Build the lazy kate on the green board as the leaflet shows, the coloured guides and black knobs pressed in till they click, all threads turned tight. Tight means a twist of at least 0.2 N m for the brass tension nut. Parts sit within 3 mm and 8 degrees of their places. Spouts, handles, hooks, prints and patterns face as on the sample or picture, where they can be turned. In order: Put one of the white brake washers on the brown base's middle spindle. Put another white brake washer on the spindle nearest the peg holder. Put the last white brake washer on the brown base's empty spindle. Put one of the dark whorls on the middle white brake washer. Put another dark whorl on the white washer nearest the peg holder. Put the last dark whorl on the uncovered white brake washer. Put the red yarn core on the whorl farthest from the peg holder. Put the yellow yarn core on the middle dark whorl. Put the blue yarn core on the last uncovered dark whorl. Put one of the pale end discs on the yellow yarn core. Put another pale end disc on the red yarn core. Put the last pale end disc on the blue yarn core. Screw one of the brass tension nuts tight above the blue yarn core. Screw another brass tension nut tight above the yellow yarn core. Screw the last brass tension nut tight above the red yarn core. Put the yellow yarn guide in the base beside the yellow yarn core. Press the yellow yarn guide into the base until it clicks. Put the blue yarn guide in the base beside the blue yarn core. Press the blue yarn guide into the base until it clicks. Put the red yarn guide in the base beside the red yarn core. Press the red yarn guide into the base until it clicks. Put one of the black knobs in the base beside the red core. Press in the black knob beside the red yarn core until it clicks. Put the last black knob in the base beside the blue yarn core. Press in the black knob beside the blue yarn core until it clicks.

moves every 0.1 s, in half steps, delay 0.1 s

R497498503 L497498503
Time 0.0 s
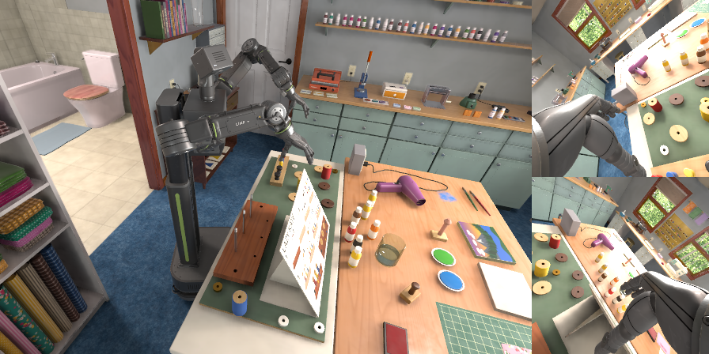C536 R538630455500600500600500508081t513490603i518589604m503590605r489590602l476588586e446599426 L551637568500600500400500492081t513510603i518411604m503410605r489410602l476412586e492581633

R497494503 L497496503
R497484501e502486501 L497484503e500486500
R497468501e502470501 L497470501e503470499
R497452501e502454501 L497452501e503454499
R497438503e502444501 L497438501e500446500
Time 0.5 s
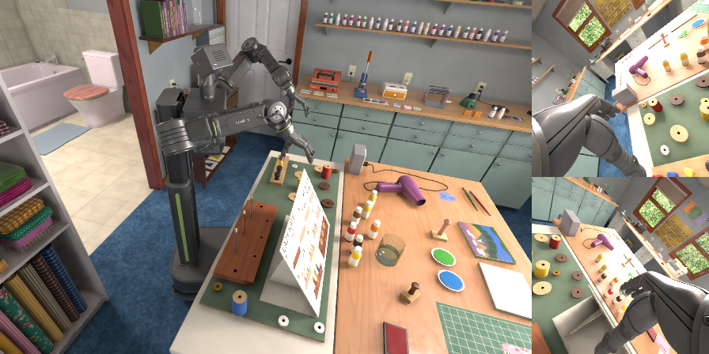C536 R538628455500600500600500508081t513490603i518589604m503590605r489590602l476588586e446598426 L551635568500600500400500492081t513510603i518411604m503410605r489410602l476412586e492579633

R497434503e502442501 L497434503e500444500
R497432503e504442501 L499434504e498442499
R497440503e503444499 L499440504e500444500
R497440501e503444499 L497440501e500444500
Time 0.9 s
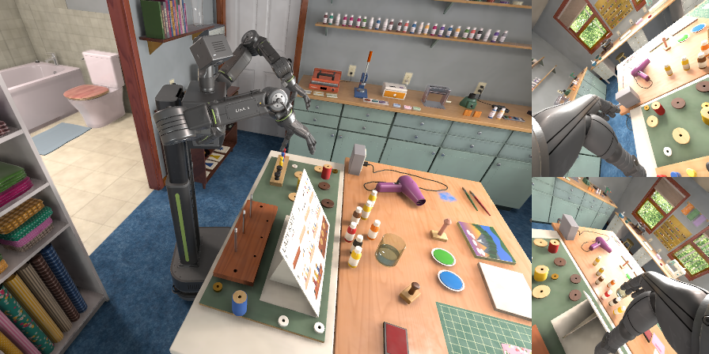C536 R538618455500600500600500508081t513490603i518589604m503590605r489590602l476588586e446589426 L550626568500600500400500492081t513510603i518411604m503410605r489410602l476412586e491570633

R497442501e502444501 L497442501e502444501
R497442501e502444501 L497444501e503444499
R497444503e502442501 L497444503e500444500
R497444503e502444501 L497446503e500444500
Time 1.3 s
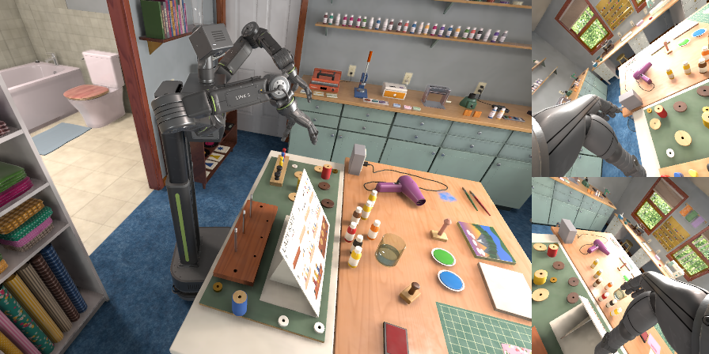C536 R538609455500600500600500508081t513490603i518589604m503590605r489590602l476588586e446580426 L551616568500600500400500492081t513510603i518411604m503410605r489410602l476412586e491561633

R497444503e502444501 L497444503e500446500
R497446503e503446499 L497446503e503446499
R497454501e501446498 L497454501e504446500
R497468501e501460498 L497470501e504460500
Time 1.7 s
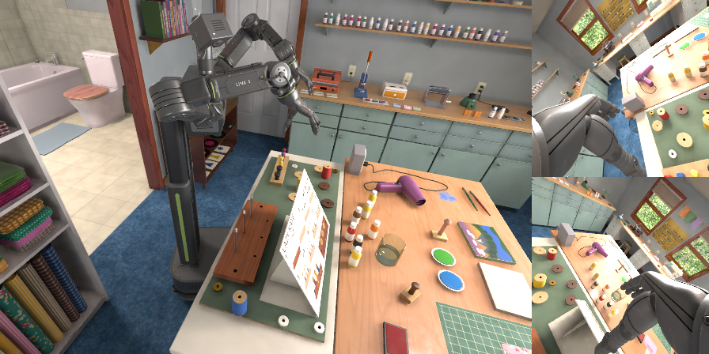C536 R538599455500600500600500508081t513490603i518589604m503590605r489590602l476588586e446569426 L551607568500600500400500492081t513510603i518411604m503410605r489410602l476412586e492550633

hold
hold
R497496503
hold
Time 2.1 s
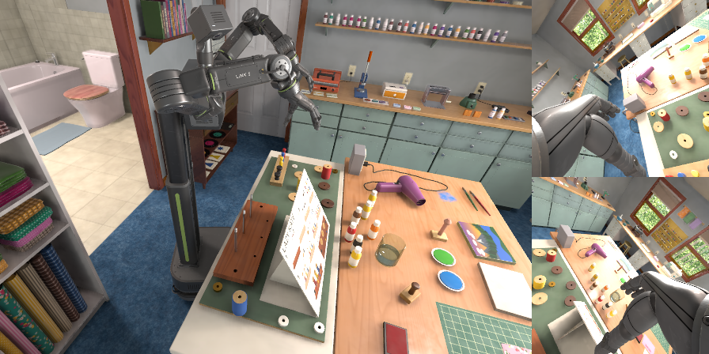C536 R538597455500600500600500508081t513490603i518589604m503590605r489590602l476588586e446566426 L551604568500600500400500492081t513510603i518411604m503410605r489410602l476412586e492548633

hold
hold
B499496500
B498489499
B498481499
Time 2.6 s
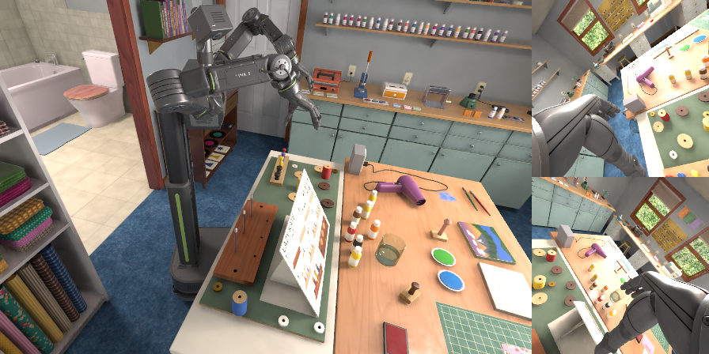C536 R538596455500600500600500508081t513490603i518589604m503590605r489590602l476588586e446566425 L551604567500600500400500492081t513510603i518411604m503410605r489410602l476412586e492548632

B497474498
B495468497
B494462497
B494456497
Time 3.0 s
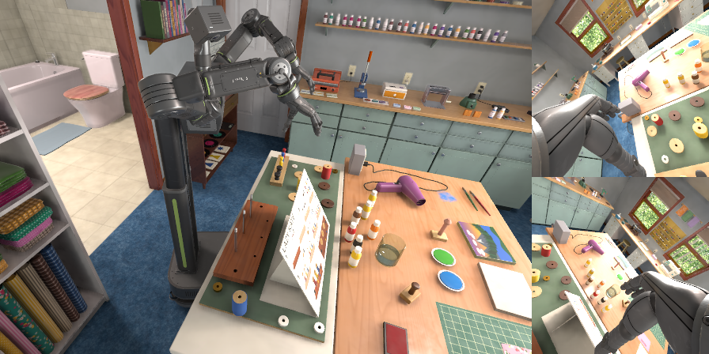C536 R536597439500600500600500507081t513490603i518589604m503590605r489590602l476588586e444566410 L550604552500600500400500493081t513510603i518411604m503410605r489410602l476412586e492548617

B494451496
B493447496
B492444496
B491442496
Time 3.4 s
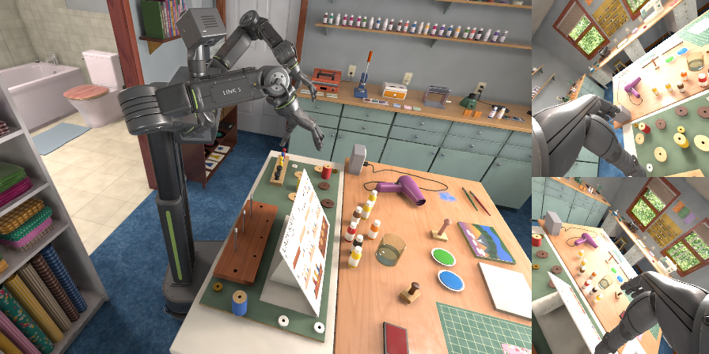C536 R534597419500600500600500506081t513490603i518589604m503590605r489590602l476588586e442566393 L549604531500600500400500494081t513510603i518411604m503410605r489410602l476412586e491548600

B491441495
B492440495
B492440496
B492441496
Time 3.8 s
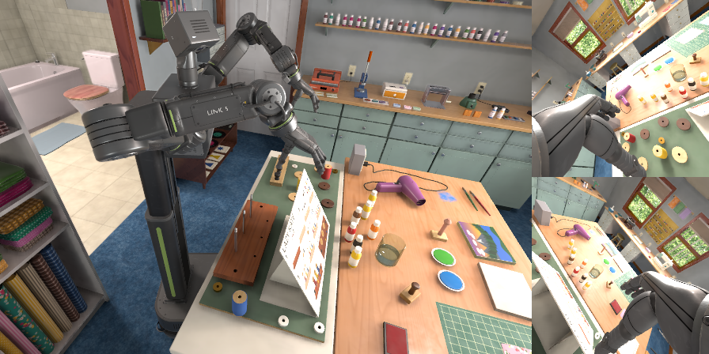C536 R530597390500600500600500505081t513490603i518589604m503590605r489590602l476588586e438566367 L547604502500600500400500495081t513510603i518411604m503410605r489410602l476412586e490548573

B492443496
B492446496
B493450496
B493455496
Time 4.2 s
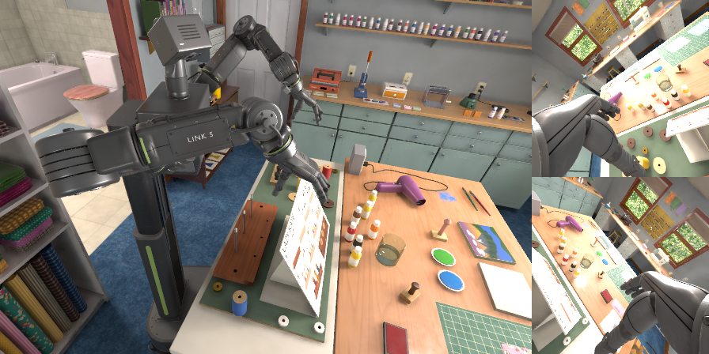C536 R527597364500600500600500504081t513490603i518589604m503590605r489590602l476588586e434566342 L545604476500600500400500496081t513510603i518411604m503410605r489410602l476412586e489548547

B494461497
B495467498
B497473498
B497479498
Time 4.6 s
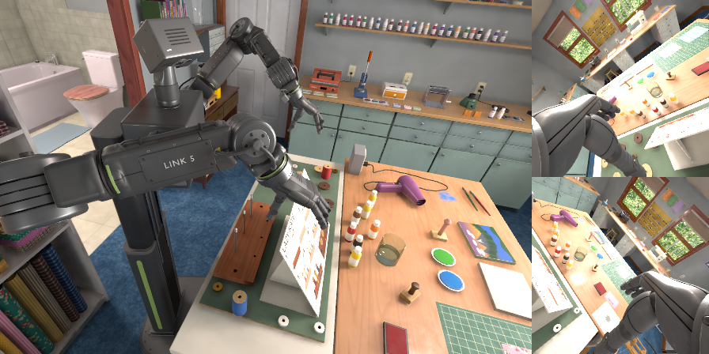C536 R524597347500600500600500503081t513490603i518589604m503590605r489590602l476588586e431566324 L543604459500600500400500497081t513510603i518411604m503410605r489410602l476412586e488548529

B498486499
hold
hold
hold
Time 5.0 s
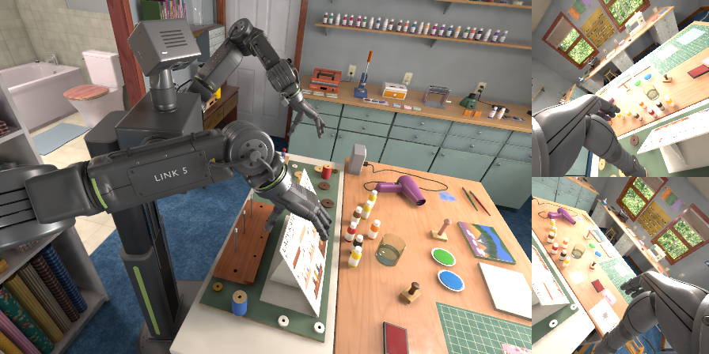C536 R523597342500600500600500503081t513490603i518589604m503590605r489590602l476588586e430566318 L543604453500600501400500497081t513510603i518411604m503410605r489410602l476412586e487548523

hold
hold
hold
hold
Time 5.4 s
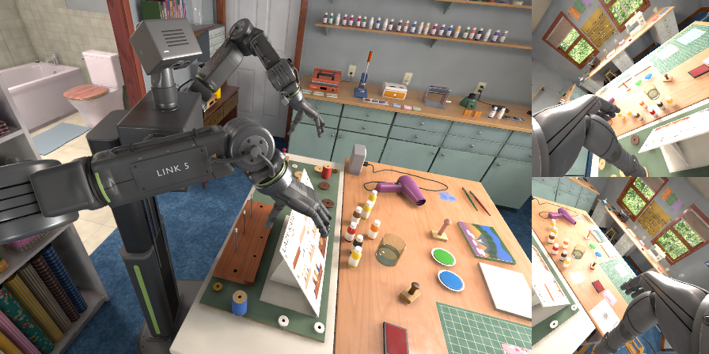C536 R524597343500600500600500503081t513490603i518589604m503590605r489590602l476588586e430566318 L543604455500600500400500497081t513510603i518411604m503410605r489410602l476412586e488548523

hold
hold
hold
hold
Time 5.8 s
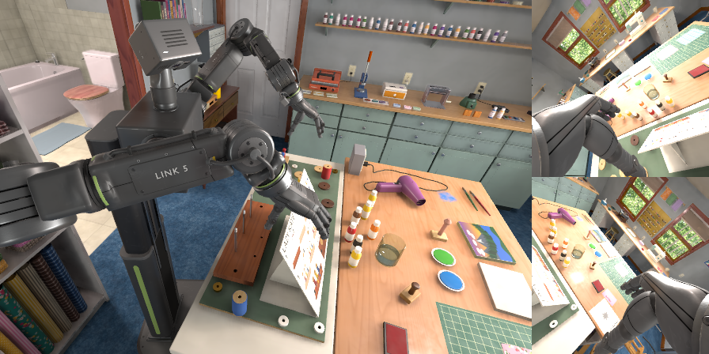C536 R524597343500600500600500503081t513490603i518589604m503590605r489590602l476588586e430566318 L543604454500600500400500497081t513510603i518411604m503410605r489410602l476412586e488548523

hold
hold
hold
hold
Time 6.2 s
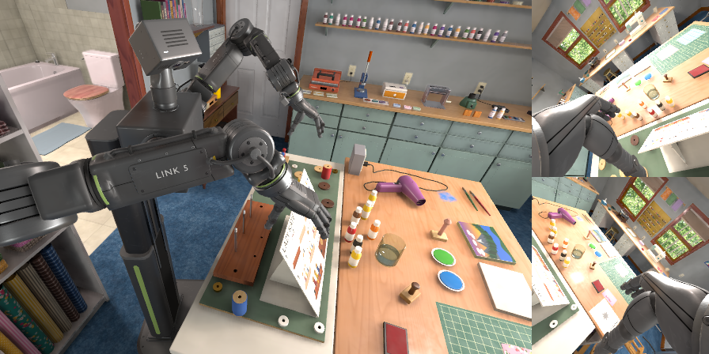C536 R524597342500600500600500503081t513490603i518589604m503590605r489590602l476588586e430566318 L543604454500600500400500497081t513510603i518411604m503410605r489410602l476412586e488548522

hold
hold
hold
Re504508495
Re513530484
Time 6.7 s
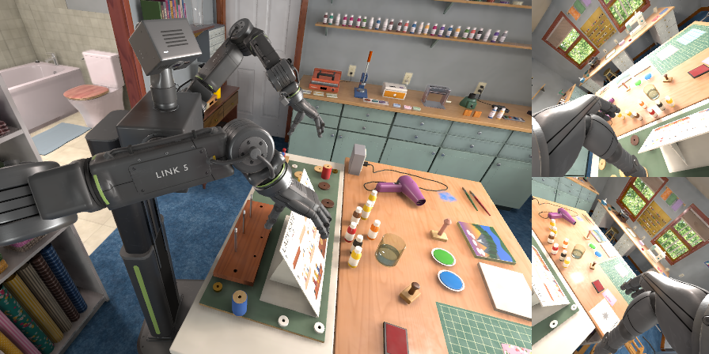C536 R524597343500600500600500503081t513490603i518589604m503590605r489590602l476588586e430566318 L543604454500600500400500497081t513510603i518411604m503410605r489410602l476412586e488548522

Re526554472
Re535572464
R502504505500496500500e540570468
R515520510504490500500e541556477
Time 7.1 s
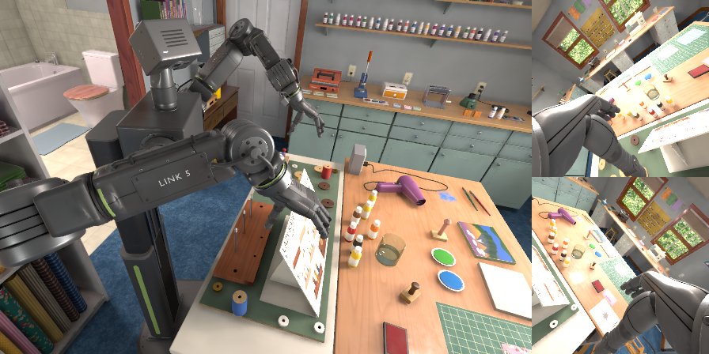C536 R523597343500600500600500503081t513490603i518589604m503590605r489590602l476588586e434576313 L543604454500600500400500497081t513510603i518411604m503410605r489410602l476412586e488547522

R532538517508480501500e546548481
R550558521514470501500
R563574526518462503500
R571582528520458504500
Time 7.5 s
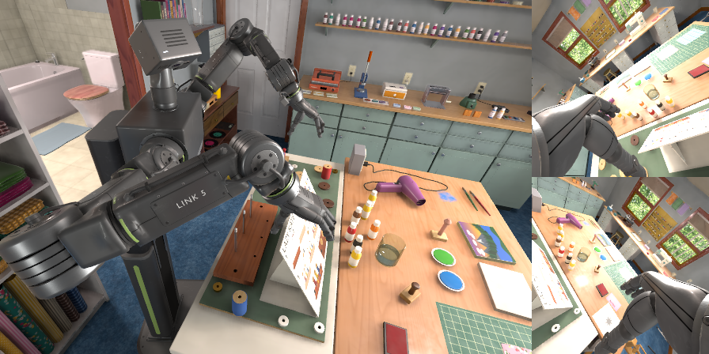C536 R528601344499600504599500512081t513490603i518589604m503590605r489590602l476588586e440582311 L543604454500600500400500497081t513510603i518411604m503410605r489410602l476412586e488547523

R573588528519456505500e619654497
R575588529521456506500e615646514
R575588533519454507500e607618529
R575586538519454507500e606584537
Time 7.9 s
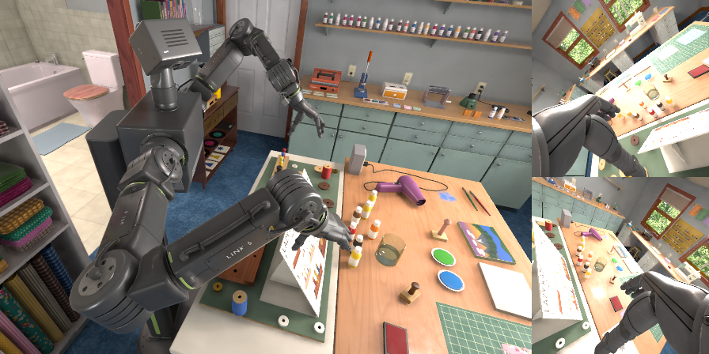C536 R540615348494599515594501534081t513490603i518589604m503590605r489590602l476588586e457603310 L543604454500600500400500497081t513510603i518411604m503410605r489410602l476412586e488548522

R575586540516454508500e598558540
R575586538516456508500e595530541
R575586533515456510500e596512546
R574584531515456512500e598494551
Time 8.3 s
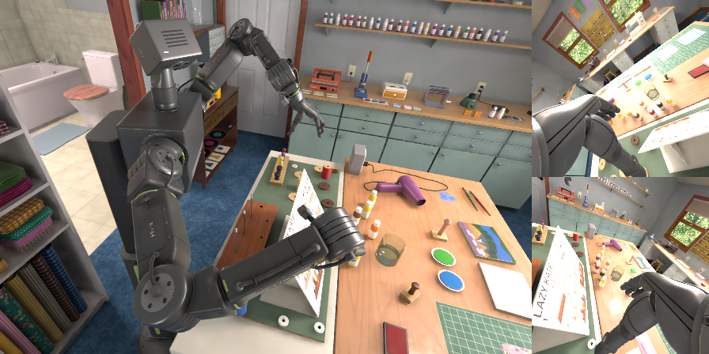C536 R552629354484596522582500557081t513490603i518589604m503590605r489590602l476588586e473614316 L543604454500600500400500497081t513510603i518411604m503410605r489410602l476412586e487548523

R570580529515460512500e601472554
R560568528511464511500e594460556
R550556521508472507500e584454554
R537540514505480504500e571456549
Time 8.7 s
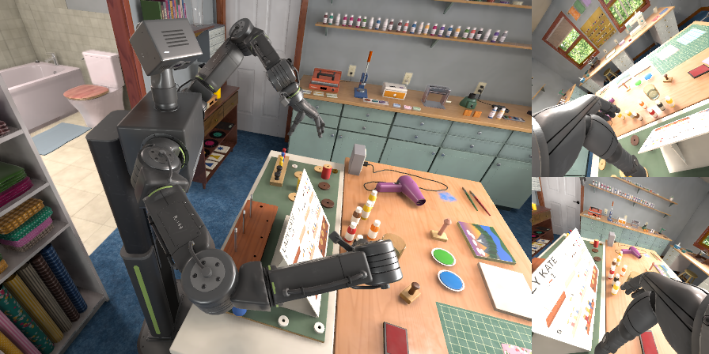C536 R564644360469592526564500577081t513490603i518589604m503590605r489590602l476588586e492610326 L543604454500600500400500497081t513510603i518411604m503410605r489410602l476412586e487547523

R527526508503486503500e552464544
Re531478529
hold
hold
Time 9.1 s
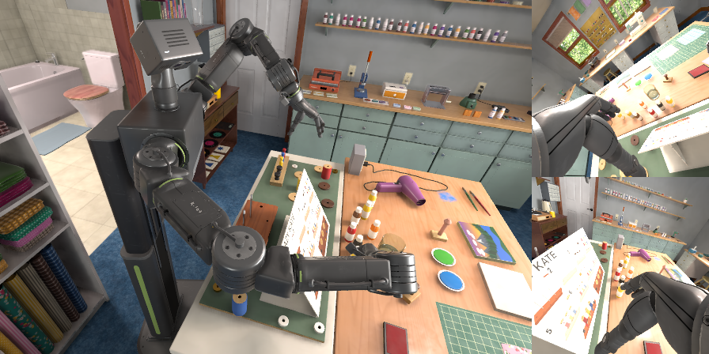C536 R568648361465590525558500581081t513490603i518589604m503590605r489590602l476588586e497606331 L543604454500600500400500497081t513510603i518411604m503410605r489410602l476412586e487547522

hold
hold
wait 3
R494496504
hold
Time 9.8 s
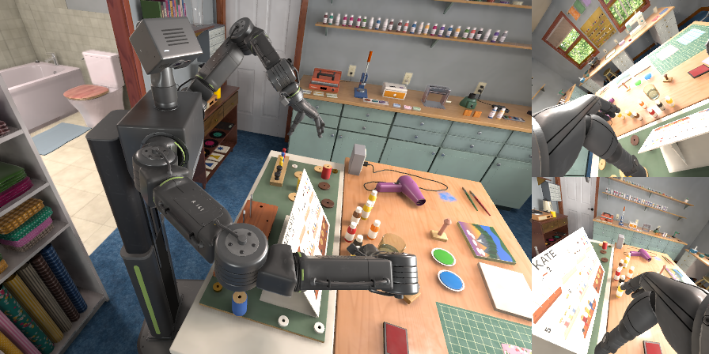C536 R568648361465591525558500581081t513490603i518589604m503590605r489590602l476588586e498606331 L543604454500600500400500497081t513510603i518411604m503410605r489410602l476412586e488547522

hold
R496498505
hold
hold
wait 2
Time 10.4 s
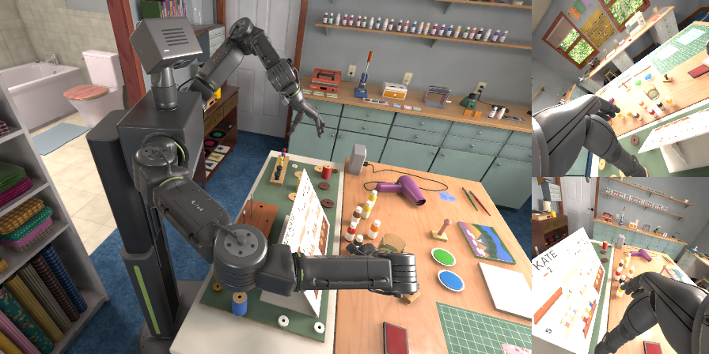C536 R568648361465590525558500581081t513490603i518589604m503590605r489590602l476588586e498606331 L543604454500600500400500497081t513510603i518411604m503410605r489410602l476412586e488547522

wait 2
Rm500499500
Ri498500500m500487500r500493501l500499501
Ri497500500m500460488r500468497l501483506
Ri496500500m501453471r501447476l505456499
Ri497500500m502463460r502453458l506447476
Ri498500500m502483468r502474460l504463460
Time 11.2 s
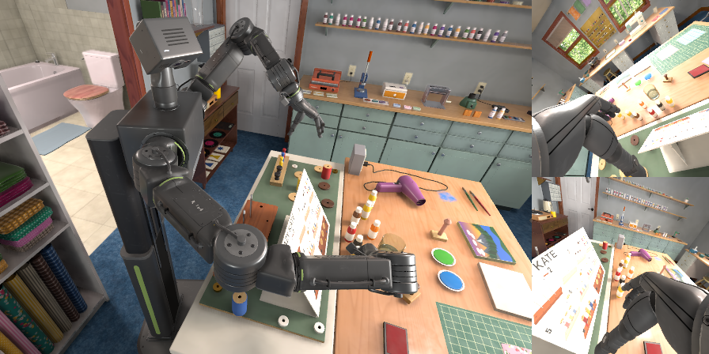C536 R568648361465590525558500581063t513490603i514589604m504542580r491539582l481546586e498606331 L543604454500600500400500497081t513510603i518411604m503410605r489410602l476412586e488547522

Rr500495476
Rr500499493l500500484
Rr500500495l501501495
R493508502500504500500t500505501i500495501m500500499
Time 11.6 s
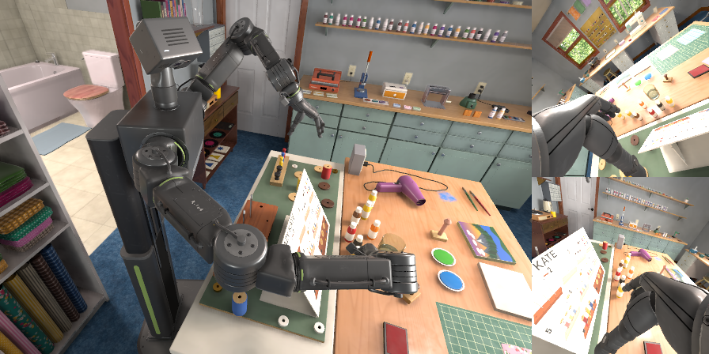C536 R568648361465590525558500581061t513489603i513589604m505537563r491533559l482533552e498606331 L543604454500600500400500497081t513510603i518411604m503410605r489410602l476412586e488547522

R484526498500512500500t500509500i499490498
R470552495502524501500t500512496i500489496l500500499
R458576492503536503500t500513489i500488489
R448594490503542503500t500512487i500489488e428524448
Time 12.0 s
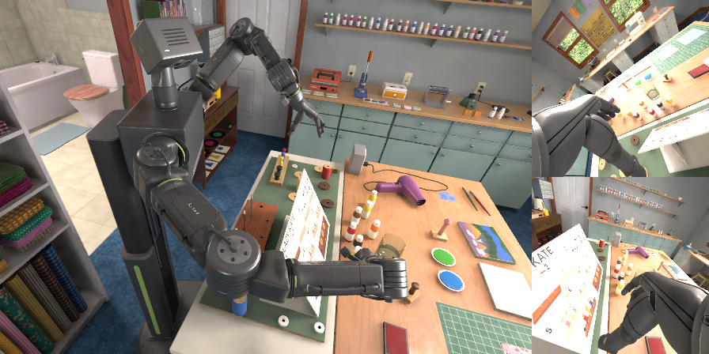C536 R565655361468590529566500575041t513503600i513575600m505537562r492533556l482533550e492608326 L543604454500600500400500497081t513510603i518411604m503410605r489410602l476412586e488547523

R443604491503546503500t500509491i500492493e424524451
R443610491506548502500t500507499i501494499m500500499r500501499l500500499e430522458
R445616492506548502500t500499500i500500499m499500500r500501500l500499500
R452622490506548502500t500500499i500500499m499500500
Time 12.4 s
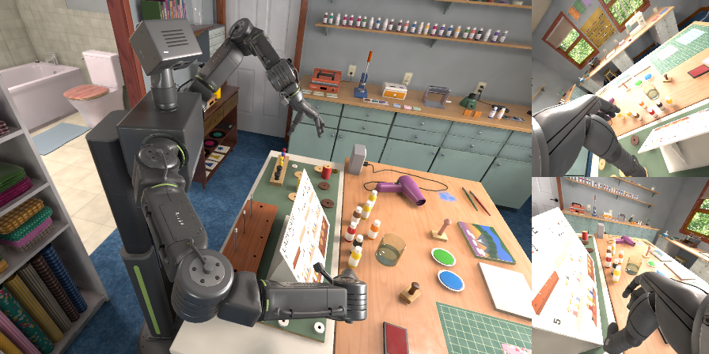C536 R558670359473589537581500559027t513512593i513567594m505537562r492534555l482533550e483611320 L543604454500600500400500497081t513510603i518411604m503410605r489410602l476412586e487547523

R463630486506548502500t500511497i501490496m500500498r500500499l500500499
R479632481504544501500t500500498i500500499m501500500r500499500l501500500
R499630476504538501500t500503499i500497499r500499500
R516618476502528501500t500495500i499505501r500500501
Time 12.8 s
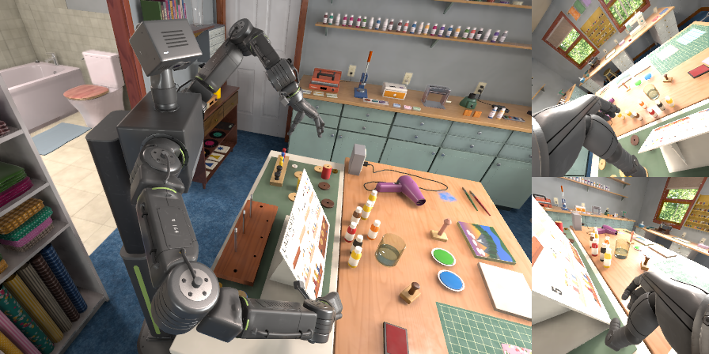C536 R553691357483587545593500537022t513515591i514563591m505537561r492534555l482533549e476617317 L543604454500600500400500497081t513510603i518411604m503410605r489410602l476412586e487548523

R523602479502520501500m500500501
R522584487e520570542
R516564493500506500500e517562539
R507544498
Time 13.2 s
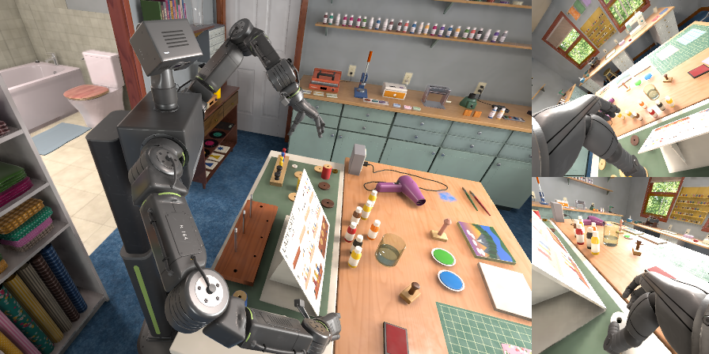C536 R557707354487586548596500526027t513512591i513566592m505537563r492534556l483532550e479627322 L543604454500600500400500497081t513510603i518411604m503410605r489410602l476412586e487548523

R500524500
hold
hold
hold
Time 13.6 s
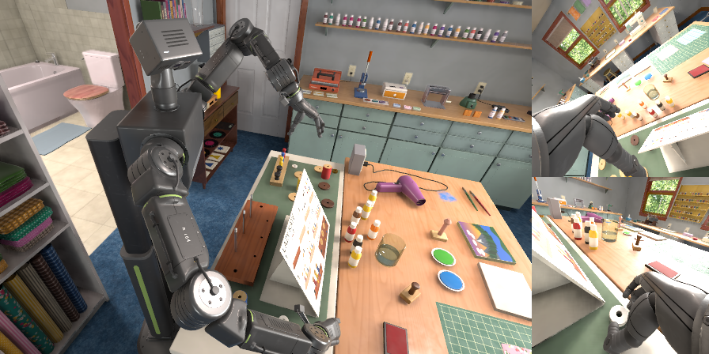C536 R558711353487587548597500526027t513512591i513566592m505537563r492534556l483532550e480633326 L543604454500600500400500497081t513510603i518411604m503410605r489410602l476412586e487547523

hold
hold
hold
R499496502
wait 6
R497508501
R498518499
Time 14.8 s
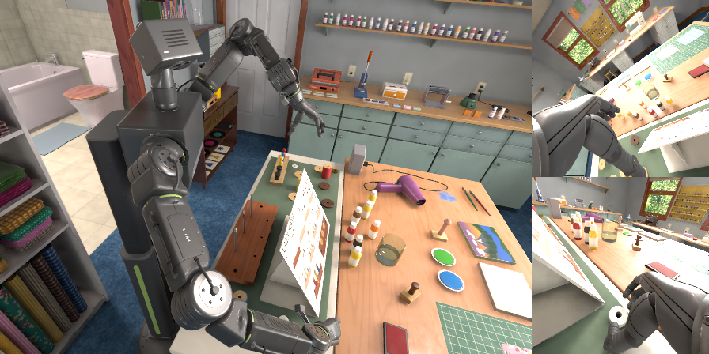C536 R558711353487587548597500526027t513512591i513566592m505537563r492534556l483532550e480633326 L543604454500600500400500497081t513510603i518411604m503410605r489410602l476412586e487547522

R498524499
R497526501
hold
R497510501
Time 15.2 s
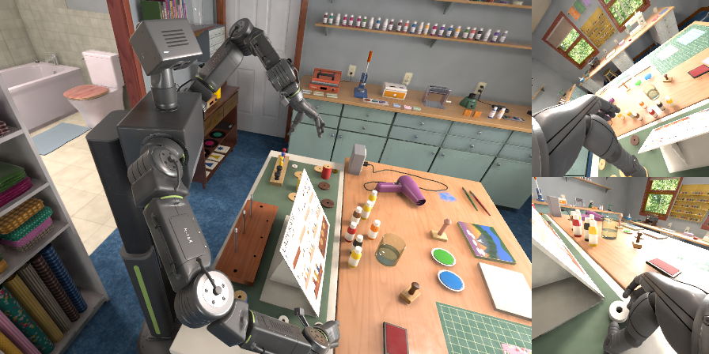C536 R558715353487587548597500526027t513512591i513566592m505537563r492534556l483532550e481635328 L543604454500600500400500497081t513510603i518411604m503410605r489410602l476412586e487547522

R497502501
hold
hold
Rt500500499
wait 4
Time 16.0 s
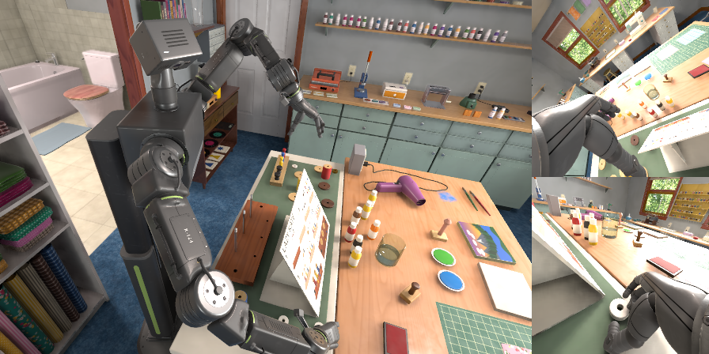C536 R558716353487587548597500526027t513512590i513566592m505537563r492534556l483532550e481636328 L543604454500600500400500497081t513510603i518411604m503410605r489410602l476412586e487547522

hold
R497500501
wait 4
Rt500502500
Rt500507500
Rt500508501i500499500
Rt500502500i501495499m500500499r500500499
R499496502m500500497r500500498l500500498
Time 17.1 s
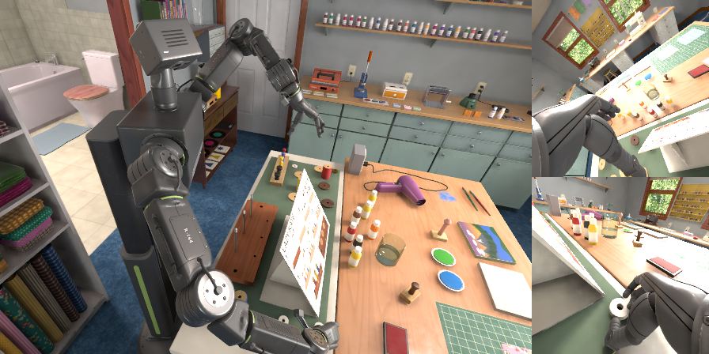C536 R558716353487587548597500526022t514517591i513566592m505537563r492534556l483532550e481637329 L543604454500600500400500497081t513510603i518411604m503410605r489410602l476412586e487547522

R499482504t500499499i501494498r500500497
R493462502t500501500m500500497
R475432497500498500500t500503499i500496499m500500498r500500498l500501499
R458410492500494500500t500498500i500501501m500500501r500500501l500501500
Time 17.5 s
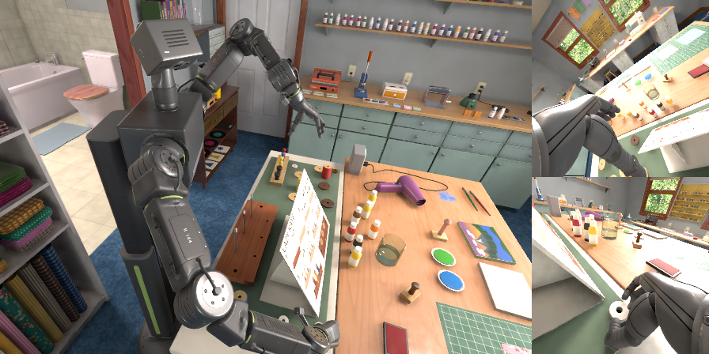C536 R558713353487587548597500526019t514517590i514561590m505537559r492534553l482533548e480635327 L543604454500600500400500497081t513510603i518411604m503410605r489410602l476412586e487547522

R460426493t500503501i500497502m500500504r500500503l500500502
R472454495i500497502
Ri500496501m500500502
Rt501504500
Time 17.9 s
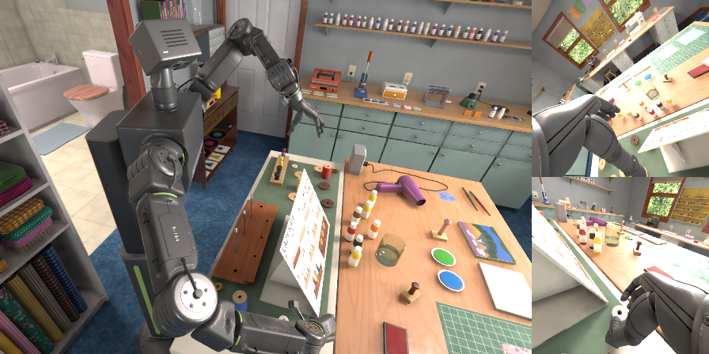C536 R552703352486587548596500528015t514519591i514558592m505537562r492534555l482533550e474627320 L542604454500600500400500497081t513510603i518411604m503410605r489410602l476412586e487547523

R499496504500498500500t501502499i501497499
Rt500499499i500499499
Rt500500499
Rt500502499i500497499m500500499r500500499
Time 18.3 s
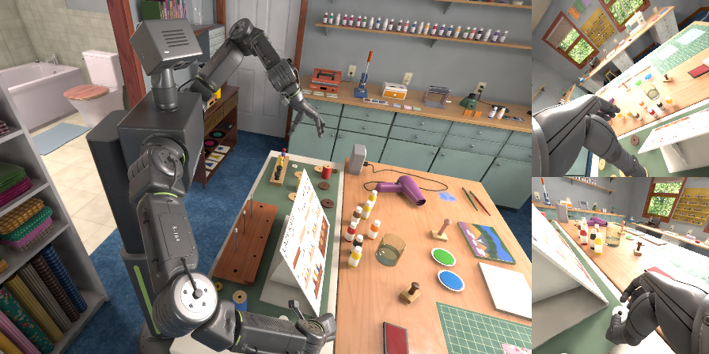C536 R552702352486587548596500529013t514521590i514556591m505537562r492534556l482533550e474626320 L543604454500600500400500497081t513510603i518411604m503410605r489410602l476412586e487547523

R501504503t500502500i500499500
R505514504500502500500t499496500i499505500
R509522505t499490502i499511501m500500501r500500501
R510526506500504500500t499490501i498512500r500500501
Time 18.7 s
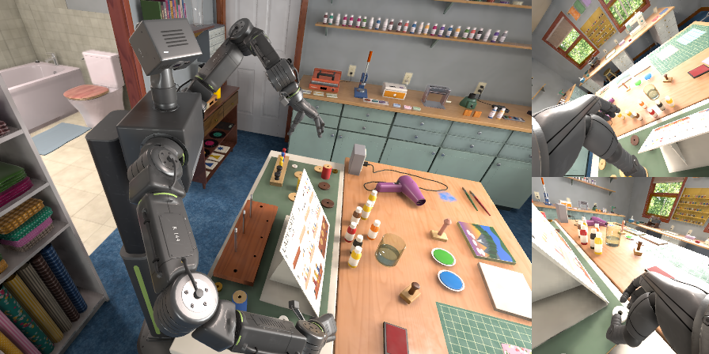C536 R553704352486587548596500528014t514520590i514557591m506537562r492534555l482533550e474627320 L543604454500600500400500497081t513510603i518411604m503410605r489410602l476412586e487547523

R513526505
R513526505500504500500
R513526505i500501500
R510526506500504500500
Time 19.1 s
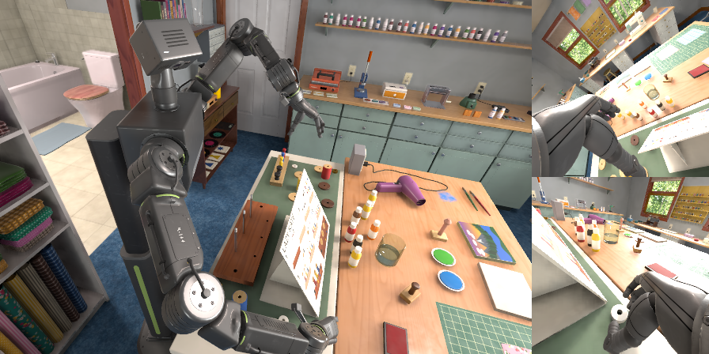C536 R555708353486587548596500527027t513512591i513567591m505536563r492534556l482533550e477630323 L543604454500600500400500497081t513510603i518411604m503410605r489410602l476412586e487547523

R509520505
hold
hold
hold
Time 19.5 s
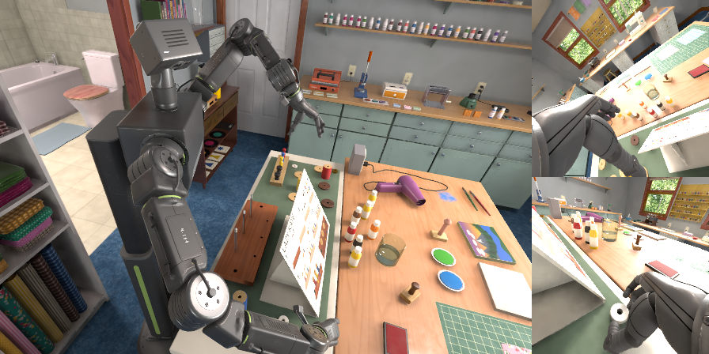C536 R557711353487586549597500525027t513512591i513567591m505536563r492534556l482533550e478633325 L543604454500600500400500497081t513510603i518411604m503410605r489410602l476412586e487547523

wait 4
R497506501
R497516501
R497524501
R497524501
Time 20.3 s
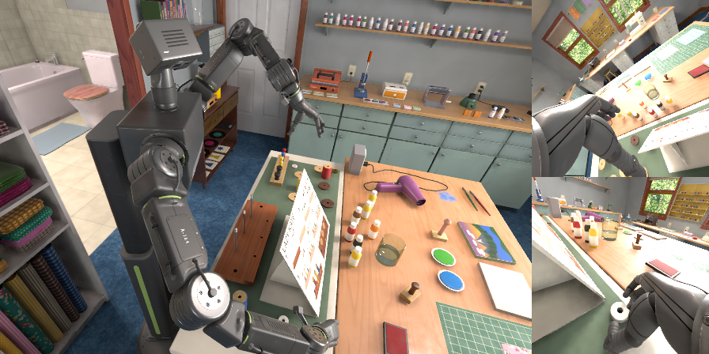C536 R557714353487586549597500525027t513512591i513567591m505536563r492534556l482533550e479635327 L543604454500600500400500497081t513510603i518411604m503410605r489410602l476412586e487547522

R497518501
hold
hold
hold
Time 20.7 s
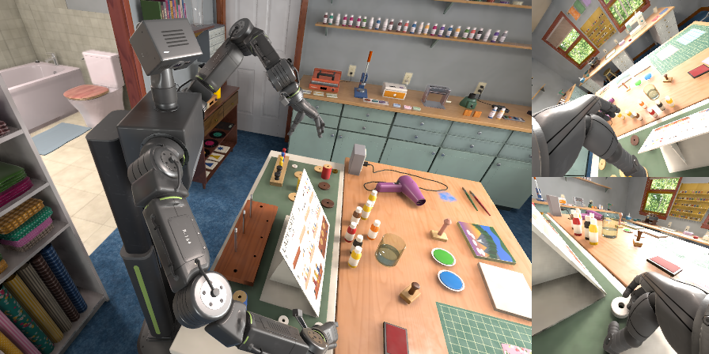C536 R557716353487586549597500525027t513512591i513567591m505536563r492534556l482533550e480637328 L543604454500600500400500497081t513510603i518411604m503410605r489410602l476412586e487547522

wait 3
Rt499500499
hold
hold
Rt500505500i500495500
Rt501510500i501489500
Rt500502500i500497499m500500499r500500499
Rt501505499i501494498m500500497r500500498l500500498
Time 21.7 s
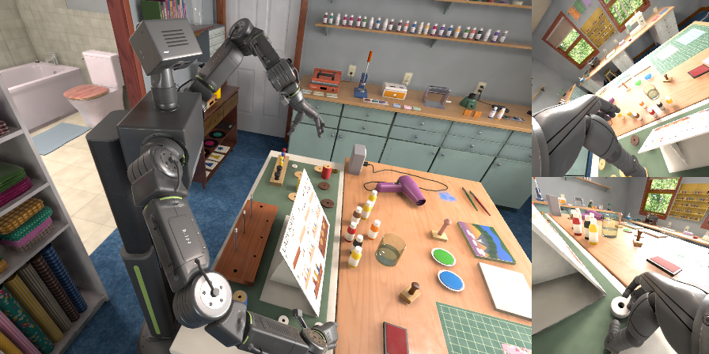C536 R557716353487587548597500525018t513518590i514561591m505536563r492534556l482533550e480637328 L543604454500600500400500497081t513510603i518411604m503410605r489410602l476412586e487547522

Rt501505499i501496498r500500497l501500498
Rm500500497
R499488502t500503499i500497500m500500497r500500498l501501498
R499474502t500503499r500500498
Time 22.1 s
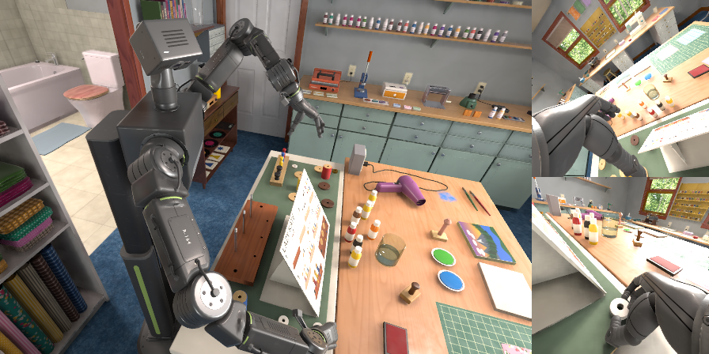C536 R557716353487587548597500525016t514520590i514559590m506537560r492533553l482533548e480637328 L543604454500600500400500497081t513510603i518411604m503410605r489410602l476412586e487547522

R487450499499498497500i500496500m500500497r500500498l500500498
R468422494499494497500t500504499r500500498l500500498
R449400482500488500500i501495499m500500497r500500498e454424441
R440384468500482500500t500505499i501494498r500500498l500500498e450416442
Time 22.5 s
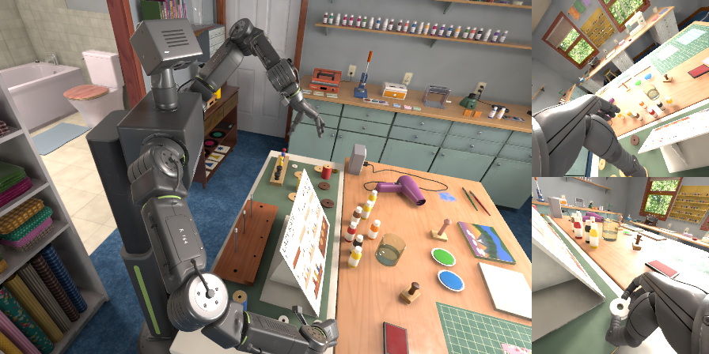C536 R556710352487587548597500526016t514520590i514559591m506537556r492533551l482533546e477633324 L543604454500600500400500497081t513510603i518411604m503410605r489410602l476412586e487547522

R438378456502476501500t500507498i501493497m500500498r500501498l500501498
R440380449502472501500t501508498i501492497m500501498
R447386447502472501500t501509498i501491497
R454398452500474500500t501510497i502490496r500501499l500501499
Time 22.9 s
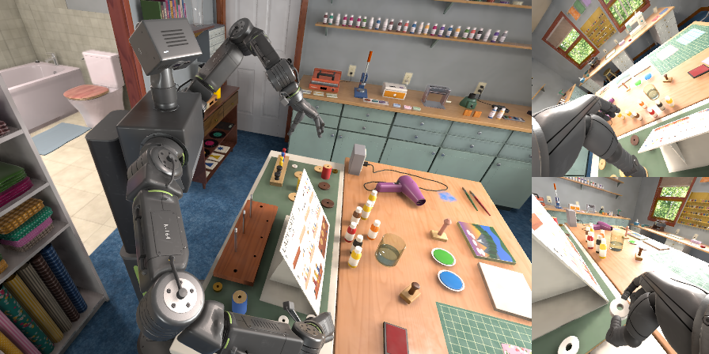C536 R546692346483587546593499536015t514520590i514559591m506537554r492534549l482534544e468619315 L542604454500600500400500497081t513510603i518411604m503410605r489410602l476412586e487547523

R462416460500478500500
R469436469500482500500t501511496
R478456479501488503500r499501499
R487474489
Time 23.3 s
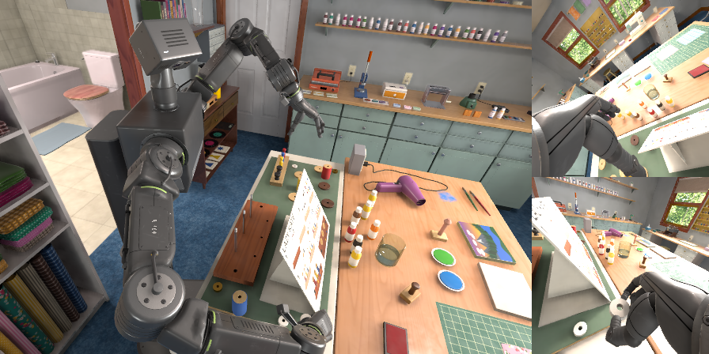C536 R540678339477587543588499548016t514520590i515559591m506538553r492535548l482535543e463612312 L543604454500600500400500497081t513510603i518411604m503410605r489410602l476412586e488547523

Rt501507498i501492498
R497494501t500504499i500495499
hold
Rt500505499
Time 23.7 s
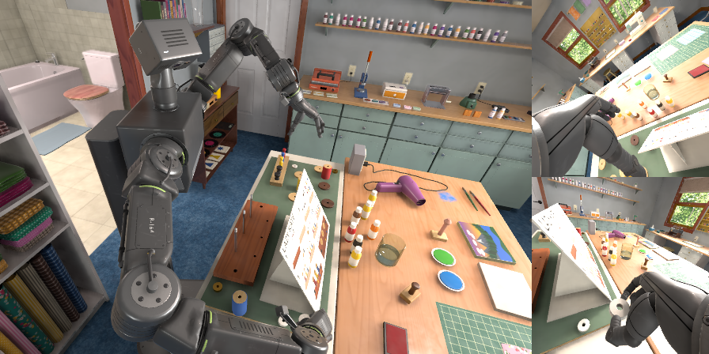C536 R539675337475587543587500550016t514520591i514559591m506538553r491536547l482535543e462611312 L543604454500600500400500497081t513510603i518411604m503410605r489410602l476412586e488547523

Ri501495498
hold
hold
hold
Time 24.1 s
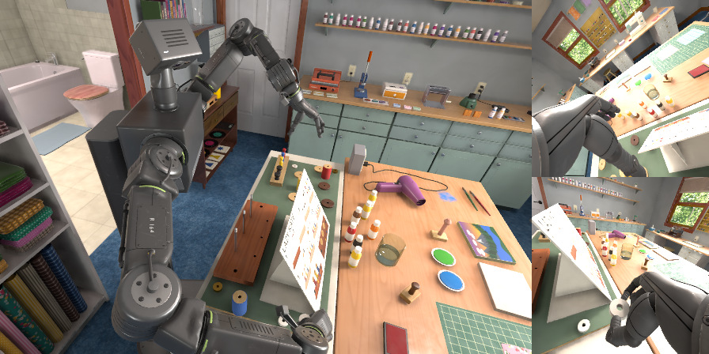C536 R539675337475587543587500550016t514520591i514559591m506538553r491536547l482535543e462611312 L543604454500600500400500497081t513510603i518411604m503410605r489410602l476412586e487547523

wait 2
R497492503 L497494503
R497480503e502480501 L497482503e503484499
R497462501e502462501 L497464503e503466499
R497450501e504450501 L497450503e503450497
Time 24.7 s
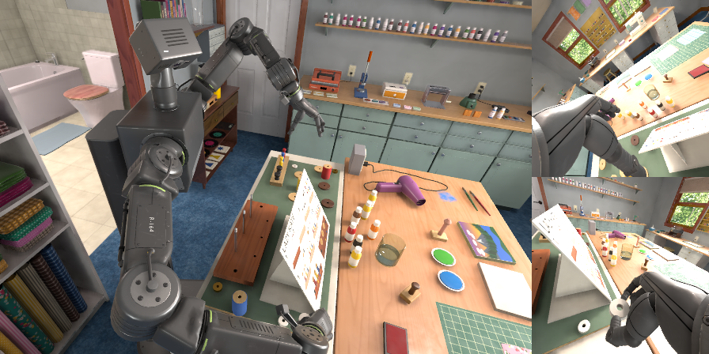C536 R539674338475587543587500550016t514520591i514559591m506538553r491536547l482535543e462610311 L543603454500600500400500497081t513510603i518411604m503410605r489410602l476412586e487547523

R497448501e504450501 L497450503e503448497
R497460503e504462501 L497460503e503460497
hold
hold
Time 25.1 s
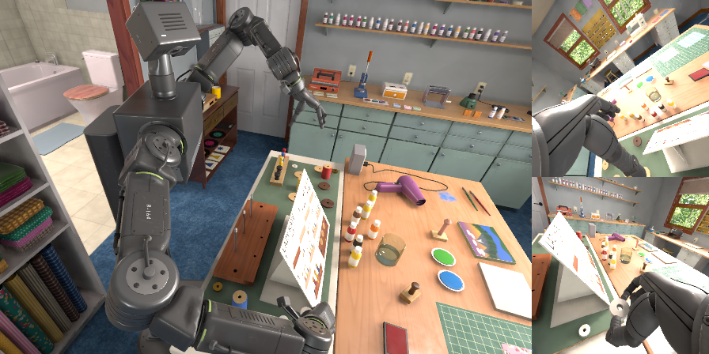C536 R539666337475587543587500550016t514520591i514559591m506538553r491536547l482535543e462603312 L542596454500600500400500497081t513510603i518411604m503410605r489410602l476412586e487539523

hold
hold
hold
L497498503
B499505494
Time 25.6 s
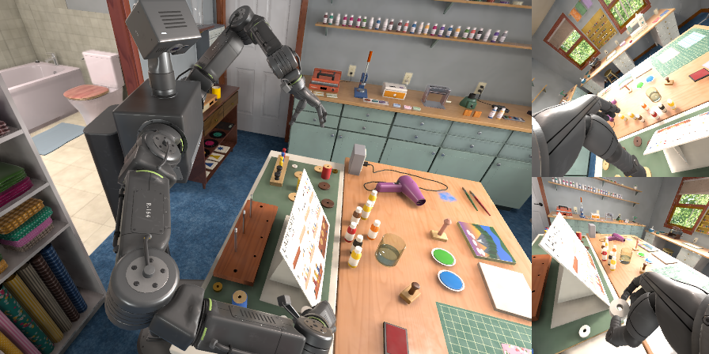C536 R539666337475587543587500550016t514520591i514559591m506538553r491536547l482535543e462601312 L543595454500600500400500497081t513510603i518411604m503410605r489410602l476412586e487538523

B497515484
B495528471
B494539460
B493548450
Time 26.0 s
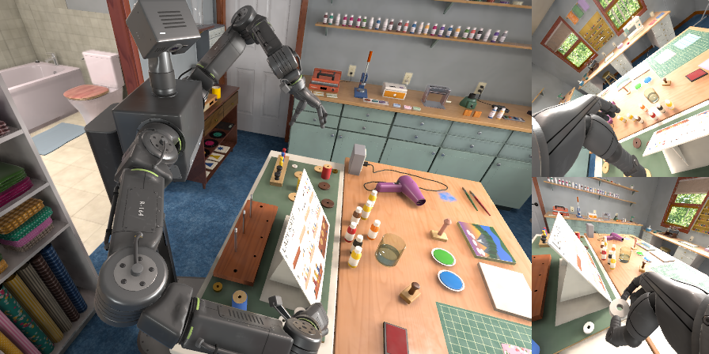C536 R531666338477586545589500545016t514520591i514559591m506538553r491536547l482535543e450601320 L542595454500600501400500504081t513510603i518411604m503410605r489410602l476412586e492538529

B492555443
B492561437
B492564434
B492564433
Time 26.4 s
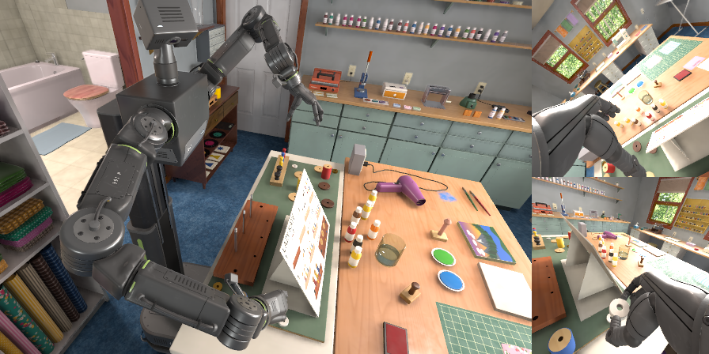C536 R511665346485587548595500531016t514520591i514559591m506538553r491536547l482535543e431601336 L540595459500600500402500519081t513510603i518411604m503410605r489410602l476412586e501538538

B491561435
B492557440
B493552447
B494544455
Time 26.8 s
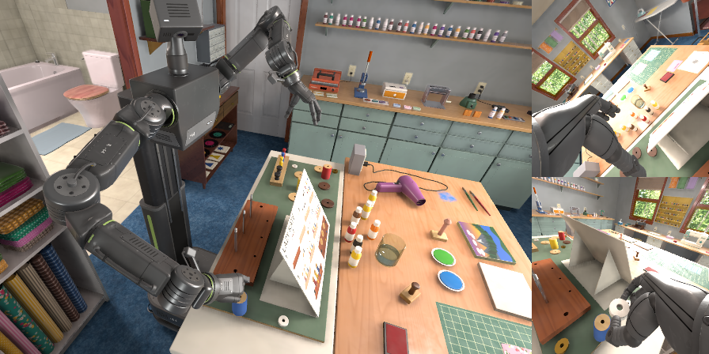C536 R488665357494587550599500511016t514520591i514559591m506538553r491536547l482535543e408602364 L539595463500600500407500538081t513510603i518411604m503410605r489410602l476412586e515538547

B494533465
B496521477
B498510489
hold
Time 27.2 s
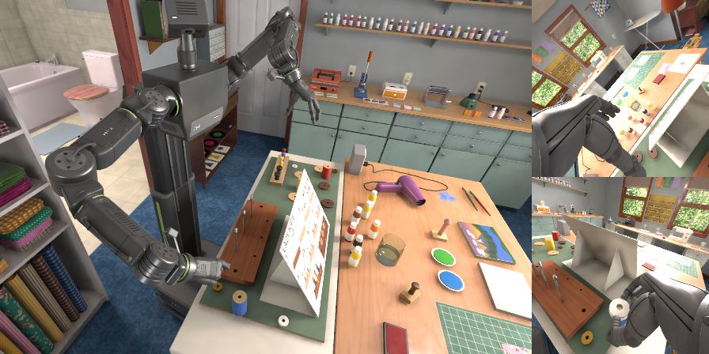C536 R477665367500587550600500500016t514520591i514559591m506538553r491536547l482535543e398602381 L539595466500600500412500547081t513510603i518411604m503410605r489410602l476412586e525538552

hold
hold
hold
hold
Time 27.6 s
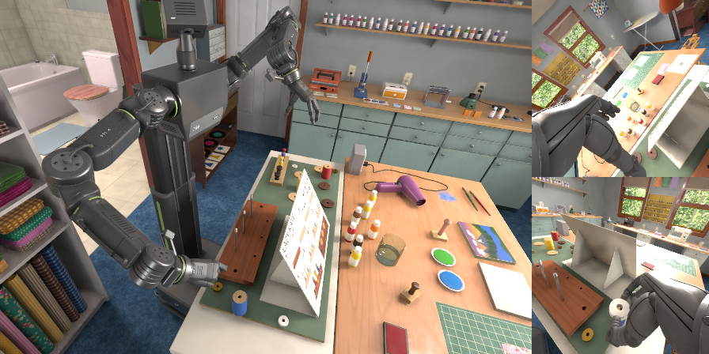C536 R476666365500586550600500500016t514520591i514559591m506538553r491536547l482535543e397601382 L538595464500600501412500548081t513510603i518411604m503410605r489410602l476412586e525538552

hold
hold
hold
R506500528500504500500
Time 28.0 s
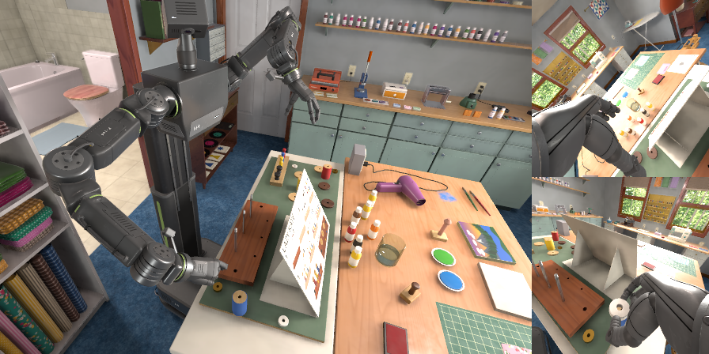C536 R476666366500587550600500500016t514520591i514559591m506538553r491536547l482535543e397601382 L538595465500600500412500548081t513510603i518411604m503410605r489410602l476412586e525538552

R514502559500510500500
R524502599500516500500
R529504625500520500500
R536504640500524500500i501494497
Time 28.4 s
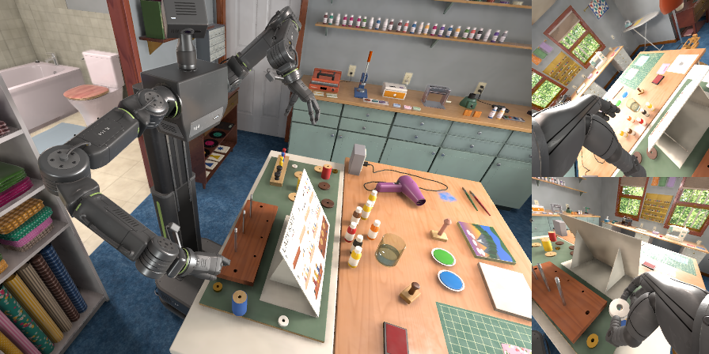C536 R479666375502587550600501494016t514520591i514559591m506538553r491536547l482535543e393599383 L538595465500600500412500548081t513510603i518411604m503410605r489410602l476412586e525538552

R536506645500526500500t501507498i501493497
R537504647501526498500t501508498i501492497
R536504649501524498500t501509497i501491496
R538502650501524496500t501511497i502490496
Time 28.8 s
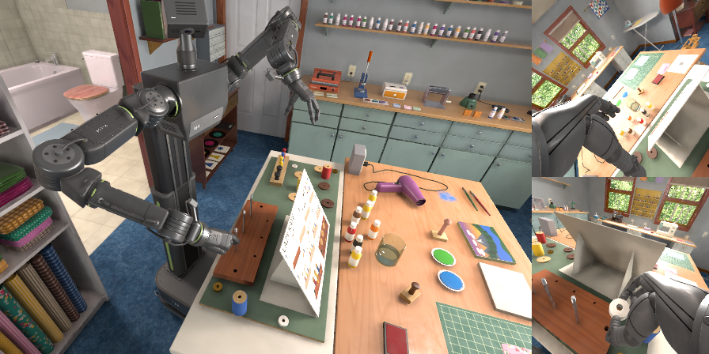C536 R484668394507587548598502482016t514519591i514558591m506538553r491536547l482535543e391598384 L538595465500600500412500548081t513510603i518411604m503410605r489410602l476412586e525538552

R539502648501524496500
R539504648501524496500
R537506641501526496500
R535510625500524496500e558586505
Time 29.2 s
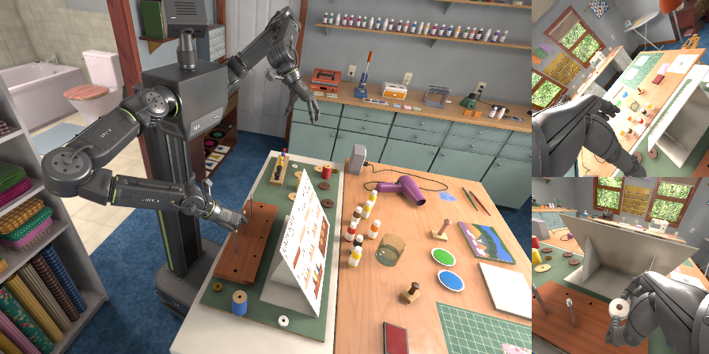C536 R490670418512587547596502471016t514520591i515558591m506538553r491536547l482535543e395604383 L538595465500600500412500548081t513510603i518411604m503410605r489410602l476412586e525538552

R530516606500522494500e558584512
R521524579500516496500
R513530554501512496500t501509497i501491497
R507528533t500506498i500494498
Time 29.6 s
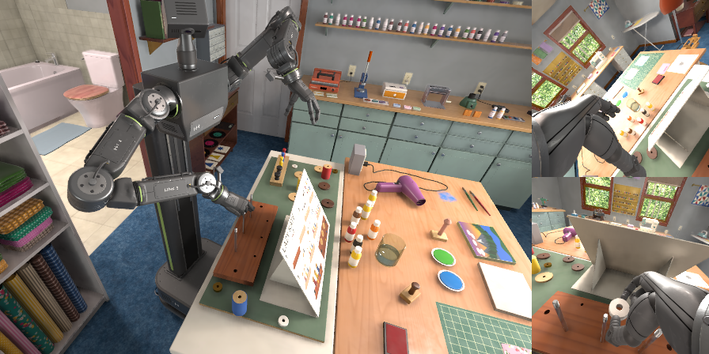C536 R495672436519587546592501460016t514520591i515558591m506538553r491536547l482535543e404616384 L538595465500600500412500548081t513510603i518411604m503410605r489410602l476412586e525538552

R502526516t500505498i500495498
R500518506
hold
Rt500505499
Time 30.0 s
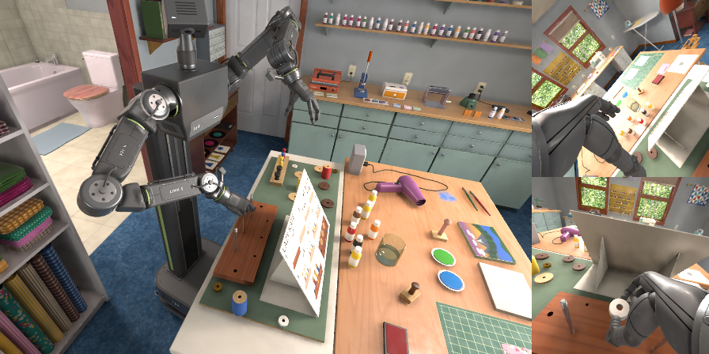C536 R496677440522586546590500457016t514520591i514559591m506538553r491536547l482535543e406622386 L538595465500600500412500548081t513510603i518411604m503410605r489410602l476412586e525538552

hold
hold
hold
hold
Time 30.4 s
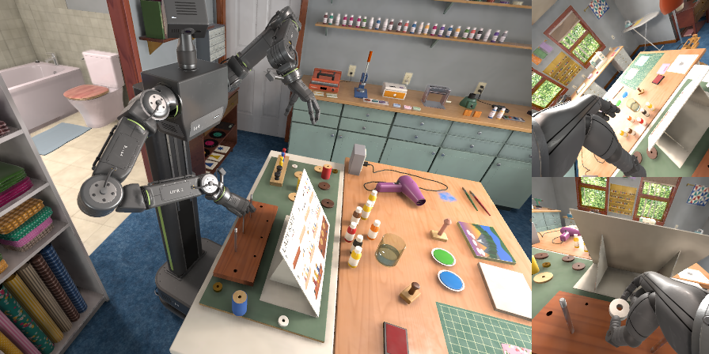C536 R496677439522586546590500457016t514519591i514559591m506538553r491536547l482535543e406622386 L538595465500600500412500548081t513510603i518411604m503410605r489410602l476412586e525538552

R497500503
hold
R497500501
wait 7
R497502501
R497506501
R497514501
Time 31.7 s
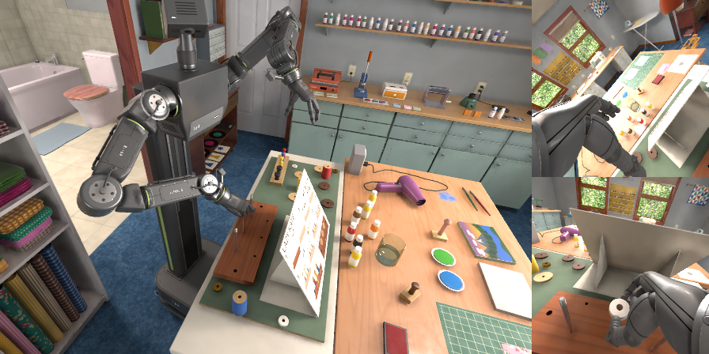C536 R496678439522586546590500457016t514519591i514559591m506538553r491536547l482535543e406622386 L538595465500600500412500548081t513510603i518411604m503410605r489410602l476412586e525538552

R499528502
R499542502
R499558502
R499572504
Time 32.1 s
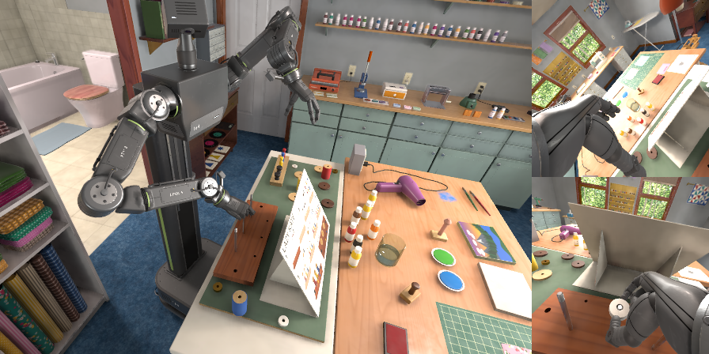C536 R496682439522586546590500457016t514519591i514559591m506538553r491536547l482535543e406625387 L538595465500600500412500548081t513510603i518411604m503410605r489410602l476412586e525538552

R499580504
R499584504
R497584501t500506498i501494498
R497584501t500507498i501493498
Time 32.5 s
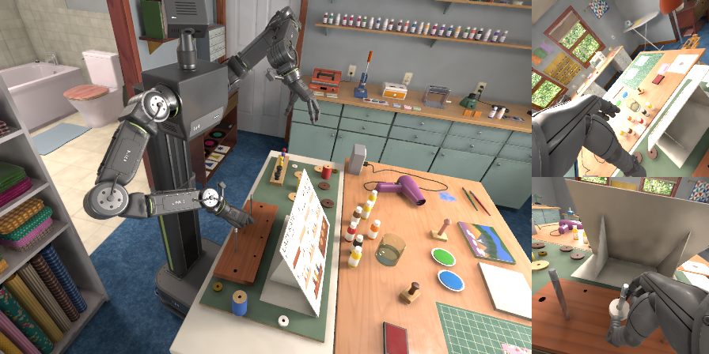C536 R496693439522586546591500458016t514519591i514559591m506538553r491536547l482535543e406630390 L538595465500600500412500548081t513510603i518411604m503410605r489410602l476412586e525538552

R497576501t501509497i502492497e510536523
R497564501497500501500i502491497
R497542503t501511497i501490496
R499522504t501509497i501491496
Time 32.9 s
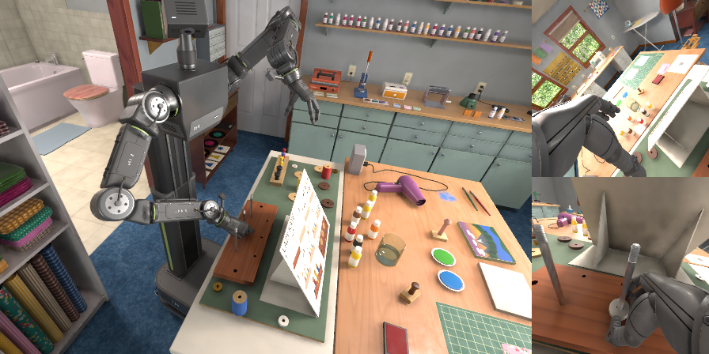C536 R496706439521586546591500458016t514520591i515558591m506538553r491536547l482535543e407636394 L538595465500600500412500548081t513510603i518411604m503410605r489410602l476412586e525538552

Rt500506498i500494498
Rt501505499i501495499
Rt500505499
Ri501495498
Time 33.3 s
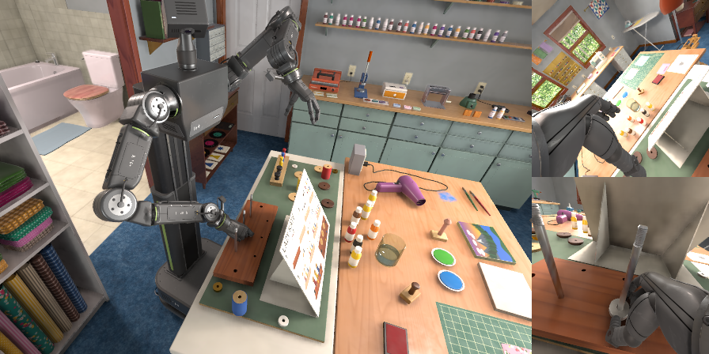C536 R496709439521587545591500458016t514519591i514558591m506538553r491536547l482535543e408637395 L538595465500600500412500548081t513510603i518411604m503410605r489410602l476412586e525538552

hold
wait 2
Rt500507498i501494498
Rt500505499i501495499
hold
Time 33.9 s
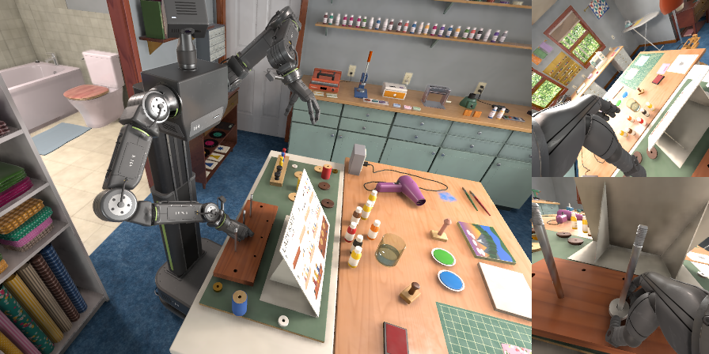C536 R496709439521587545591500458016t514520591i514558591m506538553r491536547l482535543e408637395 L538595465500600500412500548081t513510603i518411604m503410605r489410602l476412586e525538552

hold
Ri500495498l500500501 Lm500501500
Li498500500m500513500r500507501l500501501
Li497500500m500540488r500532497l501517506
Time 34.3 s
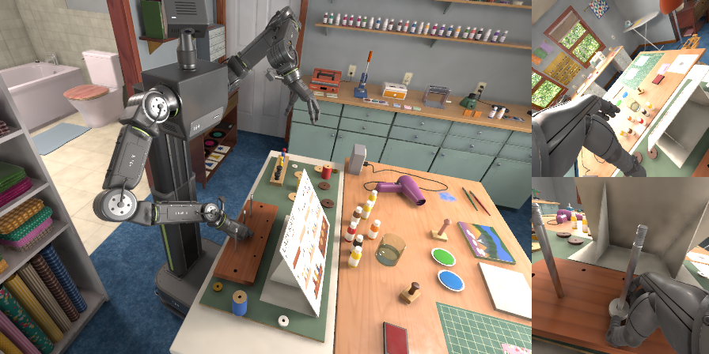C536 R496709439521587545591500457016t514519591i514558591m506538553r491536547l482535543e408637395 L538595465500600500412500548081t513510603i517411604m503413605r489411602l476412586e525538552

Li496500500m501547471r501553476l505544499
Li497500500m502537460r502548460l506553476
Li498500500m502517468r502525458l504537460
Lr501505474
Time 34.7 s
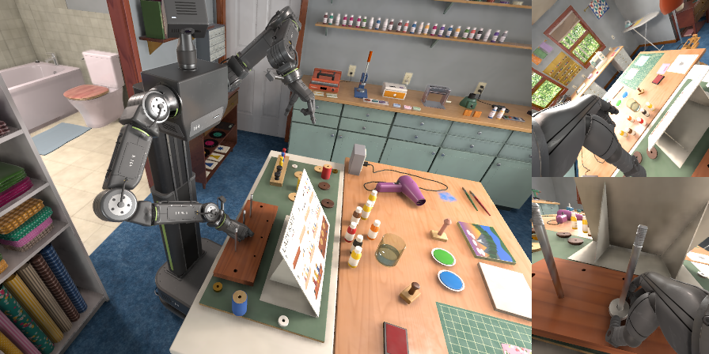C536 R496709439521587545591500458016t514519591i514559591m506538553r491536547l481535543e408637395 L538595465500600500412500548062t513510603i514411604m505461573r491465574l482463577e525538552

Lr500500492l500500484
Lr500500496l500499495
R499496502t500502499i501497499 L501510513497502501500t500495501i500505501m500500499
R499488502t500501500i500499500 L507528531495506502500t500491500i500510498
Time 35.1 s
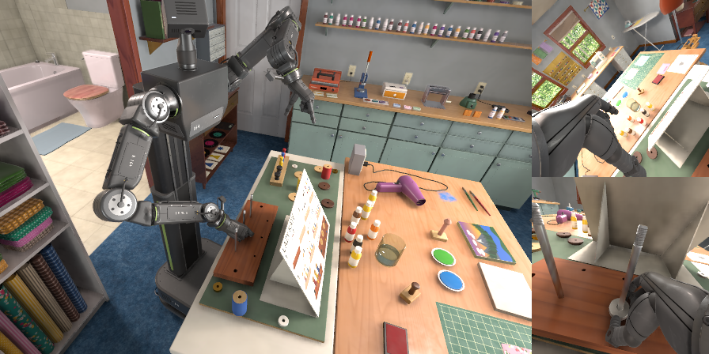C536 R496709439521587545591500458016t514519591i514559591m506538553r491536547l481535543e408637395 L538595465500600500412500548061t513511603i513411604m505464563r491466557l482467551e525538552

R500464500t500499500i500501500 L517554556494510504500t500488496i500511496
R500432500500502500500t500498500i500502500 L525576580492514505500t500487489i500512489
R499398497500504500500t500497500i500502500 L529592597489516506500t500488487i500511488
R495374496500506500500t499497500i499503500 L529602603488518508500t500491491i500508493
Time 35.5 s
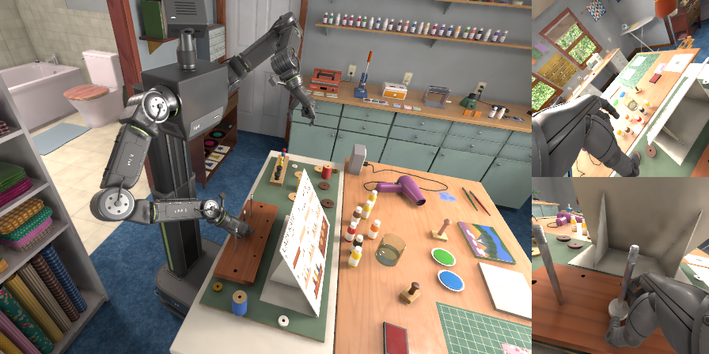C536 R496703439521587545590500457018t514518591i514560591m506538553r491536547l481535543e407635393 L541604473498600497415500553038t513495598i513427598m505463562r492466555l482467551e528543560

R495362485500510500500t499494500i499506500m500499503r500500501l500499502e485428460 L526604604487518510500t500493499i500506499m500500499r500500499l501500499
R499362470500516500500m500499506r500498505l500499503e487424463 L523606606487520510500t500501500i500500499m499500500r500500501e504636634
R514382443500522500500m500498506l501498505 L521606605488520508500t500500499i500500499m499500500r500500501e487648634
R536416413500528500500m500500505r500499503l501499503 L521608607488518508500t500489497i501510496m500500498r500500499l500500499e465650628
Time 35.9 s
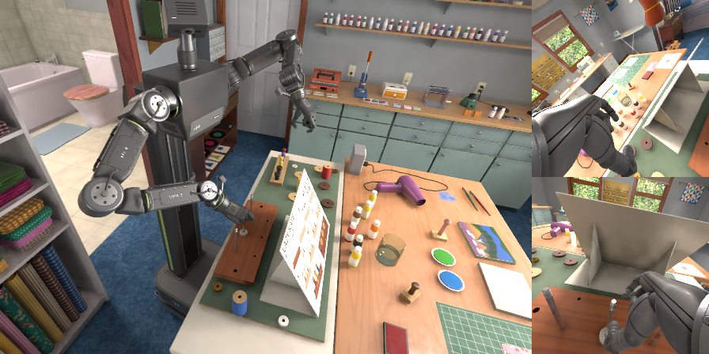C536 R496681435524587543587500451026t513512591i513566591m506536557r491534550l481534546e405625387 L546620489492599490421500561028t513489593i513433593m505463562r492466555l482467550e531560581

R555456392500532500500m500500504r500500502 L520608609488516508500t500500498i500500499m501500500r500500499l500501500e443634619
R564494379500536500500r500500502l500500501 L517606610490516509500t500497499i500503499e428618607
R566520375500536500500r500499502 L516604609490516509500t500505500i499495501r500500501l500500501
R562540374500536500500m500500501r500500502l500500501 L514604608490516509500m500500501
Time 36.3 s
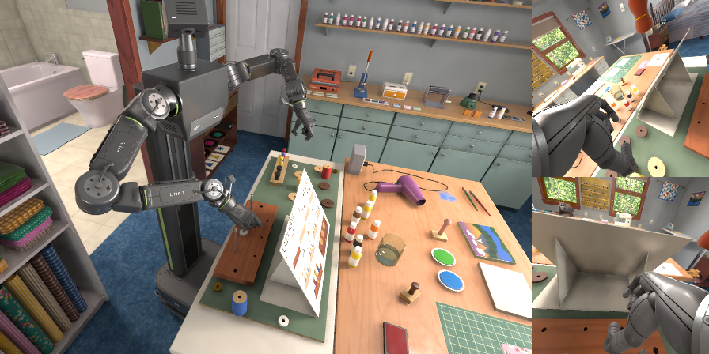C536 R505675419531587539578500437027t513512591i513567591m506536561r491534553l482533548e406618384 L549637506485598485428500569024t513486591i513436591m506463562r492466555l482468550e524583600

R560550373498536499500r500500502l501500501 L512604608490518509500
R556558374499538497500 L514606608492518510500
R553564375498538499500 L514606608492518510500
R550568376498538499500l500500501 L516606609492516510500
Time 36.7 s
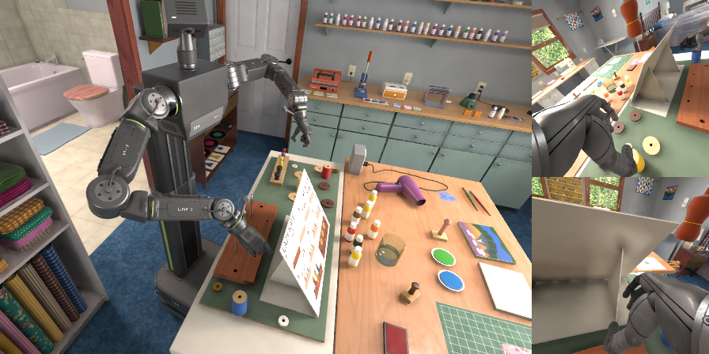C536 R515683398538587532564501423027t513512591i513567591m506536562r491534555l482533549e411622385 L551654523478596481435500576027t513488591i513434592m505463563r492466556l482467550e512593612

R548570377498538499500 L516604609492516510500
R547572379498540499500e570542523 L518604608492518510500
R546572381498540499500 L518604608492518510500
R547574383498538499500 L519604606492518510500
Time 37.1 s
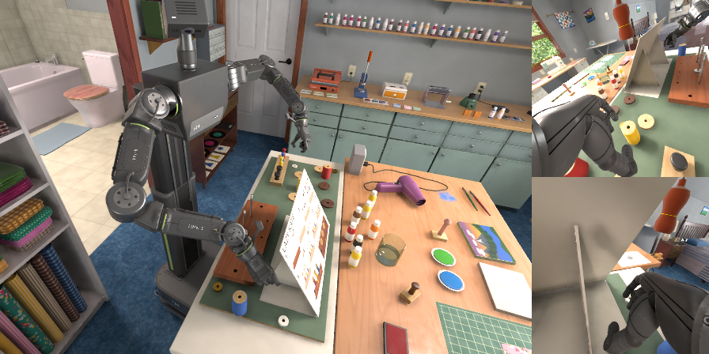C536 R524695376545587523544501410027t513512591i513567591m506536562r491534555l482533550e423630389 L553673542468593479443499582027t513488591i513434592m505463563r492466556l482467550e508595614

R543572394498536499500 L518604608492518510500
R536572413498530499500 L519602606492518510500
R525564437498524499500 L520596598493516508500
R512554464 L517588584493514506500
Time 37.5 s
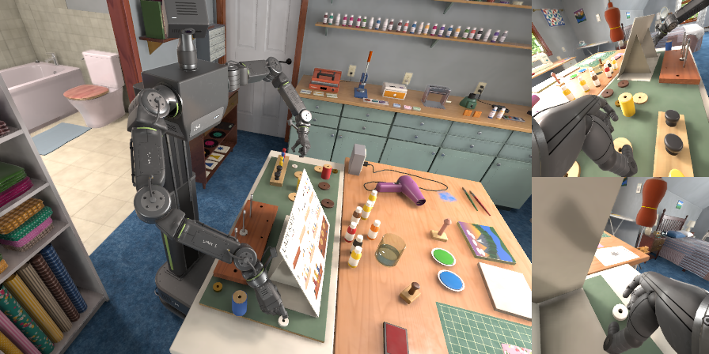C536 R530705362548586515530500405027t513512591i513567591m506536562r491534555l482533550e434635394 L556688557461590479451499587027t513488591i513434592m505463563r492466556l482467550e514596609

R505542482499508502500 L509586572495512507500
R500528496 L501586565495510507500
L497586552498506506500
L494578536499504504500
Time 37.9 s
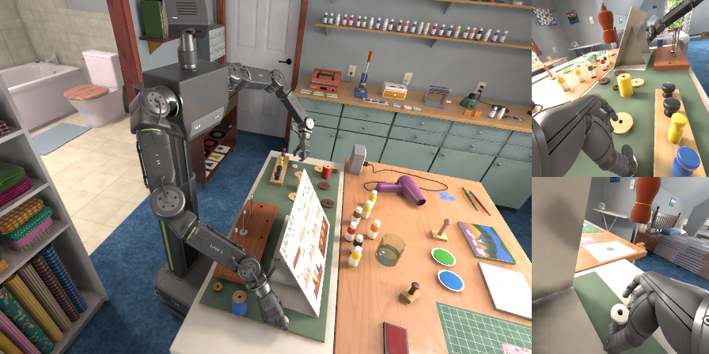C536 R532711358548587513525500403027t513512591i513567591m506536562r491534555l482533550e442638399 L559701568456587479457500590027t513488591i513434592m505463563r492466556l482467550e519608603

L494564521e499578463
L494542510e497556475
L496524505
hold
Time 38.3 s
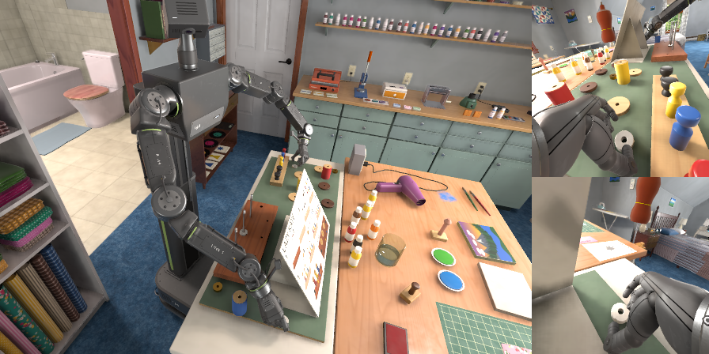C536 R532712358548587513525500403027t513512591i513567591m506536562r491534555l482533550e443638399 L558711572455587479458501591027t513488591i513434592m505463563r492466556l482467550e520621597

hold
hold
L497498501
hold
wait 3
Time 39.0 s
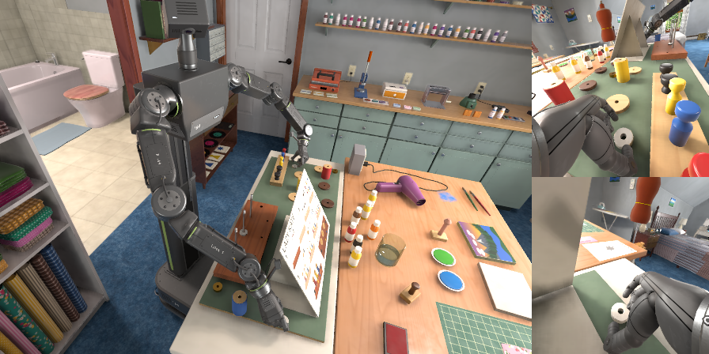C536 R532712358548587513525500403027t513512591i513567591m506536562r491534555l482533550e443638399 L558712572455587479458500591027t513488591i513434592m505463563r492466556l482467550e519622597

R496500499
L496496499
R496498499
R496498499
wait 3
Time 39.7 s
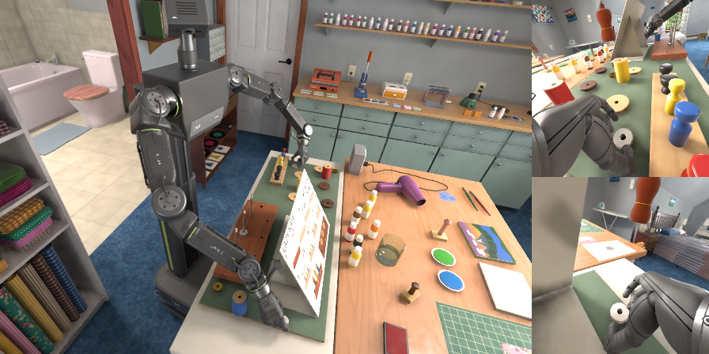C536 R532712358548587513525500403027t513512591i513567591m506536562r491534555l482533550e443638399 L558711572455587479458500591027t513488591i513434592m505463563r492466556l482467550e519622597

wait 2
L494508500
L494516500
L494524500
L496524500
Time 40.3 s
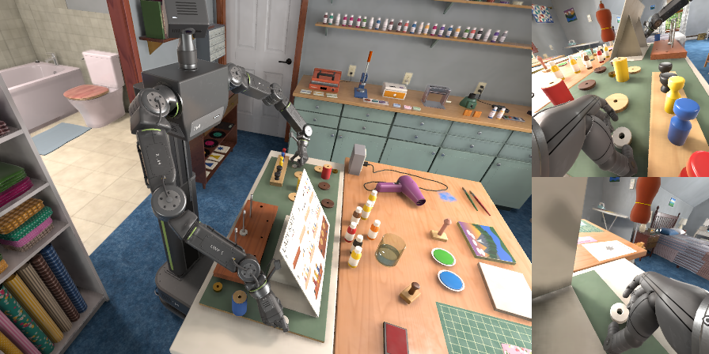C536 R532712358548587513525500403027t513512591i513567591m506536562r491534555l482533550e443638399 L558714572455587479458500591027t513488591i513434592m505463563r492466556l482467550e519624596

L496518499
hold
hold
L498500499500500500500
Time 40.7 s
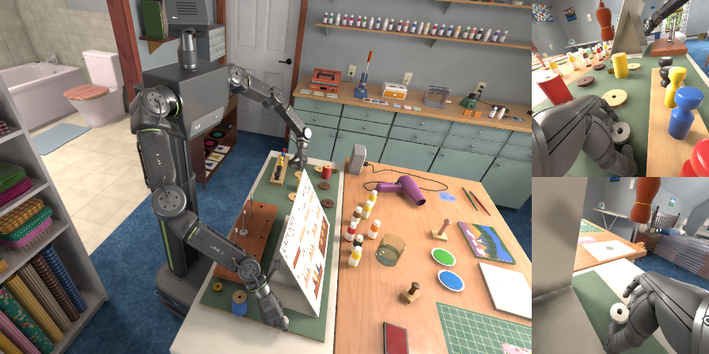C536 R532712358548587513525500403027t513512591i513567591m506536562r491534555l482533550e443638399 L557716572455587479458500591027t513488591i513434592m505463563r492466556l482467550e519626594

hold
Lt500500499
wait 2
Li500499500
hold
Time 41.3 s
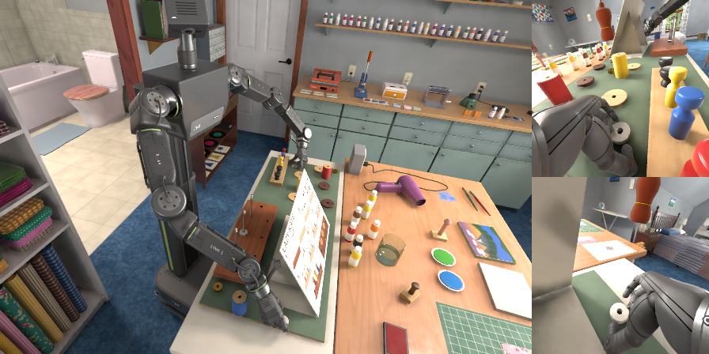C536 R532712358548587513525500403027t513512591i513567591m506536562r491534555l482533550e443638399 L557716572455587479458500591027t513488590i513434591m505463563r492466556l482467550e519627593

hold
Lt500495500i500506500
Lt501490500i501510500
Lt500497500i500503499r500500499
Lt501495499i501505498m500500498r500500498l500500498
Lt500493498i501507497m500500497r500500497
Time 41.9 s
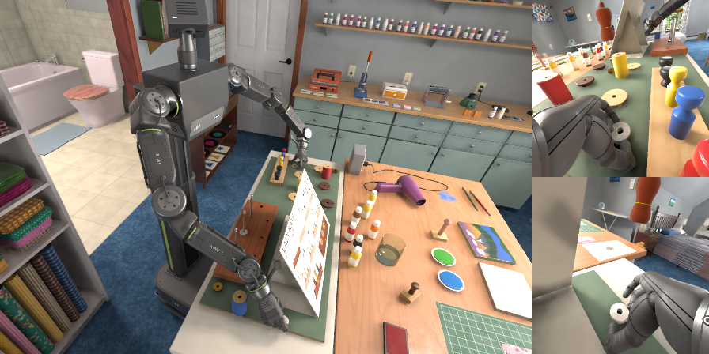C536 R532712358548587513525500403027t513512591i513567591m506536562r491534555l482533550e443638399 L557716572455587479458500591018t514482590i514440591m505463563r492466555l482467550e519627593

Lt500492498i501509497l501500498
L496490499t501491498i502509498m500500497r500500498l501500498
L496476499t501490497m500500497r500500498e489486522
L495452490i501509497r500500498l500500498e484466541
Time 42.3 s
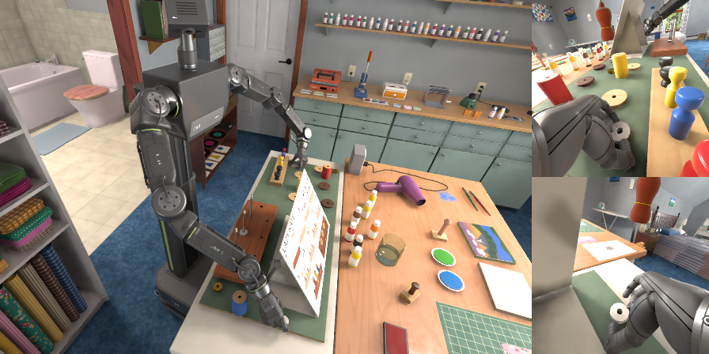C536 R532712358548587513525500403027t513512591i513567591m506536562r491534555l482533550e443638399 L557716572455587479458500591016t514481590i515441591m505463559r492466553l482467548e519627594

L494426472t501490497i501510496m500500497r500500498l500500498e478444556
L489410444500502500500r500500498e479430559
L480412413
L468422389m500500498r500500498l500499498
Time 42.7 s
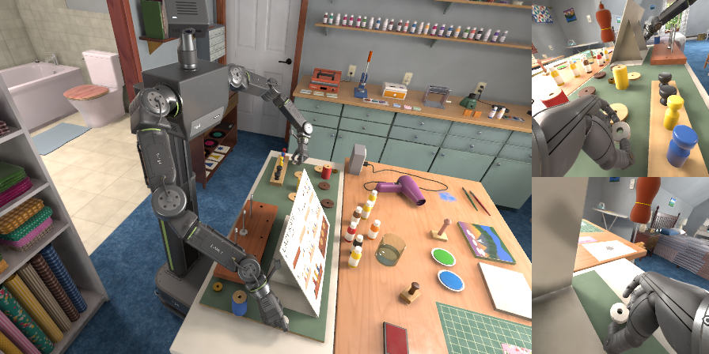C536 R532712358548587513525500403027t513512591i513567591m506536562r491534555l482533550e443638399 L557705567454587480459500591015t514480591i514441591m505463556r492467550l482467546e516619602

L456434376
L447442372
L438450373m500499498r500499499l500499499
L431454374
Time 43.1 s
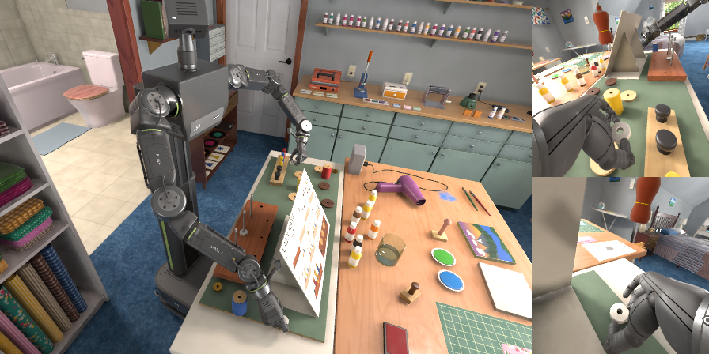C536 R532712358548587513525500403027t513512591i513567591m506536562r491534555l482533550e443638399 L550695548454587480459499591015t514480591i514441591m506463554r492467549l482466544e515610607

L426456375
L424458374
L424460374r499499499l500500499
L424460374
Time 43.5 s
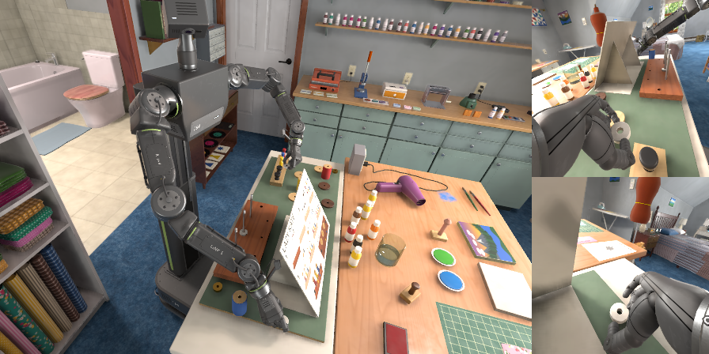C536 R532712358548587513525500403027t513512591i513567591m506536562r491534555l482533550e443638399 L539689528454587480459499591016t514480591i514441591m506462553r492466548l482465543e515608607

L426458375e529520469
L426458377
L426458377
L426460377
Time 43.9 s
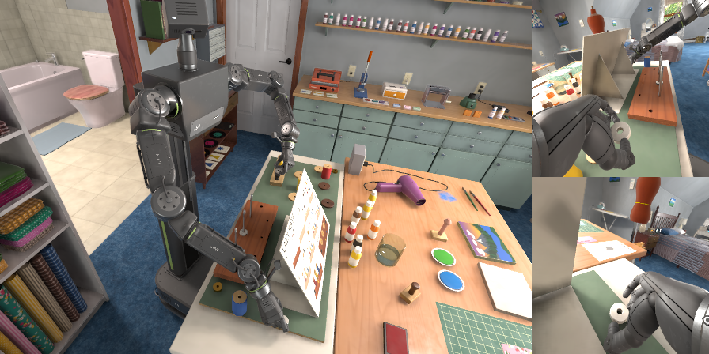C536 R532712358548587513525500403027t513512591i513567591m506536562r491534555l482533550e443638399 L528683509454587480459500591016t514480591i514441591m506462552r491465547l482465543e519611603

L426460377
L426460377
L426460377
L427462377
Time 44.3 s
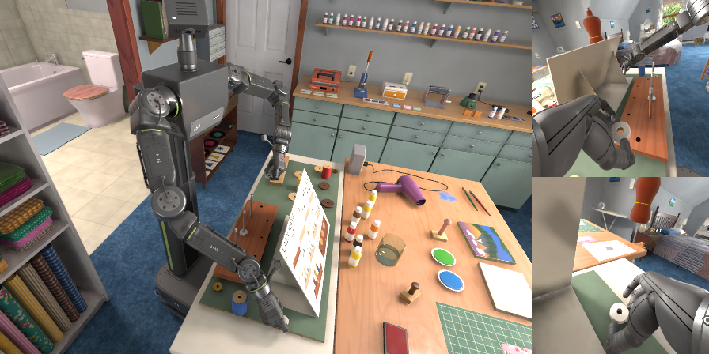C536 R532712358548587513525500403027t513512591i513567591m506536562r491534555l482533550e443638399 L516677489454587480460499592016t514480591i514441591m506462552r491465547l482465543e524619593

L429466380
L434476389
L441490402
L453506422
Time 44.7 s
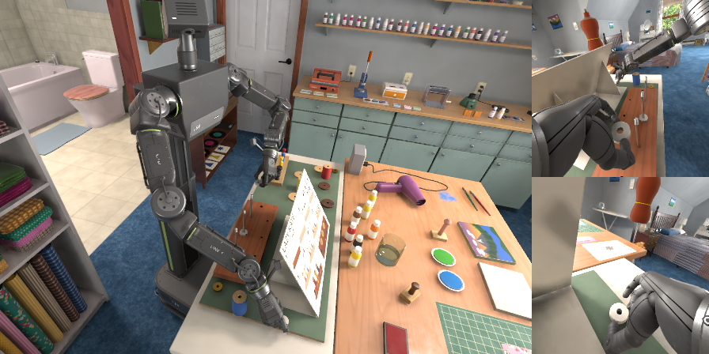C536 R531712358548587513525500403027t513512591i513567591m506536562r491534555l482533550e442638399 L506672470454587480459500591016t514480591i514441591m506462552r491465547l482465543e528631577

L467520446498498499500
L479526470
L488526487
L493522495
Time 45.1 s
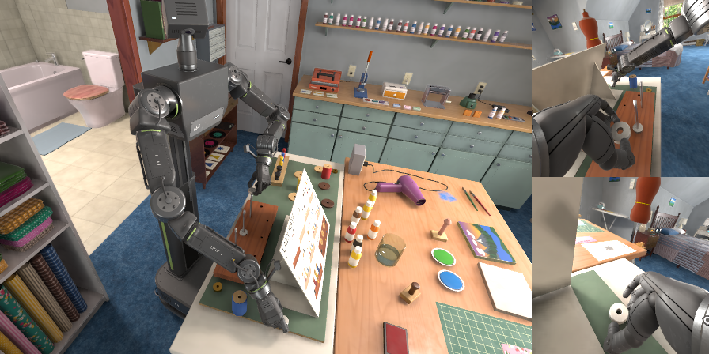C536 R531712358548587513525500403027t513512591i513567591m506536562r491534555l482533550e442638399 L501675461454587479459500591016t514480591i514441591m506462552r491465547l482465543e527639566

hold
hold
hold
hold
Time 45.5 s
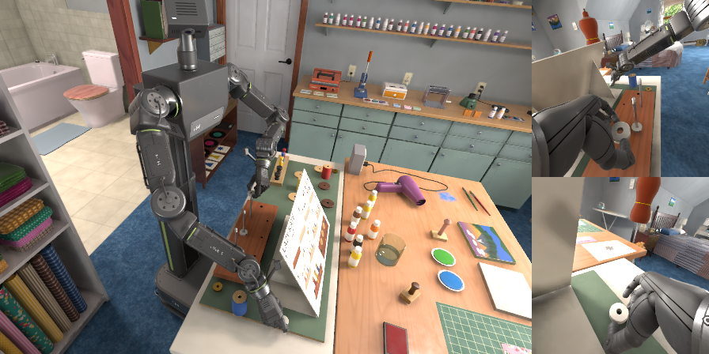C536 R531712358548587513525500403027t513512591i513567591m506536562r491534555l482533550e442638399 L500677460454586479459500591016t514480591i514441591m506462552r491465547l482465543e526640565

hold
hold
hold
L500500504
hold
L500500504
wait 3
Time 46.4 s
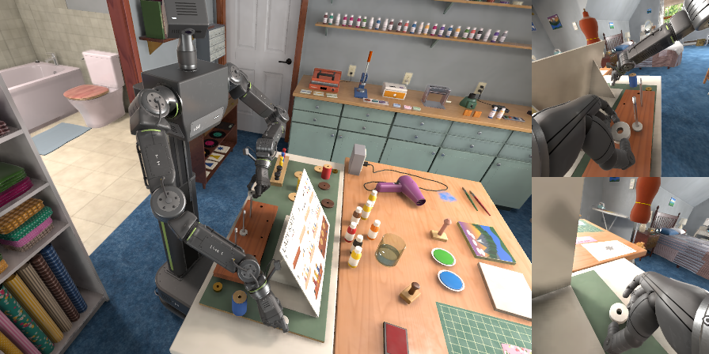C536 R531712358548587513525500403027t513512591i513567591m506536562r491534555l482533550e442638399 L500677461454587479458500591016t514480591i514441591m506462552r491465547l482465543e526640566

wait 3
L499500504
L499502504
L499506504
L499514504
L497528503
L497542501e493506497
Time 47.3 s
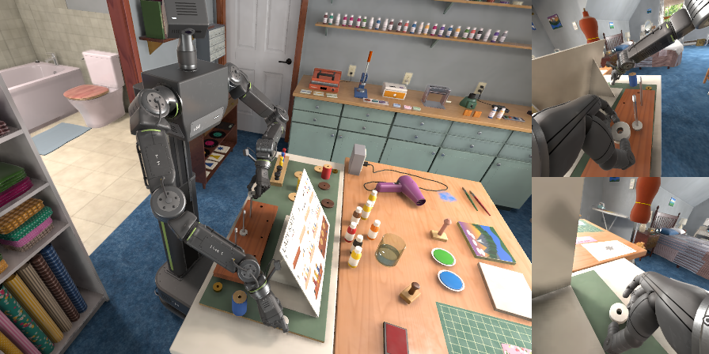C536 R531712358548587513525500403027t513512591i513567591m506536562r491534555l482533550e442638399 L500680461454586479458500591016t514480591i514441591m506462552r491465547l482465543e525641566

L497558501
L499572502
L499580504
L499584504
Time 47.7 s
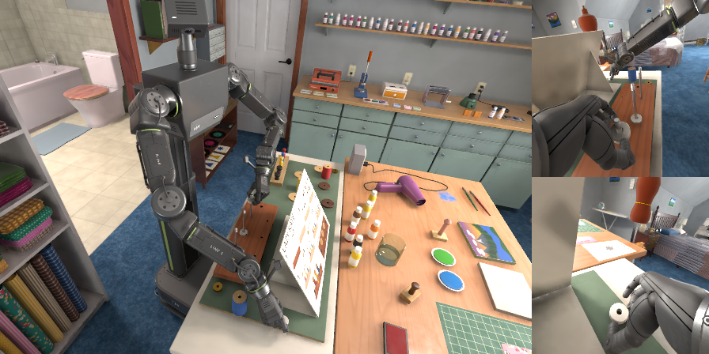C536 R531712358548587513525500403027t513512591i513567591m506536562r491534555l482533550e443638399 L500688461454586479459500591016t514480591i514441591m506462552r491465547l482465543e524642566

L499584502
L499584502
L499576502
L497564503
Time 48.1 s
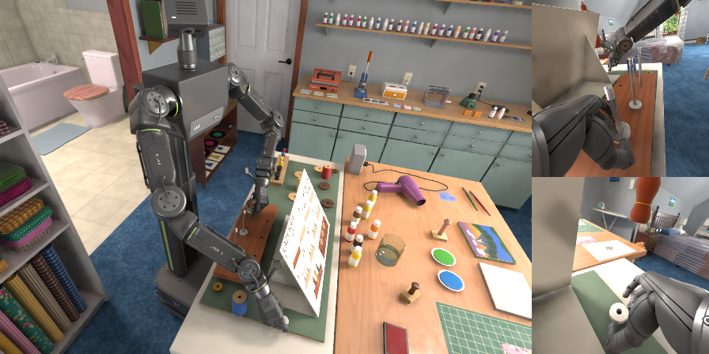C536 R531712358548587513525500403027t513512591i513567591m506536562r491534555l482533550e443638399 L500702461454586479459500591016t514480591i514441591m506462552r491465547l482465543e520646564

L499542502
hold
hold
hold
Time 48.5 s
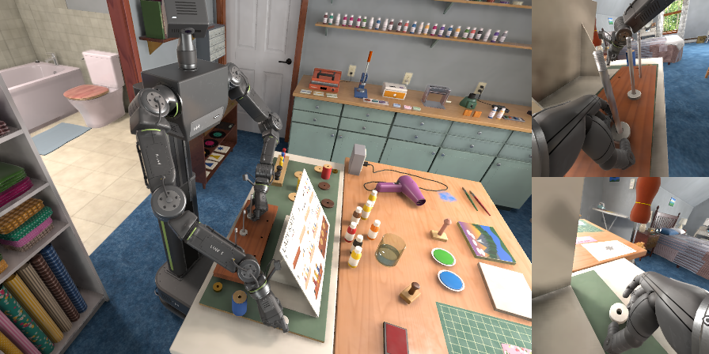C536 R531712358548587513525500403027t513512591i513567591m506536562r491534555l482533550e443638399 L500709461454586479459500591016t514480591i514441591m506462552r491465547l482465543e518648563

hold
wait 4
R499490502498492499500 L497492503t501495499i501506498
R498484499498482499500 L502482505t501500500i500501500
R499480497500474500500 L522466511500496500500t500501500i500499500
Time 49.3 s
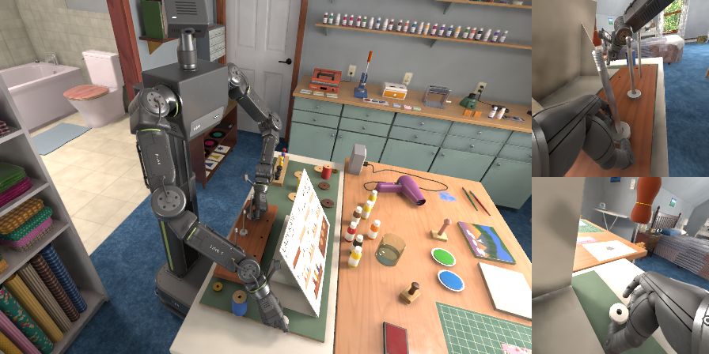C536 R532711358548587513527500404027t513512591i513567591m506536562r491534555l482533550e443638399 L500708461454587479459500591016t514480591i514441591m506462552r491465547l482465543e518648563

R499484497500472500500 L548454521500492500500t499502500i500498500
R498498499500478500500 L583454534501486498500t499503500i500498500
R497512501 L611460545501482498500t499505500i499495500m500501502r500500501l500500501
R499512502 L627472554501478498500t499509501i499490501m500500505r500501503l500501503e540440541
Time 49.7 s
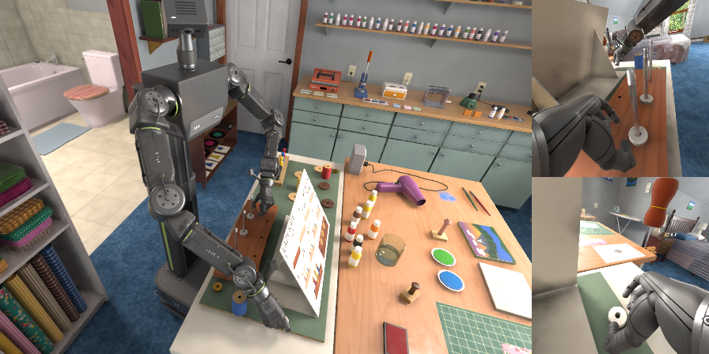C536 R531710357545587520540500408027t513512591i513567591m506536562r491534555l482533550e443634397 L509702464456587477454500589020t514483591i514439591m506462553r491465547l481465543e521644567

L635480557501478498500t499513506i499486507m500500505l501502505e539438539
L637486557501476498500t499514511i499484513m500500505r500501506l501501503
R497500503 L637490555501476498500t501511512i500490512m500500505
L639494556501476498500m500501504l500500501
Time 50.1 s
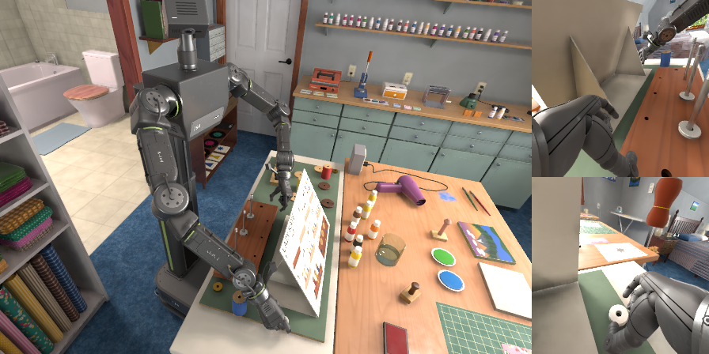C536 R532712357545587520541500409027t513512591i513567591m506536562r491534555l482533550e444635397 L533699474460587472442500582045t513499601i512420604m506463559r491466553l482467547e527633574

L639498556501476498500t500502503i500499501r500500502l500500501
L639502556501476498500t499502501i500499500m500500502r500500502
L639504556501476498500l500500501
L639506556501476498500l500500501
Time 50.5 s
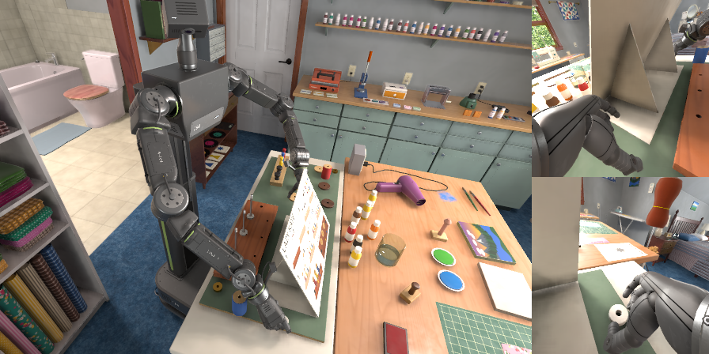C536 R532712357545587520541500409027t513512591i513567591m506536562r491534555l482533550e444635397 L553699481464588468434500575048t513502604i513419605m506463562r491466555l482467548e530628576

L637508555501476498500l500500501
L635508555501476498500l501500501
L630510553501476498500
L615514547501480498500
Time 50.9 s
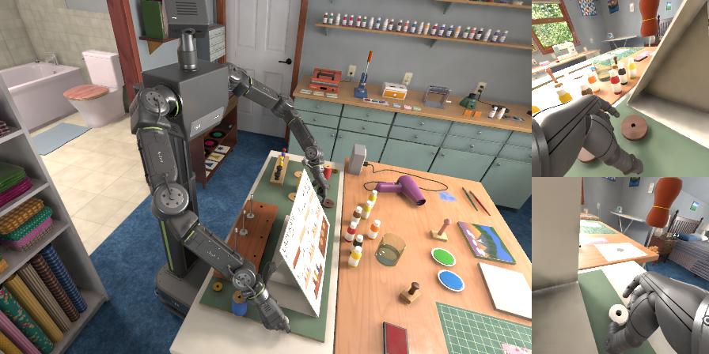C536 R532712357545587520541500409027t513512591i513567591m506536562r491534555l482533550e444635397 L578701491469588464424500564050t512503605i513418605m505463563r491466556l482467549e531629573

L594520539501482498500l500500501
L563528526
L533534515
L510526506
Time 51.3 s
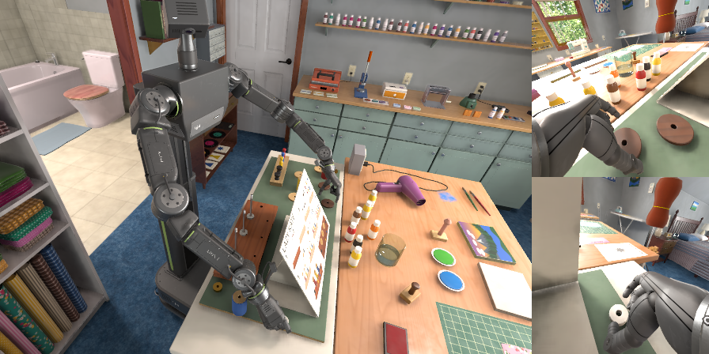C536 R532712357545587520541500409027t513512591i513567591m506536562r491534555l482533550e444635397 L590704495472588462419500559050t512503605i513418605m505463563r491466556l482467550e531632568

L501514503
hold
hold
L497500501
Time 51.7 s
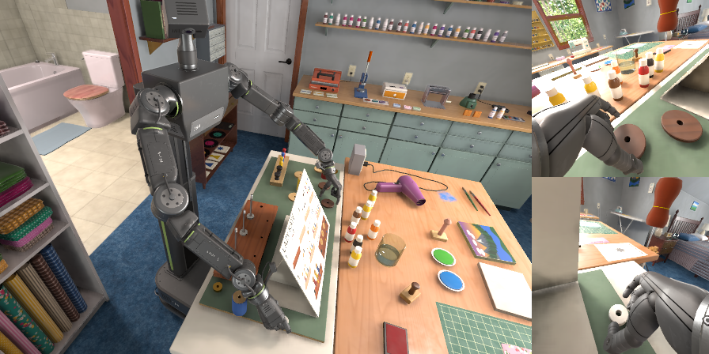C536 R532712357545587520541500409027t513512591i513567591m506536562r491534555l482533550e444635397 L591707496473588462419500558050t512503605i513418605m505463563r491466556l482467550e530634565

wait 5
R496496505 L496496499
hold
hold
hold
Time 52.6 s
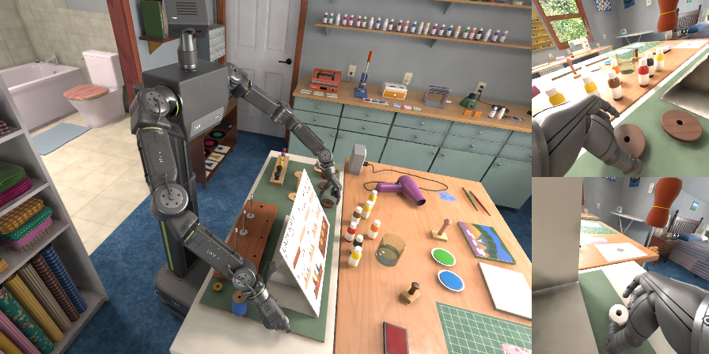C536 R532712357545587520541500409027t513512591i513567591m506536562r491534555l482533550e444635397 L591707496473588462419500558050t512503605i513418605m505463563r491466556l482467550e530634565

hold
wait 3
R499508504
R499516504501498498500
R499524504
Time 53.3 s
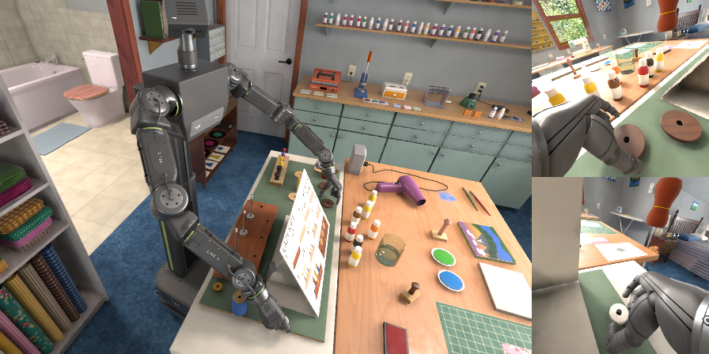C536 R531712358545587520541500409027t513512591i513567591m506536562r491534555l482533550e444635397 L591707496473588462419500558050t512503605i513418605m505463563r491466556l482467550e530634565

R499522502
hold
R497504501
R497500503
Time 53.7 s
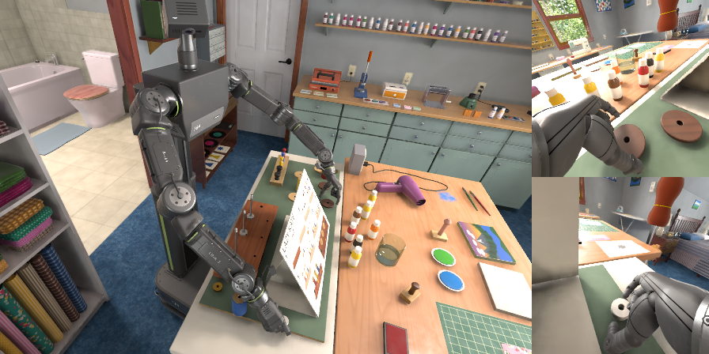C536 R532716358546586521542500409027t513512591i513567591m506536562r491534555l482533550e448636400 L591707496473588462419500558050t512503605i513418605m505463563r491466556l482467550e530634565

hold
L497498501
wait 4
Rt499501499
hold
Rt499501500
hold
hold
R495500502
Rt499499500
hold
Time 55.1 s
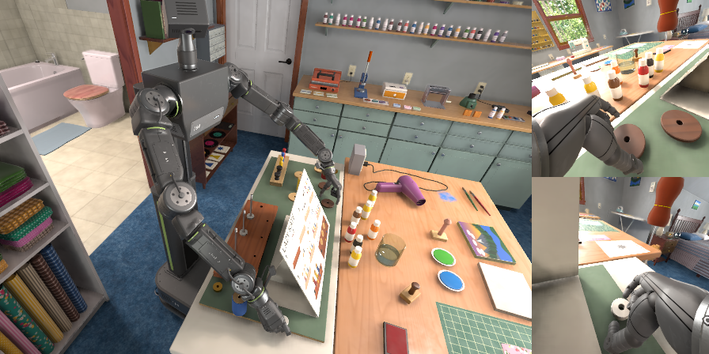C536 R532716358546586521542500409026t513512590i513567591m506536562r491534555l482533550e448636400 L591707496473588462419500558050t512503605i513418605m505463563r491466556l482467550e530634565

hold
Rt500505500i500495500
R495498502t501510500i501490500
Rt500503500i500496500r500500499l500500499
Rt500506499i501494498m500500498r500500498l500500498
Rt500508498i501493497m500500497l501500498
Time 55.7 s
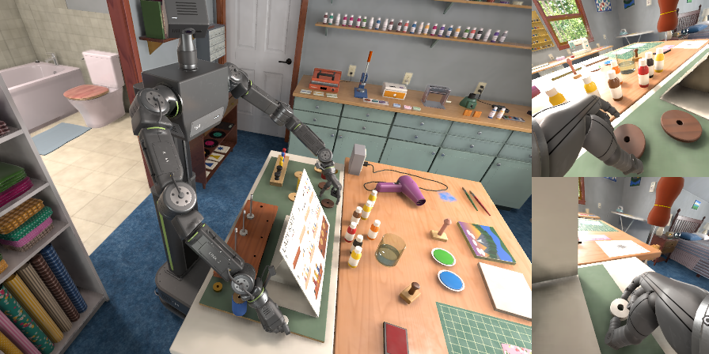C536 R532716357545587521542500409017t514518590i514560591m506536562r491534555l482533550e448636400 L591707496473588462419500558050t512503605i513418605m505463563r491466556l482467550e530634565

Rt500505498i501495498r500500497l501500498
R496490505t500503499i500497500m500500497l501501498
R499476504m500500497r500500498
R492452514500494500500t501504500r500500498l500500498
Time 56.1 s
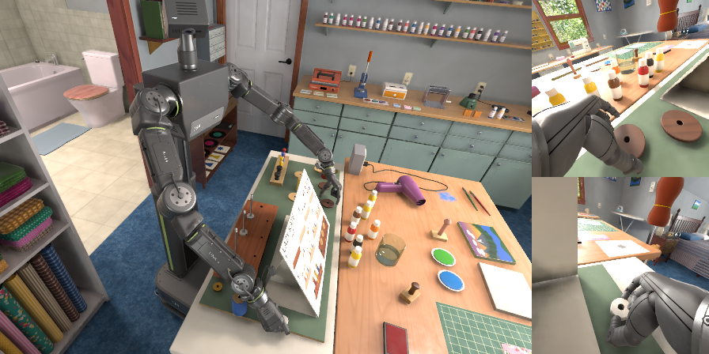C536 R531716357545587521542500409016t514519590i514559590m506536559r491534552l482533547e448636400 L591707496473588462419500558050t512503605i513418605m505463563r491466556l482467550e530634565

R480428529500482500500i501495499m500500497r500500498l500500498e426462443
R464416548498470499500t501504499r500500498e408446434
R451418567500458500500t500506498i501494498m500500497r500500498l500500498e407434436
R441428580500452500500t500507498i501493498r500501498e415430443
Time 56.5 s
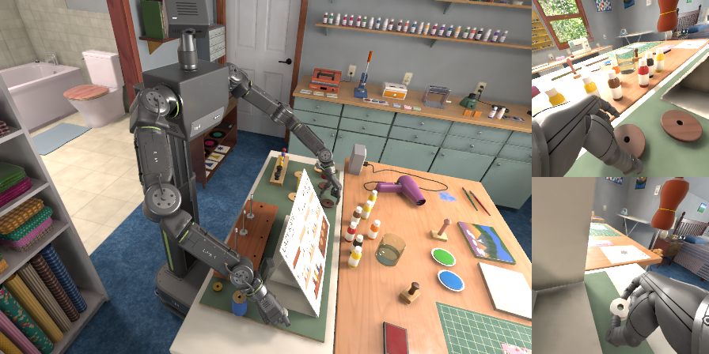C536 R530707360544587524548500412015t514520590i514559591m506536556r492534550l482534545e438632393 L591707496473588462419500558050t512503605i513418605m505463563r491466556l482467550e530634565

R436434587502448501500t500508498i501492498m500501498l500501498
R435438591502448501500t500509497i501491497
R435440591502446501500t501510497i502490496r500501499
R435440591502446501500
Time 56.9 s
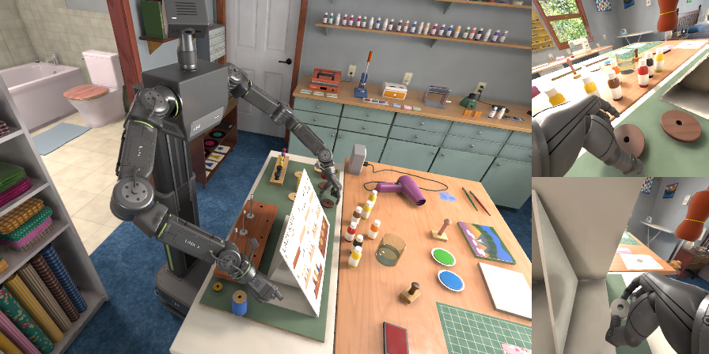C536 R521696373536587533569499428015t514520590i514559591m506537553r492534548l482535543e424621384 L591707496473588462419500558050t512503605i513418605m505463563r491466556l482467550e530634565

R435438591504446501500r500501499
R435438591504448501500i501490496r500501499e469412480
R435438591502448501500e459436489
R436438593503448499500e446460496
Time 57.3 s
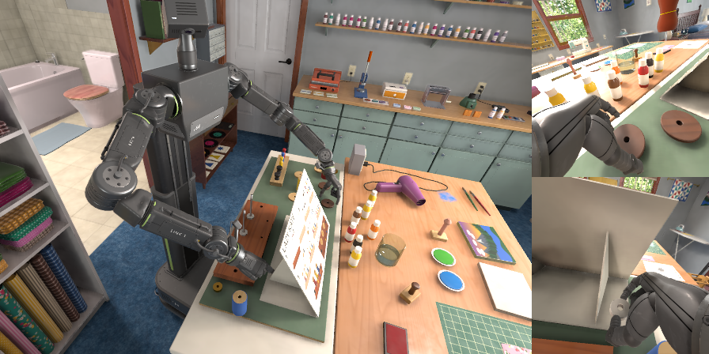C536 R511686386524587543587500451016t514520591i515559591m506537553r492535547l482535543e418607380 L591707496473588462419500558050t512503605i513418605m505463563r491466556l482467550e530634565

R439436596503446499500
R439438596503446499500
R440442595502446501500
R442456589502450501500
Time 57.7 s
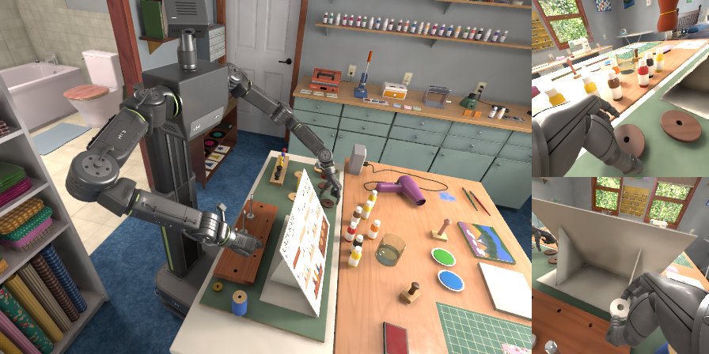C536 R501677400512587548597500476016t514520591i514558591m506537553r492536547l482535543e409601379 L591707496473588462419500558050t512503605i513418605m505463563r491466556l482467550e530634565

R447474580502456501500
R456496564502464501500
R469516548503474499500
R480528531502484501500t500509497i501492497
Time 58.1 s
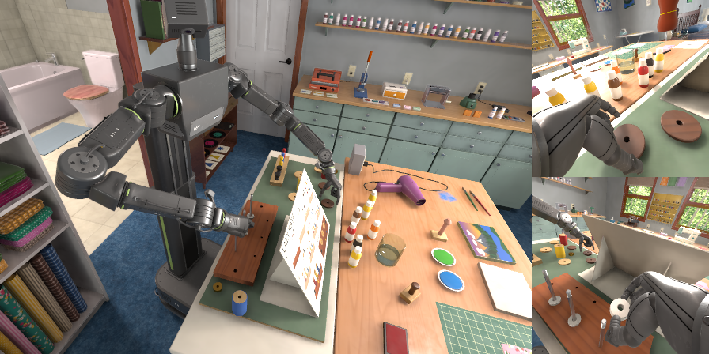C536 R492672413500587549600500501016t514520591i514558591m506537553r492536547l482535543e404600380 L591707496473588462419500558050t512503605i513418605m505463563r491466556l482467550e530634564

R489530517500492500500t500505498i501495498
R495522509500496500500t500504499i501496499
R496512505
hold
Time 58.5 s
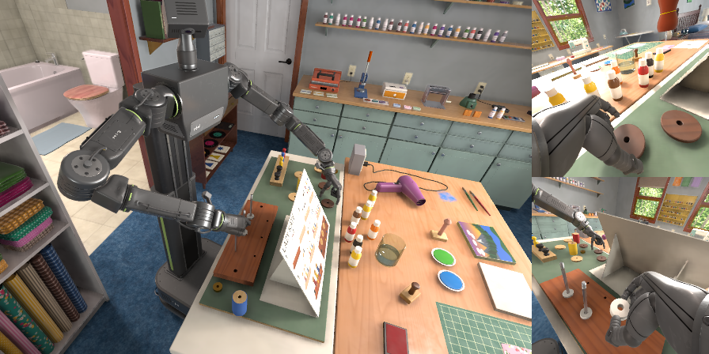C536 R490677417496587550600500508016t514520591i514559591m506537553r492536547l482535543e405602380 L591707496473588462419500558050t512503605i513418605m505463563r491466556l482467550e530634564

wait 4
R500500500
hold
R500500500
hold
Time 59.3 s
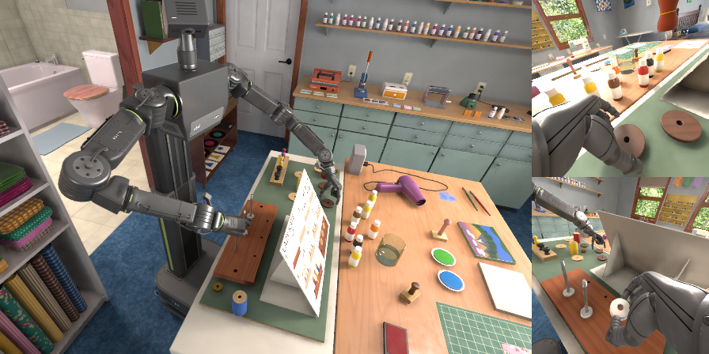C536 R489677417496587550600500508016t514520591i514559591m506537553r492536547l482535543e405603380 L591707496473588462419500558050t512503605i513418605m505463563r491466556l482467550e530634565

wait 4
R499504502
R499512502
R499528502
R499544502
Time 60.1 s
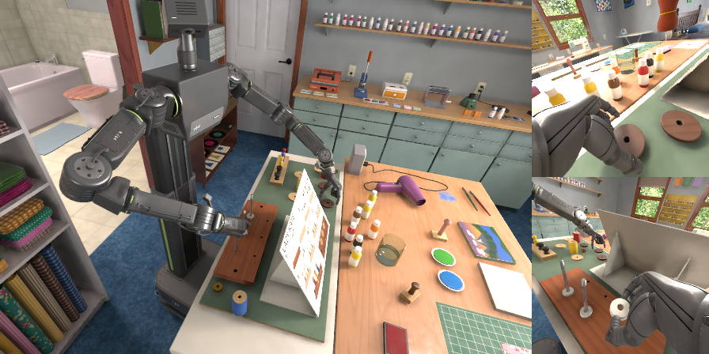C536 R490679417496587550600500508016t514520591i514559591m506537553r492536547l482535543e406603380 L591707496473588462419500558050t512503605i513418605m505463563r491466556l482467550e530634565

R499560502
R497572501
R497582501i500495498
R497584501t501506498i501494497e531550510
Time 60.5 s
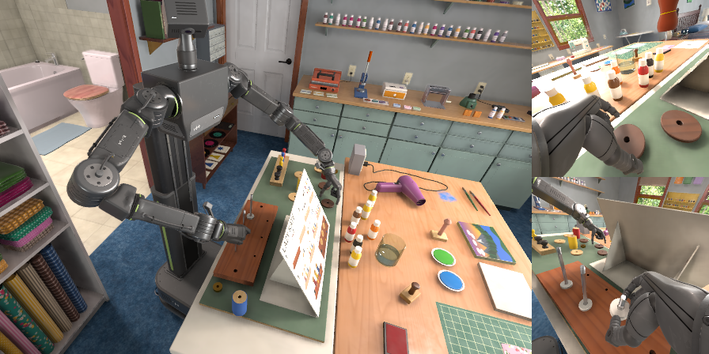C536 R490690417496586550600500508016t514520591i514559591m506537553r492536547l482535543e409609381 L591707496473588462419500558050t512503605i513418605m505463563r491466556l482467550e530634564

R497586501t501507498i501493497
R497584501t501508498i501492497
R497578501t501509497i501491497
R497566501t501510496i502490496
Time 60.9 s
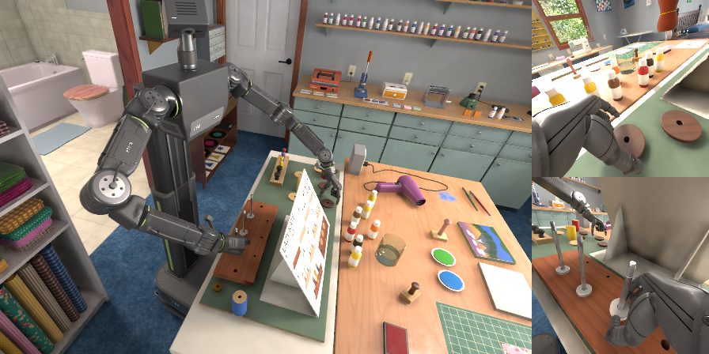C536 R490702417496586550600500508016t514520591i514558591m506537553r492536547l482535543e412616383 L591707496473588462419500558050t512503605i513418605m505463563r491466556l482467550e530634565

R497544501
hold
Rt500508498i501492497
Rt500505499i500495498
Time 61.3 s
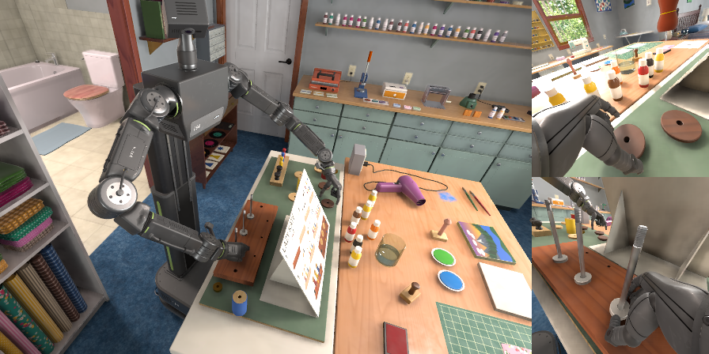C536 R490709417496587550600500508016t515520590i515559591m506537553r492536547l482535543e414622385 L591707496473588462419500558050t512503605i513418605m505463563r491466556l482467550e530634565

Rt500504499i500496499
hold
hold
hold
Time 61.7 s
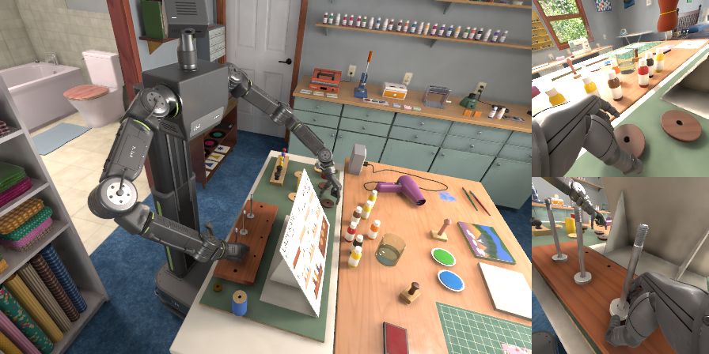C536 R490709417496587550600500508016t515520591i514559591m506537553r492536547l482535543e414622385 L591707496473588462419500558050t512503605i513418605m505463563r491466556l482467550e530634565

hold
hold
hold
Lt500502500i500498500
Lt500504500i500495500
Lt500506499i500494499
Lt500506499i500495499
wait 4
L497506501
L496514499
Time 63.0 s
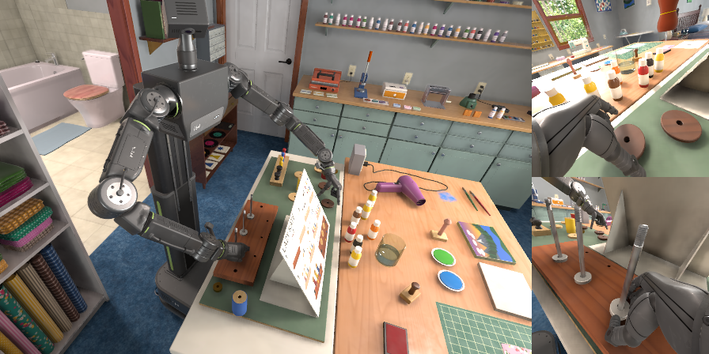C536 R490709417496587550600500508016t515520591i514559591m506537553r492536547l482535543e414622385 L591707496473588462419500558061t512511603i512411604m505463563r491466556l482467550e530634565

L496520499
L496522499
L496520500
L497518501
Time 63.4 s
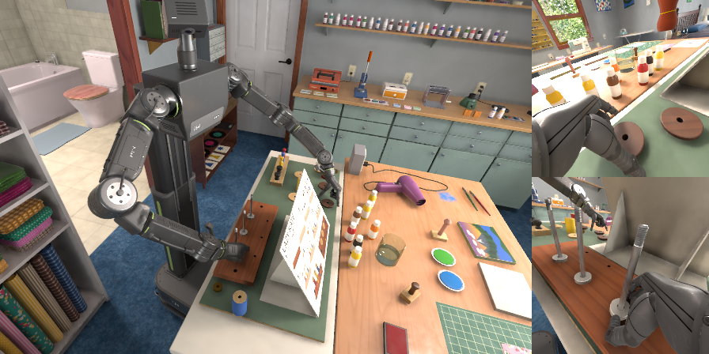C536 R490709417496587550600500508016t515520591i514559591m506537553r492536547l482535543e414622385 L591710495473588462419500558061t512511603i513411604m505463563r491466556l482467550e530636562

L497512501
hold
L497502501
hold
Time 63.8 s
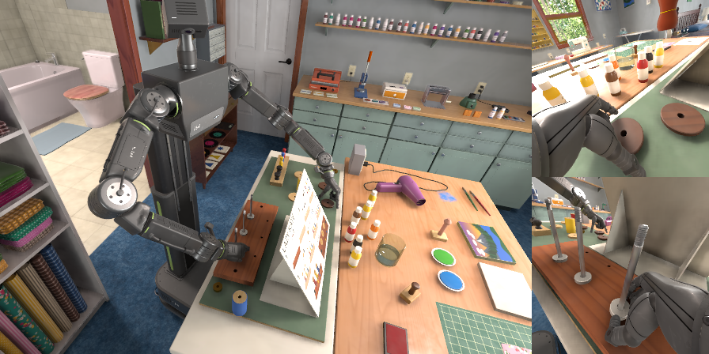C536 R490709417496587550600500508016t515520591i514559591m506537553r492536547l482535543e414622385 L591712495473588462419500558061t512511603i513411604m505463563r491466556l482467550e529637560

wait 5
R499492502t499502499i500497499 Lt500493502i500505502
R498482499t499500500i500499500 Lt500487502i500511502
R498458489t500499500i500501500 Lt500487501i500511501
R494434470t500498500i500502500 Li500512500
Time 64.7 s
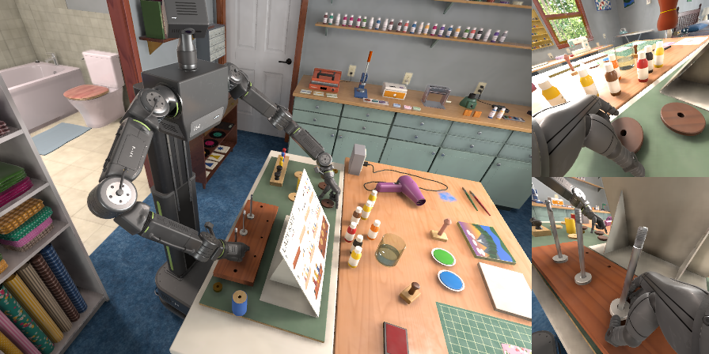C536 R490708417496587550600500508016t514520591i514559591m506537553r492536547l482535543e414622385 L591712495473588462419500558054t512506604i513416605m505463563r491466556l482467550e529637560

R489420440500502500500t500497500i500502500 Li500509500
R484414414502504501500t500497500i500503500 Li500504500
R480414398503506499500t498492500i499508500m500499504r500498502l501498502e461446489 Lt500504499i500504500m500500499
R477416388503508499500t499488505i499512505m500499506r500498505l500498504 Lt501493502i501512500m500500497r500500498l501500498
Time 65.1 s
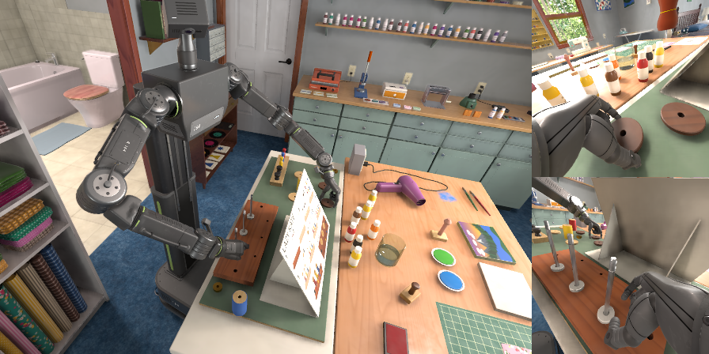C536 R489697409496587550600500507020t514517591i514562591m506537553r492536547l482535543e409614382 L591712495473588462419500558040t512497605i513427606m505463563r491466556l482467550e529637560

R475418387503508499500m500499506r500499504 Lt501481502i502520498
R476424390m500500505r500500503 Lt501479501i502521497m500500497r500500497
R477432403502506501500i500502501m500500504r500500502 Lt501477499i502523496m500500497l500500498
R482442418l501500501 L499496502r500500498
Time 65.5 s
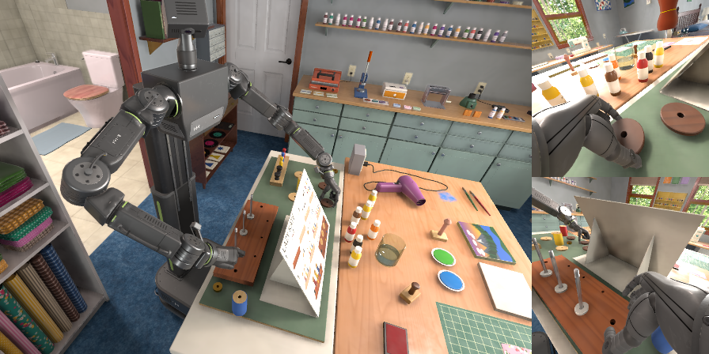C536 R485685391499586551600500503037t513505595i513573596m506536559r492534551l482533547e403607381 L591712495473588462419500558038t512498606i513430606m506463560r491466554l482467548e529637560

R486454437500504500500r500500502l501500501 L499482502t501478498m500500497r500500498l500500498
R488466453500504500500l501500501 L494464500r500500498
R492478471r500500502l500500501 L468444490500506500500e515458555
Rl500500501 L435430479500514500500m500500498r500500498l500499498
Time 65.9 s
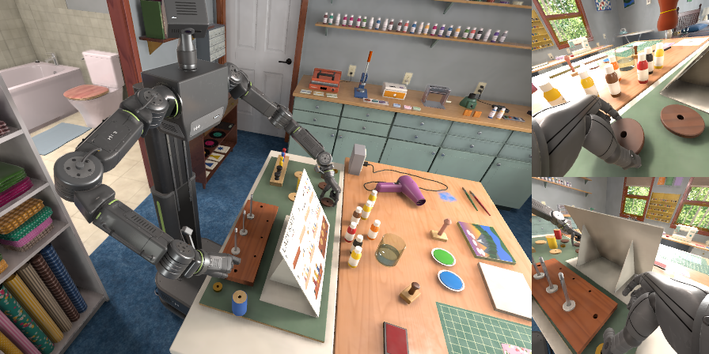C536 R483677379500586551600500501038t513505596i513574596m506536562r492534553l482533548e401604381 L591710495473588462419500558038t512497605i513431606m506463556r492467551l482467546e529636562

Rt499500500r500500502l500500502 L399432467499522502500
L374440460499528502500
L362446453499532502500t502478499m500499498r500499498l500499498
L359450449499532502500
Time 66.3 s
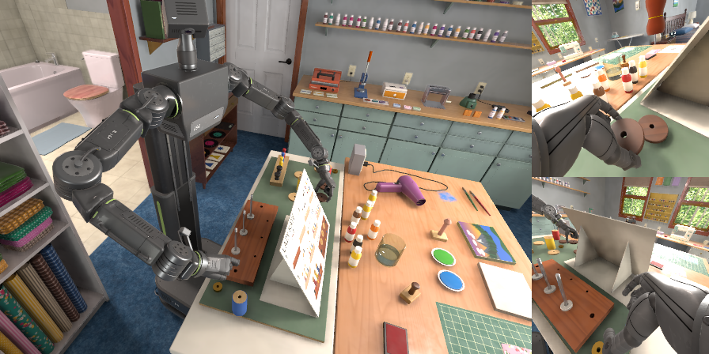C536 R482675377500586551600500500038t513505596i513574596m506536562r492534556l482533550e401604381 L576699490469589465426500567038t512497605i513431606m506463554r492467549l482466544e532626574

L358450447499532502500
L359450443499534502500
L361450438499534502500
L365446433499534502500r500499499
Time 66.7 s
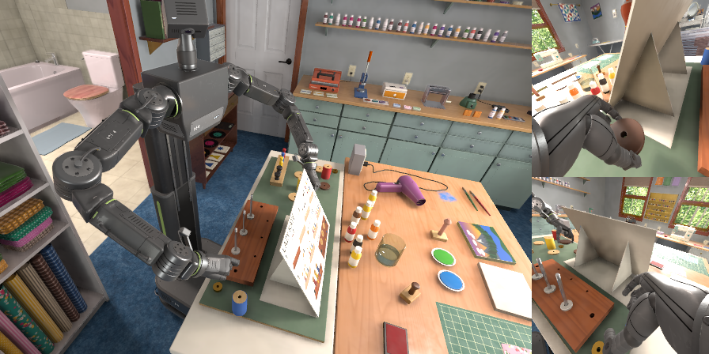C536 R482675377500586551600500500038t513505596i513574596m506536562r492534556l482533550e401604381 L557692482464589471437500577038t513497605i513431606m506462553r492466548l482465543e532623577

L373442425499534502500e515500461
L379440419499534502500e521500446
L383438414500534500500
L387436409500534500500
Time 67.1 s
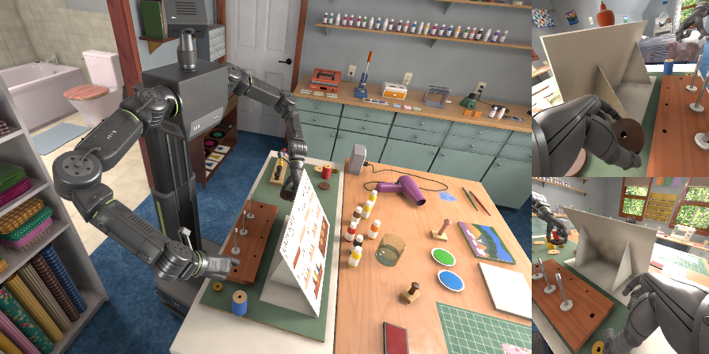C536 R482675377500586551600500500038t512505596i513574596m506536562r492534556l482533550e401604381 L536684471459588478452500588038t513497605i513431606m506462553r492465547l482465543e534623572

L390436408500534500500
L390436408500534500500
L389440410500534500500
L388448413499534502500e507498387
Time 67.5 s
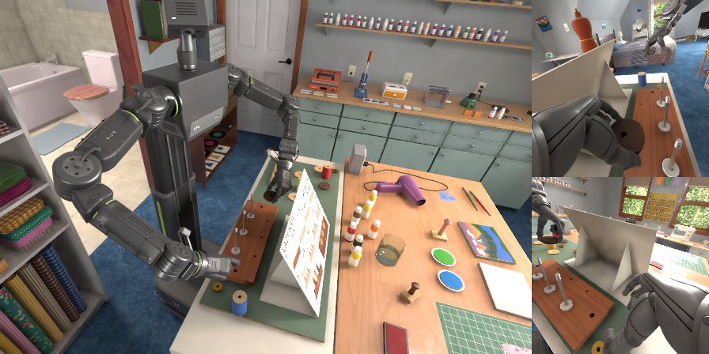C536 R482675377500586551600500500038t512505596i513574596m506536562r492534556l482533550e401604381 L519674456456588486469500595038t513497605i513431606m506462553r492465547l482465543e538624559

L396466421499530502500e500500390
L408484432498526499500
L431508452498520499500
L452522469
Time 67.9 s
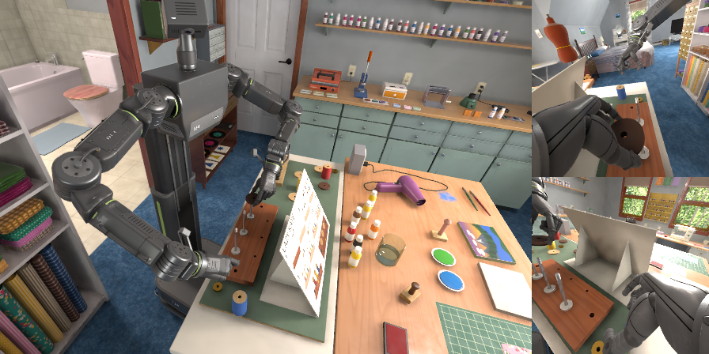C536 R482675377500586551600500500038t512505596i513574596m506536562r492534556l482533550e401604381 L502668443453588494486499599038t513497605i513431606m506462553r492465547l482465543e538624542

L473528485
L485526494500504500500
L494518500500502500500
hold
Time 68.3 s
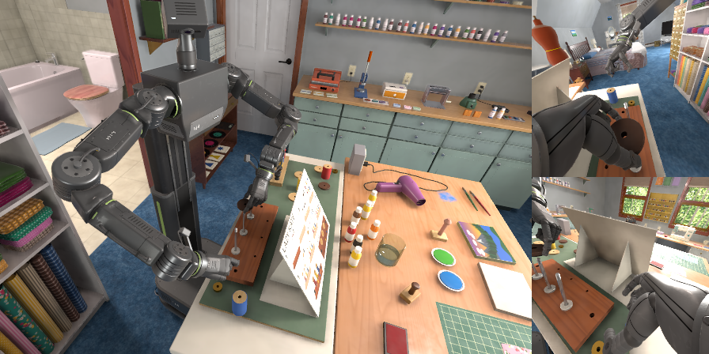C536 R482675377500586551600500500038t512505596i513574596m506536562r492534556l482533550e401604381 L496672438453588496491500600038t513497605i513431606m506462553r492465547l482465543e536627536

hold
hold
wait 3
R500498504 L500500504
L502500505
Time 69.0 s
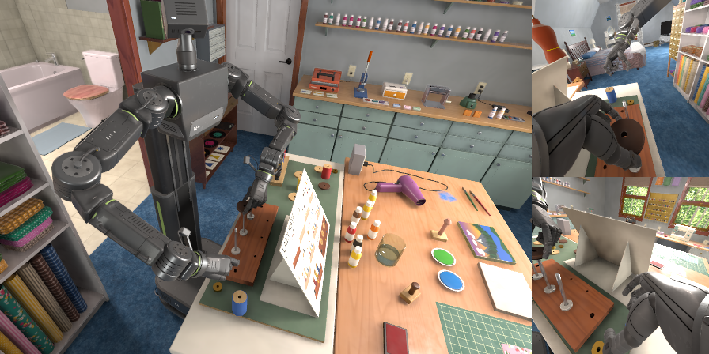C536 R482675377500586551600500500038t512505596i513574596m506536562r492534556l482533550e401604381 L496673438453588496492500600038t513497605i513431606m506462553r492465547l482465543e536628535

R500498506
hold
L499498504
hold
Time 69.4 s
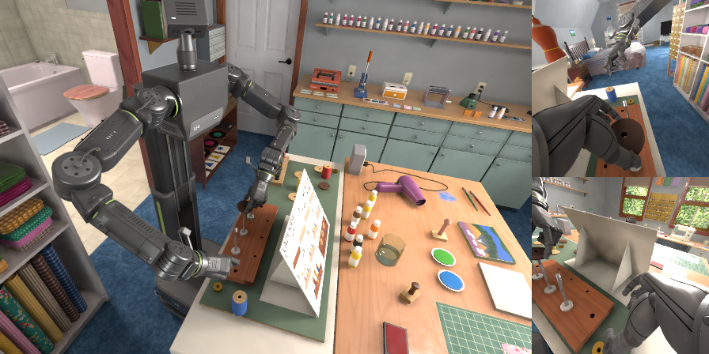C536 R482675378500586551600500500038t512505596i513574596m506536562r492534556l482533550e401604381 L496673439453588496492500600038t513497605i513431606m506462553r492465547l482465543e536628536

hold
R499498502
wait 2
L497500501496500494500
L497500501491500490500
hold
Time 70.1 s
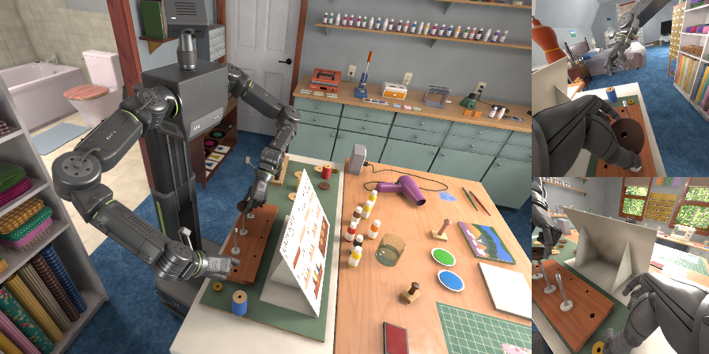C536 R482675377500586551600500500038t512505596i513574596m506536562r492534556l482533550e401604381 L496673438454589496492501600038t513497605i513431606m506462553r492465547l482465543e536628536

hold
L497506503
L499516504
L499536504
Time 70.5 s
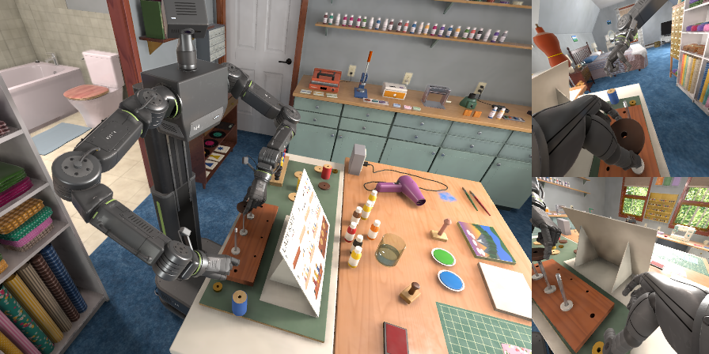C536 R482675377500586551600500500038t512505596i513574596m506536562r492534556l482533550e401604381 L496674438457590493492504600038t513497605i513431606m506462553r492465547l482465543e535628536

L499554502
L499574504
L499586504e479530492
L500594504e476530489
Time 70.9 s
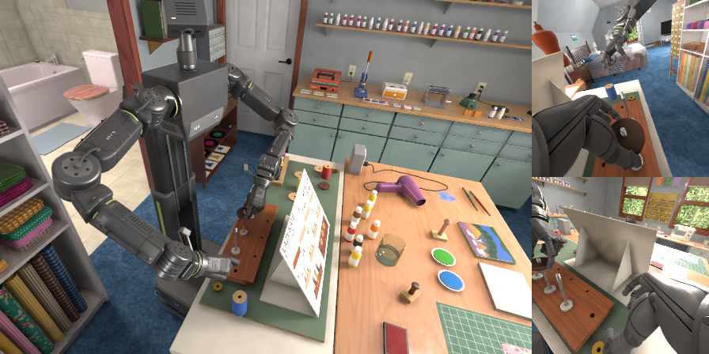C536 R482675377500586551600500500038t512505596i513574596m506536562r492534556l482533550e401604381 L496683438457590493492504600038t513497605i513431606m506462553r492465547l482465543e533632536

L500594504
L500586504
L500576504
L500552504
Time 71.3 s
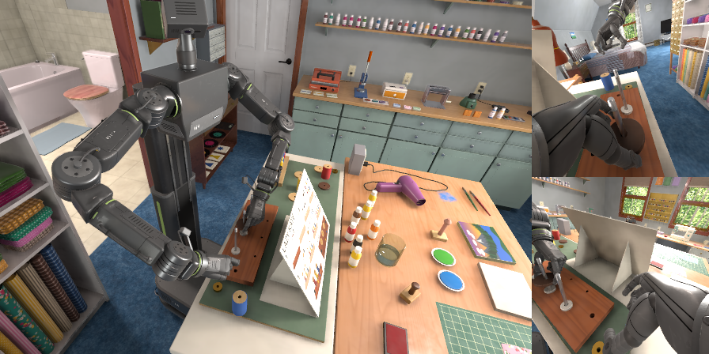C536 R482675377500586551600500500038t512505596i513574596m506536562r492534556l482533550e401603381 L496697438457590493492504600038t513497605i513431606m506462553r492465547l482465543e530637535

hold
hold
hold
hold
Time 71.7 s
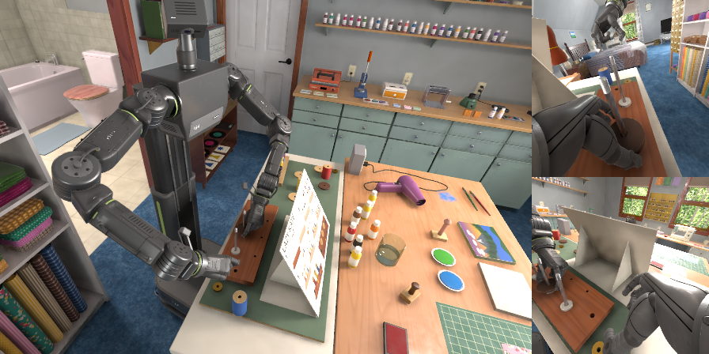C536 R482675377500586551600500500038t512505596i513574596m506536562r492534556l482533550e401603381 L496703438457590493492504600038t513497605i513431606m506462553r492465547l482465543e527639534

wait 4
L499490504t500489500i501512499r500499500
L500478504t499500500i500501500r500500499
L509448505500494500500t500501500i500499500r500501500
L515418510500486500500t500502500i500499500r500501500
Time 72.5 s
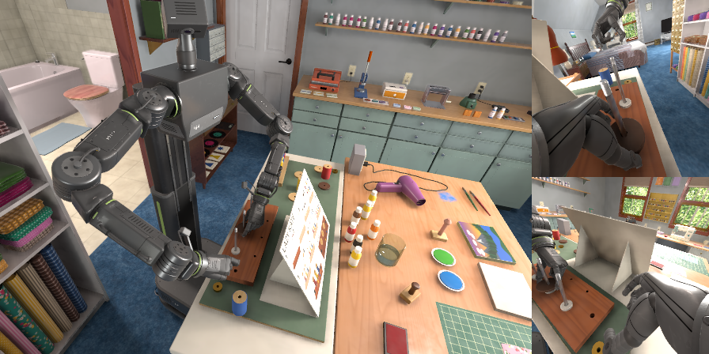C536 R482675377500586551600500500038t512505596i513574596m506536562r492534556l482533550e401603381 L496701438457590493492504600040t513498605i513429606m506462553r492465547l482465542e528639534

L519394522500472500500t500502500i500499500
L519382535500462500500t500503500i500498500
L512388547500454500500t500504500i500492500m500501503r500500503l500501503
L508398557499450502500i500491500m500500505r500501503l500501502
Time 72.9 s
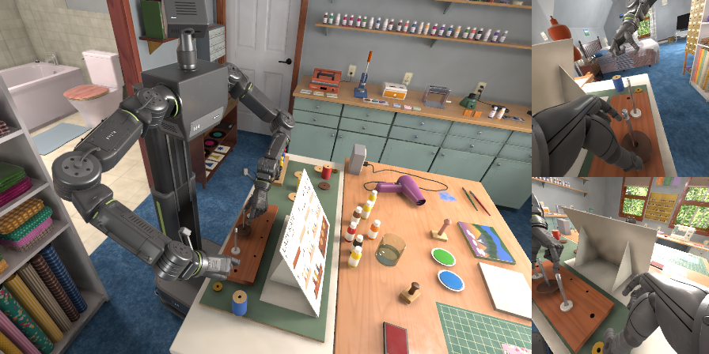C536 R483675377500586551600500500038t512505596i513574596m506536562r492534556l482533550e401603381 L499685441459590487477503597044t513501605i513427606m506462553r492466547l482465543e531637541

L511414566499448502500i499493500m500500505r500501506l501502505
L519430574499448502500t499499499m500500505l500501502e492506576
L534448584499448502500m500501504r500500503e491500584
L546466593499448502500m500501504r500500502l500500501e487496594
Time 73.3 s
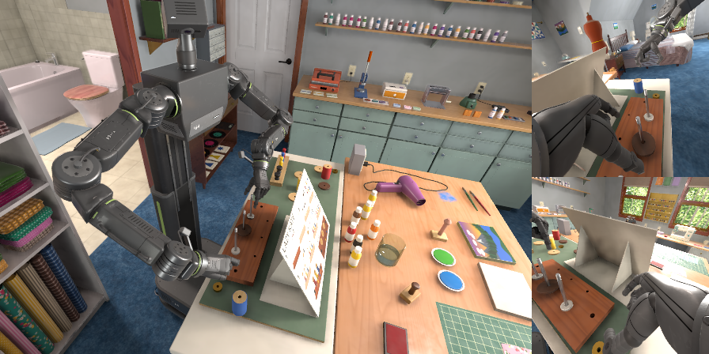C536 R482675377500586552600500500038t512505596i513574596m506536562r492534556l482533550e401603381 L501672451463590476451503587050t513503605i513418606m506463559r492467553l482467547e530638553

L560484599499448502500r500500502e482490600
L570496600499448502500
L579506599501448503500l500500501
L585512595502448501500l500500501
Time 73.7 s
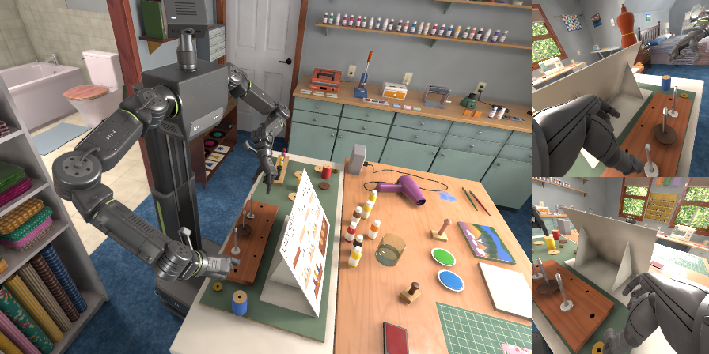C536 R483675377500586551600500500038t512505596i513574596m506536562r492534556l482533550e401604381 L511669465471589466429503570049t512502604i512419606m506463562r492467555l482467548e527637568

L591518591502448501500l501500502
L597522587500448500500
L602526585500448500500e479470565
L605528584500448500500l500500501e483470556
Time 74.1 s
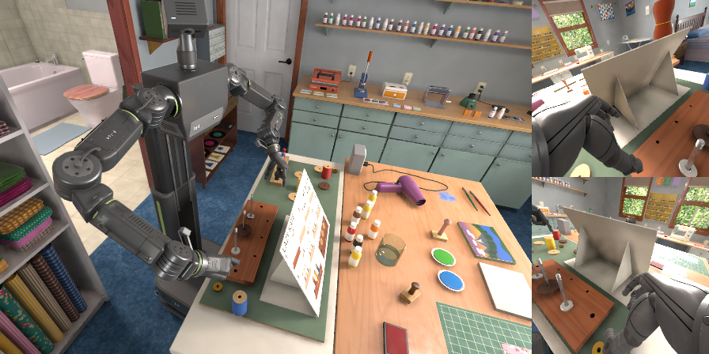C536 R482675377500586551600500500038t512505596i513574596m506536562r492534556l482533550e401604381 L526672479480589459412502547049t512502604i512419606m506463562r492467555l482467549e523633583

L606530580500448500500e486472546
L608532581500448500500
L609534579499448502500
L611534578500448500500
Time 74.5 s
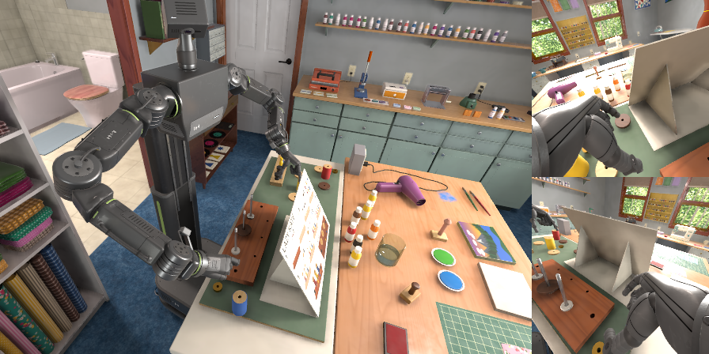C536 R483675377500586551600500500038t512505596i513574596m506536562r492534556l482533550e401604381 L544677491492589455402501520049t512502604i512419606m506463562r492467555l482467550e520629591

L611532578498448499500
L610534577498448499500
L609536579498448499500
L606540580500448500500e502506494
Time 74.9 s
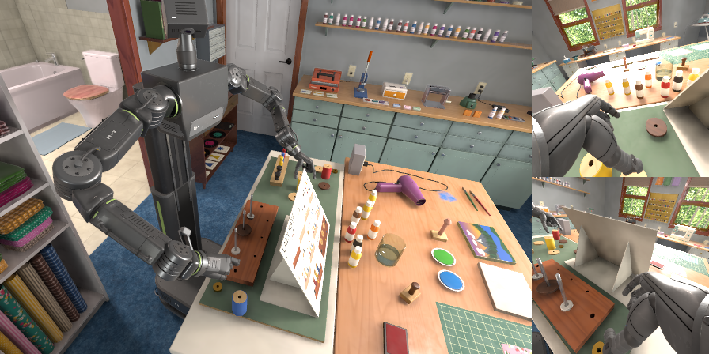C536 R483675377500586551600500500038t512505596i513574596m506536562r492534556l482533550e401604381 L562682503504589454400501492049t512502604i512419606m506463562r492467555l482467550e519627594

L603544583500448500500e502510490
L600550584500448500500e504514484
L594558584498450499500
L586568583498452499500
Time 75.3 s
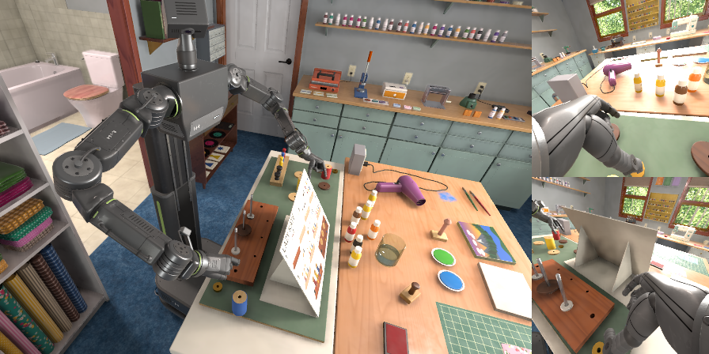C536 R483675378500586551600500500038t512505596i513574596m506536562r492534556l482533550e401604381 L579689516516589456406500465049t512502604i512419606m506463562r492467555l482467550e519628593

L569574572500460500500
L550576558500470500500
L530568538500480500500
L515554523
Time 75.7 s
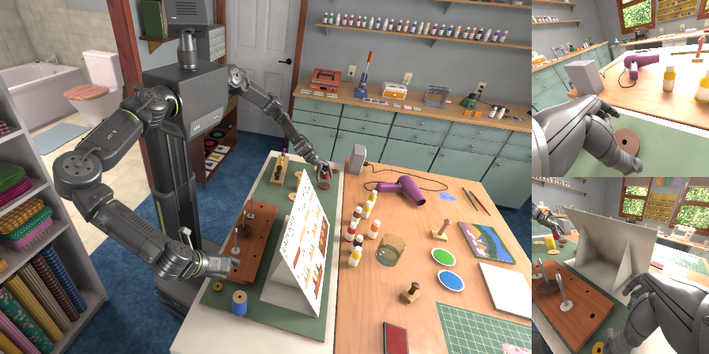C536 R483675378500586551600500500038t512505596i513574596m506536562r492534556l482533550e401604381 L591702528525588460416500445049t512502604i512419606m506463562r492467555l482467550e518634588

L505534510
L499518504
hold
hold
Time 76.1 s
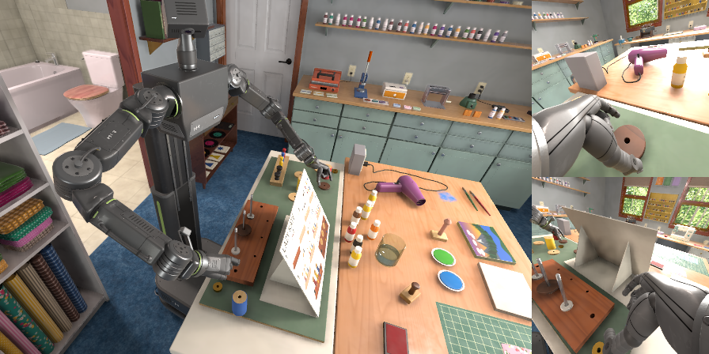C536 R483675378500586551600500500038t512505596i513574596m506536562r492534556l482533550e401604381 L592706529526588461418500443049t512502604i512419606m506463562r492467555l482467550e517637587

hold
hold
L499500502
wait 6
L498498499
hold
hold
hold
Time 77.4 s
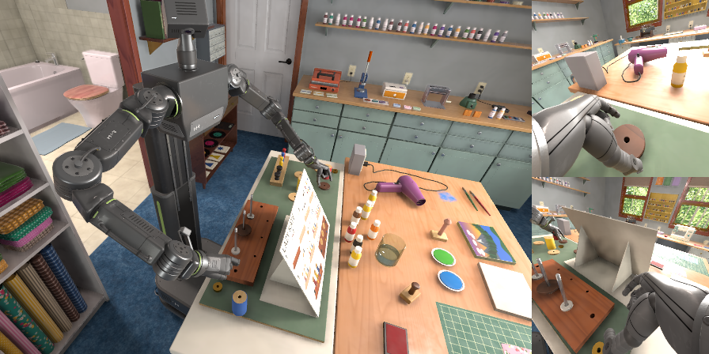C536 R483675378500586551600500500038t512505596i513574596m506536562r492534556l482533550e401604381 L592707529526588461418500443049t512502604i512419606m506463562r492467555l482467550e517637586

L498508499
L498516499
L498522499
L497522501
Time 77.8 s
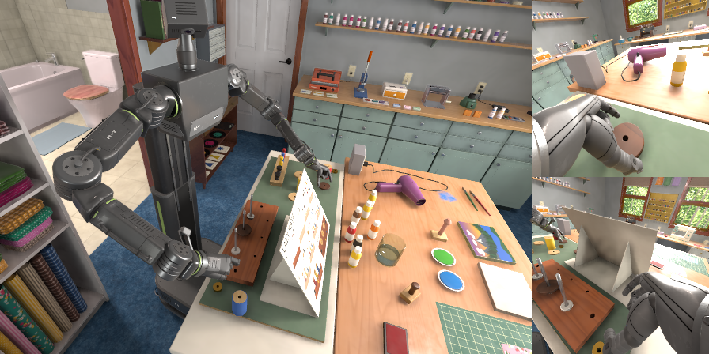C536 R483675378500586551600500500038t512505596i513574596m506536562r492534556l482533550e401604381 L592709529526588461417500444049t512502604i512419606m506463562r492467555l482467550e517638585

L497520501
L497518501
L499514502
hold
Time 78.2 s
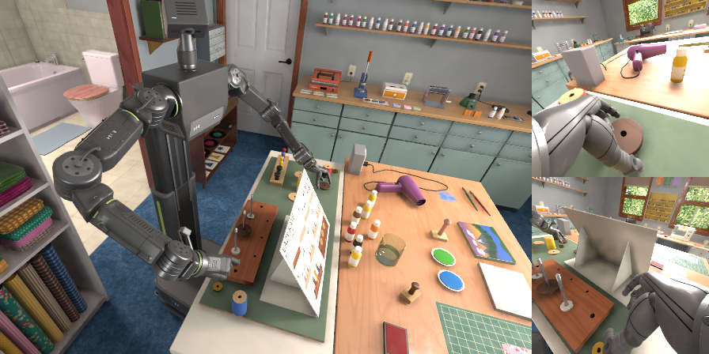C536 R483675378500586551600500500038t512505596i513574596m506536562r492534556l482533550e401604381 L592712529526588461417500444049t512502604i512419606m506463562r492467555l482467550e517640584

L499502502
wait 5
Lt500494500i500504499
Li500509499
Li500510499
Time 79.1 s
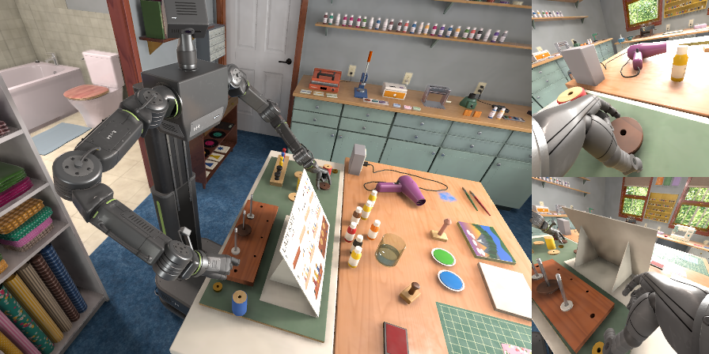C536 R483675377500586551600500500038t512505596i513574596m506536562r492534556l482533550e401604381 L592712529526588461418500443045t512500604i512421606m506463562r492467555l482467550e516640583

Lt500495500i500504500
Lt500499500i500502500
Lt501489500i501510500m500500499l500500499
Lt501481499i502520498m500500497r500500498l500500498
Lt502474497i503526496
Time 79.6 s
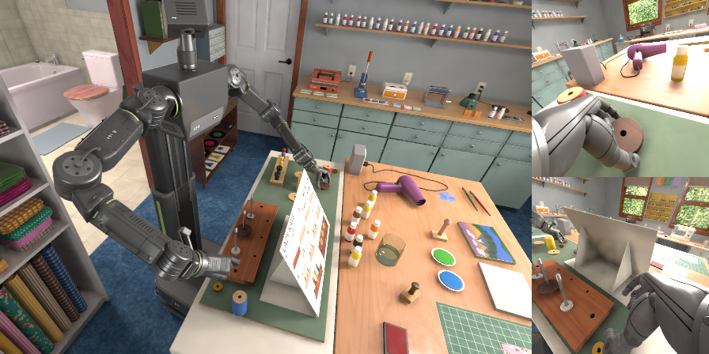C536 R483675378500586551600500500038t512505596i513574596m506536562r492534556l482533550e401604381 L592712529526588461418500443039t512496604i512427605m506463562r492467555l482467550e516640583

L497490501m500500497r500500497l501500498
L497476501t502473497i502526496m500500497l501500498e508486507
L490452494500504500500r500500498e509474521
L478424479500512500500m500500497r500500498l500500498e511460532
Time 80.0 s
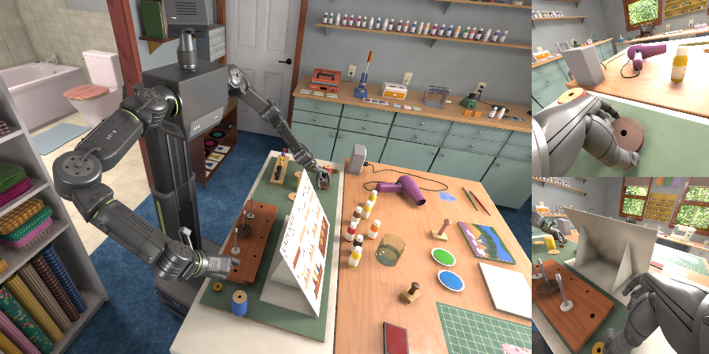C536 R483675377500586551600500500038t512505596i513574596m506536562r492534556l482533550e401604381 L592711529526588461418500443036t512495604i514429605m506463558r492467552l483467548e517639584

L462406460500524500500
L446402445500536500500t502473496m500500497r500500498l500500498
L430410436500546500500
L421420433500550500500
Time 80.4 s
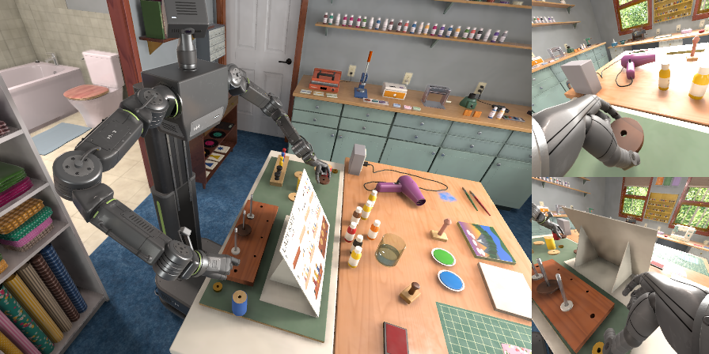C536 R483675378500586551600500500038t512505596i513574596m506536562r492534556l482533550e401604381 L587698523523588459412500452037t513495605i513429605m506463555r492467550l482467546e518633590

L412432434500552500500m500499498r500499498l500499498
L405442435500552500500
L400450438499552502500
L395456440499552502500e505474515
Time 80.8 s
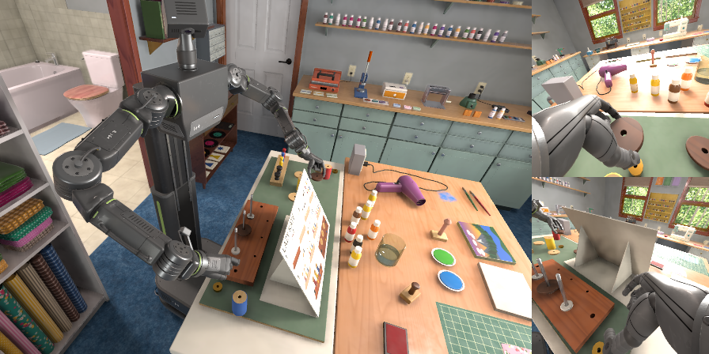C536 R483675378500586551600500500038t512505596i513574596m506536562r492534556l482533550e401604381 L574687513511589455403501477037t513494605i513428605m506462553r492466548l482466544e518627594

L395458440499552502500r499499499l500499500
L395460440497554501500
L397464439498554499500
L398466437498554499500
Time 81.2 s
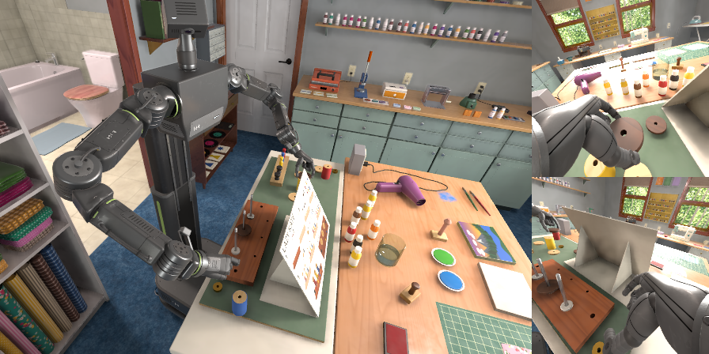C536 R483675378500586551600500500038t512505596i513574596m506536562r492534556l482533550e401604381 L556679502496589454400500508037t513494605i513428605m506462552r491465547l482465543e519623596

L401466436500552500500
L403468434499552502500r500499500
L405470435499552502500
L408472434499552502500
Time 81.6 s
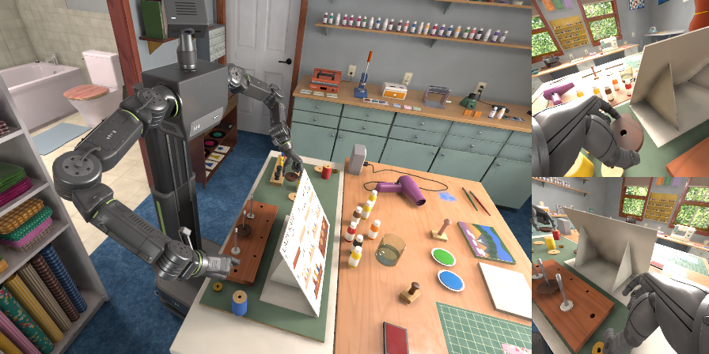C536 R483675378500586551600500500038t512505596i513574596m506536562r492534556l482533550e401604381 L542675493485589456405500533037t513494605i513428605m506462552r491465547l482465543e520624594

L410474433500552500500e528512455
L412476434500552500500
L415476433498552499500
L415476433497552501500
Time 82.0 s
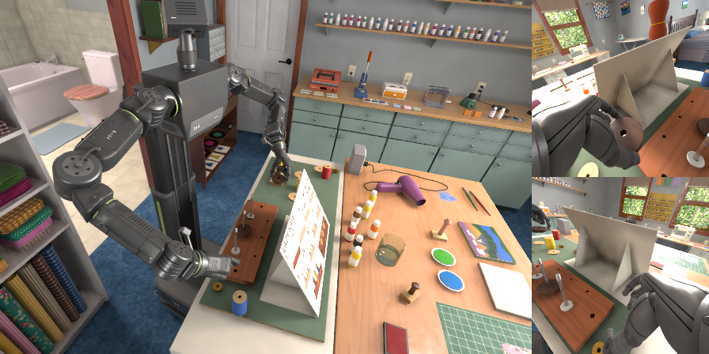C536 R483675377500586551600500500038t512505596i513574596m506536562r492534556l482533550e401603381 L525671480472589463420500561037t513494605i513428605m506462552r491464547l482465543e525628585

L416476433499552502500
L418478434499550502500
L423486438500548500500
L432500443500542500500
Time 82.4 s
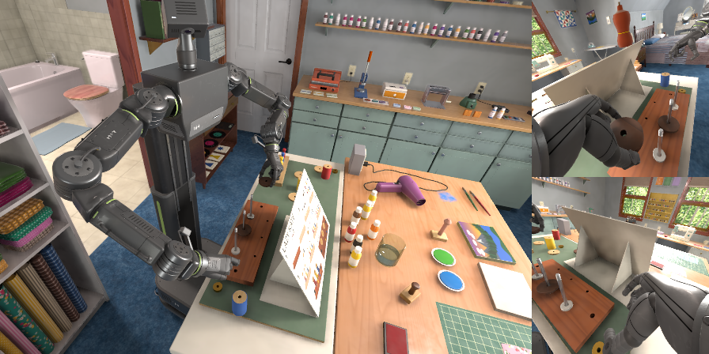C536 R482675377500586551600500500038t512505596i513574596m506536562r492534556l482533550e401603381 L514667471464588471438500578037t513494605i513428605m506462552r491464547l482465543e529630577

L445516455500534500500
L460526470499524502500
L475532482499516502500e502510473
L486530492e499508485
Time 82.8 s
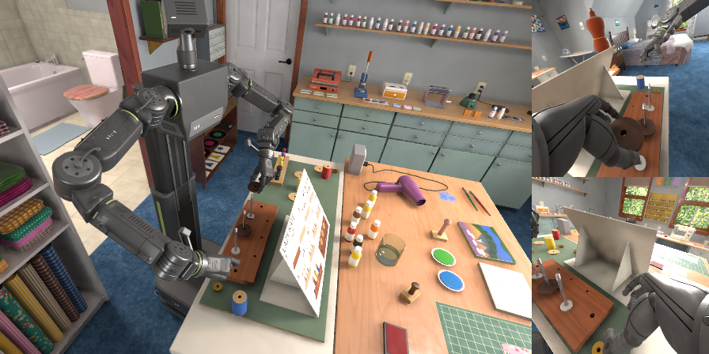C536 R482675377500586551600500500038t512505596i513574596m506536562r492534556l482533550e401603381 L503670462458588480456499590037t513494605i513428605m506462552r491464547l482465543e531633566

L492522499e498506493
Le499504497
hold
L499502502
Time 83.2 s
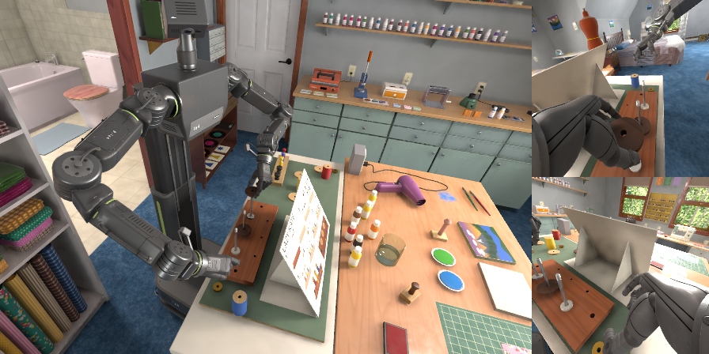C536 R482675377500586551600500500038t512505596i513574596m506536562r492534556l482533550e401604381 L502673462457588481458500591037t513494605i513428605m506462552r491464547l482465543e531634565

hold
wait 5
L497500503
L494500504
L494506504
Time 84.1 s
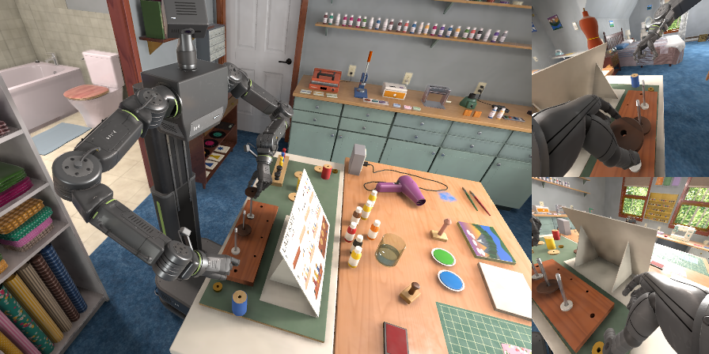C536 R482675377500586551600500500038t512505596i513574596m506536562r492534556l482533550e401604381 L502673461457588481458500591037t513494605i513428605m506462552r491464547l482465543e531634565

L496516505
L499536504
L499556504
L499574502
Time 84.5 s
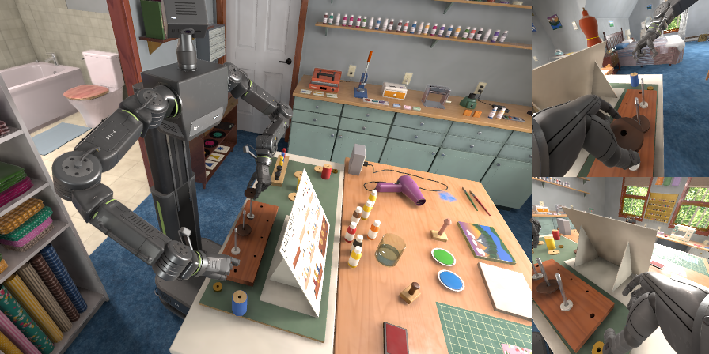C536 R482675377500586551600500500038t512505596i513574596m506536562r492534556l482533550e401604381 L502676462457588481458499591037t513494605i513428605m506462552r491464547l482465543e530635565

L499586502
L499592504
L499594504
L500588504
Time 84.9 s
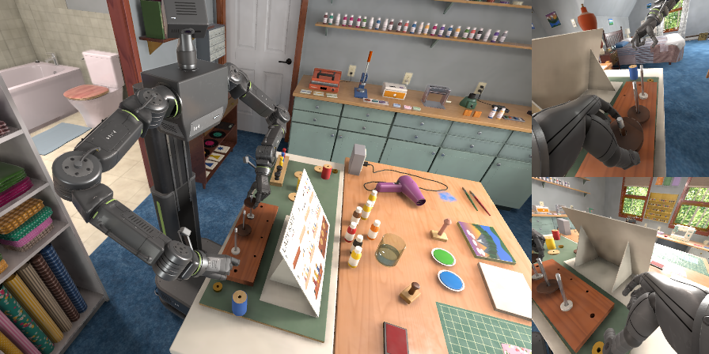C536 R482675377500586551600500500038t512505596i513574596m506536562r492534556l482533550e401604381 L502689461457588481458499591037t513494605i513428605m506462552r491464547l482465543e526640565

L499576504e485520490
L499552504
hold
hold
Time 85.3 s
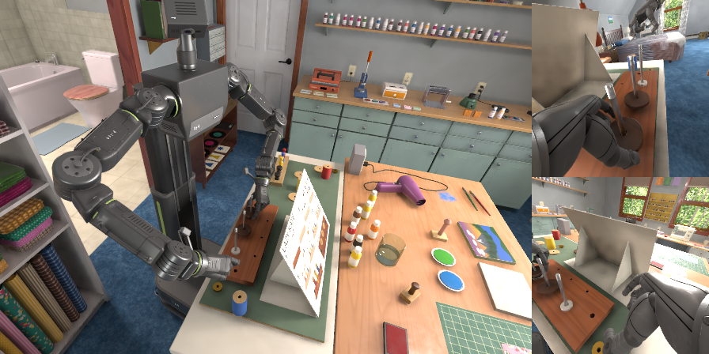C536 R482675377500586551600500500038t512505596i513574596m506536562r492534556l482533550e401604381 L502701462457588481458500591037t513494605i513428605m506462552r491464547l482465543e523643563

hold
hold
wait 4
L499492502t501487499i501514499
L502484505t500501500i500501500
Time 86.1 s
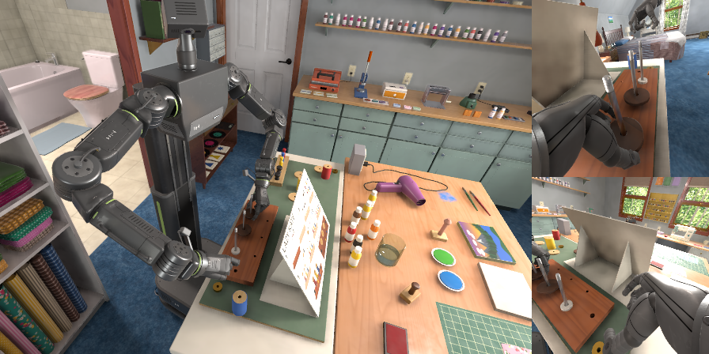C536 R482675377500586551600500500038t512505596i513574596m506536562r492534556l482533550e401604381 L502703462457588481458499591037t513494605i513428605m506462552r491464547l482465543e523644563

L515466510i500499500
L535452520498498499500t500501500i500498500
L568456535500496500500t500501500i500498500
L593470547500494500500t500503500i500497500m500500501r500500501l500500501
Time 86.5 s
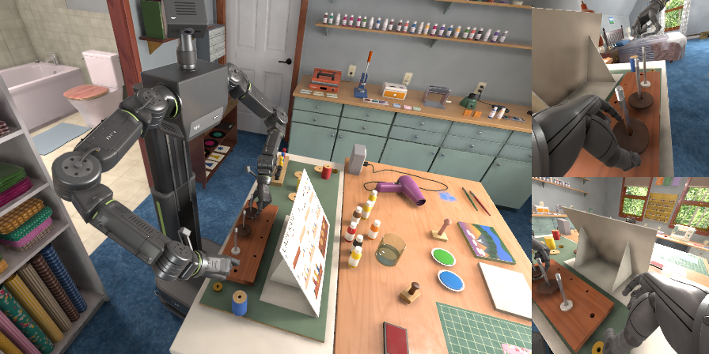C536 R482675377500586551600500500038t512505596i513574596m506536562r492534556l482533550e401604381 L505697463457588480458500591039t513496604i513426605m506462552r491464547l482465543e525641565

L615490551500492500500t500507500i500493500m500501505
L625504553500490500500r500501505l501502503
L629512550500490500500m500500505r500500504l500501503
L631516549500490500500t500501500m500500505r500501503l501503503
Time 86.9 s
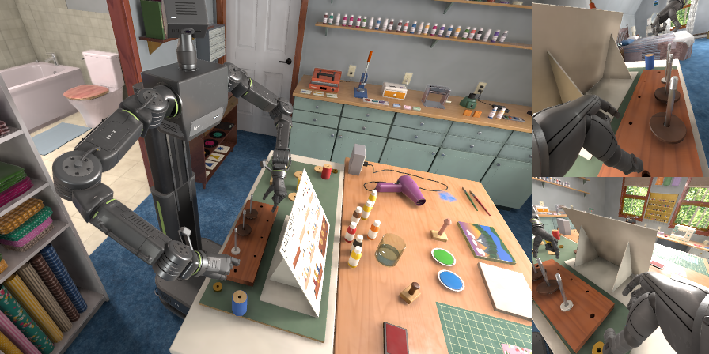C536 R483675377500586551600500500038t512505596i513574596m506536562r492534556l482533550e401604381 L522696471458588479454499589049t513503604i513420605m506463557r492465550l482466545e530632570

L633518545498490499500m500500505r500500502l500502503
L635520544499488497500
L637518540499488497500r500500502
L635516533501488498500
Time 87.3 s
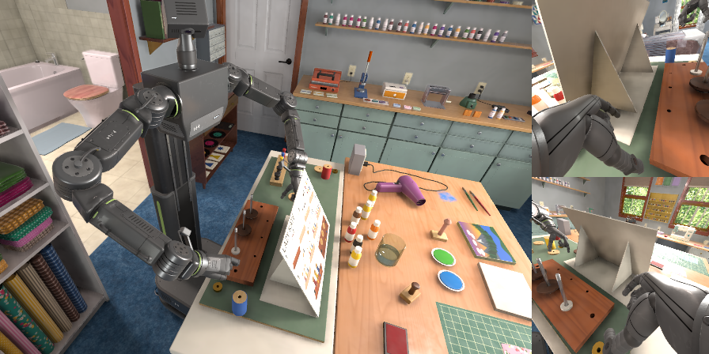C536 R483675377500586551600500500038t512505596i513574596m506536562r492534556l482533550e401604381 L544699477459588476449500586049t513503604i513419605m506463562r492465553l482468549e534625571

L631514521498490499500r500500502l501499501
L625514510498492499500
L608514497498494499500
L587518486500494500500r500501501
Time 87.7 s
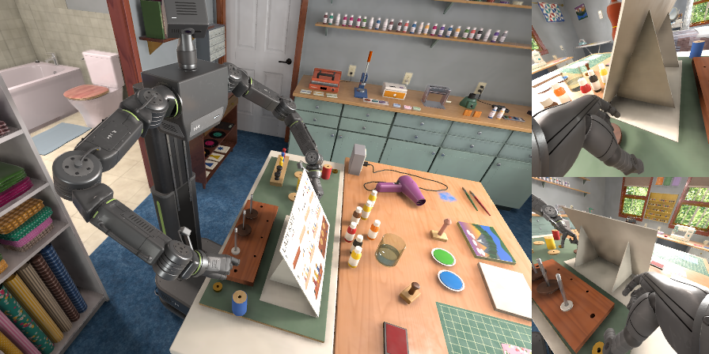C536 R483675378500586551600500500038t512505596i513574596m506536562r492534556l482533550e401604381 L565702481461588474445500583049t513503604i513419605m506463562r492465555l482468549e533628567

L555524485
L528528487
L508522495
hold
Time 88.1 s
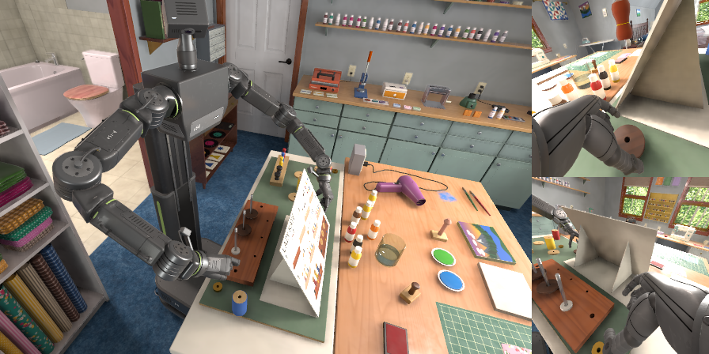C536 R483675377500586551600500500038t512505596i513574596m506536562r492534556l482533550e401603381 L574706478461588473443500582049t513503604i513419605m506463562r492466556l483467550e533634556

hold
hold
L499500502
hold
hold
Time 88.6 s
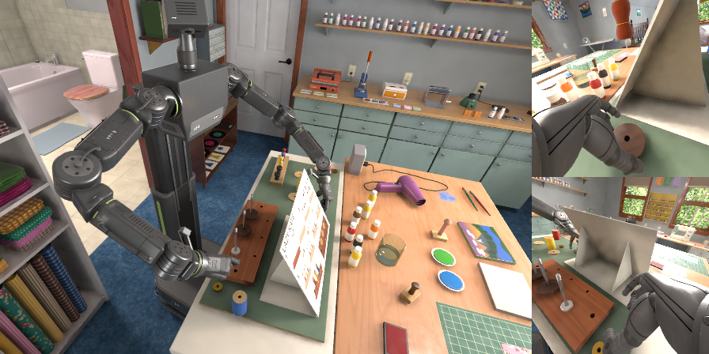C536 R482675377500586551600500500038t512505596i513574596m506536562r492534556l482533550e401603381 L575707478461588473443500582049t513503604i513419605m506463562r492466556l483467550e532634555

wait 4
L496506500
L496514499
L494520498
L496520499
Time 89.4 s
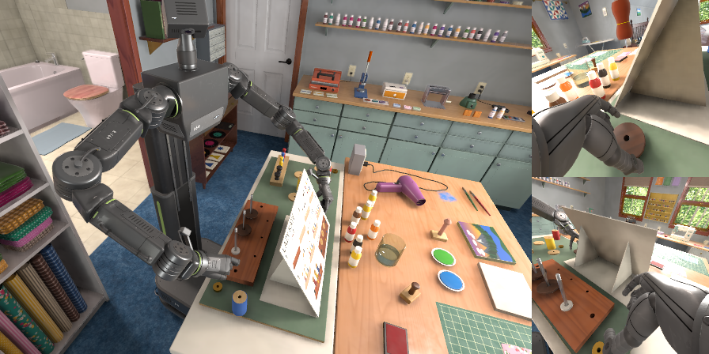C536 R482675377500586551600500500038t512505596i513574596m506536562r492534556l482533550e401603381 L574708478461588473443500582049t513503604i513419605m506463562r492466556l483467550e532635555

L497520501
L497518501
L499514504
hold
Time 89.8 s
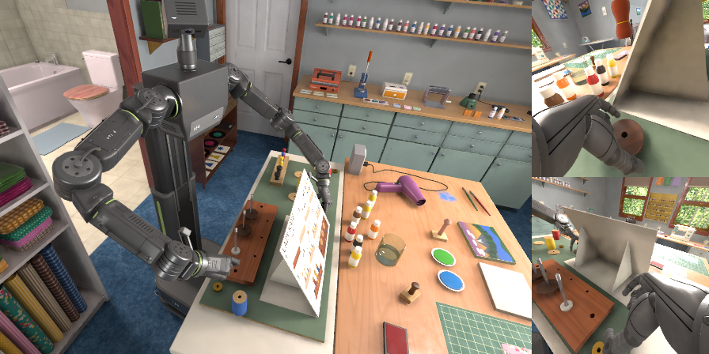C536 R483675377500586551600500500038t512505596i513574596m506536562r492534556l482533550e401603381 L574711477461588473443500582049t513503604i513419605m506463562r492466556l483467550e531637552

hold
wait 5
Lt500494500i500506500
Lt500489500i500511500
Lt500496501i500504501
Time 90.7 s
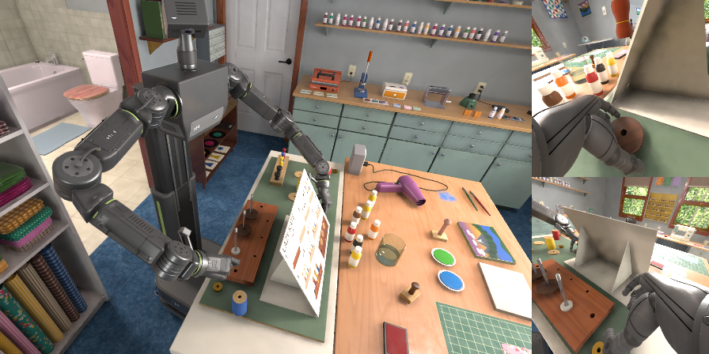C536 R482675377500586551600500500038t512505596i513574596m506536562r492534556l482533550e401603381 L574712478461588473443500582048t513502605i513420605m506463562r492466556l483467550e530637551

Lt500488500i500511500m500500498r500500498l500500499
Lt501480498i501520498m500500497l500500498
Lt501475497i502525497r500500497
L497490501t501476497m500500497l501500498
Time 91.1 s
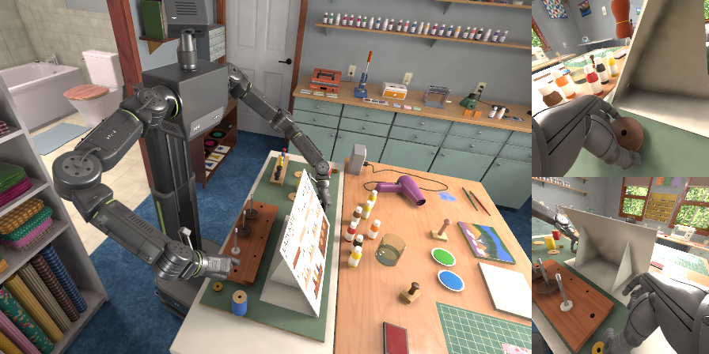C536 R482675377500586551600500500038t512505596i513574596m506536562r492534556l482533550e401603381 L574712478461588473443500582037t513495605i513428606m506463561r492466554l482467549e530637551

L497476501t501475496i502524496m500500497r500500498l501500498e512482513
L484458507500502500500r500500498
L459442516500504500500t502475497i501525496m500500497r500500498l500500498
L426434519500508500500
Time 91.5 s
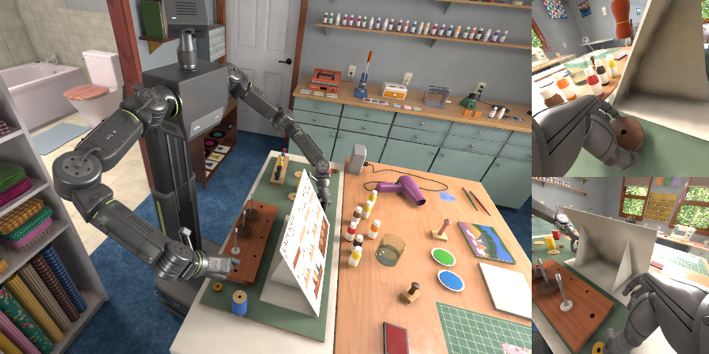C536 R483675377500586551600500500038t512505596i513574596m506536562r492534556l482533550e401603381 L574710477461588474443500582036t512494604i513428606m506463557r492467552l483467546e532635554

L394434513497512501500m500500498r500500498l500500498
L377436497497516501500m500500498r500500498
L368438481499518502500e516446541
L371436463499520502500e521450512
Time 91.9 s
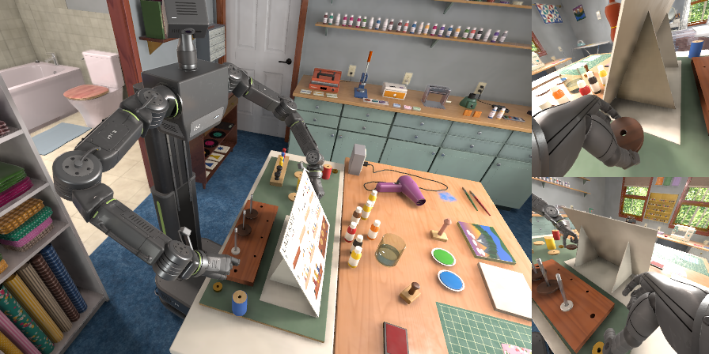C536 R482675378500586551600500500038t512505596i513574596m506536562r492534556l482533550e401604381 L558699479461589476449500586036t513494605i512428605m506463554r492467549l482467544e535625569

L376436450499520502500m500499499r500499499l500499499e525452490
L380434438499520502500e523466475
L385434432499520502500
L390434425499522502500
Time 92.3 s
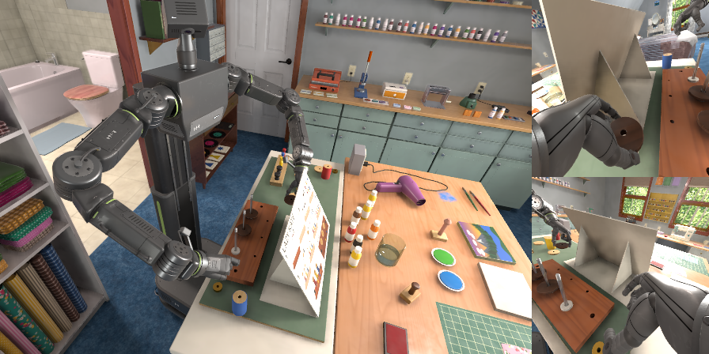C536 R483675377500586551600500500038t512505596i513574596m506536562r492534556l482533550e401604381 L539689471458589480458500591037t513494605i512428605m506462553r492466548l482466543e538619567

L394434418500524500500r499499499l500499500
L402436410500526500500
L409436402500526500500e515492401
L416440396499526502500e511488388
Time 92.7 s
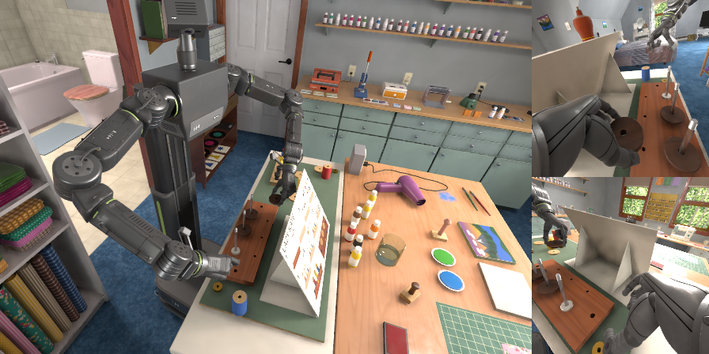C536 R482675377500586551600500500038t512505596i513574596m506536562r492534556l482533550e401604381 L524680459456589485468500595037t513494605i512428605m506462553r491465548l482466543e540618559

L419442393499528502500
L418448391500530500500
L416454390498530499500
L413464391498530499500
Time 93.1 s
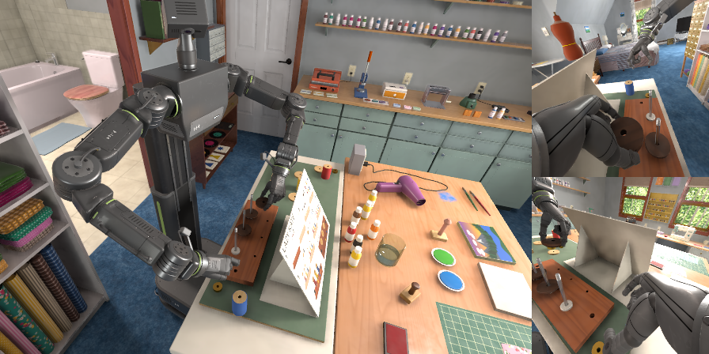C536 R483675377500586551600500500038t512505596i513574596m506536562r492534556l482533550e401603381 L512671442454588493483499599037t513494605i512428605m506462553r491465548l482465543e541616541

L413474393498530499500e463500370
L417488404498528499500e455506379
L427504418498524499500e449514394
L443520437497518501500e452520419
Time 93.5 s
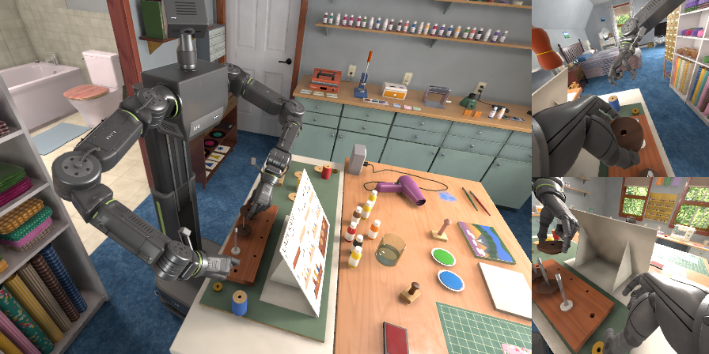C536 R482675377500586551600500500038t512505596i513574596m506536562r492534556l482533550e401603381 L498667425453588500500500600037t513494605i512428605m506462553r491465548l482465543e536616520

L460530459497512501500e459524441
L476532478500508500500e469522464
L487528490
L494520498
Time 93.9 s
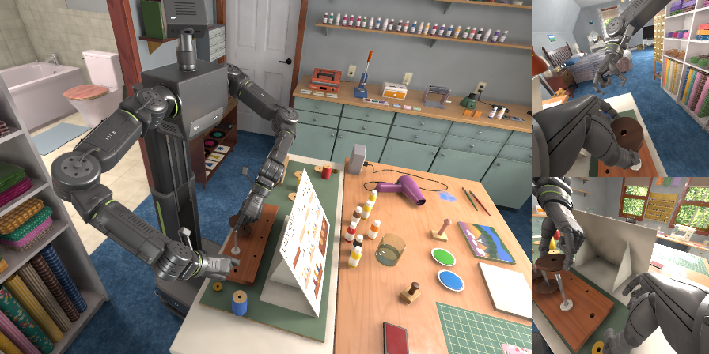C536 R482675377500586551600500500038t512505596i513574596m506536562r492534556l482533550e401603381 L491671416453588504509500600037t513494605i512428605m506462553r491465548l482465543e530620510

L497512501498500499500
hold
hold
hold
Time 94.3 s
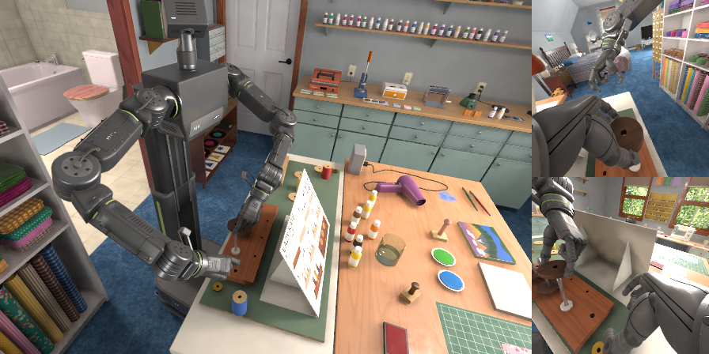C536 R482675377500586551600500500038t512505596i513574596m506536562r492534556l482533550e401603381 L490673416453588504509500600037t513494605i512428605m506462553r491465548l482465543e528621509

L499498504
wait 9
L498498506t501475496r500499499l500499499
hold
L498502506
L499504504
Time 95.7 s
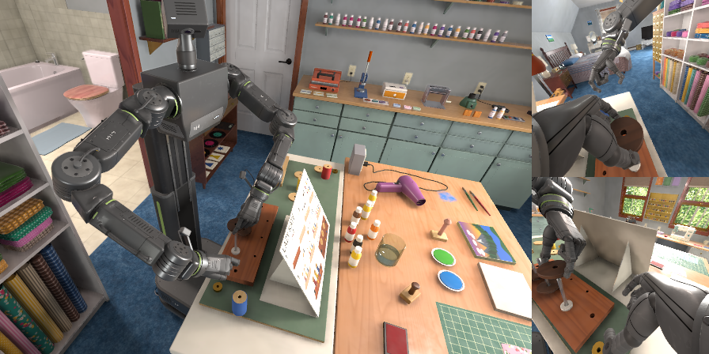C536 R482675377500586551600500500038t512505596i513574596m506536562r492534556l482533550e401603381 L490674416453588504509500600037t513494605i512428605m506462553r491464547l482464542e528621509

L499508504
L499510504
L499510504
hold
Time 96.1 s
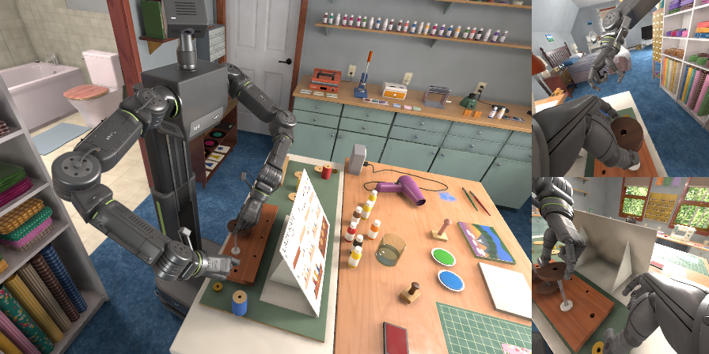C536 R482675377500586551600500500038t512505596i513574596m506536562r492534556l482533550e401603381 L490675416453588504509500600037t513494604i512428605m506462553r491464547l482464542e528622509

hold
hold
hold
L499522504
L499548504
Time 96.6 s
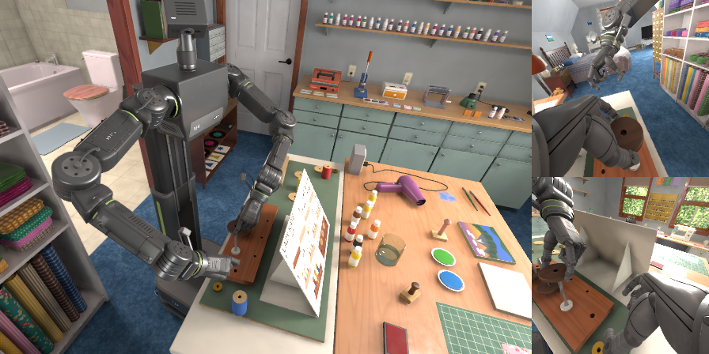C536 R482675377500586551600500500038t512505596i513574596m506536562r492534556l482533550e401603381 L490676416453588504509500600037t513494604i512428605m506462553r491464547l482464542e528623509

L499572504
L499586504
L499592504
L499594504
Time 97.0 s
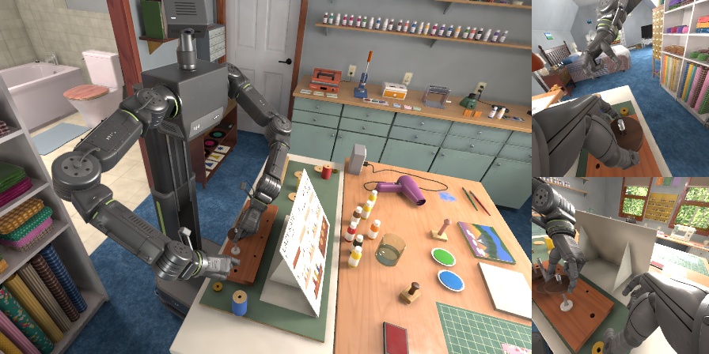C536 R482675377500586551600500500038t512505596i513574596m506536562r492534556l482533550e401603381 L490687416453588504509500600037t513494604i512428605m506462553r491464547l482464542e524628509

L499586504
L499574504
L499550504
hold
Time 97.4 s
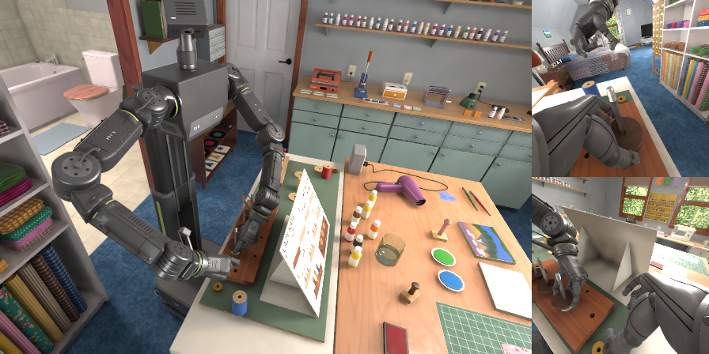C536 R482675377500586551600500500038t512505596i513574596m506536562r492534556l482533550e401603381 L490701416453588504510500600037t513494604i512428605m506462553r491464547l482464542e517636507

hold
hold
hold
hold
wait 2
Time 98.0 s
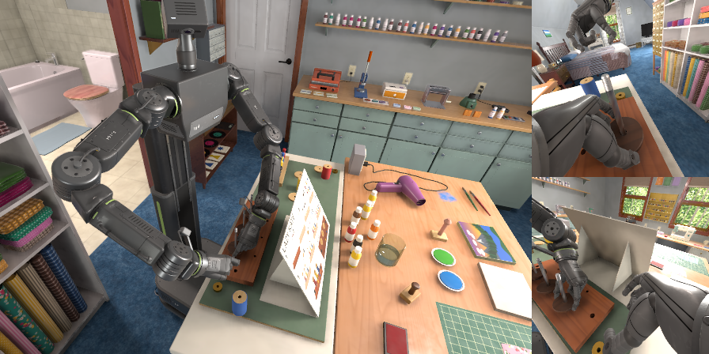C536 R482675377500586551600500500038t512505596i513574596m506536562r492534556l482533550e401603381 L490703416453588504509500600037t512494604i512428605m506462553r491464547l482464542e514638507

L499490504t500487499i501513499e506490496
L502478505t499500500i500501500
L517452507500496500500t500501500i500499500
L535426514500492500500t500501500i500498500
L559408531501486498500t500502500i500499500
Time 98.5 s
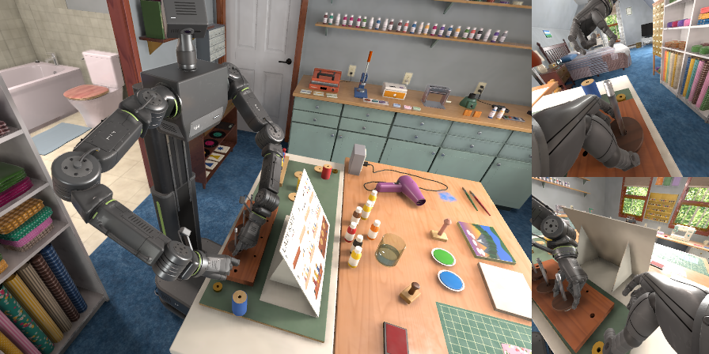C536 R482675377500586551600500500038t512505596i513574596m506536562r492534556l482533550e401603381 L490700416453588504509500600039t512496604i512426605m506462553r491464547l482464542e517636507

L573402554501480498500t500503500i500498500e590436572
L581408579499474497500t500506500i500495500m500501504r500502502l500501501e592432594
L582420598499470497500m500502506r500502505l501502504
L577436616501470498500t500503500m500502506r500501504l501503504
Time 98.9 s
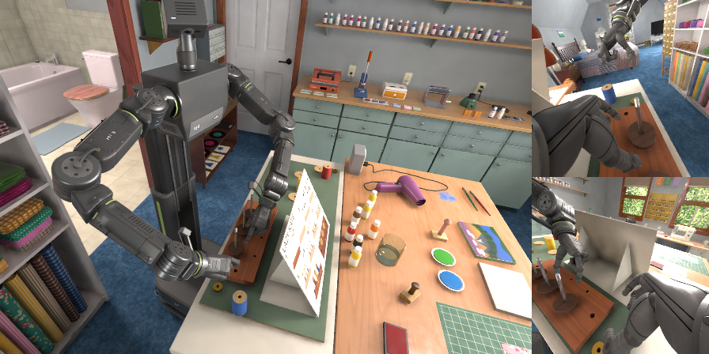C536 R483675377500586552600500500038t512505596i513574596m506536562r492534556l482533550e401603381 L501686422455589499499500600043t512499604i512423605m506462554r491465547l482465542e530627517

L573450627501470498500m500500505r500500503l501501505
L568464634500472500500m500499504r500500502l500500503
L566476639500474500500l500500503e523472646
L565484641502474501500r500500502e511470644
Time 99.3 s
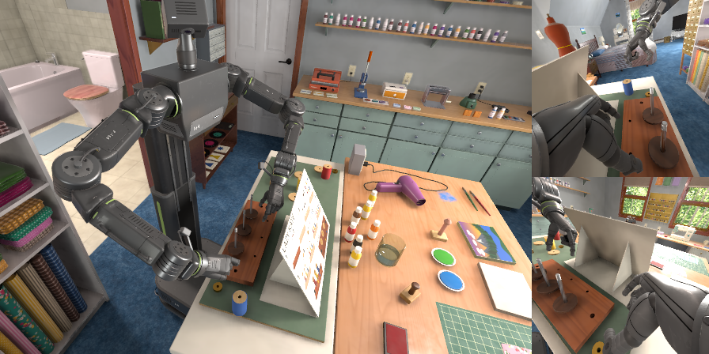C536 R482675377500586552600500500038t512505596i513574596m506536562r492534556l482533550e401603381 L513677440457590492482501598047t512502604i512421605m506464561r491466552l482467548e540619539

L567490642503476499500e499470641
L570496639503476499500r500500502l500500501e488470637
L573500638501476498500r500500502e479468631
L578502636501474498500
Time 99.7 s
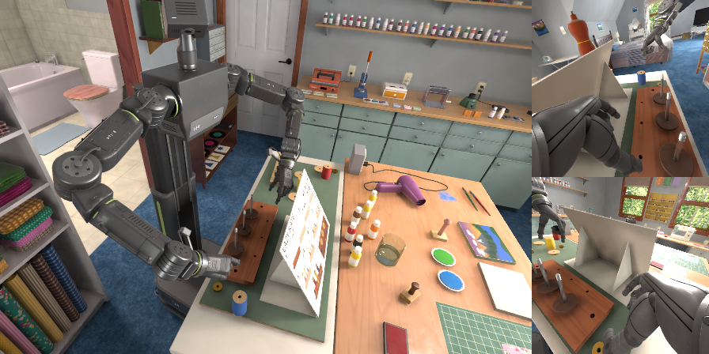C536 R483675377500586552600500500038t512505596i513574596m506536562r492534556l482533550e401603381 L524675462459590486469501595048t512502604i512421605m506463562r492466554l482467549e541615562

L582504633501474498500
L587504628503476499500
L591506625503476499500
L594508622503476499500
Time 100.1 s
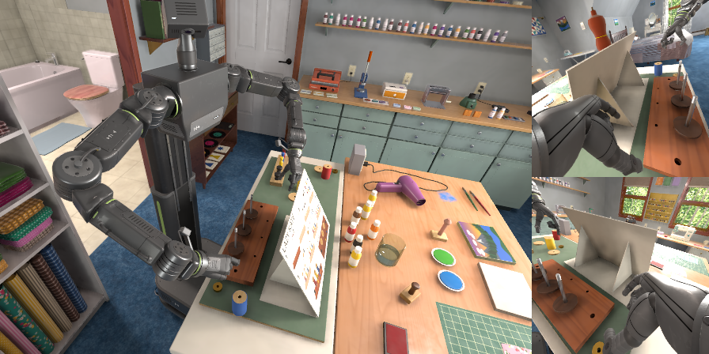C536 R482675377500586551600500500038t512505596i513574596m506536562r492534556l482533550e401604381 L537676482462590481456501590048t512502604i512421605m506463562r492466555l482467550e536609581

L597508619501476498500
L597510619501478498500
L597514619501478498500
L598514617501478498500
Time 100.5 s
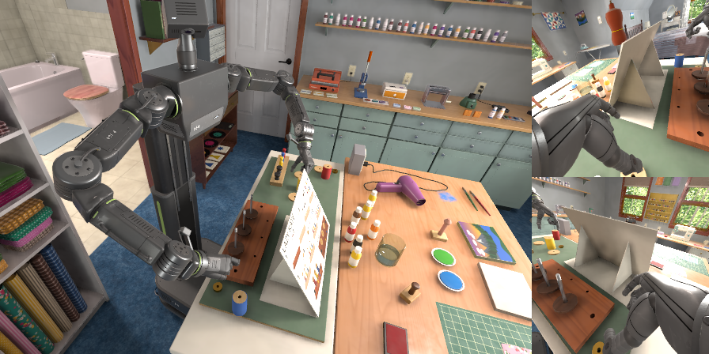C536 R483675378500586551600500500038t512505596i513574596m506536562r492534556l482533550e401604381 L553677501465591476444500583048t512502604i512421605m506463562r492466555l482467550e529606593

L599516616501476498500
L599516616503476499500e485496518
L599518616503476497500
L600518614501476496500
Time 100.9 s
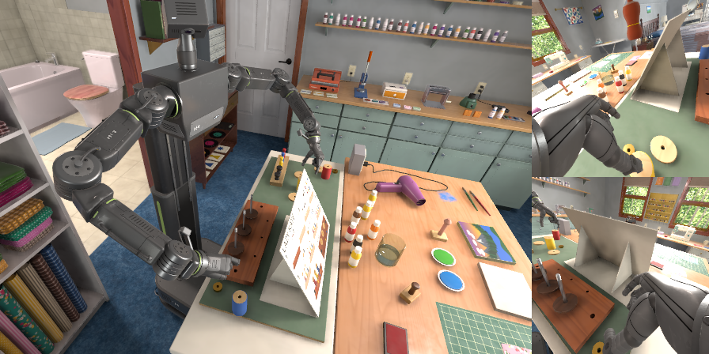C536 R483675378500586551600500500038t512505596i513574596m506536562r492534556l482533550e401604381 L569680519469591473434500576048t512502604i512421605m506463562r492466555l482467550e525606599

L600520614501476496500
L598522611501476496500
L594526607503478499500
L582530594503480499500
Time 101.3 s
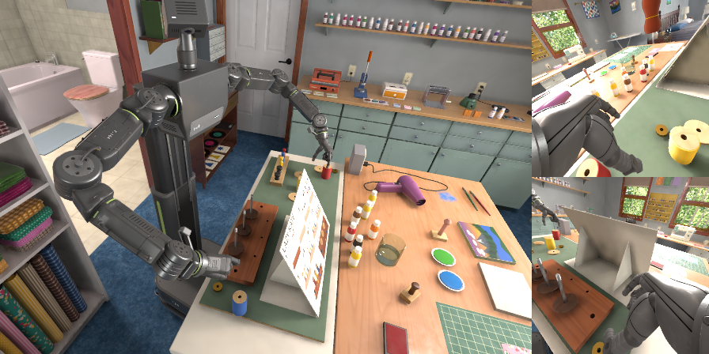C536 R483675378500586551600500500038t512505596i513574596m506536562r492534556l482533550e401603381 L585683537473591470425500566048t512502604i512421605m506463562r492466555l482467550e524607599

L567536577503484499500
L544540553501488498500
L524540531
R497498501 L508530514
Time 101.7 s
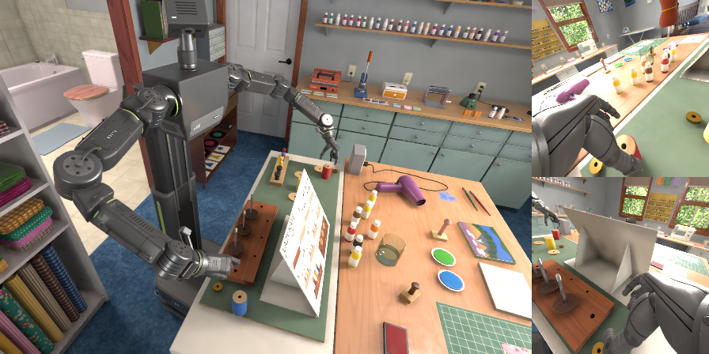C536 R483675378500586551600500500038t512505596i513574596m506536562r492534556l482533550e401603381 L597688550476592468419500559048t512502604i512421605m506463562r492466555l482467550e526613594

hold
hold
hold
L498500499
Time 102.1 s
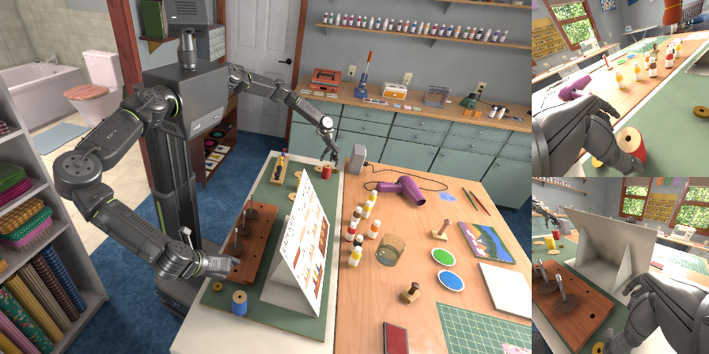C536 R483675378500586551600500500038t512505596i513574596m506536562r492534556l482533550e401603381 L598692552477592468419500558048t512502604i512421605m506463562r492466555l482467550e527616591

hold
hold
hold
hold
hold
L498498499
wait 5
L496508499
L494516498
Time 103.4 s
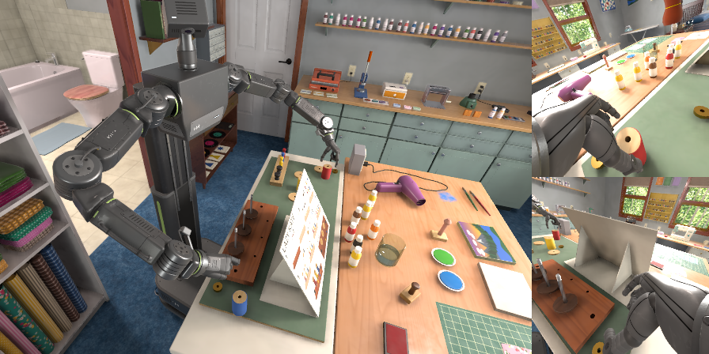C536 R483675378500586551600500500038t512505596i513574596m506536562r492534556l482533550e401603381 L599692552477592468419500558048t512502604i512421605m506463562r492466555l482467550e527616591

L494522498
L496522499
L498524499
L497522501
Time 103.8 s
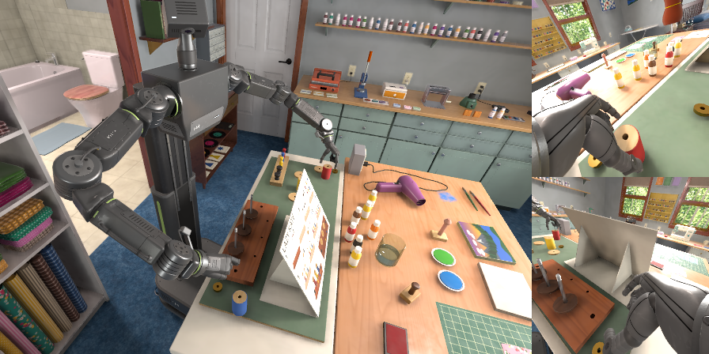C536 R483675378500586551600500500038t512505596i513574596m506536562r492534556l482533550e401603381 L598695551477592468418500558048t512502604i512421605m506463562r492466555l482467550e527618590

L497516501
hold
hold
hold
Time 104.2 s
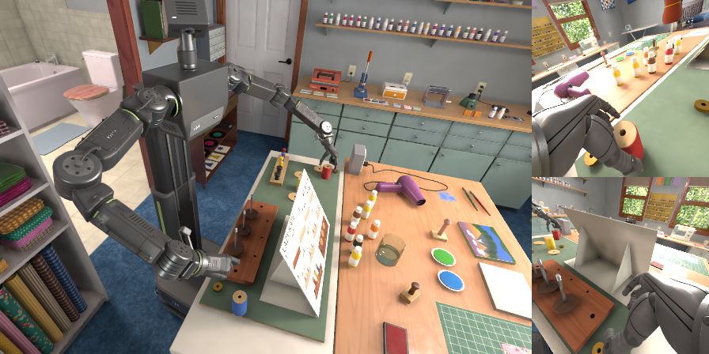C536 R483675378500586551600500500038t512505596i513574596m506536562r492534556l482533550e401603381 L598698551477592468419500558048t512502604i512421605m506463562r492466555l482467550e527621588

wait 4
L499498504
hold
hold
hold
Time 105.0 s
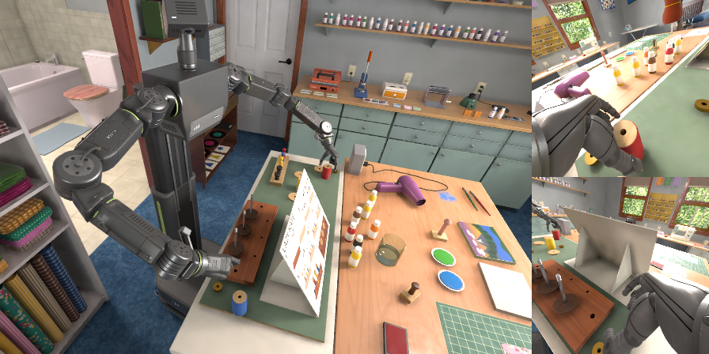C536 R483675378500586551600500500038t512505596i513574596m506536562r492534556l482533550e401603381 L598698551477592468419500558048t512502604i512421605m506463562r492466555l482467550e527621588

hold
Lt500494500i500505500
Lt500488500i500511500
Lt500488500i500511500
Lt500489500i500511500
Lt501499500i501501500
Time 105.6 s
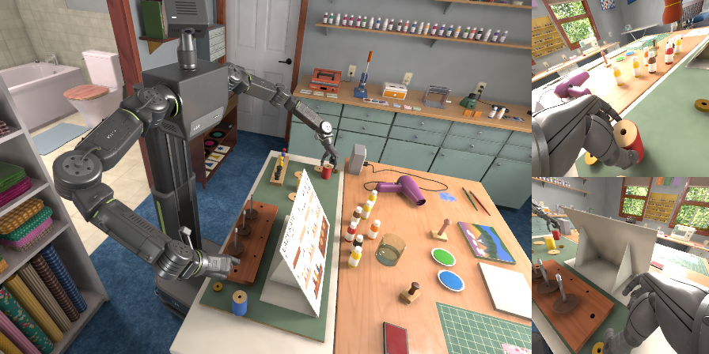C536 R483675378500586551600500500038t512505596i513574596m506536562r492534556l482533550e401603381 L598698551477592468419500558032t512491604i512431605m506463562r492466555l482467550e527621588

Lt501492499i501508499m500500499r500500499l501500499
Lt501484498i502516497m500500497r500500497l501500498
Lt501477496i502523495
L498490499m500500497l501500498
L498474499t502476495i503523495m500500497r500500498l500500498
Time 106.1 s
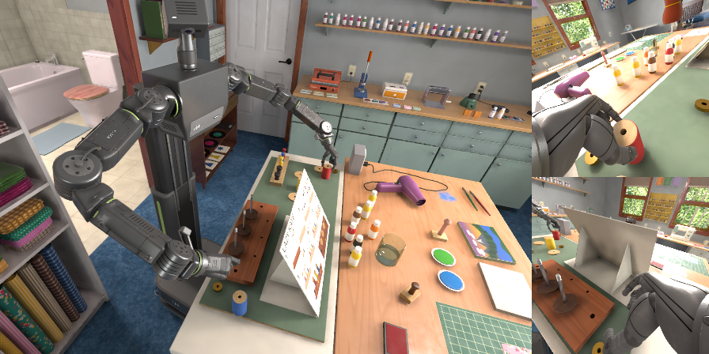C536 R483675378500586551600500500038t512505596i513574596m506536562r492534556l482533550e401603381 L598698551477592468419500558026t513487604i512435605m506463559r492466553l482467548e527620588

L488450487r500500498
L470426467500504500500m500500497r500500498l500500498
L447412443500508500500i502523494r500500498
L427412422500510500500
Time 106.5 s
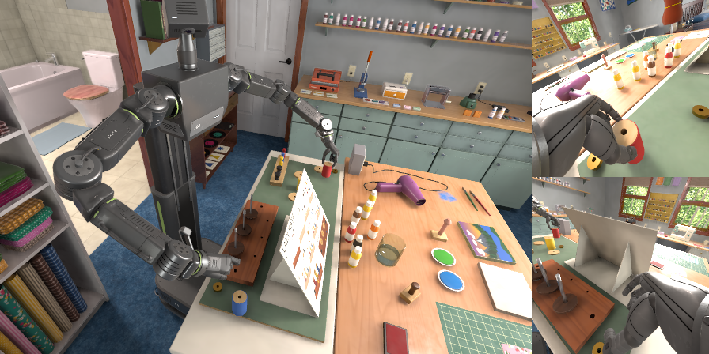C536 R483675378500586551600500500038t512505596i513574596m506536562r492534556l482533550e401603381 L597692550477592468419500558026t512487605i514435605m506463557r492466551l482467546e526616592

L413418408500512500500m500500498r500500498l500499498
L407428397500512500500
L402434393499514502500
L398442392497514501500m500499498r500499499l500499499
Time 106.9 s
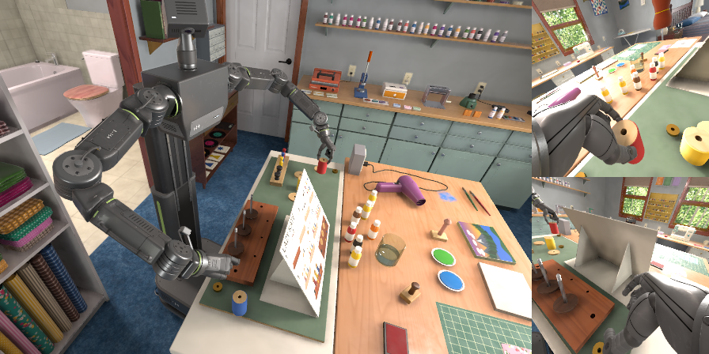C536 R482675378500586551600500500038t512505596i513574596m506536562r492534556l482533550e401603381 L585679536476592470422500563026t512487605i514435605m506463554r492466549l482466544e523606600

L396448391497514501500
L395456390497514501500
L393460388498514499500
L393464388500514500500t503476494r500499499e521504478
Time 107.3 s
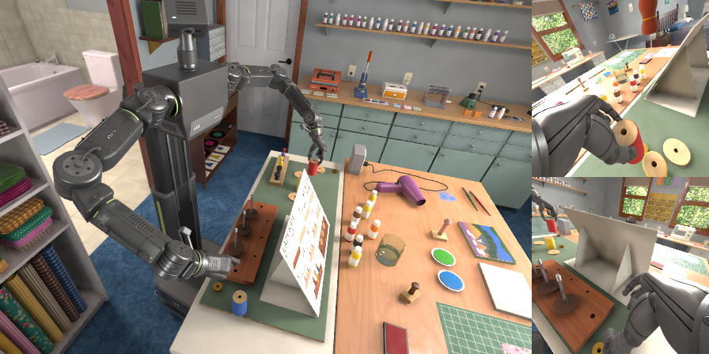C536 R483675378500586551600500500038t512505596i513574596m506536562r492534556l482533550e401603381 L570671519474592472427500568026t512487605i513435605m506462552r492466548l482465543e522602602

L391466389500514500500e530506467
L393468390499512502500
L393472388497512501500
L395472389497512501500
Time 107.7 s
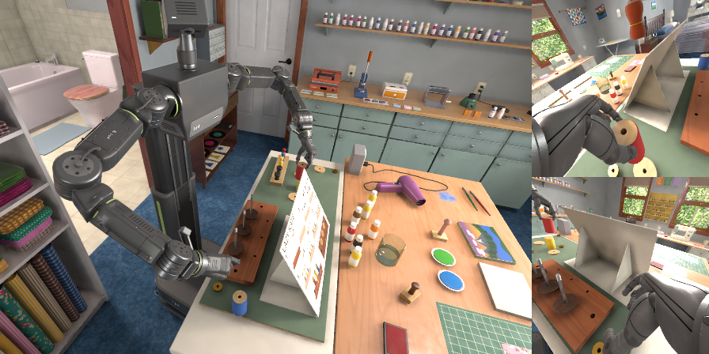C536 R483675378500586551600500500038t512505596i513574596m506536562r492534556l482533550e401604381 L553666501472592474432500574026t513487604i513435605m506462552r492465547l482465543e526603598

L396472387498512499500
L399472386498512499500
L402472383500512500500
L404474381499514502500
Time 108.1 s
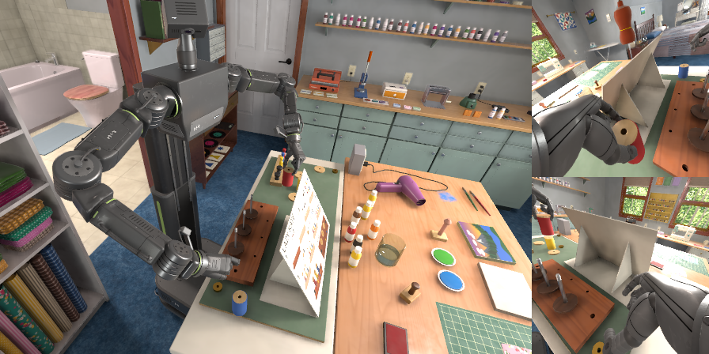C536 R483675378500586551600500500038t512505596i513574596m506536562r492534556l482533550e401604381 L535662481470592476438500578026t513487604i513435605m506462552r492465547l482465543e535611582

L405474380497514501500e539536371
L408476378498514499500e533530360
L408476377498512499500e524526350
L411476375500512500500e513522346
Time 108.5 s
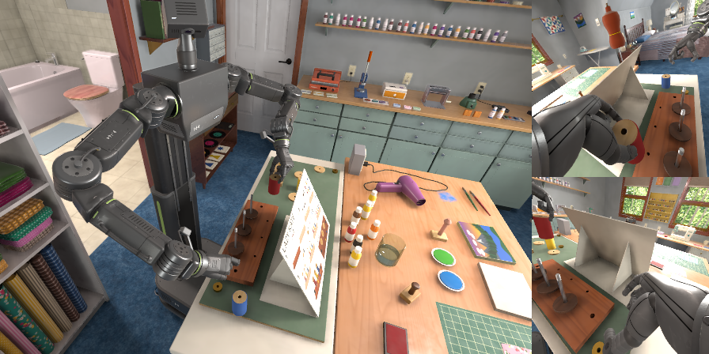C536 R483675377500586551600500500038t512505596i513574596m506536562r492534556l482533550e401603381 L522658464468592478443500582026t513487604i513435605m506462552r492465547l482465543e539615567

L413476376500514500500e503514344
L414476374498514499500e491510346
L413478376498514499500e480504348
L415480377498512499500e469502353
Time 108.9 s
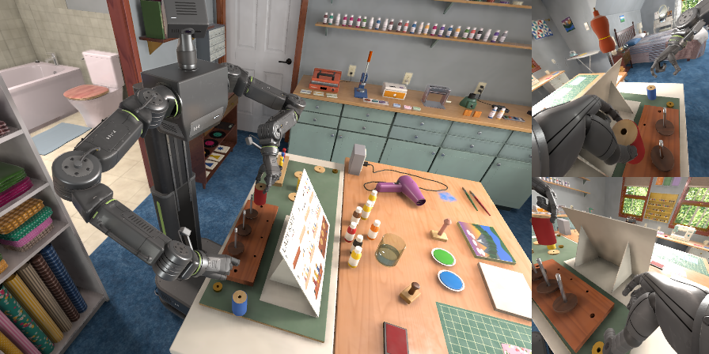C536 R482675377500586551600500500038t512505596i513574596m506536562r492534556l482533550e401603381 L508655443466592481450499586026t513487604i513435605m506462552r492465547l482465543e541618542

L420488385498512499500e462500367
L428502397498510499500e457504385
L441516419497508501500
L458526443497506501500
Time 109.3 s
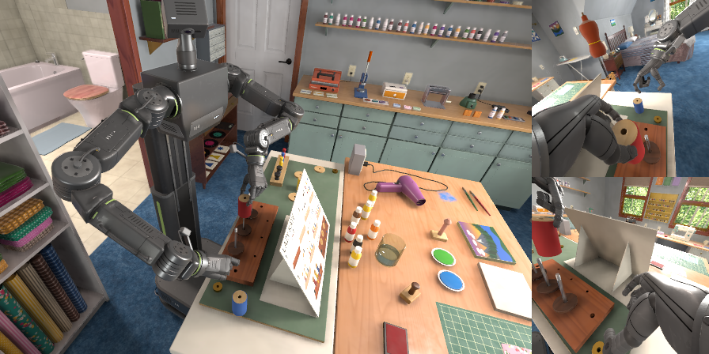C536 R482675377500586551600500500038t512505596i513574596m506536562r492534556l482533550e401603381 L495653424465592483456500590026t513487604i513435605m506462552r492465547l482465543e536618520

L474530466
L489530485
L496522494
L498514499500500500500
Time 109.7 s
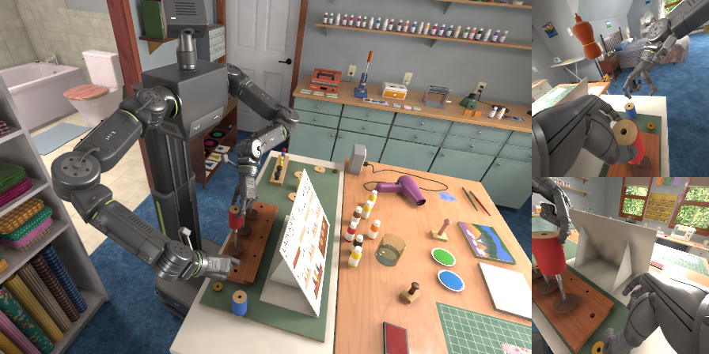C536 R482675377500586551600500500038t512505596i513574596m506536562r492534556l482533550e400603381 L490658416464592484458500591026t513487604i513435605m506462552r492465547l482465543e531621513

hold
hold
hold
hold
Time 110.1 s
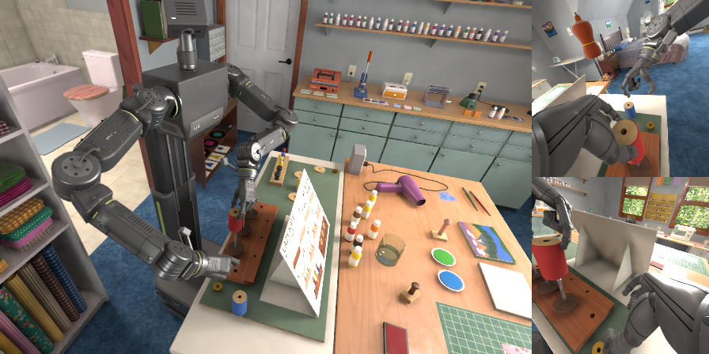C536 R482675377500586551600500500038t512505596i513574596m506536562r492534556l482533550e400603381 L490659416464592484458500591026t513487604i513435605m506462552r492465547l482465543e530622512

L500498504
hold
L500498504
L502498507
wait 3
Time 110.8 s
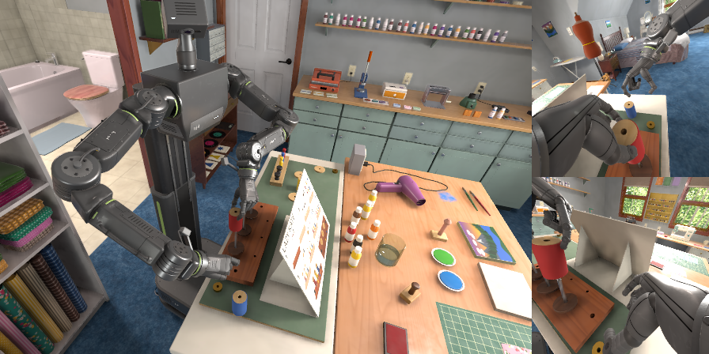C536 R482675377500586551600500500038t512505596i513574596m506536562r492534556l482533550e400603381 L490659416464592484458500591026t513487604i513435605m506462552r492465547l482465543e530622513

hold
hold
Lt503477495r499499499l500500499
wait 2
Lt502478495i502522495
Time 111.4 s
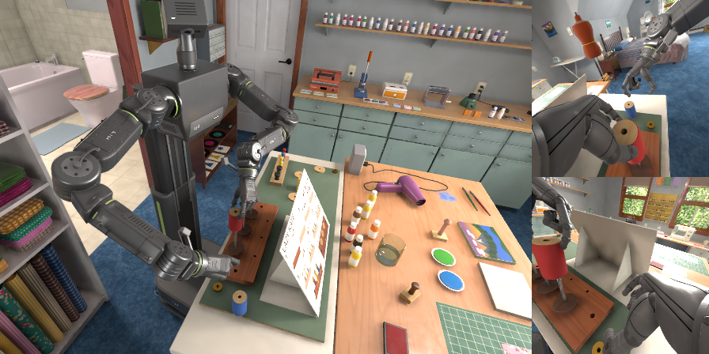C536 R482675377500586551600500500038t512505596i513574596m506536562r492534556l482533550e400603381 L490659416464592484458500591026t514487605i513435605m506462552r491464547l481465542e530622513

hold
hold
L497498501
hold
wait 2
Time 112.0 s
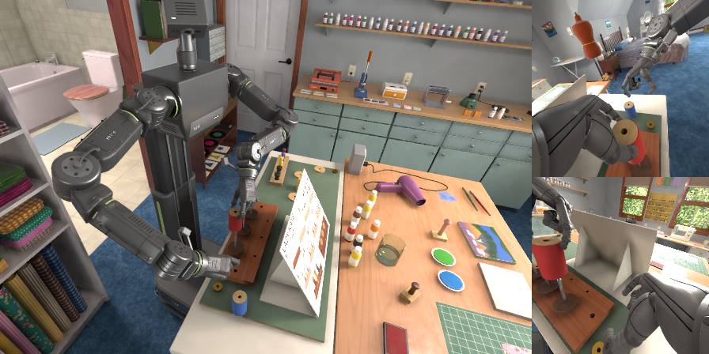C536 R482675377500586551600500500038t512505596i513574596m506536562r492534556l482533550e400603381 L490659416464592484458500591026t514487604i513435605m506462552r491464546l481465542e530622513

hold
Lt501479496i502521495
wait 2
L500498504t500478495
L504500506t501477495i501522494
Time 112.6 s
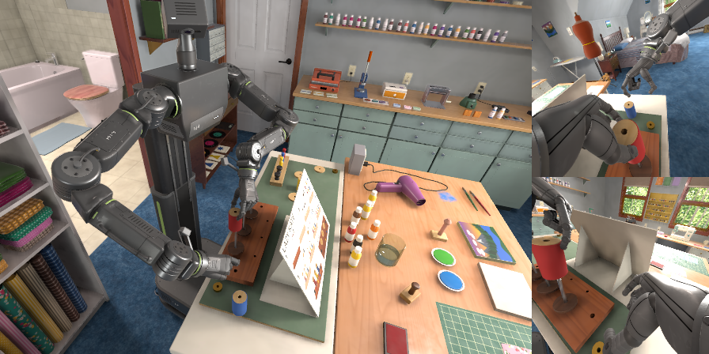C536 R482675377500586551600500500038t512505596i513574596m506536562r492534556l482533550e400603381 L490659416464592484458500591026t514487605i514435606m506462552r491464546l481465542e530622513

L505502504
L503506503
L501508503
L500510504
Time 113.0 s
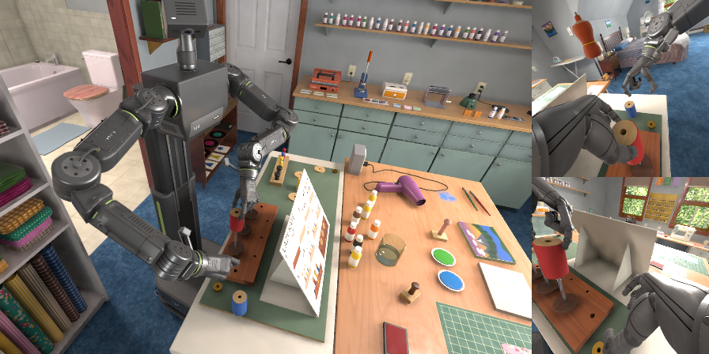C536 R482675377500586551600500500038t512505596i513574596m506536562r492534556l482533550e400603381 L491660416464592484458500591026t513487605i511435605m506462552r491464546l481465542e530622513

L499510504
Lt500478495i503521495
L499498502
hold
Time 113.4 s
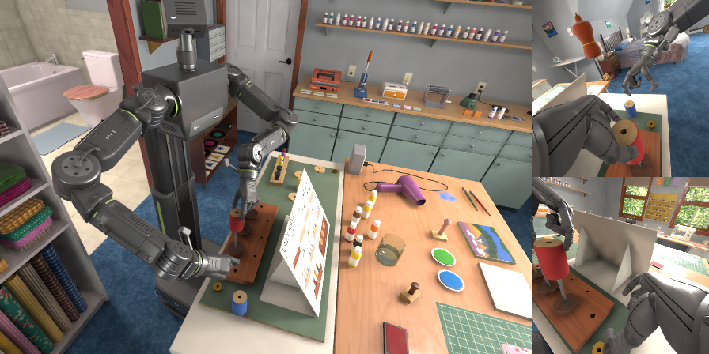C536 R482675378500586551600500500038t512505596i513574596m506536562r492534556l482533550e401603381 L491661416464592483458500591026t514487605i511435605m506462552r491464546l481465542e530623513

L499498502
hold
hold
hold
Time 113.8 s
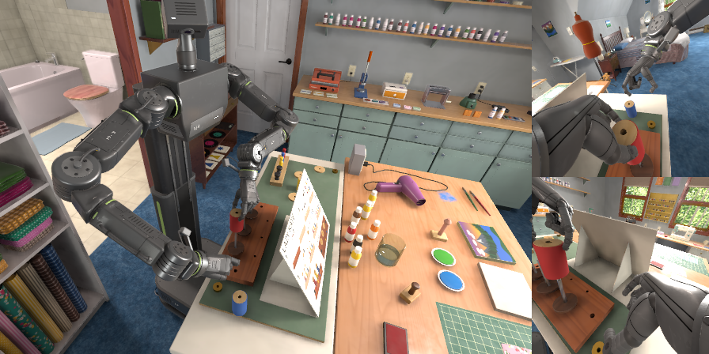C536 R482675377500586551600500500038t512505596i513574596m506536562r492534556l482533550e401604381 L491660416464592484458500591026t514487605i511435605m506462552r491464546l481465542e530622513

L499494504t499477495i504522495
L499492504
L499490504
hold
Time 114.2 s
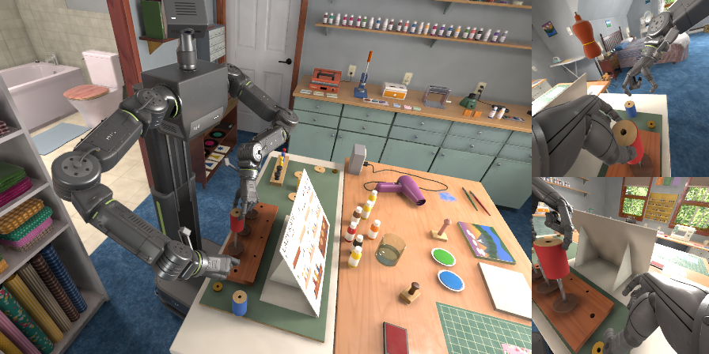C536 R482675377500586551600500500038t512505596i513574596m506536562r492534556l482533550e401603381 L491660416464592484458500591026t511487604i513435605m506462552r491464546l481465542e530622513

hold
Lt503477495i502523494
hold
hold
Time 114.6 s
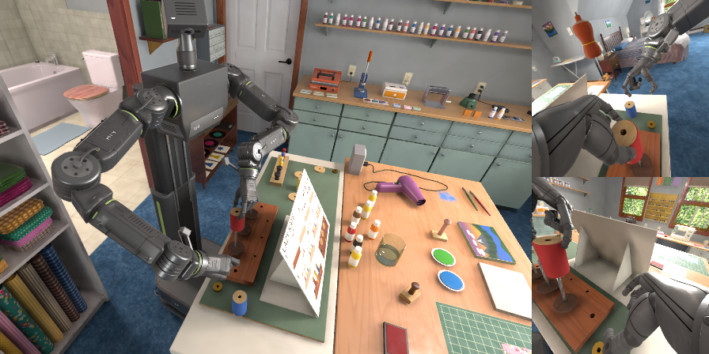C536 R482675377500586551600500500038t512505596i513574596m506536562r492534556l482533550e400603381 L491659416464592484458500591026t511487604i513435605m506462552r491464546l481465542e531622513

hold
hold
Lt504477495
hold
hold
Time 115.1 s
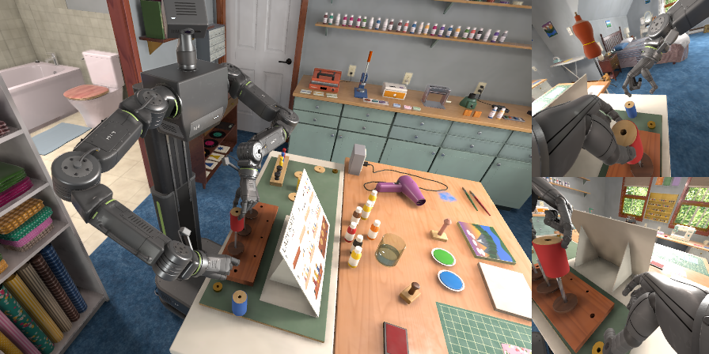C536 R482675377500586551600500500038t512505596i513574596m506536562r492534556l482533550e400603381 L491659416464592484458500591026t511487604i513435605m506462552r491464546l481465542e531622513

L497500501
L496500500501500503500
L496500500500500504500
hold
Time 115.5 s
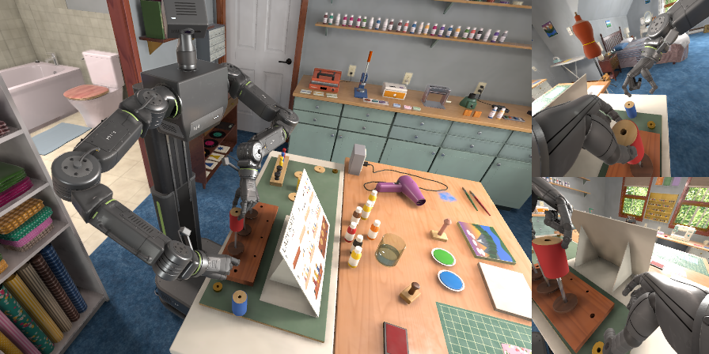C536 R482675377500586551600500500038t512505596i513574596m506536562r492534556l482533550e400603381 L490659416464592484458499591026t513487604i513435605m506462552r491464546l481465542e530622513

L497500503
L499504504
L499508504
L499512504
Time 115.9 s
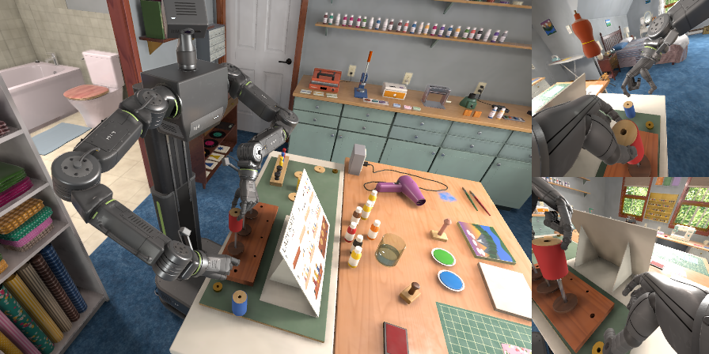C536 R482675377500586551600500500038t512505596i513574596m506536562r492534556l482533550e400603381 L490660416463591484458499591026t513487604i513435605m506462552r491464546l481465542e530622513

L499510504
hold
hold
hold
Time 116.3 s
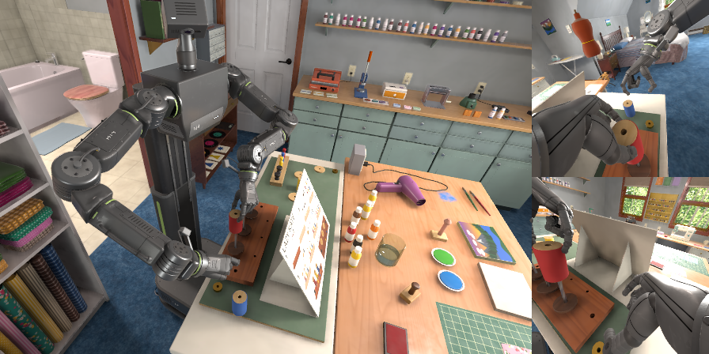C536 R482675377500586551600500500038t512505596i513574596m506536562r492534556l482533550e400603381 L490662416463591484458499591026t513487604i513435605m506462552r491464546l481465542e530623513

hold
L499520504
L499542504
L499562504
L499574502
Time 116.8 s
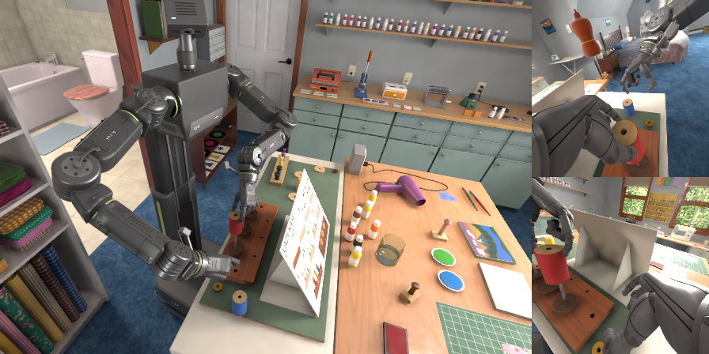C536 R482675377500586551600500500038t512505596i513574596m506536562r492534556l482533550e400603381 L490665416462591484458499591026t513487604i513435605m506462552r491464546l481465542e529626514

L499580504e480532501
L499582504
L499574504
L499562504
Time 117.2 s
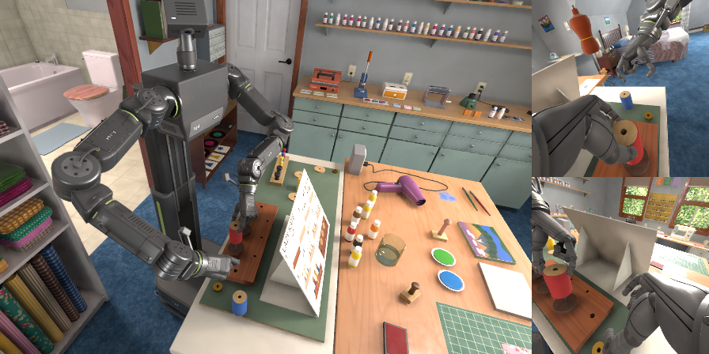C536 R482675377500586551600500500038t512505596i513574596m506536562r492534556l482533550e400603381 L490677416462591484458498591026t513487604i513435605m506462552r491464546l481465542e526630514

L499542504
hold
hold
hold
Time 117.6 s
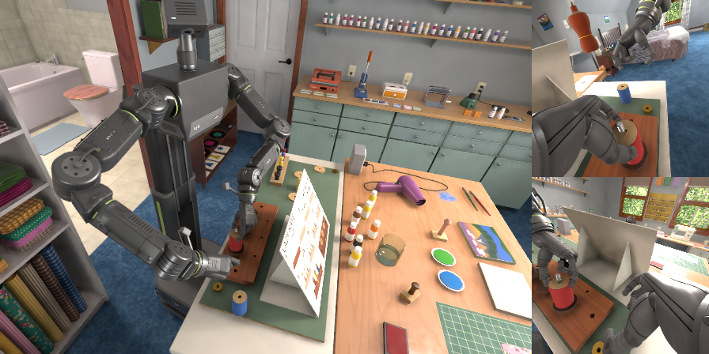C536 R482675377500586551600500500038t512505596i513574596m506536562r492534556l482533550e401603381 L490685416463591484458499591026t513487604i513435605m506462552r491464546l481465542e524634515

hold
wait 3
L499490504t501488498i501512498
L500478504t501500500i500501500
L512452513t500501500i500499500
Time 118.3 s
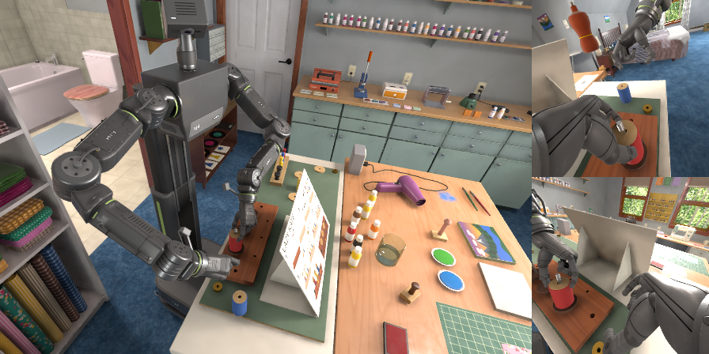C536 R482675377500586551600500500038t512505596i513574596m506536562r492534556l482533550e401603381 L490685416463591484458499591026t513487604i513435605m506462552r491464546l481465542e524634515

L528430526500498500500t500501500i500498500
L553422553499494502500t500502500i500498500e551460550
L573430578499492504500t500503500i500498500e559460579
L586450600499490504500t500508500i500493500m500501504r500501503l501502502e558466606
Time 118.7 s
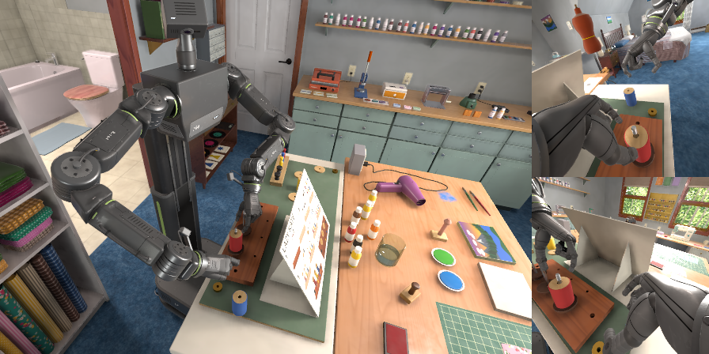C536 R482675377500586552600500500038t512505596i513574596m506536562r492534556l482533550e401603381 L495675420463591483456499590030t513489605i512432605m506462552r491464546l481465542e528630518

L591470615499490504500t500506500m500502506l501501504e548474624
L588490622497488503500m500501507r500502506l500501503e538480635
L584504627498488506500t500501500m500500506r500501503l500501505
L580516630498488506500
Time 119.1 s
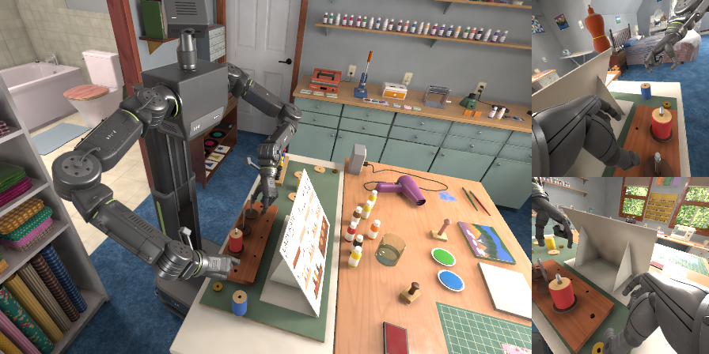C536 R483675378500586551600500500038t512505596i513574596m506536562r492534556l482533550e401603381 L509670437462590479451499587038t513496605i512426605m506464559r491466551l482467546e537626537

L580522632498490506500m500500503r500500502
L582524633499490504500
L580524632497488503500l501500501e488464630
L580524632497488503500r500500502
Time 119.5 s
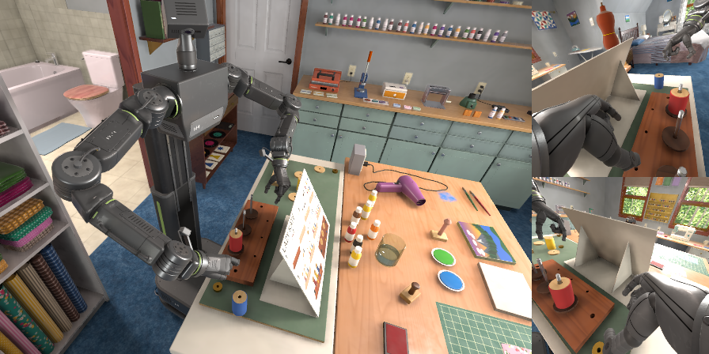C536 R482675377500586551600500500038t512505596i513574596m506536562r492534556l482533550e400604381 L522673457461589476446499584039t513496605i512426605m506463562r491466553l482468549e538623559

L579526629497488503500
L579526629499488504500
L579526629499488504500r500500501
L580524630497488503500
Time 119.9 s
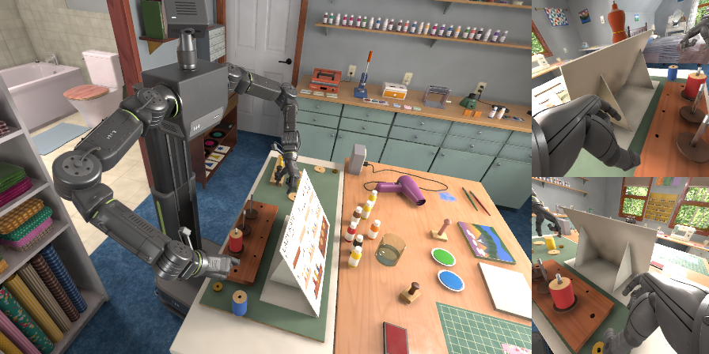C536 R482675377500586551600500500038t512505596i513574596m506536562r492534556l482533550e401603381 L535678478461588472441500580038t513496605i512426605m506463562r491466555l482468550e535617578

L580524630497488503500
L580524630497488503500
L579524629497488503500
L577524627497488503500
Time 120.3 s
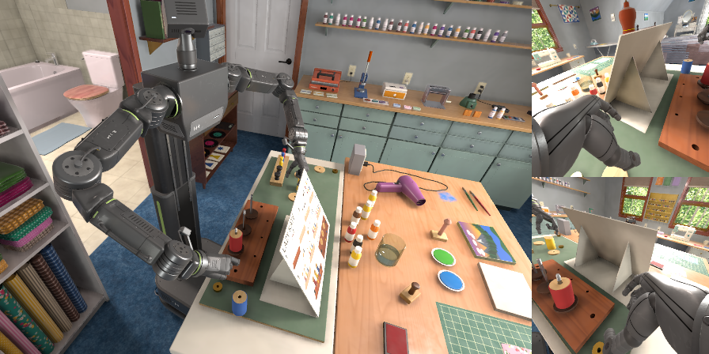C536 R483675378500586551600500500038t512505596i513574596m506536562r492534556l482533550e401603381 L547682498461586468436499577038t513496605i512426605m506463562r491466555l482468550e530609591

L575526621497488503500
L566530607496490500500
L553536589496492500500
L535540559
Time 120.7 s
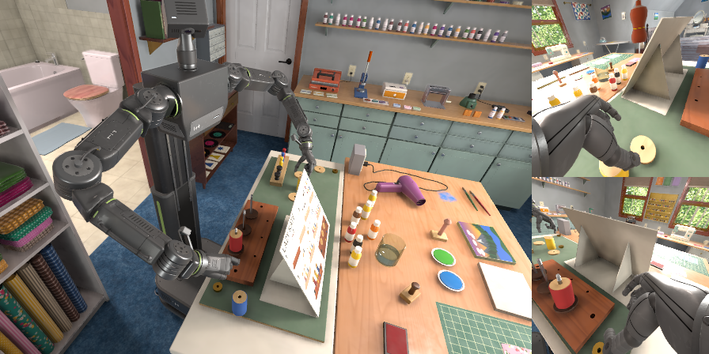C536 R483675378500586551600500500038t512505596i513574596m506536562r492534556l482533550e401603381 L559686516462585464431500572038t513496605i512426605m506463562r491466555l482468550e524609599

L519540533
L507528516
L500516506
L499506502
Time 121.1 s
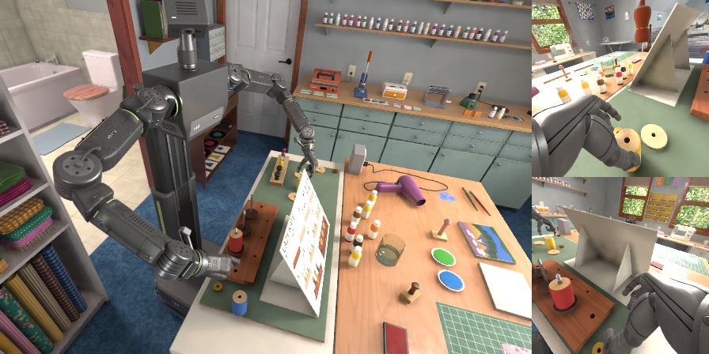C536 R483675378500586551600500500038t512505596i513574596m506536562r492534556l482533550e401603381 L563692522462585462430500571038t513496605i512426605m506463562r491466555l482468550e522613599

L497502501
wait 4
L498500499
hold
hold
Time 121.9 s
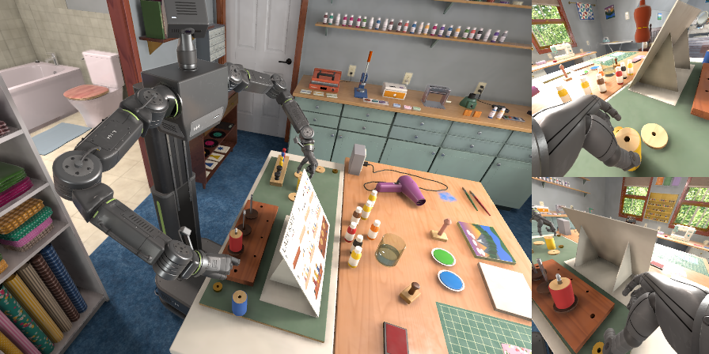C536 R483675378500586551600500500038t512505596i513574596m506536562r492534556l482533550e401603381 L563693522462585463430500571038t513496605i512426605m506463562r491466555l482468550e522613599

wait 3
L497498501
hold
hold
L497508501
L496516499
L496522499
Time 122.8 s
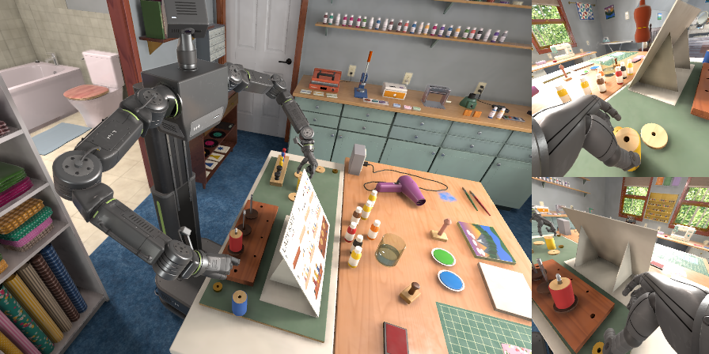C536 R483675378500586551600500500038t512505596i513574596m506536562r492534556l482533550e401603381 L563693521462585463430500571038t513496605i512426605m506463562r491466555l482468550e522613599

L496522499
L497522501
L497522501
hold
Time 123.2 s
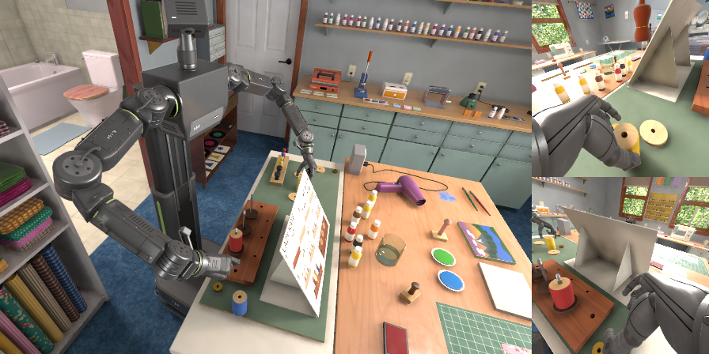C536 R483675378500586551600500500038t512505596i513574596m506536562r492534556l482533550e401603381 L562697521462585463430500571038t513496605i512426605m506463562r491466555l482468550e522616598

hold
hold
hold
L497500501
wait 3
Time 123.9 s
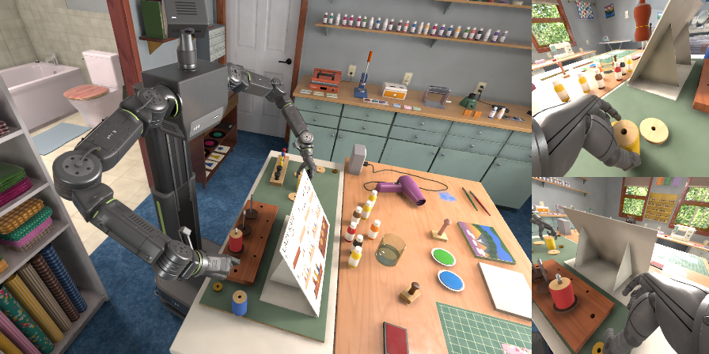C536 R483675378500586551600500500038t512505596i513574596m506536562r492534556l482533550e401603381 L562698521462585463430500571038t513496605i512426605m506463562r491466555l482468550e522617597

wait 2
Lt500495500i500506500
Lt500490500i500511500
Lt500489500
Lt500497500i501503500
Lt500491499i501509499m500500498r500500499l500499499
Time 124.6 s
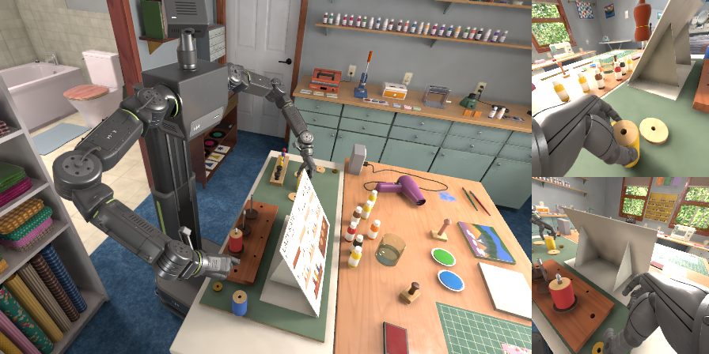C536 R483675378500586551600500500038t512505596i513574596m506536562r492534556l482533550e401603381 L562698521462585463430500571028t513489605i512434605m506463562r491466555l482468550e522617597

Lt501483497i502518497m500500497r500500497l500500498
Lt501479496i502522495l501500498
Lt502477495i503524494m500500497l501500498
L499490502t502477495m500500497r500500498l501499498
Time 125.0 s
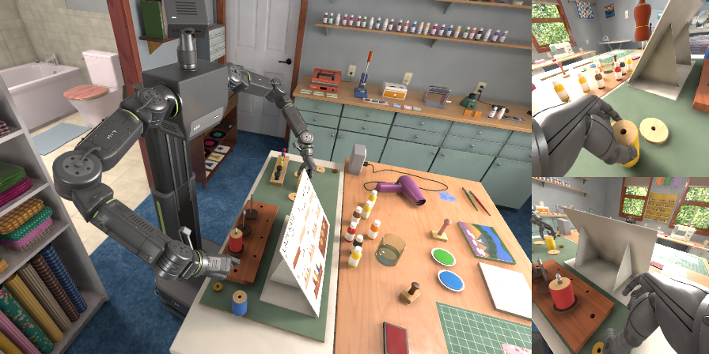C536 R483675378500586551600500500038t512505596i513574596m506536562r492534556l482533550e401603381 L562698521462585463430500571025t513487605i513435605m506463559r491466553l483467548e522617597

L499476502r500500498e507478505
L491452490m500500497r500500498l500500498
L474428473500502500500
L454416448500504500500i501524494m500500497r500500498l500500498
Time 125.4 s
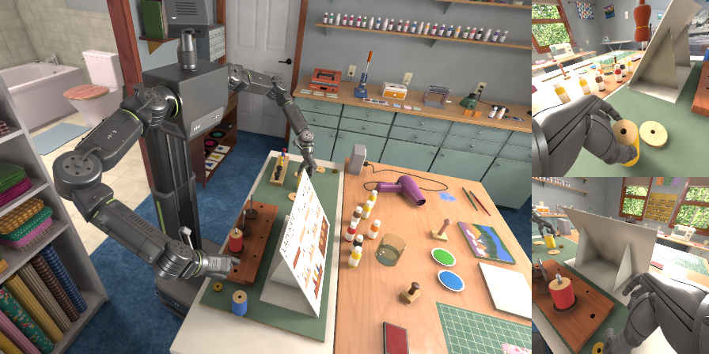C536 R483675378500586551600500500038t512505596i513574596m506536562r492534556l482533550e401604381 L562694520462585463430500571025t513487605i514435605m506463556r492466551l482467546e522615598

L435416425500506500500
L423424406500506500500
L416430396499506502500m500499499r500499498l500499499
L413432391497506501500
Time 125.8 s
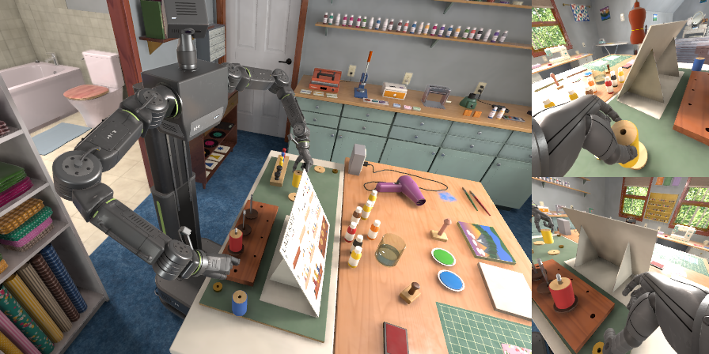C536 R482675378500586551600500500038t512505596i513574596m506536562r492534556l482533550e401604381 L552682509462585465432500573025t513487605i512435605m506463554r492466549l482467544e524607599

L413434391497506501500
L412436391498506499500
L414438389498506499500
L414440389498506499500
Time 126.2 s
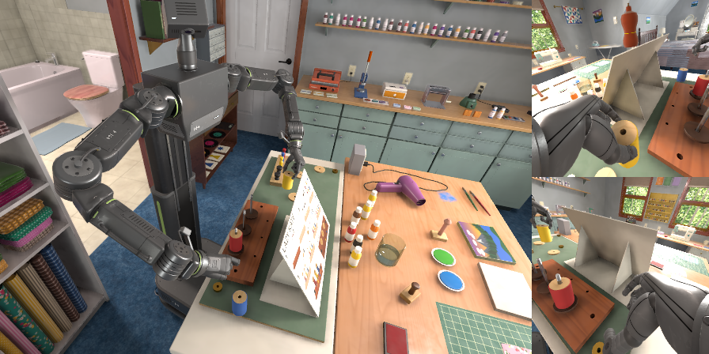C536 R483675378500586551600500500038t512505596i513574596m506536562r492534556l482533550e401604381 L538672491460585466435500576026t513487605i512435605m506462553r492465548l482466543e529605593

L414442389498506499500e540530419
L415444388498506499500
L412446389500506500500
L412450389500506500500
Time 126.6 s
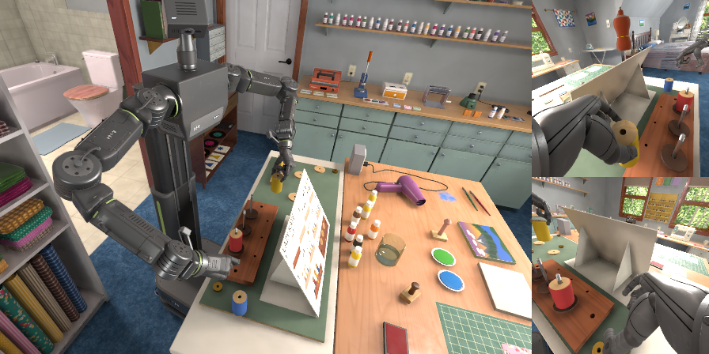C536 R483675378500586551600500500038t512505596i513574596m506536562r492534556l482533550e401604381 L525663473459585467438500578026t513487605i512435605m506462553r492465548l482466543e535610582

L410452390500506500500
L407456391497506501500e522528365
L406462393497506501500e513526361
L410474401498506499500e503524366
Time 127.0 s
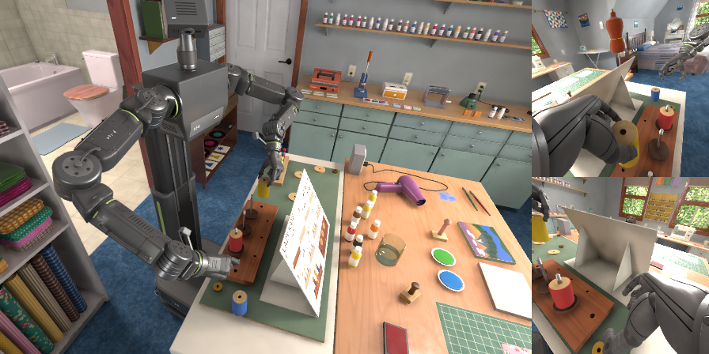C536 R482675377500586551600500500038t512505596i513574596m506536562r492534556l482533550e401604381 L511656455457585469441500580026t513487605i512435605m506462553r492465548l482466543e540616562

L418490412e493526379
L434506433498504499500
L451522455
L471528476
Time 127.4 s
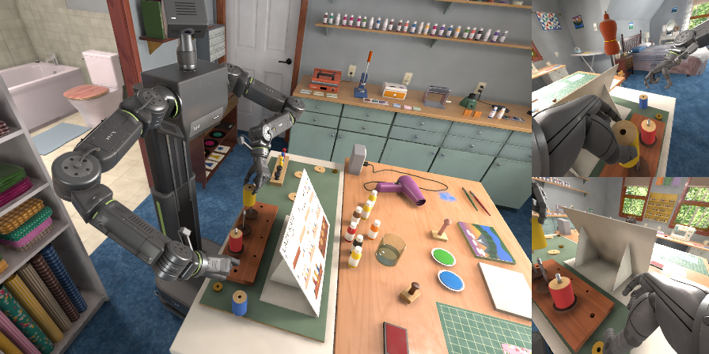C536 R482675377500586551600500500038t512505596i513574596m506536562r492534556l482533550e401603381 L499655441457585470443500582026t513487605i512435605m506462553r492465548l482466543e540620543

L485528490
L493522497
hold
Lt501477495m500500499r500499499l500499499
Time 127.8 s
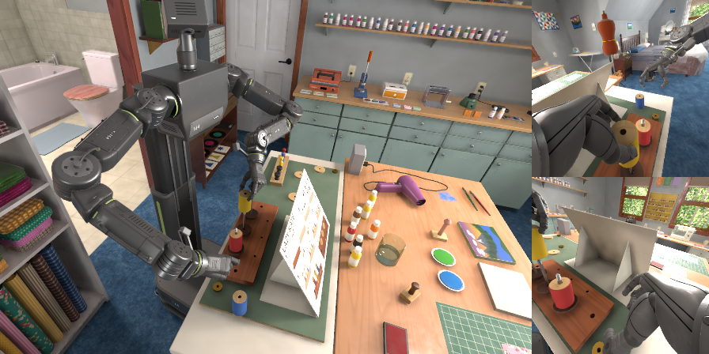C536 R482675377500586551600500500038t512505596i513574596m506536562r492534556l482533550e401603381 L496659439457585470443500582026t513487605i512435605m506462553r492465548l482466543e538624538

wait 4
L500498504
hold
L500498504
L500498504
hold
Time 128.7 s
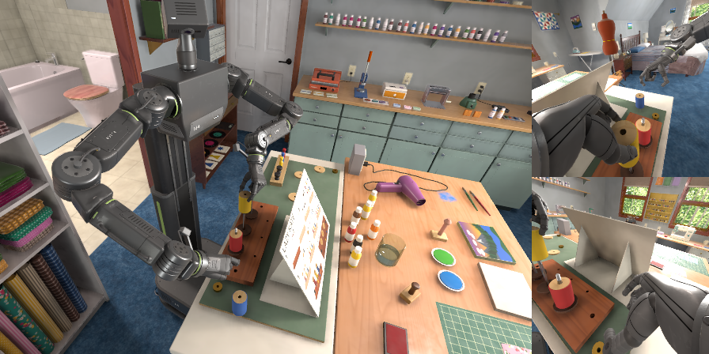C536 R482675377500586551600500500038t512505596i513574596m506536562r492534556l482533550e401603381 L496660439457585470443500582026t513487605i512435605m506462552r492464547l482465542e538624538

Lt500477495i504523494
hold
hold
hold
hold
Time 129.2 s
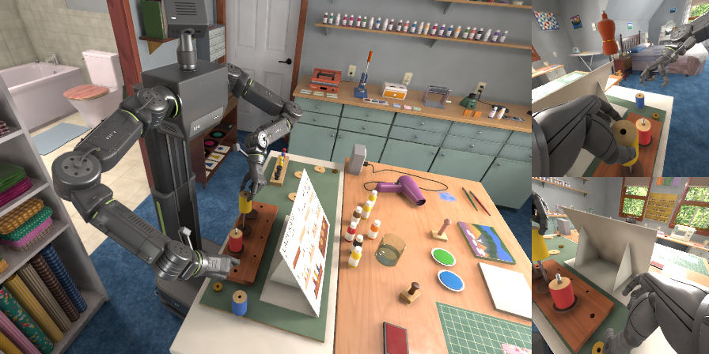C536 R482675377500586551600500500038t512505596i513574596m506536562r492534556l482533550e401603381 L496660439457585470443500582026t511487605i514435605m506462552r492464547l482465542e538624539

hold
L496500505t504477495i501524494
L495502507
L495506507
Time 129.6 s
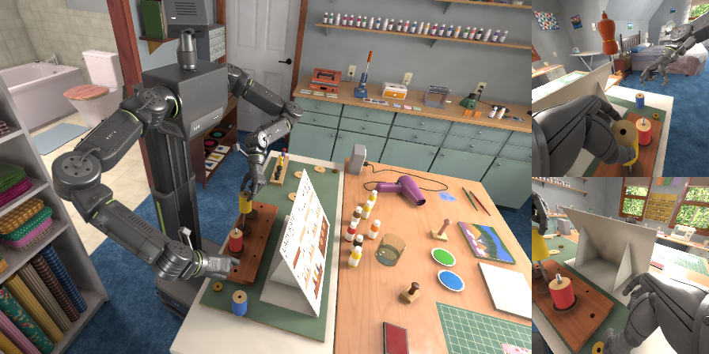C536 R482675377500586551600500500038t512505596i513574596m506536562r492534556l482533550e401603381 L496660439457585470443500582026t511487604i514435605m506462552r492464547l482465542e538624539

L496514505
L497530503
L499546502
L499564502
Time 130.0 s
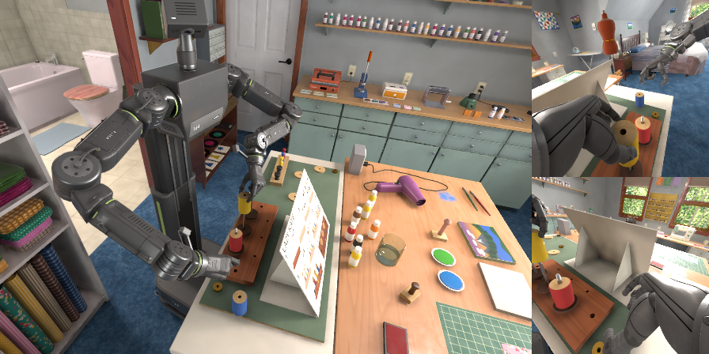C536 R482675377500586551600500500038t512505596i513574596m506536562r492534556l482533550e401603381 L496662439457585470443500582026t513487605i513435605m506462552r492464547l482465542e537626539

L499576504e481532504
L500588504
L499586502
L499578502
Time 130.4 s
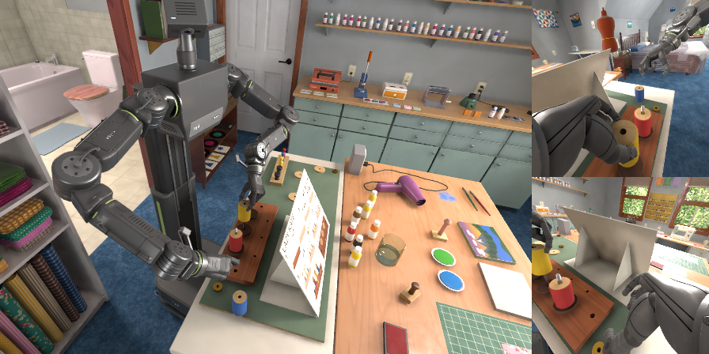C536 R482675377500586551600500500038t512505596i513574596m506536562r492534556l482533550e401603381 L496673439457585470443500582026t513487605i513435605m506462552r492464547l482465542e534631540

L499568504
L499544504
L499524504500500500500
L499508504
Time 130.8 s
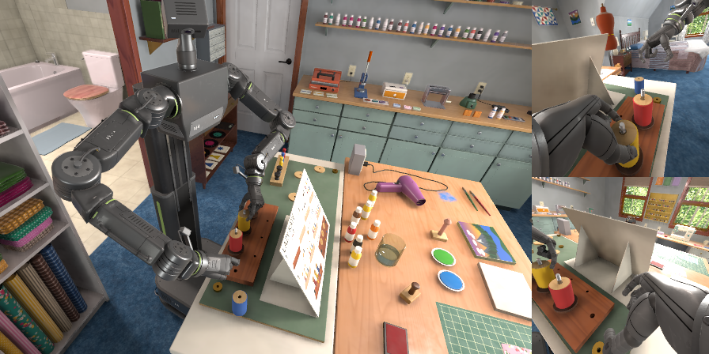C536 R482675377500586551600500500038t512505596i513574596m506536562r492534556l482533550e401603381 L496684439457585470443500582026t513487605i512435605m506462552r492464547l482465542e531636541

hold
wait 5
Ri499501501
Rt500497504i499504505
Rt502491507i500510507
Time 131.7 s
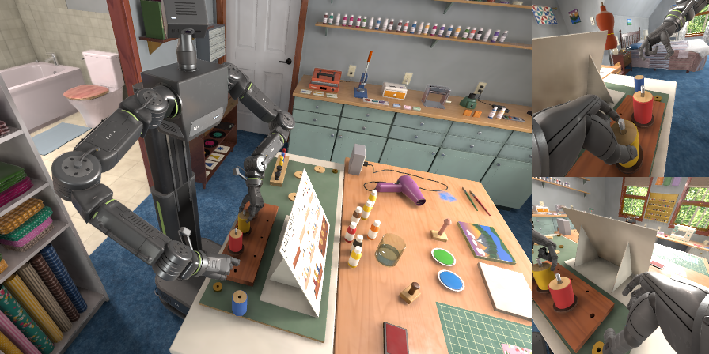C536 R482675377500586551600500500038t512505596i513574597m506536562r492534556l482533550e401603381 L496685439456585470443500582026t513487605i513435605m506462552r492464547l482465542e530637541

Rt501487507i501510506
Rt501488504i501507504
Rt499494501i500505500
Rt499497500i500503500
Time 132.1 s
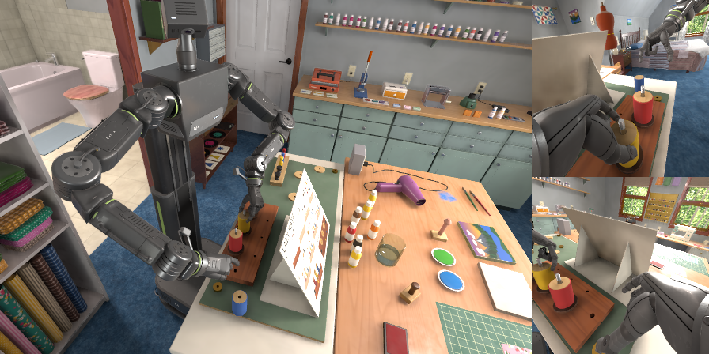C536 R482675377500586551600500500058t514491603i513587604m506536562r492534556l482533550e401603381 L496685439456585470443500582026t513487605i513435605m506462552r492464547l482465542e530637541

hold
hold
hold
R514512491500508500500t500510501i500495501 L499492504t501488498i501512498
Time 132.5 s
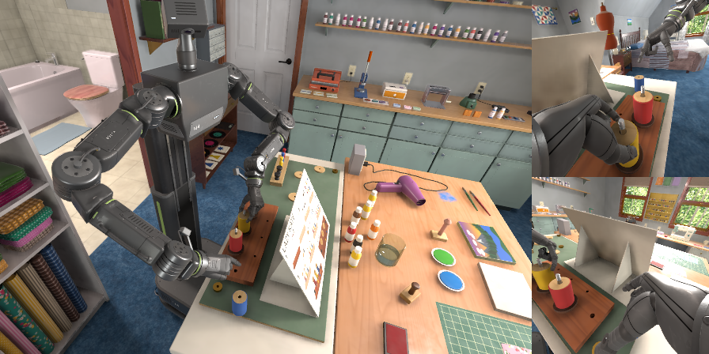C536 R482675377500586551600500500061t513489603i513589604m506536562r492534556l482533550e401603381 L496685439456585470443500582026t513487605i513435605m506462552r492464547l482465542e530637541

R532526474500518500500t500515501i500489501 L502482505t500501500i500501500
R553544458502530501500i500489501 L518462509i500499500
R563556447503536499500t500505500 L541446520t500502500i500499500e534452517
R563560449503536499500t500502500 L576452536500498500500t500501500i500498500e541440539
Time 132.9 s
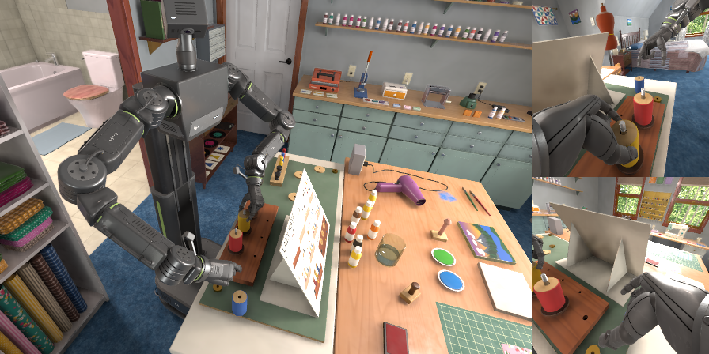C536 R486679374504585552600500493043t513502604i513579605m506536562r492534556l482533550e404606381 L496683439456585470443500582029t513489605i512434605m506462552r492464547l482465542e531636541

R555560459500530500500t500501500i500496500 L602468552500496500500t500502500i500497500e540436558
R536554473498522499500i500497500 L612490569t500507500i500492500m500501504r500500503l500501503e530440576
R518546488498512499500e529544513 L610506586501496498500t499512500i500488500m500501505r500501503e522446588
R506530496 L598516602501494498500t499512500i500488500r500502506l501502505e509454598
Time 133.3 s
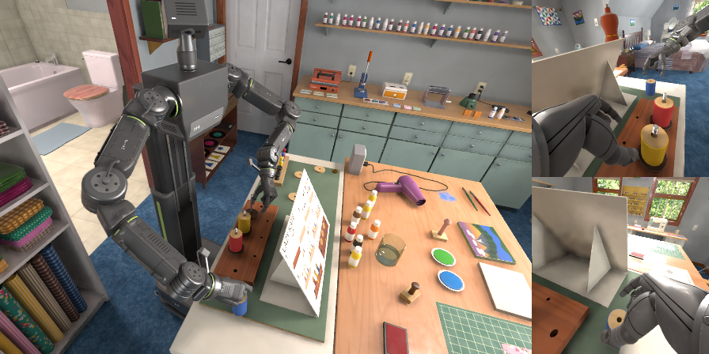C536 R496688366513585552597500476039t513504604i513575605m506536562r492534556l482533550e414614382 L510678446457585469442500582032t513491605i512430605m506463553r492464547l482465543e537626550

L584522616501494498500t500508500m500500505r500500504l500500503
L569526626500494500500m500500505r500500503l500500503
L563530632500494500500r500500503l500500501
L559530635500494500500r500500502l500500501
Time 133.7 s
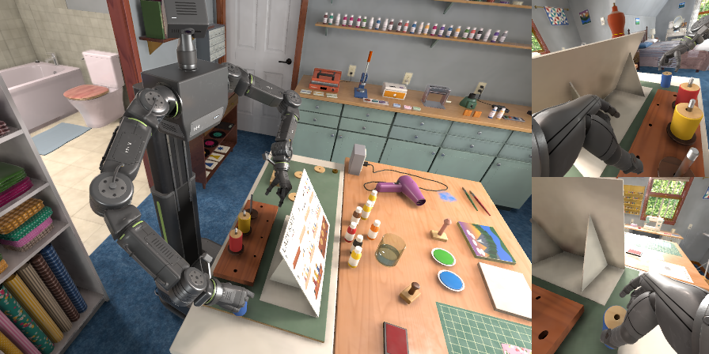C536 R497692365514585551596500474038t513504604i513574605m506536562r492534556l482533550e415618383 L525681462459585468440500580050t512503605i512418605m506464560r492465553l482466548e538620566

L559530636503494499500m500500501l500500501
L557530634r500500501
L556530633501494498500l501501502
L556530633l501501501
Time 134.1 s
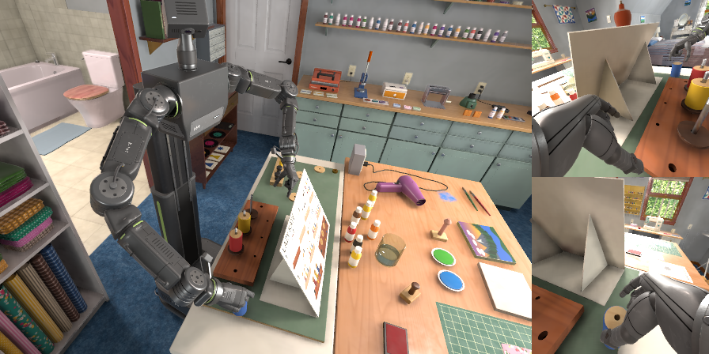C536 R497692366514585551596500474038t513504604i513574605m506536562r492534556l482533550e415618383 L535686486460586468437500578050t513503605i512418605m506464562r492466555l481466549e533611585

L556530633500494500500
L559530635501494498500e509420510
L561530635503492499500e502440511
L559530636503494499500e489468524
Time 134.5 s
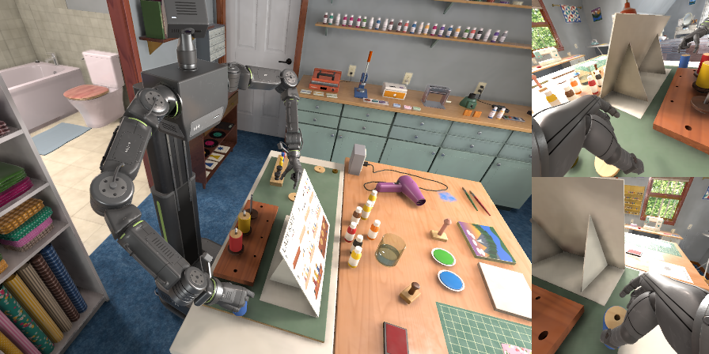C536 R497692366514585551596500474038t513504604i513574605m506536562r492534556l482533550e415618383 L543691504461586466435501576050t513503605i512418605m506464562r492466555l482467550e534601588

L554530637e483488528
R497498503 L552530636502496501500e477504532
L552530636504496501500e474516533
L552532632504494500500e473526530
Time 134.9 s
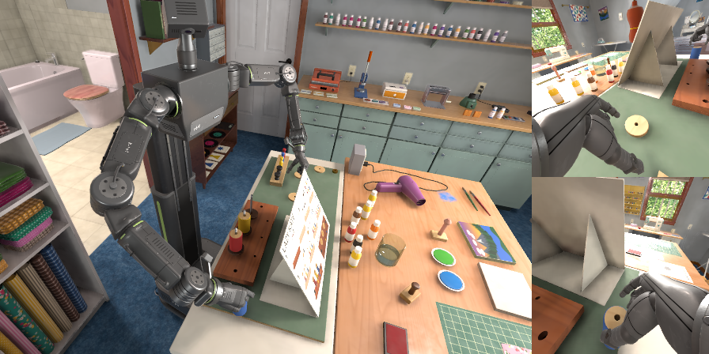C536 R497692366514585551596500474038t513504604i513574605m506536562r492534556l482533550e415618383 L553695525463586465433501574050t513503605i512418605m506464562r492466555l482467550e531598593

L550534625e476534523
L543538609503496499500e482542512
L536542589e489546500
L522544560501496498500e494546493
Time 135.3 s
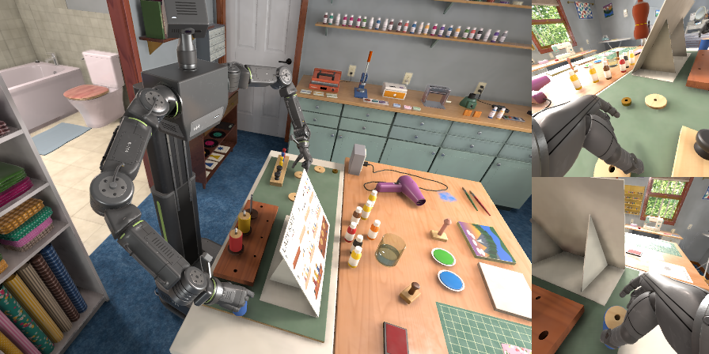C536 R497692366514585551596500474038t513504604i513574605m506536562r492534556l482533550e415618383 L561701545464586465431500572050t513503605i512418605m506464562r492466555l482467550e527602597

L510542534e498542489
L503530514e497530492
hold
hold
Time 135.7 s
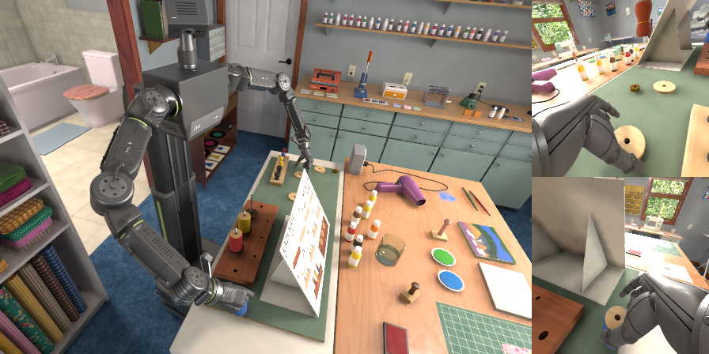C536 R497692366514585551596500474038t513504604i513574605m506536562r492534556l482533550e415618383 L564708553464587465430500571050t513503605i512418605m506464562r492466555l482467550e526609596

L499500502500500500500
hold
hold
hold
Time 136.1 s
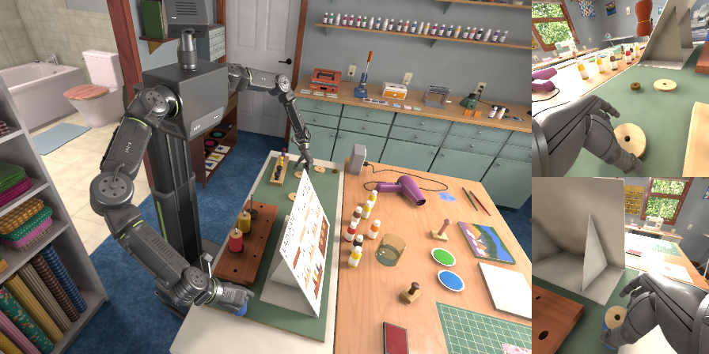C536 R497692366514585551596500474038t513504604i513574605m506536562r492534556l482533550e415618383 L565708553465587465430500571050t513503605i512418605m506464562r492466555l482467550e526610596

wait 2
R498500499 L496498499
hold
L497498497
hold
L498500499
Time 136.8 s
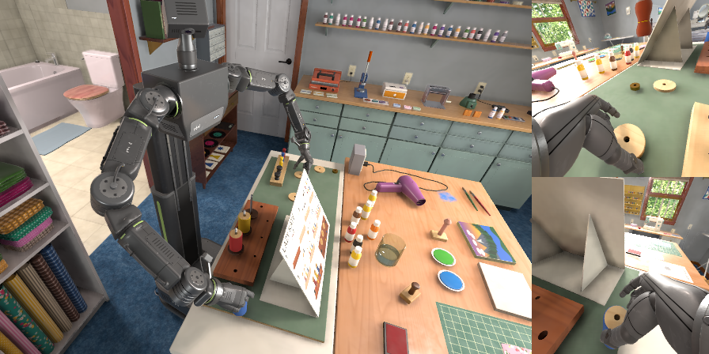C536 R497693366514585551596500474038t513504604i513574605m506536562r492534556l482533550e416618383 L564708552464587465430500571050t513503605i512418605m506464562r492466555l482467550e526610596

hold
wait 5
R497506497
R496514494
R496522494
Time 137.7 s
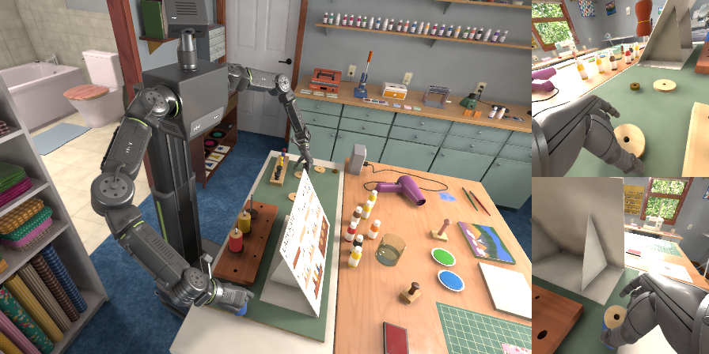C536 R497693365514585551596500474038t513504604i513574605m506536562r492534556l482533550e416618383 L564708552464587465430500571050t513503605i512418605m506464562r492466555l482467550e526610596

R497524497e511526511
R498524499
R498522499
R497516501
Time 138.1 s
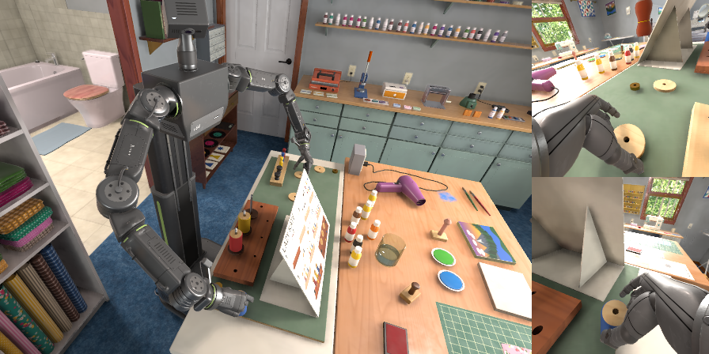C536 R497697364514585551596500474038t513504604i513574605m506536562r492534556l482533550e418622385 L564708552464587465430500571050t513503605i512418605m506464562r492466555l482467550e526610596

R497508501
hold
hold
hold
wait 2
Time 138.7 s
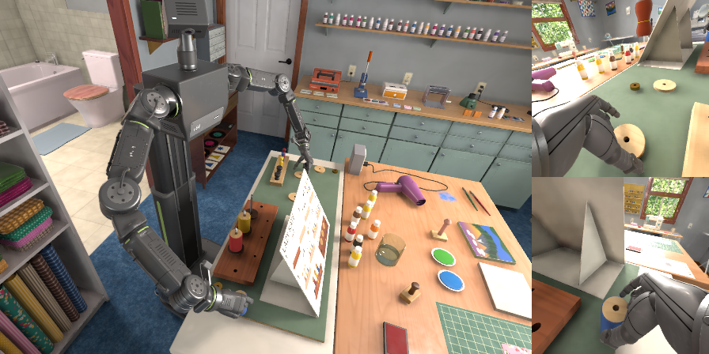C536 R497699364514585551596500474038t513504604i513574605m506536562r492534556l482533550e418623385 L564708552464587465430500571050t513503605i512418605m506464562r492466555l482467550e526610596

hold
Rt500505500i500494500
Rt500511500i500488500
Rt500503500i500496500
Rt501510499i501490499m500500499r500500498l500500499
Rt500502500i500496500m500501500r500500499l501500500
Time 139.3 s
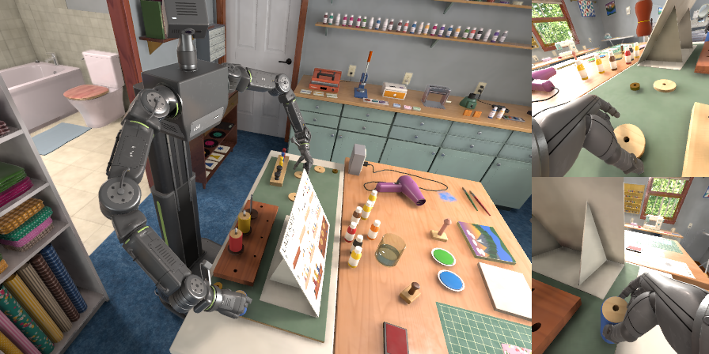C536 R497699364514585551596500474027t513512604i513566605m506536562r492534555l482533549e418623385 L564708552464587465430500571050t513503605i512418605m506464562r492466555l482467550e526610596

Rt501511499i501487498m500500498r500500498l500500499
Rt501519497i502480496m500500497r500500497l500500498
Rt501522496i502478495l500500498
R497490501t501524495i502478495m500500497l501500498
R497478501t501524495m500500497r500500498l501501498
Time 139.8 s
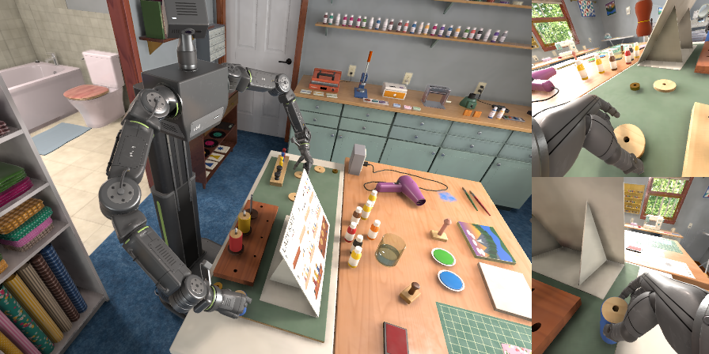C536 R497698364514585551596500474026t513512604i513564605m506536559r492534552l482533548e418623385 L564708552464587465430500571050t513503605i512418605m506464562r492466555l482467550e526610596

R500454511500498500500r500500498
R504428529500494500500t502524495i503477494m500500497r500500498l500500498 L497498501
R507408554500488500500
R511402582500482500500m500500498r500500498l500500498
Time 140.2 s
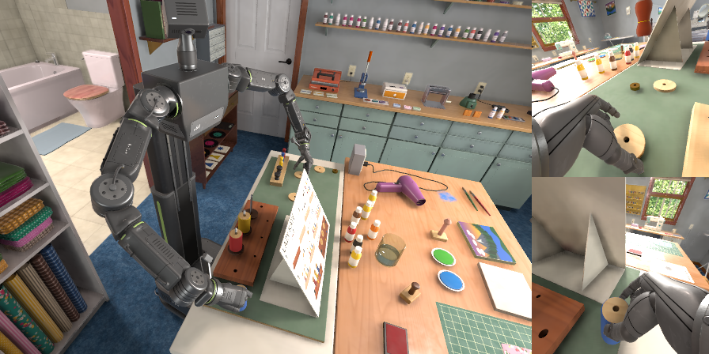C536 R497691367513585551597500475025t512512604i512564605m506536556r492534550l483533545e415620384 L564708552464587465430500571050t513503605i512418605m506464562r492466555l482467550e526610596

R512404601500478500500
R514410613500474500500m500501498
R516414620503474499500
R517416622503472499500r499501499l500501499e494466493
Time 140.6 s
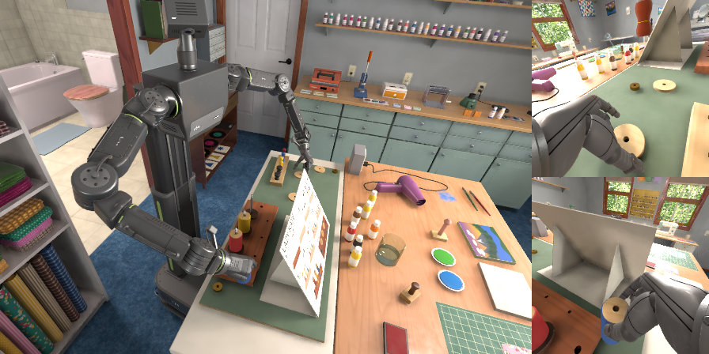C536 R499677382507585551599500487026t512512604i512564605m506537553r492534548l482533544e409611381 L564708552464587465430500571050t513503605i512418605m506464562r492466555l482467550e526610596

R516420624503472499500e505470493
R515424626502470501500
R511432631500470500500
R510438635500470500500r500501499l500501500
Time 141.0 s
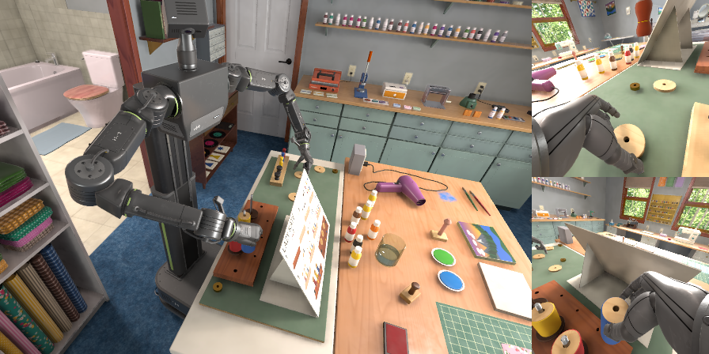C536 R502664401499585552600500502026t512512604i512564605m506537553r491535548l482534543e408605380 L564708552464587465430500571050t513503605i512418605m506464562r492466555l482467550e526610596

R506446640500470500500
R501454640502470501500
R499462641503470499500
R496470642503472499500e558504499
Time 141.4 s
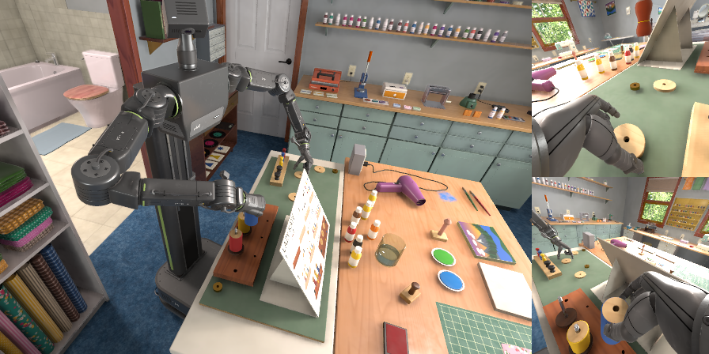C536 R503656423490585551598500518026t512512604i512564605m506537553r491536547l482535543e412605380 L564708552464587465430500571050t513503605i512418605m506464562r492466555l482467550e526610596

R496478644503472499500e566506500
R494484642500474500500e574510503
R494494631500476500500
R494508614500480500500
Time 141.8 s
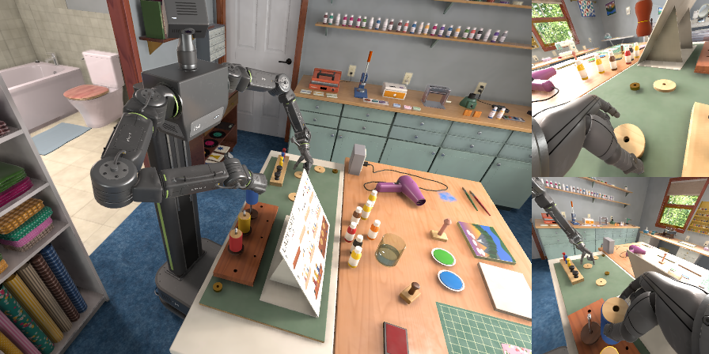C536 R502653446483585550595500532026t512512604i512564605m506537553r491536547l482535543e422606380 L564708552464587465430500571050t513503605i512418605m506464562r492466555l482467550e526610596

R494520588501484498500
R495528558503488499500t501523495r500501500
R496530533
R496528516
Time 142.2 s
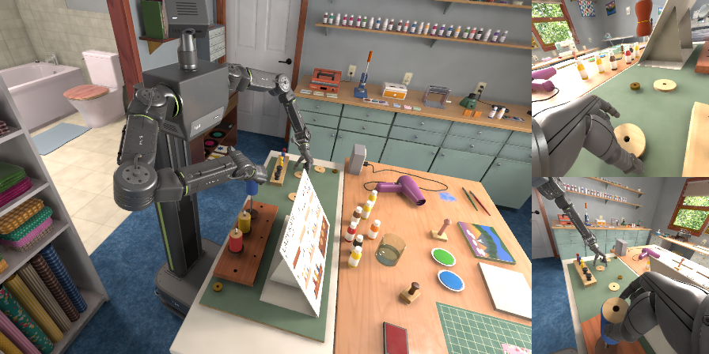C536 R502656459479585548591500541026t512512604i512564605m506537553r491536547l482535543e432609382 L564708553464587465430500571050t513503605i512418605m506464562r492466555l482467550e526610596

R495522507500498500500
hold
hold
hold
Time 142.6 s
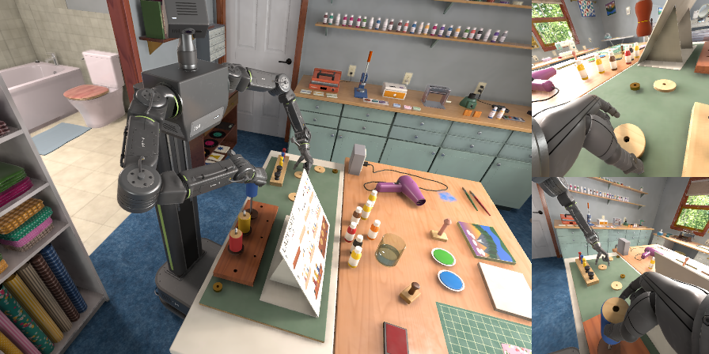C536 R502659461478585548591500542026t512512604i512564605m506537553r491536547l482535543e433612382 L564708552464587465430500571050t513503605i512418605m506464562r492466555l482467550e526610596

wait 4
R497498497
hold
hold
hold
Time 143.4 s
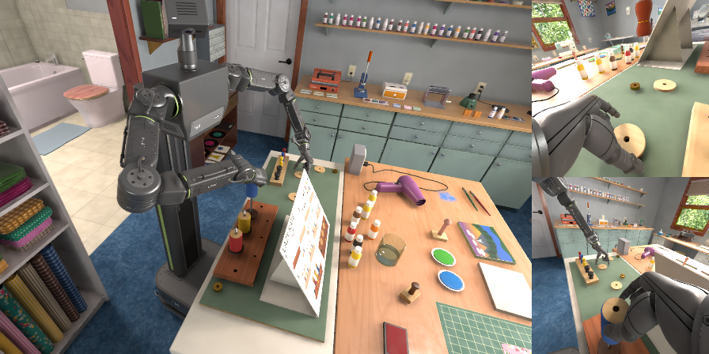C536 R502660460478585548591500542026t512512604i512564605m506537553r491536547l482535543e433612382 L564708552464587465430500571050t513503605i512418605m506464562r492466555l482467550e526610596

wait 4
R497500503
R498502506
hold
hold
R497504503
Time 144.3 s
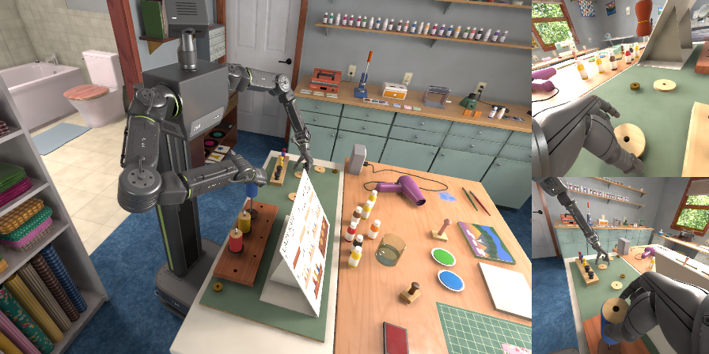C536 R502660461478585548591500542026t512512604i512564605m506537553r491536547l482535543e433612383 L564708552464587465430500571050t513503605i512418605m506464562r492466555l482467550e526610596

R497512501
R497530501
R498546499
R496564499
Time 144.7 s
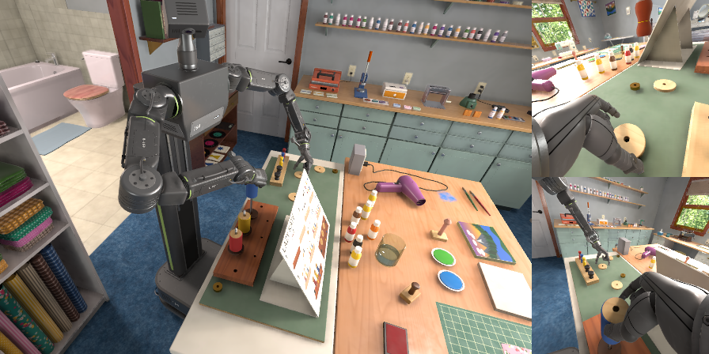C536 R502662461478585548591500542026t512512604i512564605m506537553r491536547l482535543e434613383 L564708552464587465430500571050t513503605i512418605m506464562r492466555l482467550e526610596

R496576499
R496584499
R496584499e507534516
R496578499e509530514
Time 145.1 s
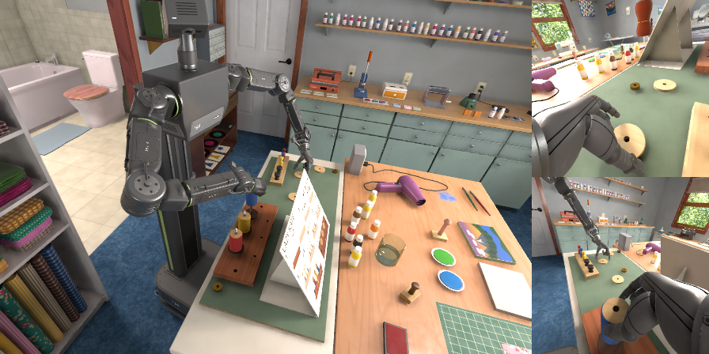C536 R502673461478585548591500542026t512512604i512564605m506537553r491536547l482535543e434618385 L564708552464587465430500571050t513503605i512418605m506464562r492466555l482467550e526610596

R496568499
R496546499
hold
hold
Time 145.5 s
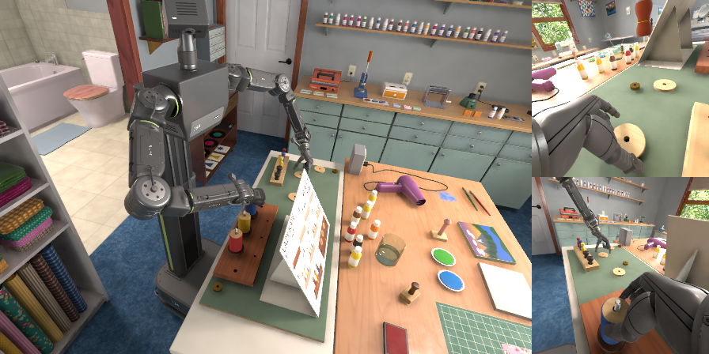C536 R502685461478585548591500542026t512512604i512564605m506537553r491536547l482535543e435623387 L564708552464587465430500571050t513503605i512418605m506464562r492466555l482467550e526610596

hold
hold
Rt501523495i504478494
hold
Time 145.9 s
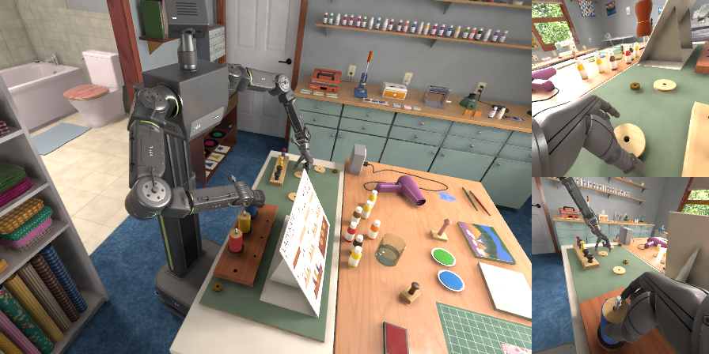C536 R502685461478585548591500542026t512512604i512564605m506537553r491536547l482535543e435623387 L564708552464587465430500571050t513503605i512418605m506464562r492466555l482467550e526610596

hold
hold
L496508499
L496518499
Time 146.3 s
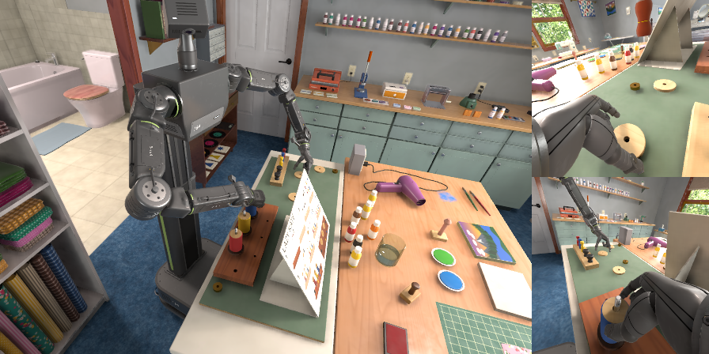C536 R502685461478585548591500542026t511512604i514564605m506537553r491536547l482535543e435623387 L564708552464587465430500571050t513503605i512418605m506464562r492466555l482467550e526610596

L496524499
L496524499
L496518499
hold
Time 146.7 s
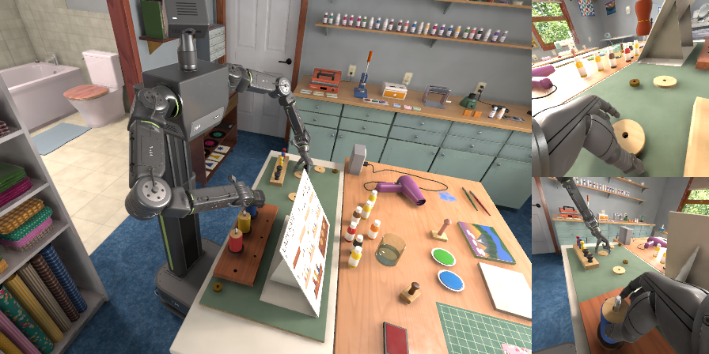C536 R502685461478585548591500542026t511512604i514564605m506537553r491536547l482535543e435623387 L564712552464586465430500571050t513503605i512418605m506464562r492466555l482467550e526613594

Rt503524495i502477494
hold
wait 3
Lt499499499
hold
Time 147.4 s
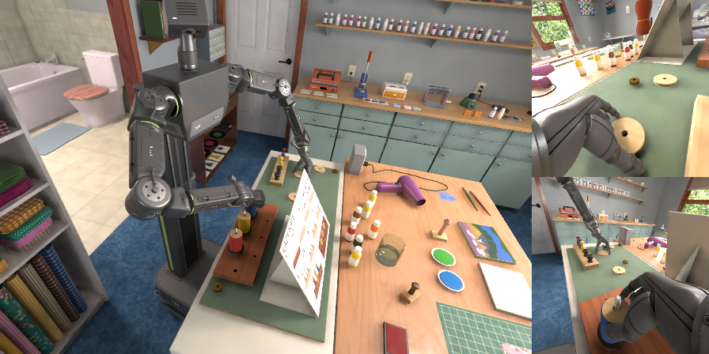C536 R502685461478585548591500542026t511512604i514564605m506537553r491536547l482535543e435623387 L564713552464587465430500571050t513503605i512418605m506464562r492466555l482467550e527614593

Rt504524495
hold
Lt499498500
hold
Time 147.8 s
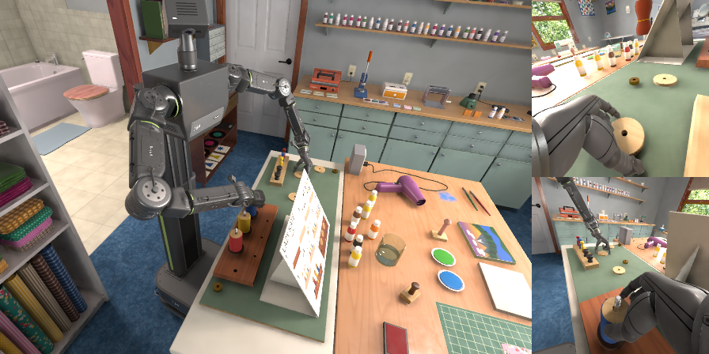C536 R502685461478585548591500542026t512512604i514564605m506537553r491536547l482535543e435623387 L564713552464587465430500571050t513504604i512418605m506464562r492466555l482467550e527614593

R497498501t503518497i501483497 Lt499493501i500502500
R497492501t501506499i500494499 Lt500492501i500508500
R498480499t500499500i500501500 Li500511500
R499454487498502499500t500498500 Li500510500
R499430470496506499500t500498500i501501500 Lt499495500i500504500
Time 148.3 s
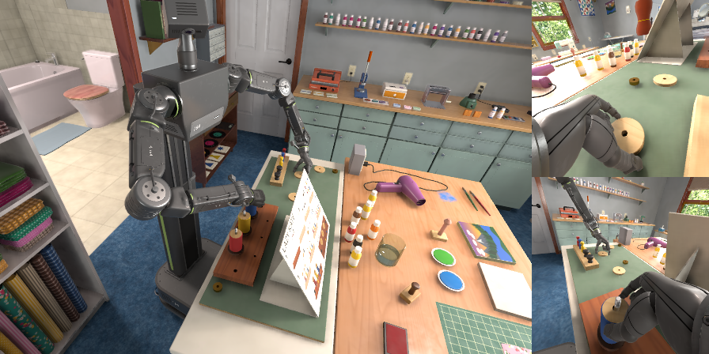C536 R502685461478585548591500542027t512512604i513566605m506537553r491536547l482535543e435623387 L564713552464587465430500571043t513499604i513424605m506464562r492466555l482467550e527614593

R499420437494510498500t500498500i501502500 Lt499495500i500504500
R498422407493514497500t500495500i500505500m500500501r500499501l500499501
R496436383491516496500i499506500m500499505r500500503l500500502 Lt499495500
R494452367489518496500m500500505r500499504l500499503 Li500504500
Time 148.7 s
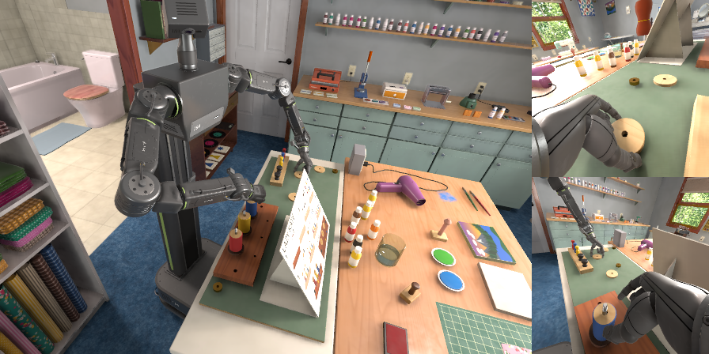C536 R502674453481586547593500537031t512509604i514568605m506537553r492536547l482535543e429616383 L564713552464586465430500571039t514497604i513427605m506464562r492466555l482467550e527614593

R492470360489518496500m500500505r500497504l501498503 Lt500487500i501512500m500500498r500500498l500500498
R494482356489518496500m500500505r500498504l501498504e442460490 Lt500479499i501521498m500500497
R494494354488518498500t501500500r500499504l500500502 Lt501478498i502522497r500500497l501500498
R494500354488518498500m500500503l500500502 L497498501t501476498i502522497m500500497l501500498
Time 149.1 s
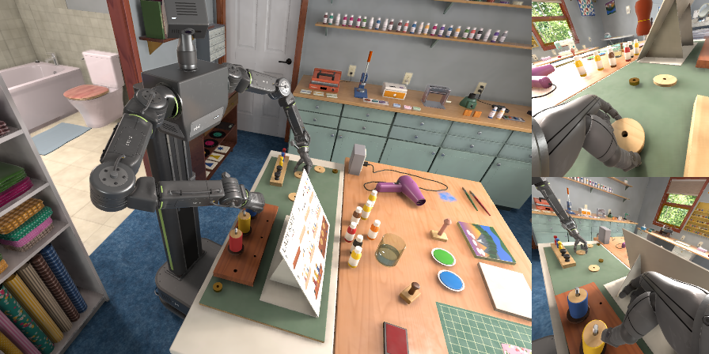C536 R502667428488590543596500527037t512505604i513573605m506537560r492533553l482533548e416607380 L564713552464587465430500571037t513496605i513429606m506464560r492466554l482467548e527614593

R494508354488520498500 L497484501m500500497r500500498
R492514355488520498500r500500501l500500501 L495466496r500500498l500500498
R492518355486520497500l500500501 L482442476m500500497r500500498l500500498
R489520356486520497500 L466426450
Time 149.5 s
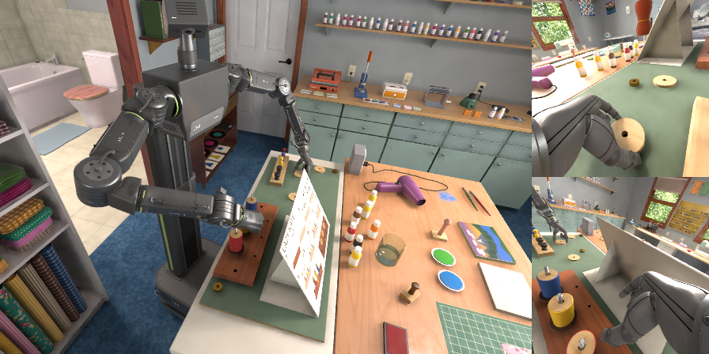C536 R502669405494592538599500517036t513506604i513573605m506537562r492534555l482533549e411606380 L564710552464587465430500571036t513495605i513429606m506463557r492466551l483467546e526610596

R490522359486518499500 L447420421m500500498r500500498l500500498
R490524365487518499500 L436424400
R493522379487516499500 L428430388m500499498r500500498l500499499
R493520396489514500500 L425436383
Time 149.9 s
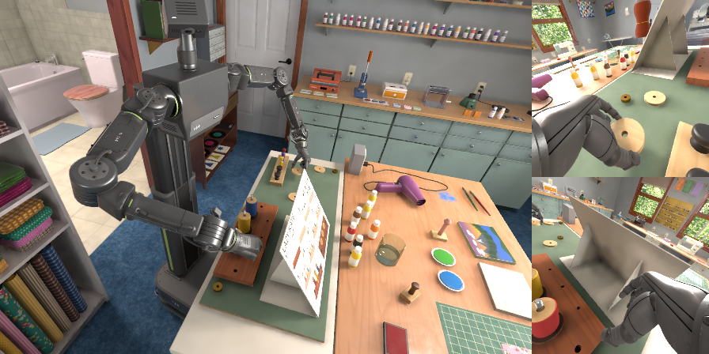C536 R501672385498594533600500508036t513506604i513573605m506537562r492534555l482533550e410606380 L557700542465587465430500571036t513495605i513429606m506463555r492466549l482467544e523603601

R494516421492512499500 L424438380
R495512442494508500500 L424440380r499499499l500499499
R497506464 L424442380
L424444380
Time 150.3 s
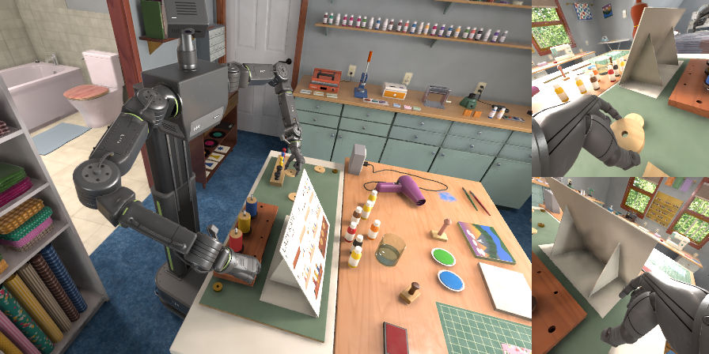C536 R500675370500596529600500501036t513506604i513573605m506537562r492534555l482533550e412608380 L546690523465587465430500571037t513495605i513429606m506462553r492466548l482466544e524599601

L424446380
L423446378t503477498r500499499
L423448378
L423450378
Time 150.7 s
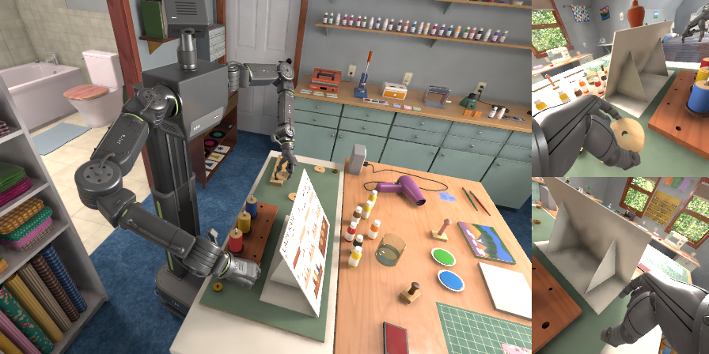C536 R500675368500596528600500500036t513506604i513573605m506537562r492534555l482533550e412608380 L534682503465587465430500571037t513495605i513429606m506462553r491465548l482465543e530598594

L423454378
L423454378
L424456376
L424458376
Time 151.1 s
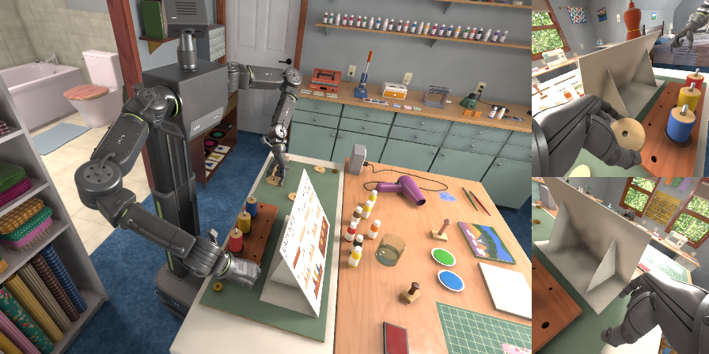C536 R500675368500596528600500500036t513506604i513573605m506537562r492534555l482533550e412608380 L521674481465587465430500571037t515495605i513429606m506462553r491464547l482465543e540601574

L422464375e532520351
Re505494498 L420470375e522518343
L420478375e508520340
L420486379e495522346
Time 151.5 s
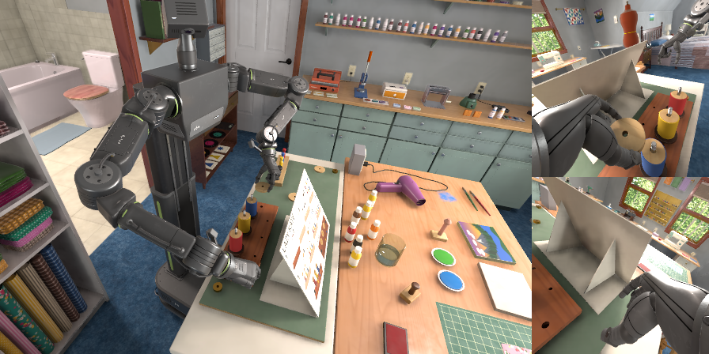C536 R500676368500596528600500500036t513506604i513573605m506537562r492534555l482533550e412608380 L509668461465587465430500571037t515495605i513429606m506462553r491464547l482465543e545604550

L429500391e483530362
R499498504 L439512408e476534385
L455524433e476534418
L471530459t500477497r500499500
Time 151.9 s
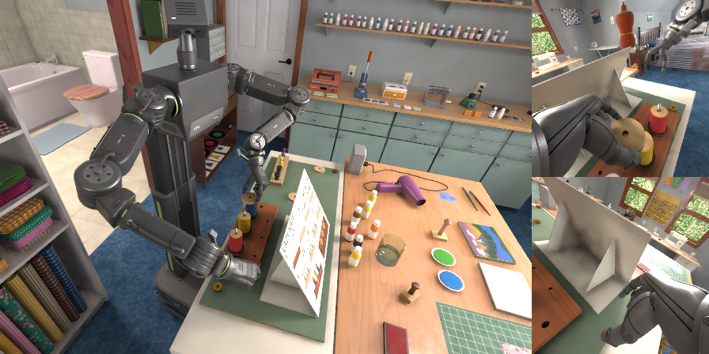C536 R500676368500596528600500500036t513506604i513573605m506537562r492534555l482533550e413607380 L499668445465587465430500571037t515495605i513429606m506462553r491464547l482465543e543607534

L485530479
L492526493
L496518499
L497510501500500500500
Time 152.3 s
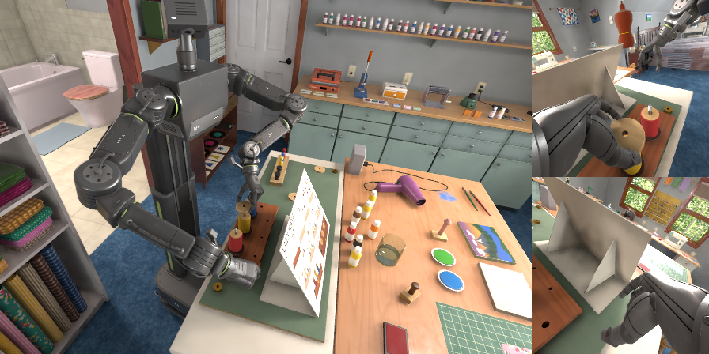C536 R500675368500596528600500500036t513506604i513573605m506537562r492534555l482533550e413607380 L496673439465587465430500571037t514495605i513429605m506462553r492464547l482465543e540613527

hold
hold
hold
hold
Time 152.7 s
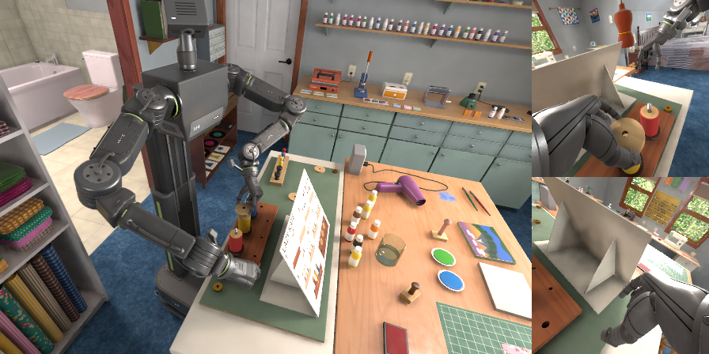C536 R500675368500596528600500500036t513506604i513573605m506537562r492534555l482533550e413607380 L496674439464587465430500571037t514495605i513429605m506462553r492464547l482465543e540613527

L500498504
R500498504
R502496507
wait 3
R499498504
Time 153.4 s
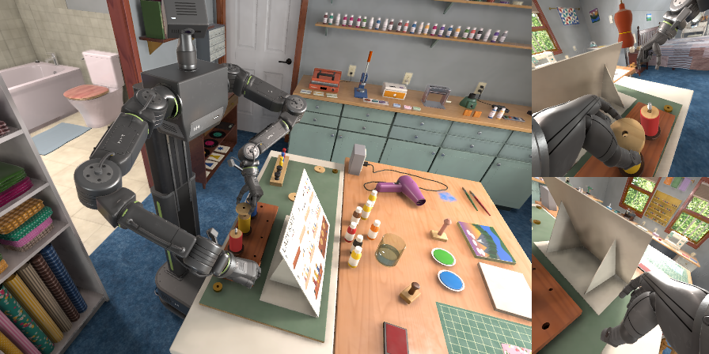C536 R500675368500596528600500500036t513506604i513573605m506537562r492534555l482533550e413607380 L496674439464587465430500571037t514495605i513429605m506462553r492464547l482465543e540613527

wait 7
L500500504
hold
hold
L499498504
L499498504
hold
hold
hold
hold
hold
L501500503
hold
L501504503
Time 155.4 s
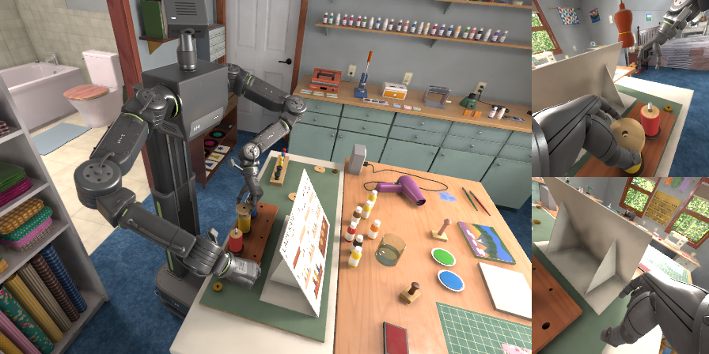C536 R500675368500596528600500500036t513506604i513573605m506537562r492534555l482533550e413607380 L496674439464587465430500571037t514495605i513429605m506462553r492464547l482465543e540613528

L501510503
L499518504
L499526504
L499532504
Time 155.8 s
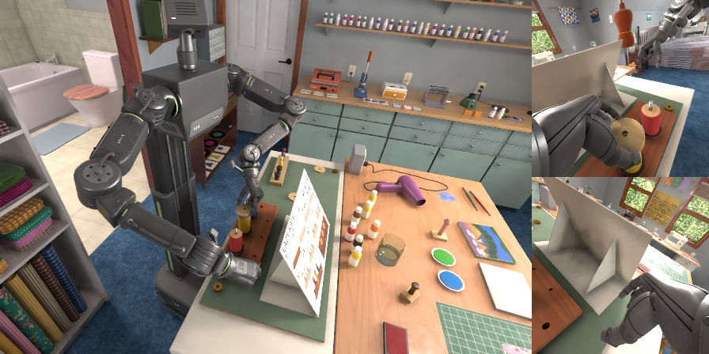C536 R500675368500596528600500500036t513506604i513573605m506537562r492534555l482533550e413607380 L496677439464587465430500571037t514495605i513429605m506462553r492464547l482465543e539615528

L499534504e493518497
L499526504
hold
hold
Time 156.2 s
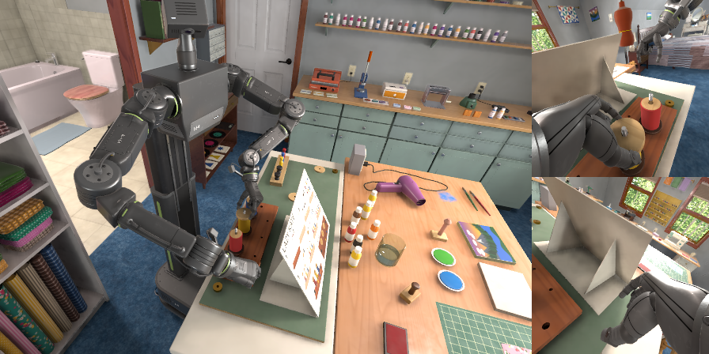C536 R500675368500596528600500500036t513506604i513573605m506537562r492534555l482533550e413607380 L496681439464587465430500571037t514495605i513429606m506462553r492464547l482465543e539617528

hold
hold
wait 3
L499490502t501489500i500511500
L500480504t500499500i500500501
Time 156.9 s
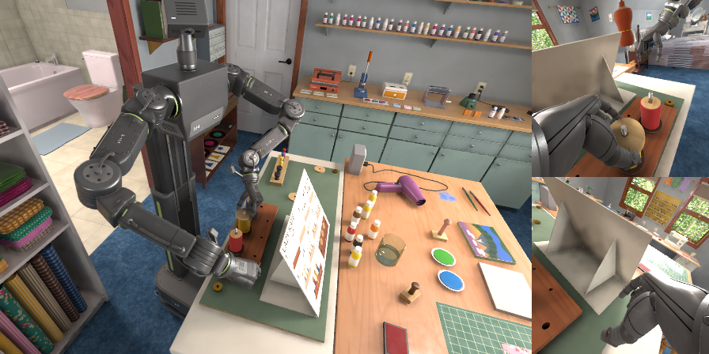C536 R500675368500596528600500500036t513506604i513573605m506537562r492534555l482533550e413607380 L496682439464587465430500571037t514495605i513429606m506462553r492464547l482465543e538618528

L507456522501502498500t500501500i500499500
L513440544503504497500t500502500i501499500
L525444580504508495500t500502500i500499500e533438569
L536464611507512494500t500503500i500499500e533438598
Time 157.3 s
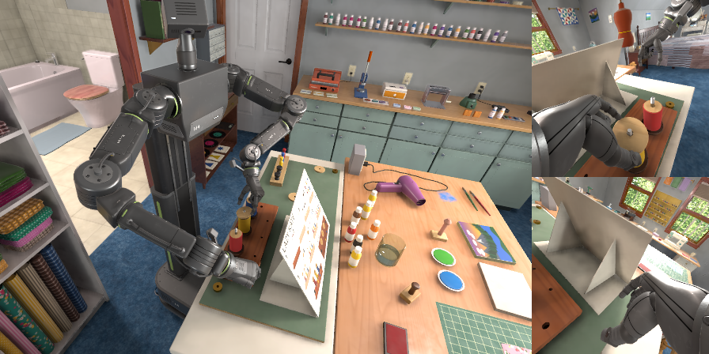C536 R500675368500596528600500500036t513506604i513573605m506537562r492534555l482533550e413607380 L497675442465587466431500572040t514496605i513426606m506462553r492464547l482465543e540614530

L551490627507516492500t499507500i499493500m500501504r500500502l500501502e525446619
L566514629507516492500t499505500m500500505r500502505l500501504e514456630
L580534621507516492500m500500506r500501503l500502505e503462624
L588546611507516492500m500500505r500502505l500500502e497462613
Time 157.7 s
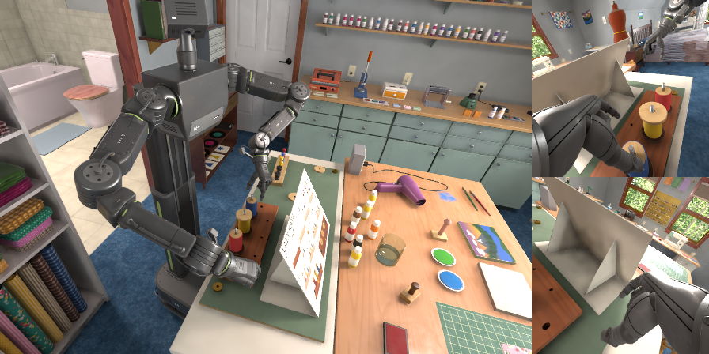C536 R500675369500596528600500500036t513506604i513573605m506537562r492534555l482533550e413607380 L506674461467590472436501577049t513503605i513419606m506463557r492465550l482466545e545606547

L595554603508516490500m500501504r500501504l501501502
L599558599508516490500
L602560597508516490500m500500502l501501502e483488577
L602562596508516490500r500500501
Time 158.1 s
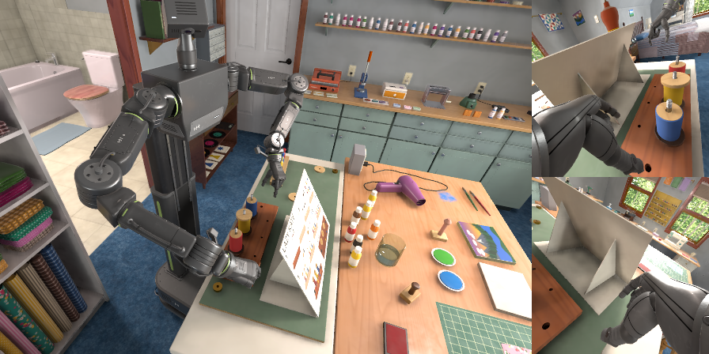C536 R500675368500596528600500500036t513506604i513573605m506537562r492534555l482533550e413607380 L523684479469593479444500583049t513503605i512419606m506464562r492466555l482468548e543600567

L603562594506516490500l500500501
L601562593506516490500
L600562590506516490500
L595562586506514490500l500499501
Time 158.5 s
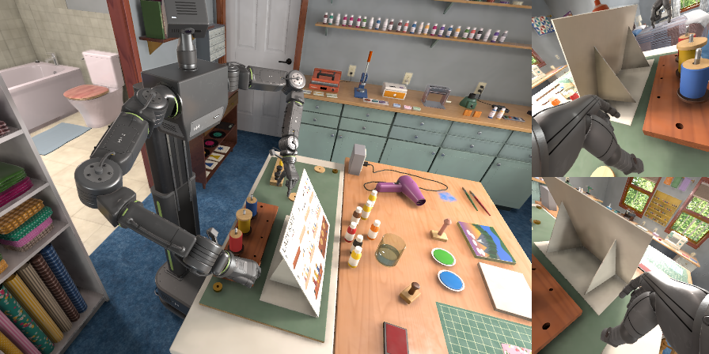C536 R500675369500596528600500500036t513506604i513573605m506537562r492534555l482533550e413607380 L538693492472595484451500587049t513503605i512419606m506463562r492466555l482468549e541600573

L582564575506512490500
L566562562505510491500
L542558542
L523548524501504496500
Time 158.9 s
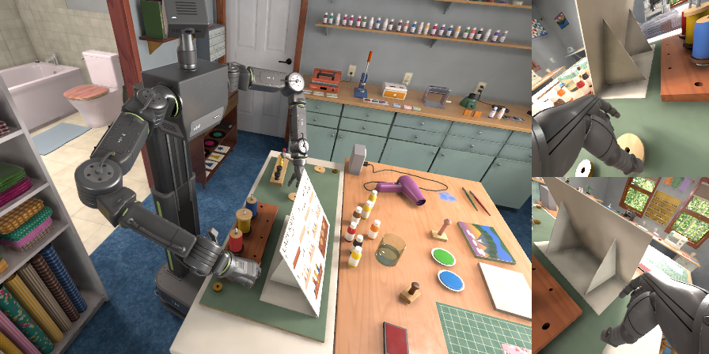C536 R500675369500596528600500500036t513506604i513573605m506537562r492534555l482533550e413607380 L551703504475596489457500590049t513503605i512419606m506463562r492466555l482467550e540602575

L509532510
hold
L499506502
hold
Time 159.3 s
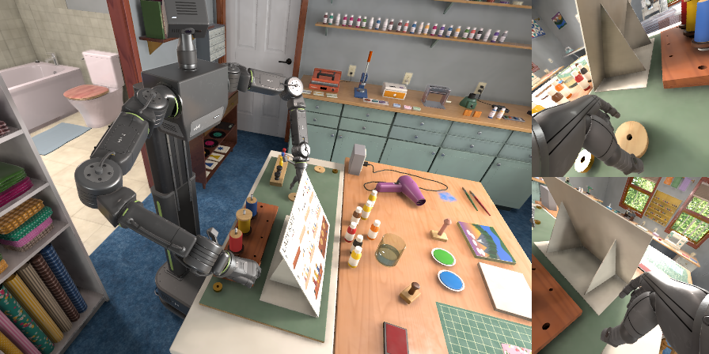C536 R500675369500596528600500500036t513506604i513573605m506537562r492534555l482533550e413607380 L553708506476597489459500591049t513503605i512419606m506463562r492466555l482467550e539607574

hold
hold
hold
L497500501
L498500499
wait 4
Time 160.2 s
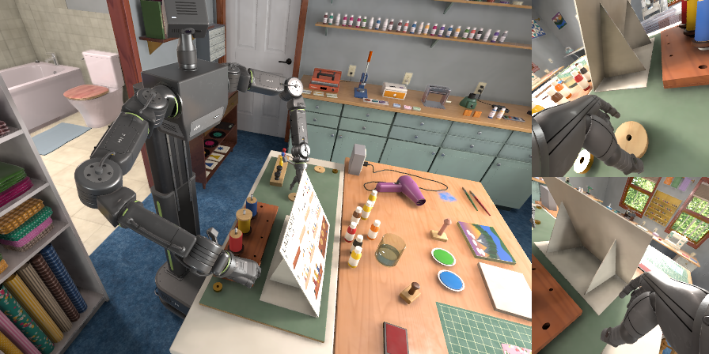C536 R500675369500596528600500500036t513506604i513573605m506537562r492534555l482533550e413607380 L553708505477597489458500591049t513503605i512419606m506463562r492466555l482467550e539608574

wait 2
L497508501
L496518500
L496526500
L496526500
L497518501
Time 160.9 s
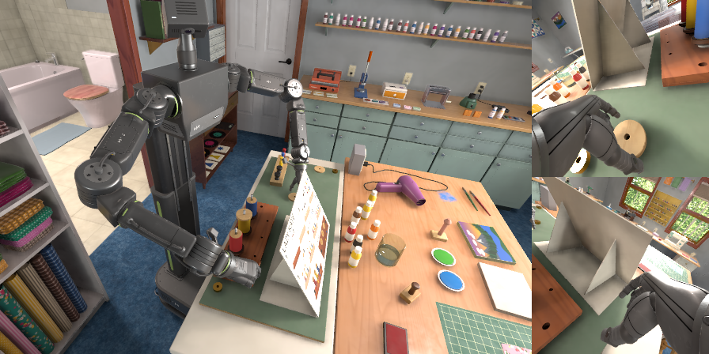C536 R500675369500596528600500500036t513506604i513573605m506537562r492534555l482533550e413607380 L553711505476597489459500591049t513503605i512419606m506463562r492466555l482467550e539610574

hold
hold
hold
hold
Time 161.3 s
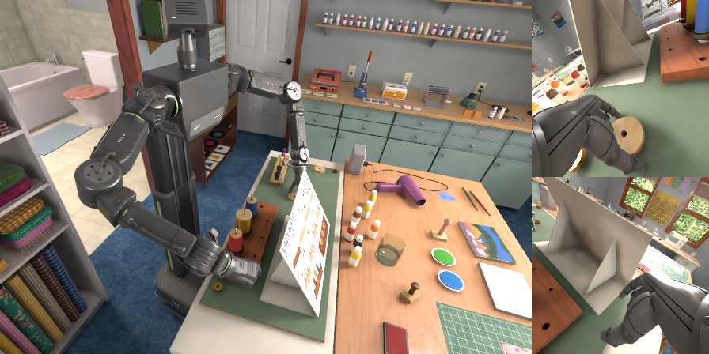C536 R500675369500596528600500500036t513506604i513573605m506537562r492534555l482533550e413607380 L552713505477597489458500591049t513503605i512419606m506463562r492466555l482467550e538612573

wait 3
Lt499495500i500504500
Lt499489500i500509500
Li500510500
Lt500498500i500499500
Lt501491500i501507500m500500498r500500499l500500499
Lt501483499i501516499m500500497r500500497l500500498
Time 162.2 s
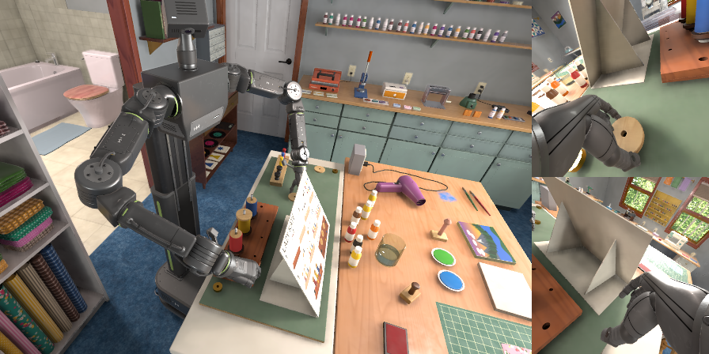C536 R500675369500596528600500500036t513506604i513573605m506537562r492534555l482533550e413607380 L552713505477597489458500591040t512496605i512425606m506463562r492466555l482467550e538612573

Lt501478498i501521498l501500498
Lt501477498i501520498m500500497l501500498
L497492501t501477497i502520498m500500497r500500498l501500498
L497476501r500500498
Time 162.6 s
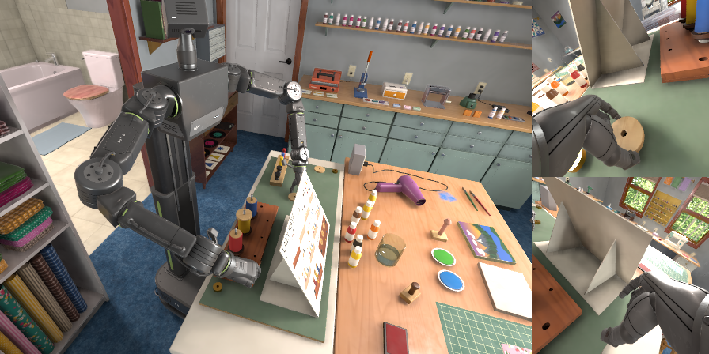C536 R500675369500596528600500500036t513506604i513573605m506537562r492534555l482533550e413607380 L552713505477597489459500591036t513494605i512427606m506463559r492466552l482467548e538612573

L489452489m500500497r500500498l500500498
L474428468500502500500
L454416441500504500500t501479497i501522497m500500497r500500498l500500498
L438414418500506500500
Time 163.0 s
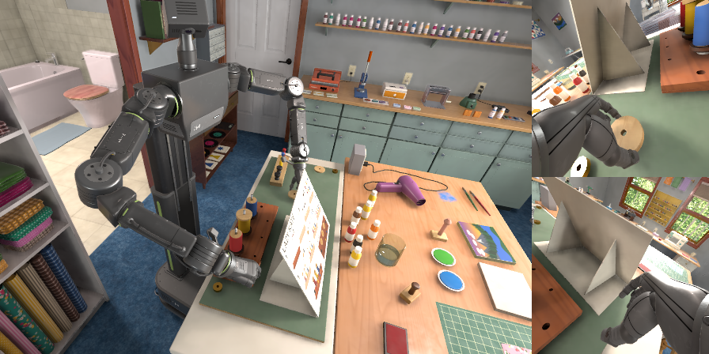C536 R500675369500596528600500500036t513506604i513573605m506537562r492534555l482533550e413607380 L550705502477597489459500591036t513493605i513426606m506463555r492466550l482467546e540607574

L426420403500506500500
L419424393500506500500i501521498m500499499r500499498l500499498e526446416
L419428389499506502500e524450406
L419430389499508502500
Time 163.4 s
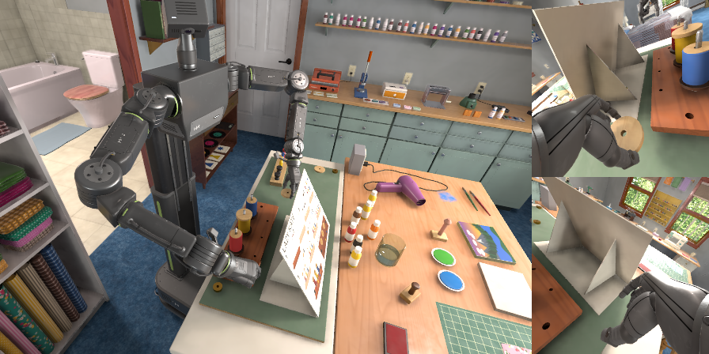C536 R500675369500596528600500500036t513506604i513573605m506537562r492534555l482533550e413607380 L539693486477597490462500592036t512494604i513427605m506463554r492466548l482466544e543598566

L417432388499508502500
L418434386500508500500m500500499r499499499l500499500
L418436386500508500500
L418438385
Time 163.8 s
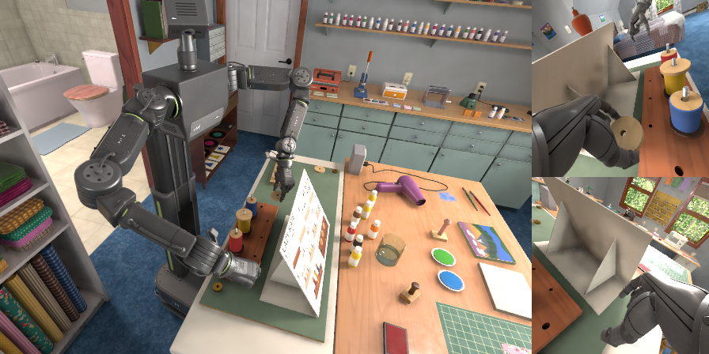C536 R500675368500596528600500500036t513506604i513573605m506537562r492534555l482533550e412607380 L527682468476597491465500594036t512493604i512427605m506462553r492465547l482465543e546590549

L416440384500506500500e477454371
L417444382500506500500
L415448381498508499500e463472379
L413454381498508499500e461494390
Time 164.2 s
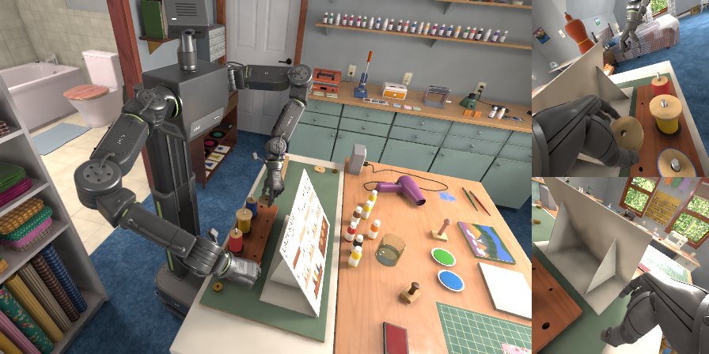C536 R500675368500596528600500500036t513506604i513573605m506537562r492534555l482533550e412607380 L514673449476597493469499595036t512493604i512427605m506462552r491465547l482465543e543583529

L411462382e461520401
L410474384497506501500e459542407
L414486389497506501500e461564418
L422502401499506502500e462578432
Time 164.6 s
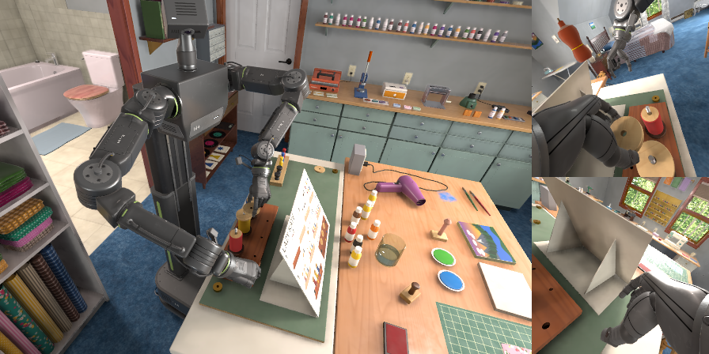C536 R500675368500596528600500500036t513506604i513573605m506537562r492534555l482533550e412607380 L500668429476597493472500596036t512493604i512427605m506462552r491465547l482465543e537583512

L438518422e466584448
L458530447e473582466
L475532471e484574487
L487532489498500499500e489562496
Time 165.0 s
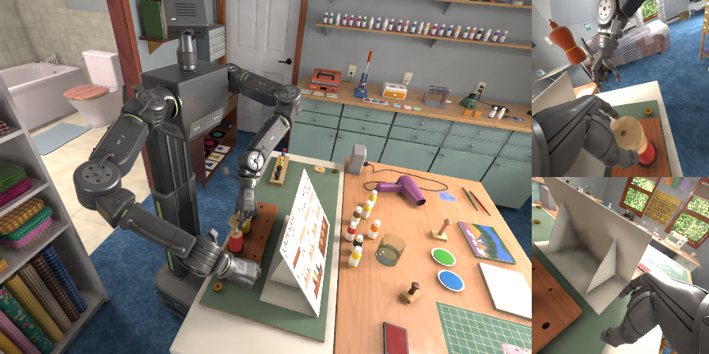C536 R500675368500596528600500500036t513506604i513573605m506537562r492534555l482533550e412607380 L491670417475597494475499597036t512493604i512427605m506462552r491465547l482465543e531595502

L496524499e495544502
L497514501e497528503
L499506502498500499500e497514501
L499502502
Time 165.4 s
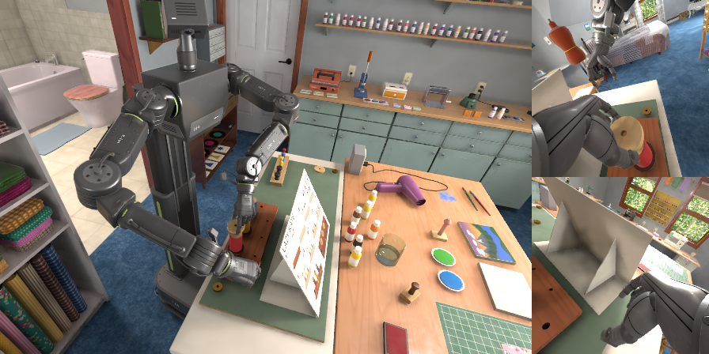C536 R500675368500596528600500500036t513506604i513573605m506537562r492534555l482533550e412607380 L490674416475597494475500597036t512493604i512427605m506462552r491465547l482465543e530604502

hold
hold
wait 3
L500498506
hold
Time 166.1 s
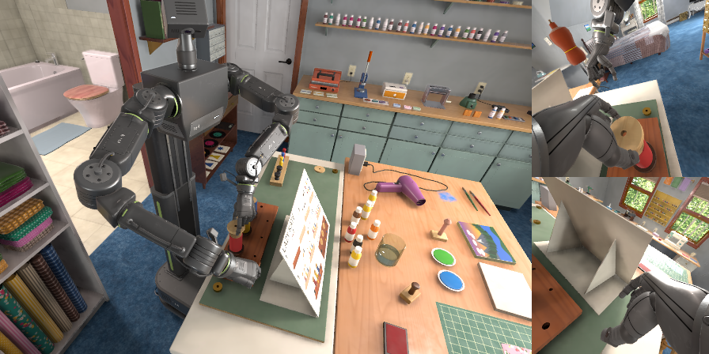C536 R500675368500596528600500500036t513506604i513573605m506537562r492534555l482533550e413607380 L490674416475597493475500597036t512493604i512427605m506462552r491465547l482465543e530604503

hold
hold
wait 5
L499500504e499514502
L497506503e498526506
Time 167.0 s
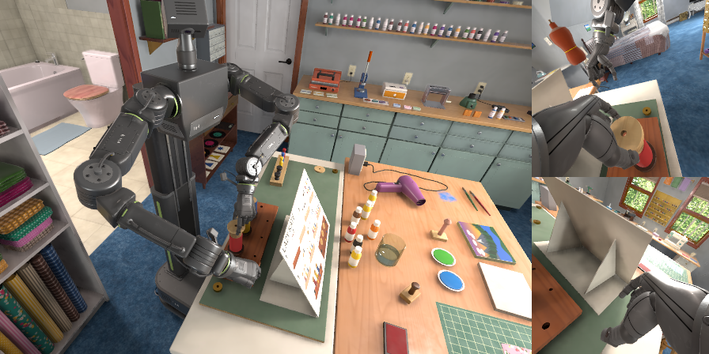C536 R500675368500596528600500500036t513506604i513573605m506537562r492534555l482533550e413607380 L490674416475597493475500597036t512493604i512427605m506462552r491465547l482465543e530604503

L497510503e497532507
L499518504e495534507
L499524504e493538506
L499532504e491546507
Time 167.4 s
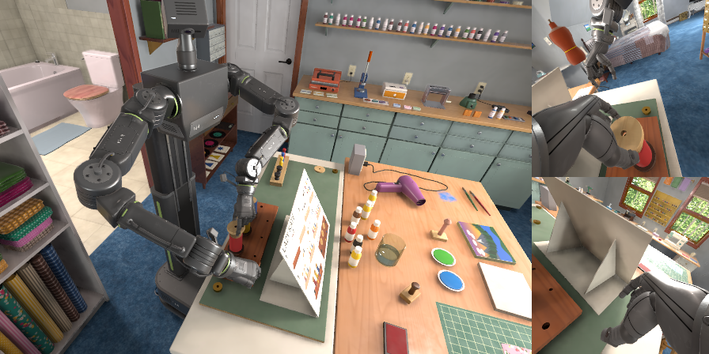C536 R500675368500596528600500500036t513506604i513573605m506537562r492534555l482533550e413607380 L490676416475597493475500597036t513493604i512427605m506462552r491465547l482465543e530608504

L499536504
L499526504
hold
hold
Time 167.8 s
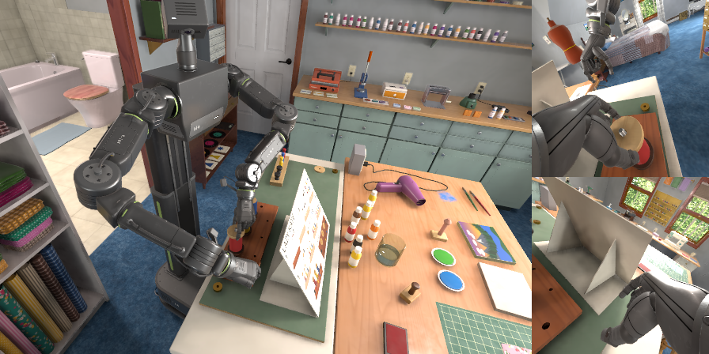C536 R500675368500596528600500500036t513506604i513573605m506537562r492534555l482533550e412607380 L490681416475597494475500597036t513493604i512427605m506462552r491465547l482465543e529614505

hold
hold
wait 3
L499492504t500489500i501511500
L502480505t500501500i500501500
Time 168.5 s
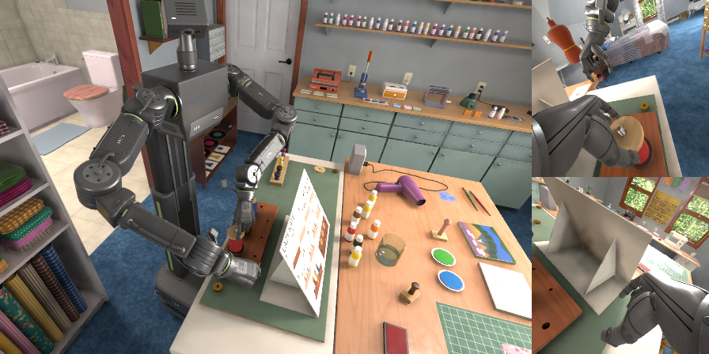C536 R500675368500596528600500500036t513506604i513573605m506537562r492534555l482533550e412607380 L490682416475597493475500597036t513493604i512427605m506462552r491465547l482465543e529615505

L509454514500498500500i500499500
L522432532500496500500t500501500i500498500
L543430560500492500500t500501500i500498500
L562440589500488500500t500503500i500499500e557456584
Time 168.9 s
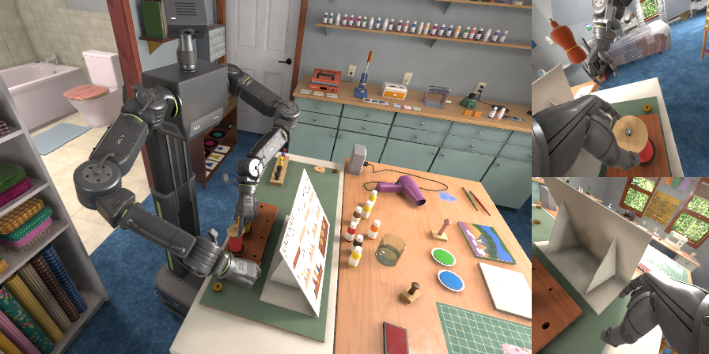C536 R500675368500596528600500500036t513506604i513573605m506537562r492534555l482533550e412607380 L493673420475597493473500596040t512496604i512424605m506462552r491465547l482465543e533610510

L576464609500486500500t500508500i500494500m500501504r500502502l500500502
L582484620500484500500t500507500i500495500m500502506r500501505l500502504
L585500623502484501500m500501507l500501503
L584512625502484501500m500500505r500500503l501502504e532492633
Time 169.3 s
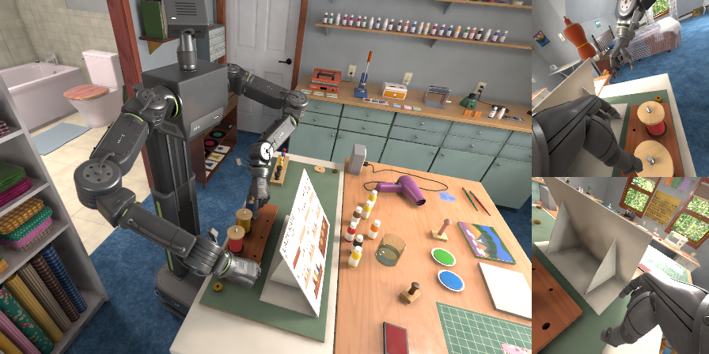C536 R500675369500596528600500500036t513506604i513573605m506537562r492534555l482533550e412607380 L504669434476597491466501594048t512502604i512419605m506464557r491466550l481466546e540607523

L583520624502484501500m499499504r500499503l501501503e521494633
L582524626500484500500r500499503e512490634
L582528626500484500500m500500502e502492632
L582530626500486500500m500500501r500500502l500500501e494492633
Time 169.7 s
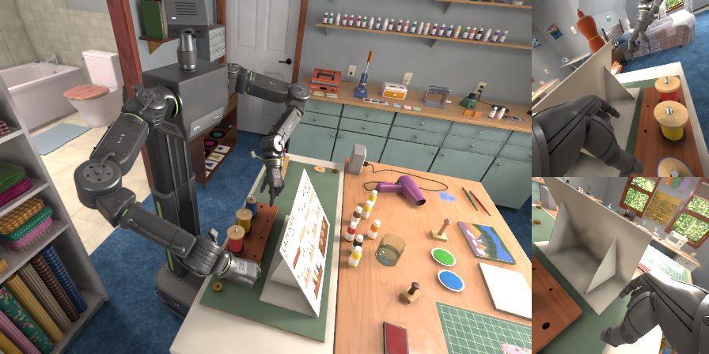C536 R500675368500596528600500500036t513506604i513573605m506537562r492534555l482533550e412607380 L517672453477597489458501591050t513503604i512419605m505463561r491465554l482467549e544606544

L580530625502486501500e485492627
L580532625502484501500e477492620
L580530625502484501500r500501501e472484616
L578530625500484500500e468482605
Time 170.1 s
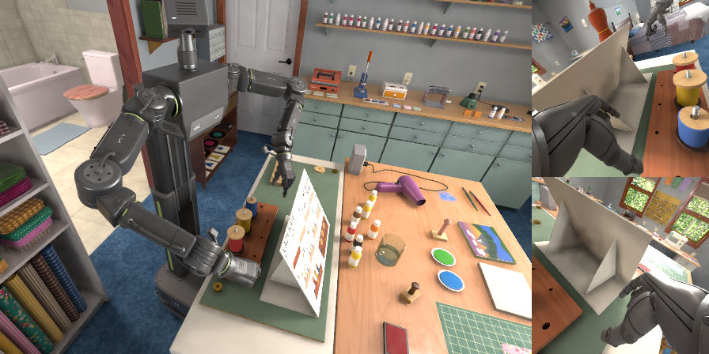C536 R500675368500596528600500500036t513506604i513573605m506537562r492534555l482533550e413607380 L530677473477597487450500587050t513503604i512419605m505463562r491466555l482467550e543605565

L578530625500484500500
L578532625500484500500
L580532625501484498500
L581532624501484498500
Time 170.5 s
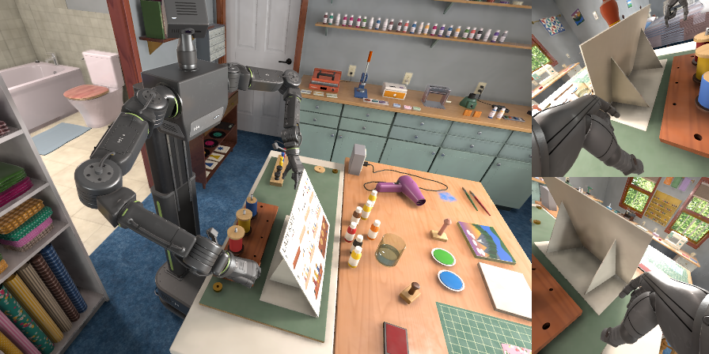C536 R500675369500596528600500500036t513506604i513573605m506537562r492534555l482533550e413607380 L543682492478596485443500582050t513503604i512419605m505463562r491466556l482467550e537602582

L579530623500484500500
L578530620500484500500
L566526605500486500500e483480528
L553520585501488498500e488482519
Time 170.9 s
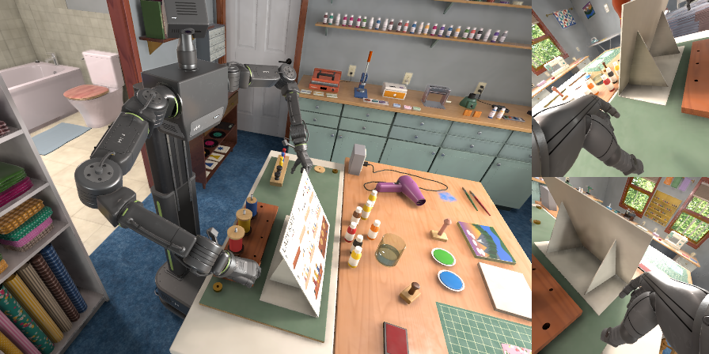C536 R500675369500596528600500500036t513506604i513573605m506537562r492534555l482533550e413607380 L556687511480596483436500577050t513503604i512419605m505463562r491466556l482467550e532599592

L542516570501490498500e498482506
L538514562502492501500e504478495
Re502500501 L542516563502492501500e488506515
L548518570501490498500
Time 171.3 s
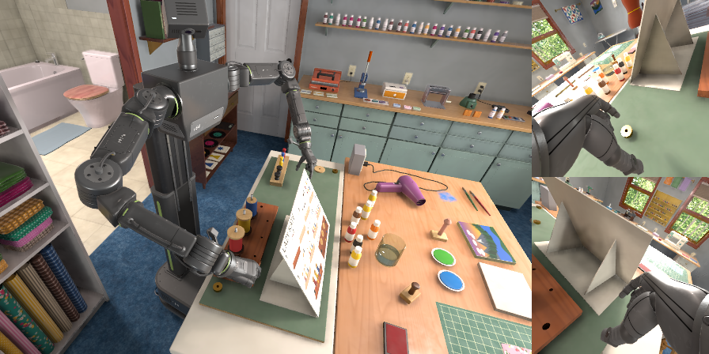C536 R500675369500596528600500500036t513506604i513573605m506537562r492534555l482533550e413607380 L563690523481596482432500574050t513503604i512419605m505463562r491466556l482467550e530596594

L548520576500490500500
L553520589500490500500
L563522604500488500500
L572524614499486497500
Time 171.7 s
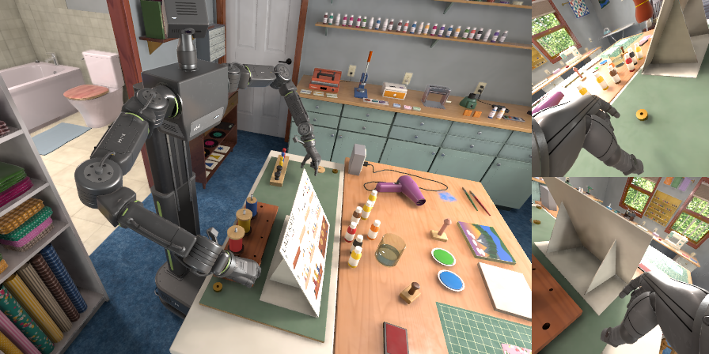C536 R500675369500596528600500500036t513506604i513573605m506537562r492534555l482533550e413607380 L571693535481596482428499570050t513503604i512419605m505463562r491466556l482467550e525601599

L578526620499484497500
L578528620499484497500
L575532617499484497500e497556486
L566538605501486498500e499566476
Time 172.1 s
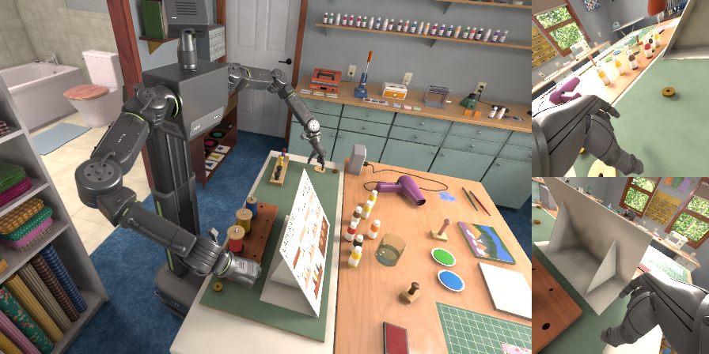C536 R500675369500596528600500500036t513506604i513573605m506537562r492534555l482533550e413607380 L585698556483596480422500563050t513503604i512419605m505463562r491466556l482467550e522609600

L557542591501488498500e500574466
L538546568e503572460
L520546542501494498500e503564460
L507536520e502546468
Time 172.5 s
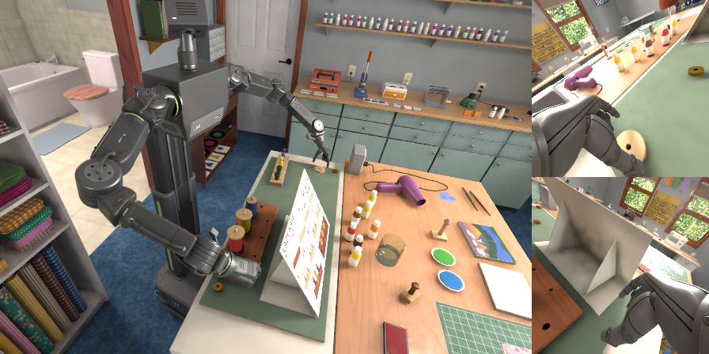C536 R500675369500596528600500500036t513506604i513573605m506537562r492534555l482533550e413607380 L593704567485596479419500559050t513503604i512419605m505463562r491466556l482467550e522618596

L500522506e501528481
hold
hold
L498500499
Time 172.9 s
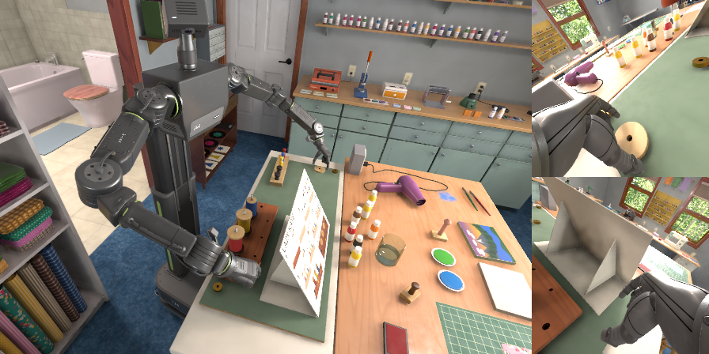C536 R500675369500596528600500500036t513506604i513573605m506537562r492534555l482533550e413607380 L593708569485597479419500558050t513503604i512419605m505463562r491466556l482467550e522623593

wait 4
L498498499
L496498499
hold
hold
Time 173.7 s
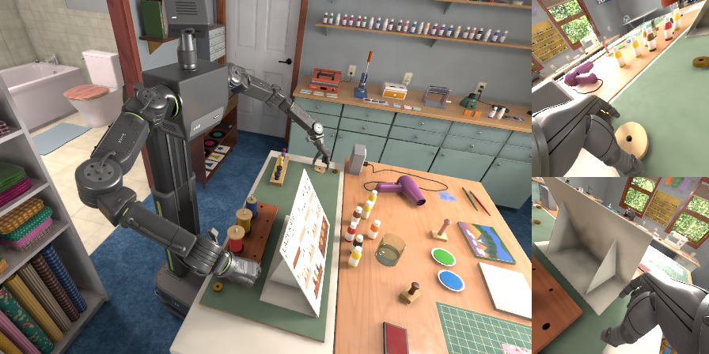C536 R500675369500596528600500500036t513506604i513573605m506537562r492534555l482533550e413607380 L593708568485597479419500558050t513503604i512419605m505463562r491466556l482467550e522624593

L498498499
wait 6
L497508501
L495518502
L495526502
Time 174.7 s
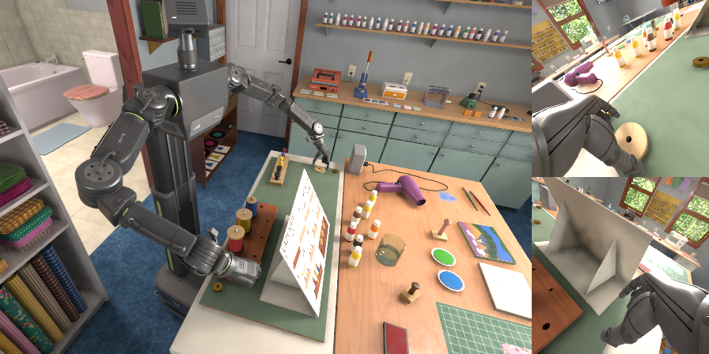C536 R500675369500596528600500500036t513506604i513573605m506537562r492534555l482533550e413607380 L593708568485597479419500558050t513503604i512419605m505463562r491466556l482467550e522624593

L496526500
L498520499
L497510501
hold
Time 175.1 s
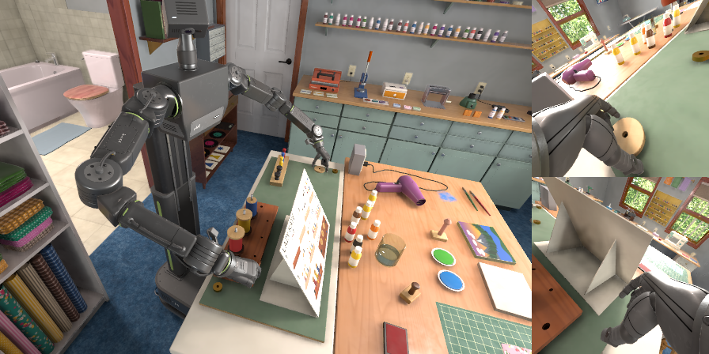C536 R500675369500596528600500500036t513506604i513573605m506537562r492534555l482533550e413607380 L593712568485597479419500558050t513503604i512419605m505463562r491466556l482467550e522627590

hold
L497498501
hold
Lt500499500
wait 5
Lt500494500i500505500
Lt500489500i500511500
Lt500496501i500503501r500500499
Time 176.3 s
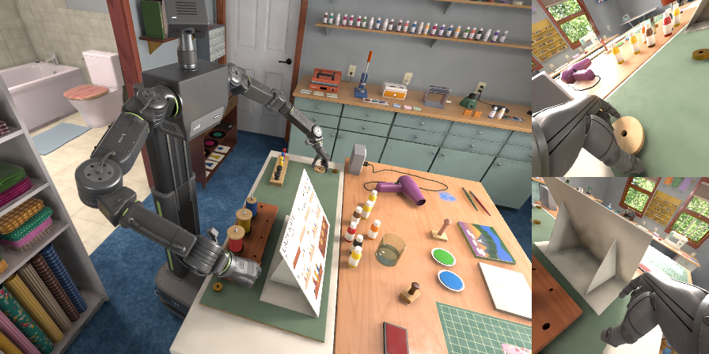C536 R500675369500596528600500500036t513506604i513573605m506537562r492534555l482533550e413607380 L593713568485597479419500558048t513502604i512420605m505463562r491466556l482467550e522628589

Lt500488500i501509500m500500498r500500498l501500499
Lt501481499i502516499m500500497r500500497l501500498
Lt501476498i502522498
Li501519498m500500497r500500497l501500498
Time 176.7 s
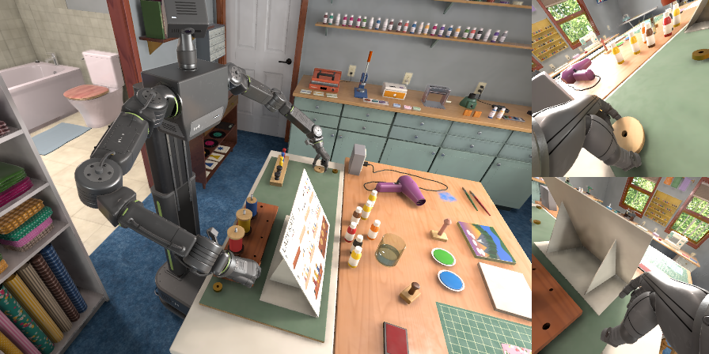C536 R500675369500596528600500500036t513506604i513573605m506537562r492534555l482533550e413607380 L593713568485597479419500558038t513496605i513428606m505463561r491466554l482467549e522627589

Li501519498m500500497l501500498
L498492499500500500500t501477497r500500498
L498478499m500500497r500500498l500500498
L490458487500502500500i501520498r500500498l500500498
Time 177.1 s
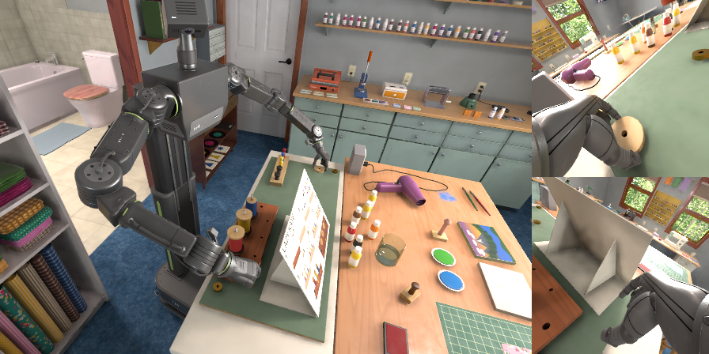C536 R500675369500596528600500500036t513506604i513573605m506537562r492534555l482533550e413607380 L593713568485597479419500558036t513495605i513428606m505463557r492467552l483467546e522627589

L470442467500506500500
L446436440500512500500t501479498m500500498r500499498l500499498
L423440416500516500500
L412446401497518501500
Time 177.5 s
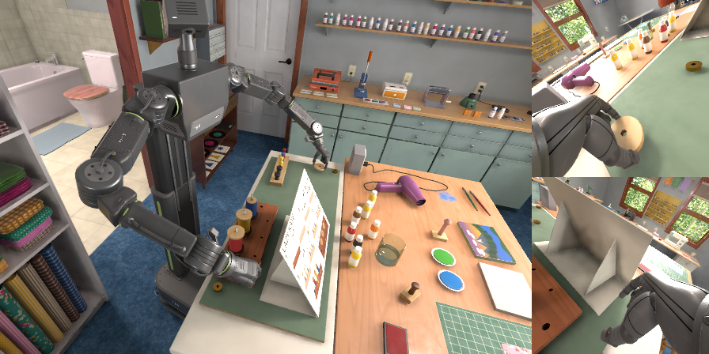C536 R500675369500596528600500500036t513506604i513573605m506537562r492534555l482533550e413607380 L590706564485597480420500560036t513494605i512427606m505463555r492467550l482467544e520619597

L406452395497520501500m500499499r500499499l500499499
L403456391497520501500
L403456391497520501500
L403456390497520501500
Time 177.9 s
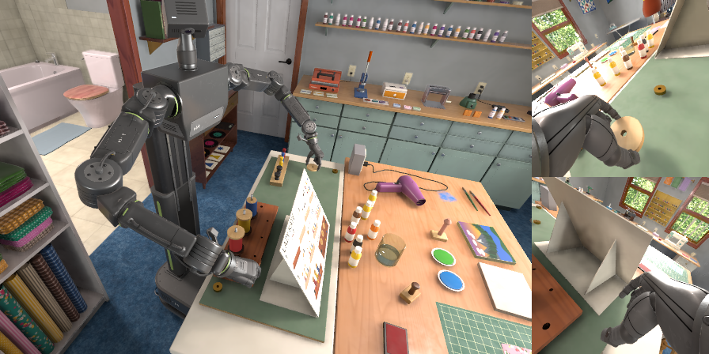C536 R500675369500596528600500500036t513506604i513573605m506537562r492534555l482533550e413607380 L576698549483597482426500568036t513494605i512427606m505462553r492465548l482466543e518610604

L403454390497522501500t500479498r500499499l500499500
L403454390498522499500
L403456390500522500500
L405456390500520500500
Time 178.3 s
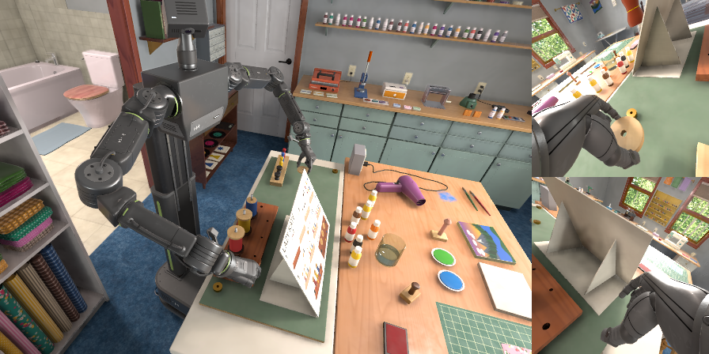C536 R500675369500596528600500500036t513506604i513573605m506537562r492534555l482533550e413607380 L561691531480597483435500576037t513494605i512427606m505462553r492464547l482465543e518606605

L405456390500520500500
L406456393497520501500
L406456393497520501500
L406458393497520501500
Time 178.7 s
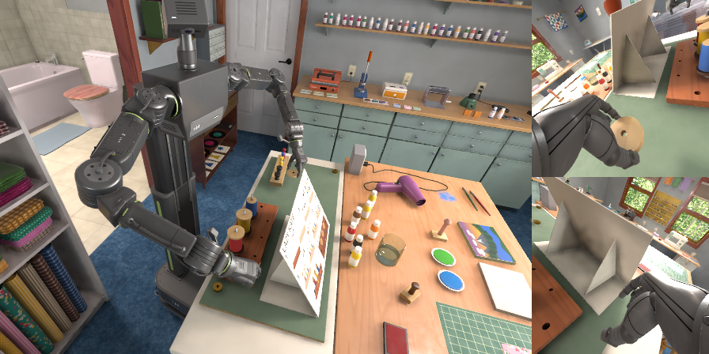C536 R500675369500596528600500500036t513506604i513573605m506537562r492534555l482533550e413607380 L546684514479597486444499583037t513494605i512427606m505462553r492464547l482465543e520608602

L406456393498520499500
L406458393500520500500
L406456393500520500500e540548423
L406458393500520500500e543548412
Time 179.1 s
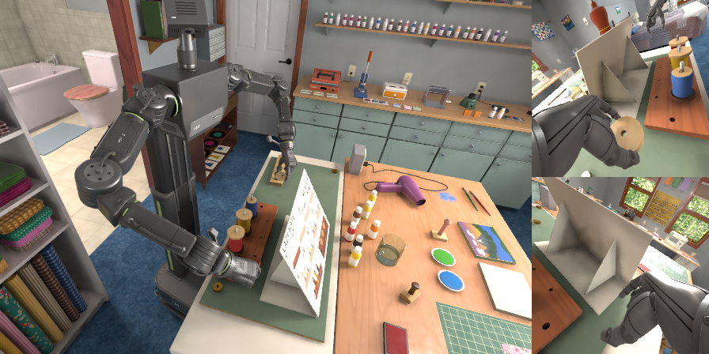C536 R500675369500596528600500500036t513506604i513573605m506537562r492534555l482533550e413607380 L532678497477597488453500588037t513494605i512427606m505462553r492464547l482465543e525615595

L406458395498520499500
L406460395498520499500
L408462395498520499500
L413472404500520500500
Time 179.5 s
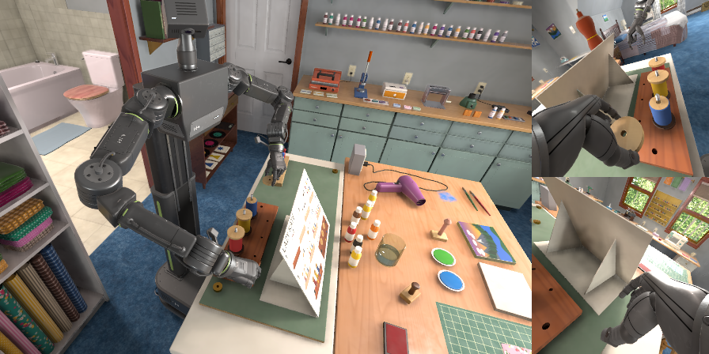C536 R500675369500596528600500500036t513506604i513573605m506537562r492534555l482533550e413607380 L517672479476597491463500593037t513494605i512427606m505462553r492464547l482465543e531623580

L424488415500518500500
L440506434500514500500
L457520455
L473528475
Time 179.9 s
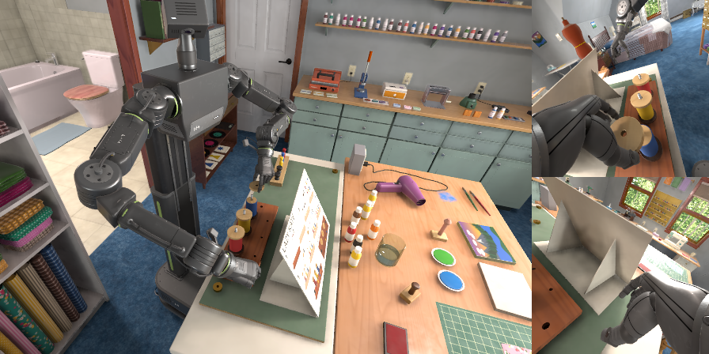C536 R500675368500596528600500500036t513506604i513573605m506537562r492534555l482533550e413607380 L504669464475597494473499596037t513494605i512427606m505462553r492464547l482465543e534631560

L485528488497502501500
L493522497
hold
hold
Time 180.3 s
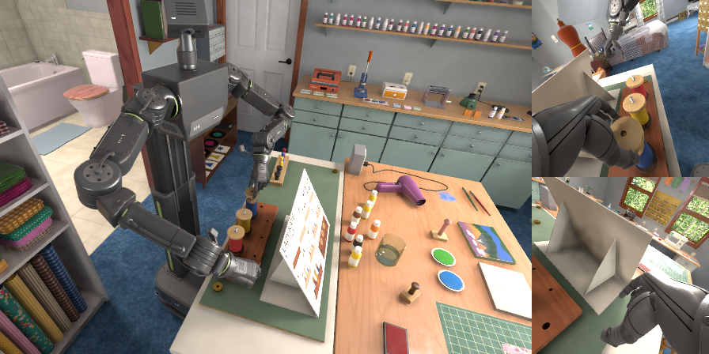C536 R500675368500596528600500500036t513506604i513573605m506537562r492534555l482533550e413607380 L502673461475597493474500597037t513494605i512427606m505462553r492464547l482465543e532634558

hold
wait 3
L500498504
L502500505
hold
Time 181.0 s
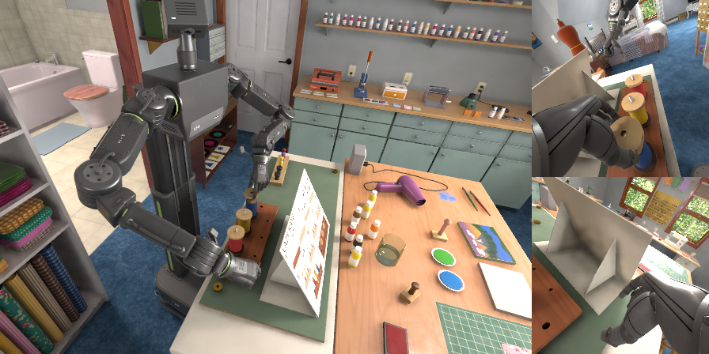C536 R500675368500596528600500500036t513506604i513573605m506537562r492534555l482533550e413607380 L501674461475597493475500597037t513494605i512427606m505462553r492464547l482465543e532634558

L500500504
hold
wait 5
L496500505
L496504505
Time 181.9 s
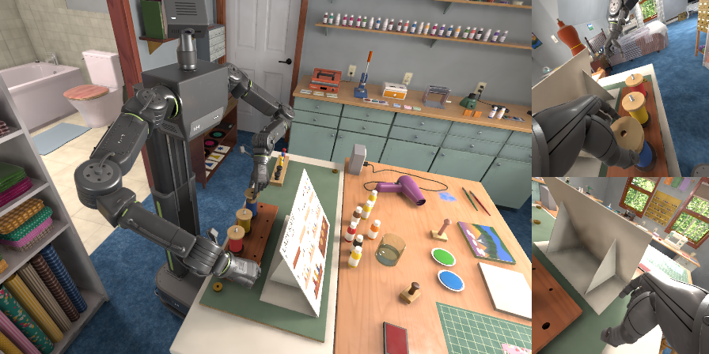C536 R500675368500596528600500500036t513506604i513573605m506537562r492534555l482533550e413607380 L502674461475597493475500597037t513494605i512427606m505462553r492464547l482465543e532634559

L497510503
L499518504
L499526504e498502499
L499532504e496506499
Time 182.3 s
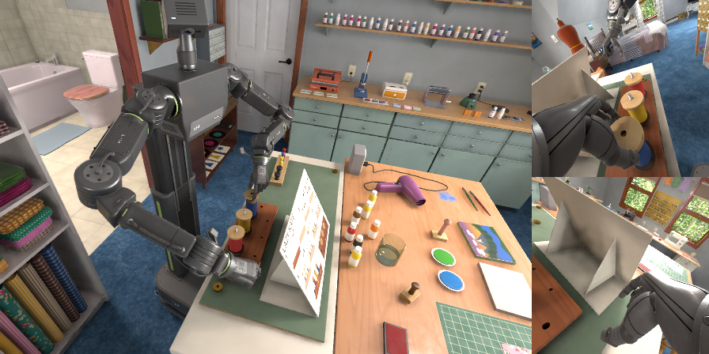C536 R500675368500596528600500500036t513506604i513573605m506537562r492534555l482533550e413607380 L501676462475597493475500597037t513494605i512427606m505462553r492464547l482465543e531635559

L499534502
L499526502
hold
hold
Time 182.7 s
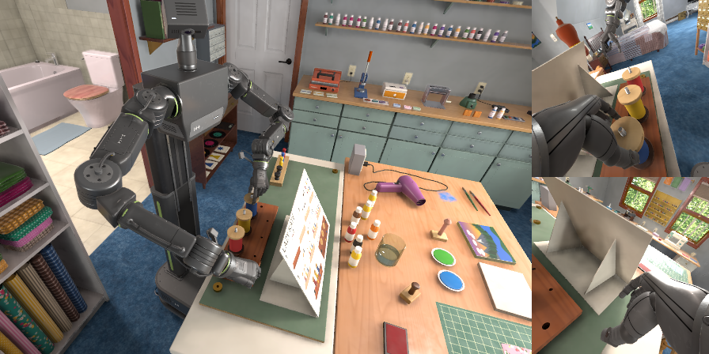C536 R500675368500596528600500500036t513506604i513573605m506537562r492534555l482533550e413607380 L501681462475596493475500597037t513494605i512427606m505462553r492464547l482465543e531636559

hold
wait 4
L499492504t500489500i501511500
L502482505t499500500i500501500
L513462510501502498500t500501500i500499500
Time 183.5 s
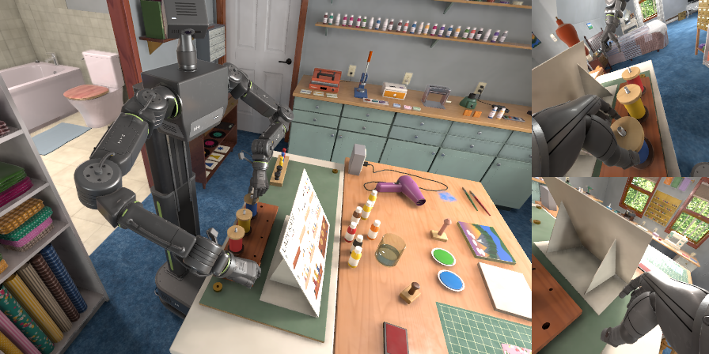C536 R500675368500596528600500500036t513506604i513573605m506537562r492534555l482533550e413607380 L501681462475597493475500597037t512495605i512427606m505462553r492464547l482465543e531636559

L529446520501502496500t500501500i500498500
L558454540502504494500t500502500i500498500
L585476559501506492500t500503500i500498500
L600502573502506490500t500505500i500497500m500501503r500500501l500502502
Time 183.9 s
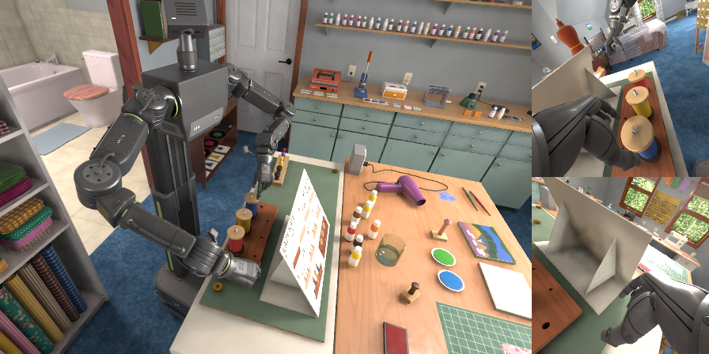C536 R500675368500596528600500500036t513506604i513573605m506537562r492534555l482533550e413607380 L507674465477597494476500597041t512497605i512425606m505462553r492464547l482465543e533631562

L606520582502508488500i500497500m500501506r500502505l500501502
L607532584502508488500m500502506l501502505
L606538586502508488500i501498500m500500505r500501503l500501502
L606542586502506488500m500500504r500500502l501502503e492456559
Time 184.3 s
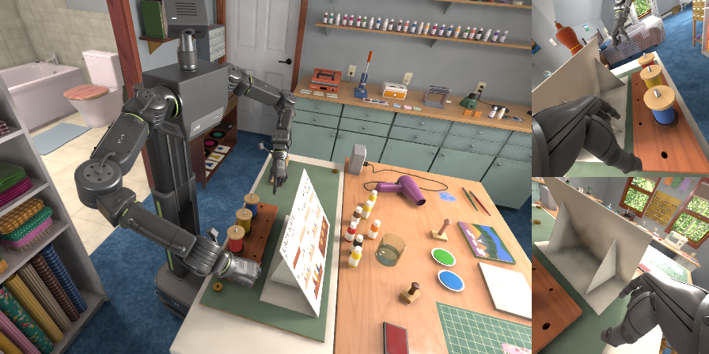C536 R500675369500596528600500500036t513506604i513573605m506537562r492534555l482533550e413607380 L524678477482598496480500598046t512501605i512421606m505464559r492466552l482466546e534623574

L604542585502506488500r500500502l500501502
L603540583502506488500r500501502l501501502
L599538581502506488500r500500502
L588534573502506490500r500500502l500500501
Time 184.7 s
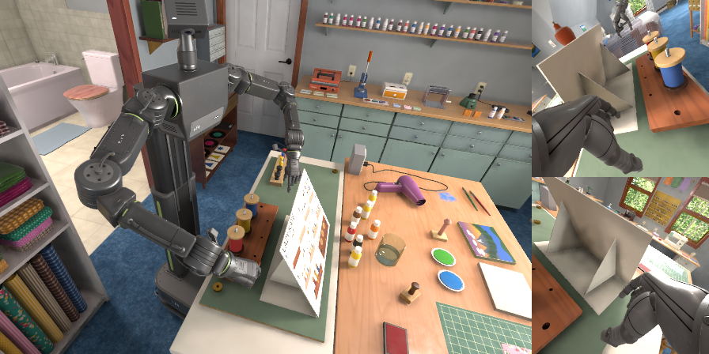C536 R500675369500596528600500500036t513506604i513573605m506537562r492534555l482533550e413607380 L541684490488599498484500599047t512501605i513420606m505464562r492467554l482468549e532617583

L574530563501506492500
L558522548501504492500
L542516536l500499501
L525510523
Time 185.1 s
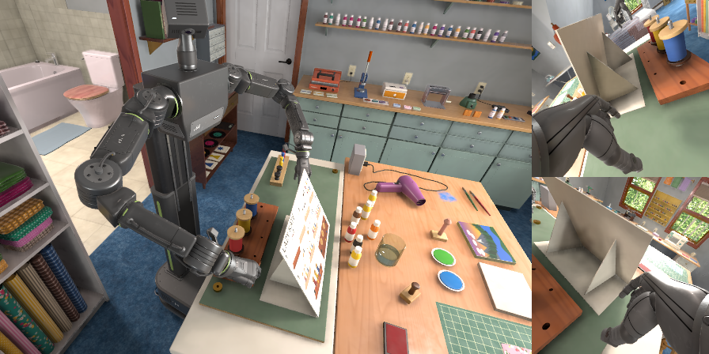C536 R500675369500596528600500500036t513506604i513573605m506537562r492534555l482533550e413607380 L553689500492600499487500599047t512501605i513420606m505464562r492466555l482468549e531615587

hold
hold
hold
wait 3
L498498499
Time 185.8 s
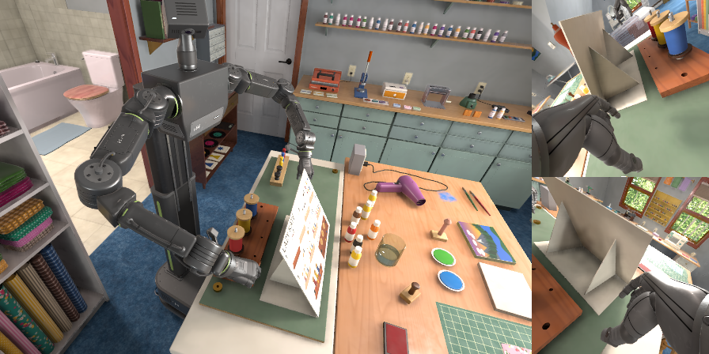C536 R500675369500596528600500500036t513506604i513573605m506537562r492534555l482533550e413607380 L555690502493600499487500599047t512501605i513420606m505464562r492466555l482467550e530615587

L496498499
hold
hold
hold
hold
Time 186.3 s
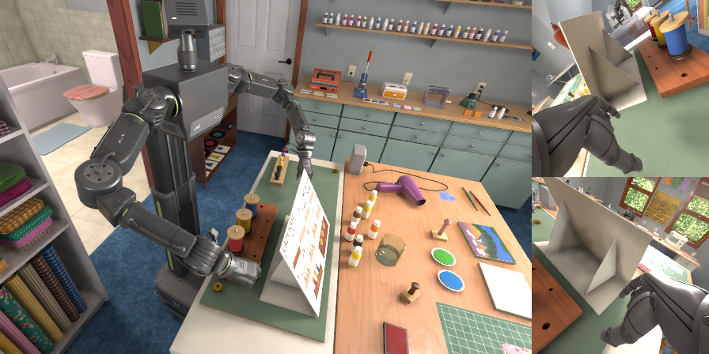C536 R500675369500596528600500500036t513506604i513573605m506537562r492534555l482533550e413607380 L555690501493600499487500599047t512501605i513420606m505464562r492466555l482467550e531615587

hold
hold
hold
hold
B500499500
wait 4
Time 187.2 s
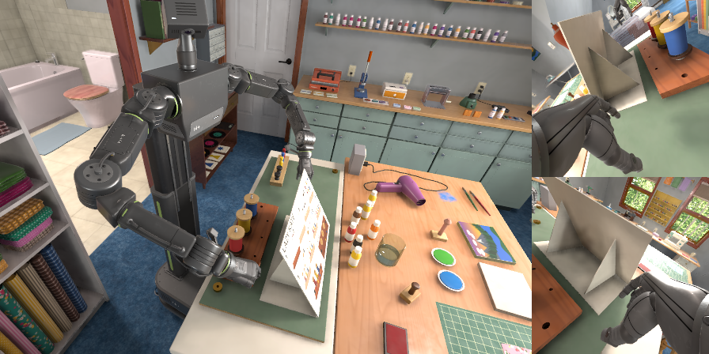C536 R500675368500596528600500500036t513506604i513573605m506537562r492534555l482533550e412607380 L555690501493600499487500599047t512501605i513420606m505464562r492466555l482467550e530615587

hold
Lt500501500i501498500m500500504
Lt500504500i503495500m499496520
Lt500507499i505492499m499476537
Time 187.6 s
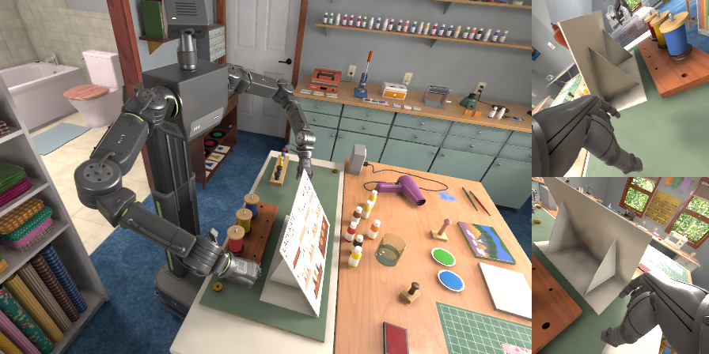C536 R500675368500596528600500500036t513506604i513573605m506537562r492534555l482533550e412607380 L555690501493600499487500599048t512502605i513419606m505464564r492466555l482467550e530615587

Lt500508499i506493499m500454538
Li503496499m501455524
Li502498499m501466507
Lm501484500
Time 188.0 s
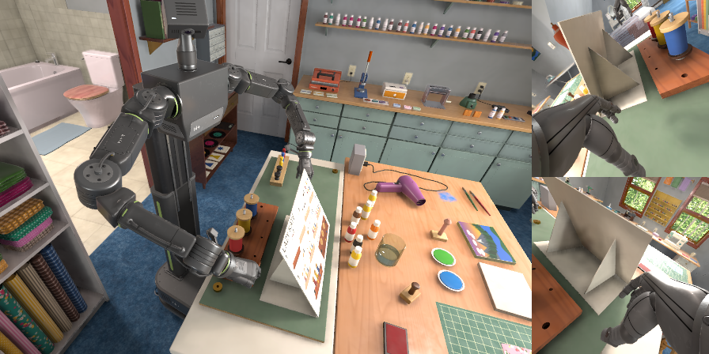C536 R500675368500596528600500500036t513506604i513573605m506537562r492534555l482533550e412607380 L555690501493600499487500599081t512510603i519412605m505421606r492466555l482467550e530615587

hold
hold
Li501497499
hold
hold
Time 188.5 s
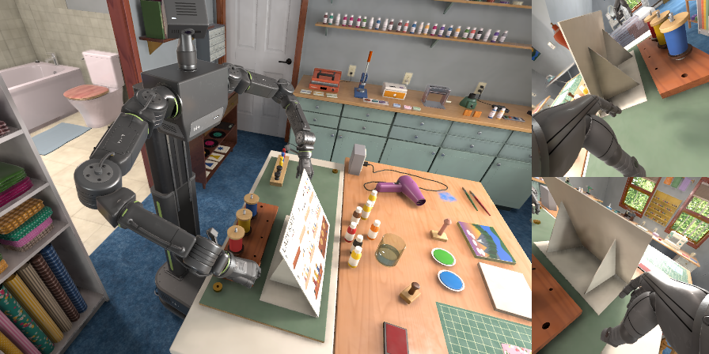C536 R500675368500596528600500500036t513506604i513573605m506537562r492534555l482533550e412607380 L555690501493600499487500599081t512510603i520414605m506411605r492466555l482467550e530615587

L501500503t500498501i501500500m500501500
L518512514501502498500t500490501i500506500m500507500
L539526528500504496500t500484501i500511500m500512500
L564542544500506494500t500489501i500510500m500512500
L578554554501506492500i500510499m500512500
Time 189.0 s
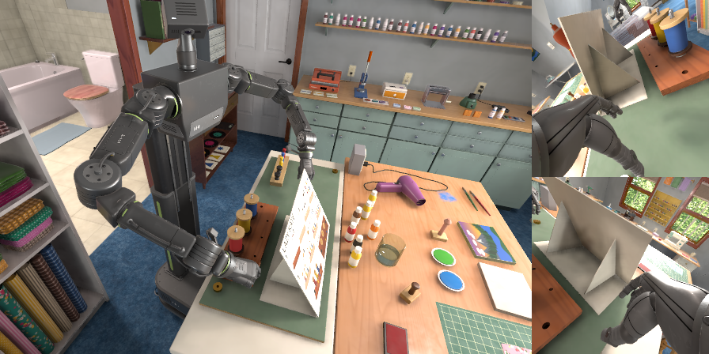C536 R500675368500596528600500500036t513506604i513573605m506537562r492534555l482533550e412607380 L557692503494600500488500599073t512504604i520419606m506417605r492466555l482467550e530615587

L579558552500506489500t501499499i500510500m500512500
L568558546t500498498i500505500m500505500
L546552531500504494500t500494499i500505500m500505500
L523546518t500500499i500502500m500502500
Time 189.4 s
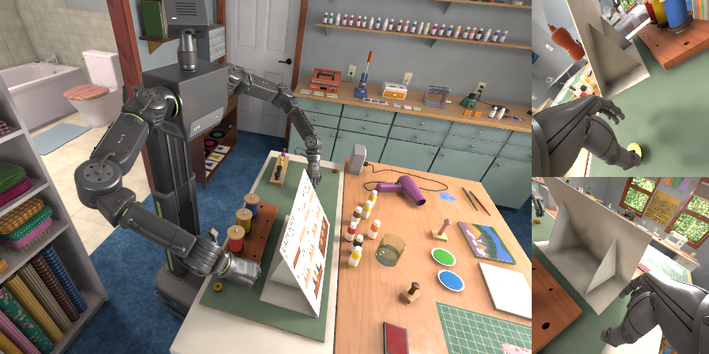C536 R500675368500596528600500500036t513506604i513573605m506537562r492534555l482533550e412607380 L569700510498600500491500600053t513496605i520431605m506430605r492466555l482467550e530620584

L508530507t500493500i500507500m500506499r500500499l500500499
L500516504t500497500i500501500m500502500r499500500l501500500
Lt500494500i500502500m500502500
Lt501487499i499504500m500505500r500500498l500500499
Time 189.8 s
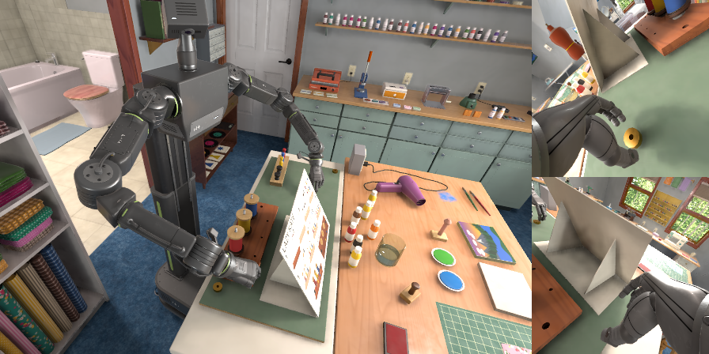C536 R500675368500596528600500500036t513506604i513573605m506537562r492534555l482533550e412607380 L573706512499600500492500600043t513490604i520435605m505434605r492466555l482467550e530624582

Lt500499500i500499500m500499500r500500501l500501500
Lr500500501l500500501
Lr500500501l500500501
Li500498500
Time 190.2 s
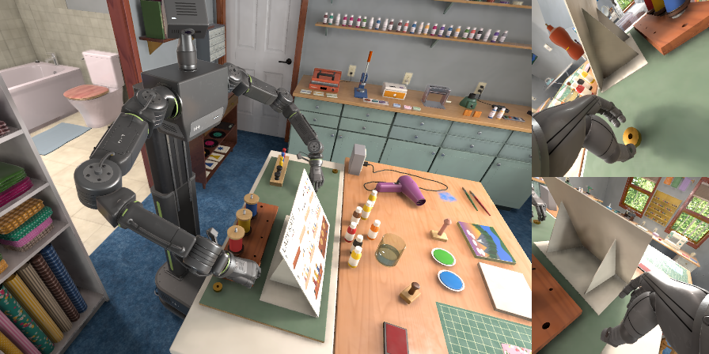C536 R500675368500596528600500500036t513506604i513573605m506537562r492534555l482533550e412607380 L573707513499600500492500600038t513486604i520435605m506435605r492467555l482468550e529624582

hold
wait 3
L497508501
L497516501
L497522501
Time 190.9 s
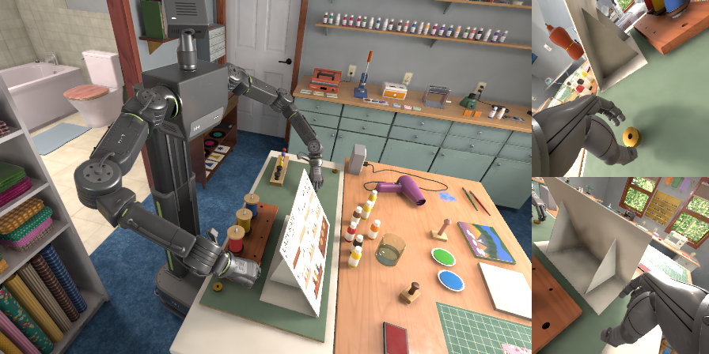C536 R500675368500596528600500500036t513506604i513573605m506537562r492534555l482533550e412607380 L572707512499600500492500600042t512488604i520433605m506433605r492466555l482467550e529624581

L497522501
L497522501
L497520501
L497514501
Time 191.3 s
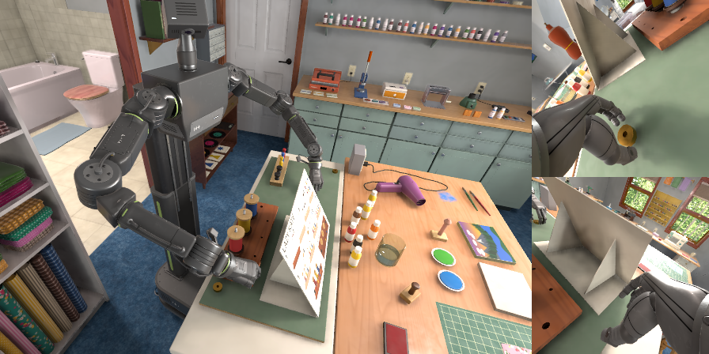C536 R500675368500596528600500500036t513506604i513573605m506537562r492534555l482533550e412607380 L572711512499600500492500600042t512488604i520433605m506433605r492466555l482467550e529627580

hold
hold
hold
hold
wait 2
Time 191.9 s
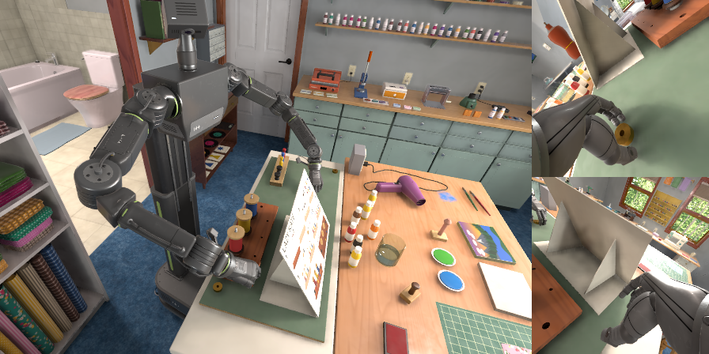C536 R500675368500596528600500500036t513506604i513573605m506537562r492534555l482533550e412607380 L572712512500600500492500600042t512488604i520433605m506433605r492466555l482467550e529628579

hold
Lt500494500i500505500m500505500
Lt500488500i500511500m500511500
Lt500495500i500502500m500501500
Lt501489498i500505499m500504499r500500498l501500498
Lt501484495i499506498m499506497
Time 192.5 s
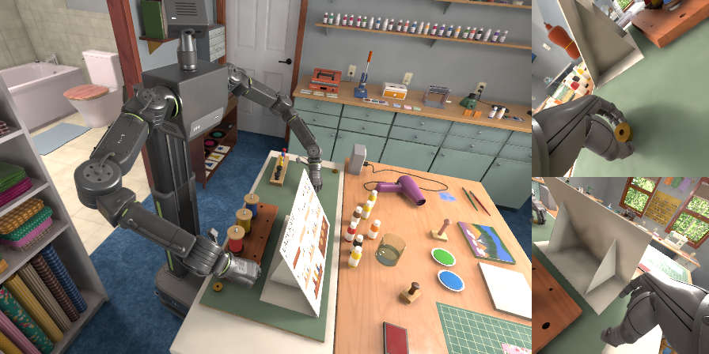C536 R500675368500596528600500500036t513506604i513573605m506537562r492534555l482533550e412607380 L572712512500600500492500600029t513481605i520440605m506439605r492466555l482467550e529628579

Lt502479494i499511498m499511497r500500497
Ll501500498
Lt501483495i499511498r500500498
L499490502t501486496i499509498m500508498r500500498l500500498
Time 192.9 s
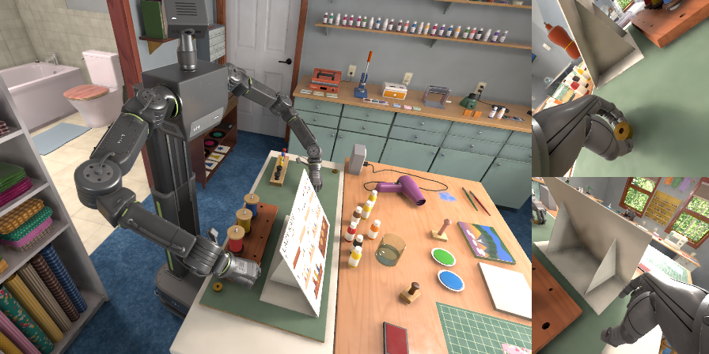C536 R500675368500596528600500500036t513506604i513573605m506537562r492534555l482533550e412607380 L572712512500600500492500600023t513477604i520441605m505441604r492467553l483467548e529628579

L499478502t501489497i499507498m500506498r500500498l500500498
L488458493501502498500r500500498
L467436479499508497500r500500498l500500498e510458523
L442424460498516499500t501488497r500500498
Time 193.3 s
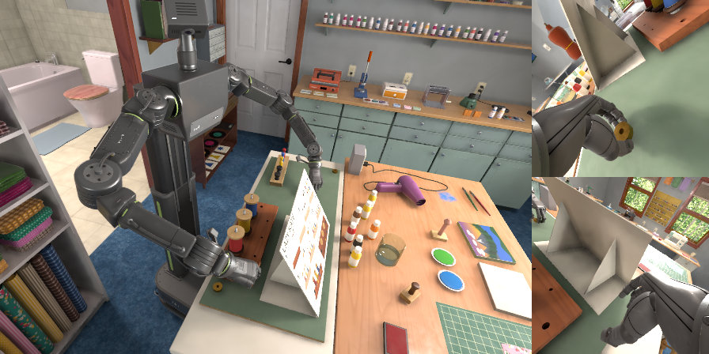C536 R500675368500596528600500500036t513506604i513573605m506537562r492534555l482533550e412607380 L572709512500600500493500600024t513478604i520441605m505441605r492467550l482467546e529626580

L418424445500522500500t501486496i499508498r500499498l500499498
L403428434499526502500t501483495i499509498m500507498
L393432426499530502500t501481494i499510498m500508498
L392434426499530502500r500499499l500499499
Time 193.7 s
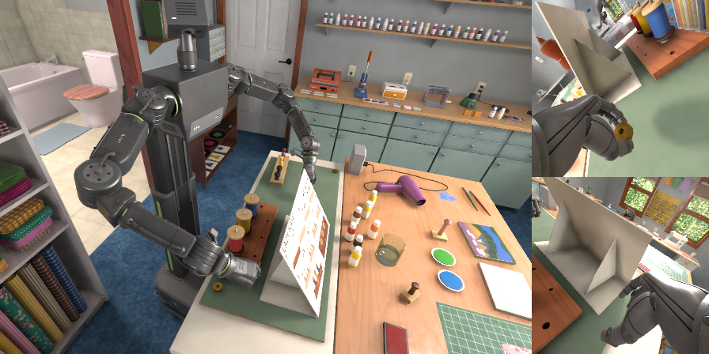C536 R500675368500596528600500500036t513506604i513573605m506537562r492534555l482533550e412607380 L558696502500600500506500600023t513477604i520441605m505441605r492466548l482466544e531618584

L390436425500530500500i499511497m500510497
L390436425500530500500e521490467
L390436425500532500500e525492458
L390436425499532502500t502481494r499499499
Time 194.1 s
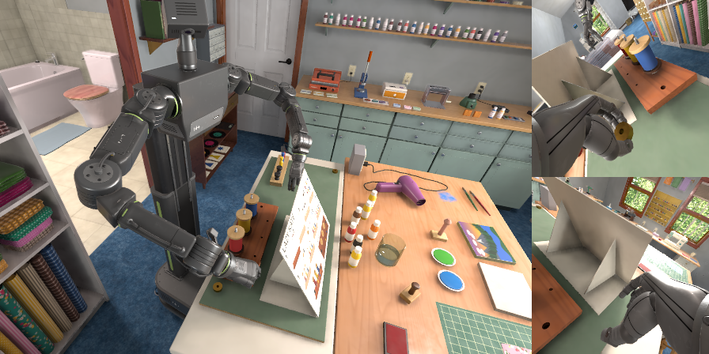C536 R500675368500596528600500500036t513506604i513573605m506537562r492534555l482533550e412607380 L543687491501600500521500598023t512477604i520442605m505442605r492465547l482465543e533617581

L392434426499530502500
L392434426499530502500
L392434426500530500500
L392438426500530500500
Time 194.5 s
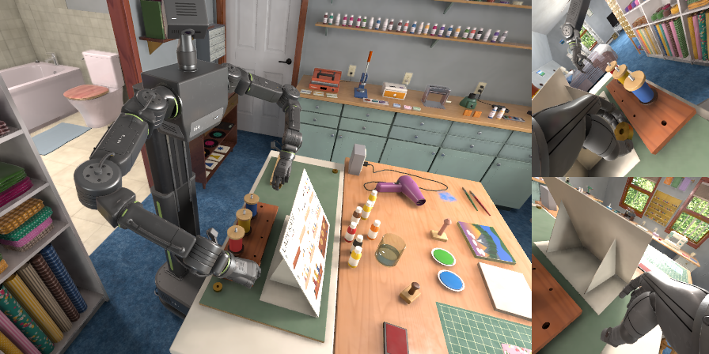C536 R500675368500596528600500500036t513506604i513573605m506537562r492534555l482533550e412607380 L526677479500600500537500593023t512477604i520442605m505442605r491464547l482465543e537617573

L393444428500530500500
L399458433499528502500e516504403
L410478439499524502500e509508409
L428498453497520501500
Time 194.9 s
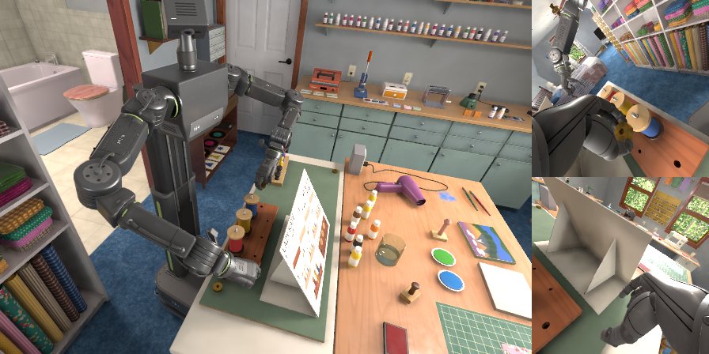C536 R500675368500596528600500500036t513506604i513573605m506537562r492534555l482533550e412607380 L508669466500600500552500585023t512477604i520442605m505442605r491464547l482465543e541618556

L450516470498514499500
L472524485
L485526494
L494520500
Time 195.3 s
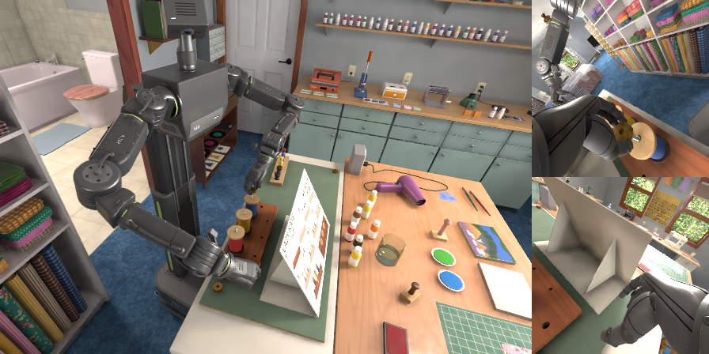C536 R500675368500596528600500500036t513506604i513573605m506537562r492534555l482533550e412607380 L502671461500600500557500582023t512477604i520442605m505442605r491464547l482465543e540620550

L497512501
hold
hold
hold
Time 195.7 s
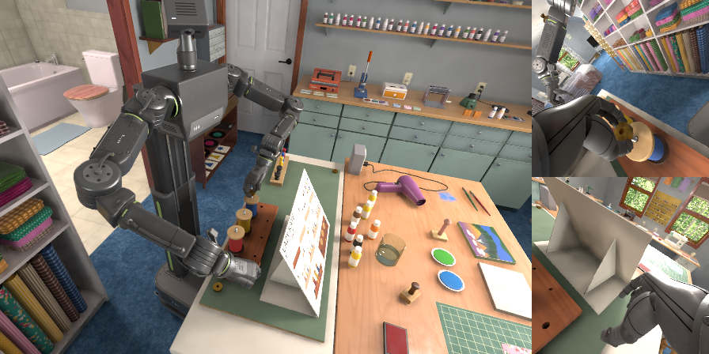C536 R500675368500596528600500500036t513506604i513573605m506537562r492534555l482533550e412607380 L501674461500600500558500582023t512477604i520442605m505442605r491464547l482465543e540622549

hold
hold
hold
L499498504
hold
hold
L500498504
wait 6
L499500508
L498502510
L498502510
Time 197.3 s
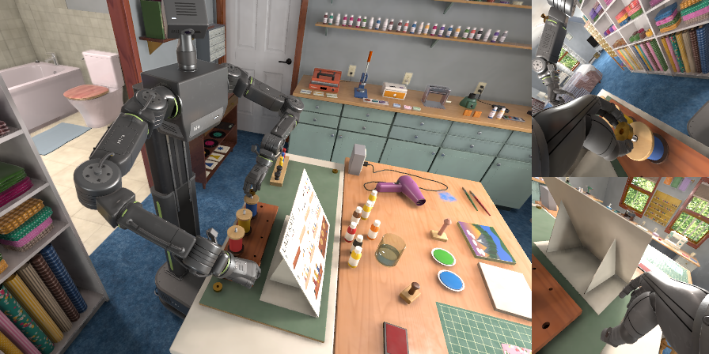C536 R500675368500596528600500500036t513506604i513573605m506537562r492534555l482533550e412607380 L501673461500600500558500582023t512477604i520442605m505442605r491464547l482465543e540621549

hold
L500502506
L499506504
L499508504
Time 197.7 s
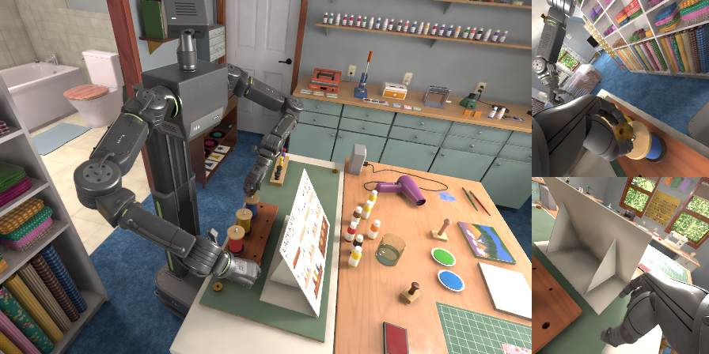C536 R500675368500596528600500500036t513506604i513573605m506537562r492534555l482533550e412607380 L501674462500600500558500582023t512477604i520442605m505442605r491464547l482465543e540622550

L499512502
L499514504
L499518504
hold
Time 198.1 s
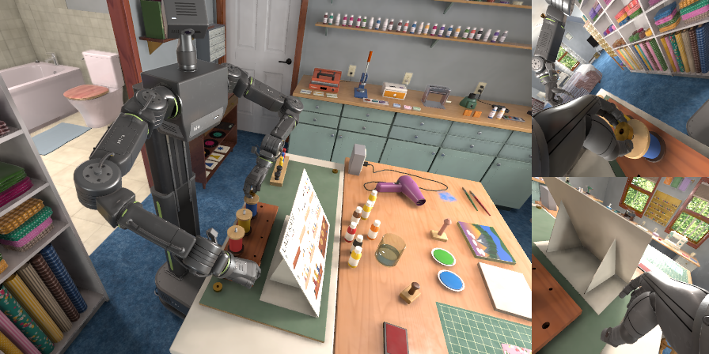C536 R500675368500596528600500500036t513506604i513573605m506537562r492534555l482533550e412607380 L501676462500600500558500582023t512477604i520442605m505442605r491464547l482465543e539623550

L499508504t503481494i498511497m501509497r500499500
hold
hold
hold
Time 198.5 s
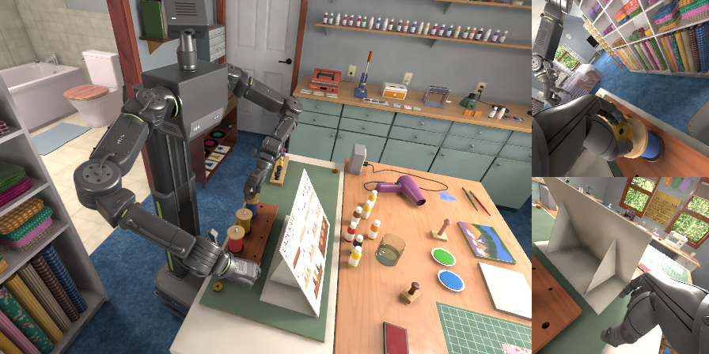C536 R500675368500596528600500500036t513506604i513573605m506537562r492534555l482533550e412607380 L501678462500600500558500582023t512477604i520442605m506441605r491464547l482465543e539623550

hold
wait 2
L493494497t502490498i499505499m500505499
L488492487t501500500i500501500m500501500
L496492473t500501500i500499500m500499500
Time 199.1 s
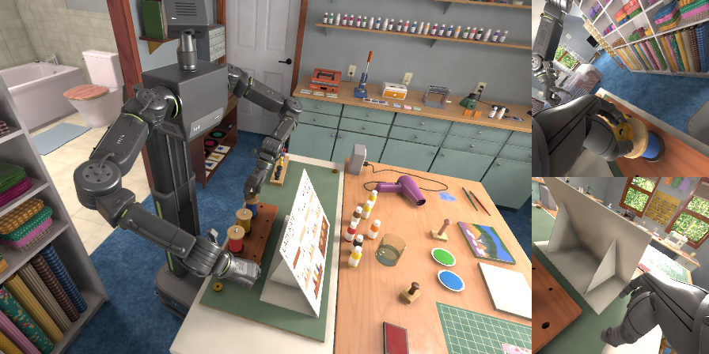C536 R500675368500596528600500500036t513506604i513573605m506537562r492534555l482533550e412607380 L501678462500600500558500582024t512479604i519442605m506442605r491464547l482465543e539623550

L501494458t500500499i500497500m500497500
L499496448t499497499i500496500m500496500
L484496442t499495499i500496500m500496500
L461496457t500497499i500493500m500494500r500501503l500500502
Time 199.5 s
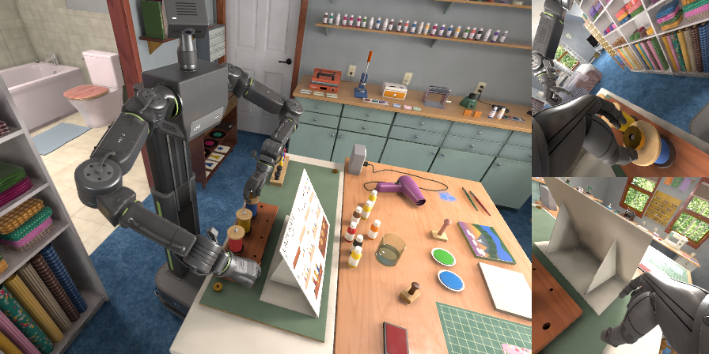C536 R500675369500596528600500500036t513506604i513573605m506537562r492534555l482533550e412607380 L501677456500600500558500582038t510490605i519440605m506439605r491464547l482465543e539624545

L441496479t503497499i500495500l500501503
L443498514t505498500r500502506l500502505
L455498545r500500503e500504522
L486500559t507501501r500500503l500500503
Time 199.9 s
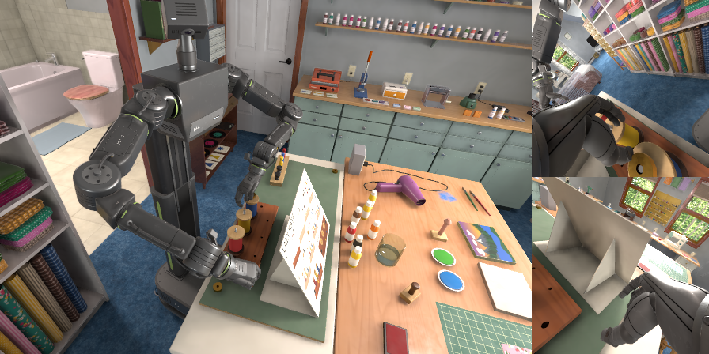C536 R500676368500596528600500500036t513506604i513573605m506537562r492534555l482533550e412607380 L494677452501600500558500582038t509484604i519434605m506434605r491465551l481467547e537626539

L514500557499500502500t506504501r500500502l501500501
L539500539t501503500l501500501
L550500515t498503500l501500501
L546500488t497501500r500500501l500500501
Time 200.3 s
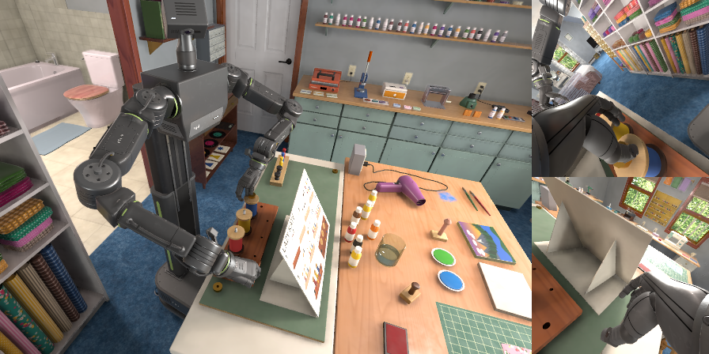C536 R500675368500596528600500500036t513506604i513573605m506537562r492534555l482533550e412607380 L497677460500600500558500582040t516487604i519434605m506434605r491465554l482467549e539624547

L535498466r500500501l500500501
L514498454t495499500
L490498449t495496500
L462500460t496493499r500501501
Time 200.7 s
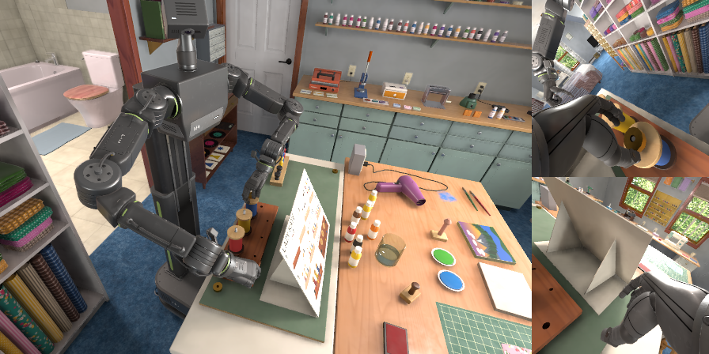C536 R500675368500596528600500500036t513506604i513573605m506537562r492534555l482533550e412607380 L501677456500600500558500582047t513494605i519434605m506434605r491465555l482467550e539623544

L443498480t499491499
L441498514t502491500
L452498541t505493500
L483500560t507497501
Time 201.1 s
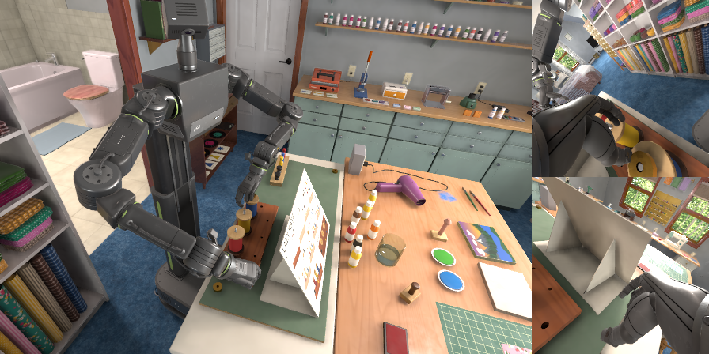C536 R500676368500596528600500500036t513506604i513573605m506537562r492534555l482533550e412607380 L494677452500600500558500581038t506484603i519434605m506434605r492466556l482467550e538625539

L514500559t507501501
L540502541t504504501
L550502520t502507501e510478523
L543504510t500506500
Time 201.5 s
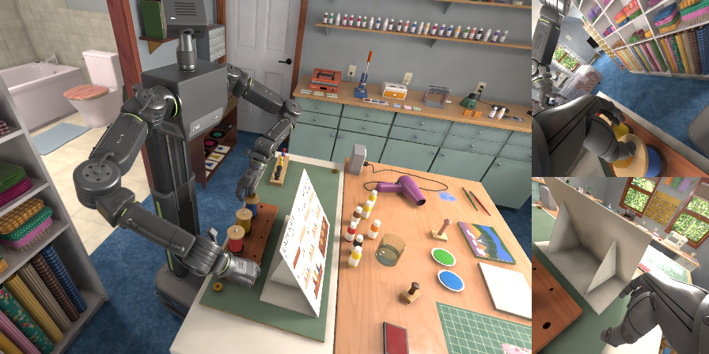C536 R500675369500596528600500500036t513506604i513573605m506537562r492534555l482533550e412607380 L496677461500600499558501582036t516482604i519434605m506434605r492466556l482467550e538625546

L531504510t497506500
Lt495505500
L507502509t497501500
hold
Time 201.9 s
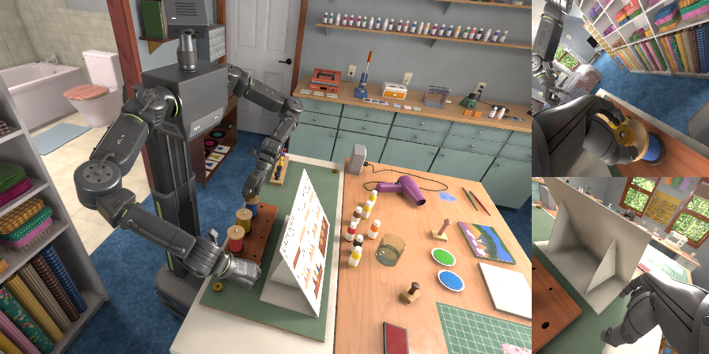C536 R500675368500596528600500500036t513506604i513573605m506537562r492534555l482533550e412607380 L501678461500600500558500582042t514489604i519434605m506434605r492466556l482467550e539622549

hold
Lt500499500
hold
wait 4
L493496495
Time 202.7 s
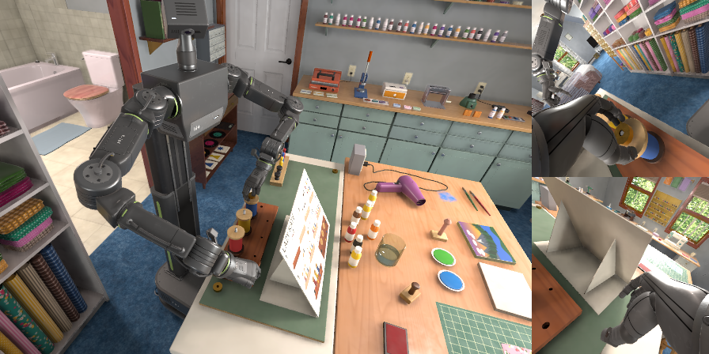C536 R500675368500596528600500500036t513506604i513573605m506537562r492534555l482533550e412607380 L501678462500600500558500582041t513488604i519434605m506434605r492466556l482467550e539622549

L492492486
L500492472
L506494462
L501496453
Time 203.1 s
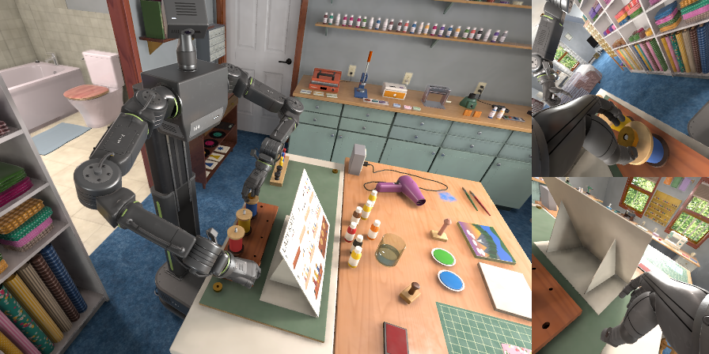C536 R500675368500596528600500500036t513506604i513573605m506537562r492534555l482533550e412607380 L501677459500600500558500582043t514489605i519434605m506434605r492466556l482467550e539622547

L487498450t498496500
L463498462t498493500
L445498481t500491500
L444498512t503491500
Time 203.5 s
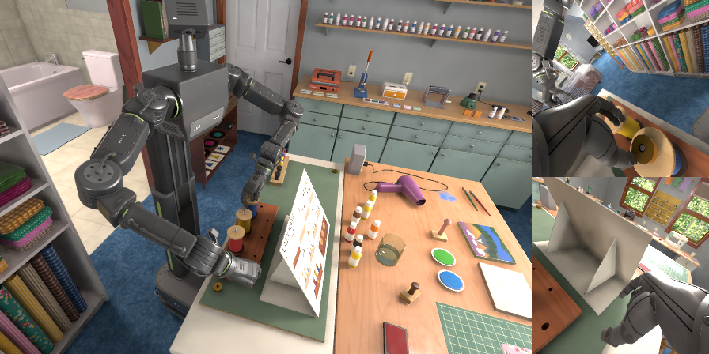C536 R500675368500596528600500500036t513506604i513573605m506537562r492534555l482533550e412607380 L498677451500600500558500582044t507491604i519434605m506434605r492466556l482467550e538624539

L454498540t506492500
L484500558t507497500
L514500557t505501500
L539502539
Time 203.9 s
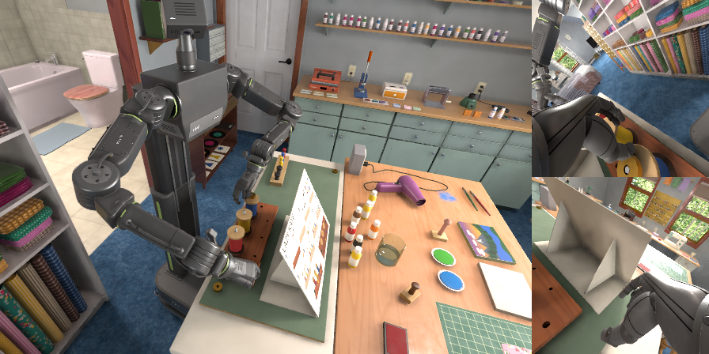C536 R500675368500596528600500500036t513506604i513573605m506537562r492534555l482533550e412607380 L493677457500600500558500582035t513482604i519434605m506434605r492466556l482467550e538625541

L548502514t500505500
L547500488t497507500
L536500467t494507500
L516498453t491504500
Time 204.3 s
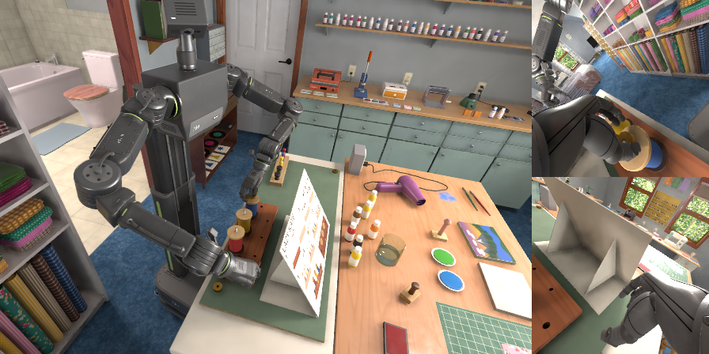C536 R500675368500596528600500500036t513506604i513573605m506537562r492534555l482533550e413607380 L499677459500600500558500582042t520489604i519434605m506434605r492466556l482467550e539623547

L491500447t490498500
L461498452t493494500e492504443
L437498469t497492500
L435498507t501491500
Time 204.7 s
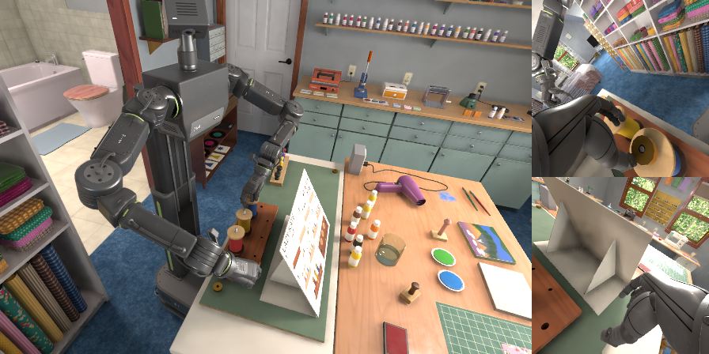C536 R500675368500596528600500500036t513506604i513573605m506537562r492534555l482533550e413607380 L499678452500600500558500582047t507494604i519434605m506434605r492466556l482467550e538624540

L450498545t504492501
L488498564t504497500
L520500564t504500500
L546500542
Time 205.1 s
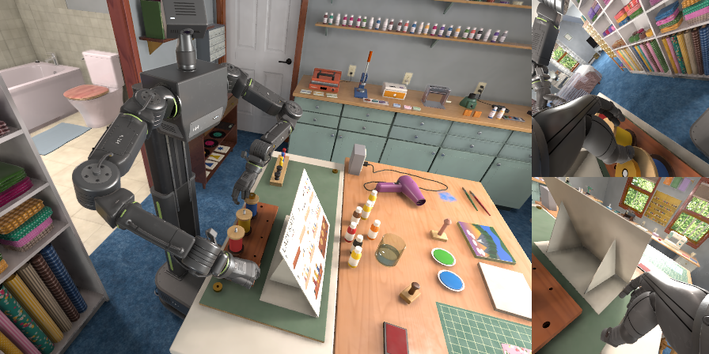C536 R500675368500596528600500500036t513506604i513573605m506537562r492534555l482533550e412607380 L492677457500600500558500582037t511484604i519434605m506434605r492466556l482467550e538625541

L556500515t501504500
L553500486t499505501
L540498464t496505501
L517498446t494502500
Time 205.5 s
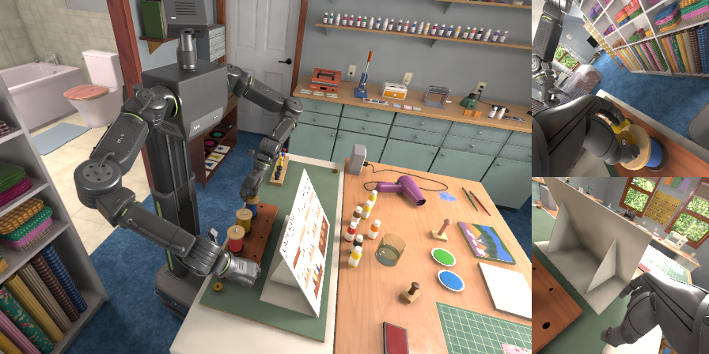C536 R500675368500596528600500500036t513506604i513573605m506537562r492534555l482533550e413607380 L500678459500600500558500582043t517490605i519434605m506434605r492466556l482467550e539623547

L492498439t493498500
L459498450
L435498473t498493500
L435498513t500494500
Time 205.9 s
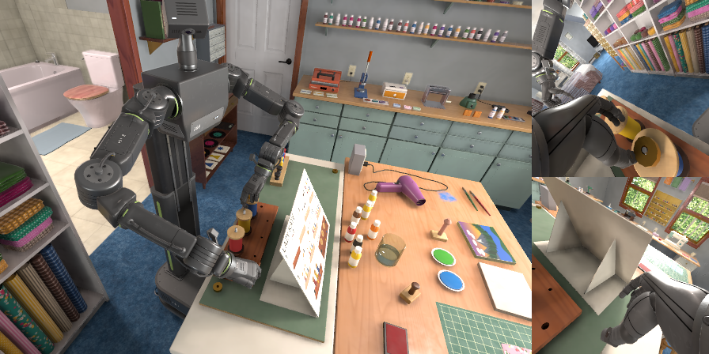C536 R500675368500596528600500500036t513506604i513573605m506537562r492534555l482533550e412607380 L499678451500600500558500582045t509491605i519434605m506434605r492466556l482467550e538623539

L453498550t502496500e502504527
L489498567t503499500
L522500564
L544500541
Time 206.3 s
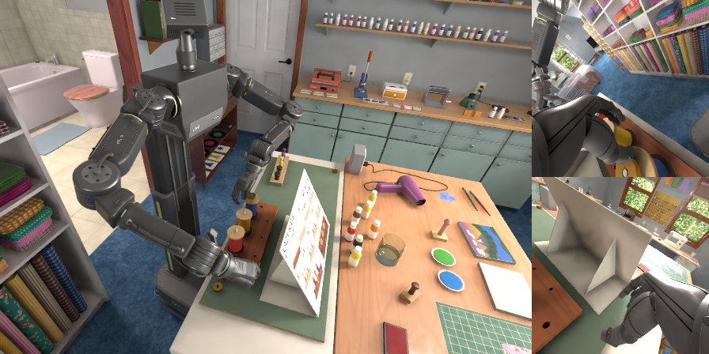C536 R500675368500596528600500500036t513506604i513573605m506537562r492534555l482533550e412607380 L492678457500600499558500582039t512486605i519434605m506434605r492466556l482467550e538624541

L554500517
L552500488t498505500
L542500465t496505500
L519500445t494502499
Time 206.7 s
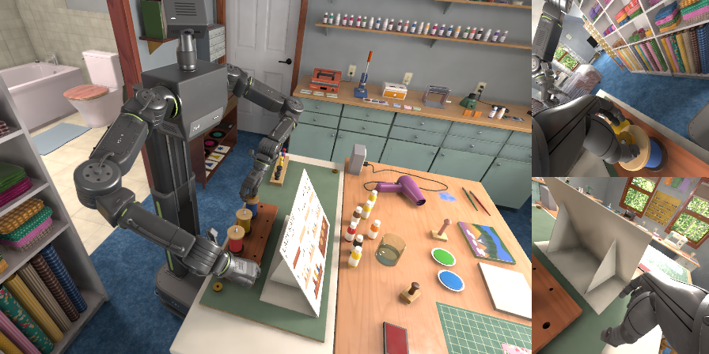C536 R500675368500596528600500500036t513506604i513573605m506537562r492534555l482533550e412607380 L500678459500600500558500582045t517491605i519434605m506434605r492466556l482467550e540622545

L494498438t494498499
L459498450t495495499
L435498473t498493500
L434498515t501496500
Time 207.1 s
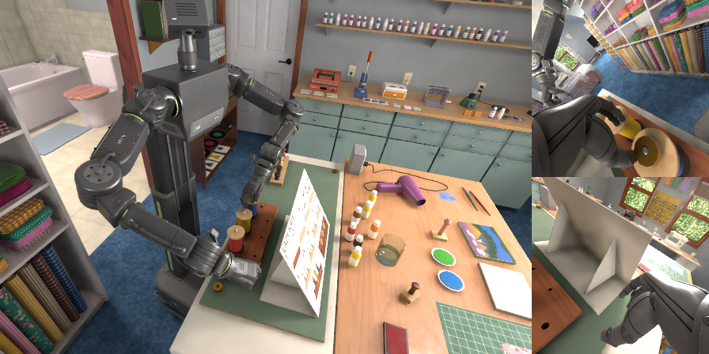C536 R500675368500596528600500500036t513506604i513573605m506537562r492534555l482533550e412607380 L499678451500600500558500582044t510490604i519434605m506434605r492466556l482467550e539622539

L453498550
L489498567t502499500e508492550
L523500563
L544500541t501500500
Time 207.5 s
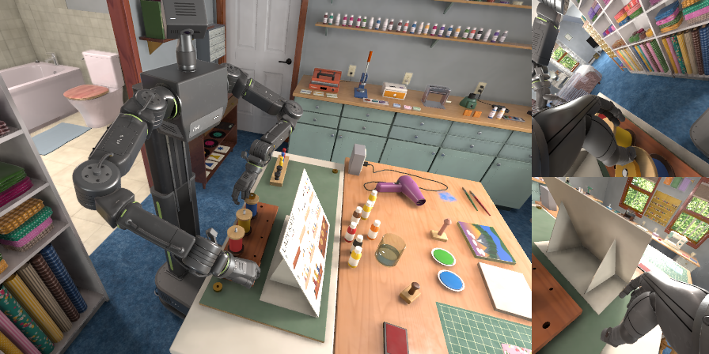C536 R500675368500596528600500500036t513506604i513573605m506537562r492534555l482533550e412607380 L492678457500600499558501582039t512486604i519434605m506434605r492466556l482467550e538624540

L555500519500498500500t500504501
L548502510500484500500
L537504510500472500500t495506501
L522504511500470500500t492505500
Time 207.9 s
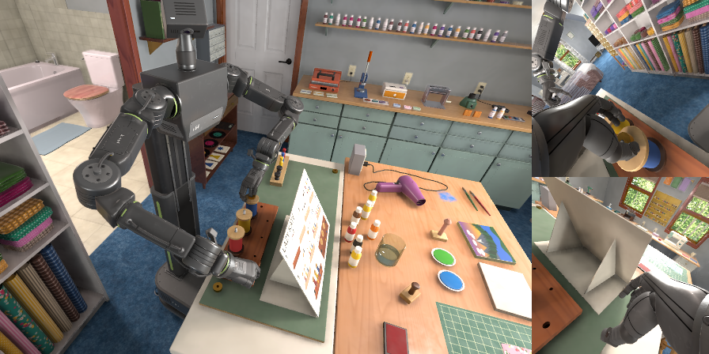C536 R500675368500596528600500500036t513506604i513573605m506537562r492534555l482533550e413607380 L499678460500600499554501584040t517487604i519434605m506434605r492466556l482467550e540621547

L510502508500476500500t497501500
Lt500499500
L499500504
hold
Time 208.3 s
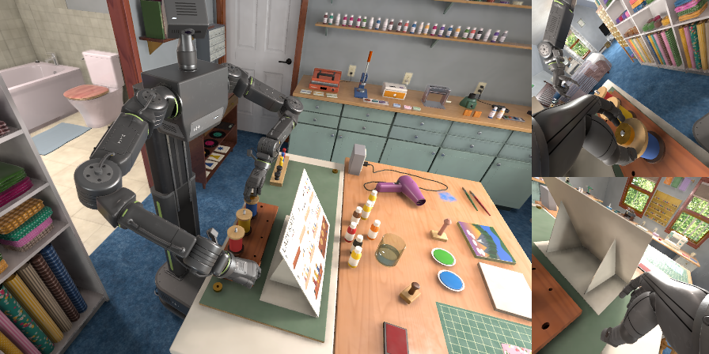C536 R500675368500596528600500500036t513506604i513573605m506537562r492534555l482533550e412607380 L501679461500600500543500590042t512488605i519434605m506434605r492466556l482467550e539623550

hold
hold
hold
hold
hold
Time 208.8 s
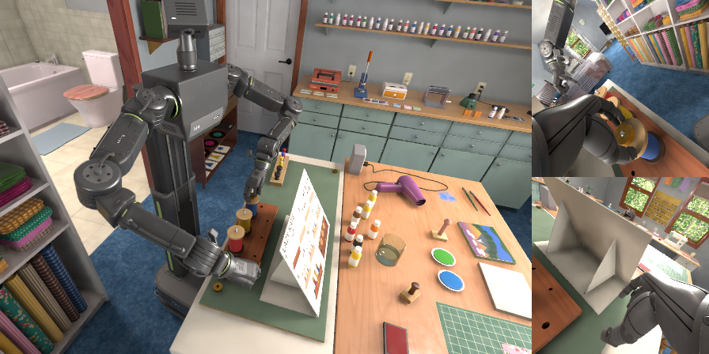C536 R500675368500596528600500500036t513506604i513573605m506537562r492534555l482533550e412607380 L501679461500600500543500590041t512488605i519434605m506434605r492466556l482467550e539623551

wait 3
L501498503500504500500t500494500i501505500m500505500
L501498503500510500500t500489500i501511500m500511500
L501498503500522500500t500496499i500502500m499503500
L499498502500538500500t502483496i499508499m499508498r500500498l500500499
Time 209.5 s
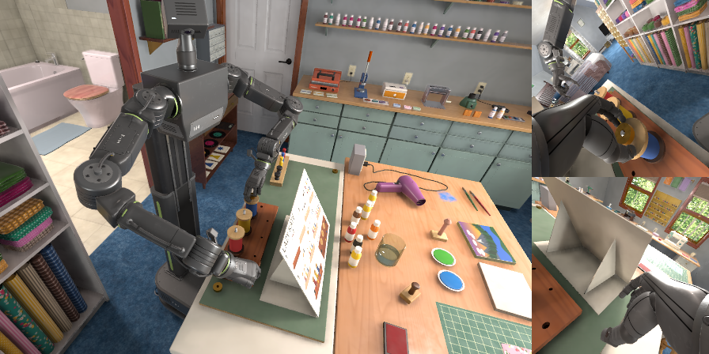C536 R500675368500596528600500500036t513506604i513573605m506537562r492534555l482533550e412607380 L501679461500600500546500589029t512482605i520441605m506440605r492466556l482467550e539622550

L499500502501572498500t503469488i498513496m499512494l501500498
L498498499500604500500t505460481i498520494m499519492r500500497
L496498499500624500500i498519493l501499498
L494496498499630502500t503465483i498520493r500500498l501500498
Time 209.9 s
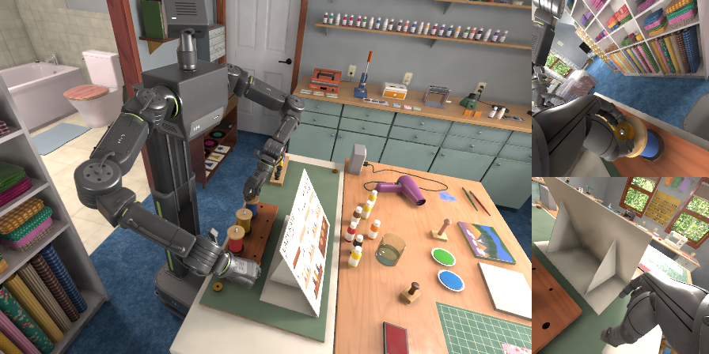C536 R500675368500596528600500500036t513506604i513573605m506537562r492534555l482533550e412607380 L502679462501600501571499571022t514477604i520442605m504443604r492466554l482467548e541619545

L492496499499626504500t501464482i498521493m501515494r500500498e487492401
L491496501499618504500t499463480i498522492m501515494r500500498l500500498e488468392
L492496503499610502500m501513494r500500498l500500498e489444391
L492496505499600502500t496464482i498519493m500512495r500500498e486432394
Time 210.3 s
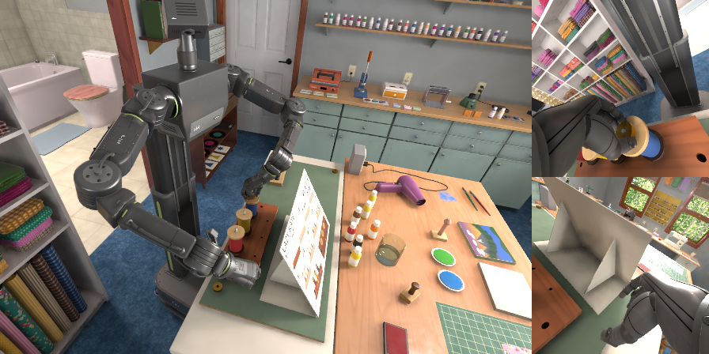C536 R500675368500596528600500500036t513506604i513573605m506537562r492534555l482533550e412607380 L502679461500600500599500510021t519478604i520442605m504446603r492467551l483467546e539617531

L493496506500592500500t494466484i498518494m500509496r500500498l500500498e480434402
L495496507500580500500t491469486i498517495m501508497r500499498e477440416
L495496507500556500500t490471488i498515496m501506498l500499499e480456436
Lt488474489i499513496m501504498r500499499e487476463
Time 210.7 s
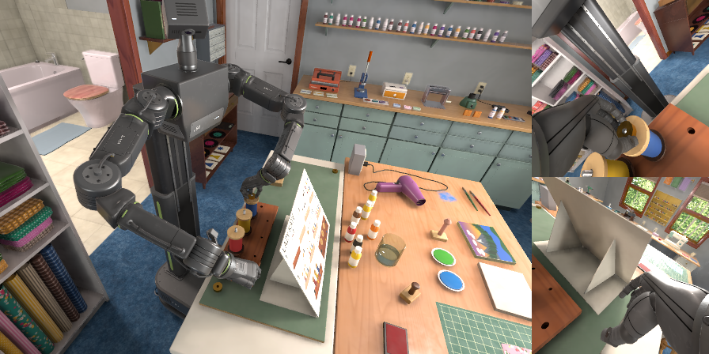C536 R500675368500596528600500500036t513506604i513573605m506537562r492534555l482533550e412607380 L501679460500600500592500461020t521477604i519442605m504448603r492466549l482467544e537607515

Lt487476490i500512496m501503498r500499499
L497498507501508498500t485478492i500511497m501502499l500499499
Lt485479492i500512497m501501499
Lt486475490i500514496m501504498r500499499
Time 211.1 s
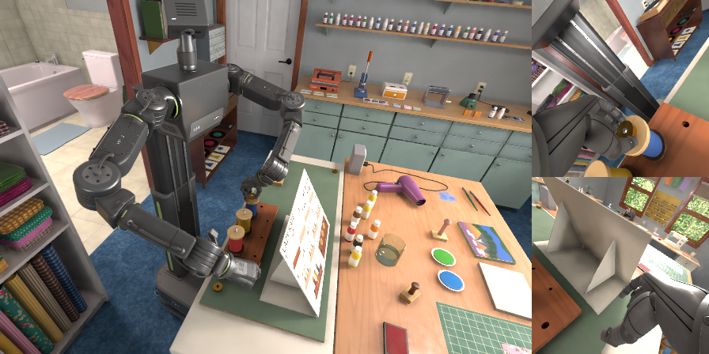C536 R500675368500596528600500500036t513506604i513573605m506537562r492534555l482533550e412607380 L501679460499600500586501449021t520478604i519441605m505447604r492465548l482466543e536604511

L498498506500500500500t487474489
hold
Lt487474489
L498498506
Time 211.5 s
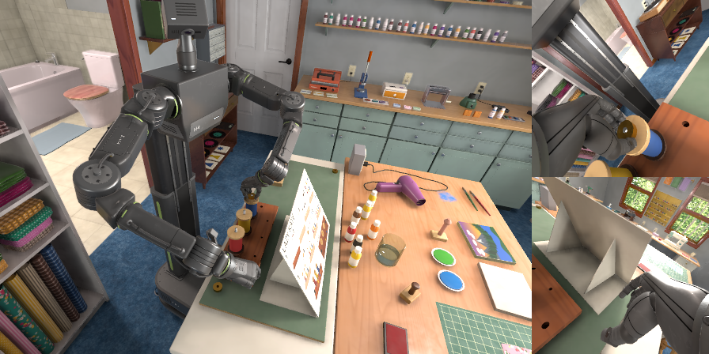C536 R500675368500596528600500500036t513506604i513573605m506537562r492534555l482533550e412607380 L501679460499600500586501450021t518478604i519441605m505447604r492464547l482465543e536604511

Lt494478492i499512497m500503499
L497498507t495491498i500505499m500501500
L496496509501506498500t500501500i500499500m500499500e496490488
Lt500501500e496488488
Lt499501500i500498500m500498500
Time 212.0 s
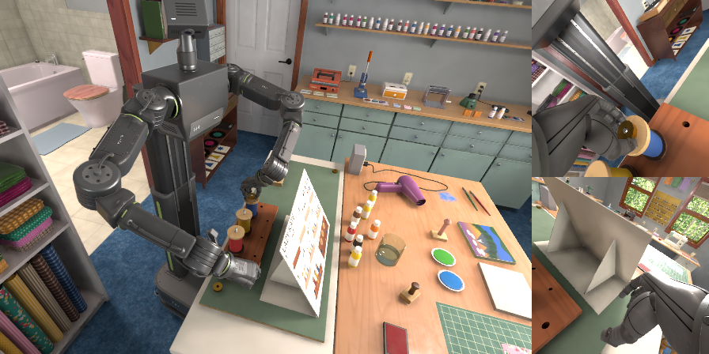C536 R500675368500596528600500500036t513506604i513573605m506537562r492534555l482533550e412607380 L501678460499600500586501449024t519480604i519440605m505447604r492464547l482465543e536604511

Lt499501500i500498500m500497500
Lt498503499i500495500m500494500
Lt496508499i500492500m501488500r500502502l500501501
Lt494508500i500494500m501490501r500502505l500502504
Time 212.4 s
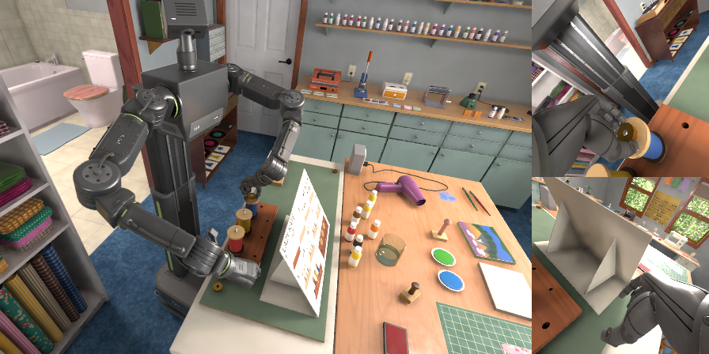C536 R500675368500596528600500500036t513506604i513573605m506537562r492534555l482533550e412607380 L501678461500600500585500448031t518483604i519437605m505442604r492464547l482465543e535602510

Lt496505500i500498500r500501504l500501503
Lt498501501r500500503l501501505
L500494504t499499500r500500502
L500484504e502484501
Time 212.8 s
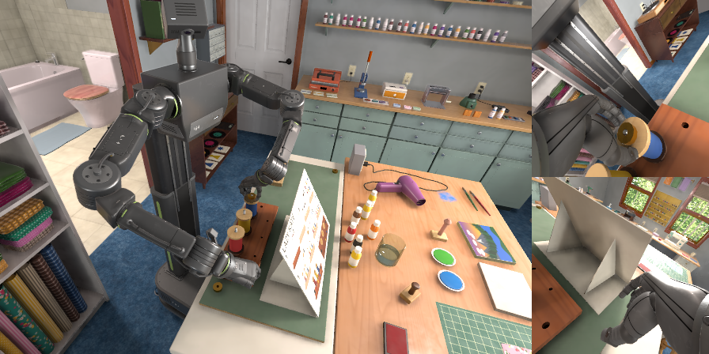C536 R500675368500596528600500500036t513506604i513573605m506537562r492534555l482533550e412607380 L501678461500600500585500448044t513490604i519433605m506434605r492466551l482467547e535602510

L507464509500492500500i501500500r500500502e510470513
L513446516500480500500l500500501e520458531
L525444525500468500500r500500502l500500501e528458549
L536454535500458500500l500500501e532466566
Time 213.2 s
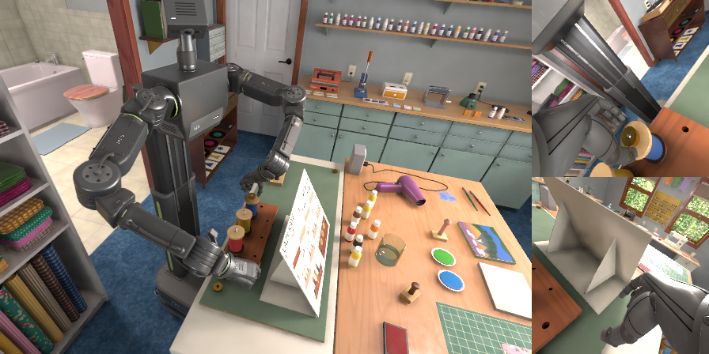C536 R500675368500596528600500500036t513506604i513573605m506537562r492534555l482533550e412607380 L502673462500600500588500453043t513489604i520433605m506434605r492466554l482467549e537599512

L544472543500452500500r500500502l500500501e532478577
L548488547500450500500e529488584
L551502550499448502500
L553512553499448502500
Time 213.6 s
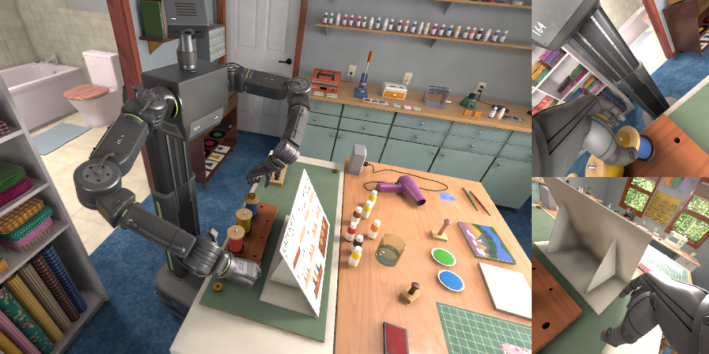C536 R500675368500596528600500500036t513506604i513573605m506537562r492534555l482533550e412607380 L509668468500600500597500477043t513489604i520433605m506434605r492466556l482467550e542594524

L552518554500448500500
L554520555500448500500
L554520555500448500500
L554520553500448500500
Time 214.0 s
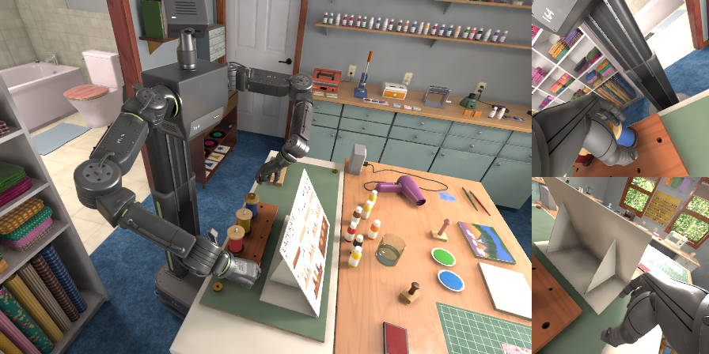C536 R500675368500596528600500500036t513506604i513573605m506537562r492534555l482533550e412607380 L519672477500600500600500509043t513489604i520433605m506434605r492466556l482467550e546595543

L554520553500448500500
L553518553500448500500
L553516553500450500500
L554516553500450500500e491498574
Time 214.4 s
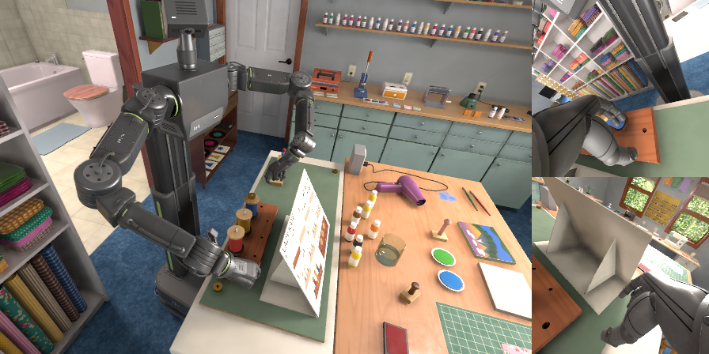C536 R500675368500596528600500500036t513506604i513573605m506537562r492534555l482533550e412607380 L526674484500600500594501534043t513489604i520433605m506434605r492466556l482467550e545596553

L554514553501450498500
L553514553501448498500
L553512553500448500500
L553514553500448500500
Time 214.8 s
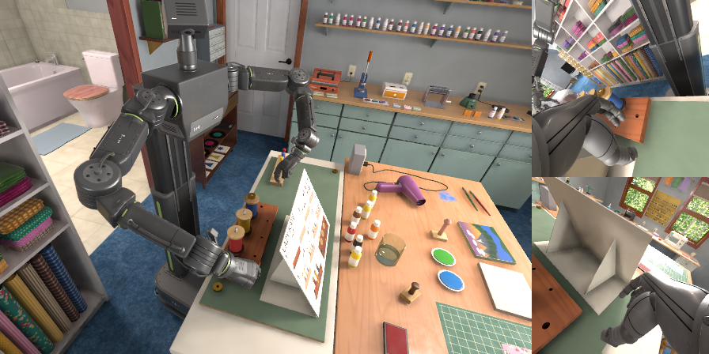C536 R500675368500596528600500500036t513506604i513573605m506537562r492534555l482533550e412607380 L535677492500600500581500559043t513489604i520433605m506434605r492466556l482467550e544596565

L553514553500448500500
L553514551500448500500
L553516551500448500500e481498548
L553516551501448498500
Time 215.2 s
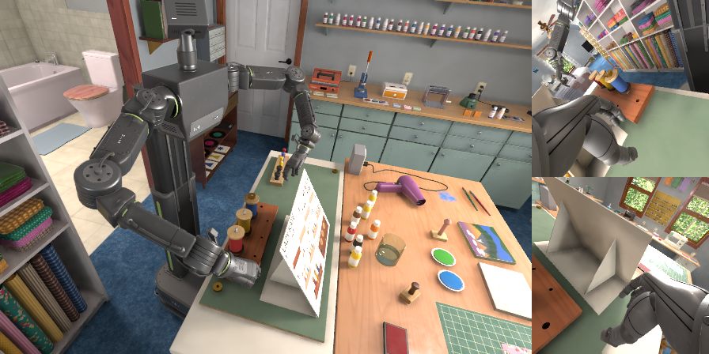C536 R500675368500596528600500500036t513506604i513573605m506537562r492534555l482533550e412607380 L544679500499600500561500579043t513489604i520433605m506434605r492466556l482467550e540597575

L553516551501448498500
L553514551501448498500
L553514553500450500500
L553514553500450500500
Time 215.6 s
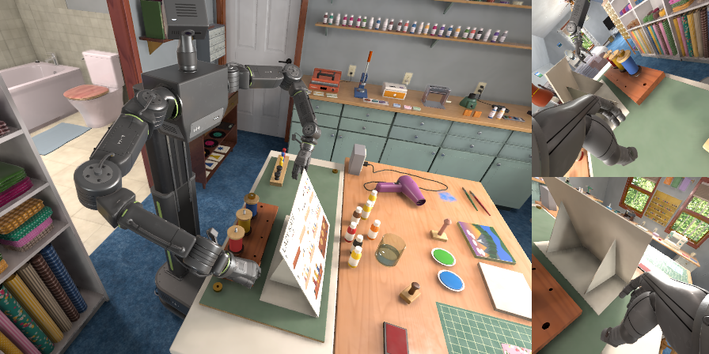C536 R500675368500596528600500500036t513506604i513573605m506537562r492534555l482533550e412608380 L552682508500600500536500593043t513489604i520433605m506434605r492466556l482467550e537596583

L553516553500448500500
L553516551500448500500
L553516551501448498500
L553514551501448498500
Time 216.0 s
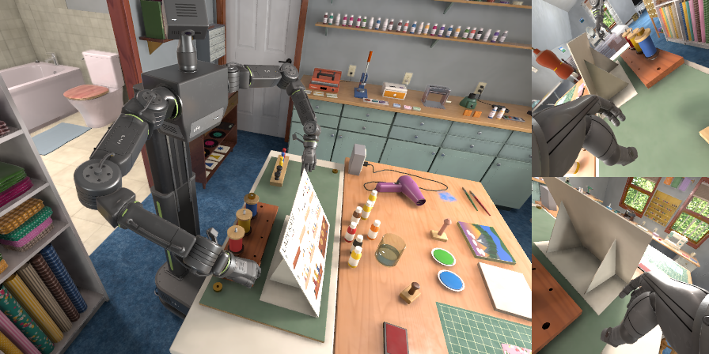C536 R500675368500596528600500500036t513506604i513573605m506537562r492534555l482533550e412608380 L561684516499600500509500600043t513489604i520433605m506434605r492466556l482467550e534597589

L553514551501448498500
L553514551498448499500
L553514553498448499500e487508516
L553514551500448500500e489510513
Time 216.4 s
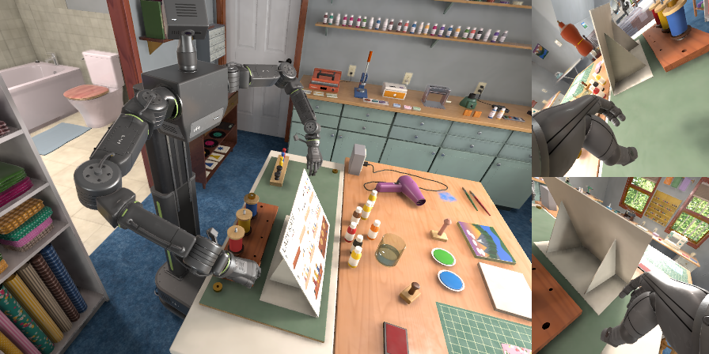C536 R500675368500596528600500500036t513506604i513573605m506537562r492534555l482533550e412608380 L570687524500600500480500598043t513489604i520433605m506434605r492466556l482467550e531597592

L553516551501450498500e493510508
L553516551501450498500e493510506
L553516551501448498500e497510503
L553514551501448498500e497510503
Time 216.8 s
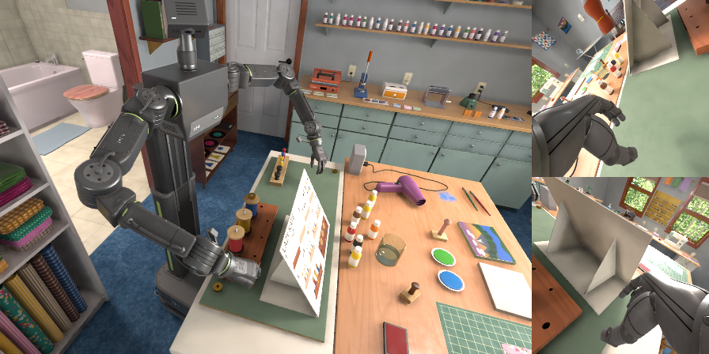C536 R500675368500596528600500500036t513506604i513573605m506537562r492534555l482533550e412607380 L579690531500600500453500589043t513489604i520433605m506434605r492466556l482467550e530599594

L551516550500448500500e497512501
L551514550500448500500e498514499
L553514551500448500500
L555512551501448498500
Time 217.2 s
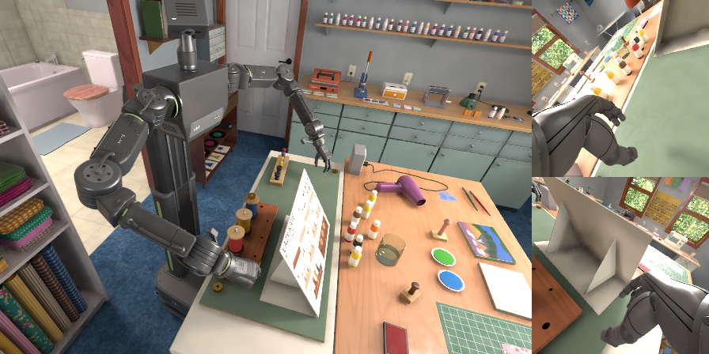C536 R500675368500596528600500500036t513506604i513573605m506537562r492534555l482533550e412607380 L587692539499600500431499572043t513489604i520433605m506434605r492466556l482467550e529601595

L555512551499448497500
L553512551499448497500
L553510551501448498500
L553510551500446500500
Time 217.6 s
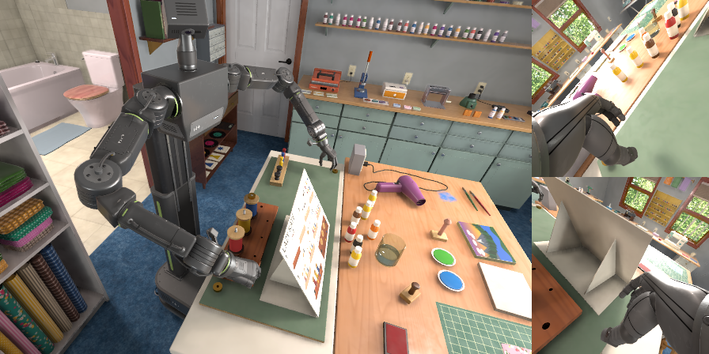C536 R500675368500596528600500500036t513506604i513573605m506537562r492534555l482533550e412607380 L597695548500600500412500547043t513489604i520433605m506434605r492466556l482467550e529604594

L553512551500446500500
L553514551500446500500
L551520550501448498500
L550524549501450498500
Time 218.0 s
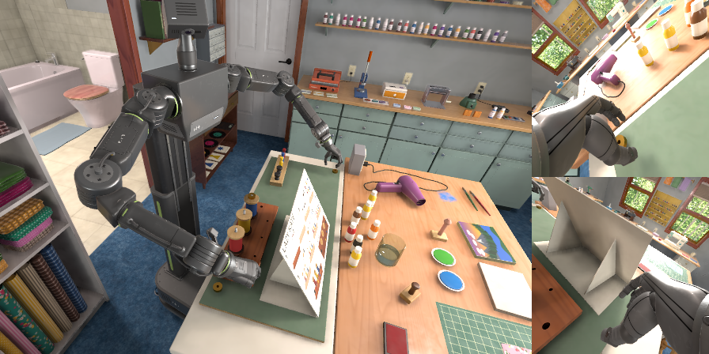C536 R500675368500596528600500500036t513506604i513573605m506537562r492534555l482533550e412607380 L606697556499600500402499519043t513489604i520433605m506434605r492466556l482467550e530608590

L545532545501454498500
L539536539501460498500
L530538529501470498500
L519540518500480500500
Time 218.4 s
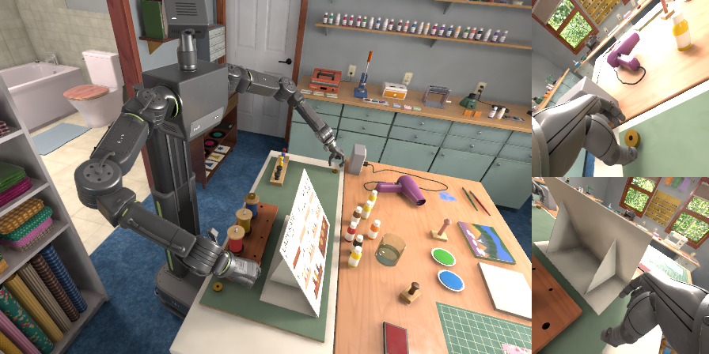C536 R500675368500596528600500500036t513506604i513573605m506537562r492534555l482533550e412607380 L612703562500600500400500497043t513489604i520433605m506434605r492466556l482467550e533614584

L509530510
hold
L499506502
hold
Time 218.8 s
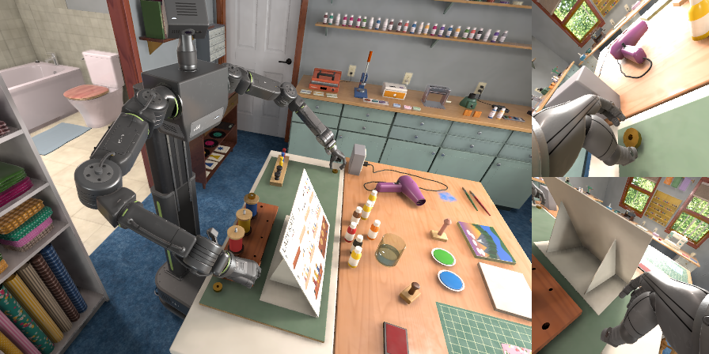C536 R500675368500596528600500500036t513506604i513573605m506537562r492534555l482533550e412607380 L614706564500600499400499492043t513489604i520433605m506434605r492466556l482467550e534617581

hold
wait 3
L496498499
hold
L496498499
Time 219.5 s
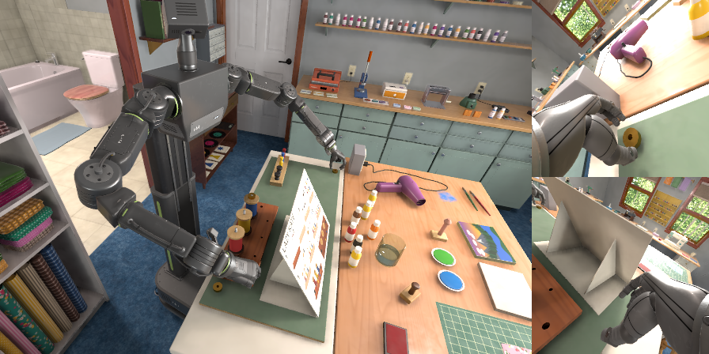C536 R500675368500596528600500500036t513506604i513573605m506537562r492534555l482533550e412607380 L614707563500600500400500492043t513489604i520433605m506434605r492466556l482467550e534617580

hold
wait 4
L497506501
L496514500
L496522500
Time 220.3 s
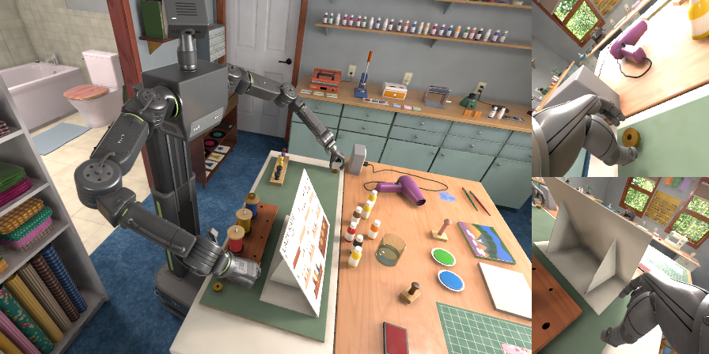C536 R500675368500596528600500500036t513506604i513573605m506537562r492534555l482533550e412607380 L614708563500600500400500492043t513489604i520433605m506434605r492466556l482467550e534618580

L497522501501500498500
L498522499
L497520501
hold
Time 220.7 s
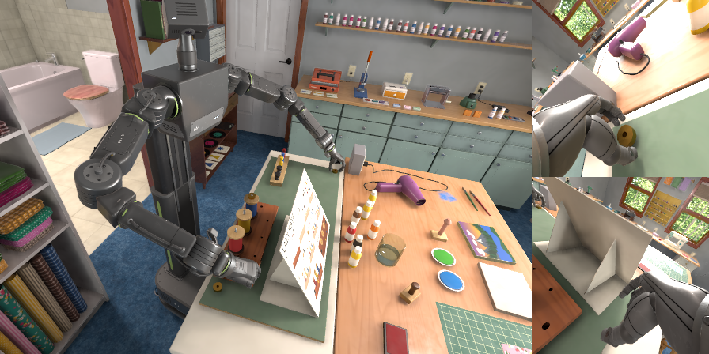C536 R500675368500596528600500500036t513506604i513573605m506537562r492534555l482533550e412607380 L614711563500600500400500492043t513489604i520433605m506434605r492466556l482467550e534620578

L497506501
hold
hold
hold
hold
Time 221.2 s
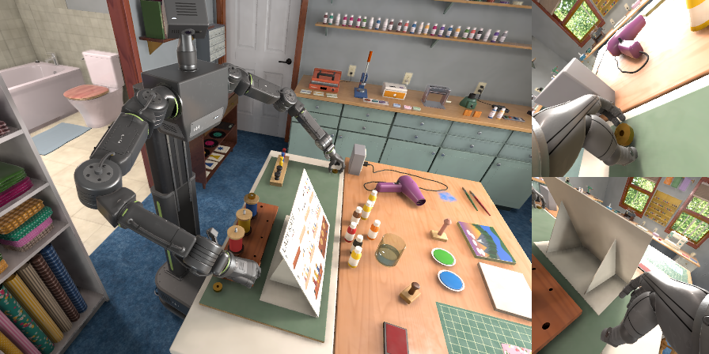C536 R500675368500596528600500500036t513506604i513573605m506537562r492534555l482533550e412607380 L614713563500600500400500492043t513489604i520433605m506434605r492466556l482467550e534621576

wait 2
Lt500494500i500506500m500506500
Lt500489500i500511500m500511500
Lt500496500i499502500m500502500
Lt501489498i499505499m500504498r500500498l500500498
Lt500498500i500504500m500504500r499500500l501500500
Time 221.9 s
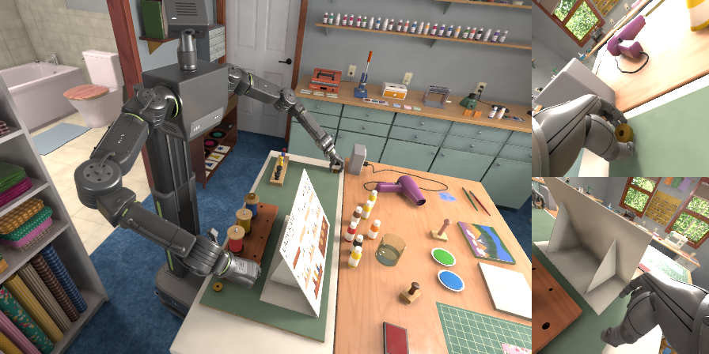C536 R500675368500596528600500500036t513506604i513573605m506537562r492534555l482533550e412607380 L614713563500600500400500492029t513481604i520439605m506439605r492466555l482467550e534621576

Lt500497500i500505500m500504500l500500501
Lt499500500i500499500m500499500r500500501l500500501
Lt501489498i499501499m500501499r500500499l500500499
Lt502481495i499505498m499505498r500500497
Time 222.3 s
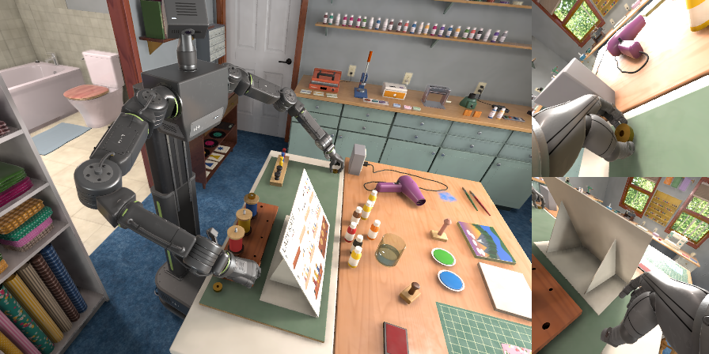C536 R500675368500596528600500500036t513506604i513573605m506537562r492534555l482533550e412607380 L614712563500600500400500492027t513481604i520442605m506441605r492466556l482467550e534621576

Lt502481494i499509497m499508497l501500498
L497490501t501482494i499512497m499511496l501500498e504490500
L497478501r500500498l501500498
L490460487m500511497r500500498l500500498
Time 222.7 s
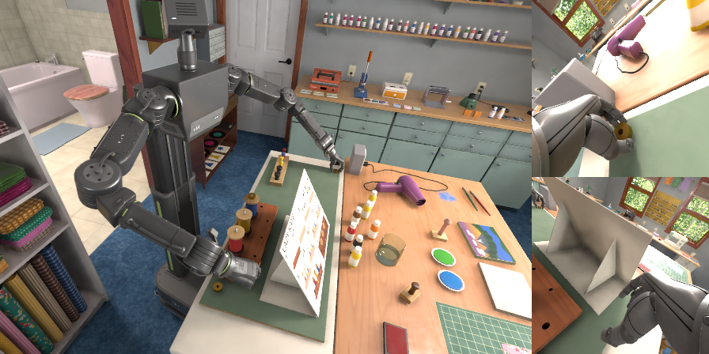C536 R500675368500596528600500500036t513506604i513573605m506537562r492534555l482533550e412607380 L614712563500600500400500492022t513477604i520442605m505441605r491466553l483467548e534621576

L475442465i499510498r500500498l500500498
L458432437500502500500
L444430412t501481494i499509498r500500498l500500498
L435436396
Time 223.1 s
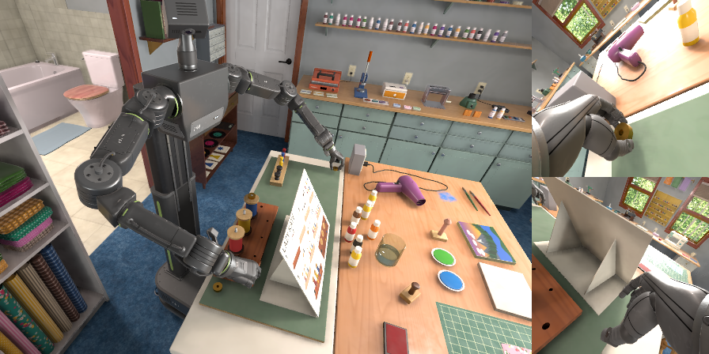C536 R500675369500596528600500500036t513506604i513573605m506537562r492534555l482533550e412607380 L610704557500600500400500492022t513477604i520443605m505442605r492466551l482467546e533615582

L431440385500502500500e502474511
L430444383r500499498l500499499e507478498
L430446383500504500500e511486489
L429448384e514490480
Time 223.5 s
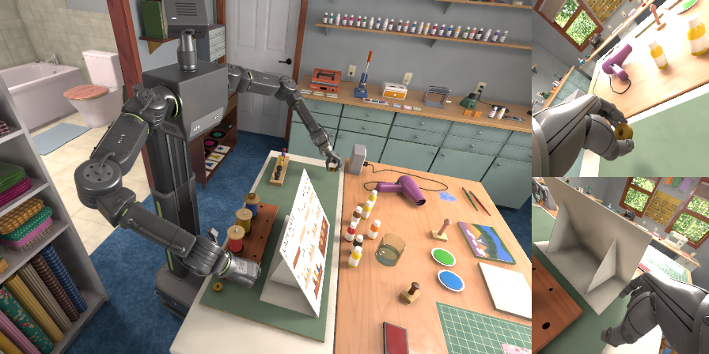C536 R500675368500596528600500500036t513506604i513573605m506537562r492534555l482533550e412607380 L598694537501600501400501493022t513477604i520443605m505442605r492466548l482466544e533610585

L430448387e517494472
L435452396499502502500r500499499l500499499e519494467
L443458409499502502500
L454466426
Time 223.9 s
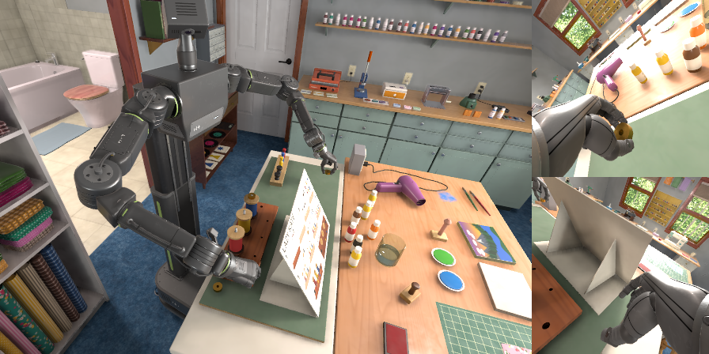C536 R500675368500596528600500500036t513506604i513573605m506537562r492534555l482533550e412607380 L589687522501600500400501494022t513477604i520443605m505442605r492465548l482466543e535609583

L464474443
L476482463
L486490480
hold
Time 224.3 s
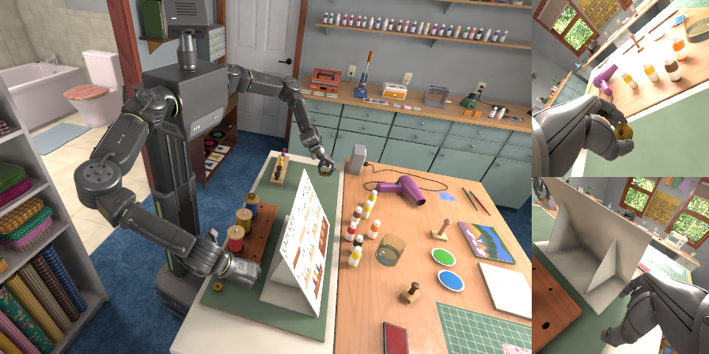C536 R500675368500596528600500500036t513506604i513573605m506537562r492534555l482533550e412607380 L584683513500600500400500495022t513477604i520443605m505442605r492465547l482465543e537609578

L496498499
hold
L497498501500502500500
hold
hold
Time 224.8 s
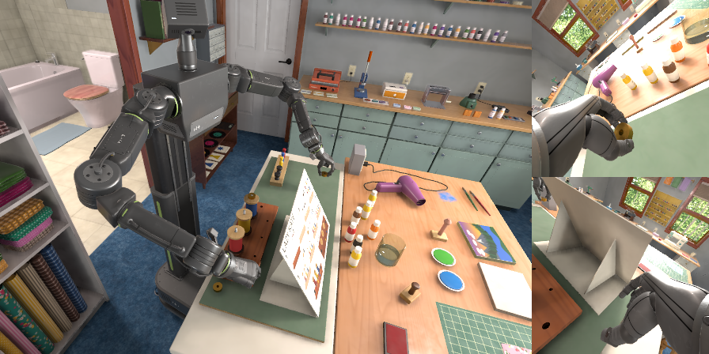C536 R500675368500596528600500500036t513506604i513573605m506537562r492534555l482533550e412607380 L584683512500600500400500495022t513477604i520443605m505442605r492465547l482465543e537609578

hold
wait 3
B498498500
B493491501
Lt500481494m500510496r500499500 B486481503
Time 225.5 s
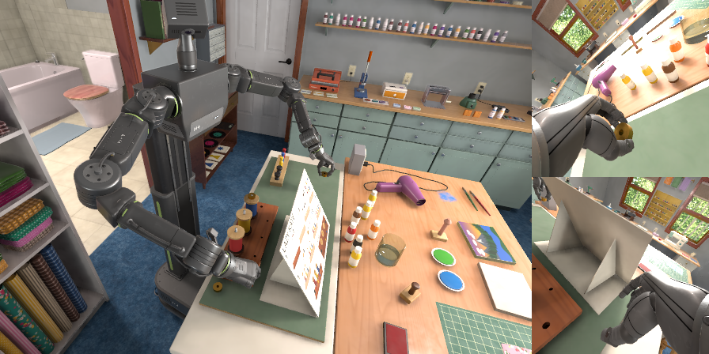C536 R500675368500596528600500500036t513506604i513573605m506537562r492534555l482533550e412607380 L583683512500600500400500496022t513477604i520443605m505442605r492465547l482465543e537609578

B479471505
B473463506
B468456506
B465452507
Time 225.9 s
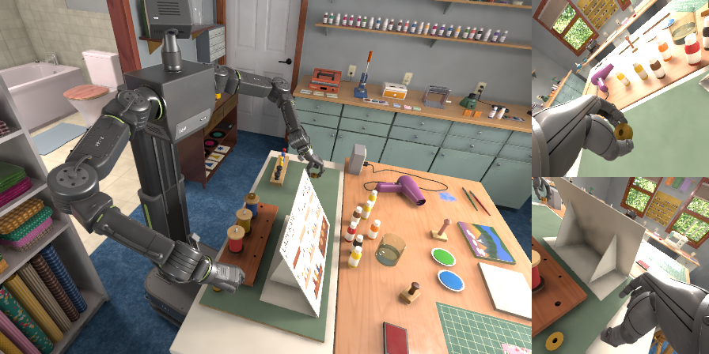C536 R484675361499596528600500502036t513506604i513573605m506537562r492534555l482533550e395607371 L565683506500600500400500494022t513477604i520443605m505442605r492464547l482465543e517609571

B463449508
B462448508
B463449508
B465452508
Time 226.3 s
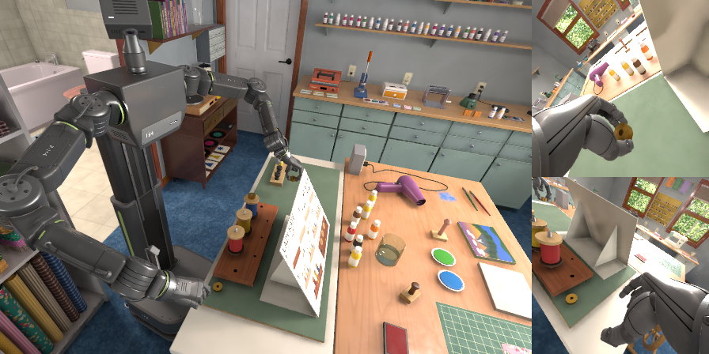C536 R465675352499596528600500504036t513506604i513573605m506537562r492534555l482533550e379607361 L543683499500600500400500492022t513477604i520443605m505442605r492464547l482465543e497609564

B469457507
B474464505
B480473504
B486482503
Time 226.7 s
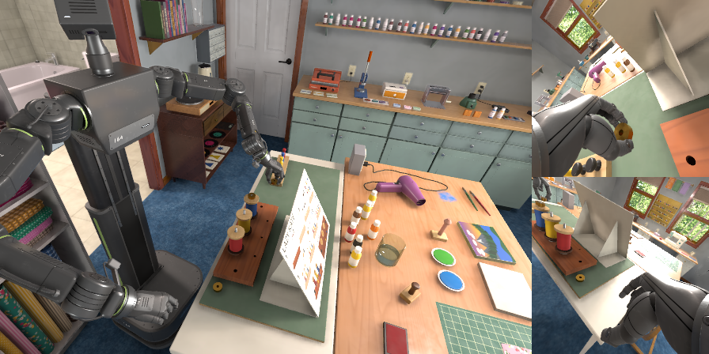C536 R447675342499596528600500506036t513506604i513573605m506537562r492534555l482533550e362607350 L523682491500600501400500490022t513477604i520443605m505442605r492464547l482465543e475609555

hold
hold
hold
hold
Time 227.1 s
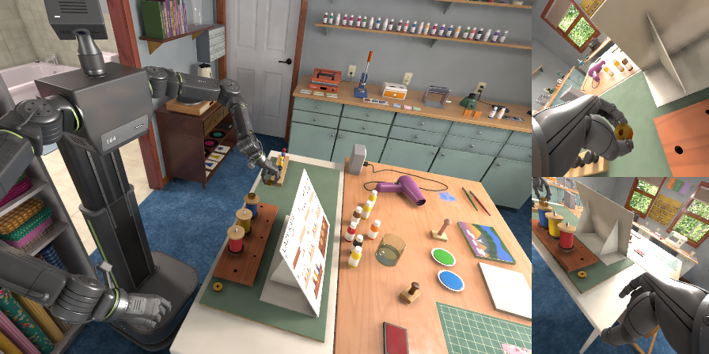C536 R446675342498596528600500507036t513506604i513573605m506537562r492534555l482533550e358607348 L520683490500600500401500490022t513477604i520443605m505442605r492464547l482465543e469609553

hold
hold
hold
hold
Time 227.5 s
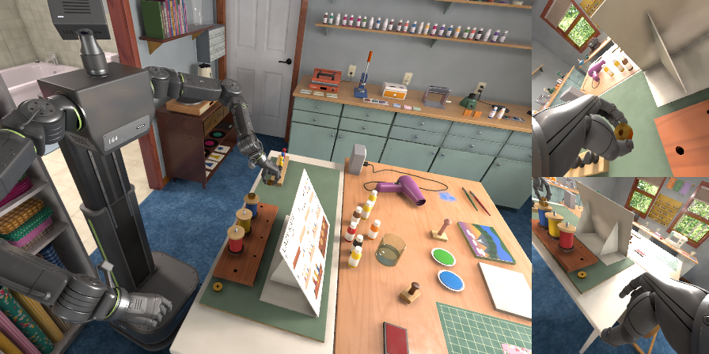C536 R445675341498596528600500507036t513506604i513573605m506537562r492534555l482533550e357607348 L520683490500600500401500490022t513477604i520443605m505442605r492464547l482465543e470609553

hold
L492486482
L481470456500502500500
L467448425
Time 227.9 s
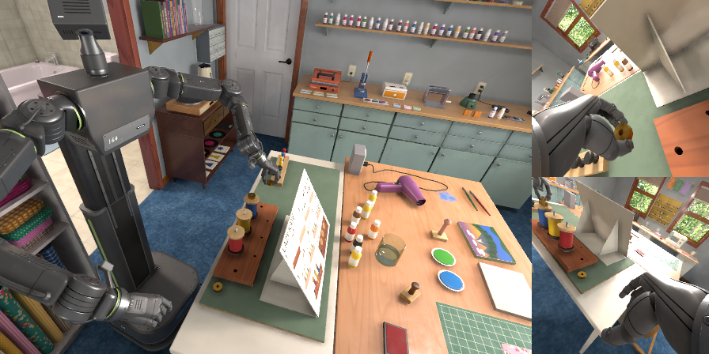C536 R446675342498596528600500507036t513506604i513573605m506537562r492534555l482533550e357607348 L520682489500600500401500490022t513477604i520443605m505442605r492464547l482465543e470609553

L459436402500504500500e528486444
L452434387e537472422
L450436380498504499500e541452405
L445448376e540442385
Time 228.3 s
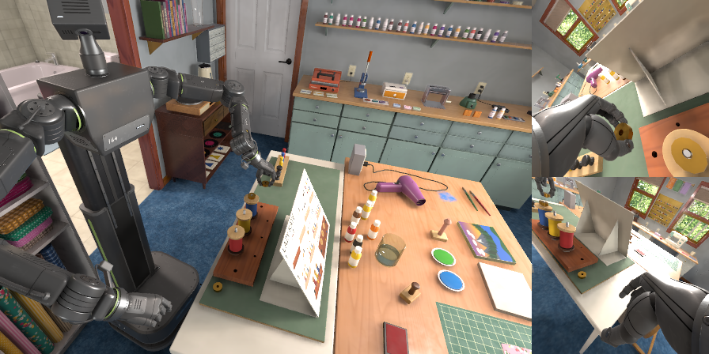C536 R445675341498596528600500507036t513506604i513573605m506537562r492534555l482533550e357607348 L513673473500600500400500491022t513477604i520443605m505442605r492464547l482465543e474607545

L441460376e535432372
L436474377e525434364
L434486382e513434355
L437500398t502481494e503446366
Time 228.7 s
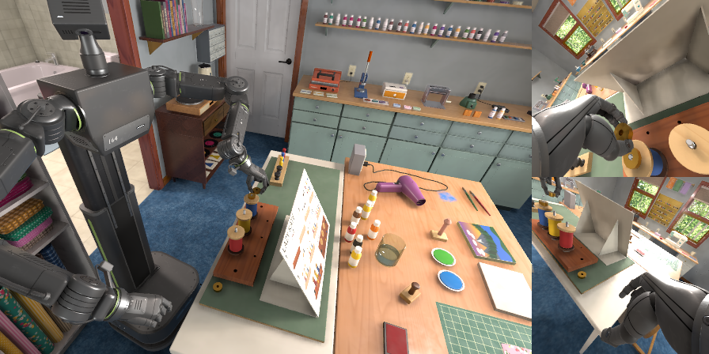C536 R445675341498596528600500507036t513506604i513573605m506537562r492534555l482533550e357607348 L504667453500600500400500492022t513477604i520443605m505442605r492464547l482465543e480598526

L445512416e491458379
L458524443e488470403
L473532466e488480427
L487530484e490488449
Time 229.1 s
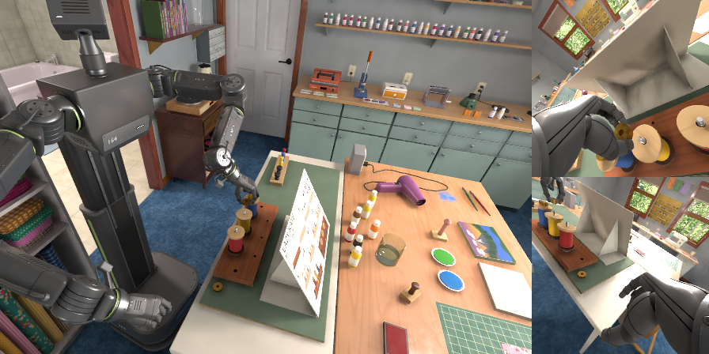C536 R445675341498596528600500507036t513506604i513573605m506537562r492534555l482533550e357607348 L496670440500600500400500492022t513477604i520443605m505442605r492464547l482465543e479590507

L493526495e492496465
L497516501
hold
hold
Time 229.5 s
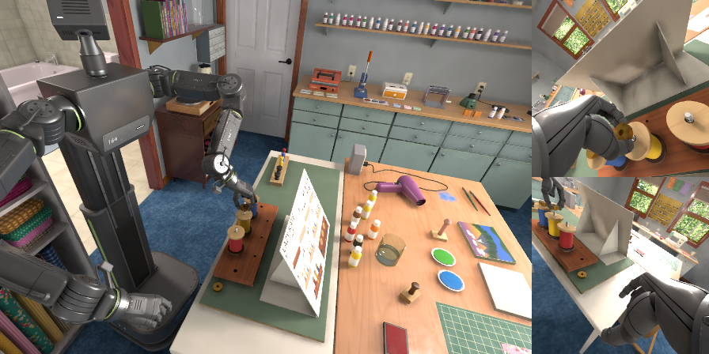C536 R445675341498596528600500507036t513506604i513573605m506537562r492534555l482533550e357607348 L495674438500600500400500492022t513477604i520443605m505442605r492464547l482465543e478588500

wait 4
L498498506
L500498506
hold
hold
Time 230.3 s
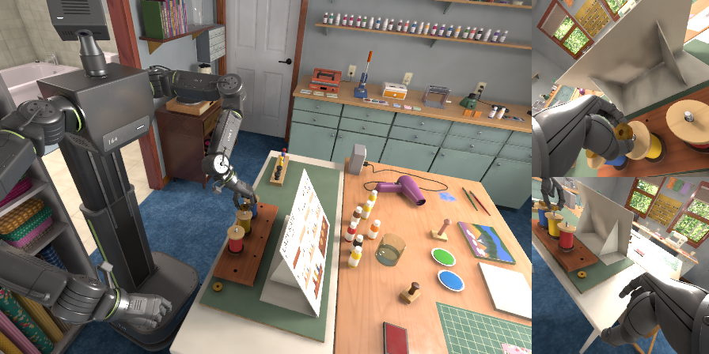C536 R445675341498596528600500507036t513506604i513573605m506537562r492534555l482533550e357607348 L495674438500600500400500492022t513477604i520443605m505442605r492464547l482465543e478588500

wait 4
L497498501
hold
L498502499
L499506502
L499508502
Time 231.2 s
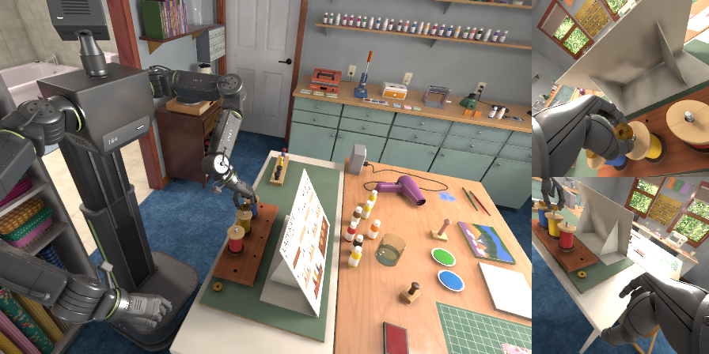C536 R445675341498596528600500507036t513506604i513573605m506537562r492534555l482533550e357607348 L495674438500600500400500492022t513477604i520443605m505442605r492464547l482465543e478588500

L499510504
L499514504
L499518504
L499516502
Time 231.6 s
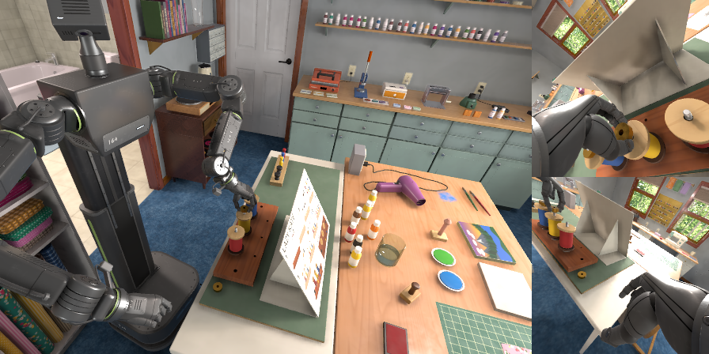C536 R445675341498596528600500507036t513506604i513573605m506537562r492534555l482533550e357607348 L495676438500600500400500492022t513477604i520443605m505442605r492464547l482465543e478590500

hold
hold
hold
hold
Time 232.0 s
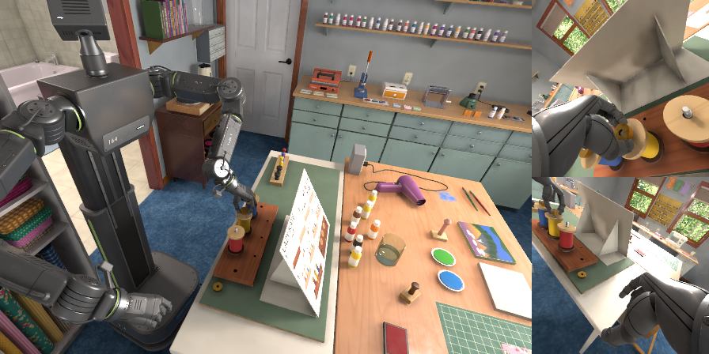C536 R445675341498596528600500507036t513506604i513573605m506537562r492534555l482533550e357607348 L495678438500600500400500492022t513477604i520443605m505442605r492464547l482465543e478591500

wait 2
L507496505t501490498i499504499m500506498
L516492508t501500500i500501500m500501500
L524492522t500501500i500499500m500499500
L529494535t500500499i500498500m500497500
L541498537t499498499i500496500m500496500e505490526
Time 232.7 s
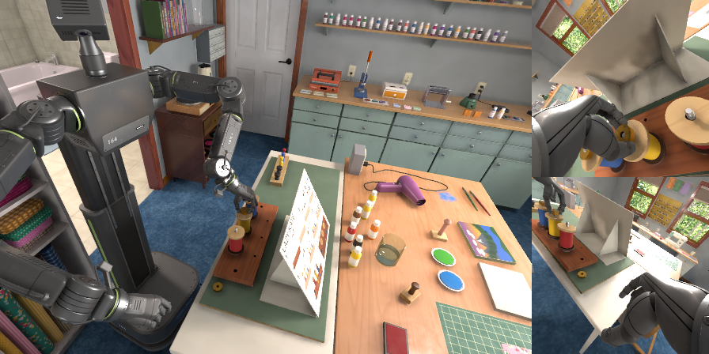C536 R445675341498596528600500507036t513506604i513573605m506537562r492534555l482533550e357607348 L497677439500600500400500493027t514483605i520444605m505443605r492464547l482465543e478591501

L552498531t498495499i500496500m500496500e504496517
L558498505t498496499i500492500m500493500r500500501l500500501e500502496
L554498478500498500500t502494499m500495500r500502505l501502505
L526500454t504495499r500501504l500501504
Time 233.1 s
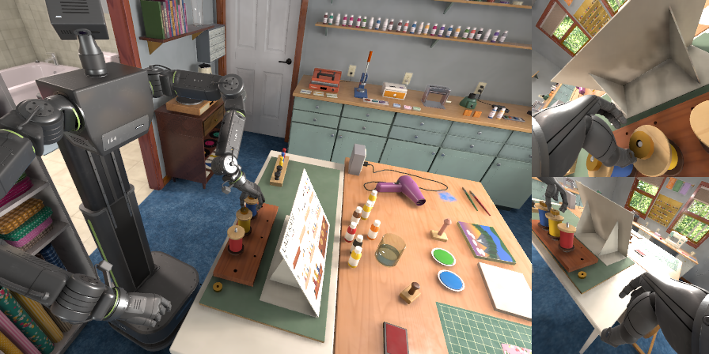C536 R445675342498596528600500507036t513506604i513573605m506537562r492534555l482533550e357607348 L503677443500600500400500493040t509490604i520439605m505437605r492464547l481465543e479590504

L495498442t505496500l500501502
L464498456t506499501r500502503l501501502
L446498479t506503501r500502503l501501502
L445500509t504506501l501500503e500494496
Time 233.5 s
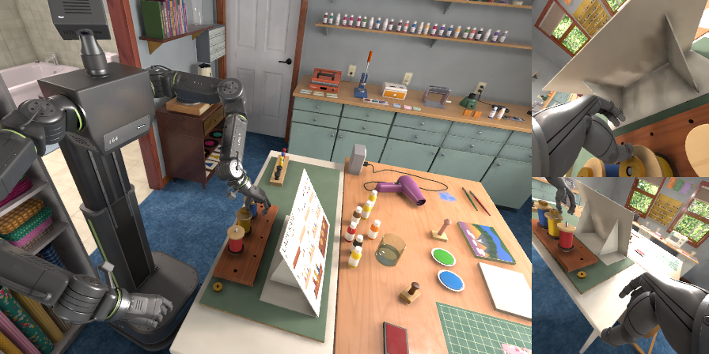C536 R446676341498596528600500507036t513506604i513573605m506537562r492534555l482533550e357607348 L505677435500600500400500492034t513480603i520434605m505434605r492466553l482467547e478592498

L455500532t501508501l500500501
L479498548t499506501r500499501l500500501
L501500552t496506501m500500501l500500501
L528500545t494503500
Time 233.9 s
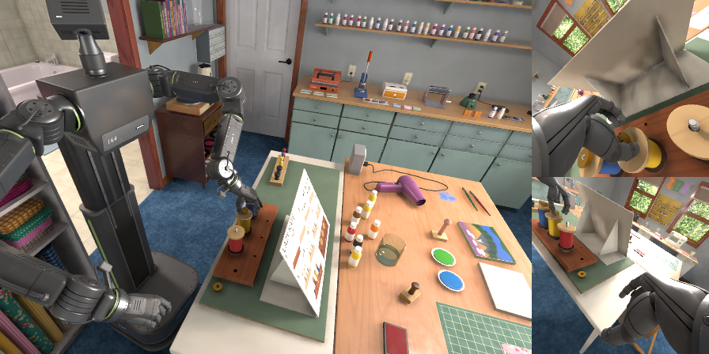C536 R445675341498596528600500507036t513506604i513573605m506537562r492534555l482533550e357607348 L498677438500600500400500492040t519487604i520434605m505434605r492467554l482467549e478591500

L546500531t493499500
L554500504t493494500
L552500477t496490500
L528500455t501487500e490508453
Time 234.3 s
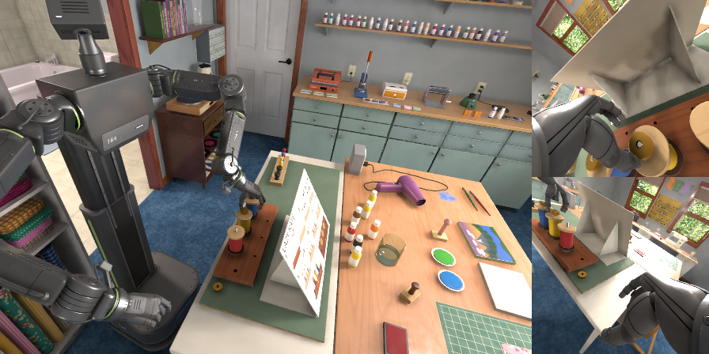C536 R445675342498596528600500507036t513506604i513573605m506537562r492534555l482533550e357607348 L504677443500600500400500492050t507497604i520434605m505434606r492466555l482467550e479591504

L498500445t507488500e487506450
L468500455t511492501
L448498473t513499501
L443500504t510505502
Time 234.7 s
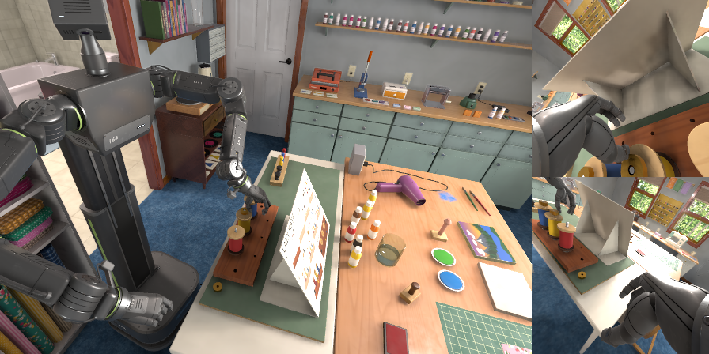C536 R446675341498596528600500507036t513506604i513573605m506537562r492534555l482533550e357607348 L505677436500600500400500492031t509478603i520434605m505434606r492466555l482467550e477591498

L449500527t506509501
L460502532t501510501
L472504523t497510501
L482504512t495508501
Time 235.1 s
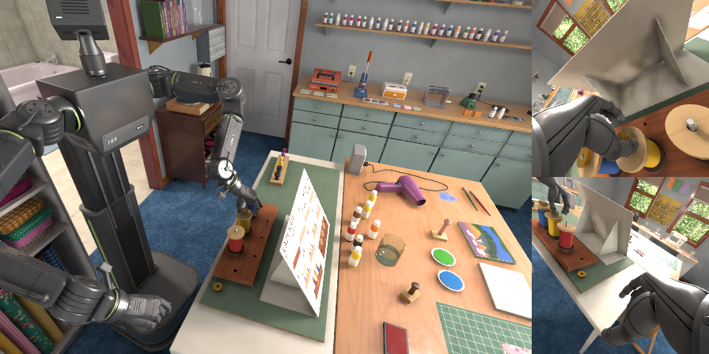C536 R445675341498596528600500506036t513506604i513573605m506537562r492534555l482533550e357607348 L498678437500600500400500492036t520483604i520434605m505434606r492466555l482467550e478591499

Lt495503500
Lt496500500
hold
Lt499498500
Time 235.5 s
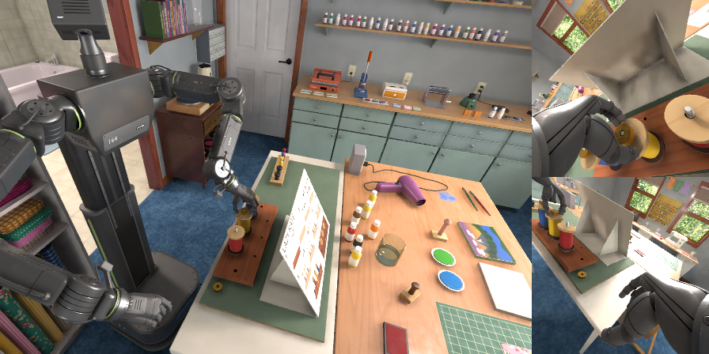C536 R445675341498596528600500507036t513506604i513573605m506537562r492534555l482533550e357607348 L496678438500600500400500492042t514489605i520434605m505434606r492466555l482467550e478591499

hold
hold
hold
L499500502
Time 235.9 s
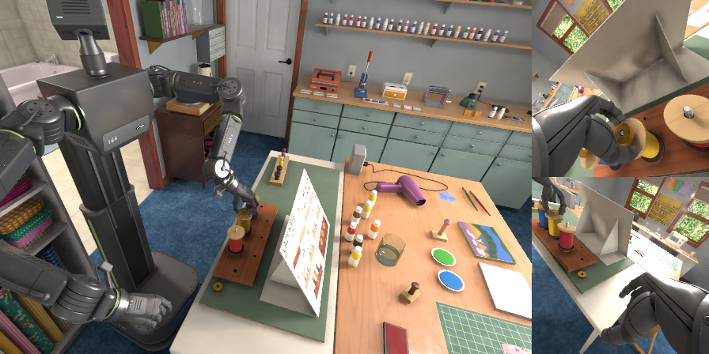C536 R445675341498596528600500507036t513506604i513573605m506537562r492534555l482533550e357607348 L495678439500600500400500492041t513487605i520434605m505434606r492466555l482467550e478591500

hold
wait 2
L507496503
L515494506
L521494519
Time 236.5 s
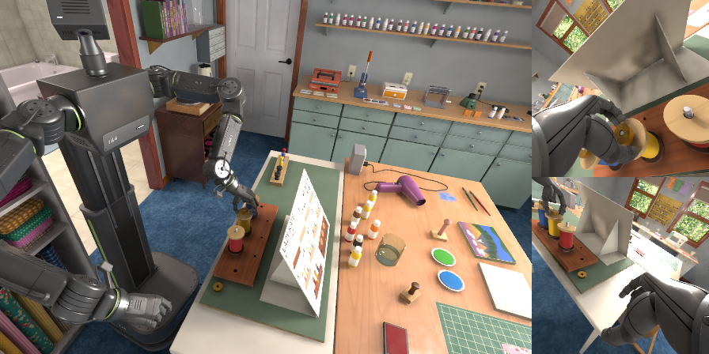C536 R445675341498596528600500507036t513506604i513573605m506537562r492534555l482533550e357607348 L496678438500600500400500492041t513487605i520434605m505434606r492466555l482467550e478592499

L526496534e505490521
L535498537
L549498530t498496499
L554500504t498493499
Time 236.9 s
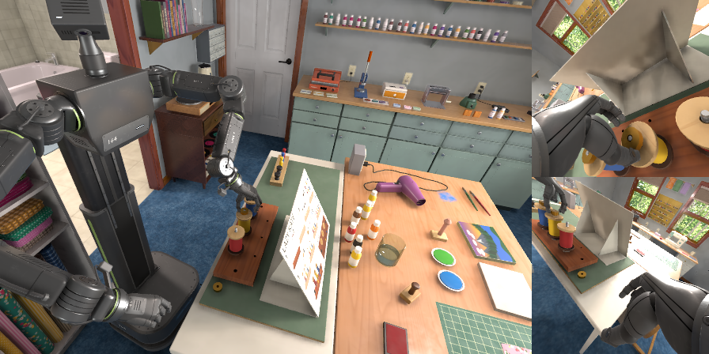C536 R445675341498596528600500507036t513506604i513573605m506537562r492534555l482533550e357607348 L500678442500600500400500492048t513495605i520434605m505434606r492466555l482467550e479590504

L552500477t500489499
L527500453t504489500
L495500442t507491500
L464500456e490508460
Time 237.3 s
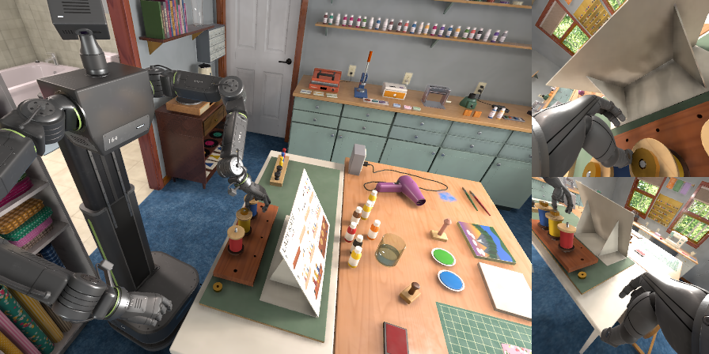C536 R446675342498596528600500507036t513506604i513573605m506537562r492534555l482533550e357607348 L507678441500600500400500492039t507486603i520434605m505434606r492466555l482467550e478591502

L446498479t505500501e493498474
L445498509t502504501
L457498535t500505501
L479500550t497506500
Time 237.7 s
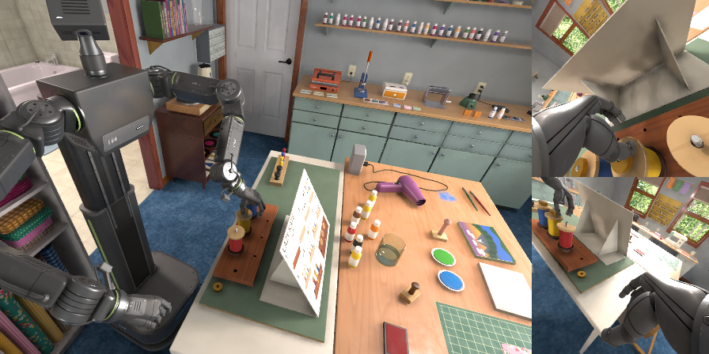C536 R445675341498596528600500507036t513506604i513573605m506537562r492534555l482533550e357607348 L501678435500600500400500492035t515482604i520434605m505434606r492466555l482467550e477592497

L502500556t495505500
L530500550t492503500
L552500537t492498500
L564500506t494494500e500504500
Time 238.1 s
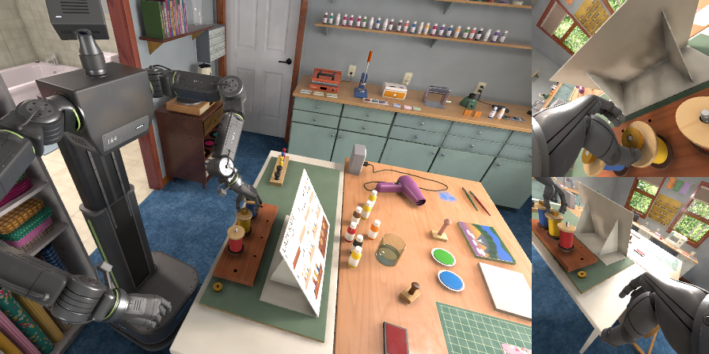C536 R445675341498596528600500507036t513506604i513573605m506537562r492534555l482533550e357607348 L500678442500600500400500492048t513495605i520434605m505434606r492466555l482467550e479591504

L562500473t498492500e495508468
L530500445t501493500
L490498436t503497500
L455498455t503499500
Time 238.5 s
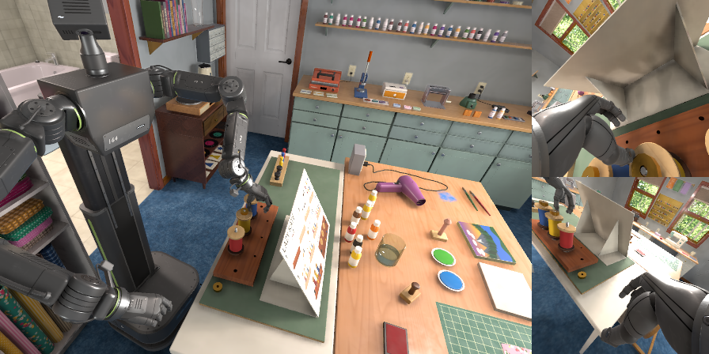C536 R446675342498596528600500507036t513506604i513573605m506537562r492534555l482533550e357607348 L509678440500600500400500492041t509488605i520434605m505434606r492466555l482467550e478591501

L438496482t503501500
L440498515
L452500535e507492516
L464502533e506494513
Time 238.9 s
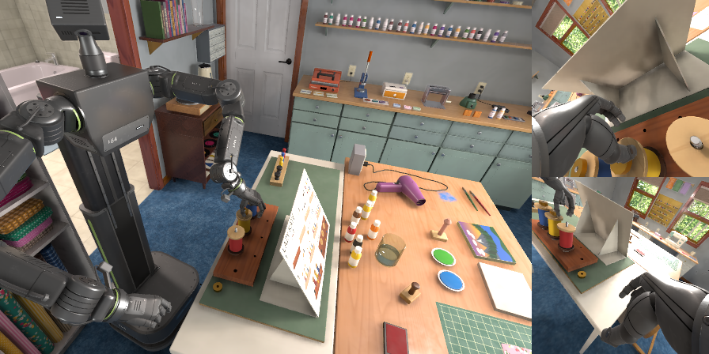C536 R445675341498596528600500507036t513506604i513573605m506537562r492534555l482533550e357607348 L501678434500600500400500492040t513486605i520434605m505434606r492466555l482467550e477592497

L472506521e502496505
L481504510t496501500
hold
L495500502t499500500
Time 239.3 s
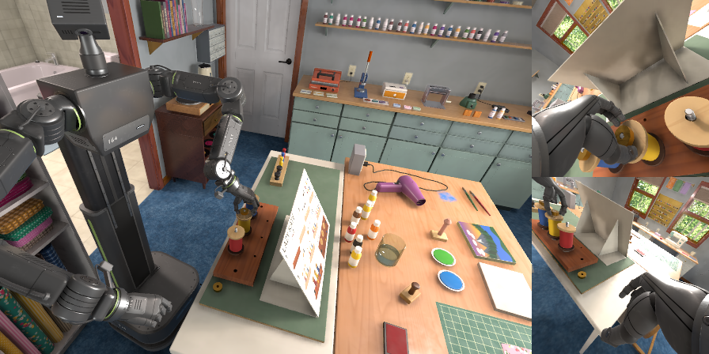C536 R445675341498596528600500507036t513506604i513573605m506537562r492534555l482533550e357607348 L496679438500600500400500492041t513488605i520434605m505434606r492466555l482467550e478591499

hold
hold
hold
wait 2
L498498506500504500500t500494500i500505500m500506500
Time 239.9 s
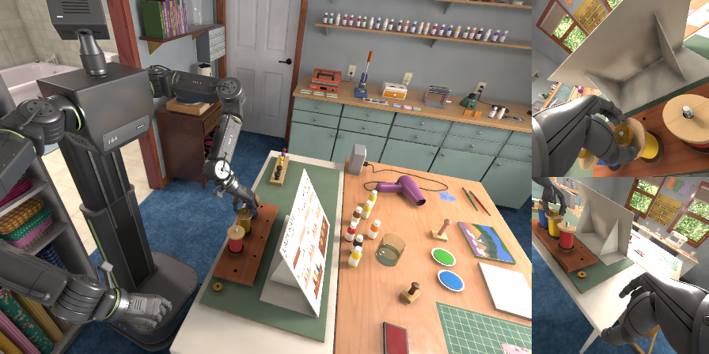C536 R445675341498596528600500507036t513506604i513573605m506537562r492534555l482533550e357607348 L496679438500600500400500492041t512488605i520434605m505434606r492466555l482467550e478591499

L499496508500510500500t500489500i500511500m500512500
L499496508500524500500t501494499i500503500m500503499
L500498506500540500500t502481495i499509498m500509496r500500499l500500498
L498498506500572500500t500501500i500503500m500501499r500500501l501500500e513510565
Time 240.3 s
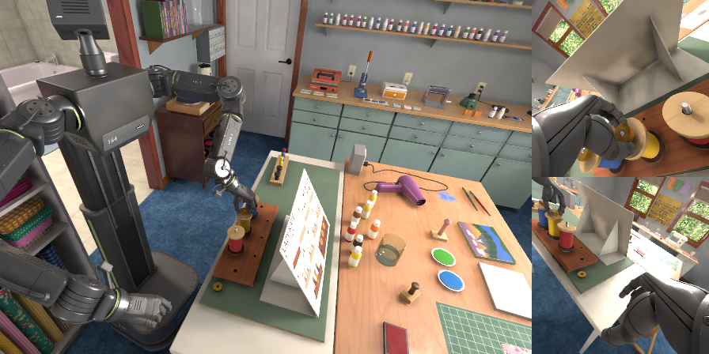C536 R445675341498596528600500507036t513506604i513573605m506537562r492534555l482533550e357607348 L496679439500600500400500503026t513480604i520441605m505441605r492466555l482467550e478590501

Re506504500 L500498504500604500500t500492498i500504499m500505499r499500500e515518594
L503498503500626500500t501477492i499511497m499511496r500500498l500500499e512518608
L502498505498638499500t503462482i498518494m499518492l500500498e506514601
L500498504498638499500t503461480i498518493m499518491e503498570
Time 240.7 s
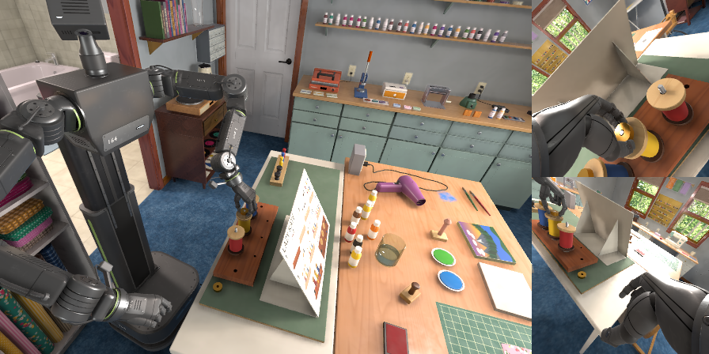C536 R445675341498596528600500507036t513506604i513573605m506537562r492534555l482533550e357607348 L496679439499600501414498551022t515479604i520444604m505444604r492466554l482467549e480592512

L499498504497636501500i497519493m500519492r500500498l501500498e499458514
L499498502496612500500r500500498l501500498e497438469
L506496500494580498500t501464481m499521491r500500498e497454469
L506494500495554496500t502465482m497520491r500500498l500500498e500504500
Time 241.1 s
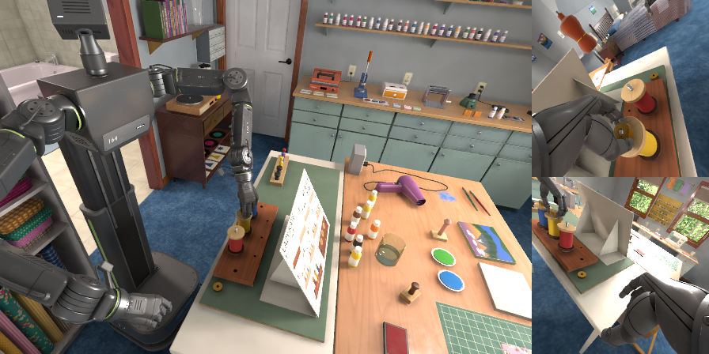C536 R446676341498596528600500507036t513506604i513573605m506537562r492534555l482533550e357607348 L495679439498600502472498596021t514477604i519444605m506443604r492467551l483467546e480586516

L506496500495542496500t502467484i498517494m498518492r500500498l500500498
L506496502496538499500t500469486i499515495m502515494r500500498
L504498501497538501500t498471488i499514496m503513495r500499498l500499498
L504496501497538501500t497473489i499513496m502512495e495574535
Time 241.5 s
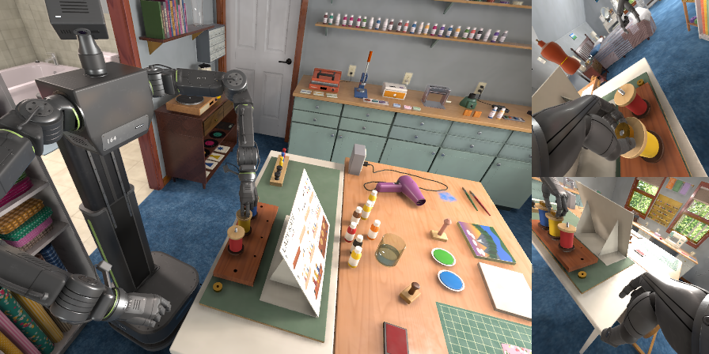C536 R445675341498596528600500507036t513506604i513573605m506537562r492534555l482533550e357607348 L495679439500600501491499600021t517477604i520444605m503445604r492467549l483467545e480590519

L502496501497544501500t496474490i499512496m501512495
L504498501500566500500t495476491i499511497m500511496r499499499l500499499
L502496501500592500500t494477492i498510497m500510496
L502496501497606501500t494478492
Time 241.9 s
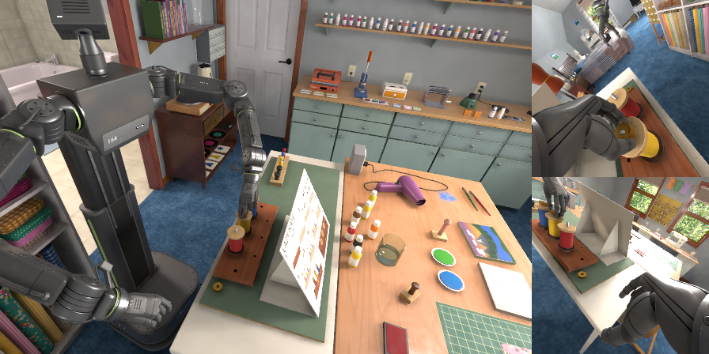C536 R445675341498596528600500507036t513506604i513573605m506537562r492534555l482533550e357607348 L496679439501600502519498598022t516478604i521444605m505444605r492465548l482466543e479601524

L503496499497610503500t495477492m500511496r500499499l500499500
L501498498497604503500t496475490i498512496m500512495e489526406
L501498498497596503500t496473489i498513496m499514494r500499499
L499496497497588503500i498514496
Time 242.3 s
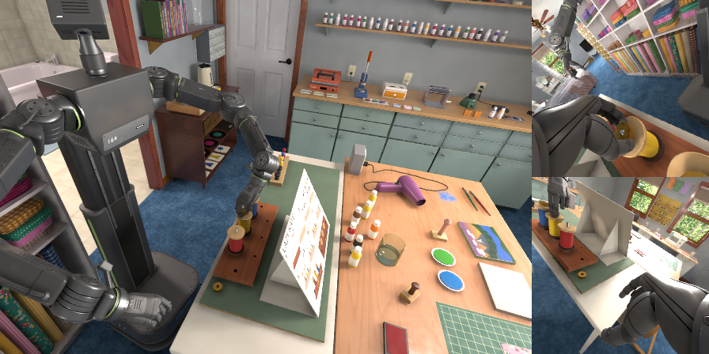C536 R445675342498596528600500507036t513506604i513573605m506537562r492534555l482533550e357607348 L496679439501600501569499572022t515478604i520443605m506443605r492464547l482465543e478610514

L499496497497576501500t497472489m499515494e484500404
L499496497500552500500
L501496498500528500500
hold
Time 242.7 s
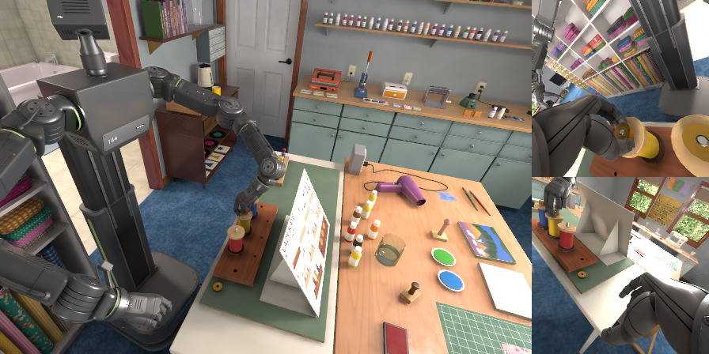C536 R445675342498596528600500507036t513506604i513573605m506537562r492534555l482533550e357608348 L496679439500600500591500541022t515477604i520443605m505443605r492464547l482465543e476610501

L499496497t496473489
hold
Lt496474489m499514494
Lt497481493i499509497m500510496
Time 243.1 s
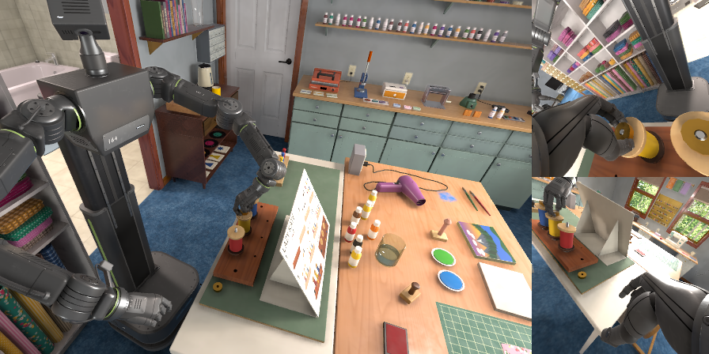C536 R445675342498596528600500507036t513506604i513573605m506537562r492534555l482533550e357607348 L496679439500600500592500538022t514477604i520443605m505443605r492464547l482465543e475610499

L499496497500492500500t499494499i500503499m500503499
L498496499500482500500t500501500i500499500m500499500
L497496501498470499500t500501500i499498500m500499500
L497496501498454499500t500501500i499498500m500498500
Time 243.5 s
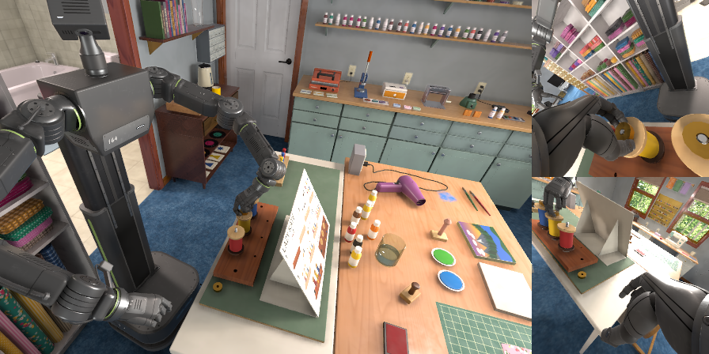C536 R445675341498596528600500507036t513506604i513573605m506537562r492534555l482533550e357607348 L496679439500600501590500543025t515479604i521442605m506441605r492464547l482465543e476610500

L499498502498428499500t500502500i499498500m500498500e513488576
L499498504500406500500t499506500i500494500m500494500r500500501l500500501
L498498506499390502500t498511500i500491500m500492500r500501503l500502502
L496496505497382501500t498508500i500493500l501502505e512458586
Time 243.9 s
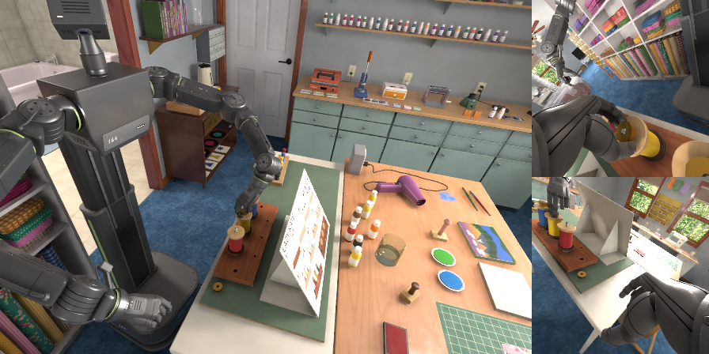C536 R445675341498596528600500507036t513506604i513573605m506537562r492534555l482533550e357607348 L496679438501600502561498579037t514485604i520436605m506436605r492464548l482465544e478607515

L497496503497380501500r500502505l500501503
L496496500496384500500m500498500r500500504l500500502
Re504504501 L496496500496408500500r500500503l500500501e507398483
L494496500495434502500r500500503l500500501
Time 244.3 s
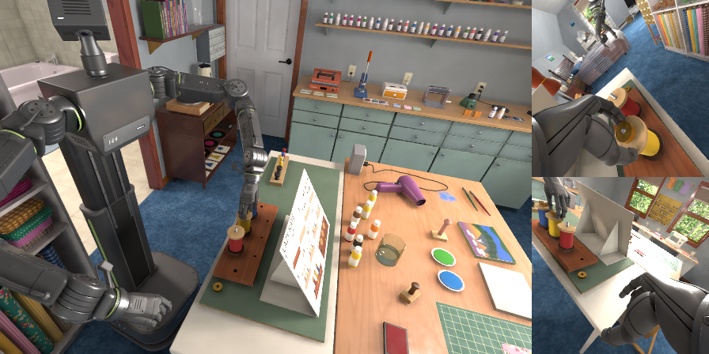C536 R445675342498596528600500507036t513506604i513573605m506537562r492534555l482533550e357608348 L496679439501600502509497600045t513490604i520432605m506432605r492466552l482466547e480599522

L495496502495454502500r500500502l500500501
L493498506499464504500l500500501e496442455
L495498507499468502500r500500501l501501502
L496498505499468502500
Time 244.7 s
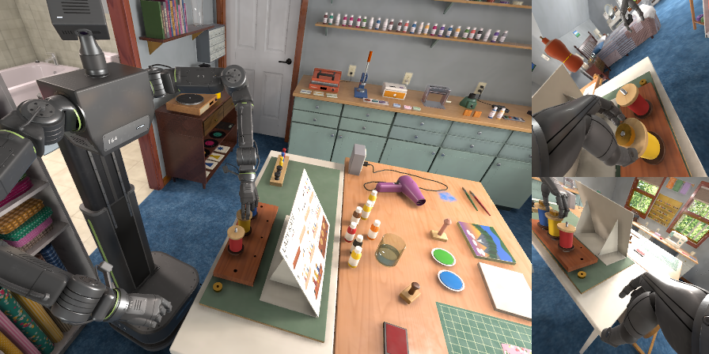C536 R445675341498596528600500507036t513506604i513573605m506537562r492534555l482533550e357608348 L495679438499600501481499598045t513490604i520432605m506432605r492466555l482467548e480584514

L499498504498468499500
L503498503499470497500l500500501
L503498503499480497500
L501498503
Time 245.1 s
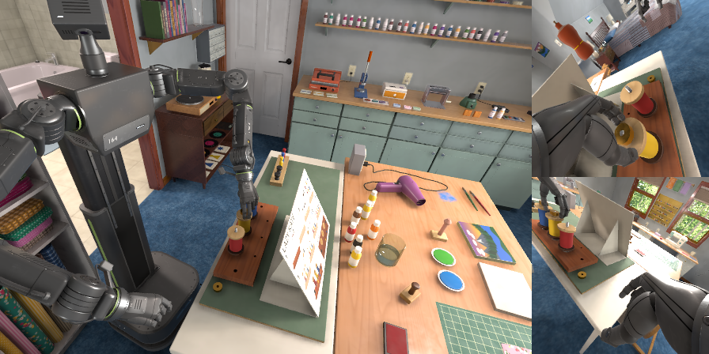C536 R445675342498596528600500507036t513506604i513573605m506537562r492534555l482533550e357608348 L495679439499600501467499594045t513490604i520432605m506432605r492466555l482467550e480589520

hold
hold
hold
hold
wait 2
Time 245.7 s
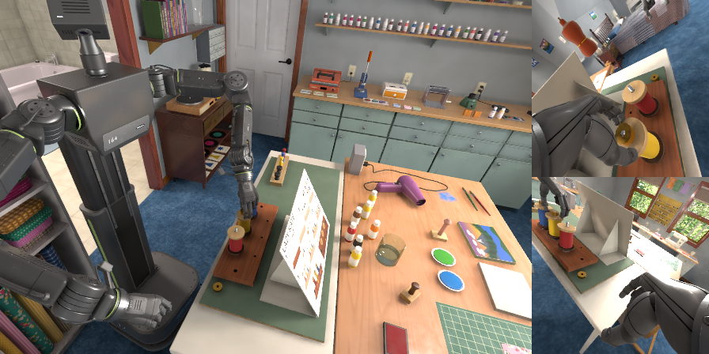C536 R445675341498596528600500507036t513506604i513573605m506537562r492534555l482533550e357608348 L496679439500600500464500593045t513490604i520432605m506432605r492466555l482467550e480592521

hold
L499498502500504500500t500494500i500506500m500506500
L499500504500508500500t500488500i500511500m500511500e500496494
Re504500500 L499500504500522500500t500488500i500512500m500512500e499486485
L499500504500534500500t500498500i500501500m500502500e499476474
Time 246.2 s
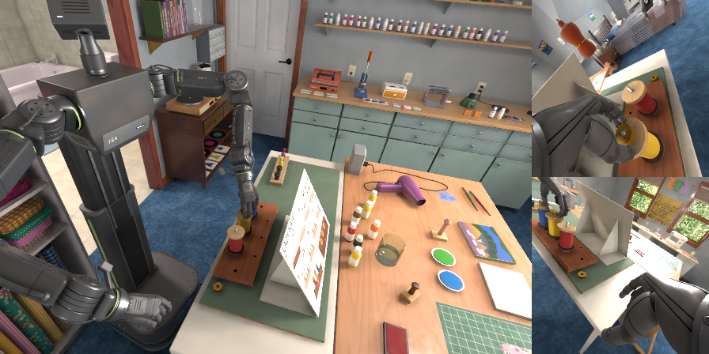C536 R445675341498596528600500507036t513506604i513573605m506537562r492534555l482533550e357608348 L496679439500600501468499595028t513481605i520441605m506441605r492466555l482467550e480591521

L501498503500544500500t501491498i499504499m499504498r500500499l500500499e502506494
L502498501498550499500t502475491i498511496m499510495r500500497l500500498
L500498500498554499500t504463483i498519493m499517492l501500498
L500496500497558501500t504462481i498519493m500516493l501500498
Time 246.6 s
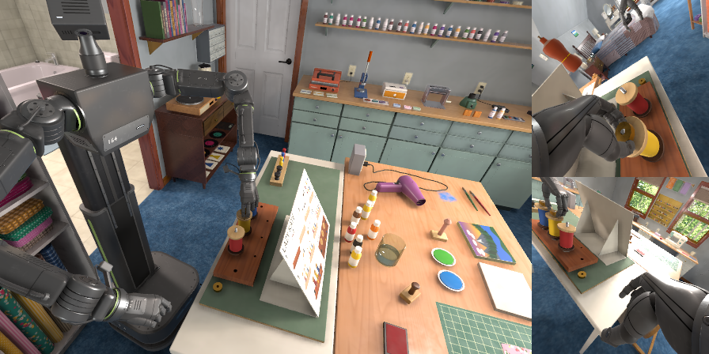C536 R445675341498596528600500507036t513506604i513573605m506537562r492534555l482533550e357607348 L496679439500600502489499599023t514479604i519443605m505444604r492466554l482467549e480591520

L498496499497568501500m500514494r500500498l501499498
L498496499497580501500t503462480i497521492m499516493r500500498
L496496499497584501500r500500498l500500498
L496496499497578501500t502463481r500500498l500500498e494540455
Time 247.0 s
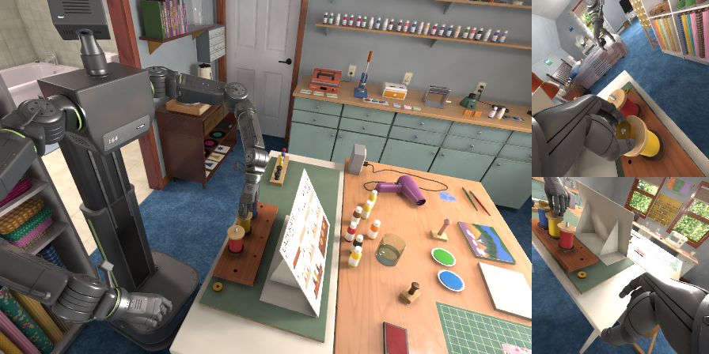C536 R445675342498596528600500507036t513506604i513573605m506537562r492534555l482533550e357607348 L496679439500600501526499597021t515478604i519443605m504446603r492466551l483466547e479603523

L496496499497556501500t501465483i499521493m501513495r500500498
Lt500466484i500520493m502512495r500500498l500500498
Lt499468486i500519494m502511496r500499498
Lt498470488i499517495m501510496l500499498
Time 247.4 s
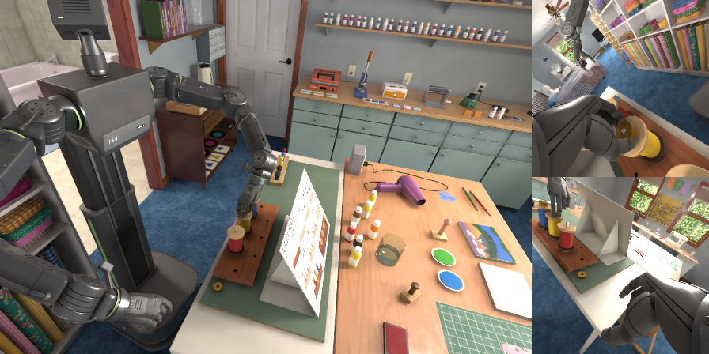C536 R446675341498596528600500507036t513506604i513573605m506537562r492534555l482533550e357607348 L496679438500600500553500585021t516478604i520443605m505446604r492466549l482466544e478608518

Lt497473489i498515495m500509496
Lt498476492i497512497m500508497r499499499
L497498501500504500500t498481494i498509497m500505498
L497498501500528500500t499482495l500499500
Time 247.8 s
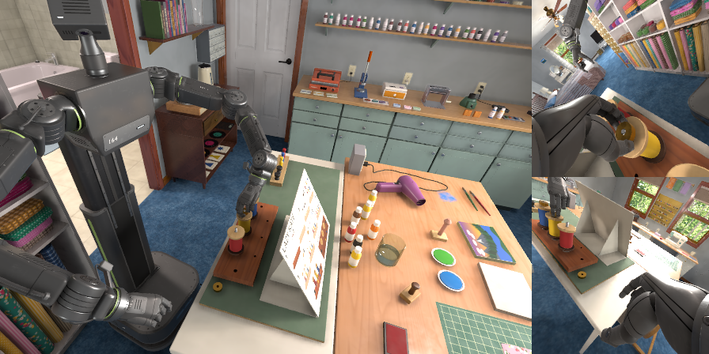C536 R445675341498596528600500507036t513506604i513573605m506537562r492534555l482533550e357607348 L496679438500600500554500584022t513479604i520443605m506445605r492465548l482466543e478608518

L497498501500552500500t499483495i499508498r500499499
L496498500500570500500t500478493i498511497m499507497
L496498500500574500500t501475491i498512496m499509496
L496498500500572500500t501472489i498514495m499511495e485504411
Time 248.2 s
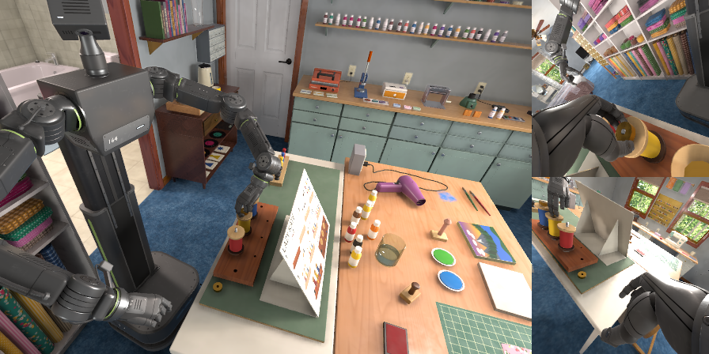C536 R445675341498596528600500507036t513506604i513573605m506537562r492534555l482533550e357607348 L496679438500600500577500564022t513479604i520443605m505445604r491464547l482465543e477611509

L496496500502564501500t501470487i498516494m500512495
L496496500502546501500t502468486i498517494
Lt502466485i497519493m500514494
Lt502467486i497519494
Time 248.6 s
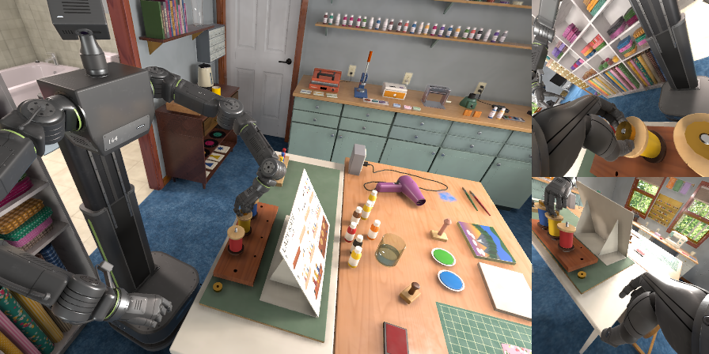C536 R445675341498596528600500507036t513506604i513573605m506537562r492534555l482533550e357607348 L496679438500600500591500541021t514478604i521443605m505446604r491464547l482465543e476610501

Lt501468486i497518494m499512495
Lt500470488i498517495m499511496
Lt500473490i498515496m500509497
Lt499480494i499511497m500507498
L496498505501492498500t500493499i499504499m500502499e504492506
L495498507501484498500t500501500i500500499m500500499
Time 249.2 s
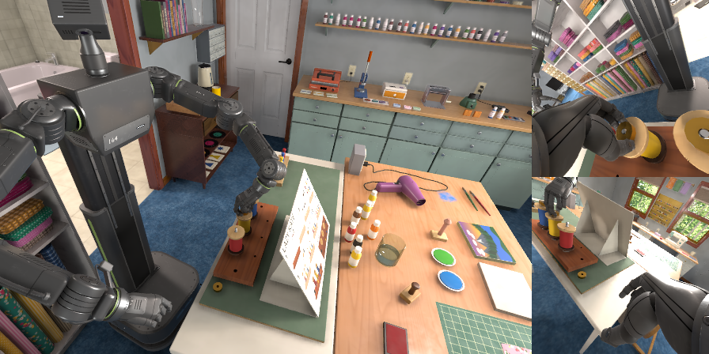C536 R445675341498596528600500507036t513506604i513573605m506537562r492534555l482533550e357607348 L496679438500600500592500538022t514479604i520443606m505446605r491464547l482465543e475610499

L495498507500470500500i500498500m500499500
L497498507500456500500t500501500i500498500m500498500
L497498507500432500500t500501499i500497500m500497500
L498498506500406500500t500504499i500494500m500494500r500501501l500501501e514482591
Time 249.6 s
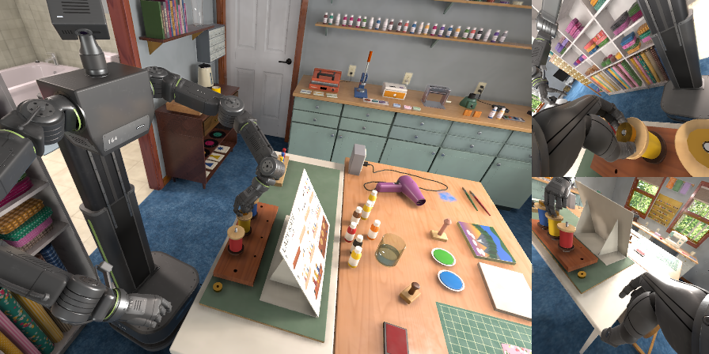C536 R445675341498596528600500507036t513506604i513573605m506537562r492534555l482533550e357607348 L495679438500600500586500550027t514482605i520442605m505445605r491464547l482465543e477609504

L498498506500388500500t500509499i500490500m500489500l500500502
L498498506497378501500t499508500i500492500r500502505l500501503e512454586
L497498503497378501500t499504501r500501503l501502505
L496498500496382500500m501497501r500501503
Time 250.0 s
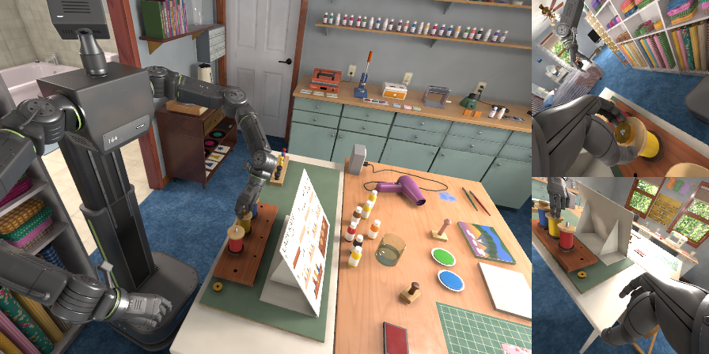C536 R445675341498596528600500507036t513506604i513573605m506537562r492534555l482533550e357607348 L496679439501600502548498588043t513489604i520433605m505435605r492465549l481465544e479605518

Re506502500 L494496500496404500500t500499500r500501504l500500502e505384470
L497496503496430500500l500500501
L499496504496452500500r500500504l500500501e493410440
L492498505499464504500r500500502l501501502
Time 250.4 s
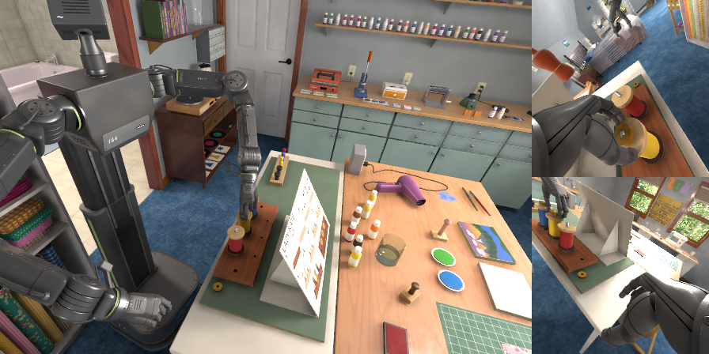C536 R445675341498596528600500507036t513506604i513573605m506537562r492534555l482533550e357607348 L495679438501600501493499600045t513490604i520432605m506432605r492467554l482466548e480588517

L492498505499468504500l500500501e503530531
L493498506497468501500l500500501e505562558
Re504500500 L502496507498466499500e502570556
L504496506499468497500
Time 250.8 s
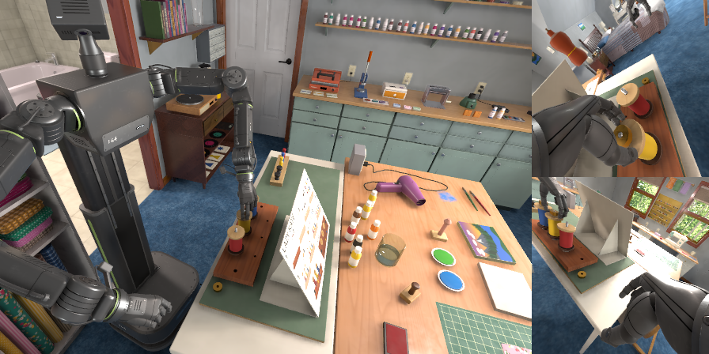C536 R445675341498596528600500507036t513506604i513573605m506537562r492534555l482533550e357607348 L494679438499600501473499596045t513490604i520432605m506432606r492467556l482467550e480590520

L506496502499476497500
L502498501
hold
hold
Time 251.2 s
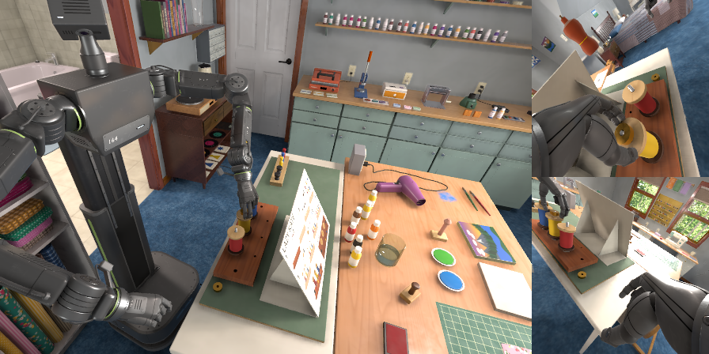C536 R445675341498596528600500507036t513506604i513573605m506537562r492534555l482533550e357607348 L495679439500600500461500592045t513490604i520432605m506432606r492467556l482467550e480594523

hold
hold
hold
hold
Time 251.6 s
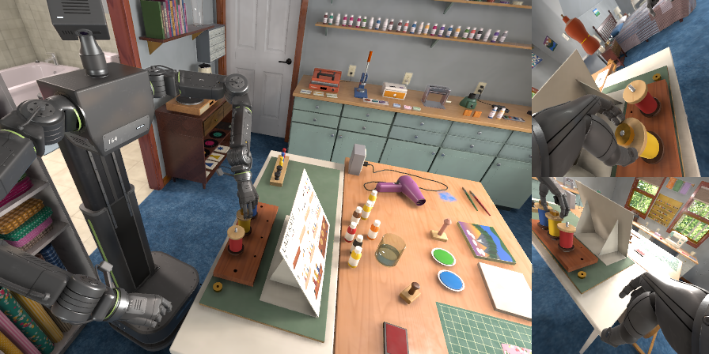C536 R445675341498596528600500507036t513506604i513573605m506537562r492534555l482533550e357607348 L495679439500600500461500592045t513490604i520432605m506432606r492467556l482467550e480595524

hold
L500498504500504500500t500494500i500506500m500506500
L502498505500510500500t500488500i500511500m500512500e501494492
L502500505499522502500t500488500i500512500m500513500e501490492
L501500503499536502500t500491500i500506500m500506499e501484486
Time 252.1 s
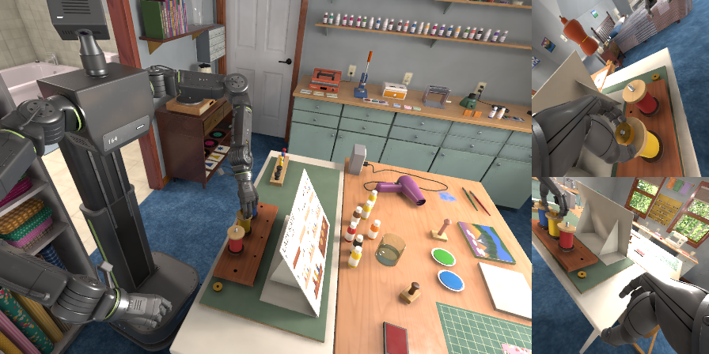C536 R445675341498596528600500507036t513506604i513573605m506537562r492534555l482533550e357607348 L496679439500600500463500593031t513483604i520439605m506439606r492467556l482467550e480594524

L501498503500550500500t500501500i500505500e501498492
L500498500501560498500t501487497i499508498m499508497r500500499l501500499
L500498500498568499500t502472489i498516495m499516494r500500498l501500498
L497498501498578499500t504460480i497522491m499520491r500500497
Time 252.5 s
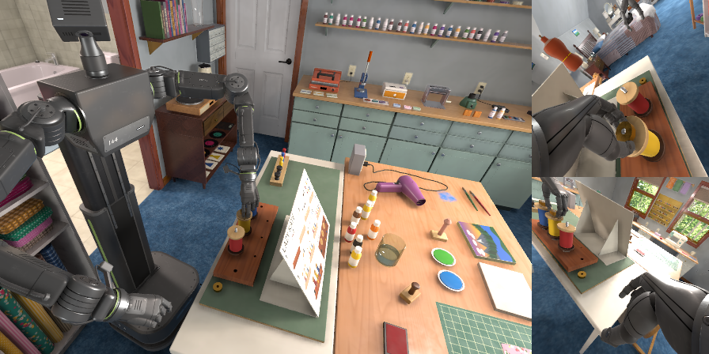C536 R445675341498596528600500507036t513506604i513573605m506537562r492534555l482533550e357608348 L496679439500600502489498599024t514480604i520442606m505444605r492467555l482467550e480594523

L497498501497588501500t502465484i497518493m500514494l501500498
L496496500497590501500t500471489i497517495m500512496r500500498l500500498
L494496500497586503500t500473490m499511496r500500498
L493496502495564502500t498476491i499516495m499510496r500500498l500500498
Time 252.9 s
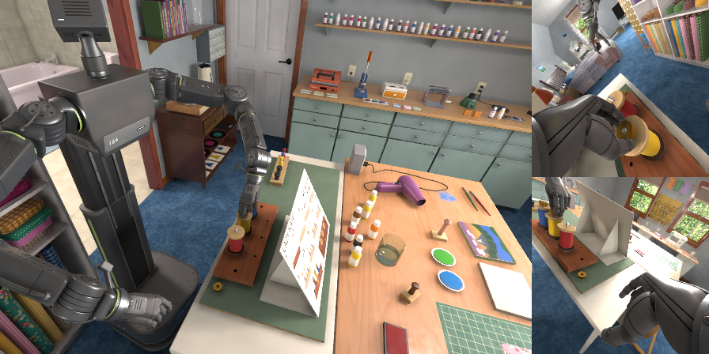C536 R445675341498596528600500507036t513506604i513573605m506537562r492534555l482533550e357608347 L497679438500600502533498594022t516478604i519442605m506446605r492467552l482467547e479606523

L493496502496540500500t497477492i499515496r500500498
Lt496478492i499514496m500508497r500500498l500499498
Lt495480493i499513496m501506497r500500498
Lt494482494i499512497m501505498r500499498l500499498
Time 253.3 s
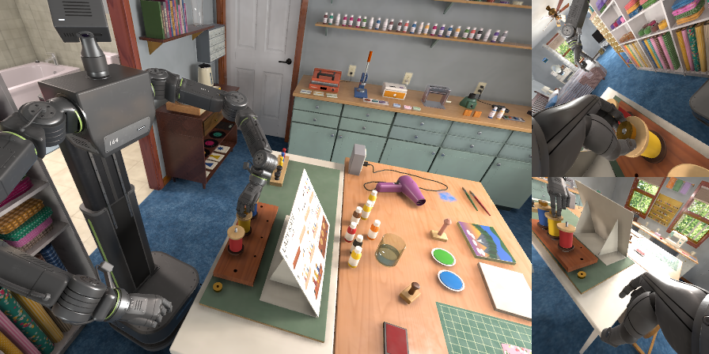C536 R446675341498596528600500507036t513506604i513573605m506537562r492534555l482533550e357608347 L496679438500600500553501585022t516479604i519442606m504447605r492467550l482466545e478610519

Lt494483495
Lt493483495r500499499
L497498503501518498500i499511497r500499499l500499499
L497498503501540498500t494481494i499511497
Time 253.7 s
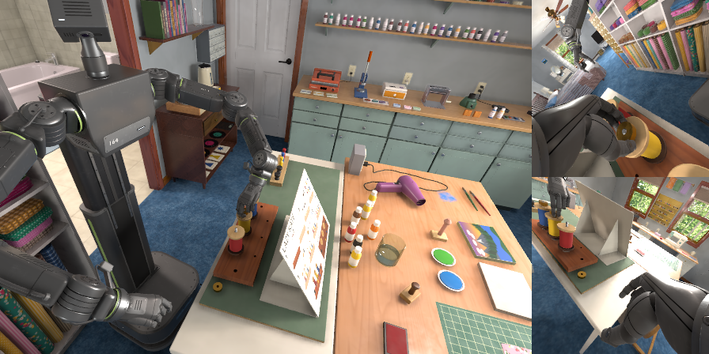C536 R445675341498596528600500507036t513506604i513573605m506537562r492534555l482533550e356608347 L496679438500600500555501584023t515480604i520442606m505446605r492466548l482466543e478610518

L497498503501556498500t494478493i499513497m500506498
L495498502500560500500t495475491i499515495m500508497r499499499
L495496502500548500500
Lt494476491
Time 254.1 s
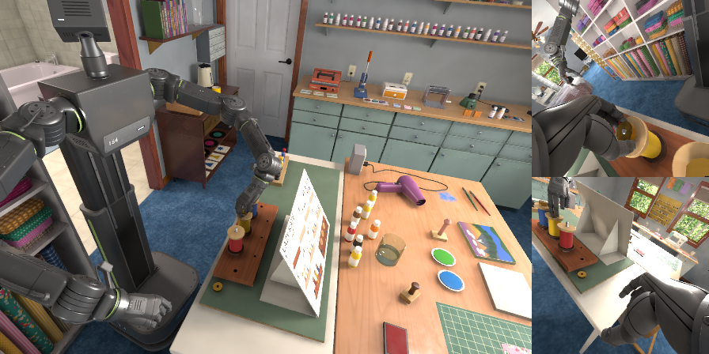C536 R445675341498596528600500507036t513506604i513573605m506537562r492534555l482533550e357608347 L496679438500600500574500567022t515479604i520442606m504447605r492465547l482465543e478612512

Lr500499500
Lt492477492i498514496
hold
Lt490478492i498513496m501506498
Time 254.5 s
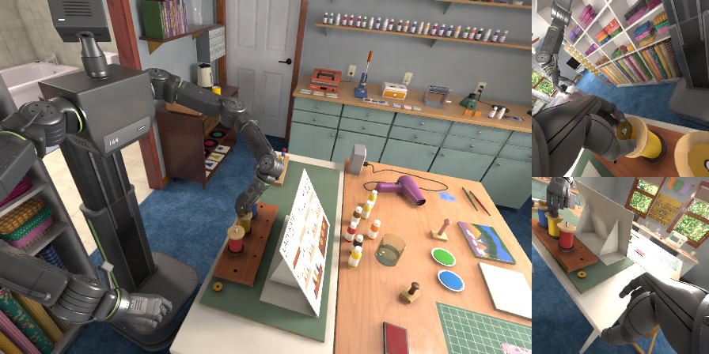C536 R445675341498596528600500507036t513506604i513573605m506537562r492534555l482533550e357608347 L496679438499600500579501561022t516480604i521443606m504447605r491464547l482465543e477613509

Lt490480493i498512497m502505498
Rt500499500i500502500m500500502
Rt500495501i502507501m499502516
Rt500489500i505511500m498514533
Rt500486499i505511500m499542540
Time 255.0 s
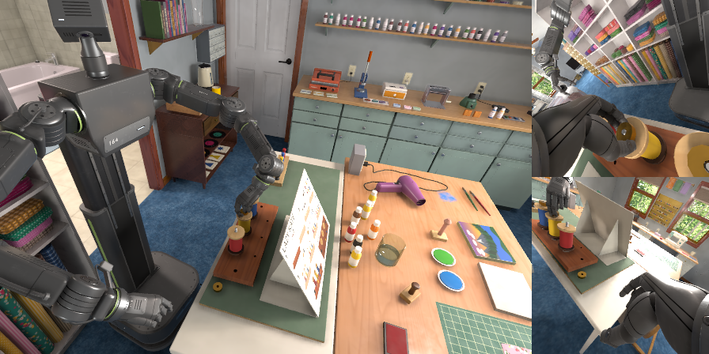C536 R445675341498596528600500507045t513501605i515579606m505538578r492534555l482533550e357608347 L496679438499600500580501561023t515480604i520444606m506445606r491464547l482465543e477613509

Rt500489498i505510498m501547528 L499498502
Rm502537512
Rm501520500
Rm500509499
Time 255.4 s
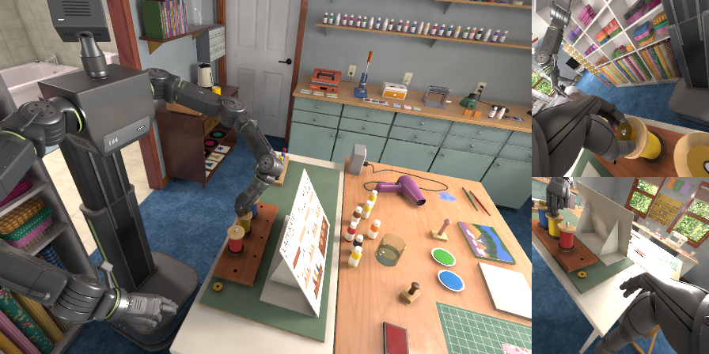C536 R445675341498596528600500507081t513490603i520589604m505585606r492534555l482533550e357608348 L496679438500600500580501561023t515480604i520444606m506445606r491464547l482465543e477613509

hold
Li499510497
Lt491481494m500506498
Li499509497
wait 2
Lt491478492i498510497m500507497
Lt492475491i498511497m500509497
Li498512497
Lt492473489i498513496m500510496
Lt492474490
Lt491475491
Lt491476491i498512496m500509497
Lt491478492i499511497
Lt491480493i499510497m500507498
Lt492481494i499509498
Lt492482494i499508498m500506498
Lt492483495
hold
Rt500505501i500496501m500498500 Lt495485496i499507498m500506498
R511508517496502499500t500512501i500490501m500492500 Lt497494498i499503499m500502499
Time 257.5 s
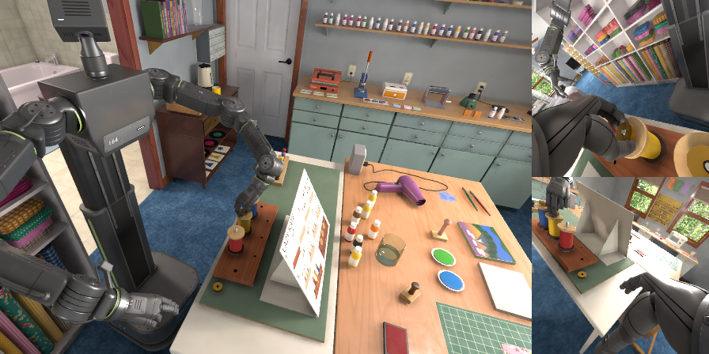C536 R445675341498596528600500507081t513490603i520589604m505590605r492534555l482533550e357608347 L496679438500600500580501561023t515480605i521444606m506445606r491464547l482465543e477613509

R526520538494504500500t500516501i500486501m500488500 L499496502t500500499i500499500m500499500
R546536563487506499500t500514500i500488500m500488500 L499490502t499501500i500499500
R564548585483510500500t500512500i500489500m500488500 L500482504t499501500i500498500m500498500
R575554600481510499500t500507500i500496500m500488500 L504460517500494500500t499501500i500498500m500497500e509474521
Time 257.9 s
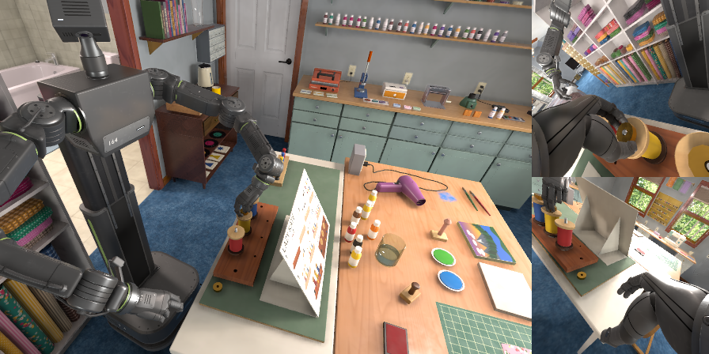C536 R450679347499597524600500504057t513506604i520574605m505577605r492534555l482533550e359609348 L496678438500600500580500560027t516483604i521442606m506444606r491464547l482465543e477612508

R580556608481510499500i500495500m500495500 L509436533500484500500t499503500i500495500m500495500e512460552
R581558611479510498500i500496500m500495500 L518432563500472500500t499506500i499493500m500492500r500501504l500501501e512458586
R581558611479512498500t500506500i500498500m500499500 L527442590500462500500t498504500r500501503l500502504e507460608
R580560608479512498500t499500500i500499500 L535464610500454500500i499497500r500502506l500501503
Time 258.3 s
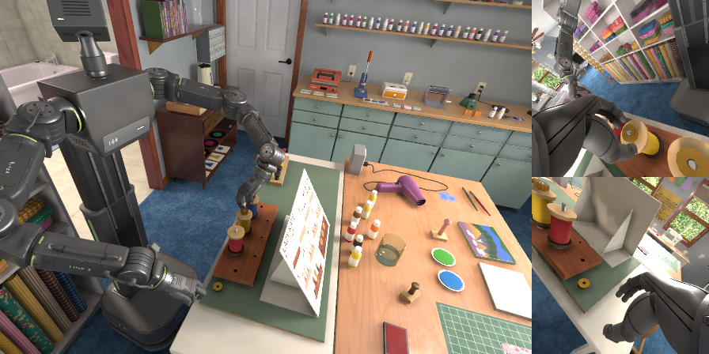C536 R462689362499599513600501498044t513511604i520568605m505569605r492534555l482533550e371612350 L498670443500600500574500568037t515486605i521436606m506437606r492465549l482465543e479607516

R578560603479512498500t500504500i500498500m500498500 L537482620500450500500r500501504l501501505
R568558589482512497500t500498500i500499500m500499500 L540496623499448502500m499500499r500499503
R556558571486510499500 L540506625499448502500r500500502l501501503
R535554548 L540514625500448500500e467494603
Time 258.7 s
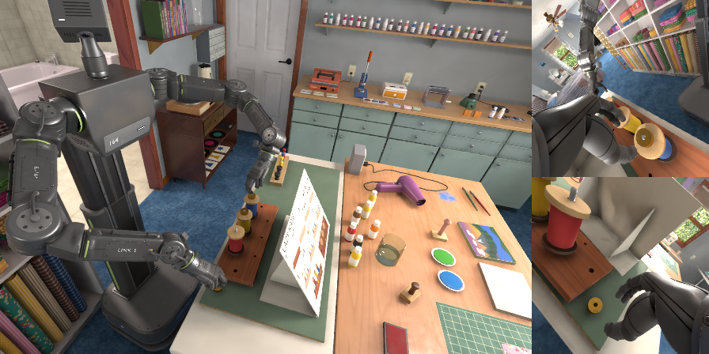C536 R475699378500600503600501493041t513514604i520567605m505567605r492534555l482533550e384622357 L504667462500600500553500585040t513487604i520434606m505435605r492465554l482467548e477603536

R518548526494504500500 L540518625500448500500l500500501e464494593
R505534510 L538520624502448501500r500501501l500500501e464494582
L538522624502450501500e460500577
L537520621500450500500e460498570
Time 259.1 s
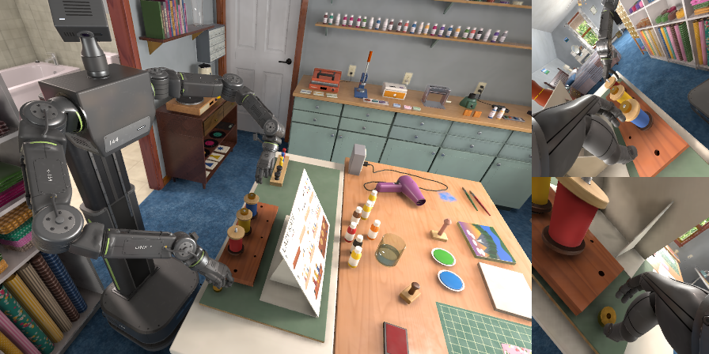C536 R478706382500600500600500490042t513512604i520567605m505567605r492534555l482533550e390629363 L511670482500600500527500596040t513487604i520434606m505435605r492466555l482467550e472603552

L537520620500448500500
L537520620500448500500
L537520620500448500500
L537518620501448498500
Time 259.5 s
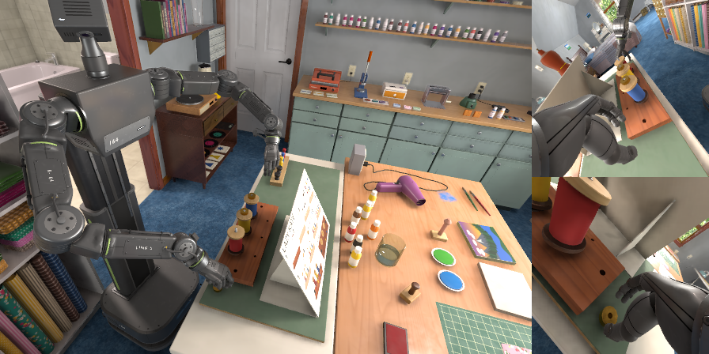C536 R478707382500600500600500490042t513512604i520567605m505567605r492534555l482533550e391629363 L517673501499600500499500600040t513487604i520434606m505435605r492467555l482467550e465602564

L537518620503448499500
L537518620503448499500
L537520620502448501500
L538520618500448500500
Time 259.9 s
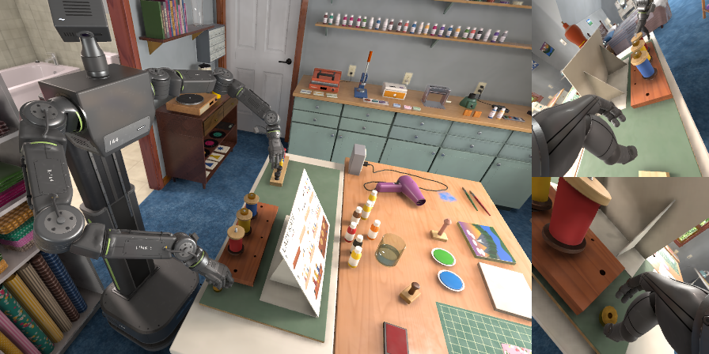C536 R478707382500600500600500490042t513512604i520567605m505567605r492534555l482533550e391629363 L524677520500600500470500595040t513487604i520434606m505435605r492467555l482467550e459602571

L538520618500450500500e486500514
L537520620501448498500e489498511
L536516617501448498500
L536518617501448498500
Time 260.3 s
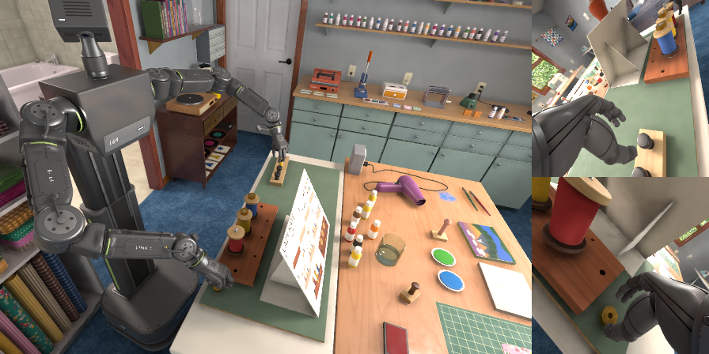C536 R478707382500600500600500490042t513512604i520567605m505567605r492534555l482533550e391629363 L531680541499600499442500581040t513487604i520434606m505435605r492467555l482467550e455602574

L535520614503450499500
L533526603503456499500
R498500499 L528532588503462499500
L518538563501472498500
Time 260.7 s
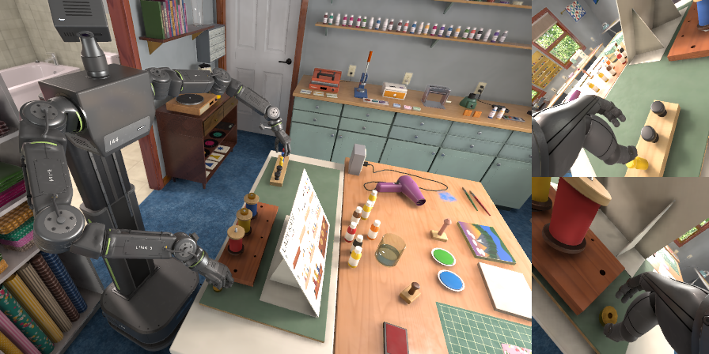C536 R478707382500600500600500490042t513512604i520567605m505567605r492534555l482533550e391629363 L536684556499600500425500566040t513487604i520434606m505435605r492467555l482467550e455604574

L510540536
L502532516
L498518506502496501500
hold
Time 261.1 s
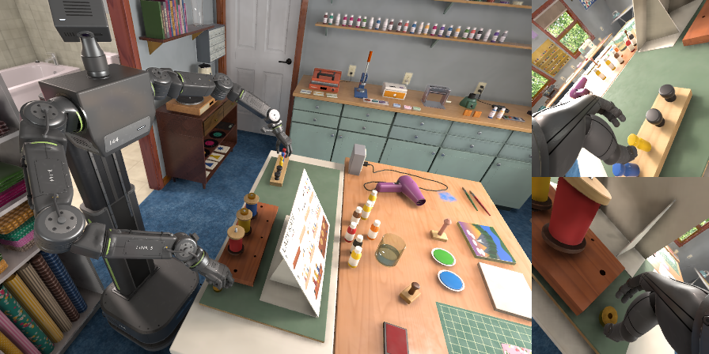C536 R479707382500600500600500490042t513512604i520567605m505567605r492534555l482533550e391629363 L538690563500600500419500558040t513487604i520434606m505435605r492467555l482467550e457609571

hold
hold
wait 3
R497500497 L497496497
R495500496 L496496494
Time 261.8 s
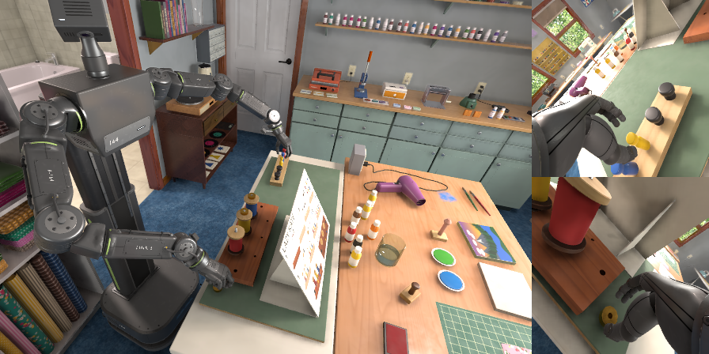C536 R478707382500600500600500490042t513512604i520567605m505567605r492534555l482533550e391629363 L538690563499600500418499558040t513487604i520434606m505435605r492467555l482467550e457609571

hold
hold
hold
hold
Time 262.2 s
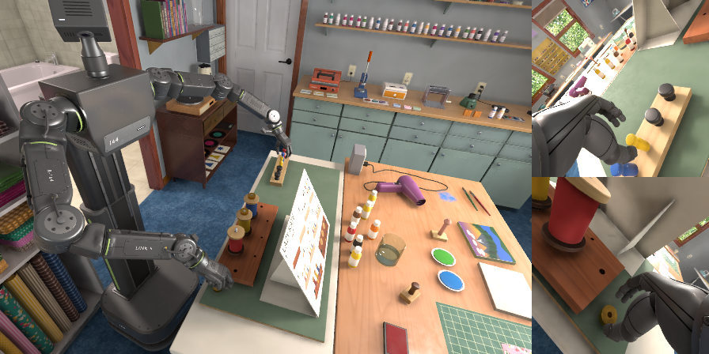C536 R478707382500600500600500490042t513512604i520567605m505567605r492534555l482533550e391629363 L538690562499600500418499558040t513487604i520434606m505435605r492467555l482467550e457609571

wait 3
R496506499
R494514500
R494522500
R494522500
R496522500
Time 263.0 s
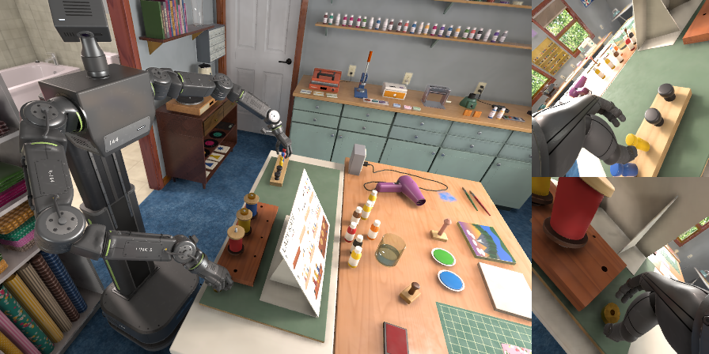C536 R478709382500600500600500490042t513512604i520567605m505567605r492534555l482533550e391630364 L538690562499600500418499558040t513487604i520434606m505435605r492467555l482467550e457609571

R496520499
R498514499
R497508501
hold
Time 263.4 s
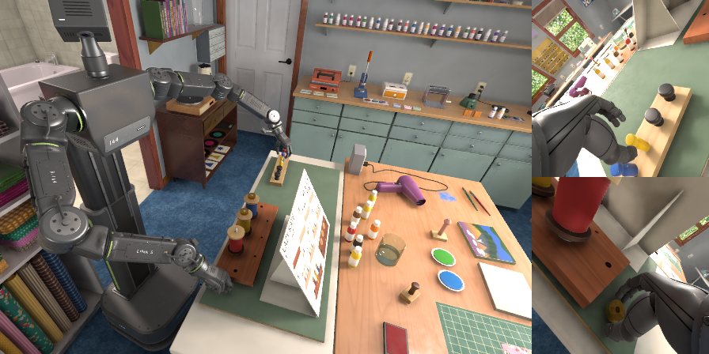C536 R478712382500600500600500490042t513512604i520567605m505567605r492534555l482533550e391632365 L538690562499600500418499558040t513487604i520434606m505435605r492467555l482467550e457609571

hold
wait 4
Rt500505500i500494500m500495500
Rt500511500i500489500m500489500
Rt500504500i500498500m500498500
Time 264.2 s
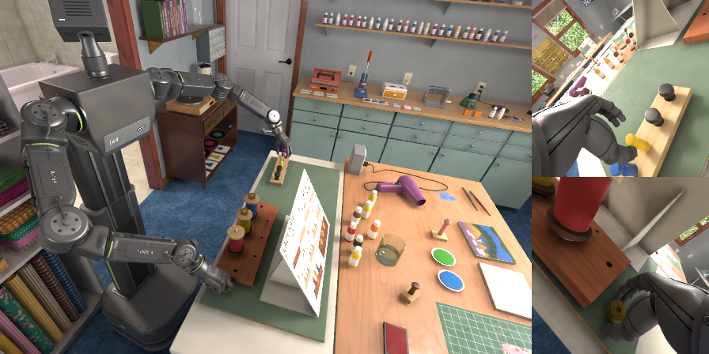C536 R478713382500600500600500490038t513514604i520564606m505565605r492534555l482533550e391632365 L538690562499600500418499558040t513487604i520434606m505435605r492467555l482467550e457609571

Rt501511498i500496499m500496499r500500498l501500499
Rt500498500i500496500m500497500r500500501l501500501
Rt500503500i500496500m500497500r500500501l501500500
Rt501509498i499493499m500495499r500500499l500500499
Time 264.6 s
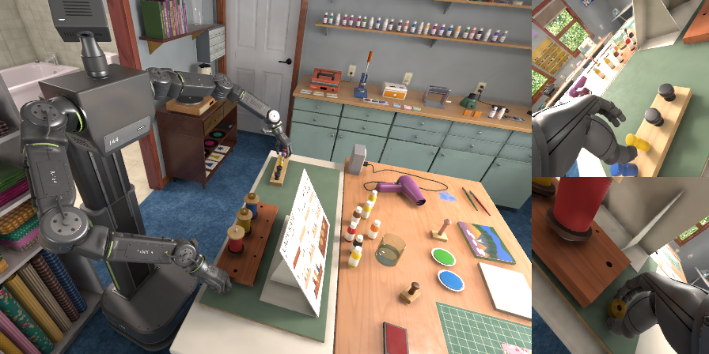C536 R478713382500600500600500490027t513520604i520559606m505559605r492534555l482533550e391632365 L538690562499600500418499558040t513487604i520434606m505435605r492467555l482467550e457609571

Rt502520495i499492498m500492497l500500498
R496492499t502520494
R498480499t502520494i499490497m500490497r500500498l501500498
R499454502500498500500i499489497r500500498
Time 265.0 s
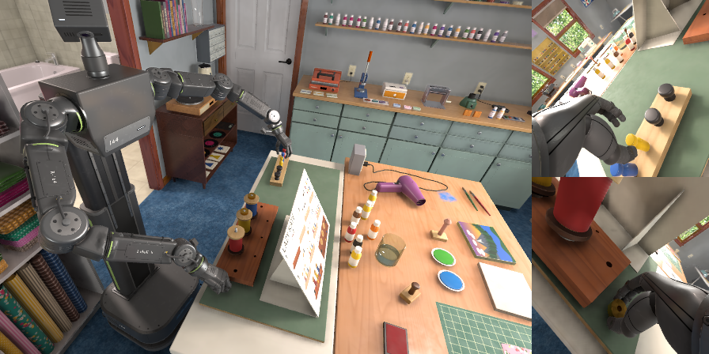C536 R478712382500600500600500490023t513522604i520558605m505558605r492534553l482533548e391632365 L538690562499600500418499558040t513487604i520434606m505435605r492467555l482467550e457609571

R502424507500494500500r500500498l501500498e499456474
R507400520500486500500r500500498l500500498e505444470
R514386536502478501500e513436473
R518382552502470501500t502520493r500500498l500500498e521438480
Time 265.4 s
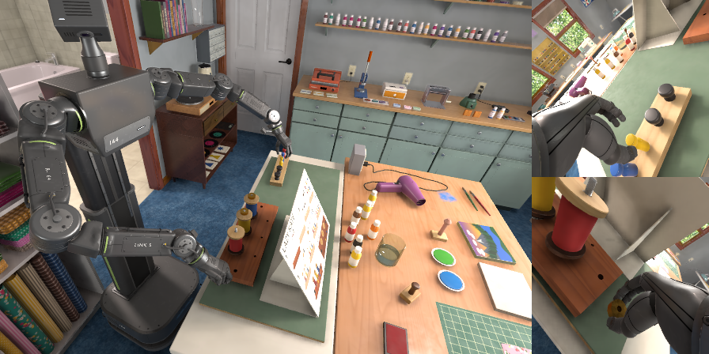C536 R479701384500600499600500494023t513522604i520557605m505558605r492533551l483533546e390627362 L538690562499600500418499558040t513487604i520434606m505435605r492467555l482467550e457609571

R523382563502466501500e528436487
R526384572500464500500r500500498
R527388579500462500500
R527398586500460500500
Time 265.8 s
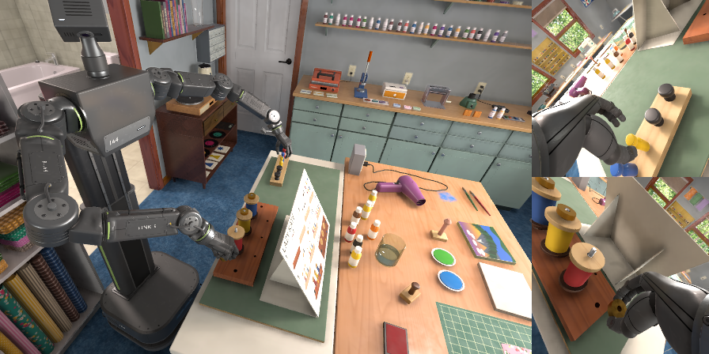C536 R483683393500600500599500512023t513522604i520557605m505558605r492533549l482533544e394617359 L538690562499600500418499558040t513487604i520434606m505435605r492467555l482467550e457609571

R527412592502462501500
R524436593502464501500
R520466587500468500500r500501499l500501499
R514494570500476500500
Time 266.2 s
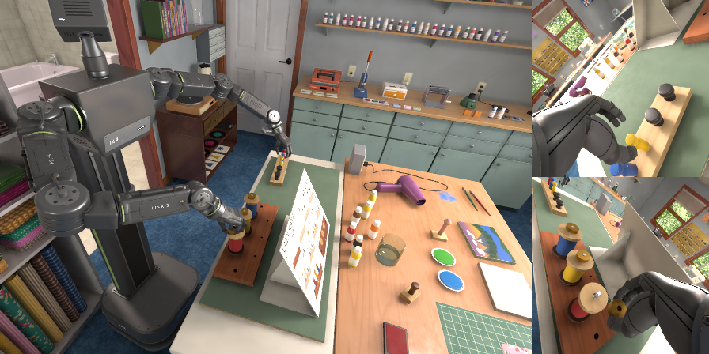C536 R488669410500600500594501534022t513522604i520557605m505558605r492533549l482533544e403611363 L538690562499600500418499558040t513487604i520434606m505435605r492467555l482467550e457609571

R508514546501484498500
R503524525
R500524511
R499520504500498500500r499501499l500501500
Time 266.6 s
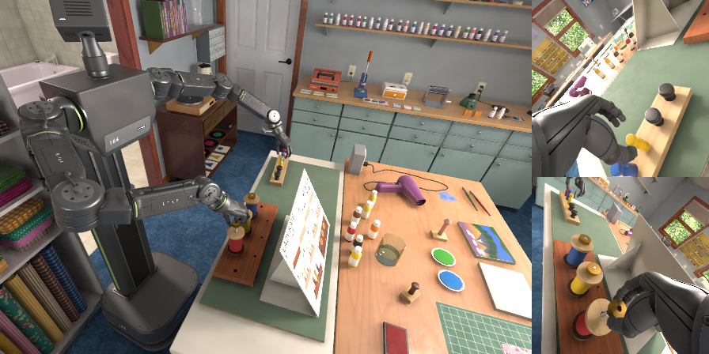C536 R489672415500600500591500541022t513522604i520557605m505558605r492534548l482534543e406612366 L538690562499600500418499558040t513487604i520434606m505435605r492467555l482467550e457609571

Re506502507
hold
hold
hold
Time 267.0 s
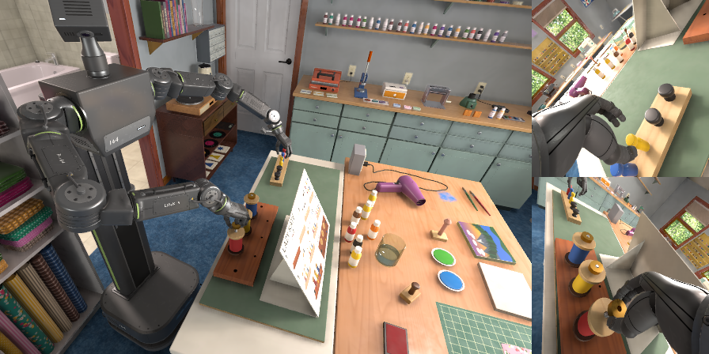C536 R490674416500600500591500541022t513522604i520557605m505558605r491535547l482535543e407613367 L538690562499600500418499558040t513487604i520434606m505435605r492467555l482467550e457609571

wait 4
R494500500
R492500499
R492504499
R494506500
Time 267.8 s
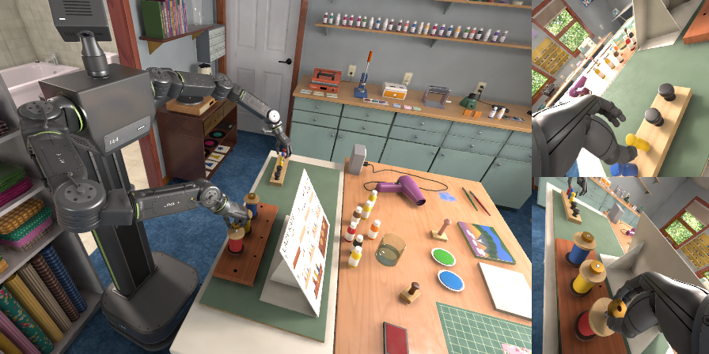C536 R489674416500600500591500541022t513522604i520557605m505558605r491535547l482535543e407613366 L538690562499600500418499558040t513487604i520434606m505435605r492467555l482467550e457609571

R496508499
R496510499
R496514499
R496520500
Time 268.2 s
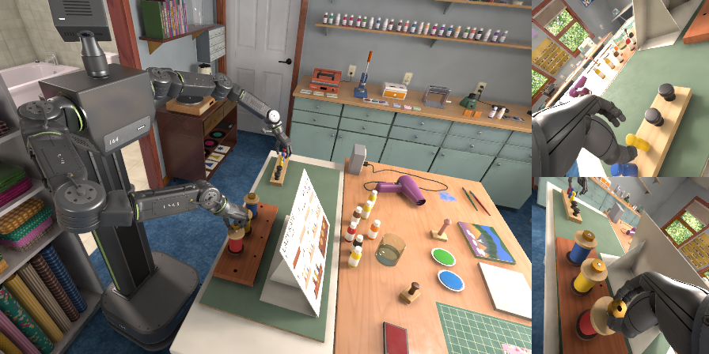C536 R489675416500600500591500541022t513522604i520557605m505558605r491535547l482535543e406614366 L538690562499600500418499558040t513487604i520434606m505435605r492467555l482467550e457609571

R496516500
L496496499
hold
hold
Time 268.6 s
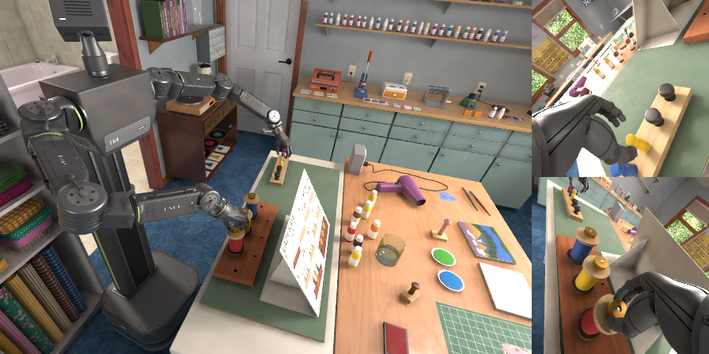C536 R489678416500600500591500541023t513522604i520557605m505558605r491535547l482535543e406615367 L538690562499600500418499558040t513487604i520434606m505435605r492467555l482467550e457609571

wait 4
R504496501t501510498i499494499m500494499r500501500
R512492509t500499500i500499500m500499500r500500499
R515490523i500501500m500501500r500499500
R515492538t500500499i500503500m500503500r500499500
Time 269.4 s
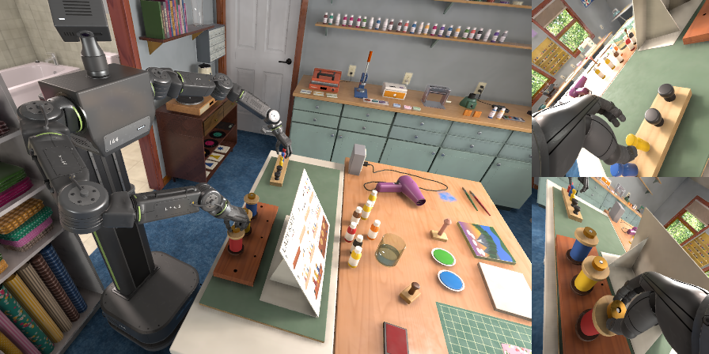C536 R490678416500600500591500541026t512518605i520556605m505557605r491535547l482535543e407615368 L538690562499600500418499558040t513487604i520434606m505435605r492467555l482467550e457609571

R525494546t501502499i500504500m500504500
R538496540i500504500m500504500
R550496520t501502499i500507500m500507500r500500502l500499502e540496541
R555498491t499503500r500500504e534494535
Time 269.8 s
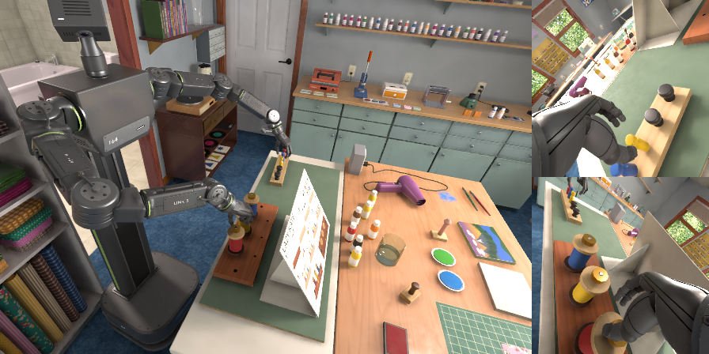C536 R494677423499600500591501541036t515512604i520561605m505561605r491534547l482535543e411616372 L538690562499600500418499558040t513487604i520434606m505435605r492467555l482467550e457609571

R539498461t497501500m500504500r500499504l501498505e516494515
R512498442l500499503e495496492
R481498445t494499500r500501503l500500503e475494471
R456500457t494496500r500501503l500500501
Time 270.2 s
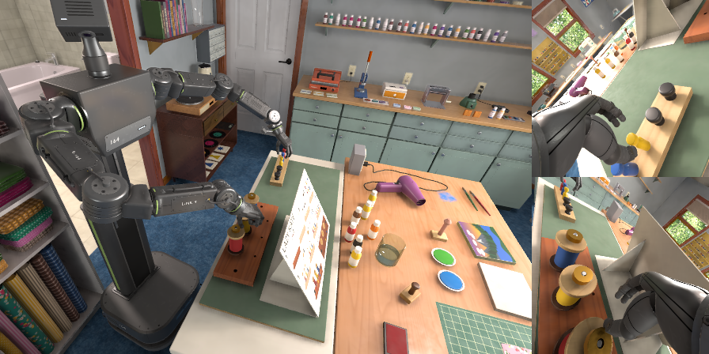C536 R500677418500600500591501541035t516518604i520566605m505566605r491533552l482533547e415615375 L539691563499600500418499558040t513487604i520434606m505435605r492467555l482467550e457609571

R444500483t495492501l500500501
R444500511t499490501l500500501
R459500533t501490501r500500501
R481500548t504492501
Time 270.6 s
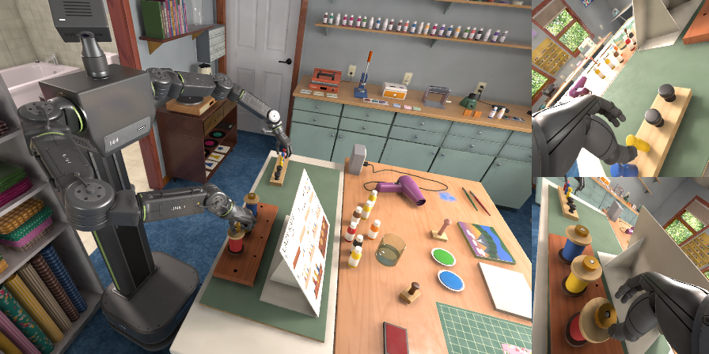C536 R493677415500600500591500541040t506513604i520566605m505566605r491535554l481533549e410614369 L538690562499600500418499558040t513487604i520434606m505435605r492467555l482467550e457609571

R508500550t506496501r500499501l501500501
R531500542t508500500
R547500518t507505500
R550498492t505509500l500499501
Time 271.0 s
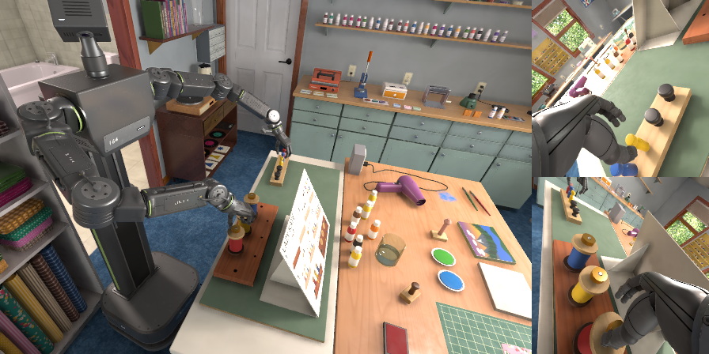C536 R494677422500600499591501541052t513501604i520566605m505566605r492534555l482533550e412615372 L538690562499600500418499558040t513487604i520434606m505435605r492467555l482467550e457609571

R538498463t501511500
R515498444t496512500
R484500442t494508500
R458502454t492501500e466492461
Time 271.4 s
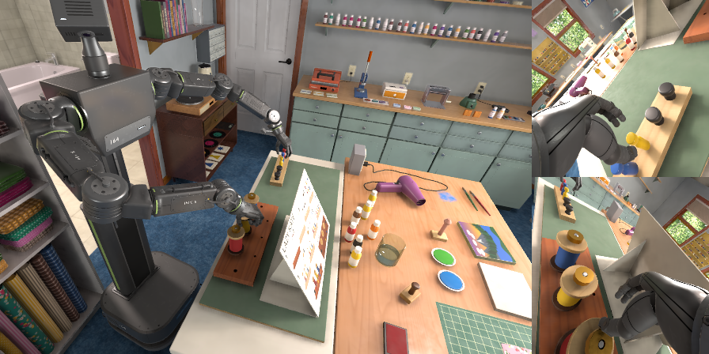C536 R500677419500600500591501541036t522518604i520566605m505566605r492534556l482533551e415615375 L538691563499600500418499558040t513487604i520434606m505435605r492467555l482467550e457609571

R443502480t489495501
R439502502t490487502
R446504511t494483502
R458506509t500482502
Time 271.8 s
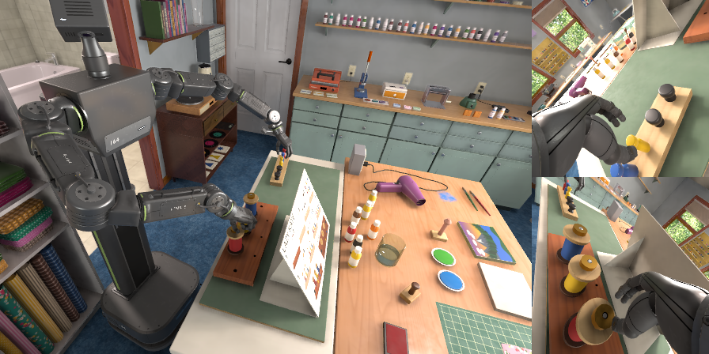C536 R493677415500600500591500541031t505522603i520566605m505566605r492534556l482533551e410614369 L538690562499600500418499558040t513487604i520434606m505435605r492467555l482467550e457609571

Rt505487501
Rt505497501
Rt505503500
hold
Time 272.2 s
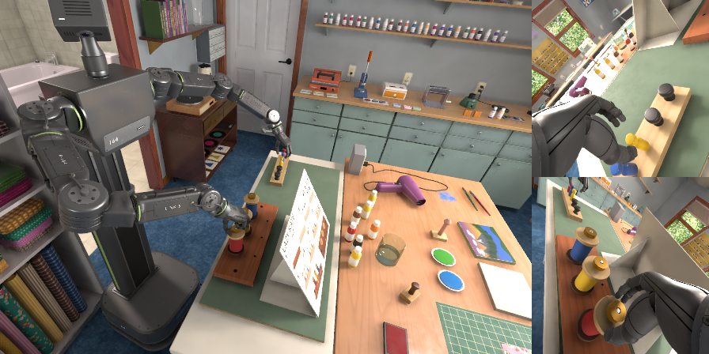C536 R490678416500600500591500541046t510508605i520566605m505566605r492534556l482533551e407615368 L538690563499600500418499558040t513487604i520434606m505435605r492467555l482467550e457609571

R495500496t502504500
hold
hold
hold
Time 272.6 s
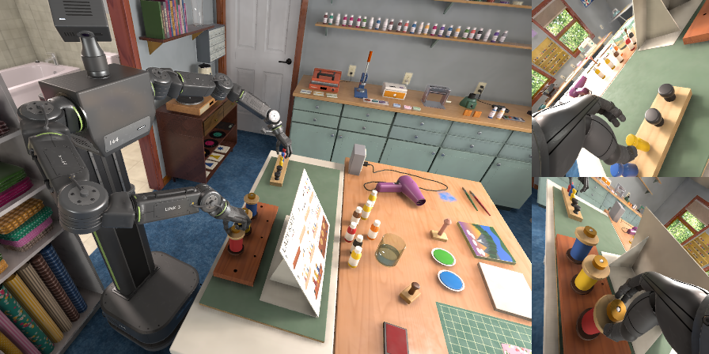C536 R489678416500600500591500541041t513512605i520566605m505566605r492534556l482533551e407615367 L538690562499600500418499558040t513487604i520434606m505435605r492467555l482467550e457609571

hold
R498498499
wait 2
R505496504
R512494509
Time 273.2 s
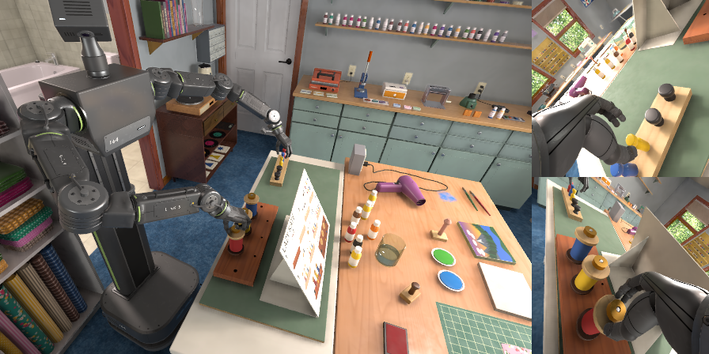C536 R490678416500600500591500541041t513513605i520566605m505566605r492534556l482533551e407615367 L538690562499600500418499558040t513487604i520434606m505435605r492467555l482467550e457609571

R514494525
R513496537
R522498543
R534498539
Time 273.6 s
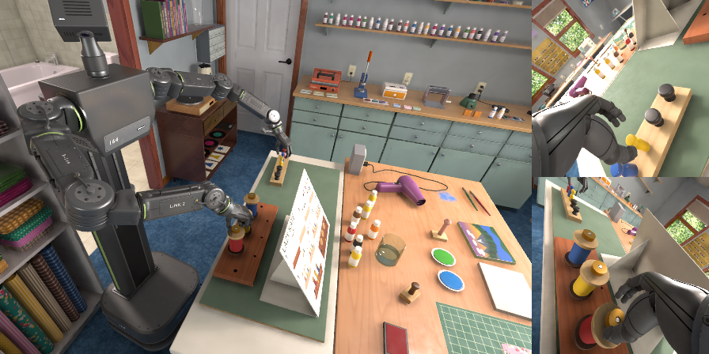C536 R492678419500600500591501541046t511507605i520566605m505566605r492534556l482533551e409615370 L538690562499600500418499558040t513487604i520434606m505435605r492467555l482467550e457609571

R548498519t501508500
R552498492t499510499
R538498463t497510499
R514500443t494507499e495494492
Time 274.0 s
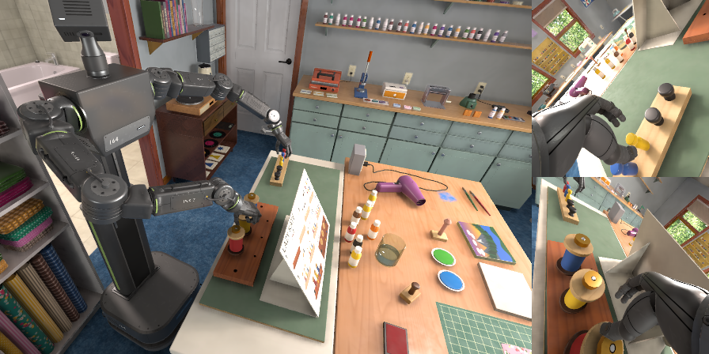C536 R499678422499600500591501541040t517513605i520566605m505566605r492534556l482533551e415616376 L538690563499600500418500558040t513487604i520434606m505435605r492467555l482467550e457609571

R481500445t496502500e479492472
R456500459t498497500
R445498487t500495501
R446498513t501491501
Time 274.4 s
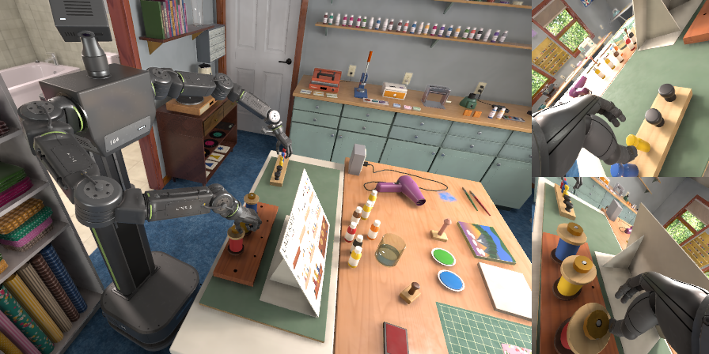C536 R496678414500600500591500541034t510519604i520566605m505566605r492534556l482533551e411615371 L538690562499600500418499558040t513487604i520434606m505435605r492467555l482467550e457609571

R460500536t503491501
R480500552t505493501
R508500557t507498501
R534500552t507502500
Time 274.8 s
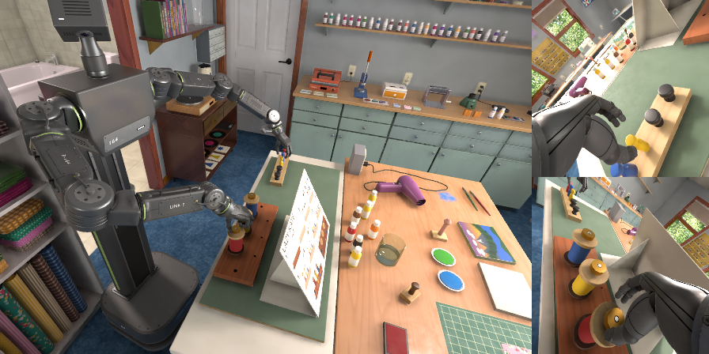C536 R492678419500600499591500541047t509507604i520566605m505566605r492534556l482533551e409615370 L538690562499600500418499558040t513487604i520434606m505435605r492467555l482467550e457609571

R556498526t506505500
R567498494t503508500
R545498457t500505500
R511498433t497503500e494494489
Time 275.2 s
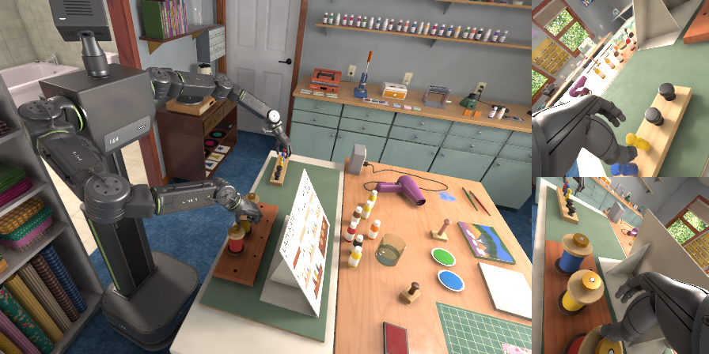C536 R501678423499600500591501541043t516511605i520566605m505566605r492534556l482533551e415616377 L538691563499600500418499558040t513487604i520434606m505435605r492467555l482467550e457609571

R472498440501500498500e471492463
R446498457
R438498489t499499500
R440500511500498500500t501496500
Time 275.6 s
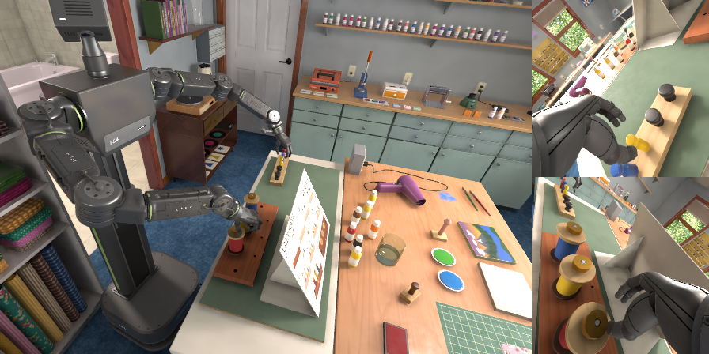C536 R498678414500600500591500541037t511516604i520566605m505566605r492534556l482533551e412615373 L538690562499600500418499558040t513487604i520434606m505435605r492467555l482467550e457609571

R450502517500484500500t502495500
R463504512500466500500
R477504504502442501500t504498500
R488502498500420500500t501500500
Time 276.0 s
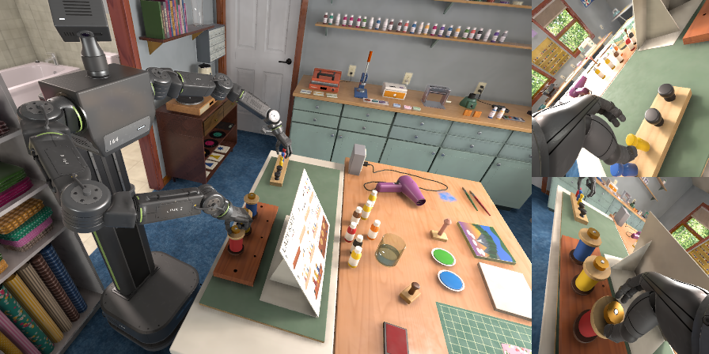C536 R490679416500600499584500554042t513511604i520566605m505566605r492534556l482533551e408615368 L538690563499600500418500558040t513487604i520434606m505435605r492467555l482467550e457609571

R494500498502406501500t500501500
R498498499503398499500
R497496501503396499500
R497496503503400499500
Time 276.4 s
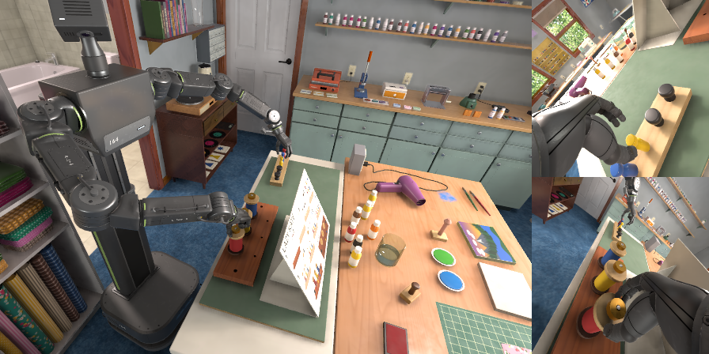C536 R490679415499600499552501585042t513512604i520566605m505566605r492534556l482533551e410617372 L538690562499600500418499558040t513487604i520434606m505435605r492467555l482467550e457609571

R496496505503426499500
hold
hold
hold
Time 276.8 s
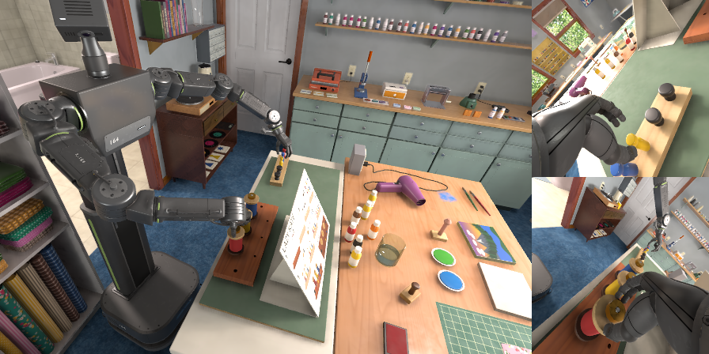C536 R490679416500600500516500599042t513512604i520566605m505566605r492534556l482533551e418619381 L538690563499600500418499558040t513487604i520434606m505435605r492467555l482467550e457609571

hold
R496498499
hold
hold
hold
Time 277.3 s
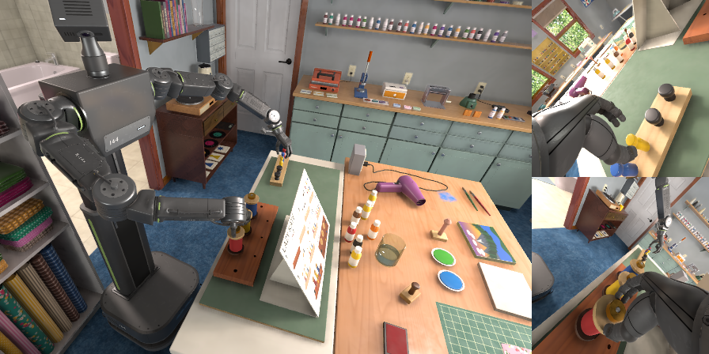C536 R490679416500600500515500599042t513512604i520566605m505566605r492534556l482533551e418619381 L538690562499600500418499558040t513487604i520434606m505435605r492467555l482467550e457609571

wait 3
R494498498500504500500t500503500i500497500m500497500
R493498497500508500500t500508500i500491500m500492500
R493498497500522500500t500509500m500491500
R495498496501538498500t500511498i499495499m500495498r500500499l500500499e476496467
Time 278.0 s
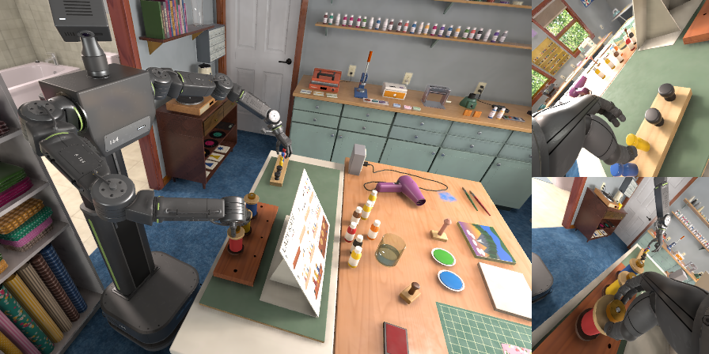C536 R490679416500600500518500598033t513516604i520561606m505562605r492534556l482533551e417619381 L538690562499600500418499558040t513487604i520434606m505435605r492467555l482467550e457609571

R497498497500570500500t499500500i500498500m500498500r500501500
R497498497500598500500t500504499i499496499m500496499
R496498499500618500500t502520494i498487496m500487496r500500498l501501498
R494498500501626498500t504535485i497479493m499481492e464478454
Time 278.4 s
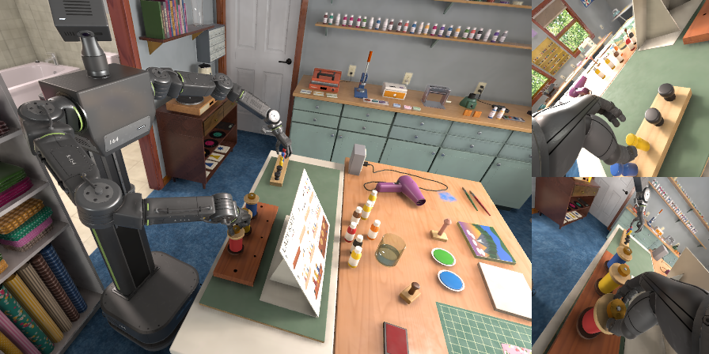C536 R490679415499600498554502584026t512521604i520559605m505559605r492534555l482533550e412618374 L538690563499600500418499558040t513487604i520434606m505435605r492467555l482467550e457609571

R494498500501628496500t505537481i497477491m499479490r500500498
R496498500502630494500t505537481i497477492m499478490r500500498l500500498
R498496499502634494500r500500498
R498496499502636494500r500500498l500500498
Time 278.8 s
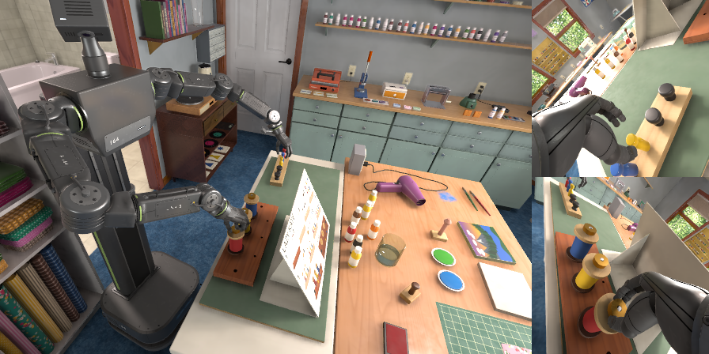C536 R489679416497600499598503522022t512524604i521557605m508559605r492534552l482533547e407617368 L538690562499600500418499558040t513487604i520434606m505435605r492467555l482467550e457609571

R499496497500638494500t505534483i496479492m497479491r500500498l501500498e533542554
R498496499498638495500t504531485i496481493m496481492r500500498e553516563
R497498501499632497500t504527488i497483494m496483493r500500498l500501498e580458570
R497498501498626499500t504525490i498484495m498484494r500500498l500500498e603394583
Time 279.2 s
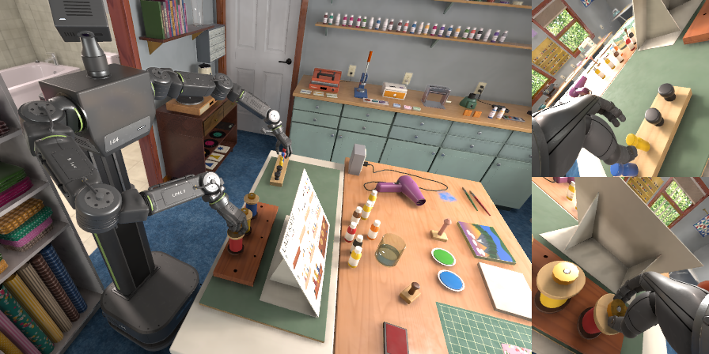C536 R489679416499600502587502450022t512524604i520557605m505559605r492534550l482534545e413620376 L538690562499600500418499558040t513487604i520434606m505435605r492467555l482467550e457609571

R497498497496618499500t503523491i498485495m500485494r500501498e607362600
R496496494494612500500l500501499e593368613
R497494492494604500500t504523491m499484494r500501499e574400619
R496494494496596500500t505527489i497483495m499482493e556432616
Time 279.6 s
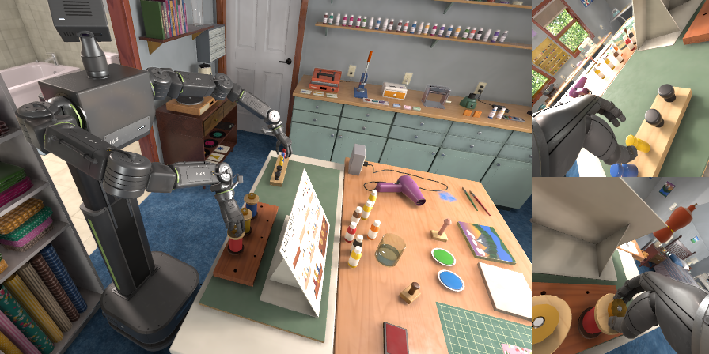C536 R489679416500600502549502413022t512523603i521558605m505559605r492535548l482534543e426604387 L538690562499600500418499558040t513487604i520434606m505435605r492467555l482467550e457609571

R498496495498586499500t505530487i497481494m499481493r500501499e542458608
R498496495498576499500t504531486m500482492e529476597
R498494495498552499500t503525490i497484495m501486494l500500499
R497496497498530499500t503520493i497488496m501490496r499501499
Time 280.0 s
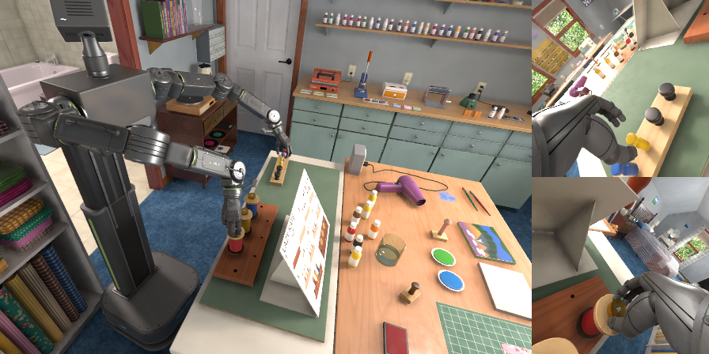C536 R490679416500600500505500400021t512522604i521556605m504557605r492535547l482535543e433595403 L538690563499600500418499558040t513487604i520434606m505435605r492467555l482467550e457609571

Rt504522492i497488496m501489495
Rt505525491i497487496m500488495
Rt506528490i498486496m500487495
R496496499t506527490
Rt505522493i498489497m500490496
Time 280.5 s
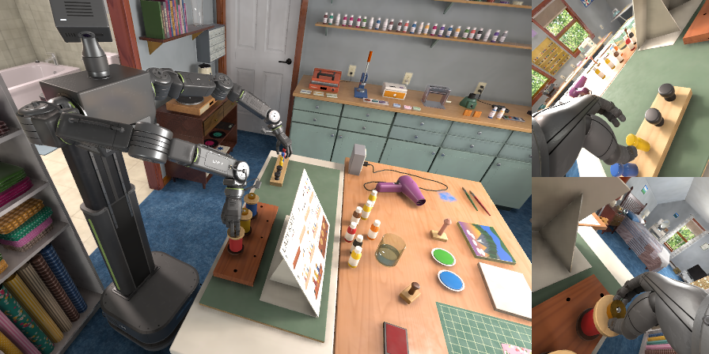C536 R490679416500600500496500400023t511521604i521556605m505557605r491536547l482535542e434595408 L538690562499600500418499558040t513487604i520434606m505435605r492467555l482467550e457609571

R494496498500494500500t502508498i498496499m500496499
R494496498500484500500t500499500i499501500m500500499
R494496498500472500500t500499500i499501500m500501500e495492481
R494498500500460500500t500499500i500502500m500502500e493496469
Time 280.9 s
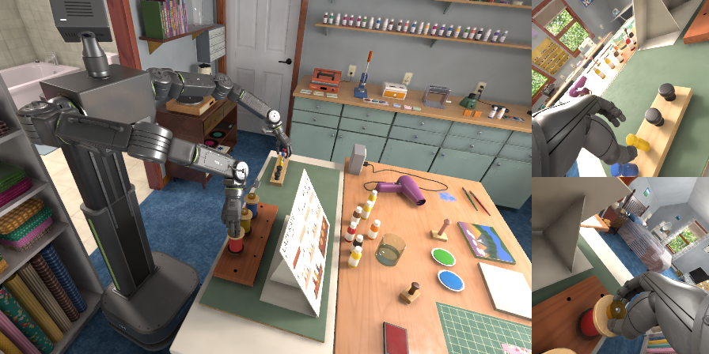C536 R490679415500600500501500400026t511519604i520557606m505558605r491536547l482535542e434594407 L538690562499600500418499558040t513487604i520434606m505435605r492467555l482467550e457609571

R494498500500440500500t500499500i500502500m500503500e486504447
R496498499500420500500t500495500i500505500m500505500r500500501l500500501e479500432
R498498499500406500500t500490500i500510500m500509500r500499504l501498502
R498498499503398499500i500508500r500499503l500499504e469494419
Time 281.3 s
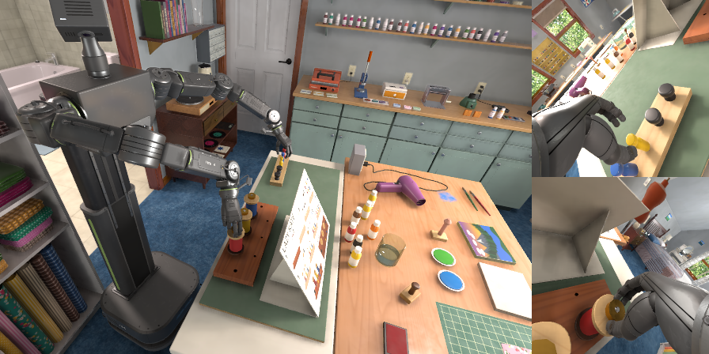C536 R489679415499600500534500406033t512516604i520561606m505562605r491536547l481535543e432593400 L538690562499600500418499558040t513487604i520434606m505435605r492467555l482467550e457609571

R496498500503396499500t501495500r500498505l501499505e458516409
R496498500503396499500t501499500r500500503l500499504e451528406
R496498500501396498500t501501500r500501503l501499503
R496496499501396498500r500500502
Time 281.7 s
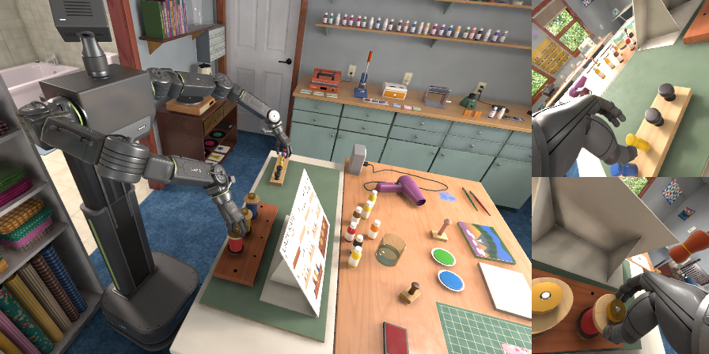C536 R490679416499600500579501439046t512509604i520568606m505568605r491535552l482533548e426594386 L538690562499600500418499558040t513487604i520434606m505435605r492467555l482467550e457609571

R496498499501394498500r500500502l500500502
R496498499501398498500l500500501e465494452
R496498499501424498500r500500501l500500501
R496498499501456498500r500499501
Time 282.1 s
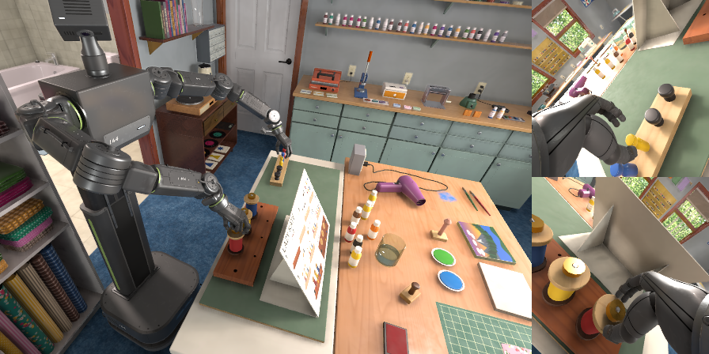C536 R489679416499600499600500491045t513510604i520568606m505568605r491535554l482533550e419593376 L538690562499600500418499558040t513487604i520434606m505435605r492467555l482467550e457609571

hold
hold
hold
hold
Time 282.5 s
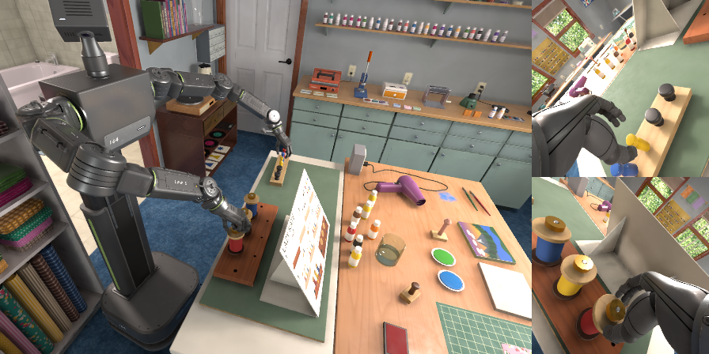C536 R489678416500600500600500504045t513510604i520568606m505568605r491534555l482532550e418593373 L538690562499600500418499558040t513487604i520434606m505435605r492467555l482467550e457609571

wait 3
R498500499500504500500t500506501i500494500m500494500
R500500500500508500500t500512501i500489500m500489500
R499500502500522500500t500512500i500487500m500488500
R497500501500538500500t500507500i500493500m500495500
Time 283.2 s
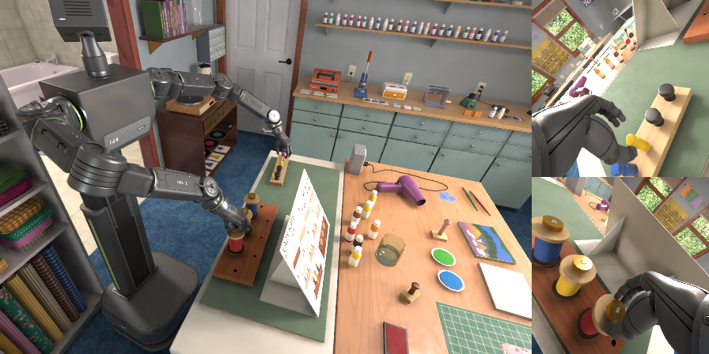C536 R490679416500600500600500501031t513517605i520561606m505561605r491534555l482532550e418593374 L538690562499600500418499558040t513487604i520434606m505435605r492467555l482467550e457609571

R496500500500560500500t500501500m500497500
R496500500500578500500t502517495i498492497m500493497r500500499l500500499
R498500499500586500500t505532487i497484494m499486494r500500497l501500498
R498498499500588500500t507539481i497481492m499483491e531526546
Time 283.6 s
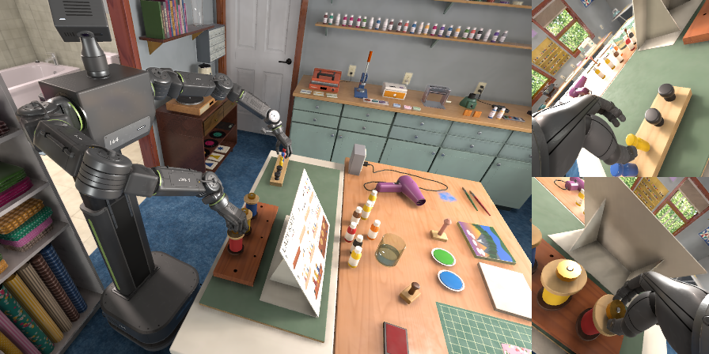C536 R490679416499600500595501469023t510521605i520556605m505557605r491534555l482532549e419597376 L538690562499600500418499558040t513487604i520434606m505435605r492467555l482467550e457609571

R498498499498584499500t508536483i497482493m499484492l501501498
R498498499498578499500t510535483i497481493m500483493r500500498l501500498e531516553
R499498497498570499500t511533485i497483494m500484494r500500498e532504555
R497498497500562500500t512530488i498485495m500486495r500500498l500500498e533488558
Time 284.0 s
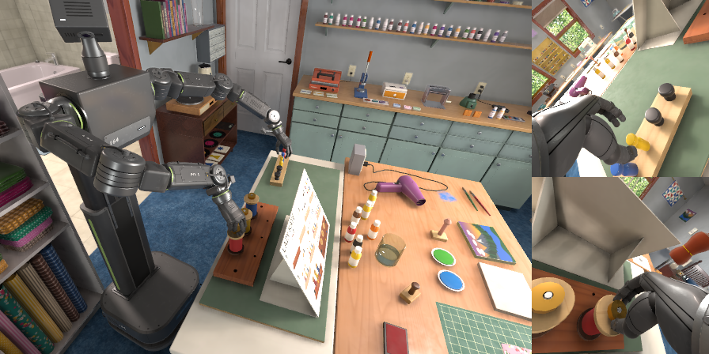C536 R490679416500600500572500431021t506522604i520555605m505556605r491534552l483533547e424600383 L538690563499600500418499558040t513487604i520434606m505435605r492467555l482467550e457609571

R497496497500544500500t513525491i498488497m499488496r500500498l500500498
Rt514521493i498490497m499490496r500500498
Rt514517495i498492498m499492497r500501498l500501498
Rt513513497i498494498m499494498r500501498
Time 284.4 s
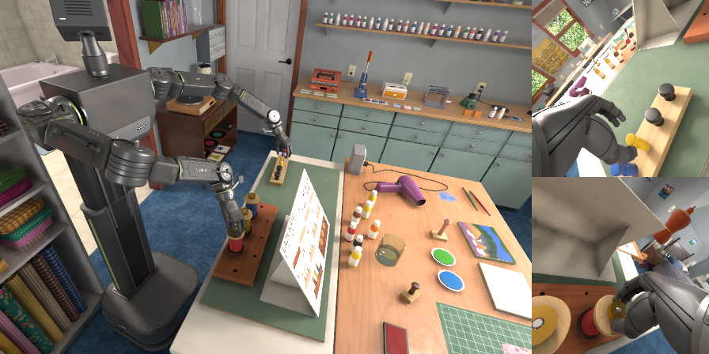C536 R490679416500600500555500416022t507522604i521555605m506557605r492534550l482533545e427599389 L538690562499600500418499558040t513487604i520434606m505435605r492467555l482467550e457609571

R498498499t511511498i498495499m499495499
Rt510513497m499495498l500501499
R498498499500502500500t512518495i498492498m499493497r500501499
R498498499500510500500t513521494i498491497m499492497e509494516
R498498499500520500500t513523493i498489497m500491497e513490527
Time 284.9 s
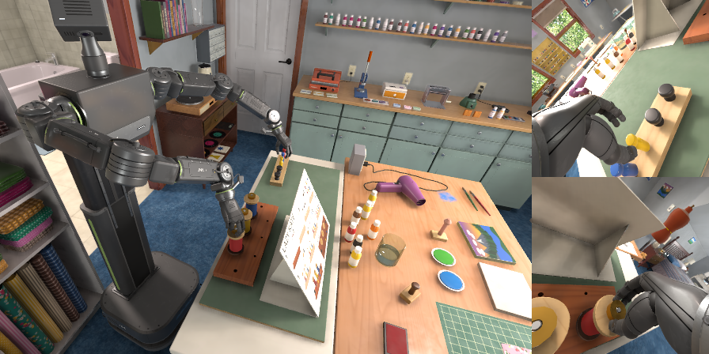C536 R490679416499600500554500416023t508520604i520555606m505556605r492535548l482534543e428599390 L538690562499600500418499558040t513487604i520434606m505435605r492467555l482467550e457609571

R498498499500528500500t513526491i498488496m500490496r500501499l500501500
R498498499500530500500t514526491e515492534
R498498499500524500500
Rt515525491
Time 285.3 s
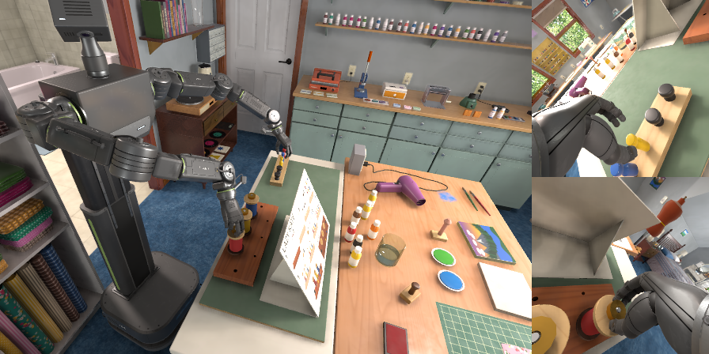C536 R490679416499600500543500410022t508521604i521555605m505556605r492536547l481535543e430597394 L538690562499600500418499558040t513487604i520434606m505435605r492467555l482467550e457609571

Rt515524492
hold
Rt515522493i497489497m499491497
Rt514522493i497490497
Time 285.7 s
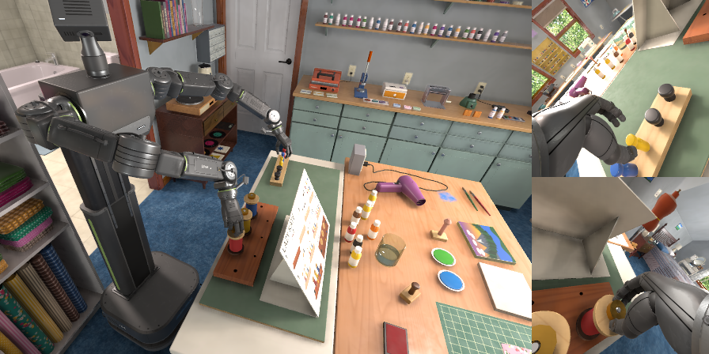C536 R490679416499600500539500408022t508521604i521555605m505556605r492536547l481535543e430597395 L538690562499600500418499558040t513487604i520434606m505435605r492467555l482467550e457609571

Rt514520494m499492497
Ri498490497 L496506500
L495512502
Rm500493497 L495518502e499528491
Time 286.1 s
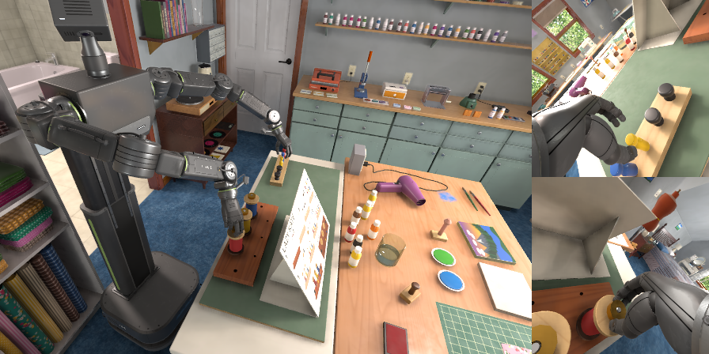C536 R490679416499600500539500408022t508521604i520555605m504556605r492536547l481535543e430597395 L538691562499600500418499558040t513487604i520434606m505435605r492467555l482467550e457609571

L496520500e500528489
L496520500
L496518500
Rt514521493i498489496m500491497 L498512499
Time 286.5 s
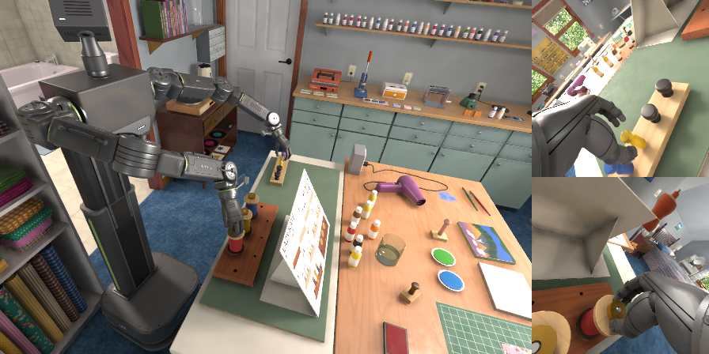C536 R490679416499600500539500408022t508521604i520555605m504557605r492536547l481535543e430597395 L538694563499600500418499558040t513487604i520434606m505435605r492467555l482467550e457612570

hold
hold
Rt515524492i497488496m500490496
Rt516525491i497487496 L496498499
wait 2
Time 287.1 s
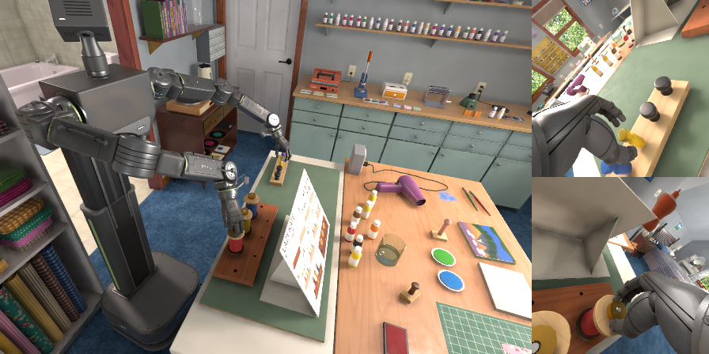C536 R490679416499600500539500408022t508521604i520555605m505556605r492536547l481535543e430597395 L538696563499600500418499558040t513487604i520434606m505435605r492467555l482467550e457614569

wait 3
Rt508512497i499494498m499495498 Lt499494500i500506499m500505500
Rt500499500i500499500m500499500 Lt499489500i500512499m500511500
R498496499i500501500m500501500 Lt500488500i500513500m500511500
Rt501499500i500502500m500502500 Lt500489500i500511500m500512500
Rt502499500i500503500m500502500 Lt500499500i499500500m500501500
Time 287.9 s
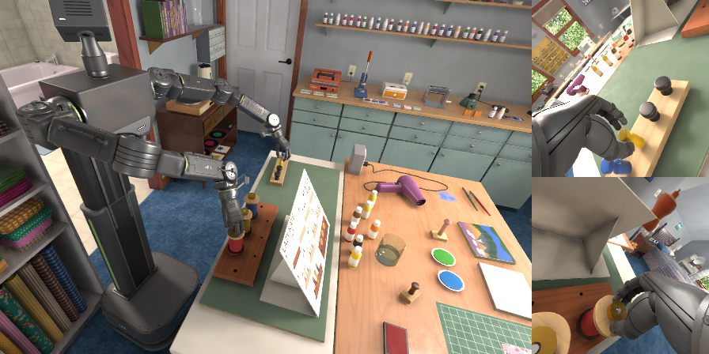C536 R490679416499600500539500408025t506519604i520556605m505558605r492536547l481535543e430597395 L538696563499600500418499558019t513477604i520446605m505445605r492467555l482467550e457614569

Rt502498500i500503500m500503500 Lt500493498i499503499m500504499r500499499l500500499
Rt504492500i500508500m500508500r500499503l501498502 Lt501487495i499505498m500506497r500500497l500500498
Rt504494500m500507500l500499502 Lt502482494i499509497m500509496l501500498
Rm500504500r500498506l500498505 Ll501500498
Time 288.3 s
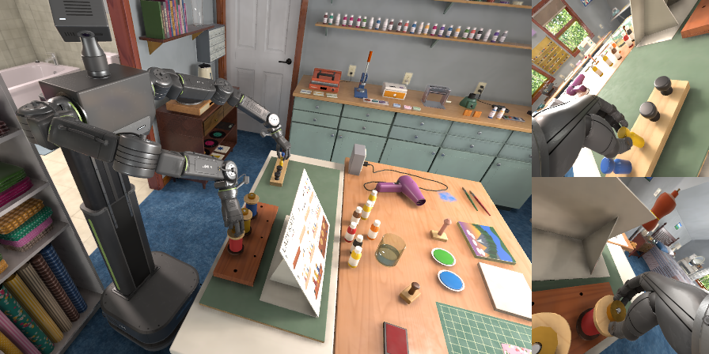C536 R490678416499600500538500408032t508516604i520560605m505561605r492536547l482535543e430597395 L538696563499600500418499558013t513473604i519448605m505447605r492466554l482467549e457614569

Rt502499500r500500504l500499503 Lt501488496i499507498m500507497r500500498l501500498
R496496499t501501500i499501500r500500503l500500501 Lt500491498i499505499m500506498r500500498
R496490499r500500502l501500501e502488505 Lr500500498l500500498
R491472495499498497500t501501500e503466499 Lr500500498l500500498
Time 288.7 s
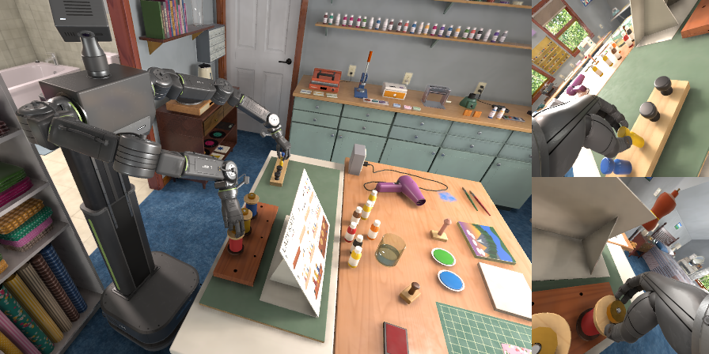C536 R490679416499600500538500408040t512512604i520565605m505565605r492535553l482533547e430597395 L538696563499600500418499558012t513473604i520449605m505448605r492467552l483467547e457614569

R482450486r500500502l500500501e494444487 Lt501490497r500500498
R461434468501494496500r500500501l500500501e477426455
R436434443502490494500l500500501e457424423 Lr500499498l500499498
R415444422503486493500r500499501l500500501e439420408
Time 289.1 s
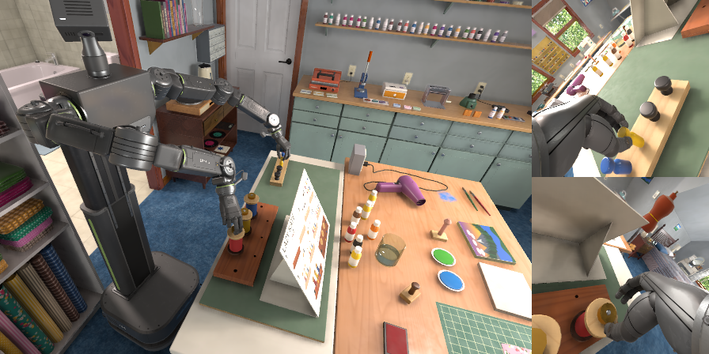C536 R488673414501600500540500408040t512513604i520566605m505565605r492535555l482533548e429589392 L538696563499600500418499558012t513473604i519449605m505448605r492467550l482467545e457614569

R403454409505484493500l500500501e423426399
R396464404504484495500l500500501e409438396
R391468404504484495500e398452398 Lr500499499l500499499
R389472405504484495500e388462403 L496490499
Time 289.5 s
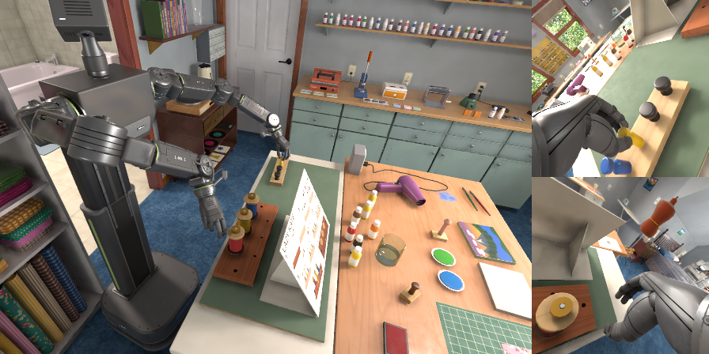C536 R475665401505600502547499412040t512513604i520566605m505565605r492534555l482533549e418577377 L538696563499600500418499558012t513473604i519449605m505448605r492466548l482466543e457614569

R387474409504486495500e374474404 L496478499
R386478413504486495500e354504400 L496458499e489482517
R386484417504488495500e333538399 L495438496501502498500r499499499
R393492426504490495500e330562413 L493420478501506498500
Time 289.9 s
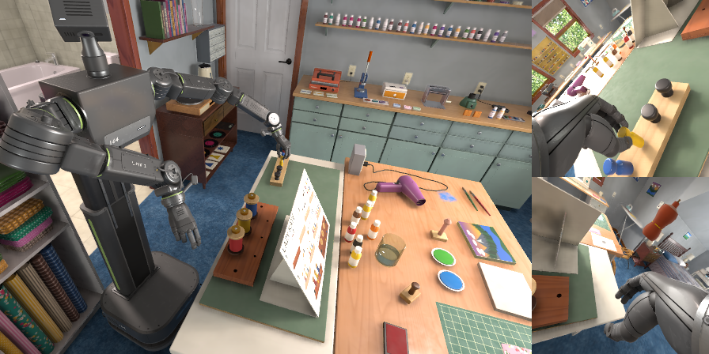C536 R458660386508600504554500416040t512513604i520566605m505565605r492534556l482533550e398572360 L538693563499600500418499558012t513473604i519449605m505448605r492465547l482465543e457612570

R404500437504492495500e340572436 L491406451501512498500
R423504449e366570459 L484412419500518500500
R441508460501496498500e394560476 L482430392500524500500
R459506473e426540486 L479454372500526500500t500488496i500506498
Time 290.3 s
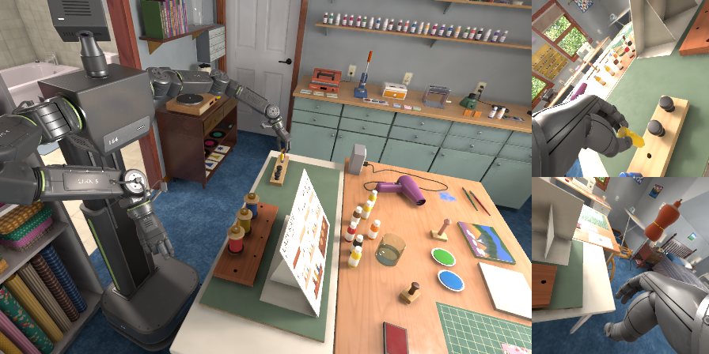C536 R443660376510599507558500419040t512513604i520566605m505565605r492534556l482533550e372582348 L537680557500600501422500562012t513473604i519449605m505448605r491464547l482465542e453605575

Re459526495 L479472361498528499500t501486495m500507497
L477486356498528499500t501484495i499507498m499508497
R494500498 L475496355497528501500
L475502355499528502500t500491497i499504499m500506498e537512461
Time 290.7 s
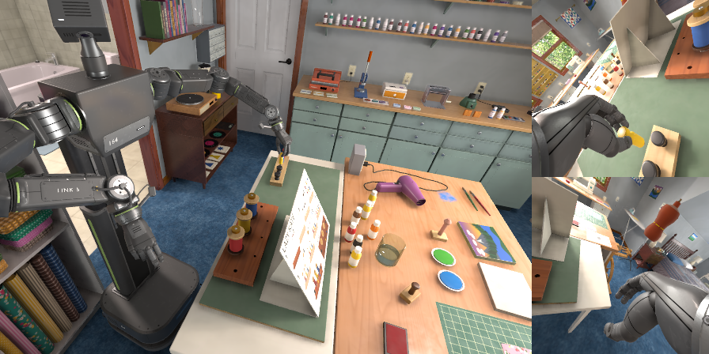C536 R438660372510599507559500419040t512513604i520566605m505565605r492534556l482533550e363588346 L534675533500600501433500574011t513472604i520449605m505448605r491464547l482465542e455604574

L475504355500528500500i499505498e542510454
L473504354500528500500
R498500499 L473506354498528499500
L472506356498526499500
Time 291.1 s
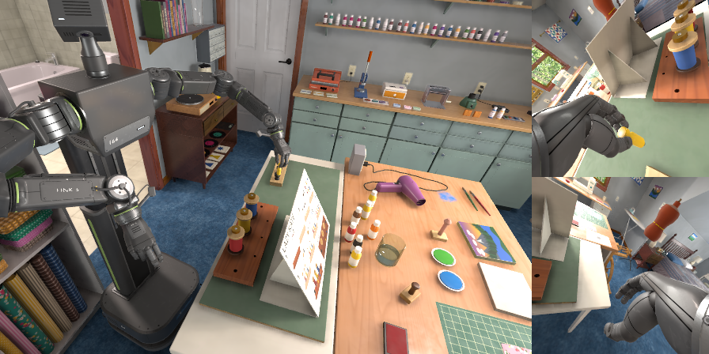C536 R438660372510599507559500419040t512513604i520566605m505565605r492534556l482533550e363587346 L531675513500600501443499582012t513473604i520449605m506448605r491464547l482465542e460605569

L472506356498526499500
L472506356500526500500e547518422
L470506355500528500500e545516417
L470506355500528500500e544516410
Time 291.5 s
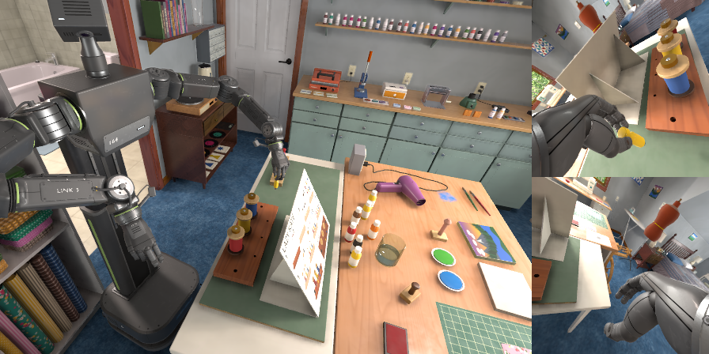C536 R438660372510599507559500419040t512513604i520566605m505565605r492534556l482533550e363587346 L527677490500600500456500590012t513474604i520449605m506448605r491464547l482465542e467608559

L468506357498528499500e539518406
L465508358498526499500
L463508359498526499500
L462510361500526500500t501488497
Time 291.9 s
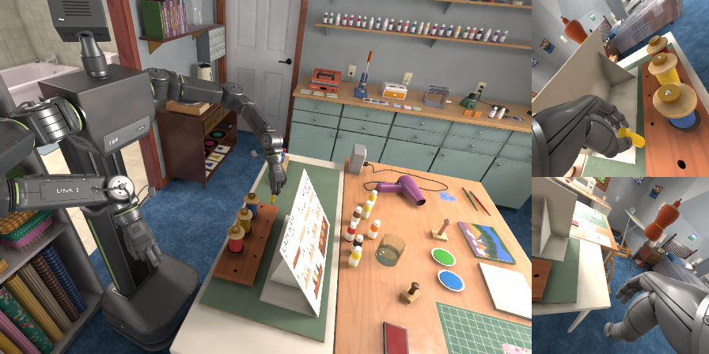C536 R438660372510599507559500419040t512513604i520566605m505565605r492534556l482533550e363587346 L522678467500600500470500595012t513474604i520449605m506448605r491464547l482465542e473610545

L460512364500526500500t502487496m499507497
L462518376500524500500t502488496m499506497
L466528394498520499500t502487495i499505498m499507497e502528402
L473536421498516499500t501486495i499507498e498524416
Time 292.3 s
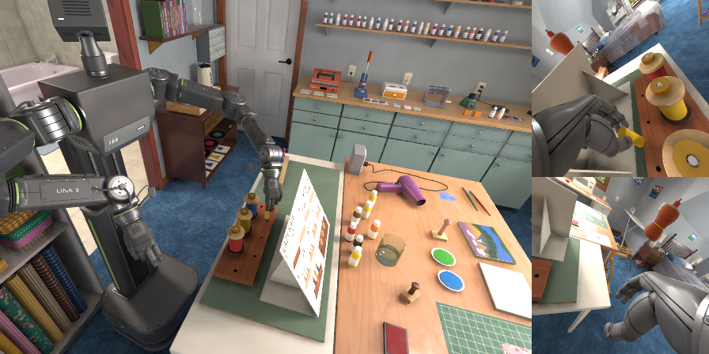C536 R438661372510599507559500419040t512513604i520566605m505565605r492534556l482533550e363587346 L517680445499600500484499599012t513473604i520449605m505448605r491464547l482465542e476614528

L480538447t501485495m500508497e494524438
L488534470499506497500i499508498
L492530486t500490497i499505498m500506498
L495522496
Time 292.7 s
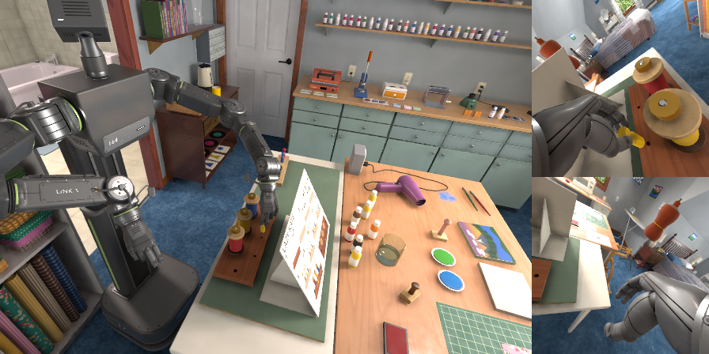C536 R438661372510599507559500419040t512513604i520566605m505565605r492534556l482533550e363587346 L513686434499600500491500600011t514473604i520449605m505448605r491464547l482465542e476618517

hold
hold
hold
hold
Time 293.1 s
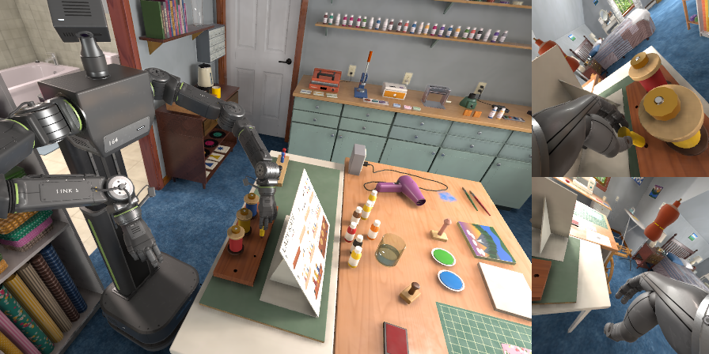C536 R438660372510599507559500419040t512513604i520566605m505565605r492534556l482533550e363587346 L513689433500600500492500600012t514473604i520449605m505448605r491464547l482465542e475620515

hold
hold
R499498504 L500498506
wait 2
R499498504
hold
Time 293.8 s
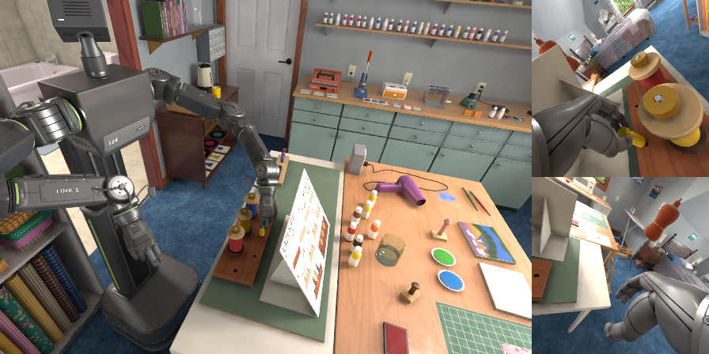C536 R438660372510599507559500419040t512513604i520566605m505565605r492534556l482533550e363587346 L513689434500600500492500600012t514473604i520449605m505448605r491464547l482465542e475620516

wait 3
Lt499490497i499505499
hold
hold
L496500505498500499500
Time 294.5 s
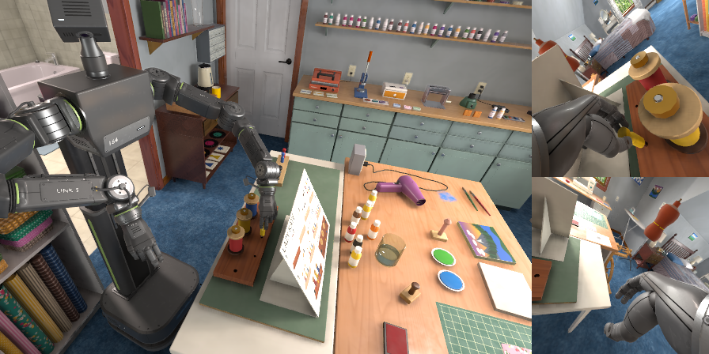C536 R438660372510599507559500419040t512513604i520566605m505565605r492534556l482533550e363587346 L513689434500600500492500600012t513473604i520449605m505448605r491464547l482465542e475620516

L494502510493500495500
L493504512491500495500
L494502510
L495502507
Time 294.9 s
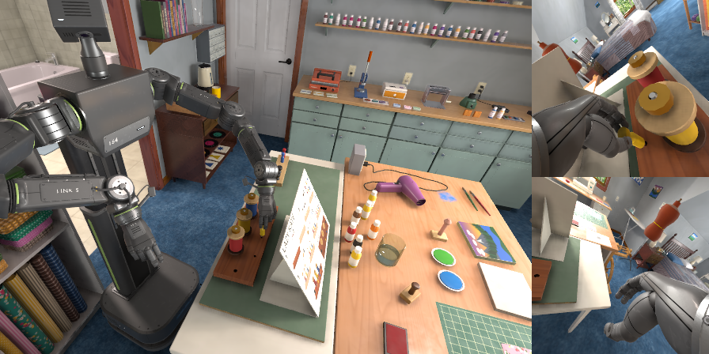C536 R438660372510599507559500419040t512513604i520566605m505565605r492534556l482533550e363587346 L513690435502600497492504600012t513473604i520449605m505448605r491464547l482465542e475621519

L497504503
L497506501498500499500
L497508501
L497510501
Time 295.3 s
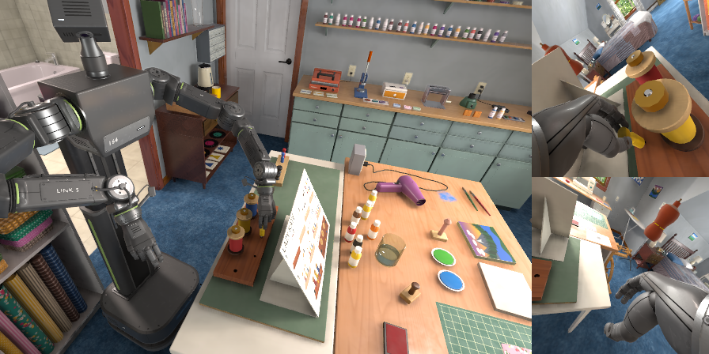C536 R438660372510599507559500419040t512513604i520566605m505565605r492534556l482533550e363587346 L513691435503600496492504600012t513473604i520449605m505448605r491464547l482465542e475621519

L497514503t500489497i499505498m500507497
L499498504t501486495i499507497m500508496
Lt501486496i499506498
hold
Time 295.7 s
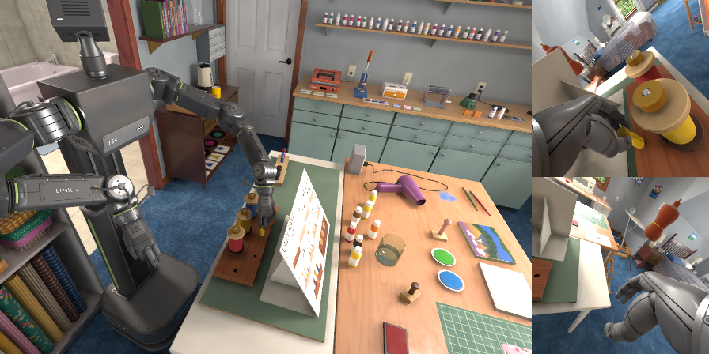C536 R438660372510599507559500419040t512513604i520566605m505565605r492534556l482533550e363587346 L513691435503600495492505600011t512473604i520450605m505449605r491464547l482465542e475622519

hold
hold
hold
L497494503t501488496m500507497
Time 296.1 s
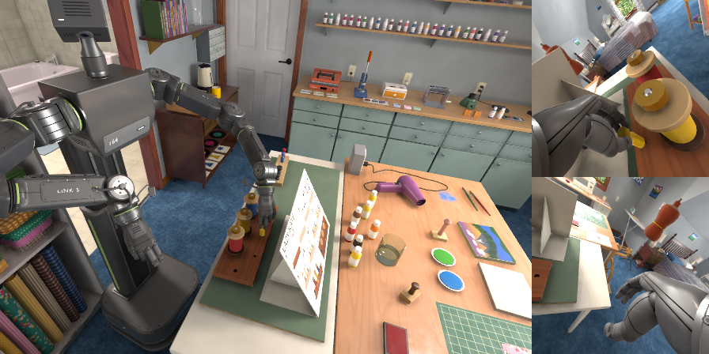C536 R438660372510599507559500419040t512513604i520566605m505565605r492534556l482533550e363587346 L513691435503600495492505600011t512473604i520449605m505448605r491464547l482465542e475622519

L497490501t501490497i499505499m500506498
hold
hold
Li499505498m500507497
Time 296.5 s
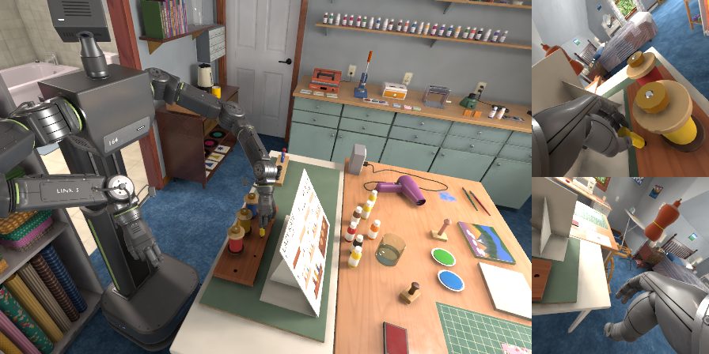C536 R438660372510599507559500419040t512513604i520566605m505565605r492534556l482533550e363587346 L513690435503600495492505600012t513473604i520449605m505448605r491464547l482465542e475621519

hold
hold
hold
hold
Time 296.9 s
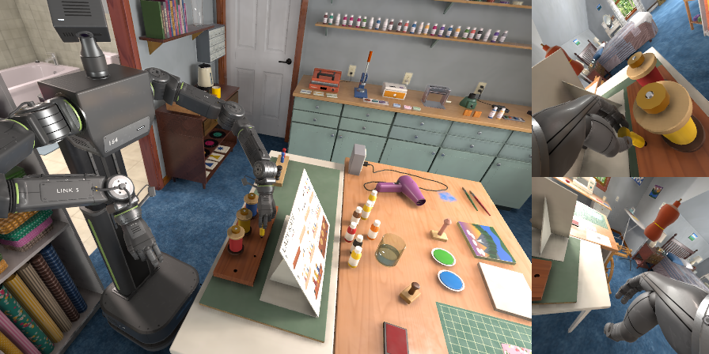C536 R438660372510599507559500419040t512513604i520566605m505565605r492534556l482533550e363587346 L513690435503600495492505600012t513473604i520449605m505448605r491464547l482465542e475621519

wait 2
L497498503499500502500
L499500504499500504500
L499504502
L499506502
L497508501
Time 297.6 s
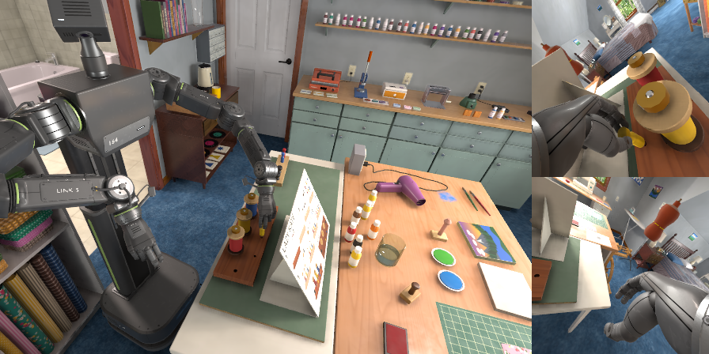C536 R438660372510599507559500419040t512513604i520566605m505565605r492534556l482533550e363587346 L513690435501600495492505600012t513473604i520449605m505448605r491464547l482465542e475622519

L497510501
L497512501
L497514503
L497514503
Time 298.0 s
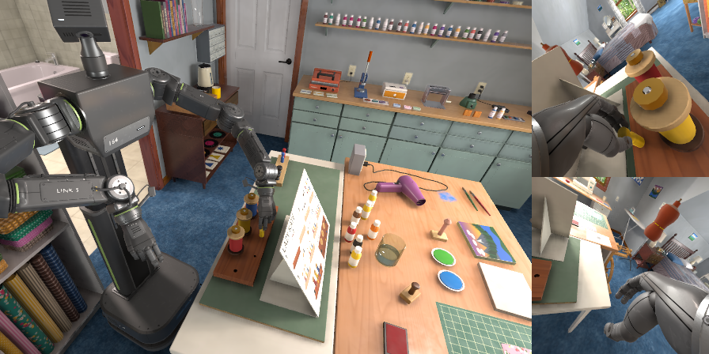C536 R438660372510599507559500419040t512513604i520566605m505565605r492534556l482533550e363587346 L513692435501600495492505600012t513473604i520449605m505448605r491464547l482465542e474623518

L499512504
hold
hold
hold
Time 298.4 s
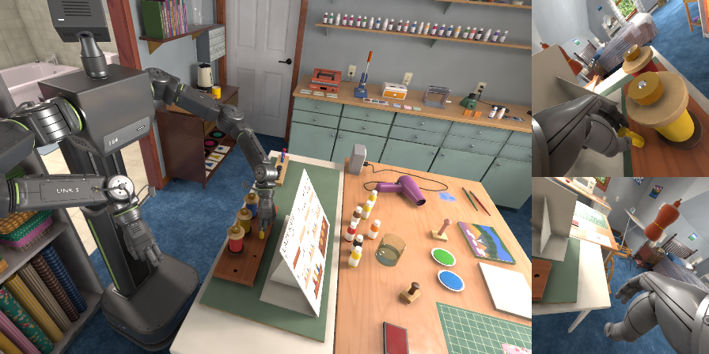C536 R438660372510599507559500419040t512513604i520566605m505565605r492534556l482533550e363587346 L513694435501600495492505600012t513473604i520449605m505448605r491464547l482465542e474624518

L497500501t501491498i499504499m500505498
Lt500496499i500502499m500502499
Lt500501500i500499500m500499500
hold
Lt500502500i500498500m500498500
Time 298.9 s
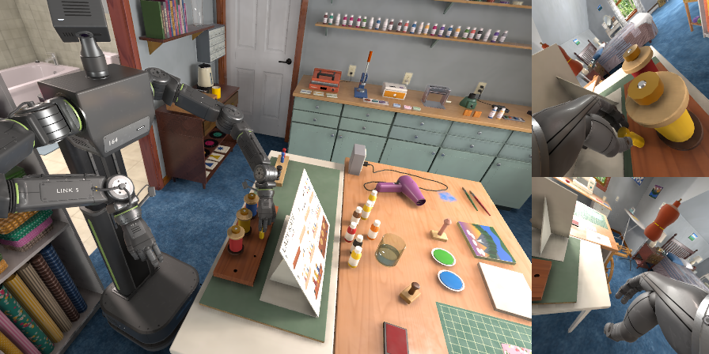C536 R438660372510599507559500419040t512513604i520566605m505565605r492534556l482533550e363587346 L513694435501600495492505600013t513474604i520449605m505447605r491464547l482465542e473624517

Lt500502500i500497500m500498500
Lt500505500i500495500m500495500
Lt500507500i500492500m500493500r500500501l500501503
Lr500502505l501502503
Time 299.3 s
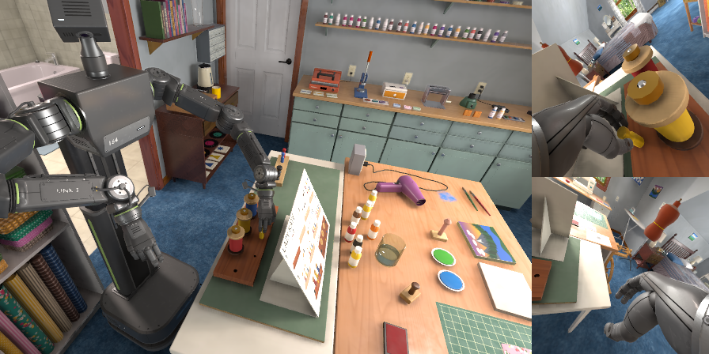C536 R438660372510599507559500419040t512513604i520566605m505565605r492534556l482533550e363587346 L513694435501600495492505600021t513478604i520445605m505444605r491464547l482465542e473624517

Lm500496500r500501504l500501505
Li500498500r500501506l500501503
Ll500500502
Lr500501504l500500501
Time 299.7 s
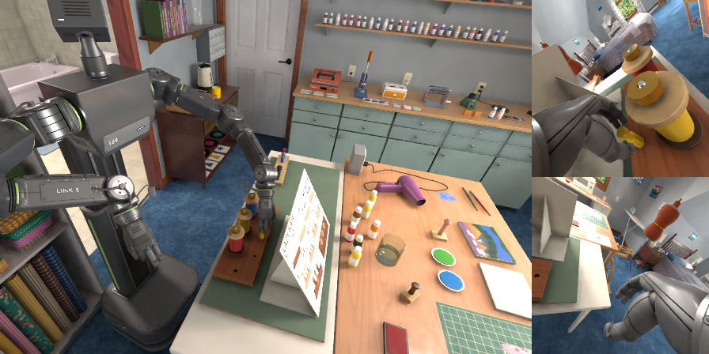C536 R438660372510599507559500419040t512513604i520566605m505565605r492534556l482533550e363587346 L513694435501600495492505600031t512482604i520439605m505439605r491466551l482467547e473624517

L499494504r500500502l501500501
L499490504l501500501
L497482503r500500501l501500501
L497474501l500500502
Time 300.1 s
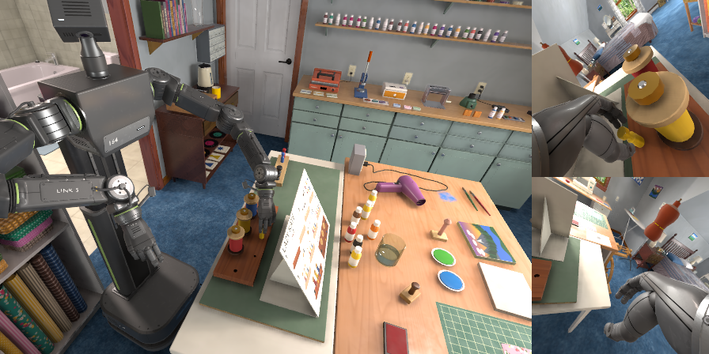C536 R438660372510599507559500419040t512513604i520566605m505565605r492534556l482533550e363587346 L513694435501600495492505600032t512483604i520439605m505438605r491466555l482467548e474624518

L498470499
L500472496
L499480487
L501488477
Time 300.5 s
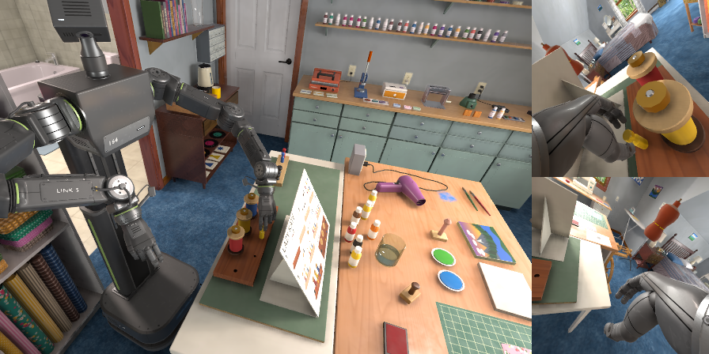C536 R438660372510599507559500419040t512513604i520566605m505565605r492534556l482533550e363587346 L513690434501600495492505600032t512483604i520439605m505438605r491466556l482467550e475622518

L503496471
L502502473
L499508480
L499512491
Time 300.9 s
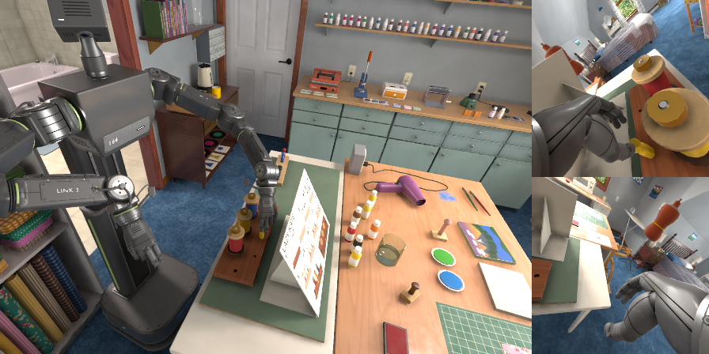C536 R438660372510599507559500419040t512513604i520566605m505565605r492534556l482533550e363587346 L513689430501600495492505600032t512483604i520439605m505438605r491466556l482467550e474622515

L499516497
L499518502
L497522503
L497524503
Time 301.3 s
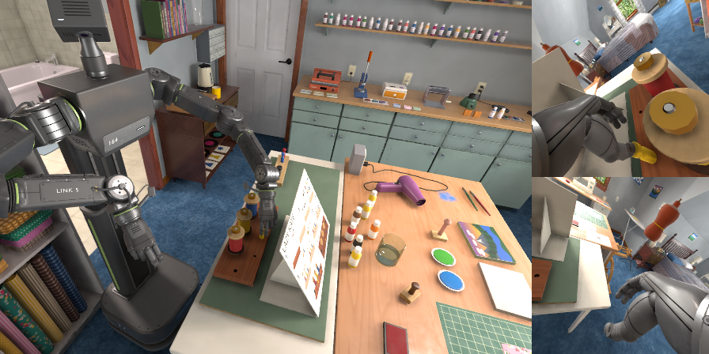C536 R438660372510599507559500419040t512513604i520566605m505565605r492534556l482533550e363587346 L513691429501600495491505599031t513483604i520439605m505438605r491466556l482467550e474623512

hold
L499524502
Lt501501501
hold
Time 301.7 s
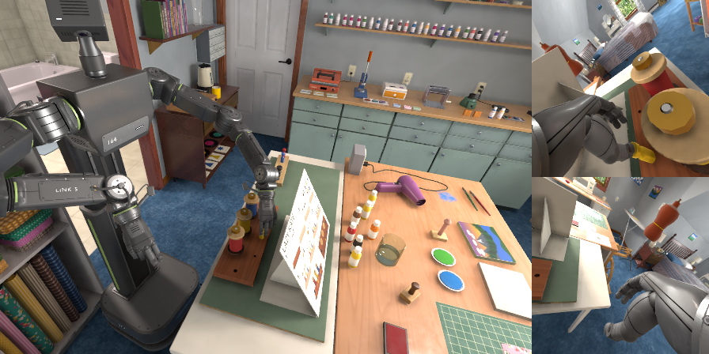C536 R437660372511599507559500419040t512513604i520566605m505565605r492534556l482533550e363587346 L513691429501600496491504600031t512483604i520439605m505438605r491466556l482467550e473624510

hold
hold
L499516504t500502501i500499500
L500504506t500497500i500502500m500502499r500500499
L503480525497496501500t501490499i499505500m500505499r500500498l501500498e512480537
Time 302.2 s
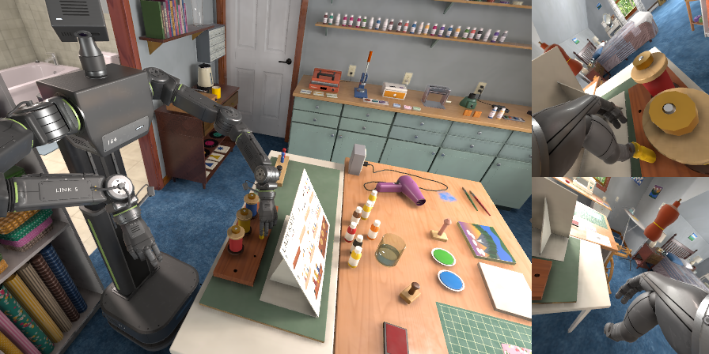C536 R437660372511599507559500419040t512513604i520566605m505565605r492534556l482533550e363587346 L513691429501600496491504600032t513483604i520438605m505438605r491466556l482467550e473624510

L511454549498488499500t501484497i499508499m500508498r500500497
L521444585498478499500t501484496i499508498m500508498
L525450619498470499500t499507501i500497500m500497501r500500502l500500501
L529470640500464500500t499512503i501494501m500494502r500500502
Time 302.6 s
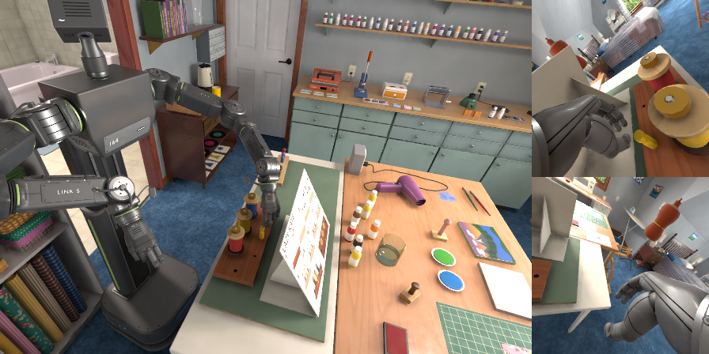C536 R438661372510599508559500419040t512513604i520566605m505565605r492534556l482533550e363587346 L516685436502600496484504599009t514468601i519447604m505446603r492466553l482467548e476619519

L530484649499462502500e489470616
L531496652501462503500l500500501e481472609
L529502651501462503500
L527506652501462503500
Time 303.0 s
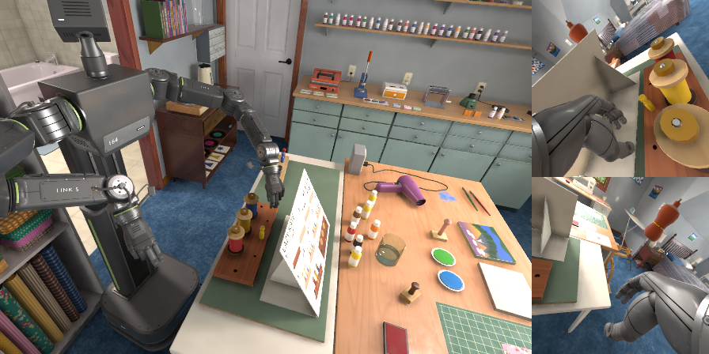C536 R438660372510599507559500419040t512513604i520566605m505565605r492534556l482533550e363587346 L522683463502600496462504592029t512481605i520440605m505440605r492466555l482467550e473613543

L522506652502462501500
L522504654502462501500
L522502654502464501500
L524502653502464501500
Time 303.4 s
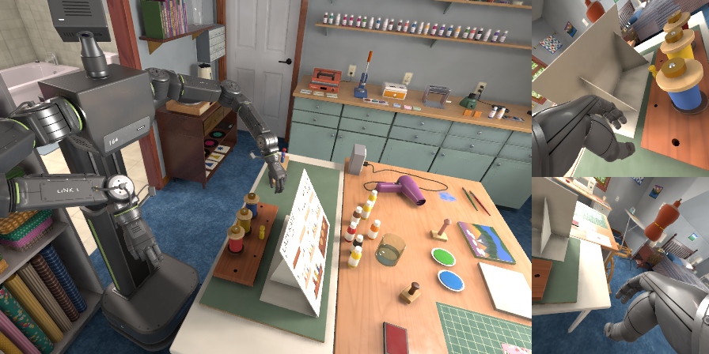C536 R438660373510599507559500419040t512513604i520566605m505565605r492534556l482533550e363587346 L526684487502600497443503582029t512482605i520440605m505440605r492466555l482467550e467610558

L524500653502464501500e463478563
L524502653502464501500
L522500652502464501500
L522500652502464501500
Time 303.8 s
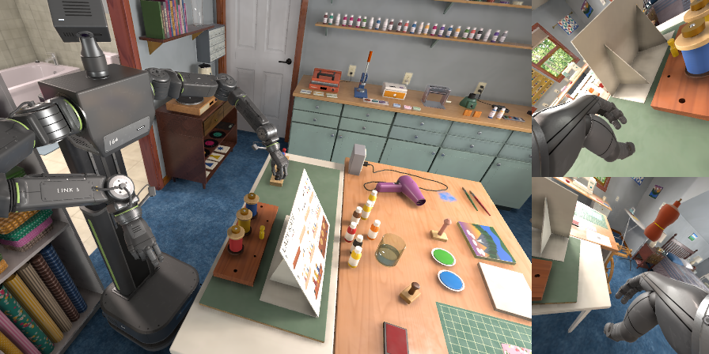C536 R438660373510599507559500419040t512513604i520566605m505565605r492534556l482533550e363587346 L530684508502600498430503571029t512482605i520440605m505440605r492466555l482467550e462607566

L522500654501464503500
L524500653501464503500
L524500653502466501500
L524498653502466501500
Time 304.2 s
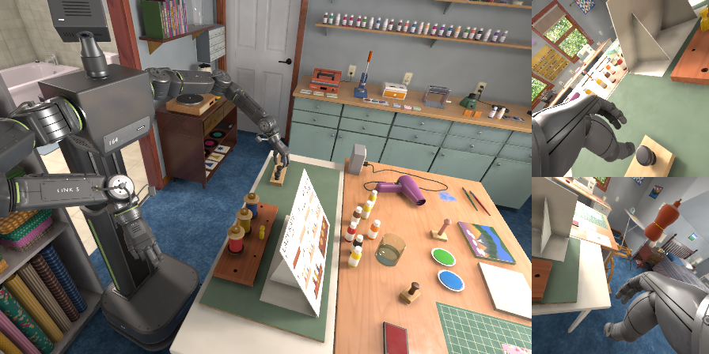C536 R438660373510599507559500419040t512513604i520566605m505565605r492534556l482533550e363587346 L534685532501600499417501556029t512482605i520440605m505440605r492466555l482467550e456605573

L522498652502466501500
L523498651502466501500
L521500645502466501500
L518508629502470501500
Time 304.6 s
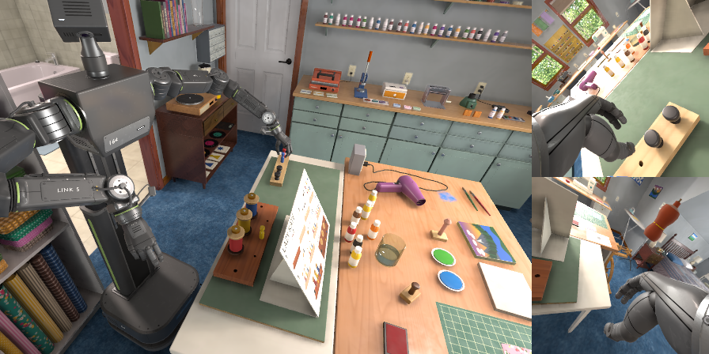C536 R438660373510599507559500419040t512513604i520566605m505565605r492534556l482533550e363587346 L538685557500600499408500540029t512482605i520440605m505440605r492466555l482467550e452605576

L516516609502474501500
L510526573
L505532543500490500500e518526477
L502526518
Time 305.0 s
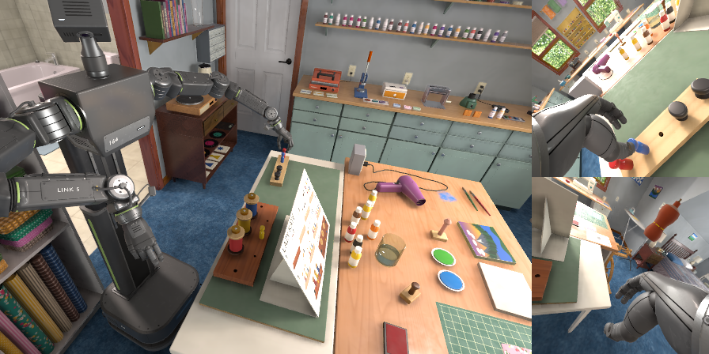C536 R438660373510599507559500419040t512513604i520566605m505565605r492534556l482533550e363587346 L540688573499600500404499528029t512482605i520440605m505440605r492466555l482467550e453608575

hold
hold
L497500501
hold
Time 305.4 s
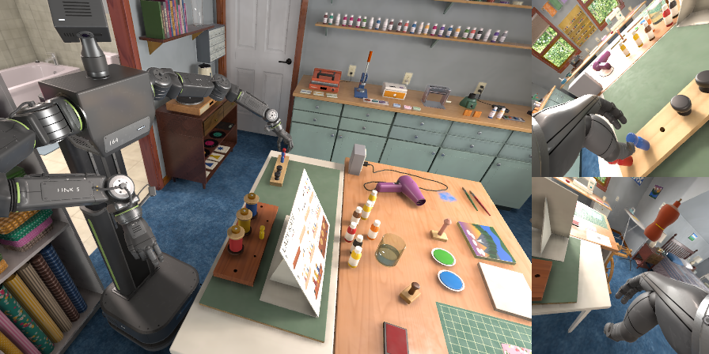C536 R438660373510599507559500419040t512513604i520566605m505565605r492534556l482533550e363587346 L541690575499600499404500527029t512482605i520440605m505440605r492466555l482467550e455611573

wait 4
L497498497
hold
L497496497
hold
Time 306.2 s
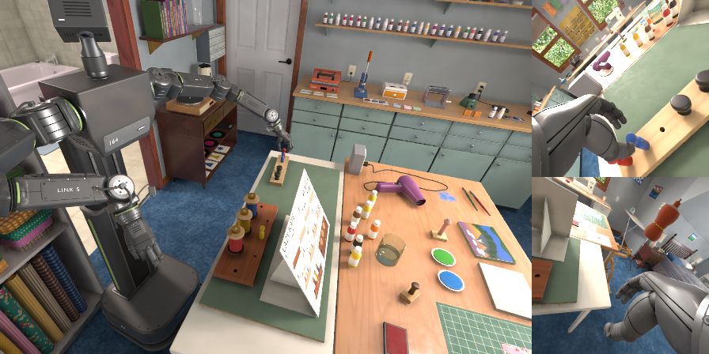C536 R438660373510599507559500419040t512513604i520566605m505565605r492534556l482533550e363587346 L541690574499600500404500527029t512482605i520440605m505440605r492466555l482467550e455611573

hold
L496498499
hold
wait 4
L496506500
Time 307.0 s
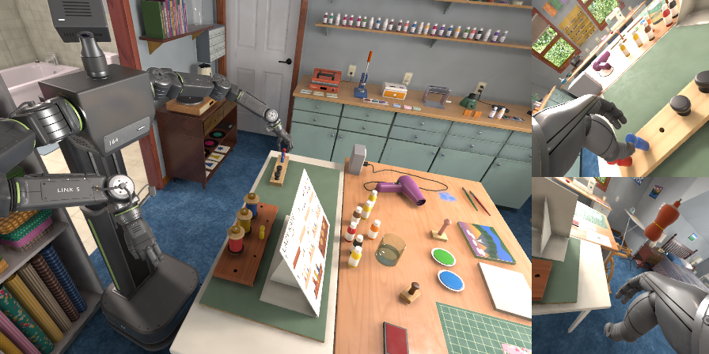C536 R438660373510599507559500419040t512513604i520566605m505565605r492534556l482533550e363587346 L541690574499600500404500527029t512482605i520440605m505440605r492466555l482467550e455610573

L494514504
L494518504501500498500
L495520502
L496520499
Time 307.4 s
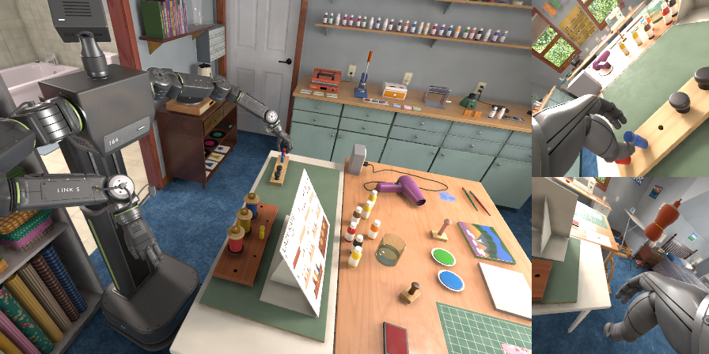C536 R438660373510599507559500419040t512513604i520566605m505565605r492534556l482533550e363587346 L540693575500600500404500527029t512482605i520440605m505440605r492466555l482467550e455612572

L498518499
L498514499
hold
hold
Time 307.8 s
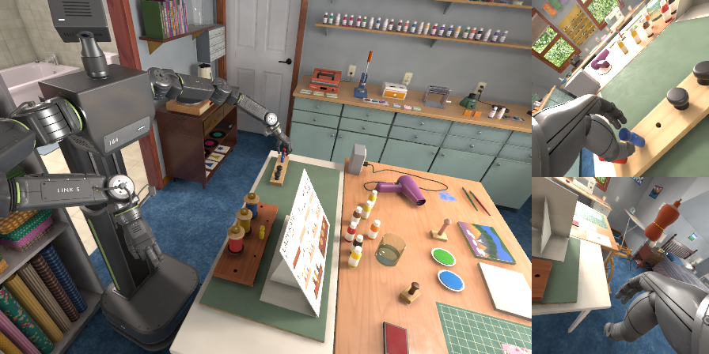C536 R438660373510599507559500419040t512513604i520566605m505565605r492534556l482533550e363587346 L540696575500600500404500527029t512482605i520440605m505440605r492466555l482467550e455614571

hold
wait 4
Lt500493500i500505500m500506500
Li500510500m500511500
Li500511500
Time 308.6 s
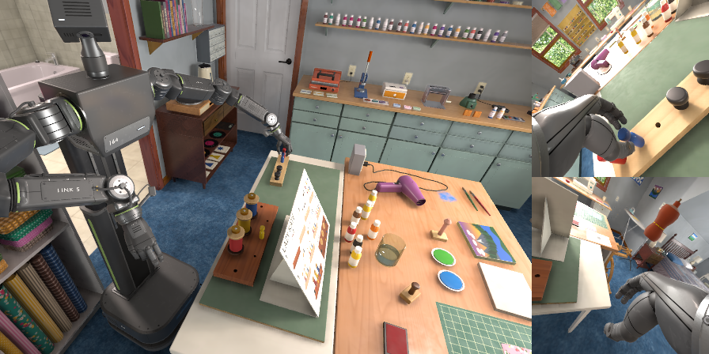C536 R438660373510599507559500419040t512513604i520566605m505565605r492534556l482533550e363587346 L540696575500600500404500527024t512479605i520442605m505442605r492466555l482467550e456615570

Lt500495500i500505500m500506500
Lt500498500i499500500m500501500
Lt501491497i499501499m500503498r500500499l500500499
Lt501485495i499505498m499507496r500500497l501500498
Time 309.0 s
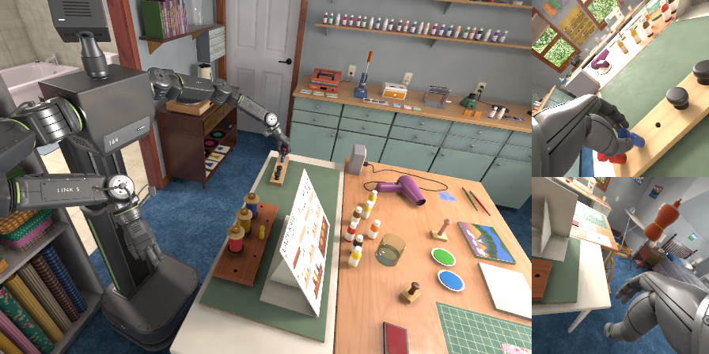C536 R438660373510599507559500419040t512513604i520566605m505565605r492534556l482533550e363587346 L540696575500600500404500527015t513476605i520449605m505448606r492466555l482467550e456615570

Lt502482493i499507497m499509495
L496490500t501484495l501500498
L496476500t501487496i499507498m500509497r500500498l501500498
L496456494500502500500t500490497i499505499m500507497r500500498
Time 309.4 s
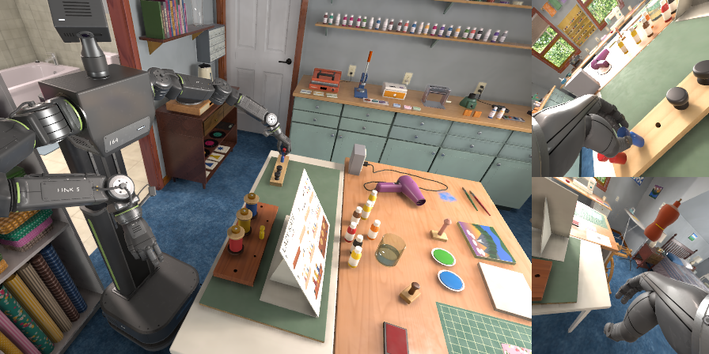C536 R438660373510599507559500419040t512513604i520566605m505565605r492534556l482533550e363587346 L540695575500600500404500527011t513473604i520449604m505449605r492466553l483467548e455614570

L494434487500504500500r500500498l500500498
L488420463500512500500m500507497r500500498l500500498
L480414430500522500500t500488496r500500498
L471420397500532500500t500486496i499506498m500508497r500500498l500500498
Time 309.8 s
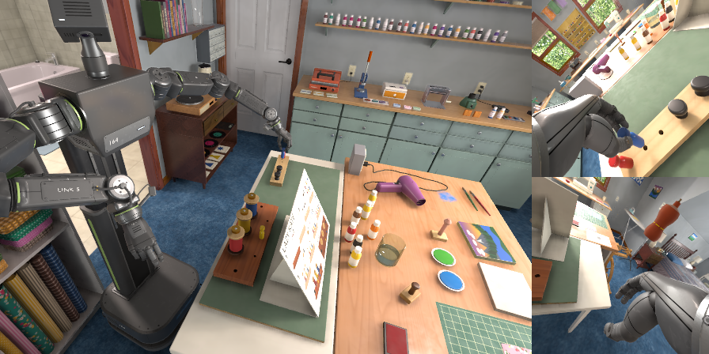C536 R438660373510599507559500419040t512513604i520566605m505565605r492534556l482533550e363587346 L540686572500600500405500530012t513473604i520450605m505449605r492467550l482467545e453608575

L466436373500540500500t500484494i499507497m500509496r500499498l500499498
L463454357500544500500
L464470351499546502500m500510496
L465484347497546501500i499507498r500499499l500499499
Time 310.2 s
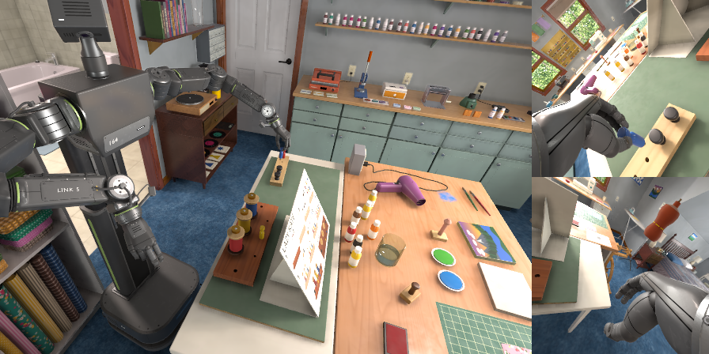C536 R438660373510599507559500419040t512513604i520566605m505565605r492534556l482533550e363587346 L535676552500600501413500549011t513473604i520450604m506449605r492466548l482466543e450601579

L466494345497546501500e528502477
L468498344498546499500e539510466
L470500345500546500500
L470504345500544500500t500487496i499505498m499509496r499499499
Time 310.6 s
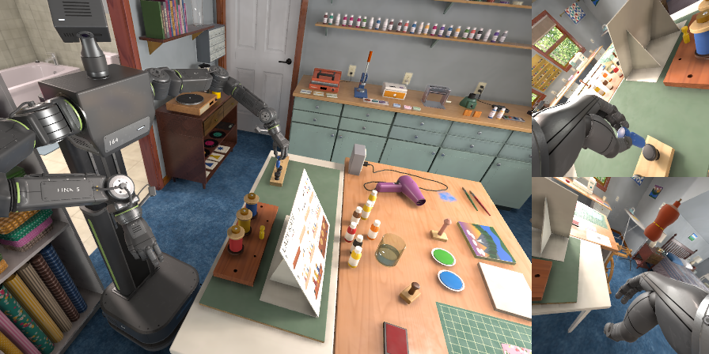C536 R438660373510599507559500419040t512513604i520566605m505565605r492534556l482533550e363587346 L530675528500600500428500569011t513473604i520450605m506449606r492465547l482465543e453602576

L469508347500544500500t500489497i499504499m499508497
L469508347498544499500
L471510347498546499500r500499500
L471512347500546500500e556528417
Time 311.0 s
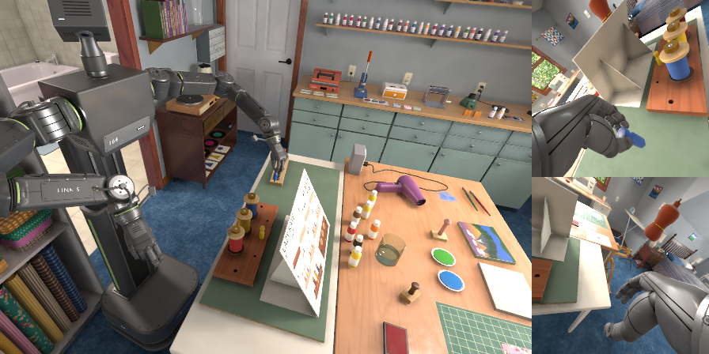C536 R438660373510599507559500419040t512513604i520566605m505565605r492534556l482533550e363587346 L526677504500600500447500585012t513474604i520450605m506449606r491464547l482465543e460605569

L472512345500546500500e555526408
L474512346500544500500e552526400
L475512349498544499500e549530390
L475518359498540499500
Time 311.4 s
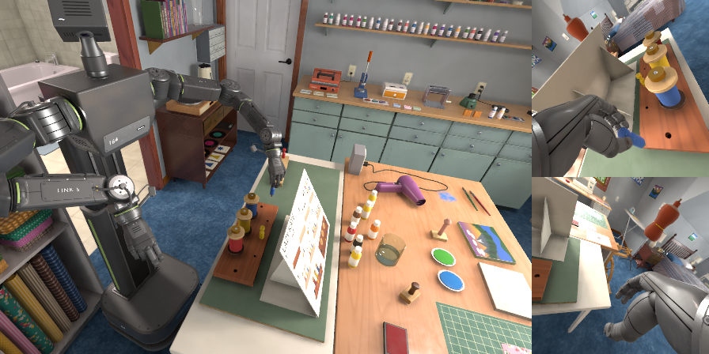C536 R438660373510599507559500419040t512513604i520566605m505565605r492534556l482533550e363587346 L522679479500600501470499595012t513474604i520450605m506449606r491464547l482465543e469610555

L477526377498536499500t500488496m499508496
L480536407500528500500t501486496i499505498m499509496
L486540437500520500500t501484495i499506498
L491538462t501483494i499507497m500510495
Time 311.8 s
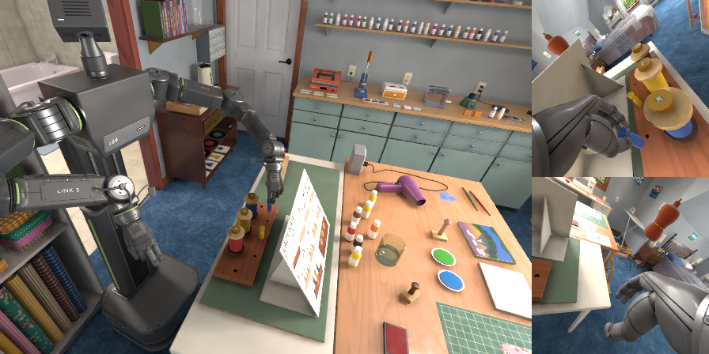C536 R438660372510599507559500419040t512513604i520566605m505565605r492534556l482533550e363587346 L519684460500600500488500599011t513474604i520450605m505449605r491464547l482465543e474615539

L495534481
L497524492t500486496i499505498m500509496
Lt500489497i499503499m500507497
hold
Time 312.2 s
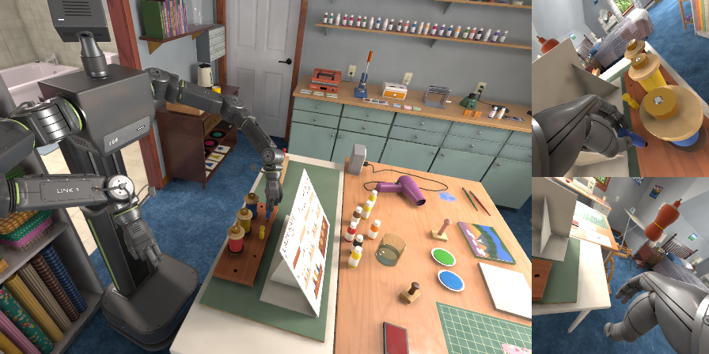C536 R438660372510599507559500419040t512513604i520566605m505565605r492534556l482533550e363587346 L519689457500600500492500600012t513474604i520451605m506449605r491464547l482465543e474619533

hold
Lm499507497
hold
hold
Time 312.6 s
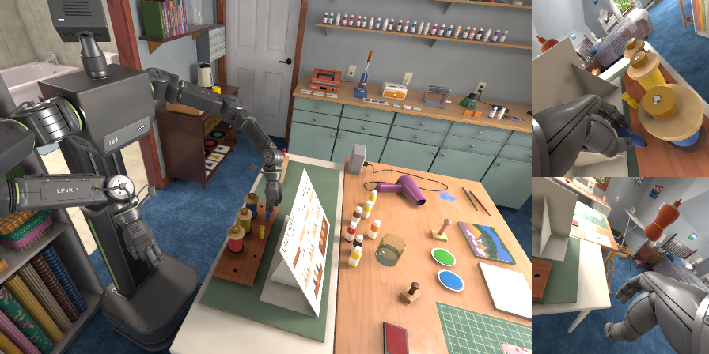C536 R438660372510599507559500419040t512513604i520566605m505565605r492534556l482533550e363587346 L519689456500600500492500600012t513474604i520450605m505449605r491464547l482465543e474620533

hold
hold
L499498504
hold
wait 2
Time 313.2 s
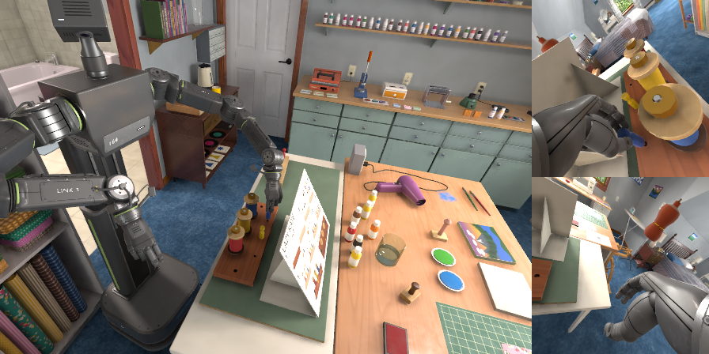C536 R438660372510599507559500419040t512513604i520566605m505565605r492534556l482533550e363587346 L519689457500600500492500600012t513474604i520450605m505449605r491464547l482465543e474619533

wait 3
L497500503498502499500
L494502504495502496500
L493504506493500495500
L494502504495500496500
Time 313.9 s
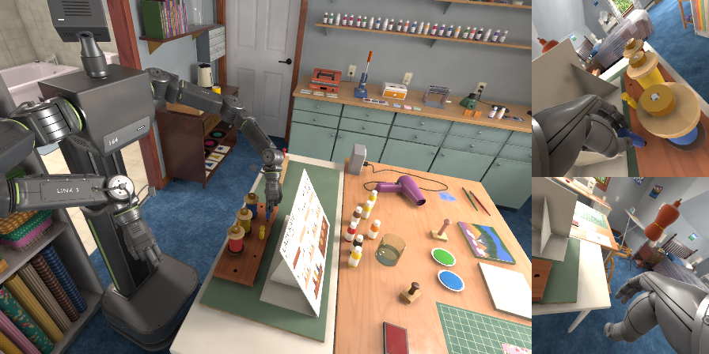C536 R438660372510599507559500419040t512513604i520566605m505565605r492534556l482533550e363587346 L519690457501600499492501600012t513474604i520450605m505449605r491464547l482465543e474620533

L497502503
L497504501
L497508501
L497510501
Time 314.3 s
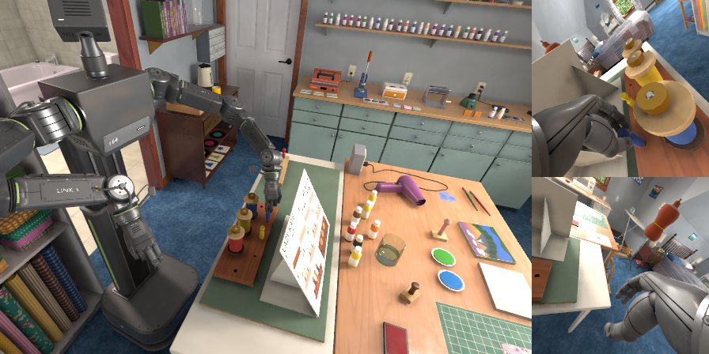C536 R438660372510599507559500419040t512513604i520566605m505565605r492534556l482533550e363587346 L518691457502600497492503600012t513474604i520450605m505449605r491464547l482465543e473621534

L497510501
L497512501
L497512501
L497514501
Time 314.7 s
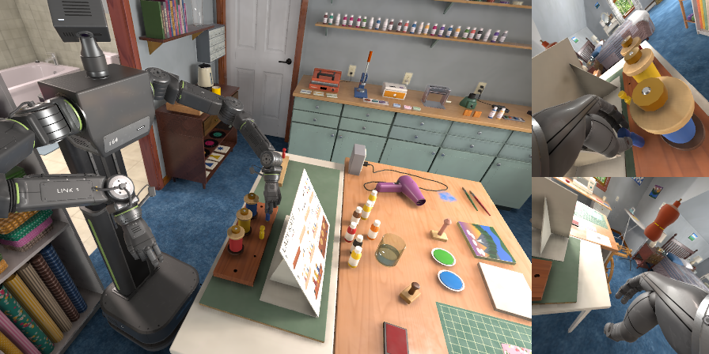C536 R438660372510599507559500419040t512513604i520566605m505565605r492534556l482533550e363587346 L518693457502600497492503600012t513474604i520450605m505449605r491464547l482465543e473622534

L497512501
hold
hold
Lt500487496i499504499m500508496
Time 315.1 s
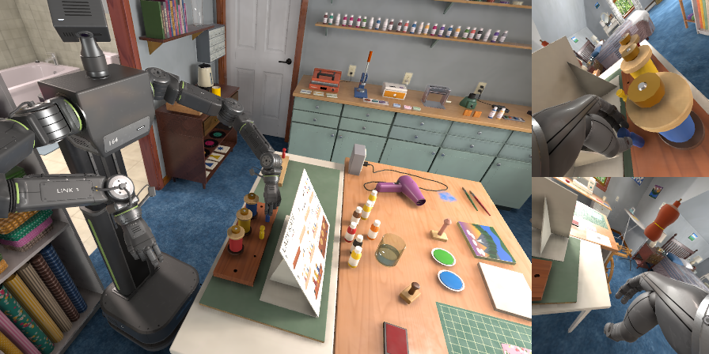C536 R438660372510599507559500419040t512513604i520566605m505565605r492534556l482533550e363587346 L518694457502600497492503600012t513474604i520450605m505449605r491464547l482465543e473623533

Lt500486495i499505499
Lt500484494i499506498m500509495
Lt501483494m500510496
Lt500490497i499504499m500506498
Lt500498500i499500500m500501500
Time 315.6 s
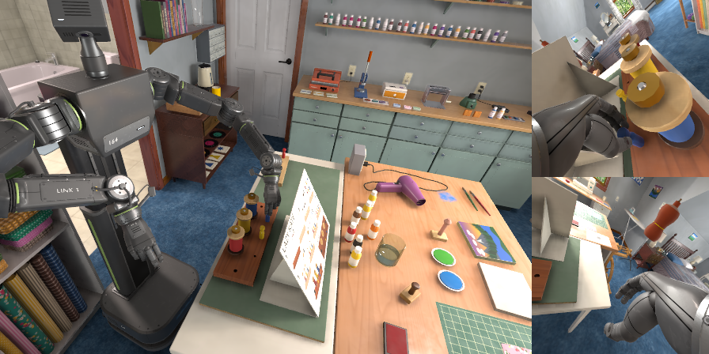C536 R438660372510599507559500419040t512513604i520566605m505565605r492534556l482533550e363587346 L518694457502600497492503600011t512473604i520451605m506449605r491464547l482465543e473623533

Lt500501500i500499500m499500500
Lt500502500i500498500m499499500
Lt500502500i500498500m500498500
Lt500502500i500497500m500497500
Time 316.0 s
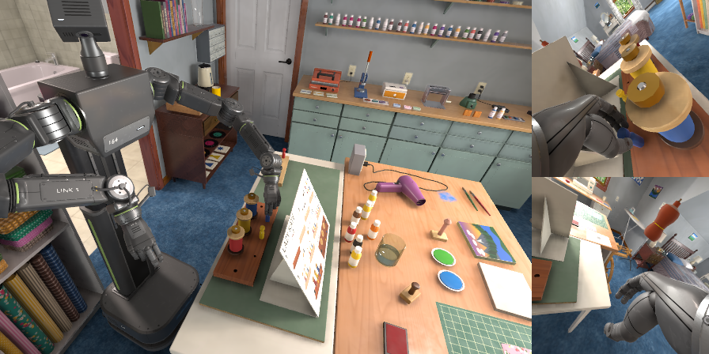C536 R438660372510599507559500419040t512513604i520566605m505565605r492534556l482533550e363587346 L518694457502600497492503600015t512476604i520449605m505448605r491464547l482465543e473623533

Lt500507500i500492500m500491500r500501502l500500501
Li500491500r500501503l500501503
Lr500502506l501502506
hold
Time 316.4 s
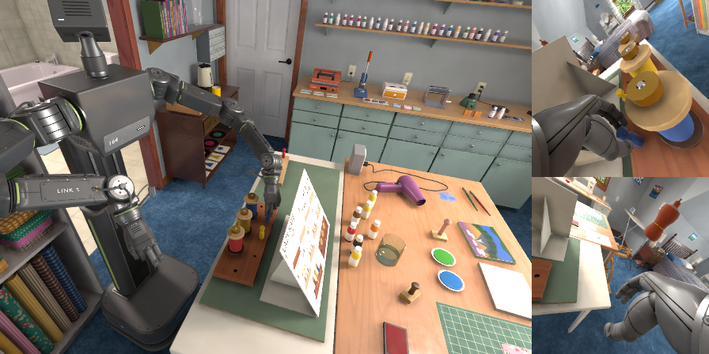C536 R438660372510599507559500419040t512513604i520566605m505565605r492534556l482533550e363587346 L518695457502600497492503600027t512481604i520442605m505440606r492465548l482466544e472623533

Lr500500503l500500502
Lr500500502l500500501
L499496502r500500502l500500502
L497494501l500500501
L497488501l500500501
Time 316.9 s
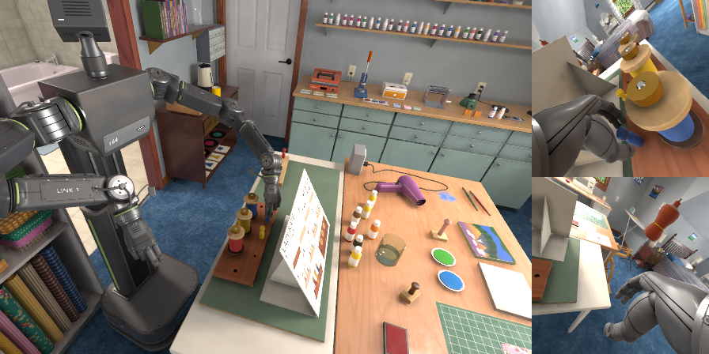C536 R438660372510599507559500419040t512513604i520566605m505565605r492534556l482533550e363587346 L518695457502600497492503600032t512483604i520439605m505438606r492466554l482467549e473623533

L497478501r500500501
L497470501
L498470499
L498474493
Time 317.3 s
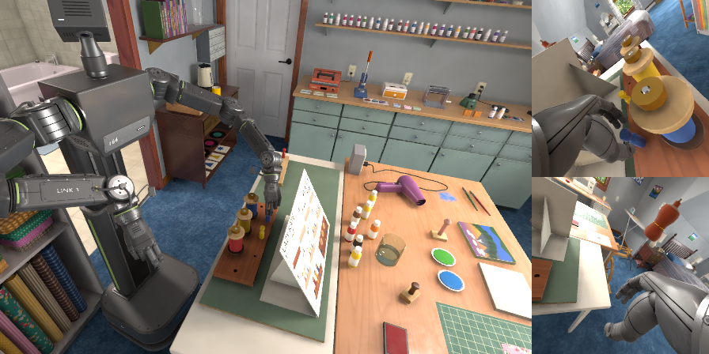C536 R438660372510599507559500419040t512513604i520566605m505565605r492534556l482533550e363587346 L518692457502600497492503600032t512483604i520439605m505438606r492466555l482467549e473622534

L503482482e510486480
L502490473e509494471
L503500471
L501506475
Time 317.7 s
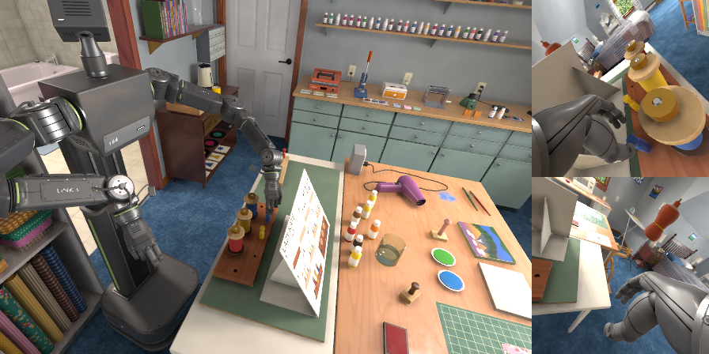C536 R438660372510599507559500419040t512513604i520566605m505565605r492534556l482533550e363587346 L519689455502600497492503600032t512483604i520439605m505438606r492466555l482467550e474620533

L499512485
L498516493
L498518499
L499518504
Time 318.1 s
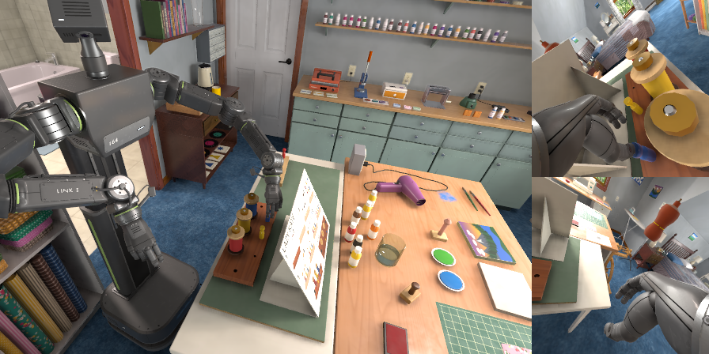C536 R438660372510599507559500419040t512513604i520566605m505565605r492534556l482533550e363587346 L519691451502600497492503600032t512483604i520439605m505438606r492466555l482467550e474621529

L499522504t501500500
L497526501
Lt501500501
hold
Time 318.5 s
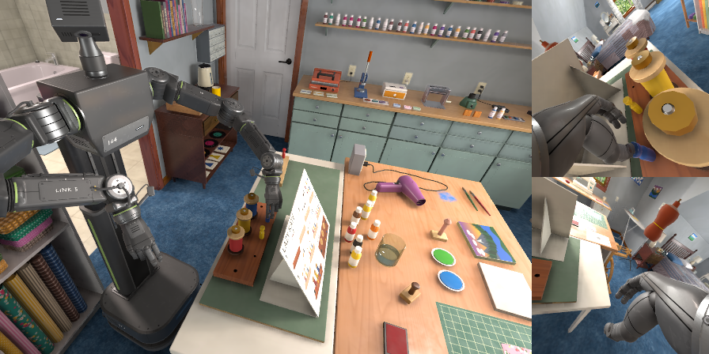C536 R437660372511599507559500419040t512513604i520566605m505565605r492534556l482533550e363587346 L519691451502600498492502600032t512483604i520439605m505438606r492466555l482467550e474621528

L499524504
Lt502499501
hold
Lt502498501
L499522504t501500501m500501500
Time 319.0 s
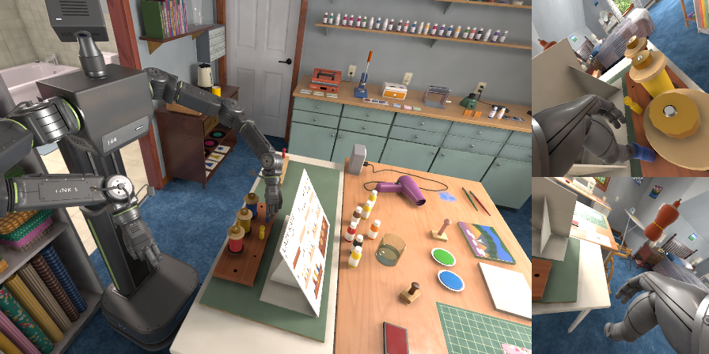C536 R437660372511599507559500419040t512513604i520566605m505565605r492534556l482533550e363587346 L519691451502600499492501600033t512484604i520439605m505438606r492466555l482467550e474621527

L499514504t501496500i500502500m500503499
L500498511497498501500t501490498i500505499m500506498r500500498l501500498
L504472529497488501500t502483496i499508498m500508497
L509450555496478499500t502483497i499508499m500507498r500500498
L511442588496466499500t500505502i500496501m500496502r500500501l500500502e495448597
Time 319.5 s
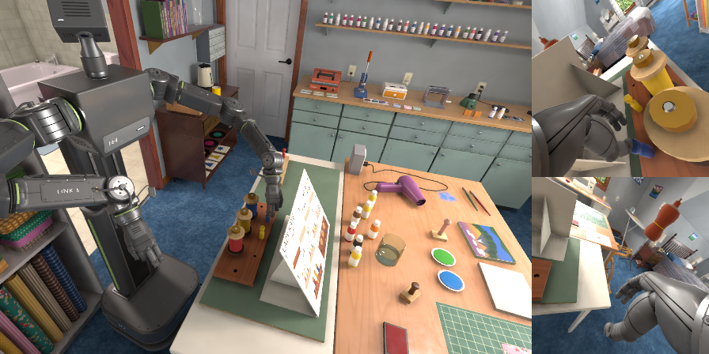C536 R438661372510599508559500419040t512513604i520566605m505565605r492534556l482533550e363587346 L520690453502600499489501599016t513473602i519445604m505445603r492466554l482467548e474621529

L513452616498458499500t499512503l500500502
L515470632499452502500
L520484636499448502500r500500501
L524494638499448502500m500499500
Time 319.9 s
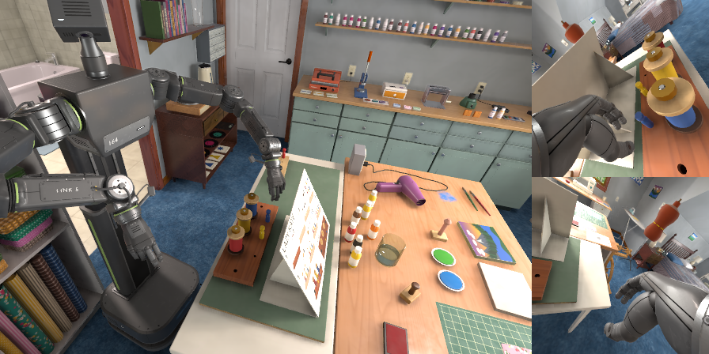C536 R437660373511599507559500419040t512513604i520566605m505565605r492534556l482533550e363587346 L523682471503600499467502594029t512481604i519440605m505440606r492466555l482467550e472613546

L524498638499448502500
L523500640502448501500
L522500642502448501500
L520500641500448500500e462474560
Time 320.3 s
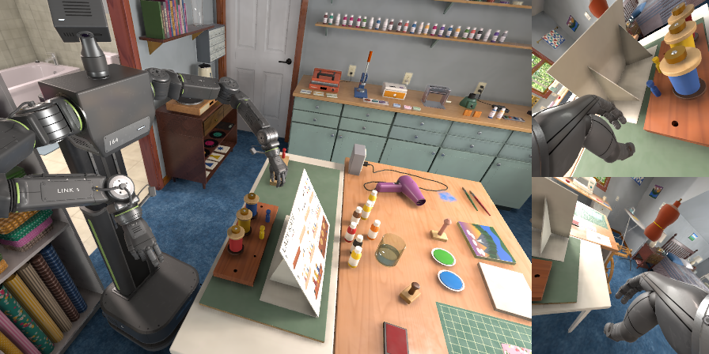C536 R438660372510599507559500419040t512513604i520566605m505565605r492534556l482533550e363587346 L527682495502600499438502579030t512482604i519439605m505439606r492466555l482467550e464608562

L522500642500448500500
L522502642500448500500
L522502642501448503500
L522502642501448503500
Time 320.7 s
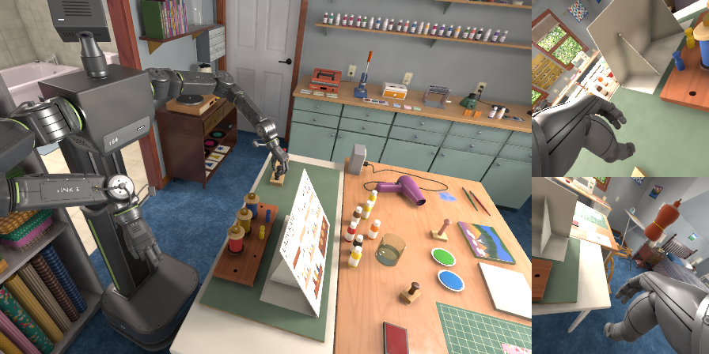C536 R438660373510599507559500419040t512513604i520566605m505565605r492534556l482533550e363587346 L531683515502600500421502561030t512482604i519439605m505439606r492466555l482467550e460605569

L523500640500448500500
L523502640500448500500
L522502642500448500500
L522502642502448501500
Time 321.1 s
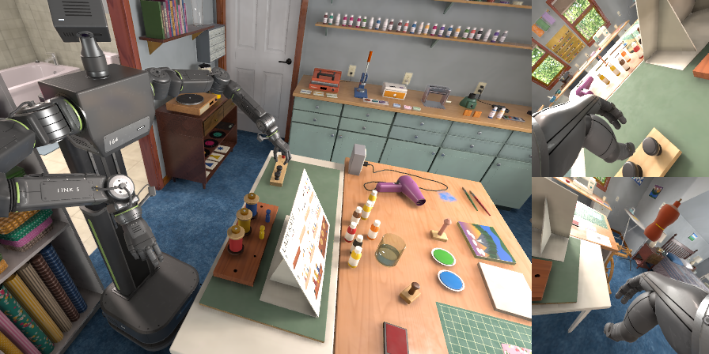C536 R438660373510599507559500419040t512513604i520566605m505565605r492534556l482533550e363587346 L535683537501600500407501536030t512482604i519439605m505439606r492466555l482467550e454604575

L522500642502448501500
L522500642502448501500
L523500640500448500500
L524500638500450500500
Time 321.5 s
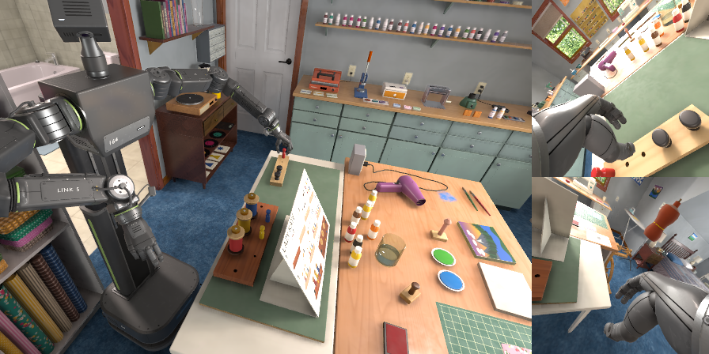C536 R438660373510599507559500419040t512513604i520566605m505565605r492534556l482533550e363587346 L538684560500600500400500508030t512482604i519439605m505439606r492466555l482467550e452603577

L520504630500452500500
L518514614500458500500
L514524591503466499500
L509534559503478499500e525526469
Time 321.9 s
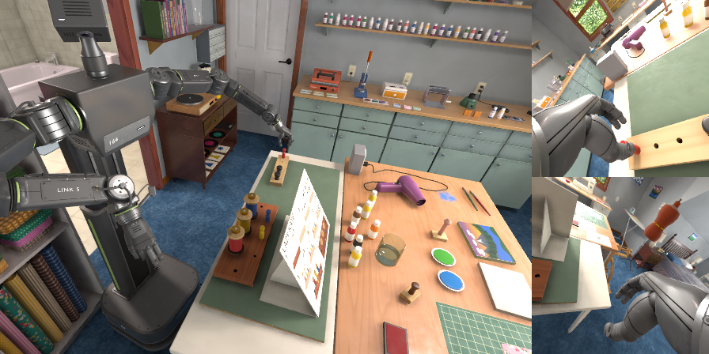C536 R438660373510599507559500419040t512513604i520566605m505565605r492534556l482533550e363587346 L542685580500600499402499482030t512482604i519439605m505439606r492466555l482467550e453605576

L505534532
hold
hold
L497502501
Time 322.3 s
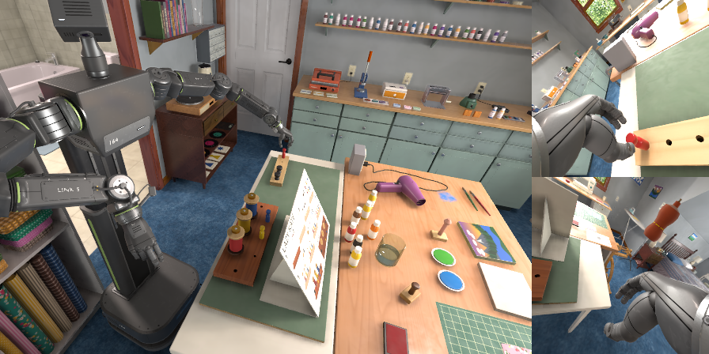C536 R438660373510599507559500419040t512513604i520566605m505565605r492534556l482533550e363587346 L543690586500600500403500475030t512482604i519439605m505439606r492466555l482467550e456609572

hold
hold
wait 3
L497498497
L498498495
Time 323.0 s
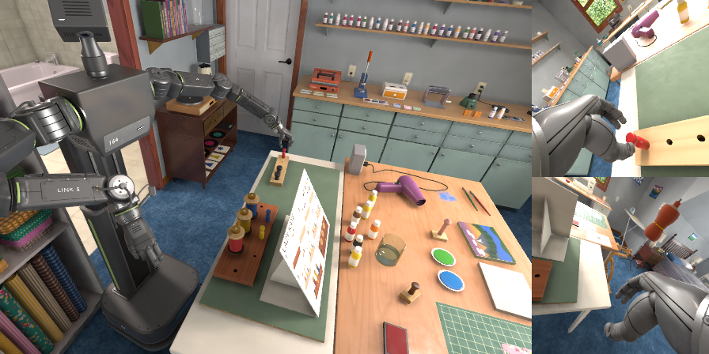C536 R438660373510599507559500419040t512513604i520566605m505565605r492534556l482533550e363587346 L543690586500600500403500475030t512482604i519439605m505439606r492466555l482467550e456609572

hold
hold
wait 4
L495504502
L494512504
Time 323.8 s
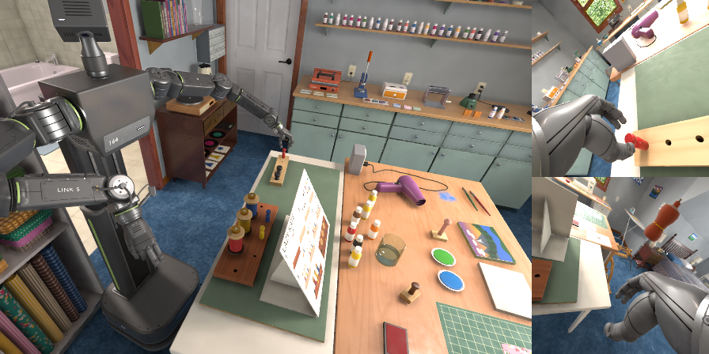C536 R438660373510599507559500419040t512513604i520566605m505565605r492534556l482533550e363587346 L543690586500600500403500475030t512482604i519439605m505439606r492466555l482467550e456609572

L494518504
L496520500
L496520499
L496518500500498500500
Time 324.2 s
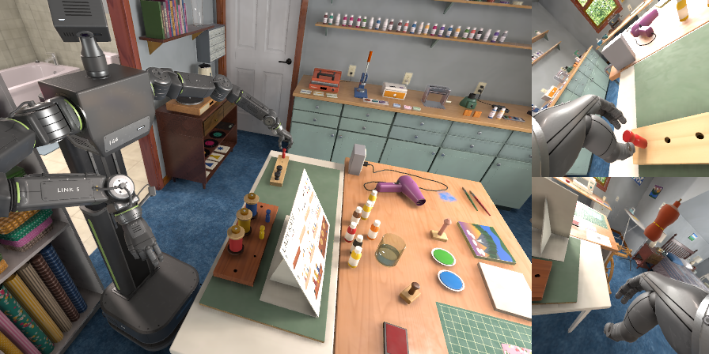C536 R438660373510599507559500419040t512513604i520566605m505565605r492534556l482533550e363587346 L543693586500600500403500476030t512482604i519439605m505439606r492466555l482467550e457611571

L496514499
hold
hold
hold
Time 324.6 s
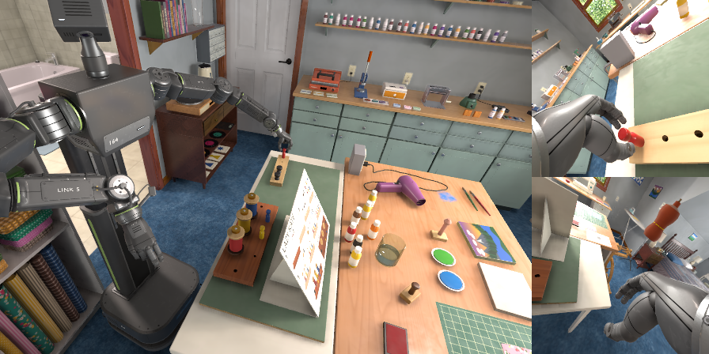C536 R438660373510599507559500419040t512513604i520566605m505565605r492534556l482533550e363587346 L543696586500600500403500475030t512482604i519439605m505439606r492466555l482467550e457613569

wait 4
Lt500494500i500505500m500506500
Lt500489500i500511500m500512500
Lt500493500i501507500m500506499
Lt501494499i500502500m500503499r500500499
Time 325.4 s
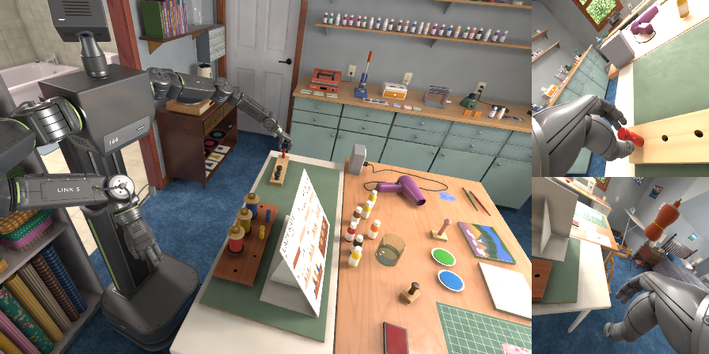C536 R438660373510599507559500419040t512513604i520566605m505565605r492534556l482533550e363587346 L543696586500600500403500475017t512476604i520446605m505447606r492466555l482467550e457613569

Lt501489496i499503498m500505497r500500498l500500498
Lt501489496i499504498
L498490499t500494498i500503499r500500498l501500498
L498478499t500493498i500503499r500500498l501499498
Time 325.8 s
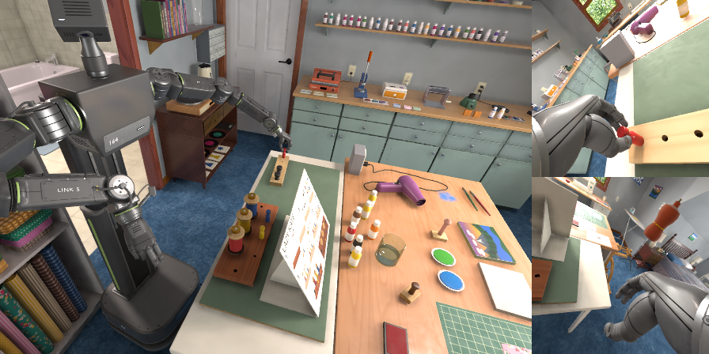C536 R438660373510599507559500419040t512513604i520566605m505565605r492534556l482533550e363587346 L543696586500600500403500475013t513472603i519447605m505447605r492466554l482467548e457613569

L495458496500502500500t500492498i499504499m500507497r500500498
L494440489500504500500r500500498l500500498
L488428463498510499500t500491498r500500498l500500498
L483422429498518499500t500490497r500500498
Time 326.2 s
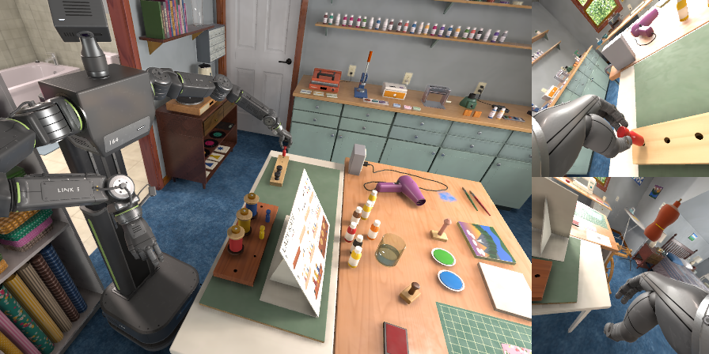C536 R438660373510599507559500419040t512513604i520566605m505565605r492534556l482533550e363587346 L543691586500600500403500476013t513473604i519448604m505447605r492466552l483466546e456609572

L476428396500528500500r500500498l500500498
L471440375500534500500t500488496i500504499m499507498r500500498
L469452364500536500500t500486495i500505498m499508497r500499498l500499498
L470462357498538499500i500506498l500499499
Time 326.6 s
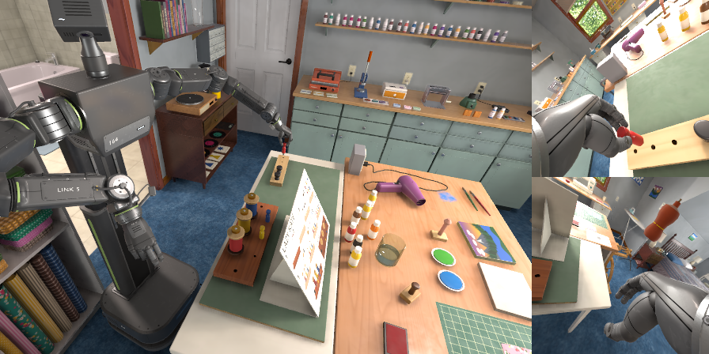C536 R438660373510599507559500419040t512513604i520566605m505565605r492534556l482533550e363587346 L540680573500600500401500488012t513472604i519448604m505447605r492466549l482467544e451602578

L468470355498540499500t501485495i499506498m500509496
L467474354498540499500r499499499l500499500
L467478352499540502500
L467478352499540502500e524500482
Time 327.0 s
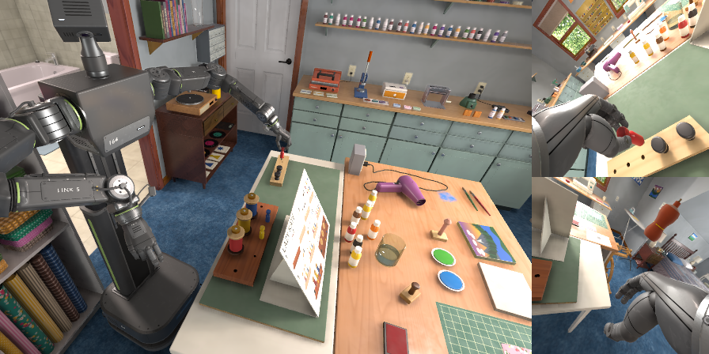C536 R438660373510599507559500419040t512513604i520566605m505565605r492534556l482533550e363587346 L536675550500600500400500508011t513472604i520449604m505447605r492465548l482465543e449600580

L467480352499540502500
L469482353498540499500
L468484355498540499500
L468486355498540499500
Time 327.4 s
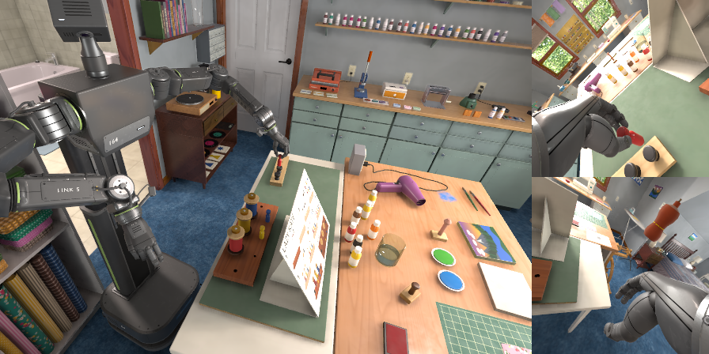C536 R438660373510599507559500419040t512513604i520566605m505565605r492534556l482533550e363587346 L531672527500600500404500529011t513472604i520449604m505447605r491464547l482465543e453600576

L468486355500540500500t500488496i499505499m500509497r500499499
L468488355500540500500t500491497i499503499m500507497
L469488353500540500500e552510437
L469490353499540502500
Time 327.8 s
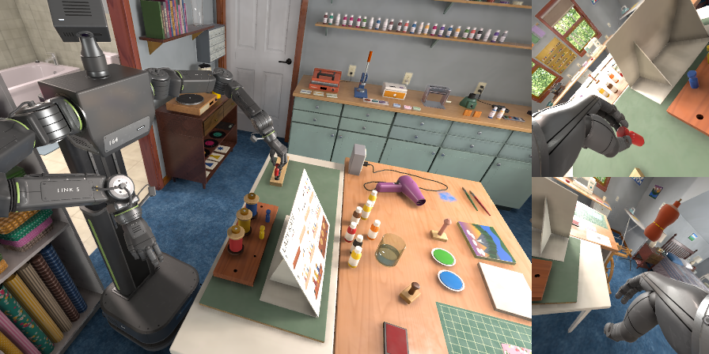C536 R438660373510599507559500419040t512513604i520566605m505565605r492534556l482533550e363587346 L527670504500600500413500550012t513472604i520448605m505447605r491464547l482465543e460603570

L471490354499540502500
L470490355498540499500
L470490355498540499500t500489497
L468488355498540499500t500490497
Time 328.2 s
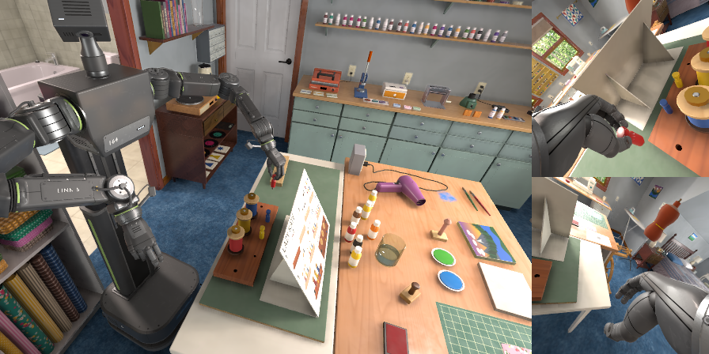C536 R438660372510599507559500419040t512513604i520566605m505565605r492534556l482533550e363587346 L523669481500600500426499567012t513472604i519448604m505447605r491464547l482465543e468604558

L468488355498540499500m500507498e544506399
L467490354500542500500e541502389
L466494356500542500500
L465500358500544500500t500489497
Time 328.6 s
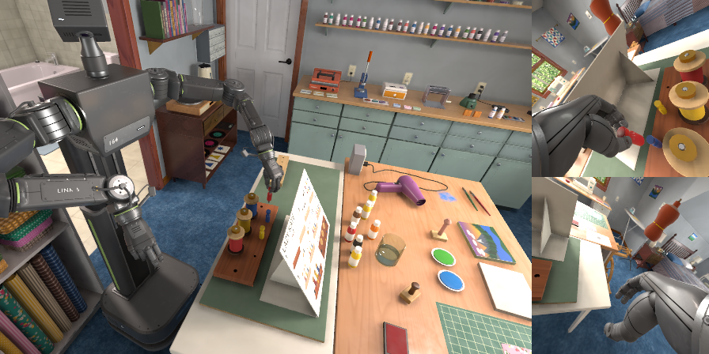C536 R438660372510599507559500419040t512513604i520566605m505565605r492534556l482533550e363587346 L518668457500600500443500582012t513472604i519448604m505447605r491464547l482465543e475606543

L464512360498544499500t500487496i500504499m499508496
L464524361498544499500t500486495i500505499m499509496
L463540368498544499500t500485495
L464554377498542499500i499506499m500510496
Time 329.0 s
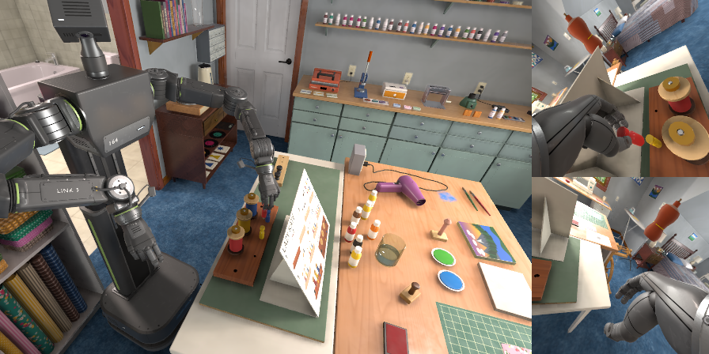C536 R438660372510599507559500419040t512513604i520566605m505565605r492534556l482533550e363587346 L513669435499600501464499593012t512472604i520449604m505447605r491464547l482465543e478609524

L468568395498538499500i499506498
L474574417498530499500
L480572441498522499500
L486562464499514497500
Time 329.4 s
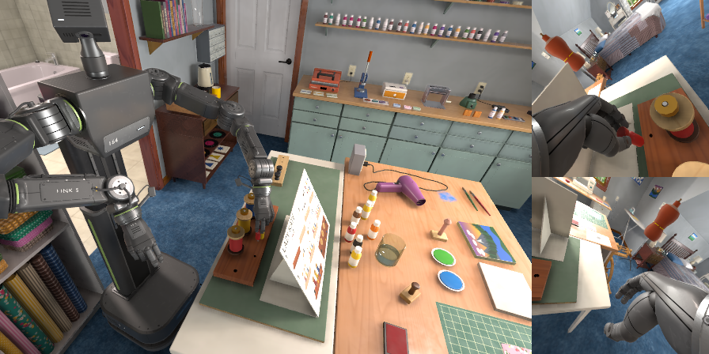C536 R438660372510599507559500419040t512513604i520566605m505565605r492534556l482533550e363587346 L508679416499600501485499599011t512472604i520449605m505447605r491464547l482465543e475617504

L490548481499508497500
L494536493
L496524499t501487496i499504499m500509497
Lt500490497i499502499m500508497
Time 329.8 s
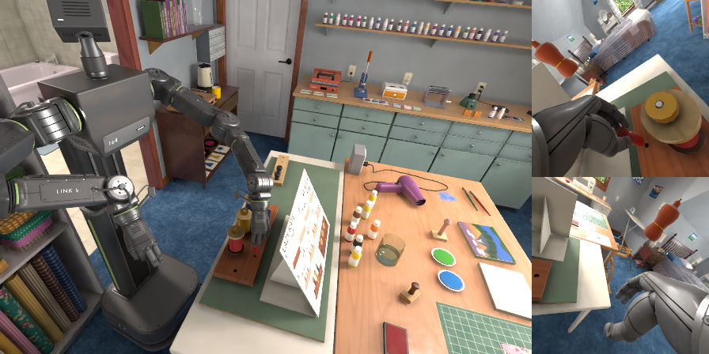C536 R438660372510599507559500419040t512513604i520566605m505565605r492534556l482533550e363587346 L507688411500600500492500600011t512472604i520450604m505447605r491464547l482465543e471622496

hold
Li499503499
Lt501489497
L499498504
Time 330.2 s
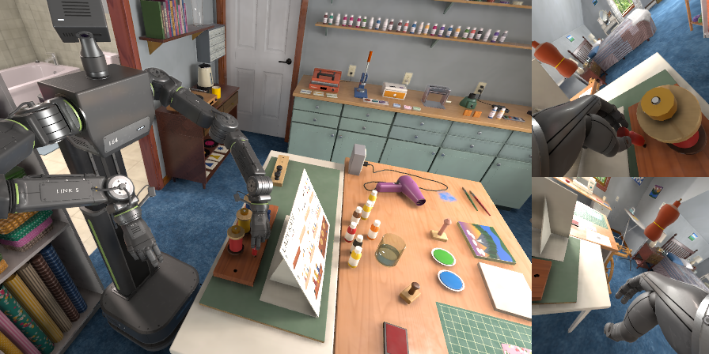C536 R438660372510599507559500419040t512513604i520566605m505565605r492534556l482533550e363587346 L507690411500600500492500600012t512472604i520449605m505447606r491464547l482465543e470623495

hold
hold
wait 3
L497498507
hold
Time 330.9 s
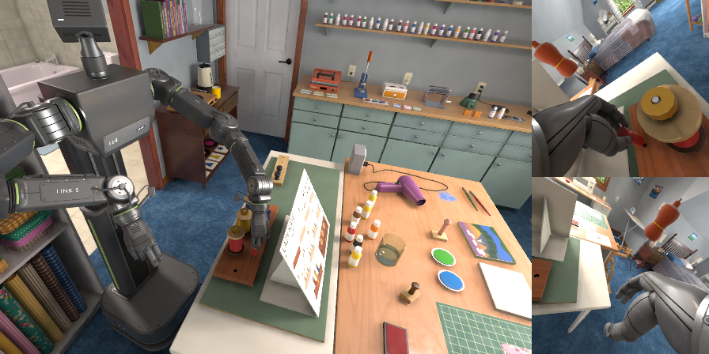C536 R438660372510599507559500419040t512513604i520566605m505565605r492534556l482533550e363587346 L507690411500600500492500600012t512472604i520449605m505447606r491464547l482465543e470623495

L499498508
hold
hold
hold
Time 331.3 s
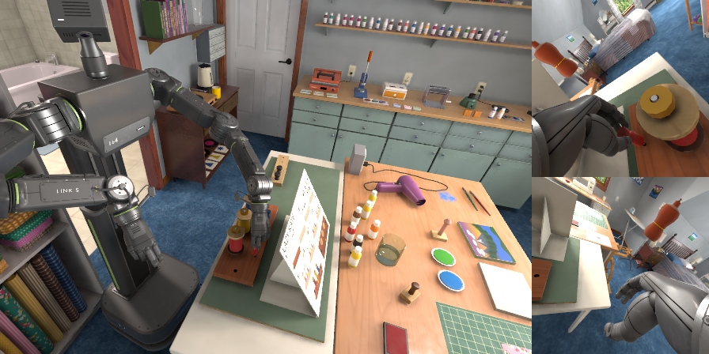C536 R438660372510599507559500419040t512513604i520566605m505565605r492534556l482533550e363587346 L507690411500600500492500600012t512472604i520449605m505447606r491464547l482465543e470623495

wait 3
L499498504499500497500
L495500507496500494500e505496510
L495500509495500492500
hold
L496502505
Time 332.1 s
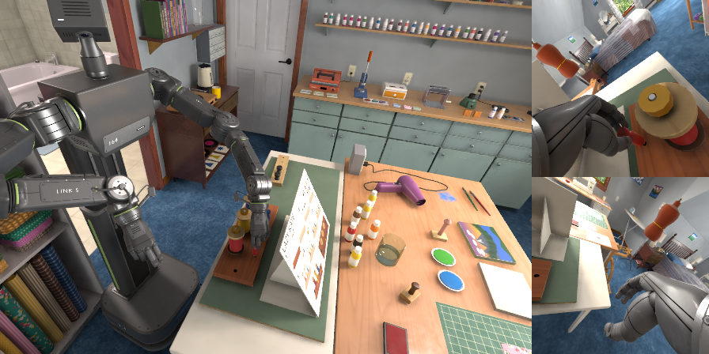C536 R438660372510599508559500419040t512513604i520566605m505565605r492534556l482533550e363587346 L507690412503600499492501600012t512472604i520449605m505447606r491464547l482465543e471623497

L496504505
L497508503
L499508504
L499510504
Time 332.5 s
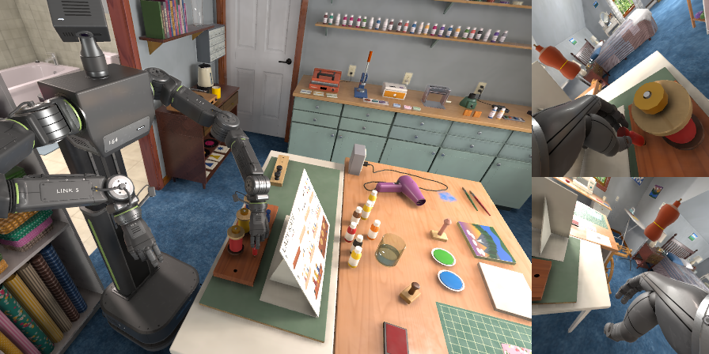C536 R438660372510599507559500419040t512513604i520566605m505565605r492534556l482533550e363587346 L507691412504600498492502600012t512472604i520449605m505447606r491464547l482465543e471623498

L499512504
L497512503
L497514503
L497512503
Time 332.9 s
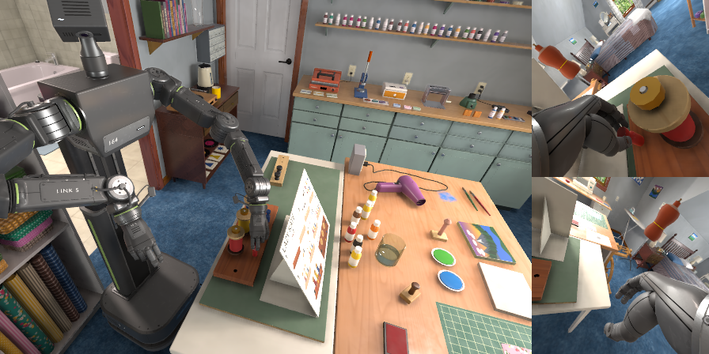C536 R438660372510599507559500419040t512513604i520566605m505565605r492534556l482533550e363587346 L507693412504600498492503600012t512472604i520449605m505447606r491464547l482465543e470624497

hold
hold
L499500504
hold
hold
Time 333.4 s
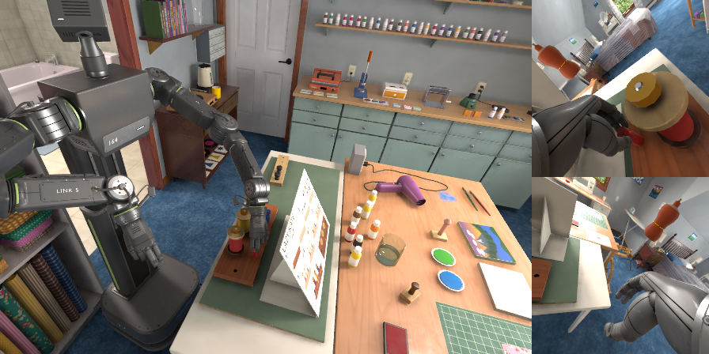C536 R438660372510599507559500419040t512513604i520566605m505565605r492534556l482533550e363587346 L507694412504600498492503600012t512472604i520449605m505447606r491464547l482465543e470625496

Lt500490497m500507497
Lt500496499i500501500m500503499
Lt500501500i500499500m500499500
Lm500499500
Lt500502500i500498500m500498500
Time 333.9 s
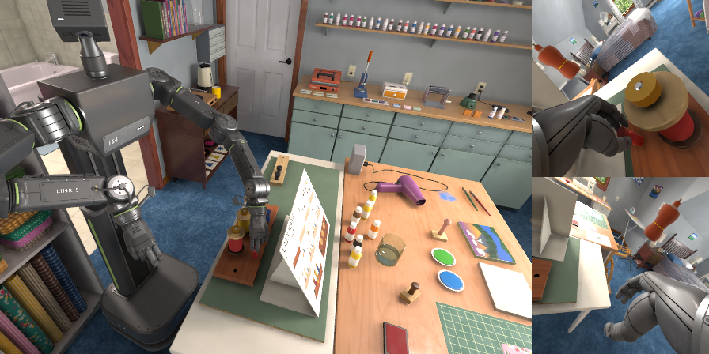C536 R438660372510599507559500419040t512513604i520566605m505565605r492534556l482533550e363587346 L507694412504600498492503600014t512473604i520448605m505446606r491464547l482465543e470625496

Lt500502500i500497500m500498500
Lt500505500i500495500m500495500r500500501
Lt500508500i500492500m500493499r500500503l500500502
Li500494500r500501504l500502504
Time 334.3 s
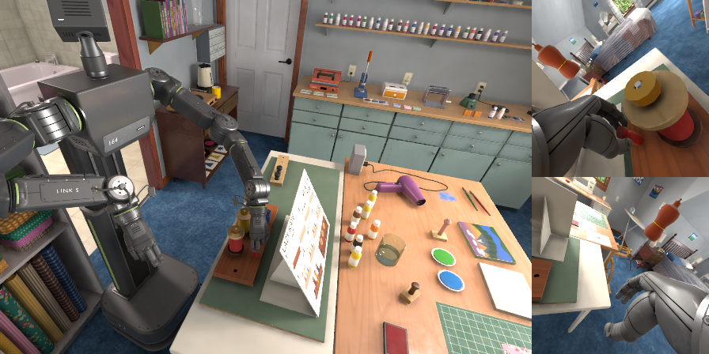C536 R438660372510599507559500419040t512513604i520566605m505565605r492534556l482533550e363587346 L507695412504600498492502600021t512477604i520444605m505443606r491464547l482465543e469625496

Lm500497500r500502505l501503504
Lr500501503l501502504
Ll500500502
Lr500500502l500500502
L499494504
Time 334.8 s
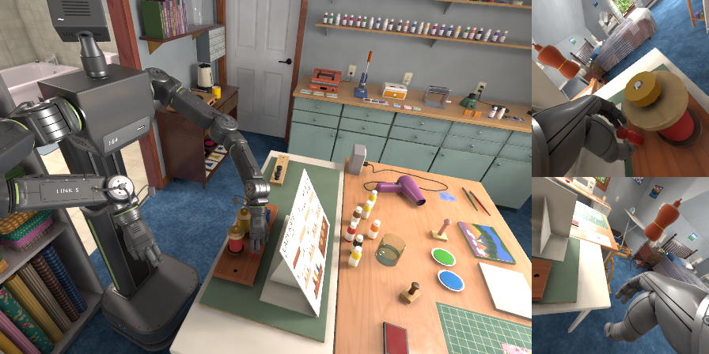C536 R438660372510599507559500419040t512513604i520566605m505565605r492534556l482533550e363587346 L507695412504600498492502600031t512482604i520439605m505438606r491465552l482467548e469625496

L499490504
L499482504r500500501l501500501
L497472503
L497470501
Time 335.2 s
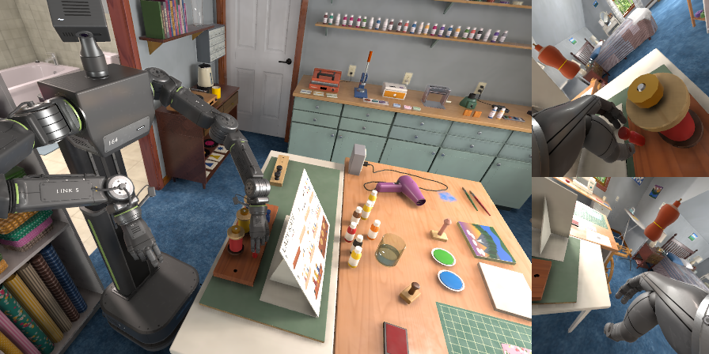C536 R438660372510599507559500419040t512513604i520566605m505565605r492534556l482533550e363587346 L507693412504600498492502600031t512483604i520439605m505438606r491465554l482467550e470625497

L497472497r500501501
L501480487
L502486477
L503494471
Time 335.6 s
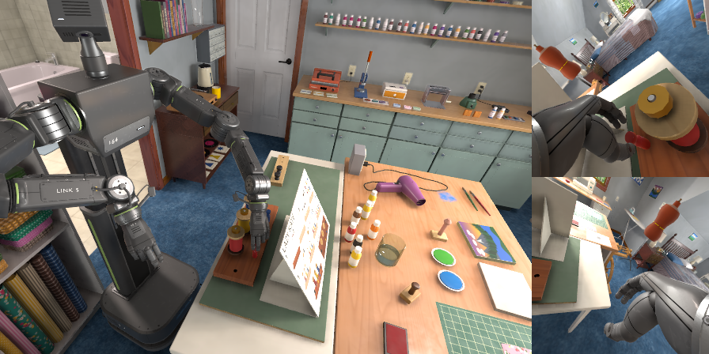C536 R438660372510599507559500419040t512513604i520566605m505565605r492534556l482533550e363587346 L507689411504600498492503600031t512483604i520439605m505438606r491466555l482467550e471623497

L502502473
L499508480
L499514491
L498516499
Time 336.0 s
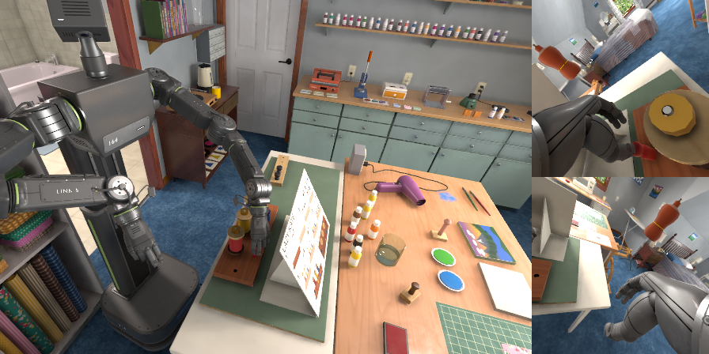C536 R438660372510599507559500419040t512513604i520566605m505565605r492534556l482533550e363587346 L507690406504600498492502600031t512483604i520439605m505438606r491466555l482467550e468623491

L497518501
L498520506
L499524504
L499524504t501501501
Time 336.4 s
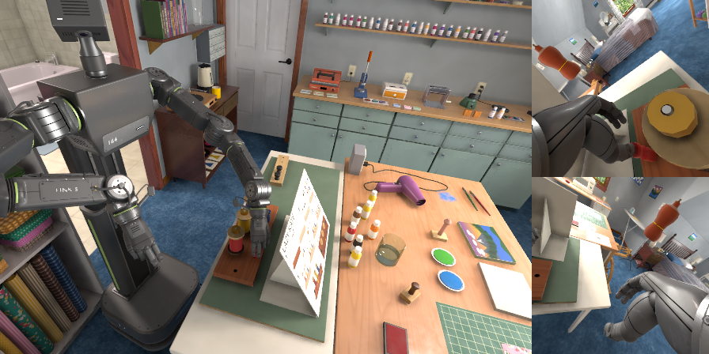C536 R437660373511599507559500419040t512513604i520566605m505565605r492534556l482533550e363587346 L507691406504600498492502600031t511483604i520439605m505438606r491466555l482467550e467624488

Lt502501501
hold
hold
Lt503500501
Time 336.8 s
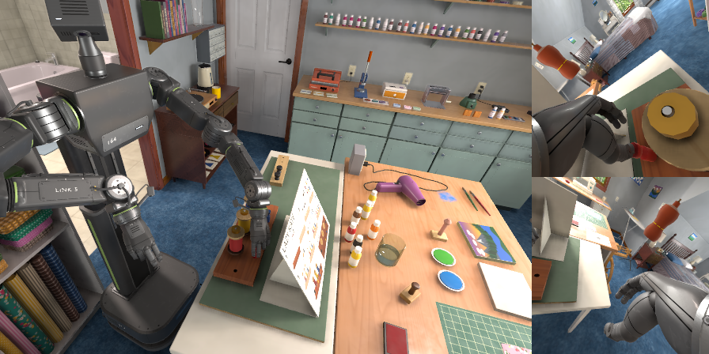C536 R437660372511599507559500419040t512513604i520566605m505565605r492534556l482533550e363587346 L507691406504600499492501600032t511483604i520439605m505438606r491466555l482467550e466624486

hold
Lt503503502i500497501m500498500
L498518506t503507502i500494501m500495500
L498508506t504508501
L505488521497498501500t504508501
L509464542497494501500t504509501e541478572
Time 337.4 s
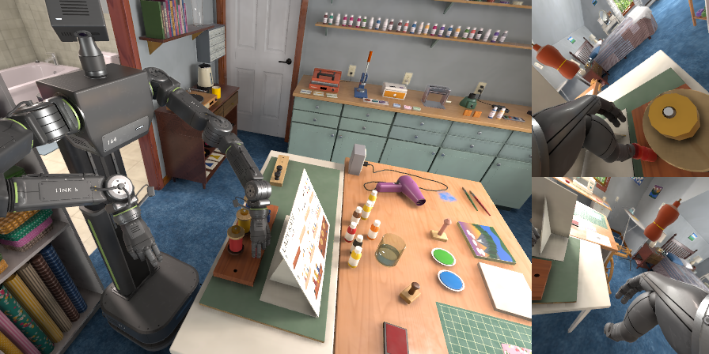C536 R437660372511599507559500419040t512513604i520566605m505565605r492534556l482533550e363587346 L507691405504600499492501600037t511484605i520434606m505434606r491466555l482467550e466624486

L519450578497488501500e552466608
L526446611497484501500t499501500e551462627
L530460634497480501500t498497499e540468636
L534474644499478502500
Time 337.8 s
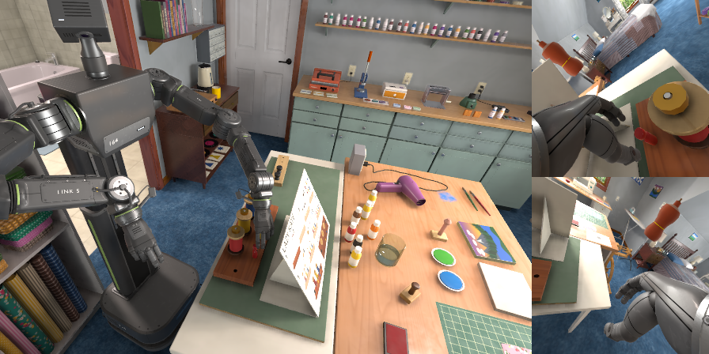C536 R438660372510599508559500419040t512513604i520566605m505565605r492534556l482533550e363587346 L511685414504600499487502599046t515492606i520433606m505433606r491466555l482467550e473620501

L538486646499476502500
L537492647501476503500
L533498648501476503500
L529500651501478503500t499500500e488484613
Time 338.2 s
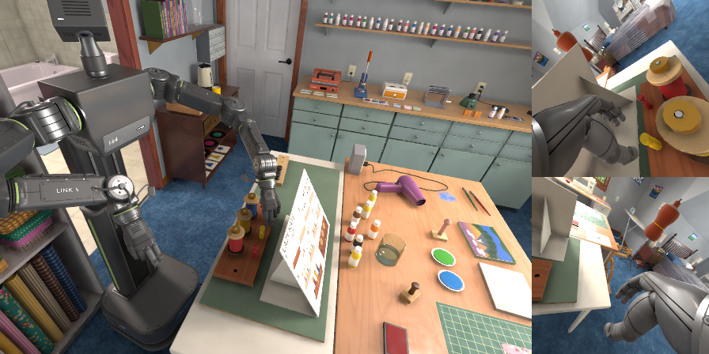C536 R438660372510599508559500419040t512513604i520566605m505565605r492534556l482533550e363587346 L517682437504600499475502597043t513489605i520433606m505433606r491466555l482467550e476616522

L526502649501478503500e481484609
L523504651501478503500e475486604
L521508650501478503500e471486596
L519510649501478503500
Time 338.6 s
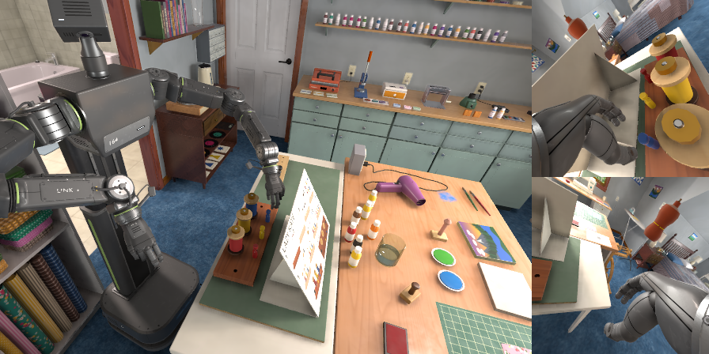C536 R438660372510599507559500419040t512513604i520566605m505565605r492534556l482533550e363587346 L522683460503600499463502593043t513489605i520433606m505433606r491466555l482467550e474614541

L519512649499476502500
L519514649499476502500
L519514649499476502500
L519514649501478503500
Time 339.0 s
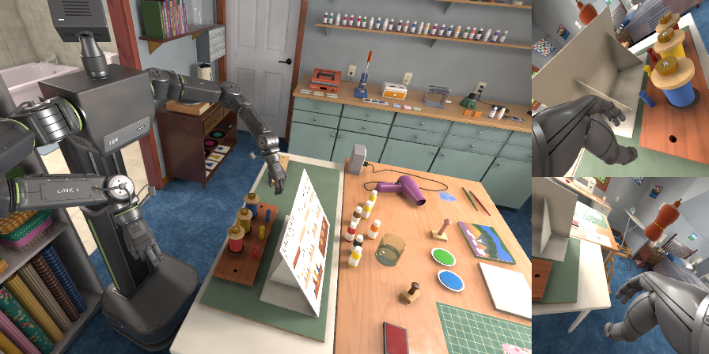C536 R438660372510599507559500419040t512513604i520566605m505565605r492534556l482533550e363587346 L525685484502600499451501587043t513489605i520433606m505433606r491466555l482467550e468612556

L517514648502478501500
L519514649502478501500
L519516645500478500500
L519516640500478500500e472494534
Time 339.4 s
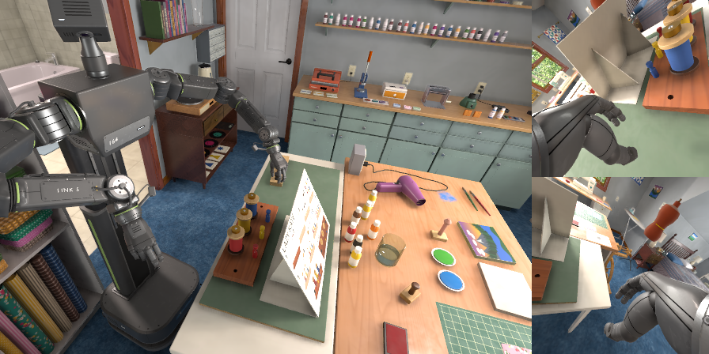C536 R438660373510599507559500419040t512513604i520566605m505565605r492534556l482533550e363587346 L528687507501600500441501581043t513489605i520433606m505433606r491466555l482467550e461611566

L515522626500480500500e481498522
L514528608502482501500
L510534575
L505536543502492501500
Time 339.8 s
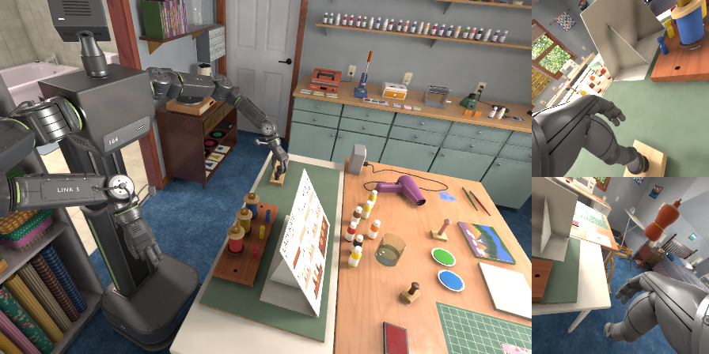C536 R438660373510599507559500419040t512513604i520566605m505565605r492534556l482533550e363587346 L531691528500600500432500574043t513489605i520433606m505433606r491466555l482467550e457610571

L501528520500496500500
hold
hold
hold
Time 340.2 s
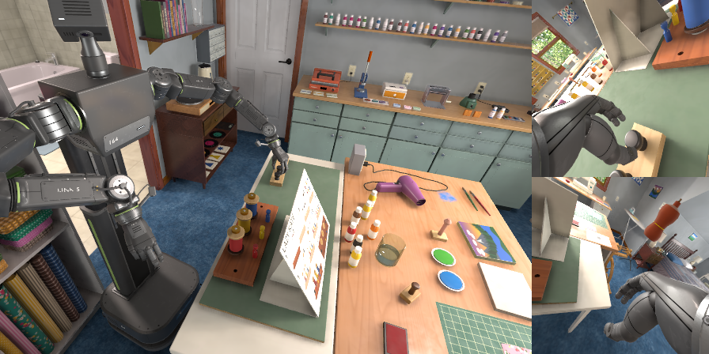C536 R438660373510599507559500419040t512513604i520566605m505565605r492534556l482533550e363587346 L532696533500600500430500571043t513489605i520433606m505433606r491466555l482467550e457613570

hold
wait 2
L499500497
L498500495
hold
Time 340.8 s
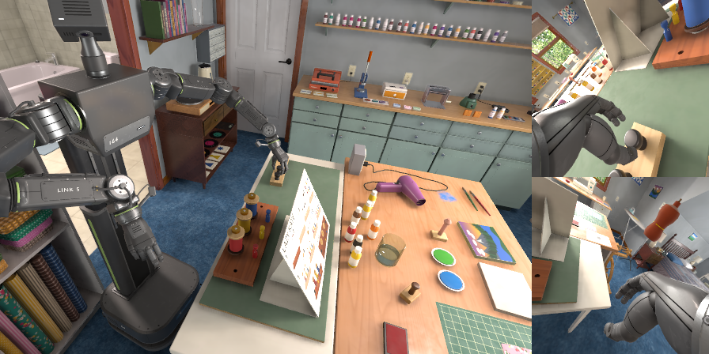C536 R438660373510599507559500419040t512513604i520566605m505565605r492534556l482533550e363587346 L532696533500600500430500571043t513489605i520433606m505433606r491466555l482467550e457613570

hold
hold
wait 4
L497506503
L495514507
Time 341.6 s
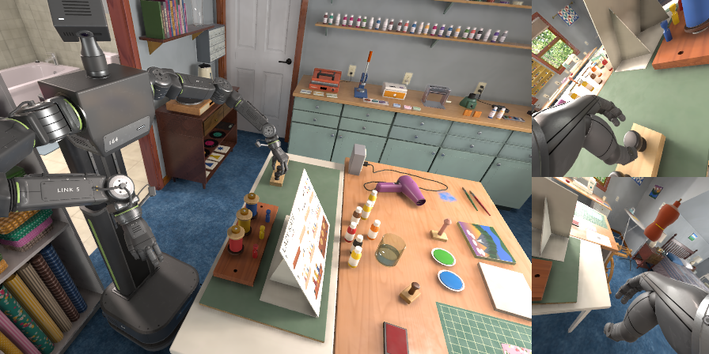C536 R438660373510599507559500419040t512513604i520566605m505565605r492534556l482533550e363587346 L532696533500600500430500571043t513489605i520433606m505433606r491466555l482467550e457613569

L495520507
L496522505
L496522500
L496520499
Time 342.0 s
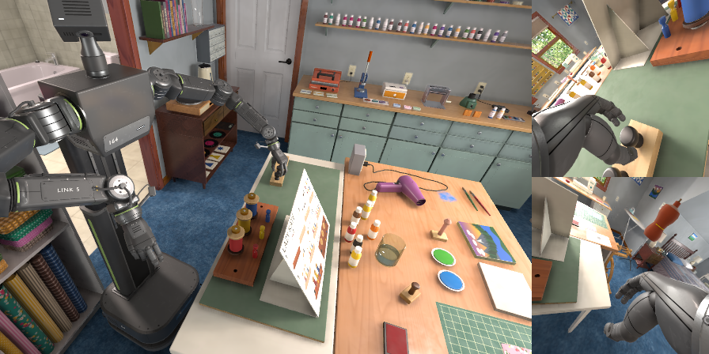C536 R438660373510599507559500419040t512513604i520566605m505565605r492534556l482533550e363587346 L532700534500600500430500571043t513489605i520433606m505433606r491466555l482467550e457616568

hold
L497506501
hold
hold
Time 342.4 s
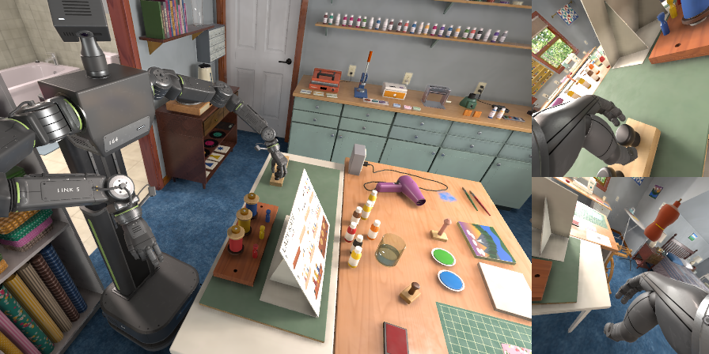C536 R438660373510599507559500419040t512513604i520566605m505565605r492534556l482533550e363587346 L532702534500600500430500571043t513489605i520433606m505433606r491466555l482467550e457617568

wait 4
Lt500494500i500506500m500506500
Lt500489500i500511500m500511500
Lt500496499i500502499m500502499
Lt501490498i499505498m500505498r500500498l500500499
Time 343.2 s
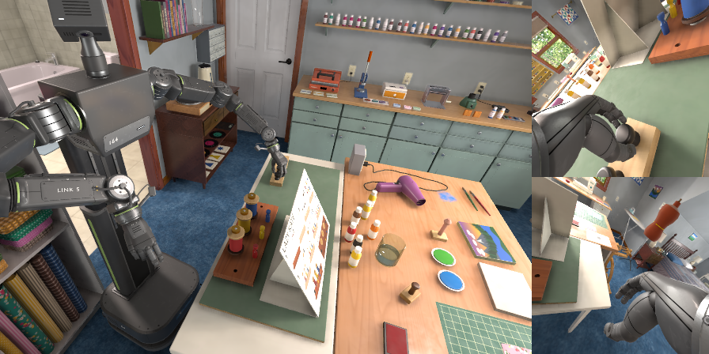C536 R438660373510599507559500419040t512513604i520566605m505565605r492534556l482533550e363587346 L532702534500600500430500571029t513482605i520440606m505440606r491466555l482467550e457617568

Lt500497500i500504500m500504500r501500500l500499500
Li500504500m500504500r500500501l500500501
Lt500501500i500499500m500499500r500500501l500500501
Lt501492498i500500499m500501499r500500499l500500499
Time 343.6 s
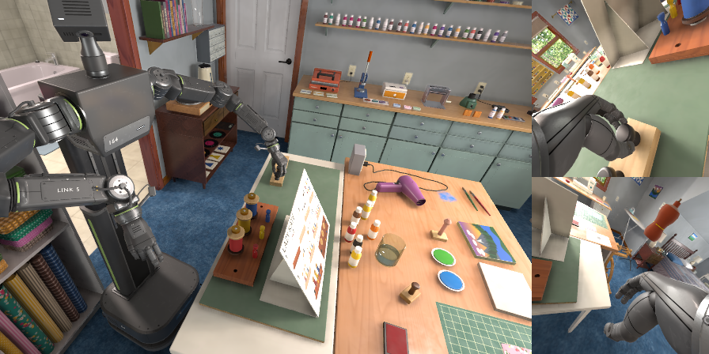C536 R438660373510599507559500419040t512513604i520566605m505565605r492534556l482533550e363587346 L532701534500600500430500571026t513481605i520443605m505442605r492466555l482467550e457617568

Lt501484496i499503499m500504498r500500497
Lt501484496i499507499m500507498l501500498
L498492499t501484495i499509498m500509497r500500498l501500498
L498480499t501485496i499510498m500510497r500500498
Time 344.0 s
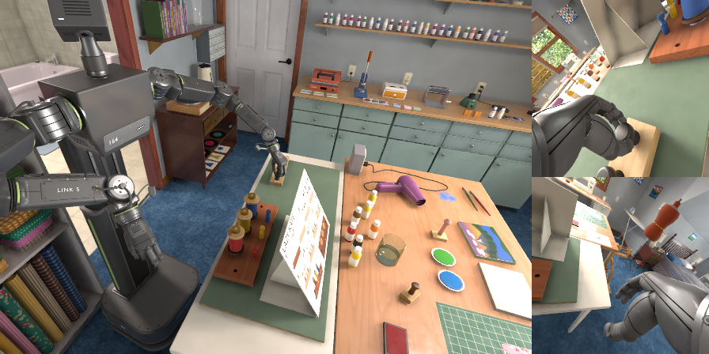C536 R438660373510599507559500419040t512513604i520566605m505565605r492534556l482533550e363587346 L532702534500600500430500571023t513477604i520441605m505441605r492466553l482467549e457617568

L498460495r500500498l500500498
L495438485r500500498l500500498
L491424458t501484495i499508498r500500498
L484424421
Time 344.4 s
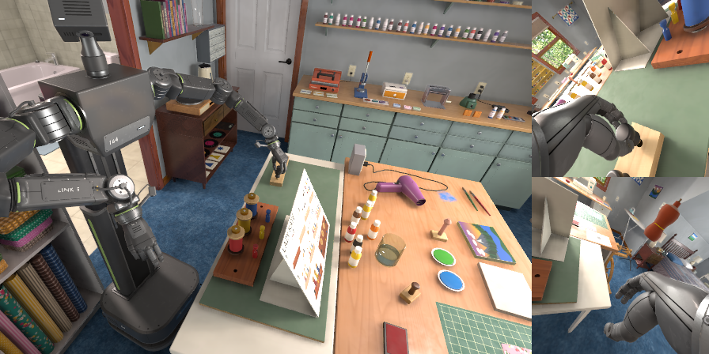C536 R438660373510599507559500419040t512513604i520566605m505565605r492534556l482533550e363587346 L532695533500600500430500571023t513478604i520443605m506442605r492466551l482467546e457614570

L479432389r500500498l500500498
L477444367
L475454355e534486468
L474462351
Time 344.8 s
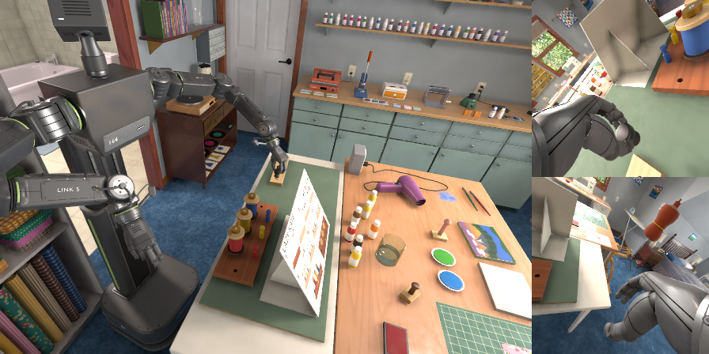C536 R438660373510599507559500419040t512513604i520566605m505565605r492534556l482533550e363587346 L529685516500600500430500571023t513478604i520443605m506442605r492467549l482467544e458608570

L474464351r500499499l500499499
L474466352
L474466351
L474468351
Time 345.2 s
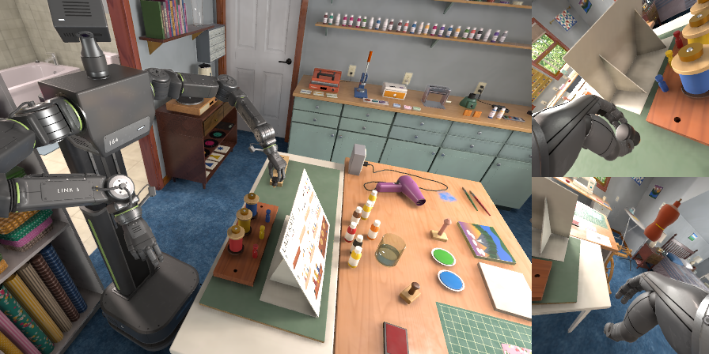C536 R438660373510599507559500419040t512513604i520566605m505565605r492534556l482533550e363587346 L525679489500600500430500571023t513478604i520443605m506442605r492466548l482466544e466608561

L472470350t502483495r499499499l500499499e547512413
L472472350
L471476349
L471480349
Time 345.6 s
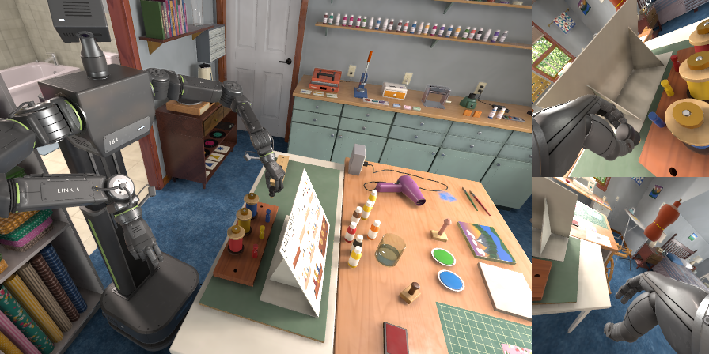C536 R438660372510599507559500419040t512513604i520566605m505565605r492534556l482533550e363587346 L521676468500600500430500571023t513478604i520443605m506442605r491465547l482465543e471610551

L466484350
L464488351e524514376
L462490350e517510374
L462492350
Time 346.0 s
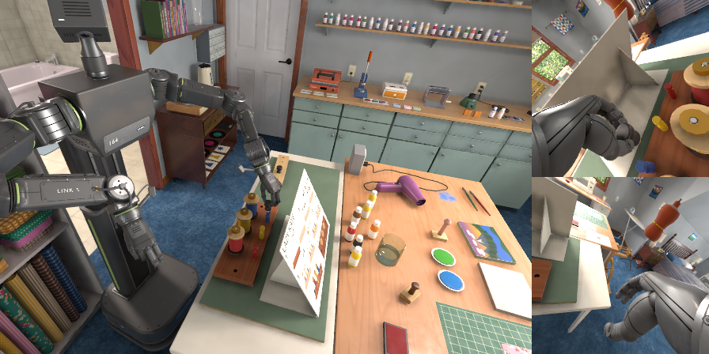C536 R438660372510599507559500419040t512513604i520566605m505565605r492534556l482533550e363587346 L517674444500600500430500571023t513478604i520443605m506442605r491465547l482465543e476613533

L461496352
L458498353
L453506355
L442518362e466514362
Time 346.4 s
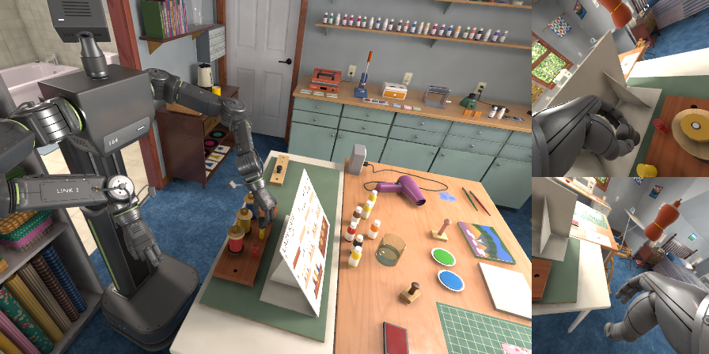C536 R438660372510599507559500419040t512513604i520566605m505565605r492534556l482533550e363587346 L511673420500600500430500571023t513478604i520443605m506442605r491465547l482465543e477615512

L430534376
L419552393
L418568419
L428578448
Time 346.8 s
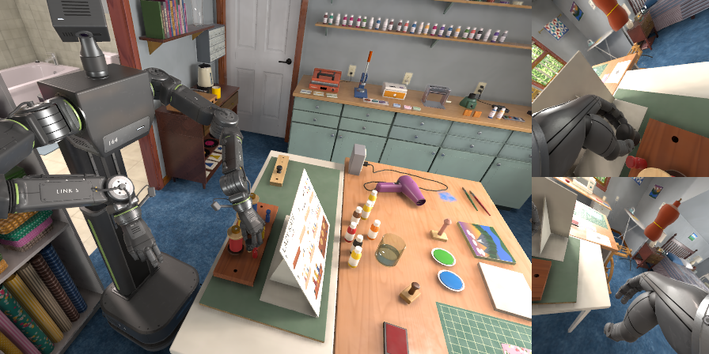C536 R438660372510599507559500419040t512513604i520566605m505565605r492534556l482533550e363587346 L500679400500600500430500571023t513478604i520443605m506442605r491465547l482465543e471618492

L444578474
L460568493
L476554501
L487540506
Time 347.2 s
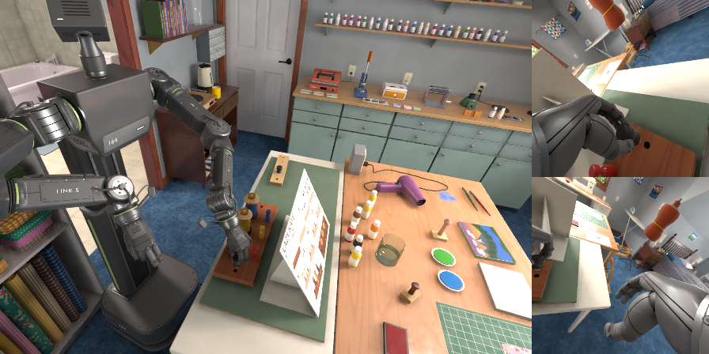C536 R438660372510599507559500419040t512513604i520566605m505565605r492534556l482533550e363587346 L491692395500600500430500571023t513478604i520443605m506442605r491465547l482465543e464626484

L494526504
L497514503
hold
hold
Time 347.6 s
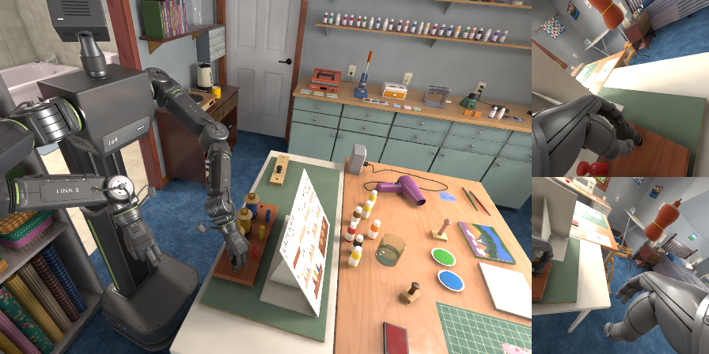C536 R438660372510599507559500419040t512513604i520566605m505565605r492534556l482533550e363587346 L491695395500600500430500571023t513478604i520443605m506442605r491465547l482465543e462627483

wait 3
L499498504
L500498506
L499498508
hold
hold
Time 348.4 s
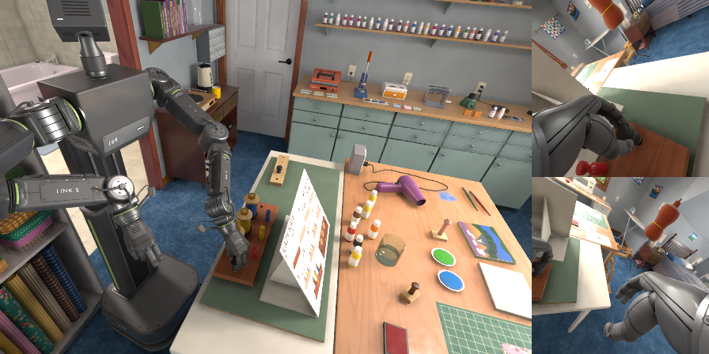C536 R438660372510599507559500419040t512513604i520566605m505565605r492534556l482533550e363587346 L491696395500600500430500571023t513478604i520443605m506442605r491465547l482465543e462628483

hold
hold
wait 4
L499502504
L499506504
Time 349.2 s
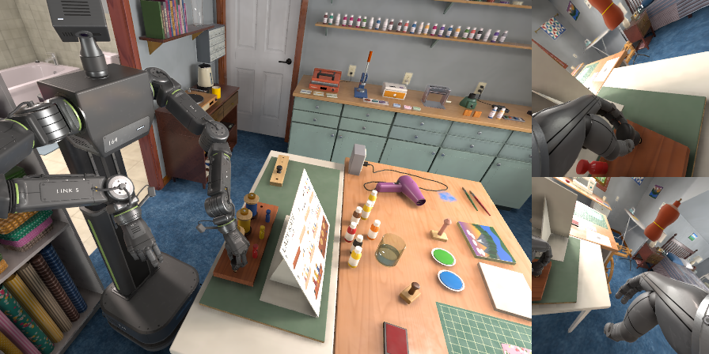C536 R438660372510599507559500419040t512513604i520566605m505565605r492534556l482533550e363587346 L491696395500600500430500571023t513478604i520443605m506442605r491465547l482465543e462628484

L499510504
L499512502
L499512502
L499512502
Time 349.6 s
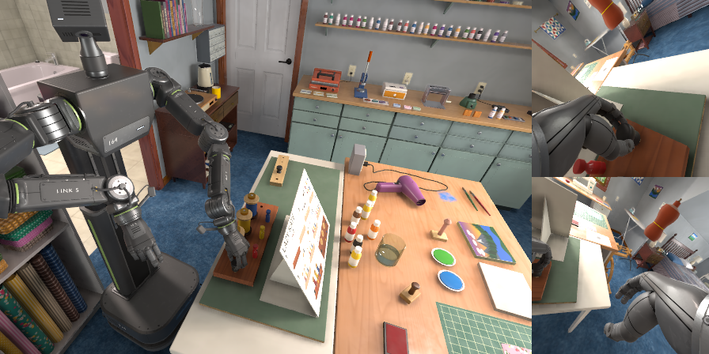C536 R438660372510599507559500419040t512513604i520566605m505565605r492534556l482533550e363587346 L491697395500600500430500571023t513478604i520443605m506442605r491465547l482465543e462628483

L497514503
L497512503e495500490
hold
hold
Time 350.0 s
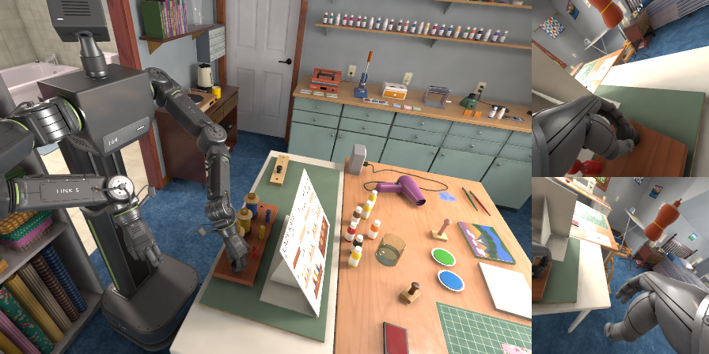C536 R438660372510599507559500419040t512513604i520566605m505565605r492534556l482533550e363587346 L491700395500600500430500571023t513478604i520443605m506442605r491465547l482465543e461629482

hold
hold
Lt500485496i499506499m499507498r500499500
Lt500494498i500503499m500503499
Lt500501500i500499500m500499500r500501500
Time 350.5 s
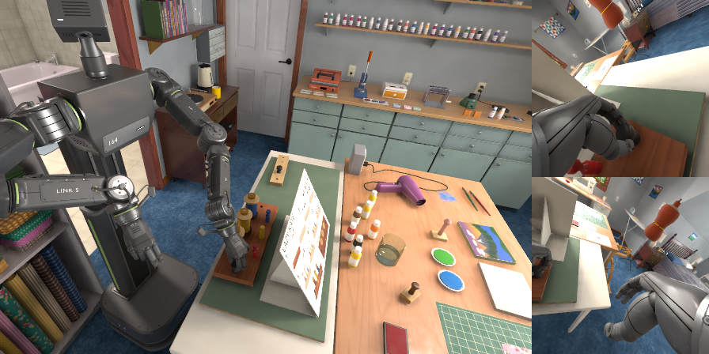C536 R438660372510599507559500419040t512513604i520566605m505565605r492534556l482533550e363587346 L491700395500600500430500571023t513478604i520442605m505442605r491464547l482465543e461629482

Li500499500r500501500
Lt500501500i500498500m500498500
Lt500502500i500497500m500498500
Lt500505500i500495500m500495500
Lt500510500i500492500m500492500r500500503l500501501
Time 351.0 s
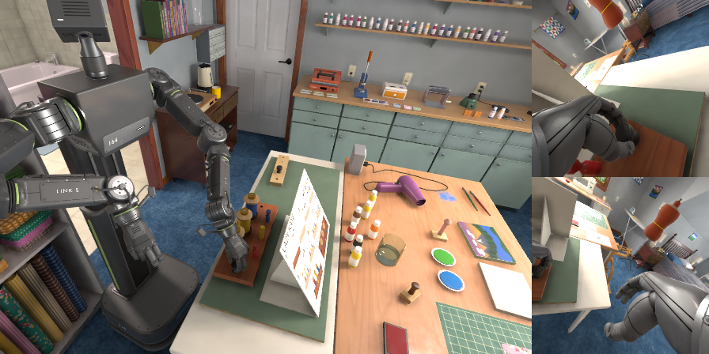C536 R438660372510599507559500419040t512513604i520566605m505565605r492534556l482533550e363587346 L491700395500600500430500571029t513481604i520440605m505440605r491465547l482465543e461629482

Lt500508500r500501503l500502504
Lt500505500r500501506l500501503
Ll501501505
hold
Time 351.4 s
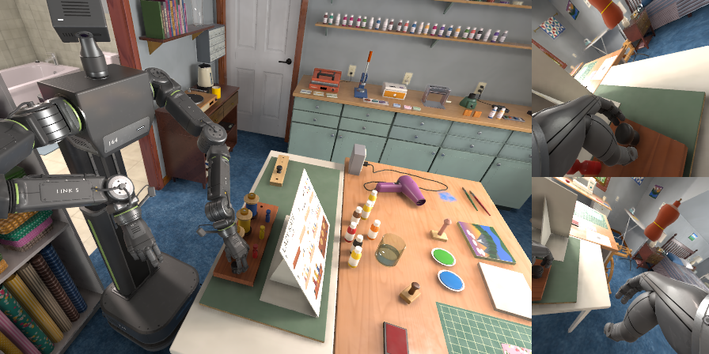C536 R438660372510599507559500419040t512513604i520566605m505565605r492534556l482533550e363587346 L491700395500600500430500571044t513489604i520433605m505432605r492466551l481467546e461629482

Lr500500502l501500503
L499496504r500500502
L499492504l500500501
L499482504
L499474502r500500501
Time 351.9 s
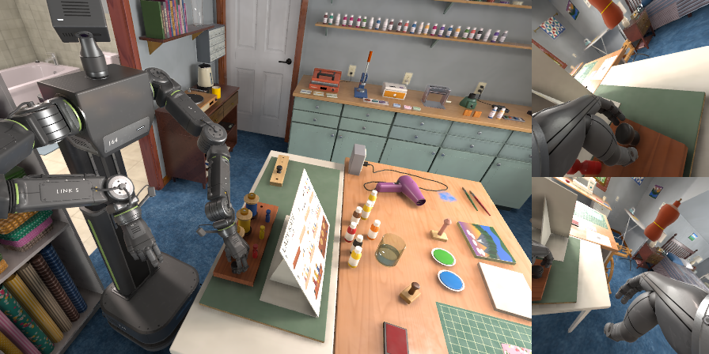C536 R438660372510599507559500419040t512513604i520566605m505565605r492534556l482533550e363587346 L491700395500600500430500571045t513489604i520432605m505432605r492466555l482467549e461629482

L502470501l500500501
L503474497
L510480491
L518488481
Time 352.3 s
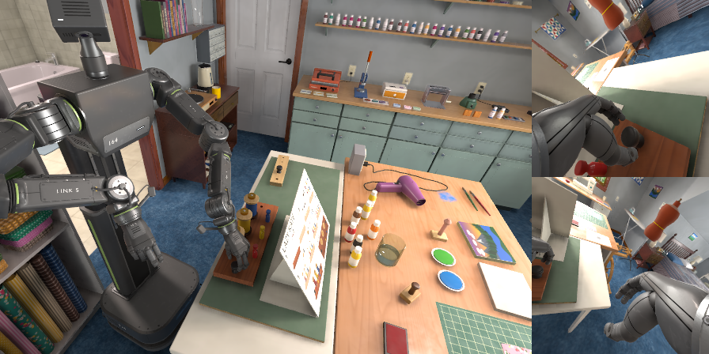C536 R438660372510599507559500419040t512513604i520566605m505565605r492534556l482533550e363587346 L491696395500600500430500571045t513489604i520432605m505432605r492466556l482467550e462627483

L525496475
L524502477
L517508483
L509512493
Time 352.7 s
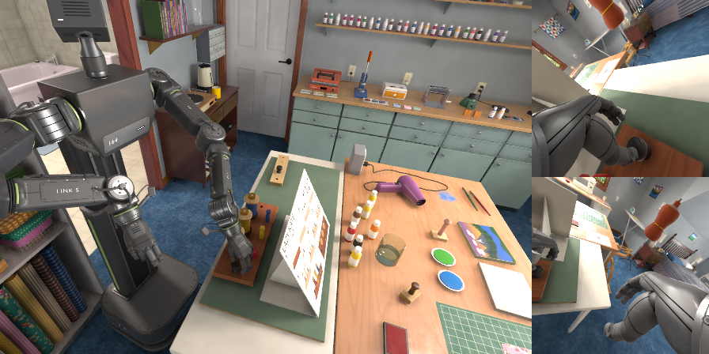C536 R438660372510599507559500419040t512513604i520566605m505565605r492534556l482533550e363587346 L495695391500600500430500571045t513489604i520432605m505432605r492466556l482467550e458626476

L503516499
L500518504
L498520506
L498524506
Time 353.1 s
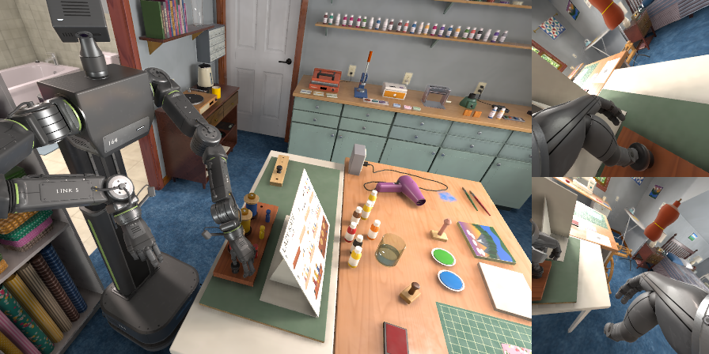C536 R438660372510599507559500419040t512513604i520566605m505565605r492534556l482533550e363587346 L496697390500600500430500571046t513490604i520432605m505432605r492466556l482467550e456626474

hold
Lt500499501
L500522504t501499501
hold
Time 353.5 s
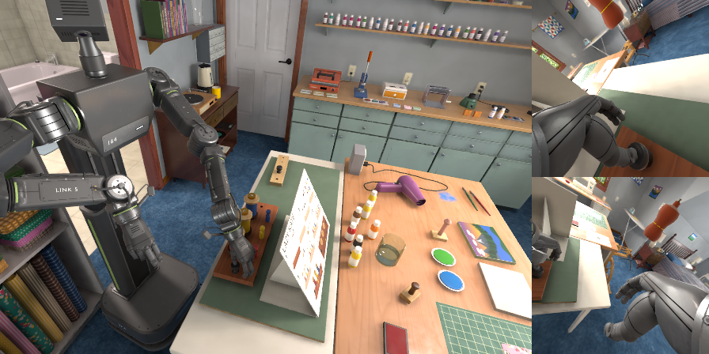C536 R437660372511599507559500419040t512513604i520566605m505565605r492534556l482533550e363587346 L496697390499600501430499571045t512489604i520432605m505432605r492466556l482467550e455626472

hold
hold
L500514504t501498501i500501500
L504502506t501492500i500504500m500503500r500500499l500500499
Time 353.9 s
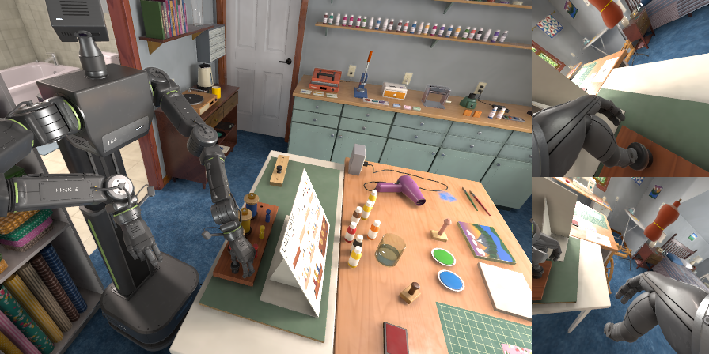C536 R437660372511599507559500419040t512513604i520566605m505565605r492534556l482533550e363587346 L496697390499600501430498571045t512490604i520432605m505432605r492466556l482467550e455626472

L516476515t502486499i499507500m500506499r500500497l500500498
L534448528t502482498i499508500m500508499l501500498
L557430552t500503500i500497500m500499500r500500501l500500501e566466568
L572426579m500496501r500500502l500500501e572462586
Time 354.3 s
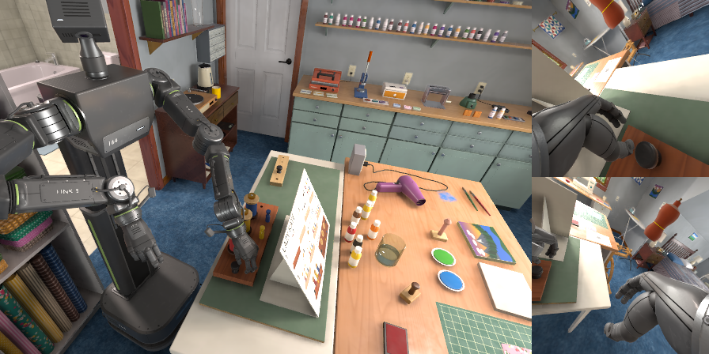C536 R438661372510599508559500419040t512513604i520566605m505565605r492534556l482533550e363587346 L499693392500600501430499571025t514476603i519439605m505438604r492466553l482467549e458626476

L577440605e569468600
L575454621i500498500e560476611
L567468631e550482620
L557480640e541484625
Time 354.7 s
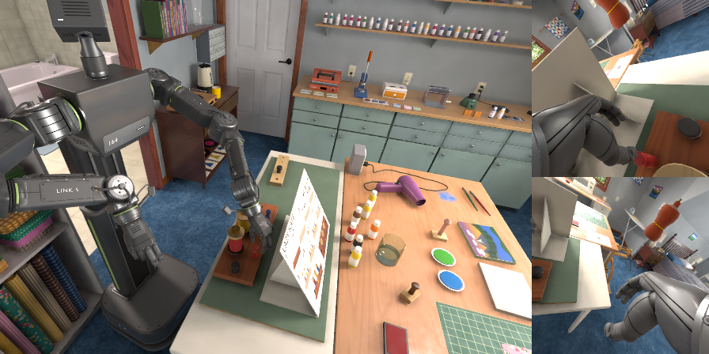C536 R438660372510599507559500419040t512513604i520566605m505565605r492534556l482533550e363587346 L511684407500600500430500571042t513488604i520433605m505433605r492466555l482467550e470620491

L546488647
L538494650
L533498652
L529500653
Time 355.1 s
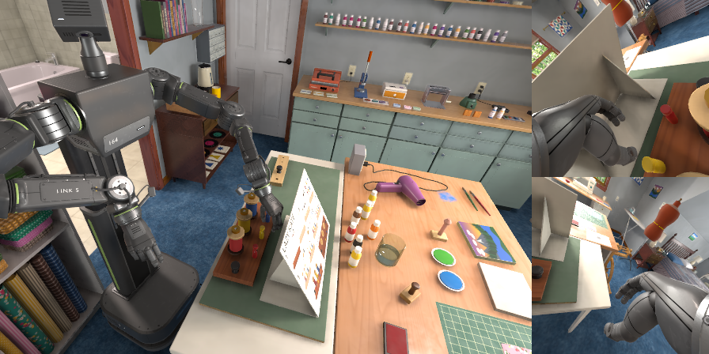C536 R438660372510599508559500419040t512513604i520566605m505565605r492534556l482533550e363587346 L519682430501600500430501571043t513488604i520433605m505433605r492466555l482467550e476618512

L529502653e494486620
L527504652e487482615
L527506652e484476607
L523508651
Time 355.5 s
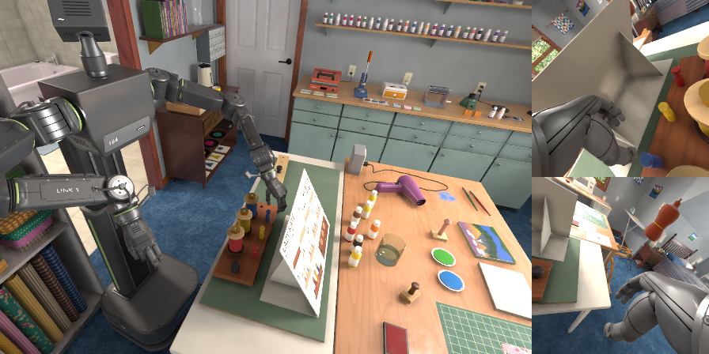C536 R438660372510599507559500419040t512513604i520566605m505565605r492534556l482533550e363587346 L524683454500600500430501571043t513488604i520433605m505433605r492466555l482467550e475616533

L520508652
L519510651
L516510652
L516512652
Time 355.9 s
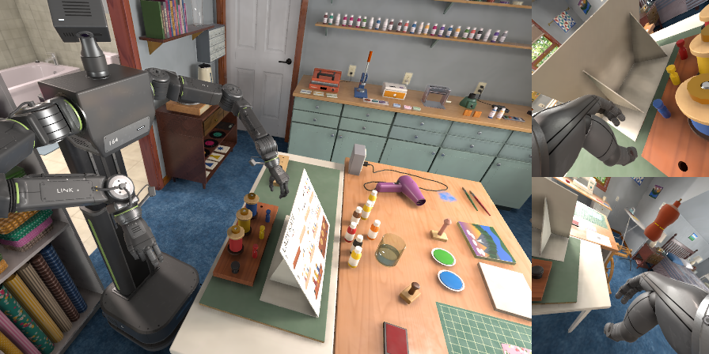C536 R438660372510599507559500419040t512513604i520566605m505565605r492534556l482533550e363587346 L528684478500600500430500571043t513488604i520433605m505433605r492466555l482467550e471613549

L516512652
L516510652
L514510651
L514510651
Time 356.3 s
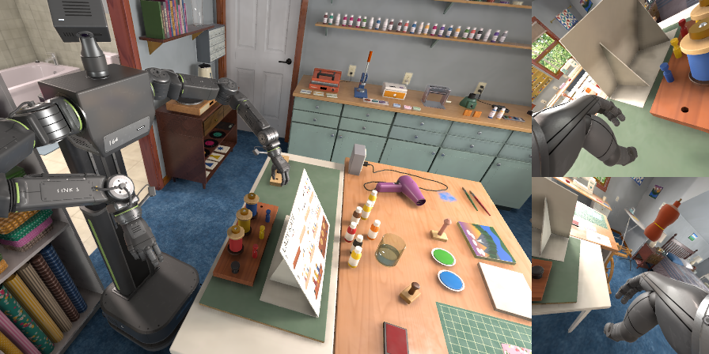C536 R438660373510599507559500419040t512513604i520566605m505565605r492534556l482533550e363587346 L530687502500600500430500571043t513488604i520433605m505433605r492466555l482467550e464611561

L514510651
L514508651
L513508649
L511512644
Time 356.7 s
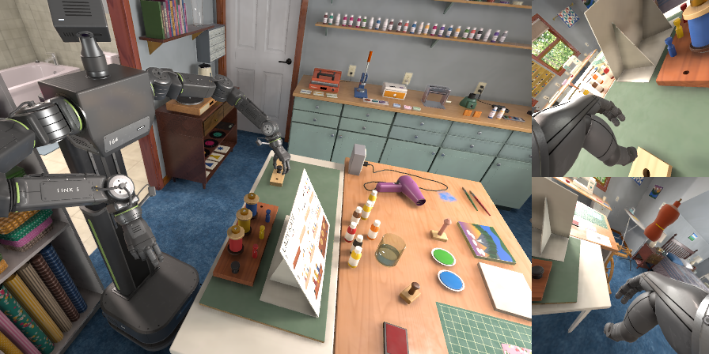C536 R438660373510599507559500419040t512513604i520566605m505565605r492534556l482533550e363587346 L533689529500600500430500571043t513488604i520433605m505433605r492466555l482467550e457610570

L511518627e492512503
L509526604
L505532571
L502534539
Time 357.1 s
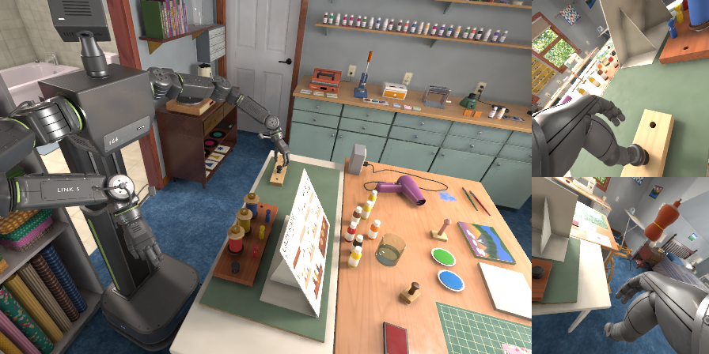C536 R438660373510599507559500419040t512513604i520566605m505565605r492534556l482533550e363587346 L535692545500600499430500571043t513488604i520433605m505433605r492466555l482467550e456612571

L500526517
hold
L497506501
hold
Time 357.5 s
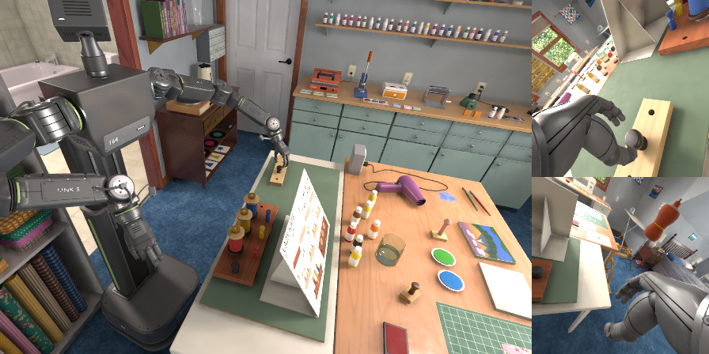C536 R438660373510599507559500419040t512513604i520566605m505565605r492534556l482533550e363587346 L535696549500600500430500571043t513488604i520433605m505433605r492466555l482467550e456615569

hold
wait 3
L497498497
L498498495
hold
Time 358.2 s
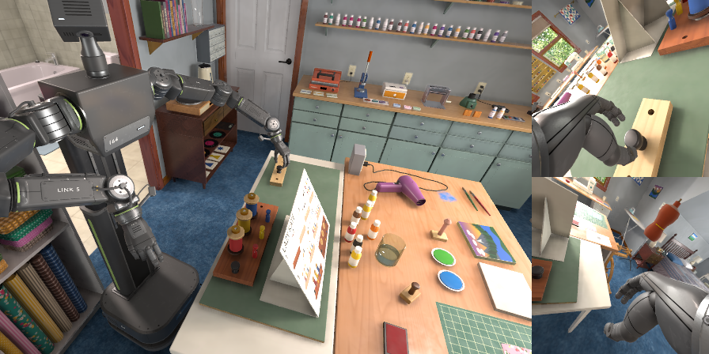C536 R438660373510599507559500419040t512513604i520566605m505565605r492534556l482533550e363587346 L535696549500600500430500571043t513488604i520433605m505433605r492466555l482467550e456616569

hold
hold
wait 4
L494506504
L493512506
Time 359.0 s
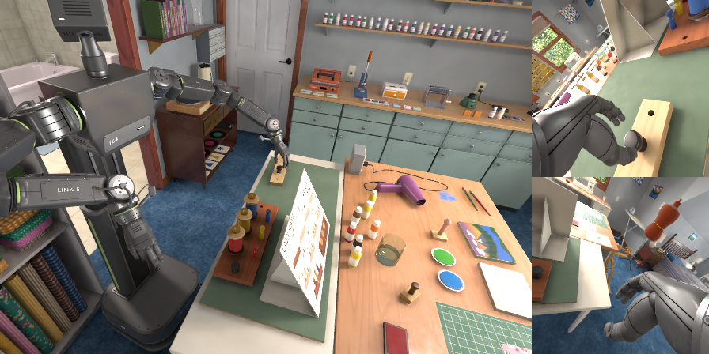C536 R438660373510599507559500419040t512513604i520566605m505565605r492534556l482533550e363587346 L535696548500600500430500571043t513488604i520433605m505433605r492466555l482467550e457616569

L493518506
L494522504
L495522502
L496520499
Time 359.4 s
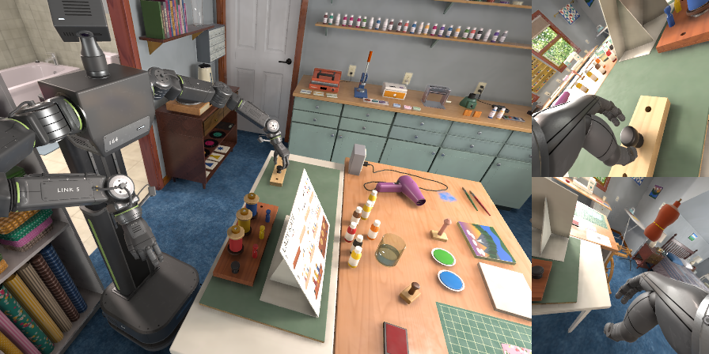C536 R438660373510599507559500419040t512513604i520566605m505565605r492534556l482533550e363587346 L535699549500600500430500571043t513488604i520433605m505433605r492466555l482467550e457617568

L496514499
hold
hold
hold
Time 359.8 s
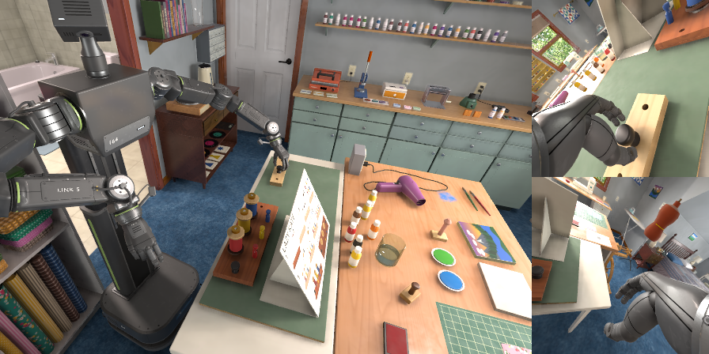C536 R438660373510599507559500419040t512513604i520566605m505565605r492534556l482533550e363587346 L535702549500600500430500571043t513488604i520433605m505433605r492466555l482467550e457619567

L497498501
hold
hold
L498498499
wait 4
Lt500494500i500505500m500505500
Lt500489500i500511500m500511500
Lt500496500i500501500m500502500
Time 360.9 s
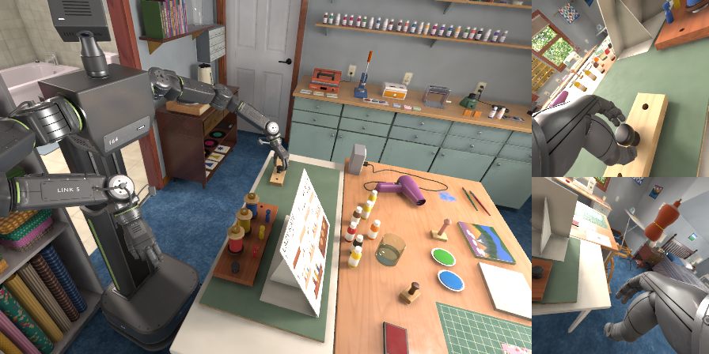C536 R438660373510599507559500419040t512513604i520566605m505565605r492534556l482533550e363587346 L535702549500600500430500571038t513486604i520435605m505435605r492466555l482467550e457619566

Lt500491499i500504499m500504499r500500498l501500499
Lt500499500i500503500m500503500r500499500l501500500
Lt500497500r500500501
Lt500503500m500499500r500500501l500500501
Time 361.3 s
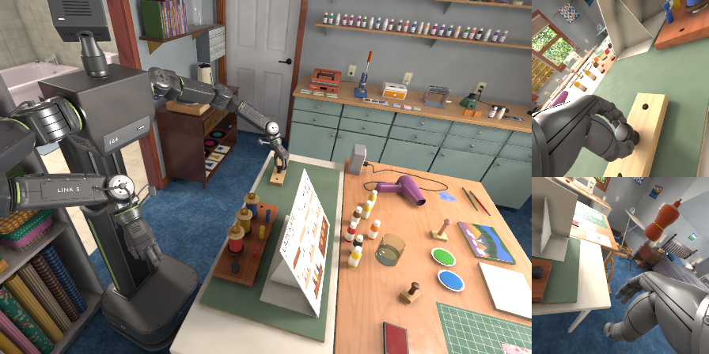C536 R438660373510599507559500419040t512513604i520566605m505565605r492534556l482533550e363587346 L535702549500600500430500571026t513480604i520442605m506441605r492466555l483467550e457619566

Lt500497500i500500499m500501500
Lt501489498i500503499m500504498r500500498l500500499
Lt502483496i499505499m499508498l500500498
L498490499t501488497i499504499m500506498r500500497
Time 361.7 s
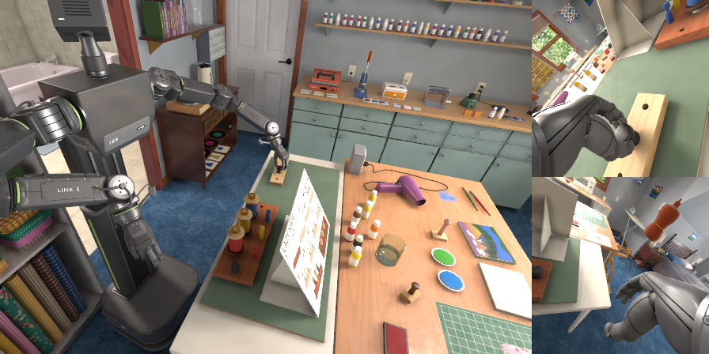C536 R438660373510599507559500419040t512513604i520566605m505565605r492534556l482533550e363587346 L535702549500600500430500571024t513479604i520442605m506441605r492466555l482467550e457619566

L498478499i499506499m500507498l501500498
L496460494r500500498l501500498
L491440484t500489497r500500498
L482436457t500488497r500500498l500500498
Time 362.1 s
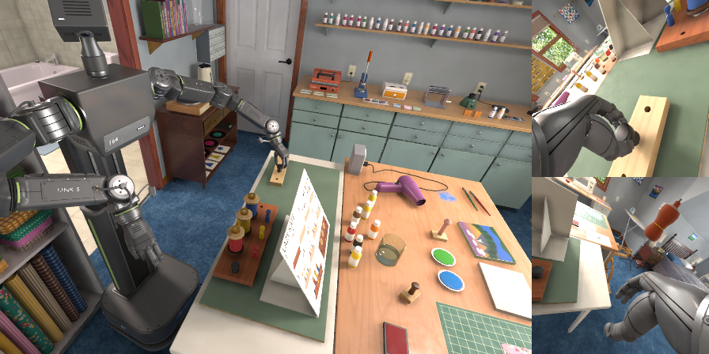C536 R438660373510599507559500419040t512513604i520566605m505565605r492534556l482533550e363587346 L535698549500600500430500571023t513478604i520443605m506442605r492466552l483467547e456618568

L470446417t501486497i499506499m499508498r500500498l500500498
L459462383t501485496i499507498m499508497r500500498
L455474362t501483495i499508498m500509497r500500498l500500498
L452482353t501482495i499509498m500510497r500499498l500499498e516478491
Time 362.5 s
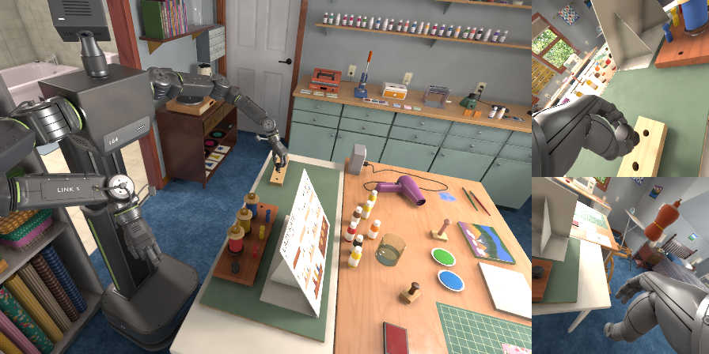C536 R438660373510599507559500419040t512513604i520566605m505565605r492534556l482533550e363587346 L531690536500600501430500571023t513478604i520443605m505442605r492467550l482467545e454610573

L451488350
L449490349
L448492351
L450492352r499499499l500499499
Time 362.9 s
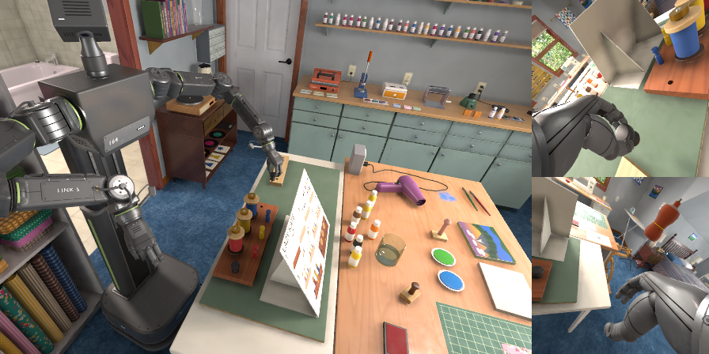C536 R438660373510599507559500419040t512513604i520566605m505565605r492534556l482533550e363587346 L523689513500600500430500571023t513478604i520443605m505442606r492466548l482466543e457608571

L451496355
L456502365
L461508380
L469518404
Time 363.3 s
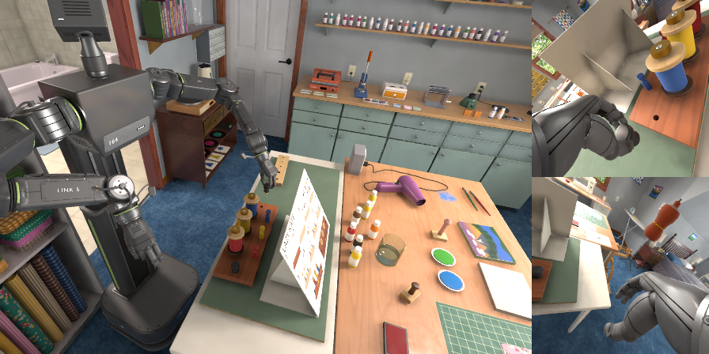C536 R438660372510599507559500419040t512513604i520566605m505565605r492534556l482533550e363587346 L516689490500600500430500571023t513478604i520443605m505442606r491465547l482465543e462612564

L475526432
L484530459e513522466
L490530481
L494522493
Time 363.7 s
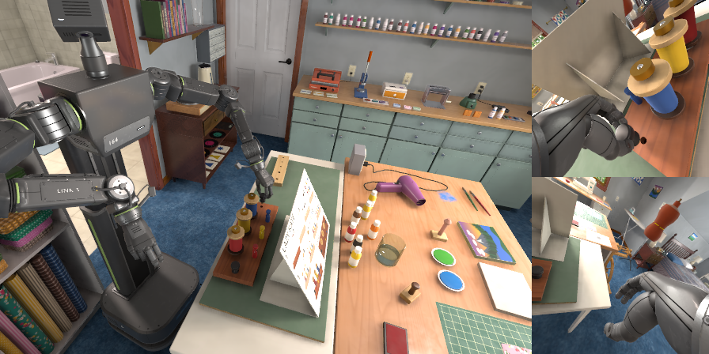C536 R438660372510599507559500419040t512513604i520566605m505565605r492534556l482533550e363587346 L513693479500600500430500571023t513478604i520443605m505442606r491465547l482465543e465617557

L496514499
hold
hold
hold
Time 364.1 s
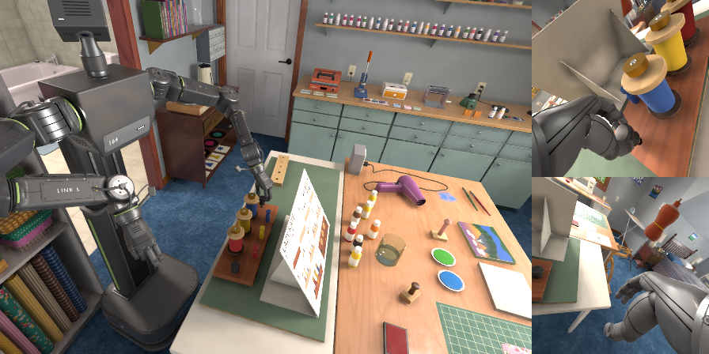C536 R438660372510599507559500419040t512513604i520566605m505565605r492534556l482533550e363587346 L512695478500600500430500571023t513478604i520443605m505442606r491465547l482465543e466618556

hold
hold
hold
L499498502
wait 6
L497500501
L496502500
L496504500
L496506500
L497508501
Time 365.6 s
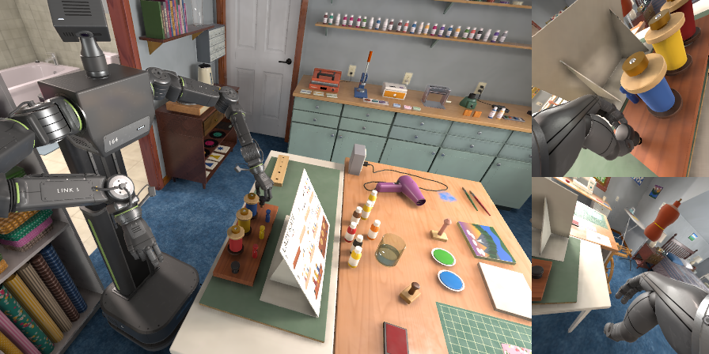C536 R438660372510599507559500419040t512513604i520566605m505565605r492534556l482533550e363587346 L512696479500600500430500571023t513478604i520443605m505442606r491465547l482465543e465618556

L497510501
L497510501
L497512501
L497514501
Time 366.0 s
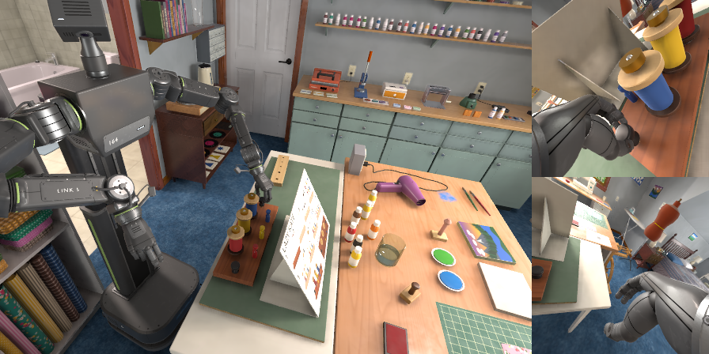C536 R438660372510599507559500419040t512513604i520566605m505565605r492534556l482533550e363587346 L512697479500600500430500571023t513478604i520443605m505442606r491465547l482465543e465619555

L497514501
L497512501
L497508501
hold
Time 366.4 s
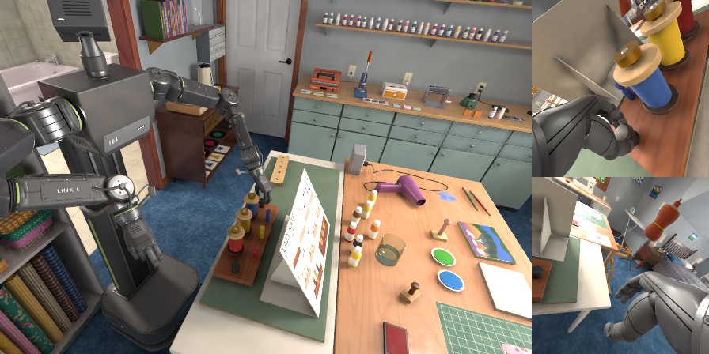C536 R438660372510599507559500419040t512513604i520566605m505565605r492534556l482533550e363587346 L512700479500600500430500571023t513478604i520443605m505442605r491465547l482465543e465621554

L497498501
L499498502
hold
hold
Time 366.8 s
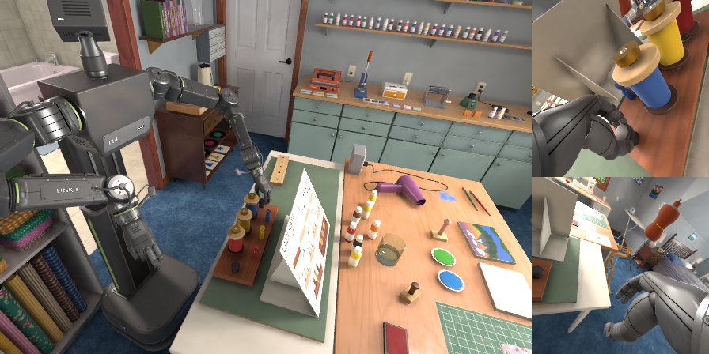C536 R438660372510599507559500419040t512513604i520566605m505565605r492534556l482533550e363587346 L512700479500600500430500571023t512478604i520443605m505442606r491465547l482465543e465621554

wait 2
Lt501485496i499508498m500509497r500499500
Lt500493498i500503499m500504499
Lt500501500i500499500m500499500r500501500
Lr500501500
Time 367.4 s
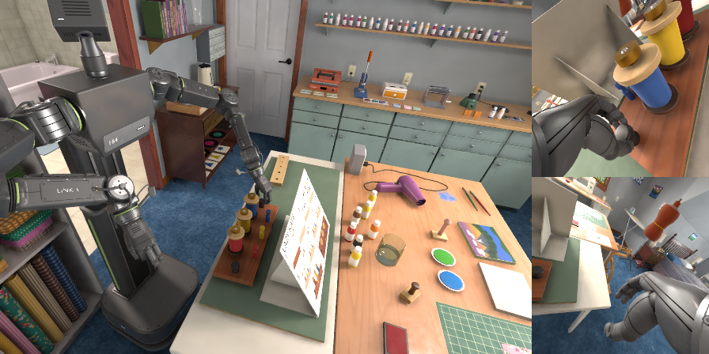C536 R438660372510599507559500419040t512513604i520566605m505565605r492534556l482533550e363587346 L512700479500600500430500571025t512479604i520442605m505441606r491465547l482465542e465620555

Lt500501500i500498500m500498500
Lt500502500i500498500m500498500
Lt500504500i500496500m500496500
Lt500510500i500491500m500491500r500501502l501502502
Lt500508500m500493500r500501505l500502504
Ll500501503
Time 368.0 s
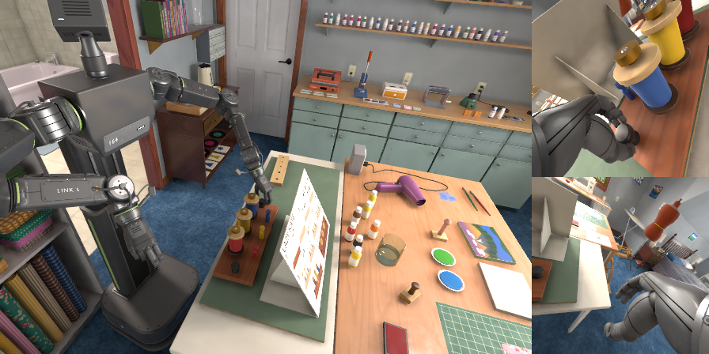C536 R438660372510599507559500419040t512513604i520566605m505565605r492534556l482533550e363587346 L512700479500600500430500571038t512486605i520436605m505435606r491466548l482466543e465620555

Ll500501505
Lr500500502
Lr500500502
L497496501
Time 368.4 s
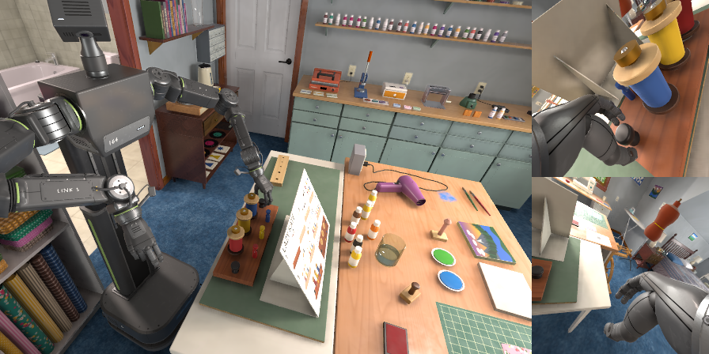C536 R438660372510599507559500419040t512513604i520566605m505565605r492534556l482533550e363587346 L512700479500600500430500571045t512489604i520432605m505432606r492466553l482468549e465620555

L497492501r500500502l501500501
L497486501
L497478501
L501476498r500500501
L503476497
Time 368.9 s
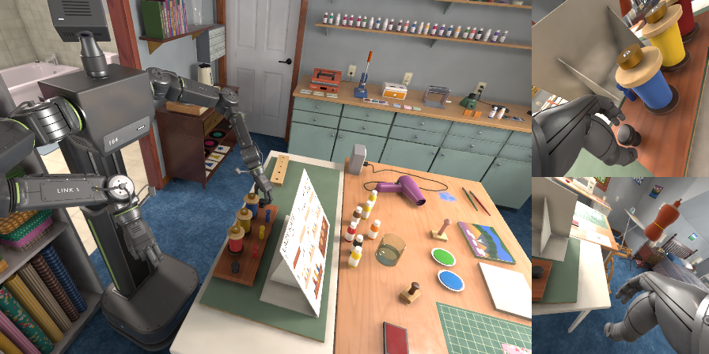C536 R438660372510599507559500419040t512513604i520566605m505565605r492534556l482533550e363587346 L512698479500600500430500571045t512489604i520432605m505432606r492466555l482468550e465620555

L511482489
L519488479
L523496475
L523502473
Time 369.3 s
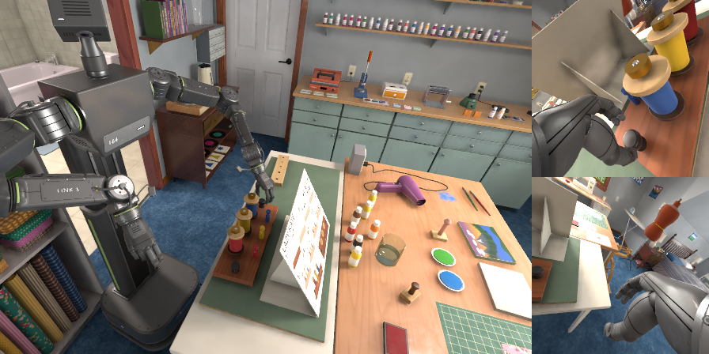C536 R438660372510599507559500419040t512513604i520566605m505565605r492534556l482533550e363587346 L514695477500600500430500571045t512489604i520432605m505432606r492467555l482468550e466619554

L518508481
L511512489
L503516497
L498518499
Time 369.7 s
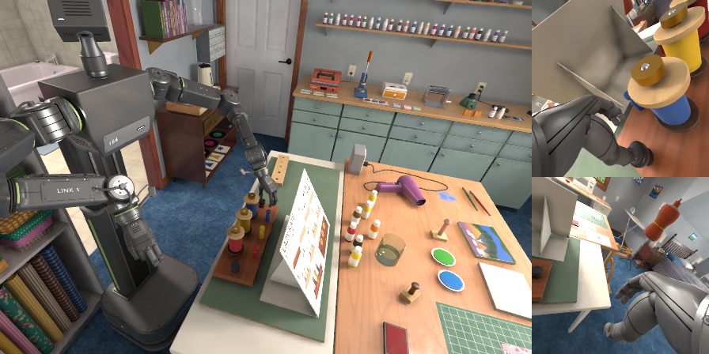C536 R438660372510599507559500419040t512513604i520566605m505565605r492534556l482533550e363587346 L517696474500600500430500571045t512489604i520432605m505432606r492467555l482468550e468620550

L497522501
L499526502
L499526504
Lt502498501
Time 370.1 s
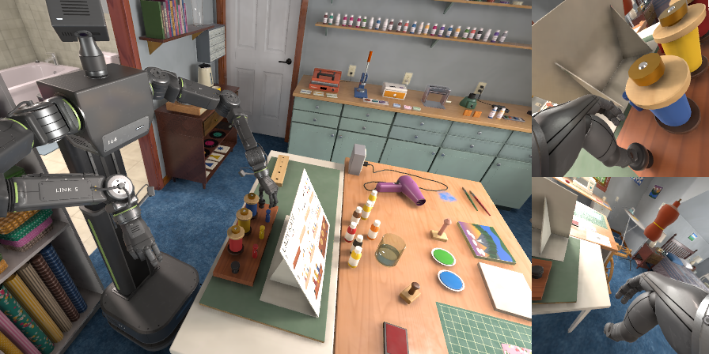C536 R437660372511599507559500419040t512513604i520566605m505565605r492534556l482533550e363587346 L517697473500600500430500571046t511491604i520432605m505432606r492467555l482468550e468620549

hold
Lt503497501
Lt504497501
Lt504496501
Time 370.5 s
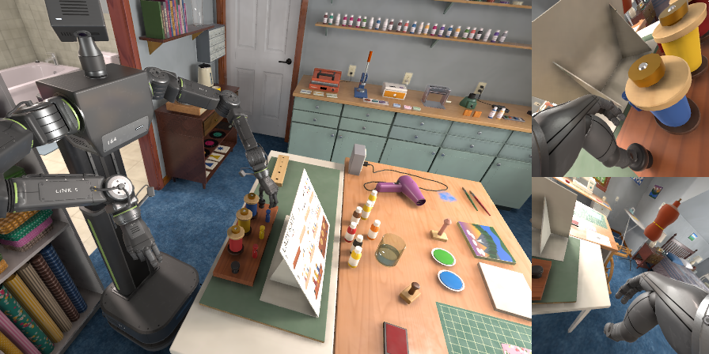C536 R437660372511599507559500419040t512513604i520566605m505565605r492534556l482533550e363587346 L517697473499600501430498571046t511491604i520432605m505432606r492467555l482468550e469620548

Lt504498501i500499500m500499499
L500518506t505502501i500495500m500495499
L500510506t505503501
L500482506496500499500t505504501m500496500
L497444507493500502500t505505501
L493400517489500506500
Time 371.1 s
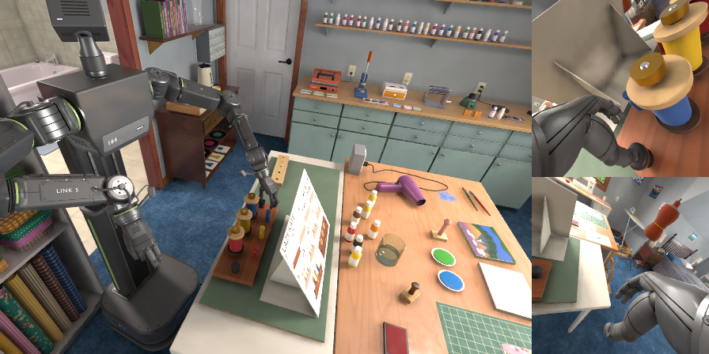C536 R438661372510599507559500419040t512513604i520566605m505565605r492534556l482533550e363587346 L517697473499600501430498571051t513491605i520428605m505427605r492467555l482468550e469620549

L488370530484500513500t498501500e489432562
L481362548481500516500e481426570
L476366562479500520500t497499499
L476382568482500519500
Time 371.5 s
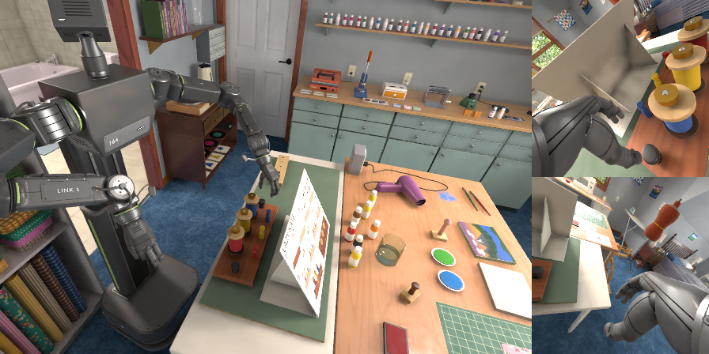C536 R438660372510599507559500419040t512513604i520566605m505565605r492534556l482533550e363587346 L516677478493599493430500571055t514495605i520427605m505427605r492467555l482468550e465608561

L475400565483500517500
L478420556486502514500t499500500
L481438544489502511500
L487458529
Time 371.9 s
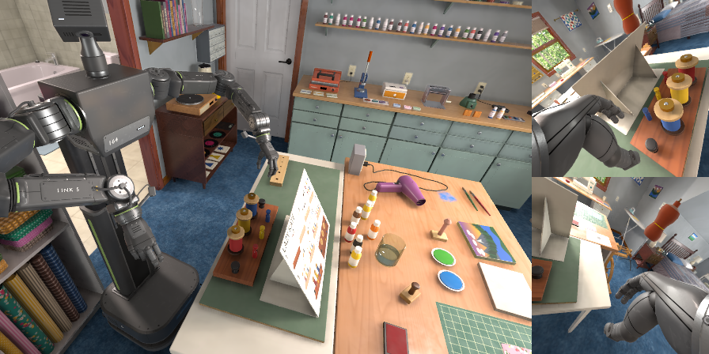C536 R438660373510599507559500419040t512513604i520566605m505565605r492534556l482533550e363587346 L513663487485598485430500571055t513494604i520427605m505427605r492467555l482468550e460603569

hold
hold
L497496501499500502500
hold
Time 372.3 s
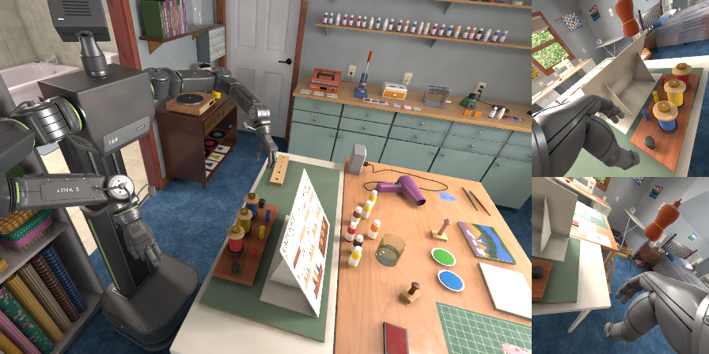C536 R438660373510599507559500419040t512513604i520566605m505565605r492534556l482533550e363587346 L511658490482597482430500572055t513494604i520427605m505427605r492467555l482468550e458601572

hold
L497500501
hold
hold
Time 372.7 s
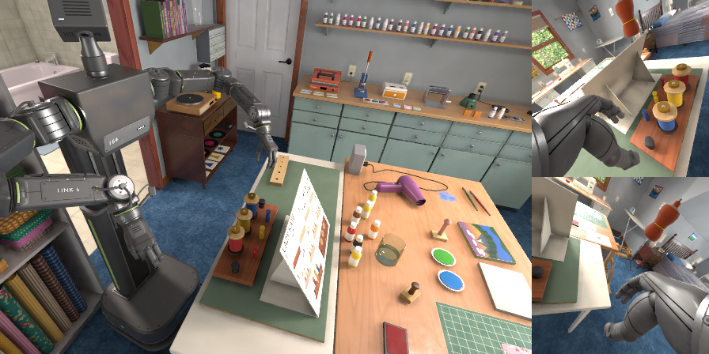C536 R438660373510599507559500419040t512513604i520566605m505565605r492534556l482533550e363587346 L511658490481597482430500571055t513494604i520427605m505427605r492467555l482468550e458601572

hold
hold
hold
hold
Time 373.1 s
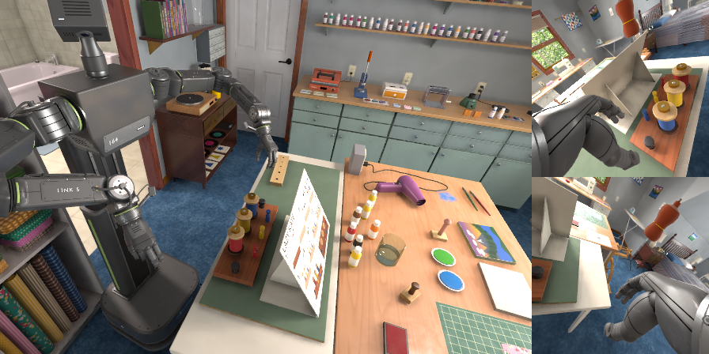C536 R438660372510599507559500419040t512513604i520566605m505565605r492534556l482533550e363587346 L511658490481597482430500571055t513494604i520427605m505427605r492467555l482468550e458601572

done
